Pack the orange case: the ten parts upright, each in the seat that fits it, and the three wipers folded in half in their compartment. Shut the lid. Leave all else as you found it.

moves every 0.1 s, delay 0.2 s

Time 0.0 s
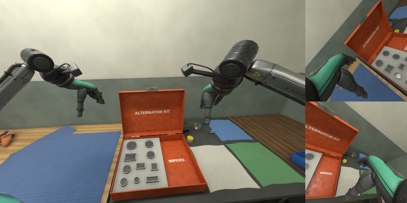C524 R550551335500600500529500596096t515488623i521606624m504606625r487607622l472604602e606536263 L435550347500600499470499405096t515512623i521394624m504394625r487393622l472396602e384555275 E518522

hold
E490506
E464522
E432542
E405559
E395565
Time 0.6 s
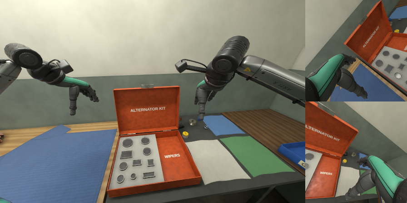C527 R542550338500600500522500598096t515488623i521606624m504606625r487607622l472604602e602535271 L426549342500600499477499403096t515512623i521394624m504394625r487393622l472396602e381554266 E513524

E405558
E435540
hold
hold
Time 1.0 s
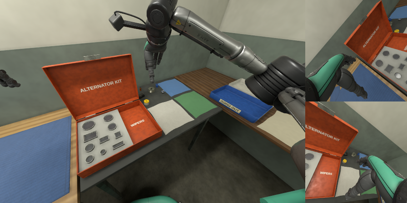C541 R493544348500600500481500598096t515488623i521606624m504606625r487607622l472604602e576529310 L386544304500600499519499402096t515512623i521394624m504394625r487393622l472396602e375548217 E489539

hold
hold
hold
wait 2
E511500
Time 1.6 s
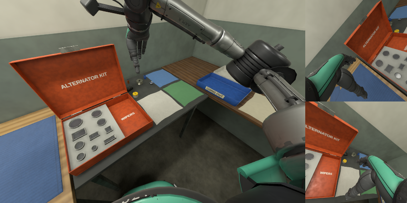C544 R484543347500600500473500596096t515488623i521606624m504606625r487607622l472604602e569528316 L380543295500600499526499403096t515512623i521394624m504394625r487393622l472396602e376547207 E485542

E533501
E563502
E594503
E622504
E643505
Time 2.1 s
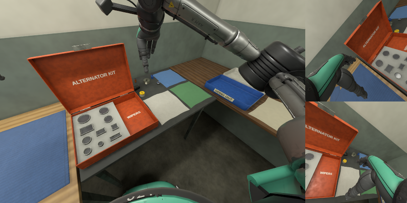C544 R497543348500600500484500599096t515488623i521606624m504606625r487607622l472604602e579528308 L388543309500600499515499401096t515512623i521394624m504394625r487393622l472396602e375547221 E491542

E657506
E660506
E655506
E640505
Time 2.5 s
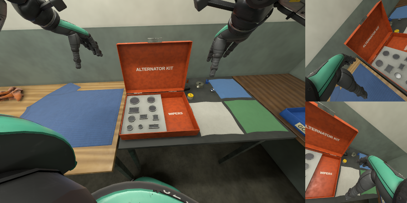C545 R562543332500600500540500592096t515488623i521606624m504606625r487607622l472604602e609528255 L448542357500600499460499408096t515512623i521394624m504394625r487393622l472396602e390547291 E524543

E617504
E586503
E552502
hold
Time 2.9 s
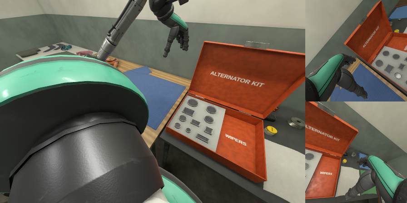C545 R611543278500600500586500551096t515488623i521606624m504606625r487607622l472604602e604528187 L533542364499600499414499449096t515512623i521394624m504394625r487393622l472396602e447547344 E560545

hold
hold
hold
hold
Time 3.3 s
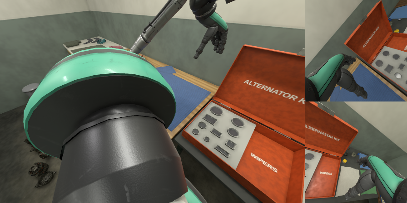C545 R618543258500600500594500535096t515488623i521606624m504606625r487607622l472604602e594528170 L557542357499600500406499465096t515512623i521394624m504394625r487393622l472396602e469547352 E570545

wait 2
E491498
E472496
E447492
E420488
E394484
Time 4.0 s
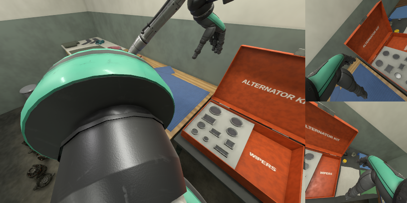C545 R617543261500600500592500538096t515488623i521606624m504606625r487607622l472604602e596528173 L552542358499600500407499462096t515512623i521394624m504394625r487393622l472396602e465547351 E568545

E371480
E352477
E337475
E327473
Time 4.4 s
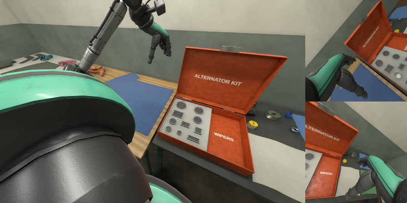C543 R595544303500600500570500571096t515488623i521606624m504606625r487607622l472604602e611529214 L498543367500600499430499429096t515512623i521394624m504394625r487393622l472396602e420548326 E545541

E322473
E323473
E329474
E340475
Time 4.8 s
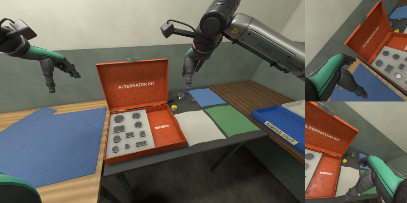C537 R522546345500600500505500600096t515488623i521606624m504606625r487607622l472604602e594531289 L407545329500600499494499400096t515512623i521394624m504394625r487393622l472396602e376550247 E504535

E355478
E375481
E399485
E427489
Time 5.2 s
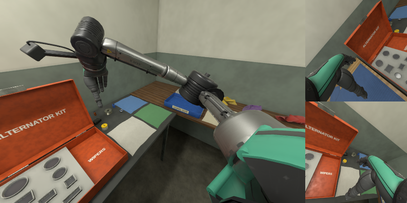C530 R441548330500600500439500579096t515488623i521606624m504606625r487607622l472604602e532534333 L364548243501600499561499420096t515512623i521394624m504394625r487393622l472396602e394552160 E463529

E455493
hold
hold
hold
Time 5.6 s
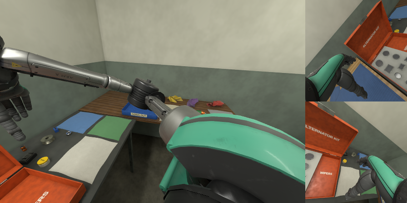C526 R408550300500600500414500552096t515488623i521606624m504606625r487607622l472604602e491535336 L368549191501600500585499448096t515512623i521394624m504394625r487393622l472396602e426554125 E442525

hold
hold
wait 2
B502497505
B505490515
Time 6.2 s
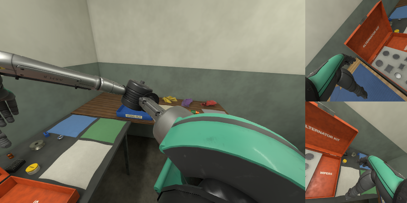C526 R406550297500600500413500549096t515488623i521606624m504606625r487607622l472604602e488535336 L369550187501600500587499451096t515512623i521394624m504394625r487393622l472396602e429554122 E440525

B510482527
B514474539
B519467551
B522461560
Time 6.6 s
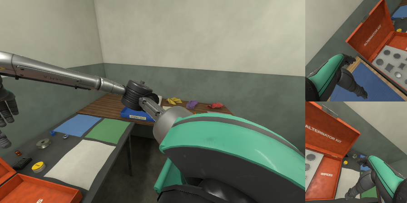C525 R406550297500600501413500549096t515488623i521606624m504606625r487607622l472604602e489535336 L369550187501600500587499451096t515512623i521394624m504394625r487393622l472396602e427554123 E440525

B526457567
B528454573
B530452577
B530450578
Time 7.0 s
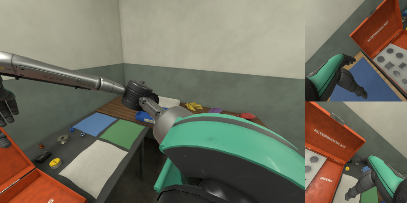C526 R406550297500600500413500549096t515488623i521606624m504606625r487607622l472604602e490535334 L369549187501600500587499451096t515512623i521394624m504394625r487393622l472396602e426554122 E440525

B530451577
B528453574
B526456569
B523461561
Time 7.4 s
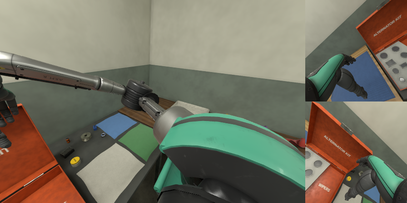C526 R406550297500600500413500549096t515488623i521606624m504606625r487607622l472604602e490535333 L369549187501600500587499450096t515512623i521394624m504394625r487393622l472396602e426554121 E440525

B519467552
B515474541
R500499497 L500500497 B510481530
B506489517
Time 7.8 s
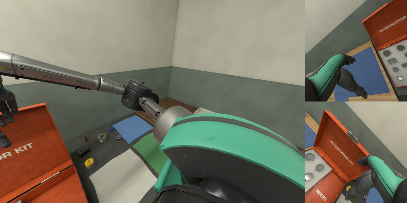C526 R406550297501600500413501549096t515488623i521606624m504606625r487607622l472604602e490535334 L369549187501600500587499451096t515512623i521394624m504394625r487393622l472396602e427554121 E440525

hold
hold
hold
hold
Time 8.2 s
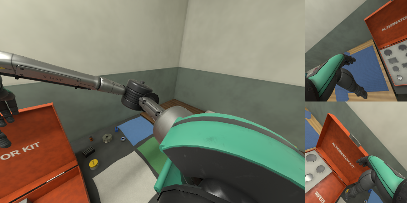C526 R406550297501600500413500549096t515488623i521606624m504606625r487607622l472604602e488535335 L369549187501600500587499451096t515512623i521394624m504394625r487393622l472396602e429554122 E440525

hold
E502501
E517507
E545520
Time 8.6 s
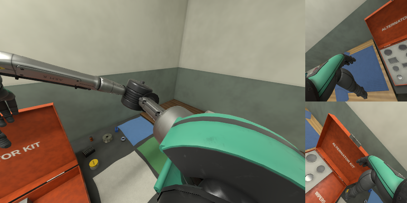C526 R406550297500600500413500549096t515488623i521606624m504606625r487607622l472604602e488535336 L369550187501600500587499451096t515512623i521394624m504394625r487393622l472396602e429554122 E440525

E579535
E605547
E615551
E605547
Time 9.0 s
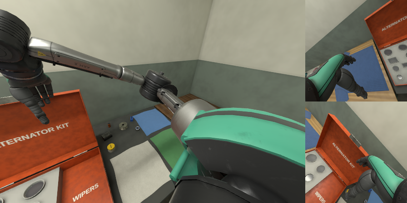C531 R422548316501600500425500566096t515488623i521606624m504606625r487607622l472604602e511533337 L364547216501600500575499434096t515512623i521394624m504394625r487393622l472396602e409552140 E452530

E577534
hold
hold
hold
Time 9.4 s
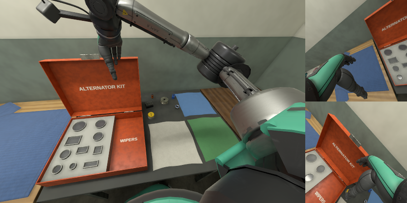C543 R466544343500600500458500591096t515488623i521606624m504606625r487607622l472604602e555529326 L371543275500600499541499409096t515512623i521394624m504394625r487393622l472396602e381547188 E476541

hold
hold
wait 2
R508505501
R517510503500499500500
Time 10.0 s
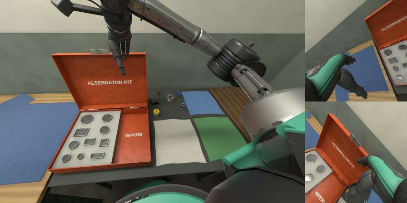C544 R470543344500600500462500592096t515488623i521606624m504606625r487607622l472604602e558528324 L373543280500600499538499407096t515512623i521394624m504394625r487393622l472396602e380547192 E478542

R528517505
R536521506500498500500
R539524506
R539523506500498500500
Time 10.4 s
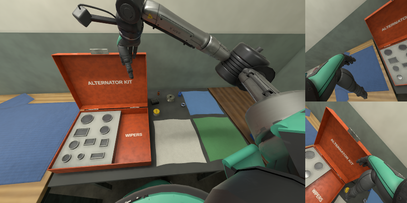C544 R479549346501600500461500592096t515488623i521606624m504606625r487607622l472604602e566531323 L373543280501600499538499407096t515512623i521394624m504394625r487393622l472396602e380547193 E478542

R538523506
R538524506500498500500
R538524506
R539524506500498500500
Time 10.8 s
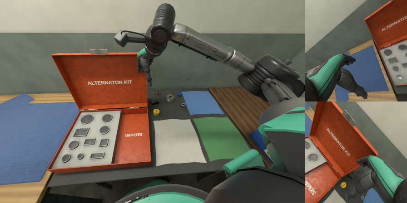C544 R495559348500600500458500591096t515488623i521606624m504606625r487607622l472604602e584537317 L373543280501600499538499407096t515512623i521394624m504394625r487393622l472396602e380547193 E478542

R539524506
R539523507499499500500
R538523507499498500500
R538524506500498500500
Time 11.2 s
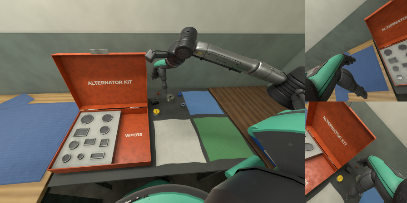C544 R512569351500600500456500590096t515488623i521606624m504606625r487607622l472604602e601539305 L373543280501600499538499407096t515512623i521394624m504394625r487393622l472396602e380547193 E478542

R538524506
R539523507500499500500
R539523507500498500500
R539524507500498500500
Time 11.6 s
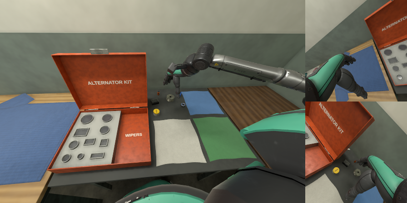C544 R528580354500600500454500589096t515488623i521606624m504606625r487607622l472604602e613536292 L373543280501600499538499407096t515512623i521394624m504394625r487393622l472396602e380547193 E478542

R538524506
R537523506500499500500
R530518505500499500500
R522513504500499500500
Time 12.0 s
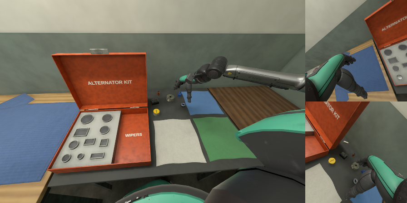C544 R544590357500600500452500588096t515488623i521606624m504606625r487607622l472604602e619531281 L373543280500600499538499407096t515512623i521394624m504394625r487393622l472396602e380547193 E478542

R511507502
R504502501
hold
hold
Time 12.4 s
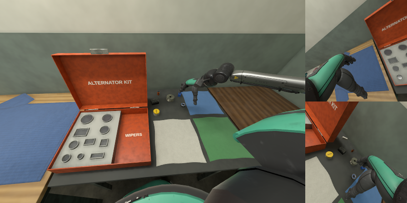C544 R552595358500600500451500587096t515488623i521606624m504606625r487607622l472604602e621529276 L373543280500600499538499407096t515512623i521394624m504394625r487393622l472396602e380547193 E478542

hold
hold
hold
R499499500
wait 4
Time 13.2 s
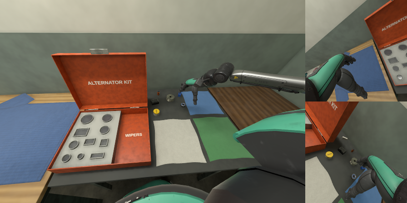C544 R552595358500600500451500587096t515488623i521606624m504606625r487607622l472604602e621529276 L373543280500600499538499407096t515512623i521394624m504394625r487393622l472396602e380547193 E478542

R498500499499501502500
R496499498498502504500
R493499497496504507500
R490497496494507511500
R487496495493509514500
R485494494491510517500
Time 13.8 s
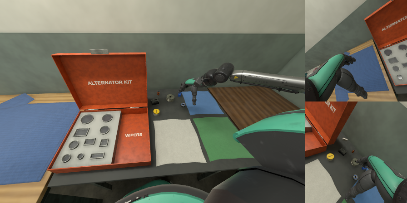C544 R550594358494600497453500588096t515488623i521606624m504606625r487607622l472604602e621529276 L373543280500600499538499407096t515512623i521394624m504394625r487393622l472396602e380547193 E478542

R483491494488512520500
R482488496486515523500
R481484498485517525500
R481481499483519527500
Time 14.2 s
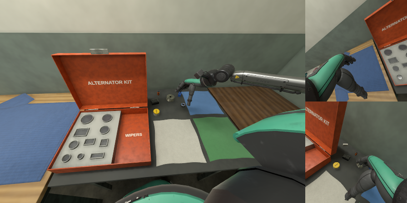C544 R543592355469594486467503594096t515488623i521606624m504606625r487607622l472604602e621528276 L373543280500600499538499407096t515512623i521394624m504394625r487393622l472396602e380547193 E478542

R482477502480521530500
R484474506478523532500
R488471510477524533500
R492469515475526535500
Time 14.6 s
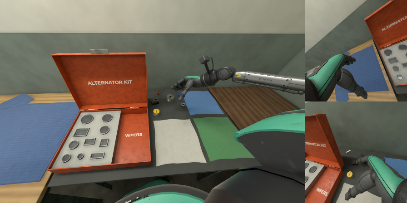C544 R533583354431569479490520597096t515488623i521606624m504606625r487607622l472604602e621528275 L373543280500600499538499407096t515512623i521394624m504394625r487393622l472396602e380547193 E478542

R498467519472527537500
R505469523471528538500
R513471527469529539500
R520475530468529540500
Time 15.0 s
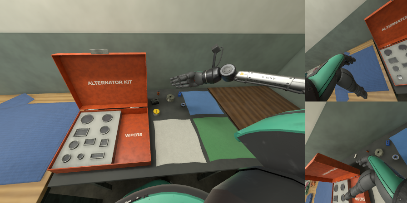C544 R528568361402519495507555583096t515488623i521606624m504606625r487607622l472604602e622528274 L373543280500600499538499407096t515512623i521394624m504394625r487393622l472396602e380547193 E478542

R526480531467529541500
R532487530466530542500
R536495529466530543500
R537501529465530544500
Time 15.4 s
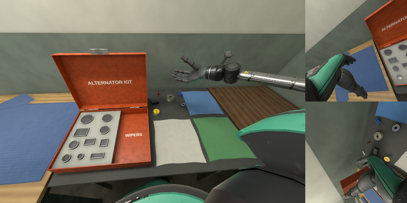C544 R536555375414471541492588547096t515488623i521606624m504606625r487607622l472604602e622528273 L373543280500600499538499407096t515512623i521394624m504394625r487393622l472396602e380547193 E478542

R532507528465530545500
R524514527464530547500
R513519526463530549500
R501525521462529550500
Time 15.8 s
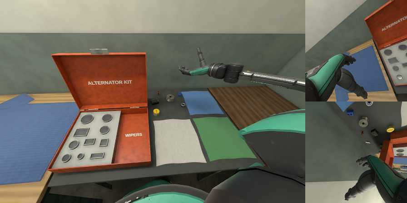C544 R554555390467466588447584513096t515488623i521606624m504606625r487607622l472604602e622529273 L373543280500600499538499407096t515512623i521394624m504394625r487393622l472396602e380547193 E478542

R490531514461528549500
R482534506460527548500
R478535496460526544500
R480534489462524539500
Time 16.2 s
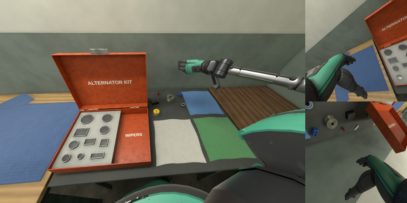C544 R557568399518517597406533511096t515488623i521606624m504606625r487607622l472604602e618533283 L373543280500600499538499407096t515512623i521394624m504394625r487393622l472396602e380547192 E478542

R486532485464522533500e492511510
R496528483467520526500
R507525482471518519500
R516518484476515514500
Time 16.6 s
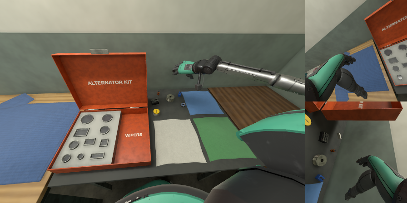C544 R550585394520577561409492541096t515488623i521606624m504606625r487607622l472604602e614538291 L373543280500600499538499407096t515512623i521394624m504394625r487393622l472396602e380547192 E478542

R521516484480513511500
R523512486484511508500
R522509488486510507500
R520506489488508506500
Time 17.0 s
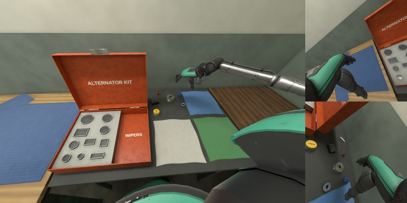C544 R555595386510597523424492564096t515488623i521606624m504606625r487607622l472604602e614538290 L373543280500600499538499407096t515512623i521394624m504394625r487393622l472396602e380547192 E478542

R516505491491507505500
R513503493493505504500
R509502495495504503500
R505501497497502501500
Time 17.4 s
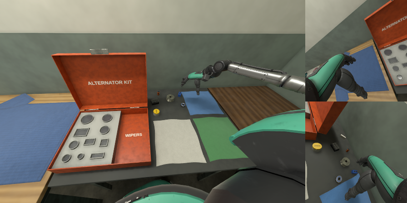C544 R563598380503600505433498574096t515488623i521606624m504606625r487607622l472604602e616536287 L373543280500600499538499407096t515512623i521394624m504394625r487393622l472396602e380547193 E478542

R503500499
hold
hold
hold
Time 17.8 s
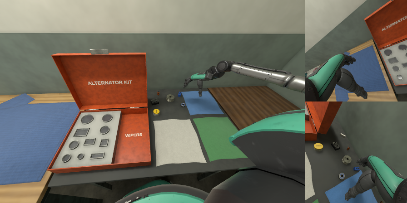C544 R565599379500600500436500577096t515488623i521606624m504606625r487607622l472604602e617535286 L373543280500600499538499407096t515512623i521394624m504394625r487393622l472396602e380547193 E478542

L500500500
R500499500 L500502500
Re501503499 L500505500e500507502
Re501506499 L500507500e499511504
Re501508499 L500510500e499514504
R500498500e501509498 L499511500e499515504
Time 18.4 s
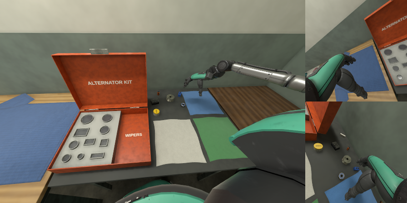C544 R566598379500600500436500577096t515488623i521606624m504606625r487607622l472604602e617535286 L373543280500600499538499407096t515512623i521394624m504394625r487393622l472396602e380548193 E478542

Re501511498 L500514500e499518504
R499498499e501513498 L500516500e499520505
Re501513498 L500517500e499522505
Re501515499 L500519500e499524506
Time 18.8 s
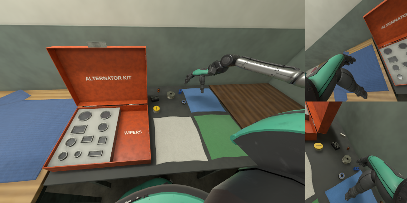C545 R566592377500600500436500577096t515488623i521606624m504606625r487607622l472604602e618533284 L374542279500600499537499407096t515512623i521394624m504394625r487393622l472396602e380549193 E478542

Re501517499 L500520500e499525506
Re501517499 L500521500e499526506
Re500517500 L500522500499500500500e499526506
Re500517500 L500522500e499527507
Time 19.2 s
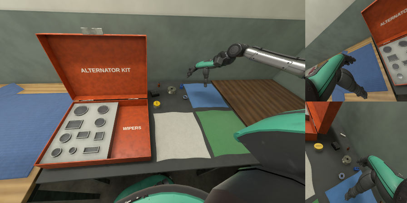C546 R568583374500600500436500577096t515488623i521606624m504606625r487607622l472604602e619530280 L375542276500600499537499407096t515512623i521394624m504394625r487393622l472396602e381551192 E478542

Re500517500 L500522500e499527506
Re500518500 L500522500e499527506
Re499518501 L500521500e499527506
Re499518501 L500519500e499525506
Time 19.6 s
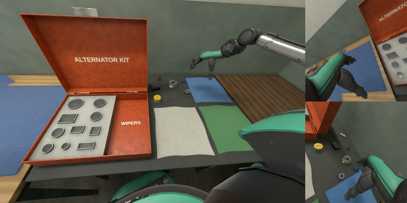C548 R569572370500600500436500577096t515488623i521606624m504606625r487607622l472604602e621527276 L376541273500600499537499407096t515512623i521394624m504394625r487393622l472396602e382552192 E478542

R500500499e499517501 L500518499e498524506
Re499519502 L500516499e497522506
R500501500e498520503 L500515499e496520506
R500499501e499516503 L500512500e497517505
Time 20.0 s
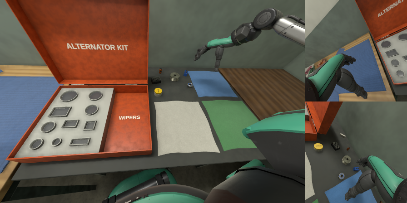C550 R571562366500600501436500577096t515488623i521606624m504606625r487607622l472604602e622525273 L378540269500600499537499407096t515512623i521394624m504394625r487393622l472396602e383553191 E478542

R500501500e499512502 L500510500e499514505
Re499508501 L501507499e500511503
R501502499 L501506498500500500500e500509502
Le499506502
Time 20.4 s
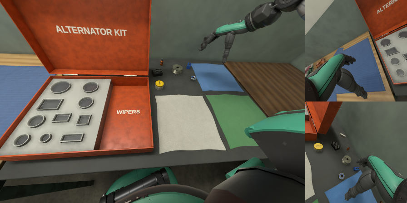C553 R573553362500600500437500577096t515488623i521606624m504606625r487607622l472604602e623522269 L379536266500600499537499407096t515512623i521394624m504394625r487393622l472396602e383552190 E478542

hold
hold
hold
hold
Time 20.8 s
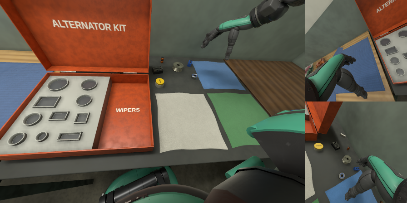C553 R574551361500600500437500577096t515488623i521606624m504606625r487607622l472604602e623522269 L380535265500600499537499407096t515512623i521394624m504394625r487393622l472396602e383552190 E478542

hold
hold
Ri501500500r500494501l500499501
Ri502500500m501500500r500467498l502482507
Rm502500500r502438474l505451500
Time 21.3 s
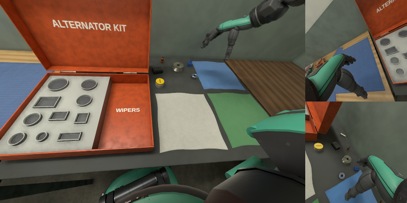C553 R574551361500600500437500577096t515488623i521606624m504606625r487607622l472604602e623522269 L380535265500600499537499407096t515512623i521394624m504394625r487393622l472396602e383552190 E478542

Ri502500500r502444453l507437474
Rr503467451l505455455
Rr502492471l503483458
Rl500499479
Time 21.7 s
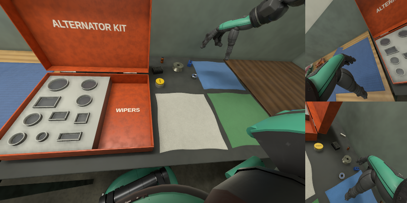C553 R574551361500600500437500577096t515488623i523605624m506606625r490543588l477545593e623522269 L380535265500600499537499407096t515512623i521394624m504394625r487393622l472396602e383552190 E478542

Rl501500496
R499501502500499500500t500502501i500499501m500498500r500501496l501500497
R499502505500497500500
R499504510500495500500t500504501i500495501m500495500
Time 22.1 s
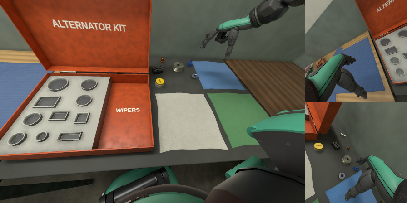C553 R574551361500600500436500577096t515488623i524605624m506606625r490539570l479538562e623522269 L380535265500600499537499407096t515512623i521394624m504394625r487393622l472396602e383552190 E478542

R499506514500492500500t500505501i500498500m500499500
R499508517500490500500t500516503i500495501m500494501r500500498l500500499
R499508518500489500500t500505500i500501499m500496500r500500499l500500501
R498508518500489500500t500503500i500497499m500495500l500500501
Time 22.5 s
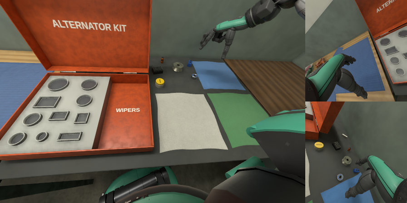C553 R573553366500600500429500571093t515493624i523598627m506603625r490540566l479539559e622525274 L380535265500600499537499407096t515512623i521394624m504394625r487393622l472396602e383552190 E478542

R498507518500489500500t500499499i500499498m500496500r500500501l500500501
R498508518500490500500t500502499i500497498m501496500
R499508517500490500500i500500499m501495500
R499508516501490500500t499503500i500497500m500492500
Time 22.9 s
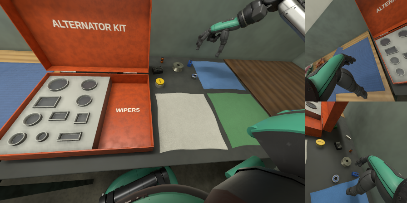C553 R572557374500600500419500558081t515499625i523593626m506597626r490540566l479539560e617530284 L380535265500600499537499407096t515512623i521394624m504394625r487393622l472396602e383552190 E478542

R498509516501489500500t499505500i500496500m500495500
R498512517500490500500t500506500m500495500
R497515521500491500500i501497500m500495500
R496520523500491500500t500504500i501496500
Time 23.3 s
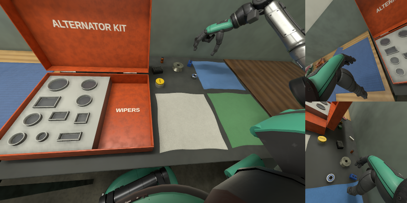C553 R571561381499600500411499545071t515504624i523590626m506590626r490540566l479539560e610534293 L380535265500600499537499407096t515512623i521394624m504394625r487393622l472396602e383552190 E478542

R496522523500491500500t500504500i500496500m500495500
R497521520501492499500t500505500i500496500m500496500
R497516515501493499500i500496500
R498510509t500512500i500495500m500494499r500500498l500500498 L500499499501500500500
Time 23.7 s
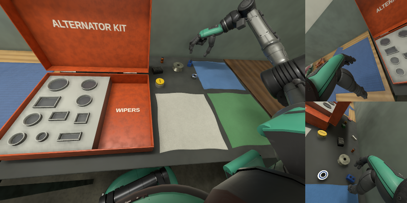C553 R570569390499600499405499533061t515509624i524585626m506584626r490540566l479539560e598537303 L380535265500600499537499407096t515512623i521394624m504394625r487393622l472396602e383552190 E478542

R499504504t500501500i500499500m500499500r499500500l500500499
R500501501500499500500i500499500
Rt500495500i500501500r500500501l500500501
L500500500
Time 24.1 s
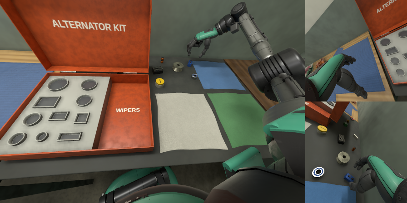C553 R569573394499600500404500528050t515516624i524582626m506580625r490540565l479539559e590537309 L380535265500600500537500407096t515512623i521394624m504394625r487393622l472396602e383552190 E478542

hold
R500502501500502500500t500502500i500499500m500499500
R500507503500503500500t500509499i500496499m500495499r500500499l501500499
R500513505500505500500t500505500i500496500m500495500r499500500l501500500
R499519507500507500500i500495500m500496500r499500500
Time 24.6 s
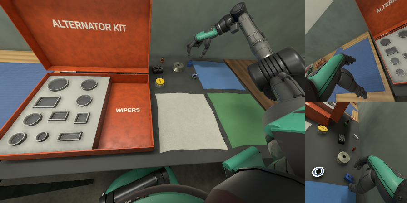C553 R569573394499600499404499528054t515512624i524582626m506581626r490540566l478539560e590536309 L380535265500600500537499407096t515512623i521394624m504394625r487393622l472396602e383552190 E478542

R499521507500507500500t500508499i500495500m500496499r500500499l500500499
R499518504t500500501i500499500m500499500r501500500l500500501
R499514502t500504500i500497500m500497500l500500499
R500513501t500497500i500499500m500500501r500500501l500500501
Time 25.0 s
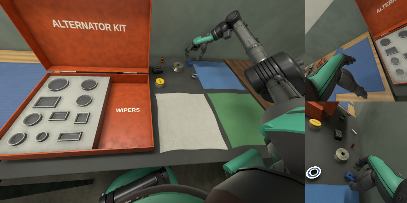C553 R569581396499600499407500536042t515519624i524576625m506576625r490540566l479539559e589539309 L380535265500600500537499407096t515512623i521394624m504394625r487393622l472396602e383552190 E478542

R500512500i500499500
R501509499m500501500
R500505500t500499500
R500502500
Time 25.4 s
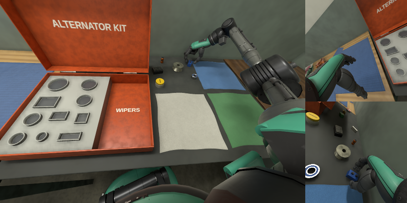C553 R569587397499600499407500537040t515520624i524574625m506574626r490540566l479539560e588541309 L380535265500600500537500407096t515512623i521394624m504394625r487393622l472396602e383552190 E478542

hold
hold
Rt500502500i500498500m500498500
Rt500504500i500495500m500495500
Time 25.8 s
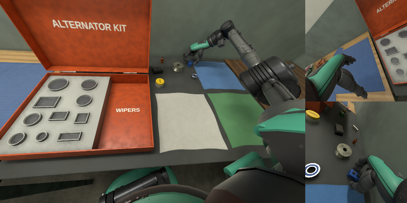C553 R569588397499600499407500537041t515519624i524574625m506575625r490540566l478539560e588542309 L380535265500600500537500407096t515512623i521394624m504394625r487393622l472396602e383552190 E478542

Rt500504500m500495500
Rt500504500i500495500m500495500
Rt500503500i500495500m500495500
Rt500503500i500495500m500495500
Rt500503500i500495500m500495500
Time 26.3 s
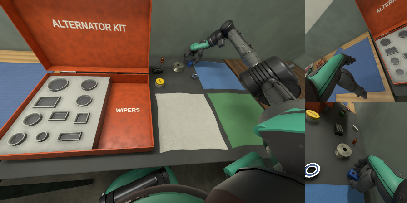C553 R569588397499600499407500537032t515523624i524569625m506570625r490540566l478539560e588542309 L380535265500600500537499407096t515512623i521394624m504394625r487393622l472396602e383552190 E478542

Rt500503500i500495500m500495500
Rt500503500i500495500m500495500
Rt500504500i500495500m500495500
Rt500499500i500499500m500497500
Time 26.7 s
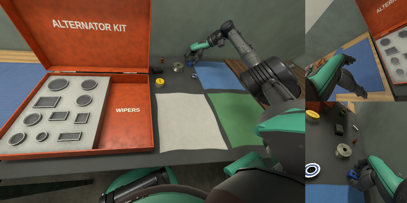C553 R569588397499600499407500537023t515526624i524563625m506564625r490540566l478539560e588542309 L380535265500600500537499407096t515512623i521394624m504394625r487393622l472396602e383552190 E478542

Rt500506499i499497499m500497499r500500499l500500499
Rt501512497i499495498m500495497r500500497l501500497
Rt501518495i499492497m499493496
Rr500500497
Rt501518495i499491497m499492497r500500497l501501497
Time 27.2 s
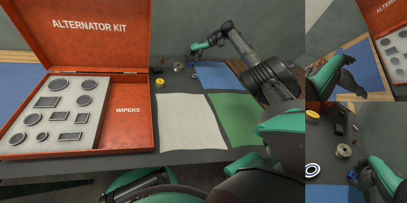C553 R569588397499600499407500537019t515527624i524561625m506561626r490540565l478539559e588542309 L380535265500600500537499407096t515512623i521394624m504394625r487393622l472396602e383552190 E478542

hold
Rr500500497
Rt502517495r500500497l500500498
hold
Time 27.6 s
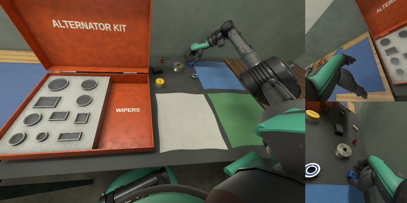C553 R569588397499600499407500537017t515528624i524560625m506561625r490540561l479540555e588542309 L380535265500600500537499407096t515512623i521394624m504394625r487393622l472396602e383552190 E478542

R500495500r500501497l500500498
R500490499
R501484498
R500480497r499501499l500501499
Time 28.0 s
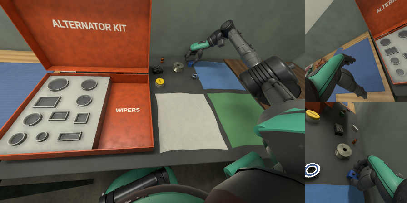C553 R569588397499600499407500537017t515528624i524560625m506561625r490540559l479540553e588542309 L380535265500600500537499407096t515512623i521394624m504394625r487393622l472396602e383552190 E478542

R498478495e510492495
R495480491
R490482482500504500500r500501499l500501499
R484483472500509500500
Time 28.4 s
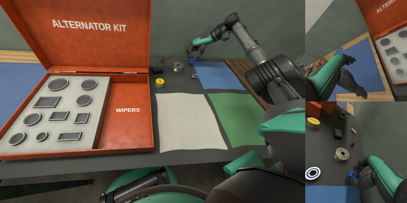C553 R568580396499600500407500537017t515528624i524560625m506561625r490541557l478541552e591540308 L380535265500600500537499407096t515512623i521394624m504394625r487393622l472396602e383552190 E478542

R480484464500511500500
R477484461500510500500
R475485460499510501500
R475486460499510501500
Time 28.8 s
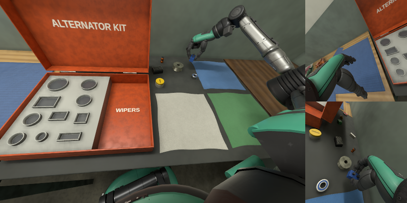C553 R562573385500600500411500546017t515528624i524560625m506560625r490542556l478542551e605539297 L380535265500600500537499407096t515512623i521394624m504394625r487393622l472396602e383552190 E478542

R476487461499510501500
R476486462500510501500
R476486462500510501500
R475487462499509500500
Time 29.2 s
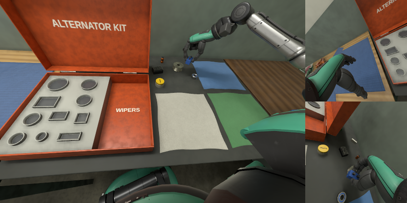C553 R552567368500600500419500559017t515528624i524560625m506560625r490542556l478542551e616533285 L380535265500600500537499407096t515512623i521394624m504394625r487393622l472396602e383552190 E478542

R473488463499509500500
R471489465499510501500
R469490466500510501500
R468492467500509500500
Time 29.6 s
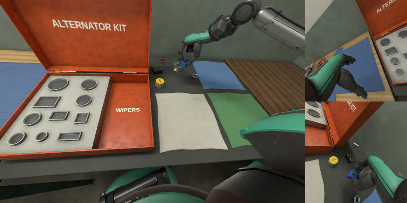C553 R541561352500600500429500570017t515528624i524560625m506560625r490542556l478542551e620528279 L380535265500600500537499407096t515512623i521394624m504394625r487393622l472396602e383552190 E478542

R466494468499508500500
R465494470499508500500e484513526
R463495472499508500500e477516533
R462496473500508500500e470517537
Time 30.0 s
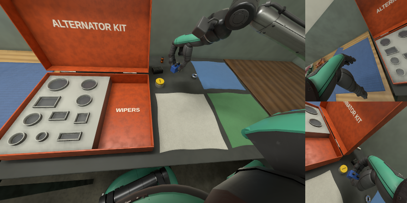C553 R528558338500600500439500579017t515528624i524560625m506560625r490542556l478542551e618530282 L380535265500600500537500407096t515512623i521394624m504394625r487393622l472396602e383552190 E478542

R461498474500508500500e462517540
R460499475500507500500e455515540
R459500475499507500500e449512538 L500500500
R459499476499507500500e445506534
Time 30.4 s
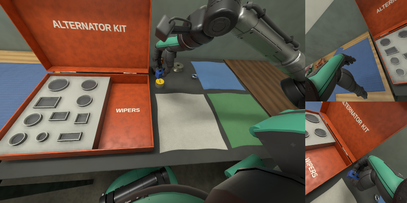C553 R512556326500600500449500586017t515528624i524560625m506560625r490542556l478542551e605537297 L380535265500600500537500407096t515512623i521394624m504394625r487393622l472396602e383552190 E478542

R459499476500507500500e447493529
R459500476500507500500e449479524
R459499476500507500500e451470519
R460499475500507500500e450464513
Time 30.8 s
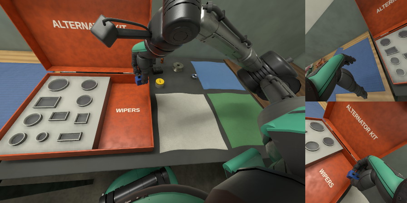C553 R494556315500600500458500591017t515528624i524560625m506560625r490542556l478542551e583539312 L380536265500600499537499407096t515512623i521394624m504394625r487393622l472396602e383552190 E478542

R460499476500507500500t503518495i498491497r500501500e450460507
R459500476499507501500e450458500
R459500477499508501500e450459494
R460501479500509500500e450459488
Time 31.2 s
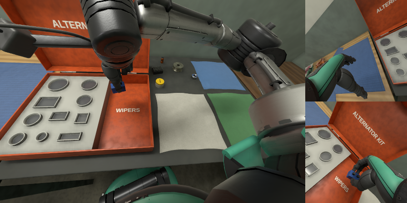C553 R477556305500600500468500595017t515528624i524560625m506560625r490542556l478542551e561524318 L380535265500600499537499407096t515512623i521394624m504394625r487393622l472396602e383552190 E478542

R463502482500507500500e457464485
R467503486500505501500e464477486
R469504489500503501500e467491488
R470506490500503501500e467500489
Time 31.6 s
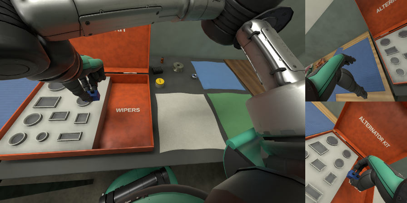C553 R460557296501600500480500598017t516528624i524560625m506560625r490543556l478542551e540507313 L380536265500600499537499407096t515512623i521394624m504394625r487393622l472396602e384552190 E478542

R469507492500504501500
R468508493500504500500
R468508494500504500500
R470508494500504501500
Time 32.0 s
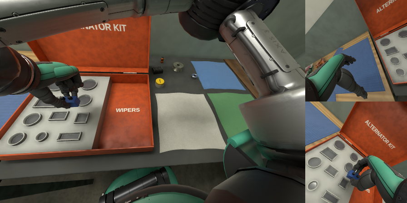C553 R446560292500600500485500599017t516528624i524560625m506560625r490543556l478542551e525505308 L380535265500600499537499407096t515512623i521394624m504394625r487393622l472396602e383552190 E478542

R475507496500504501500
R482506497500503501500
R490503498
hold
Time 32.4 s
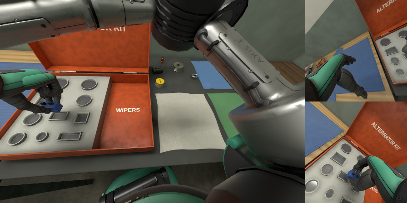C553 R434563290500600500492500600017t516528624i524560625m506560625r490543556l478542551e513508302 L380535265500600500537500407096t515512623i521394624m504394625r487393622l472396602e384552190 E478542

hold
hold
hold
hold
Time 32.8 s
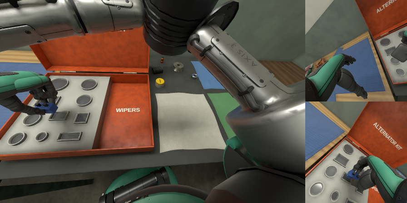C553 R431564289500600500493500600017t516528624i524560625m506560625r490543556l478542551e511509300 L380535265500600500537500407096t515512623i521394624m504394625r487393622l472396602e383552190 E478542

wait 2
R501502500t501518495m500492497
R501504500
R500507500
R499509500e499500499
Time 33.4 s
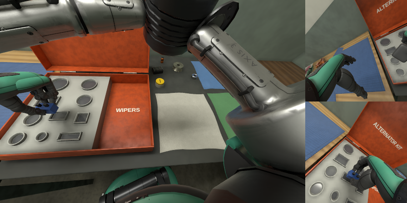C553 R431565289499600500493500600017t515528624i524560625m506560625r490543556l478542551e511509300 L380535265500600500537500407096t515512623i521394624m504394625r487393622l472396602e383552190 E478542

R499511500
R500510500
R500509499
R500506500e497509501
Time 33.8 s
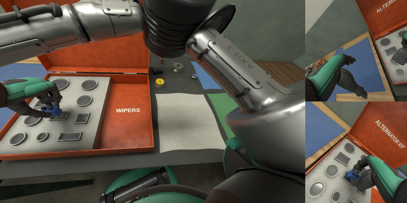C553 R431569289499600500493500600017t515529624i524560625m506561626r490543556l478542551e510510300 L380536265500600500537500407096t515512623i521394624m504394625r487393622l472396602e384553190 E478542

Re499508502
hold
R500499500
hold
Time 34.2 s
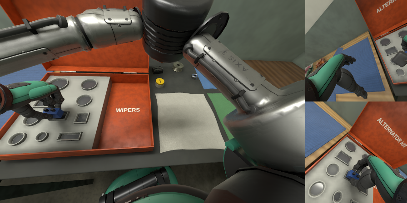C553 R431571289499600500493500600017t515529624i524560625m506561626r490543556l478542551e510513301 L380535265500600500537499407096t515512623i521394624m504394625r487393622l472396602e384552190 E478542

hold
R500502500
R500505500
R500507499
R500506499e498510501
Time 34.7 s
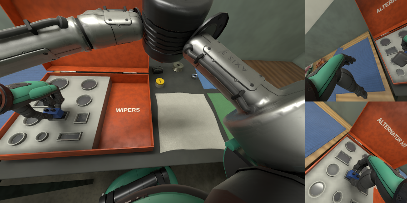C553 R431572289499600500493500600017t515529624i524560625m506561626r490543556l478542551e510513301 L380535265500600500537500407096t515512623i521394624m504394625r487393622l472396602e383552190 E478542

hold
R500503500
hold
R500502499
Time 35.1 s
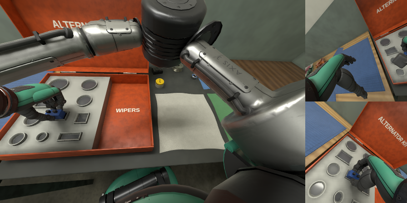C553 R431574289499600500493500600017t515529624i524560625m506561626r490543556l478542551e509516302 L380535265500600500537500407096t515512623i521394624m504394625r487393622l472396602e383553190 E478542

Rt502513496i498493498m500493497
Rt501505499i499498499m500498499
Rt500499500i500501500m500501500
Rt500499500i501501500m500501500
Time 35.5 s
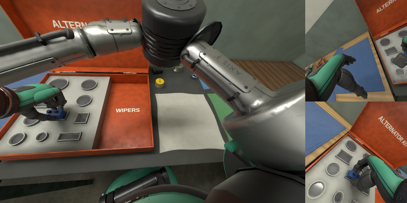C553 R431574289499600500493500600017t514528624i524560625m506561626r490543556l478542551e510516302 L380535265500600500537499407096t515512623i521394624m504394625r487393622l472396602e383553190 E478542

Rt500498500i501502500m500502500
Rt500498500i500502500m500502500
Rt500494500i500507500m500507500r500499501l500499501
Rt501493500i500510500m500510499r500498504l500500503
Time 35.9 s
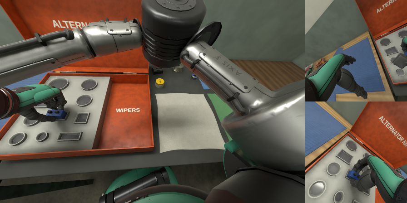C553 R431574289499600500493500600022t514526624i524563625m507563626r490543556l478542551e510516302 L380535265500600500537499407096t515512623i521394624m504394625r487393622l472396602e384553190 E478542

Rt501496500i500508500m500508499r500499503l500499503
Rr500499507l501498506
Rm500501500r500499505
Rr500499505l500500503
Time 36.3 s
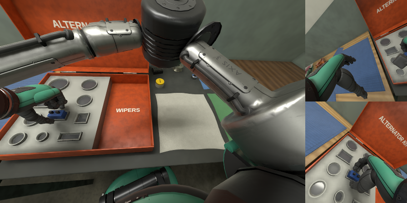C553 R431574289499600500493500600037t515521624i524572625m507573625r490541559l478541554e509516302 L380535265500600500537500407096t515512623i521394624m504394625r487393622l472396602e384553190 E478542

Rl500500502
Rr500500502
hold
Rl501500501
hold
R500499500
R500494500
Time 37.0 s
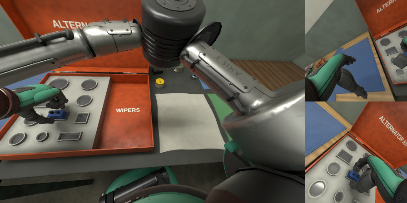C553 R431574289499600500493500600037t515521624i524573625m507573625r490540566l479539559e510516302 L380535265500600500537499407096t515512623i521394624m504394625r487393622l472396602e384553190 E478542

R500487500t500499500i500501500
R501479500
R504475501t500498500i500502500m500502500
R512476504500498500500
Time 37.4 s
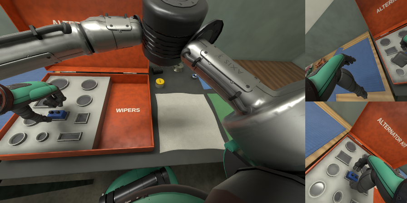C553 R431571289499600500493500600038t515521624i524573625m507573625r490540566l479539559e510515301 L380536265500600500537499407096t515512623i521394624m504394625r487393622l472396602e384553190 E478542

R522480508500495500500t500498500i500502500m500503500e525483512
R533486512500492500500e536483517
R541491514500491500500t500497500i500502500m500502500e546489521
R545494515500490499500
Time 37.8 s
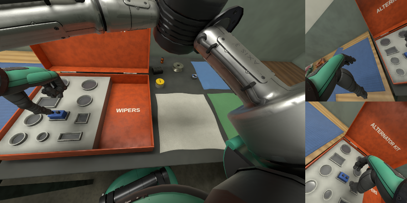C553 R437561292499600500488500599042t515519624i524575625m507575625r490540566l479539559e516510304 L380536265500600500537500407096t515512623i521394624m504394625r487393622l472396602e384553190 E478542

R546494517500490499500t500497500i500502500m500502500
R545495517500490499500i500502500
R545496517500490499500t500498500i500503500m500502500e557503509
R544497518500491500500e559504504
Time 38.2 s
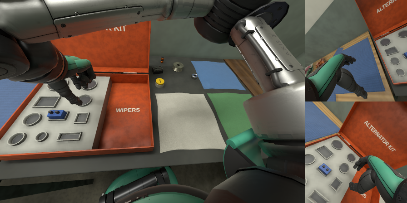C553 R456558298499600500473500596046t515516624i524577625m507578625r490540566l479539559e537507313 L380535265500600500537500407096t515512623i521394624m504394625r487393622l472396602e384552190 E478542

R544498519500492500500t500498500m500502500e560508500
R543500520499493499500e559509495
R543500522500493499500i499501500
R542499523500493500500
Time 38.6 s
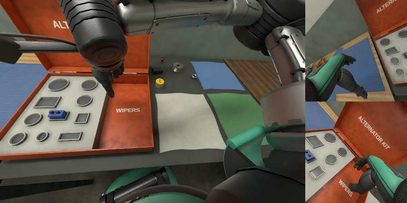C553 R475558306499600500461500592050t515514624i524579625m507580625r490540566l479539559e562509315 L380535265500600500537500407096t515512623i521394624m504394625r487393622l472396602e384552190 E478542

R542502523500493500500i500501500
R541503524500494499500
R541503525500495499500t500499500m500501500
R541503525500495500500
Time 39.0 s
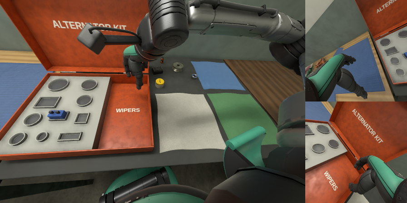C553 R493558317499600500451500587052t515514624i524580625m507580625r490540566l479539559e588516309 L380536265500600500537500407096t515512623i521394624m504394625r487393622l472396602e383553190 E478542

R541503525500494500500i500501500
R541504524500494500500
R540504525500495500500
R540504525500495500500
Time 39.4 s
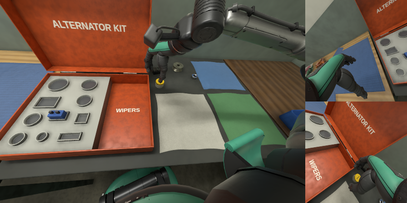C553 R510560327499600500444500583053t515513624i524581625m507581625r490540566l479539559e607523296 L380536265500600500537500407096t515512623i521394624m504394625r487393622l472396602e383553190 E478542

R541503525500495500500t500499500m500501500
R541503525501495500500
R541504525501494499500i500501500
R540504525500494499500
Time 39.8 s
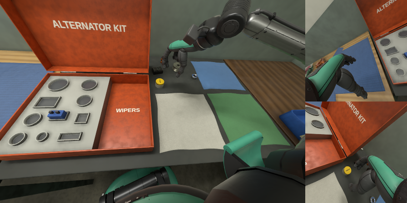C553 R528561338499600499438500579054t515513624i524581625m507581625r490540566l479539559e618527282 L380536265500600500537500407096t515512623i521394624m504394625r487393622l472396602e384553190 E478542

R540504525500495500500
R539505524500494500500
R538508523500493500500
R533510521501495500500
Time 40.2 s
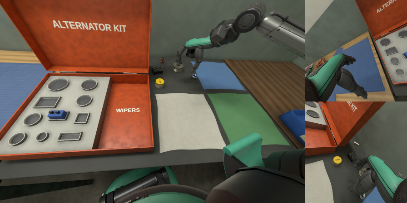C553 R545563349499600500432500573055t514512624i524582625m507582625r490540566l479539559e622528274 L380536265500600500537500407096t515512623i521394624m504394625r487393622l472396602e384553190 E478542

R528513519
R524516517500498499500
R522519516
R521521515500498500500
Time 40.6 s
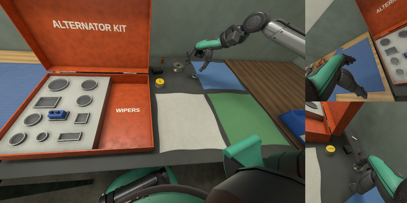C553 R558568358499600500427500569055t514512624i524582625m507582625r490540566l479539559e623529272 L380536265500600500537500407096t515512623i521394624m504394625r487393622l472396602e383553190 E478542

R519522514501498500500
R515519512501498500500
R511513509
R506507504
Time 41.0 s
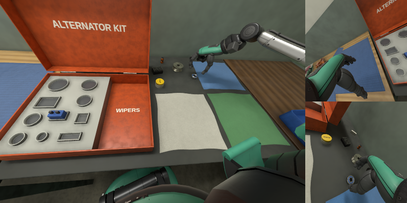C553 R567578364499600500425500566055t514512624i524582625m507582625r490540566l479539559e622529274 L380536265500600500537500407096t515512623i521394624m504394625r487393622l472396602e383553190 E478542

hold
hold
R500499500
hold
hold
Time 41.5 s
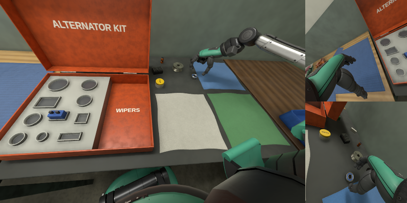C553 R569580366499600500425500566055t514512624i524582625m507582625r490540566l479539559e622529275 L380536265500600500537500407096t515512623i521394624m504394625r487393622l472396602e383553190 E478542

hold
R499499500
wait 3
R500505501t501503500i500499500m500499500
R500510502t501508500i499496500m500497500r500500498l500500499
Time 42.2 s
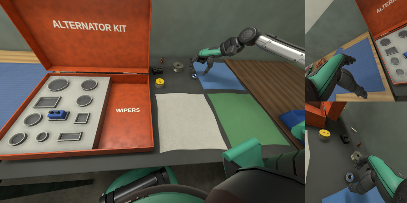C553 R569580366499600500425499566055t514512624i524582625m507582625r490540566l479539559e621529275 L380536265500600500537499407096t515512623i521394624m504394625r487393622l472396602e384553190 E478542

R500514502t500501500i500499500m499500500r499500500l500499500
R500515502t500506500i500496500m500497500r500500499l500500499
R500514501t500499500i500499500r500500501l500500501
R500512500t500499500m500498500
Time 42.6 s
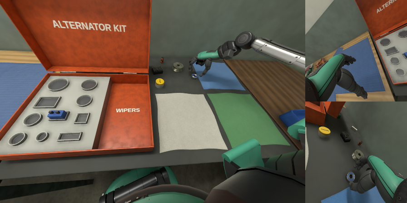C553 R569585367499600500425500566049t515516624i524580625m506580625r490540565l479539559e621529275 L380536265500600500537499407096t515512623i521394624m504394625r487393622l472396602e383553190 E478542

R500509500
R500506500
hold
hold
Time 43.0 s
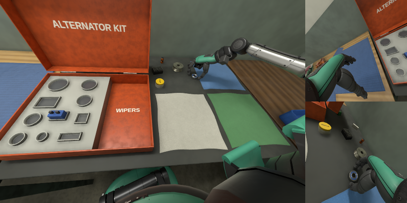C553 R569589367499600500425500566048t515516624i523578625m506578625r490540566l479539560e621530276 L380536265500600500537500407096t515512623i521394624m504394625r487393622l472396602e383553190 E478542

R500500500
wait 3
Rt500505500i500495500m500495500
hold
Ri500495500m500495500
Rt500504500i500495500m500495500
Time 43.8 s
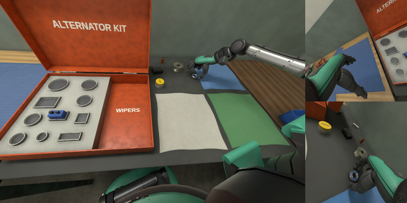C553 R569590367499600500425500566044t515517624i523576625m506576625r490540566l479539560e621530276 L380536265500600500537499407096t515512623i521394624m504394625r487393622l472396602e383553190 E478542

Rt500504500i500495500m500495500
Ri500495500m500495500
Rt500498500i500495500m500495500
Ri500495500m500495500
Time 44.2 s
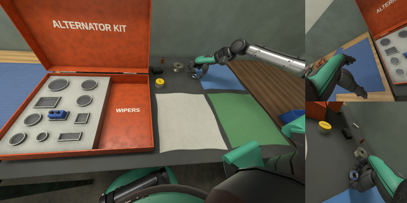C553 R569590367499600500425500566033t515522624i523570625m506570625r490540566l479539560e621530276 L380536265500600500537500407096t515512623i521394624m504394625r487393622l472396602e383553190 E478542

Ri500499500m500495500
Ri500501500m500495500
Rm500495500
Rt500505499i500497499m500499499
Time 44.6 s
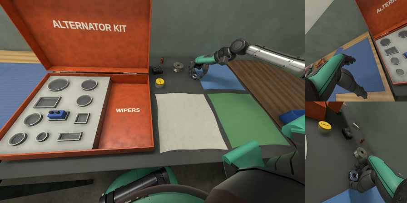C553 R569590367499600500425499566032t515519624i524567626m506564625r490540566l479539560e621530276 L380536265500600500537499407096t515512623i521394624m504394625r487393622l472396602e384553190 E478542

Rt501510499i500494499m500498499r500500498l500500498
Rm500498498r500500497l501500497
Rt500509499i499496499m500496498
Rt500510498i499495499m500495498r500500497l501501497
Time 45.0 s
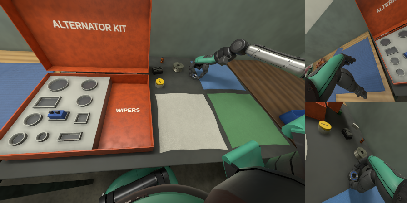C553 R569590367499600500425500566029t515521624i524565625m506563625r490540565l479539559e621530276 L380536265500600500537499407096t515512623i521394624m504394625r487393622l472396602e383553190 E478542

Rt501512498i499494499r500500497
Rl500500498
Ri499494498r500500497l500500498
R500497500l500500498
R500492500
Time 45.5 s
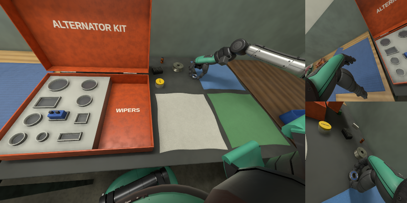C553 R569590367499600500425500566028t515522624i524565626m506563625r490540561l479540555e621530276 L380536265500600500537500407096t515512623i521394624m504394625r487393622l472396602e383553190 E478542

R500485500r500501497l500501498
R499479499
R496476496m500494498l500501498
R491476492t501514497i499493498r500501499
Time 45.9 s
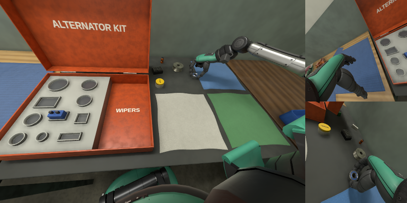C553 R569587367499600500425499566028t515522624i524565625m506563625r490540559l479540553e621530276 L380536265500600500537499407096t515512623i521394624m504394625r487393622l472396602e383553190 E478542

R483478486t501516496i499492498m499493497l500501499
R473481478t501517496i499491498r499502499
R466483473
R465484472
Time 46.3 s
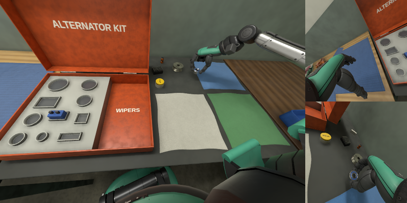C553 R565577364499600500425499566027t515522624i524565625m506563625r490541557l478541551e622529274 L380536265500600500537499407096t515512623i521394624m504394625r487393622l472396602e383553190 E478542

R464483472
R465484472499499500500
R465484472
R464484472
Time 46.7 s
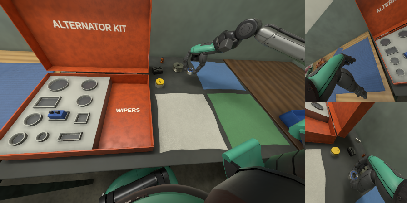C553 R550570352500600501425499566027t514523624i524565626m505562625r490543556l478542551e623528272 L380536265500600500537499407096t515512623i521394624m504394625r487393622l472396602e383553190 E478542

R464484472
R463485473
R462487475
R461490476
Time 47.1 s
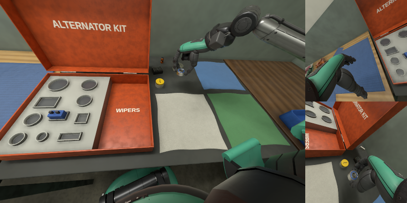C553 R535563340500600500424500565027t514523624i524565626m505562625r490543556l478542551e621528275 L380536265500600500537499407096t515512623i521394624m504394625r487393622l472396602e383553190 E478542

R460491476e485496528
R459492477e480493530
R458494478
R457497479
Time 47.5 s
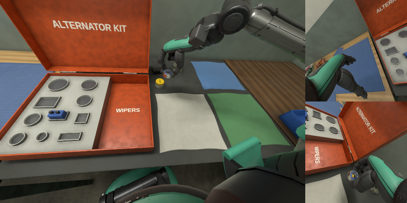C553 R518559329500600500424500565027t514523624i524565626m505562625r490543556l478542551e616527285 L380536265500600500537499407096t515512623i521394624m504394625r487393622l472396602e383553190 E478542

R457498481t503516496i498490496m501494498
R456499482
R456499482
R456500482e456491527
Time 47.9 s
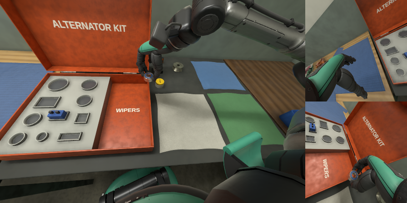C553 R500557320500600500424500565027t515522624i524565625m506562625r490543556l478542551e603524300 L380535265500600500537499407096t515512623i521394624m504394625r487393622l472396602e383552190 E478542

R456500483e454490523
R456500482e453492520
R456500482500500501500e451494516
R456500483e451494512
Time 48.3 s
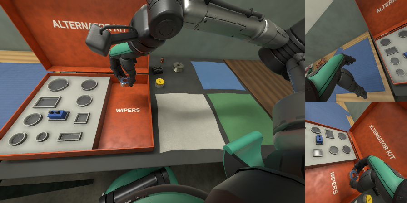C553 R481557313500600500424500565027t515522624i524565625m507562625r490543556l478542551e584521312 L380536265500600500537499407096t515512623i521394624m504394625r487393622l472396602e383553190 E478542

R456500483e451494508
R456500482e450494504
R456500482e450494500
R456500482e452495497
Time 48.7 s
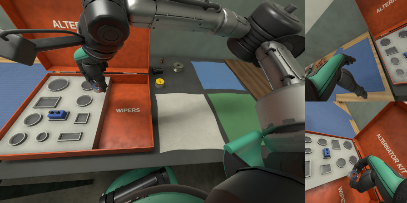C553 R462558305500600500424500565027t515522624i524565625m507562625r490543556l478542551e562518317 L380536265500600500537499407096t515512623i521394624m504394625r487393622l472396602e384553190 E478542

R457501482e454496494
R457500483
R456500483
R456500482
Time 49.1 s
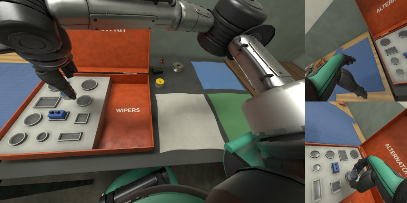C553 R443558297500600500424500565027t515522624i524565625m507562625r490543556l478542551e541516316 L380536265500600499537499407096t515512623i521394624m504394625r487393622l472396602e384553190 E478542

R457501483
R459502484e461499480
R466506487e469500482
R476511491500500501500e478504487
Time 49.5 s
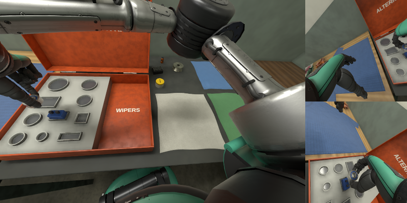C553 R424558290500600500424500565027t515522624i524565625m507562625r490543556l478542551e522516309 L380535265500600500537499407096t515512623i521394624m504394625r487393622l472396602e384552190 E478542

R486517495e487508493
R494522498e494511498
R499520500e499510501
R500517500e500507501
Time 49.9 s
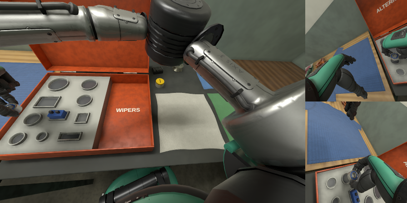C553 R413563285500600500424500565027t515522624i524565625m507562625r490543556l478542551e512517303 L380535265500600500537499407096t515512623i521394624m504394625r487393622l472396602e384552190 E478542

R500510500
R500504500
hold
hold
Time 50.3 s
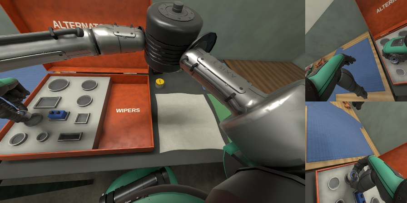C553 R412571285499600500424500565027t515522624i524565625m507562625r490543556l478542551e511520303 L380536265500600500537500407096t515512623i521394624m504394625r487393622l472396602e384553190 E478542

Rt501516497i499490498m499495499
hold
hold
R501499499
hold
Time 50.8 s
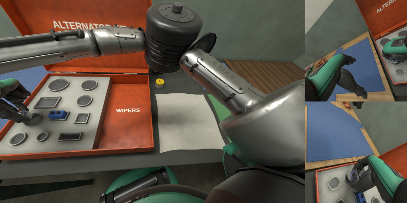C553 R412571285499600500424500565027t515523624i524565625m506563625r490543556l478542551e511521304 L380536265500600500537499407096t515512623i521394624m504394625r487393622l472396602e384553190 E478542

hold
hold
R502502501
R503504501
R503505501
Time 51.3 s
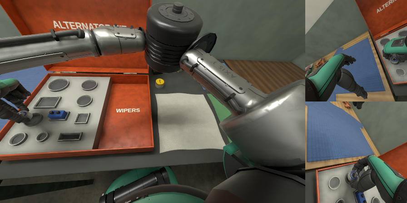C553 R413571285499600500424500565027t515523624i525565625m506563626r490543556l478542551e511521304 L380536265500600500537500407096t515512623i521394624m504394625r487393622l472396602e384553190 E478542

R502505500
R501506500
R500505500
R500503500
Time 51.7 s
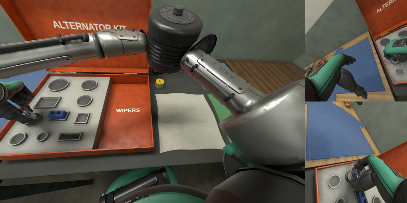C553 R414573286499600500424500565027t515523624i525565625m506563626r490543556l478542551e512522304 L380536265500600500537499407096t515512623i521394624m504394625r487393622l472396602e384553190 E478542

hold
hold
hold
Rt501508499i499495499m500497499
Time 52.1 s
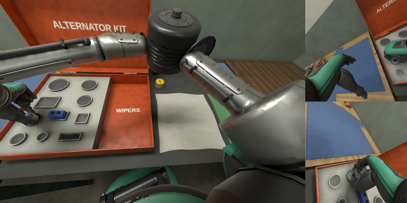C553 R414575286499600500424500565027t515523624i525565625m506563626r490543556l478542551e512522304 L380536265500600500537499407096t515512623i521394624m504394625r487393622l472396602e384553190 E478542

Rt500501500i500499500m500499500
Rt500499500i500501500m500501500
Rt500499500i500502500m500502500
Rt500498500i500503500m500503500
Rt500498500i500503500m500503500
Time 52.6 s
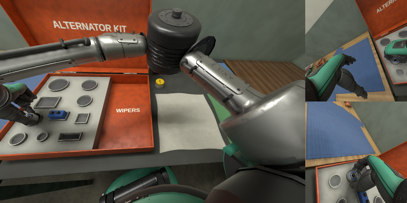C553 R414575286499600500424500565030t515521625i525566626m506564626r490543556l478542551e512522304 L380536265500600500537499407096t515512623i521394624m504394625r487393622l472396602e384553190 E478542

Rt500493500i500509500m500512500r500500503l501498502
Ri499509500m500512500r500499504l500499502
Rt501497499m500510499r500498507l501498505
Rl500499503
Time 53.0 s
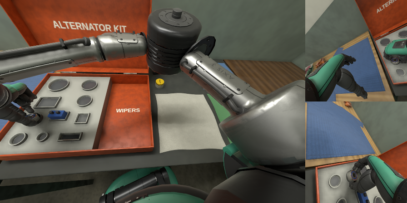C553 R414575286499600500424500565041t514517625i525573626m506572626r490542557l478541552e512522304 L380536265500600500537499407096t515512623i521394624m504394625r487393622l472396602e384553190 E478542

Rt500501500r500501504l501498504
Rr500500502l501499503
Rr500500502
Rt500501500m500499500r500499502l500500502
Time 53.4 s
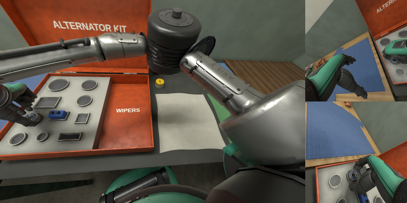C553 R414575286499600500424500565048t515515624i524578626m506578625r490541563l479539556e512522304 L380536265500600500537499407096t515512623i521394624m504394625r487393622l472396602e384553190 E478542

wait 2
R500494500l500500501
R500487500t500499500m500501500
R501479500
R502473501i500501499m500502500
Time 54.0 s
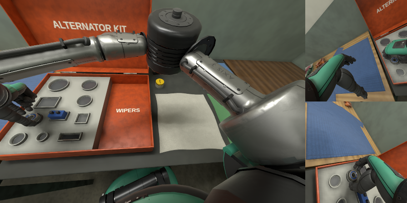C553 R414574286499600500424500565047t515516624i524578626m506578625r490541566l478539559e512522304 L380536265500600500537499407096t515512623i521394624m504394625r487393622l472396602e384553190 E478542

R509474503t500499500
R518478507t500498500i500502500m500502500e515487508
R530486512e528490515
R540494516t500498500i500503500m500502500e537496519
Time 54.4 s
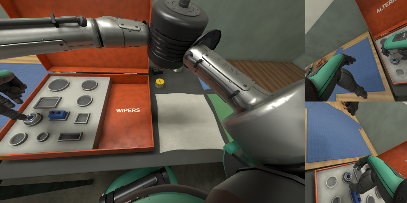C553 R415564286499600500424499565049t515515624i524578625m506579625r490541566l478539560e514518305 L380536265500600500537500407096t515512623i521394624m504394625r487393622l472396602e384553190 E478542

R545497517
R546498518t500498500i500502500m500502500
R546498518
R546499517t500497500i500502500m500502500e547501510
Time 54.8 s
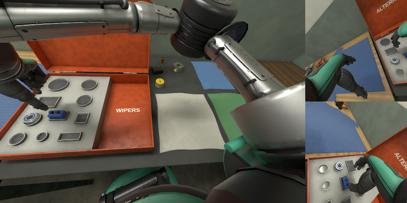C553 R430560292499600500424499565053t515513624i524581625m506581625r490541566l478539560e528516312 L380536265500600500537500407096t515512623i521394624m504394625r487393622l472396602e384553190 E478542

R546499517
R546498518i500502500m500502500
R546498518
R545499518500500499500t501498500i500502500m500502500e550504496
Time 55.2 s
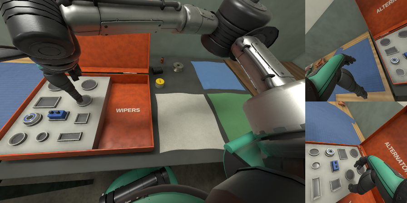C553 R450559300499600500424499565058t514511624i524583625m506583625r490541566l478539560e549517317 L380536265500600500537500407096t515512623i521394624m504394625r487393622l472396602e384553190 E478542

R545499517e551503492
R546499517t500497500i500502500m500502500e552506488
R546498518t500498500e551505483
R546498518t500498500i500502500m500502500
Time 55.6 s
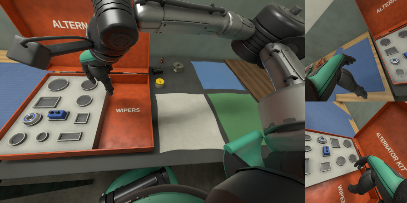C553 R469558308499600500424499565061t515509624i524585625m506585625r490541566l478539560e571519316 L380536265500600500537500407096t515512623i521394624m504394625r487393622l472396602e384553190 E478542

R545498517
R545499517t500498500i500502500m500502500
R544498519
R544498520t500498500i500502500m500502500
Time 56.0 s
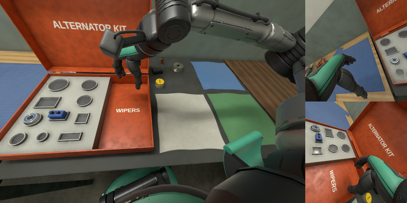C553 R489558315499600500424499565065t515507624i524587625m506587625r490541566l478539560e593522307 L380536265500600500537500407096t515512623i521394624m504394625r487393622l472396602e384553190 E478542

R543499522t500498500i500502500m500502500
R542500525t500497500i500502500m500502500
R539502528t500498500i500502500m500502500
R537503531t500498500i500502500m500502500
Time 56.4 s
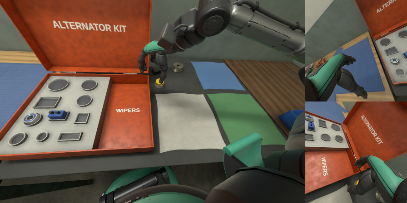C553 R507557324499600500424499565069t515505624i524589625m506589625r490541566l478539560e609525293 L380536265500600500537500407096t515512623i521394624m504394625r487393622l472396602e384553190 E478542

R534504534
R531504537t500498500i500502500m500502500
R528506539
R526506541t500498500i500502500m500502500
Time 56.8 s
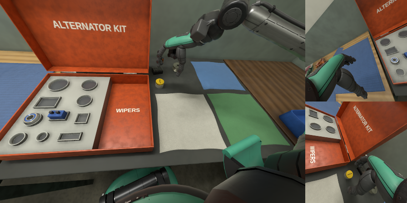C553 R523559337499600500424500565074t515503624i524591625m506591625r490541566l478539560e617527284 L380536265500600500537500407096t515512623i521394624m504394625r487393622l472396602e384553190 E478542

R524507541
R523507542t500498500i500502500m500502500
R522507542
R522508542t500498500i500502500m500502500
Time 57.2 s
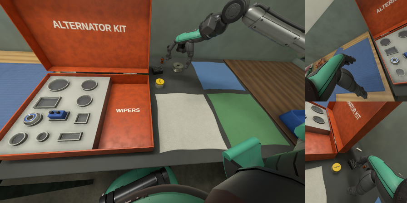C553 R535562355499600499424500565077t515501624i524593625m506593625r490541566l478539560e616528285 L380536265500600500537500407096t515512623i521394624m504394625r487393622l472396602e384553190 E478542

R519511538e490499514
R516515534
R510519529
R505524522
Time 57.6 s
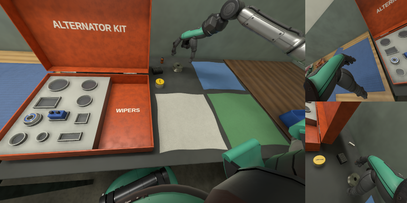C553 R544566372499600499424500565082t515499624i524595625m506595625r490541566l478539560e612528291 L380536265500600500537500407096t515512623i521394624m504394625r487393622l472396602e384553190 E478542

R502522515
R500517509
R499509504
hold
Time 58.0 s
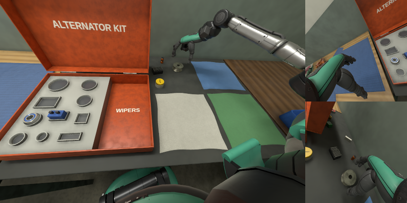C553 R547575382499600499424500565082t515498624i524595625m506595625r490541566l478539560e608530295 L380536265500600500537500407096t515512623i521394624m504394625r487393622l472396602e384553190 E478542

hold
hold
R500504501i500499500
R500509502i499500500m500499500
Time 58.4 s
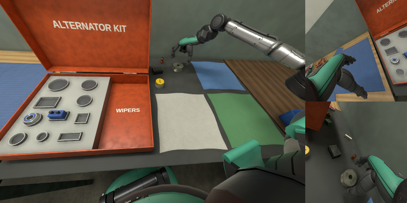C553 R546577383499600500424500565082t515498624i524595625m506595625r490541566l478539560e607531296 L380536265500600500537500407096t515512623i521394624m504394625r487393622l472396602e384553190 E478542

R500513502t500501500i500499500
R500515502
R500514501i500499500
R500511500
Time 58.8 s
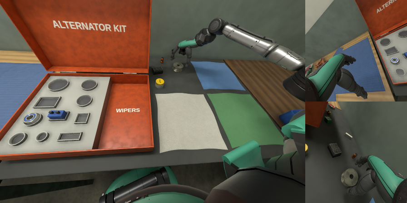C553 R547581384499600499424500565081t515499624i524595625m506594625r490541566l478539560e607531296 L380536265500600500537499407096t515512623i521394624m504394625r487393622l472396602e384553190 E478542

R500510500
R499509500
R499507500
R500505500
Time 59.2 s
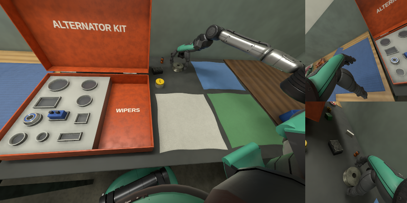C553 R546586384499600500424500565080t515499624i524594625m506594625r490541566l478539560e606533297 L380536265500600500537500407096t515512623i521394624m504394625r487393622l472396602e384553190 E478542

hold
hold
R500500500
hold
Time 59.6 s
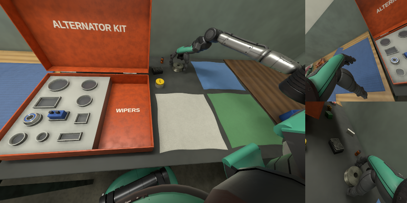C553 R546588385499600500424500565080t515499624i524594625m506594625r490541566l478539560e606533297 L380536265500600500537500407096t515512623i521394624m504394625r487393622l472396602e384553190 E478542

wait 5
Rt500505500i500495500m500495500
hold
Rt500505500i500495500m500495500
Rt500505500i500495500m500495500
Rt500505500i500495500m500495500
Ri500495500m500495500
Rt500504500i500495500m500495500
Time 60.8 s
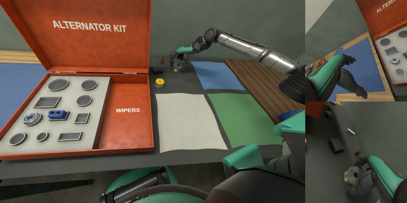C553 R546588385499600500424500565069t515505624i524588625m506588625r490541566l478539560e606534297 L380536265500600500537500407096t515512623i521394624m504394625r487393622l472396602e384553190 E478542

Rt500504500i500495500m500495500
Rt500499500i500495500m500495500
R499499500t500499500i500495500m500495500
Ri501500500m500495500
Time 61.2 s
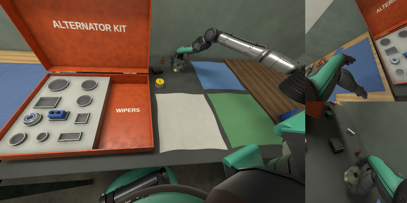C553 R546588385499600500424500565058t515509624i524582625m506582625r490541566l478539560e606534297 L380536265500600500537500407096t515512623i521394624m504394625r487393622l472396602e383553190 E478542

Rt501512500i500496500m500497500r500500499l501501499
Rt501524498i499492499m500493499r500500497l501501498
Rt502533495i498486498m500489497l501501497
Rt502530495m500488497r500500497
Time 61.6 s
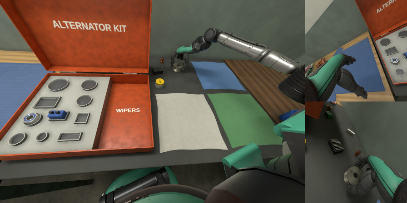C553 R546588385500600500424500565056t515508625i524579626m506579625r490541565l479539559e606534297 L380536265500600500537499407096t515512623i521394624m504394625r487393622l472396602e384553190 E478542

Rt503531494i499484497m500485496r500500497l501500498
Rl500500498
Rr500500497l500500498
Rt502531494l500500498
R500497500
R500492500r500501497l500501498
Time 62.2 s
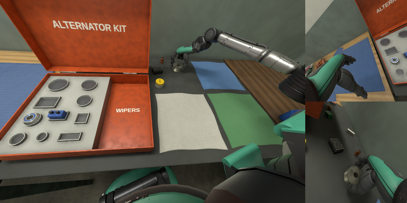C553 R546588385499600500424500565053t515511625i524579625m506578625r490541560l479540555e606534297 L380536265500600500537499407096t515512623i521394624m504394625r487393622l472396602e383553190 E478542

R500484500
R500477498
R499473493r500501498l500501498
R497473486
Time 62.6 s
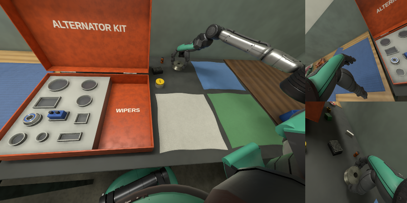C553 R546584384499600500424500565053t515511625i524579625m506579625r490541557l478541552e606533297 L380536265500600500537499407096t515512623i521394624m504394625r487393622l472396602e384553190 E478542

R495475475
R492478464
R489479458
R487480456
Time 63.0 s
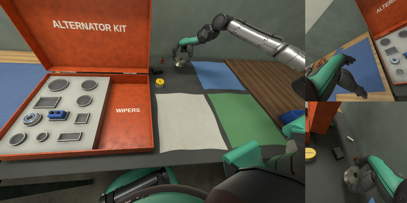C553 R545574377499600500424500565053t515511625i524579625m506579625r490542556l478542551e609531293 L380536265500600499537499407096t515512623i521394624m504394625r487393622l472396602e384553190 E478542

R484482457
R479484459
R473486461
R469488463
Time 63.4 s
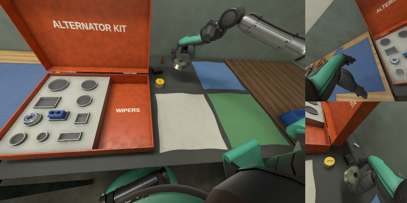C553 R539566359500600500425499566053t515511625i524579625m506579625r490542556l478542551e616529285 L380536265500600500537499407096t515512623i521394624m504394625r487393622l472396602e383553190 E478542

R466490466
R464491468e493496513
R462492470e490494516
R461493472
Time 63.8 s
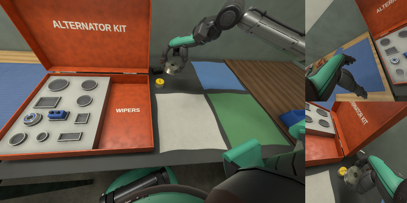C553 R525562343499600500425500566053t515511625i524579625m506579625r490542556l478542551e616528284 L380536265500600500537499407096t515512623i521394624m504394625r487393622l472396602e383553190 E478542

R460494472t503531494r499501500
R460494473
R459495474
R457495476
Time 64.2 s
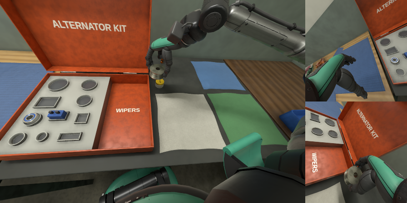C553 R508559331500600500424500566053t515511625i524579625m506579625r490542556l478542551e610526293 L380535265500600500537499407096t515512623i521394624m504394625r487393622l472396602e383553190 E478542

R456495480
R455496484e458489527
R453497487
R452497490
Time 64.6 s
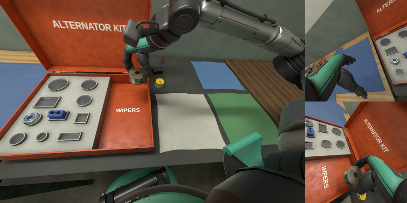C553 R490558322500600500424500566053t515511625i524579625m506578625r489543556l478542551e596524305 L380536265500600500537499407096t515512623i521394624m504394625r487393622l472396602e383553190 E478542

R452499494
R452499499
R452500502e454496510
R452501504e454495506
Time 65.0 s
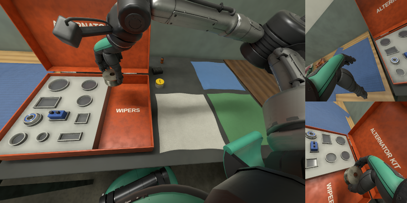C553 R469558318500600500424500565053t515511625i524579625m506578625r489543556l478542551e575521315 L380536265500600499537499407096t515512623i521394624m504394625r487393622l472396602e384553190 E478542

R452501505e455498503
R452500505e455500500
R453501505e455500497
R453501506e454498493
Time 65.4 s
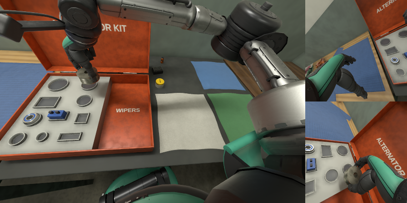C553 R449558320500600499424501565053t515511625i524579625m506578625r489543556l478542551e555519318 L380535265500600500537499407096t515512623i521394624m504394625r487393622l472396602e384553190 E478542

R452500506
R452500506
R456503506500500501500
R461505505
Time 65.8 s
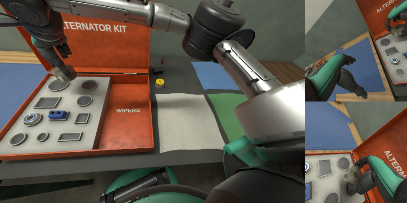C553 R428560322500600499424501565053t515511625i524579625m506578625r489543556l478542551e534519315 L380536265500600500537499407096t515512623i521394624m504394625r487393622l472396602e384553190 E478542

R471510504
R483516503
R494518503
R499515502e500505501
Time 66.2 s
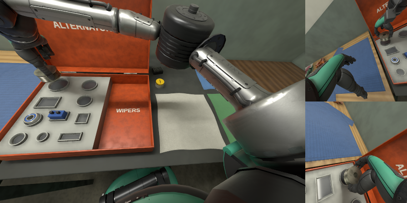C553 R413563323500600499424501565053t515511625i524579625m506579625r489543556l478542551e518521308 L380536265500600499537499407096t515512623i521394624m504394625r487393622l472396602e384553190 E478542

R501509501e501501501
hold
hold
hold
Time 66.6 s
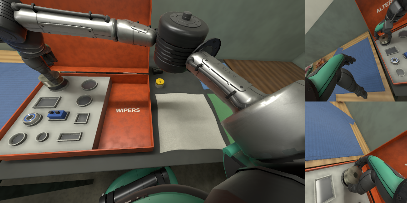C553 R412569324500600499424500565053t515511625i524579625m506578625r489543556l478542551e517524308 L380536265500600500537499407096t515512623i521394624m504394625r487393622l472396602e384553190 E478542

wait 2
R501502501
R501504501
R501506501
R501505500
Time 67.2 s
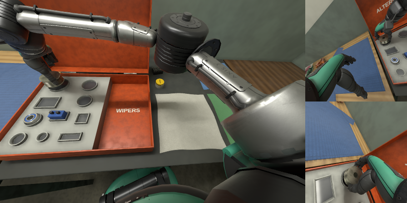C553 R412570324499600500424500565053t515511625i524579625m506578625r489543556l478542551e517524308 L380536265500600500537499407096t515512623i521394624m504394625r487393622l472396602e384553190 E478542

R501506500
R500505499
hold
hold
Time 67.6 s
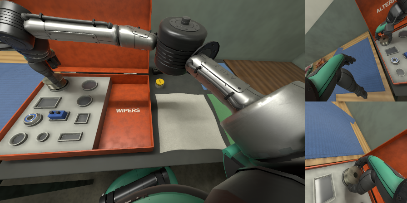C553 R412573324500600500424500565053t515511625i524579625m506578625r489543556l478542551e517526308 L380536265500600500537499407096t515512623i521394624m504394625r487393622l472396602e384553190 E478542

hold
hold
hold
R501499499
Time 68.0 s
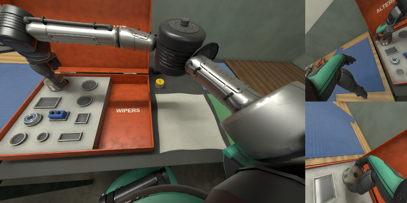C553 R412574324499600500424500565053t515511625i524579625m506579625r489543556l478542551e517526308 L380536265500600500537499407096t515512623i521394624m504394625r487393622l472396602e384553190 E478542

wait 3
R500500499t501516498i499492499m500492498
Rt500499500i500499500m500499500
Ri500501500m500501500
Rt500499500i500502500m500501500
Rt501499500i500502500m500502500
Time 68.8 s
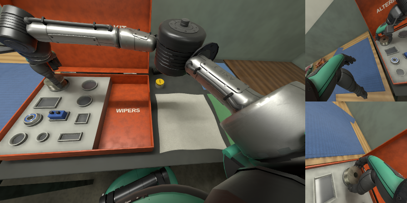C553 R412574324499600500424500565055t515510625i524580625m506579625r489543556l478542551e517526308 L380536265500600500537499407096t515512623i521394624m504394625r487393622l472396602e384553190 E478542

Rt501498500i500502500m500502500
Rt500493500i500508500m500509500r500500503l500499503
Ri499510500m500511499r500499504
Ri499507500m500508500r500498507l501498506
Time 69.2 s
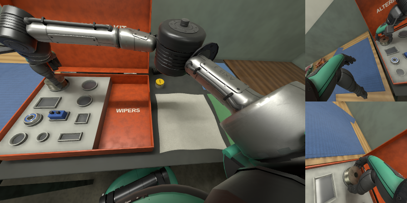C553 R412574324499600499424500565060t515508625i525582625m506583626r489543556l478542551e517526308 L380536265500600500537499407096t515512623i521394624m504394625r487393622l472396602e384553190 E478542

Rt500499500m500502500l501499504
Rm500499500r500501504l500500503
Rr500500502l500500502
Rr500500502
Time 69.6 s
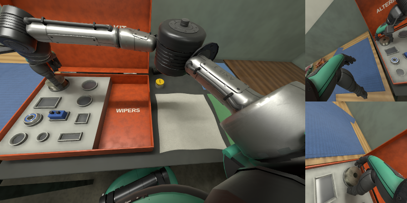C553 R412574324499600500424500565075t515502625i524591626m506592626r490541562l478540556e517526308 L380536265500600500537499407096t515512623i521394624m504394625r487393622l472396602e384553190 E478542

hold
Rl501500501
R501496499r500499501
R501491499l501500501
R501483499
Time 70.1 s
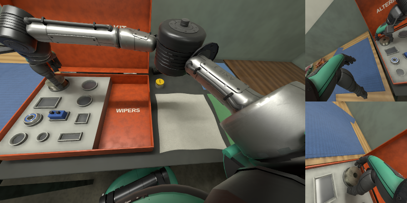C553 R412574324499600500424500565074t515503625i524591626m506591625r490541565l478539559e517526308 L380536265500600500537499407096t515512623i521394624m504394625r487393622l472396602e384553190 E478542

R502477499
R506474498
R512476498
R522481498500503500500t500502500i500499500m500499500e520487509
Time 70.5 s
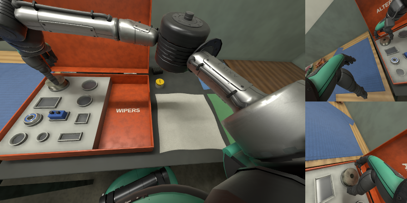C553 R413566323499600500424500565074t515503625i524591626m506591625r490540566l479539559e518524308 L380536265500600500537499407096t515512623i521394624m504394625r487393622l472396602e384553190 E478542

R535489497500506500500t500509500i500496500m500495499r500500498l500500499e530488513
R544494497500508500500t500502500i500499500m500498500r501500500l500499500
R547496497500508499500t500499500m500501500
R547498496499507499500i500501500m500502501r500500501l500500501
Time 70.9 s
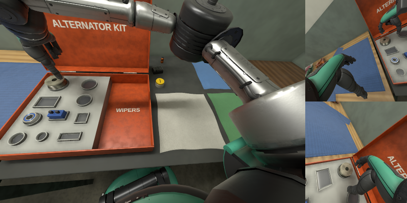C553 R424559322499600500428499570067t515507625i524589626m506588625r490540565l479539559e526518312 L380535265500600500537499407096t515512623i521394624m504394625r487393622l472396602e384553190 E478542

R547499496499507499500m500501500
R547499496499508499500e539496505
R547498496500508499500e538494502
R547498497500507499500t500501500m500499500
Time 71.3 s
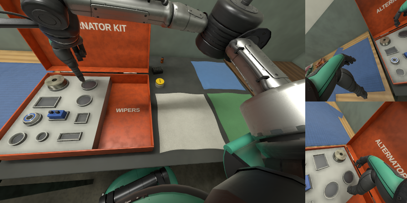C553 R444558321499600500437499577071t515504625i524590626m506590625r490540566l478539560e543518317 L380535265500600500537500407096t515512623i521394624m504394625r487393622l472396602e384553190 E478542

R547498497499507499500t500509500i500496500m500495500r500500498l501500499
R547499498499508499500t500501500i500499500m500499500r500501500l501500500
R547499500500508499500t500509500i500495500m500495500r500500499l500500499
R546500503500508499500t500497500i500501500m500501500r500500501l500500501e539499491
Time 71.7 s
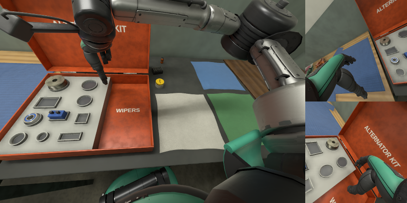C553 R464558320499600500446499584065t515508625i524588626m506587625r490540565l479539559e560517317 L380536265500600500537499407096t515512623i521394624m504394625r487393622l472396602e384553190 E478542

R546500506499509499500
R546501509499508499500i500501500
R545503513499507499500
R543504518500506499500t500502500m500498500
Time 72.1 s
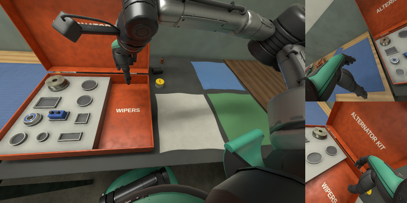C553 R484557322499600500456499590065t515507625i524588626m506587625r490540566l479539560e578518314 L380536265500600500537500407096t515512623i521394624m504394625r487393622l472396602e384553190 E478542

R541504522500507499500t500509500i500496500m500495500r500500498l500500498
R539504524500507500500t500500499i500499500m500499500r500500501l500500499
R538506526500507500500t500498500r500500501e530505478
R535509526500507499500t500496500r500500501l500500501
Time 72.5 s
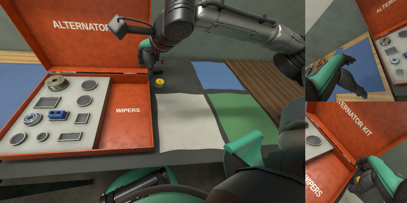C553 R502559330499600500466500594059t515511625i524585626m506584625r490540565l479539559e595522306 L380536265500600500537500407096t515512623i521394624m504394625r487393622l472396602e384553190 E478542

R531512525500506499500
R522518521500505500500
R512525516
R505526510
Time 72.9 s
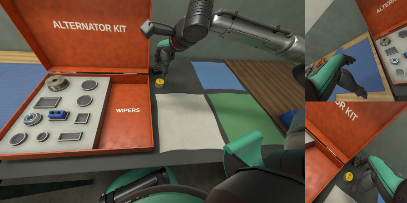C553 R516564341500600500474500597064t515507625i524586626m506586625r490540566l478539559e605525298 L380536265500600500537500407096t515512623i521394624m504394625r487393622l472396602e384553190 E478542

R502521506
R500513503
hold
R499501500
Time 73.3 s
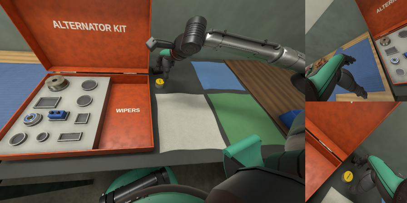C553 R518574345499600500476500597064t515507625i524586626m506586625r490540566l478539560e607528296 L380536265500600500537499407096t515512623i521394624m504394625r487393622l472396602e384553190 E478542

hold
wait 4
R500499501
hold
hold
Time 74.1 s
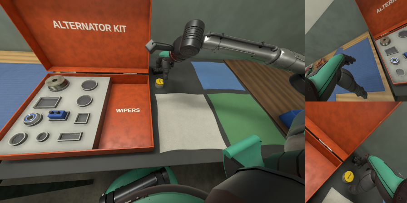C553 R518574345499600500476500597064t515507625i524586626m506586625r490540566l478539560e607528296 L380536265500600500537500407096t515512623i521394624m504394625r487393622l472396602e384553190 E478542

hold
R500504501t500502500i500499500m500499500
R500509502t500508500i500497500m500496500r500500498l501500499
R500515502t500503500i500499500m500498500r500500499l501500500
R500518503t500499500m499500500r500500501
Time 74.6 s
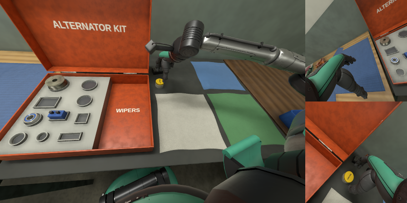C553 R518576346499600500476500597063t515508625i524586626m506586625r490540566l478539560e607528296 L380536265500600500537500407096t515512623i521394624m504394625r487393622l472396602e384553190 E478542

R499516502m500502500r500500501
R500511501m500501500
R500509500
R500509500
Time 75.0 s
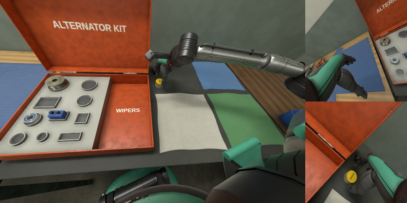C553 R517582346499600500476500597061t515509625i524585626m506585625r490540566l479539560e606530297 L380536265500600500537499407096t515512623i521394624m504394625r487393622l472396602e384553190 E478542

R500509500
R500509500
R500508500
R500506499
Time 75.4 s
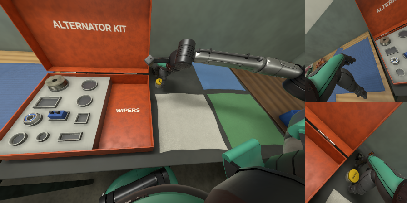C553 R517586347499600500476500597061t515509625i524585626m506585625r490540566l479539560e606531297 L380536265500600500537500407096t515512623i521394624m504394625r487393622l472396602e384553190 E478542

hold
R500500500
hold
hold
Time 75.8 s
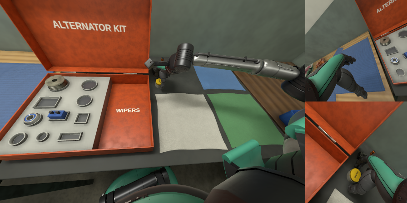C553 R517588347499600500476500597061t515509625i524585626m506585625r490540566l479539560e606532297 L380536265500600500537500407096t515512623i521394624m504394625r487393622l472396602e384553190 E478542

Rt500502500i500498500m500497500
Rt500504500i500495500m500495500
Rm500495500
Rt500504500i500495500m500495500
Rt500504500i500495500m500495500
Ri500495500m500495500
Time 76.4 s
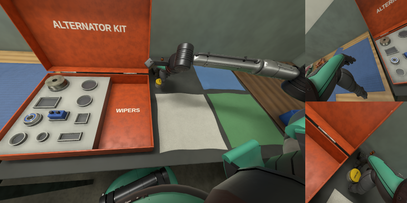C553 R517588347499600500476500597053t515512625i524580626m506580625r490540566l479539560e606532297 L380536265500600500537499407096t515512623i521394624m504394625r487393622l472396602e384553190 E478542

Rt500504500i500495500m500495500
Rt500504500i500494500m500495500
Rt500504500i500494500m500495500
Rt500505500i500494500m500495500
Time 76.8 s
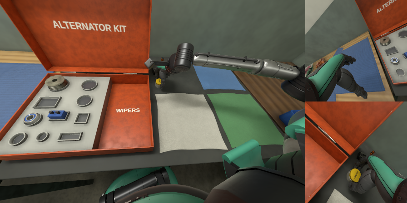C553 R517588347499600500476500597043t515516625i524574626m506574625r490540566l479539560e606532297 L380536265500600500537499407096t515512623i521394624m504394625r487393622l472396602e384553190 E478542

Rt500501500i500499500m500495500
Rt500505499i500497499m500499499
Rt501512497i499494498m500496498r500500497l500500498
Rt501519496i499491498m500494497
Rt501519496m500493498r500500497l501500497
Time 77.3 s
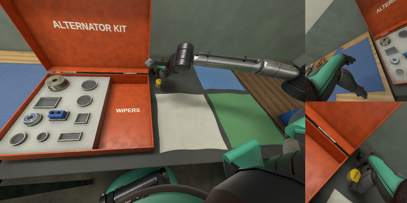C553 R517588347499600500476500597038t515518625i524570626m506570625r490540566l479539560e606532297 L380536265500600500537499407096t515512623i521394624m504394625r487393622l472396602e384553190 E478542

Ri499490498m500492498r500500497l501500497
Rr500500497
Rr500500497l500500498
Rt502518497r500500497l500500498
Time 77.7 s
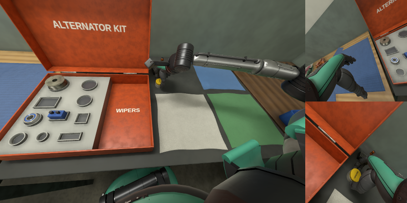C553 R517588347499600500476500597036t515520624i524570625m506570625r490540562l479539556e606532297 L380536265500600500537499407096t515512623i521394624m504394625r487393622l472396602e384553190 E478542

R500499500
R500495500r500501497l500501498
R500489500e501492500
R500482499e500492500
R500476499t502518496r499501499l500501499
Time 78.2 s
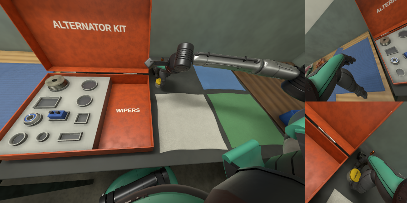C553 R517588347499600500476500597036t515520624i524570625m506570625r490540559l479540553e606532297 L380536265500600500537499407096t515512623i521394624m504394625r487393622l472396602e384553190 E478542

R500475498
R500475496
R500472489500499499500r500501499l500501499
R498469481
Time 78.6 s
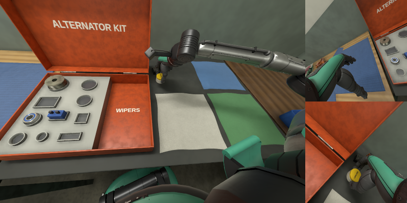C553 R517578346499600500476500597036t515520624i524570625m506570625r490541557l478541552e607529297 L380535265500600500537500407096t515512623i521394624m504394625r487393622l472396602e383553190 E478542

R493469474500498500500
R486472470499497500500
R476479470499496500500e483488514
R466486474499496500500e473488522
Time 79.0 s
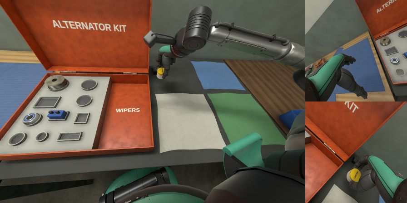C553 R516566339499600501474499597036t515520624i524570625m506570625r490542556l478542551e607526296 L380535265500600500537499407096t515512623i521394624m504394625r487393622l472396602e383553190 E478542

R459492478500494500500e468489525
R457495481500493500500
R456497482500493500500
R456498483500494500500
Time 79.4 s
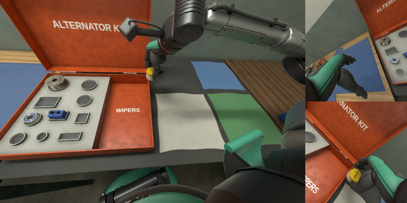C553 R503559328500600500468500595036t515520624i524570625m506570625r490542556l478542551e597521304 L380536265500600500537499407096t515512623i521394624m504394625r487393622l472396602e383553190 E478542

R456499484500495500500
R456499484500495501500e457492514
R456499484500494501500e457491510
R456499484500494500500
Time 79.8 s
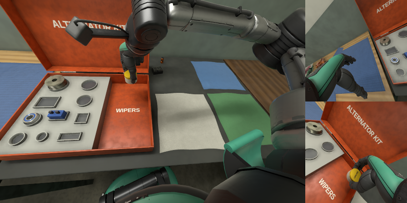C553 R484559320500600500459500591036t515520624i524570625m506570625r490542556l478542551e579519313 L380535265500600500537499407096t515512623i521394624m504394625r487393622l472396602e383553190 E478542

R456498484500494501500
R456499484500495501500
R456499485500494501500
R458500485500494501500e461496497
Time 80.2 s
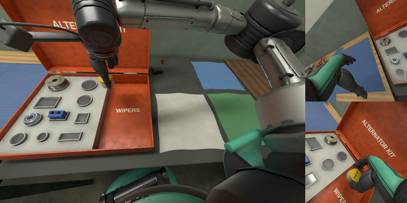C553 R465559313500600500452500588036t515520624i524570625m506570625r490542556l478542551e560516317 L380536265500600500537499407096t515512623i521394624m504394625r487393622l472396602e384553190 E478542

R465505488500495501500
R475510491
R486517495t503518496i498490498r500501499
R494521498
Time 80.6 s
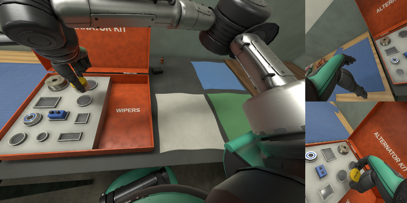C553 R448559307500600500445500583036t515520624i524570625m506570625r490542556l478542551e543515316 L380536265500600500537499407096t515512623i521394624m504394625r487393622l472396602e384553190 E478542

R499518500
R501513500500499500500
R501507500
hold
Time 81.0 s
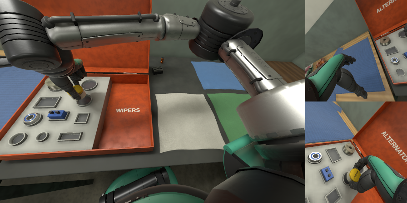C553 R444567306500600500444500583036t516520624i524571626m506570625r490543556l478542551e539519316 L380536265500600500537499407096t515512623i521394624m504394625r487393622l472396602e384553190 E478542

hold
R500499500
hold
R501502500t500517496m500492497
R502505501
R502507501
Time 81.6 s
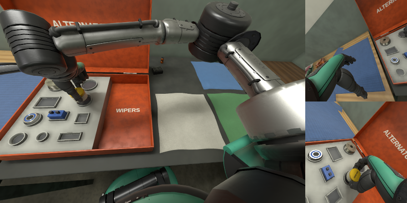C553 R444569306500600500444500583036t516520624i524571626m506570625r490543556l478542551e539520316 L380536265500600500537500407096t515512623i521394624m504394625r487393622l472396602e384553190 E478542

R501507500
R500508499
R500507499e499500500
hold
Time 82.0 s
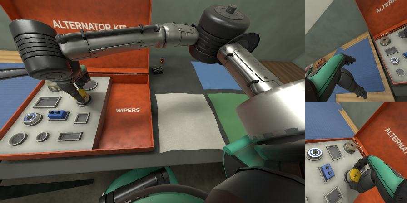C553 R444572306500600500444500583036t515519624i524570626m506570625r490543556l478542551e539521316 L380536265500600500537499407096t515512623i521394624m504394625r487393622l472396602e384553190 E478542

R500500500
R500500500
hold
Rt501513497i499493498m500494498
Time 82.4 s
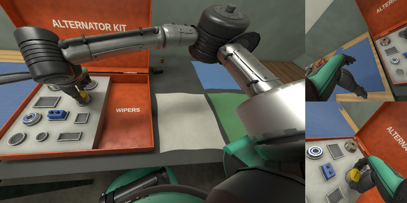C553 R444573306500600500444500583036t515519624i524570626m506570625r490543556l478542551e539521316 L380535265500600500537500407096t515512623i521394624m504394625r487393622l472396602e383552190 E478542

Rt500505499i500498499m500498499
Rt500499500i500501500m500501500
Rt500499500i500501500m500501500
Rt500498500i500502500m500502500
Rt500498500i500502500m500502500
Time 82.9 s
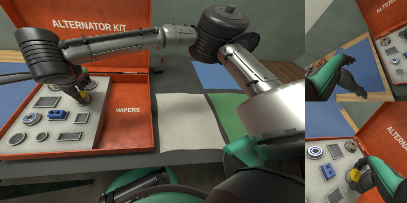C553 R444573306500600500444500583039t515518624i524571626m506571625r490543556l478542551e539521316 L380535265500600500537499407096t515512623i521394624m504394625r487393622l472396602e383552190 E478542

Rt500495500i500507500m500507500r500499501l500499501
Rt500491500i500512500m500511500r500499502l500500503
Rt500494500i500510500r500499505l500499504
Rr500499504l501497504
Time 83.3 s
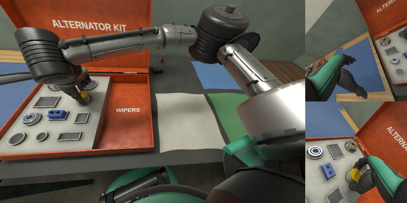C553 R444573306500600500444500583047t515515624i524576626m506576625r490542556l478542551e539521316 L380535265500600500537499407096t515512623i521394624m504394625r487393622l472396602e383552190 E478542

Rr500499507l501498505
Rl500500503
Rr500499504l500500503
Rr500500502
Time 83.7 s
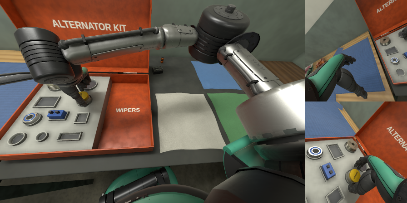C553 R444573306500600500444500583059t515510624i524584626m506584625r490541563l478539557e539521316 L380535265500600500537499407096t515512623i521394624m504394625r487393622l472396602e383552190 E478542

hold
Rr500500501l501500501
hold
R500499500
R500494500
R500487500
R501479499
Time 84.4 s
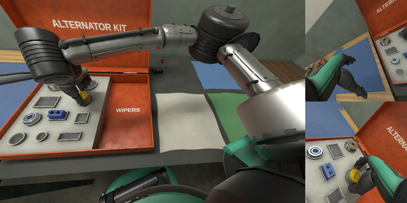C553 R444573306500600500444500583059t515510624i524584626m506584625r490540566l479539560e539521316 L380535265500600500537499407096t515512623i521394624m504394625r487393622l472396602e383552190 E478542

R502474500
R507474502
R513477504m500501500
R526485507500496500500e531493503
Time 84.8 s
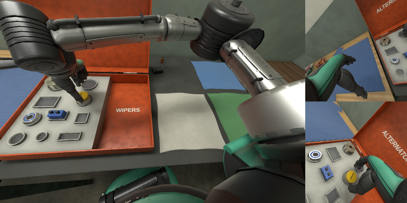C553 R445566306500600500444500583059t515510624i524584626m506584625r490540566l479539560e540518316 L380535265500600500537499407096t515512623i521394624m504394625r487393622l472396602e384552190 E478542

R538492511500491500500t500499500i500501500
R545496513500490500500
R547498514500491500500m500501500
R546499514500491500500t500499500e558508492
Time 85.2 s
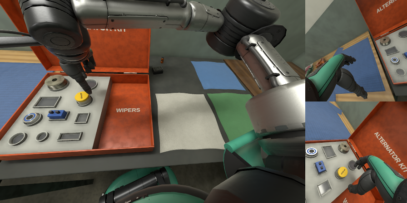C553 R455559309499600500439500579060t515510624i524584626m506584625r490540566l479539560e552516317 L380536265500600500537500407096t515512623i521394624m504394625r487393622l472396602e384553190 E478542

R545499513500491499500t500499500i500501500m500501500e556505487
R545498513500491499500m500501500
R546498513500491500500t500499500i500501500m500501500
R546499514500491500500t500499500
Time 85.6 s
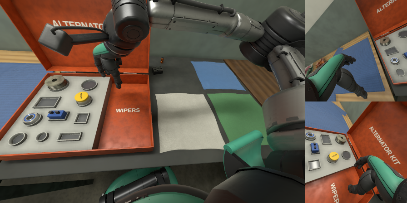C553 R474558315499600500429499570062t515509624i524585626m506585625r490540566l479539560e577520314 L380536265500600500537500407096t515512623i521394624m504394625r487393622l472396602e384553190 E478542

R546499514500492499500t500498500i500501500m500501500
R546499513499492499500
R545498514499491500500i500502500m500502500
R545499516500490500500
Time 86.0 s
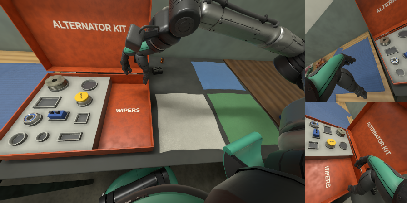C553 R494558321499600500420499560064t515508624i524586626m506586625r490540566l479539560e599524303 L380536265500600500537499407096t515512623i521394624m504394625r487393622l472396602e383553190 E478542

R544500519500489499500t500499500
R541502523500488499500
R537503528500486500500t500498500i500501500m500501500
R531505532500484500500
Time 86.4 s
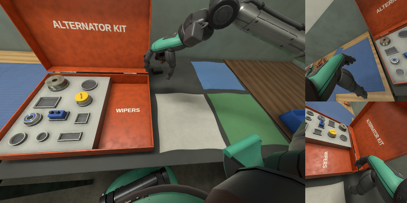C553 R513558328499600500412499548066t515506624i524588626m506588625r490540566l479539560e613527289 L380536265500600500537500407096t515512623i521394624m504394625r487393622l472396602e383553191 E478542

R525506534500483499500t500498500i500502500m500502500
R517507535500482499500
R512508537501482500500t500498500i500502500m500502500e485499521
R508509538501483500500
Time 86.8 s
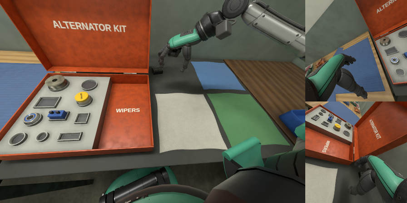C553 R527560341499600499404499527069t515505624i524589626m506589625r490540566l479539560e615528286 L380536265500600500537500407096t515512623i521394624m504394625r487393622l472396602e383553191 E478542

R506508538501483500500t500498500i500502500m500502500
R503509535501483499500
R500510532501484499500
R496511527501485500500t500499500
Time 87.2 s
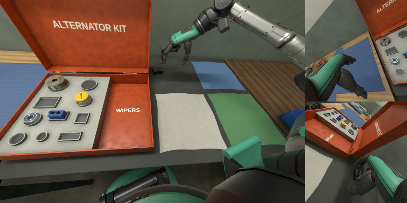C553 R531563357499600499400499501073t515503624i524591626m506591625r490540566l479539560e607528296 L380536265500600500537500407096t515512623i521394624m504394625r487393622l472396602e383553190 E478542

R492513522501487500500
R485516516501491499500
R479517511500494499500
R476517506500495500500
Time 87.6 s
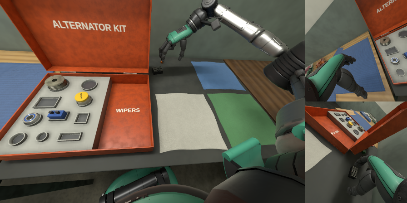C553 R529568369499600499402499479075t515502624i524591626m506592625r490540566l479539560e594530307 L380536265500600500537500407096t515512623i521394624m504394625r487393622l472396602e384553190 E478542

R476517502501496500500
R480514501501497500500
R485510500501498500500e490500505
R492505500500499500500
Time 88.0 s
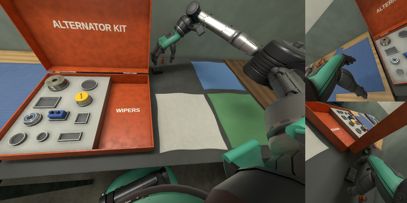C553 R520576372500600499404499471075t515502624i524591626m506592625r490540566l479539560e585532312 L380536265500600500537499407096t515512623i521394624m504394625r487393622l472396602e384553190 E478542

hold
hold
hold
R500504500
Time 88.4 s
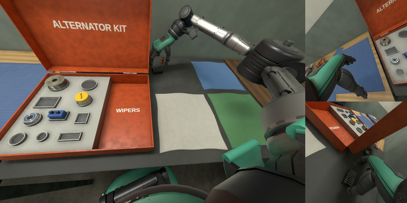C553 R516579372500600499405500469075t515502624i524591626m506592625r490540566l479539560e581532313 L380536265500600500537500407096t515512623i521394624m504394625r487393622l472396602e384553190 E478542

R499508500t500501500
R499511500
R500512500
R500512500
R500509500
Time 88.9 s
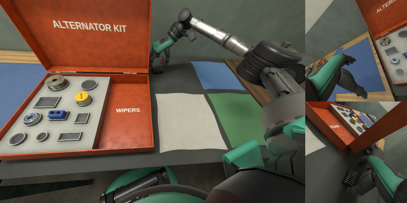C553 R515582372500600499405499469075t515502624i524591626m506592625r490540566l479539560e581534313 L380536265500600500537499407096t515512623i521394624m504394625r487393622l472396602e384553190 E478542

R500509500
R500508500
R500507500
R500505500
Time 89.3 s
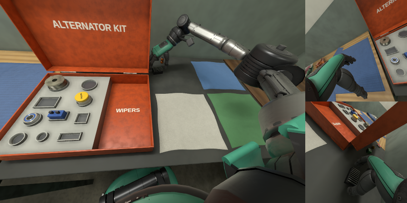C553 R515586372500600499405499469074t515502624i524591626m506592625r490540566l479539560e581536313 L380536265500600500537500407096t515512623i521394624m504394625r487393622l472396602e384553190 E478542

hold
hold
hold
Rt500506500i500496500m500495500
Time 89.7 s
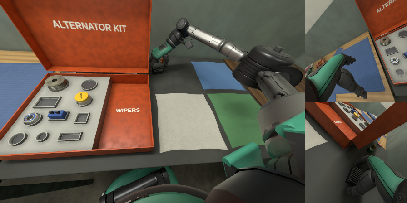C553 R515588372500600499405499469074t515502624i524591626m506592625r490540566l479539560e581537313 L380536265500600500537500407096t515512623i521394624m504394625r487393622l472396602e384553190 E478542

hold
Ri500496500m500495500
Rt500505500i500496500m500495500
Rt500505500i500496500m500495500
Ri500496500m500495500
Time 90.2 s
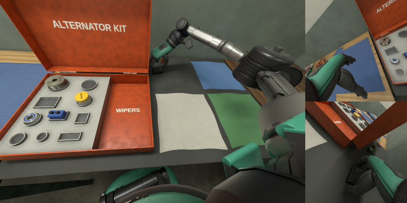C553 R515588372500600499405499469064t515508624i524587626m506587625r490540566l479539560e581537313 L380536265500600500537499407096t515512623i521394624m504394625r487393622l472396602e384553190 E478542

Rt500504500i500495500m500495500
Rt500499500i500495500m500495500
Ri500495500m500501500
Rt500504500i499499500m500499500
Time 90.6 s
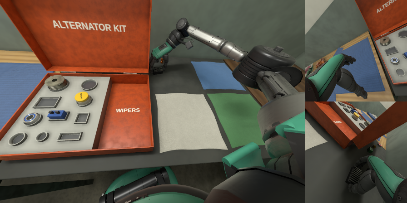C553 R515588372500600499405499469056t515511624i524582626m506581625r490540566l479539560e581537313 L380536265500600500537499407096t515512623i521394624m504394625r487393622l472396602e384553190 E478542

Rt501514499i499497499m500496499r500500498l500500498
Rt501522497i499494499m500491498r500500497
Rt501522497i499491499m500490498l501500497
Rt501521497i499489499m500489498r500500497
Rm499488498r500500497l501500498
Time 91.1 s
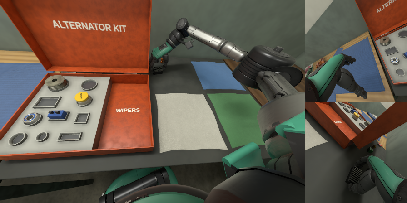C553 R515589372500600499405499469053t515513624i524581625m507581625r490540564l479539557e581537313 L380536265500600500537499407096t515512623i521394624m504394625r487393622l472396602e383553190 E478542

Rl500500498
Rt501521497r500500497l500500498
R501497500
R502492500m500489498r500500497l500501498
R503485500
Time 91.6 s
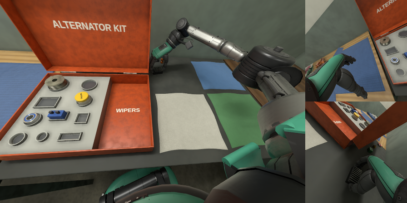C553 R515589372500600499405499469053t515513624i523581625m506580625r490540561l479539555e581537313 L380536265500600500537499407096t515512623i521394624m504394625r487393622l472396602e384553190 E478542

R504479499
R507475498i500490499r499501498l500501498
R514474497500501500500
R523474494500503500500e521488491
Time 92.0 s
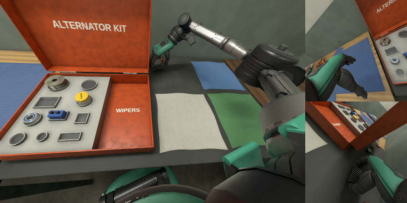C553 R516583372500600500405499469053t515513624i523581625m506580625r491540558l479540553e582535313 L380536265500600500537499407096t515512623i521394624m504394625r487393622l472396602e384553190 E478542

R532475489500504500500r500502499l500501499
R533477481500504500500
R526478471500504500500
R514480463499505500500
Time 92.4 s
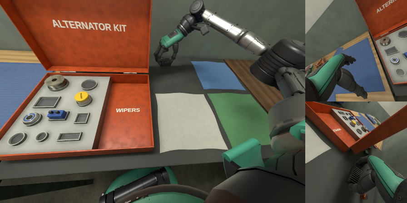C553 R526572370500600500404500473053t515513624i524581625m506581625r490541556l478541551e591530309 L380535265500600500537499407096t515512623i521394624m504394625r487393622l472396602e384552190 E478542

R502483458499505500500
R493486455499505500500
R488488455499505500500
R484489456499504500500
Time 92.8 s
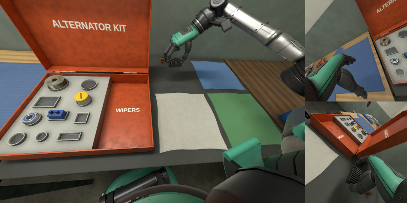C553 R532564355500600500402500479053t515513624i524581625m506581625r490542556l478542551e605529298 L380535265500600500537499407096t515512623i521394624m504394625r487393622l472396602e383552190 E478542

R480490458499504500500
R474492462499504500500
R468493466500503501500e498495502
R462494471500502501500e493494509
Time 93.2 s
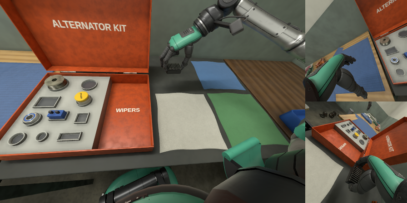C553 R526559337500600500401500486053t515513624i524581625m506581625r490542556l478542551e612528290 L380535265500600500537499407096t515512623i521394624m504394625r487393622l472396602e383552190 E478542

R459495477
R457498482499501500500
R455498486
R454499488
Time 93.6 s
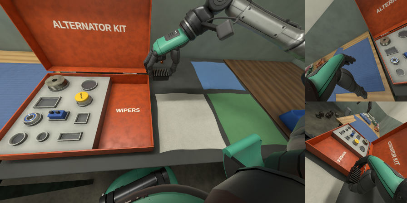C553 R511557324500600500401500490053t515513624i524581625m506581625r490542556l478542551e609526294 L380536265500600500537500407096t515512623i521394624m504394625r487393622l472396602e383553191 E478542

R454499489
R454500490e465493523
R453499490
R453499490501501501500
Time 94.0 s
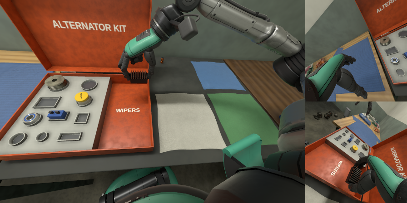C553 R491557318500600499400500490053t515513624i524581625m506581625r490542556l478542551e595525306 L380536265500600500537499407096t515512623i521394624m504394625r487393622l472396602e383553190 E478542

R454500490
R454500491500501501500e459493513
R454499491e458491510
R454498490
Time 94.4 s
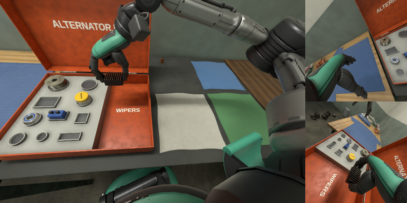C553 R471557314500600500400500491053t515513624i524581625m506581625r490542556l478542551e578522314 L380535265500600500537499407096t515512623i521394624m504394625r487393622l472396602e384553190 E478542

R454500490
R453500490
R453500491
R454499491500501501500e455494496
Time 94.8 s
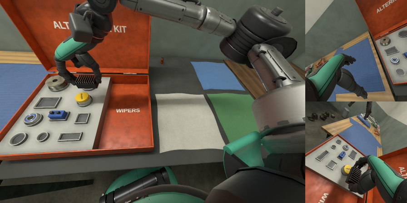C553 R451557310500600499400500491053t515513624i524581625m506581625r490542556l478542551e559520318 L380536265500600500537499407096t515512623i521394624m504394625r487393622l472396602e384553191 E478542

R454499491t500521496r500501500e457494493
R455500491501501501500e456496490
R456501491e457498487
R462505493
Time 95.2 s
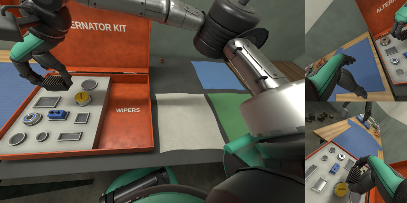C553 R432557305500600499400500492053t515513624i524581625m506581625r490542556l478542551e539518316 L380535265500600499537499407096t515512623i521394624m504394625r487393622l472396602e383552190 E478542

R473511495
R485517498
R494521501
R499521501
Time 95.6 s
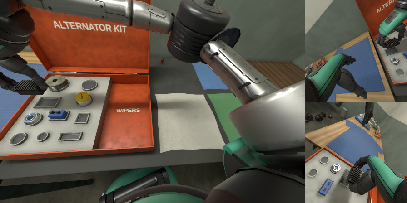C553 R416560301500600499400500492053t514513624i524581625m506581625r490543556l478542551e524519311 L380536265500600500537499407096t515512623i521394624m504394625r487393622l472396602e384553191 E478542

R500516500
R500510500
hold
hold
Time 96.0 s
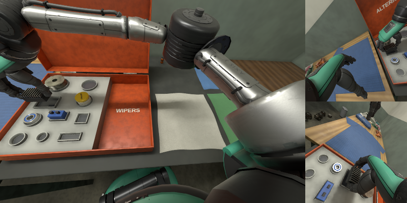C553 R414568301499600500400499493053t514513624i524581625m506581625r490543556l478542551e522523311 L380536265500600500537499407096t515512623i521394624m504394625r487393622l472396602e384553190 E478542

hold
R501502500
R502505499t502521497m500488497
R502506499
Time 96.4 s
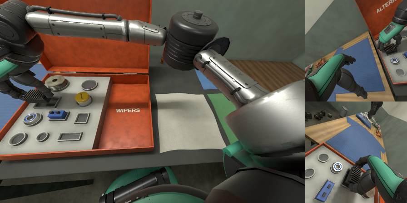C553 R414569301499600500400499493053t514513624i524581625m506581625r490543556l478542551e522524311 L380536265500600500537500407096t515512623i521394624m504394625r487393622l472396602e384553190 E478542

R501505500
R500506500
R500506500
R500506499e499499500
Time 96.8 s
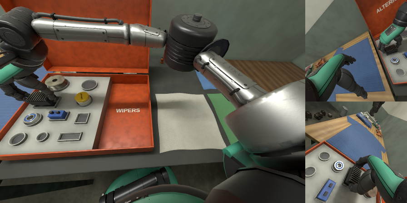C553 R414572301499600500400499492053t515513624i524580625m507580625r490543556l478542551e523525311 L380536265500600500537499407096t515512623i521394624m504394625r487393622l472396602e384553190 E478542

R501505500
hold
hold
R500500499
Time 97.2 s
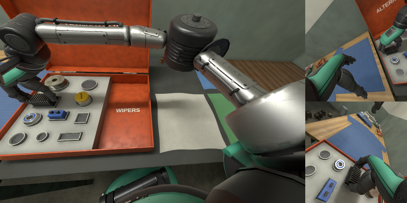C553 R414574301499600500400499493053t514513624i524580625m507580625r490543556l478542551e523525311 L380536265500600500537499407096t515512623i521394624m504394625r487393622l472396602e384553190 E478542

hold
hold
hold
hold
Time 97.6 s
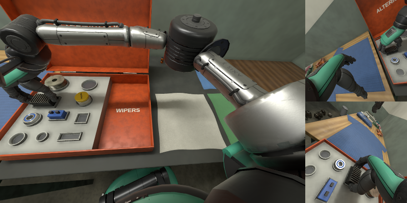C553 R414574301499600500400499493053t514513624i524580625m507580625r490543556l478542551e523525311 L380536265500600500537499407096t515512623i521394624m504394625r487393622l472396602e384553190 E478542

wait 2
R500500499t501511499i500495500m499494499
Rt500501500i500500501m500499500
Rt500499500i500501500m500501500
Rt500499500i500502500m500502500
Rt500498500i500502499m500502500
Rt500498500i500503500m500503500
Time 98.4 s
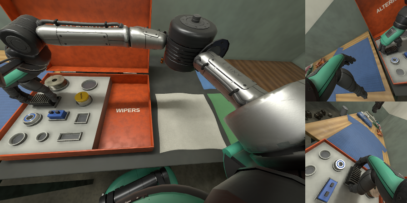C553 R414575301499600500400499493056t514511624i524581626m506581625r490543556l478542551e523525311 L380536265500600500537499407096t515512623i521394624m504394625r487393622l472396602e384553190 E478542

Rt501493500i500507500m500507500r500499504l500499503
Rt501495500i500506500m500506500
Rr500498507l501498506
Rr500500504l500499503
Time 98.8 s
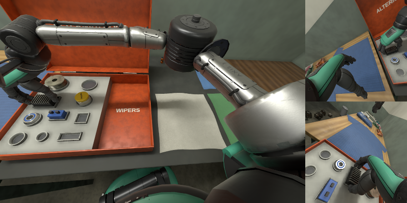C553 R414575301499600500400499492062t514508624i524585626m506585625r490543557l478542551e523525311 L380536265500600500537500407096t515512623i521394624m504394625r487393622l472396602e384553190 E478542

Rr500501503l500500503
Rr500500502l500500502
hold
hold
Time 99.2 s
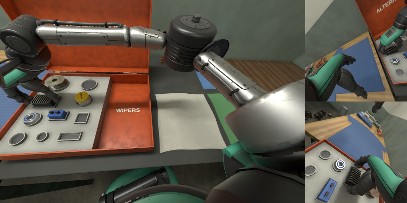C553 R414575301499600500400499492070t515504624i524589625m506589625r490542563l478540557e523525311 L380536265500600500537499407096t515512623i521394624m504394625r487393622l472396602e384553190 E478542

R501493499r500499501l500500501
R501487499r500499501
R500479500r500499501
R501475500r500500501l501499501
R506474501
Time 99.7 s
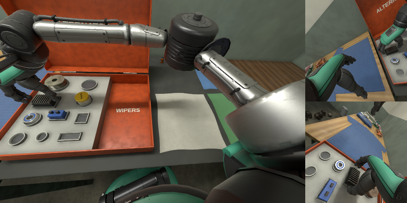C553 R415572301499600500400499493070t515504624i524589625m506589625r490541565l478540558e523524311 L380536265500600500537499407096t515512623i521394624m504394625r487393622l472396602e384553190 E478542

R513477503500501499500t500502500i500499500
R526484506500503500500m500499500e524487508
R539491508500504500500t500502500i500498500m500498500
R546496510500504500500t500506500i499497500m500497500
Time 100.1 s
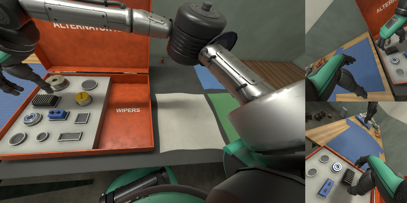C553 R417562302499600500400499493070t515504624i524589625m506589625r490540566l479539559e526520312 L380536265500600500537500407096t515512623i521394624m504394625r487393622l472396602e384553190 E478542

R547498510499504499500t500502500i500498500
R546499510499504499500
R546499509500504499500t499500500e545498503
R547499509500504499500i500499500m500499500e547498500
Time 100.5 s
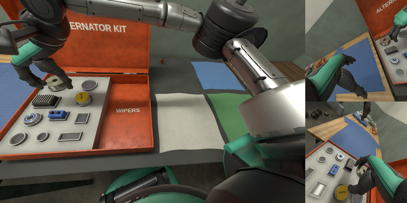C553 R435559306499600500400499499063t515509624i524586625m506587625r490541566l479539559e543518317 L380536265500600500537500407096t515512623i521394624m504394625r487393622l472396602e383553190 E478542

R547499510499504499500t500501500e547500497
R547499510499504500500t500506500i500497500m500497500
R547499510500504500500t500502500
R547499510500504499500t500505500i500497500m500497500
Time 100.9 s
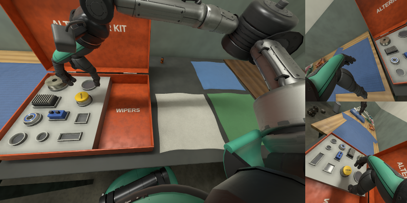C553 R454559310499600500400499506062t515509624i524586625m506586625r490541566l479539559e563518317 L380536265500600500537500407096t515512623i521394624m504394625r487393622l472396602e384553190 E478542

R546499510500504499500t500499500i500499500m500499500
R546499510499504499500i500499500
R547499510499504499500t501500500e542503478
R547499510500504499500t501500500i500499500m500499500
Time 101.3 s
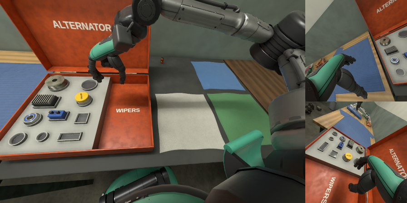C553 R474558314499600500401499512055t515513624i524583625m506583625r490541566l479539559e583520312 L380536265500600500537500407096t515512623i521394624m504394625r487393622l472396602e384553190 E478542

R546499510500504499500t500501500i500498500m500498500
R546499511499504499500t500505500i500497500m500497500
R546499512499504499500t500502500i500498500
R545500514500504499500t500504500i500498500m500498500
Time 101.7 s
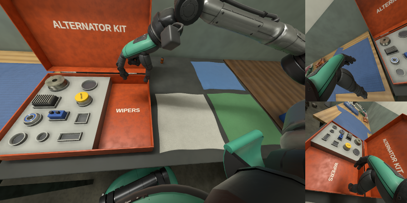C553 R494558319499600500402499518055t515512624i524582625m506582625r490541566l479539559e601523302 L380536265500600500537500407096t515512623i521394624m504394625r487393622l472396602e384553191 E478542

R544500517500505499500t500509499i499495500m500495499r500500498l500500498
R541500523500506500500t500503500i500498500m500498500r499500500l501500500
R538501528500505500500t500508499i500495500m500495499r500500498l500500498
R534503532499505499500t500496500i500501500m500501500r500500501l500500501
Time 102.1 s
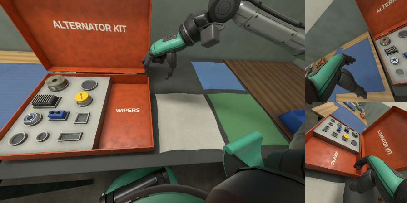C553 R513558325499600500403499525047t515517624i524579625m506579625r490540565l479539559e613526289 L380536265500600500537499407096t515512623i521394624m504394625r487393622l472396602e384553191 E478542

R529504536500505499500t500497500i500499500m500500501r500500501
R524504539500505500500i500501500m500501501
R521504541500505500500
R518505543500505499500t500500501i500499500m500499500
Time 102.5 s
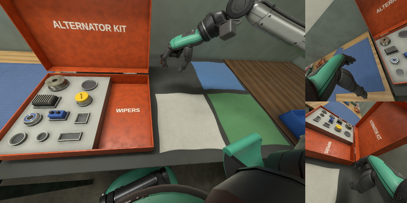C553 R528559338499600500405499532043t515519624i524577625m506577625r490540565l479539559e617527283 L380536265500600500537500407096t515512623i521394624m504394625r487393622l472396602e384553191 E478542

R515505544501505499500t500502501i500498500m500498500
R513505545501506500500t500505500m500497499e488497517
R511506545501506500500t500502500i500498500e486495518
R505506545501506500500t500504499i500498500m500497499
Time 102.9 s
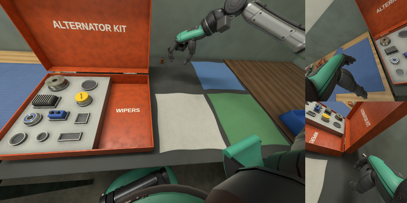C553 R536561357500600499408500539043t515518625i524576625m506576626r490540566l479539559e614527288 L380536265500600500537500407096t515512623i521394624m504394625r487393622l472396602e384553190 E478542

R498508545501506500500t499500500i501500500m500501500
R488509544501505500500t500504499i500498500m500499500
R480510541501503499500t500499500i499500500m500501500
R473510537501503499500i500499500m500499500
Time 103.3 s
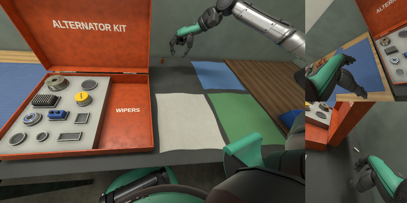C553 R538564376499600499412500547037t515522624i524573625m506573625r490540566l479539559e606526297 L380535265500600500537500407096t515512623i521394624m504394625r487393622l472396602e383553190 E478542

R470512532501503500500
R475516523
R483520515501501500500
R491519508
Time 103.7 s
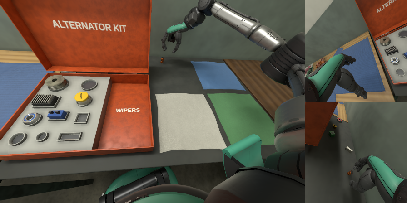C553 R528569392500600499414500551037t515521624i524573625m506573625r490540566l479539559e590527309 L380535265500600500537500407096t515512623i521394624m504394625r487393622l472396602e384553190 E478542

R495514503
R498507500
hold
hold
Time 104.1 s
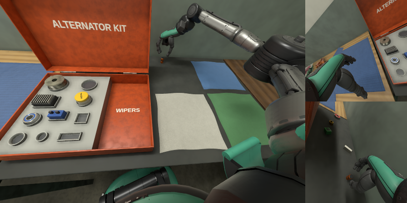C553 R523576396500600499414500551037t515521624i524573625m506573625r490540566l479539559e584530312 L380535265500600500537499407096t515512623i521394624m504394625r487393622l472396602e383553190 E478542

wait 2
R500500501
R499500501
hold
R500499500
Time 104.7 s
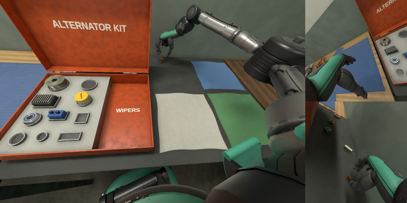C553 R523577396500600500414500551037t515521624i524573625m506573625r490540566l479539559e584530312 L380535265500600500537499407096t515512623i521394624m504394625r487393622l472396602e383553190 E478542

hold
hold
R501504501t500502500i499499500e500498499
R502509502t500507499i499496499m500497499r500500498l500500499
R502511501t500502500i500499500m500499500r500500501l501500500
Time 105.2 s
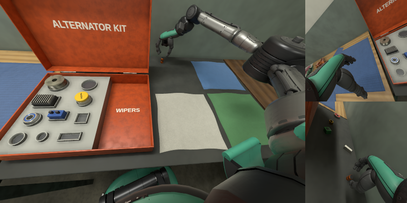C553 R523577396500600500414500551037t515521624i524573625m506573625r490540566l479539559e584530312 L380535265500600500537500407096t515512623i521394624m504394625r487393622l472396602e383553190 E478542

R501512501t500508499i500496500m500496500r500500499l500500499
R500511501t500497501i500501501m500501501r500500501l500500501
R500510500i500501500
R500509500
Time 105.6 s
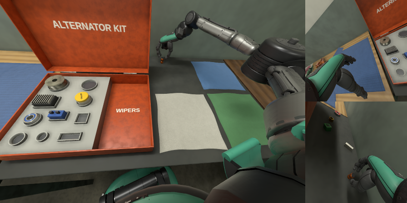C553 R524582397500600499414500551028t515527624i524570625m506570625r490540565l479539559e583531312 L380536265500600500537499407096t515512623i521394624m504394625r487393622l472396602e384553190 E478542

R500509500
R500508500
R500505500t500499500
R500502499
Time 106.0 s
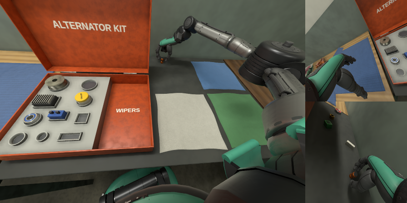C553 R524586397500600499414500551034t515523625i524571625m506572625r490540566l478539560e583533313 L380536265500600500537500407096t515512623i521394624m504394625r487393622l472396602e384553190 E478542

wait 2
R500500500
Rt500503500i500498500m500497500
R500500500t500506500i500496500m500495500
Ri500496500
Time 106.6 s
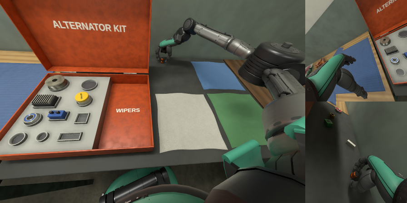C553 R524587397500600500414500551035t515522625i524571625m506572625r490540566l478539560e583534312 L380536265500600500537500407096t515512623i521394624m504394625r487393622l472396602e384553190 E478542

Rt500505500i500496500m500495500
Rt500505500i500496500m500495500
Ri500496500m500495500
Rt500504500i500496500m500495500
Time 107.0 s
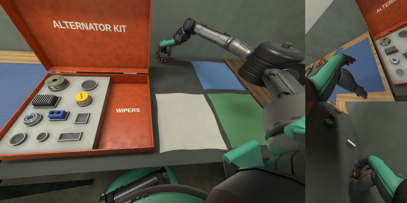C553 R524588397500600500414500551023t515528625i524567625m506566625r490540566l478539560e583534312 L380536265500600500537500407096t515512623i521394624m504394625r487393622l472396602e384553190 E478542

Rt500505500i500496500m500495500
Ri500496500m500495500
Rt499500500i500495500m500499500
Ri500495500m500500499
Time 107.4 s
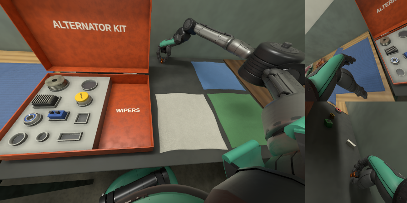C553 R524588397500600500414500551014t515533625i524562625m506561626r490540566l478539560e583534312 L380536265500600500537499407096t515512623i521394624m504394625r487393622l472396602e384553190 E478542

Rt500505499i500499500m500497499
Rt501511497i499499499m500495498r500500498l501500498
Rt502512497r500500497
Ri499497498m500494498l501500497
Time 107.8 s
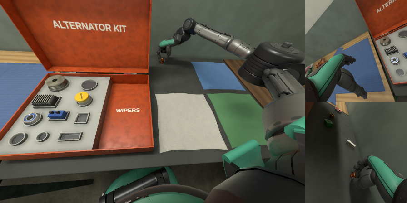C553 R524587397500600500414500551012t515533625i524560626m506560625r490540566l478539560e583534312 L380536265500600500537499407096t515512623i521394624m504394625r487393622l472396602e384553190 E478542

Rr500500497l501500497
Rt500509498i499495499r500500497
Rl500500498
Rr500500497l500500498
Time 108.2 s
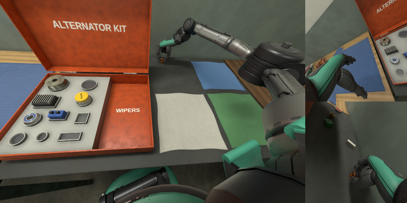C553 R524588397500600500414500551011t516534625i524561625m507560626r490540562l479539556e583534312 L380536265500600500537499407096t515512623i521394624m504394625r487393622l472396602e384553190 E478542

R500499500
R500495500i500496499r500501497l500501498
R500488500
R501481499
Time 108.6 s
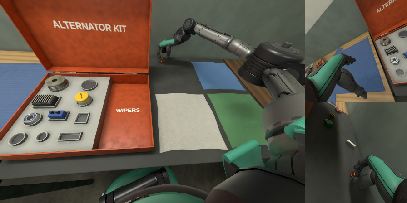C553 R524587397500600500414500551011t516534625i523560626m507560626r490540559l479539554e583534312 L380536265500600500537499407096t515512623i521394624m504394625r487393622l472396602e384553190 E478542

R502476497t499510497r500501499l500501499
R507474492
R513475485e521488490
R520477476r499501499l500501499
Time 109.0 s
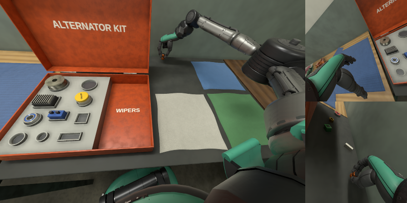C553 R524579396500600500414500551011t516534625i524560626m507560626r490541558l478541552e584531312 L380536265500600500537499407096t515512623i521394624m504394625r487393622l472396602e384553190 E478542

R525479468
R524480462t501511496i499496498
R520482459t501512496i499495498m499493497r500501499
R511484456t501513496
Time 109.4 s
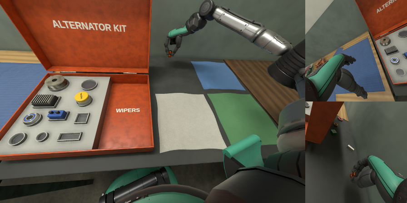C553 R533570385500600500414500551011t515534625i524560626m507560626r490542557l478542551e596527305 L380536265500600500537499407096t515512623i521394624m504394625r487393622l472396602e383553190 E478542

R503486454
R495489453
R490491453
R485493453
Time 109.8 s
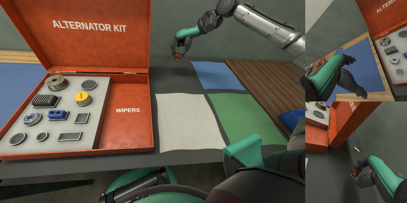C553 R537563367499600500414499551010t516535625i524560625m506560626r490543556l478542551e610527293 L380536265500600500537499407096t515512623i521394624m504394625r487393622l472396602e383553190 E478542

R482493454
R481494455
R480495455
R478495456
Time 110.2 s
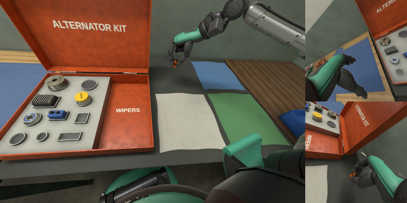C553 R531560347500600500414499551010t516535625i524560625m506560626r490543556l478542551e616527284 L380536265500600500537499407096t515512623i521394624m504394625r487393622l472396602e383553190 E478542

R476496458
R474496460
R471497461
R467497464e488492520
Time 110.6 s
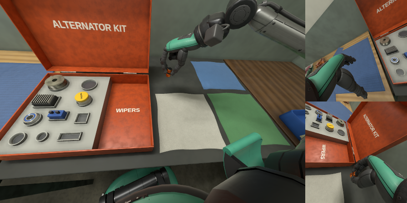C553 R521558328499600500414499551010t516535625i524560625m506560626r490543556l478542551e618527282 L380536265500600500537499407096t515512623i521394624m504394625r487393622l472396602e383553190 E478542

R464497467e481489526
R461498470
R460500473
R458499476
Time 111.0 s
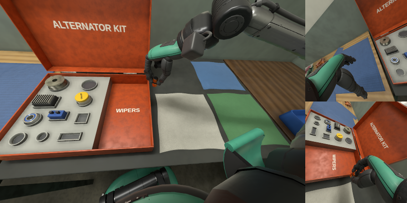C553 R507557313500600500414500551010t516535625i524560625m506560626r490543556l478542551e613524289 L380536265500600500537500407096t515512623i521394624m504394625r487393622l472396602e383553190 E478542

R457499477t500510497m500494498
R456500477t500508498i499496499m500495498e452485531
R456500478e450483526
R457499478t500509497
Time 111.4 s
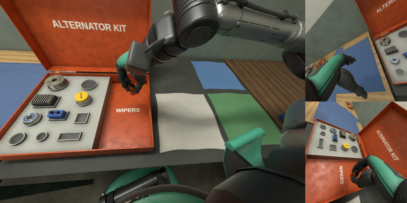C553 R489557303500600500414500551010t516535625i524560625m506560626r490543556l478542551e596519304 L380535265500600500537500407096t515512623i521394624m504394625r487393622l472396602e383553190 E478542

R457499478t500511496i499495498m500494497
R457499478t500512496
R457500478i499494498
R457500477e445490502
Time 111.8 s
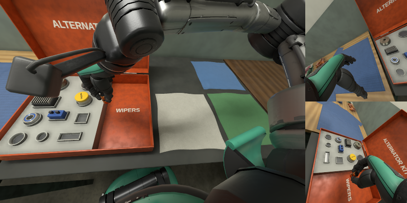C553 R470557293500600500414500551010t516535624i524560625m506559626r490543556l478542551e574513314 L380536265500600499537499407096t515512623i521394624m504394625r487393622l472396602e384553190 E478542

R456499477e447490498
R457499478e449492494
R457500478e452493491
R457500479
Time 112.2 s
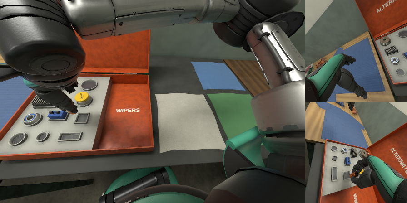C553 R451557284500600500414500551010t515535624i524560625m506559625r490543556l478542551e550509315 L380536265500600500537499407096t515512623i521394624m504394625r487393622l472396602e384553191 E478542

R459501479
R467506483
R476512488
R487518494
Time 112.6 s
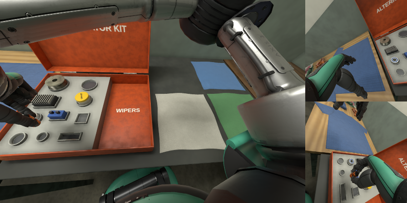C553 R433558274500600500414500551010t515535624i524560625m506559625r490543556l478542551e529507310 L380536265500600499537499407096t515512623i521394624m504394625r487393622l472396602e384553191 E478542

R495522498
R499519500t501510497i498495498m500494498
R500514500t500508498i498496499m500495499e500503501
R501507500
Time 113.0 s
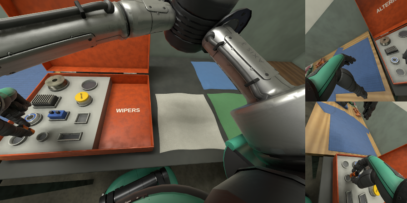C553 R428566272500600500414500551010t515535624i524560625m506559625r490543556l478542551e521511308 L380536265500600500537499407096t515512623i521394624m504394625r487393622l472396602e384553190 E478542

R501502500i499496499m500495498
hold
hold
hold
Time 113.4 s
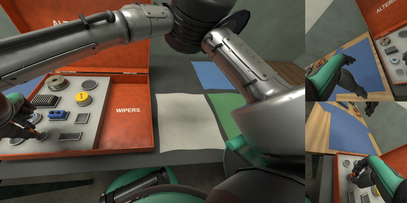C553 R428569272499600500414499551011t515534625i523560625m507559626r490543556l478542551e521512308 L380536265500600500537500407096t515512623i521394624m504394625r487393622l472396602e384553191 E478542

R501502499
R502505498
R502506499
R501506500
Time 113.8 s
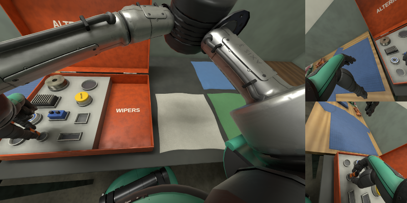C553 R429569272499600500414500551011t515534625i523560625m507559626r490543556l478542551e521512308 L380536265500600500537500407096t515512623i521394624m504394625r487393622l472396602e384553190 E478542

R500507500
R500507500
hold
Rt501510497
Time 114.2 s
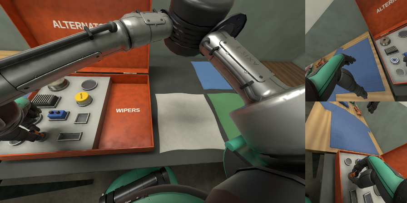C553 R429572272499600500414500551011t515534625i523560625m507559626r490543556l478542551e521513308 L380536265500600500537499407096t515512623i521394624m504394625r487393622l472396602e384553190 E478542

Rt501511497i499495499m499494498
Rt501512496i499494498m499494497
Rt501509497i499495498m500495498
Rt500503499i500498499m501498499
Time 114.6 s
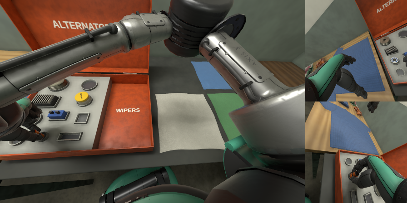C553 R429573272499600500414499551010t515535625i524560626m506560626r490543556l478542551e521514308 L380536265500600500537500407096t515512623i521394624m504394625r487393622l472396602e384553190 E478542

Rt500499500i500501500m501501500
Rt500498500i500502500m500501500
Rt500498500i500502500m500502500
Rt500497500i500502500m500502500
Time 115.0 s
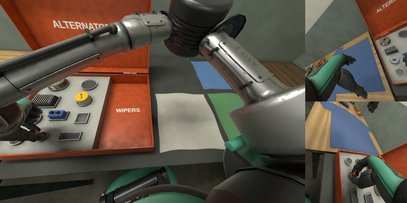C553 R429573272499600500414499551013t515533625i524561625m507561626r490543556l478542551e521514308 L380536265500600500537499407096t515512623i521394624m504394625r487393622l472396602e384553190 E478542

R500500499t500494500i500505500m500506500r500499501l500499501
Rt500490500i500510500m500511499r500498504l500500503
Ri500508500m500509499r500499504l500499504
Rr500499507l501497504
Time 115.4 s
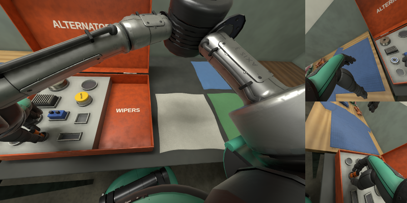C553 R429573271499600500414500551021t515529625i524565625m507565626r490542557l478541552e521514308 L380536265500600500537500407096t515512623i521394624m504394625r487393622l472396602e384553190 E478542

Rm500501500l501498505
Rr500499505l501499503
Rr500500502
Rr500500502l500500502
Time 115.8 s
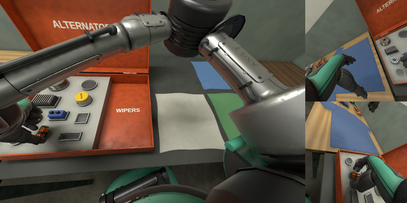C553 R429573272499600500414500551035t515522624i524572625m507572625r490541564l478539557e521514308 L380536265500600500537500407096t515512623i521394624m504394625r487393622l472396602e384553190 E478542

Rr500500501
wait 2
R501494500
R501487500
R500479500
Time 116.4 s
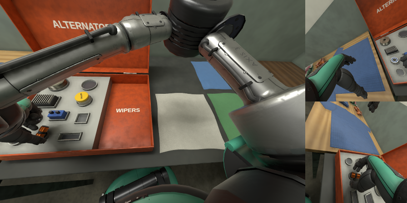C553 R429573272499600500414500551035t515522624i524572625m507572625r490540566l478539560e521514308 L380536265500600500537499407096t515512623i521394624m504394625r487393622l472396602e384553190 E478542

R501474500
R506474503e508487500
R514477506
R526484513
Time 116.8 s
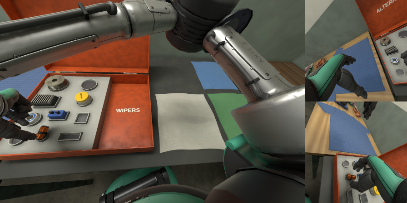C553 R429564272499600500414499551035t515522624i524572625m507572625r490540566l478539560e522511308 L380536265500600500537500407096t515512623i521394624m504394625r487393622l472396602e384553191 E478542

R537493519
R543498521e545502514
R544499521e548502511
R544499522e551504508
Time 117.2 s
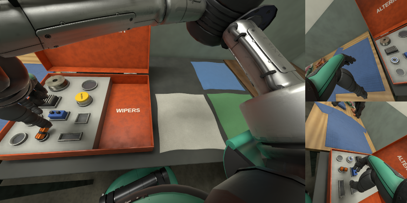C553 R441558278499600500414499551035t515522624i524572625m507572625r490540566l478539560e533508312 L380536265500600500537500407096t515512623i521394624m504394625r487393622l472396602e384553191 E478542

R543499522500501499500e550505504
R543500521e552507501
R543500521e554508497
R543500522e556508492
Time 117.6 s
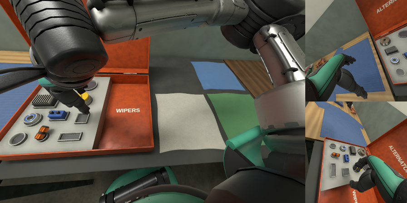C553 R460558288499600500415499552035t515522624i524572625m507572625r490540566l478539560e555510316 L380536265500600500537500407096t515512623i521394624m504394625r487393622l472396602e384553191 E478542

R544499522
R543499521
R543500521
R543499521
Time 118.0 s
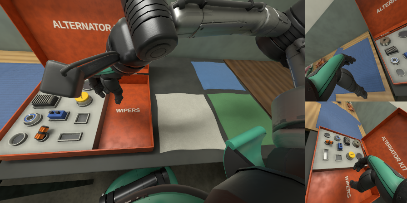C553 R478558297499600500415499552035t515522624i524572625m507572625r490540566l478539560e579514312 L380536265500600500537500407096t515512623i521394624m504394625r487393622l472396602e384553190 E478542

R543499522
R542499523
R541500525
R539500528500501499500
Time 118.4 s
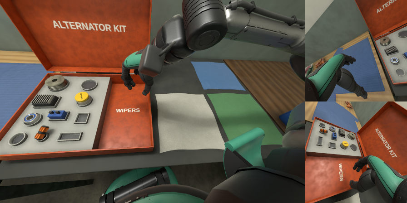C553 R497557306499600500415499552035t515522624i524572625m507572625r490540566l478539560e601520301 L380536265500600500537500407096t515512623i521394624m504394625r487393622l472396602e384553190 E478542

R536500531
R533501534
R531502536
R528503539500501500500
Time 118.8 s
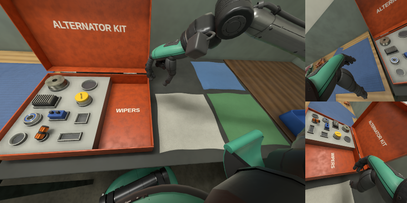C553 R513558319499600500415500553035t515522624i524572625m507572625r490540566l478539560e614525287 L380536265500600500537500407096t515512623i521394624m504394625r487393622l472396602e384553191 E478542

R525503541
R521503543
R518503544
R515504545
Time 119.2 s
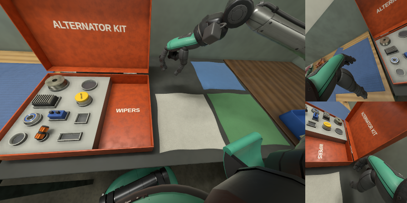C553 R524559336499600499415500553035t515522624i524572625m507572625r490540566l478539560e618527282 L380536265500600500537500407096t515512623i521394624m504394625r487393622l472396602e383553191 E478542

R513504546
R512504546501501500500e488496518
R511505546
R512504546
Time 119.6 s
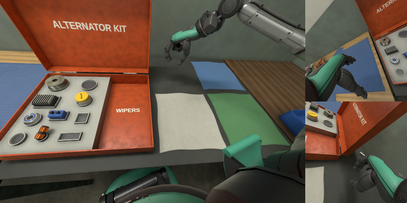C553 R531561355499600499415500553035t515522624i524572625m507572625r490540566l478539560e614527288 L380536265500600500537500407096t515512623i521394624m504394625r487393622l472396602e384553191 E478542

R512504544
R509503536
R506502526
R503501514
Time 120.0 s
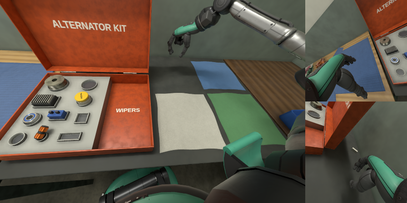C553 R536563374499600499416500554035t515522624i524572625m507572625r490540566l478539560e607526296 L380535265500600500537500407096t515512623i521394624m504394625r487393622l472396602e383553190 E478542

hold
R500499500
hold
R500499498
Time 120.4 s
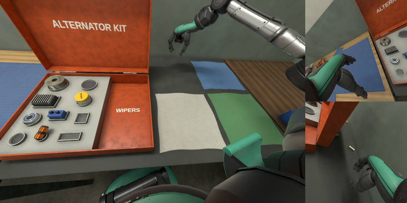C553 R537563380499600500416500554035t515522624i524572625m507572625r490540566l478539560e604526299 L380535265500600500537500407096t515512623i521394624m504394625r487393622l472396602e384553190 E478542

R498498490499500500500
R495497480499499501500
R492495468498498502500
R489493458497498502500
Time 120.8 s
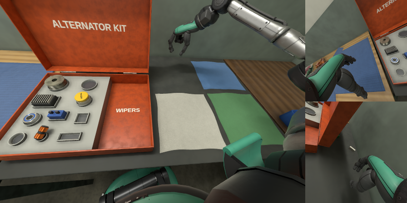C553 R536563377499600499416500554035t515522624i524572625m507572625r490540566l478539560e605526298 L380535265500600500537499407096t515512623i521394624m504394625r487393622l472396602e384553190 E478542

R488492454496498502500
R488493454496497502500
R488494454496497502500
R488494454496497502500t500499500i500501500m500501500
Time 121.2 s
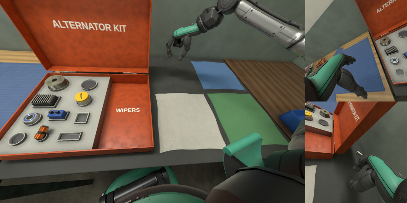C553 R532560359497600496414499551035t515522624i524572625m507572625r490540566l478539560e611526292 L380535265500600500537499407096t515512623i521394624m504394625r487393622l472396602e383553190 E478542

R486493454496497502500
R483493455495497502500
R480494457495497502500
R476495459496497502500
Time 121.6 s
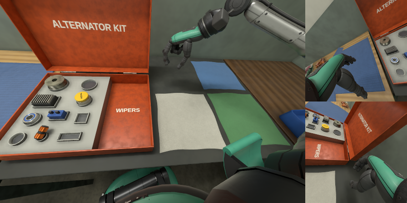C553 R526557340494599491412499548037t515521624i524572625m507573625r490540566l478539560e616527285 L380535265500600500537499407096t515512623i521394624m504394625r487393622l472396602e383553190 E478542

R472495462496497502500
R469496465496497502500e493494513
R465497469495497502500e488492518
R462497472495497502500
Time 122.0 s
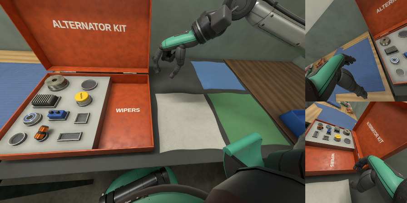C553 R515555322492598485410499544037t515521624i524573625m507573625r490540566l478539560e616527284 L380535265500600500537499407096t515512623i521394624m504394625r487393622l472396602e383553191 E478542

R460498475495497502500
R458498478495497502500
R456499481495498502500
R455499483496498502500
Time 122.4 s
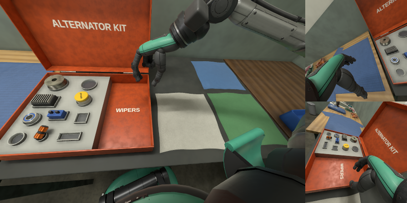C553 R499554310491597478408500540037t515521624i524573625m507573625r490540566l478539560e609523293 L380535265500600500537499407096t515512623i521394624m504394625r487393622l472396602e383552190 E478542

R455499484496498502500
R456499484496498503500e461493523
R455500484496498503500e461492520
R455499484496498502500e459493518
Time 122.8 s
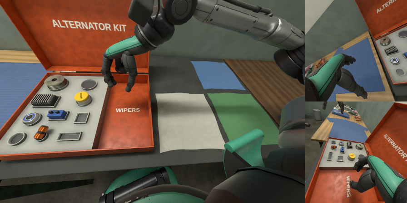C553 R479554302490595471407501537037t515521624i524573625m507573625r490540566l478539560e594520306 L380535265500600500537499407096t515512623i521394624m504394625r487393622l472396602e383552190 E478542

R455499484496498502500e457494515
R455500484496498502500
R456500484496498503500
R456500484496498503500
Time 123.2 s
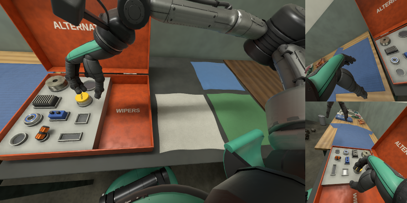C553 R460554296489593464406501533037t515521624i524573625m507573625r490540566l478539560e576518315 L380536265500600500537499407096t515512623i521394624m504394625r487393622l472396602e384553191 E478542

R455500485496498503500e456499504
R456501484496498502500
R465506485498499502500
R476512486499500502500
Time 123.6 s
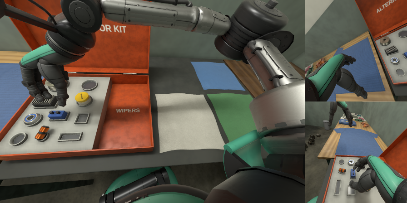C553 R441554288487590458405501530037t515521624i524573625m507573625r490540566l478539560e556518317 L380536265500600499537499407096t515512623i521394624m504394625r487393622l472396602e384553190 E478542

R487519488
R494522489
R498520491
R499515494
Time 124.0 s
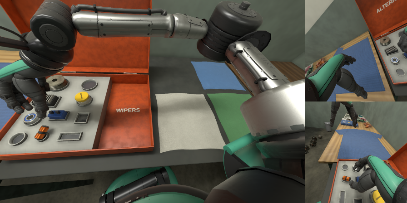C553 R431560282487589456404500529037t515521624i524573625m507573625r490540566l478539560e545520317 L380536265500600500537500407096t515512623i521394624m504394625r487393622l472396602e384553191 E478542

R500507497
hold
hold
R500500500
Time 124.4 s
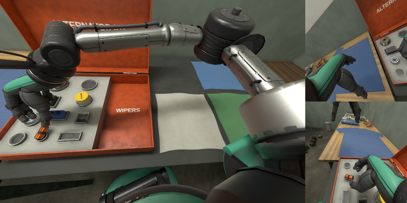C553 R431565279486589456404500529037t515521624i524573625m507573625r490540566l478539560e543522317 L380536265500600500537499407096t515512623i521394624m504394625r487393622l472396602e384553190 E478542

hold
R500502499
R500504498i500499500m500499500e500499500
R499507497e499500500
R499508496t500501500e498502500
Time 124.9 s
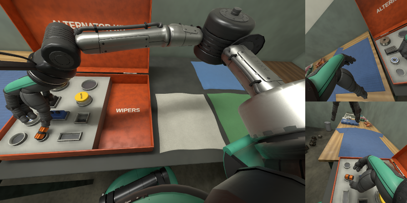C553 R431566279486589457404499529037t515521624i524573625m507573625r490540566l478539560e543522317 L380536265500600500537499407096t515512623i521394624m504394625r487393622l472396602e384553190 E478542

R499509496e498502500
R499509496
R499509496m500499500
R499509495
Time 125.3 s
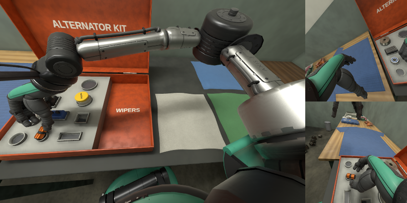C553 R430570278486589457404499529035t515522624i524572625m507572625r490540566l478539560e543522317 L380536265500600500537499407096t515512623i521394624m504394625r487393622l472396602e384553190 E478542

R499508496
R500506498
R500503499
hold
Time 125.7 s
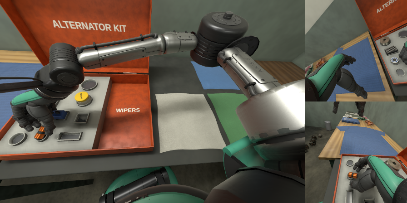C553 R430573276486589456404500529035t515522624i524572625m507571625r490540566l478539560e541524317 L380536265500600500537500407096t515512623i521394624m504394625r487393622l472396602e384553190 E478542

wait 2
Rt500505500i500495500m500495500
hold
Rt500505500i500495500m500495500
Rt500505500i500495500m500495500
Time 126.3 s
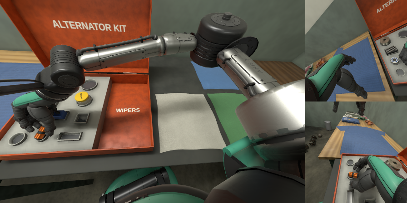C553 R430574276486589456404499529033t515523624i524571625m507570625r490540566l478539560e541524317 L380536265500600500537500407096t515512623i521394624m504394625r487393622l472396602e384553190 E478542

Rt500504500i500495500m500495500
Rt500504500i500495500m500495500
Rt500504500i500495500m500495500
Rt500505500i500495500m500495500
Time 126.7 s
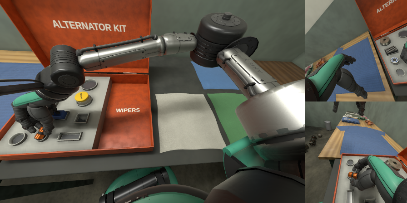C553 R430574276486589457404499529020t515529624i524564625m507563625r490540566l478539560e541524317 L380536265500600500537500407096t515512623i521394624m504394625r487393622l472396602e384553190 E478542

Rt500502500i500494500m500499500
Rt500500499i500494500
hold
Rt500507499i499499499m499496499l501500499
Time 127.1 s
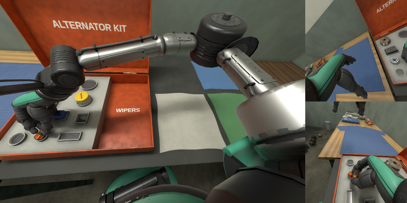C553 R430574276486589457404499529013t515532625i524558626m507560626r490540566l478539560e541524317 L380536265500600500537500407096t515512623i521394624m504394625r487393622l472396602e384553190 E478542

Rt500512497i499498498m499495498r500500497l501500498
Rt500510498i499499499l501500497
Rt500509498i499497499m500495498r500500497
Ri499497499m500494498r500500497l501500497
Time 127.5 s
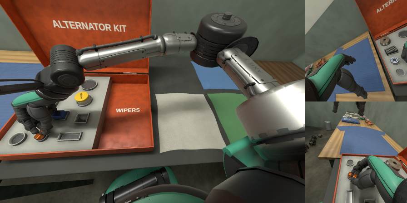C553 R430574276486589456404499529011t516533625i524557625m506559626r490540566l479539559e541524317 L380536265500600500537500407096t515512623i521394624m504394625r487393622l472396602e384553190 E478542

Rr500500497
Rt500510497i499496498m500493497l500500498
Rt500511497r500500497l500500498
R500499500t500512496m500492497l500500498
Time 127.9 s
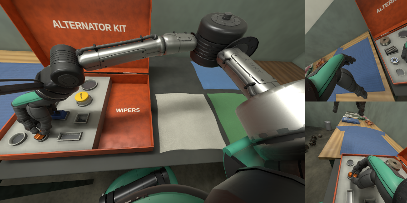C553 R430574276486589456404499529010t516534625i523556625m506560626r490540562l479539555e541524317 L380536265500600500537500407096t515512623i521394624m504394625r487393622l472396602e384553191 E478542

R500496500r500501497l500501498
R500492500l500501498
R500488500
R500488499502499500500t499510497i500498500m499491496r500501499l500501499
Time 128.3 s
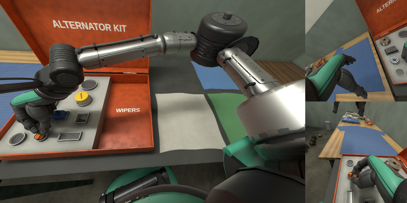C553 R430573276486589456404500529008t516535624i523555624m507560626r490540558l479540553e541524317 L380536265500600500537499407096t515512623i521394624m504394625r487393622l472396602e384553190 E478542

R500490498505497500500
R500493496509495500500
R500496496513494500500i500499500m499490495r499501499l500501499e492484496
R499498496514494500500e492484496
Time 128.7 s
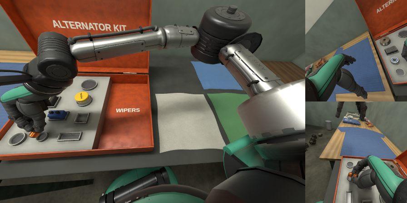C553 R430568276487591461404498527008t516535624i523554625m506560626r490542557l478541552e541522317 L380535265500600500537500407096t515512623i521394624m504394625r487393622l472396602e383553190 E478542

R499498496515494500500e493485496
R500498496515493500500e492485495
R500498496515493500500
R500500496515494500500
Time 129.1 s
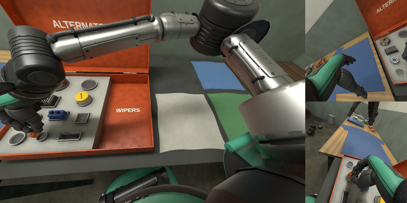C553 R430568275490597480402493517007t516535624i523554625m506560626r490542556l478542551e538515315 L380536265500600500537499407096t515512623i521394624m504394625r487393622l472396602e384553190 E478542

R499500496515494501500
R499499496514493501500
R500499495514493500500
R501500496515494500500t498510497r500501499
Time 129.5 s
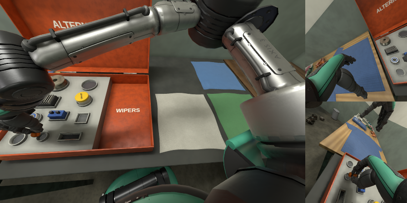C553 R429568274490599501401490505007t516535624i523554625m506560626r490542556l478542551e534510313 L380536265500600500537499407096t515512623i521394624m504394625r487393622l472396602e384553191 E478542

R500500496515494500500
R500500495515493500500
R500500495514493500500e490488491
R500500496514494500500e492488492
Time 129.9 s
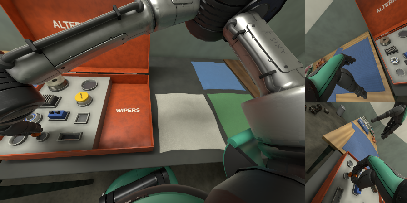C553 R429568273489597521401490493007t516535624i523554625m506560626r490543556l478542551e530505310 L380536265500600500537499407096t515512623i521394624m504394625r487393622l472396602e384553191 E478542

R500501496515494500500e491488491
R501501496515493501500
R500500496515493501500
R501500496515494500500
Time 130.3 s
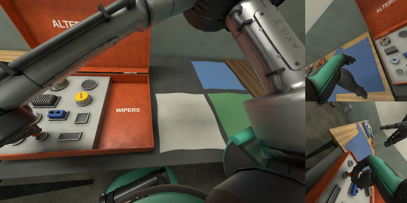C553 R429568272486590540402493481007t516534624i523554625m506560626r490543556l478542551e527500306 L380535265500600500537499407096t515512623i521394624m504394625r487393622l472396602e384552190 E478542

R501501495514494500500t497510497i500501500m500490495
R500501497513494500500
R500501498510495500500
R500500499506497500500e496501498
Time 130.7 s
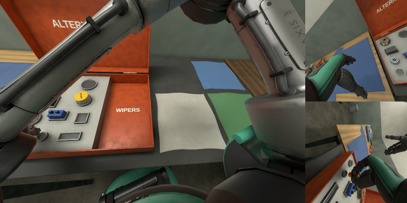C553 R429568271480580557404497471008t515534624i523554625m506559626r490543556l478542551e523497303 L380535265500600500537500407096t515512623i521394624m504394625r487393622l472396602e383552190 E478542

R501500499
R501500499501500500500
R500500500
hold
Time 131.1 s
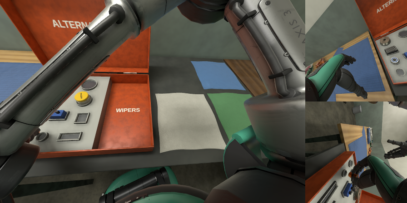C553 R429568271478575562406499467008t515534624i523555625m506559626r490543556l478542551e521496301 L380535265500600500537499407096t515512623i521394624m504394625r487393622l472396602e383553190 E478542

R500501500e500503502
R501504498e499509505
R502506498e498513506
R501507498e498514506
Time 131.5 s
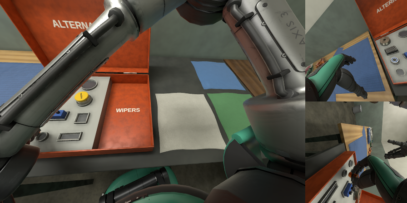C553 R429568271478575563405500467008t515534624i523555625m506559626r490543556l478542551e521497302 L380535265500600500537500407096t515512623i521394624m504394625r487393622l472396602e384553191 E478542

R500507500e498513505
R500508500e499513506
R500505500e499510504
hold
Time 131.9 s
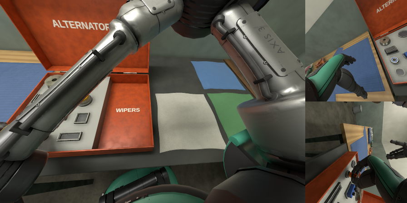C553 R429572270478575563406500467008t515534624i523555625m506559626r490543556l478542551e520503304 L380536265500600500537499407096t515512623i521394624m504394625r487393622l472396602e384553190 E478542

hold
hold
R500500500
hold
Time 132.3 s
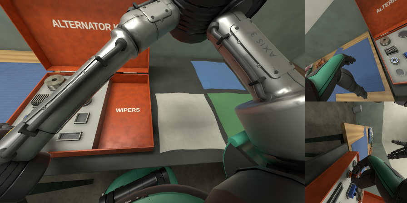C553 R430572270478575563405500467008t515534624i523555625m506559625r490543556l478542551e520505305 L380535265500600500537500407096t515512623i521394624m504394625r487393622l472396602e383552190 E478542

R500502500e499508502
Re500511504
hold
hold
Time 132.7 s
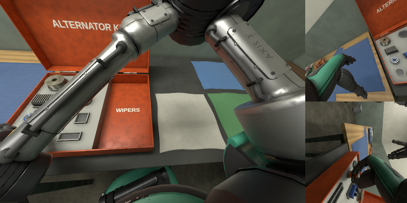C553 R429573270478575563405500467008t515534624i523555625m506559625r490543556l478542551e519506305 L380535265500600500537500407096t515512623i521394624m504394625r487393622l472396602e383553191 E478542

hold
hold
hold
Rt499506498m500495498
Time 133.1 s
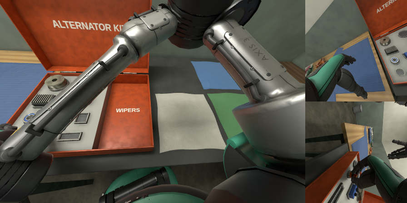C553 R429573270478575563405500467008t515534624i523555625m506559625r490543556l478542551e520508306 L380536265500600500537500407096t515512623i521394624m504394625r487393622l472396602e384553191 E478542

Rt501500500m500499500
Rt500499500i500501500m500501500
Rt500498500i500502500m500502500
Rt499498500i500503500
Rt500497500i500504500m500503500
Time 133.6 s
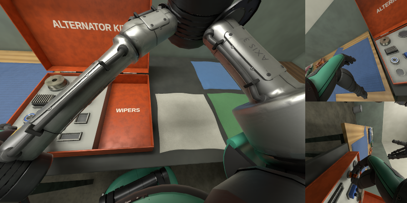C553 R429573270478575563405500467011t515532625i523555625m506561626r490543556l478542551e520508306 L380536265500600500537500407096t515512623i521394624m504394625r487393622l472396602e384553191 E478542

Rt500493500i500511501m500508500r500498504l500499503
Rt500490500i500514501m500511500r500499503
Ri500512501r500498507l501498506
Ri500507500r500499504l501499504
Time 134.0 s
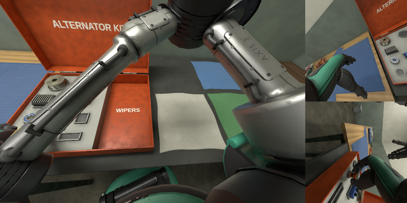C553 R429573270478575563405500467022t515527625i523563625m506566626r490542557l478541552e520508306 L380536265500600500537500407096t515512623i521394624m504394625r487393622l472396602e384553190 E478542

Rl500500503
Rr500500502l500500502
Rr500500502
Rr500500502
Rr500500502l501500501
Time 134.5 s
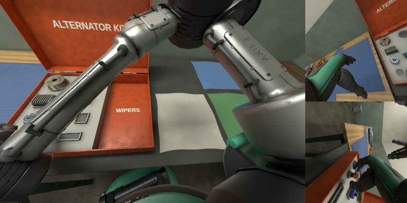C553 R429573270478575563405500467037t514521625i523573625m506573626r490541563l478540558e520508306 L380535265500600500537500407096t515512623i521394624m504394625r487393622l472396602e384553190 E478542

Rr500500502
Rl500500501
Rl500499501
hold
R500498500i500501500
R501495500
R501491500t501499500i500502500m500501500
R500487500
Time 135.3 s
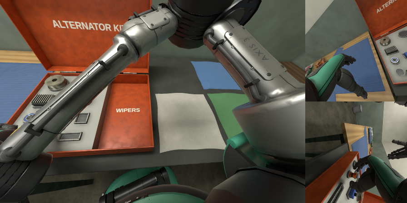C553 R429573270478575563405500467038t514521625i523573625m506573626r490540566l478539559e520508306 L380536265500600500537499407096t515512623i521394624m504394625r487393622l472396602e384553190 E478542

R500484500t500497500i500502500m500503500
R500482500
R501482500t500497500i500502500
R501481500e505489498
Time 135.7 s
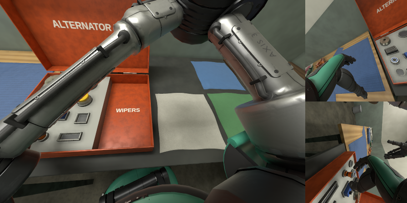C553 R430567270478575563405500467041t515519625i524575625m506575626r490540566l478539559e521506306 L380536265500600500537500407096t515512623i521394624m504394625r487393622l472396602e384553190 E478542

R503479502e510487500
R506475505m500501499e514487501
R511479509497502500500
R515484513494504499500
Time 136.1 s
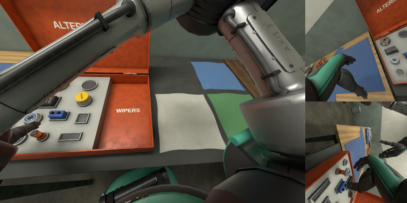C553 R430559271478575563406500467045t515517625i524577625m506576626r490540566l478539559e524501306 L380536265500600500537500407096t515512623i521394624m504394625r487393622l472396602e384553191 E478542

R521491518490507499500t500501500m500499500
R527495523487509498500m500499500
R531497526486510498500i500499500e542508514
R532498528486510498500e542509510
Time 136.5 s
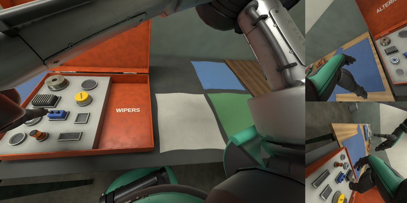C553 R438553277483582555403497475045t515517625i524577625m506577625r490540566l478539559e534500309 L380535265500600500537500407096t515512623i521394624m504394625r487393622l472396602e384553191 E478542

R532498527486511498500t500501500m500499500e543509508
R533498526486511498500e542512506
R534496527486510498500i500499500e544510502
R535500526486510498500e543513499
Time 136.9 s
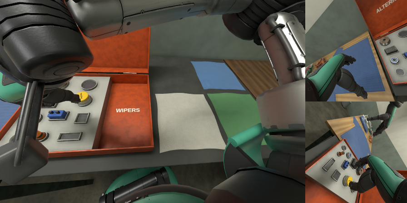C553 R452553288492592539401496490043t515518625i524576625m506576625r490540566l478539559e552505314 L380536265500600500537500407096t515512623i521394624m504394625r487393622l472396602e384553191 E478542

R536499526486510498500e544513496
R538498526487510498500e543512492
R540499525489510499500t500501500m500499500e544512488
R542500523493509499500
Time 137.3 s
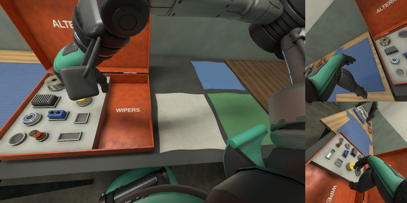C553 R467552299499598520400498506042t515518625i524575625m506575625r490540566l478539559e571510314 L380535265500600500537500407096t515512623i521394624m504394625r487393622l472396602e384553190 E478542

R544501522496508500500
R545502521497507500500
R545502521497507500500i500499500
R544502520497507500500
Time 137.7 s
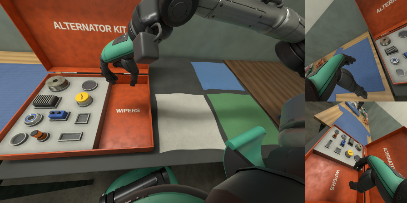C553 R486553309500600510402499519041t515519625i523575625m506574625r490540566l478539559e591516308 L380536265500600500537500407096t515512623i521394624m504394625r487393622l472396602e384553191 E478542

R544501519497507500500
R545502519497507500500
R544503522497507500500t500501500
R541503527497508500500
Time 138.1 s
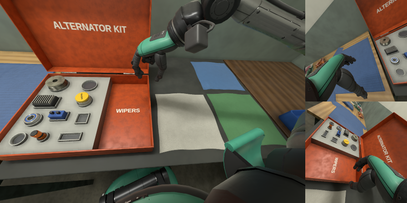C553 R505554317500600505404499529040t515519625i523574625m506574625r490540566l478539559e608522295 L380536265500600500537500407096t515512623i521394624m504394625r487393622l472396602e384553191 E478542

R537503531497508500500
R533504535497507500500
R529505539498506500500i500499500m500499500
R524506542500505500500
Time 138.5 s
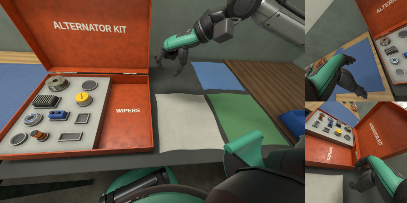C553 R522555329500600501408499539040t515520625i523574625m506574625r490540566l478539559e617526283 L380536265500600500537500407096t515512623i521394624m504394625r487393622l472396602e384553191 E478542

R518506544500504500500t500503499
R513506546500504500500t500501500m500499500
R510506547501504500500t500503500i500499500
R508506547501504500500t500506499i500497499m500498499r500500499l501500499e486495521
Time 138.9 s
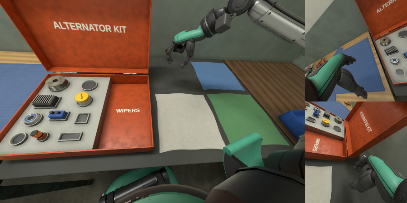C553 R531558347499600499411500546037t515521624i523573625m506573625r490540566l478539559e617527284 L380536265500600500537500407096t515512623i521394624m504394625r487393622l472396602e384553191 E478542

R507506547501504499500t500502500i500499500m500499500r500499500l501500500
R508505548501505499500t499499500r500500501
R507506543501504500500m500500501r500500501l500500501
R505504533501503500500
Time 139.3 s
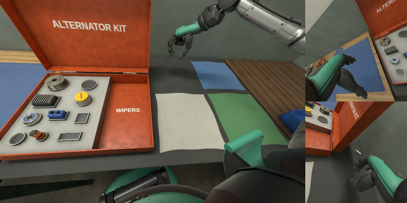C553 R535560367500600499414500551032t516525624i523571625m506572625r490540566l479539559e611525292 L380536265500600500537500407096t515512623i521394624m504394625r487393622l472396602e384553190 E478542

R503502520501502500500t500499500
R500500508
hold
R500499500
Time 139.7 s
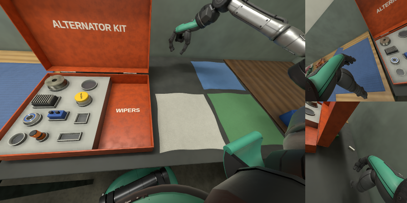C553 R537562379500600499416500554035t515522624i523572625m506572625r490540566l479539560e604525299 L380536265500600500537500407096t515512623i521394624m504394625r487393622l472396602e384553190 E478542

hold
hold
L498497507501500497500e498489495
L496493516503500493500t500499500i500501500r500501500e495479491
L494490525505500489500m500501500e494473493
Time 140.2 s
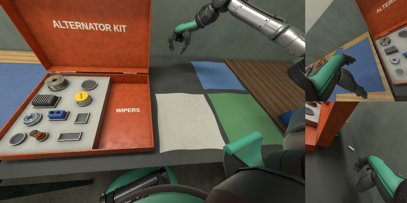C553 R537562380500600499416500554035t515522624i523572625m506572625r490540566l479539560e604525299 L380536265500600500537499407096t515512623i521394624m504394625r487393622l472396602e383553190 E478542

L493488533507499486500t501500500m500501500r500501500l500501500e494469497
L492486536508499486500t500500501
L493487535508499486500i500501500m500501500r500501500l500501501
L493488529507499487500
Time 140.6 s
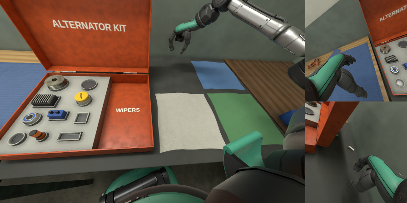C553 R537562380500600500416500554035t515522624i523572625m506572625r490540566l479539560e604525299 L378532275515599505537499407096t515511623i521396624m504394625r487394622l472396602e381541188 E478542

L493489524506498489500e513429484
L495490523506498491500e508457502
L496490527507499489500t500499501i500500501m500501500r500501500
L495489532507499487500
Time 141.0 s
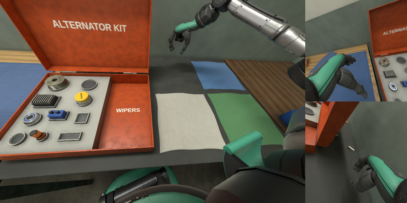C553 R537562380500600500416500554035t515522624i523572625m506572625r490540566l479539560e604525299 L376528287532594513538500408096t515511623i521397624m504395625r487395622l472397603e384513181 E478542

L496488536508498485500m500501500
L499486538508498485500m500501500
L502485539508499485500t500499500i500501500m500501500r500501500l500501501
L504484541508499486500m500501500e498496534
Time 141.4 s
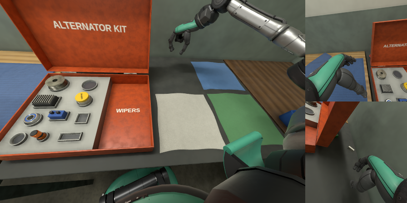C553 R537563380500600500416500554035t515522624i523572625m506572625r490540566l479539560e604525299 L374523300548585522540501408096t515510624i521396625m504396625r488396622l472397603e385503189 E478542

L505484542507498487500i500501500m500501500e497503535
L508484542506498487500e497508535
L511484541507499487500m500501500r500501500e498509535
L512484540507499487500e499511535
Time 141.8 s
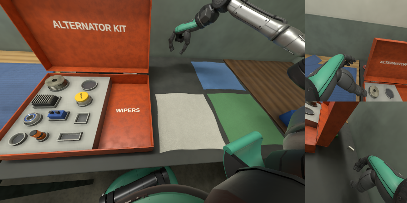C553 R537562380500600500416500554035t515522624i523572625m506572625r490540566l479539560e604525299 L376516318563571531542502409096t515508624i521398625m504397625r488397622l472399604e384500204 E478542

L512484540507498487500t500499500i500501500m500501500r500501500e501512534
L513485539506498486500m500501500e503512535
L514489534505499488500i500501500m500502500r500501500l499500500e505510529
L517493526504499493500m500501500l499500500
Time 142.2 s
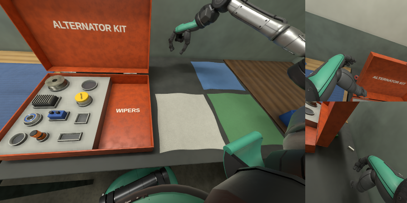C553 R537562380500600500416500554035t515522624i523572625m506572625r490540566l479539560e604525299 L381509336574556537544502410095t515508624i521398625m504398625r488398622l472399604e384504219 E478542

L517497516t500499500i500501500m500501500r500501500l501500500
R500499499 L516499508l500499500
L510501504
L504501501
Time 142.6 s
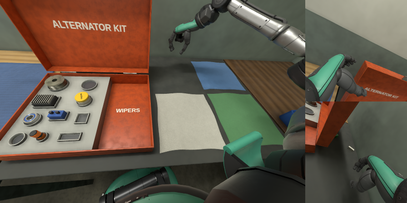C553 R537562380500600499416500554035t515522624i523572625m506572625r490540566l479539560e604525299 L388505347579545541545502411093t515507624i521400625m504399625r488399622l472401605e386506228 E478542

L501500500
hold
hold
hold
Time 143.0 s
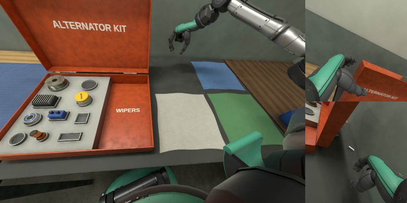C553 R537562380500600500416500554035t515522624i523572625m506572625r490540566l479539560e604525299 L390506349579545541545502411092t515506624i521400625m504399625r488399622l472401605e387505228 E478542

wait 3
L502501501t500499500i500501500m500501500r500501500
L506503504t500497500i500503500m500503500r500503500l500501500
L511506507t500494501m500501500r500503500
L513508509t500487501i500506501m500503500r500505500l500502501
L514508509t500498500i500501500m500501500
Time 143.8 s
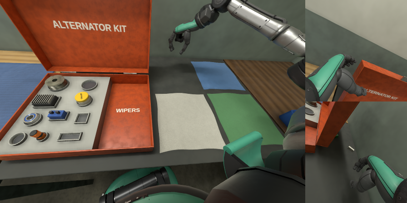C553 R537562380500600500416500554035t515522624i523572625m506572625r490540566l479539560e604525299 L391506349579545541545502411089t515505624i521402625m504400625r488400621l472402606e387505229 E478542

L514508509t500492501i500505501m500503501r500504500l499500500
L512507507t499503499i500501499m500502500r500502500
L510505505500500499500t500497500i500501500m500501500l500501500
L507503503t500491500i500503500m500503500
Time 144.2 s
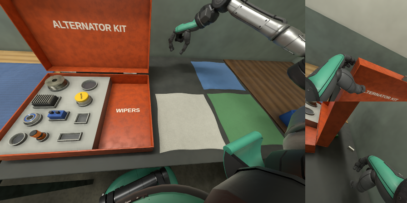C553 R537562380500600500416500554035t515522624i523572625m506572625r490540566l479539560e604525299 L397510353579545541545502411079t515498625i521405626m504403625r488405621l472404607e387506230 E478542

L505502502t500501500i500501500m500501500
L503501501t500505500i501500500m500503500l501502501
Li500498500
Lm500501500
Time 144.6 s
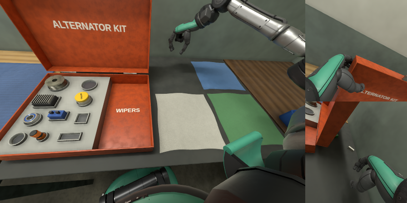C553 R537562380500600500416500554035t515522624i523572625m506572625r490540566l479539560e604525299 L400511355580544541545502411070t515492625i521409626m504405626r488406621l472406607e388506231 E478542

Ll500498500
Lt500499500i500502500m500503500r500503500l500502501
Lt500497500i500504500m500505500r500505500
Li500504500r500505500
Lt500497500i500499500
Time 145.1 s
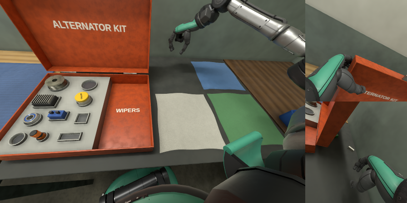C553 R537562380500600500416500554035t515522624i523572625m506572625r490540566l479539560e604525299 L401512355580545541545502411076t515499625i521407626m504408625r488407621l473408608e388506231 E478542

Lt500501500i501500500m499500500r500503500l500502501
Lt500494500i500504500m500502500r500504500l500504500
Lt500483499i500511500m500505499r499500500l499500500
Lt501472498i499515500m500508499r500503500l499502500
Lt500503500i500501500m500499500r500498500l500497500
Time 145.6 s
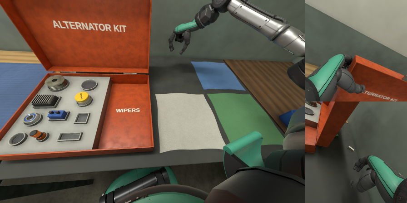C553 R537562380500600500416500554035t515522624i523572625m506572625r490540566l479539560e604525299 L401512355580545541545502411068t515494625i521410625m504412625r488413621l473413609e388506231 E478542

Li500496500l501500500
Li500492500l501500500
Li500495499m500498500l500499500
Li500497500
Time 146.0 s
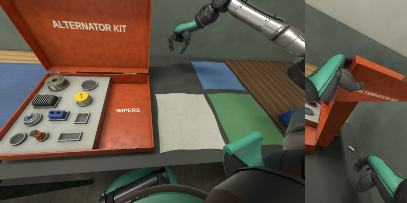C553 R537562380500600500416500554035t515522624i523572625m506572625r490540566l479539560e604525299 L401512355580545541545502411062t515490625i521413625m504413625r488412621l473411609e388506231 E478542

hold
L500498496502501501500i500501500
L500496491503502503500i500503500
L501494484505503504500i500504500
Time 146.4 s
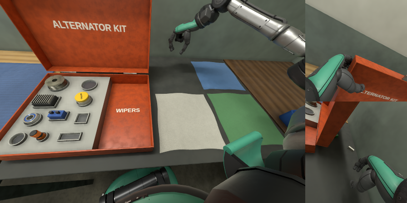C553 R537562380500600500416500554035t515522624i523572625m506572625r490540566l479539560e604525299 L401512355580545541545502411068t515494625i521409625m504412625r488412621l473409609e388506231 E478542

L502493479507504504500
L502494477507505505500i501504500
L502495478507505505500
L502496478507504505500i501503501
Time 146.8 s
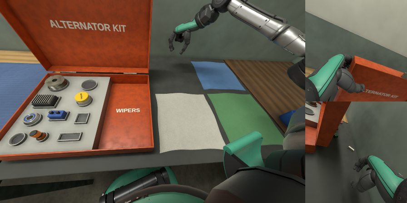C553 R537562380500600499416500554035t515522624i523572625m506572625r490540566l479539560e604525299 L401510348579546541540511409068t515494625i521411625m504412625r488412621l473409609e385507226 E478542

L502497478506504505500
L502497477506504506500
L502498478506504506500
L501499482505503504500
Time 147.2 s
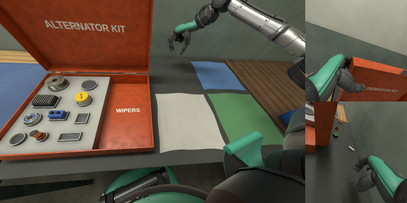C553 R537562380500600499416500554035t515522624i523572625m506572625r490540566l479539560e604525299 L402508339578548540533523408067t515494625i521413626m504412625r488412621l473409609e382511217 E478542

L501499487504502503500
L501499493i499500500
hold
L501500500500501500500i500499499
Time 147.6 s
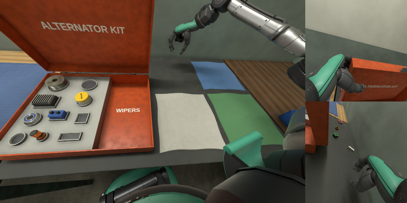C553 R537562380500600499416500554035t515522624i523572625m506572625r490540566l479539560e604525299 L402508332576550541528531409066t515494625i521414626m504412625r488412621l473409609e380513210 E478542

hold
hold
L500499495501500502500i500499500
R499500500 L501500489503501503500
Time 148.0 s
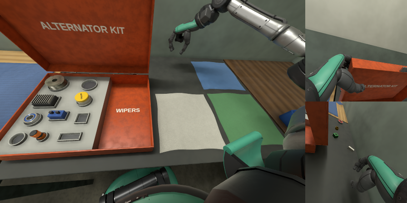C553 R537562380500600500416500554035t515522624i523572625m506572625r490540566l479539560e604525299 L402508332577550540528531409067t515494625i521413625m504412625r488412621l473409609e380514210 E478542

R493500502501500500500 L501500482505502504500
R485501504501500499500i500499500 L502501477506503506500
R475502507502500499500 L502501475507503507500
R468504510502500499500 L502502476507502507500
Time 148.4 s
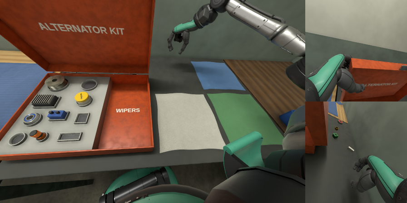C553 R535563380500600500416500554035t515522624i523572625m506572625r490540566l479539560e603525300 L403508327575551542524537410067t515494625i521412625m504412625r488412621l473409609e380515206 E478542

R465504511502500498500 L502504476506502507500
R464504511503500498500t500501500m500499500 L502506476506502507500
R464504510503500499500 L502507476506502507500
R465504510503500499500e474496514 L502508477506502506500
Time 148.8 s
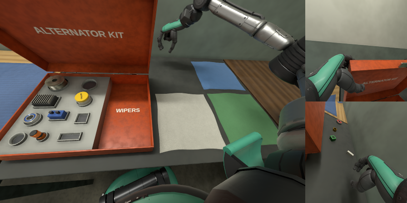C553 R521564385502600503416500554035t515522624i523571625m506572625r490540566l479539560e595525306 L404510317571555545517548414067t515494625i521412625m504412625r488412621l473409609e379520196 E478542

R465504511503500499500e472494513 L501507481505502504500
R466505511503500498500e471497512 L501505487503501502500
R469507510 L501502493502501501500
R472510509502500499500 L500501498
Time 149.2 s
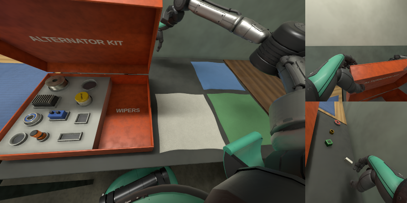C553 R506566390504600506416500554033t515523624i523571625m506571625r490540566l479539560e583523312 L404513308567556548511556418067t515494625i521412625m504412625r488412621l473409609e380525187 E478542

R476511509
R479513509 Lt500500499
R480515508
R481515508
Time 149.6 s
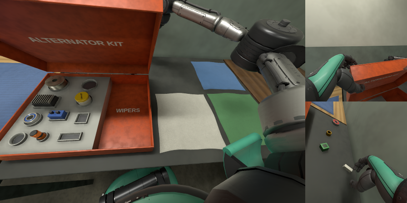C553 R495571393506600508416500554033t515523624i523571625m506571625r490540566l479539560e572524316 L404514307567556548511557419067t515495625i521412625m504412625r488412621l473409609e381526185 E478542

R485513506
R489508504
R494504502
hold
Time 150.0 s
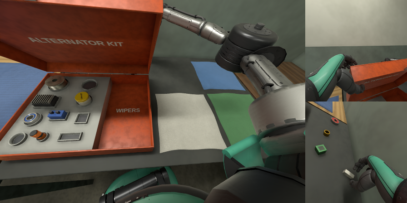C553 R487577396506600508416500554033t515523624i523571625m506571625r490540566l479539560e562527318 L404514307567556548511557419068t515495624i521412625m504412625r488412621l473409609e381526185 E478542

Lt499499501
hold
hold
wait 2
Lt501498500
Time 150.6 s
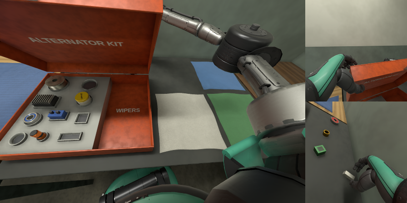C553 R486577397505599509416500554033t515523624i523571625m506571625r490540566l479539560e560528318 L404514307568556548511557419067t515494624i521412625m504412625r488412621l473409609e381526185 E478542

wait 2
R499503501i500499500m500499500
R498508502t500501500
R497513502501499500500t500504499i500498499m500498499r500500499l500500499
R497515502502499499500t500501500i500499500m500499500
R498514501
R499511501
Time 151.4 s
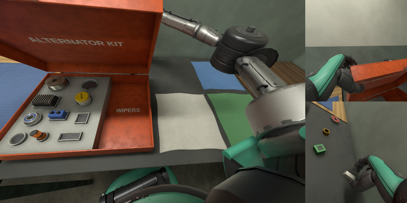C553 R485580397505599509415500553031t515524624i523570625m506570625r490540566l479539560e559530318 L404514307568556548511557419067t515494624i521412625m504412625r488412621l473409609e381526185 E478542

R500509500r500500501l500500501
R500509500
R500508500 Lt501500500
R500505500
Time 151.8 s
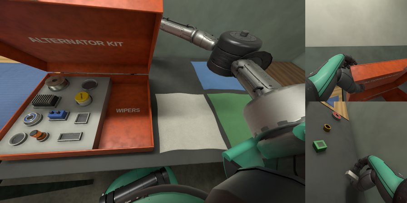C553 R485586398506599510415500553031t515524624i523569625m506569625r490540566l478539559e558532318 L404514307568556548511557419067t515494624i521412625m504412625r488412621l473409609e381526185 E478542

R500502500
hold
hold
Rt500502500i500498500m500498500 Lt499500500
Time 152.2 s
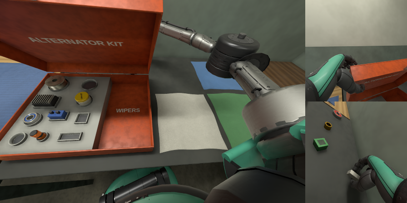C553 R485588398506599510415500553031t515524624i523569625m506569625r490540566l478539560e558533318 L404514307568556548511557419067t516494624i521412625m504412625r488412621l473409609e381526185 E478542

Rt500505500i500495500m500495500
Rm500495500
Rt500505500i500495500m500495500
Rt500504500i500495500m500495500
Rt500504500i500495500m500495500
Rt500504500i500495500m500495500
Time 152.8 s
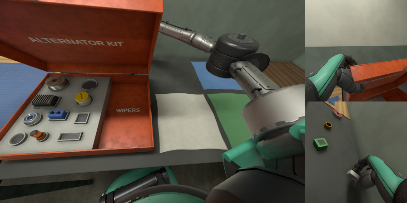C553 R485588398506599510415500553021t515529624i523565625m506564625r490540566l478539560e558533318 L404514307568556548511557419068t515495624i521412625m504412625r488412621l473409609e381526185 E478542

Rt500504500i500495500m500495500
Rt500499500i500495500m500495500 Lt501499500
Rt500504499i500498499m500498499r500500499l501500499
Rt501511497i499497498m500497498r500500497l501500498
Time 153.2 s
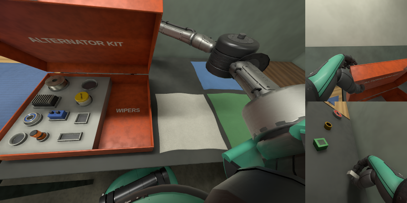C553 R485588398506599510415500553012t515532625i524559626m506559626r490540566l478539560e558533318 L404514307568556548511557419068t515495624i521412625m504412625r488412621l473409609e381526185 E478542

Rt502517495i499496498m500496497l501500497
Ri499494498m500495497r500500497
Ri499492498m499492497r500500497l501500497
Rt501513496r500500497
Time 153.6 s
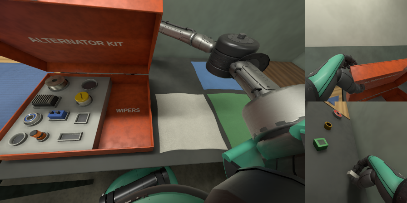C553 R485588398506599510415500553010t515534624i524559625m507558626r490540564l479539558e558533318 L404514307568556548511557419067t515494624i521412625m504412625r488412621l473409609e381526185 E478542

Rr500500497l501500498
Rr500500497l500500498
hold
Rr500501497l500500498
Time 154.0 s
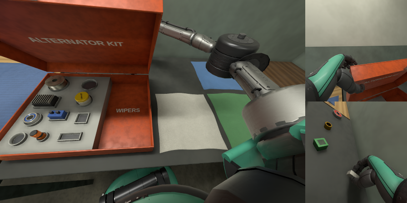C553 R485588398506599510415500553009t515534624i524558626m506558626r490540560l479539555e558533318 L404514307568556548511557419067t515494624i521412625m504412625r488412621l473409609e381526185 E478542

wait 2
Rr499501499l500501499 Lt500500501
hold
R500495500
R501490499r500501499l500501499e503492500 Lt500499500
R502483499
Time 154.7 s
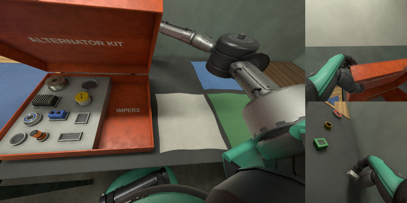C553 R485588398506599510415500553009t515534624i524558626m506558626r490541557l479540552e558533318 L404514307568556548511557419068t515495625i521412625m504412625r488412621l473409609e381526185 E478542

R504478498
R510476496i498492497r500502499l500501499 Lt500499500
R519478492
R530480488
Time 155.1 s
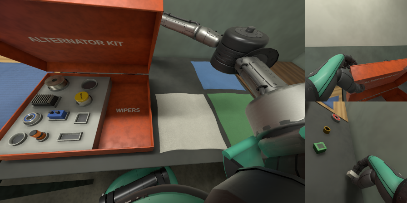C553 R486580397506599510415500553009t515534624i524558626m506558626r490542556l478541551e560529318 L404514307568556548511557419068t515495625i521412625m504412625r488412621l473409609e381526185 E478542

R538483485
R542484484e544493487 Lt500499499
R543484483e542492484
R542484480 L502496505498499499500
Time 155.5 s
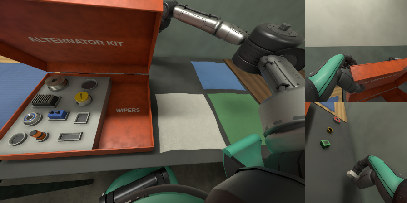C553 R499572392506599511415499553009t515534624i523558626m506558626r490544556l478542550e574526316 L404514307568556548511557419068t515495625i521412625m504412625r488412621l473409609e381526185 E478542

R540484477 L504492512496499498500
R536486472 L503491521494499496500
R531487468 L500490529492498493500
R524488462499502500500 L498492533491498491500t500499501
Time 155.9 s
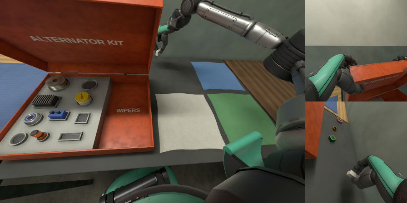C553 R517566383506599511415499553009t515534624i523558626m506558626r490544556l478542550e592524308 L405512311569556546513554417067t515494624i521412625m504412625r488412621l473409609e380525188 E478542

R518489458499503500500 L497493534491497491500
R512491454499503500500 L497495533492496491500
R508492453 L497497533492496491500e502490530
R506492453498502499500 L497500533491496491500
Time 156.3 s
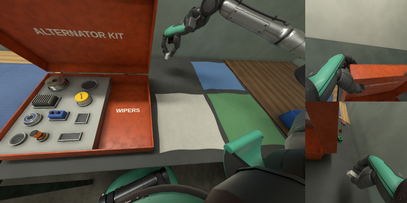C553 R526561367506599511417499556009t515534624i523558626m506558626r490544556l478542550e606525297 L404508324574553542521540411067t515494624i521412625m504412625r488412621l473409609e379517201 E478542

R504493453498503499500 L496501533490495492500
R499493453499503500500 L496501533490494492500
R493493453499503500500 L497503532491494492500
R484494456499504500500 L498505532491493492500
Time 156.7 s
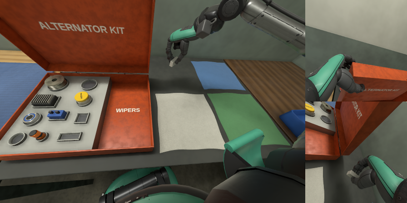C553 R528557346507599510419500559009t515534624i523558626m506558626r490544556l478542550e615526286 L402508338578549539531524408067t515494625i521412625m504412625r488412621l473409609e381512214 E478542

R475495460499505500500 L497508531490493493500t500501500
R467496466499507500500e486488521 L497507526491494494500
R462497471499508500500e477484531 L498506520494495496500
R458498476499507500500e468481537 L499503510497496498500
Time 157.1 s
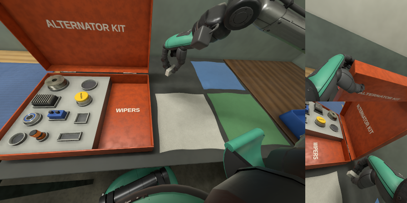C553 R521555328507599510423499564009t515534624i523558626m506558626r490544556l478542550e617526284 L401510351580545540541507409067t515494625i521412625m504412625r488412621l473409609e385508227 E478542

R456500479499507499500e460481539 L499504503e502500502
R455499482500507500500t500514495i499493497m500493496 Le499503500
R455499483500507500500
R455497484500506501500
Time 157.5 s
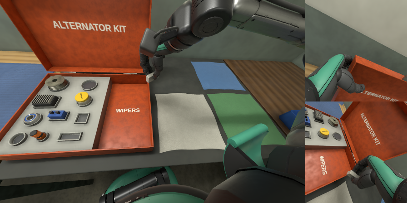C553 R503554318509599508431501572009t515534624i523558626m506558626r490544556l478542550e604517298 L401511355579545541545502411067t515494625i521411625m504412625r488412621l473409609e388505231 E478542

R456501482500506500500
R455499483500507500500
R455499482500507500500
R457500479500508501500
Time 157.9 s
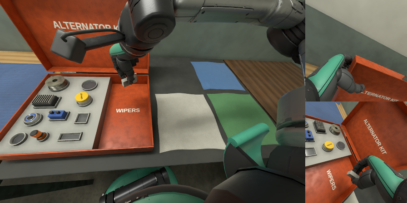C553 R483555311510599507438500579009t515534624i523558625m506558625r490544556l478542550e581510311 L400512355579545541545502411067t515494625i521411625m504412625r488412621l473410609e387507232 E478542

R460501475500510501500
R463502470500513500500e439487495
R467503466500514500500e440488489
R471504462500516501500e444486483
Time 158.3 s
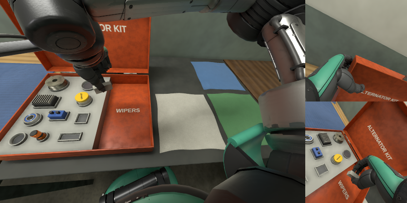C553 R466555302510599505450501587009t515534624i523558625m506558625r490544556l478542550e555505314 L401512355579545541545502411067t515494625i521412625m504412625r488412621l473410609e387507232 E478542

R475506460500517500500e447482476
R477504461501517500500e449490475
R478506463500517500500e450504476
R482509470499513500500
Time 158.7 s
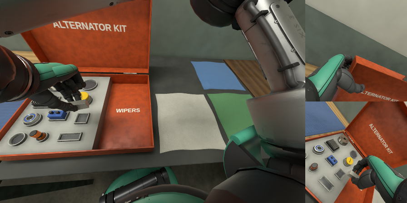C553 R454557285511599503472500596009t515534624i523558625m506558625r490544556l478542550e530498307 L401512355579545541545502411067t515494625i521412625m504412625r488412621l473410609e387507231 E478542

R487513479500509500500
R494518488
R497521494
R499519498499500501500
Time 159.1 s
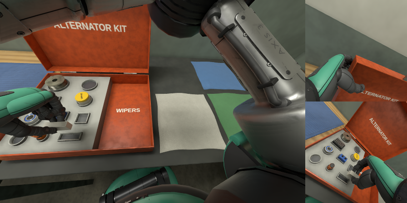C553 R447562274512599501490500599009t515534624i523558625m506558625r490544556l478542550e513500298 L401512355579545541545502411067t515494625i521412625m504412625r488412621l473410609e388507232 E478542

R500515500
R501508500500500500500
Rt502514496
hold
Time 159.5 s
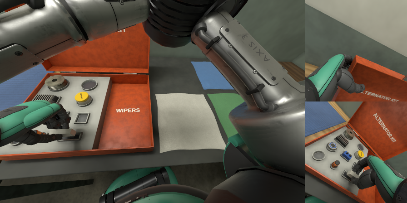C553 R446569273511599501490500599009t515534624i523558625m506558625r490544556l478542550e510504298 L401512355579545541545502411067t515494625i521412625m504412625r488412621l473410609e387507231 E478542

hold
hold
R500500500
hold
hold
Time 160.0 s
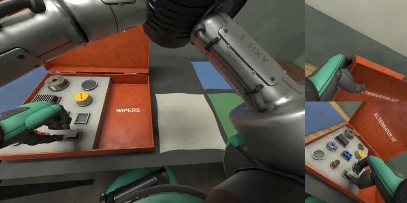C553 R446570273512599501490500599009t515534624i523558625m506558625r490544556l478542550e510504298 L401512355579545541545502411067t515494625i521412625m504412625r488412621l473410609e387507231 E478542

Li500501501
hold
R500501500
R499504500
R499507500
R499507500 Li500502500
R500507500
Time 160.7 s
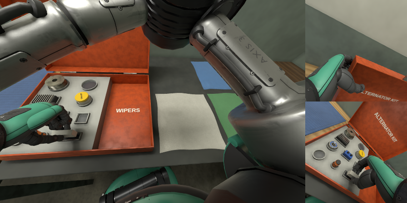C553 R446571273512599501490500599009t515534624i523558625m506558625r490544556l478542550e510505298 L400512355579545541545502411068t515494625i521411626m504412625r488412621l473410609e387507231 E478542

R500507500
R500505500 Li500502499
hold
hold
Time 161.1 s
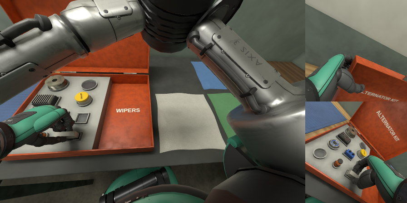C553 R446574273512599501490500599009t515534624i523558625m506558625r490544556l478542550e509506298 L400512355579545541545502411067t515494625i521412626m504412625r488412621l473410609e387507231 E478542

hold
Li501500500
hold
R501499499 Li500499501
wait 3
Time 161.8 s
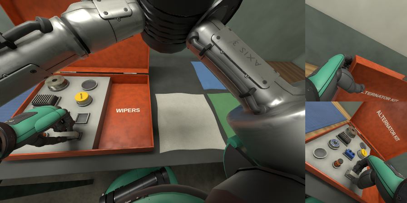C553 R446574273512599501490500599009t515534624i523558625m506558625r490544556l478542550e509507298 L401512355579545541545502411067t515494625i522413625m504412625r488412621l473410609e387507232 E478542

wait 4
Li500502500
hold
R501500499
R501501499
hold
R500500500
hold
Li500501499
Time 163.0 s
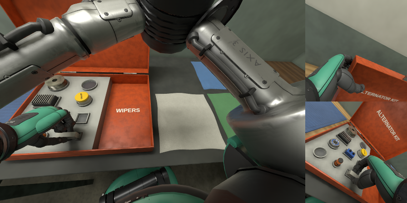C553 R446575273512599501490500599009t515534624i523558625m506558625r490544556l478542550e509507298 L401512355579545541545502411067t515494625i521412626m504412625r488412621l473410609e387507231 E478542

Ri499494498
Rt501507498i500497499m500497499
Rt500499500i500501500m500501500
Li500500501
Rt500498500i500502500m500501500
Rt500498500i500502500m500502500
Rt500497500i500503500m500503500
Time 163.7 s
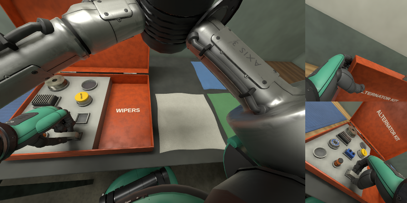C553 R446575273512599501490500599013t515532624i524559625m506559625r490544556l478542550e509507298 L401512355579545541545502411067t515494625i521413625m504412625r488412621l473410609e387507232 E478542

Rt500492500i500509500m500510500r500499502l500499501
Ri500509500m500510500r500498506l501498505
Rr500498504l501498504
Rr500498506l501499506
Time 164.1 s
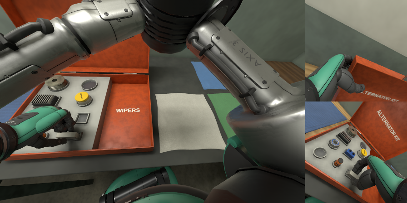C553 R446575273512599501490500599020t515528624i524563625m506563625r490543556l478541551e509507298 L401512355579545541545502411067t515494625i521412625m504412625r488412621l473410609e387507232 E478542

Ri500501500r500500504
Rl500500504
Rr500500502
hold
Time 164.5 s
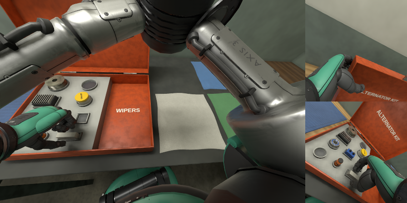C553 R446575273512599501490500599032t515523624i524570625m507571625r490541563l479539557e509507298 L401512355579545541545502411067t515494625i521412625m504412625r488412621l473410609e387507232 E478542

Rr500499501
Rr500499501
hold
Rr500500501
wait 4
R500496499
R500492499t500499500i500501500
R500487500
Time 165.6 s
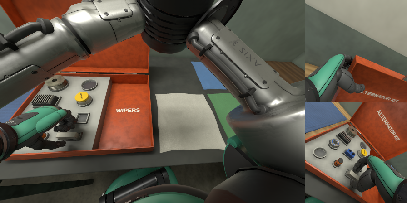C553 R446575273512599501490500599033t515523624i524570625m507571625r490540566l478539559e509507298 L401512355579545541545502411067t515494625i521412625m504412625r488412621l473410609e387507232 E478542

R501483500m500501500e502490497
R501481500
R501480500t500499500i500501500m500502500
R502478503m500501500e507484497 Li500501500
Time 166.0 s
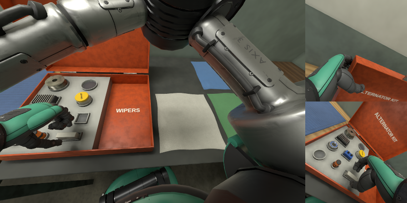C553 R446570273512599501490500599034t515522624i524571625m507571625r490540566l478539559e510505298 L401512355579545541545502411067t515494625i521412625m504412625r488412621l473410609e387507231 E478542

R505476506t500498500i500502500m500501500e512478497
R510480512500496501500i500501500e521482505
R515485519499491502500i500501500m500501500
R521490528499487503500
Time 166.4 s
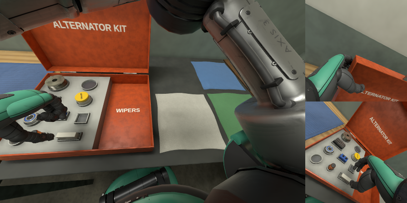C553 R447560274512599501490500600036t515521624i524572625m507572625r490540566l478539559e513498297 L401512355579545541545502411067t515494625i521412625m504412625r488412621l473410609e388507232 E478542

R525493535499484504500t500499500i500501500m500501500
R527495537499484504500
R529495536499484504500i500501500m500501500e563509520
R532495534499484504500e569510514
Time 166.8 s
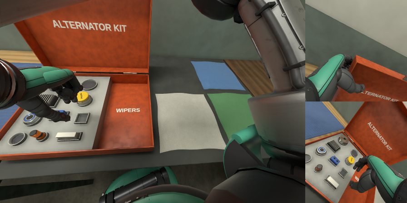C553 R455556286507600501472501596038t515520624i524573625m507573625r490540566l478539559e531496306 L401512355579545541545502411067t515494625i521412625m504412625r488412621l473410609e388507231 E478542

R535495533499486504500t501499500i500501500m500501500
R538497530499489503500
R539498527499491501500t500499500i500501500m500501500
R541499523500493500500t500499500
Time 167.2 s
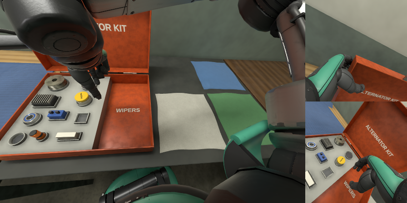C553 R468554301501600500451500587040t515520624i524574625m507574626r490540566l478539559e559501312 L401512355579545541545502411067t515494625i521412625m504412625r488412621l473410609e387507231 E478542

R543500520500495500500e555514483
R544500519500495500500
R544500518500495500500t500499500i500501500m500501500 L501499498
R544501517500496500500 L501497493502502502500
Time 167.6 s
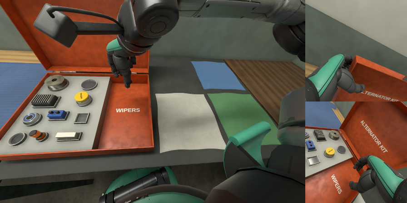C553 R485553311499600500442500581042t515519624i524575625m507575626r490540566l478539559e585508308 L401512355579545541545502411067t515494625i521412625m504412625r488412621l473410609e387506231 E478542

R544501517500496499500 L502494485505504503500
R544500517500496499500 L503491474509506506500
R544500516500496500500t500499500 L503490466511507508500
R544501517500495500500 L504492462511507509500
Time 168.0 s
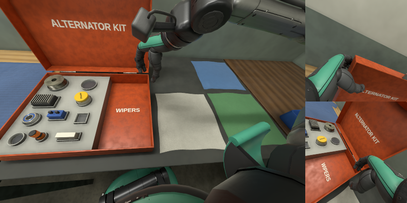C553 R504554319499600499436500577043t515518624i524576625m507576626r490540566l478539559e605517296 L401511352580545540543506410067t515494625i521412625m504412625r488412621l473410609e386507228 E478542

R543501520501495500500 L504495462511506509500
R539502526501495499500 L504497463511506509500
R533503532500496499500t500499500i500501500m500501500 L504499464510506509500
R523505538 L504501464510505510500
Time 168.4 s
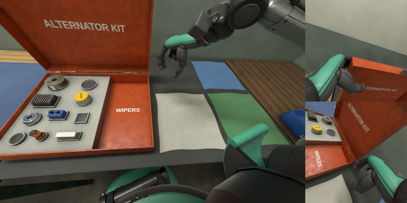C553 R522554327499600500431499572044t515517624i524576625m507576626r490540566l478539559e618525281 L402508338577549541532525409067t515494625i521412625m504412625r488412621l473410609e381512215 E478542

R514506543500499500500 L504503464510504510500
R504506545 L504506464510504510500
R496507546i500501500e484492526 L504508464509504510500
R488507545e481489530 L503511464509503509500i500499500
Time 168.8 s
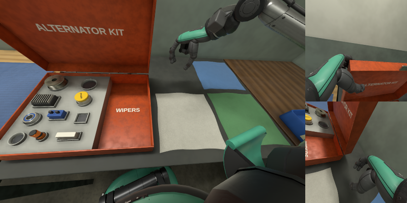C553 R533556343499600499428500569046t515517624i524577625m507577626r490540566l478539559e619527280 L404508322573553543521543412067t515494625i521413625m504412625r488412621l473410609e379518200 E478542

R482507542 L503514465509503508500
R473507536501502500500 L502519466509504506500
R464507529501503500500 L502520467509505504500
R458507519501504500500e482497516 L502523468509505504500e512526472
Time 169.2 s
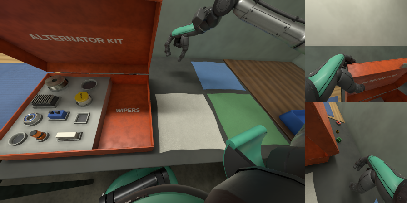C553 R529560362500600499428500569046t515516624i524578625m507577626r490540566l478539559e611523292 L406513307567556548511557419068t515495625i521412625m504412625r488412621l473410609e381526185 E478542

R454506511501504500500e469492525 L502524469509505504500e514532474
R451505505500504499500e467491523 L502525470509505504500e515536479
R450504501501504500500e466492521 L501528472509504505500e518538482
R451505499501505500500e466495518 L501531475509504505500e520542485
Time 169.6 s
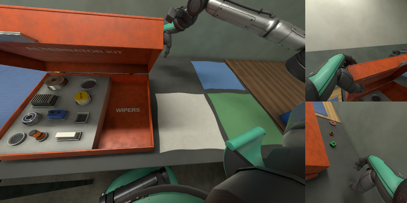C553 R513563371499600499431500573046t515516624i524578625m507577626r490540566l478539559e598521303 L407522293567554552502569427068t515495625i521412625m504412625r488412621l473410609e386537172 E478542

R452504499501504500500e464495517 L502531477509504505500t500499500e523544489
R453506500501504500500e462496515 L501533478508504506500e525545494
R454506500500504501500e462497513 L501533480508503506500e528544498
R459507498500504501500 L501528485507502504500e525537502
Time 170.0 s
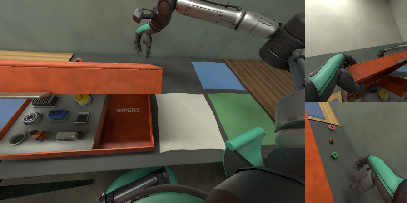C553 R492565371500600499436501577046t515516624i524578625m507577626r490540566l478539559e583518312 L409534282566550556493578438068t515495625i521412625m504412625r488412621l473410609e395555166 E478542

R467509497501503500500 L500520490505502503500e519527504
R473512497501503500500 L500511495t500498499e509514504
R475513497 L500503499500501501500
R477516496500502501500
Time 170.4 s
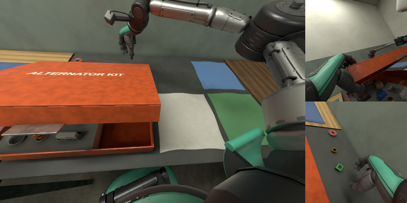C553 R475568371500600499440501580046t515516624i524578625m507577626r490540566l478539559e568517316 L409545276564548560486584448068t515495624i521412625m504412625r488412621l473410609e406571165 E478542

R479515496500503501500
R483513496500502500500 Lt500499501
R487509498
R494505499
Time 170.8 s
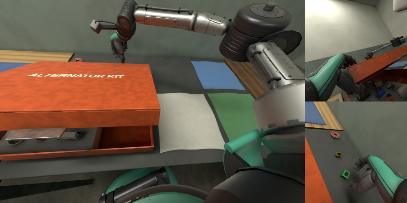C553 R465575369499600499443500582046t515516624i524578625m507577626r490540566l478539559e559519318 L409546275564548560485584448067t515494623i521412625m504412625r488412621l473410609e407573166 E478542

hold
Lt501497501
R500499500
R500499500500501500500
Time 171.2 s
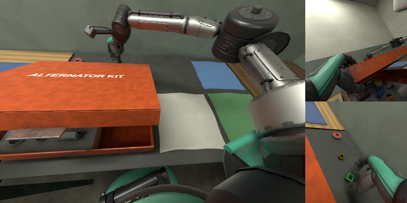C553 R461577368500600499443500582046t515516624i524578625m507577626r490540566l478539559e555521318 L409546275564548560485584448068t515495624i521412625m504412625r488412621l473410609e407572166 E478542

hold
hold
hold
Lt500497500
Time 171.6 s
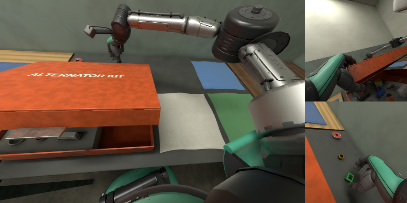C553 R461577369500600499444500583046t515516624i524578625m507577626r490540566l478539559e555520318 L409546275564548560485584448068t515495625i521412625m504412625r488412621l473410609e407572166 E478542

hold
R501504501
R501508501500499500500i500499500
R502513502 Lt500499499
R502515503
R502514502e500503500
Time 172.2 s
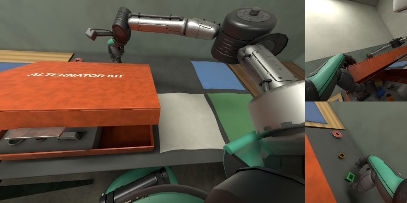C553 R461579369500600499443500582046t515516624i524577625m507577626r490540566l478539559e555521318 L409546275564548560485584448066t515493625i521412625m504412625r488412621l473410609e407572166 E478542

R501511500
R500508500 Lt499499501
R500509500
R500507500
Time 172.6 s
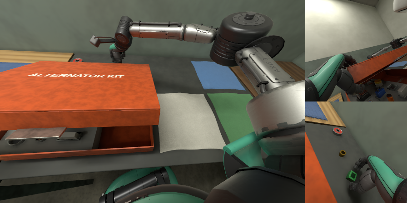C553 R462585369500600499443500582046t515516624i524577625m507577626r490540566l478539559e555523318 L409546275564548560485584448067t515494624i521412625m504412625r488412621l473410609e407572166 E478542

R500505500
R500503500
hold
hold
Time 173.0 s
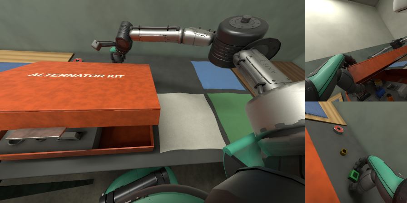C553 R462588370500600499443500582046t515516624i524577625m507577626r490540566l478539559e555525318 L409546275564548560485584448068t514495624i521412625m504412625r488412621l473410609e407572166 E478542

Lt501498500
Rt500502500i500498500m500497500
Rt500505500i500495500m500494500 Lt501497500
Ri500495500
Rt500505500i500495500m500494500
Rt500504500i500495500m500494500
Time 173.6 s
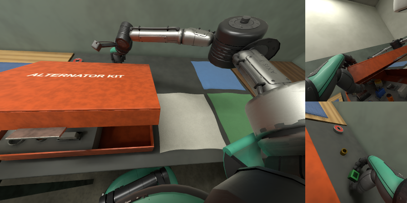C553 R462588370500600499443500582040t515519624i524574625m507573626r490540566l478539559e555525318 L409546275564548560485584448067t515494624i521412625m504412625r488412621l473410609e407572166 E478542

Rt500504500i500495500m500494500
Rt500504500i500495500m500494500
Rt500504500i500495500m500494500 Lt500499501
Rt500499500i500495500m500499500
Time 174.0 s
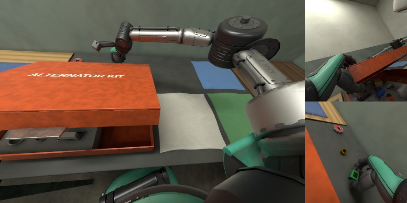C553 R462588370500600499443500582028t515524624i524568625m507566626r490540566l478539559e555525318 L409546275564548560485584448067t515494624i521412625m504412625r488412621l473410609e407572166 E478542

Ri500497500
Rt500508498i499498499m499496498r500500499 Lt500498500
Rt501516496i499496498m499492497r500500497l501500498
Rt502521495i499494498m499490496 Lt500497500
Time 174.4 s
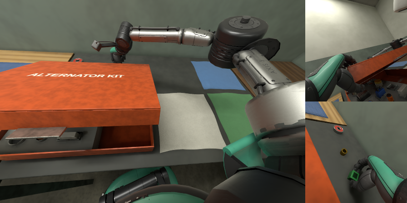C553 R462588370500600499443500582027t515523625i524564626m507565626r490540566l478539559e555525318 L409546275564548560485584448068t515495625i521412625m504412625r488412621l473410609e407572166 E478542

Rt502518496i499492498r500500497l501500497
Rr500500497
Rl500500498
Rt501517495r500500497l500500498
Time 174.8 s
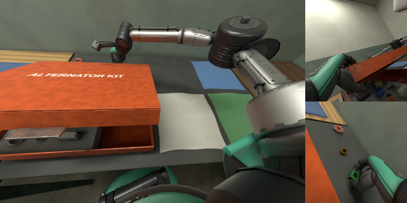C553 R462588370500600499443500582023t515526624i524565625m506564626r490540563l479539557e555525318 L409546275564548560485584448067t515494625i521412625m504412625r488412621l473410609e407572166 E478542

hold
Rr500500497l500501498
hold
Rr500501498l500501498 Lt501498500
hold
R501499500
R501495500r499501499l500501499
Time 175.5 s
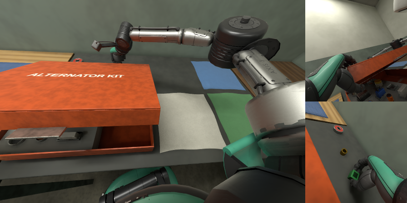C553 R462588370500600499443500582023t515526624i524564625m506564626r490541558l479541553e555525318 L409546275564548560485584448067t515494625i521412625m504412625r488412621l473410609e407572166 E478542

R501489500
R500482500 Lt500499500
R501476501t500517495r500501499
R509475501500499500500
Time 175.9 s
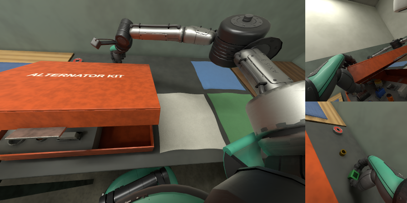C553 R462585370500600500443500582023t515526624i524564625m506564626r490542557l478542552e555524318 L409546275564548560485584448067t515494624i521412625m504412625r488412621l473410609e407572166 E478542

R520477501500498500500e519489498
R533482501500496500500e532491496
R544486502500495500500e542495493
R550489502500494500500e547500490 L501494503498500499500t499498500
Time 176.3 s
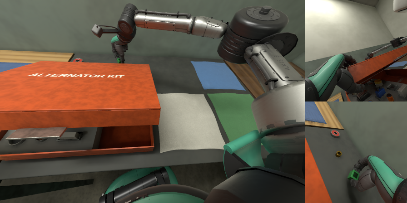C553 R467575370500600500442500581023t515526624i524564625m506564626r490542556l478542551e559520318 L409546275564548560485584448067t515494624i521412625m504412625r488412621l473410609e407573166 E478542

R552488502500494500500e545500487 L500486507496499498500e491495505
R552489502499494500500e543501485 L500477512493498497500e485493511
R551489502499495500500e540502483 L499469517491498496500t500498500
R551490502500495500500e538504481 L499467521491497495500
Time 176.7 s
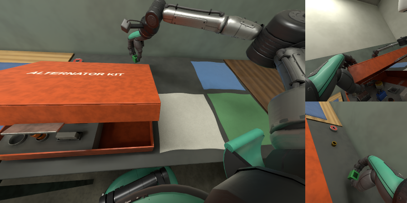C553 R488571371500600500435499576023t515526624i524564625m506564626r490542556l478542551e578519314 L409543277565549558487583445068t515495624i521412625m504412625r488412621l473410609e405571167 E478542

R551489501500494500500e535505480 L499467523491497494500
R551489499499494500500e532504479 L499469525491496494500
R550489495499494499500e531505477 L499471527490496495500t501498500
R545488485500492499500e531505474 L498472529490496495500
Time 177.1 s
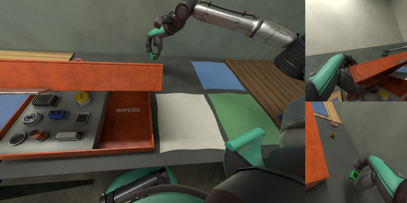C553 R510566372499600500429499571023t514526624i524564625m506564626r490542556l478542551e595521306 L408530286567552553495575434067t514494624i521412625m504412625r488412621l473410609e394561172 E478542

R540488474500490500500e531504471 L498474531490496495500t501498501
R530488463499490500500 L499476532491495496500
R520490455499490500500 L499479534491495496500t501499501
R512491451499489499500 L498481536491495495500
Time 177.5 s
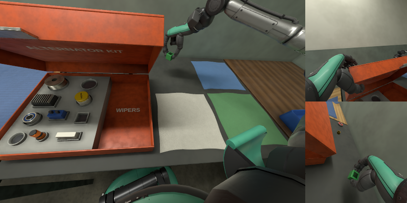C553 R528561364499600501421499561023t514526624i524564625m506564626r490542556l478542551e608522294 L407518298568554549504564423067t515494624i521412625m504412625r488412621l473410609e384542179 E478542

R507491450499489499500 L497484536490496494500
R500492450499490500500 L496488537490497492500e500456530
R491492451499489500500 L496490537491497491500e500472534
R478494456499489500500 L496494537491496490500e500483535
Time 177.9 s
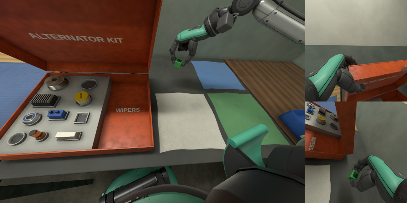C553 R533556343500600501413499549023t514526624i524564625m506564626r490542556l478542551e618526282 L405510312570556545513552415067t515494625i521412625m504412625r488412621l473410609e381518188 E478542

R467496463499490499500 L496495537490496490500e501488535
R458497471499491500500 L496498537490495490500e503488534
R453499478499492500500 L497500537490495490500t500500499e504492535
R451500482499492500500 L497501537490494490500t500501499e505496534
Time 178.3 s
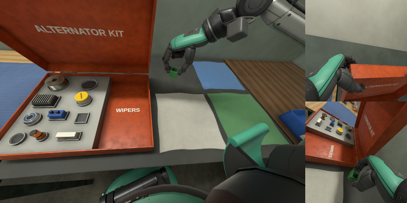C553 R523554325500600501406500535023t514526624i524564625m506564626r490542556l478542551e619527279 L403508328575552540524536410066t516493625i521412625m504412625r488412621l473410609e381509203 E478542

R451500483499492500500 L496503537490493491500e507495534
R451499483500493501500 L496505536489493491500e509496534
R452499482500493501500 L497507534489493492500e510498534
R452499482500493501500 L497507528491493494500e508502529
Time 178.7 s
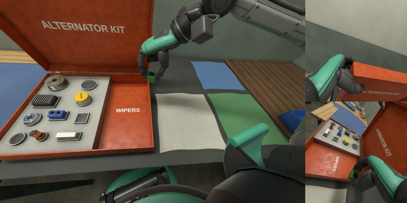C553 R502554317501600500403501524023t514526624i524564625m506564626r490542556l478542551e609520293 L402509344579547540536518408067t516494624i521412625m504412625r488412621l473410609e384506218 E478542

R452500481500493501500 L498506521493494495500e507502520
R452501479500492501500 L498503511496496497500e504501510
R453502477500492501500
R455502474500493501500 L500498499
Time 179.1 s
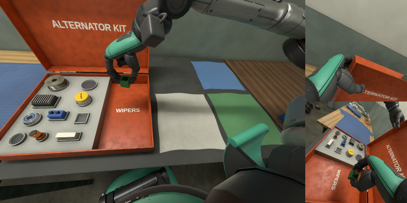C553 R481554309500600499401500513023t514526624i524564625m506564626r490542556l478542551e592514306 L401511355580545540544502410068t516494624i521411625m504412625r488412621l473410609e387506231 E478542

R457503471500493501500
R459505470500492501500e455491509 Li500501500
R460506470500492501500
R467510475501494501500
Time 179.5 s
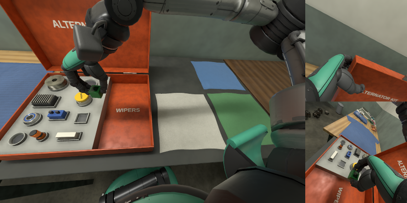C553 R462556298500600499400500502023t514526624i524564625m506564626r490542556l478542551e573511314 L401512355580545541545502411068t516494624i521411625m504412625r488412621l473410609e388506232 E478542

R477515481501496501500 Li500501500
R488520490500498501500
R495522496
R499520499 Li500501500
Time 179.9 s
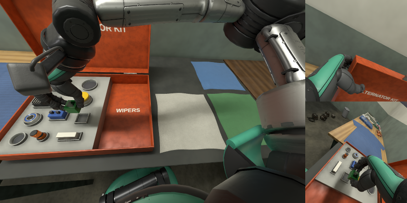C553 R450562288500600500400500493023t514526624i524564625m506564626r490542556l478542551e556509316 L401512355580545541545502411067t516494624i521412625m504412625r488412621l473410609e388506232 E478542

R500515499
R501508500
R501503500
hold
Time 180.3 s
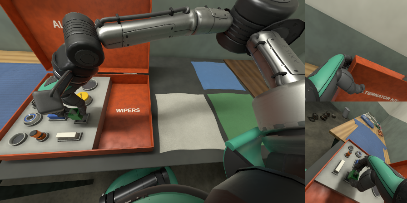C553 R449569287500600500400500493023t514526624i524564625m506564626r490542556l478542551e554513317 L401512355579545541545502411067t516494624i521412625m504412625r488412621l473410609e388506232 E478542

hold
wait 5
R500502500
R500505501
R500507501 Li501501500
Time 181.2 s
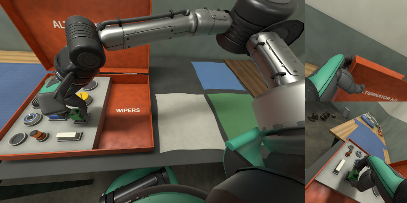C553 R449570288500600500400499493023t514526624i524564625m506564626r490542556l478542551e554514317 L401512355580545541545502411067t516494624i521412625m504412625r488412621l473410609e388506232 E478542

R501506500e500500500
R501506499t502516496i499492497r500501499e500499500
R500506500
hold
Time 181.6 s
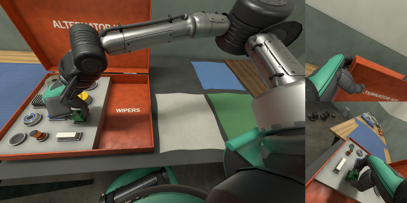C553 R450573288500600500400500493023t514526624i524564625m506564626r490542556l478542551e554514317 L401512355580545541545502411067t516494624i522412625m504412625r488412621l473410609e388506232 E478542

R500501500
R501500499 Li499501500
hold
hold
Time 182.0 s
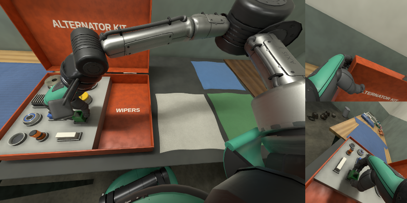C553 R449574288500600500400499493023t515526624i524564625m506564625r490543556l478542551e554514317 L401511355580545541545502411067t516494624i522412625m504412625r488412621l473410609e388506231 E478542

Li500501501
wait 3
Rt501513497i499493498m500492497
Rt500505499i500498499m500497499
Rt500499500i500501500m500501500
Rt500499500m500501500
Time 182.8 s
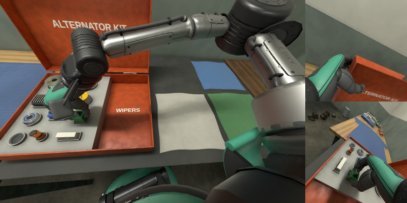C553 R449574288500600500400500493023t514526624i524564625m506564625r490543556l478542551e554514317 L401511355580545541545502411067t516494624i521412626m504412625r488412621l473410609e388506232 E478542

Rt500498500i500502500m500502500 Li500502499
Rt500498500i500502500m500502500
Rt501495500i500505500m500506500r500499501l500500501
Rt501493500i500508500m500510499r500498504l501498503
Rt501495500i500507500l500499503
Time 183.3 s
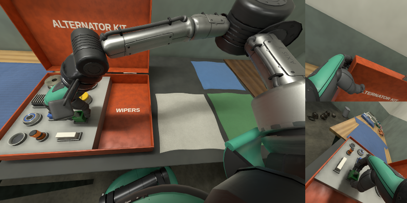C553 R450574288500600500400500493028t514524624i524567625m506567626r490543556l478542551e554514317 L401512355580545541545502411067t516494624i521413625m504412625r488412621l473410609e388506232 E478542

Ri500505500m500505500r500499507l501498505
Rr500499505
Rr500500504l500500503
Rr500500502l500500502 Li500500501
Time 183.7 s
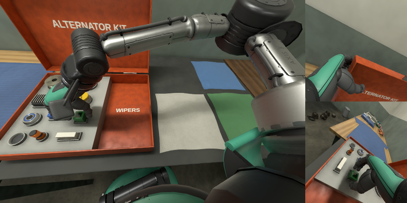C553 R450574288500600500400500493043t515518624i524574625m506576625r490541560l478540555e554515317 L401512355580545541545502411067t516494624i521413625m504412625r488412621l473410609e388506232 E478542

Rr500500502l500500502
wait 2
R500496500r500500501
R500491499
R500486499
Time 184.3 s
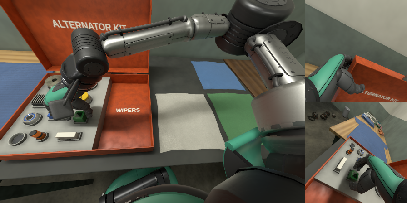C553 R450574288500600500400500493044t515517624i524575625m506576626r490540565l478539559e554514317 L401511355580545541545502411067t516494624i521411626m504412625r488412621l473410609e388506231 E478542

R501483500
R501482500
R501480500
R503477502e503490497
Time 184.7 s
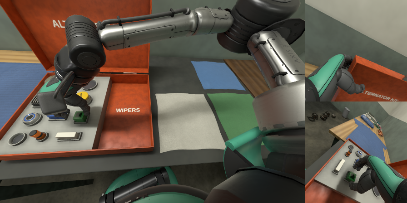C553 R450569288500600500400500493044t515517624i524575625m506576626r490540566l478539559e555513316 L401511355580545541545502411067t516494624i521412626m504412625r488412621l473410609e388506232 E478542

R507475505e509490497 Li500502499
R516480512500504500500e519493497
R526486520500509500500i500501500e530496496
R535491527500512500500e539499494
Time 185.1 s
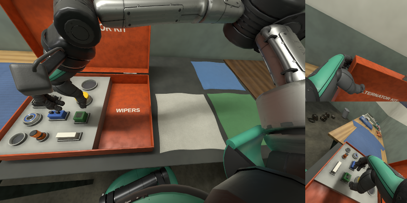C553 R451560289499600500400499493044t515517624i524575625m506576626r490540566l478539559e557509316 L401512355580545541545502411067t516494624i521412626m504412625r488412621l473410609e388506232 E478542

R540493530500513500500e544502491
R542495530500513499500e545506489
R543495529500513499500e543506486 Li501500501
R545497527500512499500e543509483
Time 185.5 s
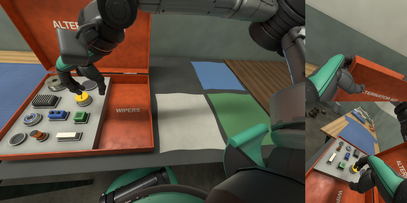C553 R464555300499600500400499509044t515517624i524576625m506576626r490540566l478539559e573509313 L401512355580545541545502411067t516494624i521413625m504412625r488412621l473410609e388506232 E478542

R546497525500511500500e542509479
R548499522500511499500
R548500520500510499500 L501499498i499501500
R549501518500509499500 L501497493503502502500
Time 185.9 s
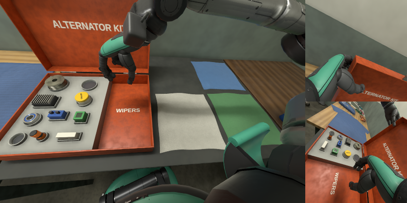C553 R483554312499600500404499527044t515517624i524576625m506576626r490540566l478539559e592513306 L401512355580545541545502411067t516494624i522412626m504412625r488412621l473410609e388506232 E478542

R549501517500509499500 L501494485506504504500
R549501517500509499500 L503492474508505505500
R549501518500510499500 L504490466510506507500
R549501519500510500500 L504492463511507509500
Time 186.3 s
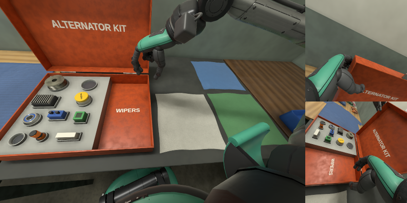C553 R504554320499600500409499541044t515517624i524576625m506576626r490540566l478539559e609520293 L401511352579545540542506410068t516494624i521411625m504412625r488412621l473410609e386507229 E478542

R546501523500510500500 L504495463511507509500i501502500
R539503531499509499500 L504497463511506509500
R530505539499508499500 L504499463511506510500
R517507546500506499500 L504501464510505510500
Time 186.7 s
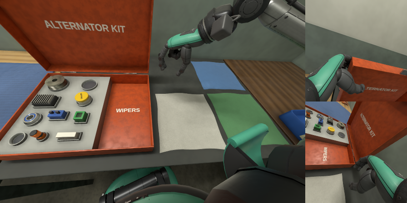C553 R524554329499600500416499554044t515517624i524576625m506576626r490540566l478539559e619526279 L402508338578548540532525409067t516494624i521412625m504412625r488412621l473410609e381512215 E478542

R506508550501504499500 L504503464509504510500
R496508551501504500500e482491529 L504506464509504510500
R488507549501504500500e479488532 L503508464510504510500i500499500
R477507545501503500500 L503511464510503509500
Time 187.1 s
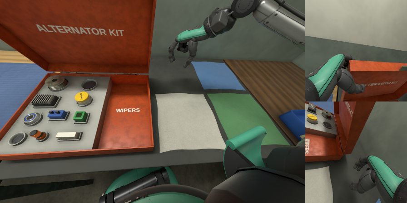C553 R533557348500600499421500561044t515517624i524576625m506576626r490540566l478539559e617526283 L404508322573553543521542412067t516494624i521413625m504412625r488412621l473410609e379518200 E478542

R467507539501503500500 L502515464509503507500
R457506528501503500500 L502517466509504506500
R451505517 L502520467509505505500
R448504508501501500500e464491525 L502522468509505504500t499500501e512524472
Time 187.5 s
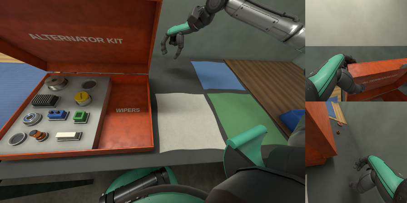C553 R524561367500600498424501565044t515517624i524576625m506576626r490540566l478539559e606522296 L406513307567556548511557419067t516495624i521412625m504412625r488412621l473410609e381526185 E478542

R446503503e464489522 L502524469509505504500e513530476
R445502500501501500500 L502526470509505504500t499499501e515536479
R445503499501502501500 L502529472509504505500e518539481
R446504499 L502530475509504505500e520542485
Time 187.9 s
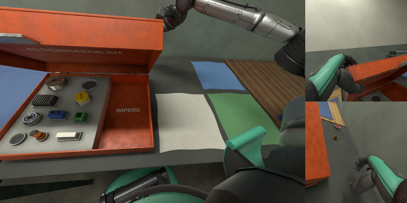C553 R504563372500600499425501566044t515517624i524576625m506576626r490540566l478539559e591518308 L407522293566554552502569427068t515495624i521412625m504412625r488412621l473410609e386537173 E478542

R447504500501501500500 L502531476509504505500e523544490
R446503500 L501533478508503505500e526545494
R446503500 L501533481508503505500t500498500e527544498
R447504500501501501500 L501528485507503505500e524537502
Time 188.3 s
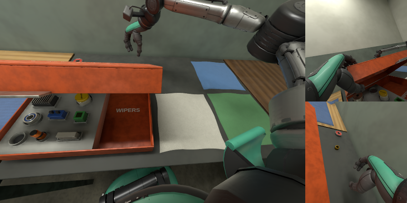C553 R481565372500600499427501568044t515517624i524576625m506576626r490540566l478539559e573516315 L409534282565550556493578438068t515495625i521412625m504412625r488412621l473410609e395555166 E478542

R449505500 L500520490505502504500e519527504
R456506499501501501500 L499511495e510514504
R464510499 Lt500499499
R471512499 L500500500
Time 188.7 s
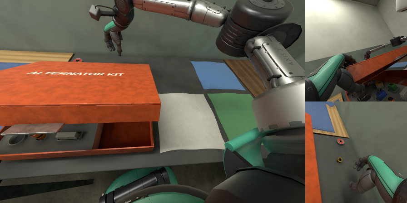C553 R459566372500600499427500569044t515517624i524576625m506576626r490540566l478539559e553516317 L409545276564548560485584448067t515494625i521412625m504412625r488412621l473410609e406571165 E478542

R475515499
R477517498
R479518498500500500500
R484514499 Lt501499501
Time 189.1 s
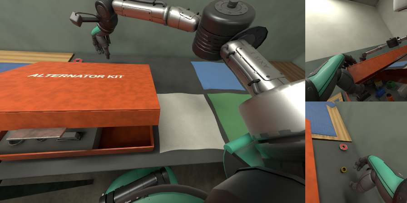C553 R445572372500600500428500569044t515517624i524576625m506576626r490540566l478539559e539520316 L409547275564548560485584448067t515494624i521412625m504412625r488412621l473410609e407573166 E478542

R489511499
R494505500
hold
hold
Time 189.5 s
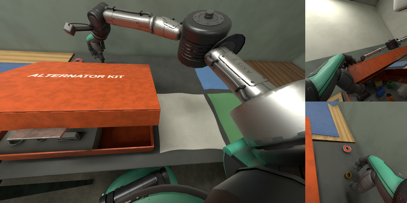C553 R438578371500600499428500569044t515517624i524576625m506576626r490540566l478539559e531524314 L409547275564548560485584448068t515495624i521412625m504412625r488412621l473410609e407573166 E478542

Lt500497500
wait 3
Lt500498501
hold
R501500499
R500505500
R499510501
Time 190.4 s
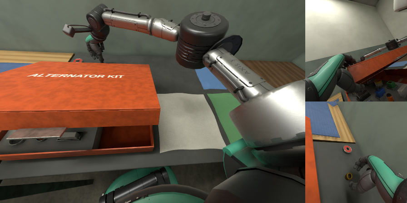C553 R437579371500600500428500569044t515517624i524576625m506576626r490540566l478539559e530524314 L409547275564548560485584448068t515495625i521412625m504412625r488412621l473410609e407573166 E478542

R498514501 Lt500497500
R499515501
R500515500
R500512500
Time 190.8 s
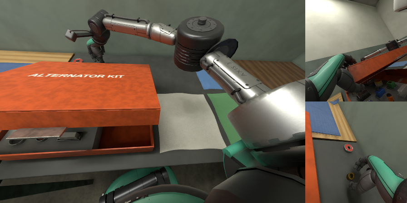C553 R437583371500600499428500569044t515517624i524576625m506576626r490540566l478539559e529526314 L409547275564548560485584448067t515494625i521412625m504412625r488412621l473410609e407573166 E478542

R500509500
R500507500 Lt500499500
hold
R501501500
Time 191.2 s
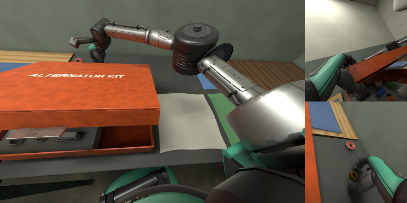C553 R437588371500600499428500569044t515517624i524576625m506576626r490540566l478539559e528529314 L409547275564548560485584448066t515494625i521412625m504412625r488412621l473410609e407573166 E478542

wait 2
Rt500502500i500499500m500497500 Lt500499499
Rt500505500i500496500m500495500
R500499500m500495500
Rt500505500i500496500m500495500
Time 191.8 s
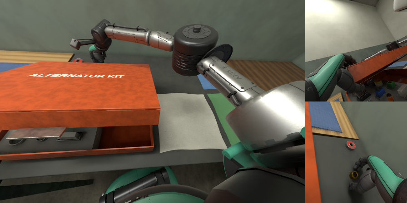C553 R437589371500600500428500569044t515518624i524576625m506576626r490540566l478539559e528530314 L409547275564548560485584448067t515494624i521412625m504412625r488412621l473410609e407573166 E478542

Rt500504500i500496500m500495500
Rt500504500m500495500 Lt501499501
Rt500504500i500496501m500495500
Rt500504500i500496501m500494500
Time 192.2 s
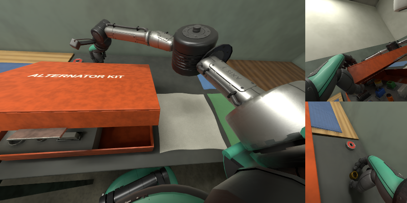C553 R437589371500600500428500569032t515523624i524571625m506569626r490540566l478539559e528530314 L409547275564548560485584448067t515494623i521412625m504412625r488412621l473410609e407573166 E478542

Rt500504500i500496500m500494500
Rt500504500i500493500m500499500 Lt500497501
Rt499500500i500493500
hold
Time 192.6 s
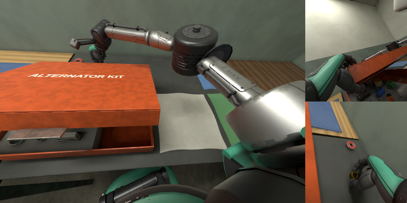C553 R437589371500600500428500569023t515527624i524566626m506563626r490540566l478539559e528530314 L409547275564548560485584448068t515495624i521412625m504412625r488412621l473410609e407573166 E478542

Rt500504499i500498499m500496499
Rt501511497i499497498m500494498r500500498l501500499
Rr500500497l501500497
Rt502511497i499496498 Lt500497500
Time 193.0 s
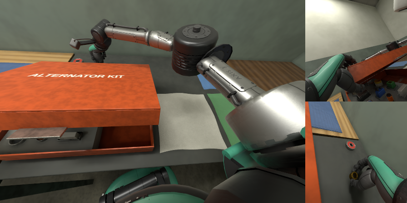C553 R437589371500600500428500569021t515527625i524562626m506563626r490540566l478539559e528530314 L409547275564548560485584448068t515495625i521412625m504412625r488412621l473410609e407573166 E478542

Rt501511498m500495498r500500497
Ri499495499r500500497l500500498
Rl500500498
Rr500500497l500501498
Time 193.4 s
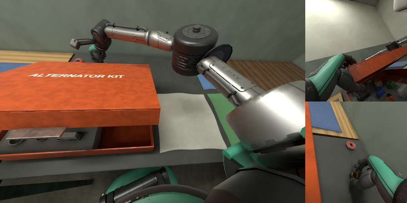C553 R437589371500600500428500569019t516529624i524563625m506562626r490540563l479539556e528530314 L409547275564548560485584448067t515494625i521412625m504412625r488412621l473410609e407573166 E478542

hold
Rr500501497l500501498
Lt501499499
hold
Rr499501498l500501498
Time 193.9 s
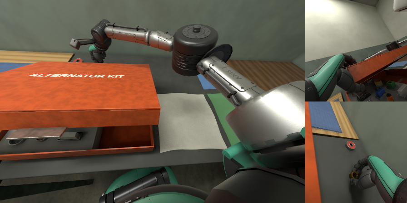C553 R437589371500600500428500569019t516529625i524563626m506562625r490541559l479541553e528530314 L409547275564548560485584448066t515494625i521412625m504412625r488412621l473410609e407573166 E478542

R500495500 Lt500499500
R500489500
R501481500e500488501 Lt500499501
R502476500r500502499 Lt500499501
R509475501
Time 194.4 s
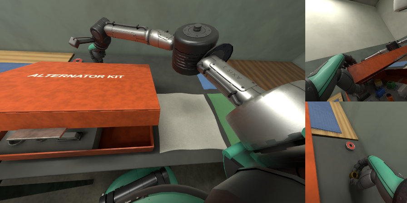C553 R437587371500600500428500569019t516529625i524563626m506562626r490542556l478542551e528529314 L409547275564548560485584448067t515494624i521412625m504412625r488412621l473410609e407573166 E478542

R519478501
R534483501
R545488500500499500500t501512497i499494498m500494498e549488509
R551490500t501513496i499493498m500493497e552489506
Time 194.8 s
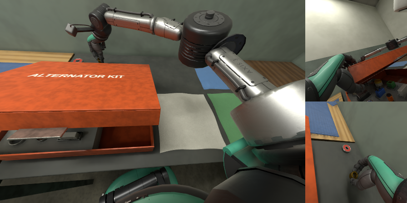C553 R441577372500600500428500569019t516529625i524563626m506562626r490543556l478542551e534523315 L409547275564548560485584448068t515495624i521412625m504412625r488412621l473410609e407573166 E478542

R552492500t501515496e553492501
R552492500499499500500e550495498 L500493503498500499500e496499504
R552492500e548497495 L500486507496499498500t500497500e492499509
R552491500t501514496e546499492 L500477512494498497500e484491510
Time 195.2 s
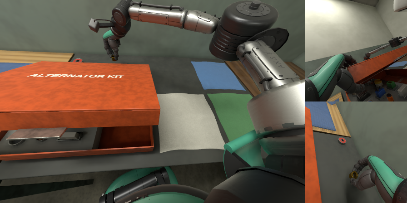C553 R461573372499600501427499569018t516529624i524563626m507562625r490543556l478542551e555519318 L409547275564548560485584448068t515495624i521412625m504412625r488412621l473410609e407573166 E478542

R552492500499499500500e545500489 L500470517491498496500
R552492501 L499467521490498495500
R552491501500498499500 L499467523491497495500
R552492500 L499469525491496494500
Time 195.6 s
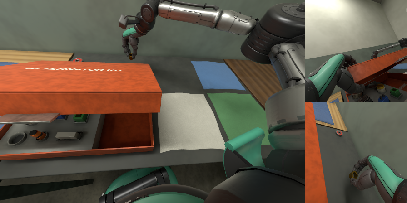C553 R483569372499600500427499568018t516529624i524563626m507562625r490543556l478542551e576518314 L409538280566550556490580441067t515494624i521412625m504412625r488412621l473410609e400568169 E478542

R552492500 L499470527490496495500
R553492499499499500500e534502479 L498472530490496495500
R552491497 L499473531490495495500
R548491488499498500500 L499476532491495496500t500499501
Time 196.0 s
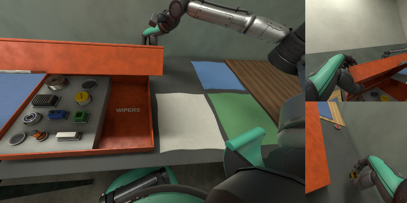C553 R505566372500600500425499567018t516529624i524563626m507562625r490543556l478542551e592520307 L408525290567553552498571430067t515494624i521412625m504412625r488412621l473410609e389553175 E478542

R543491478499497499500 L499479534491495496500t501499501
R534489467500497499500 L498481536490495495500e492443522
R524489458500496500500 L497483537490496494500e497448526
R515491452499496500500 L497487537490497492500e499460531
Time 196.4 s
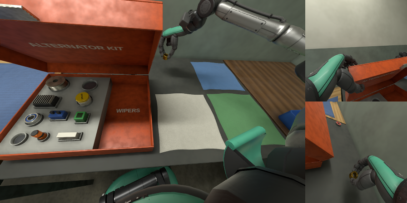C553 R525563368500600500424500565018t516529624i524563626m507562625r490543556l478542551e606522297 L406516303568555548507560420067t515494625i521412625m504412625r488412621l473410609e382531183 E478542

R509490450499496500500 L496489537491497491500e500471534
R502491450499495499500 L496493537491496490500e501479534
R496492450499495499500 L496496537490496490500t500500499e502485535
R484493454499496500500 L497498537490495490500e503489535
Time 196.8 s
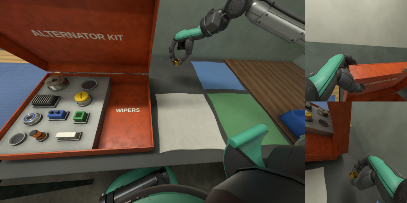C553 R532558348499600501420499560018t516529624i524563626m507562625r490543556l478542551e617526282 L404509318572555543517546413066t515493625i521412625m504412625r488412621l473410609e381512195 E478542

R472494459 L497500537490495490500t500501499e504493534
R461497468 L496501536490494490500t499501500e505495534
R455498476 L495503536490493491500e507495533
R452499480t501512497 L496506536489493491500e509496534
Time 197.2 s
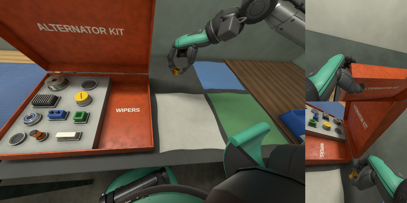C553 R527555328499600500417499556018t516529624i524563626m507562625r490543556l478542551e620527277 L403508334577550540528529409066t516494624i521412625m504412625r488412621l473410609e382507211 E478542

R451498482t501510497i499495498m499495498 L497507536489492492500e510498534
R451499482i499494498 L497507529491493494500e508503528
R451499482t501512497m500494498e461477534 L498506520493494495500e506504520
R451499482t501514496i499493498m500493498e457477531 L498504511e504501511
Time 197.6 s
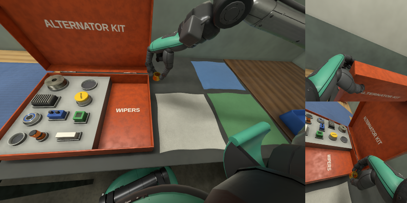C553 R507554319500600500417500556018t516529625i524563626m506562625r490543556l478542551e610520291 L401510349580546540540510409067t515494624i521412625m504412625r488412621l473410609e386505226 E478542

R451499482e454479528 Le502499503
R452500480m500493497e451482524
R453500479e450484520
R454499478t501514496e447485515 L500499499500500500500
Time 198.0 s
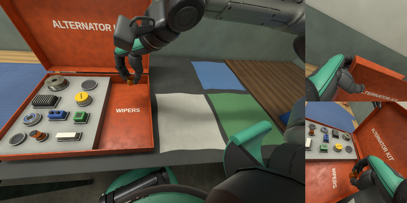C553 R486554311500600500417500556018t516529624i524563625m506562626r490543556l478542551e592511305 L401511355580545541545502411067t515494624i521412625m504412625r488412621l473410609e388506232 E478542

R455500476500501501500e447487511 Li499501500
R456502474e445488506
R456501473500502501500e447488502 L500499500
R456501473e446491498
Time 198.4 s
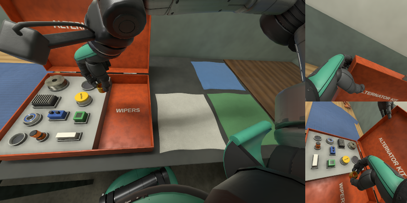C553 R466555302500600500418500557018t516529624i524563625m506562625r490543556l478542551e569504312 L401512355580545541545502411068t515494624i521411625m504412625r488412621l473410609e388506232 E478542

R456502473500501500500e445494494
R456501473500501500500e448494490
R457501473500502501500e449496486
R457501473e451498483
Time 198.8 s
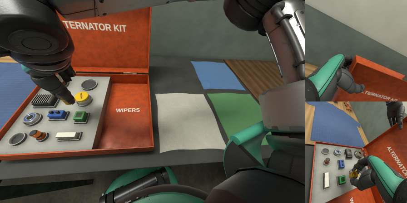C553 R447556290500600500419501558018t516529624i524563625m506562625r490543556l478542551e545500312 L401512355580545541545502411067t515494624i521412625m504412625r488412621l473410609e388506232 E478542

R456501473500501501500
R457503473500501501500 Li501500500
R459505474500502501500
R469509481
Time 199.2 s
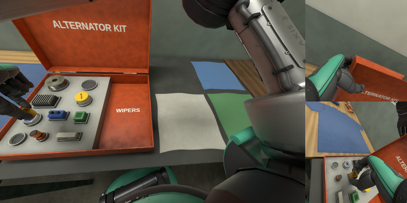C553 R428557279500600500420500560018t516529624i524563625m506562625r490543556l478542551e524499304 L401512355580545541545502411067t515494624i520412625m504412625r488412621l473410609e388506232 E478542

R481514489e479517492
R492519496e489525502 Le500500500
R498523499t500510497i499495498m500495498e493528506
R500520500e496522505
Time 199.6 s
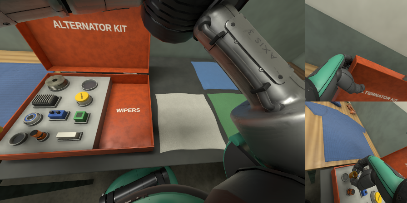C553 R414561270500600500421500561018t516529624i524563625m506562625r490543556l478542551e510503297 L401512355580545541545502411067t515494624i521412625m504412625r488412621l473410609e388506232 E478542

R500516500e498517504
R500508500i499495499e499509502
hold
hold
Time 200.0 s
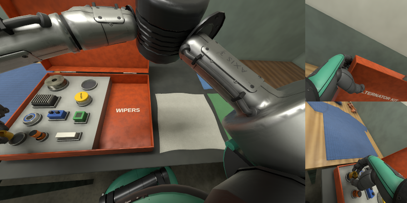C553 R413569270499600500421500561019t516529624i524562625m507562625r490543556l478542551e507513299 L401512355580545541545502411067t515494624i521412625m504412625r488412621l473410609e388506232 E478542

Li499501500
hold
hold
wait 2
R500502500
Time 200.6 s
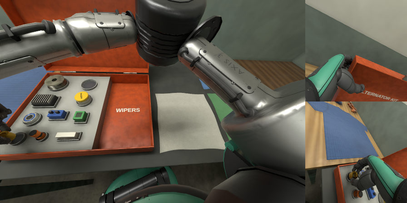C553 R414570270499600500421500561019t516529624i524563625m507562625r490543556l478542551e507514299 L401511355580545541545502411067t515494624i521412625m504412625r488412621l473410609e388506232 E478542

R500505501e499511502
R500506501e500513503
R501506500e499512502 Li501501501
R501506500
R500506500
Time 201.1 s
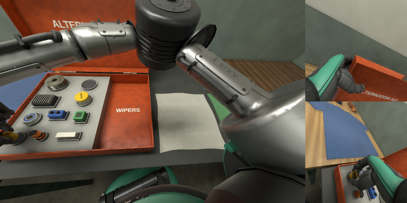C553 R413572270499600500421500561019t516529624i524563625m507562625r490543556l478542551e507517300 L401512355580545541545502411067t515494624i520412625m504412625r488412621l473410609e388506232 E478542

R500504500 Li500501500
hold
hold
hold
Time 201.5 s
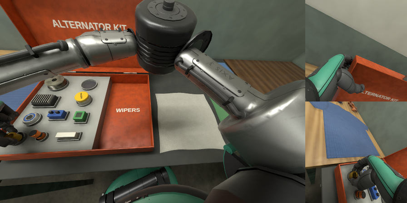C553 R414574270499600500421500561019t516529624i524563625m507562625r490543556l478542551e507519300 L401511355580545541545502411067t515494624i521412626m504412625r488412621l473410609e388506232 E478542

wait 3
Li500501499
hold
Rt501506499i499497499m500497499
Rt500501500i500499500m500499500
Rt500499500i500501500m500501500
Rt500499500i500502500m500502500
Rt500498500i500503500m500502500 Li500500501
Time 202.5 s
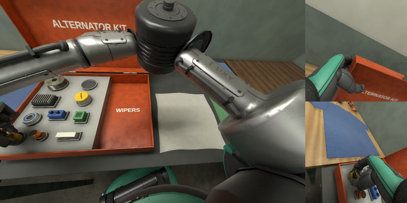C553 R414574270499600500421500561020t516528624i524563625m507562626r490543556l478542551e507519300 L401511355580545541545502411067t515494624i521413625m504412625r488412621l473410609e388506232 E478542

Rt500498500i500503500m500503500 Li500499501
Rt500493500i500508500m500510500r500499502l500499501
Rt499492500i500509500m500510499r500498506l501498505
Rt499494500i499507500r500498504l500499504
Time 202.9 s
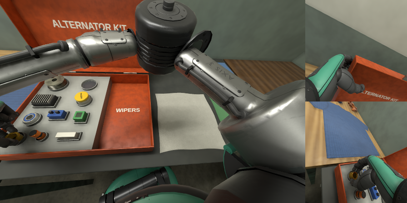C553 R414574270499600500421500561025t516526625i524566626m507565626r490543556l478542551e507519300 L401511355580545541545502411067t515494624i521412625m504412625r488412621l473410609e388506232 E478542

Rr500497504l500499503
Rr500498504l500500502 Li500501500
hold
Li499502500
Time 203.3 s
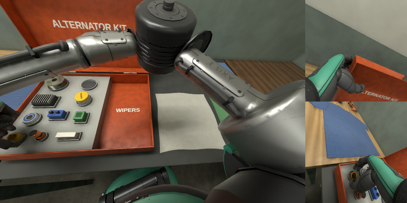C553 R414574270499600500421500561041t515519625i524574626m507575625r490541560l478540555e507519300 L401511355580545541545502411068t515494624i521411626m504412625r488412621l473410609e388506232 E478542

Rr500500502l500500502
hold
hold
R500496499r500501501l501500501 Li500501500
R500491499 Li501501500
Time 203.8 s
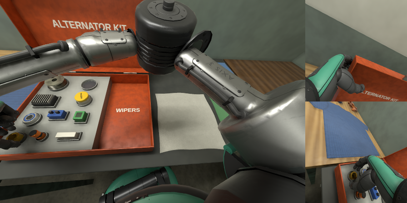C553 R414574270499600500421500561041t515519624i523574626m507575625r490539565l478540558e507519300 L401511355580545541545502411067t515494624i520412626m504412625r488412621l473410609e388506232 E478542

R501486500l501500501
R501483500l500499501
R500481500
R501480500
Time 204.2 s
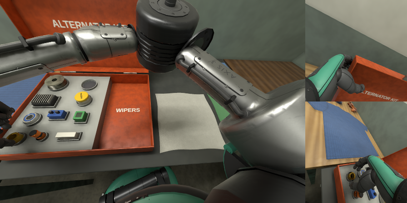C553 R414570270499600500421500561041t515519625i523574626m507575625r490540566l479540559e507518300 L401511355580545541545502411067t515494624i521412625m504412625r488412621l473410609e388506232 E478542

R503477501
R506475504t500499500i500501500m500501500e507483501
R517479511e519478508
R529486518500499500500t500498500i500502500m500502500e532476515
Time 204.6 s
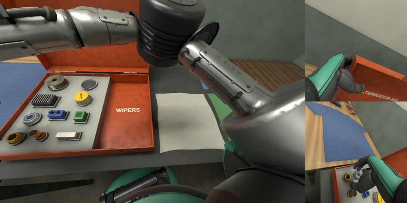C553 R414561270499600500421500561041t515519625i523574626m507575625r490540566l478539559e508515300 L401512355580545541545502411067t515494624i521412625m504412625r488412621l473410609e388506232 E478542

R538493523e540484520
R543495526500499499500t500498500i500502500m500502500e545493522
R544496527500498499500i500502500
R545497527t500498500i500502500m500502500 Li500501499
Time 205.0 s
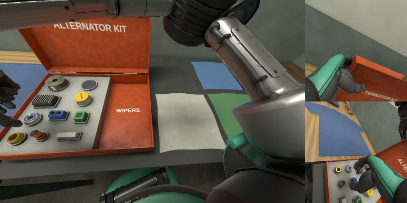C553 R427556279499600500420499561045t515517624i524576626m507577625r490540566l478539559e520507306 L400512355580545541545502411067t515494624i521412625m504412625r488412621l473410609e388506232 E478542

R545497527500499499500i500502500
R545497528500498499500t500498500i500502500m499502500e553505511
R545497528t500498500i500502500e555506507
R545497528t500497500i500502500m500502500e556508503 Li500499501
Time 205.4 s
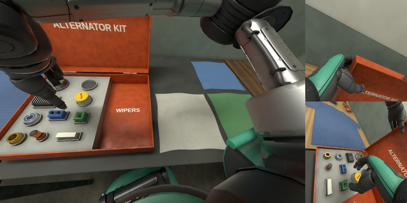C553 R446554290499600500419499559049t515515624i524579626m507579625r490540566l478539559e541508314 L401512355580545541545502411067t515494624i521413625m504412625r488412621l473410609e388506232 E478542

R545496527500499500500i500502500e556509498
R545498526500498499500t500498500i500502500m500502500e555510494
R546499525i500502500e552510489
R546498524500499499500t500498500i500502500m500502500
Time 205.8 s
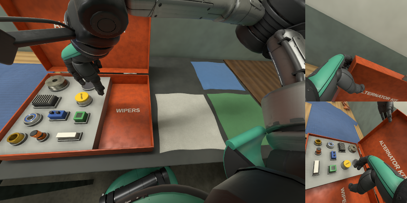C553 R465553302499600500418499557054t515513625i524581626m506581625r490540566l478539559e565511315 L400512355580545541545502411068t515494624i521411625m504412625r488412621l473410609e388506232 E478542

R547499522
R548500521t500498500i500502500m500502500
R549501520500501500500i500501500
R549501518t501498500i500501500
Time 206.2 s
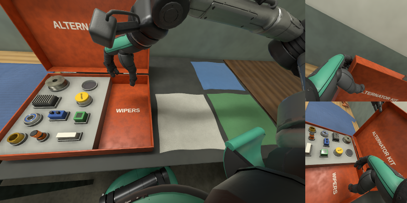C553 R485553313499600500417500556057t514511625i524583626m506583625r490540566l478539559e588517309 L400512355580545541545502411067t515494624i521412625m504412625r488412621l473410609e388506232 E478542

R549501517500501499500 Li500501500
R549501517500501499500i500501500m500501500 L501499498
R549502518t500499500 L501497493502501501500
R548502519500501500500t500499500i500502500m500502500 L501494486505503503500
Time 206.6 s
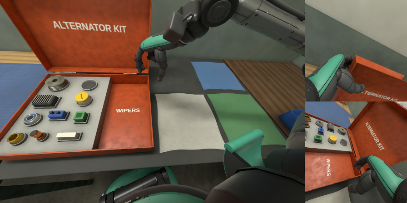C553 R506554321499600500418499557060t515509625i524584626m506584625r490540566l478539559e607523296 L400512355580545541545502411067t515494624i521412625m504412625r488412621l473410609e388506232 E478542

R546502523 L502492477508505505500
R541502529500502499500t500498500i500502500m500502500 L503491470509506507500i500502500
R530504538500503499500 L503492467510506508500i500503500
R519506545500503499500t500498500i500502500m500502500 L503495467510506508500
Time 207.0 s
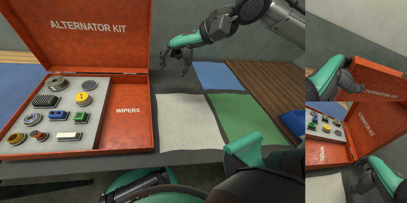C553 R526555330499600500419499558063t515508625i524586626m506586625r490540566l478539559e619527280 L401510348579546540540511409068t515494624i521411625m504412625r488412621l473410609e385508226 E478542

R507508550500503499500 L503497467510506508500
R499508551500503500500t500498500i500502500m500502500 L503498467510506509500
R494508551501503500500e481496530 L504499467509505509500
R493507550501504500500 L504501468508504509500
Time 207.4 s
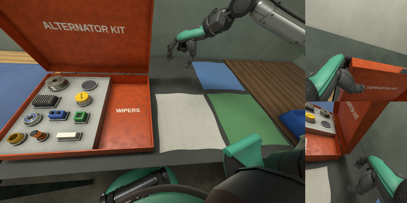C553 R533558350500600499421500562066t515506625i524587626m506588625r490540566l478539559e617527282 L403508334577549541530529409067t515494624i521413625m504412625r488412621l473410609e381512213 E478542

R494505541 L504502474507504507500
R495504529501502500500 L502501481505503505500i500499500
R497502516 L501501490
L501500496501501501500
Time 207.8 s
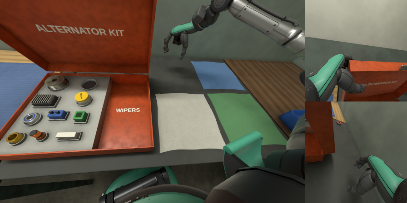C553 R531561369499600499424500565068t515505625i524588626m506589625r490540566l478539559e609525294 L404508322573553543521542412066t515494624i521414625m504412625r488412621l473410609e379517201 E478542

Li500499500
L500500500
hold
hold
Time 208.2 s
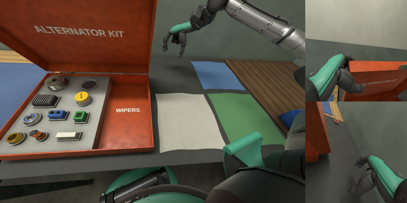C553 R530561371500600500424500565069t515505625i524588626m506589625r490540566l478539559e607525296 L404509321573554543519544412067t515494624i521412625m504412625r488412621l473410609e379519199 E478542

R499499500
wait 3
R501500500 L501500501 B500500501
R503500500 L503500501 B501501501
R506500499500501500500 L505500501 B502503502
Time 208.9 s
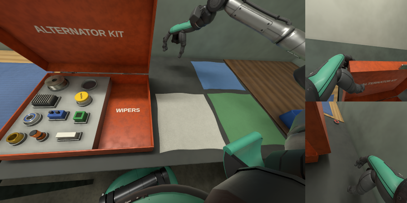C553 R530561371500600500424500565069t515505625i524588626m506589625r490540566l478539559e607525296 L404509321573554543519544412067t515494624i521412625m504412625r488412621l473410609e379519199 E478542

R509500499 L508500502 B502506503
R511499499 L510500503500501500500 B502507504
R514499498500501500500 L512499502 B503509504
R518499499 L515499503500501499500 B504510505
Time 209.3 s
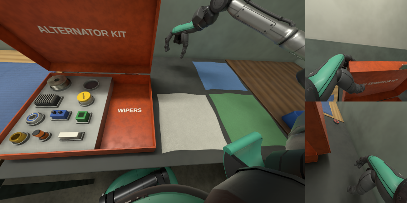C553 R533561371499600500425500566069t515505625i524588626m506589625r490540566l478539559e608526295 L407509322573554542519544412067t515494624i521412625m504412625r488412621l473410609e380518200 E478542

R520500499500501500500 L518500504 B505511506
R521500499500502500500 L519500505500501500500 B505512507
R523500498 L521499505500502501500 B506514507
R524499497500501499500 L521500504500502500500 B506515507
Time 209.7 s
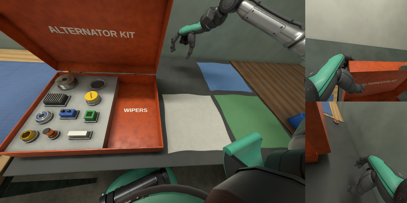C553 R541561371499600500426499567069t515505625i524588626m506589625r490540566l478539559e612526291 L414509323574553541518544412067t515494624i521412625m504412625r488412621l473410609e380517201 E478542

R525499498500502499500 L522500504 B506515508
R525500498 L523500505500501500500 B506515508
R526500497500501500500 L523499504500502500500 B506515508
R526500497500502500500 L524500504500502500500 B506515508
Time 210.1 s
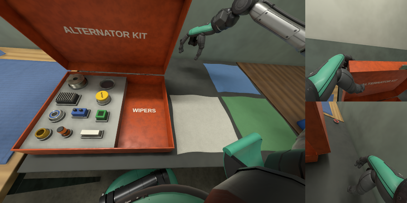C553 R551561370500600500428500569069t515505625i524588626m506589625r490540566l478539559e616527286 L423509325575554540516544412067t515494624i521412625m504412625r488412621l473410609e381515204 E478542

R525500497 L522500504500501500500 B506515508
R524499497500501500500 L521499504500502500500 B506514508
R522500497500501500500 L520499503 B505513507
R521500497500502500500 L520500503500501500500 B505512506
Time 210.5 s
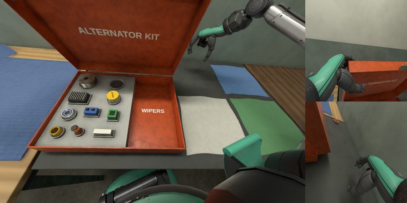C553 R562561369500600500429500570069t515505625i524588626m506589625r490540566l478539559e620528280 L433509327575554538513544411067t515494624i521412625m504412625r488412621l473410609e381512208 E478542

R519500497 L518500502500501500500 B504511506
R516499498 L515500502 B504510505
R513499498499501500500 L512499502500501500500 B503508504
R511500499 L509499502 B503507503
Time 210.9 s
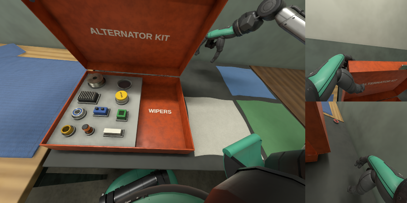C553 R570561368500600500430500572069t515505625i524588626m506589625r490540566l478539559e621528276 L441509329576554536512544411067t515494624i521412625m504412625r488412621l473410609e382510211 E478542

R508501499 L507500501 B502505503
R505500499 L505499500
hold
hold
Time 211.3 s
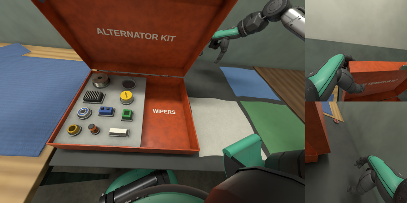C553 R574561367500600499431500572069t515505625i524588626m506589625r490540566l478539559e622528274 L444509329577554536511544411067t515494624i521412625m504412625r488412621l473410609e382508212 E478542

hold
hold
hold
hold
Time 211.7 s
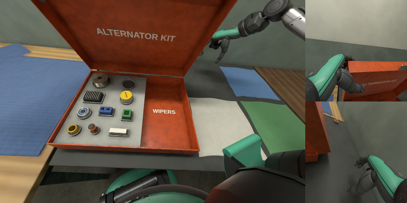C553 R575561367500600499431500572069t515505625i524588626m506589625r490540566l478539559e621528274 L445509329576554536511544411067t515494624i521412625m504412625r488412621l473410609e382508213 E478542

hold
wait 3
L499501492502500502500
L498503483504501504500
L499505475507502506500
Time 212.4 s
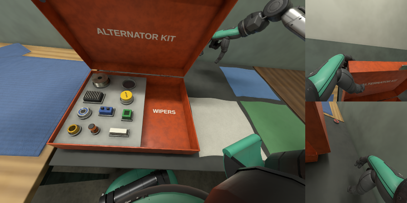C553 R575561367500600499431500572069t515505625i524588626m506589625r490540566l478539559e622528274 L445509329576554536511544411067t515494624i521412625m504412625r488412621l473410609e382508213 E478542

L500508470509502507500
L500512468509502506500
L500514468509503505500
L500517469509504504500
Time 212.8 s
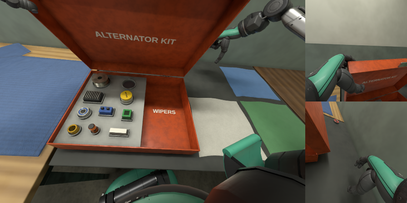C553 R575561367500600499431500572069t515505625i524588626m506589625r490540566l478539559e622528274 L444511320573556540506553415067t515494624i521412625m504412625r488412621l473410609e380513204 E478542

L500519470509505503500
L500520471509505503500
L500521473508504503500t501500500
R495500501 L500518479507503503500
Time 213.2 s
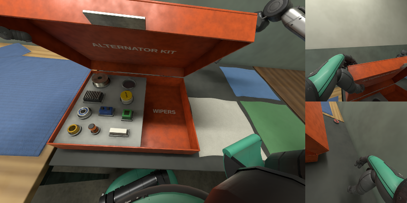C553 R575561367500600499431500572069t515505625i524588626m506589625r490540566l478539559e622528274 L444518307571555544498564423067t515495624i521412625m504412625r488412621l473410609e380524191 E478542

R489500502 L499516484505503503500e506513483
R486500502500501500500 L499514487504503502500t500499500e505516487
R480501503 L500516487505503502500e507525488
R465501505501502501500 L500520483507503503500e510532484
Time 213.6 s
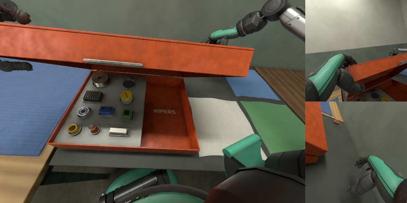C553 R572561368499600499431500572069t515505625i524588626m506589625r490540566l478539559e621528276 L444526297571553547492572431068t515495624i521412625m504412625r488412621l473410609e382530180 E478542

R452502507 L500526480508503504500e515540480
R447502508501502500500 L499529480508502504500e521544480
R447501508501503500500 L499529482509502505500e525545482
R448502507501503501500 L499531483508503505500t500498500e529546485
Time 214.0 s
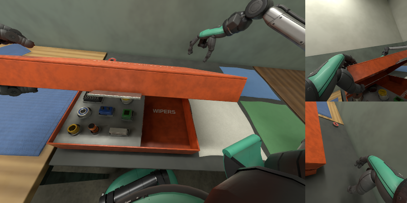C553 R558562370499600500433499574069t515505625i524588626m506589625r490540566l478539559e618528282 L444534290571551549487578439068t515495624i521412625m504412625r488412621l473410609e387544173 E478542

R448501508 L499531485508503505500e534547488
R448501508501502501500 L499533486508502505500e537542490
R448503508501502501500 L499531488507501505500e533531491
R448503508501502501500 L499525492506501504500e523518493
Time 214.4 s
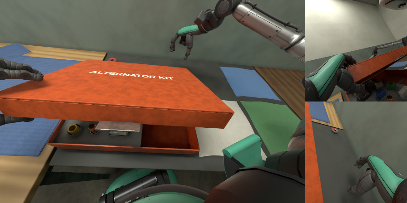C553 R536562373498600501435498576069t515505625i524588626m506589625r490540566l478539559e610527293 L445547283569548554480585451067t515494624i521412625m504412625r488412621l473410609e400565166 E478542

R448503508501502501500 L499517495504501503500t499499501
R448503507501503501500
R448504507
R448505508502502500500
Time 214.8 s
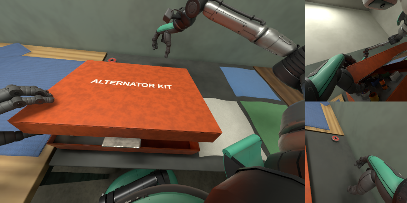C553 R513564376497600502438497578069t515505625i524588626m506589625r490540566l478539559e597527305 L445557279568546558475588460067t515495624i521412625m504412625r488412621l473410609e411575163 E478542

R448506509502503501500e458497518 Lt500497500
R448506509501503501500
R449505508501503501500 Lt501497500
R449506508502502501500
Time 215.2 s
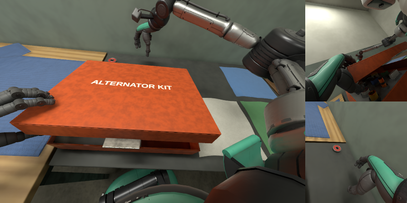C553 R491566380497600503441496580069t515505625i524588626m506589625r490540566l478539559e579526314 L445558279567546558474588460068t514495625i521412625m504412625r488412621l473410609e412575163 E478542

R451506508502502501500
R456508508501502501500
R463511507501502500500
R471513506e466502498
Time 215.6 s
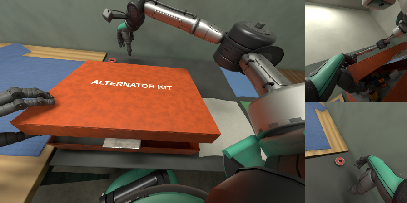C553 R469568383496600504443494582069t515505625i524588626m506589625r490540566l478539559e558527318 L445558279567546558474588460067t515494625i521412625m504412625r488412621l473410609e411575163 E478542

R476515506
R479516506
R481517505
R485514504
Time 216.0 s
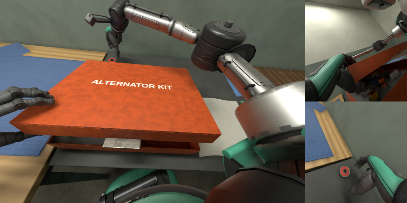C553 R455573386496600504445494583069t515505625i524588626m506589625r490540566l478539559e542528317 L445558279567546558474588460067t515494625i521412625m504412625r488412621l473410609e411574163 E478542

R490509503
R496504501
Lt501499499
hold
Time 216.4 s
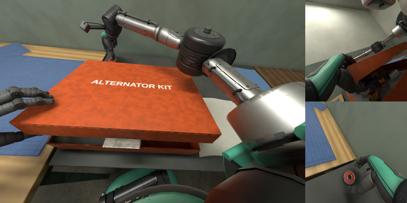C553 R448579387496600505445494583069t515505625i524588626m506589625r490540566l478539559e533531315 L445558279568546558474588460067t515494625i521412625m504412625r488412621l473410609e411574163 E478542

hold
Lt500499500
hold
R501499500
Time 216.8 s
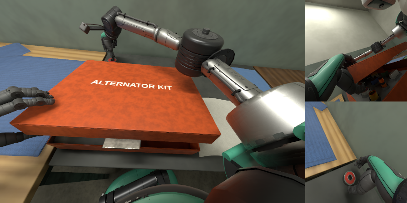C553 R448580387496600505445494583069t515505625i524588626m506589625r490540566l478539559e533531315 L445558279568546558474588460067t515495624i521412625m504412625r488412621l473410609e411574163 E478542

Lt500498501
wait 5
Lt501497501
R501500499
R501501500
R501506501499500500500 Lt501496500
R500510501498500499500t500501500m500499500 L501500500
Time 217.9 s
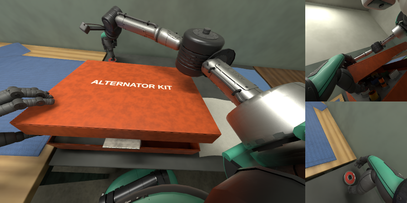C553 R448580387496600505445494583069t515505625i524588626m506589625r490540566l478539559e533531315 L445558279568546558474588460068t515495625i521412625m504412625r488412621l473410609e412574163 E478542

R500514501497500498500t500506500i500498500m500497500r500500499l501500499
R501514501t500500499i500500499m500500501r500500501l501500500
R501513501t500499500i500499500r500500501
R501511501i500501500m500501500r500500501 Lt500499500
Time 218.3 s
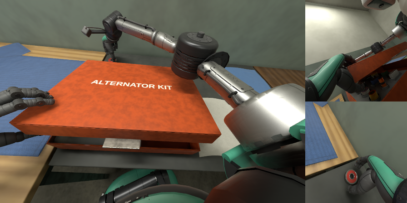C553 R448585388498600502445497583065t515508625i524588626m506587625r490540566l479539559e530533314 L445558279568546557474588460066t515493625i521412625m504412625r488412621l473410609e412575163 E478542

R500508500
R500505500
hold
Lt501499500
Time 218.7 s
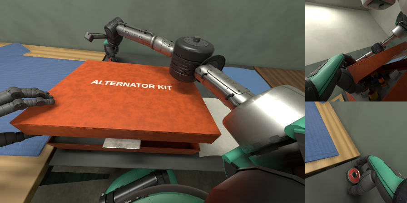C553 R448589388498600502445497583068t515505625i524588625m506588625r490540567l479539559e529536313 L445558279568546557474588460067t515494624i521412625m504412625r488412621l473410609e411574163 E478542

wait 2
Rt500503500i500496500m500496500
Rt500504500i500495500m500495500
Rt500504500i500495500m500495500
Rt500504500i500495500m500495500
Rt500504500i500495500m500495500 Lt500499501
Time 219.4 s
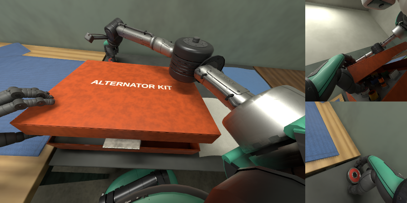C553 R448589388498600502445497583061t515508625i524584625m506584625r490540567l479539559e529536313 L445558279568546557474588460067t515494624i521412625m504412625r488412621l473410609e411574163 E478542

Rt500504500i500495500m500495500
Rt500504500i500495500m500495500
Rt500504500i500495500m500495500
Rt500504500i500495500m500495500 Lt501497500
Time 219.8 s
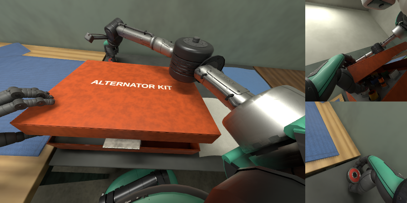C553 R448589388498600502445497583051t515512625i524579625m506578625r490540567l479539559e529536313 L445558279568546557474588460069t515496625i521412625m504412625r488412621l473410609e412574163 E478542

Rt500504500i500501500m500501500
Rt500506499i500497499m500497499r500500499 Lt501496500
Rt501515498i499493499m500493498r500500497l500500498
Rt502523496i499488498m500488497
Rr500500497l501500497
Rt501524495i499487498m500488497r500500497
Rr500500497l501501497
Rr500500497
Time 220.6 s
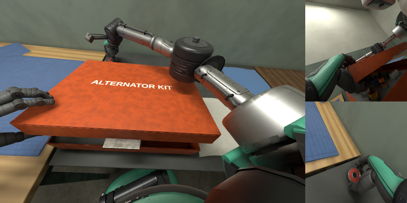C553 R448589388498600502445497583044t515516624i524575625m506575625r490540564l479539557e529536313 L445558279568546557474588460067t515494625i521412625m504412625r488412621l473410609e412575163 E478542

Rr500500497l500500498
Rt502524495r500500497l500500498
hold
hold
Rr500501498l500501499
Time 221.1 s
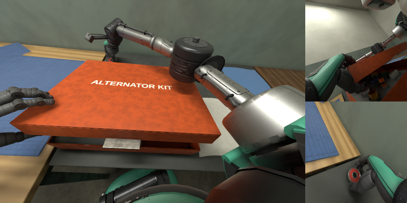C553 R448589388498600502445497583044t515516624i524575625m506575625r491540559l479540553e529536313 L445558279568546557474588460067t515494625i521412625m504412625r488412621l473410609e412575163 E478542

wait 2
R500494499r499501499l500501499 Lt501498500
R500487499
R501478500
R503473499r500502499
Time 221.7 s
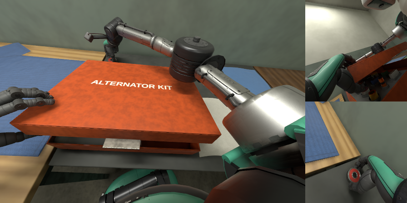C553 R448588388498600502445497583044t515516625i524575625m506575625r490541557l478541552e529536313 L445558279568546557474588460067t515494624i521412625m504412625r488412621l473410609e412574163 E478542

R513473497e520485507
R525476496 Lt500498500
R540481493
R549484491499500500500
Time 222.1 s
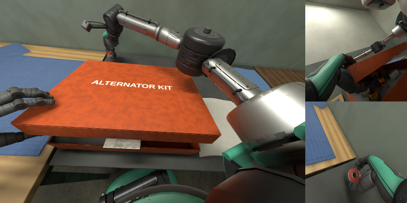C553 R452578388498600502445497583044t515516625i524575625m506575625r490543556l478541551e533531315 L445558279568546557474588460067t515494624i521412625m504412625r488412621l473410609e412575163 E478542

R554486490
R554486490e558494497
R554488490e554494493
R554488490e550496490
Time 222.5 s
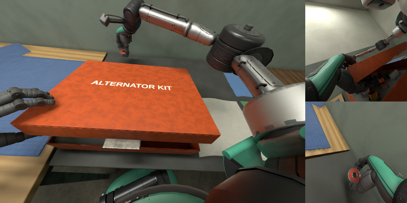C553 R472572384498600502445497583044t515516625i524574625m506575625r490543556l478541551e556528318 L445558279568546557474588460067t515494624i521412625m504412625r488412621l473410609e412575163 E478542

R555490490499499500500e549498486
R556492491499498499500e547499483 L501497500499500500500
R556493492499497499500t503524495e544500480 L501490502497500499500
R555494492499497499500e541501478 L501481505495499498500
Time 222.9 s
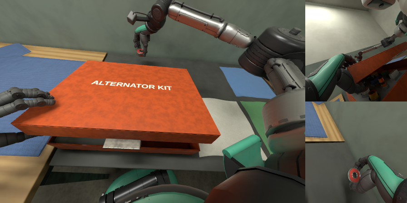C553 R494568380498600502444497583044t515516625i524574625m506575625r490543556l478541551e579527314 L445558279568546557474588460067t515494624i521412625m504412625r488412621l473410609e412575163 E478542

R555494492499497500500e538501476 L501470510492499497500
R556497492499496500500e536502474 L501463514490498495500
R556497493499496500500 L502459519489497494500t501498501e464471521
R556497493499496499500 L502460521488497494500e465467524
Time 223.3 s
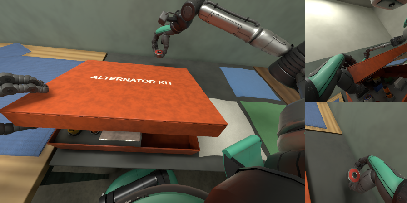C553 R518565377498600502441498581044t516516625i524575625m506574625r490543556l478541551e597527305 L444549282569548554478585452067t515495624i521412625m504412625r488412621l473410609e405570165 E478542

R556496493499497499500 L502461523489497495500e464452524
R556496493499497500500 L502463526489496495500e467440525
R556497492499497500500 L502465529489496495500e472433524
R554496493499497500500 L502467530489495495500t502497500e481428524
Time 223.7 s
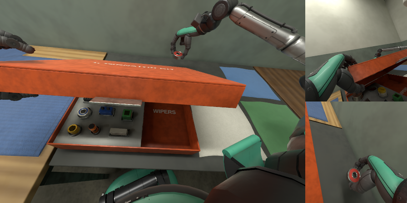C553 R541564374499600501437499577044t516516625i524575625m506574625r490543556l478541551e610527293 L445533291571552548486577437068t515495625i521412625m504412625r488412621l473410609e390554175 E478542

R544497493499497499500 L502475527491495496500
R532496493499497499500 L502482522493496497500
R527498492 L501486519494497498500t501499500
R526497489499498500500 L501486520494497498500
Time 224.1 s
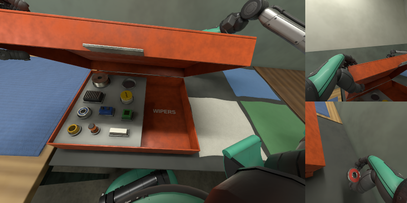C553 R561563371499600500433499574044t516516625i524575625m506574625r490543556l478541551e618528282 L444521302572554544495567426066t516493625i521412625m504412625r488412621l473410609e381526184 E478542

R527494477500499500500 L501482527492496497500
R527492463500501500500 L501480535490495496500
R519490453500503500500 L501481539489496494500t499500500
R508490448499503500500 L500484540489497492500e506478539
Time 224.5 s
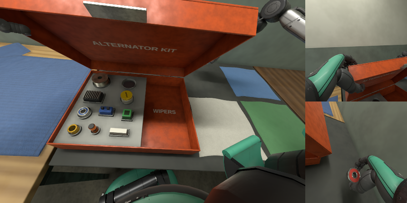C553 R573561363500600500432500573044t516516625i524575625m506574625r490543556l478541551e622528273 L444514312572556541501559419066t516493624i521412625m504412625r488412621l473410609e381512193 E478542

R498489446499503500500e508506454 L500489541489497490500e506486539
R491490447499503500500 L499492541489496490500e508488538
R480491452499504500500 L499495541488495490500t499500500e510490537
R469493459499504500500 L500498541488494490500e511492536
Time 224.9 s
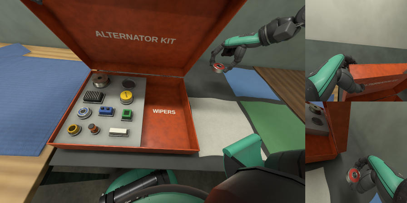C553 R576557341500600500435499576044t516516625i524575625m506574625r490543556l478541551e627529253 L444509329577553535511543410066t516494624i521412625m504412625r488412621l473410609e384502209 E478542

R457495471499503500500 L500502541487493490500t499501500e513493536
R449497482499502500500 L499503541487493491500e515494535
R446499490499502500500 L499506541487492491500e517496536
R445499493499502501500 L500508540488492492500e518497533
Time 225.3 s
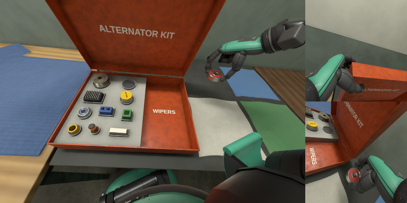C553 R561554326500600500439500579044t516516625i524575625m506574625r490543556l478541551e628530244 L444508347582548532523523405067t515494624i521412625m504412625r488412621l473410609e388498225 E478542

R445499494499502501500 L500507531490493494500e515499526
R445499494500502501500 L499506521492494496500e511500518
R445499494500502500500 L499504510496496498500e506500509
R445498495501502500500
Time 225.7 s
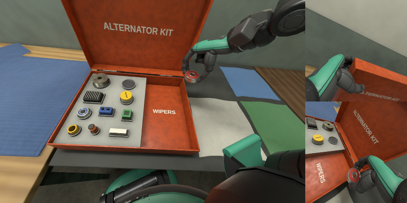C553 R538554323500600499442501581044t516516625i524575625m506574625r490543556l478541551e626527261 L444511361583545532534504406067t515494624i521412625m504412625r488412621l473410609e395498239 E478542

R445500498501502501500 L499499499
R445502502 Li500501500
R446505507500501501500e453499551
R447506511501501501500e452498543 Li500502500
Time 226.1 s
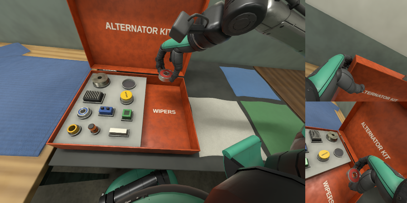C553 R515554321500600500444500583044t516516625i524575625m506574625r490543556l478541551e614526288 L444511363583545533536502407068t515494624i521411625m504412625r488412621l473410609e397498242 E478542

R448506514e452500536
R450508514502500501500e453502529
R461513512 Li500501501
R475517509
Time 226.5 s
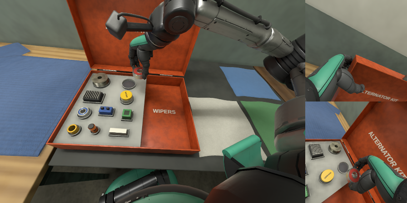C553 R492557326499600500445500584044t516516625i524575625m506574625r490543556l478541551e593526307 L444511363583545533536502407067t515494624i521412625m504412625r488412621l473410609e397498241 E478542

R488521506
R497523503
R501519501
R501513500
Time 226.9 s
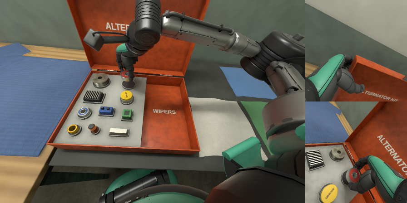C553 R482566330499600501445499584044t516516625i524575625m506574625r490543556l478541551e581529313 L444512363583545533536502407068t515494624i521411626m504412625r488412621l473410609e397498241 E478542

R501506500
hold
R500499500 Li501502499
hold
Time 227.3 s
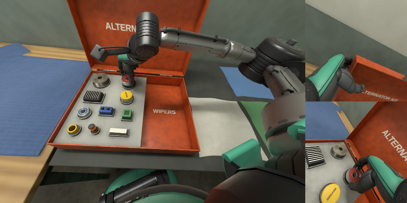C553 R482571330499600501445498583044t516516625i524575625m506574625r490543556l478541551e582532313 L444512363583545533536502407068t515494624i521411626m504412625r488412621l473410609e397498241 E478542

Li501502499
hold
Li500501500
hold
Li499501501
hold
R501501500 Li500501501
R501503501
R500505500t501524494i497487497 Li500501500
R500504500
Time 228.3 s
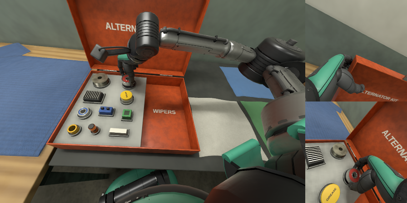C553 R482571330499600501445498583044t516516625i524575625m506574625r490543556l478541551e582532313 L444512363583545533536502407067t515494624i521412625m504412625r488412621l473410609e397498241 E478542

R500504499
R500504499
R500503499
hold
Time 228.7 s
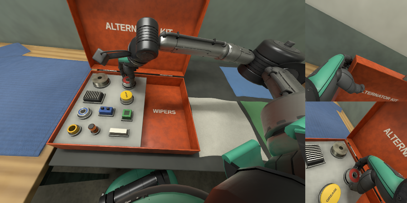C553 R482573331499600501445498583044t516516624i523575625m506574625r490543556l478541551e582533313 L444512363583545533536502407067t515494624i521412625m504412625r488412621l473410609e397498241 E478542

hold
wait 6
Rt500515498i499492499m500493499
Rt500502500i500499500m500499500
Rt500499500i500501500m500501500
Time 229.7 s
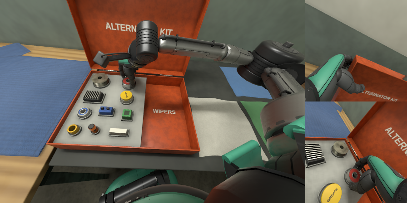C553 R482574330499600501445498583044t516516624i523575625m506574625r490543556l478541551e582533313 L444512363583545533536502407067t515494624i521412625m504412625r488412621l473410609e397498241 E478542

Rt500499500i500502500m500501500
Rt500499500i500502500m500502500
Rt500498500i500502500m500502500
R501500500t500494500i500507500m500508500r500499502l500499502
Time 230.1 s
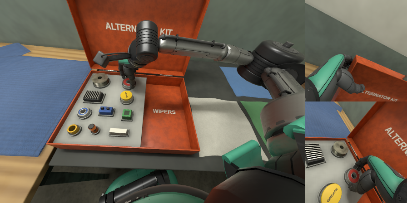C553 R482574330499600501445498583048t515514624i523577626m506576626r490543556l478541551e582533313 L444512363583545533536502407067t515494624i521412625m504412625r488412621l473410609e397498241 E478542

Rt500493500i500509500m500510500r500499504l501497503
Ri500508500r500497505l500498505
Rr500499506l500499503
Rl500500502 Li501502500
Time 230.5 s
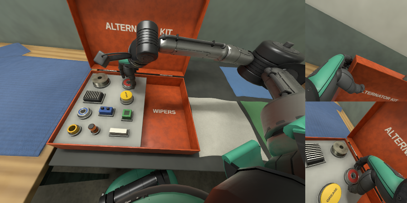C553 R482574331499600501445498583061t515508624i523584626m506584626r490542559l479539553e582533313 L444512363583545533536502407067t515494624i521412625m504412625r488412621l473410609e397498241 E478542

Rr500501504l501500502
Rr500500502
Rr500500502 Li500501500
Rl500500502
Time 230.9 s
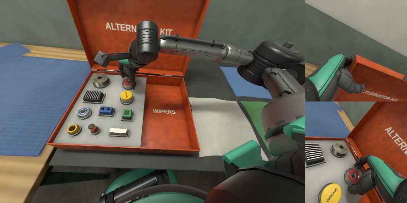C553 R482574331499600501445498583066t515506624i523587626m506587626r490541564l479539557e582533313 L444512363583545533536502407067t515494624i522413625m504412625r488412621l473410609e397498241 E478542

Rr500499501
hold
R500498499 Lt500504500i500496500m500495500r500495500l500496499
R500495499 Lt500510500i500489500m500490500r500490500l500492497
R500490499 L499498499t500513500i499484500m500487500r500489500l500492496
R501486499e501491500 L494496497i499489500r500491500l499492497
R501483499 L487493495i500497500l499494497e494505496
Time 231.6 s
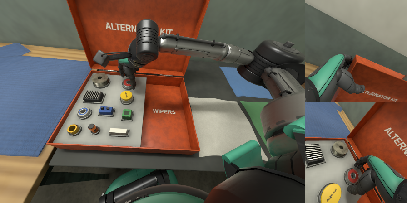C553 R482573330499600501445498583066t515506624i523587626m506587626r490540566l479539559e582533313 L444512363583545533536502407075t514498625i521408625m504408625r488407622l473407608e397498241 E478542

R500481499 L481489492e491508493
R500481498 L477489490l500498499e490509492
R501477497 L475487489e490509491
R501477493500499500500t500501500 L476490488500501501500t501498500i500498499m500501500r500501500
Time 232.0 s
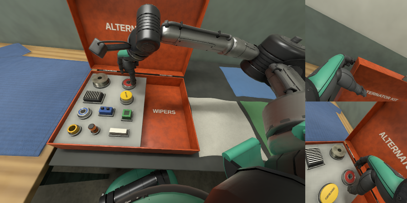C553 R482567330499600502445498583066t515506624i523587626m506587626r490540566l479539559e582530313 L439509361583545533536502407093t514508624i521401626m504399625r488398622l472399604e395500240 E478542

R500482486500496500500 L480494485501503503500t501494501i500496499m500502500l500501501
R500488480500493500500t500502500m500499500 L484500482502505506500t500499500i500494498m500501500l500501500
R500494477500488500500t500508500i500497500m500496499r500500499 L487507478502508509500t500498500i500497498m500503500r500503500l500503502
R499498474500485500500t500503500m500497500r500501500 L490512475502511511500t500497499m500505500r500505500l500504502
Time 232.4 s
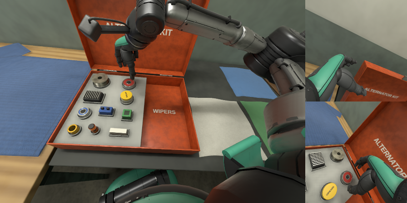C553 R482558327498600502443498582065t515507624i523587626m506587626r490540566l479539559e582526313 L429505356583546532535503406089t515506625i521403627m504399625r488399622l472399604e391503235 E478542

R498499470499483500500t500506500m500497500 L491515474503512513500t500496500i500499499m500505500r500505500l500502501
R498499468499483500500t500499500m500499500r500500501 L491515473503512513500t500496499i500502498m500505500r500505500l500503501
R498499468500483499500i500499500 L490515472503512513500t500497500i500503498m500504500r500504500l500503501
R498499468500483499500t500499500i500501500e501496499 L491515472503512513500t500495500i500499499m500505500r500505500l500503501
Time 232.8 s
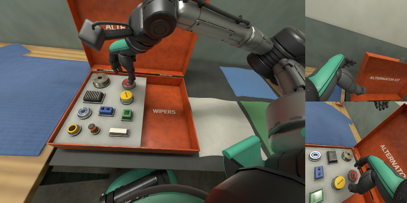C553 R482557316498600501427498569057t515512624i523584626m506584625r490540566l479539559e584527312 L424510346578558522520511403082t515502624i521404627m504404625r488403622l472403606e387506229 E478542

R498500468499484500500t500506500i500498500m500497500r500500499 L491516472503512513500t500493501m500503500l500502501
R498500468499484500500t500501500i500499500m500499500r499500500 L491516472502512512500t500498500i500499500m500501500r500501500l500505502
R498500468499483500500t500502500i500499500m500499500 L491517472502512512500t500496500i500509499m500504500r500504500
R498499468500483500500t500508499i500496499m500496499r500500499l500500499 L491516473503512513500m500505500r500505500l500506501
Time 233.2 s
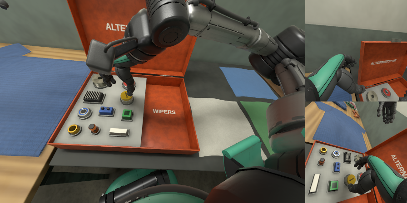C553 R481557302499600501413498549056t515512624i523584626m506582625r490540566l479539559e585526312 L420518333569571513500517401075t515497624i521403626m504409625r488409622l472407608e383510222 E478542

R498499468500483500500t500501500i500497500m500497500r501500500l500500501 L491516472503512513500t500496500i500509500m500505500
R498499467499483499500t500504500l501500500 L492515472502512513500t500496500i500505500m500505500r500505500l500504500
R498500468499484499500t500498500i500499500r500500501 L492516472502512513500t500496500i500506500m500505500r500505500
R498499470500485500500t500501500m500499500 L492515474502511512500t500496500m500505500r500505500l500503500
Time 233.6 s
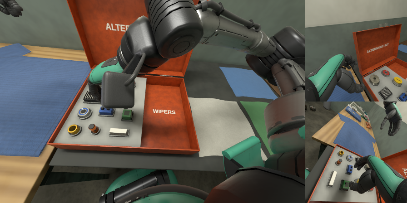C553 R480556289499600500403499526046t515518624i523580625m506579625r490540566l478539559e583527313 L416526321556583504480519404065t515493624i521413625m504414625r488413622l472414609e381512215 E478542

R498499476500488500500t500508499i500495499m500496499r499500498l500500499 L493512479502509509500t500496500i500504500m500504500
R499500484499492500500t500499500i501500500m501500500r499500500l500500501 L496507486501506506500t500495500i500503500m500501500
R500500493499496500500i500498500m500499500 L498503494500503503500t499500500i500501500m500501500
Rr500500501l500500501 Lt500496500i500503500m500502500
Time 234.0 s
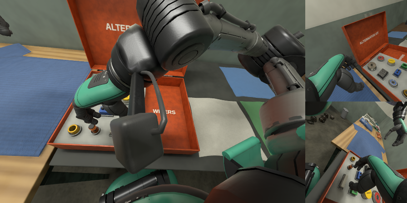C553 R479556276499600500400499504044t515519624i523578625m506577625r490540566l479539559e578527315 L412532310542591500462517409054t515488624i521419625m504419625r488419622l472417609e380515209 E478542

Lt500501500i501500500m500501500
Lt501500500
Lt500501500i500499500m500499500
hold
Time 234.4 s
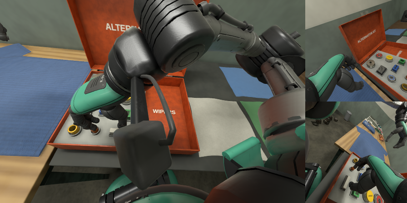C553 R479556274499600499400499501045t515517624i523577625m506576625r490540566l479539560e577528315 L411533308540592499459516410049t515485625i521421625m504421625r488419622l472417609e380515208 E478542

L501499499
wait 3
L500500500
L498500499
L495500497500499501500
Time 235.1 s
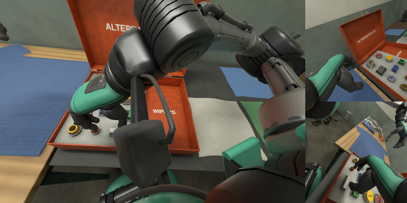C553 R479556274499600499400499501045t515517624i523577625m506576625r490540566l479539560e577528315 L411533308540592499459516410051t515486625i521420625m504420625r488419622l472417609e380515208 E478542

L491500495500497502500
L488500493500497503500
L484500491500496503500
L482500489499495503500e501497487
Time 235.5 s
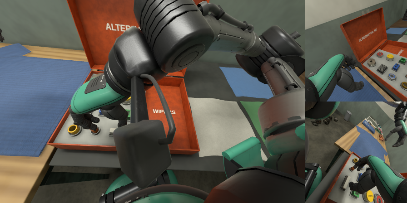C553 R479556274499600499400499501045t515517624i523577625m506576625r490540566l479539560e577528315 L409533307538593500461516409051t515486625i521420625m504420625r488419622l472417609e380515206 E478542

Re500496500 L480500487499495503500e500497484
L478501485499495504500e501500483
L476503483499494503500e501503482
L476503482500493503500e501505481
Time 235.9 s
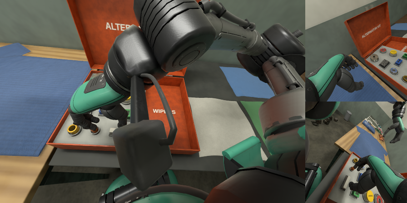C553 R479556274500600499400500501045t515517624i523577625m506576625r490540566l479539560e577527315 L400533302534594501467513407051t515486625i521420625m504420625r488419622l472417609e380515201 E478542

L476505481499493502500e502508479
L476506481499493501500e502509481
R500500500 L478509481499494501500e502513482
L482511481500495500500e502517484
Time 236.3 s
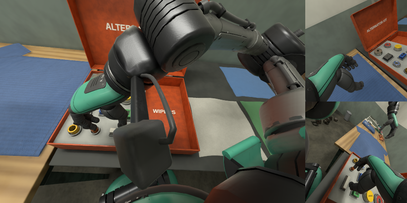C553 R479556274499600499400499501045t515517624i523577625m506576625r490540566l479539560e578526315 L390535294531595504476511404051t515486625i521420625m504420625r488419622l472417609e380517192 E478542

L485513483500495499500e502520486
L489515486500496498500e502520489
L494516490500498497500e502519491
L499517494500499497500e502517494
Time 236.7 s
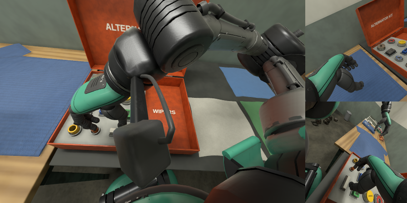C553 R479556274499600499400499501045t515517624i523577625m506576625r490540566l479539560e578526315 L383541287531595506484512402051t515486625i521420625m504420625r488419622l472417609e381524185 E478542

Re499501500 L505517499500501497500e500529503
L511516504501503497500e500533509
L521517511501506497500e499536517
L530520517501509497500e499536524
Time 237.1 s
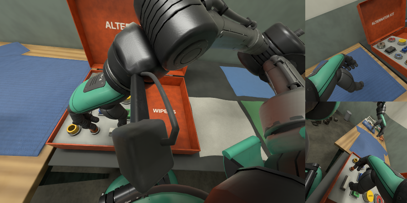C553 R479556274499600499400499501045t515517624i523577625m506576625r490540566l479539560e577527314 L382546284535594507486513402051t515486625i521420625m504420625r488419622l472417609e382532182 E478542

L534514521501510498500e499530527
L534507521502510499500e500521527
L535504520502510501500e500516528
L538499520502511502500e500511530
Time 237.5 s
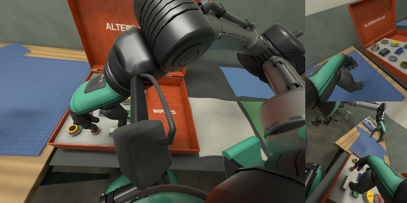C553 R479556274500600499400500501045t515517624i523577625m506576625r490540566l479539560e577526314 L395553291539592504474515404051t515486625i521420625m504420625r488419622l472417609e382545190 E478542

L540498520502511504500e500508532
L541496519502512505500e501504532
L541494517502512506500e502500532
L540492515503511507500e502496531
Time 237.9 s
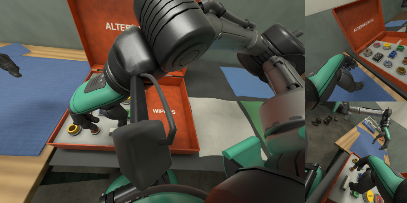C553 R479556274500600499400500501045t515517624i523577625m506576625r490540566l479539560e577527315 L411553300535594500458515411051t515486625i521420625m504420625r488419622l472417609e381550203 E478542

L539492512503511508500e502493529
L536493510502510508500e503491528
L533492509502509508500e503489525
L530493507502509509500e503488523
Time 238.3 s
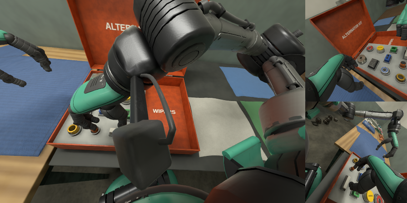C553 R479556274500600499400500501045t515517624i523577625m506576625r490540566l479539560e577527315 L428550306524597497441512420051t515486625i521420625m504420625r488419622l472417609e382549217 E478542

L526494504502508509500e503488520
L522495503502506508500e503489516
L519496502502505507500e503489513
L516496502502505506500e503490511
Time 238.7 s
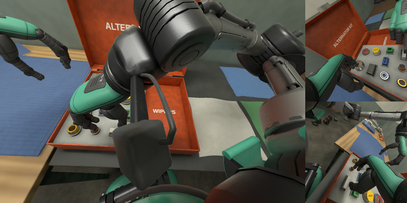C553 R479556274500600499400500501045t515517624i523577625m506576625r490540566l479539560e577527315 L439548308510599498431505428051t515486625i521420625m504420625r488419622l472417609e384544228 E478542

L513497501502504505500e502492509
L509498501501502503500e502494507
L505499500500501502500
L502499500500501501500
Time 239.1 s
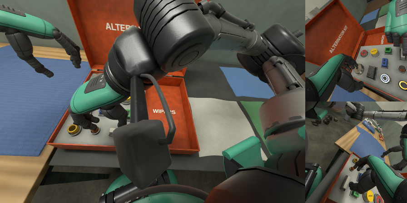C553 R479556274499600499400499501045t515517624i523577625m506576625r490540566l479539560e577526315 L445547309501600500426501433051t515486625i521420625m504420625r488419622l472417609e385539233 E478542

hold
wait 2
Lt500501500i500498500
Lt500506501i501492502m500496501r500507498l500502500
Lt500515500i501486501m501487501r501526487l503517498
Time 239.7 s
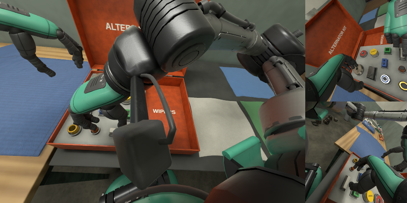C553 R479556274499600499400499501045t515517624i523577625m506576625r490540566l479539560e577527315 L446546309500600500425500434051t515486625i521420625m504420625r488419622l472417609e386539234 E478542

Lt500520500i502479500m502479501r502538468l506538483
Lt500519498i502482497m502478499r502532453l506541461
Lt500513498i502488498r502516462l504526457
Ll501507469
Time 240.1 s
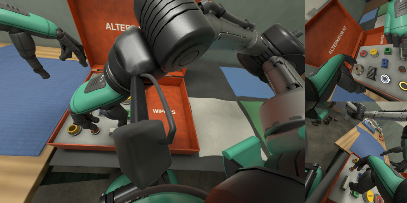C553 R479556274499600499400499501045t515517624i523577625m506576625r490540566l479539560e577527315 L446546309500600500425500434085t515503625i522402626m505404627r489452600l477446601e385539234 E478542

Ll500500488
Lr500500498l501500497
R500497500 L500497499r500499496l500499497
R500491499501500500500e497501499 L500490499501500500500e504498501
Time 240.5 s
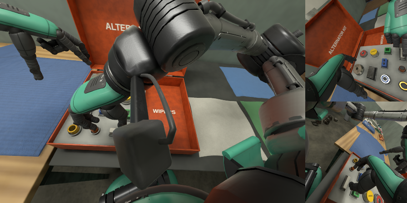C553 R479556274499600499400499501045t515517624i523577625m506576625r490540566l479539560e577527315 L446546309500600500425500434096t515512623i524394624m506394625r490461570l479462563e385539234 E478542

R501483499e496499496 L501481499e508493501
R501476498e497493493 L501474498r500500499e510486501
R501472498e497489493 L501472498500500501500e510483502
R500474499e498487493 L501474499e509482501
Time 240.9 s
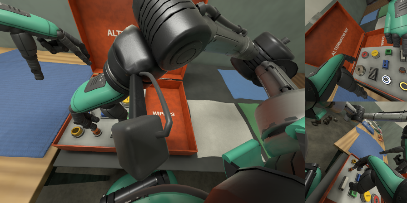C552 R479556276499600500400499500045t515517624i523577625m506576625r490540566l479539560e575532316 L445546311500600501425501433096t515512623i524394624m506394625r490460567l479461560e386543237 E478542

R500477501e500486493 L500478501e508482499
R500480501e501486493 L499481501e506482497
R500481500e501487493 L500481500e506483498
R500482500e501488493 L500482500e507484498
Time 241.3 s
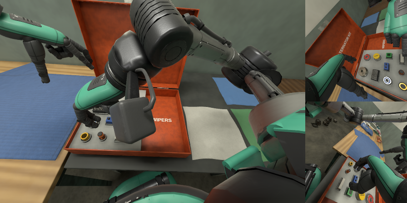C549 R477557281499600500400499500045t515517624i523577625m506576625r490540566l479539560e573538318 L443547316500600501426500433096t515512623i524394624m506394625r490460567l479461560e388547242 E478542

R500480501e500488493 L500481500e507484498
R500483501e500490493 L500484501e507485498
R499489500e500494493 L500490501499500500500e507490498
R499496500499500500500e499501496 L499498501e505498499
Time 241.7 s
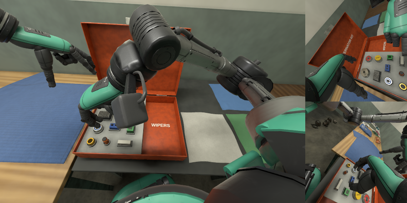C547 R475559285499600500400499500045t515517624i523577625m506576625r490540566l479539560e571543319 L441549319499600501426500433096t515512623i524394624m506394625r490460567l479461560e389550245 E478542

R500500501e498504498
hold
hold
hold
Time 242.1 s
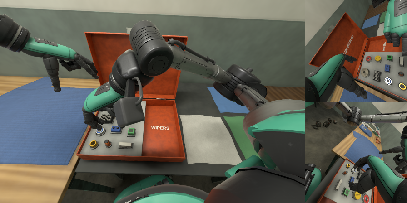C546 R474562286500600499400500500045t515517624i523577625m506576625r490540566l479539560e570547319 L440553321500600500426499433096t515512623i524394624m506394625r490460567l479461560e391552246 E478542

B500499499
B498495496
B496488491
L503499500500500500500 B493481485
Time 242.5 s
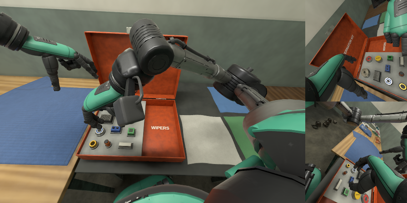C546 R474562286500600499400500500045t515517624i523577625m506576625r490540566l479539560e570547319 L440552321500600500426500433096t515512623i524394624m506394625r490460567l479461560e391552246 E478542

B491474479
B488467474
B486461470
B485457466
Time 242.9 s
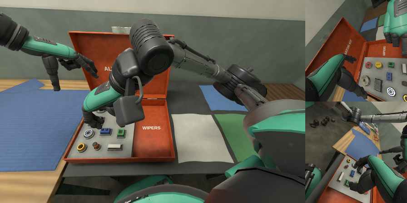C546 R474562286500600499400500500045t515517624i523577625m506576625r490540566l479539560e568547319 L441552321500600500426500433096t515512623i524394624m506394625r490460567l479461560e389552244 E478542

B483453463
B482450461
B481449460
B481449459
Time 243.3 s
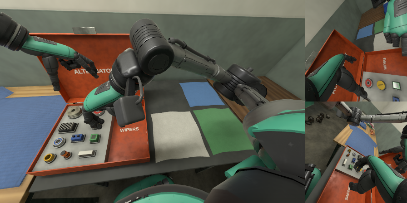C546 R474562286500600499400500500045t515517624i523577625m506576625r490540566l479539560e566547319 L441552321500600500426500433096t515512623i524394624m506394625r490460567l479461560e388552244 E478542

B482450460
B483452462
B484455465
B485459468
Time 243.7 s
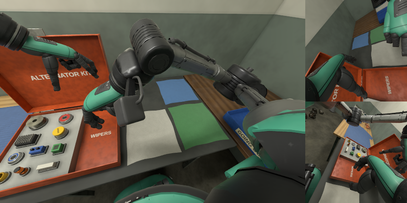C546 R474562286499600499400499500045t515517624i523577625m506576625r490540566l479539560e566547320 L440552321500600500426500433096t515512623i524394624m506394625r490460567l479461560e388552244 E478542

B487464472
L498499499 B490471477
B492478482
B495485488
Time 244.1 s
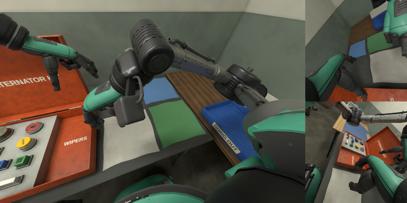C546 R474562286499600499400499500045t515517624i523577625m506576625r490540566l479539560e567547319 L440552321499600500426499433096t515512623i524394624m506394625r490460567l479461560e388552244 E478542

B498492494
hold
hold
hold
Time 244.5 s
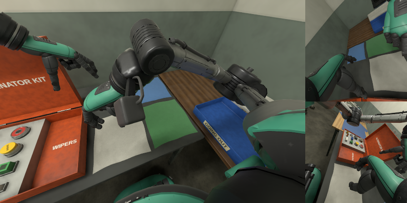C546 R474562286499600499400499500045t515517624i523577625m506576625r490540566l479539560e570547319 L440552321500600500426499433096t515512623i524394624m506394625r490460567l479461560e390552246 E478542

hold
hold
hold
hold
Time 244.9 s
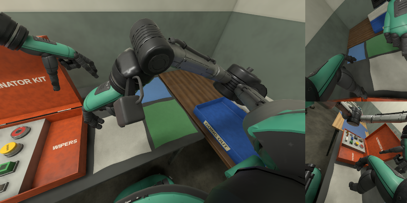C546 R474562286499600499400499500045t515517624i523577625m506576625r490540566l479539560e570547319 L440552321500600500426500433096t515512623i524394624m506394625r490460567l479461560e391552246 E478542

hold
E512505
E537514
E565524
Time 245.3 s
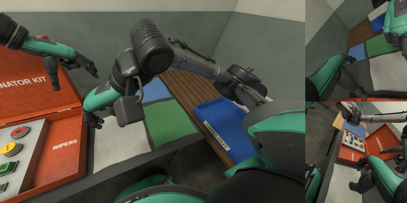C546 R474562286499600499400499500045t515517624i523577625m506576625r490540566l479539560e571547319 L440552321500600500426500433096t515512623i524394624m506394625r490460567l479461560e391552246 E478542

E580529
E574527
E549518
hold
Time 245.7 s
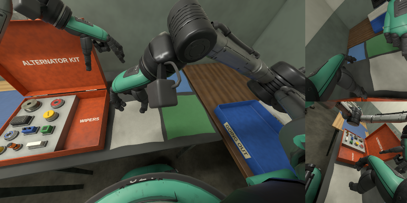C552 R490560293499600499403499525045t515517624i523577625m506576625r490540566l479539560e591545300 L466550335500600500411500454096t515512623i524394624m506394625r490460567l479461560e399550275 E493547

hold
hold
hold
hold
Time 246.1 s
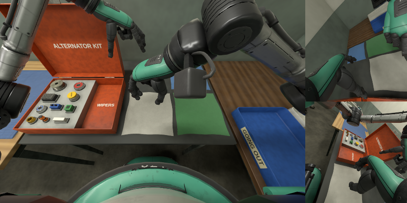C555 R498559295499600499407499537045t515517624i523577625m506576625r490540566l479539560e599544289 L479549339500600500406500465096t515512623i524394624m506394625r490460567l479461560e405549288 E500550

hold
R500508499500498500500 L503509501500501500500t500497501i500503501m500504500
R499519498500497500500 L507520503500502500500t500492501i500509501m500509500
R499530497500495500500 L511533505500503500500t500488501i500511501m500512500
R499537497500493500500 L513541506500504500500t500489500i500512500m500512500
R499541497500493500500 L514546506500505500500t500489500i500511500m500512500
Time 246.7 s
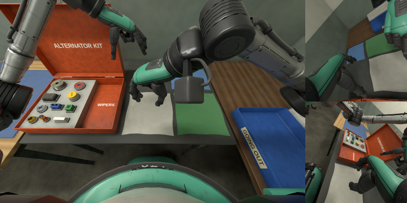C555 R498563294499600499406500535045t515517624i523577625m506576625r490540566l479539560e600546288 L481553340500600500406500467096t515509624i524398625m506398625r490460567l479461560e406551288 E500550

R499542497501493500500 L514546507500505500500t500488500i500511500m500512500
R498542496501493500500 L515546506500505500500t500486500i500511500m500512500
R498541496500493500500 L515546506501505500500t500497500i500501500m500503500
R499541496500492500500 L515546506501505500500t500489499i500505499m500505499r500500498l500500499
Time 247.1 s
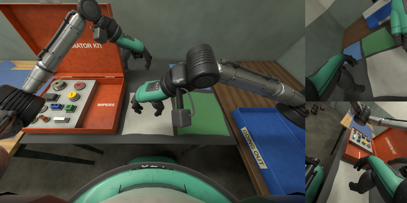C555 R497580293500600499403500525045t515517624i523577625m506576625r490540566l479539560e602554282 L486572343500600499404499474067t515495624i524413626m506413625r490460567l479461560e409559286 E500550

R499541496501492500500 L514546506500505500500t500499500i500502500m500502500r500500499l501500500
R499536497501493500500 L514545506500505499500t500496500i500505500m500505500
R499530498500495500500 L512543505501505499500t500493500i500504500
R499524498500497500500e500504497 L509534504501503500500t502475495i499512498m500511497r500500498l500500498
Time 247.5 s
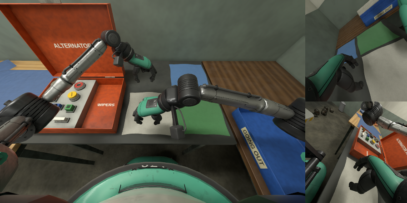C555 R496598291500600500401500514045t515517624i523577625m506576625r490540566l479539560e603561278 L493592345499600499402499481049t515484624i524420625m506420625r490460565l479461559e414566285 E500550

R499520499e500503497 L505525503t500496500i500503500m500502500r499500500l499500500
R500517500 L504520501t500507501i500499501m500499501r500500501
R500517499 L502520500l500500501
R500517499 L501521500i500497500r500500501
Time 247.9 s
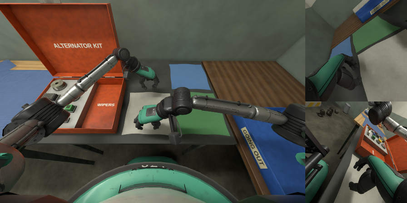C555 R496609291500600500400500509045t515517624i523577625m506576625r490540566l479539560e603564276 L497607347500600500401500486025t516469622i523429624m506428623r490460565l479461558e418571284 E500550

R500517500 L500520500
R500514500 L500516500
R500510500 L500511500
L500506500
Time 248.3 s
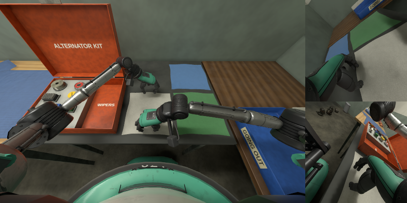C555 R496617291500600500400500509045t515517624i523577625m506576625r490540566l479539560e603567274 L497616347500600500401500486045t515483625i523423625m506424625r490460566l479461559e420573283 E500550

hold
R500500500
hold
hold
Rt500501500
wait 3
R500502500 L500501500
R500503500 L500502500
Rt499501501
L500502500
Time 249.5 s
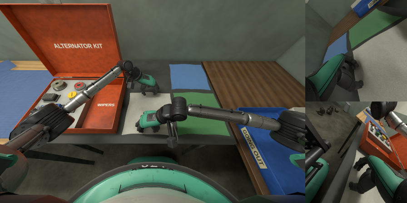C555 R496619291500600500400500509045t515516624i523576625m506576625r490540566l479539560e603568273 L497619347500600500401500486045t515483625i523423625m506424625r490460566l479461559e420574282 E500550

Ri501501501m500501501 Lt500499500m500499500
hold
Rt500504500i500498500m500498500 Lt500495500i500503500m500503500
R501503500500500502500t500507500i500494500m500495500 L500502500500500499500t500494500i500505500m500505500
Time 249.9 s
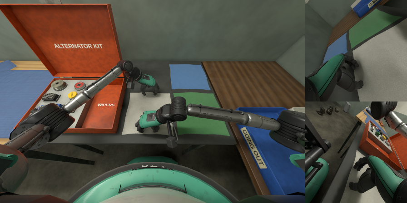C555 R496619291500600500400500509045t515517625i524577625m506577625r490540566l479539560e602568274 L497620348500600500401500486045t515484625i523423625m506424625r490460566l479461559e420574283 E500550

R501503500500500503500m500495500 L499502500500500497500
Rt500507499i500495500m500495500 Lt500498500i500505500m500505500
Rt500503499i500494500m500495500 Li500505500m500505500
Ri500494500m500495500 Lm500505500
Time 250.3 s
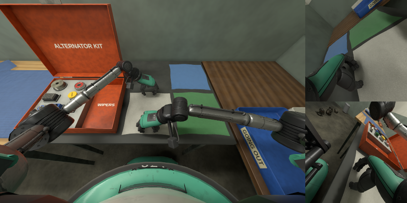C555 R496619291498600500400498509039t514518625i524571626m506572625r490540566l479539560e603567273 L497619348502600500401502486040t515483625i523428625m506428625r490460566l479461559e420575282 E500550

Ri500494500m500495500 Li500505500m500505500
Rt501502500i500494500m500495500 Li500505500m500505500
Ri500494500m500495500 Li500505500m500505500
Ri500494500m500495500 Li500505500m500505500
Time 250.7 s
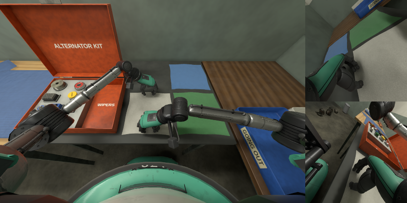C555 R496619291498600500400498509033t514517624i524565626m506566625r490540566l479539560e603567273 L497619348502600500401502486034t515483625i523433625m506434625r490460566l479461559e420575282 E500550

Ri500493500m500495500 Li500505500m500505500
Ri500493500m500495500 Li500505500m500505500
Ri500492499m500495500 Li500505500m500505500
R501504500i500496499m500494500 Li500505500m500505500
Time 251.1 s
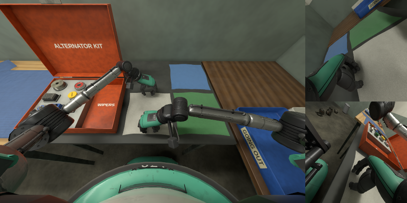C555 R496619291498600500400498509029t515517625i524560627m506560626r490540566l479539560e603568273 L497619348502600500401502486028t515483625i524440625m506440625r490460566l479461559e420575282 E500550

Rm500494500 Li500505500m500505500
Ri499499499m500494500 Li500505500m500505500
Rm500494499 Li500506500m500505500
Rm500494500 Li500506500m500505500
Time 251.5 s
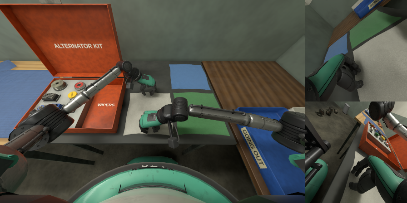C555 R496619291498600500400498509023t515517625i524556626m506553626r490540566l479539560e603568273 L497619348502600500401502486022t515483625i524445626m506446626r490460566l479461559e420575282 E500550

Rt501518497i499492497m500495496r500500499l500500499 Li500506499m500505500
Rt503535490i497484493m499489492r500500497l501500497 Lt501479496i498507497m500506496r500500499l500500499
Rt505549480i495478489m498483487 Lt503462489i496513494m499513491r500500497l500500497
Ri495484492m498486491r500500497l501501497 L500502500t506449479i494518490m498519486l501500497
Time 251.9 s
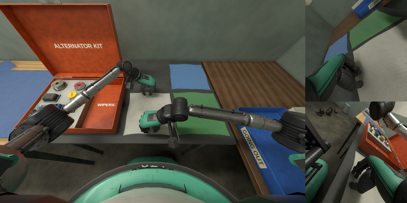C555 R496619291498600500400498509015t515519624i523552624m506546623r490540566l478539559e603567273 L497619348502600500401502486017t515483625i524452625m506451626r490460566l479461559e420575282 E500550

Rt499491504i501508504m501508506r500500502l500500502 Li495515491m498515490r500500497
Rt500494504i501503503m501507506 Lt505469483i495517490r500500497l501499498
Rt499497504i501502503m501507506 Lt505470484i494518490m498510494l501499498
Rt499501502i501500501 Lt505470484r500500497l500500498
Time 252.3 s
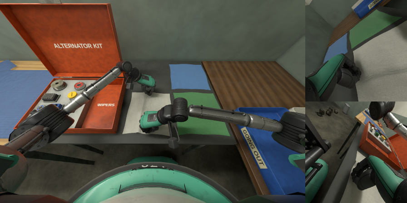C555 R496620291498600500400498509000t516537622i523547623m505541621r490540564l479539558e604568272 L497620347502600500401502486000t516460620i522455624m505462619r490460563l479461557e420575281 E500550

Rt499502501i501499500 Lr500500497l500500498
R500501500t499504501 L500498500t504470483m499507495l500500498
R500498500t499505500 L500495500r500499497l500499498
R500495500t499505500 L500492500m499506496l500499498
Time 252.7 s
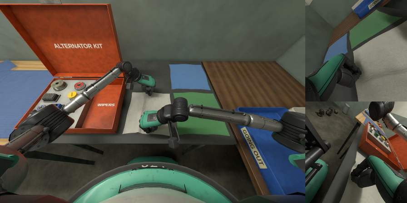C555 R496619291498600500400498509000t516537624i524547625m506546625r490540566l479539559e604568272 L498620347503600500401503486000t515457620i523454624m504466617r490460559l479460554e420575282 E500550

R500492500t499507500 L499491500
R500490500t499507499 L500490500r500499499l500499499
R500489500t499508499 L500489500l500499499
R500489500t501521491i496490496m499491494r500501499l500500499 L500489500r500499499
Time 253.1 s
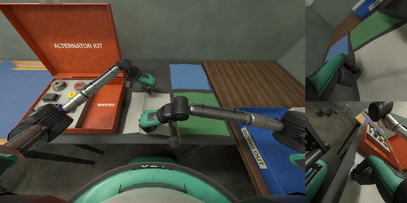C555 R496617290498600500400498509000t516540626i525548625m506547626r490540566l479539559e604567273 L497617347503600500401503486000t515457620i523454624m504466618r490459557l478459552e419574282 E500550

R500489500t499502499i499501500m500502499 L500490500t505472485i494516491m500501497r499499499
R501493500 L500493500t503480489i496511493m500498499r500499498l500499498
Rt499501499i499502500r500500501l501500501 Lt501488494i497507496m500495502r500499498
Lt500497498i499505498m500493505r500499498
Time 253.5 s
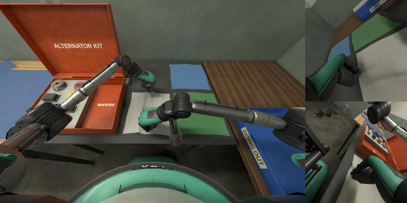C555 R496612291498600500400497509000t516541625i524549625m507549625r490541565l478539559e604566274 L498612347503600500401503486000t515456620i524453625m505465617r490458556l478458551e419573283 E500550

Rt500506498i499500500m500499499 Lt499505501i502502500m500490507r499499498l500499498
Rt501508498r500500498l500500498 Lt498511503i501499501m499487508r499498499l500500499
Rt500504498i501501500r500500497 Lt497510502r500500502l501501502
Ri501501500m499500500r500500498 Lr500501505l501502504
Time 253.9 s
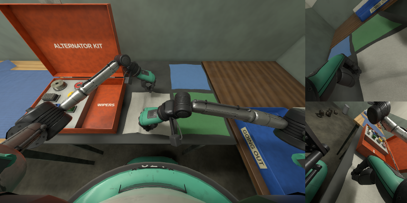C555 R496612291498600500400498509000t515541625i523549625m506550625r490540566l479539560e604565274 L497612347503600500401503486000t516457620i525450626m505461620r490457553l478457548e419573283 E500550

Rm499500500 Li500501500m500498501r500502505l501502505
Rm500499500l500500501 Lt502484494i497509496m500508495r500501504l501502504
Rt501505499l500501500 Lt500503501i500499500m501498500r500502508l501502508
Ri500501500 Lt500503502m501497501
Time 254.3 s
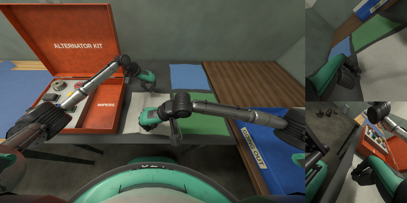C555 R496612291498600500400498509000t514541624i523548625m505550625r490540564l479539558e604565274 L497612347503600500401503486000t514466622i524450626m505451625r490458558l478459553e419573283 E500550

Ri501503501r500500499 Lt500504503i501495501m502494502r500500503l500501502
Rt500498500i502508502m500506501 Lt500506502i500486501m501486501r500500502l500500501
Rt499476503i504526505m501527504r500500501l501499501 Lt501510501i500486500m500482500
Rt500454500i504544502m502547502r500500502l500500501 Lt501514501i500482500m500479500
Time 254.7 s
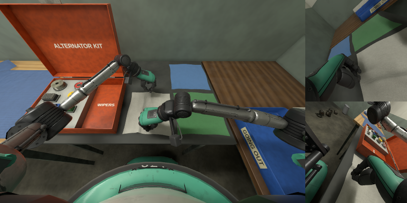C555 R496612291498600500400498509000t515541625i524549625m506550625r490540563l478540557e604565274 L498612347503600500401503486002t514466623i524449626m506449625r490459564l479461558e419573283 E500550

Rt500452498i502547499m500546499l500500502 Lt501517501i500480500m500481500
Ri497530497r500500502l500500501 Lt500518500i500479500m501482500
Ri496517496m499513497 Lt500518500i499480500m500482500
Rt500496499 Lt500518500i499482500m500482500
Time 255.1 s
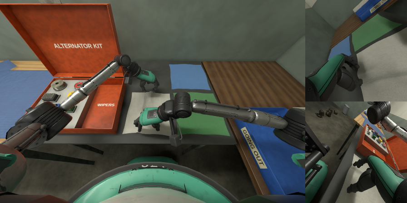C555 R496612291498600500400498509083t515497625i527593628m507597628r490540565l478540559e604565274 L498612347503600500401503486042t515482625i524426626m506424625r490460566l479461559e419573283 E500550

Lt500518500i500482500m500482500
Lt500515499i500487499m500485500
Li500492499
hold
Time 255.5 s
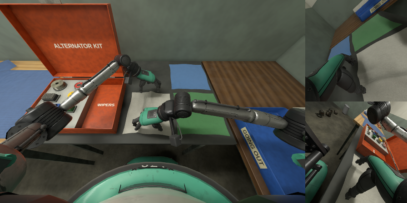C555 R496612291498600500400498509096t515489623i524603625m507604626r490540566l478539559e604565274 L498612347503600500401503486088t515505625i524401626m506402626r490460566l479461559e419573283 E500550

hold
hold
R499501500 L500501499500501500500
R499502500500499500500 L500503499
R499504500 L500504500500501500500e499498502
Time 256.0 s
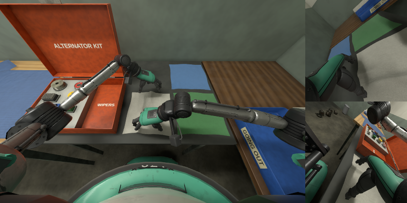C555 R496612291498600500400498509096t515489623i524603625m507604626r490540566l478539559e604565274 L497612347503600500401503486096t515510624i524396625m506395626r490460566l479461559e419573283 E500550

R499504501500499500500 L501504500500501500500
R499505501 L500504500500502500500
R499504501500499499500 L500505499
R499504500 L500505499500501501500
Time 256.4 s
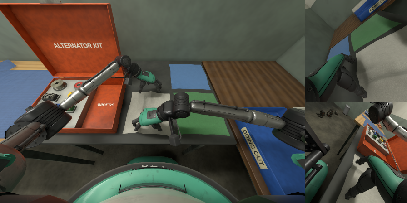C555 R496614291498600500400498508096t515489623i524603625m507604626r490540566l478539559e604566274 L498613347503600500401503488096t515510624i524396625m506395626r490460566l479461559e419572283 E500550

R499504500500499500500 L501505499500501501500
R499505500500499500500 L501505500
R499504500500499500500 L501505500500502500500
R499504500500499500500 L500504499
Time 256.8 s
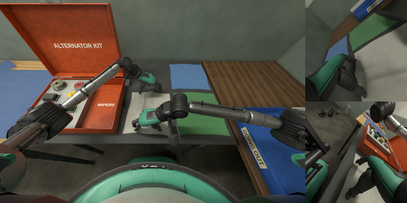C555 R495616291498600500400498506096t515489623i524603625m507604626r490540566l478539559e603567274 L498616347502600500401502490096t515510624i524396625m506395626r490460566l479461559e420573283 E500550

R499504500500499500500 L500504499
R499505500500499500500 L500504499500501501500
R500504501500499499500 L501504500
R500503501 L501502500500501500500
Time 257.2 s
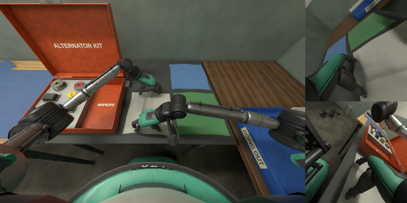C555 R495618291498600500400498505096t515489623i524603625m507604626r490540566l478539559e602567274 L498618347502600500400501491096t515510624i524396625m506395626r490460566l479461559e420573283 E500550

L500502500
hold
hold
hold
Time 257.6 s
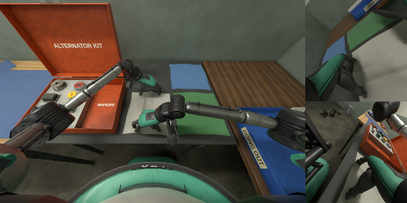C555 R495619291499600500400499504096t515489623i524603625m507604626r490540566l478539559e601568274 L498619347501600500400501493096t515510624i524396625m506395626r490460566l479461559e421573283 E500550

L500499500
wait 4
R500500500
Rt500502501i500499500m500498500 L500500500t500495501i500503501m500502500
Rt500507501i500493500m500492500 Lt500490501i500508501m500508500
Rt500512501i500490500m500489500 Lt500487501i500511501m500511500
Rt500512500m500489499 Lt500490500i500509500m500511500
Rm500495500 Lt500497500i500507499m500505500
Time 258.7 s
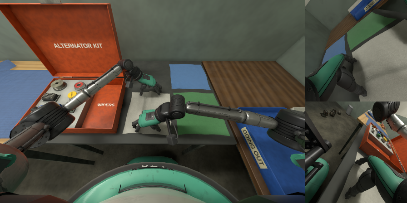C555 R495619291499600500400499504095t515491624i523600626m507602626r490540566l478539559e601568274 L498619347501600500400501493092t515506625i524400626m506398626r490460566l479461559e421573283 E500550

Ri500496500m500495500 Lt500498499i500501499m500505499
Rt500502499i501500500m500499500 Li500502500m500503500
Rt501513501i500488500m500487499r500500498l501500499 Lt500489500i500502500m500505500r500500499
Rt502531498i499480499m499480497r500500497l501500497 Lt500499500i500502500m500501500r500500501
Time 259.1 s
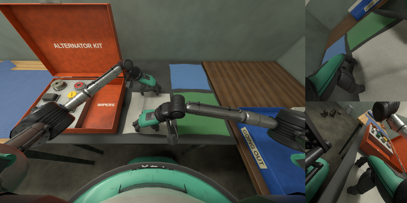C555 R495619291499600500400499504074t515503625i523592626m507592625r490540566l478539559e601568275 L498619347501600500400501493073t515497625i523410626m506408625r490460566l479461559e421574283 E500550

Rt500503500i500499500m500499500r499500500l500500501 Lt500501500r500500501
Rt501515498i500496500m500495500r500500499l500500499
Rt501518495i500490498m500489499r500500497l500500498
Rt501516497i499487499m500486499r500500497 Lr500500499
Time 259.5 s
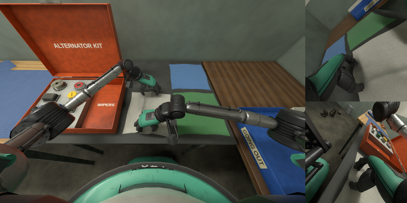C555 R495619291499600500400499504040t516522625i523577625m506576624r490540564l479539558e601568275 L498619347501600500400501493066t515493624i523412625m506411625r490460566l479461559e421574283 E500550

Rt500504499i500494499m500494499r500500497
Rt499486503i501503501m500505502r500500502l500500502
Rt499481503i501510501m500511502l500500502
R500500500t499480502i500514501m500515502
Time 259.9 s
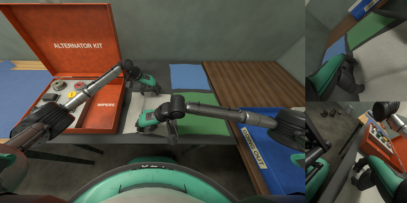C555 R495619291499600500400499504021t516533622i523570625m506568624r490540562l479539556e601568274 L498619347501600500400501493069t515495624i523411625m506411625r490460566l479461559e421574283 E500550

Rt500482500i500515500m500516500r500500502l500500502
Rt500484500m500511500r500500502
Rt500487499
Rt500495500i500502500m500503500l501500501
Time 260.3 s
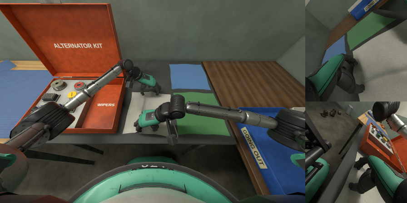C555 R495619291499600500400499504056t515512625i524584626m506583626r490540564l478539558e601568274 L498619347501600500400501493069t515495624i523411625m506411625r490460566l479461559e421574283 E500550

Rt500501500
Rt500503500
Rt500503500
hold
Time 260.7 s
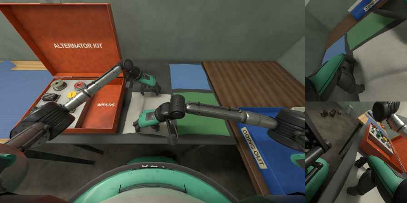C555 R495619291499600500400499504072t515502624i524589625m506589625r490540566l479539560e601568274 L498619347501600500400501493069t515495624i523411625m506411625r490460566l479461559e421574283 E500550

hold
R497498500 L500500500500500501500
R494496500500500498500 L500500499500500502500
R492497501500500497500 L500500499500500503500
R493499501500500497500m500499500 L500500499500500503500
R495502501500500498500 L501501499
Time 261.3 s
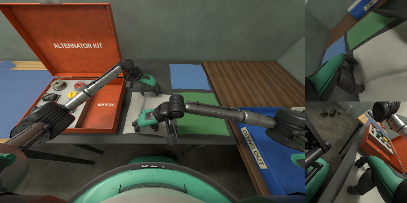C555 R493618291500600500400500504070t515504624i524589625m506590625r490540566l479539560e600568276 L498619347500600500400500493069t515495624i523411625m506411625r490460566l479461559e421573283 E500550

R498505501 L501502499500501501500
R500505500 L500503499
R501505500m500501500 L500504499m501500501
R501505500 Li501499500
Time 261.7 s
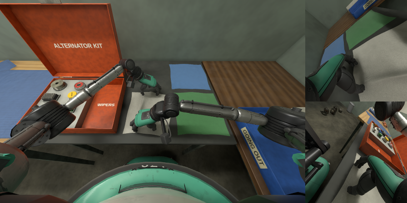C555 R491619292503600500400503504069t515504624i524588625m506588625r490540566l479539560e597569278 L498619347497600500400497493069t515495624i523412625m506411625r490460566l479461559e422573284 E500550

Ri500502500
L500504499499500501500
Li501498500
Rm500502501 L499504499
Ri500503500
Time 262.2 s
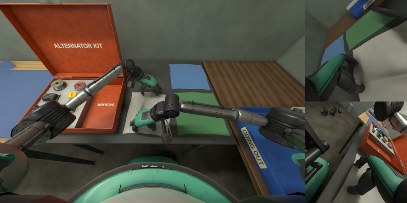C555 R491619292502600500400502504069t515504624i524588625m506588625r490540566l479539560e597569277 L498619347497600500400497493068t515495624i524411625m506412625r490460566l479461559e422573284 E500550

Lm501499501
Li500499500
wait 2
R501505500500500499500m500502501 L499504499499500500500i499499500
R501505500500500501500i500503500 L499504499499500499500m501498501
Li499500500
Ri500504500m500503501 Li500501500
Rt500502500i500499500m500499500 Lt500497500m501501501
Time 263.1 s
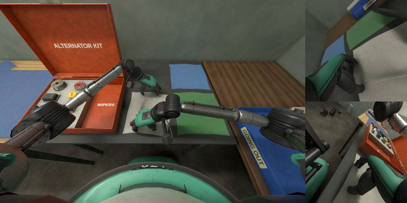C555 R491619292500600501400500504069t515504624i524588625m506588625r490540566l479539560e598569277 L498619347499600500400499493069t515495624i524410626m506412625r490460566l479461559e421573284 E500550

Rt500508500i500493500m500492500 Lt500491500i500507500m500508500
Rt500512500i500489500m500488500 Lt500487500i500512500m500512500
Rt500512500i500488500m500488500 Lt500488500i500511500m500512500
Rt500501500i500488500m500488500 Lt500490500i500511500m500499500
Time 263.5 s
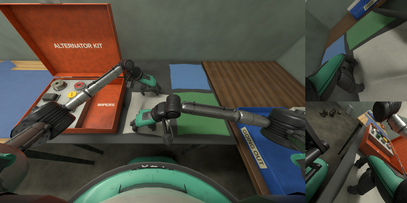C555 R491619292499600501400499504065t515507624i524586625m506586625r490540566l479539560e598569276 L498619347499600500400499493062t515490624i523414626m506413625r490460566l479461559e421573284 E500550

Rt500507500i500497500m500496500 Lt500495499i500503499m500504499
Rt502525496i499489498m500489497r500501498l500500498 L497504500500500501500t502479495i499511498m500514497r500500498l500500498
Rt503543489i498481496m499482494r500500497 Lt504465487i498519495m500523494r500500497
R502504500t504546484i498477494m499479492l501500497 L498503500t504462485i498522495m500525494l501500497
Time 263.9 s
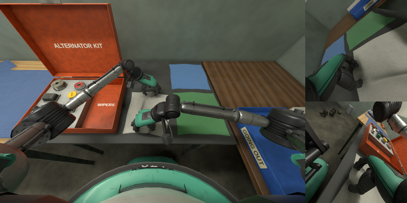C555 R491619292500600501400500504052t515511625i524577626m506578625r490540566l479539560e598569277 L499619347499600500400499493044t515479624i524423625m506416625r490460566l479461559e421573284 E500550

Rt504532486i498478494m499482494r500500497 Li498520495m500517495r500500497
Rt501510497i499487497m500490499r500500497l501501497 Lt500493498i500510498m500508499r500500497l501499498
Rt500497504i499493500m500497503 Lt499499502i500508499m500504501l501499498
Rt499492506i500496501m501501504r500500497l500500498 Lt498505504i500505500m500501502r500500497l500500498
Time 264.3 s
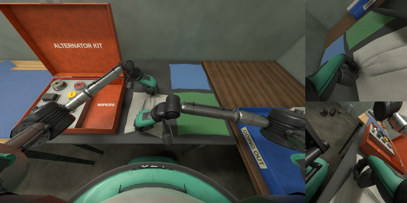C555 R492620292500600500400500504000t518552614i522559622m505555618r490540562l479539557e598569276 L498620346499600500400499493000t518449615i522438623m506439620r490460562l479461556e421574283 E500550

Rt498488506i500498501m501503504l500500498 Lt497509506i500502501m500499502l500500498
Rt498488506r500501497l500500498 Lt497511505r500499497l500500498
Ri501499501l500501498 Lt498510504m500499501l500499498
Rt499491504m500501501 Lt499506502
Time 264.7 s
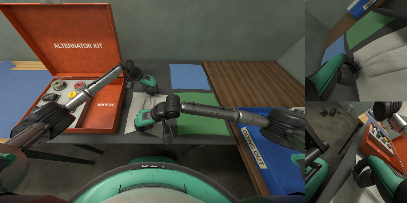C555 R491619292500600500400500504000t517546619i522557624m506556623r490540559l479540554e598569277 L498620347499600500400499493001t517455620i523439624m506439623r490460559l479460554e421573284 E500550

Rt500494502r499501500l500501500 Lt500504502i501500501m500499501r499499500l500499500
Rr499501502l500500502 Lr500499502l500500502
Rr500500503 Lr500500503l500501503
Rl500499502
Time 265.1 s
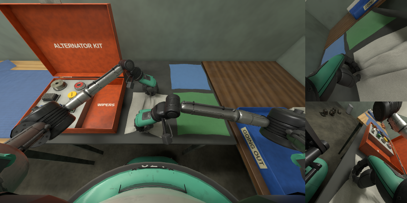C555 R491619292500600501400500504002t515539622i523556624m506557624r490541558l479541553e598569277 L498620347499600500400499493010t515463623i523440625m506438624r490459558l478459552e421573284 E500550

Rm500500501r500499502l501499502 Lr500500502
Rt501496502r500500502 Lt500501500r500500502l501500501
Rt501498501l501500502 Lt500499500i500501500l501500502
Rt502510497i499495499m500494498l500500501 Lt501487496i499507498m500506498
Rt504524489i498487495m499487493r500500499l500500499 Lt503473488i498514495m499513495r500500499l500500499
Rt506535479i496480491m499481489r500500497l500500498 Lt505463479i497520491m499519491r500500497l500500498
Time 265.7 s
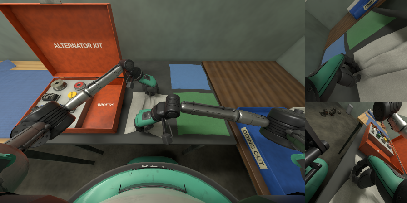C555 R491619292500600501400500504003t514539623i523556624m506557625r490541562l479540556e598569277 L498619347499600500400499493011t515464624i523440625m506437625r490459562l479460556e421573284 E500550

Rt505530482 Li497519491
Rt504526484r500500497l500501498 Lr500500497l500499498
Ri495482492m500492496r500501497l500501498 Lt504470481i495520491m498515492r500499497l500499498
Rt499482509i499505502m501513509r500500502l501499502 Lt504469481l500499498
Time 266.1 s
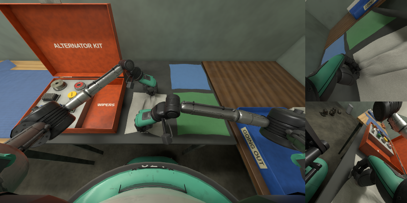C555 R491619292500600501400500504000t516552618i525552624m505545619r490541560l479540555e598569276 L498620347499600500400499493000t517454621i525443624m507444623r490459560l479460555e421573283 E500550

Rt499485509m501509509r500499508l501498506 Lm497516492l500499498
Rt500487508m501509509 Lt503468481i492519492r499499498
Rt500489506m501507507l500500504
Rt500491506m501505506
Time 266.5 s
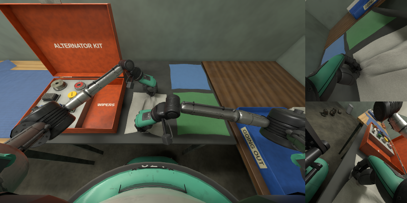C555 R491619292500600500400500504000t515556618i523551624m505541618r490541561l479539556e598569277 L498620347499600500400499493000t518454621i528445624m508444623r490458557l478459552e421573284 E500550

Lt505469480i495521491l500500499
Li496521490m503510495
Rt501504498i498494499m500499500r500500498l500500499 L500503502500500500500r500499500
Rt503519488i496486494m499492495r500500497l500500497 Lt506468480i496521490
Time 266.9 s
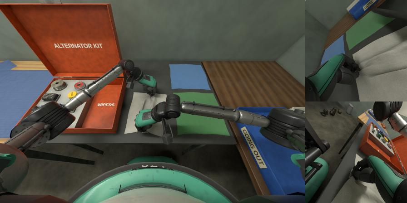C555 R492619292501600500400501504000t516556621i524552624m505542622r490540566l479539560e598569277 L498620346499600500400499493000t515453621i523444625m502450621r490458556l478458551e421573284 E500550

Rt505531478i495480490m498486490l501500497
R500502500i495480490m498486491r500500497 L500502502m503510494
Rt506530480r500500497l501501497
Rt506529480 L500502501
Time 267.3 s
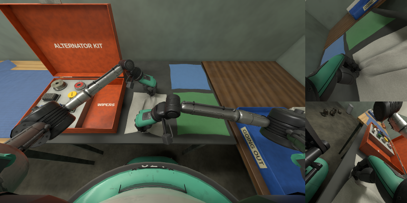C555 R492619292501600500400501504000t515558620i523551624m505540621r490540564l479539558e598569277 L498619347499600500400499493000t515453621i524444625m502450621r490457556l478458551e421573284 E500550

Rr500500497l500500498 Li495522490m502511494
R500500500r500500497l500500498 L500500500
Rl500500498 Lt505468479m501512493
Rr500501497l500501498
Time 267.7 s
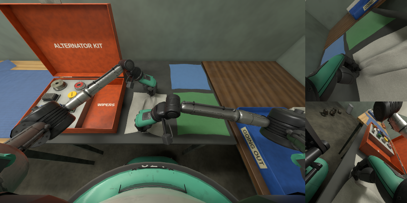C555 R492619292501600500400501504000t515559620i523550624m505540621r491540561l479540555e598569277 L498619346499600500400499493000t516453621i524444625m504449622r490457556l478458551e421573284 E500550

Rl500501498 Lt504467478m499513492
Rr499501498 L500501500
Rr499501499l500501499
Rr499501499
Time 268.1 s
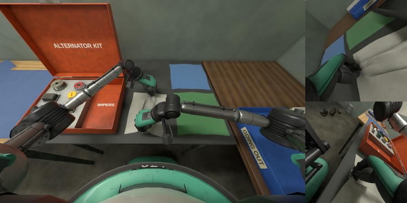C555 R492619292501600500400501504000t515559620i524551624m505540621r491541557l479541552e598569277 L498619346499600500400499493000t517453622i526444625m507449622r490457556l478458551e421573284 E500550

Rr500502499
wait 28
R500498500 L500498500
R500495500 L500496500
R500493501 L500493500
R500492500 L500491500
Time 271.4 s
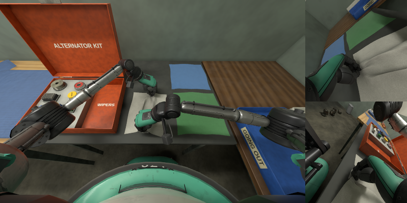C555 R492619292501600500400501504000t515559620i524551625m505540621r490543556l478542551e598569277 L498619346499600500400499493000t518453622i526444625m507449622r490457556l478458551e421573284 E500550

R500491500 L500491500
R500491500 L500491500
R500491500t500484505i500501501m501510505r500499503l500499502 L500490500
R500491499i501501502m500511504r500498505l501498504 L500490500
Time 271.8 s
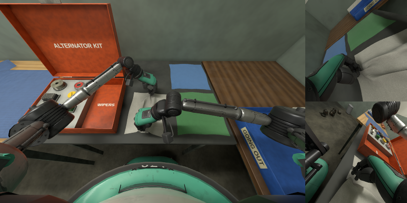C555 R492615292501600500400501504000t515559620i524551625m505540621r490543556l478542551e598568277 L498616346499600500400499493000t518453622i526445625m507449622r490457556l478458551e421572284 E500550

R500494500t501490503i500498500m500508501r500498506l501498505
Ri500496499r499500500l501500500 L501498500
Rt500491503i500498500m499508503r500501498
Rt500490503r500501498l500501499
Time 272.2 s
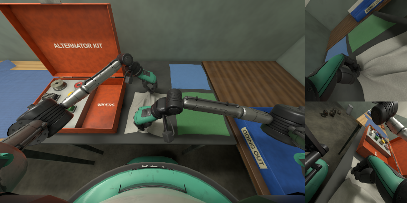C555 R492612292501600500400501504000t516555620i525552626m505542620r490541561l479539555e598567278 L498613346499600500400499493000t518453622i526445625m507449622r490457556l478458551e420571285 E500550

Ri500499500m499507504r500500501
hold
Rt499491502
Ri500500499
Rm499507504l500500501
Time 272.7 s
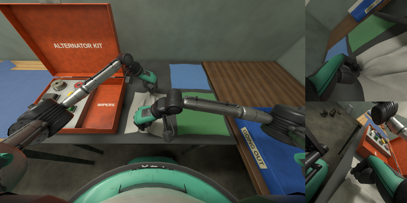C555 R492612292501600500400501504000t516554620i526552626m505543620r490542560l479541554e598567278 L498613346499600500400499493000t518453622i526445625m507449622r490457556l478458551e420571285 E500550

hold
Rt498489503i502507502m498510505r500500501
Rt497475505i503515503m499522507r500500502l500500501
Rt497461504i504527503m497533506r500498504l500500502
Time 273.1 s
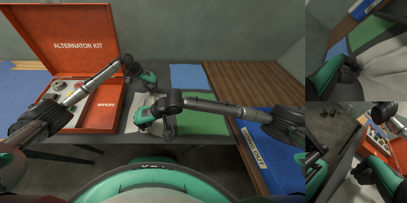C555 R492612292501600500400501504000t516552620i526551626m505543619r490542560l478540555e598567278 L498613346499600500400499493000t518453622i526445625m507449622r490457556l478458551e420571285 E500550

Rt497460502i501525502m498532503
Rt500476500i498522500m501523500r500499503l500500502
Ri499514499r500500502
Rt501497500i498505498m503505500
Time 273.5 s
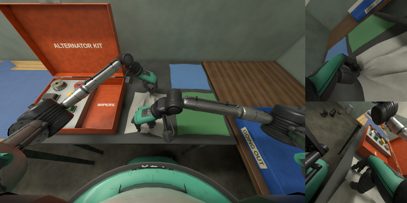C555 R492612292501600500400501504044t513515624i528573629m502575625r490540564l478540557e598567278 L498613346499600500400499493000t518453622i526445625m507449622r490457556l478458551e420571285 E500550

Rt501500500i499504497
Ri498504497l501499501
Ri499504498m501500500
Ri499502499
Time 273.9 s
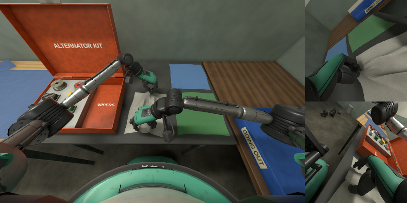C555 R492612292501600500400501504058t514509624i526580628m505584625r490540566l478540558e598567278 L498613346499600500400499493000t518453622i526445625m507449622r490457556l478458551e420571285 E500550

Rt500501500l500499501
R501500500t501501501i499500499m501499500
R502501501
R504502502
R506504504
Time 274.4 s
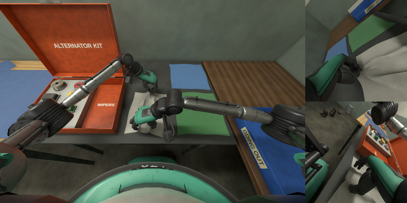C555 R492612292501600500400501504058t515510624i524583626m506583625r490540566l478539560e598567278 L498613346499600500400499493000t518453622i526445625m507449622r490457556l478458551e420571285 E500550

R507505505500500501500
R507505505
R506505504
R504506502500499500500
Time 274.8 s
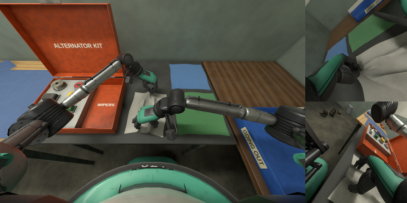C555 R494614294500600500400500504058t515510625i524583625m507583625r490540566l478539560e600566277 L498613346499600500400499493000t518453622i526445625m507449622r490457556l478458551e420571285 E500550

R502506501
R501506501
R501506500
R500505500
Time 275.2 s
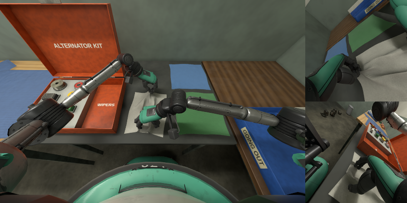C555 R496617295500600500400500503058t515510625i524583625m507583625r490540566l478539560e602566275 L498613346499600500400499493000t518453622i526445625m507449622r490457556l478458551e420571285 E500550

R500505500
R500504500
hold
R500502500
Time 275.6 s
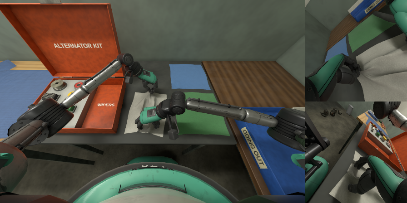C555 R496619295500600500400500503058t515510625i524583625m507583625r490540566l478539560e601567275 L498613346499600500400499493000t518453622i526445625m507449622r490457556l478458551e420571285 E500550

Rt500501500
Rm500501500
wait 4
Rm499501500
Rm499501501
R500502500500500501500t500501499
R501501500500500505500
R502500500500500507500t500502499
R502500500500500508500t500503500
R503500500500500507500m501500499
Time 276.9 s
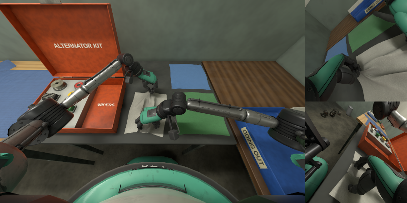C555 R496619295497600500400497503059t515509624i524583625m506583626r490540566l478539560e602567274 L498613346499600500400499493000t518453622i526445625m507449622r490457556l478458551e420571285 E500550

R505500500t500503501
R507501501500500502500
R510502501
R512502501
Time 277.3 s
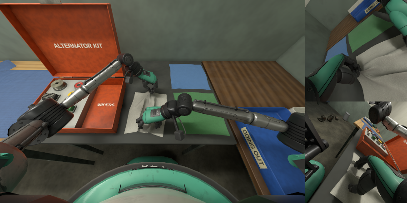C555 R497618295489599500401489503056t515512624i524583625m506583625r490540566l478539560e606566271 L498613347499600500400499493000t518453622i526445625m507449622r490457556l478458551e420571285 E500550

R514502501t498494500
R515502501t498492500
R515502501t498490500
R514502501t498489501
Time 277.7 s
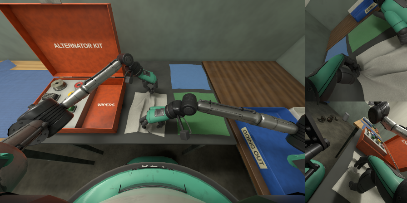C555 R501618296488599500401488503050t516518624i524583625m507583625r490540566l478539560e610564268 L498613347499600500400499493000t518453622i526445625m507449622r490457556l478458551e421571285 E500550

R514502501t499488501
R513502501t499488500
R511502501t499487500
R509502501t500487500
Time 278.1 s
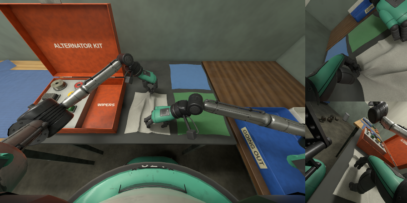C555 R507618296488599500401488503053t515516624i524583625m507583625r490540566l478539560e613562265 L498613347499600500400499493000t518453622i526445625m507449622r490457556l478458551e421571285 E500550

hold
hold
hold
R502503500
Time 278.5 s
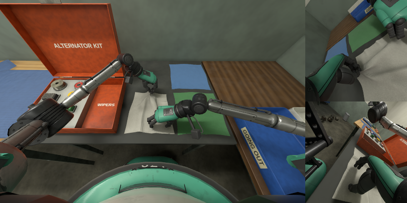C555 R509618296488599500401488503058t514511625i524583625m507583625r490540566l478539560e615560263 L498613346499600500400499493000t518453622i526445625m507449622r490457556l478458551e421571285 E500550

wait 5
R502499500500500499500t501486498i500505500m500505500
R500495499500500498500t501485498
R493492498500500497500t501490499
R485493496500501495500t500504501
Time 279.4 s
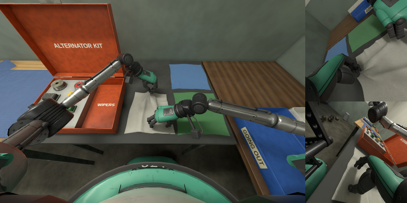C555 R510618296489599500401489503063t515506625i524584625m507584625r490540566l478539560e615560264 L498613346499600500400499493000t518453622i526445625m507449622r490457556l478458551e421571285 E500550

R480496495500500495500t500508501
R478498495500500496500t500508501
R479501495500500496500e482508517
R482502496500500496500t500502500
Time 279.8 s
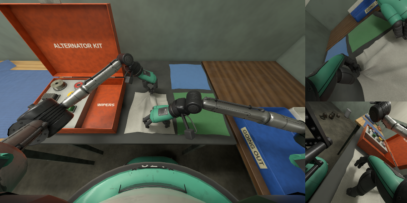C555 R505615295495600500400495503072t515501624i524588625m507588625r490540566l478539560e610562268 L498613346499600500400499493000t518453622i526445625m507449622r490457556l478458551e420571285 E500550

R488504497
R494507498
R498509499
R499509499
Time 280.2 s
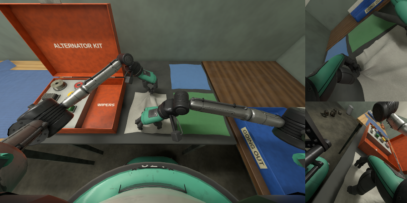C555 R497616293500600500400500503068t515505624i524588625m507588625r490540566l478539560e603566274 L498613346499600500400499493000t518453622i526445625m507449622r490457556l478458551e420571285 E500550

R500507500
R501506500
hold
R501506500t499502500m500500501
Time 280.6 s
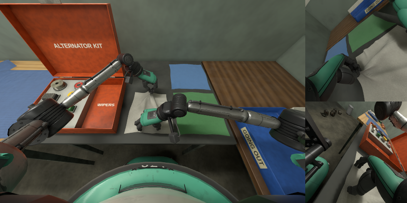C555 R496619293499600501400499503068t515505624i524587625m507588625r490540566l478539560e602567274 L498613347499600500400499493000t518453622i526445625m507449622r490457556l478458551e420571285 E500550

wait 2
Rt500506500i500498500m500498500
R501506500499500499500t500514500i500494500m500494500r500501498l501501498
Rt501522499i499490500m500490499r500500497
Rt501522499i499490500l501501497
Rt501517499m500493499r500500497
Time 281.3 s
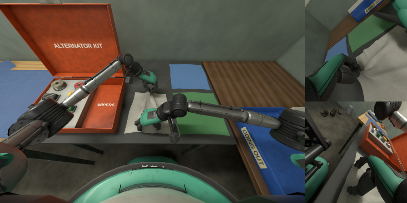C555 R496619293499600501400499503067t515505624i524586625m506587625r490540566l478539559e602567274 L498613347499600500400499493000t518453622i526445625m507449622r490457556l478458551e420572285 E500550

Rt501511499i500491500m500498500r500500497l501500498
Rt501507500i500492500r500500497l500500498
Rt500505500i500493500m500501501r500500497l500500498
Rt500504500r500501498l500500498
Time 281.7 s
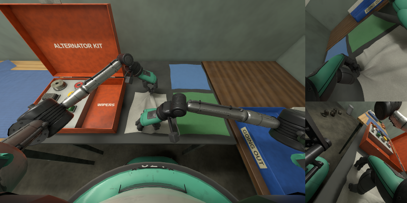C555 R496619293500600500400500503054t515513624i523585625m506578624r490540562l479540556e602567274 L498613347499600500400499493000t518453622i526445625m507449622r490457556l478458551e420571285 E500550

Rt500504500i500494500l500500499
Rt500501500i500496500m500503500r500500502l500500502
Rt500498500i500499500m500505500r500498503l500499504
Rt500497500r500500506l500499503
Rm500504500l500500502
Rl501500502
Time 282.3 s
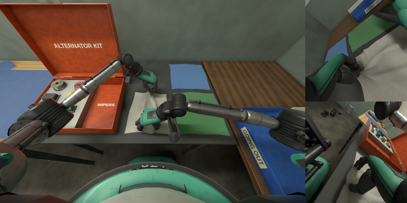C555 R496619293500600500400500503056t515512624i523584625m506581625r490540561l478540556e602567274 L498613347499600500400499493000t518453622i526445625m507449622r490457556l478458551e420571285 E500550

Rt500497500m500503501
Rt500496501
Rl500500501
Ri501499500
Rt500495500
Rt500502500i500498500m500499500 L500500500
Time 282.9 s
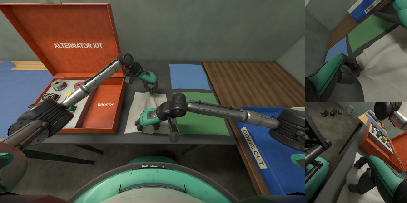C555 R496619293500600500400500503058t515512624i523584625m506584625r490540566l479539559e602567274 L498613347499600500400499493000t518453622i526445625m507449622r490457556l478458551e420571285 E500550

Rt501513499i499493500m500494499r500500498l500500498
Rt502523496i499488499m499489498r500500497
Rt502525496i499487499m499488498l501500497
Rt502520497m500493499r500500497l501501497
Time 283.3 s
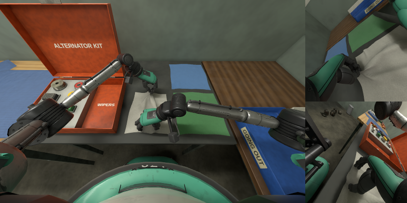C555 R496619293500600500400500503055t515512624i523584625m506581625r490540565l479539559e602567275 L498613346499600500400499493000t518453622i526445625m507449622r490457556l478458551e420571285 E500550

Rt500506499i500488499m500496500r500500497
Rt499497501i500490500m500498501l501501498
Rt498480503i501500501m500509502r500500502l500499504
Rt499480503i500502501m500511502
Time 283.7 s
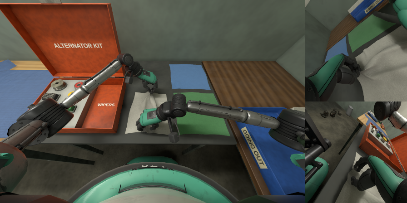C555 R496619293498600500400498503028t516533622i523580625m506571623r490540561l479540555e603567274 L498613346499600500400499493000t518453622i526445625m507449622r490457556l478458551e421571285 E500550

Rt499481502i500502500
Rt500482501i500502500m500505500r500500502
R500500500500500500500t500481501r500500502
Rt500480500m501503500
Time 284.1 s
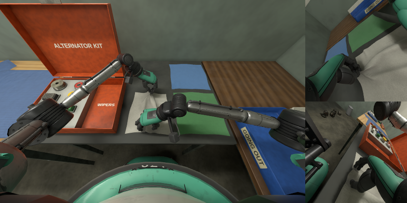C555 R496619293499600500400499503042t515523623i524581625m506580625r490540564l479539559e602567274 L498613346499600500400499493000t518453622i526445625m507449622r490457556l478458551e420571285 E500550

Rt500485500r500500502
Rm500500501
Rt500495500m500499500
Rt500497500
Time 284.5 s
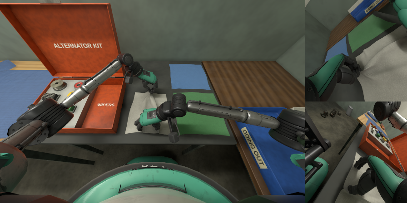C555 R496619293498600500400498503062t515506624i524582626m507583625r491540566l479539559e602567274 L498613346499600500400499493000t518453622i526445625m507449622r490457556l478458551e420571285 E500550

Rt500499500i500499500
R501496500t500501500
R501492500500500499500t500502500
R501489500t500504500
R501488500t500501500i500504500m500505500
R503491500t500495500i500510500m500510500
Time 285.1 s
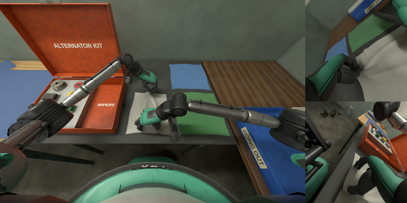C555 R496618293499600500400499503061t515506624i524582626m507581625r491540566l479539559e602567274 L498613346499600500400499493000t518453622i526445625m507449622r490457556l478458551e420571285 E500550

R504495500t500489500i500515500m500515500
R505498500t500484500i500514500m500517500
R505499500t500487499i500511500m500514500
R504500500
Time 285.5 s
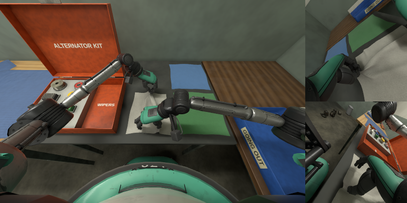C555 R497614293500600500400500503073t515503624i524591626m507591625r491540566l479539559e604565274 L498613346499600500400499493000t518453622i526445625m507449622r490457556l478458551e420571285 E500550

R503501500i500504499
R503502500
R502502500
R501503499
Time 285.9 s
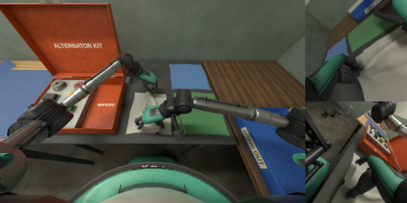C555 R499614293499600500400499503096t515490624i524602626m507604625r491540566l479539559e605564273 L498613346499600500400499493000t518453622i526445625m507449622r490457556l478458551e420571285 E500550

R500503499
R500504500
R500504500
R500505500
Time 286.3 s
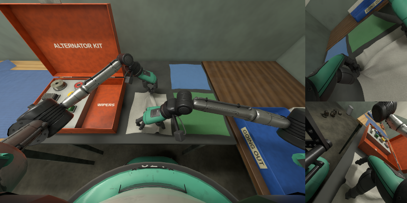C555 R500615293499600500400499503096t515490623i524600626m507605625r491540566l479539559e605564273 L498613346499600500400499493000t518453622i526445625m507449622r490457556l478458551e420571285 E500550

R500505500
R500505500
R500505500
R500506500
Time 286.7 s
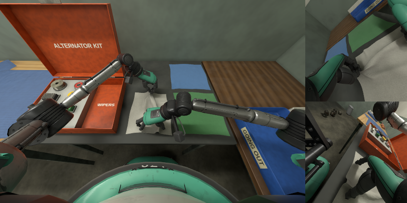C555 R500617293500600500400500503096t515490623i524600626m507605625r491540566l479539559e605565272 L498613346499600500400499493000t518453622i526445625m507449622r490457556l478458551e420571285 E500550

R500506500
R500505500i500505499
R500506500i500506498
R500506500i500506498
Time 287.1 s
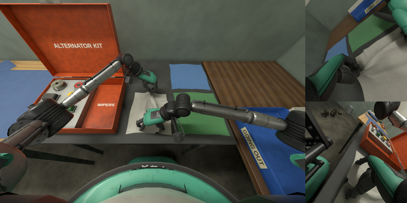C555 R499619293499600500400499503096t515490623i524599626m507604625r491540566l479539559e605566272 L498613346499600500400499493000t518453622i526445625m507449622r490457556l478458551e420571285 E500550

Ri500506498
Rm499500501
Rm499501501
Ri500498501
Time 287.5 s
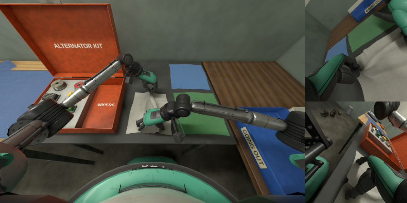C555 R499620293498600500400498503096t515489623i524605624m507604625r491540566l479539559e605566272 L498613346499600500400499493000t518453622i526445625m507449622r490457556l478458551e420572285 E500550

Rt500510502i500492502m500494501
R501506500i500495501m500494500
Rt500509501i500495500
Rt500504501
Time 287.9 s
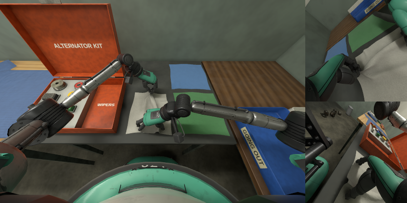C555 R499620293498600501400498503096t515490623i524602625m507603625r491540566l479539559e605566272 L498613346499600500400499493000t518453622i526445625m507449622r490457556l478458551e420572285 E500550

Ri500498500m500493501
Ri500498500
Ri500499499
Ri500499499m500494500
Ri500504499
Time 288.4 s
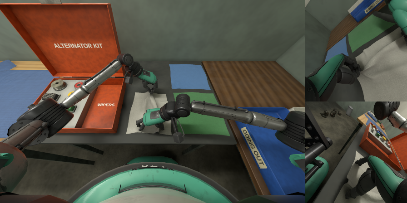C555 R499619293498600500400498503095t515490623i523600626m506600625r491540566l479539559e605566272 L498613346499600500400499493000t518453622i526445625m507449622r490457556l478458551e420571285 E500550

hold
Rm500494501
Rt500510502i500499500m500495501
Rt501528503i500490503m500486501r499500497l500501498
Rt502546500i499480504m499477499l500500497
Rt503553497i499476504m499473498l501500497
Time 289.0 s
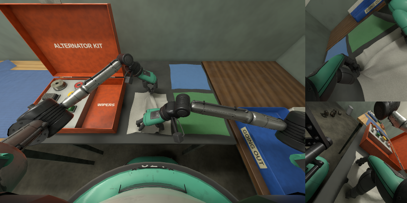C555 R499620293498600500400498503095t515491624i524602626m507599625r491540566l479539559e605566272 L498613346499600500400499493000t518453622i526445625m507449622r490457556l478458551e420572285 E500550

Rt503549494i499479502m499479497r500500497l501501497
Rt504543490i499481499m500490498l501501498
Rt505546480i498467492m500479495r500500497l500500498
Rt503523486m500481495r500500497l500500498
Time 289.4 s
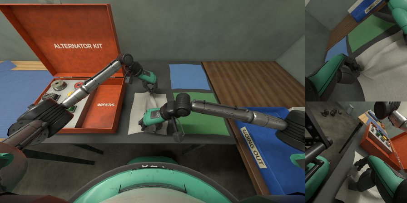C555 R500619294500600501400500503049t514518626i523589629m506574623r490540563l479539556e605566273 L498613347499600500400499493000t518453622i526445625m507449622r490457556l478458551e420572285 E500550

Rt501510494i499472493m500485496l500500498
Rt500506499i499475493m500486496r500501497l500501498
Rm500488497l500501498
Rt499506498i498480494m499488496r500501498
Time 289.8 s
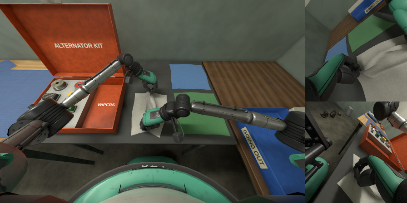C555 R499619293498600500400498503000t520558611i522569624m506557620r490540559l479540554e605566272 L498613346499600500400499493000t518453622i526445625m507449622r490457556l478458551e421571285 E500550

Rt499508497i498478494m499489496r500501498l500501499
Rt499508496i497477493m499489495l500501499
Rt499509496m500490496r500501499
Rt499511494i497476492m499489495r500502499
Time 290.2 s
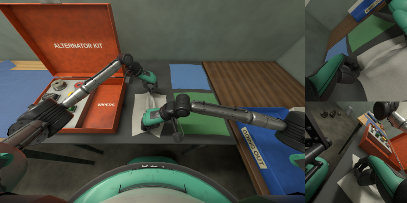C555 R499619293498600500400498503000t520559612i523568624m505551620r490541557l478541552e605566272 L498613346499600500400499493000t518453622i526444625m507449622r490457556l478458551e421571285 E500550

hold
Rt499512493i498475491m498488494
Rt499513492m499489494
Ri497474490m499490494
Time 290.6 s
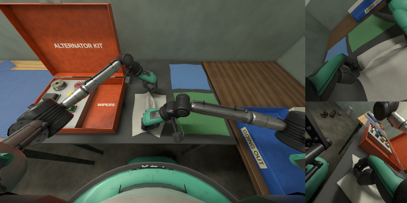C555 R499619293498600500400498503000t521559613i523567625m506549621r490543556l478542551e605566272 L498613346499600500400499493000t518453622i526444625m507449622r490457556l478458551e421572285 E500550

Rt498513492i496474491m500492496
hold
Rm499492496
Rt498514491i495473490m500493496
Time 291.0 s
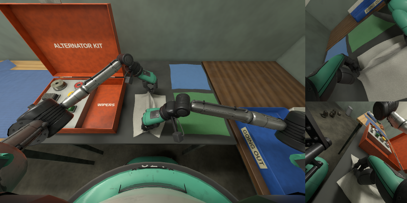C555 R499619294497600501400497503000t522560614i524567626m506545619r490543556l478542551e605566272 L498613346499600500400499493000t518453622i526444625m507449622r490457556l478458551e421572285 E500550

hold
Rt498515490m499493495
hold
Ri496472489
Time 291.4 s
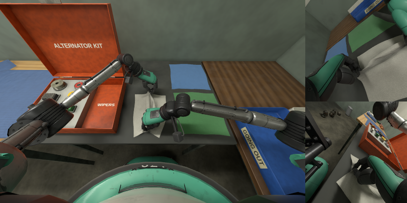C555 R499619294497600501400497504000t522560614i525567626m505543619r490543556l478542551e605566272 L498613346499600500400499493000t518453622i526444625m507449622r490457556l478458551e421572285 E500550

Rm499492495
hold
Ri492473490
Rt497516490
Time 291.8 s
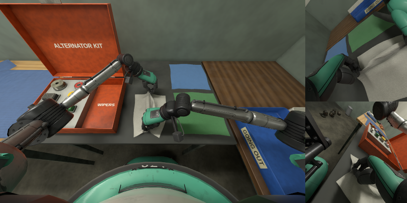C555 R499619294497600501400497504000t524560614i528566626m505542619r490543556l478542551e605566272 L498613346499600500400499493000t518453622i526444625m507449622r490457556l478458551e421572285 E500550

hold
Rt500516490i497472489
Ri498471489
Rt500515489
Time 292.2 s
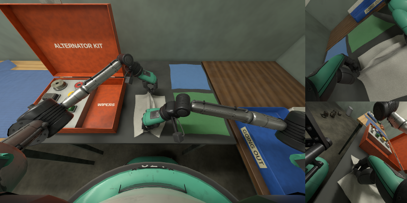C555 R499619294498600500400498503000t521560615i521567626m505542619r490543556l478542551e605566273 L498612346499600500400499493000t518453622i526444625m507449622r490457556l478458551e420572285 E500550

hold
Rm500496498
hold
hold
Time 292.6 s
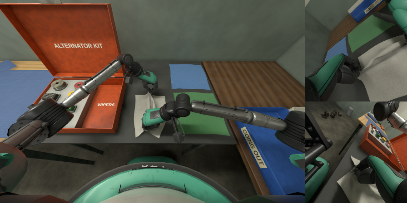C555 R499619293497600500400497502000t520562614i516567626m505539617r490543556l478542551e605566273 L498613346499600500400499493000t518453622i526444625m507449622r490457556l478458551e420572285 E500550

R503504502 L500500501
R503500502 L500500499
R502496501i504471489 L500500499
R500491501 L500500499
R499487500 L500498499
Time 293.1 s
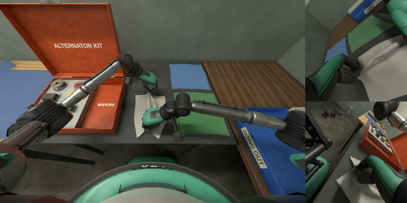C555 R499619293499600500400499503000t519562614i515566626m505538617r490543556l478542551e605566272 L498613345499600500400499493000t518453622i526444625m507449622r490457556l478458551e420572284 E500550

R498485500 L500495499
R499485500 L500493499
R500486500 L500492500
R500487500 L500492500
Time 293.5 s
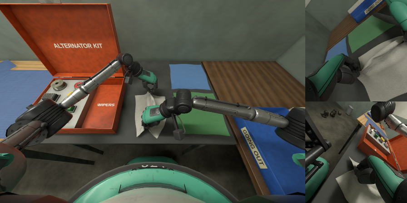C555 R499613294499600500400499503000t519562614i515566626m505537617r490543556l478542551e605565274 L498611345499600500400499493000t518453622i526444625m507449622r490457556l478458551e420572284 E500550

R500489500 L500493500
R500493499 L499496499
hold
R500500500 L500500500
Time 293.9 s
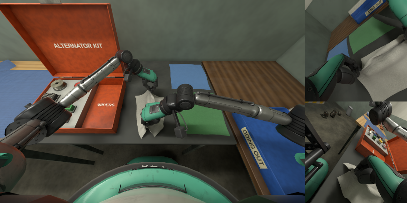C555 R499608294499600500400499503000t519562614i515566626m505537617r490543556l478542551e605563275 L498608345499600500400499493000t518453622i526444625m507449622r490457556l478458551e419571285 E500550

hold
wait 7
R500495500 L500495500
R499489500 L500489500
R499483500 L499483500
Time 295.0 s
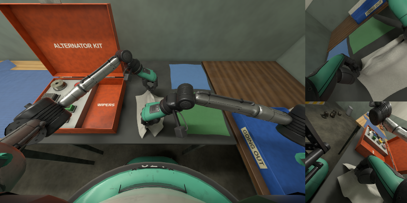C555 R499608294499600500400499503000t519562614i515566626m505537617r490543556l478542551e605563275 L498608345499600500400499493000t518453622i526444625m507449622r490457556l478458551e419570285 E500550

R499479500 L499479500
R499478499 L499477500
R499477499 L499477499
R498477500 L498476500
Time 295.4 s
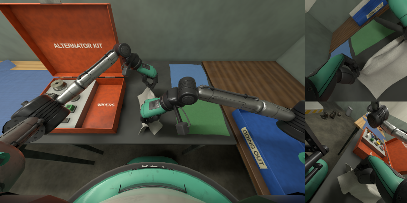C555 R499600294499600500400499503000t519562614i515566626m505537617r490543556l478542551e605561276 L498600345499600500400499493000t518453622i526444625m507449622r490457556l478458551e419569286 E500550

R497477500e496490510 L497477500
R495478499e495490511 L496477500
R494478499 L495477500
R493478500500501500500 L494478500
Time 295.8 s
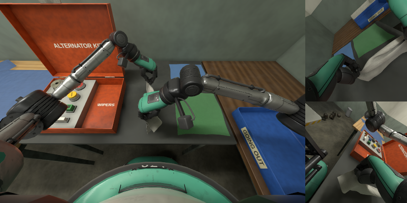C555 R498591294499600500400499503000t519562614i515566626m505537617r490543556l478542551e604557279 L497591345499600500400499493000t518453622i526444625m507449622r490457556l478458551e418565288 E500550

R493478500 L492478500500499499500
R492479500499501499500 L490479500
R491479500499502499500 L489479500500499500500
R490479500 L489479500500499500500
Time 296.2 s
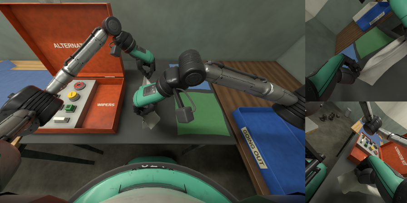C555 R495581294500600500400500504000t519562614i515566626m505537617r490543556l478542551e600554284 L494581345500600500400500492000t518453622i526444625m507449622r490457556l478458551e417562289 E500550

R490480499500501500500 L490480500
R492484499t501514490 L492484500499499500500
R494488500 L494488500
R497494500 L497494500
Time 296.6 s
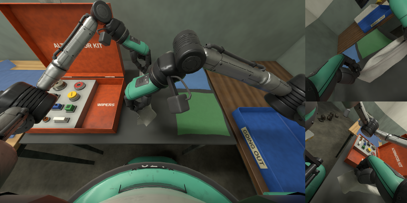C555 R490573293500600500400500506000t519562614i515566626m505537617r490543556l478542551e595551289 L490573345500600500400500491000t518453622i526444625m507449622r490457556l478458551e414559289 E500550

L499498500
hold
hold
hold
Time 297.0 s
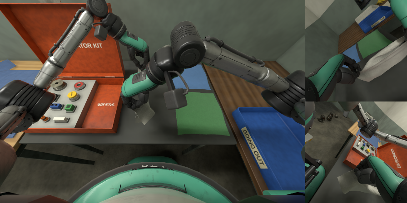C555 R489571294500600499400500506000t519562614i515566626m505537617r490543556l478542551e593550291 L488570345500600500401500490000t518453622i526444625m507449622r490457556l478458551e414557290 E500550

hold
hold
hold
hold
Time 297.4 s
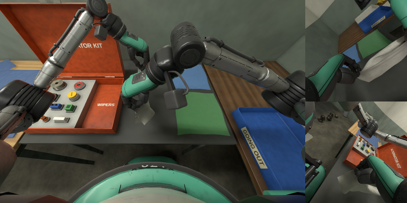C555 R489571294500600499400500506000t519562614i515566626m505537617r490543556l478542551e593550291 L488570345500600499401500490000t518453622i526444625m507449622r490457556l478458551e414557290 E500550

hold
R501504500501501500500 L501505500
R503511500 L503510500
R505518500500500500500 L505517500
R506522501 L506521501
R506524501 L507523501
R505525500 L507523500
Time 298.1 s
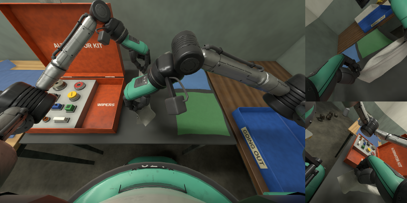C555 R491575294500600500400500507000t519562614i515566626m505537617r490543556l478542551e595552289 L489575345500600499400500490000t518453622i526444625m507449622r490457556l478458551e414559289 E500550

R505525501 L506523500
R505525501 L505523501e500506496
R504522500 L505522501
R503519500 L504520500
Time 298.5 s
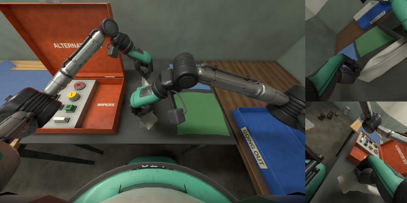C555 R493586294500600500400500507000t519562614i515566626m505537617r490543556l478542551e598556285 L492585345500600499400499490000t518453622i526444625m507449622r490457556l478458551e415563288 E500550

R503517500 L503517500
R502515501500499500500 L502514500
R502515500 L502514500
R502515500 L502514500
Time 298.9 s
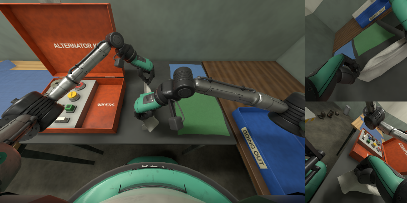C555 R494595294500600500400500507000t519562614i515566626m505537616r490543556l478542551e600559281 L494593346500600499400500490000t518453622i526444625m507449622r490457556l478458551e416566286 E500550

R501514500500499500500 L502514500
R501514500 L501514501
R501515500 L500514501
R501515501 L501514500501501500500
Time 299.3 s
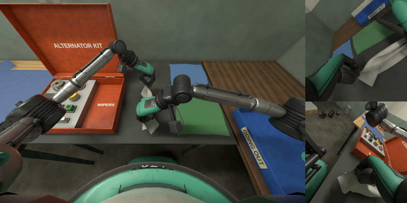C555 R495601295500600500400500505000t519562614i515566626m505537616r490543556l478542551e601561279 L495599346500600499400500490000t518453622i526444625m507449622r490457556l478458551e417568285 E500550

R501514501500499500500 L501514500
R501514500 L501513500
R501512500e501500498 L501511500
R501508500 L501508500
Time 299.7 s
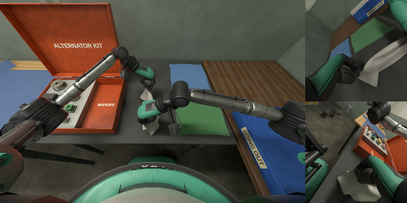C555 R495608295500600500400500504000t519562614i515566626m505537616r490543556l478542551e601564278 L495606346500600500400500491000t518453622i526444625m507449622r490457556l478458551e417570284 E500550

R500504500
L500501500
hold
hold
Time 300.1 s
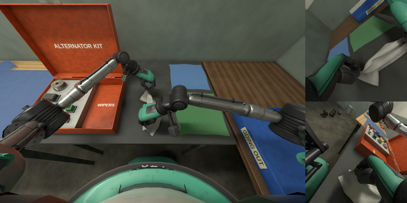C555 R496612295500600500400500504000t519562614i515566626m505537616r490543556l478542551e602564277 L496610346500600500400500491000t518453622i526444625m507449622r490457556l478458551e418571284 E500550

R500499500500499500500t500510493i505474490m500502500r499500501
Rt497487505i506487496m501520507r500498503l501499503
Rt495461511i505511500m501542510r500497507l501497505
Rt492446510i502523499m501544508r500498509l501498507
Rt494446505i502528500m501531503r500499507
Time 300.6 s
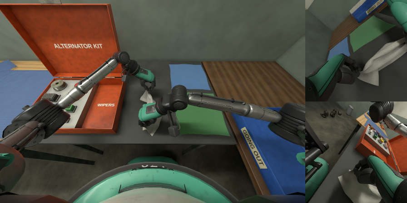C555 R496612295500600500400500503000t523561615i522566627m505541618r490543557l478542551e602564277 L496610346500600500400500491000t518453622i526444625m507449622r490457556l478458551e418571284 E500550

Rt498471500i501517499m500518499l500500504
Rt499490499i500505499
hold
hold
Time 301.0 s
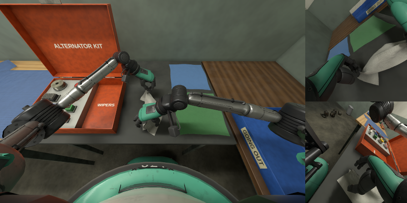C555 R496612295500600500400500503070t515503625i524590626m506586626r490540565l479539558e602564277 L496610346500600500400500491000t518453622i526444625m507449622r490457556l478458551e418571284 E500550

hold
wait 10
R505499498
R510499497500500499500 L500500499
R516498495500500498500
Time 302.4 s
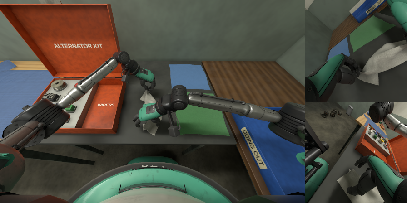C555 R496612295500600500400500503072t515503624i523590625m506590625r490540566l479539560e602564277 L495610346500600500400500491000t518453622i526444625m507449622r490457556l478458551e418571284 E500550

R520497494500500498500 L499501499
R522498494500500498500 L499501499
R521499494500500497500 L499500498
R519503494500500495500 L499500498
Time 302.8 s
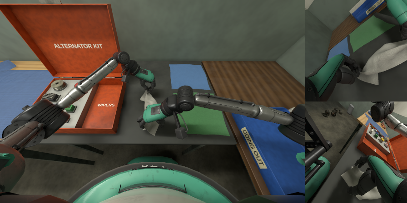C555 R502611293502600500400502503072t515503624i523590625m506590625r490540566l479539560e607562274 L495610346500600500400500491000t518453622i526444625m507449622r490457556l478458551e418571283 E500550

R516508495500500493500
R511511497499500494500 L499501499
R505512499499500496500 L499501499
R501512500 L499501499
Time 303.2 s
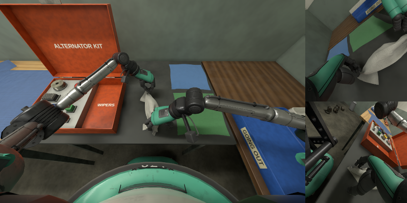C555 R510612291509600500400509503072t515503624i523590625m506590625r490540566l479539560e611559270 L495610346500600500400500491000t518453622i526444625m507449622r490457556l478458551e417571283 E500550

R500511500 L499500499
R500508499 L499500498
R500506500 L499501498
R501505500m500500501 L499501499499500500500
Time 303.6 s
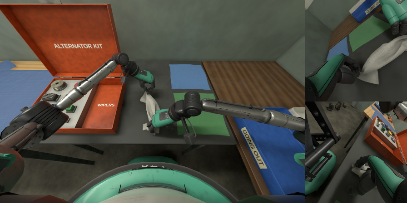C555 R512617291512599499401512503072t515503624i523590625m506590625r490540566l479539560e611560270 L495610345500600500400500491000t518453622i526444625m507449622r490457556l478458551e417572283 E500550

R502504500 L499501500
R506504500m501502502 L499500500
R510504500 L499501499
R514504500m500501502
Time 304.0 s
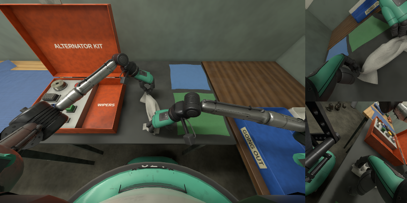C555 R511618291511599500401511503071t515503624i523590625m506589624r490540566l479539560e611561269 L494611345500600500400500491000t518453622i526444625m507449622r490457556l478458551e417572283 E500550

R518505500m500497502 L500501499
R522505501m500493502 L500500499
R525506501m500487502 L500500499
R527506501m499481502 L500501499
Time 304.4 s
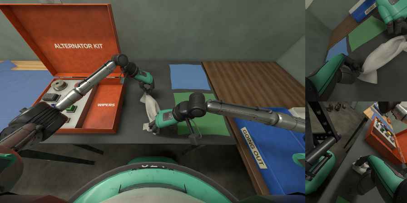C555 R516618291510600500401510503077t515503624i523590625m507601625r490540566l479539560e614558266 L494611344500600500400500491000t518453622i526444625m507449622r490457556l478458551e416572282 E500550

R527506502m498478501 L500501499
R526506502m498478500
R525504502m498482499 L499500500
R525504501 L499501499
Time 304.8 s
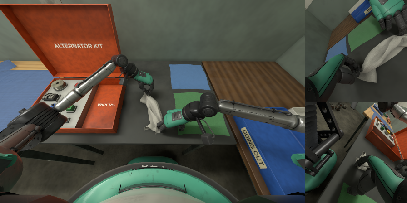C555 R524618291509600500400509503075t515503624i523590625m507596626r490540566l479539560e620553260 L494612344500600500400500491000t518453622i526444625m507449622r490457556l478458551e416572282 E500550

R522503501m500488499
R518503501 L500500499
R514503501m501493500
R509503500i501500500m501495500 L499501500
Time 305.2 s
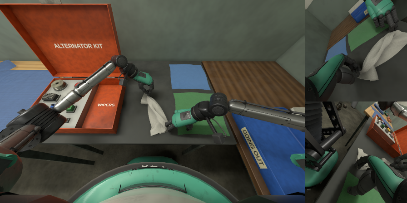C555 R533618292510599500401510503069t515503624i523590625m505585625r490540566l479539560e624549254 L493612343500600500400500491000t518453622i526444625m507449622r490457556l478458551e415572281 E500550

Rm501496500
Rm501496500
Rm501497500
Ri499500500m501498501
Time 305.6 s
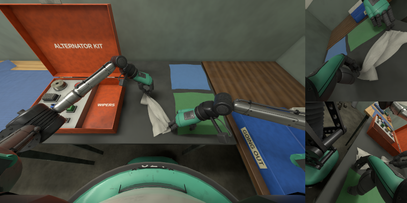C555 R536618292511599500401511503069t515503624i524590625m506585625r490540566l479539560e625547252 L493612343500600500400500491000t518453622i526444625m507449622r490457556l478458551e415573281 E500550

Rm501499501
hold
Rm501500501
R502503499
R502502499t500502500i500497500m500496500
R501497499t500508500i500491500m500491500
R500490499500500497500t500512500i500487500m500488500
R497480500500500497500t500512500i500488500m500488500
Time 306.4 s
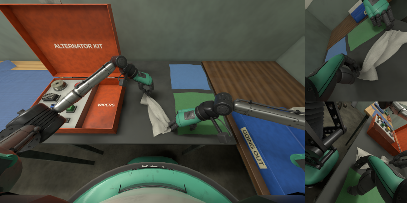C555 R536618292511599500401511503070t515504624i523589625m506587625r490540566l479539560e625547252 L493612343500600500400500491000t518453622i526444625m507449622r490457556l478458551e415573281 E500550

R492474499500500497500t500511500i500489500m500495500
R483479498500500496500t500509500i500495500m500495500
R475488498499500495500t500503500i500496500e486511529
R470495498499500495500t500503500
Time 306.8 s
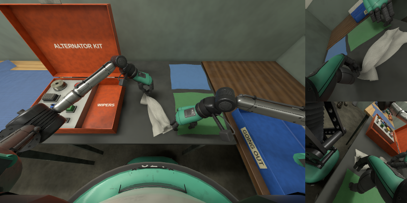C555 R535611292515599500401515504043t515517624i524575625m506573625r490540566l479539560e624546254 L493612343500600500400500491000t518453622i526444625m507449622r490457556l478458551e415573281 E500550

R468498498500500495500t501507499i500495500m500496499l500500499
R468499497500500496500t500501500i500499500m500499500l501500500 L500499500
R469500496500500496500t500501500
R473503496500500497500t500498500l500500501
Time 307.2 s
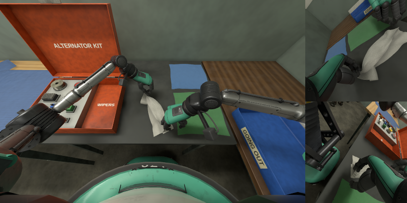C555 R524608291522598499402522503033t515522624i524570625m506570625r490540566l479539559e617552267 L493612343500600500400500491000t518453622i526444625m507449622r490457556l478458551e415572281 E500550

R478506498500500497500m500501500
R486508499
R493511499
R497512499
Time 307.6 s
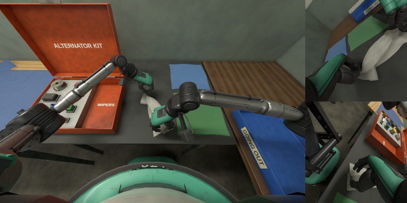C555 R512609289527596499404527503032t515523624i524570625m506570625r490540566l479539560e605558277 L493612343500600500400500491000t518453622i526444625m507449622r490457556l478458551e415572281 E500550

R500512500
R500512500
R500512500
R500510500
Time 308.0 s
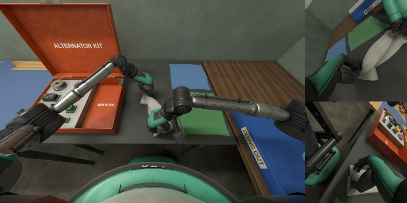C555 R510614289528596499404528503033t515523624i524570625m506570625r490540566l478539560e603561278 L493612343500600500400500491000t518453622i526444625m507449622r490457556l478458551e415572281 E500550

R500507500
R500504500
hold
R498503500i500502501
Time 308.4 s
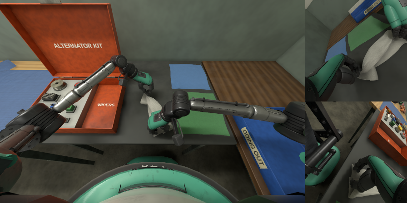C555 R510618289527596499404527503032t515523624i523569625m506570625r490540566l478539560e603562277 L493612343500600500400500491000t518453622i526444625m507449622r490457556l478458551e415572281 E500550

R494502500i501503501m500502501
R489502501
R485501502i501507501
R481501501i501509502m501505502
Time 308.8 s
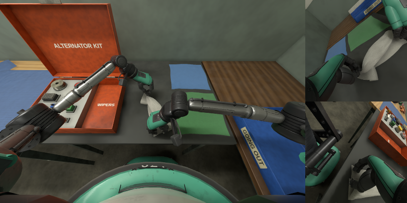C555 R509618289527596499404527503029t515523624i523566624m506568624r490540566l478539560e602563278 L493612343500600500400500491000t518453622i526444625m507449622r490457556l478458551e415572281 E500550

R478501501i501509502m501506502
R477501501i501510502e479504513
R478502502i501510502m500506502
R478502502i501511502m500507502
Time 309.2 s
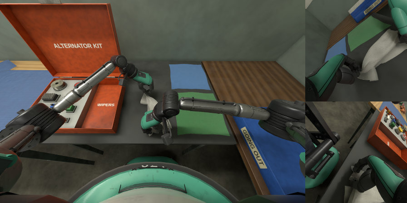C555 R502618290527596499404527503029t515523624i523566625m506568625r490540566l478539560e595565282 L493612343500600500400500491000t518453622i526444625m507449622r490457556l478458551e415572281 E500550

R477502501i501512501
R478502501i501513501m500508502
R479502501i502514501
R483502501m500508502
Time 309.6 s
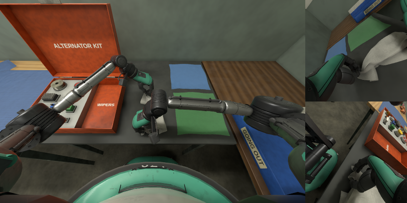C555 R493618291528596499404528503030t515523624i523567625m506569625r490540566l478539560e586567286 L493612343500600500400500491000t518453622i526444625m507449622r490457556l478458551e415572281 E500550

R487502501i502513502m500508502
R492502501
Rm501508502
hold
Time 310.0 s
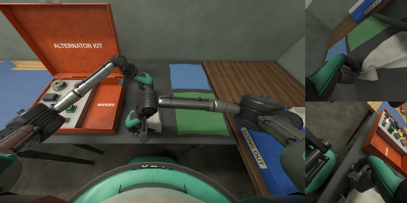C555 R486618291527596499404527503032t515523624i524569625m506570625r490540566l478539560e580568288 L493612343500600500400500491000t518453622i526444625m507449622r490457556l478458551e415572281 E500550

Ri501512502
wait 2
Ri501513501m500506502
hold
Rm500505502
Ri501513501
R500504500500500502500
R501504500500500506500
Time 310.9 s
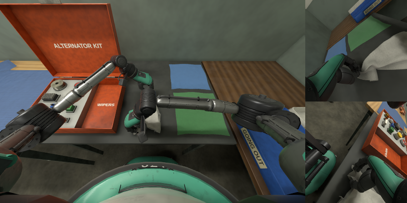C555 R485618291527596499404527503033t515523624i524570626m506572626r490540566l478539560e579568289 L493612343500600500400500491000t518453622i526444625m507449622r490457556l478458551e415572281 E500550

R502504500500500509500
R502505500500500511500
R501505500500500511500m500505501
R501504500500500509500i501510501
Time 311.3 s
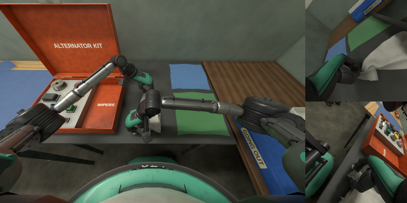C555 R486618291519598499402519503034t515523624i524572626m506571626r490540566l478539560e584569286 L493612343500600500400500491000t518453622i526444625m507449622r490457556l478458551e415572281 E500550

R500504500501500506500i501509501m500505501
Ri501507501m500503501
Rt500505499i500497499m500497499l501500499
Rt501512498i499492498m500493498r500500497l501500497
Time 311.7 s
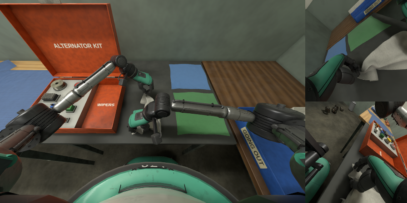C555 R486619291506600500400506503036t515523624i524575626m506572626r490540566l478539560e591570281 L493612343500600500400500491000t518453622i526444625m507449622r490457556l478458551e415572281 E500550

Rt501516497i499490498m500491497
Rt502524492i498485496m499487495r500500497
Rt504533484i498478493m499482492r500500497l500500498
R502501500t503528485i498480494m499484494l500500498
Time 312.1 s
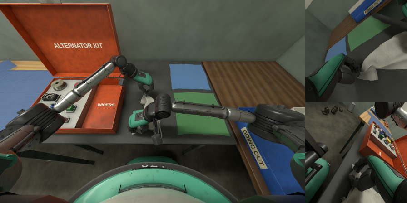C555 R486619291505600500400505503021t516533622i523571625m506566624r490540564l479539558e591570281 L493612343500600500400500491000t518453622i526444625m507449622r490457556l478458551e415572281 E500550

Rt503520489r500500497l501500498
Rt503520490i498485495m500488496r500500497l501501498
Rt503521489i498483494m500486495l500501498
Rt503522487i498482493m499485494r500501497l500500498
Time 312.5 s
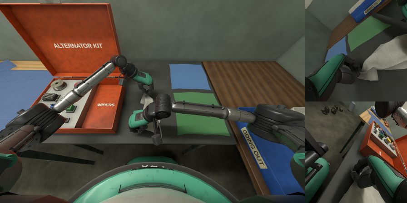C555 R486619291505600500400505503000t517548617i523560623m505557621r490540561l479539555e591570281 L493612343500600500400500491000t518453622i526444625m507449622r490457556l478458551e415572281 E500550

R501501499499500500500t503523487i497481493m498484493l500500498
Rt503524486i496481492m499484492l500501498
Rt503524486i496481492r499501499
Ri497480492
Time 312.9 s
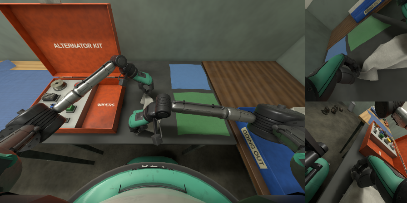C555 R486619291505600500400505503000t517549618i524559624m502553622r490541558l479540553e591570281 L493612343500600500400500491000t518453622i526444625m507449622r490457556l478458551e415572281 E500550

Rt503524486i496479491m500487493r499501499l500501499
Rt502525485i494479491m499486492r500502499
R500502499i495478491m499485492
R500502500i500475489 L500499500
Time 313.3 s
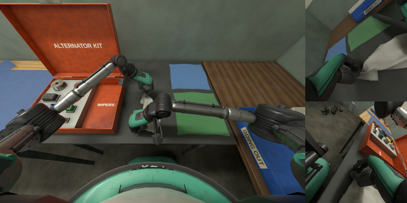C555 R486619291505600500400505503000t519550618i525559625m506552622r490542557l478541551e591570281 L493612343500600500400500491000t518453622i526444625m507449622r490457556l478458551e415572281 E500550

R501498500 L501497500
R502493500m500492495 L501493500
R502487501t499524484i496474488m500497499 L502489500
R501483501t501520487i494475489 L503487500
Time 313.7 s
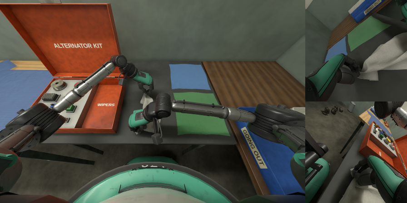C555 R486618291505600499400505503000t522553618i523561626m505540616r490543556l478542551e591570281 L493611343500600500400500491000t518453622i526444625m507449622r490457556l478458551e415572281 E500550

R502481501t503514491i495483492 L504486500
R503481501i495488495m500497499 L504486501
R505480501t503514491i496487494 L505483501
R507478502500501501500t505515490i497485493 L507480502500499500500
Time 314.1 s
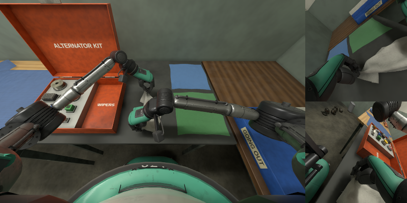C555 R487612292505600500400505503000t517562614i524548622m505539616r490543556l478542551e592568282 L494606343500600500400500491000t518453622i526444625m507449622r490457556l478458551e415571282 E500550

R509475502500502501500 L508479502
R510473502500502501500e510485502 L508479501500499500500
R510472502500502501500m500497498 L507479502500498500500
R510472502500502501500i495487494 L507479502
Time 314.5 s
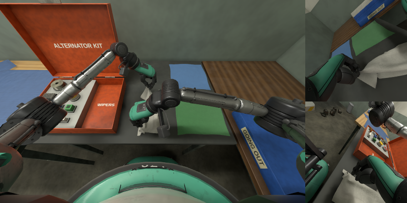C555 R490602292504600500400504505000t516563614i524548622m505539616r490543556l478542551e595564283 L497599344500600500400500490000t518453622i526444625m507449622r490457556l478458551e417569285 E500550

R511473502500502501500 L508479502500499500500
R511472502500501501500t504514490 L509480501
R512472503500501501500t503511493i496488494m500498500r500501498l500501499 L510480502500499500500
R512474502500502501500t501504498i497492495m500502501l500501498 L510481501
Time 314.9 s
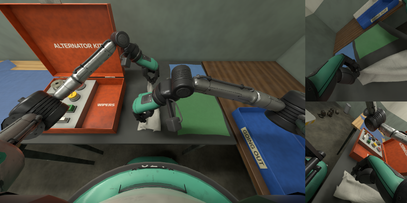C555 R494591293502600500400502508000t516563614i524548623m505539616r490543556l478542551e599558283 L500590345500600500401500488000t518453622i526444625m507449622r490457556l478458551e419565288 E500550

R508484501t500497503i500495497m500505504r500501498 L507488501500499499500
Rt501489507i503499499m499510506r499501498l500501498
R500500500t498481510i502504500m499513507
Rt497480509i501505500r500500501l500499501
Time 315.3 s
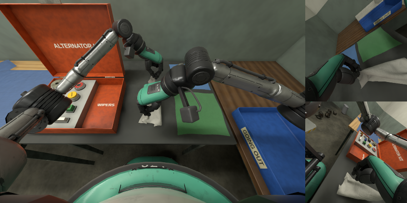C555 R498581294501600500401501510000t516563614i523549622m505539617r490544554l478543549e603554282 L504583345500600500401500487000t518453622i526444625m507449622r490457556l478458551e422563291 E500550

Rt497481508r500499503l501498504
Ri501503501r500498505l501497505
Rr500498504l501498504
Rt496483506i502503502r500499503l501499503
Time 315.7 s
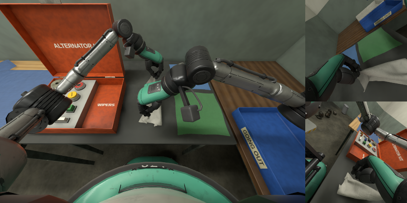C555 R499581294501600500401501510000t516559618i525551622m504545620r490543555l477542550e603554282 L504583345500600500401500487000t518453622i526444625m507449622r490457556l478458551e422563291 E500550

Rr500500502
hold
Rr500500501
Rt495485505
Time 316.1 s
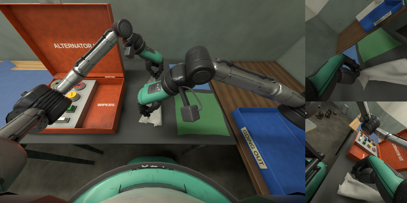C555 R499581294501600500401501510000t516557619i526552623m504546621r490542559l478540554e603554282 L504583345500600500401500487000t518453622i526444625m507449622r490457556l478458551e422563291 E500550

Ri502503501
Ri503503501m499507503
R500503501500501500500t495482505i502505502m499509503r500499501l500500501
R500509503t494476505i502510502m499516504r500500502l500500502
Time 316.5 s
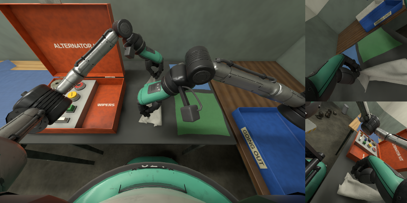C555 R499581294501600500401501510000t516557619i526552623m504546621r490542560l478540554e603554282 L504583345500600500401500487000t518453622i526444625m507449622r490457556l478458551e422563291 E500550

R501517506500502500500t495472504i501515501m500520503r500500502l500500503
R502524509500504500500t496478502i500514500m500518502r500500502l500500502
R502527509500505501500t500488500i499509500m501510500r500500502l500500502
R502528509501504501500t501496500i498503500m501504500r500500502
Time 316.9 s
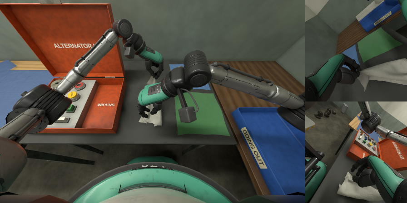C555 R499585296501600500401501512011t511535624i529561625m504560624r490541562l478540556e603555281 L504583345500600500401500487000t518453622i526444625m507449622r490457556l478458551e422563291 E500550

R502527509501504500500t502499500i498500501r500500502
R502527509500504500500t502500500i497499500m501500501
R502525509500504500500t502501500r500499501l501499501
R501523508500503500500r500499501
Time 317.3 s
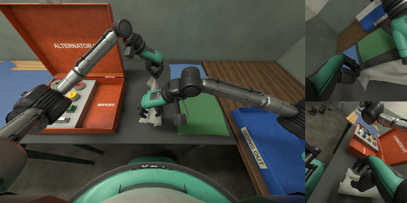C555 R499597300501600500402501518032t512523625i527570625m505570624r490541564l478540558e604560277 L504583345500600500401500487000t518453622i526444625m507449622r490457556l478458551e422563291 E500550

R500519506t501501500i499500500m501499500
R500515505501501500500
R500514504
R501514504t501501500
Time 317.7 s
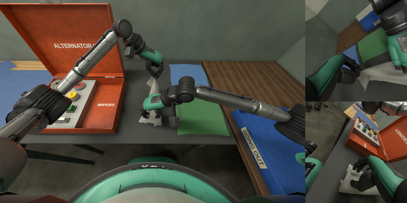C555 R500606303501600499402501522030t513524625i525569625m505569625r490540566l479539559e604563275 L504583345500600500401500487000t518453622i526444625m507449622r490457556l478458551e422563291 E500550

R501512503i499499500
R500511502
R500511501
R500510500
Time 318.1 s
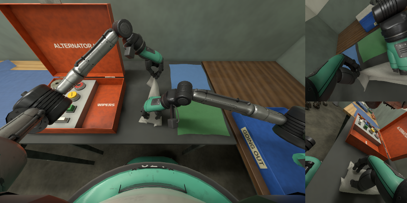C555 R500612305501600500403500523030t514525625i524569625m506569625r490540566l479539559e604565274 L504583345500600500401500487000t518453622i526444625m507449622r490457556l478458551e422563291 E500550

R500510500
R500510500
R500509500
R499506500
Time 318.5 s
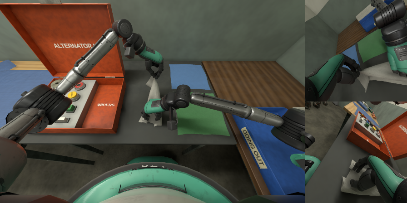C555 R500617305501600500403500523029t514525625i524568625m506569625r490540566l479539559e603566274 L504583345500600500401500487000t518453622i526444625m507449622r490457556l478458551e422563291 E500550

R500504500
Rt501501500
Ri500501501m500501501
Rt502501499
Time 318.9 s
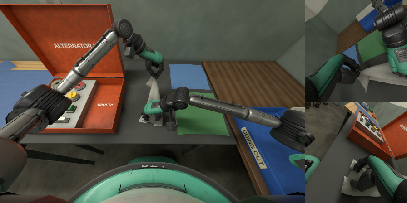C555 R500619305500600501403500523029t514524625i524568625m506568625r490540566l479539559e603567274 L504583345500600500401500487000t518453622i526444625m507449622r490457556l478458551e422563291 E500550

hold
Ri500502500
Rt502501500
hold
Ri501503501m501502501
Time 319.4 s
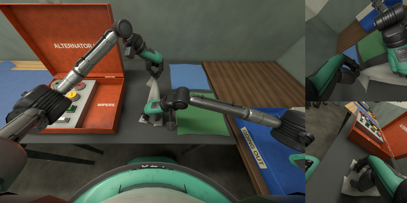C555 R500619305500600501403500523028t515525624i523567625m506568625r490540566l479539559e603567273 L504583345500600500401500487000t518453622i526444625m507449622r490457556l478458551e422563291 E500550

hold
R500504499
Ri500503501
Rm500502501
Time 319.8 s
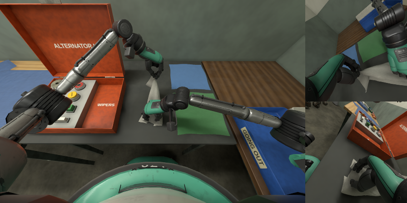C555 R500619306500600501403500523028t515525624i524568625m507568625r490540566l479539559e603567273 L504583345500600500401500487000t518453622i526444625m507449622r490457556l478458551e422563291 E500550

Rt500501501i500500501m500500501
Rt500504500i500496500m500495500
R501503499i500495500
R501503499t500506500i500494500m500495500
Ri500494500m500495500
Rt500505500i500493500m500495500
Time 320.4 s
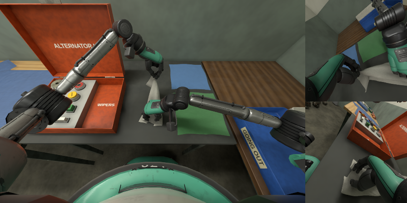C555 R500619305500600501403500523024t515526625i524565626m507565625r490540566l479539559e603567273 L504583345500600500401500487000t518453622i526444625m507449622r490457556l478458551e422563291 E500550

Rt500506500i500493499m500495500
R501503500t500506500i500492499m500495500
R501503500499500500500t500506500i500493500m500495500
R500503500m500495500
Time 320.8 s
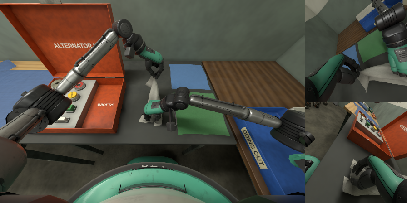C555 R500619305500600501403500523014t515530625i524559626m507559625r490540566l479539559e603567273 L504583345500600500401500487000t518453622i526444625m507449622r490457556l478458551e422563291 E500550

Rt501502499i499494500m500494500
Ri499493498m500494500
Rt501502499m500494500
Rt501506499i499497499m499499499
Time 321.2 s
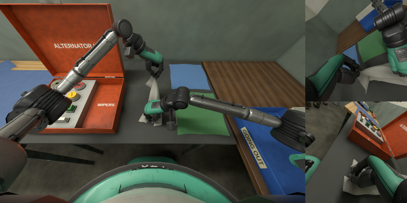C555 R500619305500600500403500523006t514532625i524553626m507553626r490540566l479539559e603567273 L504583345500600500401500487000t518453622i526444625m507449622r490457556l478458551e422563291 E500550

Rt501513497i499497499m499498498r500500499l500500499
Rt502519494i498495498m499495496r500500497l500500497
Rt503522493i498492497m499493496l501500497
Rt503520493r500500497
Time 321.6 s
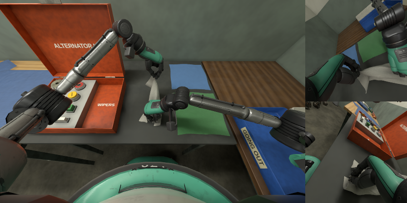C555 R500619305500600500403500523001t514533625i523547625m506550625r490540566l479539559e603567273 L504583345500600500401500487000t518453622i526444625m507449622r490457556l478458551e422563291 E500550

Rr500500497l501501498
Rl500500498
Rr500500497l500500498
Rr500500497l500500498
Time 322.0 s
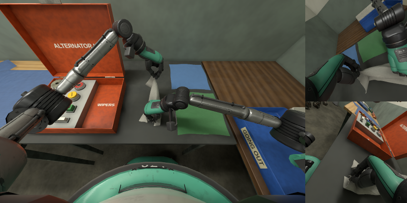C555 R500619305500600500403500523000t515535624i524547625m505549624r490540562l479539556e603567273 L504583345500600500401500487000t518453622i526444625m507449622r490457556l478458551e422563291 E500550

Rl500501498
Rr500501498l500501498
Rr500501498
Rl500501499
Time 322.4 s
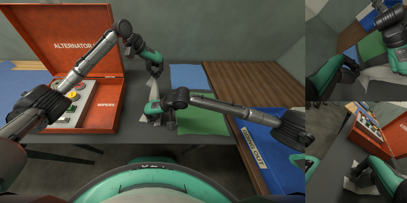C555 R500619305500600500403500523000t515535624i524547625m505548624r490540559l479540553e603567273 L504583345500600500401500487000t518453622i526444625m507449622r490457556l478458551e422563291 E500550

Rr500501499l500501499
hold
Rr499501499
Rr499501499
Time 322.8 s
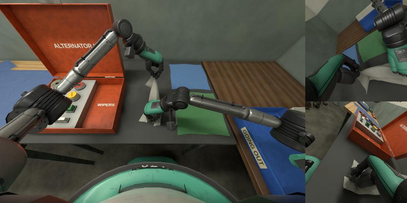C555 R500619305500600500403500523000t515535624i524547625m505548624r490541557l478541552e603567273 L504583345500600500401500487000t518453622i526444625m507449622r490457556l478458551e422563291 E500550

R501500500 L499499500
R501497500r500501499
R500493500 L498498501
R500488500m500494497 L496497501
R500486499 L495497501
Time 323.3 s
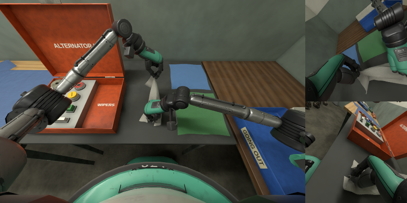C555 R500618305500600500403500523000t515536624i524547625m505548624r490543556l478542551e603567273 L504582345500600500401500487000t518453622i526444625m507449622r490457556l478458551e422563291 E500550

R500486498 L496497500
R499486498e502493504 L496497500
R499485497 L496497500
R500483495500498500500 L497497501
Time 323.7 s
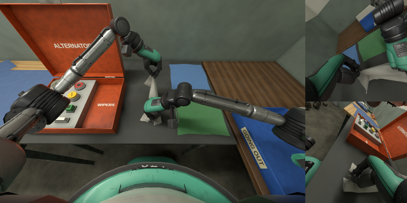C555 R500612305500600500403500523000t515536624i524547625m505548624r490543556l478542551e604565274 L502581346500600500401500487000t518453622i526444625m507449622r490457556l478458551e421562291 E500550

R499480493500497500500 L497496501
R499479493500497500500 L497496500
R498479492500496500500 L497496500
R498479492500496500500 L497496500500501500500
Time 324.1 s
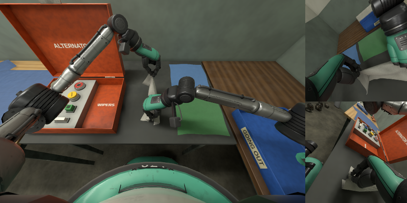C555 R500605302500600500402500520000t515536624i524547625m505548624r490543556l478542551e604562276 L500580346500600500401500487000t518453622i526444625m507449622r490457556l478458551e420562291 E500550

R498478492500497500500 L497496500
R498478493500497500500 L497496500
R498478493 L498496500500501500500
R498478494500498500500 L498496500
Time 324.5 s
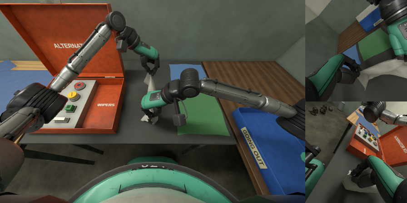C555 R499596299500600501401500515000t515536624i524547625m505548624r490543556l478542551e604560277 L499578346500600500401500487000t518453622i526444625m507449622r490457556l478458551e420561291 E500550

R498479495499497500500 L498496500
R497478495 L497495500
R497478495500498500500 L498495500500501500500
R497478496500498500500 L498495501
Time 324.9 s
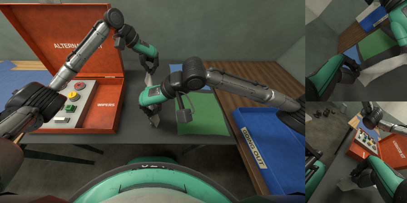C555 R498586297500600500401500511000t515536624i524547625m505548624r490543556l478542551e603557280 L498577346500600500401500488000t518453622i526444625m507449622r490457556l478458551e420560291 E500550

R497478496500497500500 L498496500
R498481496 L498497500
R498486497 L498497500
R499492498
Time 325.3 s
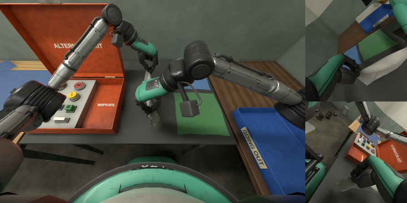C555 R497577295500600501400500508000t515536624i524547625m505548624r490543556l478542551e601554284 L497575346500600500401500489000t518453622i526444625m507449622r490457556l478458551e419560292 E500550

hold
R500500500500499500500
hold
hold
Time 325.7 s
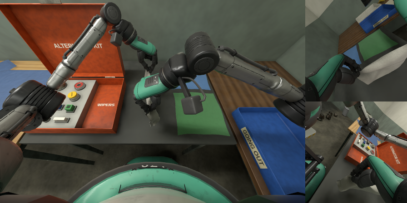C555 R497574294500600501400500508000t515536624i524547625m505548624r490543556l478542551e600552285 L497574346500600500401500489000t518453622i526444625m507449622r490457556l478458551e419559292 E500550

hold
hold
hold
hold
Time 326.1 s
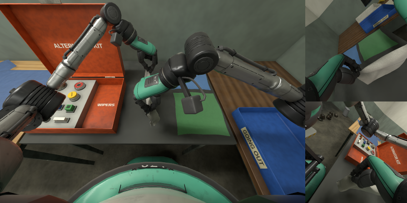C555 R497574295500600501400500507000t515536624i524547625m505548624r490543556l478542551e600552285 L497574346500600500401500489000t518453622i526444625m507449622r490457556l478458551e419559292 E500550

hold
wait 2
R497499500 L497500500
R493499499 L494500501
R489500499 L489500502
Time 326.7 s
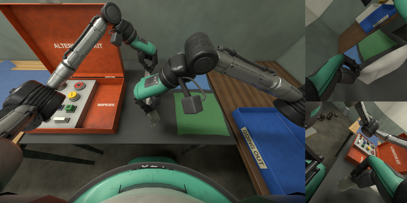C555 R496574295500600500400500507000t515536624i524547625m505548624r490543556l478542551e600552285 L497574346500600500401500489000t518453622i526444625m507449622r490457556l478458551e419559292 E500550

R487500499e489498509 L486500503500499500500
R486500499 L485499503
R485499499 L485499503500499500500
R485499499 L485499503
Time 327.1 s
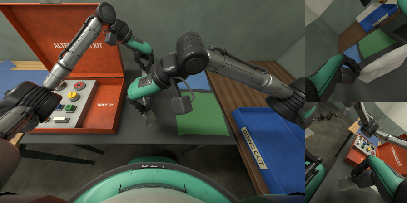C555 R492574294500600500400500507000t515536624i524547625m505548624r490543556l478542551e596552288 L492574347500600500401500488000t518453622i526444625m507449622r490457556l478458551e417559291 E500550

R486500498 L486500503500499501500
R489500498 L489500503500499501500
R492500499 L492499502500499500500
L496499501
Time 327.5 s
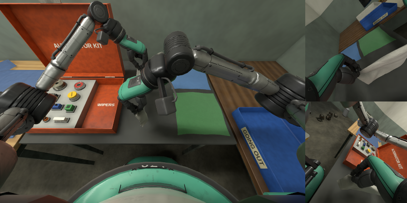C555 R486574294500600500400500507000t515536624i524547625m505548624r490543556l478542551e590552292 L486574349500600500401500487000t518453622i526444625m507449622r490457556l478458551e414559289 E500550

hold
R500499499 L500500500
hold
hold
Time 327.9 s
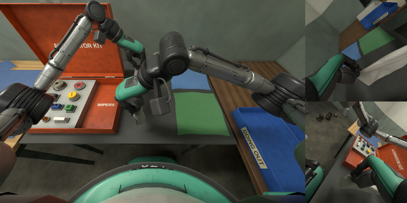C555 R484574294500600501400500507000t515536624i524547625m505548624r490543556l478542551e588553293 L484574349500600500401500486000t518453622i526444625m507449622r490457556l478458551e413559289 E500550

hold
hold
hold
hold
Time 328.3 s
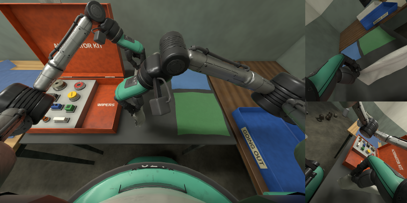C555 R484574294500600501400500507000t515536624i524547625m505548624r490543556l478542551e588553293 L484574349500600500401500486000t518453622i526444625m507449622r490457556l478458551e413559289 E500550

hold
hold
hold
hold
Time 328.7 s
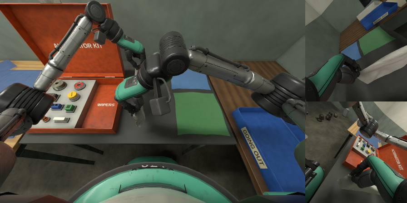C555 R484574294500600501400500507000t515536624i524547625m505548624r490543556l478542551e588553293 L484574349500600500401500486000t518453622i526444625m507449622r490457556l478458551e413559289 E500550

hold
hold
hold
hold
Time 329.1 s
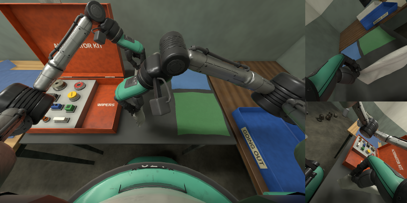C555 R484574294500600501400500507000t515536624i524547625m505548624r490543556l478542551e588553293 L484574349500600500401500486000t518453622i526444625m507449622r490457556l478458551e413559289 E500550

hold
hold
hold
hold
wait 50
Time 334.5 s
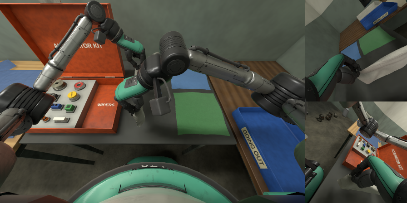C555 R484574294500600501400500507000t515536624i524547625m505548624r490543556l478542551e588553293 L484574349500600500401500486000t518453622i526444625m507449622r490457556l478458551e413559289 E500550

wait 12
R496502500 L496501500
R492504501500501500500 L492504501500499500500
R487506501 L487506501
R484507501500501500500 L484508502
R482508501 L482508502500499500500
R483508502500501500500 L482509502
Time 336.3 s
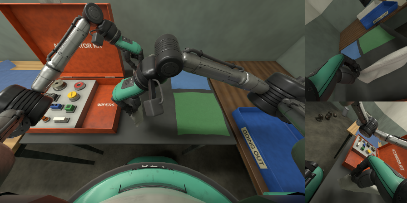C555 R481576294500600500400500508000t515536624i524547625m505548624r490543556l478542551e585553294 L481576349500600500401500486000t518453622i526444625m507449622r490457556l478458551e411559287 E500550

R483508501 L482509502
R482509501 L483508502500499500500
R482508501500501501500 L483508502
R482508501 L482509502
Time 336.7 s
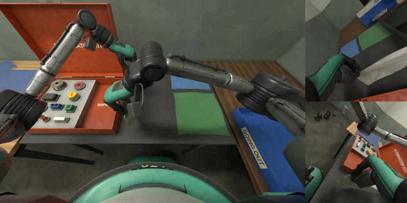C555 R474579295500600500400500509000t515536624i524547625m505548624r490543556l478542551e579555296 L474580350500600500401500485000t518453622i526444625m507449622r490457556l478458551e407561284 E500550

R483508502500501500500 L482508502500499500500
R482508502 L482508502
R482508501501501500500 L482508501
R482508500 L482508501
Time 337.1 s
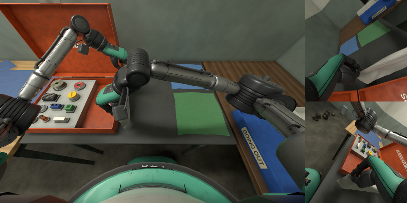C555 R466583295500600500400500510000t515536624i524547625m505548624r490543556l478542551e572557297 L466583351500600500401500483000t518453622i526444625m507449622r490457556l478458551e404561281 E500550

R482507500 L482507501
R482507500 L482507500
R482507500 L482507500
R481507500 L482507500
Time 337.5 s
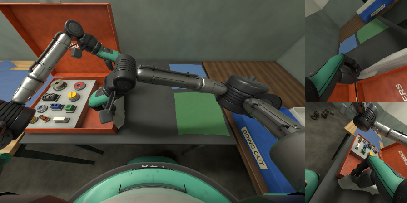C555 R458587296501600500401501510000t515536624i524547625m505548624r490543556l478542551e564558298 L458587351500600500401500483000t518453622i526444625m507449622r490457556l478458551e401562278 E500550

R481507500 L482507500e492497493
R482507500 L482507500
R482507500 L482508500
R483509500 L483509500
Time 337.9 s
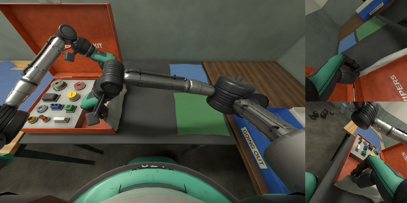C555 R450590296501600500401501510000t515536624i524547625m505548624r490543556l478542551e557559298 L451590351500600499401500483000t518453622i526444625m507449622r490457556l478458551e398562275 E500550

R484510500 L483510500
R484511500 L483511500
R484511500500500501500e487500499 L485512500
R485512499e489494501 L486512500
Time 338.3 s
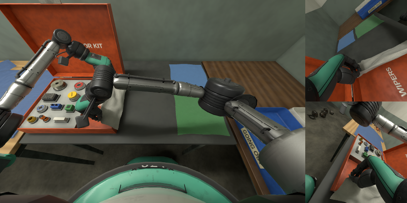C555 R443594296501600500401501510000t515536624i524547625m505548624r490543556l478542551e550560297 L443594351500600499401500483000t518453622i526444625m507449622r490457556l478458551e396562273 E500550

R486513500e489491502 L486513500
R486513500e488495500 L486513500501499501500
R486513500 L486514500
R486513499 L486513500500500500500
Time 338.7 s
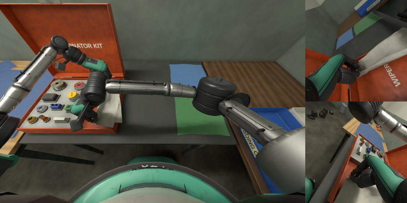C555 R436600296500600500401500510000t515536624i524547625m505548624r490543556l478542551e545558297 L437600352500600499401500483000t518453622i526444625m507449622r490457556l478458551e395562271 E500550

R486513499 L486513500
R486513500 L485513500
R485512500 L485512500
R485512500 L486511500
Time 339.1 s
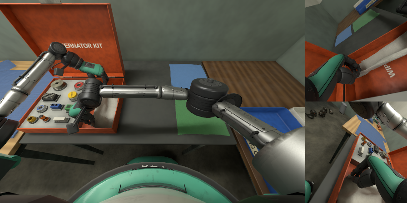C555 R430605296500600500401500510000t515536624i524547625m505548624r490543556l478542551e539559295 L430605351500600500402500483000t518453622i526444625m507449622r490457556l478458551e394563269 E500550

R488509500 L488509500
R492506499 L491507500
R496503499
L499501500
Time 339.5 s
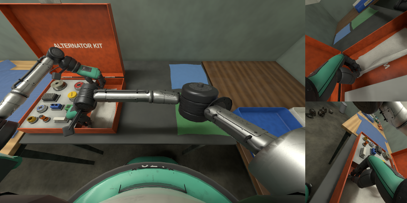C555 R424610296500600500401500510000t515536624i524547625m505548624r490543556l478542551e533560293 L425610352500600500402500483000t518453622i526444625m507449622r490457556l478458551e394564268 E500550

hold
hold
hold
hold
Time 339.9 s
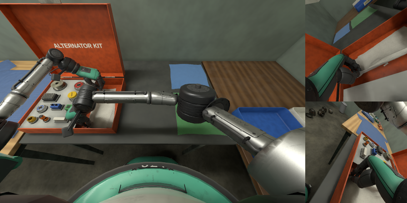C555 R423611296500600500401500510000t515536624i524547625m505548624r490543556l478542551e532561292 L423611352500600500402500483000t518453622i526444625m507449622r490457556l478458551e394564268 E500550

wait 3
R500501500500500502500 L500500500500500502500
R499502500500500504500 L500502499500500504500
R499504501501501506500 L499503499499500507500
R499505501501501508500 L499505498498500508500
R499505501501500510500 L500505498498500509500
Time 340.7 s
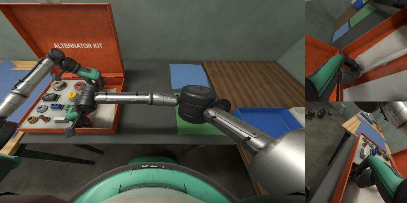C555 R423612296496600500401496510000t515536624i524547625m505548624r490543556l478542551e533562292 L423612351496600499402496483000t518453622i526444625m507449622r490457556l478458551e394563268 E500550

R499505501501500510500 L499505497498500509500
R500504501501500507500 L499504498499500508500
R500503500501500505500 L499503499499500505500
R500502500
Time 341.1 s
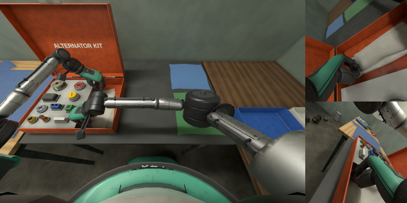C555 R422614296483598502402483511000t515536624i524547625m505548624r490543556l478542551e538566291 L422614350483598497403483483000t518453622i526444625m507449622r490457556l478458551e394563269 E500550

R500501500500500501500 L500500499500500501500
hold
hold
Lt504467479
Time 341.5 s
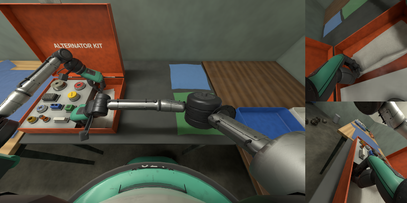C555 R421615296479598502403479511000t515536624i524547625m505548624r490543556l478542551e540568290 L422615350479598496404479483000t518453622i526444625m507449622r490457556l478458551e394563270 E500550

Rt501514495i498497498m500498498r500500501l500500501 Lt502475485i494517492m498509494r500501501l501500501
Rt501504498i500509501m501508500r500498506l500499503 Lt499495497i496505497m499498500r500502503l501501503
R500500500t500495500i500515501m501515501r500498505l501498507 Lt498514502i498494499m500489502r500504507l501502507
Rt500491500i501516501m501515501r500498508 Lt498519503i498492500m502486503r500502508l500502505
Ri499512500m500512502 Lt497521503i498492500m502487503
Rt500495501i499505500m500513503r500500504l500499502 Lt499511502i499495501m501494502r500499503l500500502
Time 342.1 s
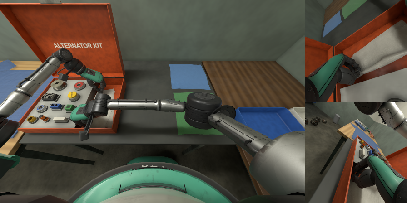C555 R421615297479598502403479511001t515538623i524554625m506554624r490541560l478540554e540568290 L422615350479598496404479483000t518454621i525442625m505446623r490459559l478460554e394563269 E500550

Rm500513503r500500502l500500502 Lt500503500m500499500r500500502
Ri500499500m501513503 Lt500501500
R497498500m501513503 L498499500l501500502
R497495500m501514503 L499496500m500501500
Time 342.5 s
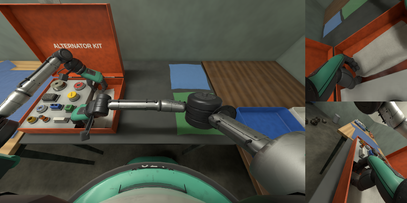C555 R422615297479598502403479511019t515529624i524565626m506559623r490540565l479539559e540568291 L422615350479598496404479483021t515470624i523435626m507434626r490460565l478461558e393563270 E500550

R497491499m501514503 L499493500t499503501
R497489499m500514503 L500491500
R498488499 L501489500t499500500
R499487499m500512503 L501488500t500499500
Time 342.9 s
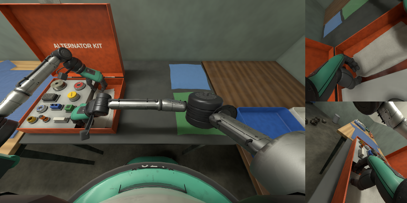C555 R422613297479598503403479511020t515529625i524564626m506563624r490540566l478539560e540568291 L422613350479598496404479483021t515471624i523435626m507435625r490460566l479461560e393562269 E500550

R500484499499500496500m500506502 L501484500501500496500
R501479499499500491500m500498501e489478509 L502479500502500491500
R502475500499499488500m500492499 L502476499502500489500
R502475500499499489500m500491498e486472509 L503476499501500489500
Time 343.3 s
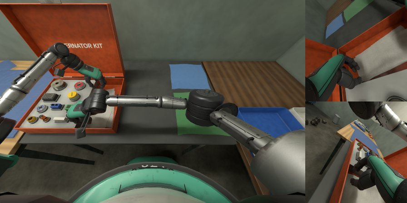C555 R422608297481598502402481511026t515529625i524564626m506575627r490540566l478539560e540565292 L423608350481598497403481483021t515471624i523435626m507435625r490460566l479461560e393561269 E500550

R502479499499500491500m500493498e489474507 L502480499501500491500
R502485500499500493500e492478505 L501485500501500493500
R501491500499500496500e495487503 L501491500
hold
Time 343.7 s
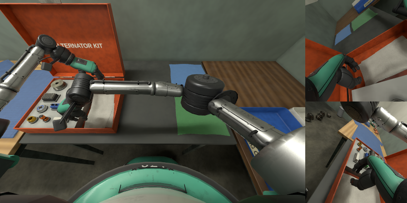C555 R424598297496600501401496511022t515529625i524564626m506566626r490540566l479539560e535554296 L424598350496600499402496483021t515471624i523435626m507435625r490460566l479461560e391560268 E500550

hold
hold
hold
hold
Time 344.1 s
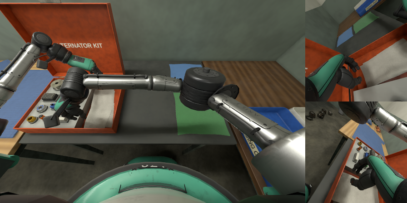C555 R424596297500600500401500511021t515529625i524564626m506565625r490540566l479539560e533551297 L424596350500600500402500483021t515471624i523435626m507435625r490460566l479461560e391560268 E500550

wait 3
R511496499t500499500i500501500m500501500 L510497499t500501500m500499500e499498500
R522493498t500494500i500507500m500506500 L522493497t500507500i501494500m500493500e500499501
R535489498t500493500m500507500 L535489496e503501503
R544488498e541489511 L544488496
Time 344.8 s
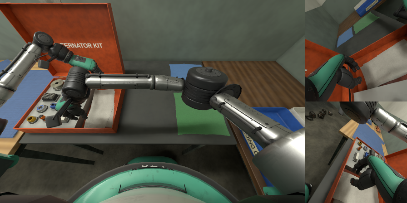C555 R427595296500600500401500511022t515528625i524565626m506565625r490540566l479539560e535551297 L427595350500600500402500483022t515472624i523435626m507435625r490460566l479461560e391559268 E500550

R548489498 L549489496
R549492498 L550492496i500499500
R550496498 L550496497500499499500
R550500498500499499500 L549499499500498499500
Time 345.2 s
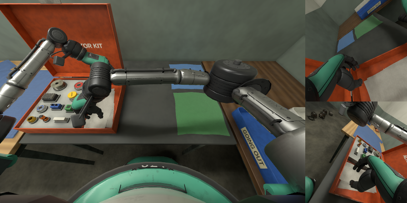C555 R445591296499600500401499511035t515522625i524571626m506572625r490540566l479539560e552548301 L446591348499600500402499483034t515478624i524429626m507429625r490460566l479461560e393560271 E500550

R550502498 L550502499500498500500
R550503498 L550503499500498500500
R550504498e549496485 L550504499500498500500
R549504498499499499500 L550504499
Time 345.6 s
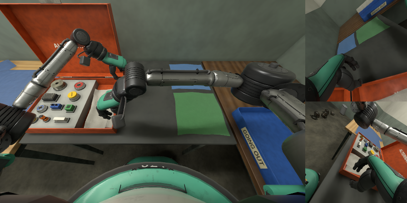C555 R466591295499600501401499510035t515522625i524571626m506572625r490540566l479539560e573549300 L467591348499600500402499480035t515478624i524428626m507429625r490460566l479461560e401564276 E500550

R550504498 L550503499500498499500
R550504498 L550503498
R550504498500499499500 L550503498501498500500
R550504498 L550504499501498500500
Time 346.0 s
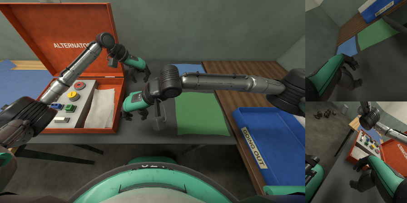C555 R488592294499600500400499510035t515522625i524571626m506572625r490540566l479539560e594547291 L489592347500600499403500478035t515478624i524428626m507429625r490460566l479461560e411567283 E500550

R549504497 L549504499500498500500
R549504498499499500500 L549503499500498500500
R550504498 L550504499500498500500
R550505498500499499500 L550505499501498499500
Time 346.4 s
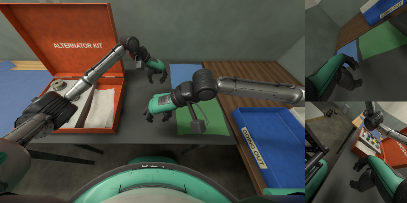C555 R509594293500600501400500509035t515522625i524571626m506572625r490540566l479539560e613544275 L510594347499600499403499475035t515478624i524428626m507429625r490460566l479461560e425568289 E500550

R549508498500499499500 L550507498
R548510498 L549509498
R547513498 L548513499500499500500
R547515498 L547516499e538491502
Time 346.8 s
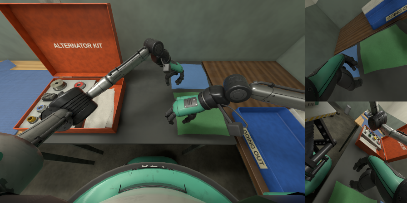C555 R530597293499600501400499507035t515522625i524571626m506572625r490540566l479539560e625538254 L531597346499600500404499473035t515478624i524428626m507429625r490460566l479461560e440567293 E500550

R546517498 L547517498e535484504
R545518498 L546516498e534479505
R539518498 L539518499e532480502
R530517499 L531518500e529483499
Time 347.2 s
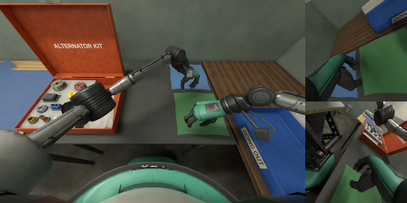C555 R550604292499600500400499507035t515522625i524571626m506572625r490540566l479539560e630532237 L552604346499600499404498473035t515478624i524428626m507429625r490460566l479461560e457563295 E500550

R519515499 L521516500e521488498
R511514499 L512514500e514494498
R506514500 L505513501e508497498
R503514500 L502514501e505498498
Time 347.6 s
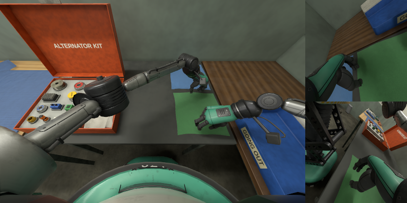C555 R561611291499600500400499507035t515522625i524571626m506572625r490540566l479539560e630529230 L564611345499600500404499472035t515478624i524428626m507428625r490460566l479461560e470555295 E500550

R501514500 L500516500e504499499
R500514500 L500515500e504501498
R499512500 L500512500
R500508500 L500509500
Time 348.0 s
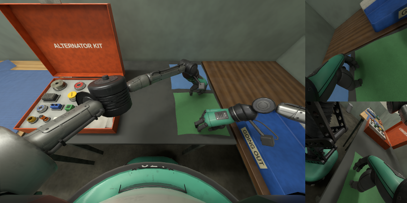C555 R562617291500600500400500507035t515522625i524571626m506572625r490540566l479539560e630530232 L565617345499600500404499472035t515478624i524428626m507428625r490460566l479461560e473554294 E500550

R500504500
L499504500
Ri500501500
Lt501500500
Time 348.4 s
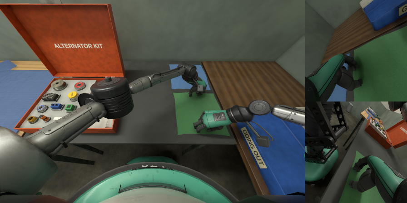C555 R563619292500600500400500507035t515521625i524571625m506571625r490540566l479539560e630531234 L565619346500600500404500472034t515478624i524429625m507429625r490460566l479461560e475555293 E500550

Rt500504500i500497500m500497500 Lt501497500i500503500m500502501
Rt500506500i500495500m500495500 Lt501494500i500505500m500504500
Lm500505500
Rt500502500i500494500m500495500 Lt500494500i500506500m500505500
Ri500499500m500495500 L499504500t500498500i500506500m500505500
Rm500495500 Li500506500m500503500
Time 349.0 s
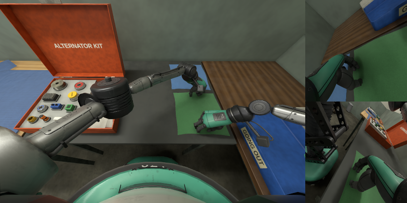C555 R563619292500600500400500507032t515522625i524570626m506567625r490540566l479539560e630531234 L565619346500600500404500472031t515477625i524432626m507431625r490460566l479461560e475555293 E500550

Rm500495500 Li500506500m500501500
Rm500495500 Li500506499
Rm500495500 Li500507500
Rm500495500 Li500506500
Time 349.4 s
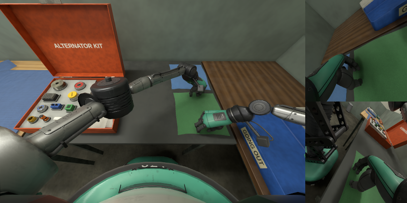C555 R563619292500600500400500507029t515522625i524570626m506562625r490540566l479539560e630531234 L565619346500600500404500472027t514477625i524438626m507432626r490460566l479461560e475555293 E500550

Rm500495500 Li500505500
Rm500495500 Li499507499
Rm500494500 Li499507499
Rm500494500 Li499506499
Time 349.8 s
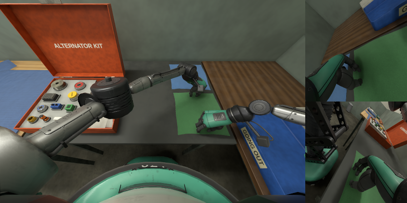C555 R563619292500600500400500507026t515522625i524570626m506556626r490540566l479539560e630531234 L565619346500600500404500472024t514477625i524444626m507432626r490460566l479461560e475555293 E500550

Rm500494499 Lt501493499i500501500m500502500
Rt500508498i499496499m500498498 Lt501486497i499503498m500506498r500499498l500500499
Rt501515497i499492498m499496497r500500498l500500498 Lt502480495i498506497m499509497r500500497l500500497
Rt501522495i499489498m499495497r500500497l501500497 Lt502481495i498507497m499510497
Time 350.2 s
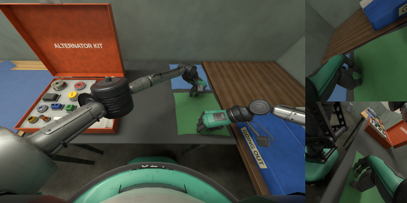C555 R563619292500600500400500507023t515522625i524570626m506549626r490540566l479539560e630531234 L565619346500600500404500472020t514477625i524451625m507432626r490460566l479461560e475555293 E500550

Rm499495497 Lr500500497
Rt501511497i499489498m500496498r500500497l501501497 Lm500505499r500500497l501499498
Rt500507498i499490498m500496498r500500497 Lt501491497i498506498m500503500l501499498
Rt499492503i500501500m501503503r500500503l500499503 Li498507497m500503500r500500497l501499498
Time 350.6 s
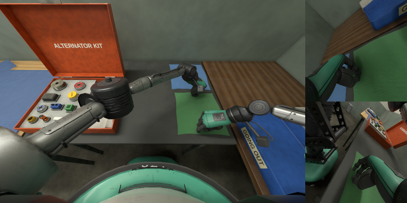C555 R562619291499600500400499507002t516539622i524567625m505545623r490540563l479539557e630531234 L565620346500600500404500472000t515461622i523454624m506440623r490460563l479461557e475555293 E500550

Rt498496503m501501502l500499504 Lt500505503i501498501m501496503r500500504l500501504
Rt498498503 Lt501501502i501499500m501500502r500500505
Rm500500501 Lt501500502m500501502
Rt499502501 Lt501498501m500503501
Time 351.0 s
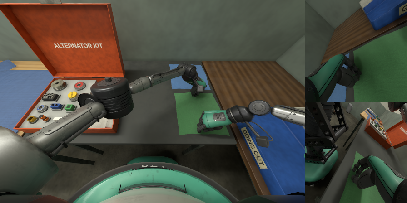C555 R562619291499600500400499507003t516537623i524564625m506546624r490540565l479539558e630531234 L565620346500600500404500472000t514462622i523454624m506443623r490460561l479460555e475555293 E500550

R500500500500500500500t499504500 L500500500t501497501m500504501
Lt501496500m500504500
Rt499505500 Lt501494500m500505500
Rt499506500 L499502500500500500500t501494500i499499501m500506500
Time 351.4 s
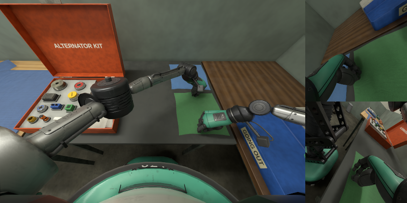C555 R562619291500600500400500507002t516540625i524566625m506547626r490540566l479539560e630531233 L565619346500600500404500472000t514461624i524452625m506444625r490460566l479461559e475555293 E500550

Ri500501500 Lt501494500
Rt499506499i499500500m500498499 Lt501495499i499501500m500502499
Rt499510496i499496500m499495497r500500499l500500499 Lt501489496i498508497m499507497r500500499l500500499
Rt500519493i499491498m499492495r500500497l500500497 Lt502482493i497511495m499510495r500500497l500500497
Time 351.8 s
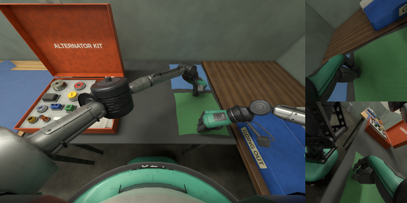C555 R562619291500600500400500507001t516541626i524566625m506548626r490540566l479539560e630531233 L565619346500600501404500472000t515458626i524449626m507447626r490460566l479461559e475555293 E500550

Rt500522492i499490498m499490495l501500497 Lt502480492i496512495m499511495l501500497
Rm499491495r500500497 Lr500500497
Rt499514494r500500497l501501498 Lr500500497l501499498
R500500500l500500498 Ll501500498
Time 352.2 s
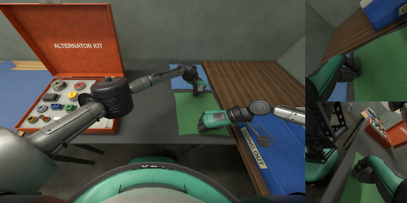C555 R562619291500600500400500507000t518549624i523560624m507546625r490540563l479539557e630531233 L565619346500600500404500472000t515455625i524451625m506450625r490460563l479461557e475555293 E500550

Rr500500497l500500498 Lr500500497l500500498
Rr500500497l500500498 Lr500500497l500500498
Rl500501498 Ll500500498
R500499500r500501498l500501498 L499499500r500499498l500499498
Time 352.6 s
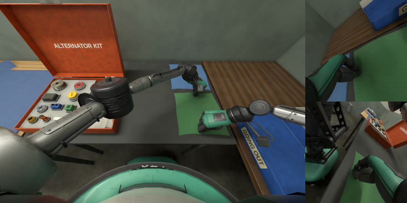C555 R562619291500600500400500507000t518551623i523560625m506543624r490540561l479540555e630531233 L565619346500600500404500472000t515454625i523450625m506450625r490460560l479460555e475555293 E500550

R501495500r500501498l500501498 L499496500r500499498l500499498
R501492500i500494498 L499493500
R500491500r499501499l500501499 L499491500r499499499l500499499
R500493500t498509496i499496498m500499499 L499492500t502485495i498508497m499506497
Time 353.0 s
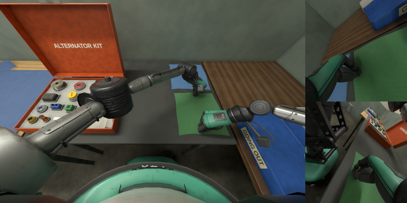C555 R562618291500600500400500507000t518551623i523561625m506542623r490541558l479541552e630531233 L565619346499600500404499472000t515454625i524450626m506450625r490459558l479460552e474555293 E500550

R500496500t497492501i500504500m501513502r500500503l500500501 Lt501502499i501494501m500493500r500501502l500500502
Rt497475502i501514501m501530503r500499504l501498506 Lt500521501i502478502m501477502r500501506l500501503
Rt497464502i501518501m501535503r500499508l500498504 L500500500499500500500t500532500i501475500m500474501r500501505l500502505
Ri500515501m500524502l500499503 Li500479500m500478500l500501503
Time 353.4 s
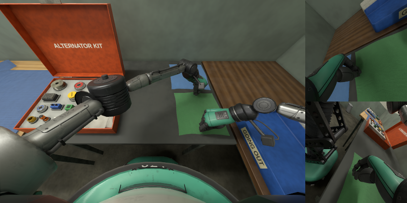C555 R563616291500600500400500507000t519551623i523562624m506543622r490541557l478541552e630530232 L565616346500600500404500472000t515454625i524449626m506449625r490459557l478459552e473554294 E500550

Rt499481500m499513500l500500502 Li498487498m499488499r500500502
Rt499493499r500500502 Lm500495499r500500502l501500502
Lr500500502
Rm500502500l500500502 Lr500500502
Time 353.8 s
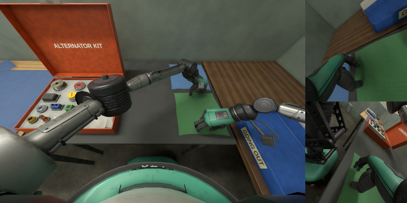C555 R563616291500600500400500507046t515517625i524579626m507576625r490540565l478540556e630530232 L564616346499600499404499472046t515484625i525424626m506422626r490460562l478460556e473554294 E500550

Lr500500502l500500502
hold
Rl501500501
hold
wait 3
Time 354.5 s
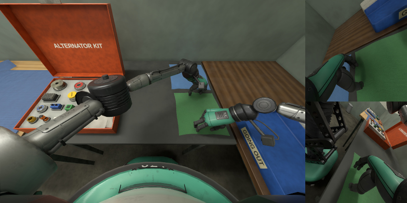C555 R563616291500600500400500507051t515514624i524580626m506580625r490540566l479539559e630530232 L565616346499600499404499472051t515486625i523420625m506420625r490460566l478461559e473554294 E500550

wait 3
R501500500t500495500i500504500m500504500 L499500500500504500500t500504500i500495500m500495500
R502501500t500491500i500508500m500508500 L499501499500507500500t500508500i500492500m500492500
R501502500 L500503499500505500500e504496499
R500503500 L500504500500502500500e502495500
R500504500 L499503501
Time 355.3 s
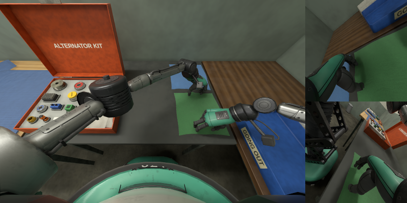C555 R563616291500600500400500507062t515509624i524585626m506585626r490540566l479539559e630530232 L565616345500600499402499478061t515491625i523415625m506415625r490460566l478461559e474554293 E500550

R500505500 L499504500m500499500
R500505500 L500505500
R500505500 L500506499
R500505500 L500506499
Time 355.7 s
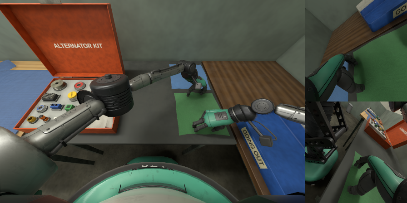C555 R563618291500600500400500507067t515506624i524588626m506588625r490540566l479539559e630530232 L564618346499600499402499479067t515494625i523413625m506412625r490460566l478461559e475553293 E500550

R500505500 L499506500
R500505500 L499506500
R500506500499500499500 L499507500
Rt501501500m500501500
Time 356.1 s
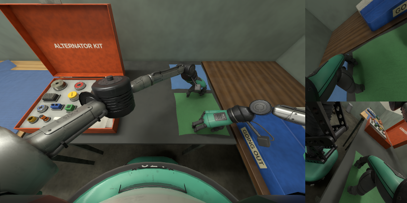C555 R563619292499600501400499507068t515505624i524587626m506587625r490540566l479539559e630531234 L565619346500600500402500479067t515495625i523413625m506412625r490460566l478461559e476554293 E500550

Rm500502500
Rt501502500 Lm501499501
Ri500502500
Rt501505501i500498500m500498501 Lt501497500i500503500m501503501
Rt501507501i500496500m500495501 Lt500495500i500505500m500505501
Ri500495500m500495500 Li500505500
Rt500505500m500495500 Li500505500
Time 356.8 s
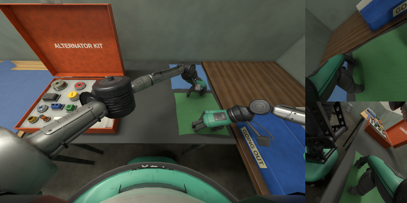C555 R563619292499600500400499508068t515504624i524587625m506587625r490540566l479539559e630531234 L565619346500600500402500479067t515495624i523413625m506412625r490460566l478461559e477554293 E500550

Rt501500500i500495500m500495500 Li500505500m500500501
Li500505500
Rt500501500i500495500m500495500 Lt501499500i500505500
Ri500495500m500495500 L499508501i500505500
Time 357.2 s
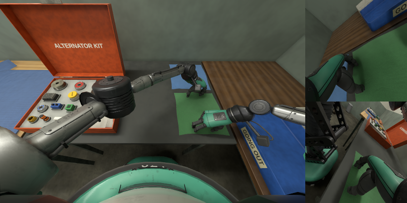C555 R563619292499600500400499507067t515504624i524585625m506585625r490540566l479539559e630531234 L565619346500600500402500479064t514495624i523419625m506413625r490460566l478461559e477554293 E500550

Rt500501500i500495500 Li500505500
Rm500495500 Li500505500
Ri500495500m500499500 Li500505500
Li500505500
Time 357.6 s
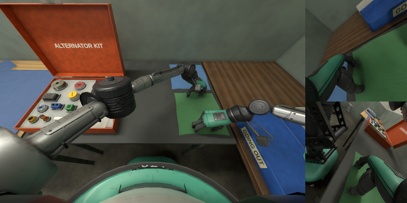C555 R563619292499600500400499507067t515502624i524584625m506584625r490540566l479539559e630531234 L565619346501600500402501479063t515496624i524422625m506413625r490460566l478461559e477554293 E500550

Li500501499
Rt501508501i500497500m500497500 Lt501487500i500506499m500505500r500500499l501500499
Rt501519500i499491500m500492499r500501498l500500498 Lt501475498i499511498m500511498r500500497l501500497
Rt502530498i499486499m500486498r500500497 Lt502467496i499514498m500515498
Rt502532496i499484498m500486497l501500497 Lt502468496i499512498m500517498r500500497
Rt502531495i499482498m500490498r500500497 Lt502468494i499509498m500513498r500500497l500500498
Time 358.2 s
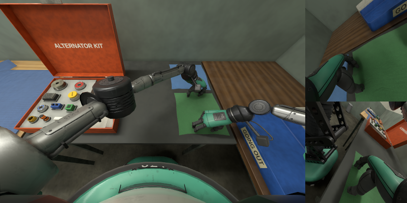C555 R563619292500600500400500508063t514505624i524584625m506581625r490540565l479540559e630531234 L565619346500600500402500479054t515492624i523430624m506416624r490460564l479460557e477554293 E500550

Rt503528493i499483497m500489498r500500497l501500498 Lt502469493i499508498m500510498l500500498
Rt503524494i499486498m500490499l500500498 Lt502472493i499508499m500508499r500500497l500499498
Rt501513496i499486498m500490498r500500497l500500498 Lt502479494i500508499m500507499r500499497l501499498
Rt500507499i499486498m499492499l500500498 Lt501487496i500507499m500507499l500499498
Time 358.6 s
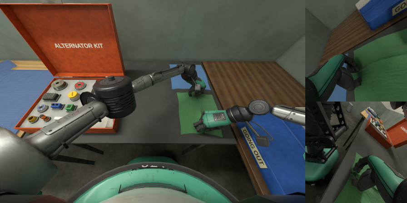C555 R563620292500600500400500508014t516537620i523568623m506565622r490540562l479540556e631531234 L564620346498600499402498479016t516469621i522443622m506433622r490460561l479460555e478554293 E500550

Rt500505499i499486497m499492499r500501497l500501498 Lt500489497i500508499m500507499r500499498l500499498
Rt500506498i499486497m500493499l500501498 Lt500488496i499509498m500506499r500499498l500499498
Rt501508497i499486497m500492498r500501498l500501498 Lt500486495i499511497m500506499
Rt501509497m500491498 Lt501485494i498512497m500506499r500499499
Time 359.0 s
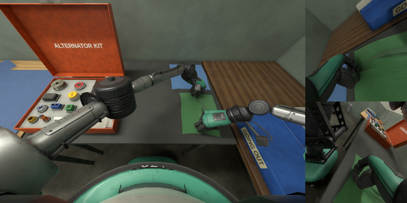C555 R562620292499600500400499507000t517544619i522561624m505558622r490540559l479540553e630531234 L565620346500600500402500479003t517461620i523446623m506441621r490459558l479459552e477554293 E500550

Rt501510496i499485496m499491497r500501499l500501499 Lt501484494m500506499r499499499l500500499
Rt500511495i498485495m499490496l500501499 Lt501482494i497513496m500506499
Rt500513495i498484495m500490496r499501499 Lt501481493i497514495m499506498r499499499
Rm500490496r499501499 Lt501480492i497515495m499506498r500499499
Ri498484495m500490496 Lt501479491i497516494m499507497
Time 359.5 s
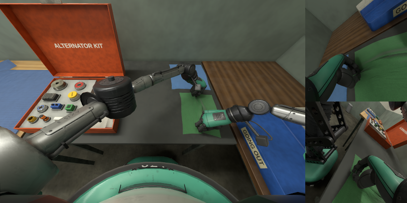C555 R562619292499600500400499508000t517544619i523559625m505555623r490541557l478542551e630531234 L565619346500600500402500479001t517462621i523447624m506445622r490458556l478458551e477554293 E500550

Rt500515494i498483494m499489495r500501499 Lr500499500
Lt501478491m500507497
Rt501516493i497483494m499489495
Rt501517493m499488495
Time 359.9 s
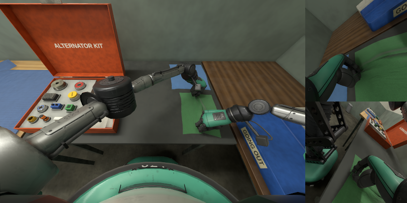C555 R562619292499600500400499508000t518544621i524558626m506554624r490542556l478542551e631531234 L565619346501600500402500479000t518462622i525448625m505446622r490457556l478458551e477554293 E500550

Li494516494
Ri496485494 Lt500477490m500507497
Rt502518492m501488494
L498509501t502476490i498517493
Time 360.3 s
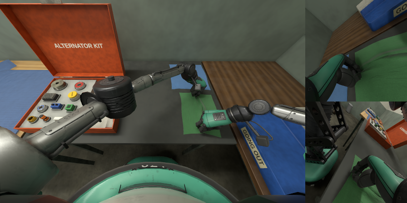C555 R562619292500600500400500507000t517543621i524555626m504553624r490543556l478542551e630531234 L565619346501600500402500479000t518462622i524447626m506447622r490457556l478458551e477554293 E500550

Rt501517492
R503505500t501516493i496486494m499489495 L498507501t501478491i498516493m499504498
R503501499t500515494i496487495m498490496 L498503499t499479492i493514494m499505498
R503496499t500514494 L498497499
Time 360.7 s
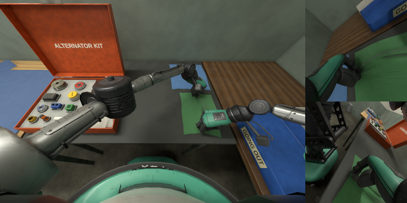C555 R563619292500600500400500507000t517543621i525554626m507553624r490543556l478542551e630531234 L565619346500600500402500479000t519463623i527449626m506448622r490457556l478458551e477554293 E500550

R502490499 L498490500t500480493i494513495
R499486500t501514494 L498485501
R498484500 L498483501m500505498
R497484500 L498484501m500506498
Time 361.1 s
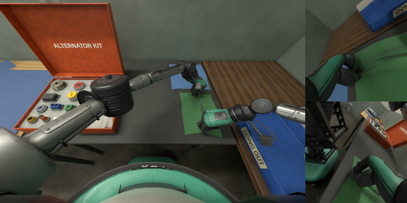C555 R563617291500600500400500507000t517543622i524553626m505550624r490543556l478542551e630530232 L564617345499600499402499479000t517463623i526449626m506448623r490457556l478458551e475553294 E500550

R497485500t501513495 L498484500
R497483500i497488496 L497483501
R496480500 L495480501
R495478501 L494477501
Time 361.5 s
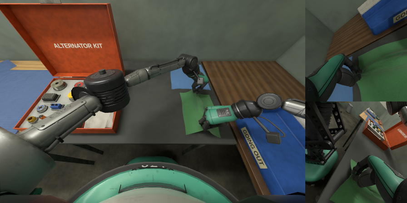C555 R562610292500600500400500507000t517543622i524553626m505550624r490543556l478542551e630528230 L564610346499600499402499479000t517463624i526451625m506448624r490457556l478458551e472551296 E500550

R493476501t500515494 L492475501
R493475501 L492473501e487484508
R493475500 L492474501e487479508
R492476500500501500500 L492475502500501499500e488482507
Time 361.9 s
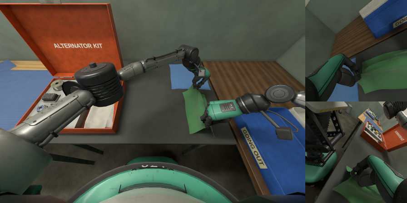C555 R560601292500600500400500507000t516546621i524549625m505546622r490543556l478542551e630527229 L561601346499600500402499479000t517463624i526451625m506448624r490457556l478458551e467547298 E500550

R491476501t502510496 L491475501
R488477501 L487476501500500500500
R485478501 L484478502
R480481501 L478481502
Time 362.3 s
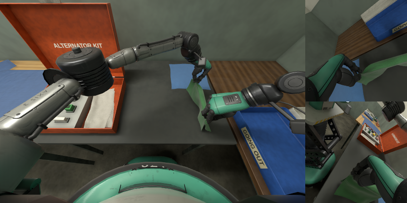C555 R557590292500600500400500508000t515546621i524549625m505546622r490543556l478542551e630526228 L558590347500600500402500479000t517463624i526451625m506448624r490457556l478458551e461540301 E500550

R474483501500501501500m500495498 L473483502500501500500
R468488501 L467488502
R465493501 L464493502e466499500
R463496501t502511495i497491496 L462496502e465498499
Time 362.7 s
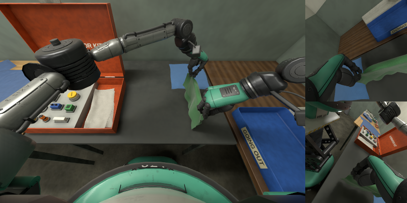C555 R548581293500600500400500509000t515547621i524549625m505546622r490543556l478542551e630528233 L549582347500600500402500479000t517463624i526451625m506448624r490457556l478458551e452537303 E500550

R462497501 L461498501499501500500e467503497
R462497501i496491496 L461499501e468507495
R462497501e486509541 L462498501500501500500
R463498501500501500500 L462498501
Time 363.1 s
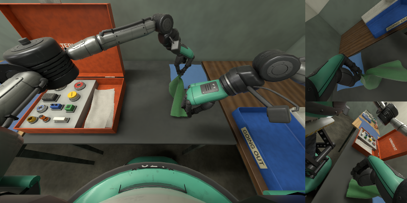C555 R533579293500600500400500509000t516547621i525549625m505545622r490543556l478542551e628534249 L533580348500600500402500480000t516463624i526451625m506448624r490457556l478458551e437537303 E500550

R463497501 L462497501500501501500
R462497501 L462497502
R463497501t501505498i498493497m501499499r500501499l500501499 L462498501
R463497501t500495501i500498499m501503502r500501498l500501498 L462498501499501500500
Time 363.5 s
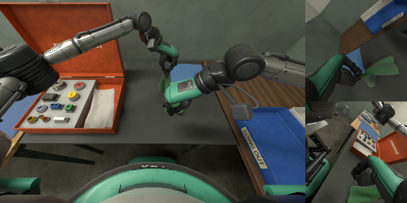C555 R517578294500600499400501510000t515547621i523550625m505545622r490543556l478542551e620538267 L517578348500600500402500481000t516463624i526451625m506448624r490457556l478458551e423538299 E500550

R463497501t499494501i500499499m500504502r500500501l500500501 L463497501e476498488
R469498500i500498500r500499503l501498503 L468498501e480497490
R477499500501501501500r500499504l501498504 L476498500e485497492
R488500500i500498500m500504502r500499503 L487500500e493500496
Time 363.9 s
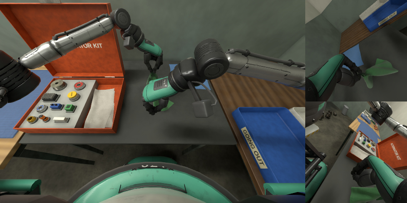C555 R501577294501600499400501510000t516545621i524551625m506546623r490543555l478543550e607540282 L501578349500600500402500482000t516463624i526451625m506448624r490457556l478458551e412539294 E500550

R496498500t499496501r500499502l501499502
Rt499496501 L501500500500501501500
Rr500500501
L500500500500500500500
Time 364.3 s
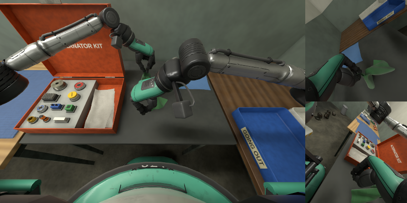C555 R494577294500600500401500511000t516544621i525551626m505546623r490542559l479541554e602541287 L494577349500600500402500482000t516463624i526451625m506448624r490457556l478458551e408539292 E500550

hold
hold
Rt500504499i499497499m499498499r500500501l500500501
Rt501511496i498493497m499494497r499500500l500501500
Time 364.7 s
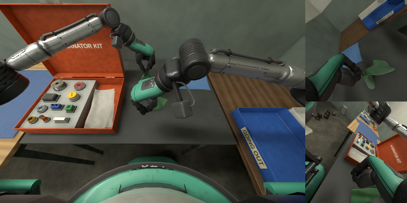C555 R494577294500600500401500511000t515541622i525550626m505550625r490541560l479540554e602541287 L494578349500600500402500483000t516463624i526451625m506448624r490457556l478458551e408539292 E500550

Rt502514494i497492496m499492496r500501498l500501498
R500500500t501505499i498497499m501497499
R500503501501499500500t501501500i499500500m501500500r500500499l500500499
R502507504505498500500t500491502i501508502m501510502r500499503l501499502
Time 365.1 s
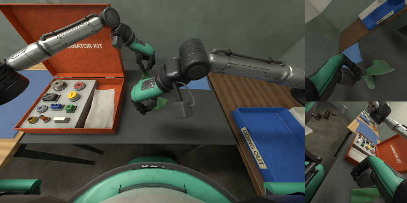C555 R494577294500600500401500511000t515544621i524548625m503547624r490542559l479541554e602541287 L494578349500600500402500483000t516463624i526451625m506448624r490457556l478458551e408539292 E500550

R504513508509497500500t500481502i501517502m501521502l500499503
R505519511513497500500t500478501i501521501m500519501
R505522513515496499500t500484501i501519500m501516500r500500502
R505523514516495499500i500510498r500500502l500500502
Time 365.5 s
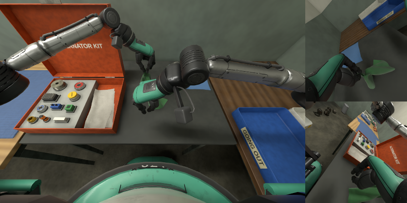C555 R495581297500600509400499507012t515532623i524557627m505561626r490541561l479540555e603542286 L494578349500600500402500483000t516463624i526451625m506448624r490457556l478458551e408539292 E500550

R506523514516495500500t500498501i500505498m501504500
R506523514516495500500r500500502e508507490
R506523513516496500500t500501500r500500502l500500502e508508490
R505523513517496500500t500501500i499500500e506510490
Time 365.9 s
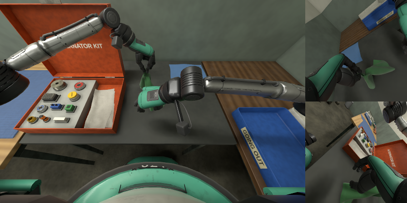C555 R498591304499595532400498500036t515521624i524571626m506572626r490541563l478540557e606546283 L494578349500600500402500483000t516463624i526451625m506448624r490457556l478458551e408539292 E500550

R504522512514496500500t500501500r500499501
R503519511510497499500r500499501l501499501
R502517510506498499500
R501515510
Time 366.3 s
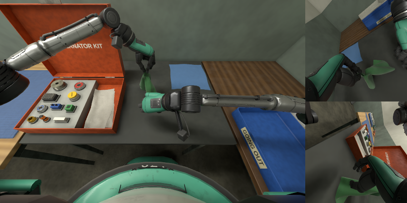C555 R499600311496586551400499494035t515522624i524571626m506572626r490541565l478540559e608550279 L494577349500600500402500483000t516463624i526451625m506448624r490457556l478458551e408539292 E500550

R500514510
R499514509
R499514509
R500514509
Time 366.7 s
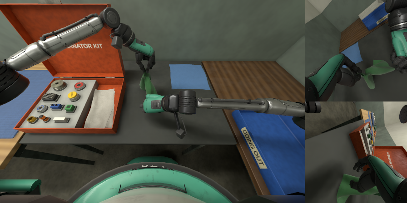C555 R500607315496584554400500493035t515522624i523571626m506572626r490540566l479539560e608552278 L494578349500600500402500483000t516463624i526451625m506448624r490457556l478458551e408539292 E500550

R500514509
R499514509
R499513509
R500510507
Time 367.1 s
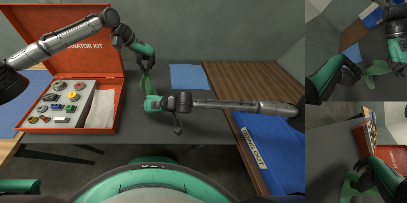C555 R499613319496584554400500493035t515522624i523571626m506572626r490540566l479539560e606555279 L494578349500600500402500483000t516463624i526451625m506448624r490457556l478458551e408539292 E500550

R500506504
hold
hold
hold
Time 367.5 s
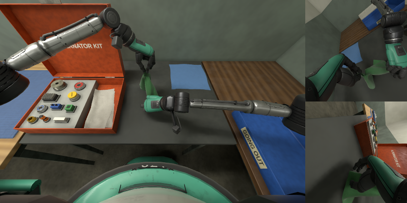C555 R499617322496584554400500493035t515522624i523571626m506572626r490540566l479539560e605556279 L494578349500600500402500483000t516463624i526451625m506448624r490457556l478458551e408539292 E500550

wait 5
Rt500504500i500494500m500494500
hold
Rt500504500i500494500
Rt500504500i500494499m500494499
Rt500504500i500494500m500494500
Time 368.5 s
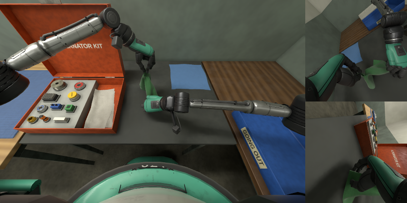C555 R499617322496584554400500493027t515525624i523566626m506567626r490540566l479539560e605556279 L494578349500600500402500483000t516463624i526451625m506448624r490457556l478458551e408539292 E500550

Rt500504500i500495500
Rt500504500i500496500m500495500
Rt500504500i500494500m501495500
Rt500504500m501495500
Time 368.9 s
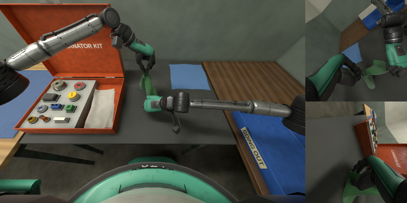C555 R499617322496584554400500493017t515529624i524560626m506561626r490540566l479539560e605556279 L494578349500600500402500483000t516463624i526451625m506448624r490457556l478458551e408539292 E500550

Rt500504500i500495500m500495500
Rt500504500i500494500m500494500
Rt500504500i500494500m500494500
Rt500505500i500493499m500494500
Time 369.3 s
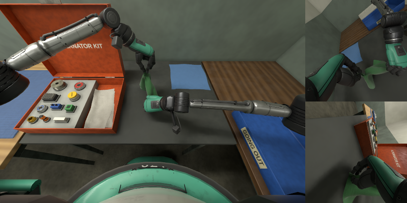C555 R499617322496584554400500493006t515534624i524554626m506555626r490540566l479539560e605556279 L494578349500600500402500483000t516463624i526451625m506448624r490457556l478458551e408539292 E500550

Rt500505500m500494499
Rt500506500
Rt500507498i499497499
Rt501516495i498493497m498491495r500500498l500501498
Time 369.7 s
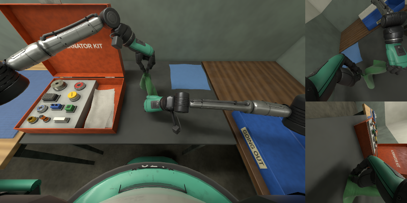C555 R499617322496584554400500493000t515535625i524549625m507551627r490540566l479539560e605556279 L494578349500600500402500483000t516463624i526451625m506448624r490457556l478458551e408539292 E500550

Rt502524491i496490496m498487493r500500497l500500497
Rt502526490i496489495m498486492l501500497
Rr500500497l501500497
Rt502524491m502489494r500500497
Rl500500498
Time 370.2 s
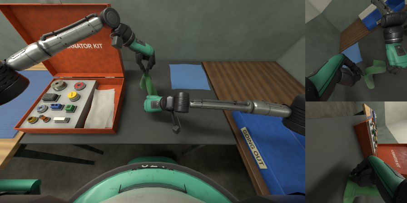C555 R499617322496584554400500493000t515536625i524548625m503548626r490540563l479539557e605556279 L494578349500600500402500483000t516463624i526451625m506448624r490457556l478458551e408539292 E500550

Rr500500497l500500498
Rl500500498
Rr500501497l500501498
Rl500501498
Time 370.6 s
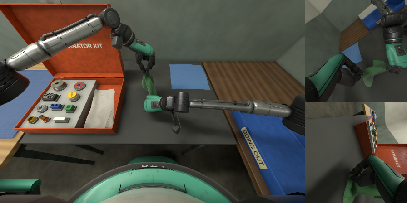C555 R499617322496584554400500493000t518537625i526549625m508547626r490540560l479539554e605556279 L494578349500600500402500483000t516463624i526451625m506448624r490457556l478458551e408539292 E500550

hold
Rr499501499l500501499
Rr499501499l500501499
R500499498499501501500
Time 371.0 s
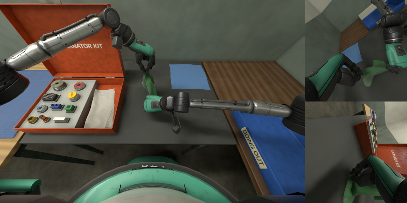C555 R499617322496584554400500493000t518537625i526549625m508547626r491541558l479540552e605556279 L494578349500600500402500483000t516463624i526451625m506448624r490457556l478458551e408539292 E500550

R500497497498501501500r500501499l500501499
R500494496497501500500
R500492495497501499500r500502499
R500491494496501500500
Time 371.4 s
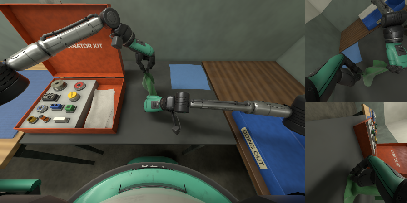C555 R499616321496585553400499494000t518537625i526549625m508547626r490542557l478541551e605556279 L494578349500600500402500483000t516463624i526451625m506448624r490457556l478458551e408539292 E500550

R500490494496501500500
R500490494496501500500
R500491494496501500500
R500492495496501500500
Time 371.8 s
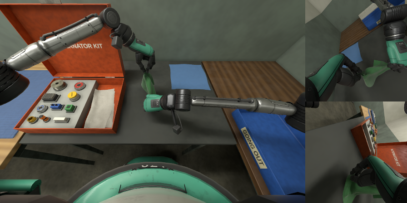C555 R499613318497587549400499495000t518537625i526549625m508547626r490543556l478542551e605554280 L494578349500600500402500483000t516463624i526451625m506448624r490457556l478458551e408539292 E500550

R500494496497501500500
R500497498
hold
R500499500
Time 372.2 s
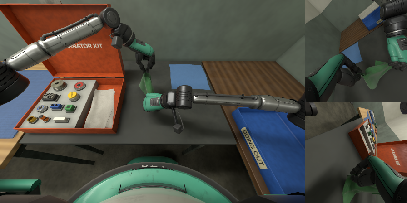C555 R499610316498590544400499497000t518537625i526549625m508547626r490543556l478542551e606552280 L494578349500600500402500483000t516463624i526451625m506448624r490457556l478458551e408539292 E500550

hold
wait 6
R500496497498501500500 L499499499
R499491493496501500500 L498498499
R498485489494502500500 L496498500
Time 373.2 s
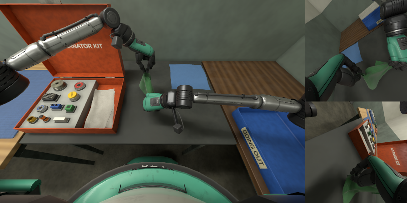C555 R499609316498590543400499497000t518537625i526549625m508547626r490543556l478542551e606552280 L494578349500600500402500483000t516463624i526451625m506448624r490457556l478458551e408539292 E500550

R497482487493502500500 L495498500
R497480486492502500500 L495498500
R496480485491502500500e498488507 L495498500
R496480487491502500500 L495499500
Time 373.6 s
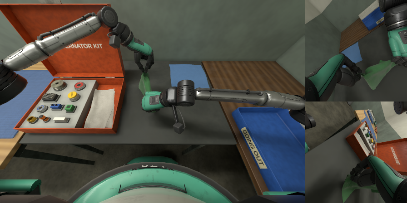C555 R498603311499594535400499500000t518537625i526549625m508547626r490543556l478542551e606550281 L492577349500600500402500483000t516463624i526451625m506448624r490457556l478458551e407539292 E500550

R495480487491502500500 L495499500
R493479488492503500500 L495499500
R491479488492502500500 L495499500
R490480489492502500500 L495500500
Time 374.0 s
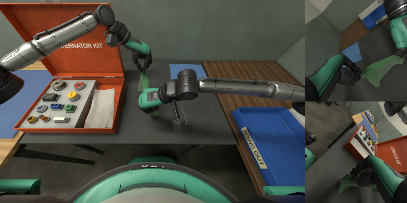C555 R497594305500597523400499503000t518537625i526549625m508547626r490543556l478542551e605546283 L490576349500600500402500483000t516463624i526451625m506448624r490457556l478458551e406539291 E500550

R489480491493502500500 L494500500
R488480492493502500500 L494499500
R488480492493501501500 L495498500
R488481491493501501500 L495499501
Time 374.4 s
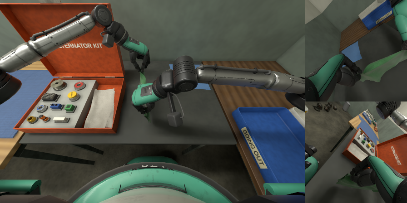C555 R492586300500599512400500506000t518537625i526549625m508547626r490543556l478542551e601543287 L488576349500600499402500483000t516463624i526451625m506448624r490457556l478458551e405539290 E500550

R488481491493502501500 L494499501
R489484493495502500500 L495499501
R492489495496501500500 L496499501
R496494496
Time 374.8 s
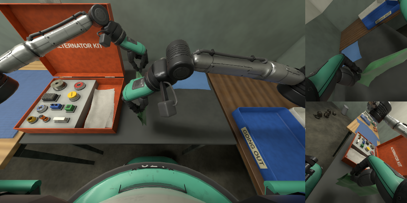C555 R487578297499600502400499509000t518537625i526549625m508547626r490543556l478542551e596541292 L486576349500600499402500483000t516463624i526451625m506448624r490457556l478458551e403539289 E500550

L499499502
hold
hold
hold
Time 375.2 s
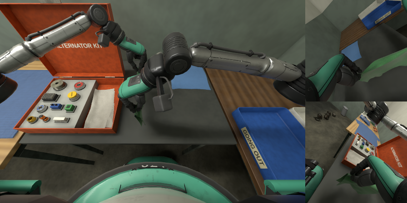C555 R486575296500600500400500509000t518537625i526549625m508547626r490543556l478542551e594540293 L485576349500600499401500483000t516462624i526451625m506448624r490457556l478458551e403539289 E500550

hold
hold
hold
hold
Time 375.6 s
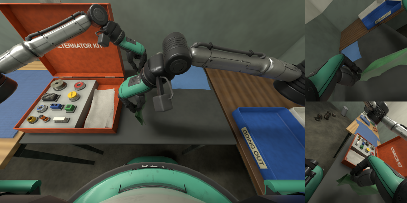C555 R486575296500600500400500509000t518537625i526549625m508547626r490543556l478542551e594540293 L485576349500600499401500483000t516462624i526451625m506448624r490457556l478458551e403539289 E500550

hold
hold
hold
hold
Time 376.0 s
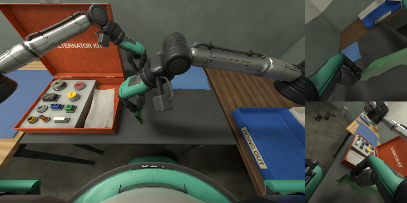C555 R486575296500600500400500509000t518537625i526549625m508547626r490543556l478542551e594540293 L485576349500600499401500483000t516462624i526451625m506448624r490457556l478458551e403539289 E500550

hold
hold
hold
hold
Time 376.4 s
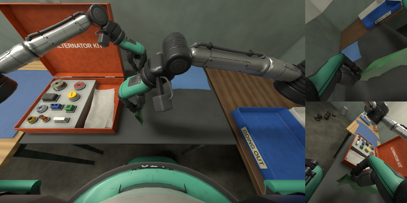C555 R486575296500600500400500509000t518537625i526549625m508548626r490543556l478542551e594540293 L485576349500600499401500483000t516462624i526451625m506448624r490457556l478458551e403539289 E500550

hold
hold
hold
hold
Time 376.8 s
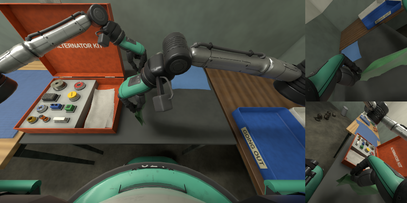C555 R486575296500600500400500509000t518537625i526549625m508547626r490543556l478542551e594540293 L485576349500600499401500483000t516462624i526451625m506448624r490457556l478458551e403539289 E500550

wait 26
R499501498
R496502501 L496501502
R492504503 L491502503
R487506504 L486504503
R483507504 L483506502
R482507503500501500500 L481507502
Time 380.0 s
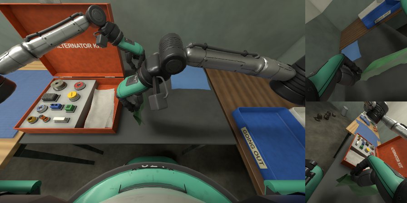C555 R483576297500600500400500509000t518537625i526549625m508547626r490543556l478542551e592540294 L483577349500600499401500483000t516462624i526451625m506448624r490457556l478458551e402539288 E500550

R482507501e484500507 L481507502
R482507500 L481507502
R481507501 L481507501
R481508501 L481507501
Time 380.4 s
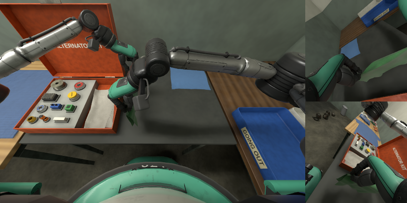C555 R476579298500600499400500510000t518537625i526549625m508547626r490543556l478542551e585541297 L475580350500600499401500483000t516462624i526451625m506448624r490457556l478458551e399541285 E500550

R481508501 L481506502
R482507501501501501500 L481507502e492498493
R482507501 L481507501
R482508500500501500500 L481507501
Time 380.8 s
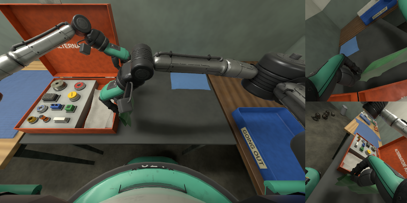C555 R468583299500600499400500510000t518537625i526549625m508547626r490543556l478542551e577543300 L467583350500600499402500483000t516462624i526451625m506448624r490457556l478458551e395542282 E500550

R481508500 L482507501
R481508500 L481507501
R482507500 L481507501
R482507500 L481507500
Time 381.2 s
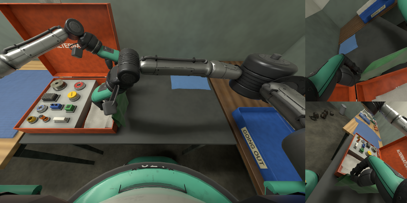C555 R460585299500600499401500511000t518537625i526549625m508547626r490543556l478542551e569544301 L460586350500600499402500483000t516462624i526451625m506448624r490457556l478458551e392541279 E500550

R482508500 L482507500
R481508500e483501501 L482507500
R481508500e483500500 L481507500
R482509500 L482508500
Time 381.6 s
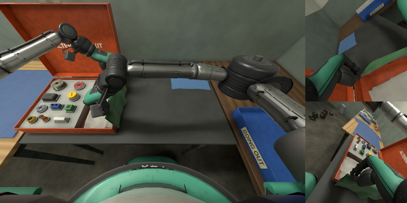C555 R452588299500600499401500511000t518537625i526549625m508547626r490543556l478542551e562545302 L452589350500600499401500483000t516462624i526451625m506448624r490457556l478458551e390542276 E500550

R483510499 L483509500
R483511500 L483510500
R483511500 L483511501
R484512500 L485512501
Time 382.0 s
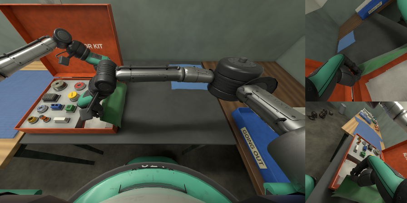C555 R444593299500600499401500511000t518537625i526549625m508547626r490543556l478542551e554547302 L444593351500600499402500483000t516462624i526451625m506448624r490457556l478458551e388543273 E500550

R485513500 L485512500
R486514500 L486513500
R486515500 L486513500
R486515500 L486513500501500501500
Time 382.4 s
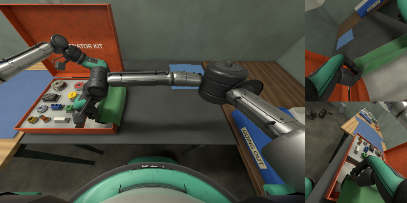C555 R438598299500600499401500511000t518537625i526549625m508547626r490543556l478542551e547549301 L437599351500600499401500483000t516462624i526451625m506448624r490457556l478458551e387544271 E500550

R486514500 L486513500
R486514500 L486513500
R485514499 L486513500
R485514500 L485513500
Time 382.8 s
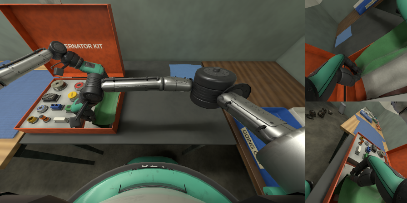C555 R432603299500600499401500511000t518537625i526549625m508547626r490543556l478542551e541552299 L431604351500600500402500483000t516462624i526451625m506448624r490457556l478458551e387546270 E500550

R486513500 L486512500
R488511500e489511492 L489510500
R491508500e492513492 L492507500
R496505500 L496503500
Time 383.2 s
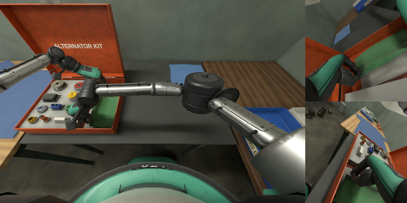C555 R425609299500600499401500511000t518537625i526549625m508547626r490543556l478542551e535554296 L425610351500600500402500483000t516462624i526451625m506448624r490457556l478458551e387548269 E500550

L499500500500500500500
hold
hold
hold
hold
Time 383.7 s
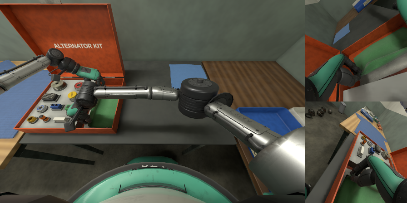C555 R424610299500600500401500511000t518537625i526549625m508547626r490543556l478542551e532557294 L424611350500600500402500483000t516462624i526451625m506448624r490457556l478458551e387548269 E500550

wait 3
R500501500500500502500 L500501500500500502500e500496502
R500502500501500504500 L500502500499500504500
R500503499501500507500 L500503500499500506500
R499504499501500509500 L500504500498500508500
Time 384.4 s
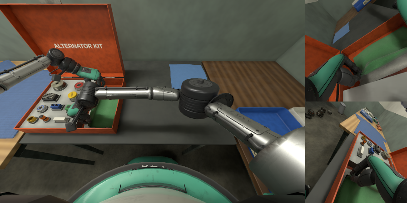C555 R424611299498600500401498511000t518537625i526549625m508547626r490543556l478542551e533558294 L423612351498600499402498483000t516462624i526451625m506448624r490457556l478458551e387548269 E500550

R499505500501500509500 L499505499498500509500
R499504500501500509500 L499504499499500509500
R500504499501500507500 L499503500499500508500
R500503499501500505500 L500502500499500506500
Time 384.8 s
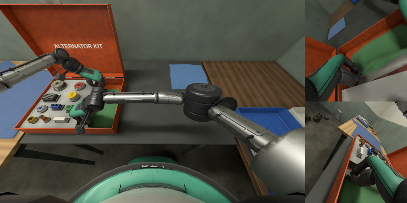C555 R423613299486599501402486511000t518537625i526549625m508547626r490543556l478542551e537562294 L423614350486599497402486483000t516462624i526451625m506448624r490457556l478458551e388547271 E500550

R500501500500500503500
hold
hold
hold
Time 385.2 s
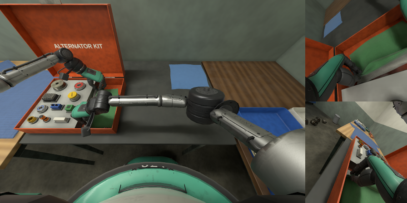C555 R422613299479598502403479511000t518537625i526549625m508547626r490543556l478542551e540565293 L422614350479598496404479483000t516462624i526451625m506448624r490457556l478458551e388546272 E500550

Rt499521492i495491497m498492495r500499501l500500501 Lt501483494i495509496m500504498r500500501l500500501
Rt498510496i498500499m499502498r500499502l501498504 Lt500493498i498499500m500497500r500502503l501502502
Rt497496498i498512500m499513499r500499505l501498506 Lt500505500i500489500m500489501r500501505l501502505
Rt497492499m498518500r500498506l501498507 Lt500511501i500485501m500487502r500502505l501502507
Rt498490500i500517499m498518500r500499504 Lt500513501i499482500m500489501r500501504l500501506
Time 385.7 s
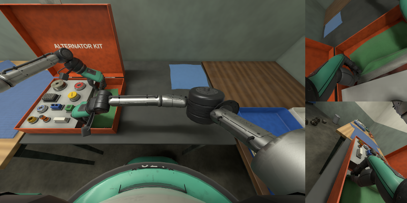C555 R422614299479598502403479511000t517536625i525549625m508549625r490542557l478541553e540565293 L422614350480598496404479483000t515461624i525448626m506446624r490458558l478460552e388546272 E500550

Rt499493501i500511500m499509501l500499503 Lt500508501i499491500r500500502
Ri500506500r500500502 Lt500502500i499498499m500499500r500500502l500500502
Ri499501500m500505502l500500501 Lr500500502
R499499500r500500502 L500499500r500500502
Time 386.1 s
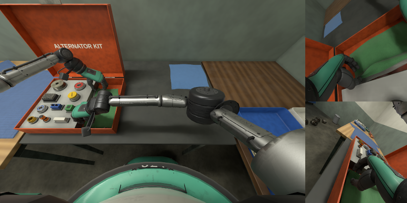C555 R422614299479598502403479511022t515528624i524566625m506563624r490541562l479539559e540565293 L422614350479598496404479483024t515473624i524432626m506434625r490459563l478461559e388546272 E500550

R499497500i500499500m501505501r500500502 L500497499i500501500r500500502
R500494500m501506501 L500494499
R500490500 L500491500
R500489500r500499501 L501490500
R501489500m500502501 L502489500
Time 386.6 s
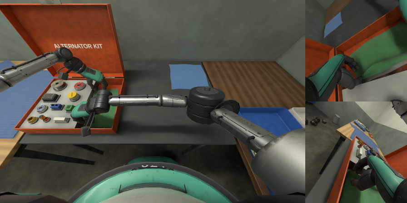C555 R423613299479598502403479511023t515528625i524566625m506565625r490541565l478539559e541564293 L422613350480598496404479483022t515472624i524434625m506435625r490459565l478461559e388546272 E500550

R503488500500500498500m500498500 L503487500500500498500
R505484500500500494500m500497500 L504484500501500494500
R505481500499500490500 L505481499502500490500
R506479500498500488500 L505480499502500489500
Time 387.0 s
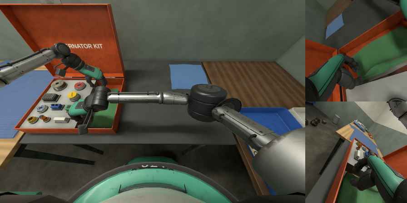C555 R423608299480598502403480511025t515528625i524565625m507569626r490540566l478539559e541562294 L423608350481598496403480483022t515472624i524435625m506435625r490459566l478461559e388545272 E500550

R506481499499500489500 L505481499502500490500
R505485500499500492500 L504485500501500492500
R503490500499500495500 L504491500501500495500
L502496500500500497500
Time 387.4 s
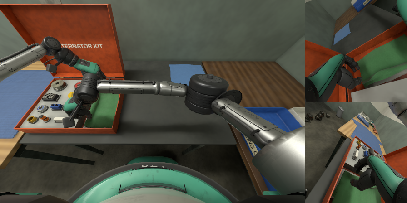C555 R427600299495600501401495511023t515528625i524565625m507566626r490540566l478539559e538555297 L426600350495600499402495483022t515472624i524435625m506435625r490459566l478461559e386544269 E500550

hold
hold
R500499499
hold
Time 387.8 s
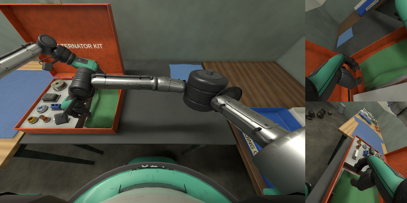C555 R427597299500600500401500511023t515528625i524565625m507566626r490540566l478539559e536553297 L427598350500600500402500483022t515472624i524435625m506435625r490459566l478461559e385544268 E500550

hold
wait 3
R503504501 L503503498
R506508502500499500500e506500502 L506508497500501500500
R509513504 L509513495
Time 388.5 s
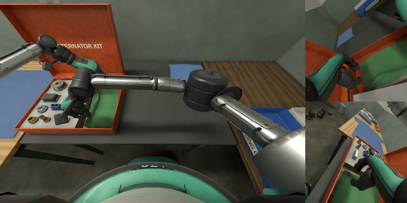C555 R427597299499600500401499511023t515528625i524565625m507566626r490540566l478539559e536553297 L427598350500600500402500483022t515472624i524435625m506435625r490459566l478461559e385544268 E500550

R511516505500499500500 L511516495500501500500e500501500
R512517505500499500500 L511517494500501500500
R512517504500498500500 L511516494500501500500
R512518504 L511517494500502500500
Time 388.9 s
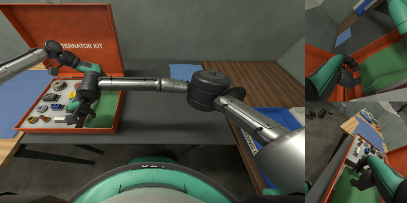C555 R431602301499600500400499510023t515528625i524565625m507566626r490540566l478539559e540554298 L430603348500600499401500484022t515472624i524435625m506435625r490459566l478461559e385545268 E500550

R511518504500499500500 L510517495
R507514503 L507515496
R504511502 L504511497
R502510501 L502509499
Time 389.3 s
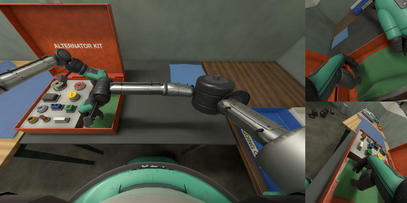C555 R436610303499600500400499508023t515528625i524565625m507566626r490540566l478539559e545558297 L435610346500600499401500486022t515472624i524435625m506435625r490459566l478461559e386547268 E500550

R501510500 L501509499
R500509500 L500510500
R500509500 L500510500
R500508500 L500507500
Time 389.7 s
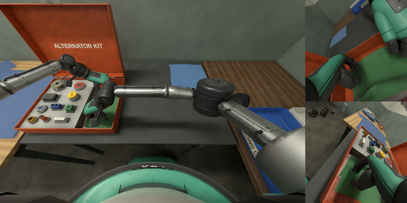C555 R437615303500600500400500508023t515528625i524565625m507566626r490540566l478539559e545560296 L436615345500600499401500486022t515472624i524435625m506435625r490459566l478461559e386549268 E500550

R501507500 L500505500
Lm500499500
R500507500t501501500 L499505500i500499500
Rm499500500
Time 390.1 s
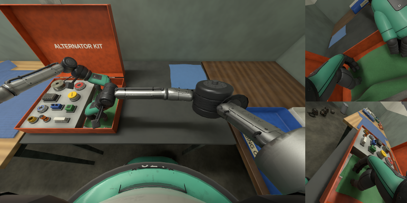C555 R436617304499600500400499508023t514528624i524565625m507566625r490540566l478539559e545561296 L436617346500600500401500486022t515472624i524435625m506435625r490459566l478461559e387550269 E500550

Ri500501501 Lm500498501
hold
R499507501t502501500 L498505500i500498500
R497507501 L496505500
R495507500i500502500 L494505500
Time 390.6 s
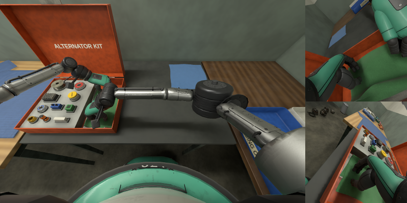C555 R436617303499600500400499508023t514528624i524565626m506565625r490540566l478539559e544561296 L436617346500600500401500486022t515472624i524435625m506435625r490459566l478461559e387550269 E500550

R493507500i500503500 L493505500i500499501
R492507501m501501500 L492505500i500500501m500499501
R493507501t502502500 L491505500t500502501
R495507500 Li500501500m500500501
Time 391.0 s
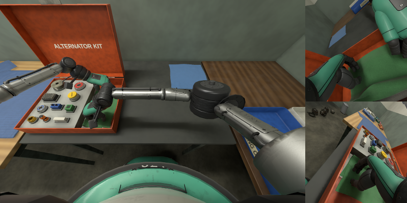C555 R434617303499600500400499508023t515527624i523565625m506565625r490540566l478539559e542561296 L434617346501600500401501486022t515470624i524433625m506434625r490459566l478461559e386550269 E500550

Lt499503501
hold
Rm500501501 Li500501500
R500506501i501502501 Lt500504501
R502505501 L499505500
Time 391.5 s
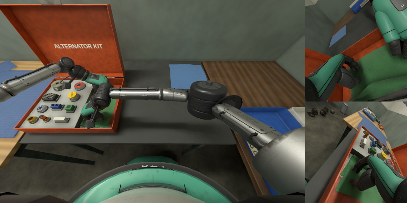C555 R432617303499600500400499508023t515528624i523565625m507565625r490540566l478539559e540561296 L433617346501600500401501486022t515471624i524434626m506434626r490459566l478461559e386550268 E500550

R504503501 L501505500i499501500
R507503501 L505505500m500501500
R509503500i500501500 L508505500t500503500m500499500
R510503500 L510505500
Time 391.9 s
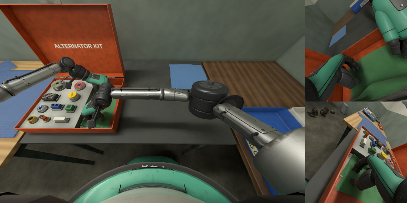C555 R434616303499600500400499508022t516530624i524567626m507567626r490540566l478539559e542561296 L434617346501600500401501486022t515472625i523435626m506435625r490459566l478461559e386550268 E500550

R511503501t501499500i500500499 L511505499
R509503501t500498500 L509504499i501498500
R507502501i500499500m499499500e505497502 L507504500t501499500i501497500
R504498501i500499500 L504499500m500498501
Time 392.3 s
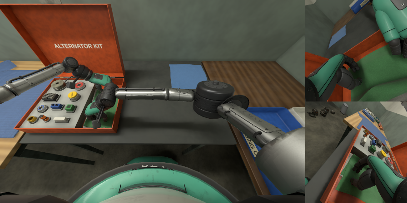C555 R437617303499600500400499508022t516530624i524567625m507567626r490540566l478539559e546561296 L438617346500600500401500486023t514474625i523437625m506435625r490459566l478461559e387550269 E500550

R502493501t500498501m499499500 L501493499t501498500i501497501
R498486500t499499501i500499500 L498486500500500500500m500498501
R496480499t499500500m501500499 L495480500i500501500m500500499
R491477499m501500500 L490477499
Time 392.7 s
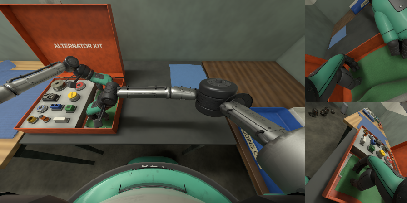C555 R439615303499600500400499508024t516528625i524566625m506566626r490540566l478539559e547560297 L439616345500600499401500486024t515473625i524434626m506434626r490459566l478461559e387550269 E500550

R488477499 L486477499e494488496
R488482500 L486482500
R490488500 L490489500
R495495500 L495495500
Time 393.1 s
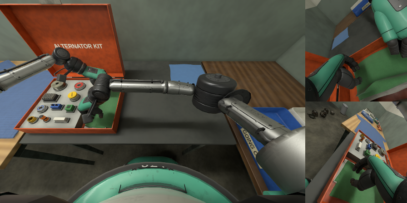C555 R435605303499600500400499508023t515528624i524566625m506566626r490540566l478539559e544556298 L434606345500600500401500486023t515472625i524435625m506434625r490459566l478461559e385546267 E500550

hold
hold
hold
hold
hold
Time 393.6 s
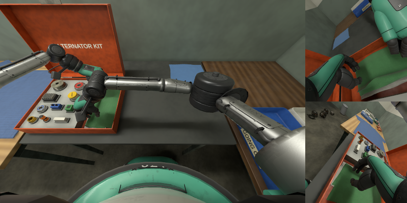C555 R433603303500600500400500508023t515528624i524566625m507566626r490540566l478539559e542555298 L433604345500600500401500486023t515472625i524435625m506434625r490459566l478461559e384545267 E500550

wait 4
R499503499500499500500t500498500i500502500m500502500
R499507498
R498512495t500498500
R497515494500499500500
R496514495
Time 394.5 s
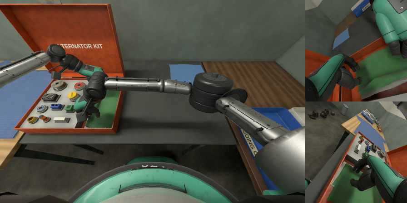C555 R433605303500600500400500507025t515527624i524567625m507567626r490540566l478539559e541555298 L433604345500600500401500486023t515472625i524435625m506434625r490459566l478461559e384545267 E500550

R495511497
R493510498
R493509499
R494508500
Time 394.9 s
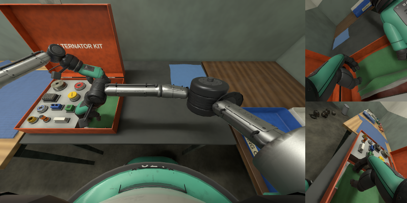C555 R431611301500600500400500506027t515526624i524567625m507568626r490540566l478539559e540558296 L433604345500600499401500486023t515472625i524435625m506434625r490459566l478461559e384545267 E500550

R494508499
R496508499
R498507500500500500500
R499505500
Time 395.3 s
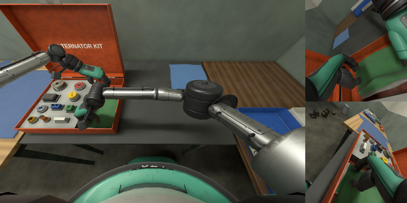C555 R428615300500600500400500506027t515526624i524568625m507568626r490540566l478539559e536560294 L433604345500600500401500486023t515472625i524435625m506434625r490459566l478461559e384545267 E500550

R499504500
Ri500501500
hold
Rm500501500
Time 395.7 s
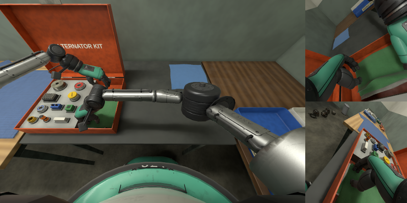C555 R427617300499600500400499506027t515526624i524567625m507568625r490540566l478539559e535560294 L433604345500600500401500486023t515472625i524435625m506434625r490459566l478461559e384545267 E500550

hold
Rt500503500i500498500m500497500
Rt500505500i500496500m500495500
Ri500496500
Rt500505500i500496500m500495500
Rt500505500i500495500m500495500
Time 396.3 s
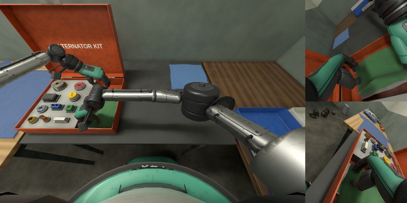C555 R427617300499600500400499506022t515528624i524565625m507565625r490540566l478539559e535560294 L433604345500600500401500486023t515472625i524435625m506434625r490459566l478461559e384545267 E500550

Rt500505500m500495500
Rt500506500i500495500m500494500
Rt500507500i500495500m500494500
Rt500507500i500494500m500494500
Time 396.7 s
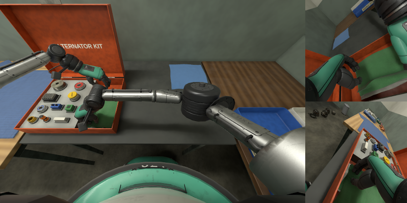C555 R427616300499600500400499506015t515530625i524561625m507560626r490540566l478539559e535560294 L433604345500600500401500486023t515472625i524435625m506434625r490459566l478461559e384545267 E500550

Rt501509499i500494500m500494500
Rt501504499i499493500m500494500
Ri499493499m500494499
Ri499492498m500495499
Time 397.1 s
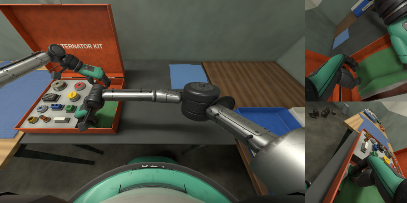C555 R427616301500600500400500506004t515535626i524556626m507553626r490540566l478539559e535560294 L432604345500600500401500486023t515472625i524435625m506434625r490459566l478461559e384545267 E500550

Rt501507498i499495498m499498498
Rt501514496i498494498m499496498r500500498l501500498
Rt502520493i498493497m499493496r500500497
Rt502520493m499492496l501500497
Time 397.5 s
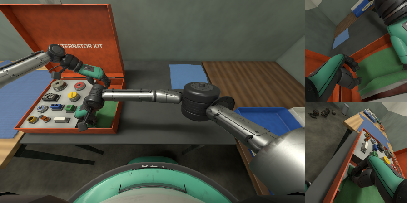C555 R427617300500600500400500506000t515536625i524550625m506549625r490540566l478539559e535560294 L433604345500600500401500486023t515472625i524435625m506434625r490459566l478461559e384545267 E500550

Rr500500497
Rr500500497l501500497
Rr500500497
Rr500500497l500500498
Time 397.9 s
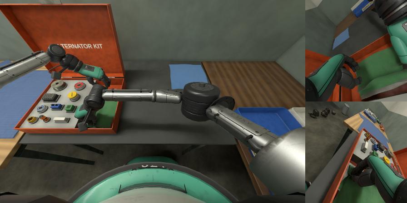C555 R427617301500600500400500506000t515539624i524550625m506549625r490540563l479539556e535560294 L433604345500600500401500486023t515472625i524435625m506434625r490459566l478461559e384545267 E500550

Rr500500497l500500498
Rl500500498
Rr500501498l500501498
hold
Rl500501499
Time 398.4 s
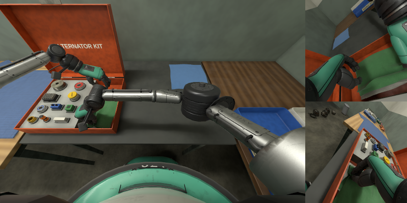C555 R427617301500600500400500506000t515539624i524550625m506549625r491540559l479539553e535560294 L432604345500600500401500486023t515472625i524435625m506434625r490459566l478461559e384545267 E500550

Rr499501499
Rt501513495i498496498m500496497r499500501l500500501
R501503500t501507498i499500499m500500499r500500504l500500503
R502503500t500496500i500511501m500510500r500502506l501499507
Rt500489500i501518501m500516500r500500507l500499506
Rt500482500i500521500m500522500l500499504
R502502500t500481500i499520499m500519499
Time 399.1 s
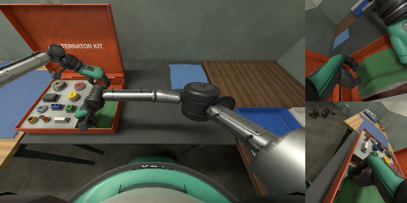C555 R427617301499600500400499506000t515539624i524552625m506552625r490541561l479540555e536561294 L433604345500600500401500486023t515472625i524435625m506434625r490459566l478461559e384545267 E500550

Rt500484500i499516499m500514499l500500501e501497502
Rt500488500i499511499m500508500
R501502500t500495500i500509500m500508500
R501502500t501509500i501499501m500499501r500500499l501500499
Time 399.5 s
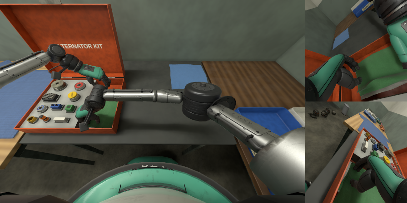C555 R428617300499600500400499506034t515525623i523572624m506574624r490540566l478539559e536560294 L433604345500600500401500486023t515472625i524435625m506434625r490459566l478461559e384545267 E500550

Rt501517498i501493501m500494500r500500497l501500497
Rt501519497i500490500m500490499
Rr500500497
Rt501508498i500495499m500495499r500500497l501500498
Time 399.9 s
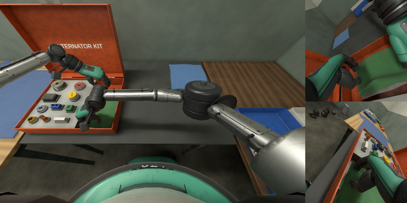C555 R428617301499600500400499506032t515528623i523574624m506575624r490540565l479539558e536560294 L432604345500600500401500486023t515472625i524435625m506434625r490459566l478461559e384545267 E500550

Rt500502500l501501498
R501499500t500497502i500500501m500500501r500500497l501501498
R501497500t499495502i500501501m500501501r500501497l500500498
R501493500t499494502l500500498
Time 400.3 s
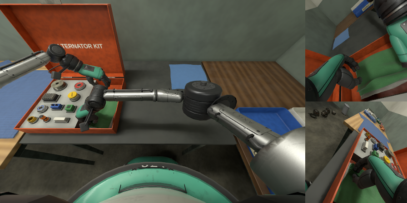C555 R428617300499600500400499506010t516542620i523566624m506567623r490540561l479540555e536560294 L433604345500600500401500486023t515472625i524435625m506434625r490459566l478461559e384545267 E500550

R500490500m500501501l500501498
R501488500t499487502i501502501m500501501r500499507l500499506
R502488500m500501501r500499508
R504484500
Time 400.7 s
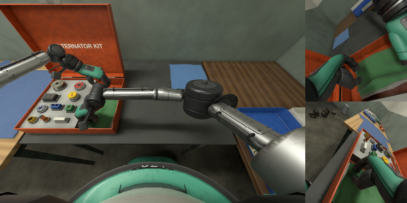C555 R428615301500600500400500506017t515536622i523567625m506568624r490541558l479540553e537559295 L433604345500600499401500486023t515472625i524435625m506434625r490459566l478461559e384545267 E500550

R505479500r500500502
R507476500
R509475501
R508479502
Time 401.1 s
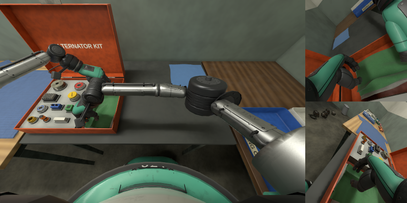C555 R430608301500600500400500506029t514525624i524569626m506569625r490540566l479539559e539556296 L433604345500600499401500486023t515472625i524435625m506434625r490459566l478461559e384545267 E500550

R505484501
R503491500
hold
hold
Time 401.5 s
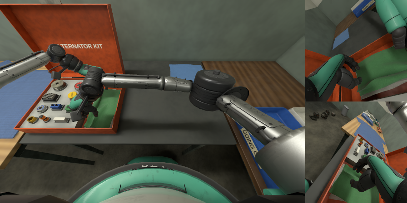C555 R433599301499600500400500506029t514525624i524569626m506569625r490540566l479539559e542553298 L433604345500600500401500486023t515472625i524435625m506434625r490459566l478461559e384545267 E500550

hold
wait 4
R510497500 L501496500
R522493501500501500500e522496506 L503493499
R536489502500502500500e536494507 L506488499
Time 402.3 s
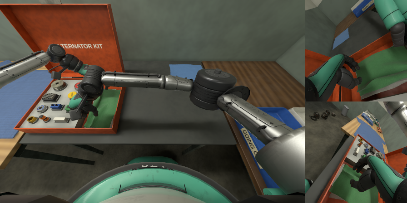C555 R433598301500600500400500506029t514525624i524569626m506569625r490540566l479539559e542553299 L433604345500600500401500486023t515472625i524435625m506434625r490459566l478461559e384545267 E500550

R546487502500502500500t501497500i500503500m500503500 L507485499
R550487503500502500500t501491500i500508500m500508500 L507484499
R551489504500502500500t500486500i500513500m500514500 L508486498
R550492507t500483500i500516500m500516500 L509486499
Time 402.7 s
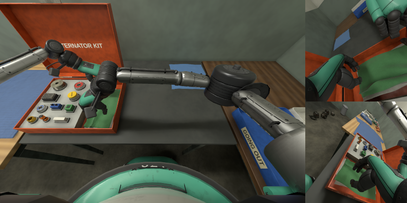C555 R447594302499600500400499508030t515525624i524570626m506570625r490540566l479539559e556551301 L434600345500600500401500486023t515472625i524435625m506434625r490459566l478461559e384543266 E500550

R550495510499501499500 L510486499
R550498514e545494487 L512488499
R549500517e543494485 L513490499
R548502519e540496482 L514491499
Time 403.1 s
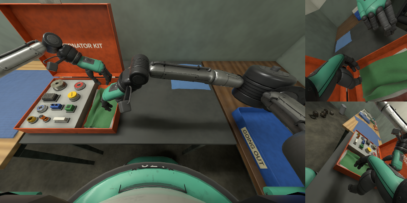C555 R468590305499600500401499511064t515508624i524586626m506586625r490540566l479539559e577550298 L438594345500600500401500486023t515472625i524435625m506434625r490459566l478461559e384542267 E500550

R548505519500499499500e538498480 L515493499t500503500i500497500m500497501
R548503520e534496479 L516494500500499500500t500508500i500491500m500492501
R548504520e531496479 L516496499t500513500i500486500m500487500
R547503520499499500500e528495479 L516496499t500517500i500483500m500484500
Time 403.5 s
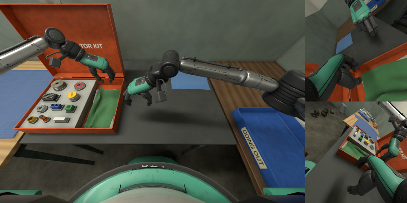C555 R489591313499600500401499510068t515505624i524588626m506588625r490540566l479539559e595549290 L444590344500600500401500486024t515473625i524434625m506434625r490459566l478461559e385542269 E500550

R547503519 L517497498500499500500t500515500i500485500m500485500
R547503520 L517496499
R547504520500499499500 L516497499
R548504519 L516498499
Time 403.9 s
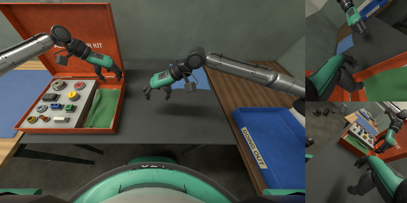C555 R509592321499600500400499509068t515505624i524588626m506588625r490540566l479539559e607546281 L451588344500600499401500484058t515490625i524416626m506417625r490459566l478461559e386542271 E500550

R547504520 L517498499500499500500e504497506
R547504520 L517498499
R546504522 L517497499
R544507525500499499500 L516498499500499500500
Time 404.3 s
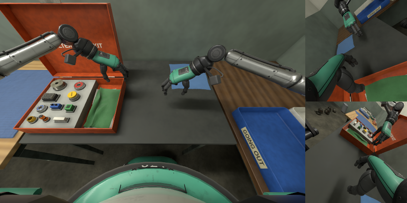C555 R530594330499600500400499508068t515505624i524588626m506588625r490540566l479539559e615545273 L458587344500600500401499484067t515494625i524412625m506412626r490459566l478461559e388541273 E500550

R540510529 L516498499
R535513534e492502511 L516498499
R530515538e486503517 L517498499
R526518540e480506522 L517498499500499499500
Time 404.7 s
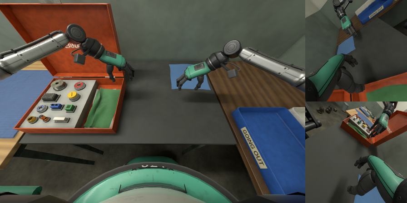C555 R548598340500600500400500507068t515505624i524588626m506588625r490540566l479539559e616546271 L465587343499600500402499482067t515494625i524412625m506412626r490459566l478461559e390542276 E500550

R522520538e476509524 L516497499
R516519529e479507519 L516497499500499500500
R510516519 L517497499
R506514511 L517497499
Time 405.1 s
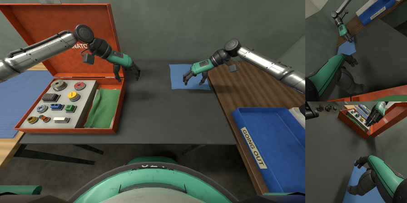C555 R560605357500600499400500507068t515505624i524588626m506588625r490540566l479539559e608548280 L472586343500600500402500482067t515494625i524412625m506412626r490459566l478461559e393542279 E500550

R504514507 L516498498500499500500
R502514504 L516498498
R500514502 L517498499
R500515501 L517498499
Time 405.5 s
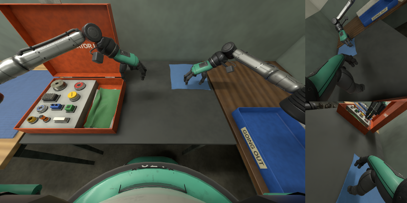C555 R563612363500600499400500507068t515505624i524588626m506588625r490540566l479539559e602551284 L479585343499600500402499481067t515494625i524412625m506412626r490459566l478461559e396542282 E500550

R500515500 L516498499500499500500
R500512500 L513498499
R500508500 L510498499
R500505500
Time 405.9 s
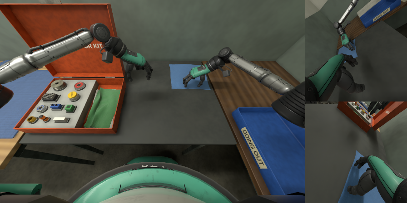C555 R564619363500600500400500507068t515505624i524588626m506588625r490540566l479539559e600553285 L486584342499600499402499480067t515494625i524412625m506412626r490459566l478461559e399542285 E500550

Ri499500500 L501499501
hold
Rt500501501
Rm500501501
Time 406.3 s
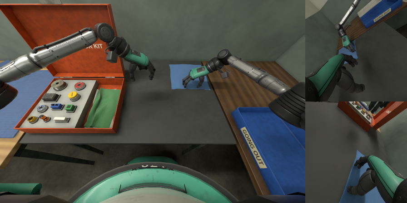C555 R563620364500600500400500507068t515505624i524588626m506587625r490540566l479539559e599554286 L489584342499600500402499479067t515494625i524412625m506412626r490459566l478461559e401542287 E500550

Rt500502501
hold
Rm500502501 L501501502
Rt500504500i500498500m500498500
Rt500511500i500494500m500494500r500501498l500501498
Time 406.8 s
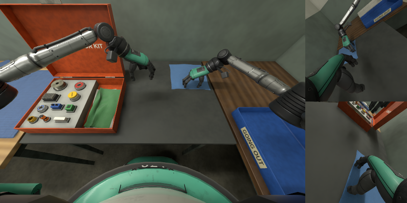C555 R563620364500600500400500507068t515505625i524588626m507587625r490540566l479539559e599554286 L489584342499600500402499479067t515494625i524412625m506412626r490459566l478461559e401542287 E500550

Rt500518499i499491500m499490499r500500497l501500497
Ri499491500
R501505497t500512499i500494499m500494499r500500497l501500497
R500505491i500493499m500498500r500500497
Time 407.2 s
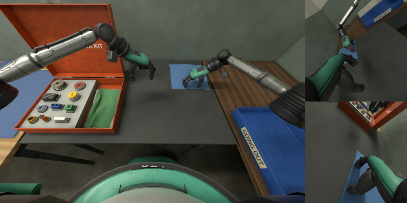C555 R563620364500600500400500507063t515507625i524585626m507585625r490540564l479540558e599554286 L489584343499600500402499479067t515494625i524412625m506412626r490459566l478461559e401542287 E500550

R500505484t501505500i500494500m500498501l500500498
R499504476t503504500r500500497l500500498
R500504471i501497500r499501498l500501499e523498479 L500499499
R500504469i501497500m500498500r499502500e522496478
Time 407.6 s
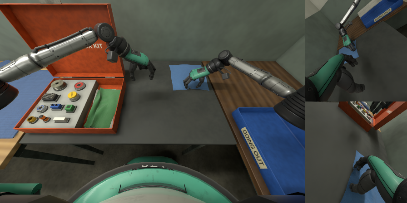C555 R564620361501600501400500507049t511515624i523579625m506577625r491540561l479539555e602554283 L489584342499600500402499479067t515494625i524412625m506412626r490459566l478461559e401542287 E500550

R500504470l500500501
R500504470r500500502l500500502
R500504470r500500503l500499502
R500504470i501499500m501499500r500499503l500500502 L500500500
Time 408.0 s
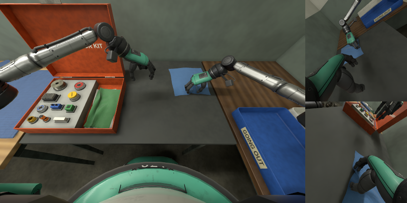C555 R563620350500600501400500508043t512517624i523576625m506574625r490541560l479540554e611553274 L489584342499600500402499479067t515494625i524412625m506412626r490459566l478461559e401542287 E500550

R500504470l501500502 L505501500
R500504470 L514503501
R500504470r500500501 L526506502e516500512
R500504470 L538509503e525501517
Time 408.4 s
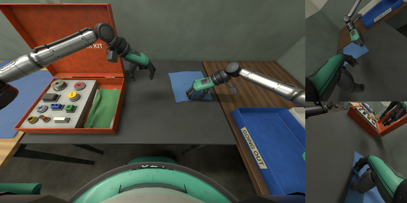C555 R563620339500600501400500508042t512518624i523575625m506573625r490540563l478540557e618551265 L490584342499600500402499479067t515494625i524412625m506412626r490459566l478461559e402542287 E500550

R500504470r500500501l500499501 L544511504e531503518
R500504470 L546511504e534504517
R500504469 L546510504e536504515
R500504469 L546511503e537505513
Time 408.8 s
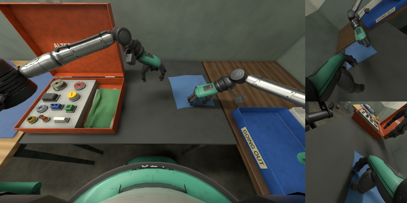C555 R563619328500600501400500508041t512518624i523574625m507573625r490540564l479540558e623547257 L504588344499600499402499480067t515494625i524412625m506412626r490459566l478461559e412543294 E500550

R500504469 L545512503500500499500e538505511
R500504470 L545513502e539505509
R500504470 L545514502
R500504469 L545515501
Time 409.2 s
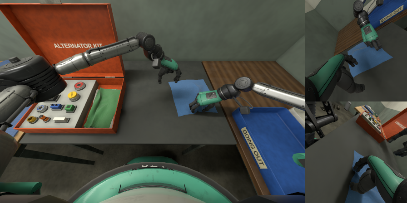C555 R563620317500600501400500508041t512518624i523574625m507573625r490540564l479539558e626543250 L523593345499600499402499480067t515494625i524412625m506412626r490459566l478461559e428545300 E500550

R499504468 L545516500
R499504468 L545516500
R500504469 L544517500
R500504469 L544517500
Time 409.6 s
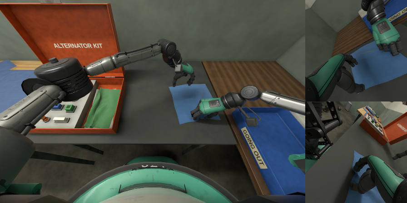C555 R563619306500600501400500508041t512518624i523574625m507573625r490540564l479539558e629538242 L543599346499600499402499480067t515494625i524412625m506412626r490459566l478461559e447547301 E500550

R500504472 L539516499500499500500
R500504477 L531512499
R500504483 L519507500
L508503500
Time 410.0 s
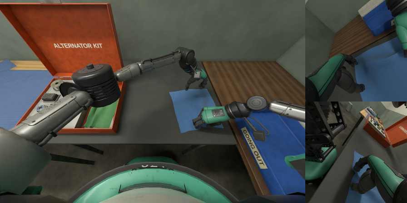C555 R563619295500600501400500508041t511518624i523574625m507573625r490540564l479539558e630532236 L561606346499600499402499480067t515494625i524412625m506412626r490459566l478461559e468549297 E500550

hold
hold
hold
hold
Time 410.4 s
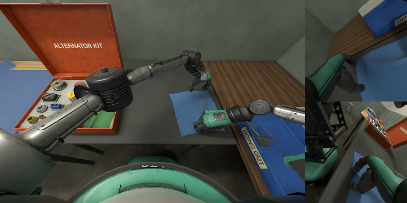C555 R563619292500600501400500508041t511518624i523574625m507573625r490540564l479539558e630530234 L566607346499600499402499479067t515494625i524412625m506412626r490459566l478461559e475549295 E500550

hold
L500499499
hold
hold
hold
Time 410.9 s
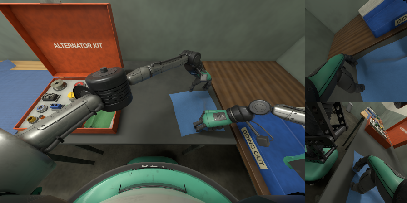C555 R563619292500600501400500507041t511517624i523574625m506573625r490540564l479539558e630530234 L566607346499600499402499479067t515494625i524412625m506412626r490459566l478461559e474549295 E500550

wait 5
R500501496 L499502500
R500498497t504499501i501502501m500502501r500500501l500500501 L496506501500501500500
R500495499499498501500i501503501m500504501 L493510502
R500493502500496501500t501499500i500503500m500505500r500500501 L491512502500502500500
R501494505500492500500t500499500i500502500r500500501 L490513503
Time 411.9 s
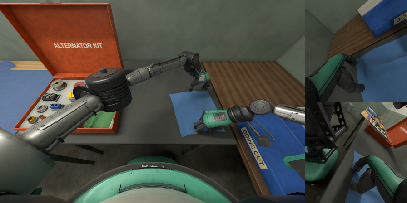C555 R563619291500600500400500507043t515517624i524575625m507574625r490540565l478539559e630530234 L564609347499600499402499480067t515494625i524412625m506412626r490459566l478461559e474550295 E500550

R502496507500490500500 L491513503500501500500
R502499508500491500500 L493512503500501500500
R501502506500493499500 L495511501
R501505503500496499500 L498510500e501501499
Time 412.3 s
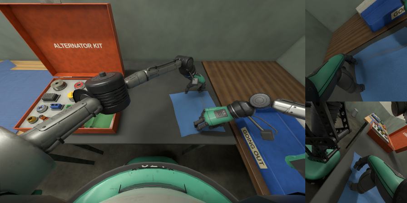C555 R564617294499600500400499495047t515516624i524578625m507578625r490540566l478539559e630531236 L561615348499600499402499482067t515494625i524412625m506412626r490459566l478461559e472553295 E500550

R500506501 L499508500e502500499
R500507499 L499507500e503501498
R500506499 L499508499
R500504499 L500507500
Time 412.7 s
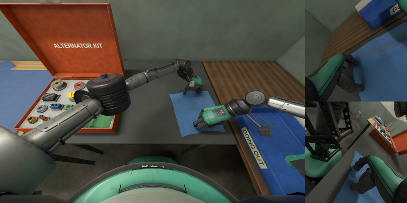C555 R564619295500600500400500490047t515516624i524578625m507578625r490540566l478539559e629534238 L560619348499600499402499482067t515494625i524412625m506412626r490459566l478461559e472554294 E500550

R500505500 L500508500
hold
R501505500
Rt501502500
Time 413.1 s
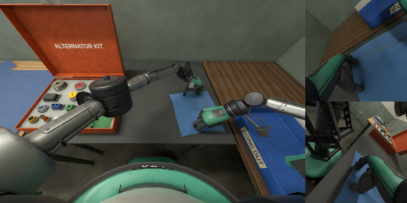C555 R564620296500600500400500490048t514515624i523577625m507578625r490540566l478539559e630535240 L560620349500600500402500482068t515495625i524412625m506412625r490459566l478461559e474554294 E500550

hold
Rt501504500i500498500m500498500 Lt501497500i500503500m500503501
Rt501506500i500496500m500496500 Lt500495500i500505500m500505501
R501506500
Rm500496500 L498508500i500505500
Rt501501500i500495500m500496500 Li500505500m500500501
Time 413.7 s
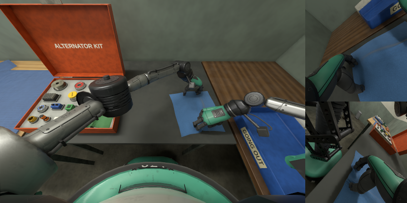C555 R564620295500600501400500490046t514515624i523577625m507576625r490540566l478539559e630535239 L560620349500600500402500482066t515496624i524415625m506413625r490459566l478461559e474554294 E500550

Rm500496500 Li500505500
Ri501500500m500496500 Lt500499500i500505500
Ri500501500m500496500 Li500505500
Rt501501500m500496500 Li500505500
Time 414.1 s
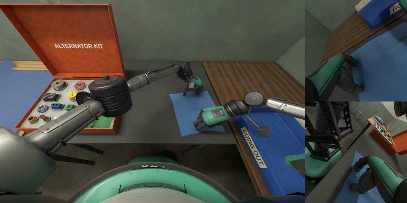C555 R564619295500600501400500490044t514514624i523576625m507571625r490540566l478539559e630535239 L560620349500600500402500482064t514495624i524420625m506413625r490459566l478461559e474554294 E500550

Rm500496500 Li500505500
Rm500496500 Li500505500
Rm500496500 Li500506499
Rm500496500 Li500502499
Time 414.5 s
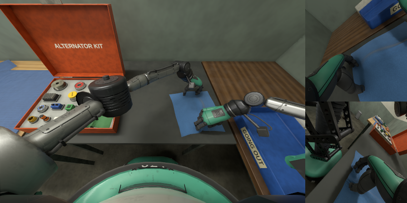C555 R564620295500600501400500490042t514515624i523577625m507566625r490540566l478539559e630535239 L560620349501600500402501482064t514496624i524421626m506414625r490459566l478461559e474554294 E500550

Rm500496500 Lt501489500i499505499m500505499r500500499l501500499
Rm500496500 Lt502478499i499507499m500510499r500500497l501500497
Rm500496500 Lt502470497i499512498m500515498
Rm500495500 Lr500500497
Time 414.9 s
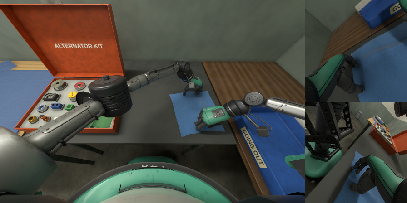C555 R564620295500600501400500490040t514515624i523577625m507562625r490540566l478539559e630535239 L560620349500600500402500482061t514495624i524425625m506413625r490459565l479461559e474554294 E500550

Rm500495500 Lt502471495i499509498m500514498r500500497l501500497
Rm500497500 Lt502471495i499507499m500509499
Rt501513499i500497500m499496498r500500499 Lt502472494i499507499m500508499r500500497
R503506501499500500500t502523496i500492499m499492496r500500497l501501498 Lt502475494i500507499m500507499r500499497l500500498
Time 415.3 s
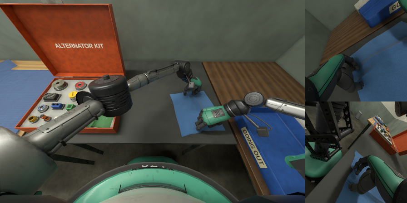C555 R564620296500600501400500490039t515513624i523575625m507559625r490540566l478539559e630535240 L559620349498600500402498482036t515484624i523438623m506429623r490459561l479461555e475554295 E500550

Rt503531493i499488498m499488494 Lt502479495i500506499m500507499l500500498
Rt503528494i499486498m500491496r500500497l501501497 Lt501486496i500506499m500507499r500499497l500499498
Rt501516496i499485498m500493498r500500497 Lt500490498i500505500m500505500
Ri499484498m500493499l500500498 Lt500489497i499506500m500505500r500499498l500499499
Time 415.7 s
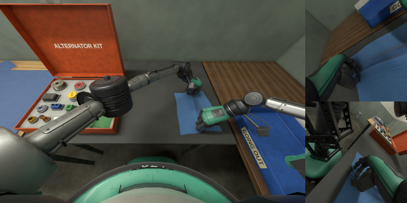C555 R563620295499600500401499490012t516535621i523574625m506550621r490540563l479540557e630535239 L560620348499600500402499482006t517462620i522446621m506438621r490459558l479461553e474554294 E500550

R504505500t500508497i499484497m499492498r500500497l500500498 Lt501488496i499508499m500506499l500499499
Rt500510496i499483496m499491496l500500498 Lt501487496i499509498m500507499r499499499
Rt500512496i499484496m498490496r500501497l500501498 Lt501486495i499510497m500507498r499499499l500499499
Rr500501497l500501498 Lt501485495i498510497m500507498
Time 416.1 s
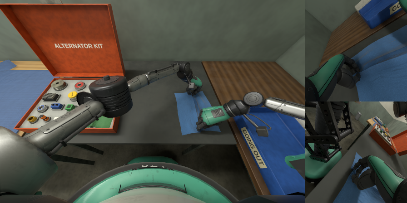C555 R563620295499600500400499490004t517539621i523568625m506548623r490540560l479540555e630535240 L560620348500600500402500482003t516461621i523447623m506441622r490458556l479459551e474554294 E500550

Rt499513496i498486497m497490496l500501498 Lt501484494i497511497m500508498l500499500
Rt499514495i498486497m497489496r500501498l500501498
Rt499515494m497489495 Lt502483493i498512496m499508497
Rt500516494i498485496m497489495r500501499 Lt503482493i498512496m499508497
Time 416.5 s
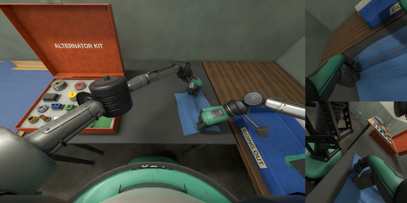C555 R563619295499600500400499490002t518539621i524565625m507547624r490541557l478541552e630535240 L561620348500600499402500482001t515462622i523448624m506443623r490457556l478458551e474554294 E500550

Rt500517494r499501499 Lt503481493
Lm500508497
Rt499517493i497485495m498490494 Li497512495
Rr500501500 Lt503480492m500509496
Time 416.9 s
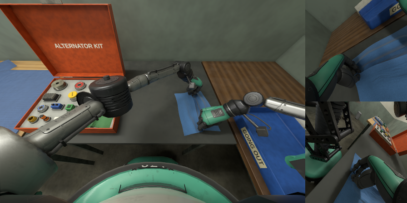C555 R563619296499600500400499490000t518540622i525563625m507545624r490542556l478542551e630535240 L561620348500600499402500483000t515462622i523450625m506444623r490457556l478458551e474554294 E500550

Rt499517493
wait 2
R504504501 L498506501
R503502501 L498503500
R502500501 L498500500t503480492i496513495
R500497501 L499497499
R499495501 L499494499t504480492m499509496
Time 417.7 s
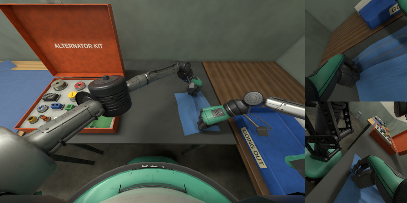C555 R563619295500600500400500490000t519540622i524562625m506545624r490543556l478542551e630535239 L560619348500600499402500482000t514461622i524450625m506445624r490457556l478458551e473554294 E500550

R498492500t499517493 L499491499t505479492i498514494
R499489500 L500488499
R500488500 L500488500
R500489500i498491497 L500488500t505479491i498515493m500509496
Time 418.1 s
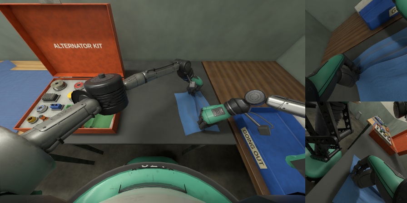C555 R562617295500600500400500490000t519541622i523556624m506544624r490543556l478542551e629534239 L560617347499600499402499482000t513461623i521450626m506447623r490457556l478458551e470554295 E500550

R500490500 L500490500
L500494500
Lt505479491i496513494
hold
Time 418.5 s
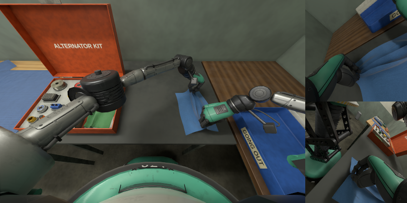C555 R562612295500600500400500490000t519541622i523556624m506544624r490543556l478542551e630532237 L560612347499600499402499482000t513460623i524451625m506447624r490457556l478458551e469552296 E500550

Li494512495
Lt504478491m499510495
hold
Li496514494
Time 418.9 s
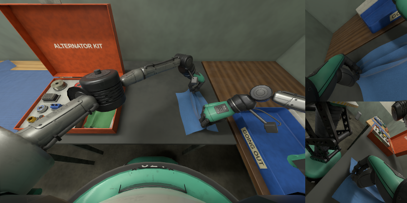C555 R562612295500600500400500490000t519541622i523556624m506544624r490543556l478542551e630532237 L560612347499600499402499482000t514460623i526452625m506447624r490457556l478458551e469552296 E500550

hold
hold
Li494511495m500510495
hold
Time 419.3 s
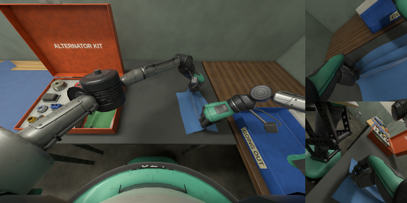C555 R563612295500600500400500490000t519541622i523556624m506544624r490543556l478542551e630532237 L560612347499600499402499482000t512460623i525454624m505447624r490457556l478458551e469552296 E500550

R499497499 L500497500
R498493500 L499493500
R498487500500501500500 L498487500
R497483500500502500500 L497483500
R496481500500503500500 L497480500
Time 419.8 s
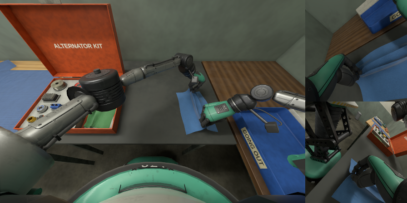C555 R562611295500600500400500490000t519541622i523556624m506544624r490543556l478542551e630532237 L559611347499600499402499482000t512460623i525454624m506447624r490457556l478458551e468551297 E500550

R496480500 L497479500e492487506
R495480500500502500500 L497480500500501500500e492483506
R495481500500503501500 L496480501e492485505
R493480500 L494480500e490488505
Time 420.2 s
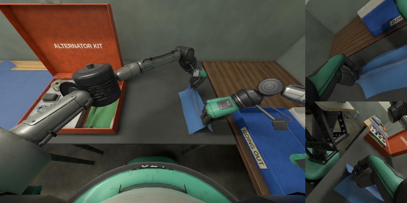C555 R561603296500600500400500493000t519541622i523556624m506544624r490543556l478542551e630529235 L558603347499600499402499482000t512460623i525454624m506447624r490457556l478458551e465548299 E500550

R491479500500502500500 L492479500500500500500
R489478500499503500500 L490478501
R488477501499503500500 L489476501
R486478500500502500500 L487477500
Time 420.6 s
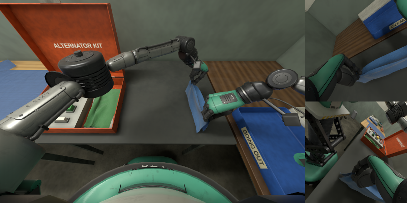C555 R558594296499600500400499497000t519541622i523556624m506544624r490543556l478542551e630528234 L556594347499600500401499483000t512460623i525454624m506447624r490457556l478458551e461542301 E500550

R484479500500502500500 L485478501
R481480501500503500500 L483480501
R480482501 L481482501
R476486501500502500500 L476485501
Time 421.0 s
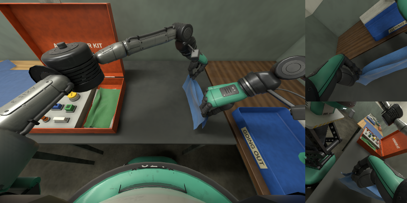C555 R552584296500600500400500501000t519541622i523556624m506544624r490543556l478542551e630528235 L550585347499600500402499483000t512460623i525454624m506447624r490457556l478458551e454538303 E500550

R472488501500502501500 L472488501500500500500e473494501
R469491501e494511527 L469492500e470495499
R466495500500501500500 L466495500e469502497
R464497500 L465497501e471507496
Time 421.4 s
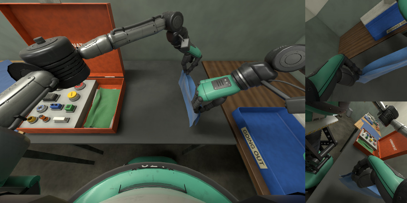C555 R542578296499600500400499504000t519541622i523556624m506544624r490543556l478542551e629533243 L541578348500600500402500483000t512460623i525454624m506447624r490457556l478458551e444536303 E500550

R464499500500501500500 L464499501e471506495
R464498501 L465499501e472503494
R464499500500501501500 L465499500e472502493
R465498500501502501500 L465499500e473501492
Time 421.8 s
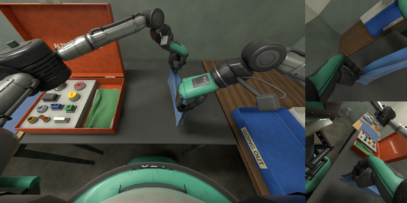C555 R527577297500600499400500505000t519541622i523556624m506544624r490543556l478542551e624539258 L526577348500600500402500483000t512460623i525454624m506447624r490457556l478458551e431537302 E500550

R465498500 L465499501
R464498501500501500500 L465499501
R464499501500501500500 L464499500
R464499500 L465499500
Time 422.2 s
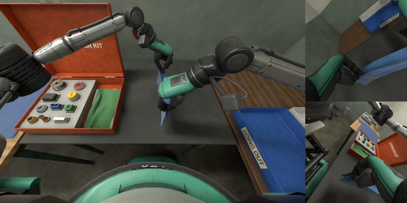C555 R512576297499600500400499507000t519541622i523556624m506544624r490543556l478542551e615544273 L511576348500600500402500483000t512460623i525454624m506447624r490457556l478458551e419538298 E500550

R464498500 L465499500
R469499500500501501500e474500521 L469499500
R477499500 L477499500
R487499500 L487499500
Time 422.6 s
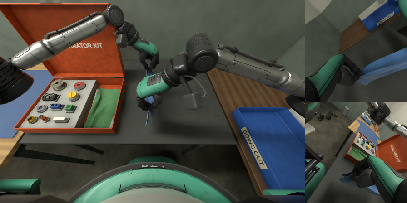C555 R496576297500600500400500508000t519541622i523556624m506544624r490543556l478542551e602547286 L496576348500600499402500483000t512460623i525454624m506447624r490457556l478458551e409539293 E500550

R495500500 L495500500
hold
hold
R500499499 L500499500
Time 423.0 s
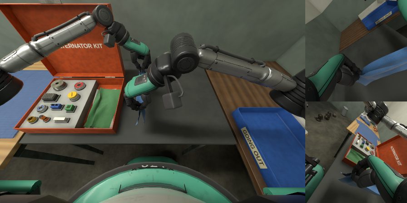C555 R489576297499600499400499509000t519541622i523556624m506544624r490543556l478542551e596547290 L489576348500600499402500483000t512460623i525454624m506447624r490457556l478458551e405539290 E500550

L500499500501500500500
hold
hold
hold
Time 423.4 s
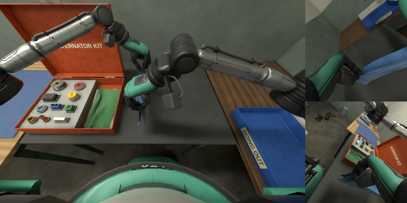C555 R489576297499600500400499509000t519541622i523556624m506544624r490543556l478542551e596547290 L489576348500600499402500483000t512460623i525454624m506447624r490457556l478458551e405539290 E500550

hold
hold
hold
hold
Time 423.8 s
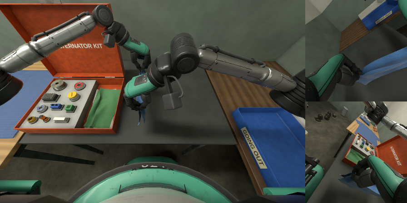C555 R489576297499600500400499509000t519541622i523556624m506544624r490543556l478542551e596547290 L489576348500600500402500483000t512460623i525454624m506447624r490457556l478458551e405539290 E500550

hold
R496501500 L496501500
R492503501 L491502501e495497497
R486504501 L486504501
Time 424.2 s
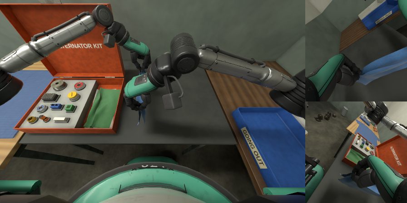C555 R489576297499600500400499509000t519541622i523556624m506544624r490543556l478542551e596547290 L489576348500600500402500483000t512460623i525454624m506447624r490457556l478458551e405539290 E500550

R482505501500501500500 L482505501
R481505501 L481506501
R481505501 L481506501
R481505502 L481506501
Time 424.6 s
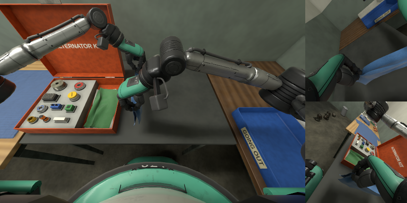C555 R483578297499600499400499509000t519541622i523556624m506544624r490543556l478542551e591548293 L483578349500600500402500483000t512460623i525454624m506447624r490457556l478458551e402539288 E500550

R481506501 L481505501
R481506501501501500500 L481505501
R481505501 L481506501
R482505502 L481506501
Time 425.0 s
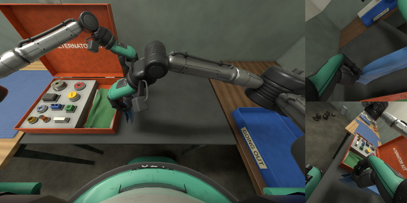C555 R475580298499600499400500510000t519541622i523556624m506544624r490543556l478542551e583550296 L475581350500600500401500483000t512460623i525454624m506447624r490457556l478458551e398541285 E500550

R482506501 L481506502
R481506501 L481506502
R481506501 L481506501
R482506501500501500500 L482506500
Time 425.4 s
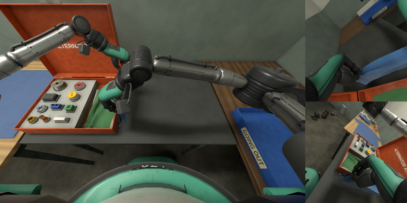C555 R467583299500600500401500510000t519541622i523556624m506544624r490543556l478542551e575551298 L467583350500600500401500483000t512460623i525454624m506447624r490457556l478458551e395542281 E500550

R482506500 L482507500e493498493
R482507500 L481507500
R482507500 L481507501
R482507500 L482507500
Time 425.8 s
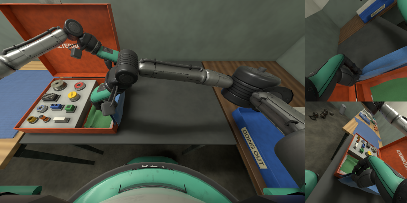C555 R459586299500600500401500511000t518541622i523556624m506543624r490543556l478542551e567552300 L459586350500600500401500483000t512460623i525454624m506447624r490457556l478458551e392542278 E500550

R482507500 L483507500
R482508500 L482508500
R482508500e484500500 L482508500
R483509500e485500500 L482509499
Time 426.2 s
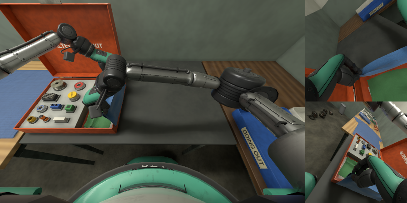C555 R451589299500600500401500511000t518541622i523556624m506543624r490543556l478542551e560553300 L451589351500600500402500483000t512460623i525454624m506447624r490457556l478458551e390542275 E500550

R483509500 L483510500
R484511500 L484511500
R484512500 L484511500
R485512500 L485513500
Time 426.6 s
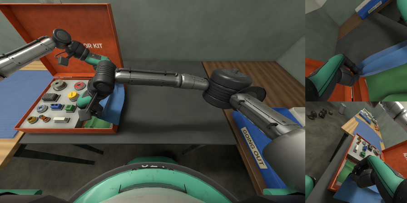C555 R443593299500600500401500511000t518541622i523556624m506543624r490543556l478542551e553554300 L443594351500600499401500483000t512460623i525454624m506447624r490457556l478458551e388543273 E500550

R485512500e487498499 L485513500
R486513500e487497499 L486513499
R486513500 L485513500
R486513500 L485513500
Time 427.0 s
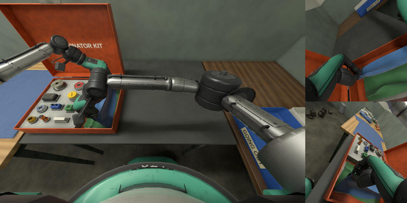C555 R437599299500600500401500511000t518541622i523556624m506543624r490543556l478542551e547555299 L437599350500600499401500483000t512460623i525454624m506447624r490457556l478458551e387545271 E500550

R485512500 L486513500
R485512499 L486512500
R485512499 L485511500
R488510500 L488509499
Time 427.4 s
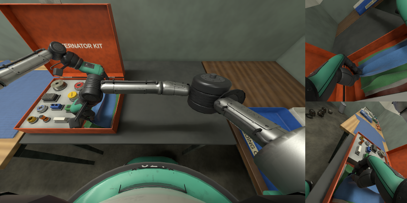C555 R431604299500600500401500511000t518541622i523556624m506543624r490543556l478542551e540556297 L430605350500600499401500483000t512460623i525454624m506447624r490457556l478458551e387546270 E500550

R492506500 L491507500
R496503500
hold
hold
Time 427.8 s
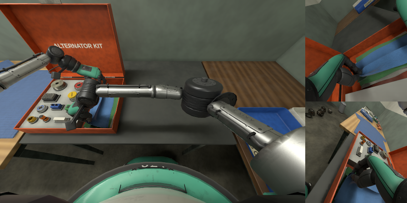C555 R426608299500600500401500511000t518541622i523556624m506543624r490543556l478542551e535557295 L426609350500600499401500483000t512460623i525454624m506447624r490457556l478458551e387547269 E500550

hold
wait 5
R499500500 L499501500
R499502500 L499502499
R498504499 L498503499
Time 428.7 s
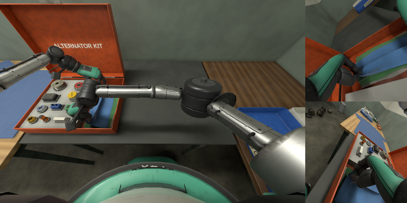C555 R426608299500600500401500511000t518541622i523556624m506543624r490543556l478542551e535557295 L426609351500600499401500483000t512460623i525454624m506447624r490457556l478458551e387547269 E500550

R498504500 L497504499
R497504500 L497504500
R497505500 L498504500
R498504500 L498503500
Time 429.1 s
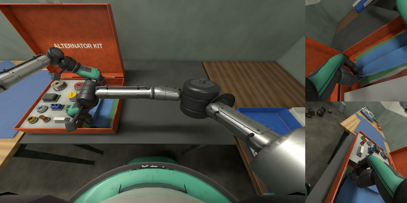C555 R425610299500600500401500511000t518541622i523556624m506543624r490543556l478542551e534558294 L425610350500600499401500483000t512460623i525454624m506447624r490457556l478458551e387548269 E500550

R499502500 L498503499
R499501500
L500500500
R500500499
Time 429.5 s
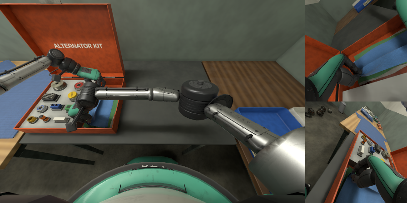C555 R424611299500600500401500511000t518541622i523556624m506543624r490543556l478542551e533558294 L424612350500600499401500483000t512460623i525454624m506447624r490457556l478458551e387548269 E500550

hold
Li494510495
Rt499510496i500495498m500499498r500499502l500499501 Lt505486494i496503498m500505497r500501502l500501501
Rt497497500i501504500m501513501r500498506l501499502 Lt504501500i499490502m501495500r500502506l501501503
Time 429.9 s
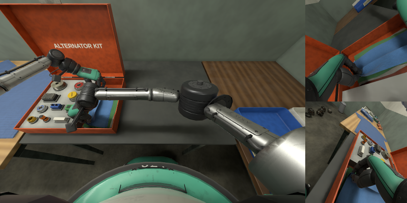C555 R424611299500600500401500511000t518541622i523556624m506543624r490543556l478542551e533559294 L424612350500600499401500483000t512460623i525454624m506447624r490457556l478458551e387548269 E500550

Rt497487502i501510501m500519501r500498505l501498507 Lt503512501i500482501m501488501r500502509l501503506
Rt496484503i500510501m500522502r500498507 Lt503515502i499481500m501487501l501502507
Rr500499505l500499505 Li499485499m500490501
Rt499495501i500502500 Lt500505500i499493500m500496500r500500502
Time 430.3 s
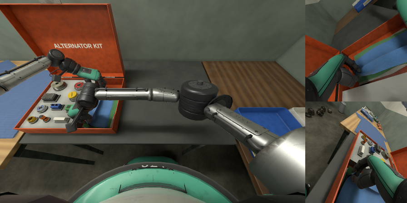C555 R424611299500600500401500511010t516535623i524563625m506557624r490541561l479540555e533559294 L424612350500600499401500483009t515465623i524443625m506439625r490460562l479460555e387548269 E500550

Rm500502500r500500502l500500501 Lt500501500i500499500l500500501
Lm500501500
R500497500l501500501 L500497500
R500495500m500500501 L500495499
R500492500 L500492499e497493499
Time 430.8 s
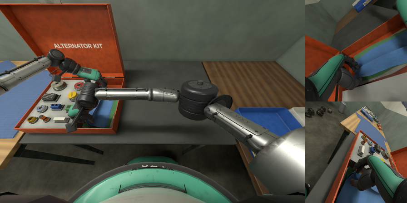C555 R424611299500600500401500511025t515527625i524567625m506567625r490540566l478539559e533559294 L424612350500600499401500483025t515473624i524433625m507433625r490460566l478461559e387548269 E500550

R500490500 L500490500
R500488500 L500488500
R501488500 L500488499
R502487500 L502487499
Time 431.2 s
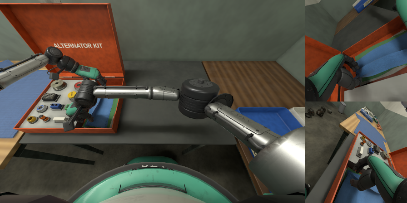C555 R424608299500600500401500511025t515527625i524567625m506567626r490540566l479539560e533557294 L424609350500600500401500483025t515473624i524433625m506433625r490460566l478461559e386546269 E500550

R504486501 L505486498
R508484503e508491506 L509484497
R511483504e511491507 L511483496
R511486504e510494505 L510486496
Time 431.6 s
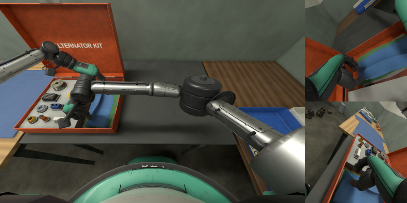C555 R425603300500600500401500511025t515527625i524567625m506567626r490540566l479539560e534555295 L425603350500600500401500483025t515473624i524433625m506433625r490460566l478461559e385544268 E500550

R508490502e507496503 L507490497
R504495501 L503495498
L501498499
hold
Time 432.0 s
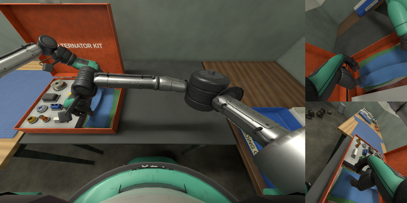C555 R429597301500600500401499511025t515527625i524567625m506567626r490540566l479539560e538553298 L428598348500600499402500483025t515473624i524433625m506433625r490460566l478461559e384543267 E500550

hold
R500499500
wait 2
R500500500
hold
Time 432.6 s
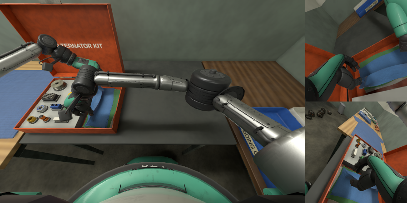C555 R429597301500600500401500511025t515527625i524567625m506567626r490540566l479539560e538552298 L429597348500600499401500483025t515473624i524433625m506433625r490460566l478461559e384543267 E500550

hold
R503503501500499500500 L504503498
R508507503 L508507496500501500500
R513511506500499500500 L512511495
R516514508500498500500 L516513494501502500500
R516515508 L517515493
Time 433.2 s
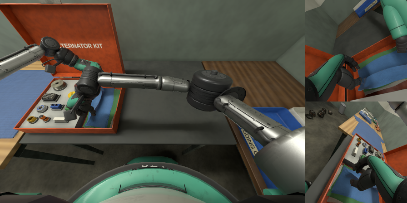C555 R431599302500600500401500510025t515527625i524567625m506567626r490540566l479539560e540553298 L431599347500600499401500484025t515473624i524433625m506433625r490460566l478461559e384543267 E500550

R515516507499498500500 L515516493500502500500
R510516504 L509516496
R505515502 L504515498
R500514501 L500514499
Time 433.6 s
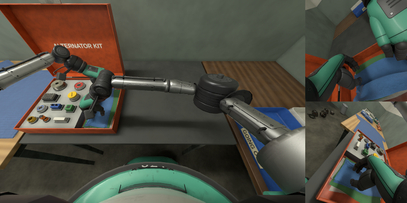C555 R438606305500600499400500507025t515527625i524567625m506567626r490540566l479539560e546557298 L437606344500600500401500486025t515473624i524433625m506433625r490460566l478461559e385545267 E500550

R497513500 L497513499
R492509500 L493509500
R489505500 L489504500
R487502499 L487501500
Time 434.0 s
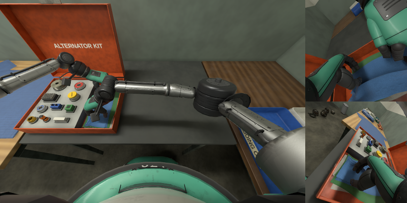C555 R437612306500600499400500507025t515527625i524567625m506567626r490540566l479539560e546559297 L437612344500600500401500486025t515473624i524433625m506433625r490460566l478461559e385548267 E500550

R487500499 L486501500
R487500500 L487500500
R487500500 L487500499
R487500500 L487500500
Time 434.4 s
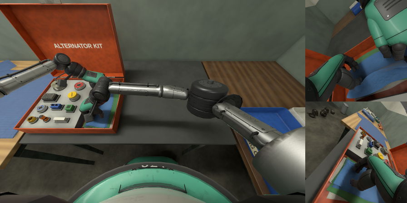C555 R432612306500600499400500507025t515527625i524567625m506567626r490540566l479539560e541560295 L432613344500600500401500486025t515473624i524433625m506433625r490460566l478461559e385548266 E500550

R487500500 L487500500
R490500500 L490500500
R492498500 L492499500
R496493500 L496494500
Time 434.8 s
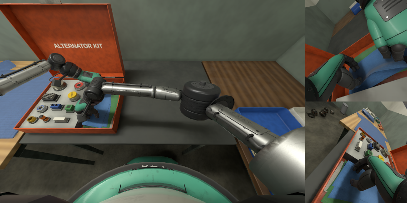C555 R426613306500600499400500507025t515527625i524567625m506567626r490540566l479539560e535559294 L426613344500600500401500486025t515473624i524433625m506433625r490460566l478461559e384548265 E500550

R499488500e500492504 L499487500
R501481500 L501480500e497490499
R502476500 L502476499
R506474499 L506474499
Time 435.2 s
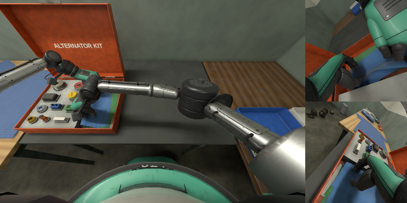C555 R425609306500600500400500507025t515527625i524567625m506567626r490540566l479539560e533557294 L425609344500600500401500486025t515473624i524433625m506433625r490460566l478461559e384547265 E500550

R509475499e511485509 L509476499
R510480500e511481510 L510480500
R509486501500500500500e510486508 L509486500
R506493500 L506492500
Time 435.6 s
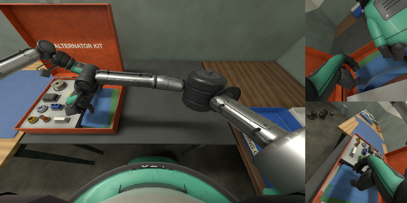C555 R427599306499600500400499507025t515527625i524567625m506567626r490540566l479539560e536552297 L427599344500600500401500486025t515473624i524433625m506433625r490460566l478461559e383543264 E500550

hold
hold
hold
hold
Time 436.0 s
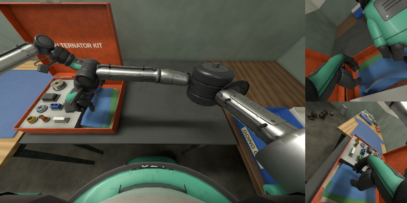C555 R429596306499600500400499507025t515527625i524567625m506567626r490540566l479539560e538548299 L429596344500600500401500486025t515473624i524433625m506433625r490460566l478461559e382542264 E500550

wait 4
R501503498500500498500
R503508497500500495500
R505513495500499492500
R505516493499499491500
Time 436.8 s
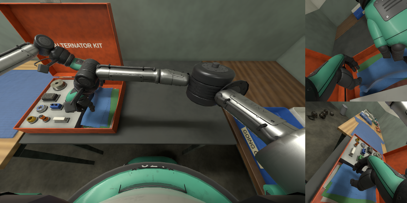C555 R430596305501600500400501507025t515527625i524567625m506567626r490540566l479539560e538548299 L429596344500600500401500486025t515473624i524433625m506433625r490460566l478461559e382542264 E500550

R505518492499499490500
R505518493499499489500
R504514495
R503511497500500497500
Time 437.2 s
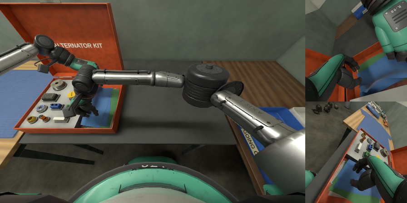C555 R432603303513599499401513506025t515527625i524567625m506567626r490540566l479539560e534549298 L429596344500600500401500486025t515473624i524433625m506433625r490460566l478461559e382542264 E500550

R502510499
R501509500
R500509500
R500509500
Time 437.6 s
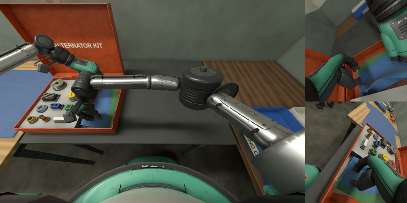C555 R434609301520598499402520506025t515527625i524567625m506567626r490540566l479539560e532550296 L429596344500600500401500486025t515473624i524433625m506433625r490460566l478461559e382542264 E500550

R499507499e499509496
R500505499e500511495
hold
hold
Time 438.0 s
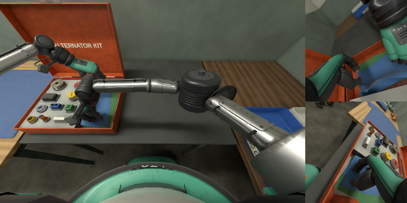C555 R434612301520598498402520506025t515527625i524567625m506567626r490540566l479539560e532552295 L429596344500600500401500486025t515473624i524433625m506433625r490460566l478461559e383542264 E500550

R500500500
hold
hold
R502499500
R505499500
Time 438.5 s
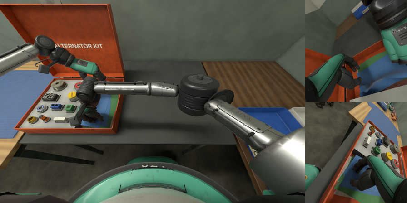C555 R434614301520598499402520506025t515527625i524567625m506567626r490540566l479539560e532554295 L429597344500600500401500486025t515473624i524433625m506433625r490460566l478461559e383542265 E500550

R507500500
R507500500
hold
hold
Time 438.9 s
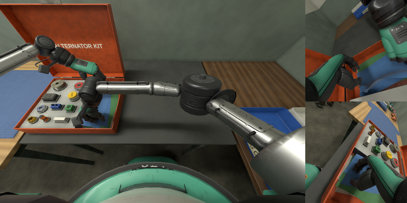C555 R436614302520598499402520506025t515527625i524567625m506567626r490540566l479539560e533555295 L429597344500600500401500486025t515473624i524433625m506433625r490460566l478461559e383542265 E500550

hold
R500500500
R500501500
R501501500
R503501500
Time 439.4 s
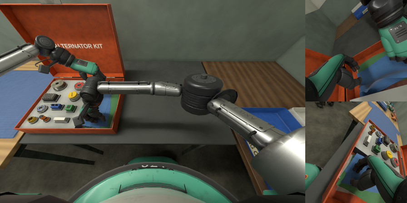C555 R436614302520598499402520506025t515527625i524567625m506567626r490540566l479539560e534555296 L429597344500600500401500486025t515473624i524433625m506433625r490460566l478461559e383542265 E500550

R505500500
R506500499
hold
R502500500
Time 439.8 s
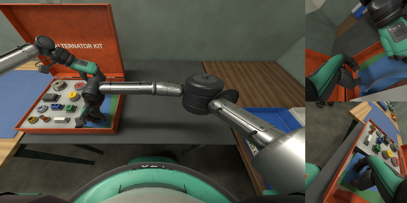C555 R438614302520598499402520506025t515527625i524567625m506567626r490540566l479539560e535555296 L429597344500600500401500486025t515473624i524433625m506433625r490460566l478461559e383542265 E500550

hold
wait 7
R499501500
R500501500
R502500499
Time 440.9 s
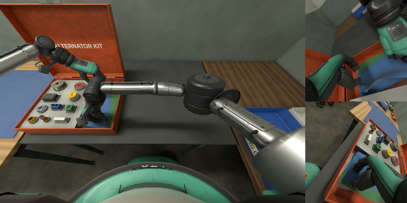C555 R438614302520598499402520506025t515527625i524567625m506567626r490540566l479539560e536555296 L429597344500600500401500486025t515473624i524433625m506433625r490460566l478461559e383542265 E500550

R504499499
R505500500
R504500501
hold
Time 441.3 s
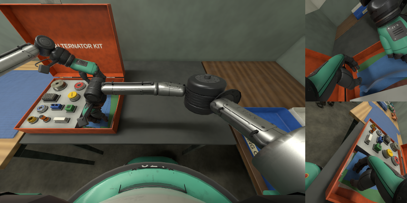C555 R439614301520598499402520505025t515527625i524567625m506567626r490540566l479539560e537555296 L429597344500600500401500486025t515473624i524433625m506433625r490460566l478461559e383542265 E500550

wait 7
R500500499
hold
R501500500
R502500500
R504500500
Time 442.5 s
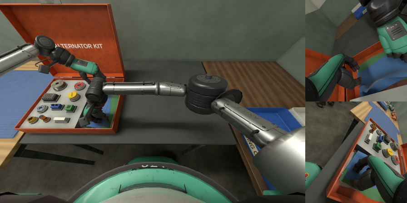C555 R440614301520598499402520506025t515527625i524567625m506567626r490540566l479539560e538556297 L429597344500600500401500486025t515473624i524433625m506433625r490460566l478461559e383542265 E500550

R505500500
R504500500
hold
hold
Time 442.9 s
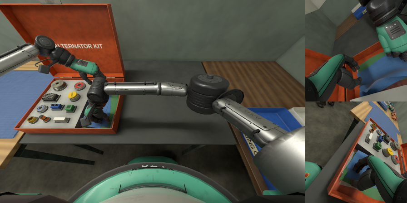C555 R441615302520598499402520505025t515527625i524567625m506567626r490540566l479539560e539556297 L429597344500600500401500486025t515473624i524433625m506433625r490460566l478461559e383542265 E500550

hold
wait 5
R500495500
R499490500
R495485500
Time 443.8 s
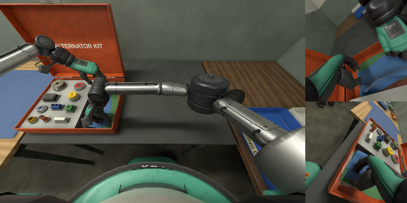C555 R442615302520598499402520506025t515527625i524567625m506567626r490540566l479539560e540556297 L429597344500600500401500486025t515473624i524433625m506433625r490460566l478461559e383542265 E500550

R489483499
R484485500
R481489500
R479494500 L500500500
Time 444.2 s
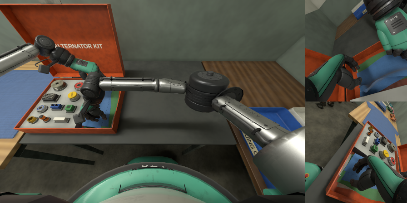C555 R439608301520598499402520506025t515527625i524567625m506567626r490540566l479539560e538554297 L429597344500600500401500486025t515473624i524433625m506433625r490460566l478461559e382542265 E500550

R479499500
R484505500
R489508500
R495510500
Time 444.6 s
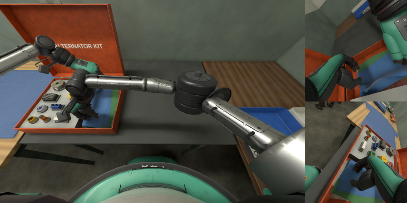C555 R430607302521598498402521505025t515527625i524567625m506567626r490540566l479539560e529552295 L429597344500600500401500486025t515473624i524433625m506433625r490460566l478461559e383542265 E500550

R499510500
R500508500
R500505500
R502503500
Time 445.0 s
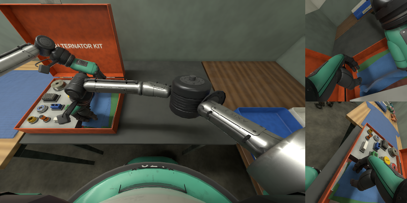C555 R428611302520598499402520505025t515527625i524567625m506567626r490540566l479539560e525553293 L429597344500600500401500486025t515473624i524433625m506433625r490460566l478461559e383542265 E500550

R505502500
R507502500e507498505
R507501500
R507501500
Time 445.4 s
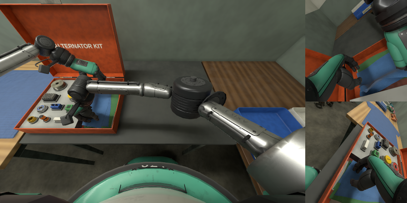C555 R429612302520598499402520506025t515527625i524567625m506567626r490540566l479539560e526554293 L429597344500600500401500486025t515473624i524433625m506433625r490460566l478461559e383542265 E500550

R507500499
R505501500
hold
R500500500
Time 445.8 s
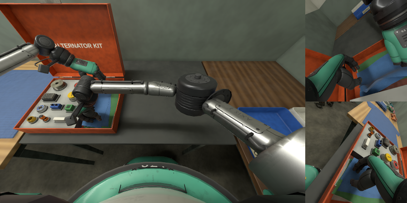C555 R432613301520598499402520506025t515527625i524567625m506567626r490540566l479539560e529554294 L429596344500600500401500486025t515473624i524433625m506433625r490460566l478461559e383542264 E500550

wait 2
R501500500
R502502500
R503502500
R504502500
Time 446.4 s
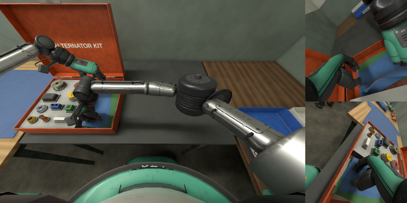C555 R432613301520598499402520506025t515527625i524567625m506567626r490540566l479539560e530554294 L429596344500600500401500486025t515473624i524433625m506433625r490460566l478461559e383542264 E500550

R506501500
R506501499
R504500499
hold
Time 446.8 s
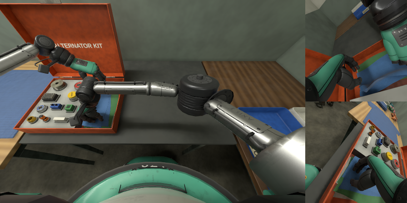C555 R434614302520598499402520506025t515527625i524567625m506567626r490540566l479539560e532554295 L429596344500600500401500486025t515473624i524433625m506433625r490460566l478461559e383542264 E500550

hold
R501500500
R502500500
R504501500
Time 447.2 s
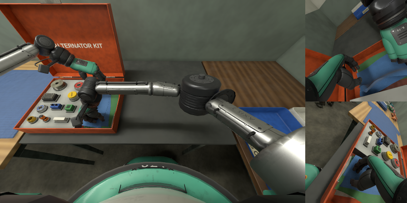C555 R435614301520598499402520506025t515527625i524567625m506567626r490540566l479539560e533555295 L429596344500600500401500486025t515473624i524433625m506433625r490460566l478461559e383542264 E500550

R505500500
R506500500
R506499500
hold
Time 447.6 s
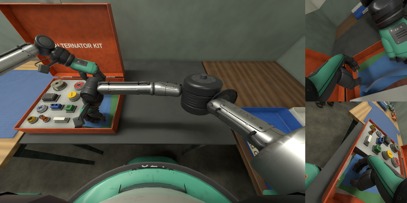C555 R437614302520598499402520506025t515527625i524567625m506567626r490540566l479539560e534555296 L429596344500600500401500486025t515473624i524433625m506433625r490460566l478461559e383542264 E500550

hold
hold
Lt500501500i500498501
Lt500509502i500489503m500494502r500500504l501500502
Lt500523502i499477503m499481503r500499525l501502515
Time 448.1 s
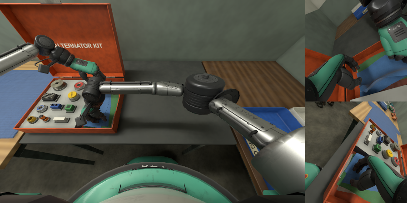C555 R438614302520598499402520506025t515527625i524567625m506567626r490540566l479539560e536555296 L429596344500600500401500486025t515473624i524433625m506433625r490460566l478461559e383542264 E500550

Lt500533500i498467499m498470502r497474551l499490538
Lt500530497i497475497m498469499r497441551l493459547
Li498484496m498478497r496441531l492438530
Lr500457506l494448507
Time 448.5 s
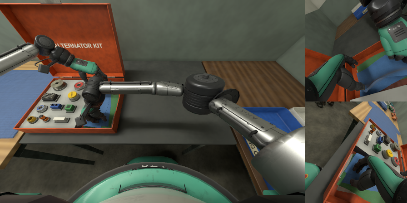C555 R438614302520598499402520506025t515527625i524567625m506567626r490540566l479539560e536555296 L429596344500600500401500486076t515499626i522405627m505411628r488451605l479460586e383542264 E500550

Lt500503499m500495499r501483498l498473495
Lr501492498l501490496
R500497500 L500496499500499500500m500499500r501496499l501495497
R500492500 L499489499500497499500l501496498
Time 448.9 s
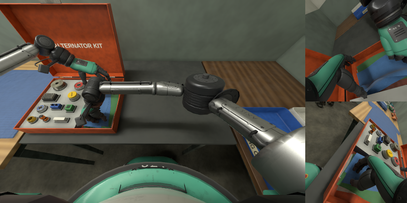C555 R438614302520598499402520506025t515527625i524567625m506567626r490540566l479539560e536555296 L429596344500600500401500486096t515512623i521395624m504394625r487396622l471401605e383542265 E500550

R500485499 L497479498501494498500
R500478499 L495470497501492497500
R503472500500501501500t500496500i500504501m500504500 L494466496501491497500l499498499
R511467502500503503500 L494466497500491497500
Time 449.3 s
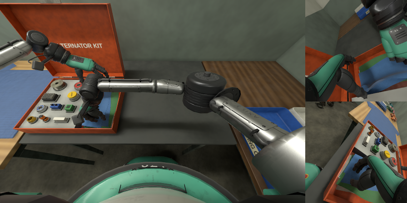C555 R438610301520598499402520506025t515527625i524567625m506567626r490540566l479539560e536554296 L428590344502600501402502480096t515512623i521395624m504394625r488393621l473397603e381541262 E500550

R520467504501505505500t500496499i500505500m500504499e529487511 L494469499500490497500
R529470506501506506500t500494500i500506500m500506500e539484511 L494472500501489497500
R536476508501508506500t500497500i500503500m500503500e545489508 L494473500502488497500
R539484511501510506500t500492500i500507500m500507500e548496503 L493472500502488497500
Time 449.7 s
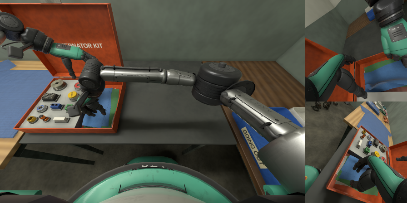C555 R443596303514599499402514511033t515523624i524571626m506571625r490540566l479539560e543549300 L426576343506600502406507466096t515512623i521395624m504394625r488393621l472396602e378537257 E500550

R541491513501511505500t500497500i500503500m500503500 L492471500501488497500
R542494515501511505500t500492500i500508500m500508500 L492470501502488497500
R543496515501510505500t500498500i500502500m500502500 L492470502502488497500
R543496515501509504500t500493500i500507500m500507500 L492470502501488497500
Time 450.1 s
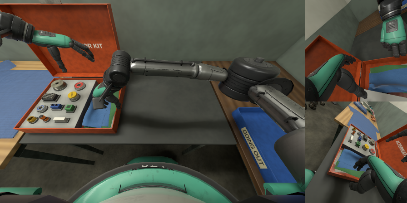C555 R460590308505600500403505526046t515516624i524577626m506577625r490540566l479539560e563547302 L423565344510599506414512450096t515512623i521395624m504394625r488393621l472396602e376533252 E500550

R542497516501509504500t500497500i500502500m500502500 L492471502501488497500
R542500517501510504500t500492500i500507500m500508500 L491472502502488497500
R541502517501510504500t501497500i500503500m500503500 L492471502502488498500
R540505519502510503500t501493500i500508500m500508500e537499479 L492470503502488499500
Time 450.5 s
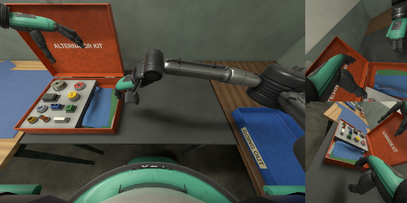C555 R478589315498600501408497539058t514511625i524583626m506583625r490540566l479539560e583548296 L419552345512599510425516436096t515512623i521395624m504394625r488393621l472396602e375531248 E500550

R539507520502509503500t500497500i500503500m500503500e533497479 L492470504502488499500
R538509521502509503500t500492500i500508500m500508500 L492471505502488498500
R538510521502509503500t500495500i500504500m500504500 L493472505502487498500
R538509521502509503500t500491500i500508500m500508500 L493471505502487499500
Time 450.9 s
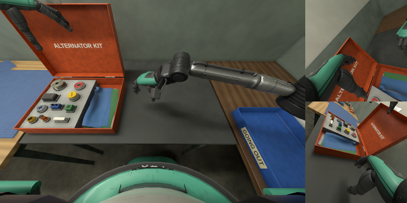C555 R494591323493600504415491552070t515505625i524590626m506590626r490540566l479539560e599548287 L416539347512598516439520424096t515512623i521395624m504394625r488393621l472396602e375529247 E500550

R534508518502508502500t500495500i500504500m500504500 L494475504502489499500
R527507514501507502500t500492499i500508499m500509499 L495481503501492499500e500494503
R516504509t500491498i500509498m500510499 L496488502501495499500
R507501504500502500500m500508500
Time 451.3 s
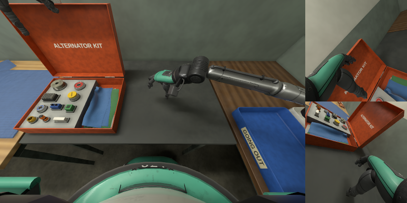C555 R509595332489599508423487562087t515496625i524598626m506597626r490540566l479539560e610548278 L413528349511597520453523415096t515512623i521395624m504394625r488393621l472396602e375527248 E500550

Ri500504499
R500500500t500499500 L500500500
hold
E508495
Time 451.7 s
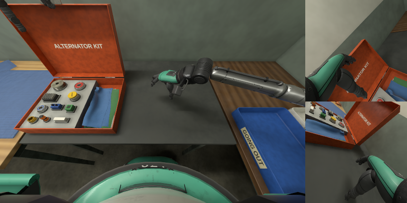C555 R512596333489599509424486564096t515487623i524606624m506606625r490540566l479539560e612548275 L412527350511597521456524414096t515512623i521395624m504394625r488393621l472396602e375526248 E500550

E532483
E565465
E596449
E614440
E612442
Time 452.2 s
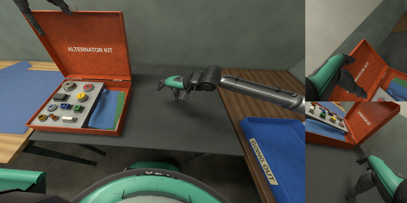C551 R523597331490599510432486572096t515488623i524606624m506606625r490540566l479539560e616549262 L425527357514597520447524419096t515512623i521395624m504394625r488393621l472396602e378528261 E506547

E590453
E555471
hold
hold
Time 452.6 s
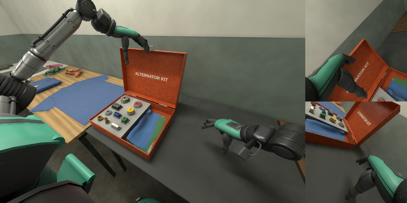C537 R565602308495599513470486595096t515488623i524606624m506606625r490540566l479539560e618554205 L489533375521597512416524451096t515512623i521395624m504394625r488393621l472396602e404533309 E533533

hold
hold
hold
hold
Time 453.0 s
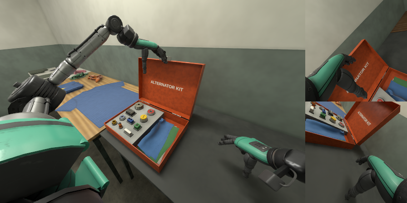C534 R572604301497599513479486597096t515488623i524606624m506606625r490540566l479539560e616556194 L503534375522597510412524459096t515512623i521395624m504394625r488393621l472396602e412534317 E538530

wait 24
L500498501
L502492505502499500500
L505483511505497500500
L507472517508495499500e520502513
L508462522510494498500e528502518
L508458526509491496500e533501519
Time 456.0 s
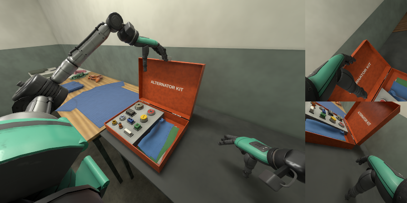C534 R572604301497599513479486597096t515488623i524606624m506606625r490540566l479539560e616556194 L504531378522597514413526458096t515512623i521395624m504394625r488393621l472396602e414534319 E538530

L506455529508489494500e539503519
L503458531504487492500e544504518
L501469531499485491500e546506515
L500483531494485491500e548507512
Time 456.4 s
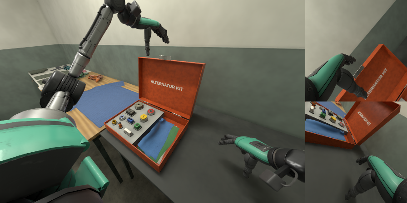C534 R572603301497599513479486597096t515488623i524606624m506606625r490540566l479539560e616555194 L507512389524593529420536452096t515512623i521395624m504393625r488393621l472396602e428534327 E538530

L501498529490486492500e547509508
L504513526486488493500e544508505
L507523521484490494500e540509502
L509527514485492496500e534508500
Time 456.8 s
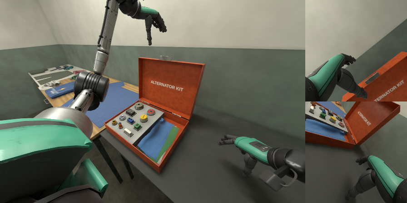C534 R572603301497599513479486597096t515488623i524606624m506606625r490540566l479539560e616556194 L507504402531591527437541434096t515512623i521395624m504393625r488393621l472396602e448537333 E538530

L509527509487494498500e527507499
L507520505490496500500e518504498
L504512501e510503499
L501502500499500500500
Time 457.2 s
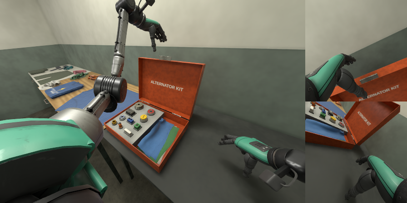C534 R572603301497599513479486597096t515488623i524606624m506606625r490540566l479539560e616555194 L511514408535593511449529419096t515512623i521395624m504393625r488393621l472396602e462540333 E538530

L500500500500500500500
hold
hold
hold
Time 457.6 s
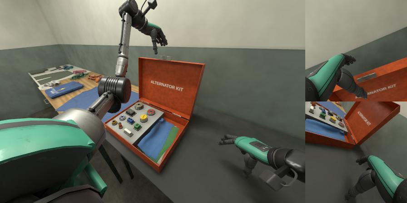C534 R572603301497599513479486597096t515488623i524606624m506606625r490540566l479539560e616556194 L512517408535593507450525417096t515512623i521395624m504393625r488393621l472396602e465541333 E538530

hold
L499499499
hold
hold
hold
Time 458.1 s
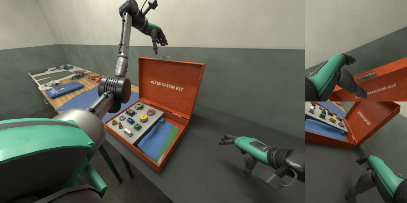C534 R572603301497599513479486597096t515488623i524606624m506606625r490540566l479539560e616555194 L512517408535594507450525417096t515512623i521395624m504393625r488393621l472396602e465541333 E538530

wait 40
L502505500499500500500t500498501i500501501m500502500r500502500l500501501
L503511501498500501500t500496501i500504501m500503500r500503500l500502501
L505518502497501502500t500494502i500505502m500501500r500505500l500503502
L507523502497501503500t500488503i500506502m500501501r500506500l500504502
L508525502496501503500t500495500i500501499m500504500l500501501
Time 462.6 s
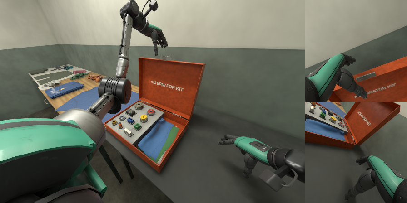C534 R572603301497599513479486597096t515488623i524606624m506606625r490540566l479539560e616556194 L513519408534594506450523417096t515511623i521396625m504395625r488395621l472397603e465542333 E538530

L507525502496501502500m500508499r500506500l500502501
L507524502497502502500t500501499i500501499m500509500
L507524502497502503500t500498500i500503500m500505500r500505500l501503502
L506520501497501502500t500496500i500505500m500504500l501501501
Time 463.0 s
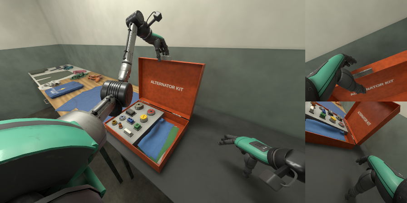C534 R572603301497599513479486597096t515488623i524606624m506606625r490540566l479539560e616555194 L515530409531595500448517416086t515502625i521402626m504399625r488401621l472400604e466545332 E538530

L504514500498500501500t500494501i500502501m500501500r500504500l501505502
L499506497499500500500t500500499i500500499m500502500l500502501
L495499494500500498500t500497500i500503500m500505500r500504500l500502501
L490495490501500496500i500502499l500503501
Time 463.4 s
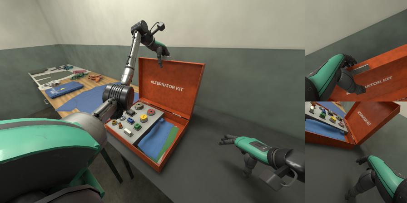C534 R572603301497599513479486597096t515488623i524606624m506606625r490540566l479539560e616555194 L518538409528596495446512417079t515499625i521406626m504406625r488406621l473403606e467548332 E538530

L488495486501501495500t500496500i500505500m500504500l500499500
L484496482501501494500t500492500i500504500
L482496479501501493500t501481500i500510501m500504500l500505502
L480496477502501492500t501474497i500514500m500507499l499499500
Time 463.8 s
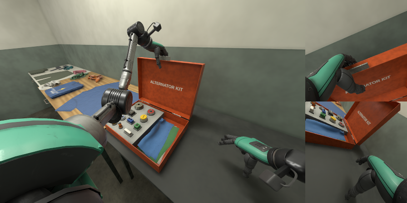C534 R572603301497599513479486597096t515488623i524606624m506606625r490540566l479539560e616555194 L515537405532595496446515417072t515497625i521408625m504410625r488410621l473405607e464553331 E538530

L479498476502502492500t500506500i500499500m500499500l500507503
L479500475502502492500m500497500l499506502
L479500474502503491500i500491499l500505502
L479501474501504491500i500497499
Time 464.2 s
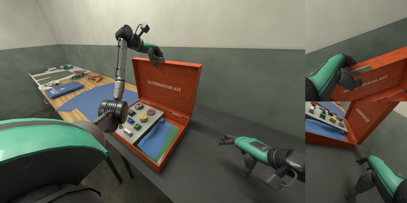C534 R572603301496599513479486597096t515488623i524606624m506606625r490540566l479539560e616555194 L507536396543590499446524419045t516477624i521418626m504415625r488410621l472404607e458564328 E538530

L480502474502504491500l500502501
L479504474502504491500i500501500l500501500e491523486
L479505473503505491500e484523484
L479506473503506491500e482522482
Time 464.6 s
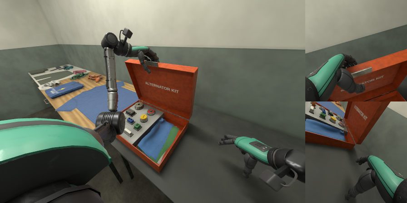C534 R572603301497599513479486597096t515488623i524606624m506606625r490540566l479539560e616556194 L499536385555584500447535423070t515495625i521410625m504411625r488410621l473409609e454575323 E538530

L479507473503506491500l499497499e481522479
L479510472504507491500e489522478
L479513472504507492500e497523477
L480515473504507492500e493522474
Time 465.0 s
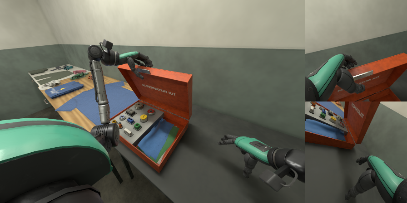C534 R572603301497599513479486597096t515488623i524606624m506606625r490540566l479539560e616555194 L490538373565576500447546428070t515496625i521411625m504411625r488410621l473413610e447585314 E538530

L480517473505508492500e493521472
L480520473505508492500e496521471
L481523474505508492500t500498499e494520468
L482525475506508493500e492518467
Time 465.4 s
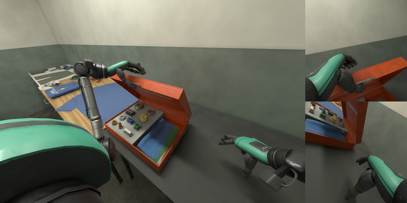C534 R572603301497599513479486597096t515488623i524606624m506606625r490540566l479539560e616556194 L482544361574567499447557437070t515496625i521411625m504411625r488410621l473411609e445595303 E538530

L482526476507508494500e491515466
L483528477507508494500e497513467
L484530478507507494500e497511467
L485532479508506495500e492509463
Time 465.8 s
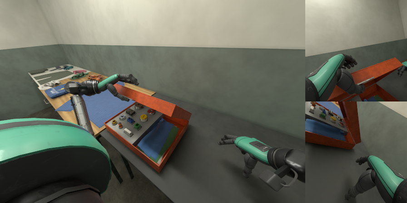C534 R572603301497599513479486597096t515488623i524606624m506606625r490540566l479539560e616555194 L474554350580560496447568449070t515496624i521411625m504411625r488410621l473411609e442603288 E538530

L487533481509504497500t500498501e486506460
L488532483510503498500e485503461
L489532484510502497500e485500463
L491531486509502497500e485498466
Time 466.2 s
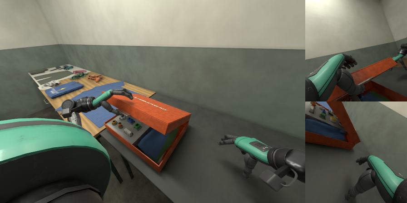C534 R572603301497599513479486597096t515488623i524606624m506606625r490540566l479539560e616555194 L468567341584555497448577462070t515496624i521411625m504411625r488410621l473411609e439607272 E538530

L492529488508502498500e484495470
L494526490507502499500e486494476
L495523492506501499500t499497500e489495482
L496518494505501499500e492496487
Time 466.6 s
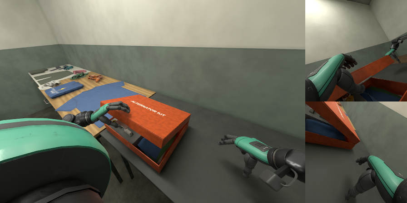C534 R572603301497599513479486597096t515488623i524606624m506606625r490540566l479539560e616555194 L464580335586551502451583474070t515496624i521411625m504411625r488410621l473411609e433606257 E538530

L498513496503501499500e495497492
L499507498e497498496
L500502500501500500500
L500499500
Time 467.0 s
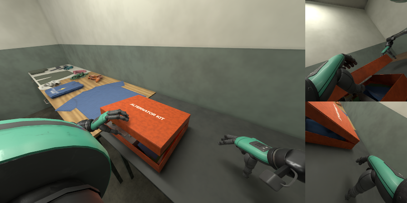C534 R572603301497599513479486597096t515488623i524606624m506606625r490540566l479539560e616555194 L462589332587549505452586481070t515496624i521411625m504411625r488410621l473411609e430605251 E538530

hold
L500500500t499496501
L500503499e497498498
L499507498502500500500e494497495
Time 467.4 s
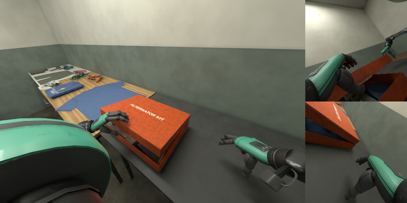C534 R572603301497599513479486597096t515488623i524606624m506606625r490540566l479539560e616555194 L462589332587549506453586482070t515496624i521411625m504411625r488410621l473411609e430605251 E538530

L498512497504500500500e491495493
L498515497504501499500e489494492
L498515496504501499500e489493493
L498516497504500499500e489494493
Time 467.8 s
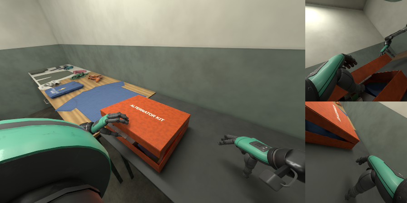C534 R572603301497599513479486597096t515488623i524606624m506606625r490540566l479539560e616556194 L461593331587549507453587484069t515495625i521411625m504411625r488410621l473411609e428603249 E538530

L499515497504500499500e492495495
L499514497504500500500t500497499e494496497
L499511498504500500500e495497498
R500500500 L499510498503500500500t500499499i500498500m500498500r500498500l500496499e495497499
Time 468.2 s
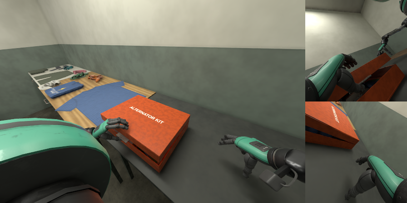C534 R572603301497599513479486597096t515488623i524606624m506606625r490540566l479539560e616555194 L460599329588546509455588489069t515495625i521411625m504411625r488410621l473411609e424601246 E538530

L499508498t500501500e494496499
L499506499501500500500e494496499
L499504499e496498500
Le498499500
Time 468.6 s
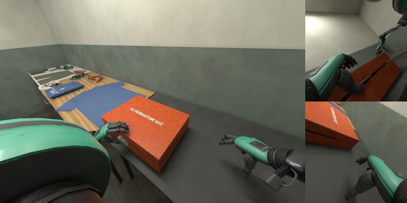C534 R572603301497599513479486597096t515488623i524606624m506606625r490540566l479539560e616555194 L460604329588546511455589493071t515496624i521410625m504410625r488409621l473408608e422600245 E538530

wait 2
Lt499499500i500498500m500499500r500499500l500499500
L499500500t499499501m500498500r500498500l500498499
L497501499t500502501i500496500m500496500r500497500l500497499
L496502499t500500501i500499500m500498500r500498500l500498499
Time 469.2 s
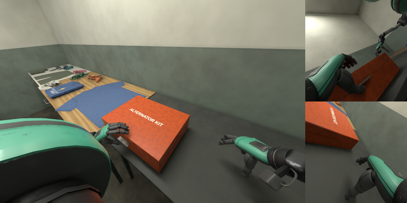C534 R572603301497599513479486597096t515488623i524606624m506606625r490540566l479539560e616555194 L460605328588545512455589494074t515498624i521409625m504409625r488408621l473407608e421599245 E538530

L493502498t500505500i500495500m500495500r500495500l499494498
L489500497i500497500m500497500r500497500l499496498
L485499496t500507499i500493500m500493500r500493500l499494497
L481497495t500503499i500497500m500497500r500497500l500497499
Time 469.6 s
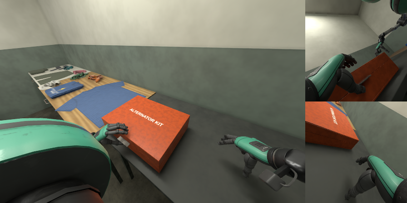C534 R572603301497599513479486597096t515488623i524606624m506606625r490540566l479539560e616556194 L458606328588545512455589494079t515500625i521406625m504406625r488405621l473405607e420599245 E538530

L476495494t500505499i500495500m500494500r500494500l500496498
L472492492t500502500i500499500m500498500r500498500l500499499
L472488492t500505499i500496499m500495500r500495500l500497498
L473483492t500501500i500499500m500499500r500499500l499498499
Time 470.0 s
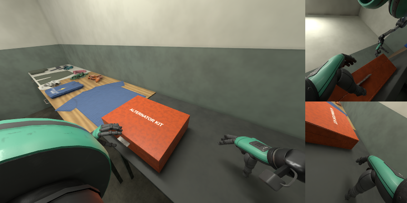C534 R572603301497599513479486597096t515488623i524606624m506606625r490540566l479539560e616555194 L450605326588545512455589494092t515506624i521399625m504400625r488399622l472400604e418597244 E538530

L475476493t500503499i500496499m500497500r500497500l499495497e486489497
L478472493501501500500t500501500i500500501m500499500r499500500l499497498e486488498
L483476495t500502500i500499500m500497500r500498500l499496498
L488483496
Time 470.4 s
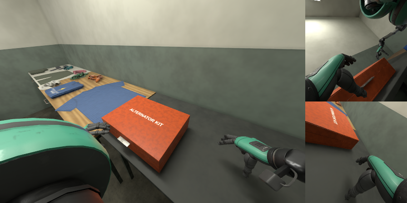C534 R572603301497599513479486597096t515488623i524606624m506606625r490540566l479539560e616555194 L438598323588546512455589493096t515510624i521395625m504396625r488396622l472400604e413593243 E538530

L493491498t501501500m500499500
Ll500498499
hold
hold
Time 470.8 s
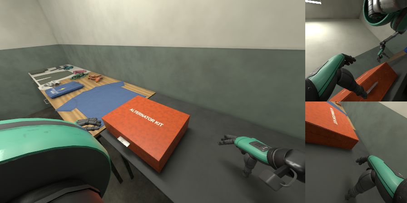C534 R572603301497599513479486597096t515488623i524606624m506606625r490540566l479539560e616556194 L432590321588546512455589495096t515512623i521394624m504394625r488394622l472396603e410591242 E538530

hold
hold
hold
hold
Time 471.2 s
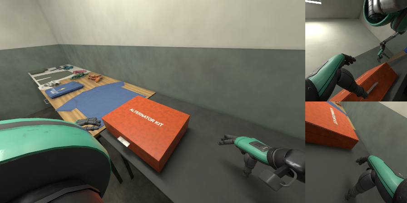C534 R572603301497599513479486597096t515488623i524606624m506606625r490540566l479539560e616556194 L432590321588545511455589495096t515512623i521394624m504394625r488394622l472395602e410591242 E538530

hold
hold
hold
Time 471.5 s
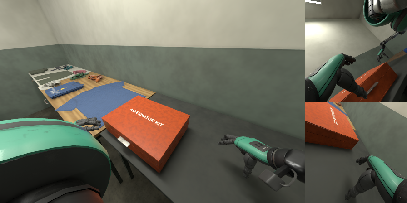C534 R572603301497599513479486597096t515488623i524606624m506606625r490540566l479539560e616556194 L432590321588545512455589495096t515512623i521394624m504394625r488394622l472395602e410591242 E538530

hold
hold
hold
hold
L500499500
done
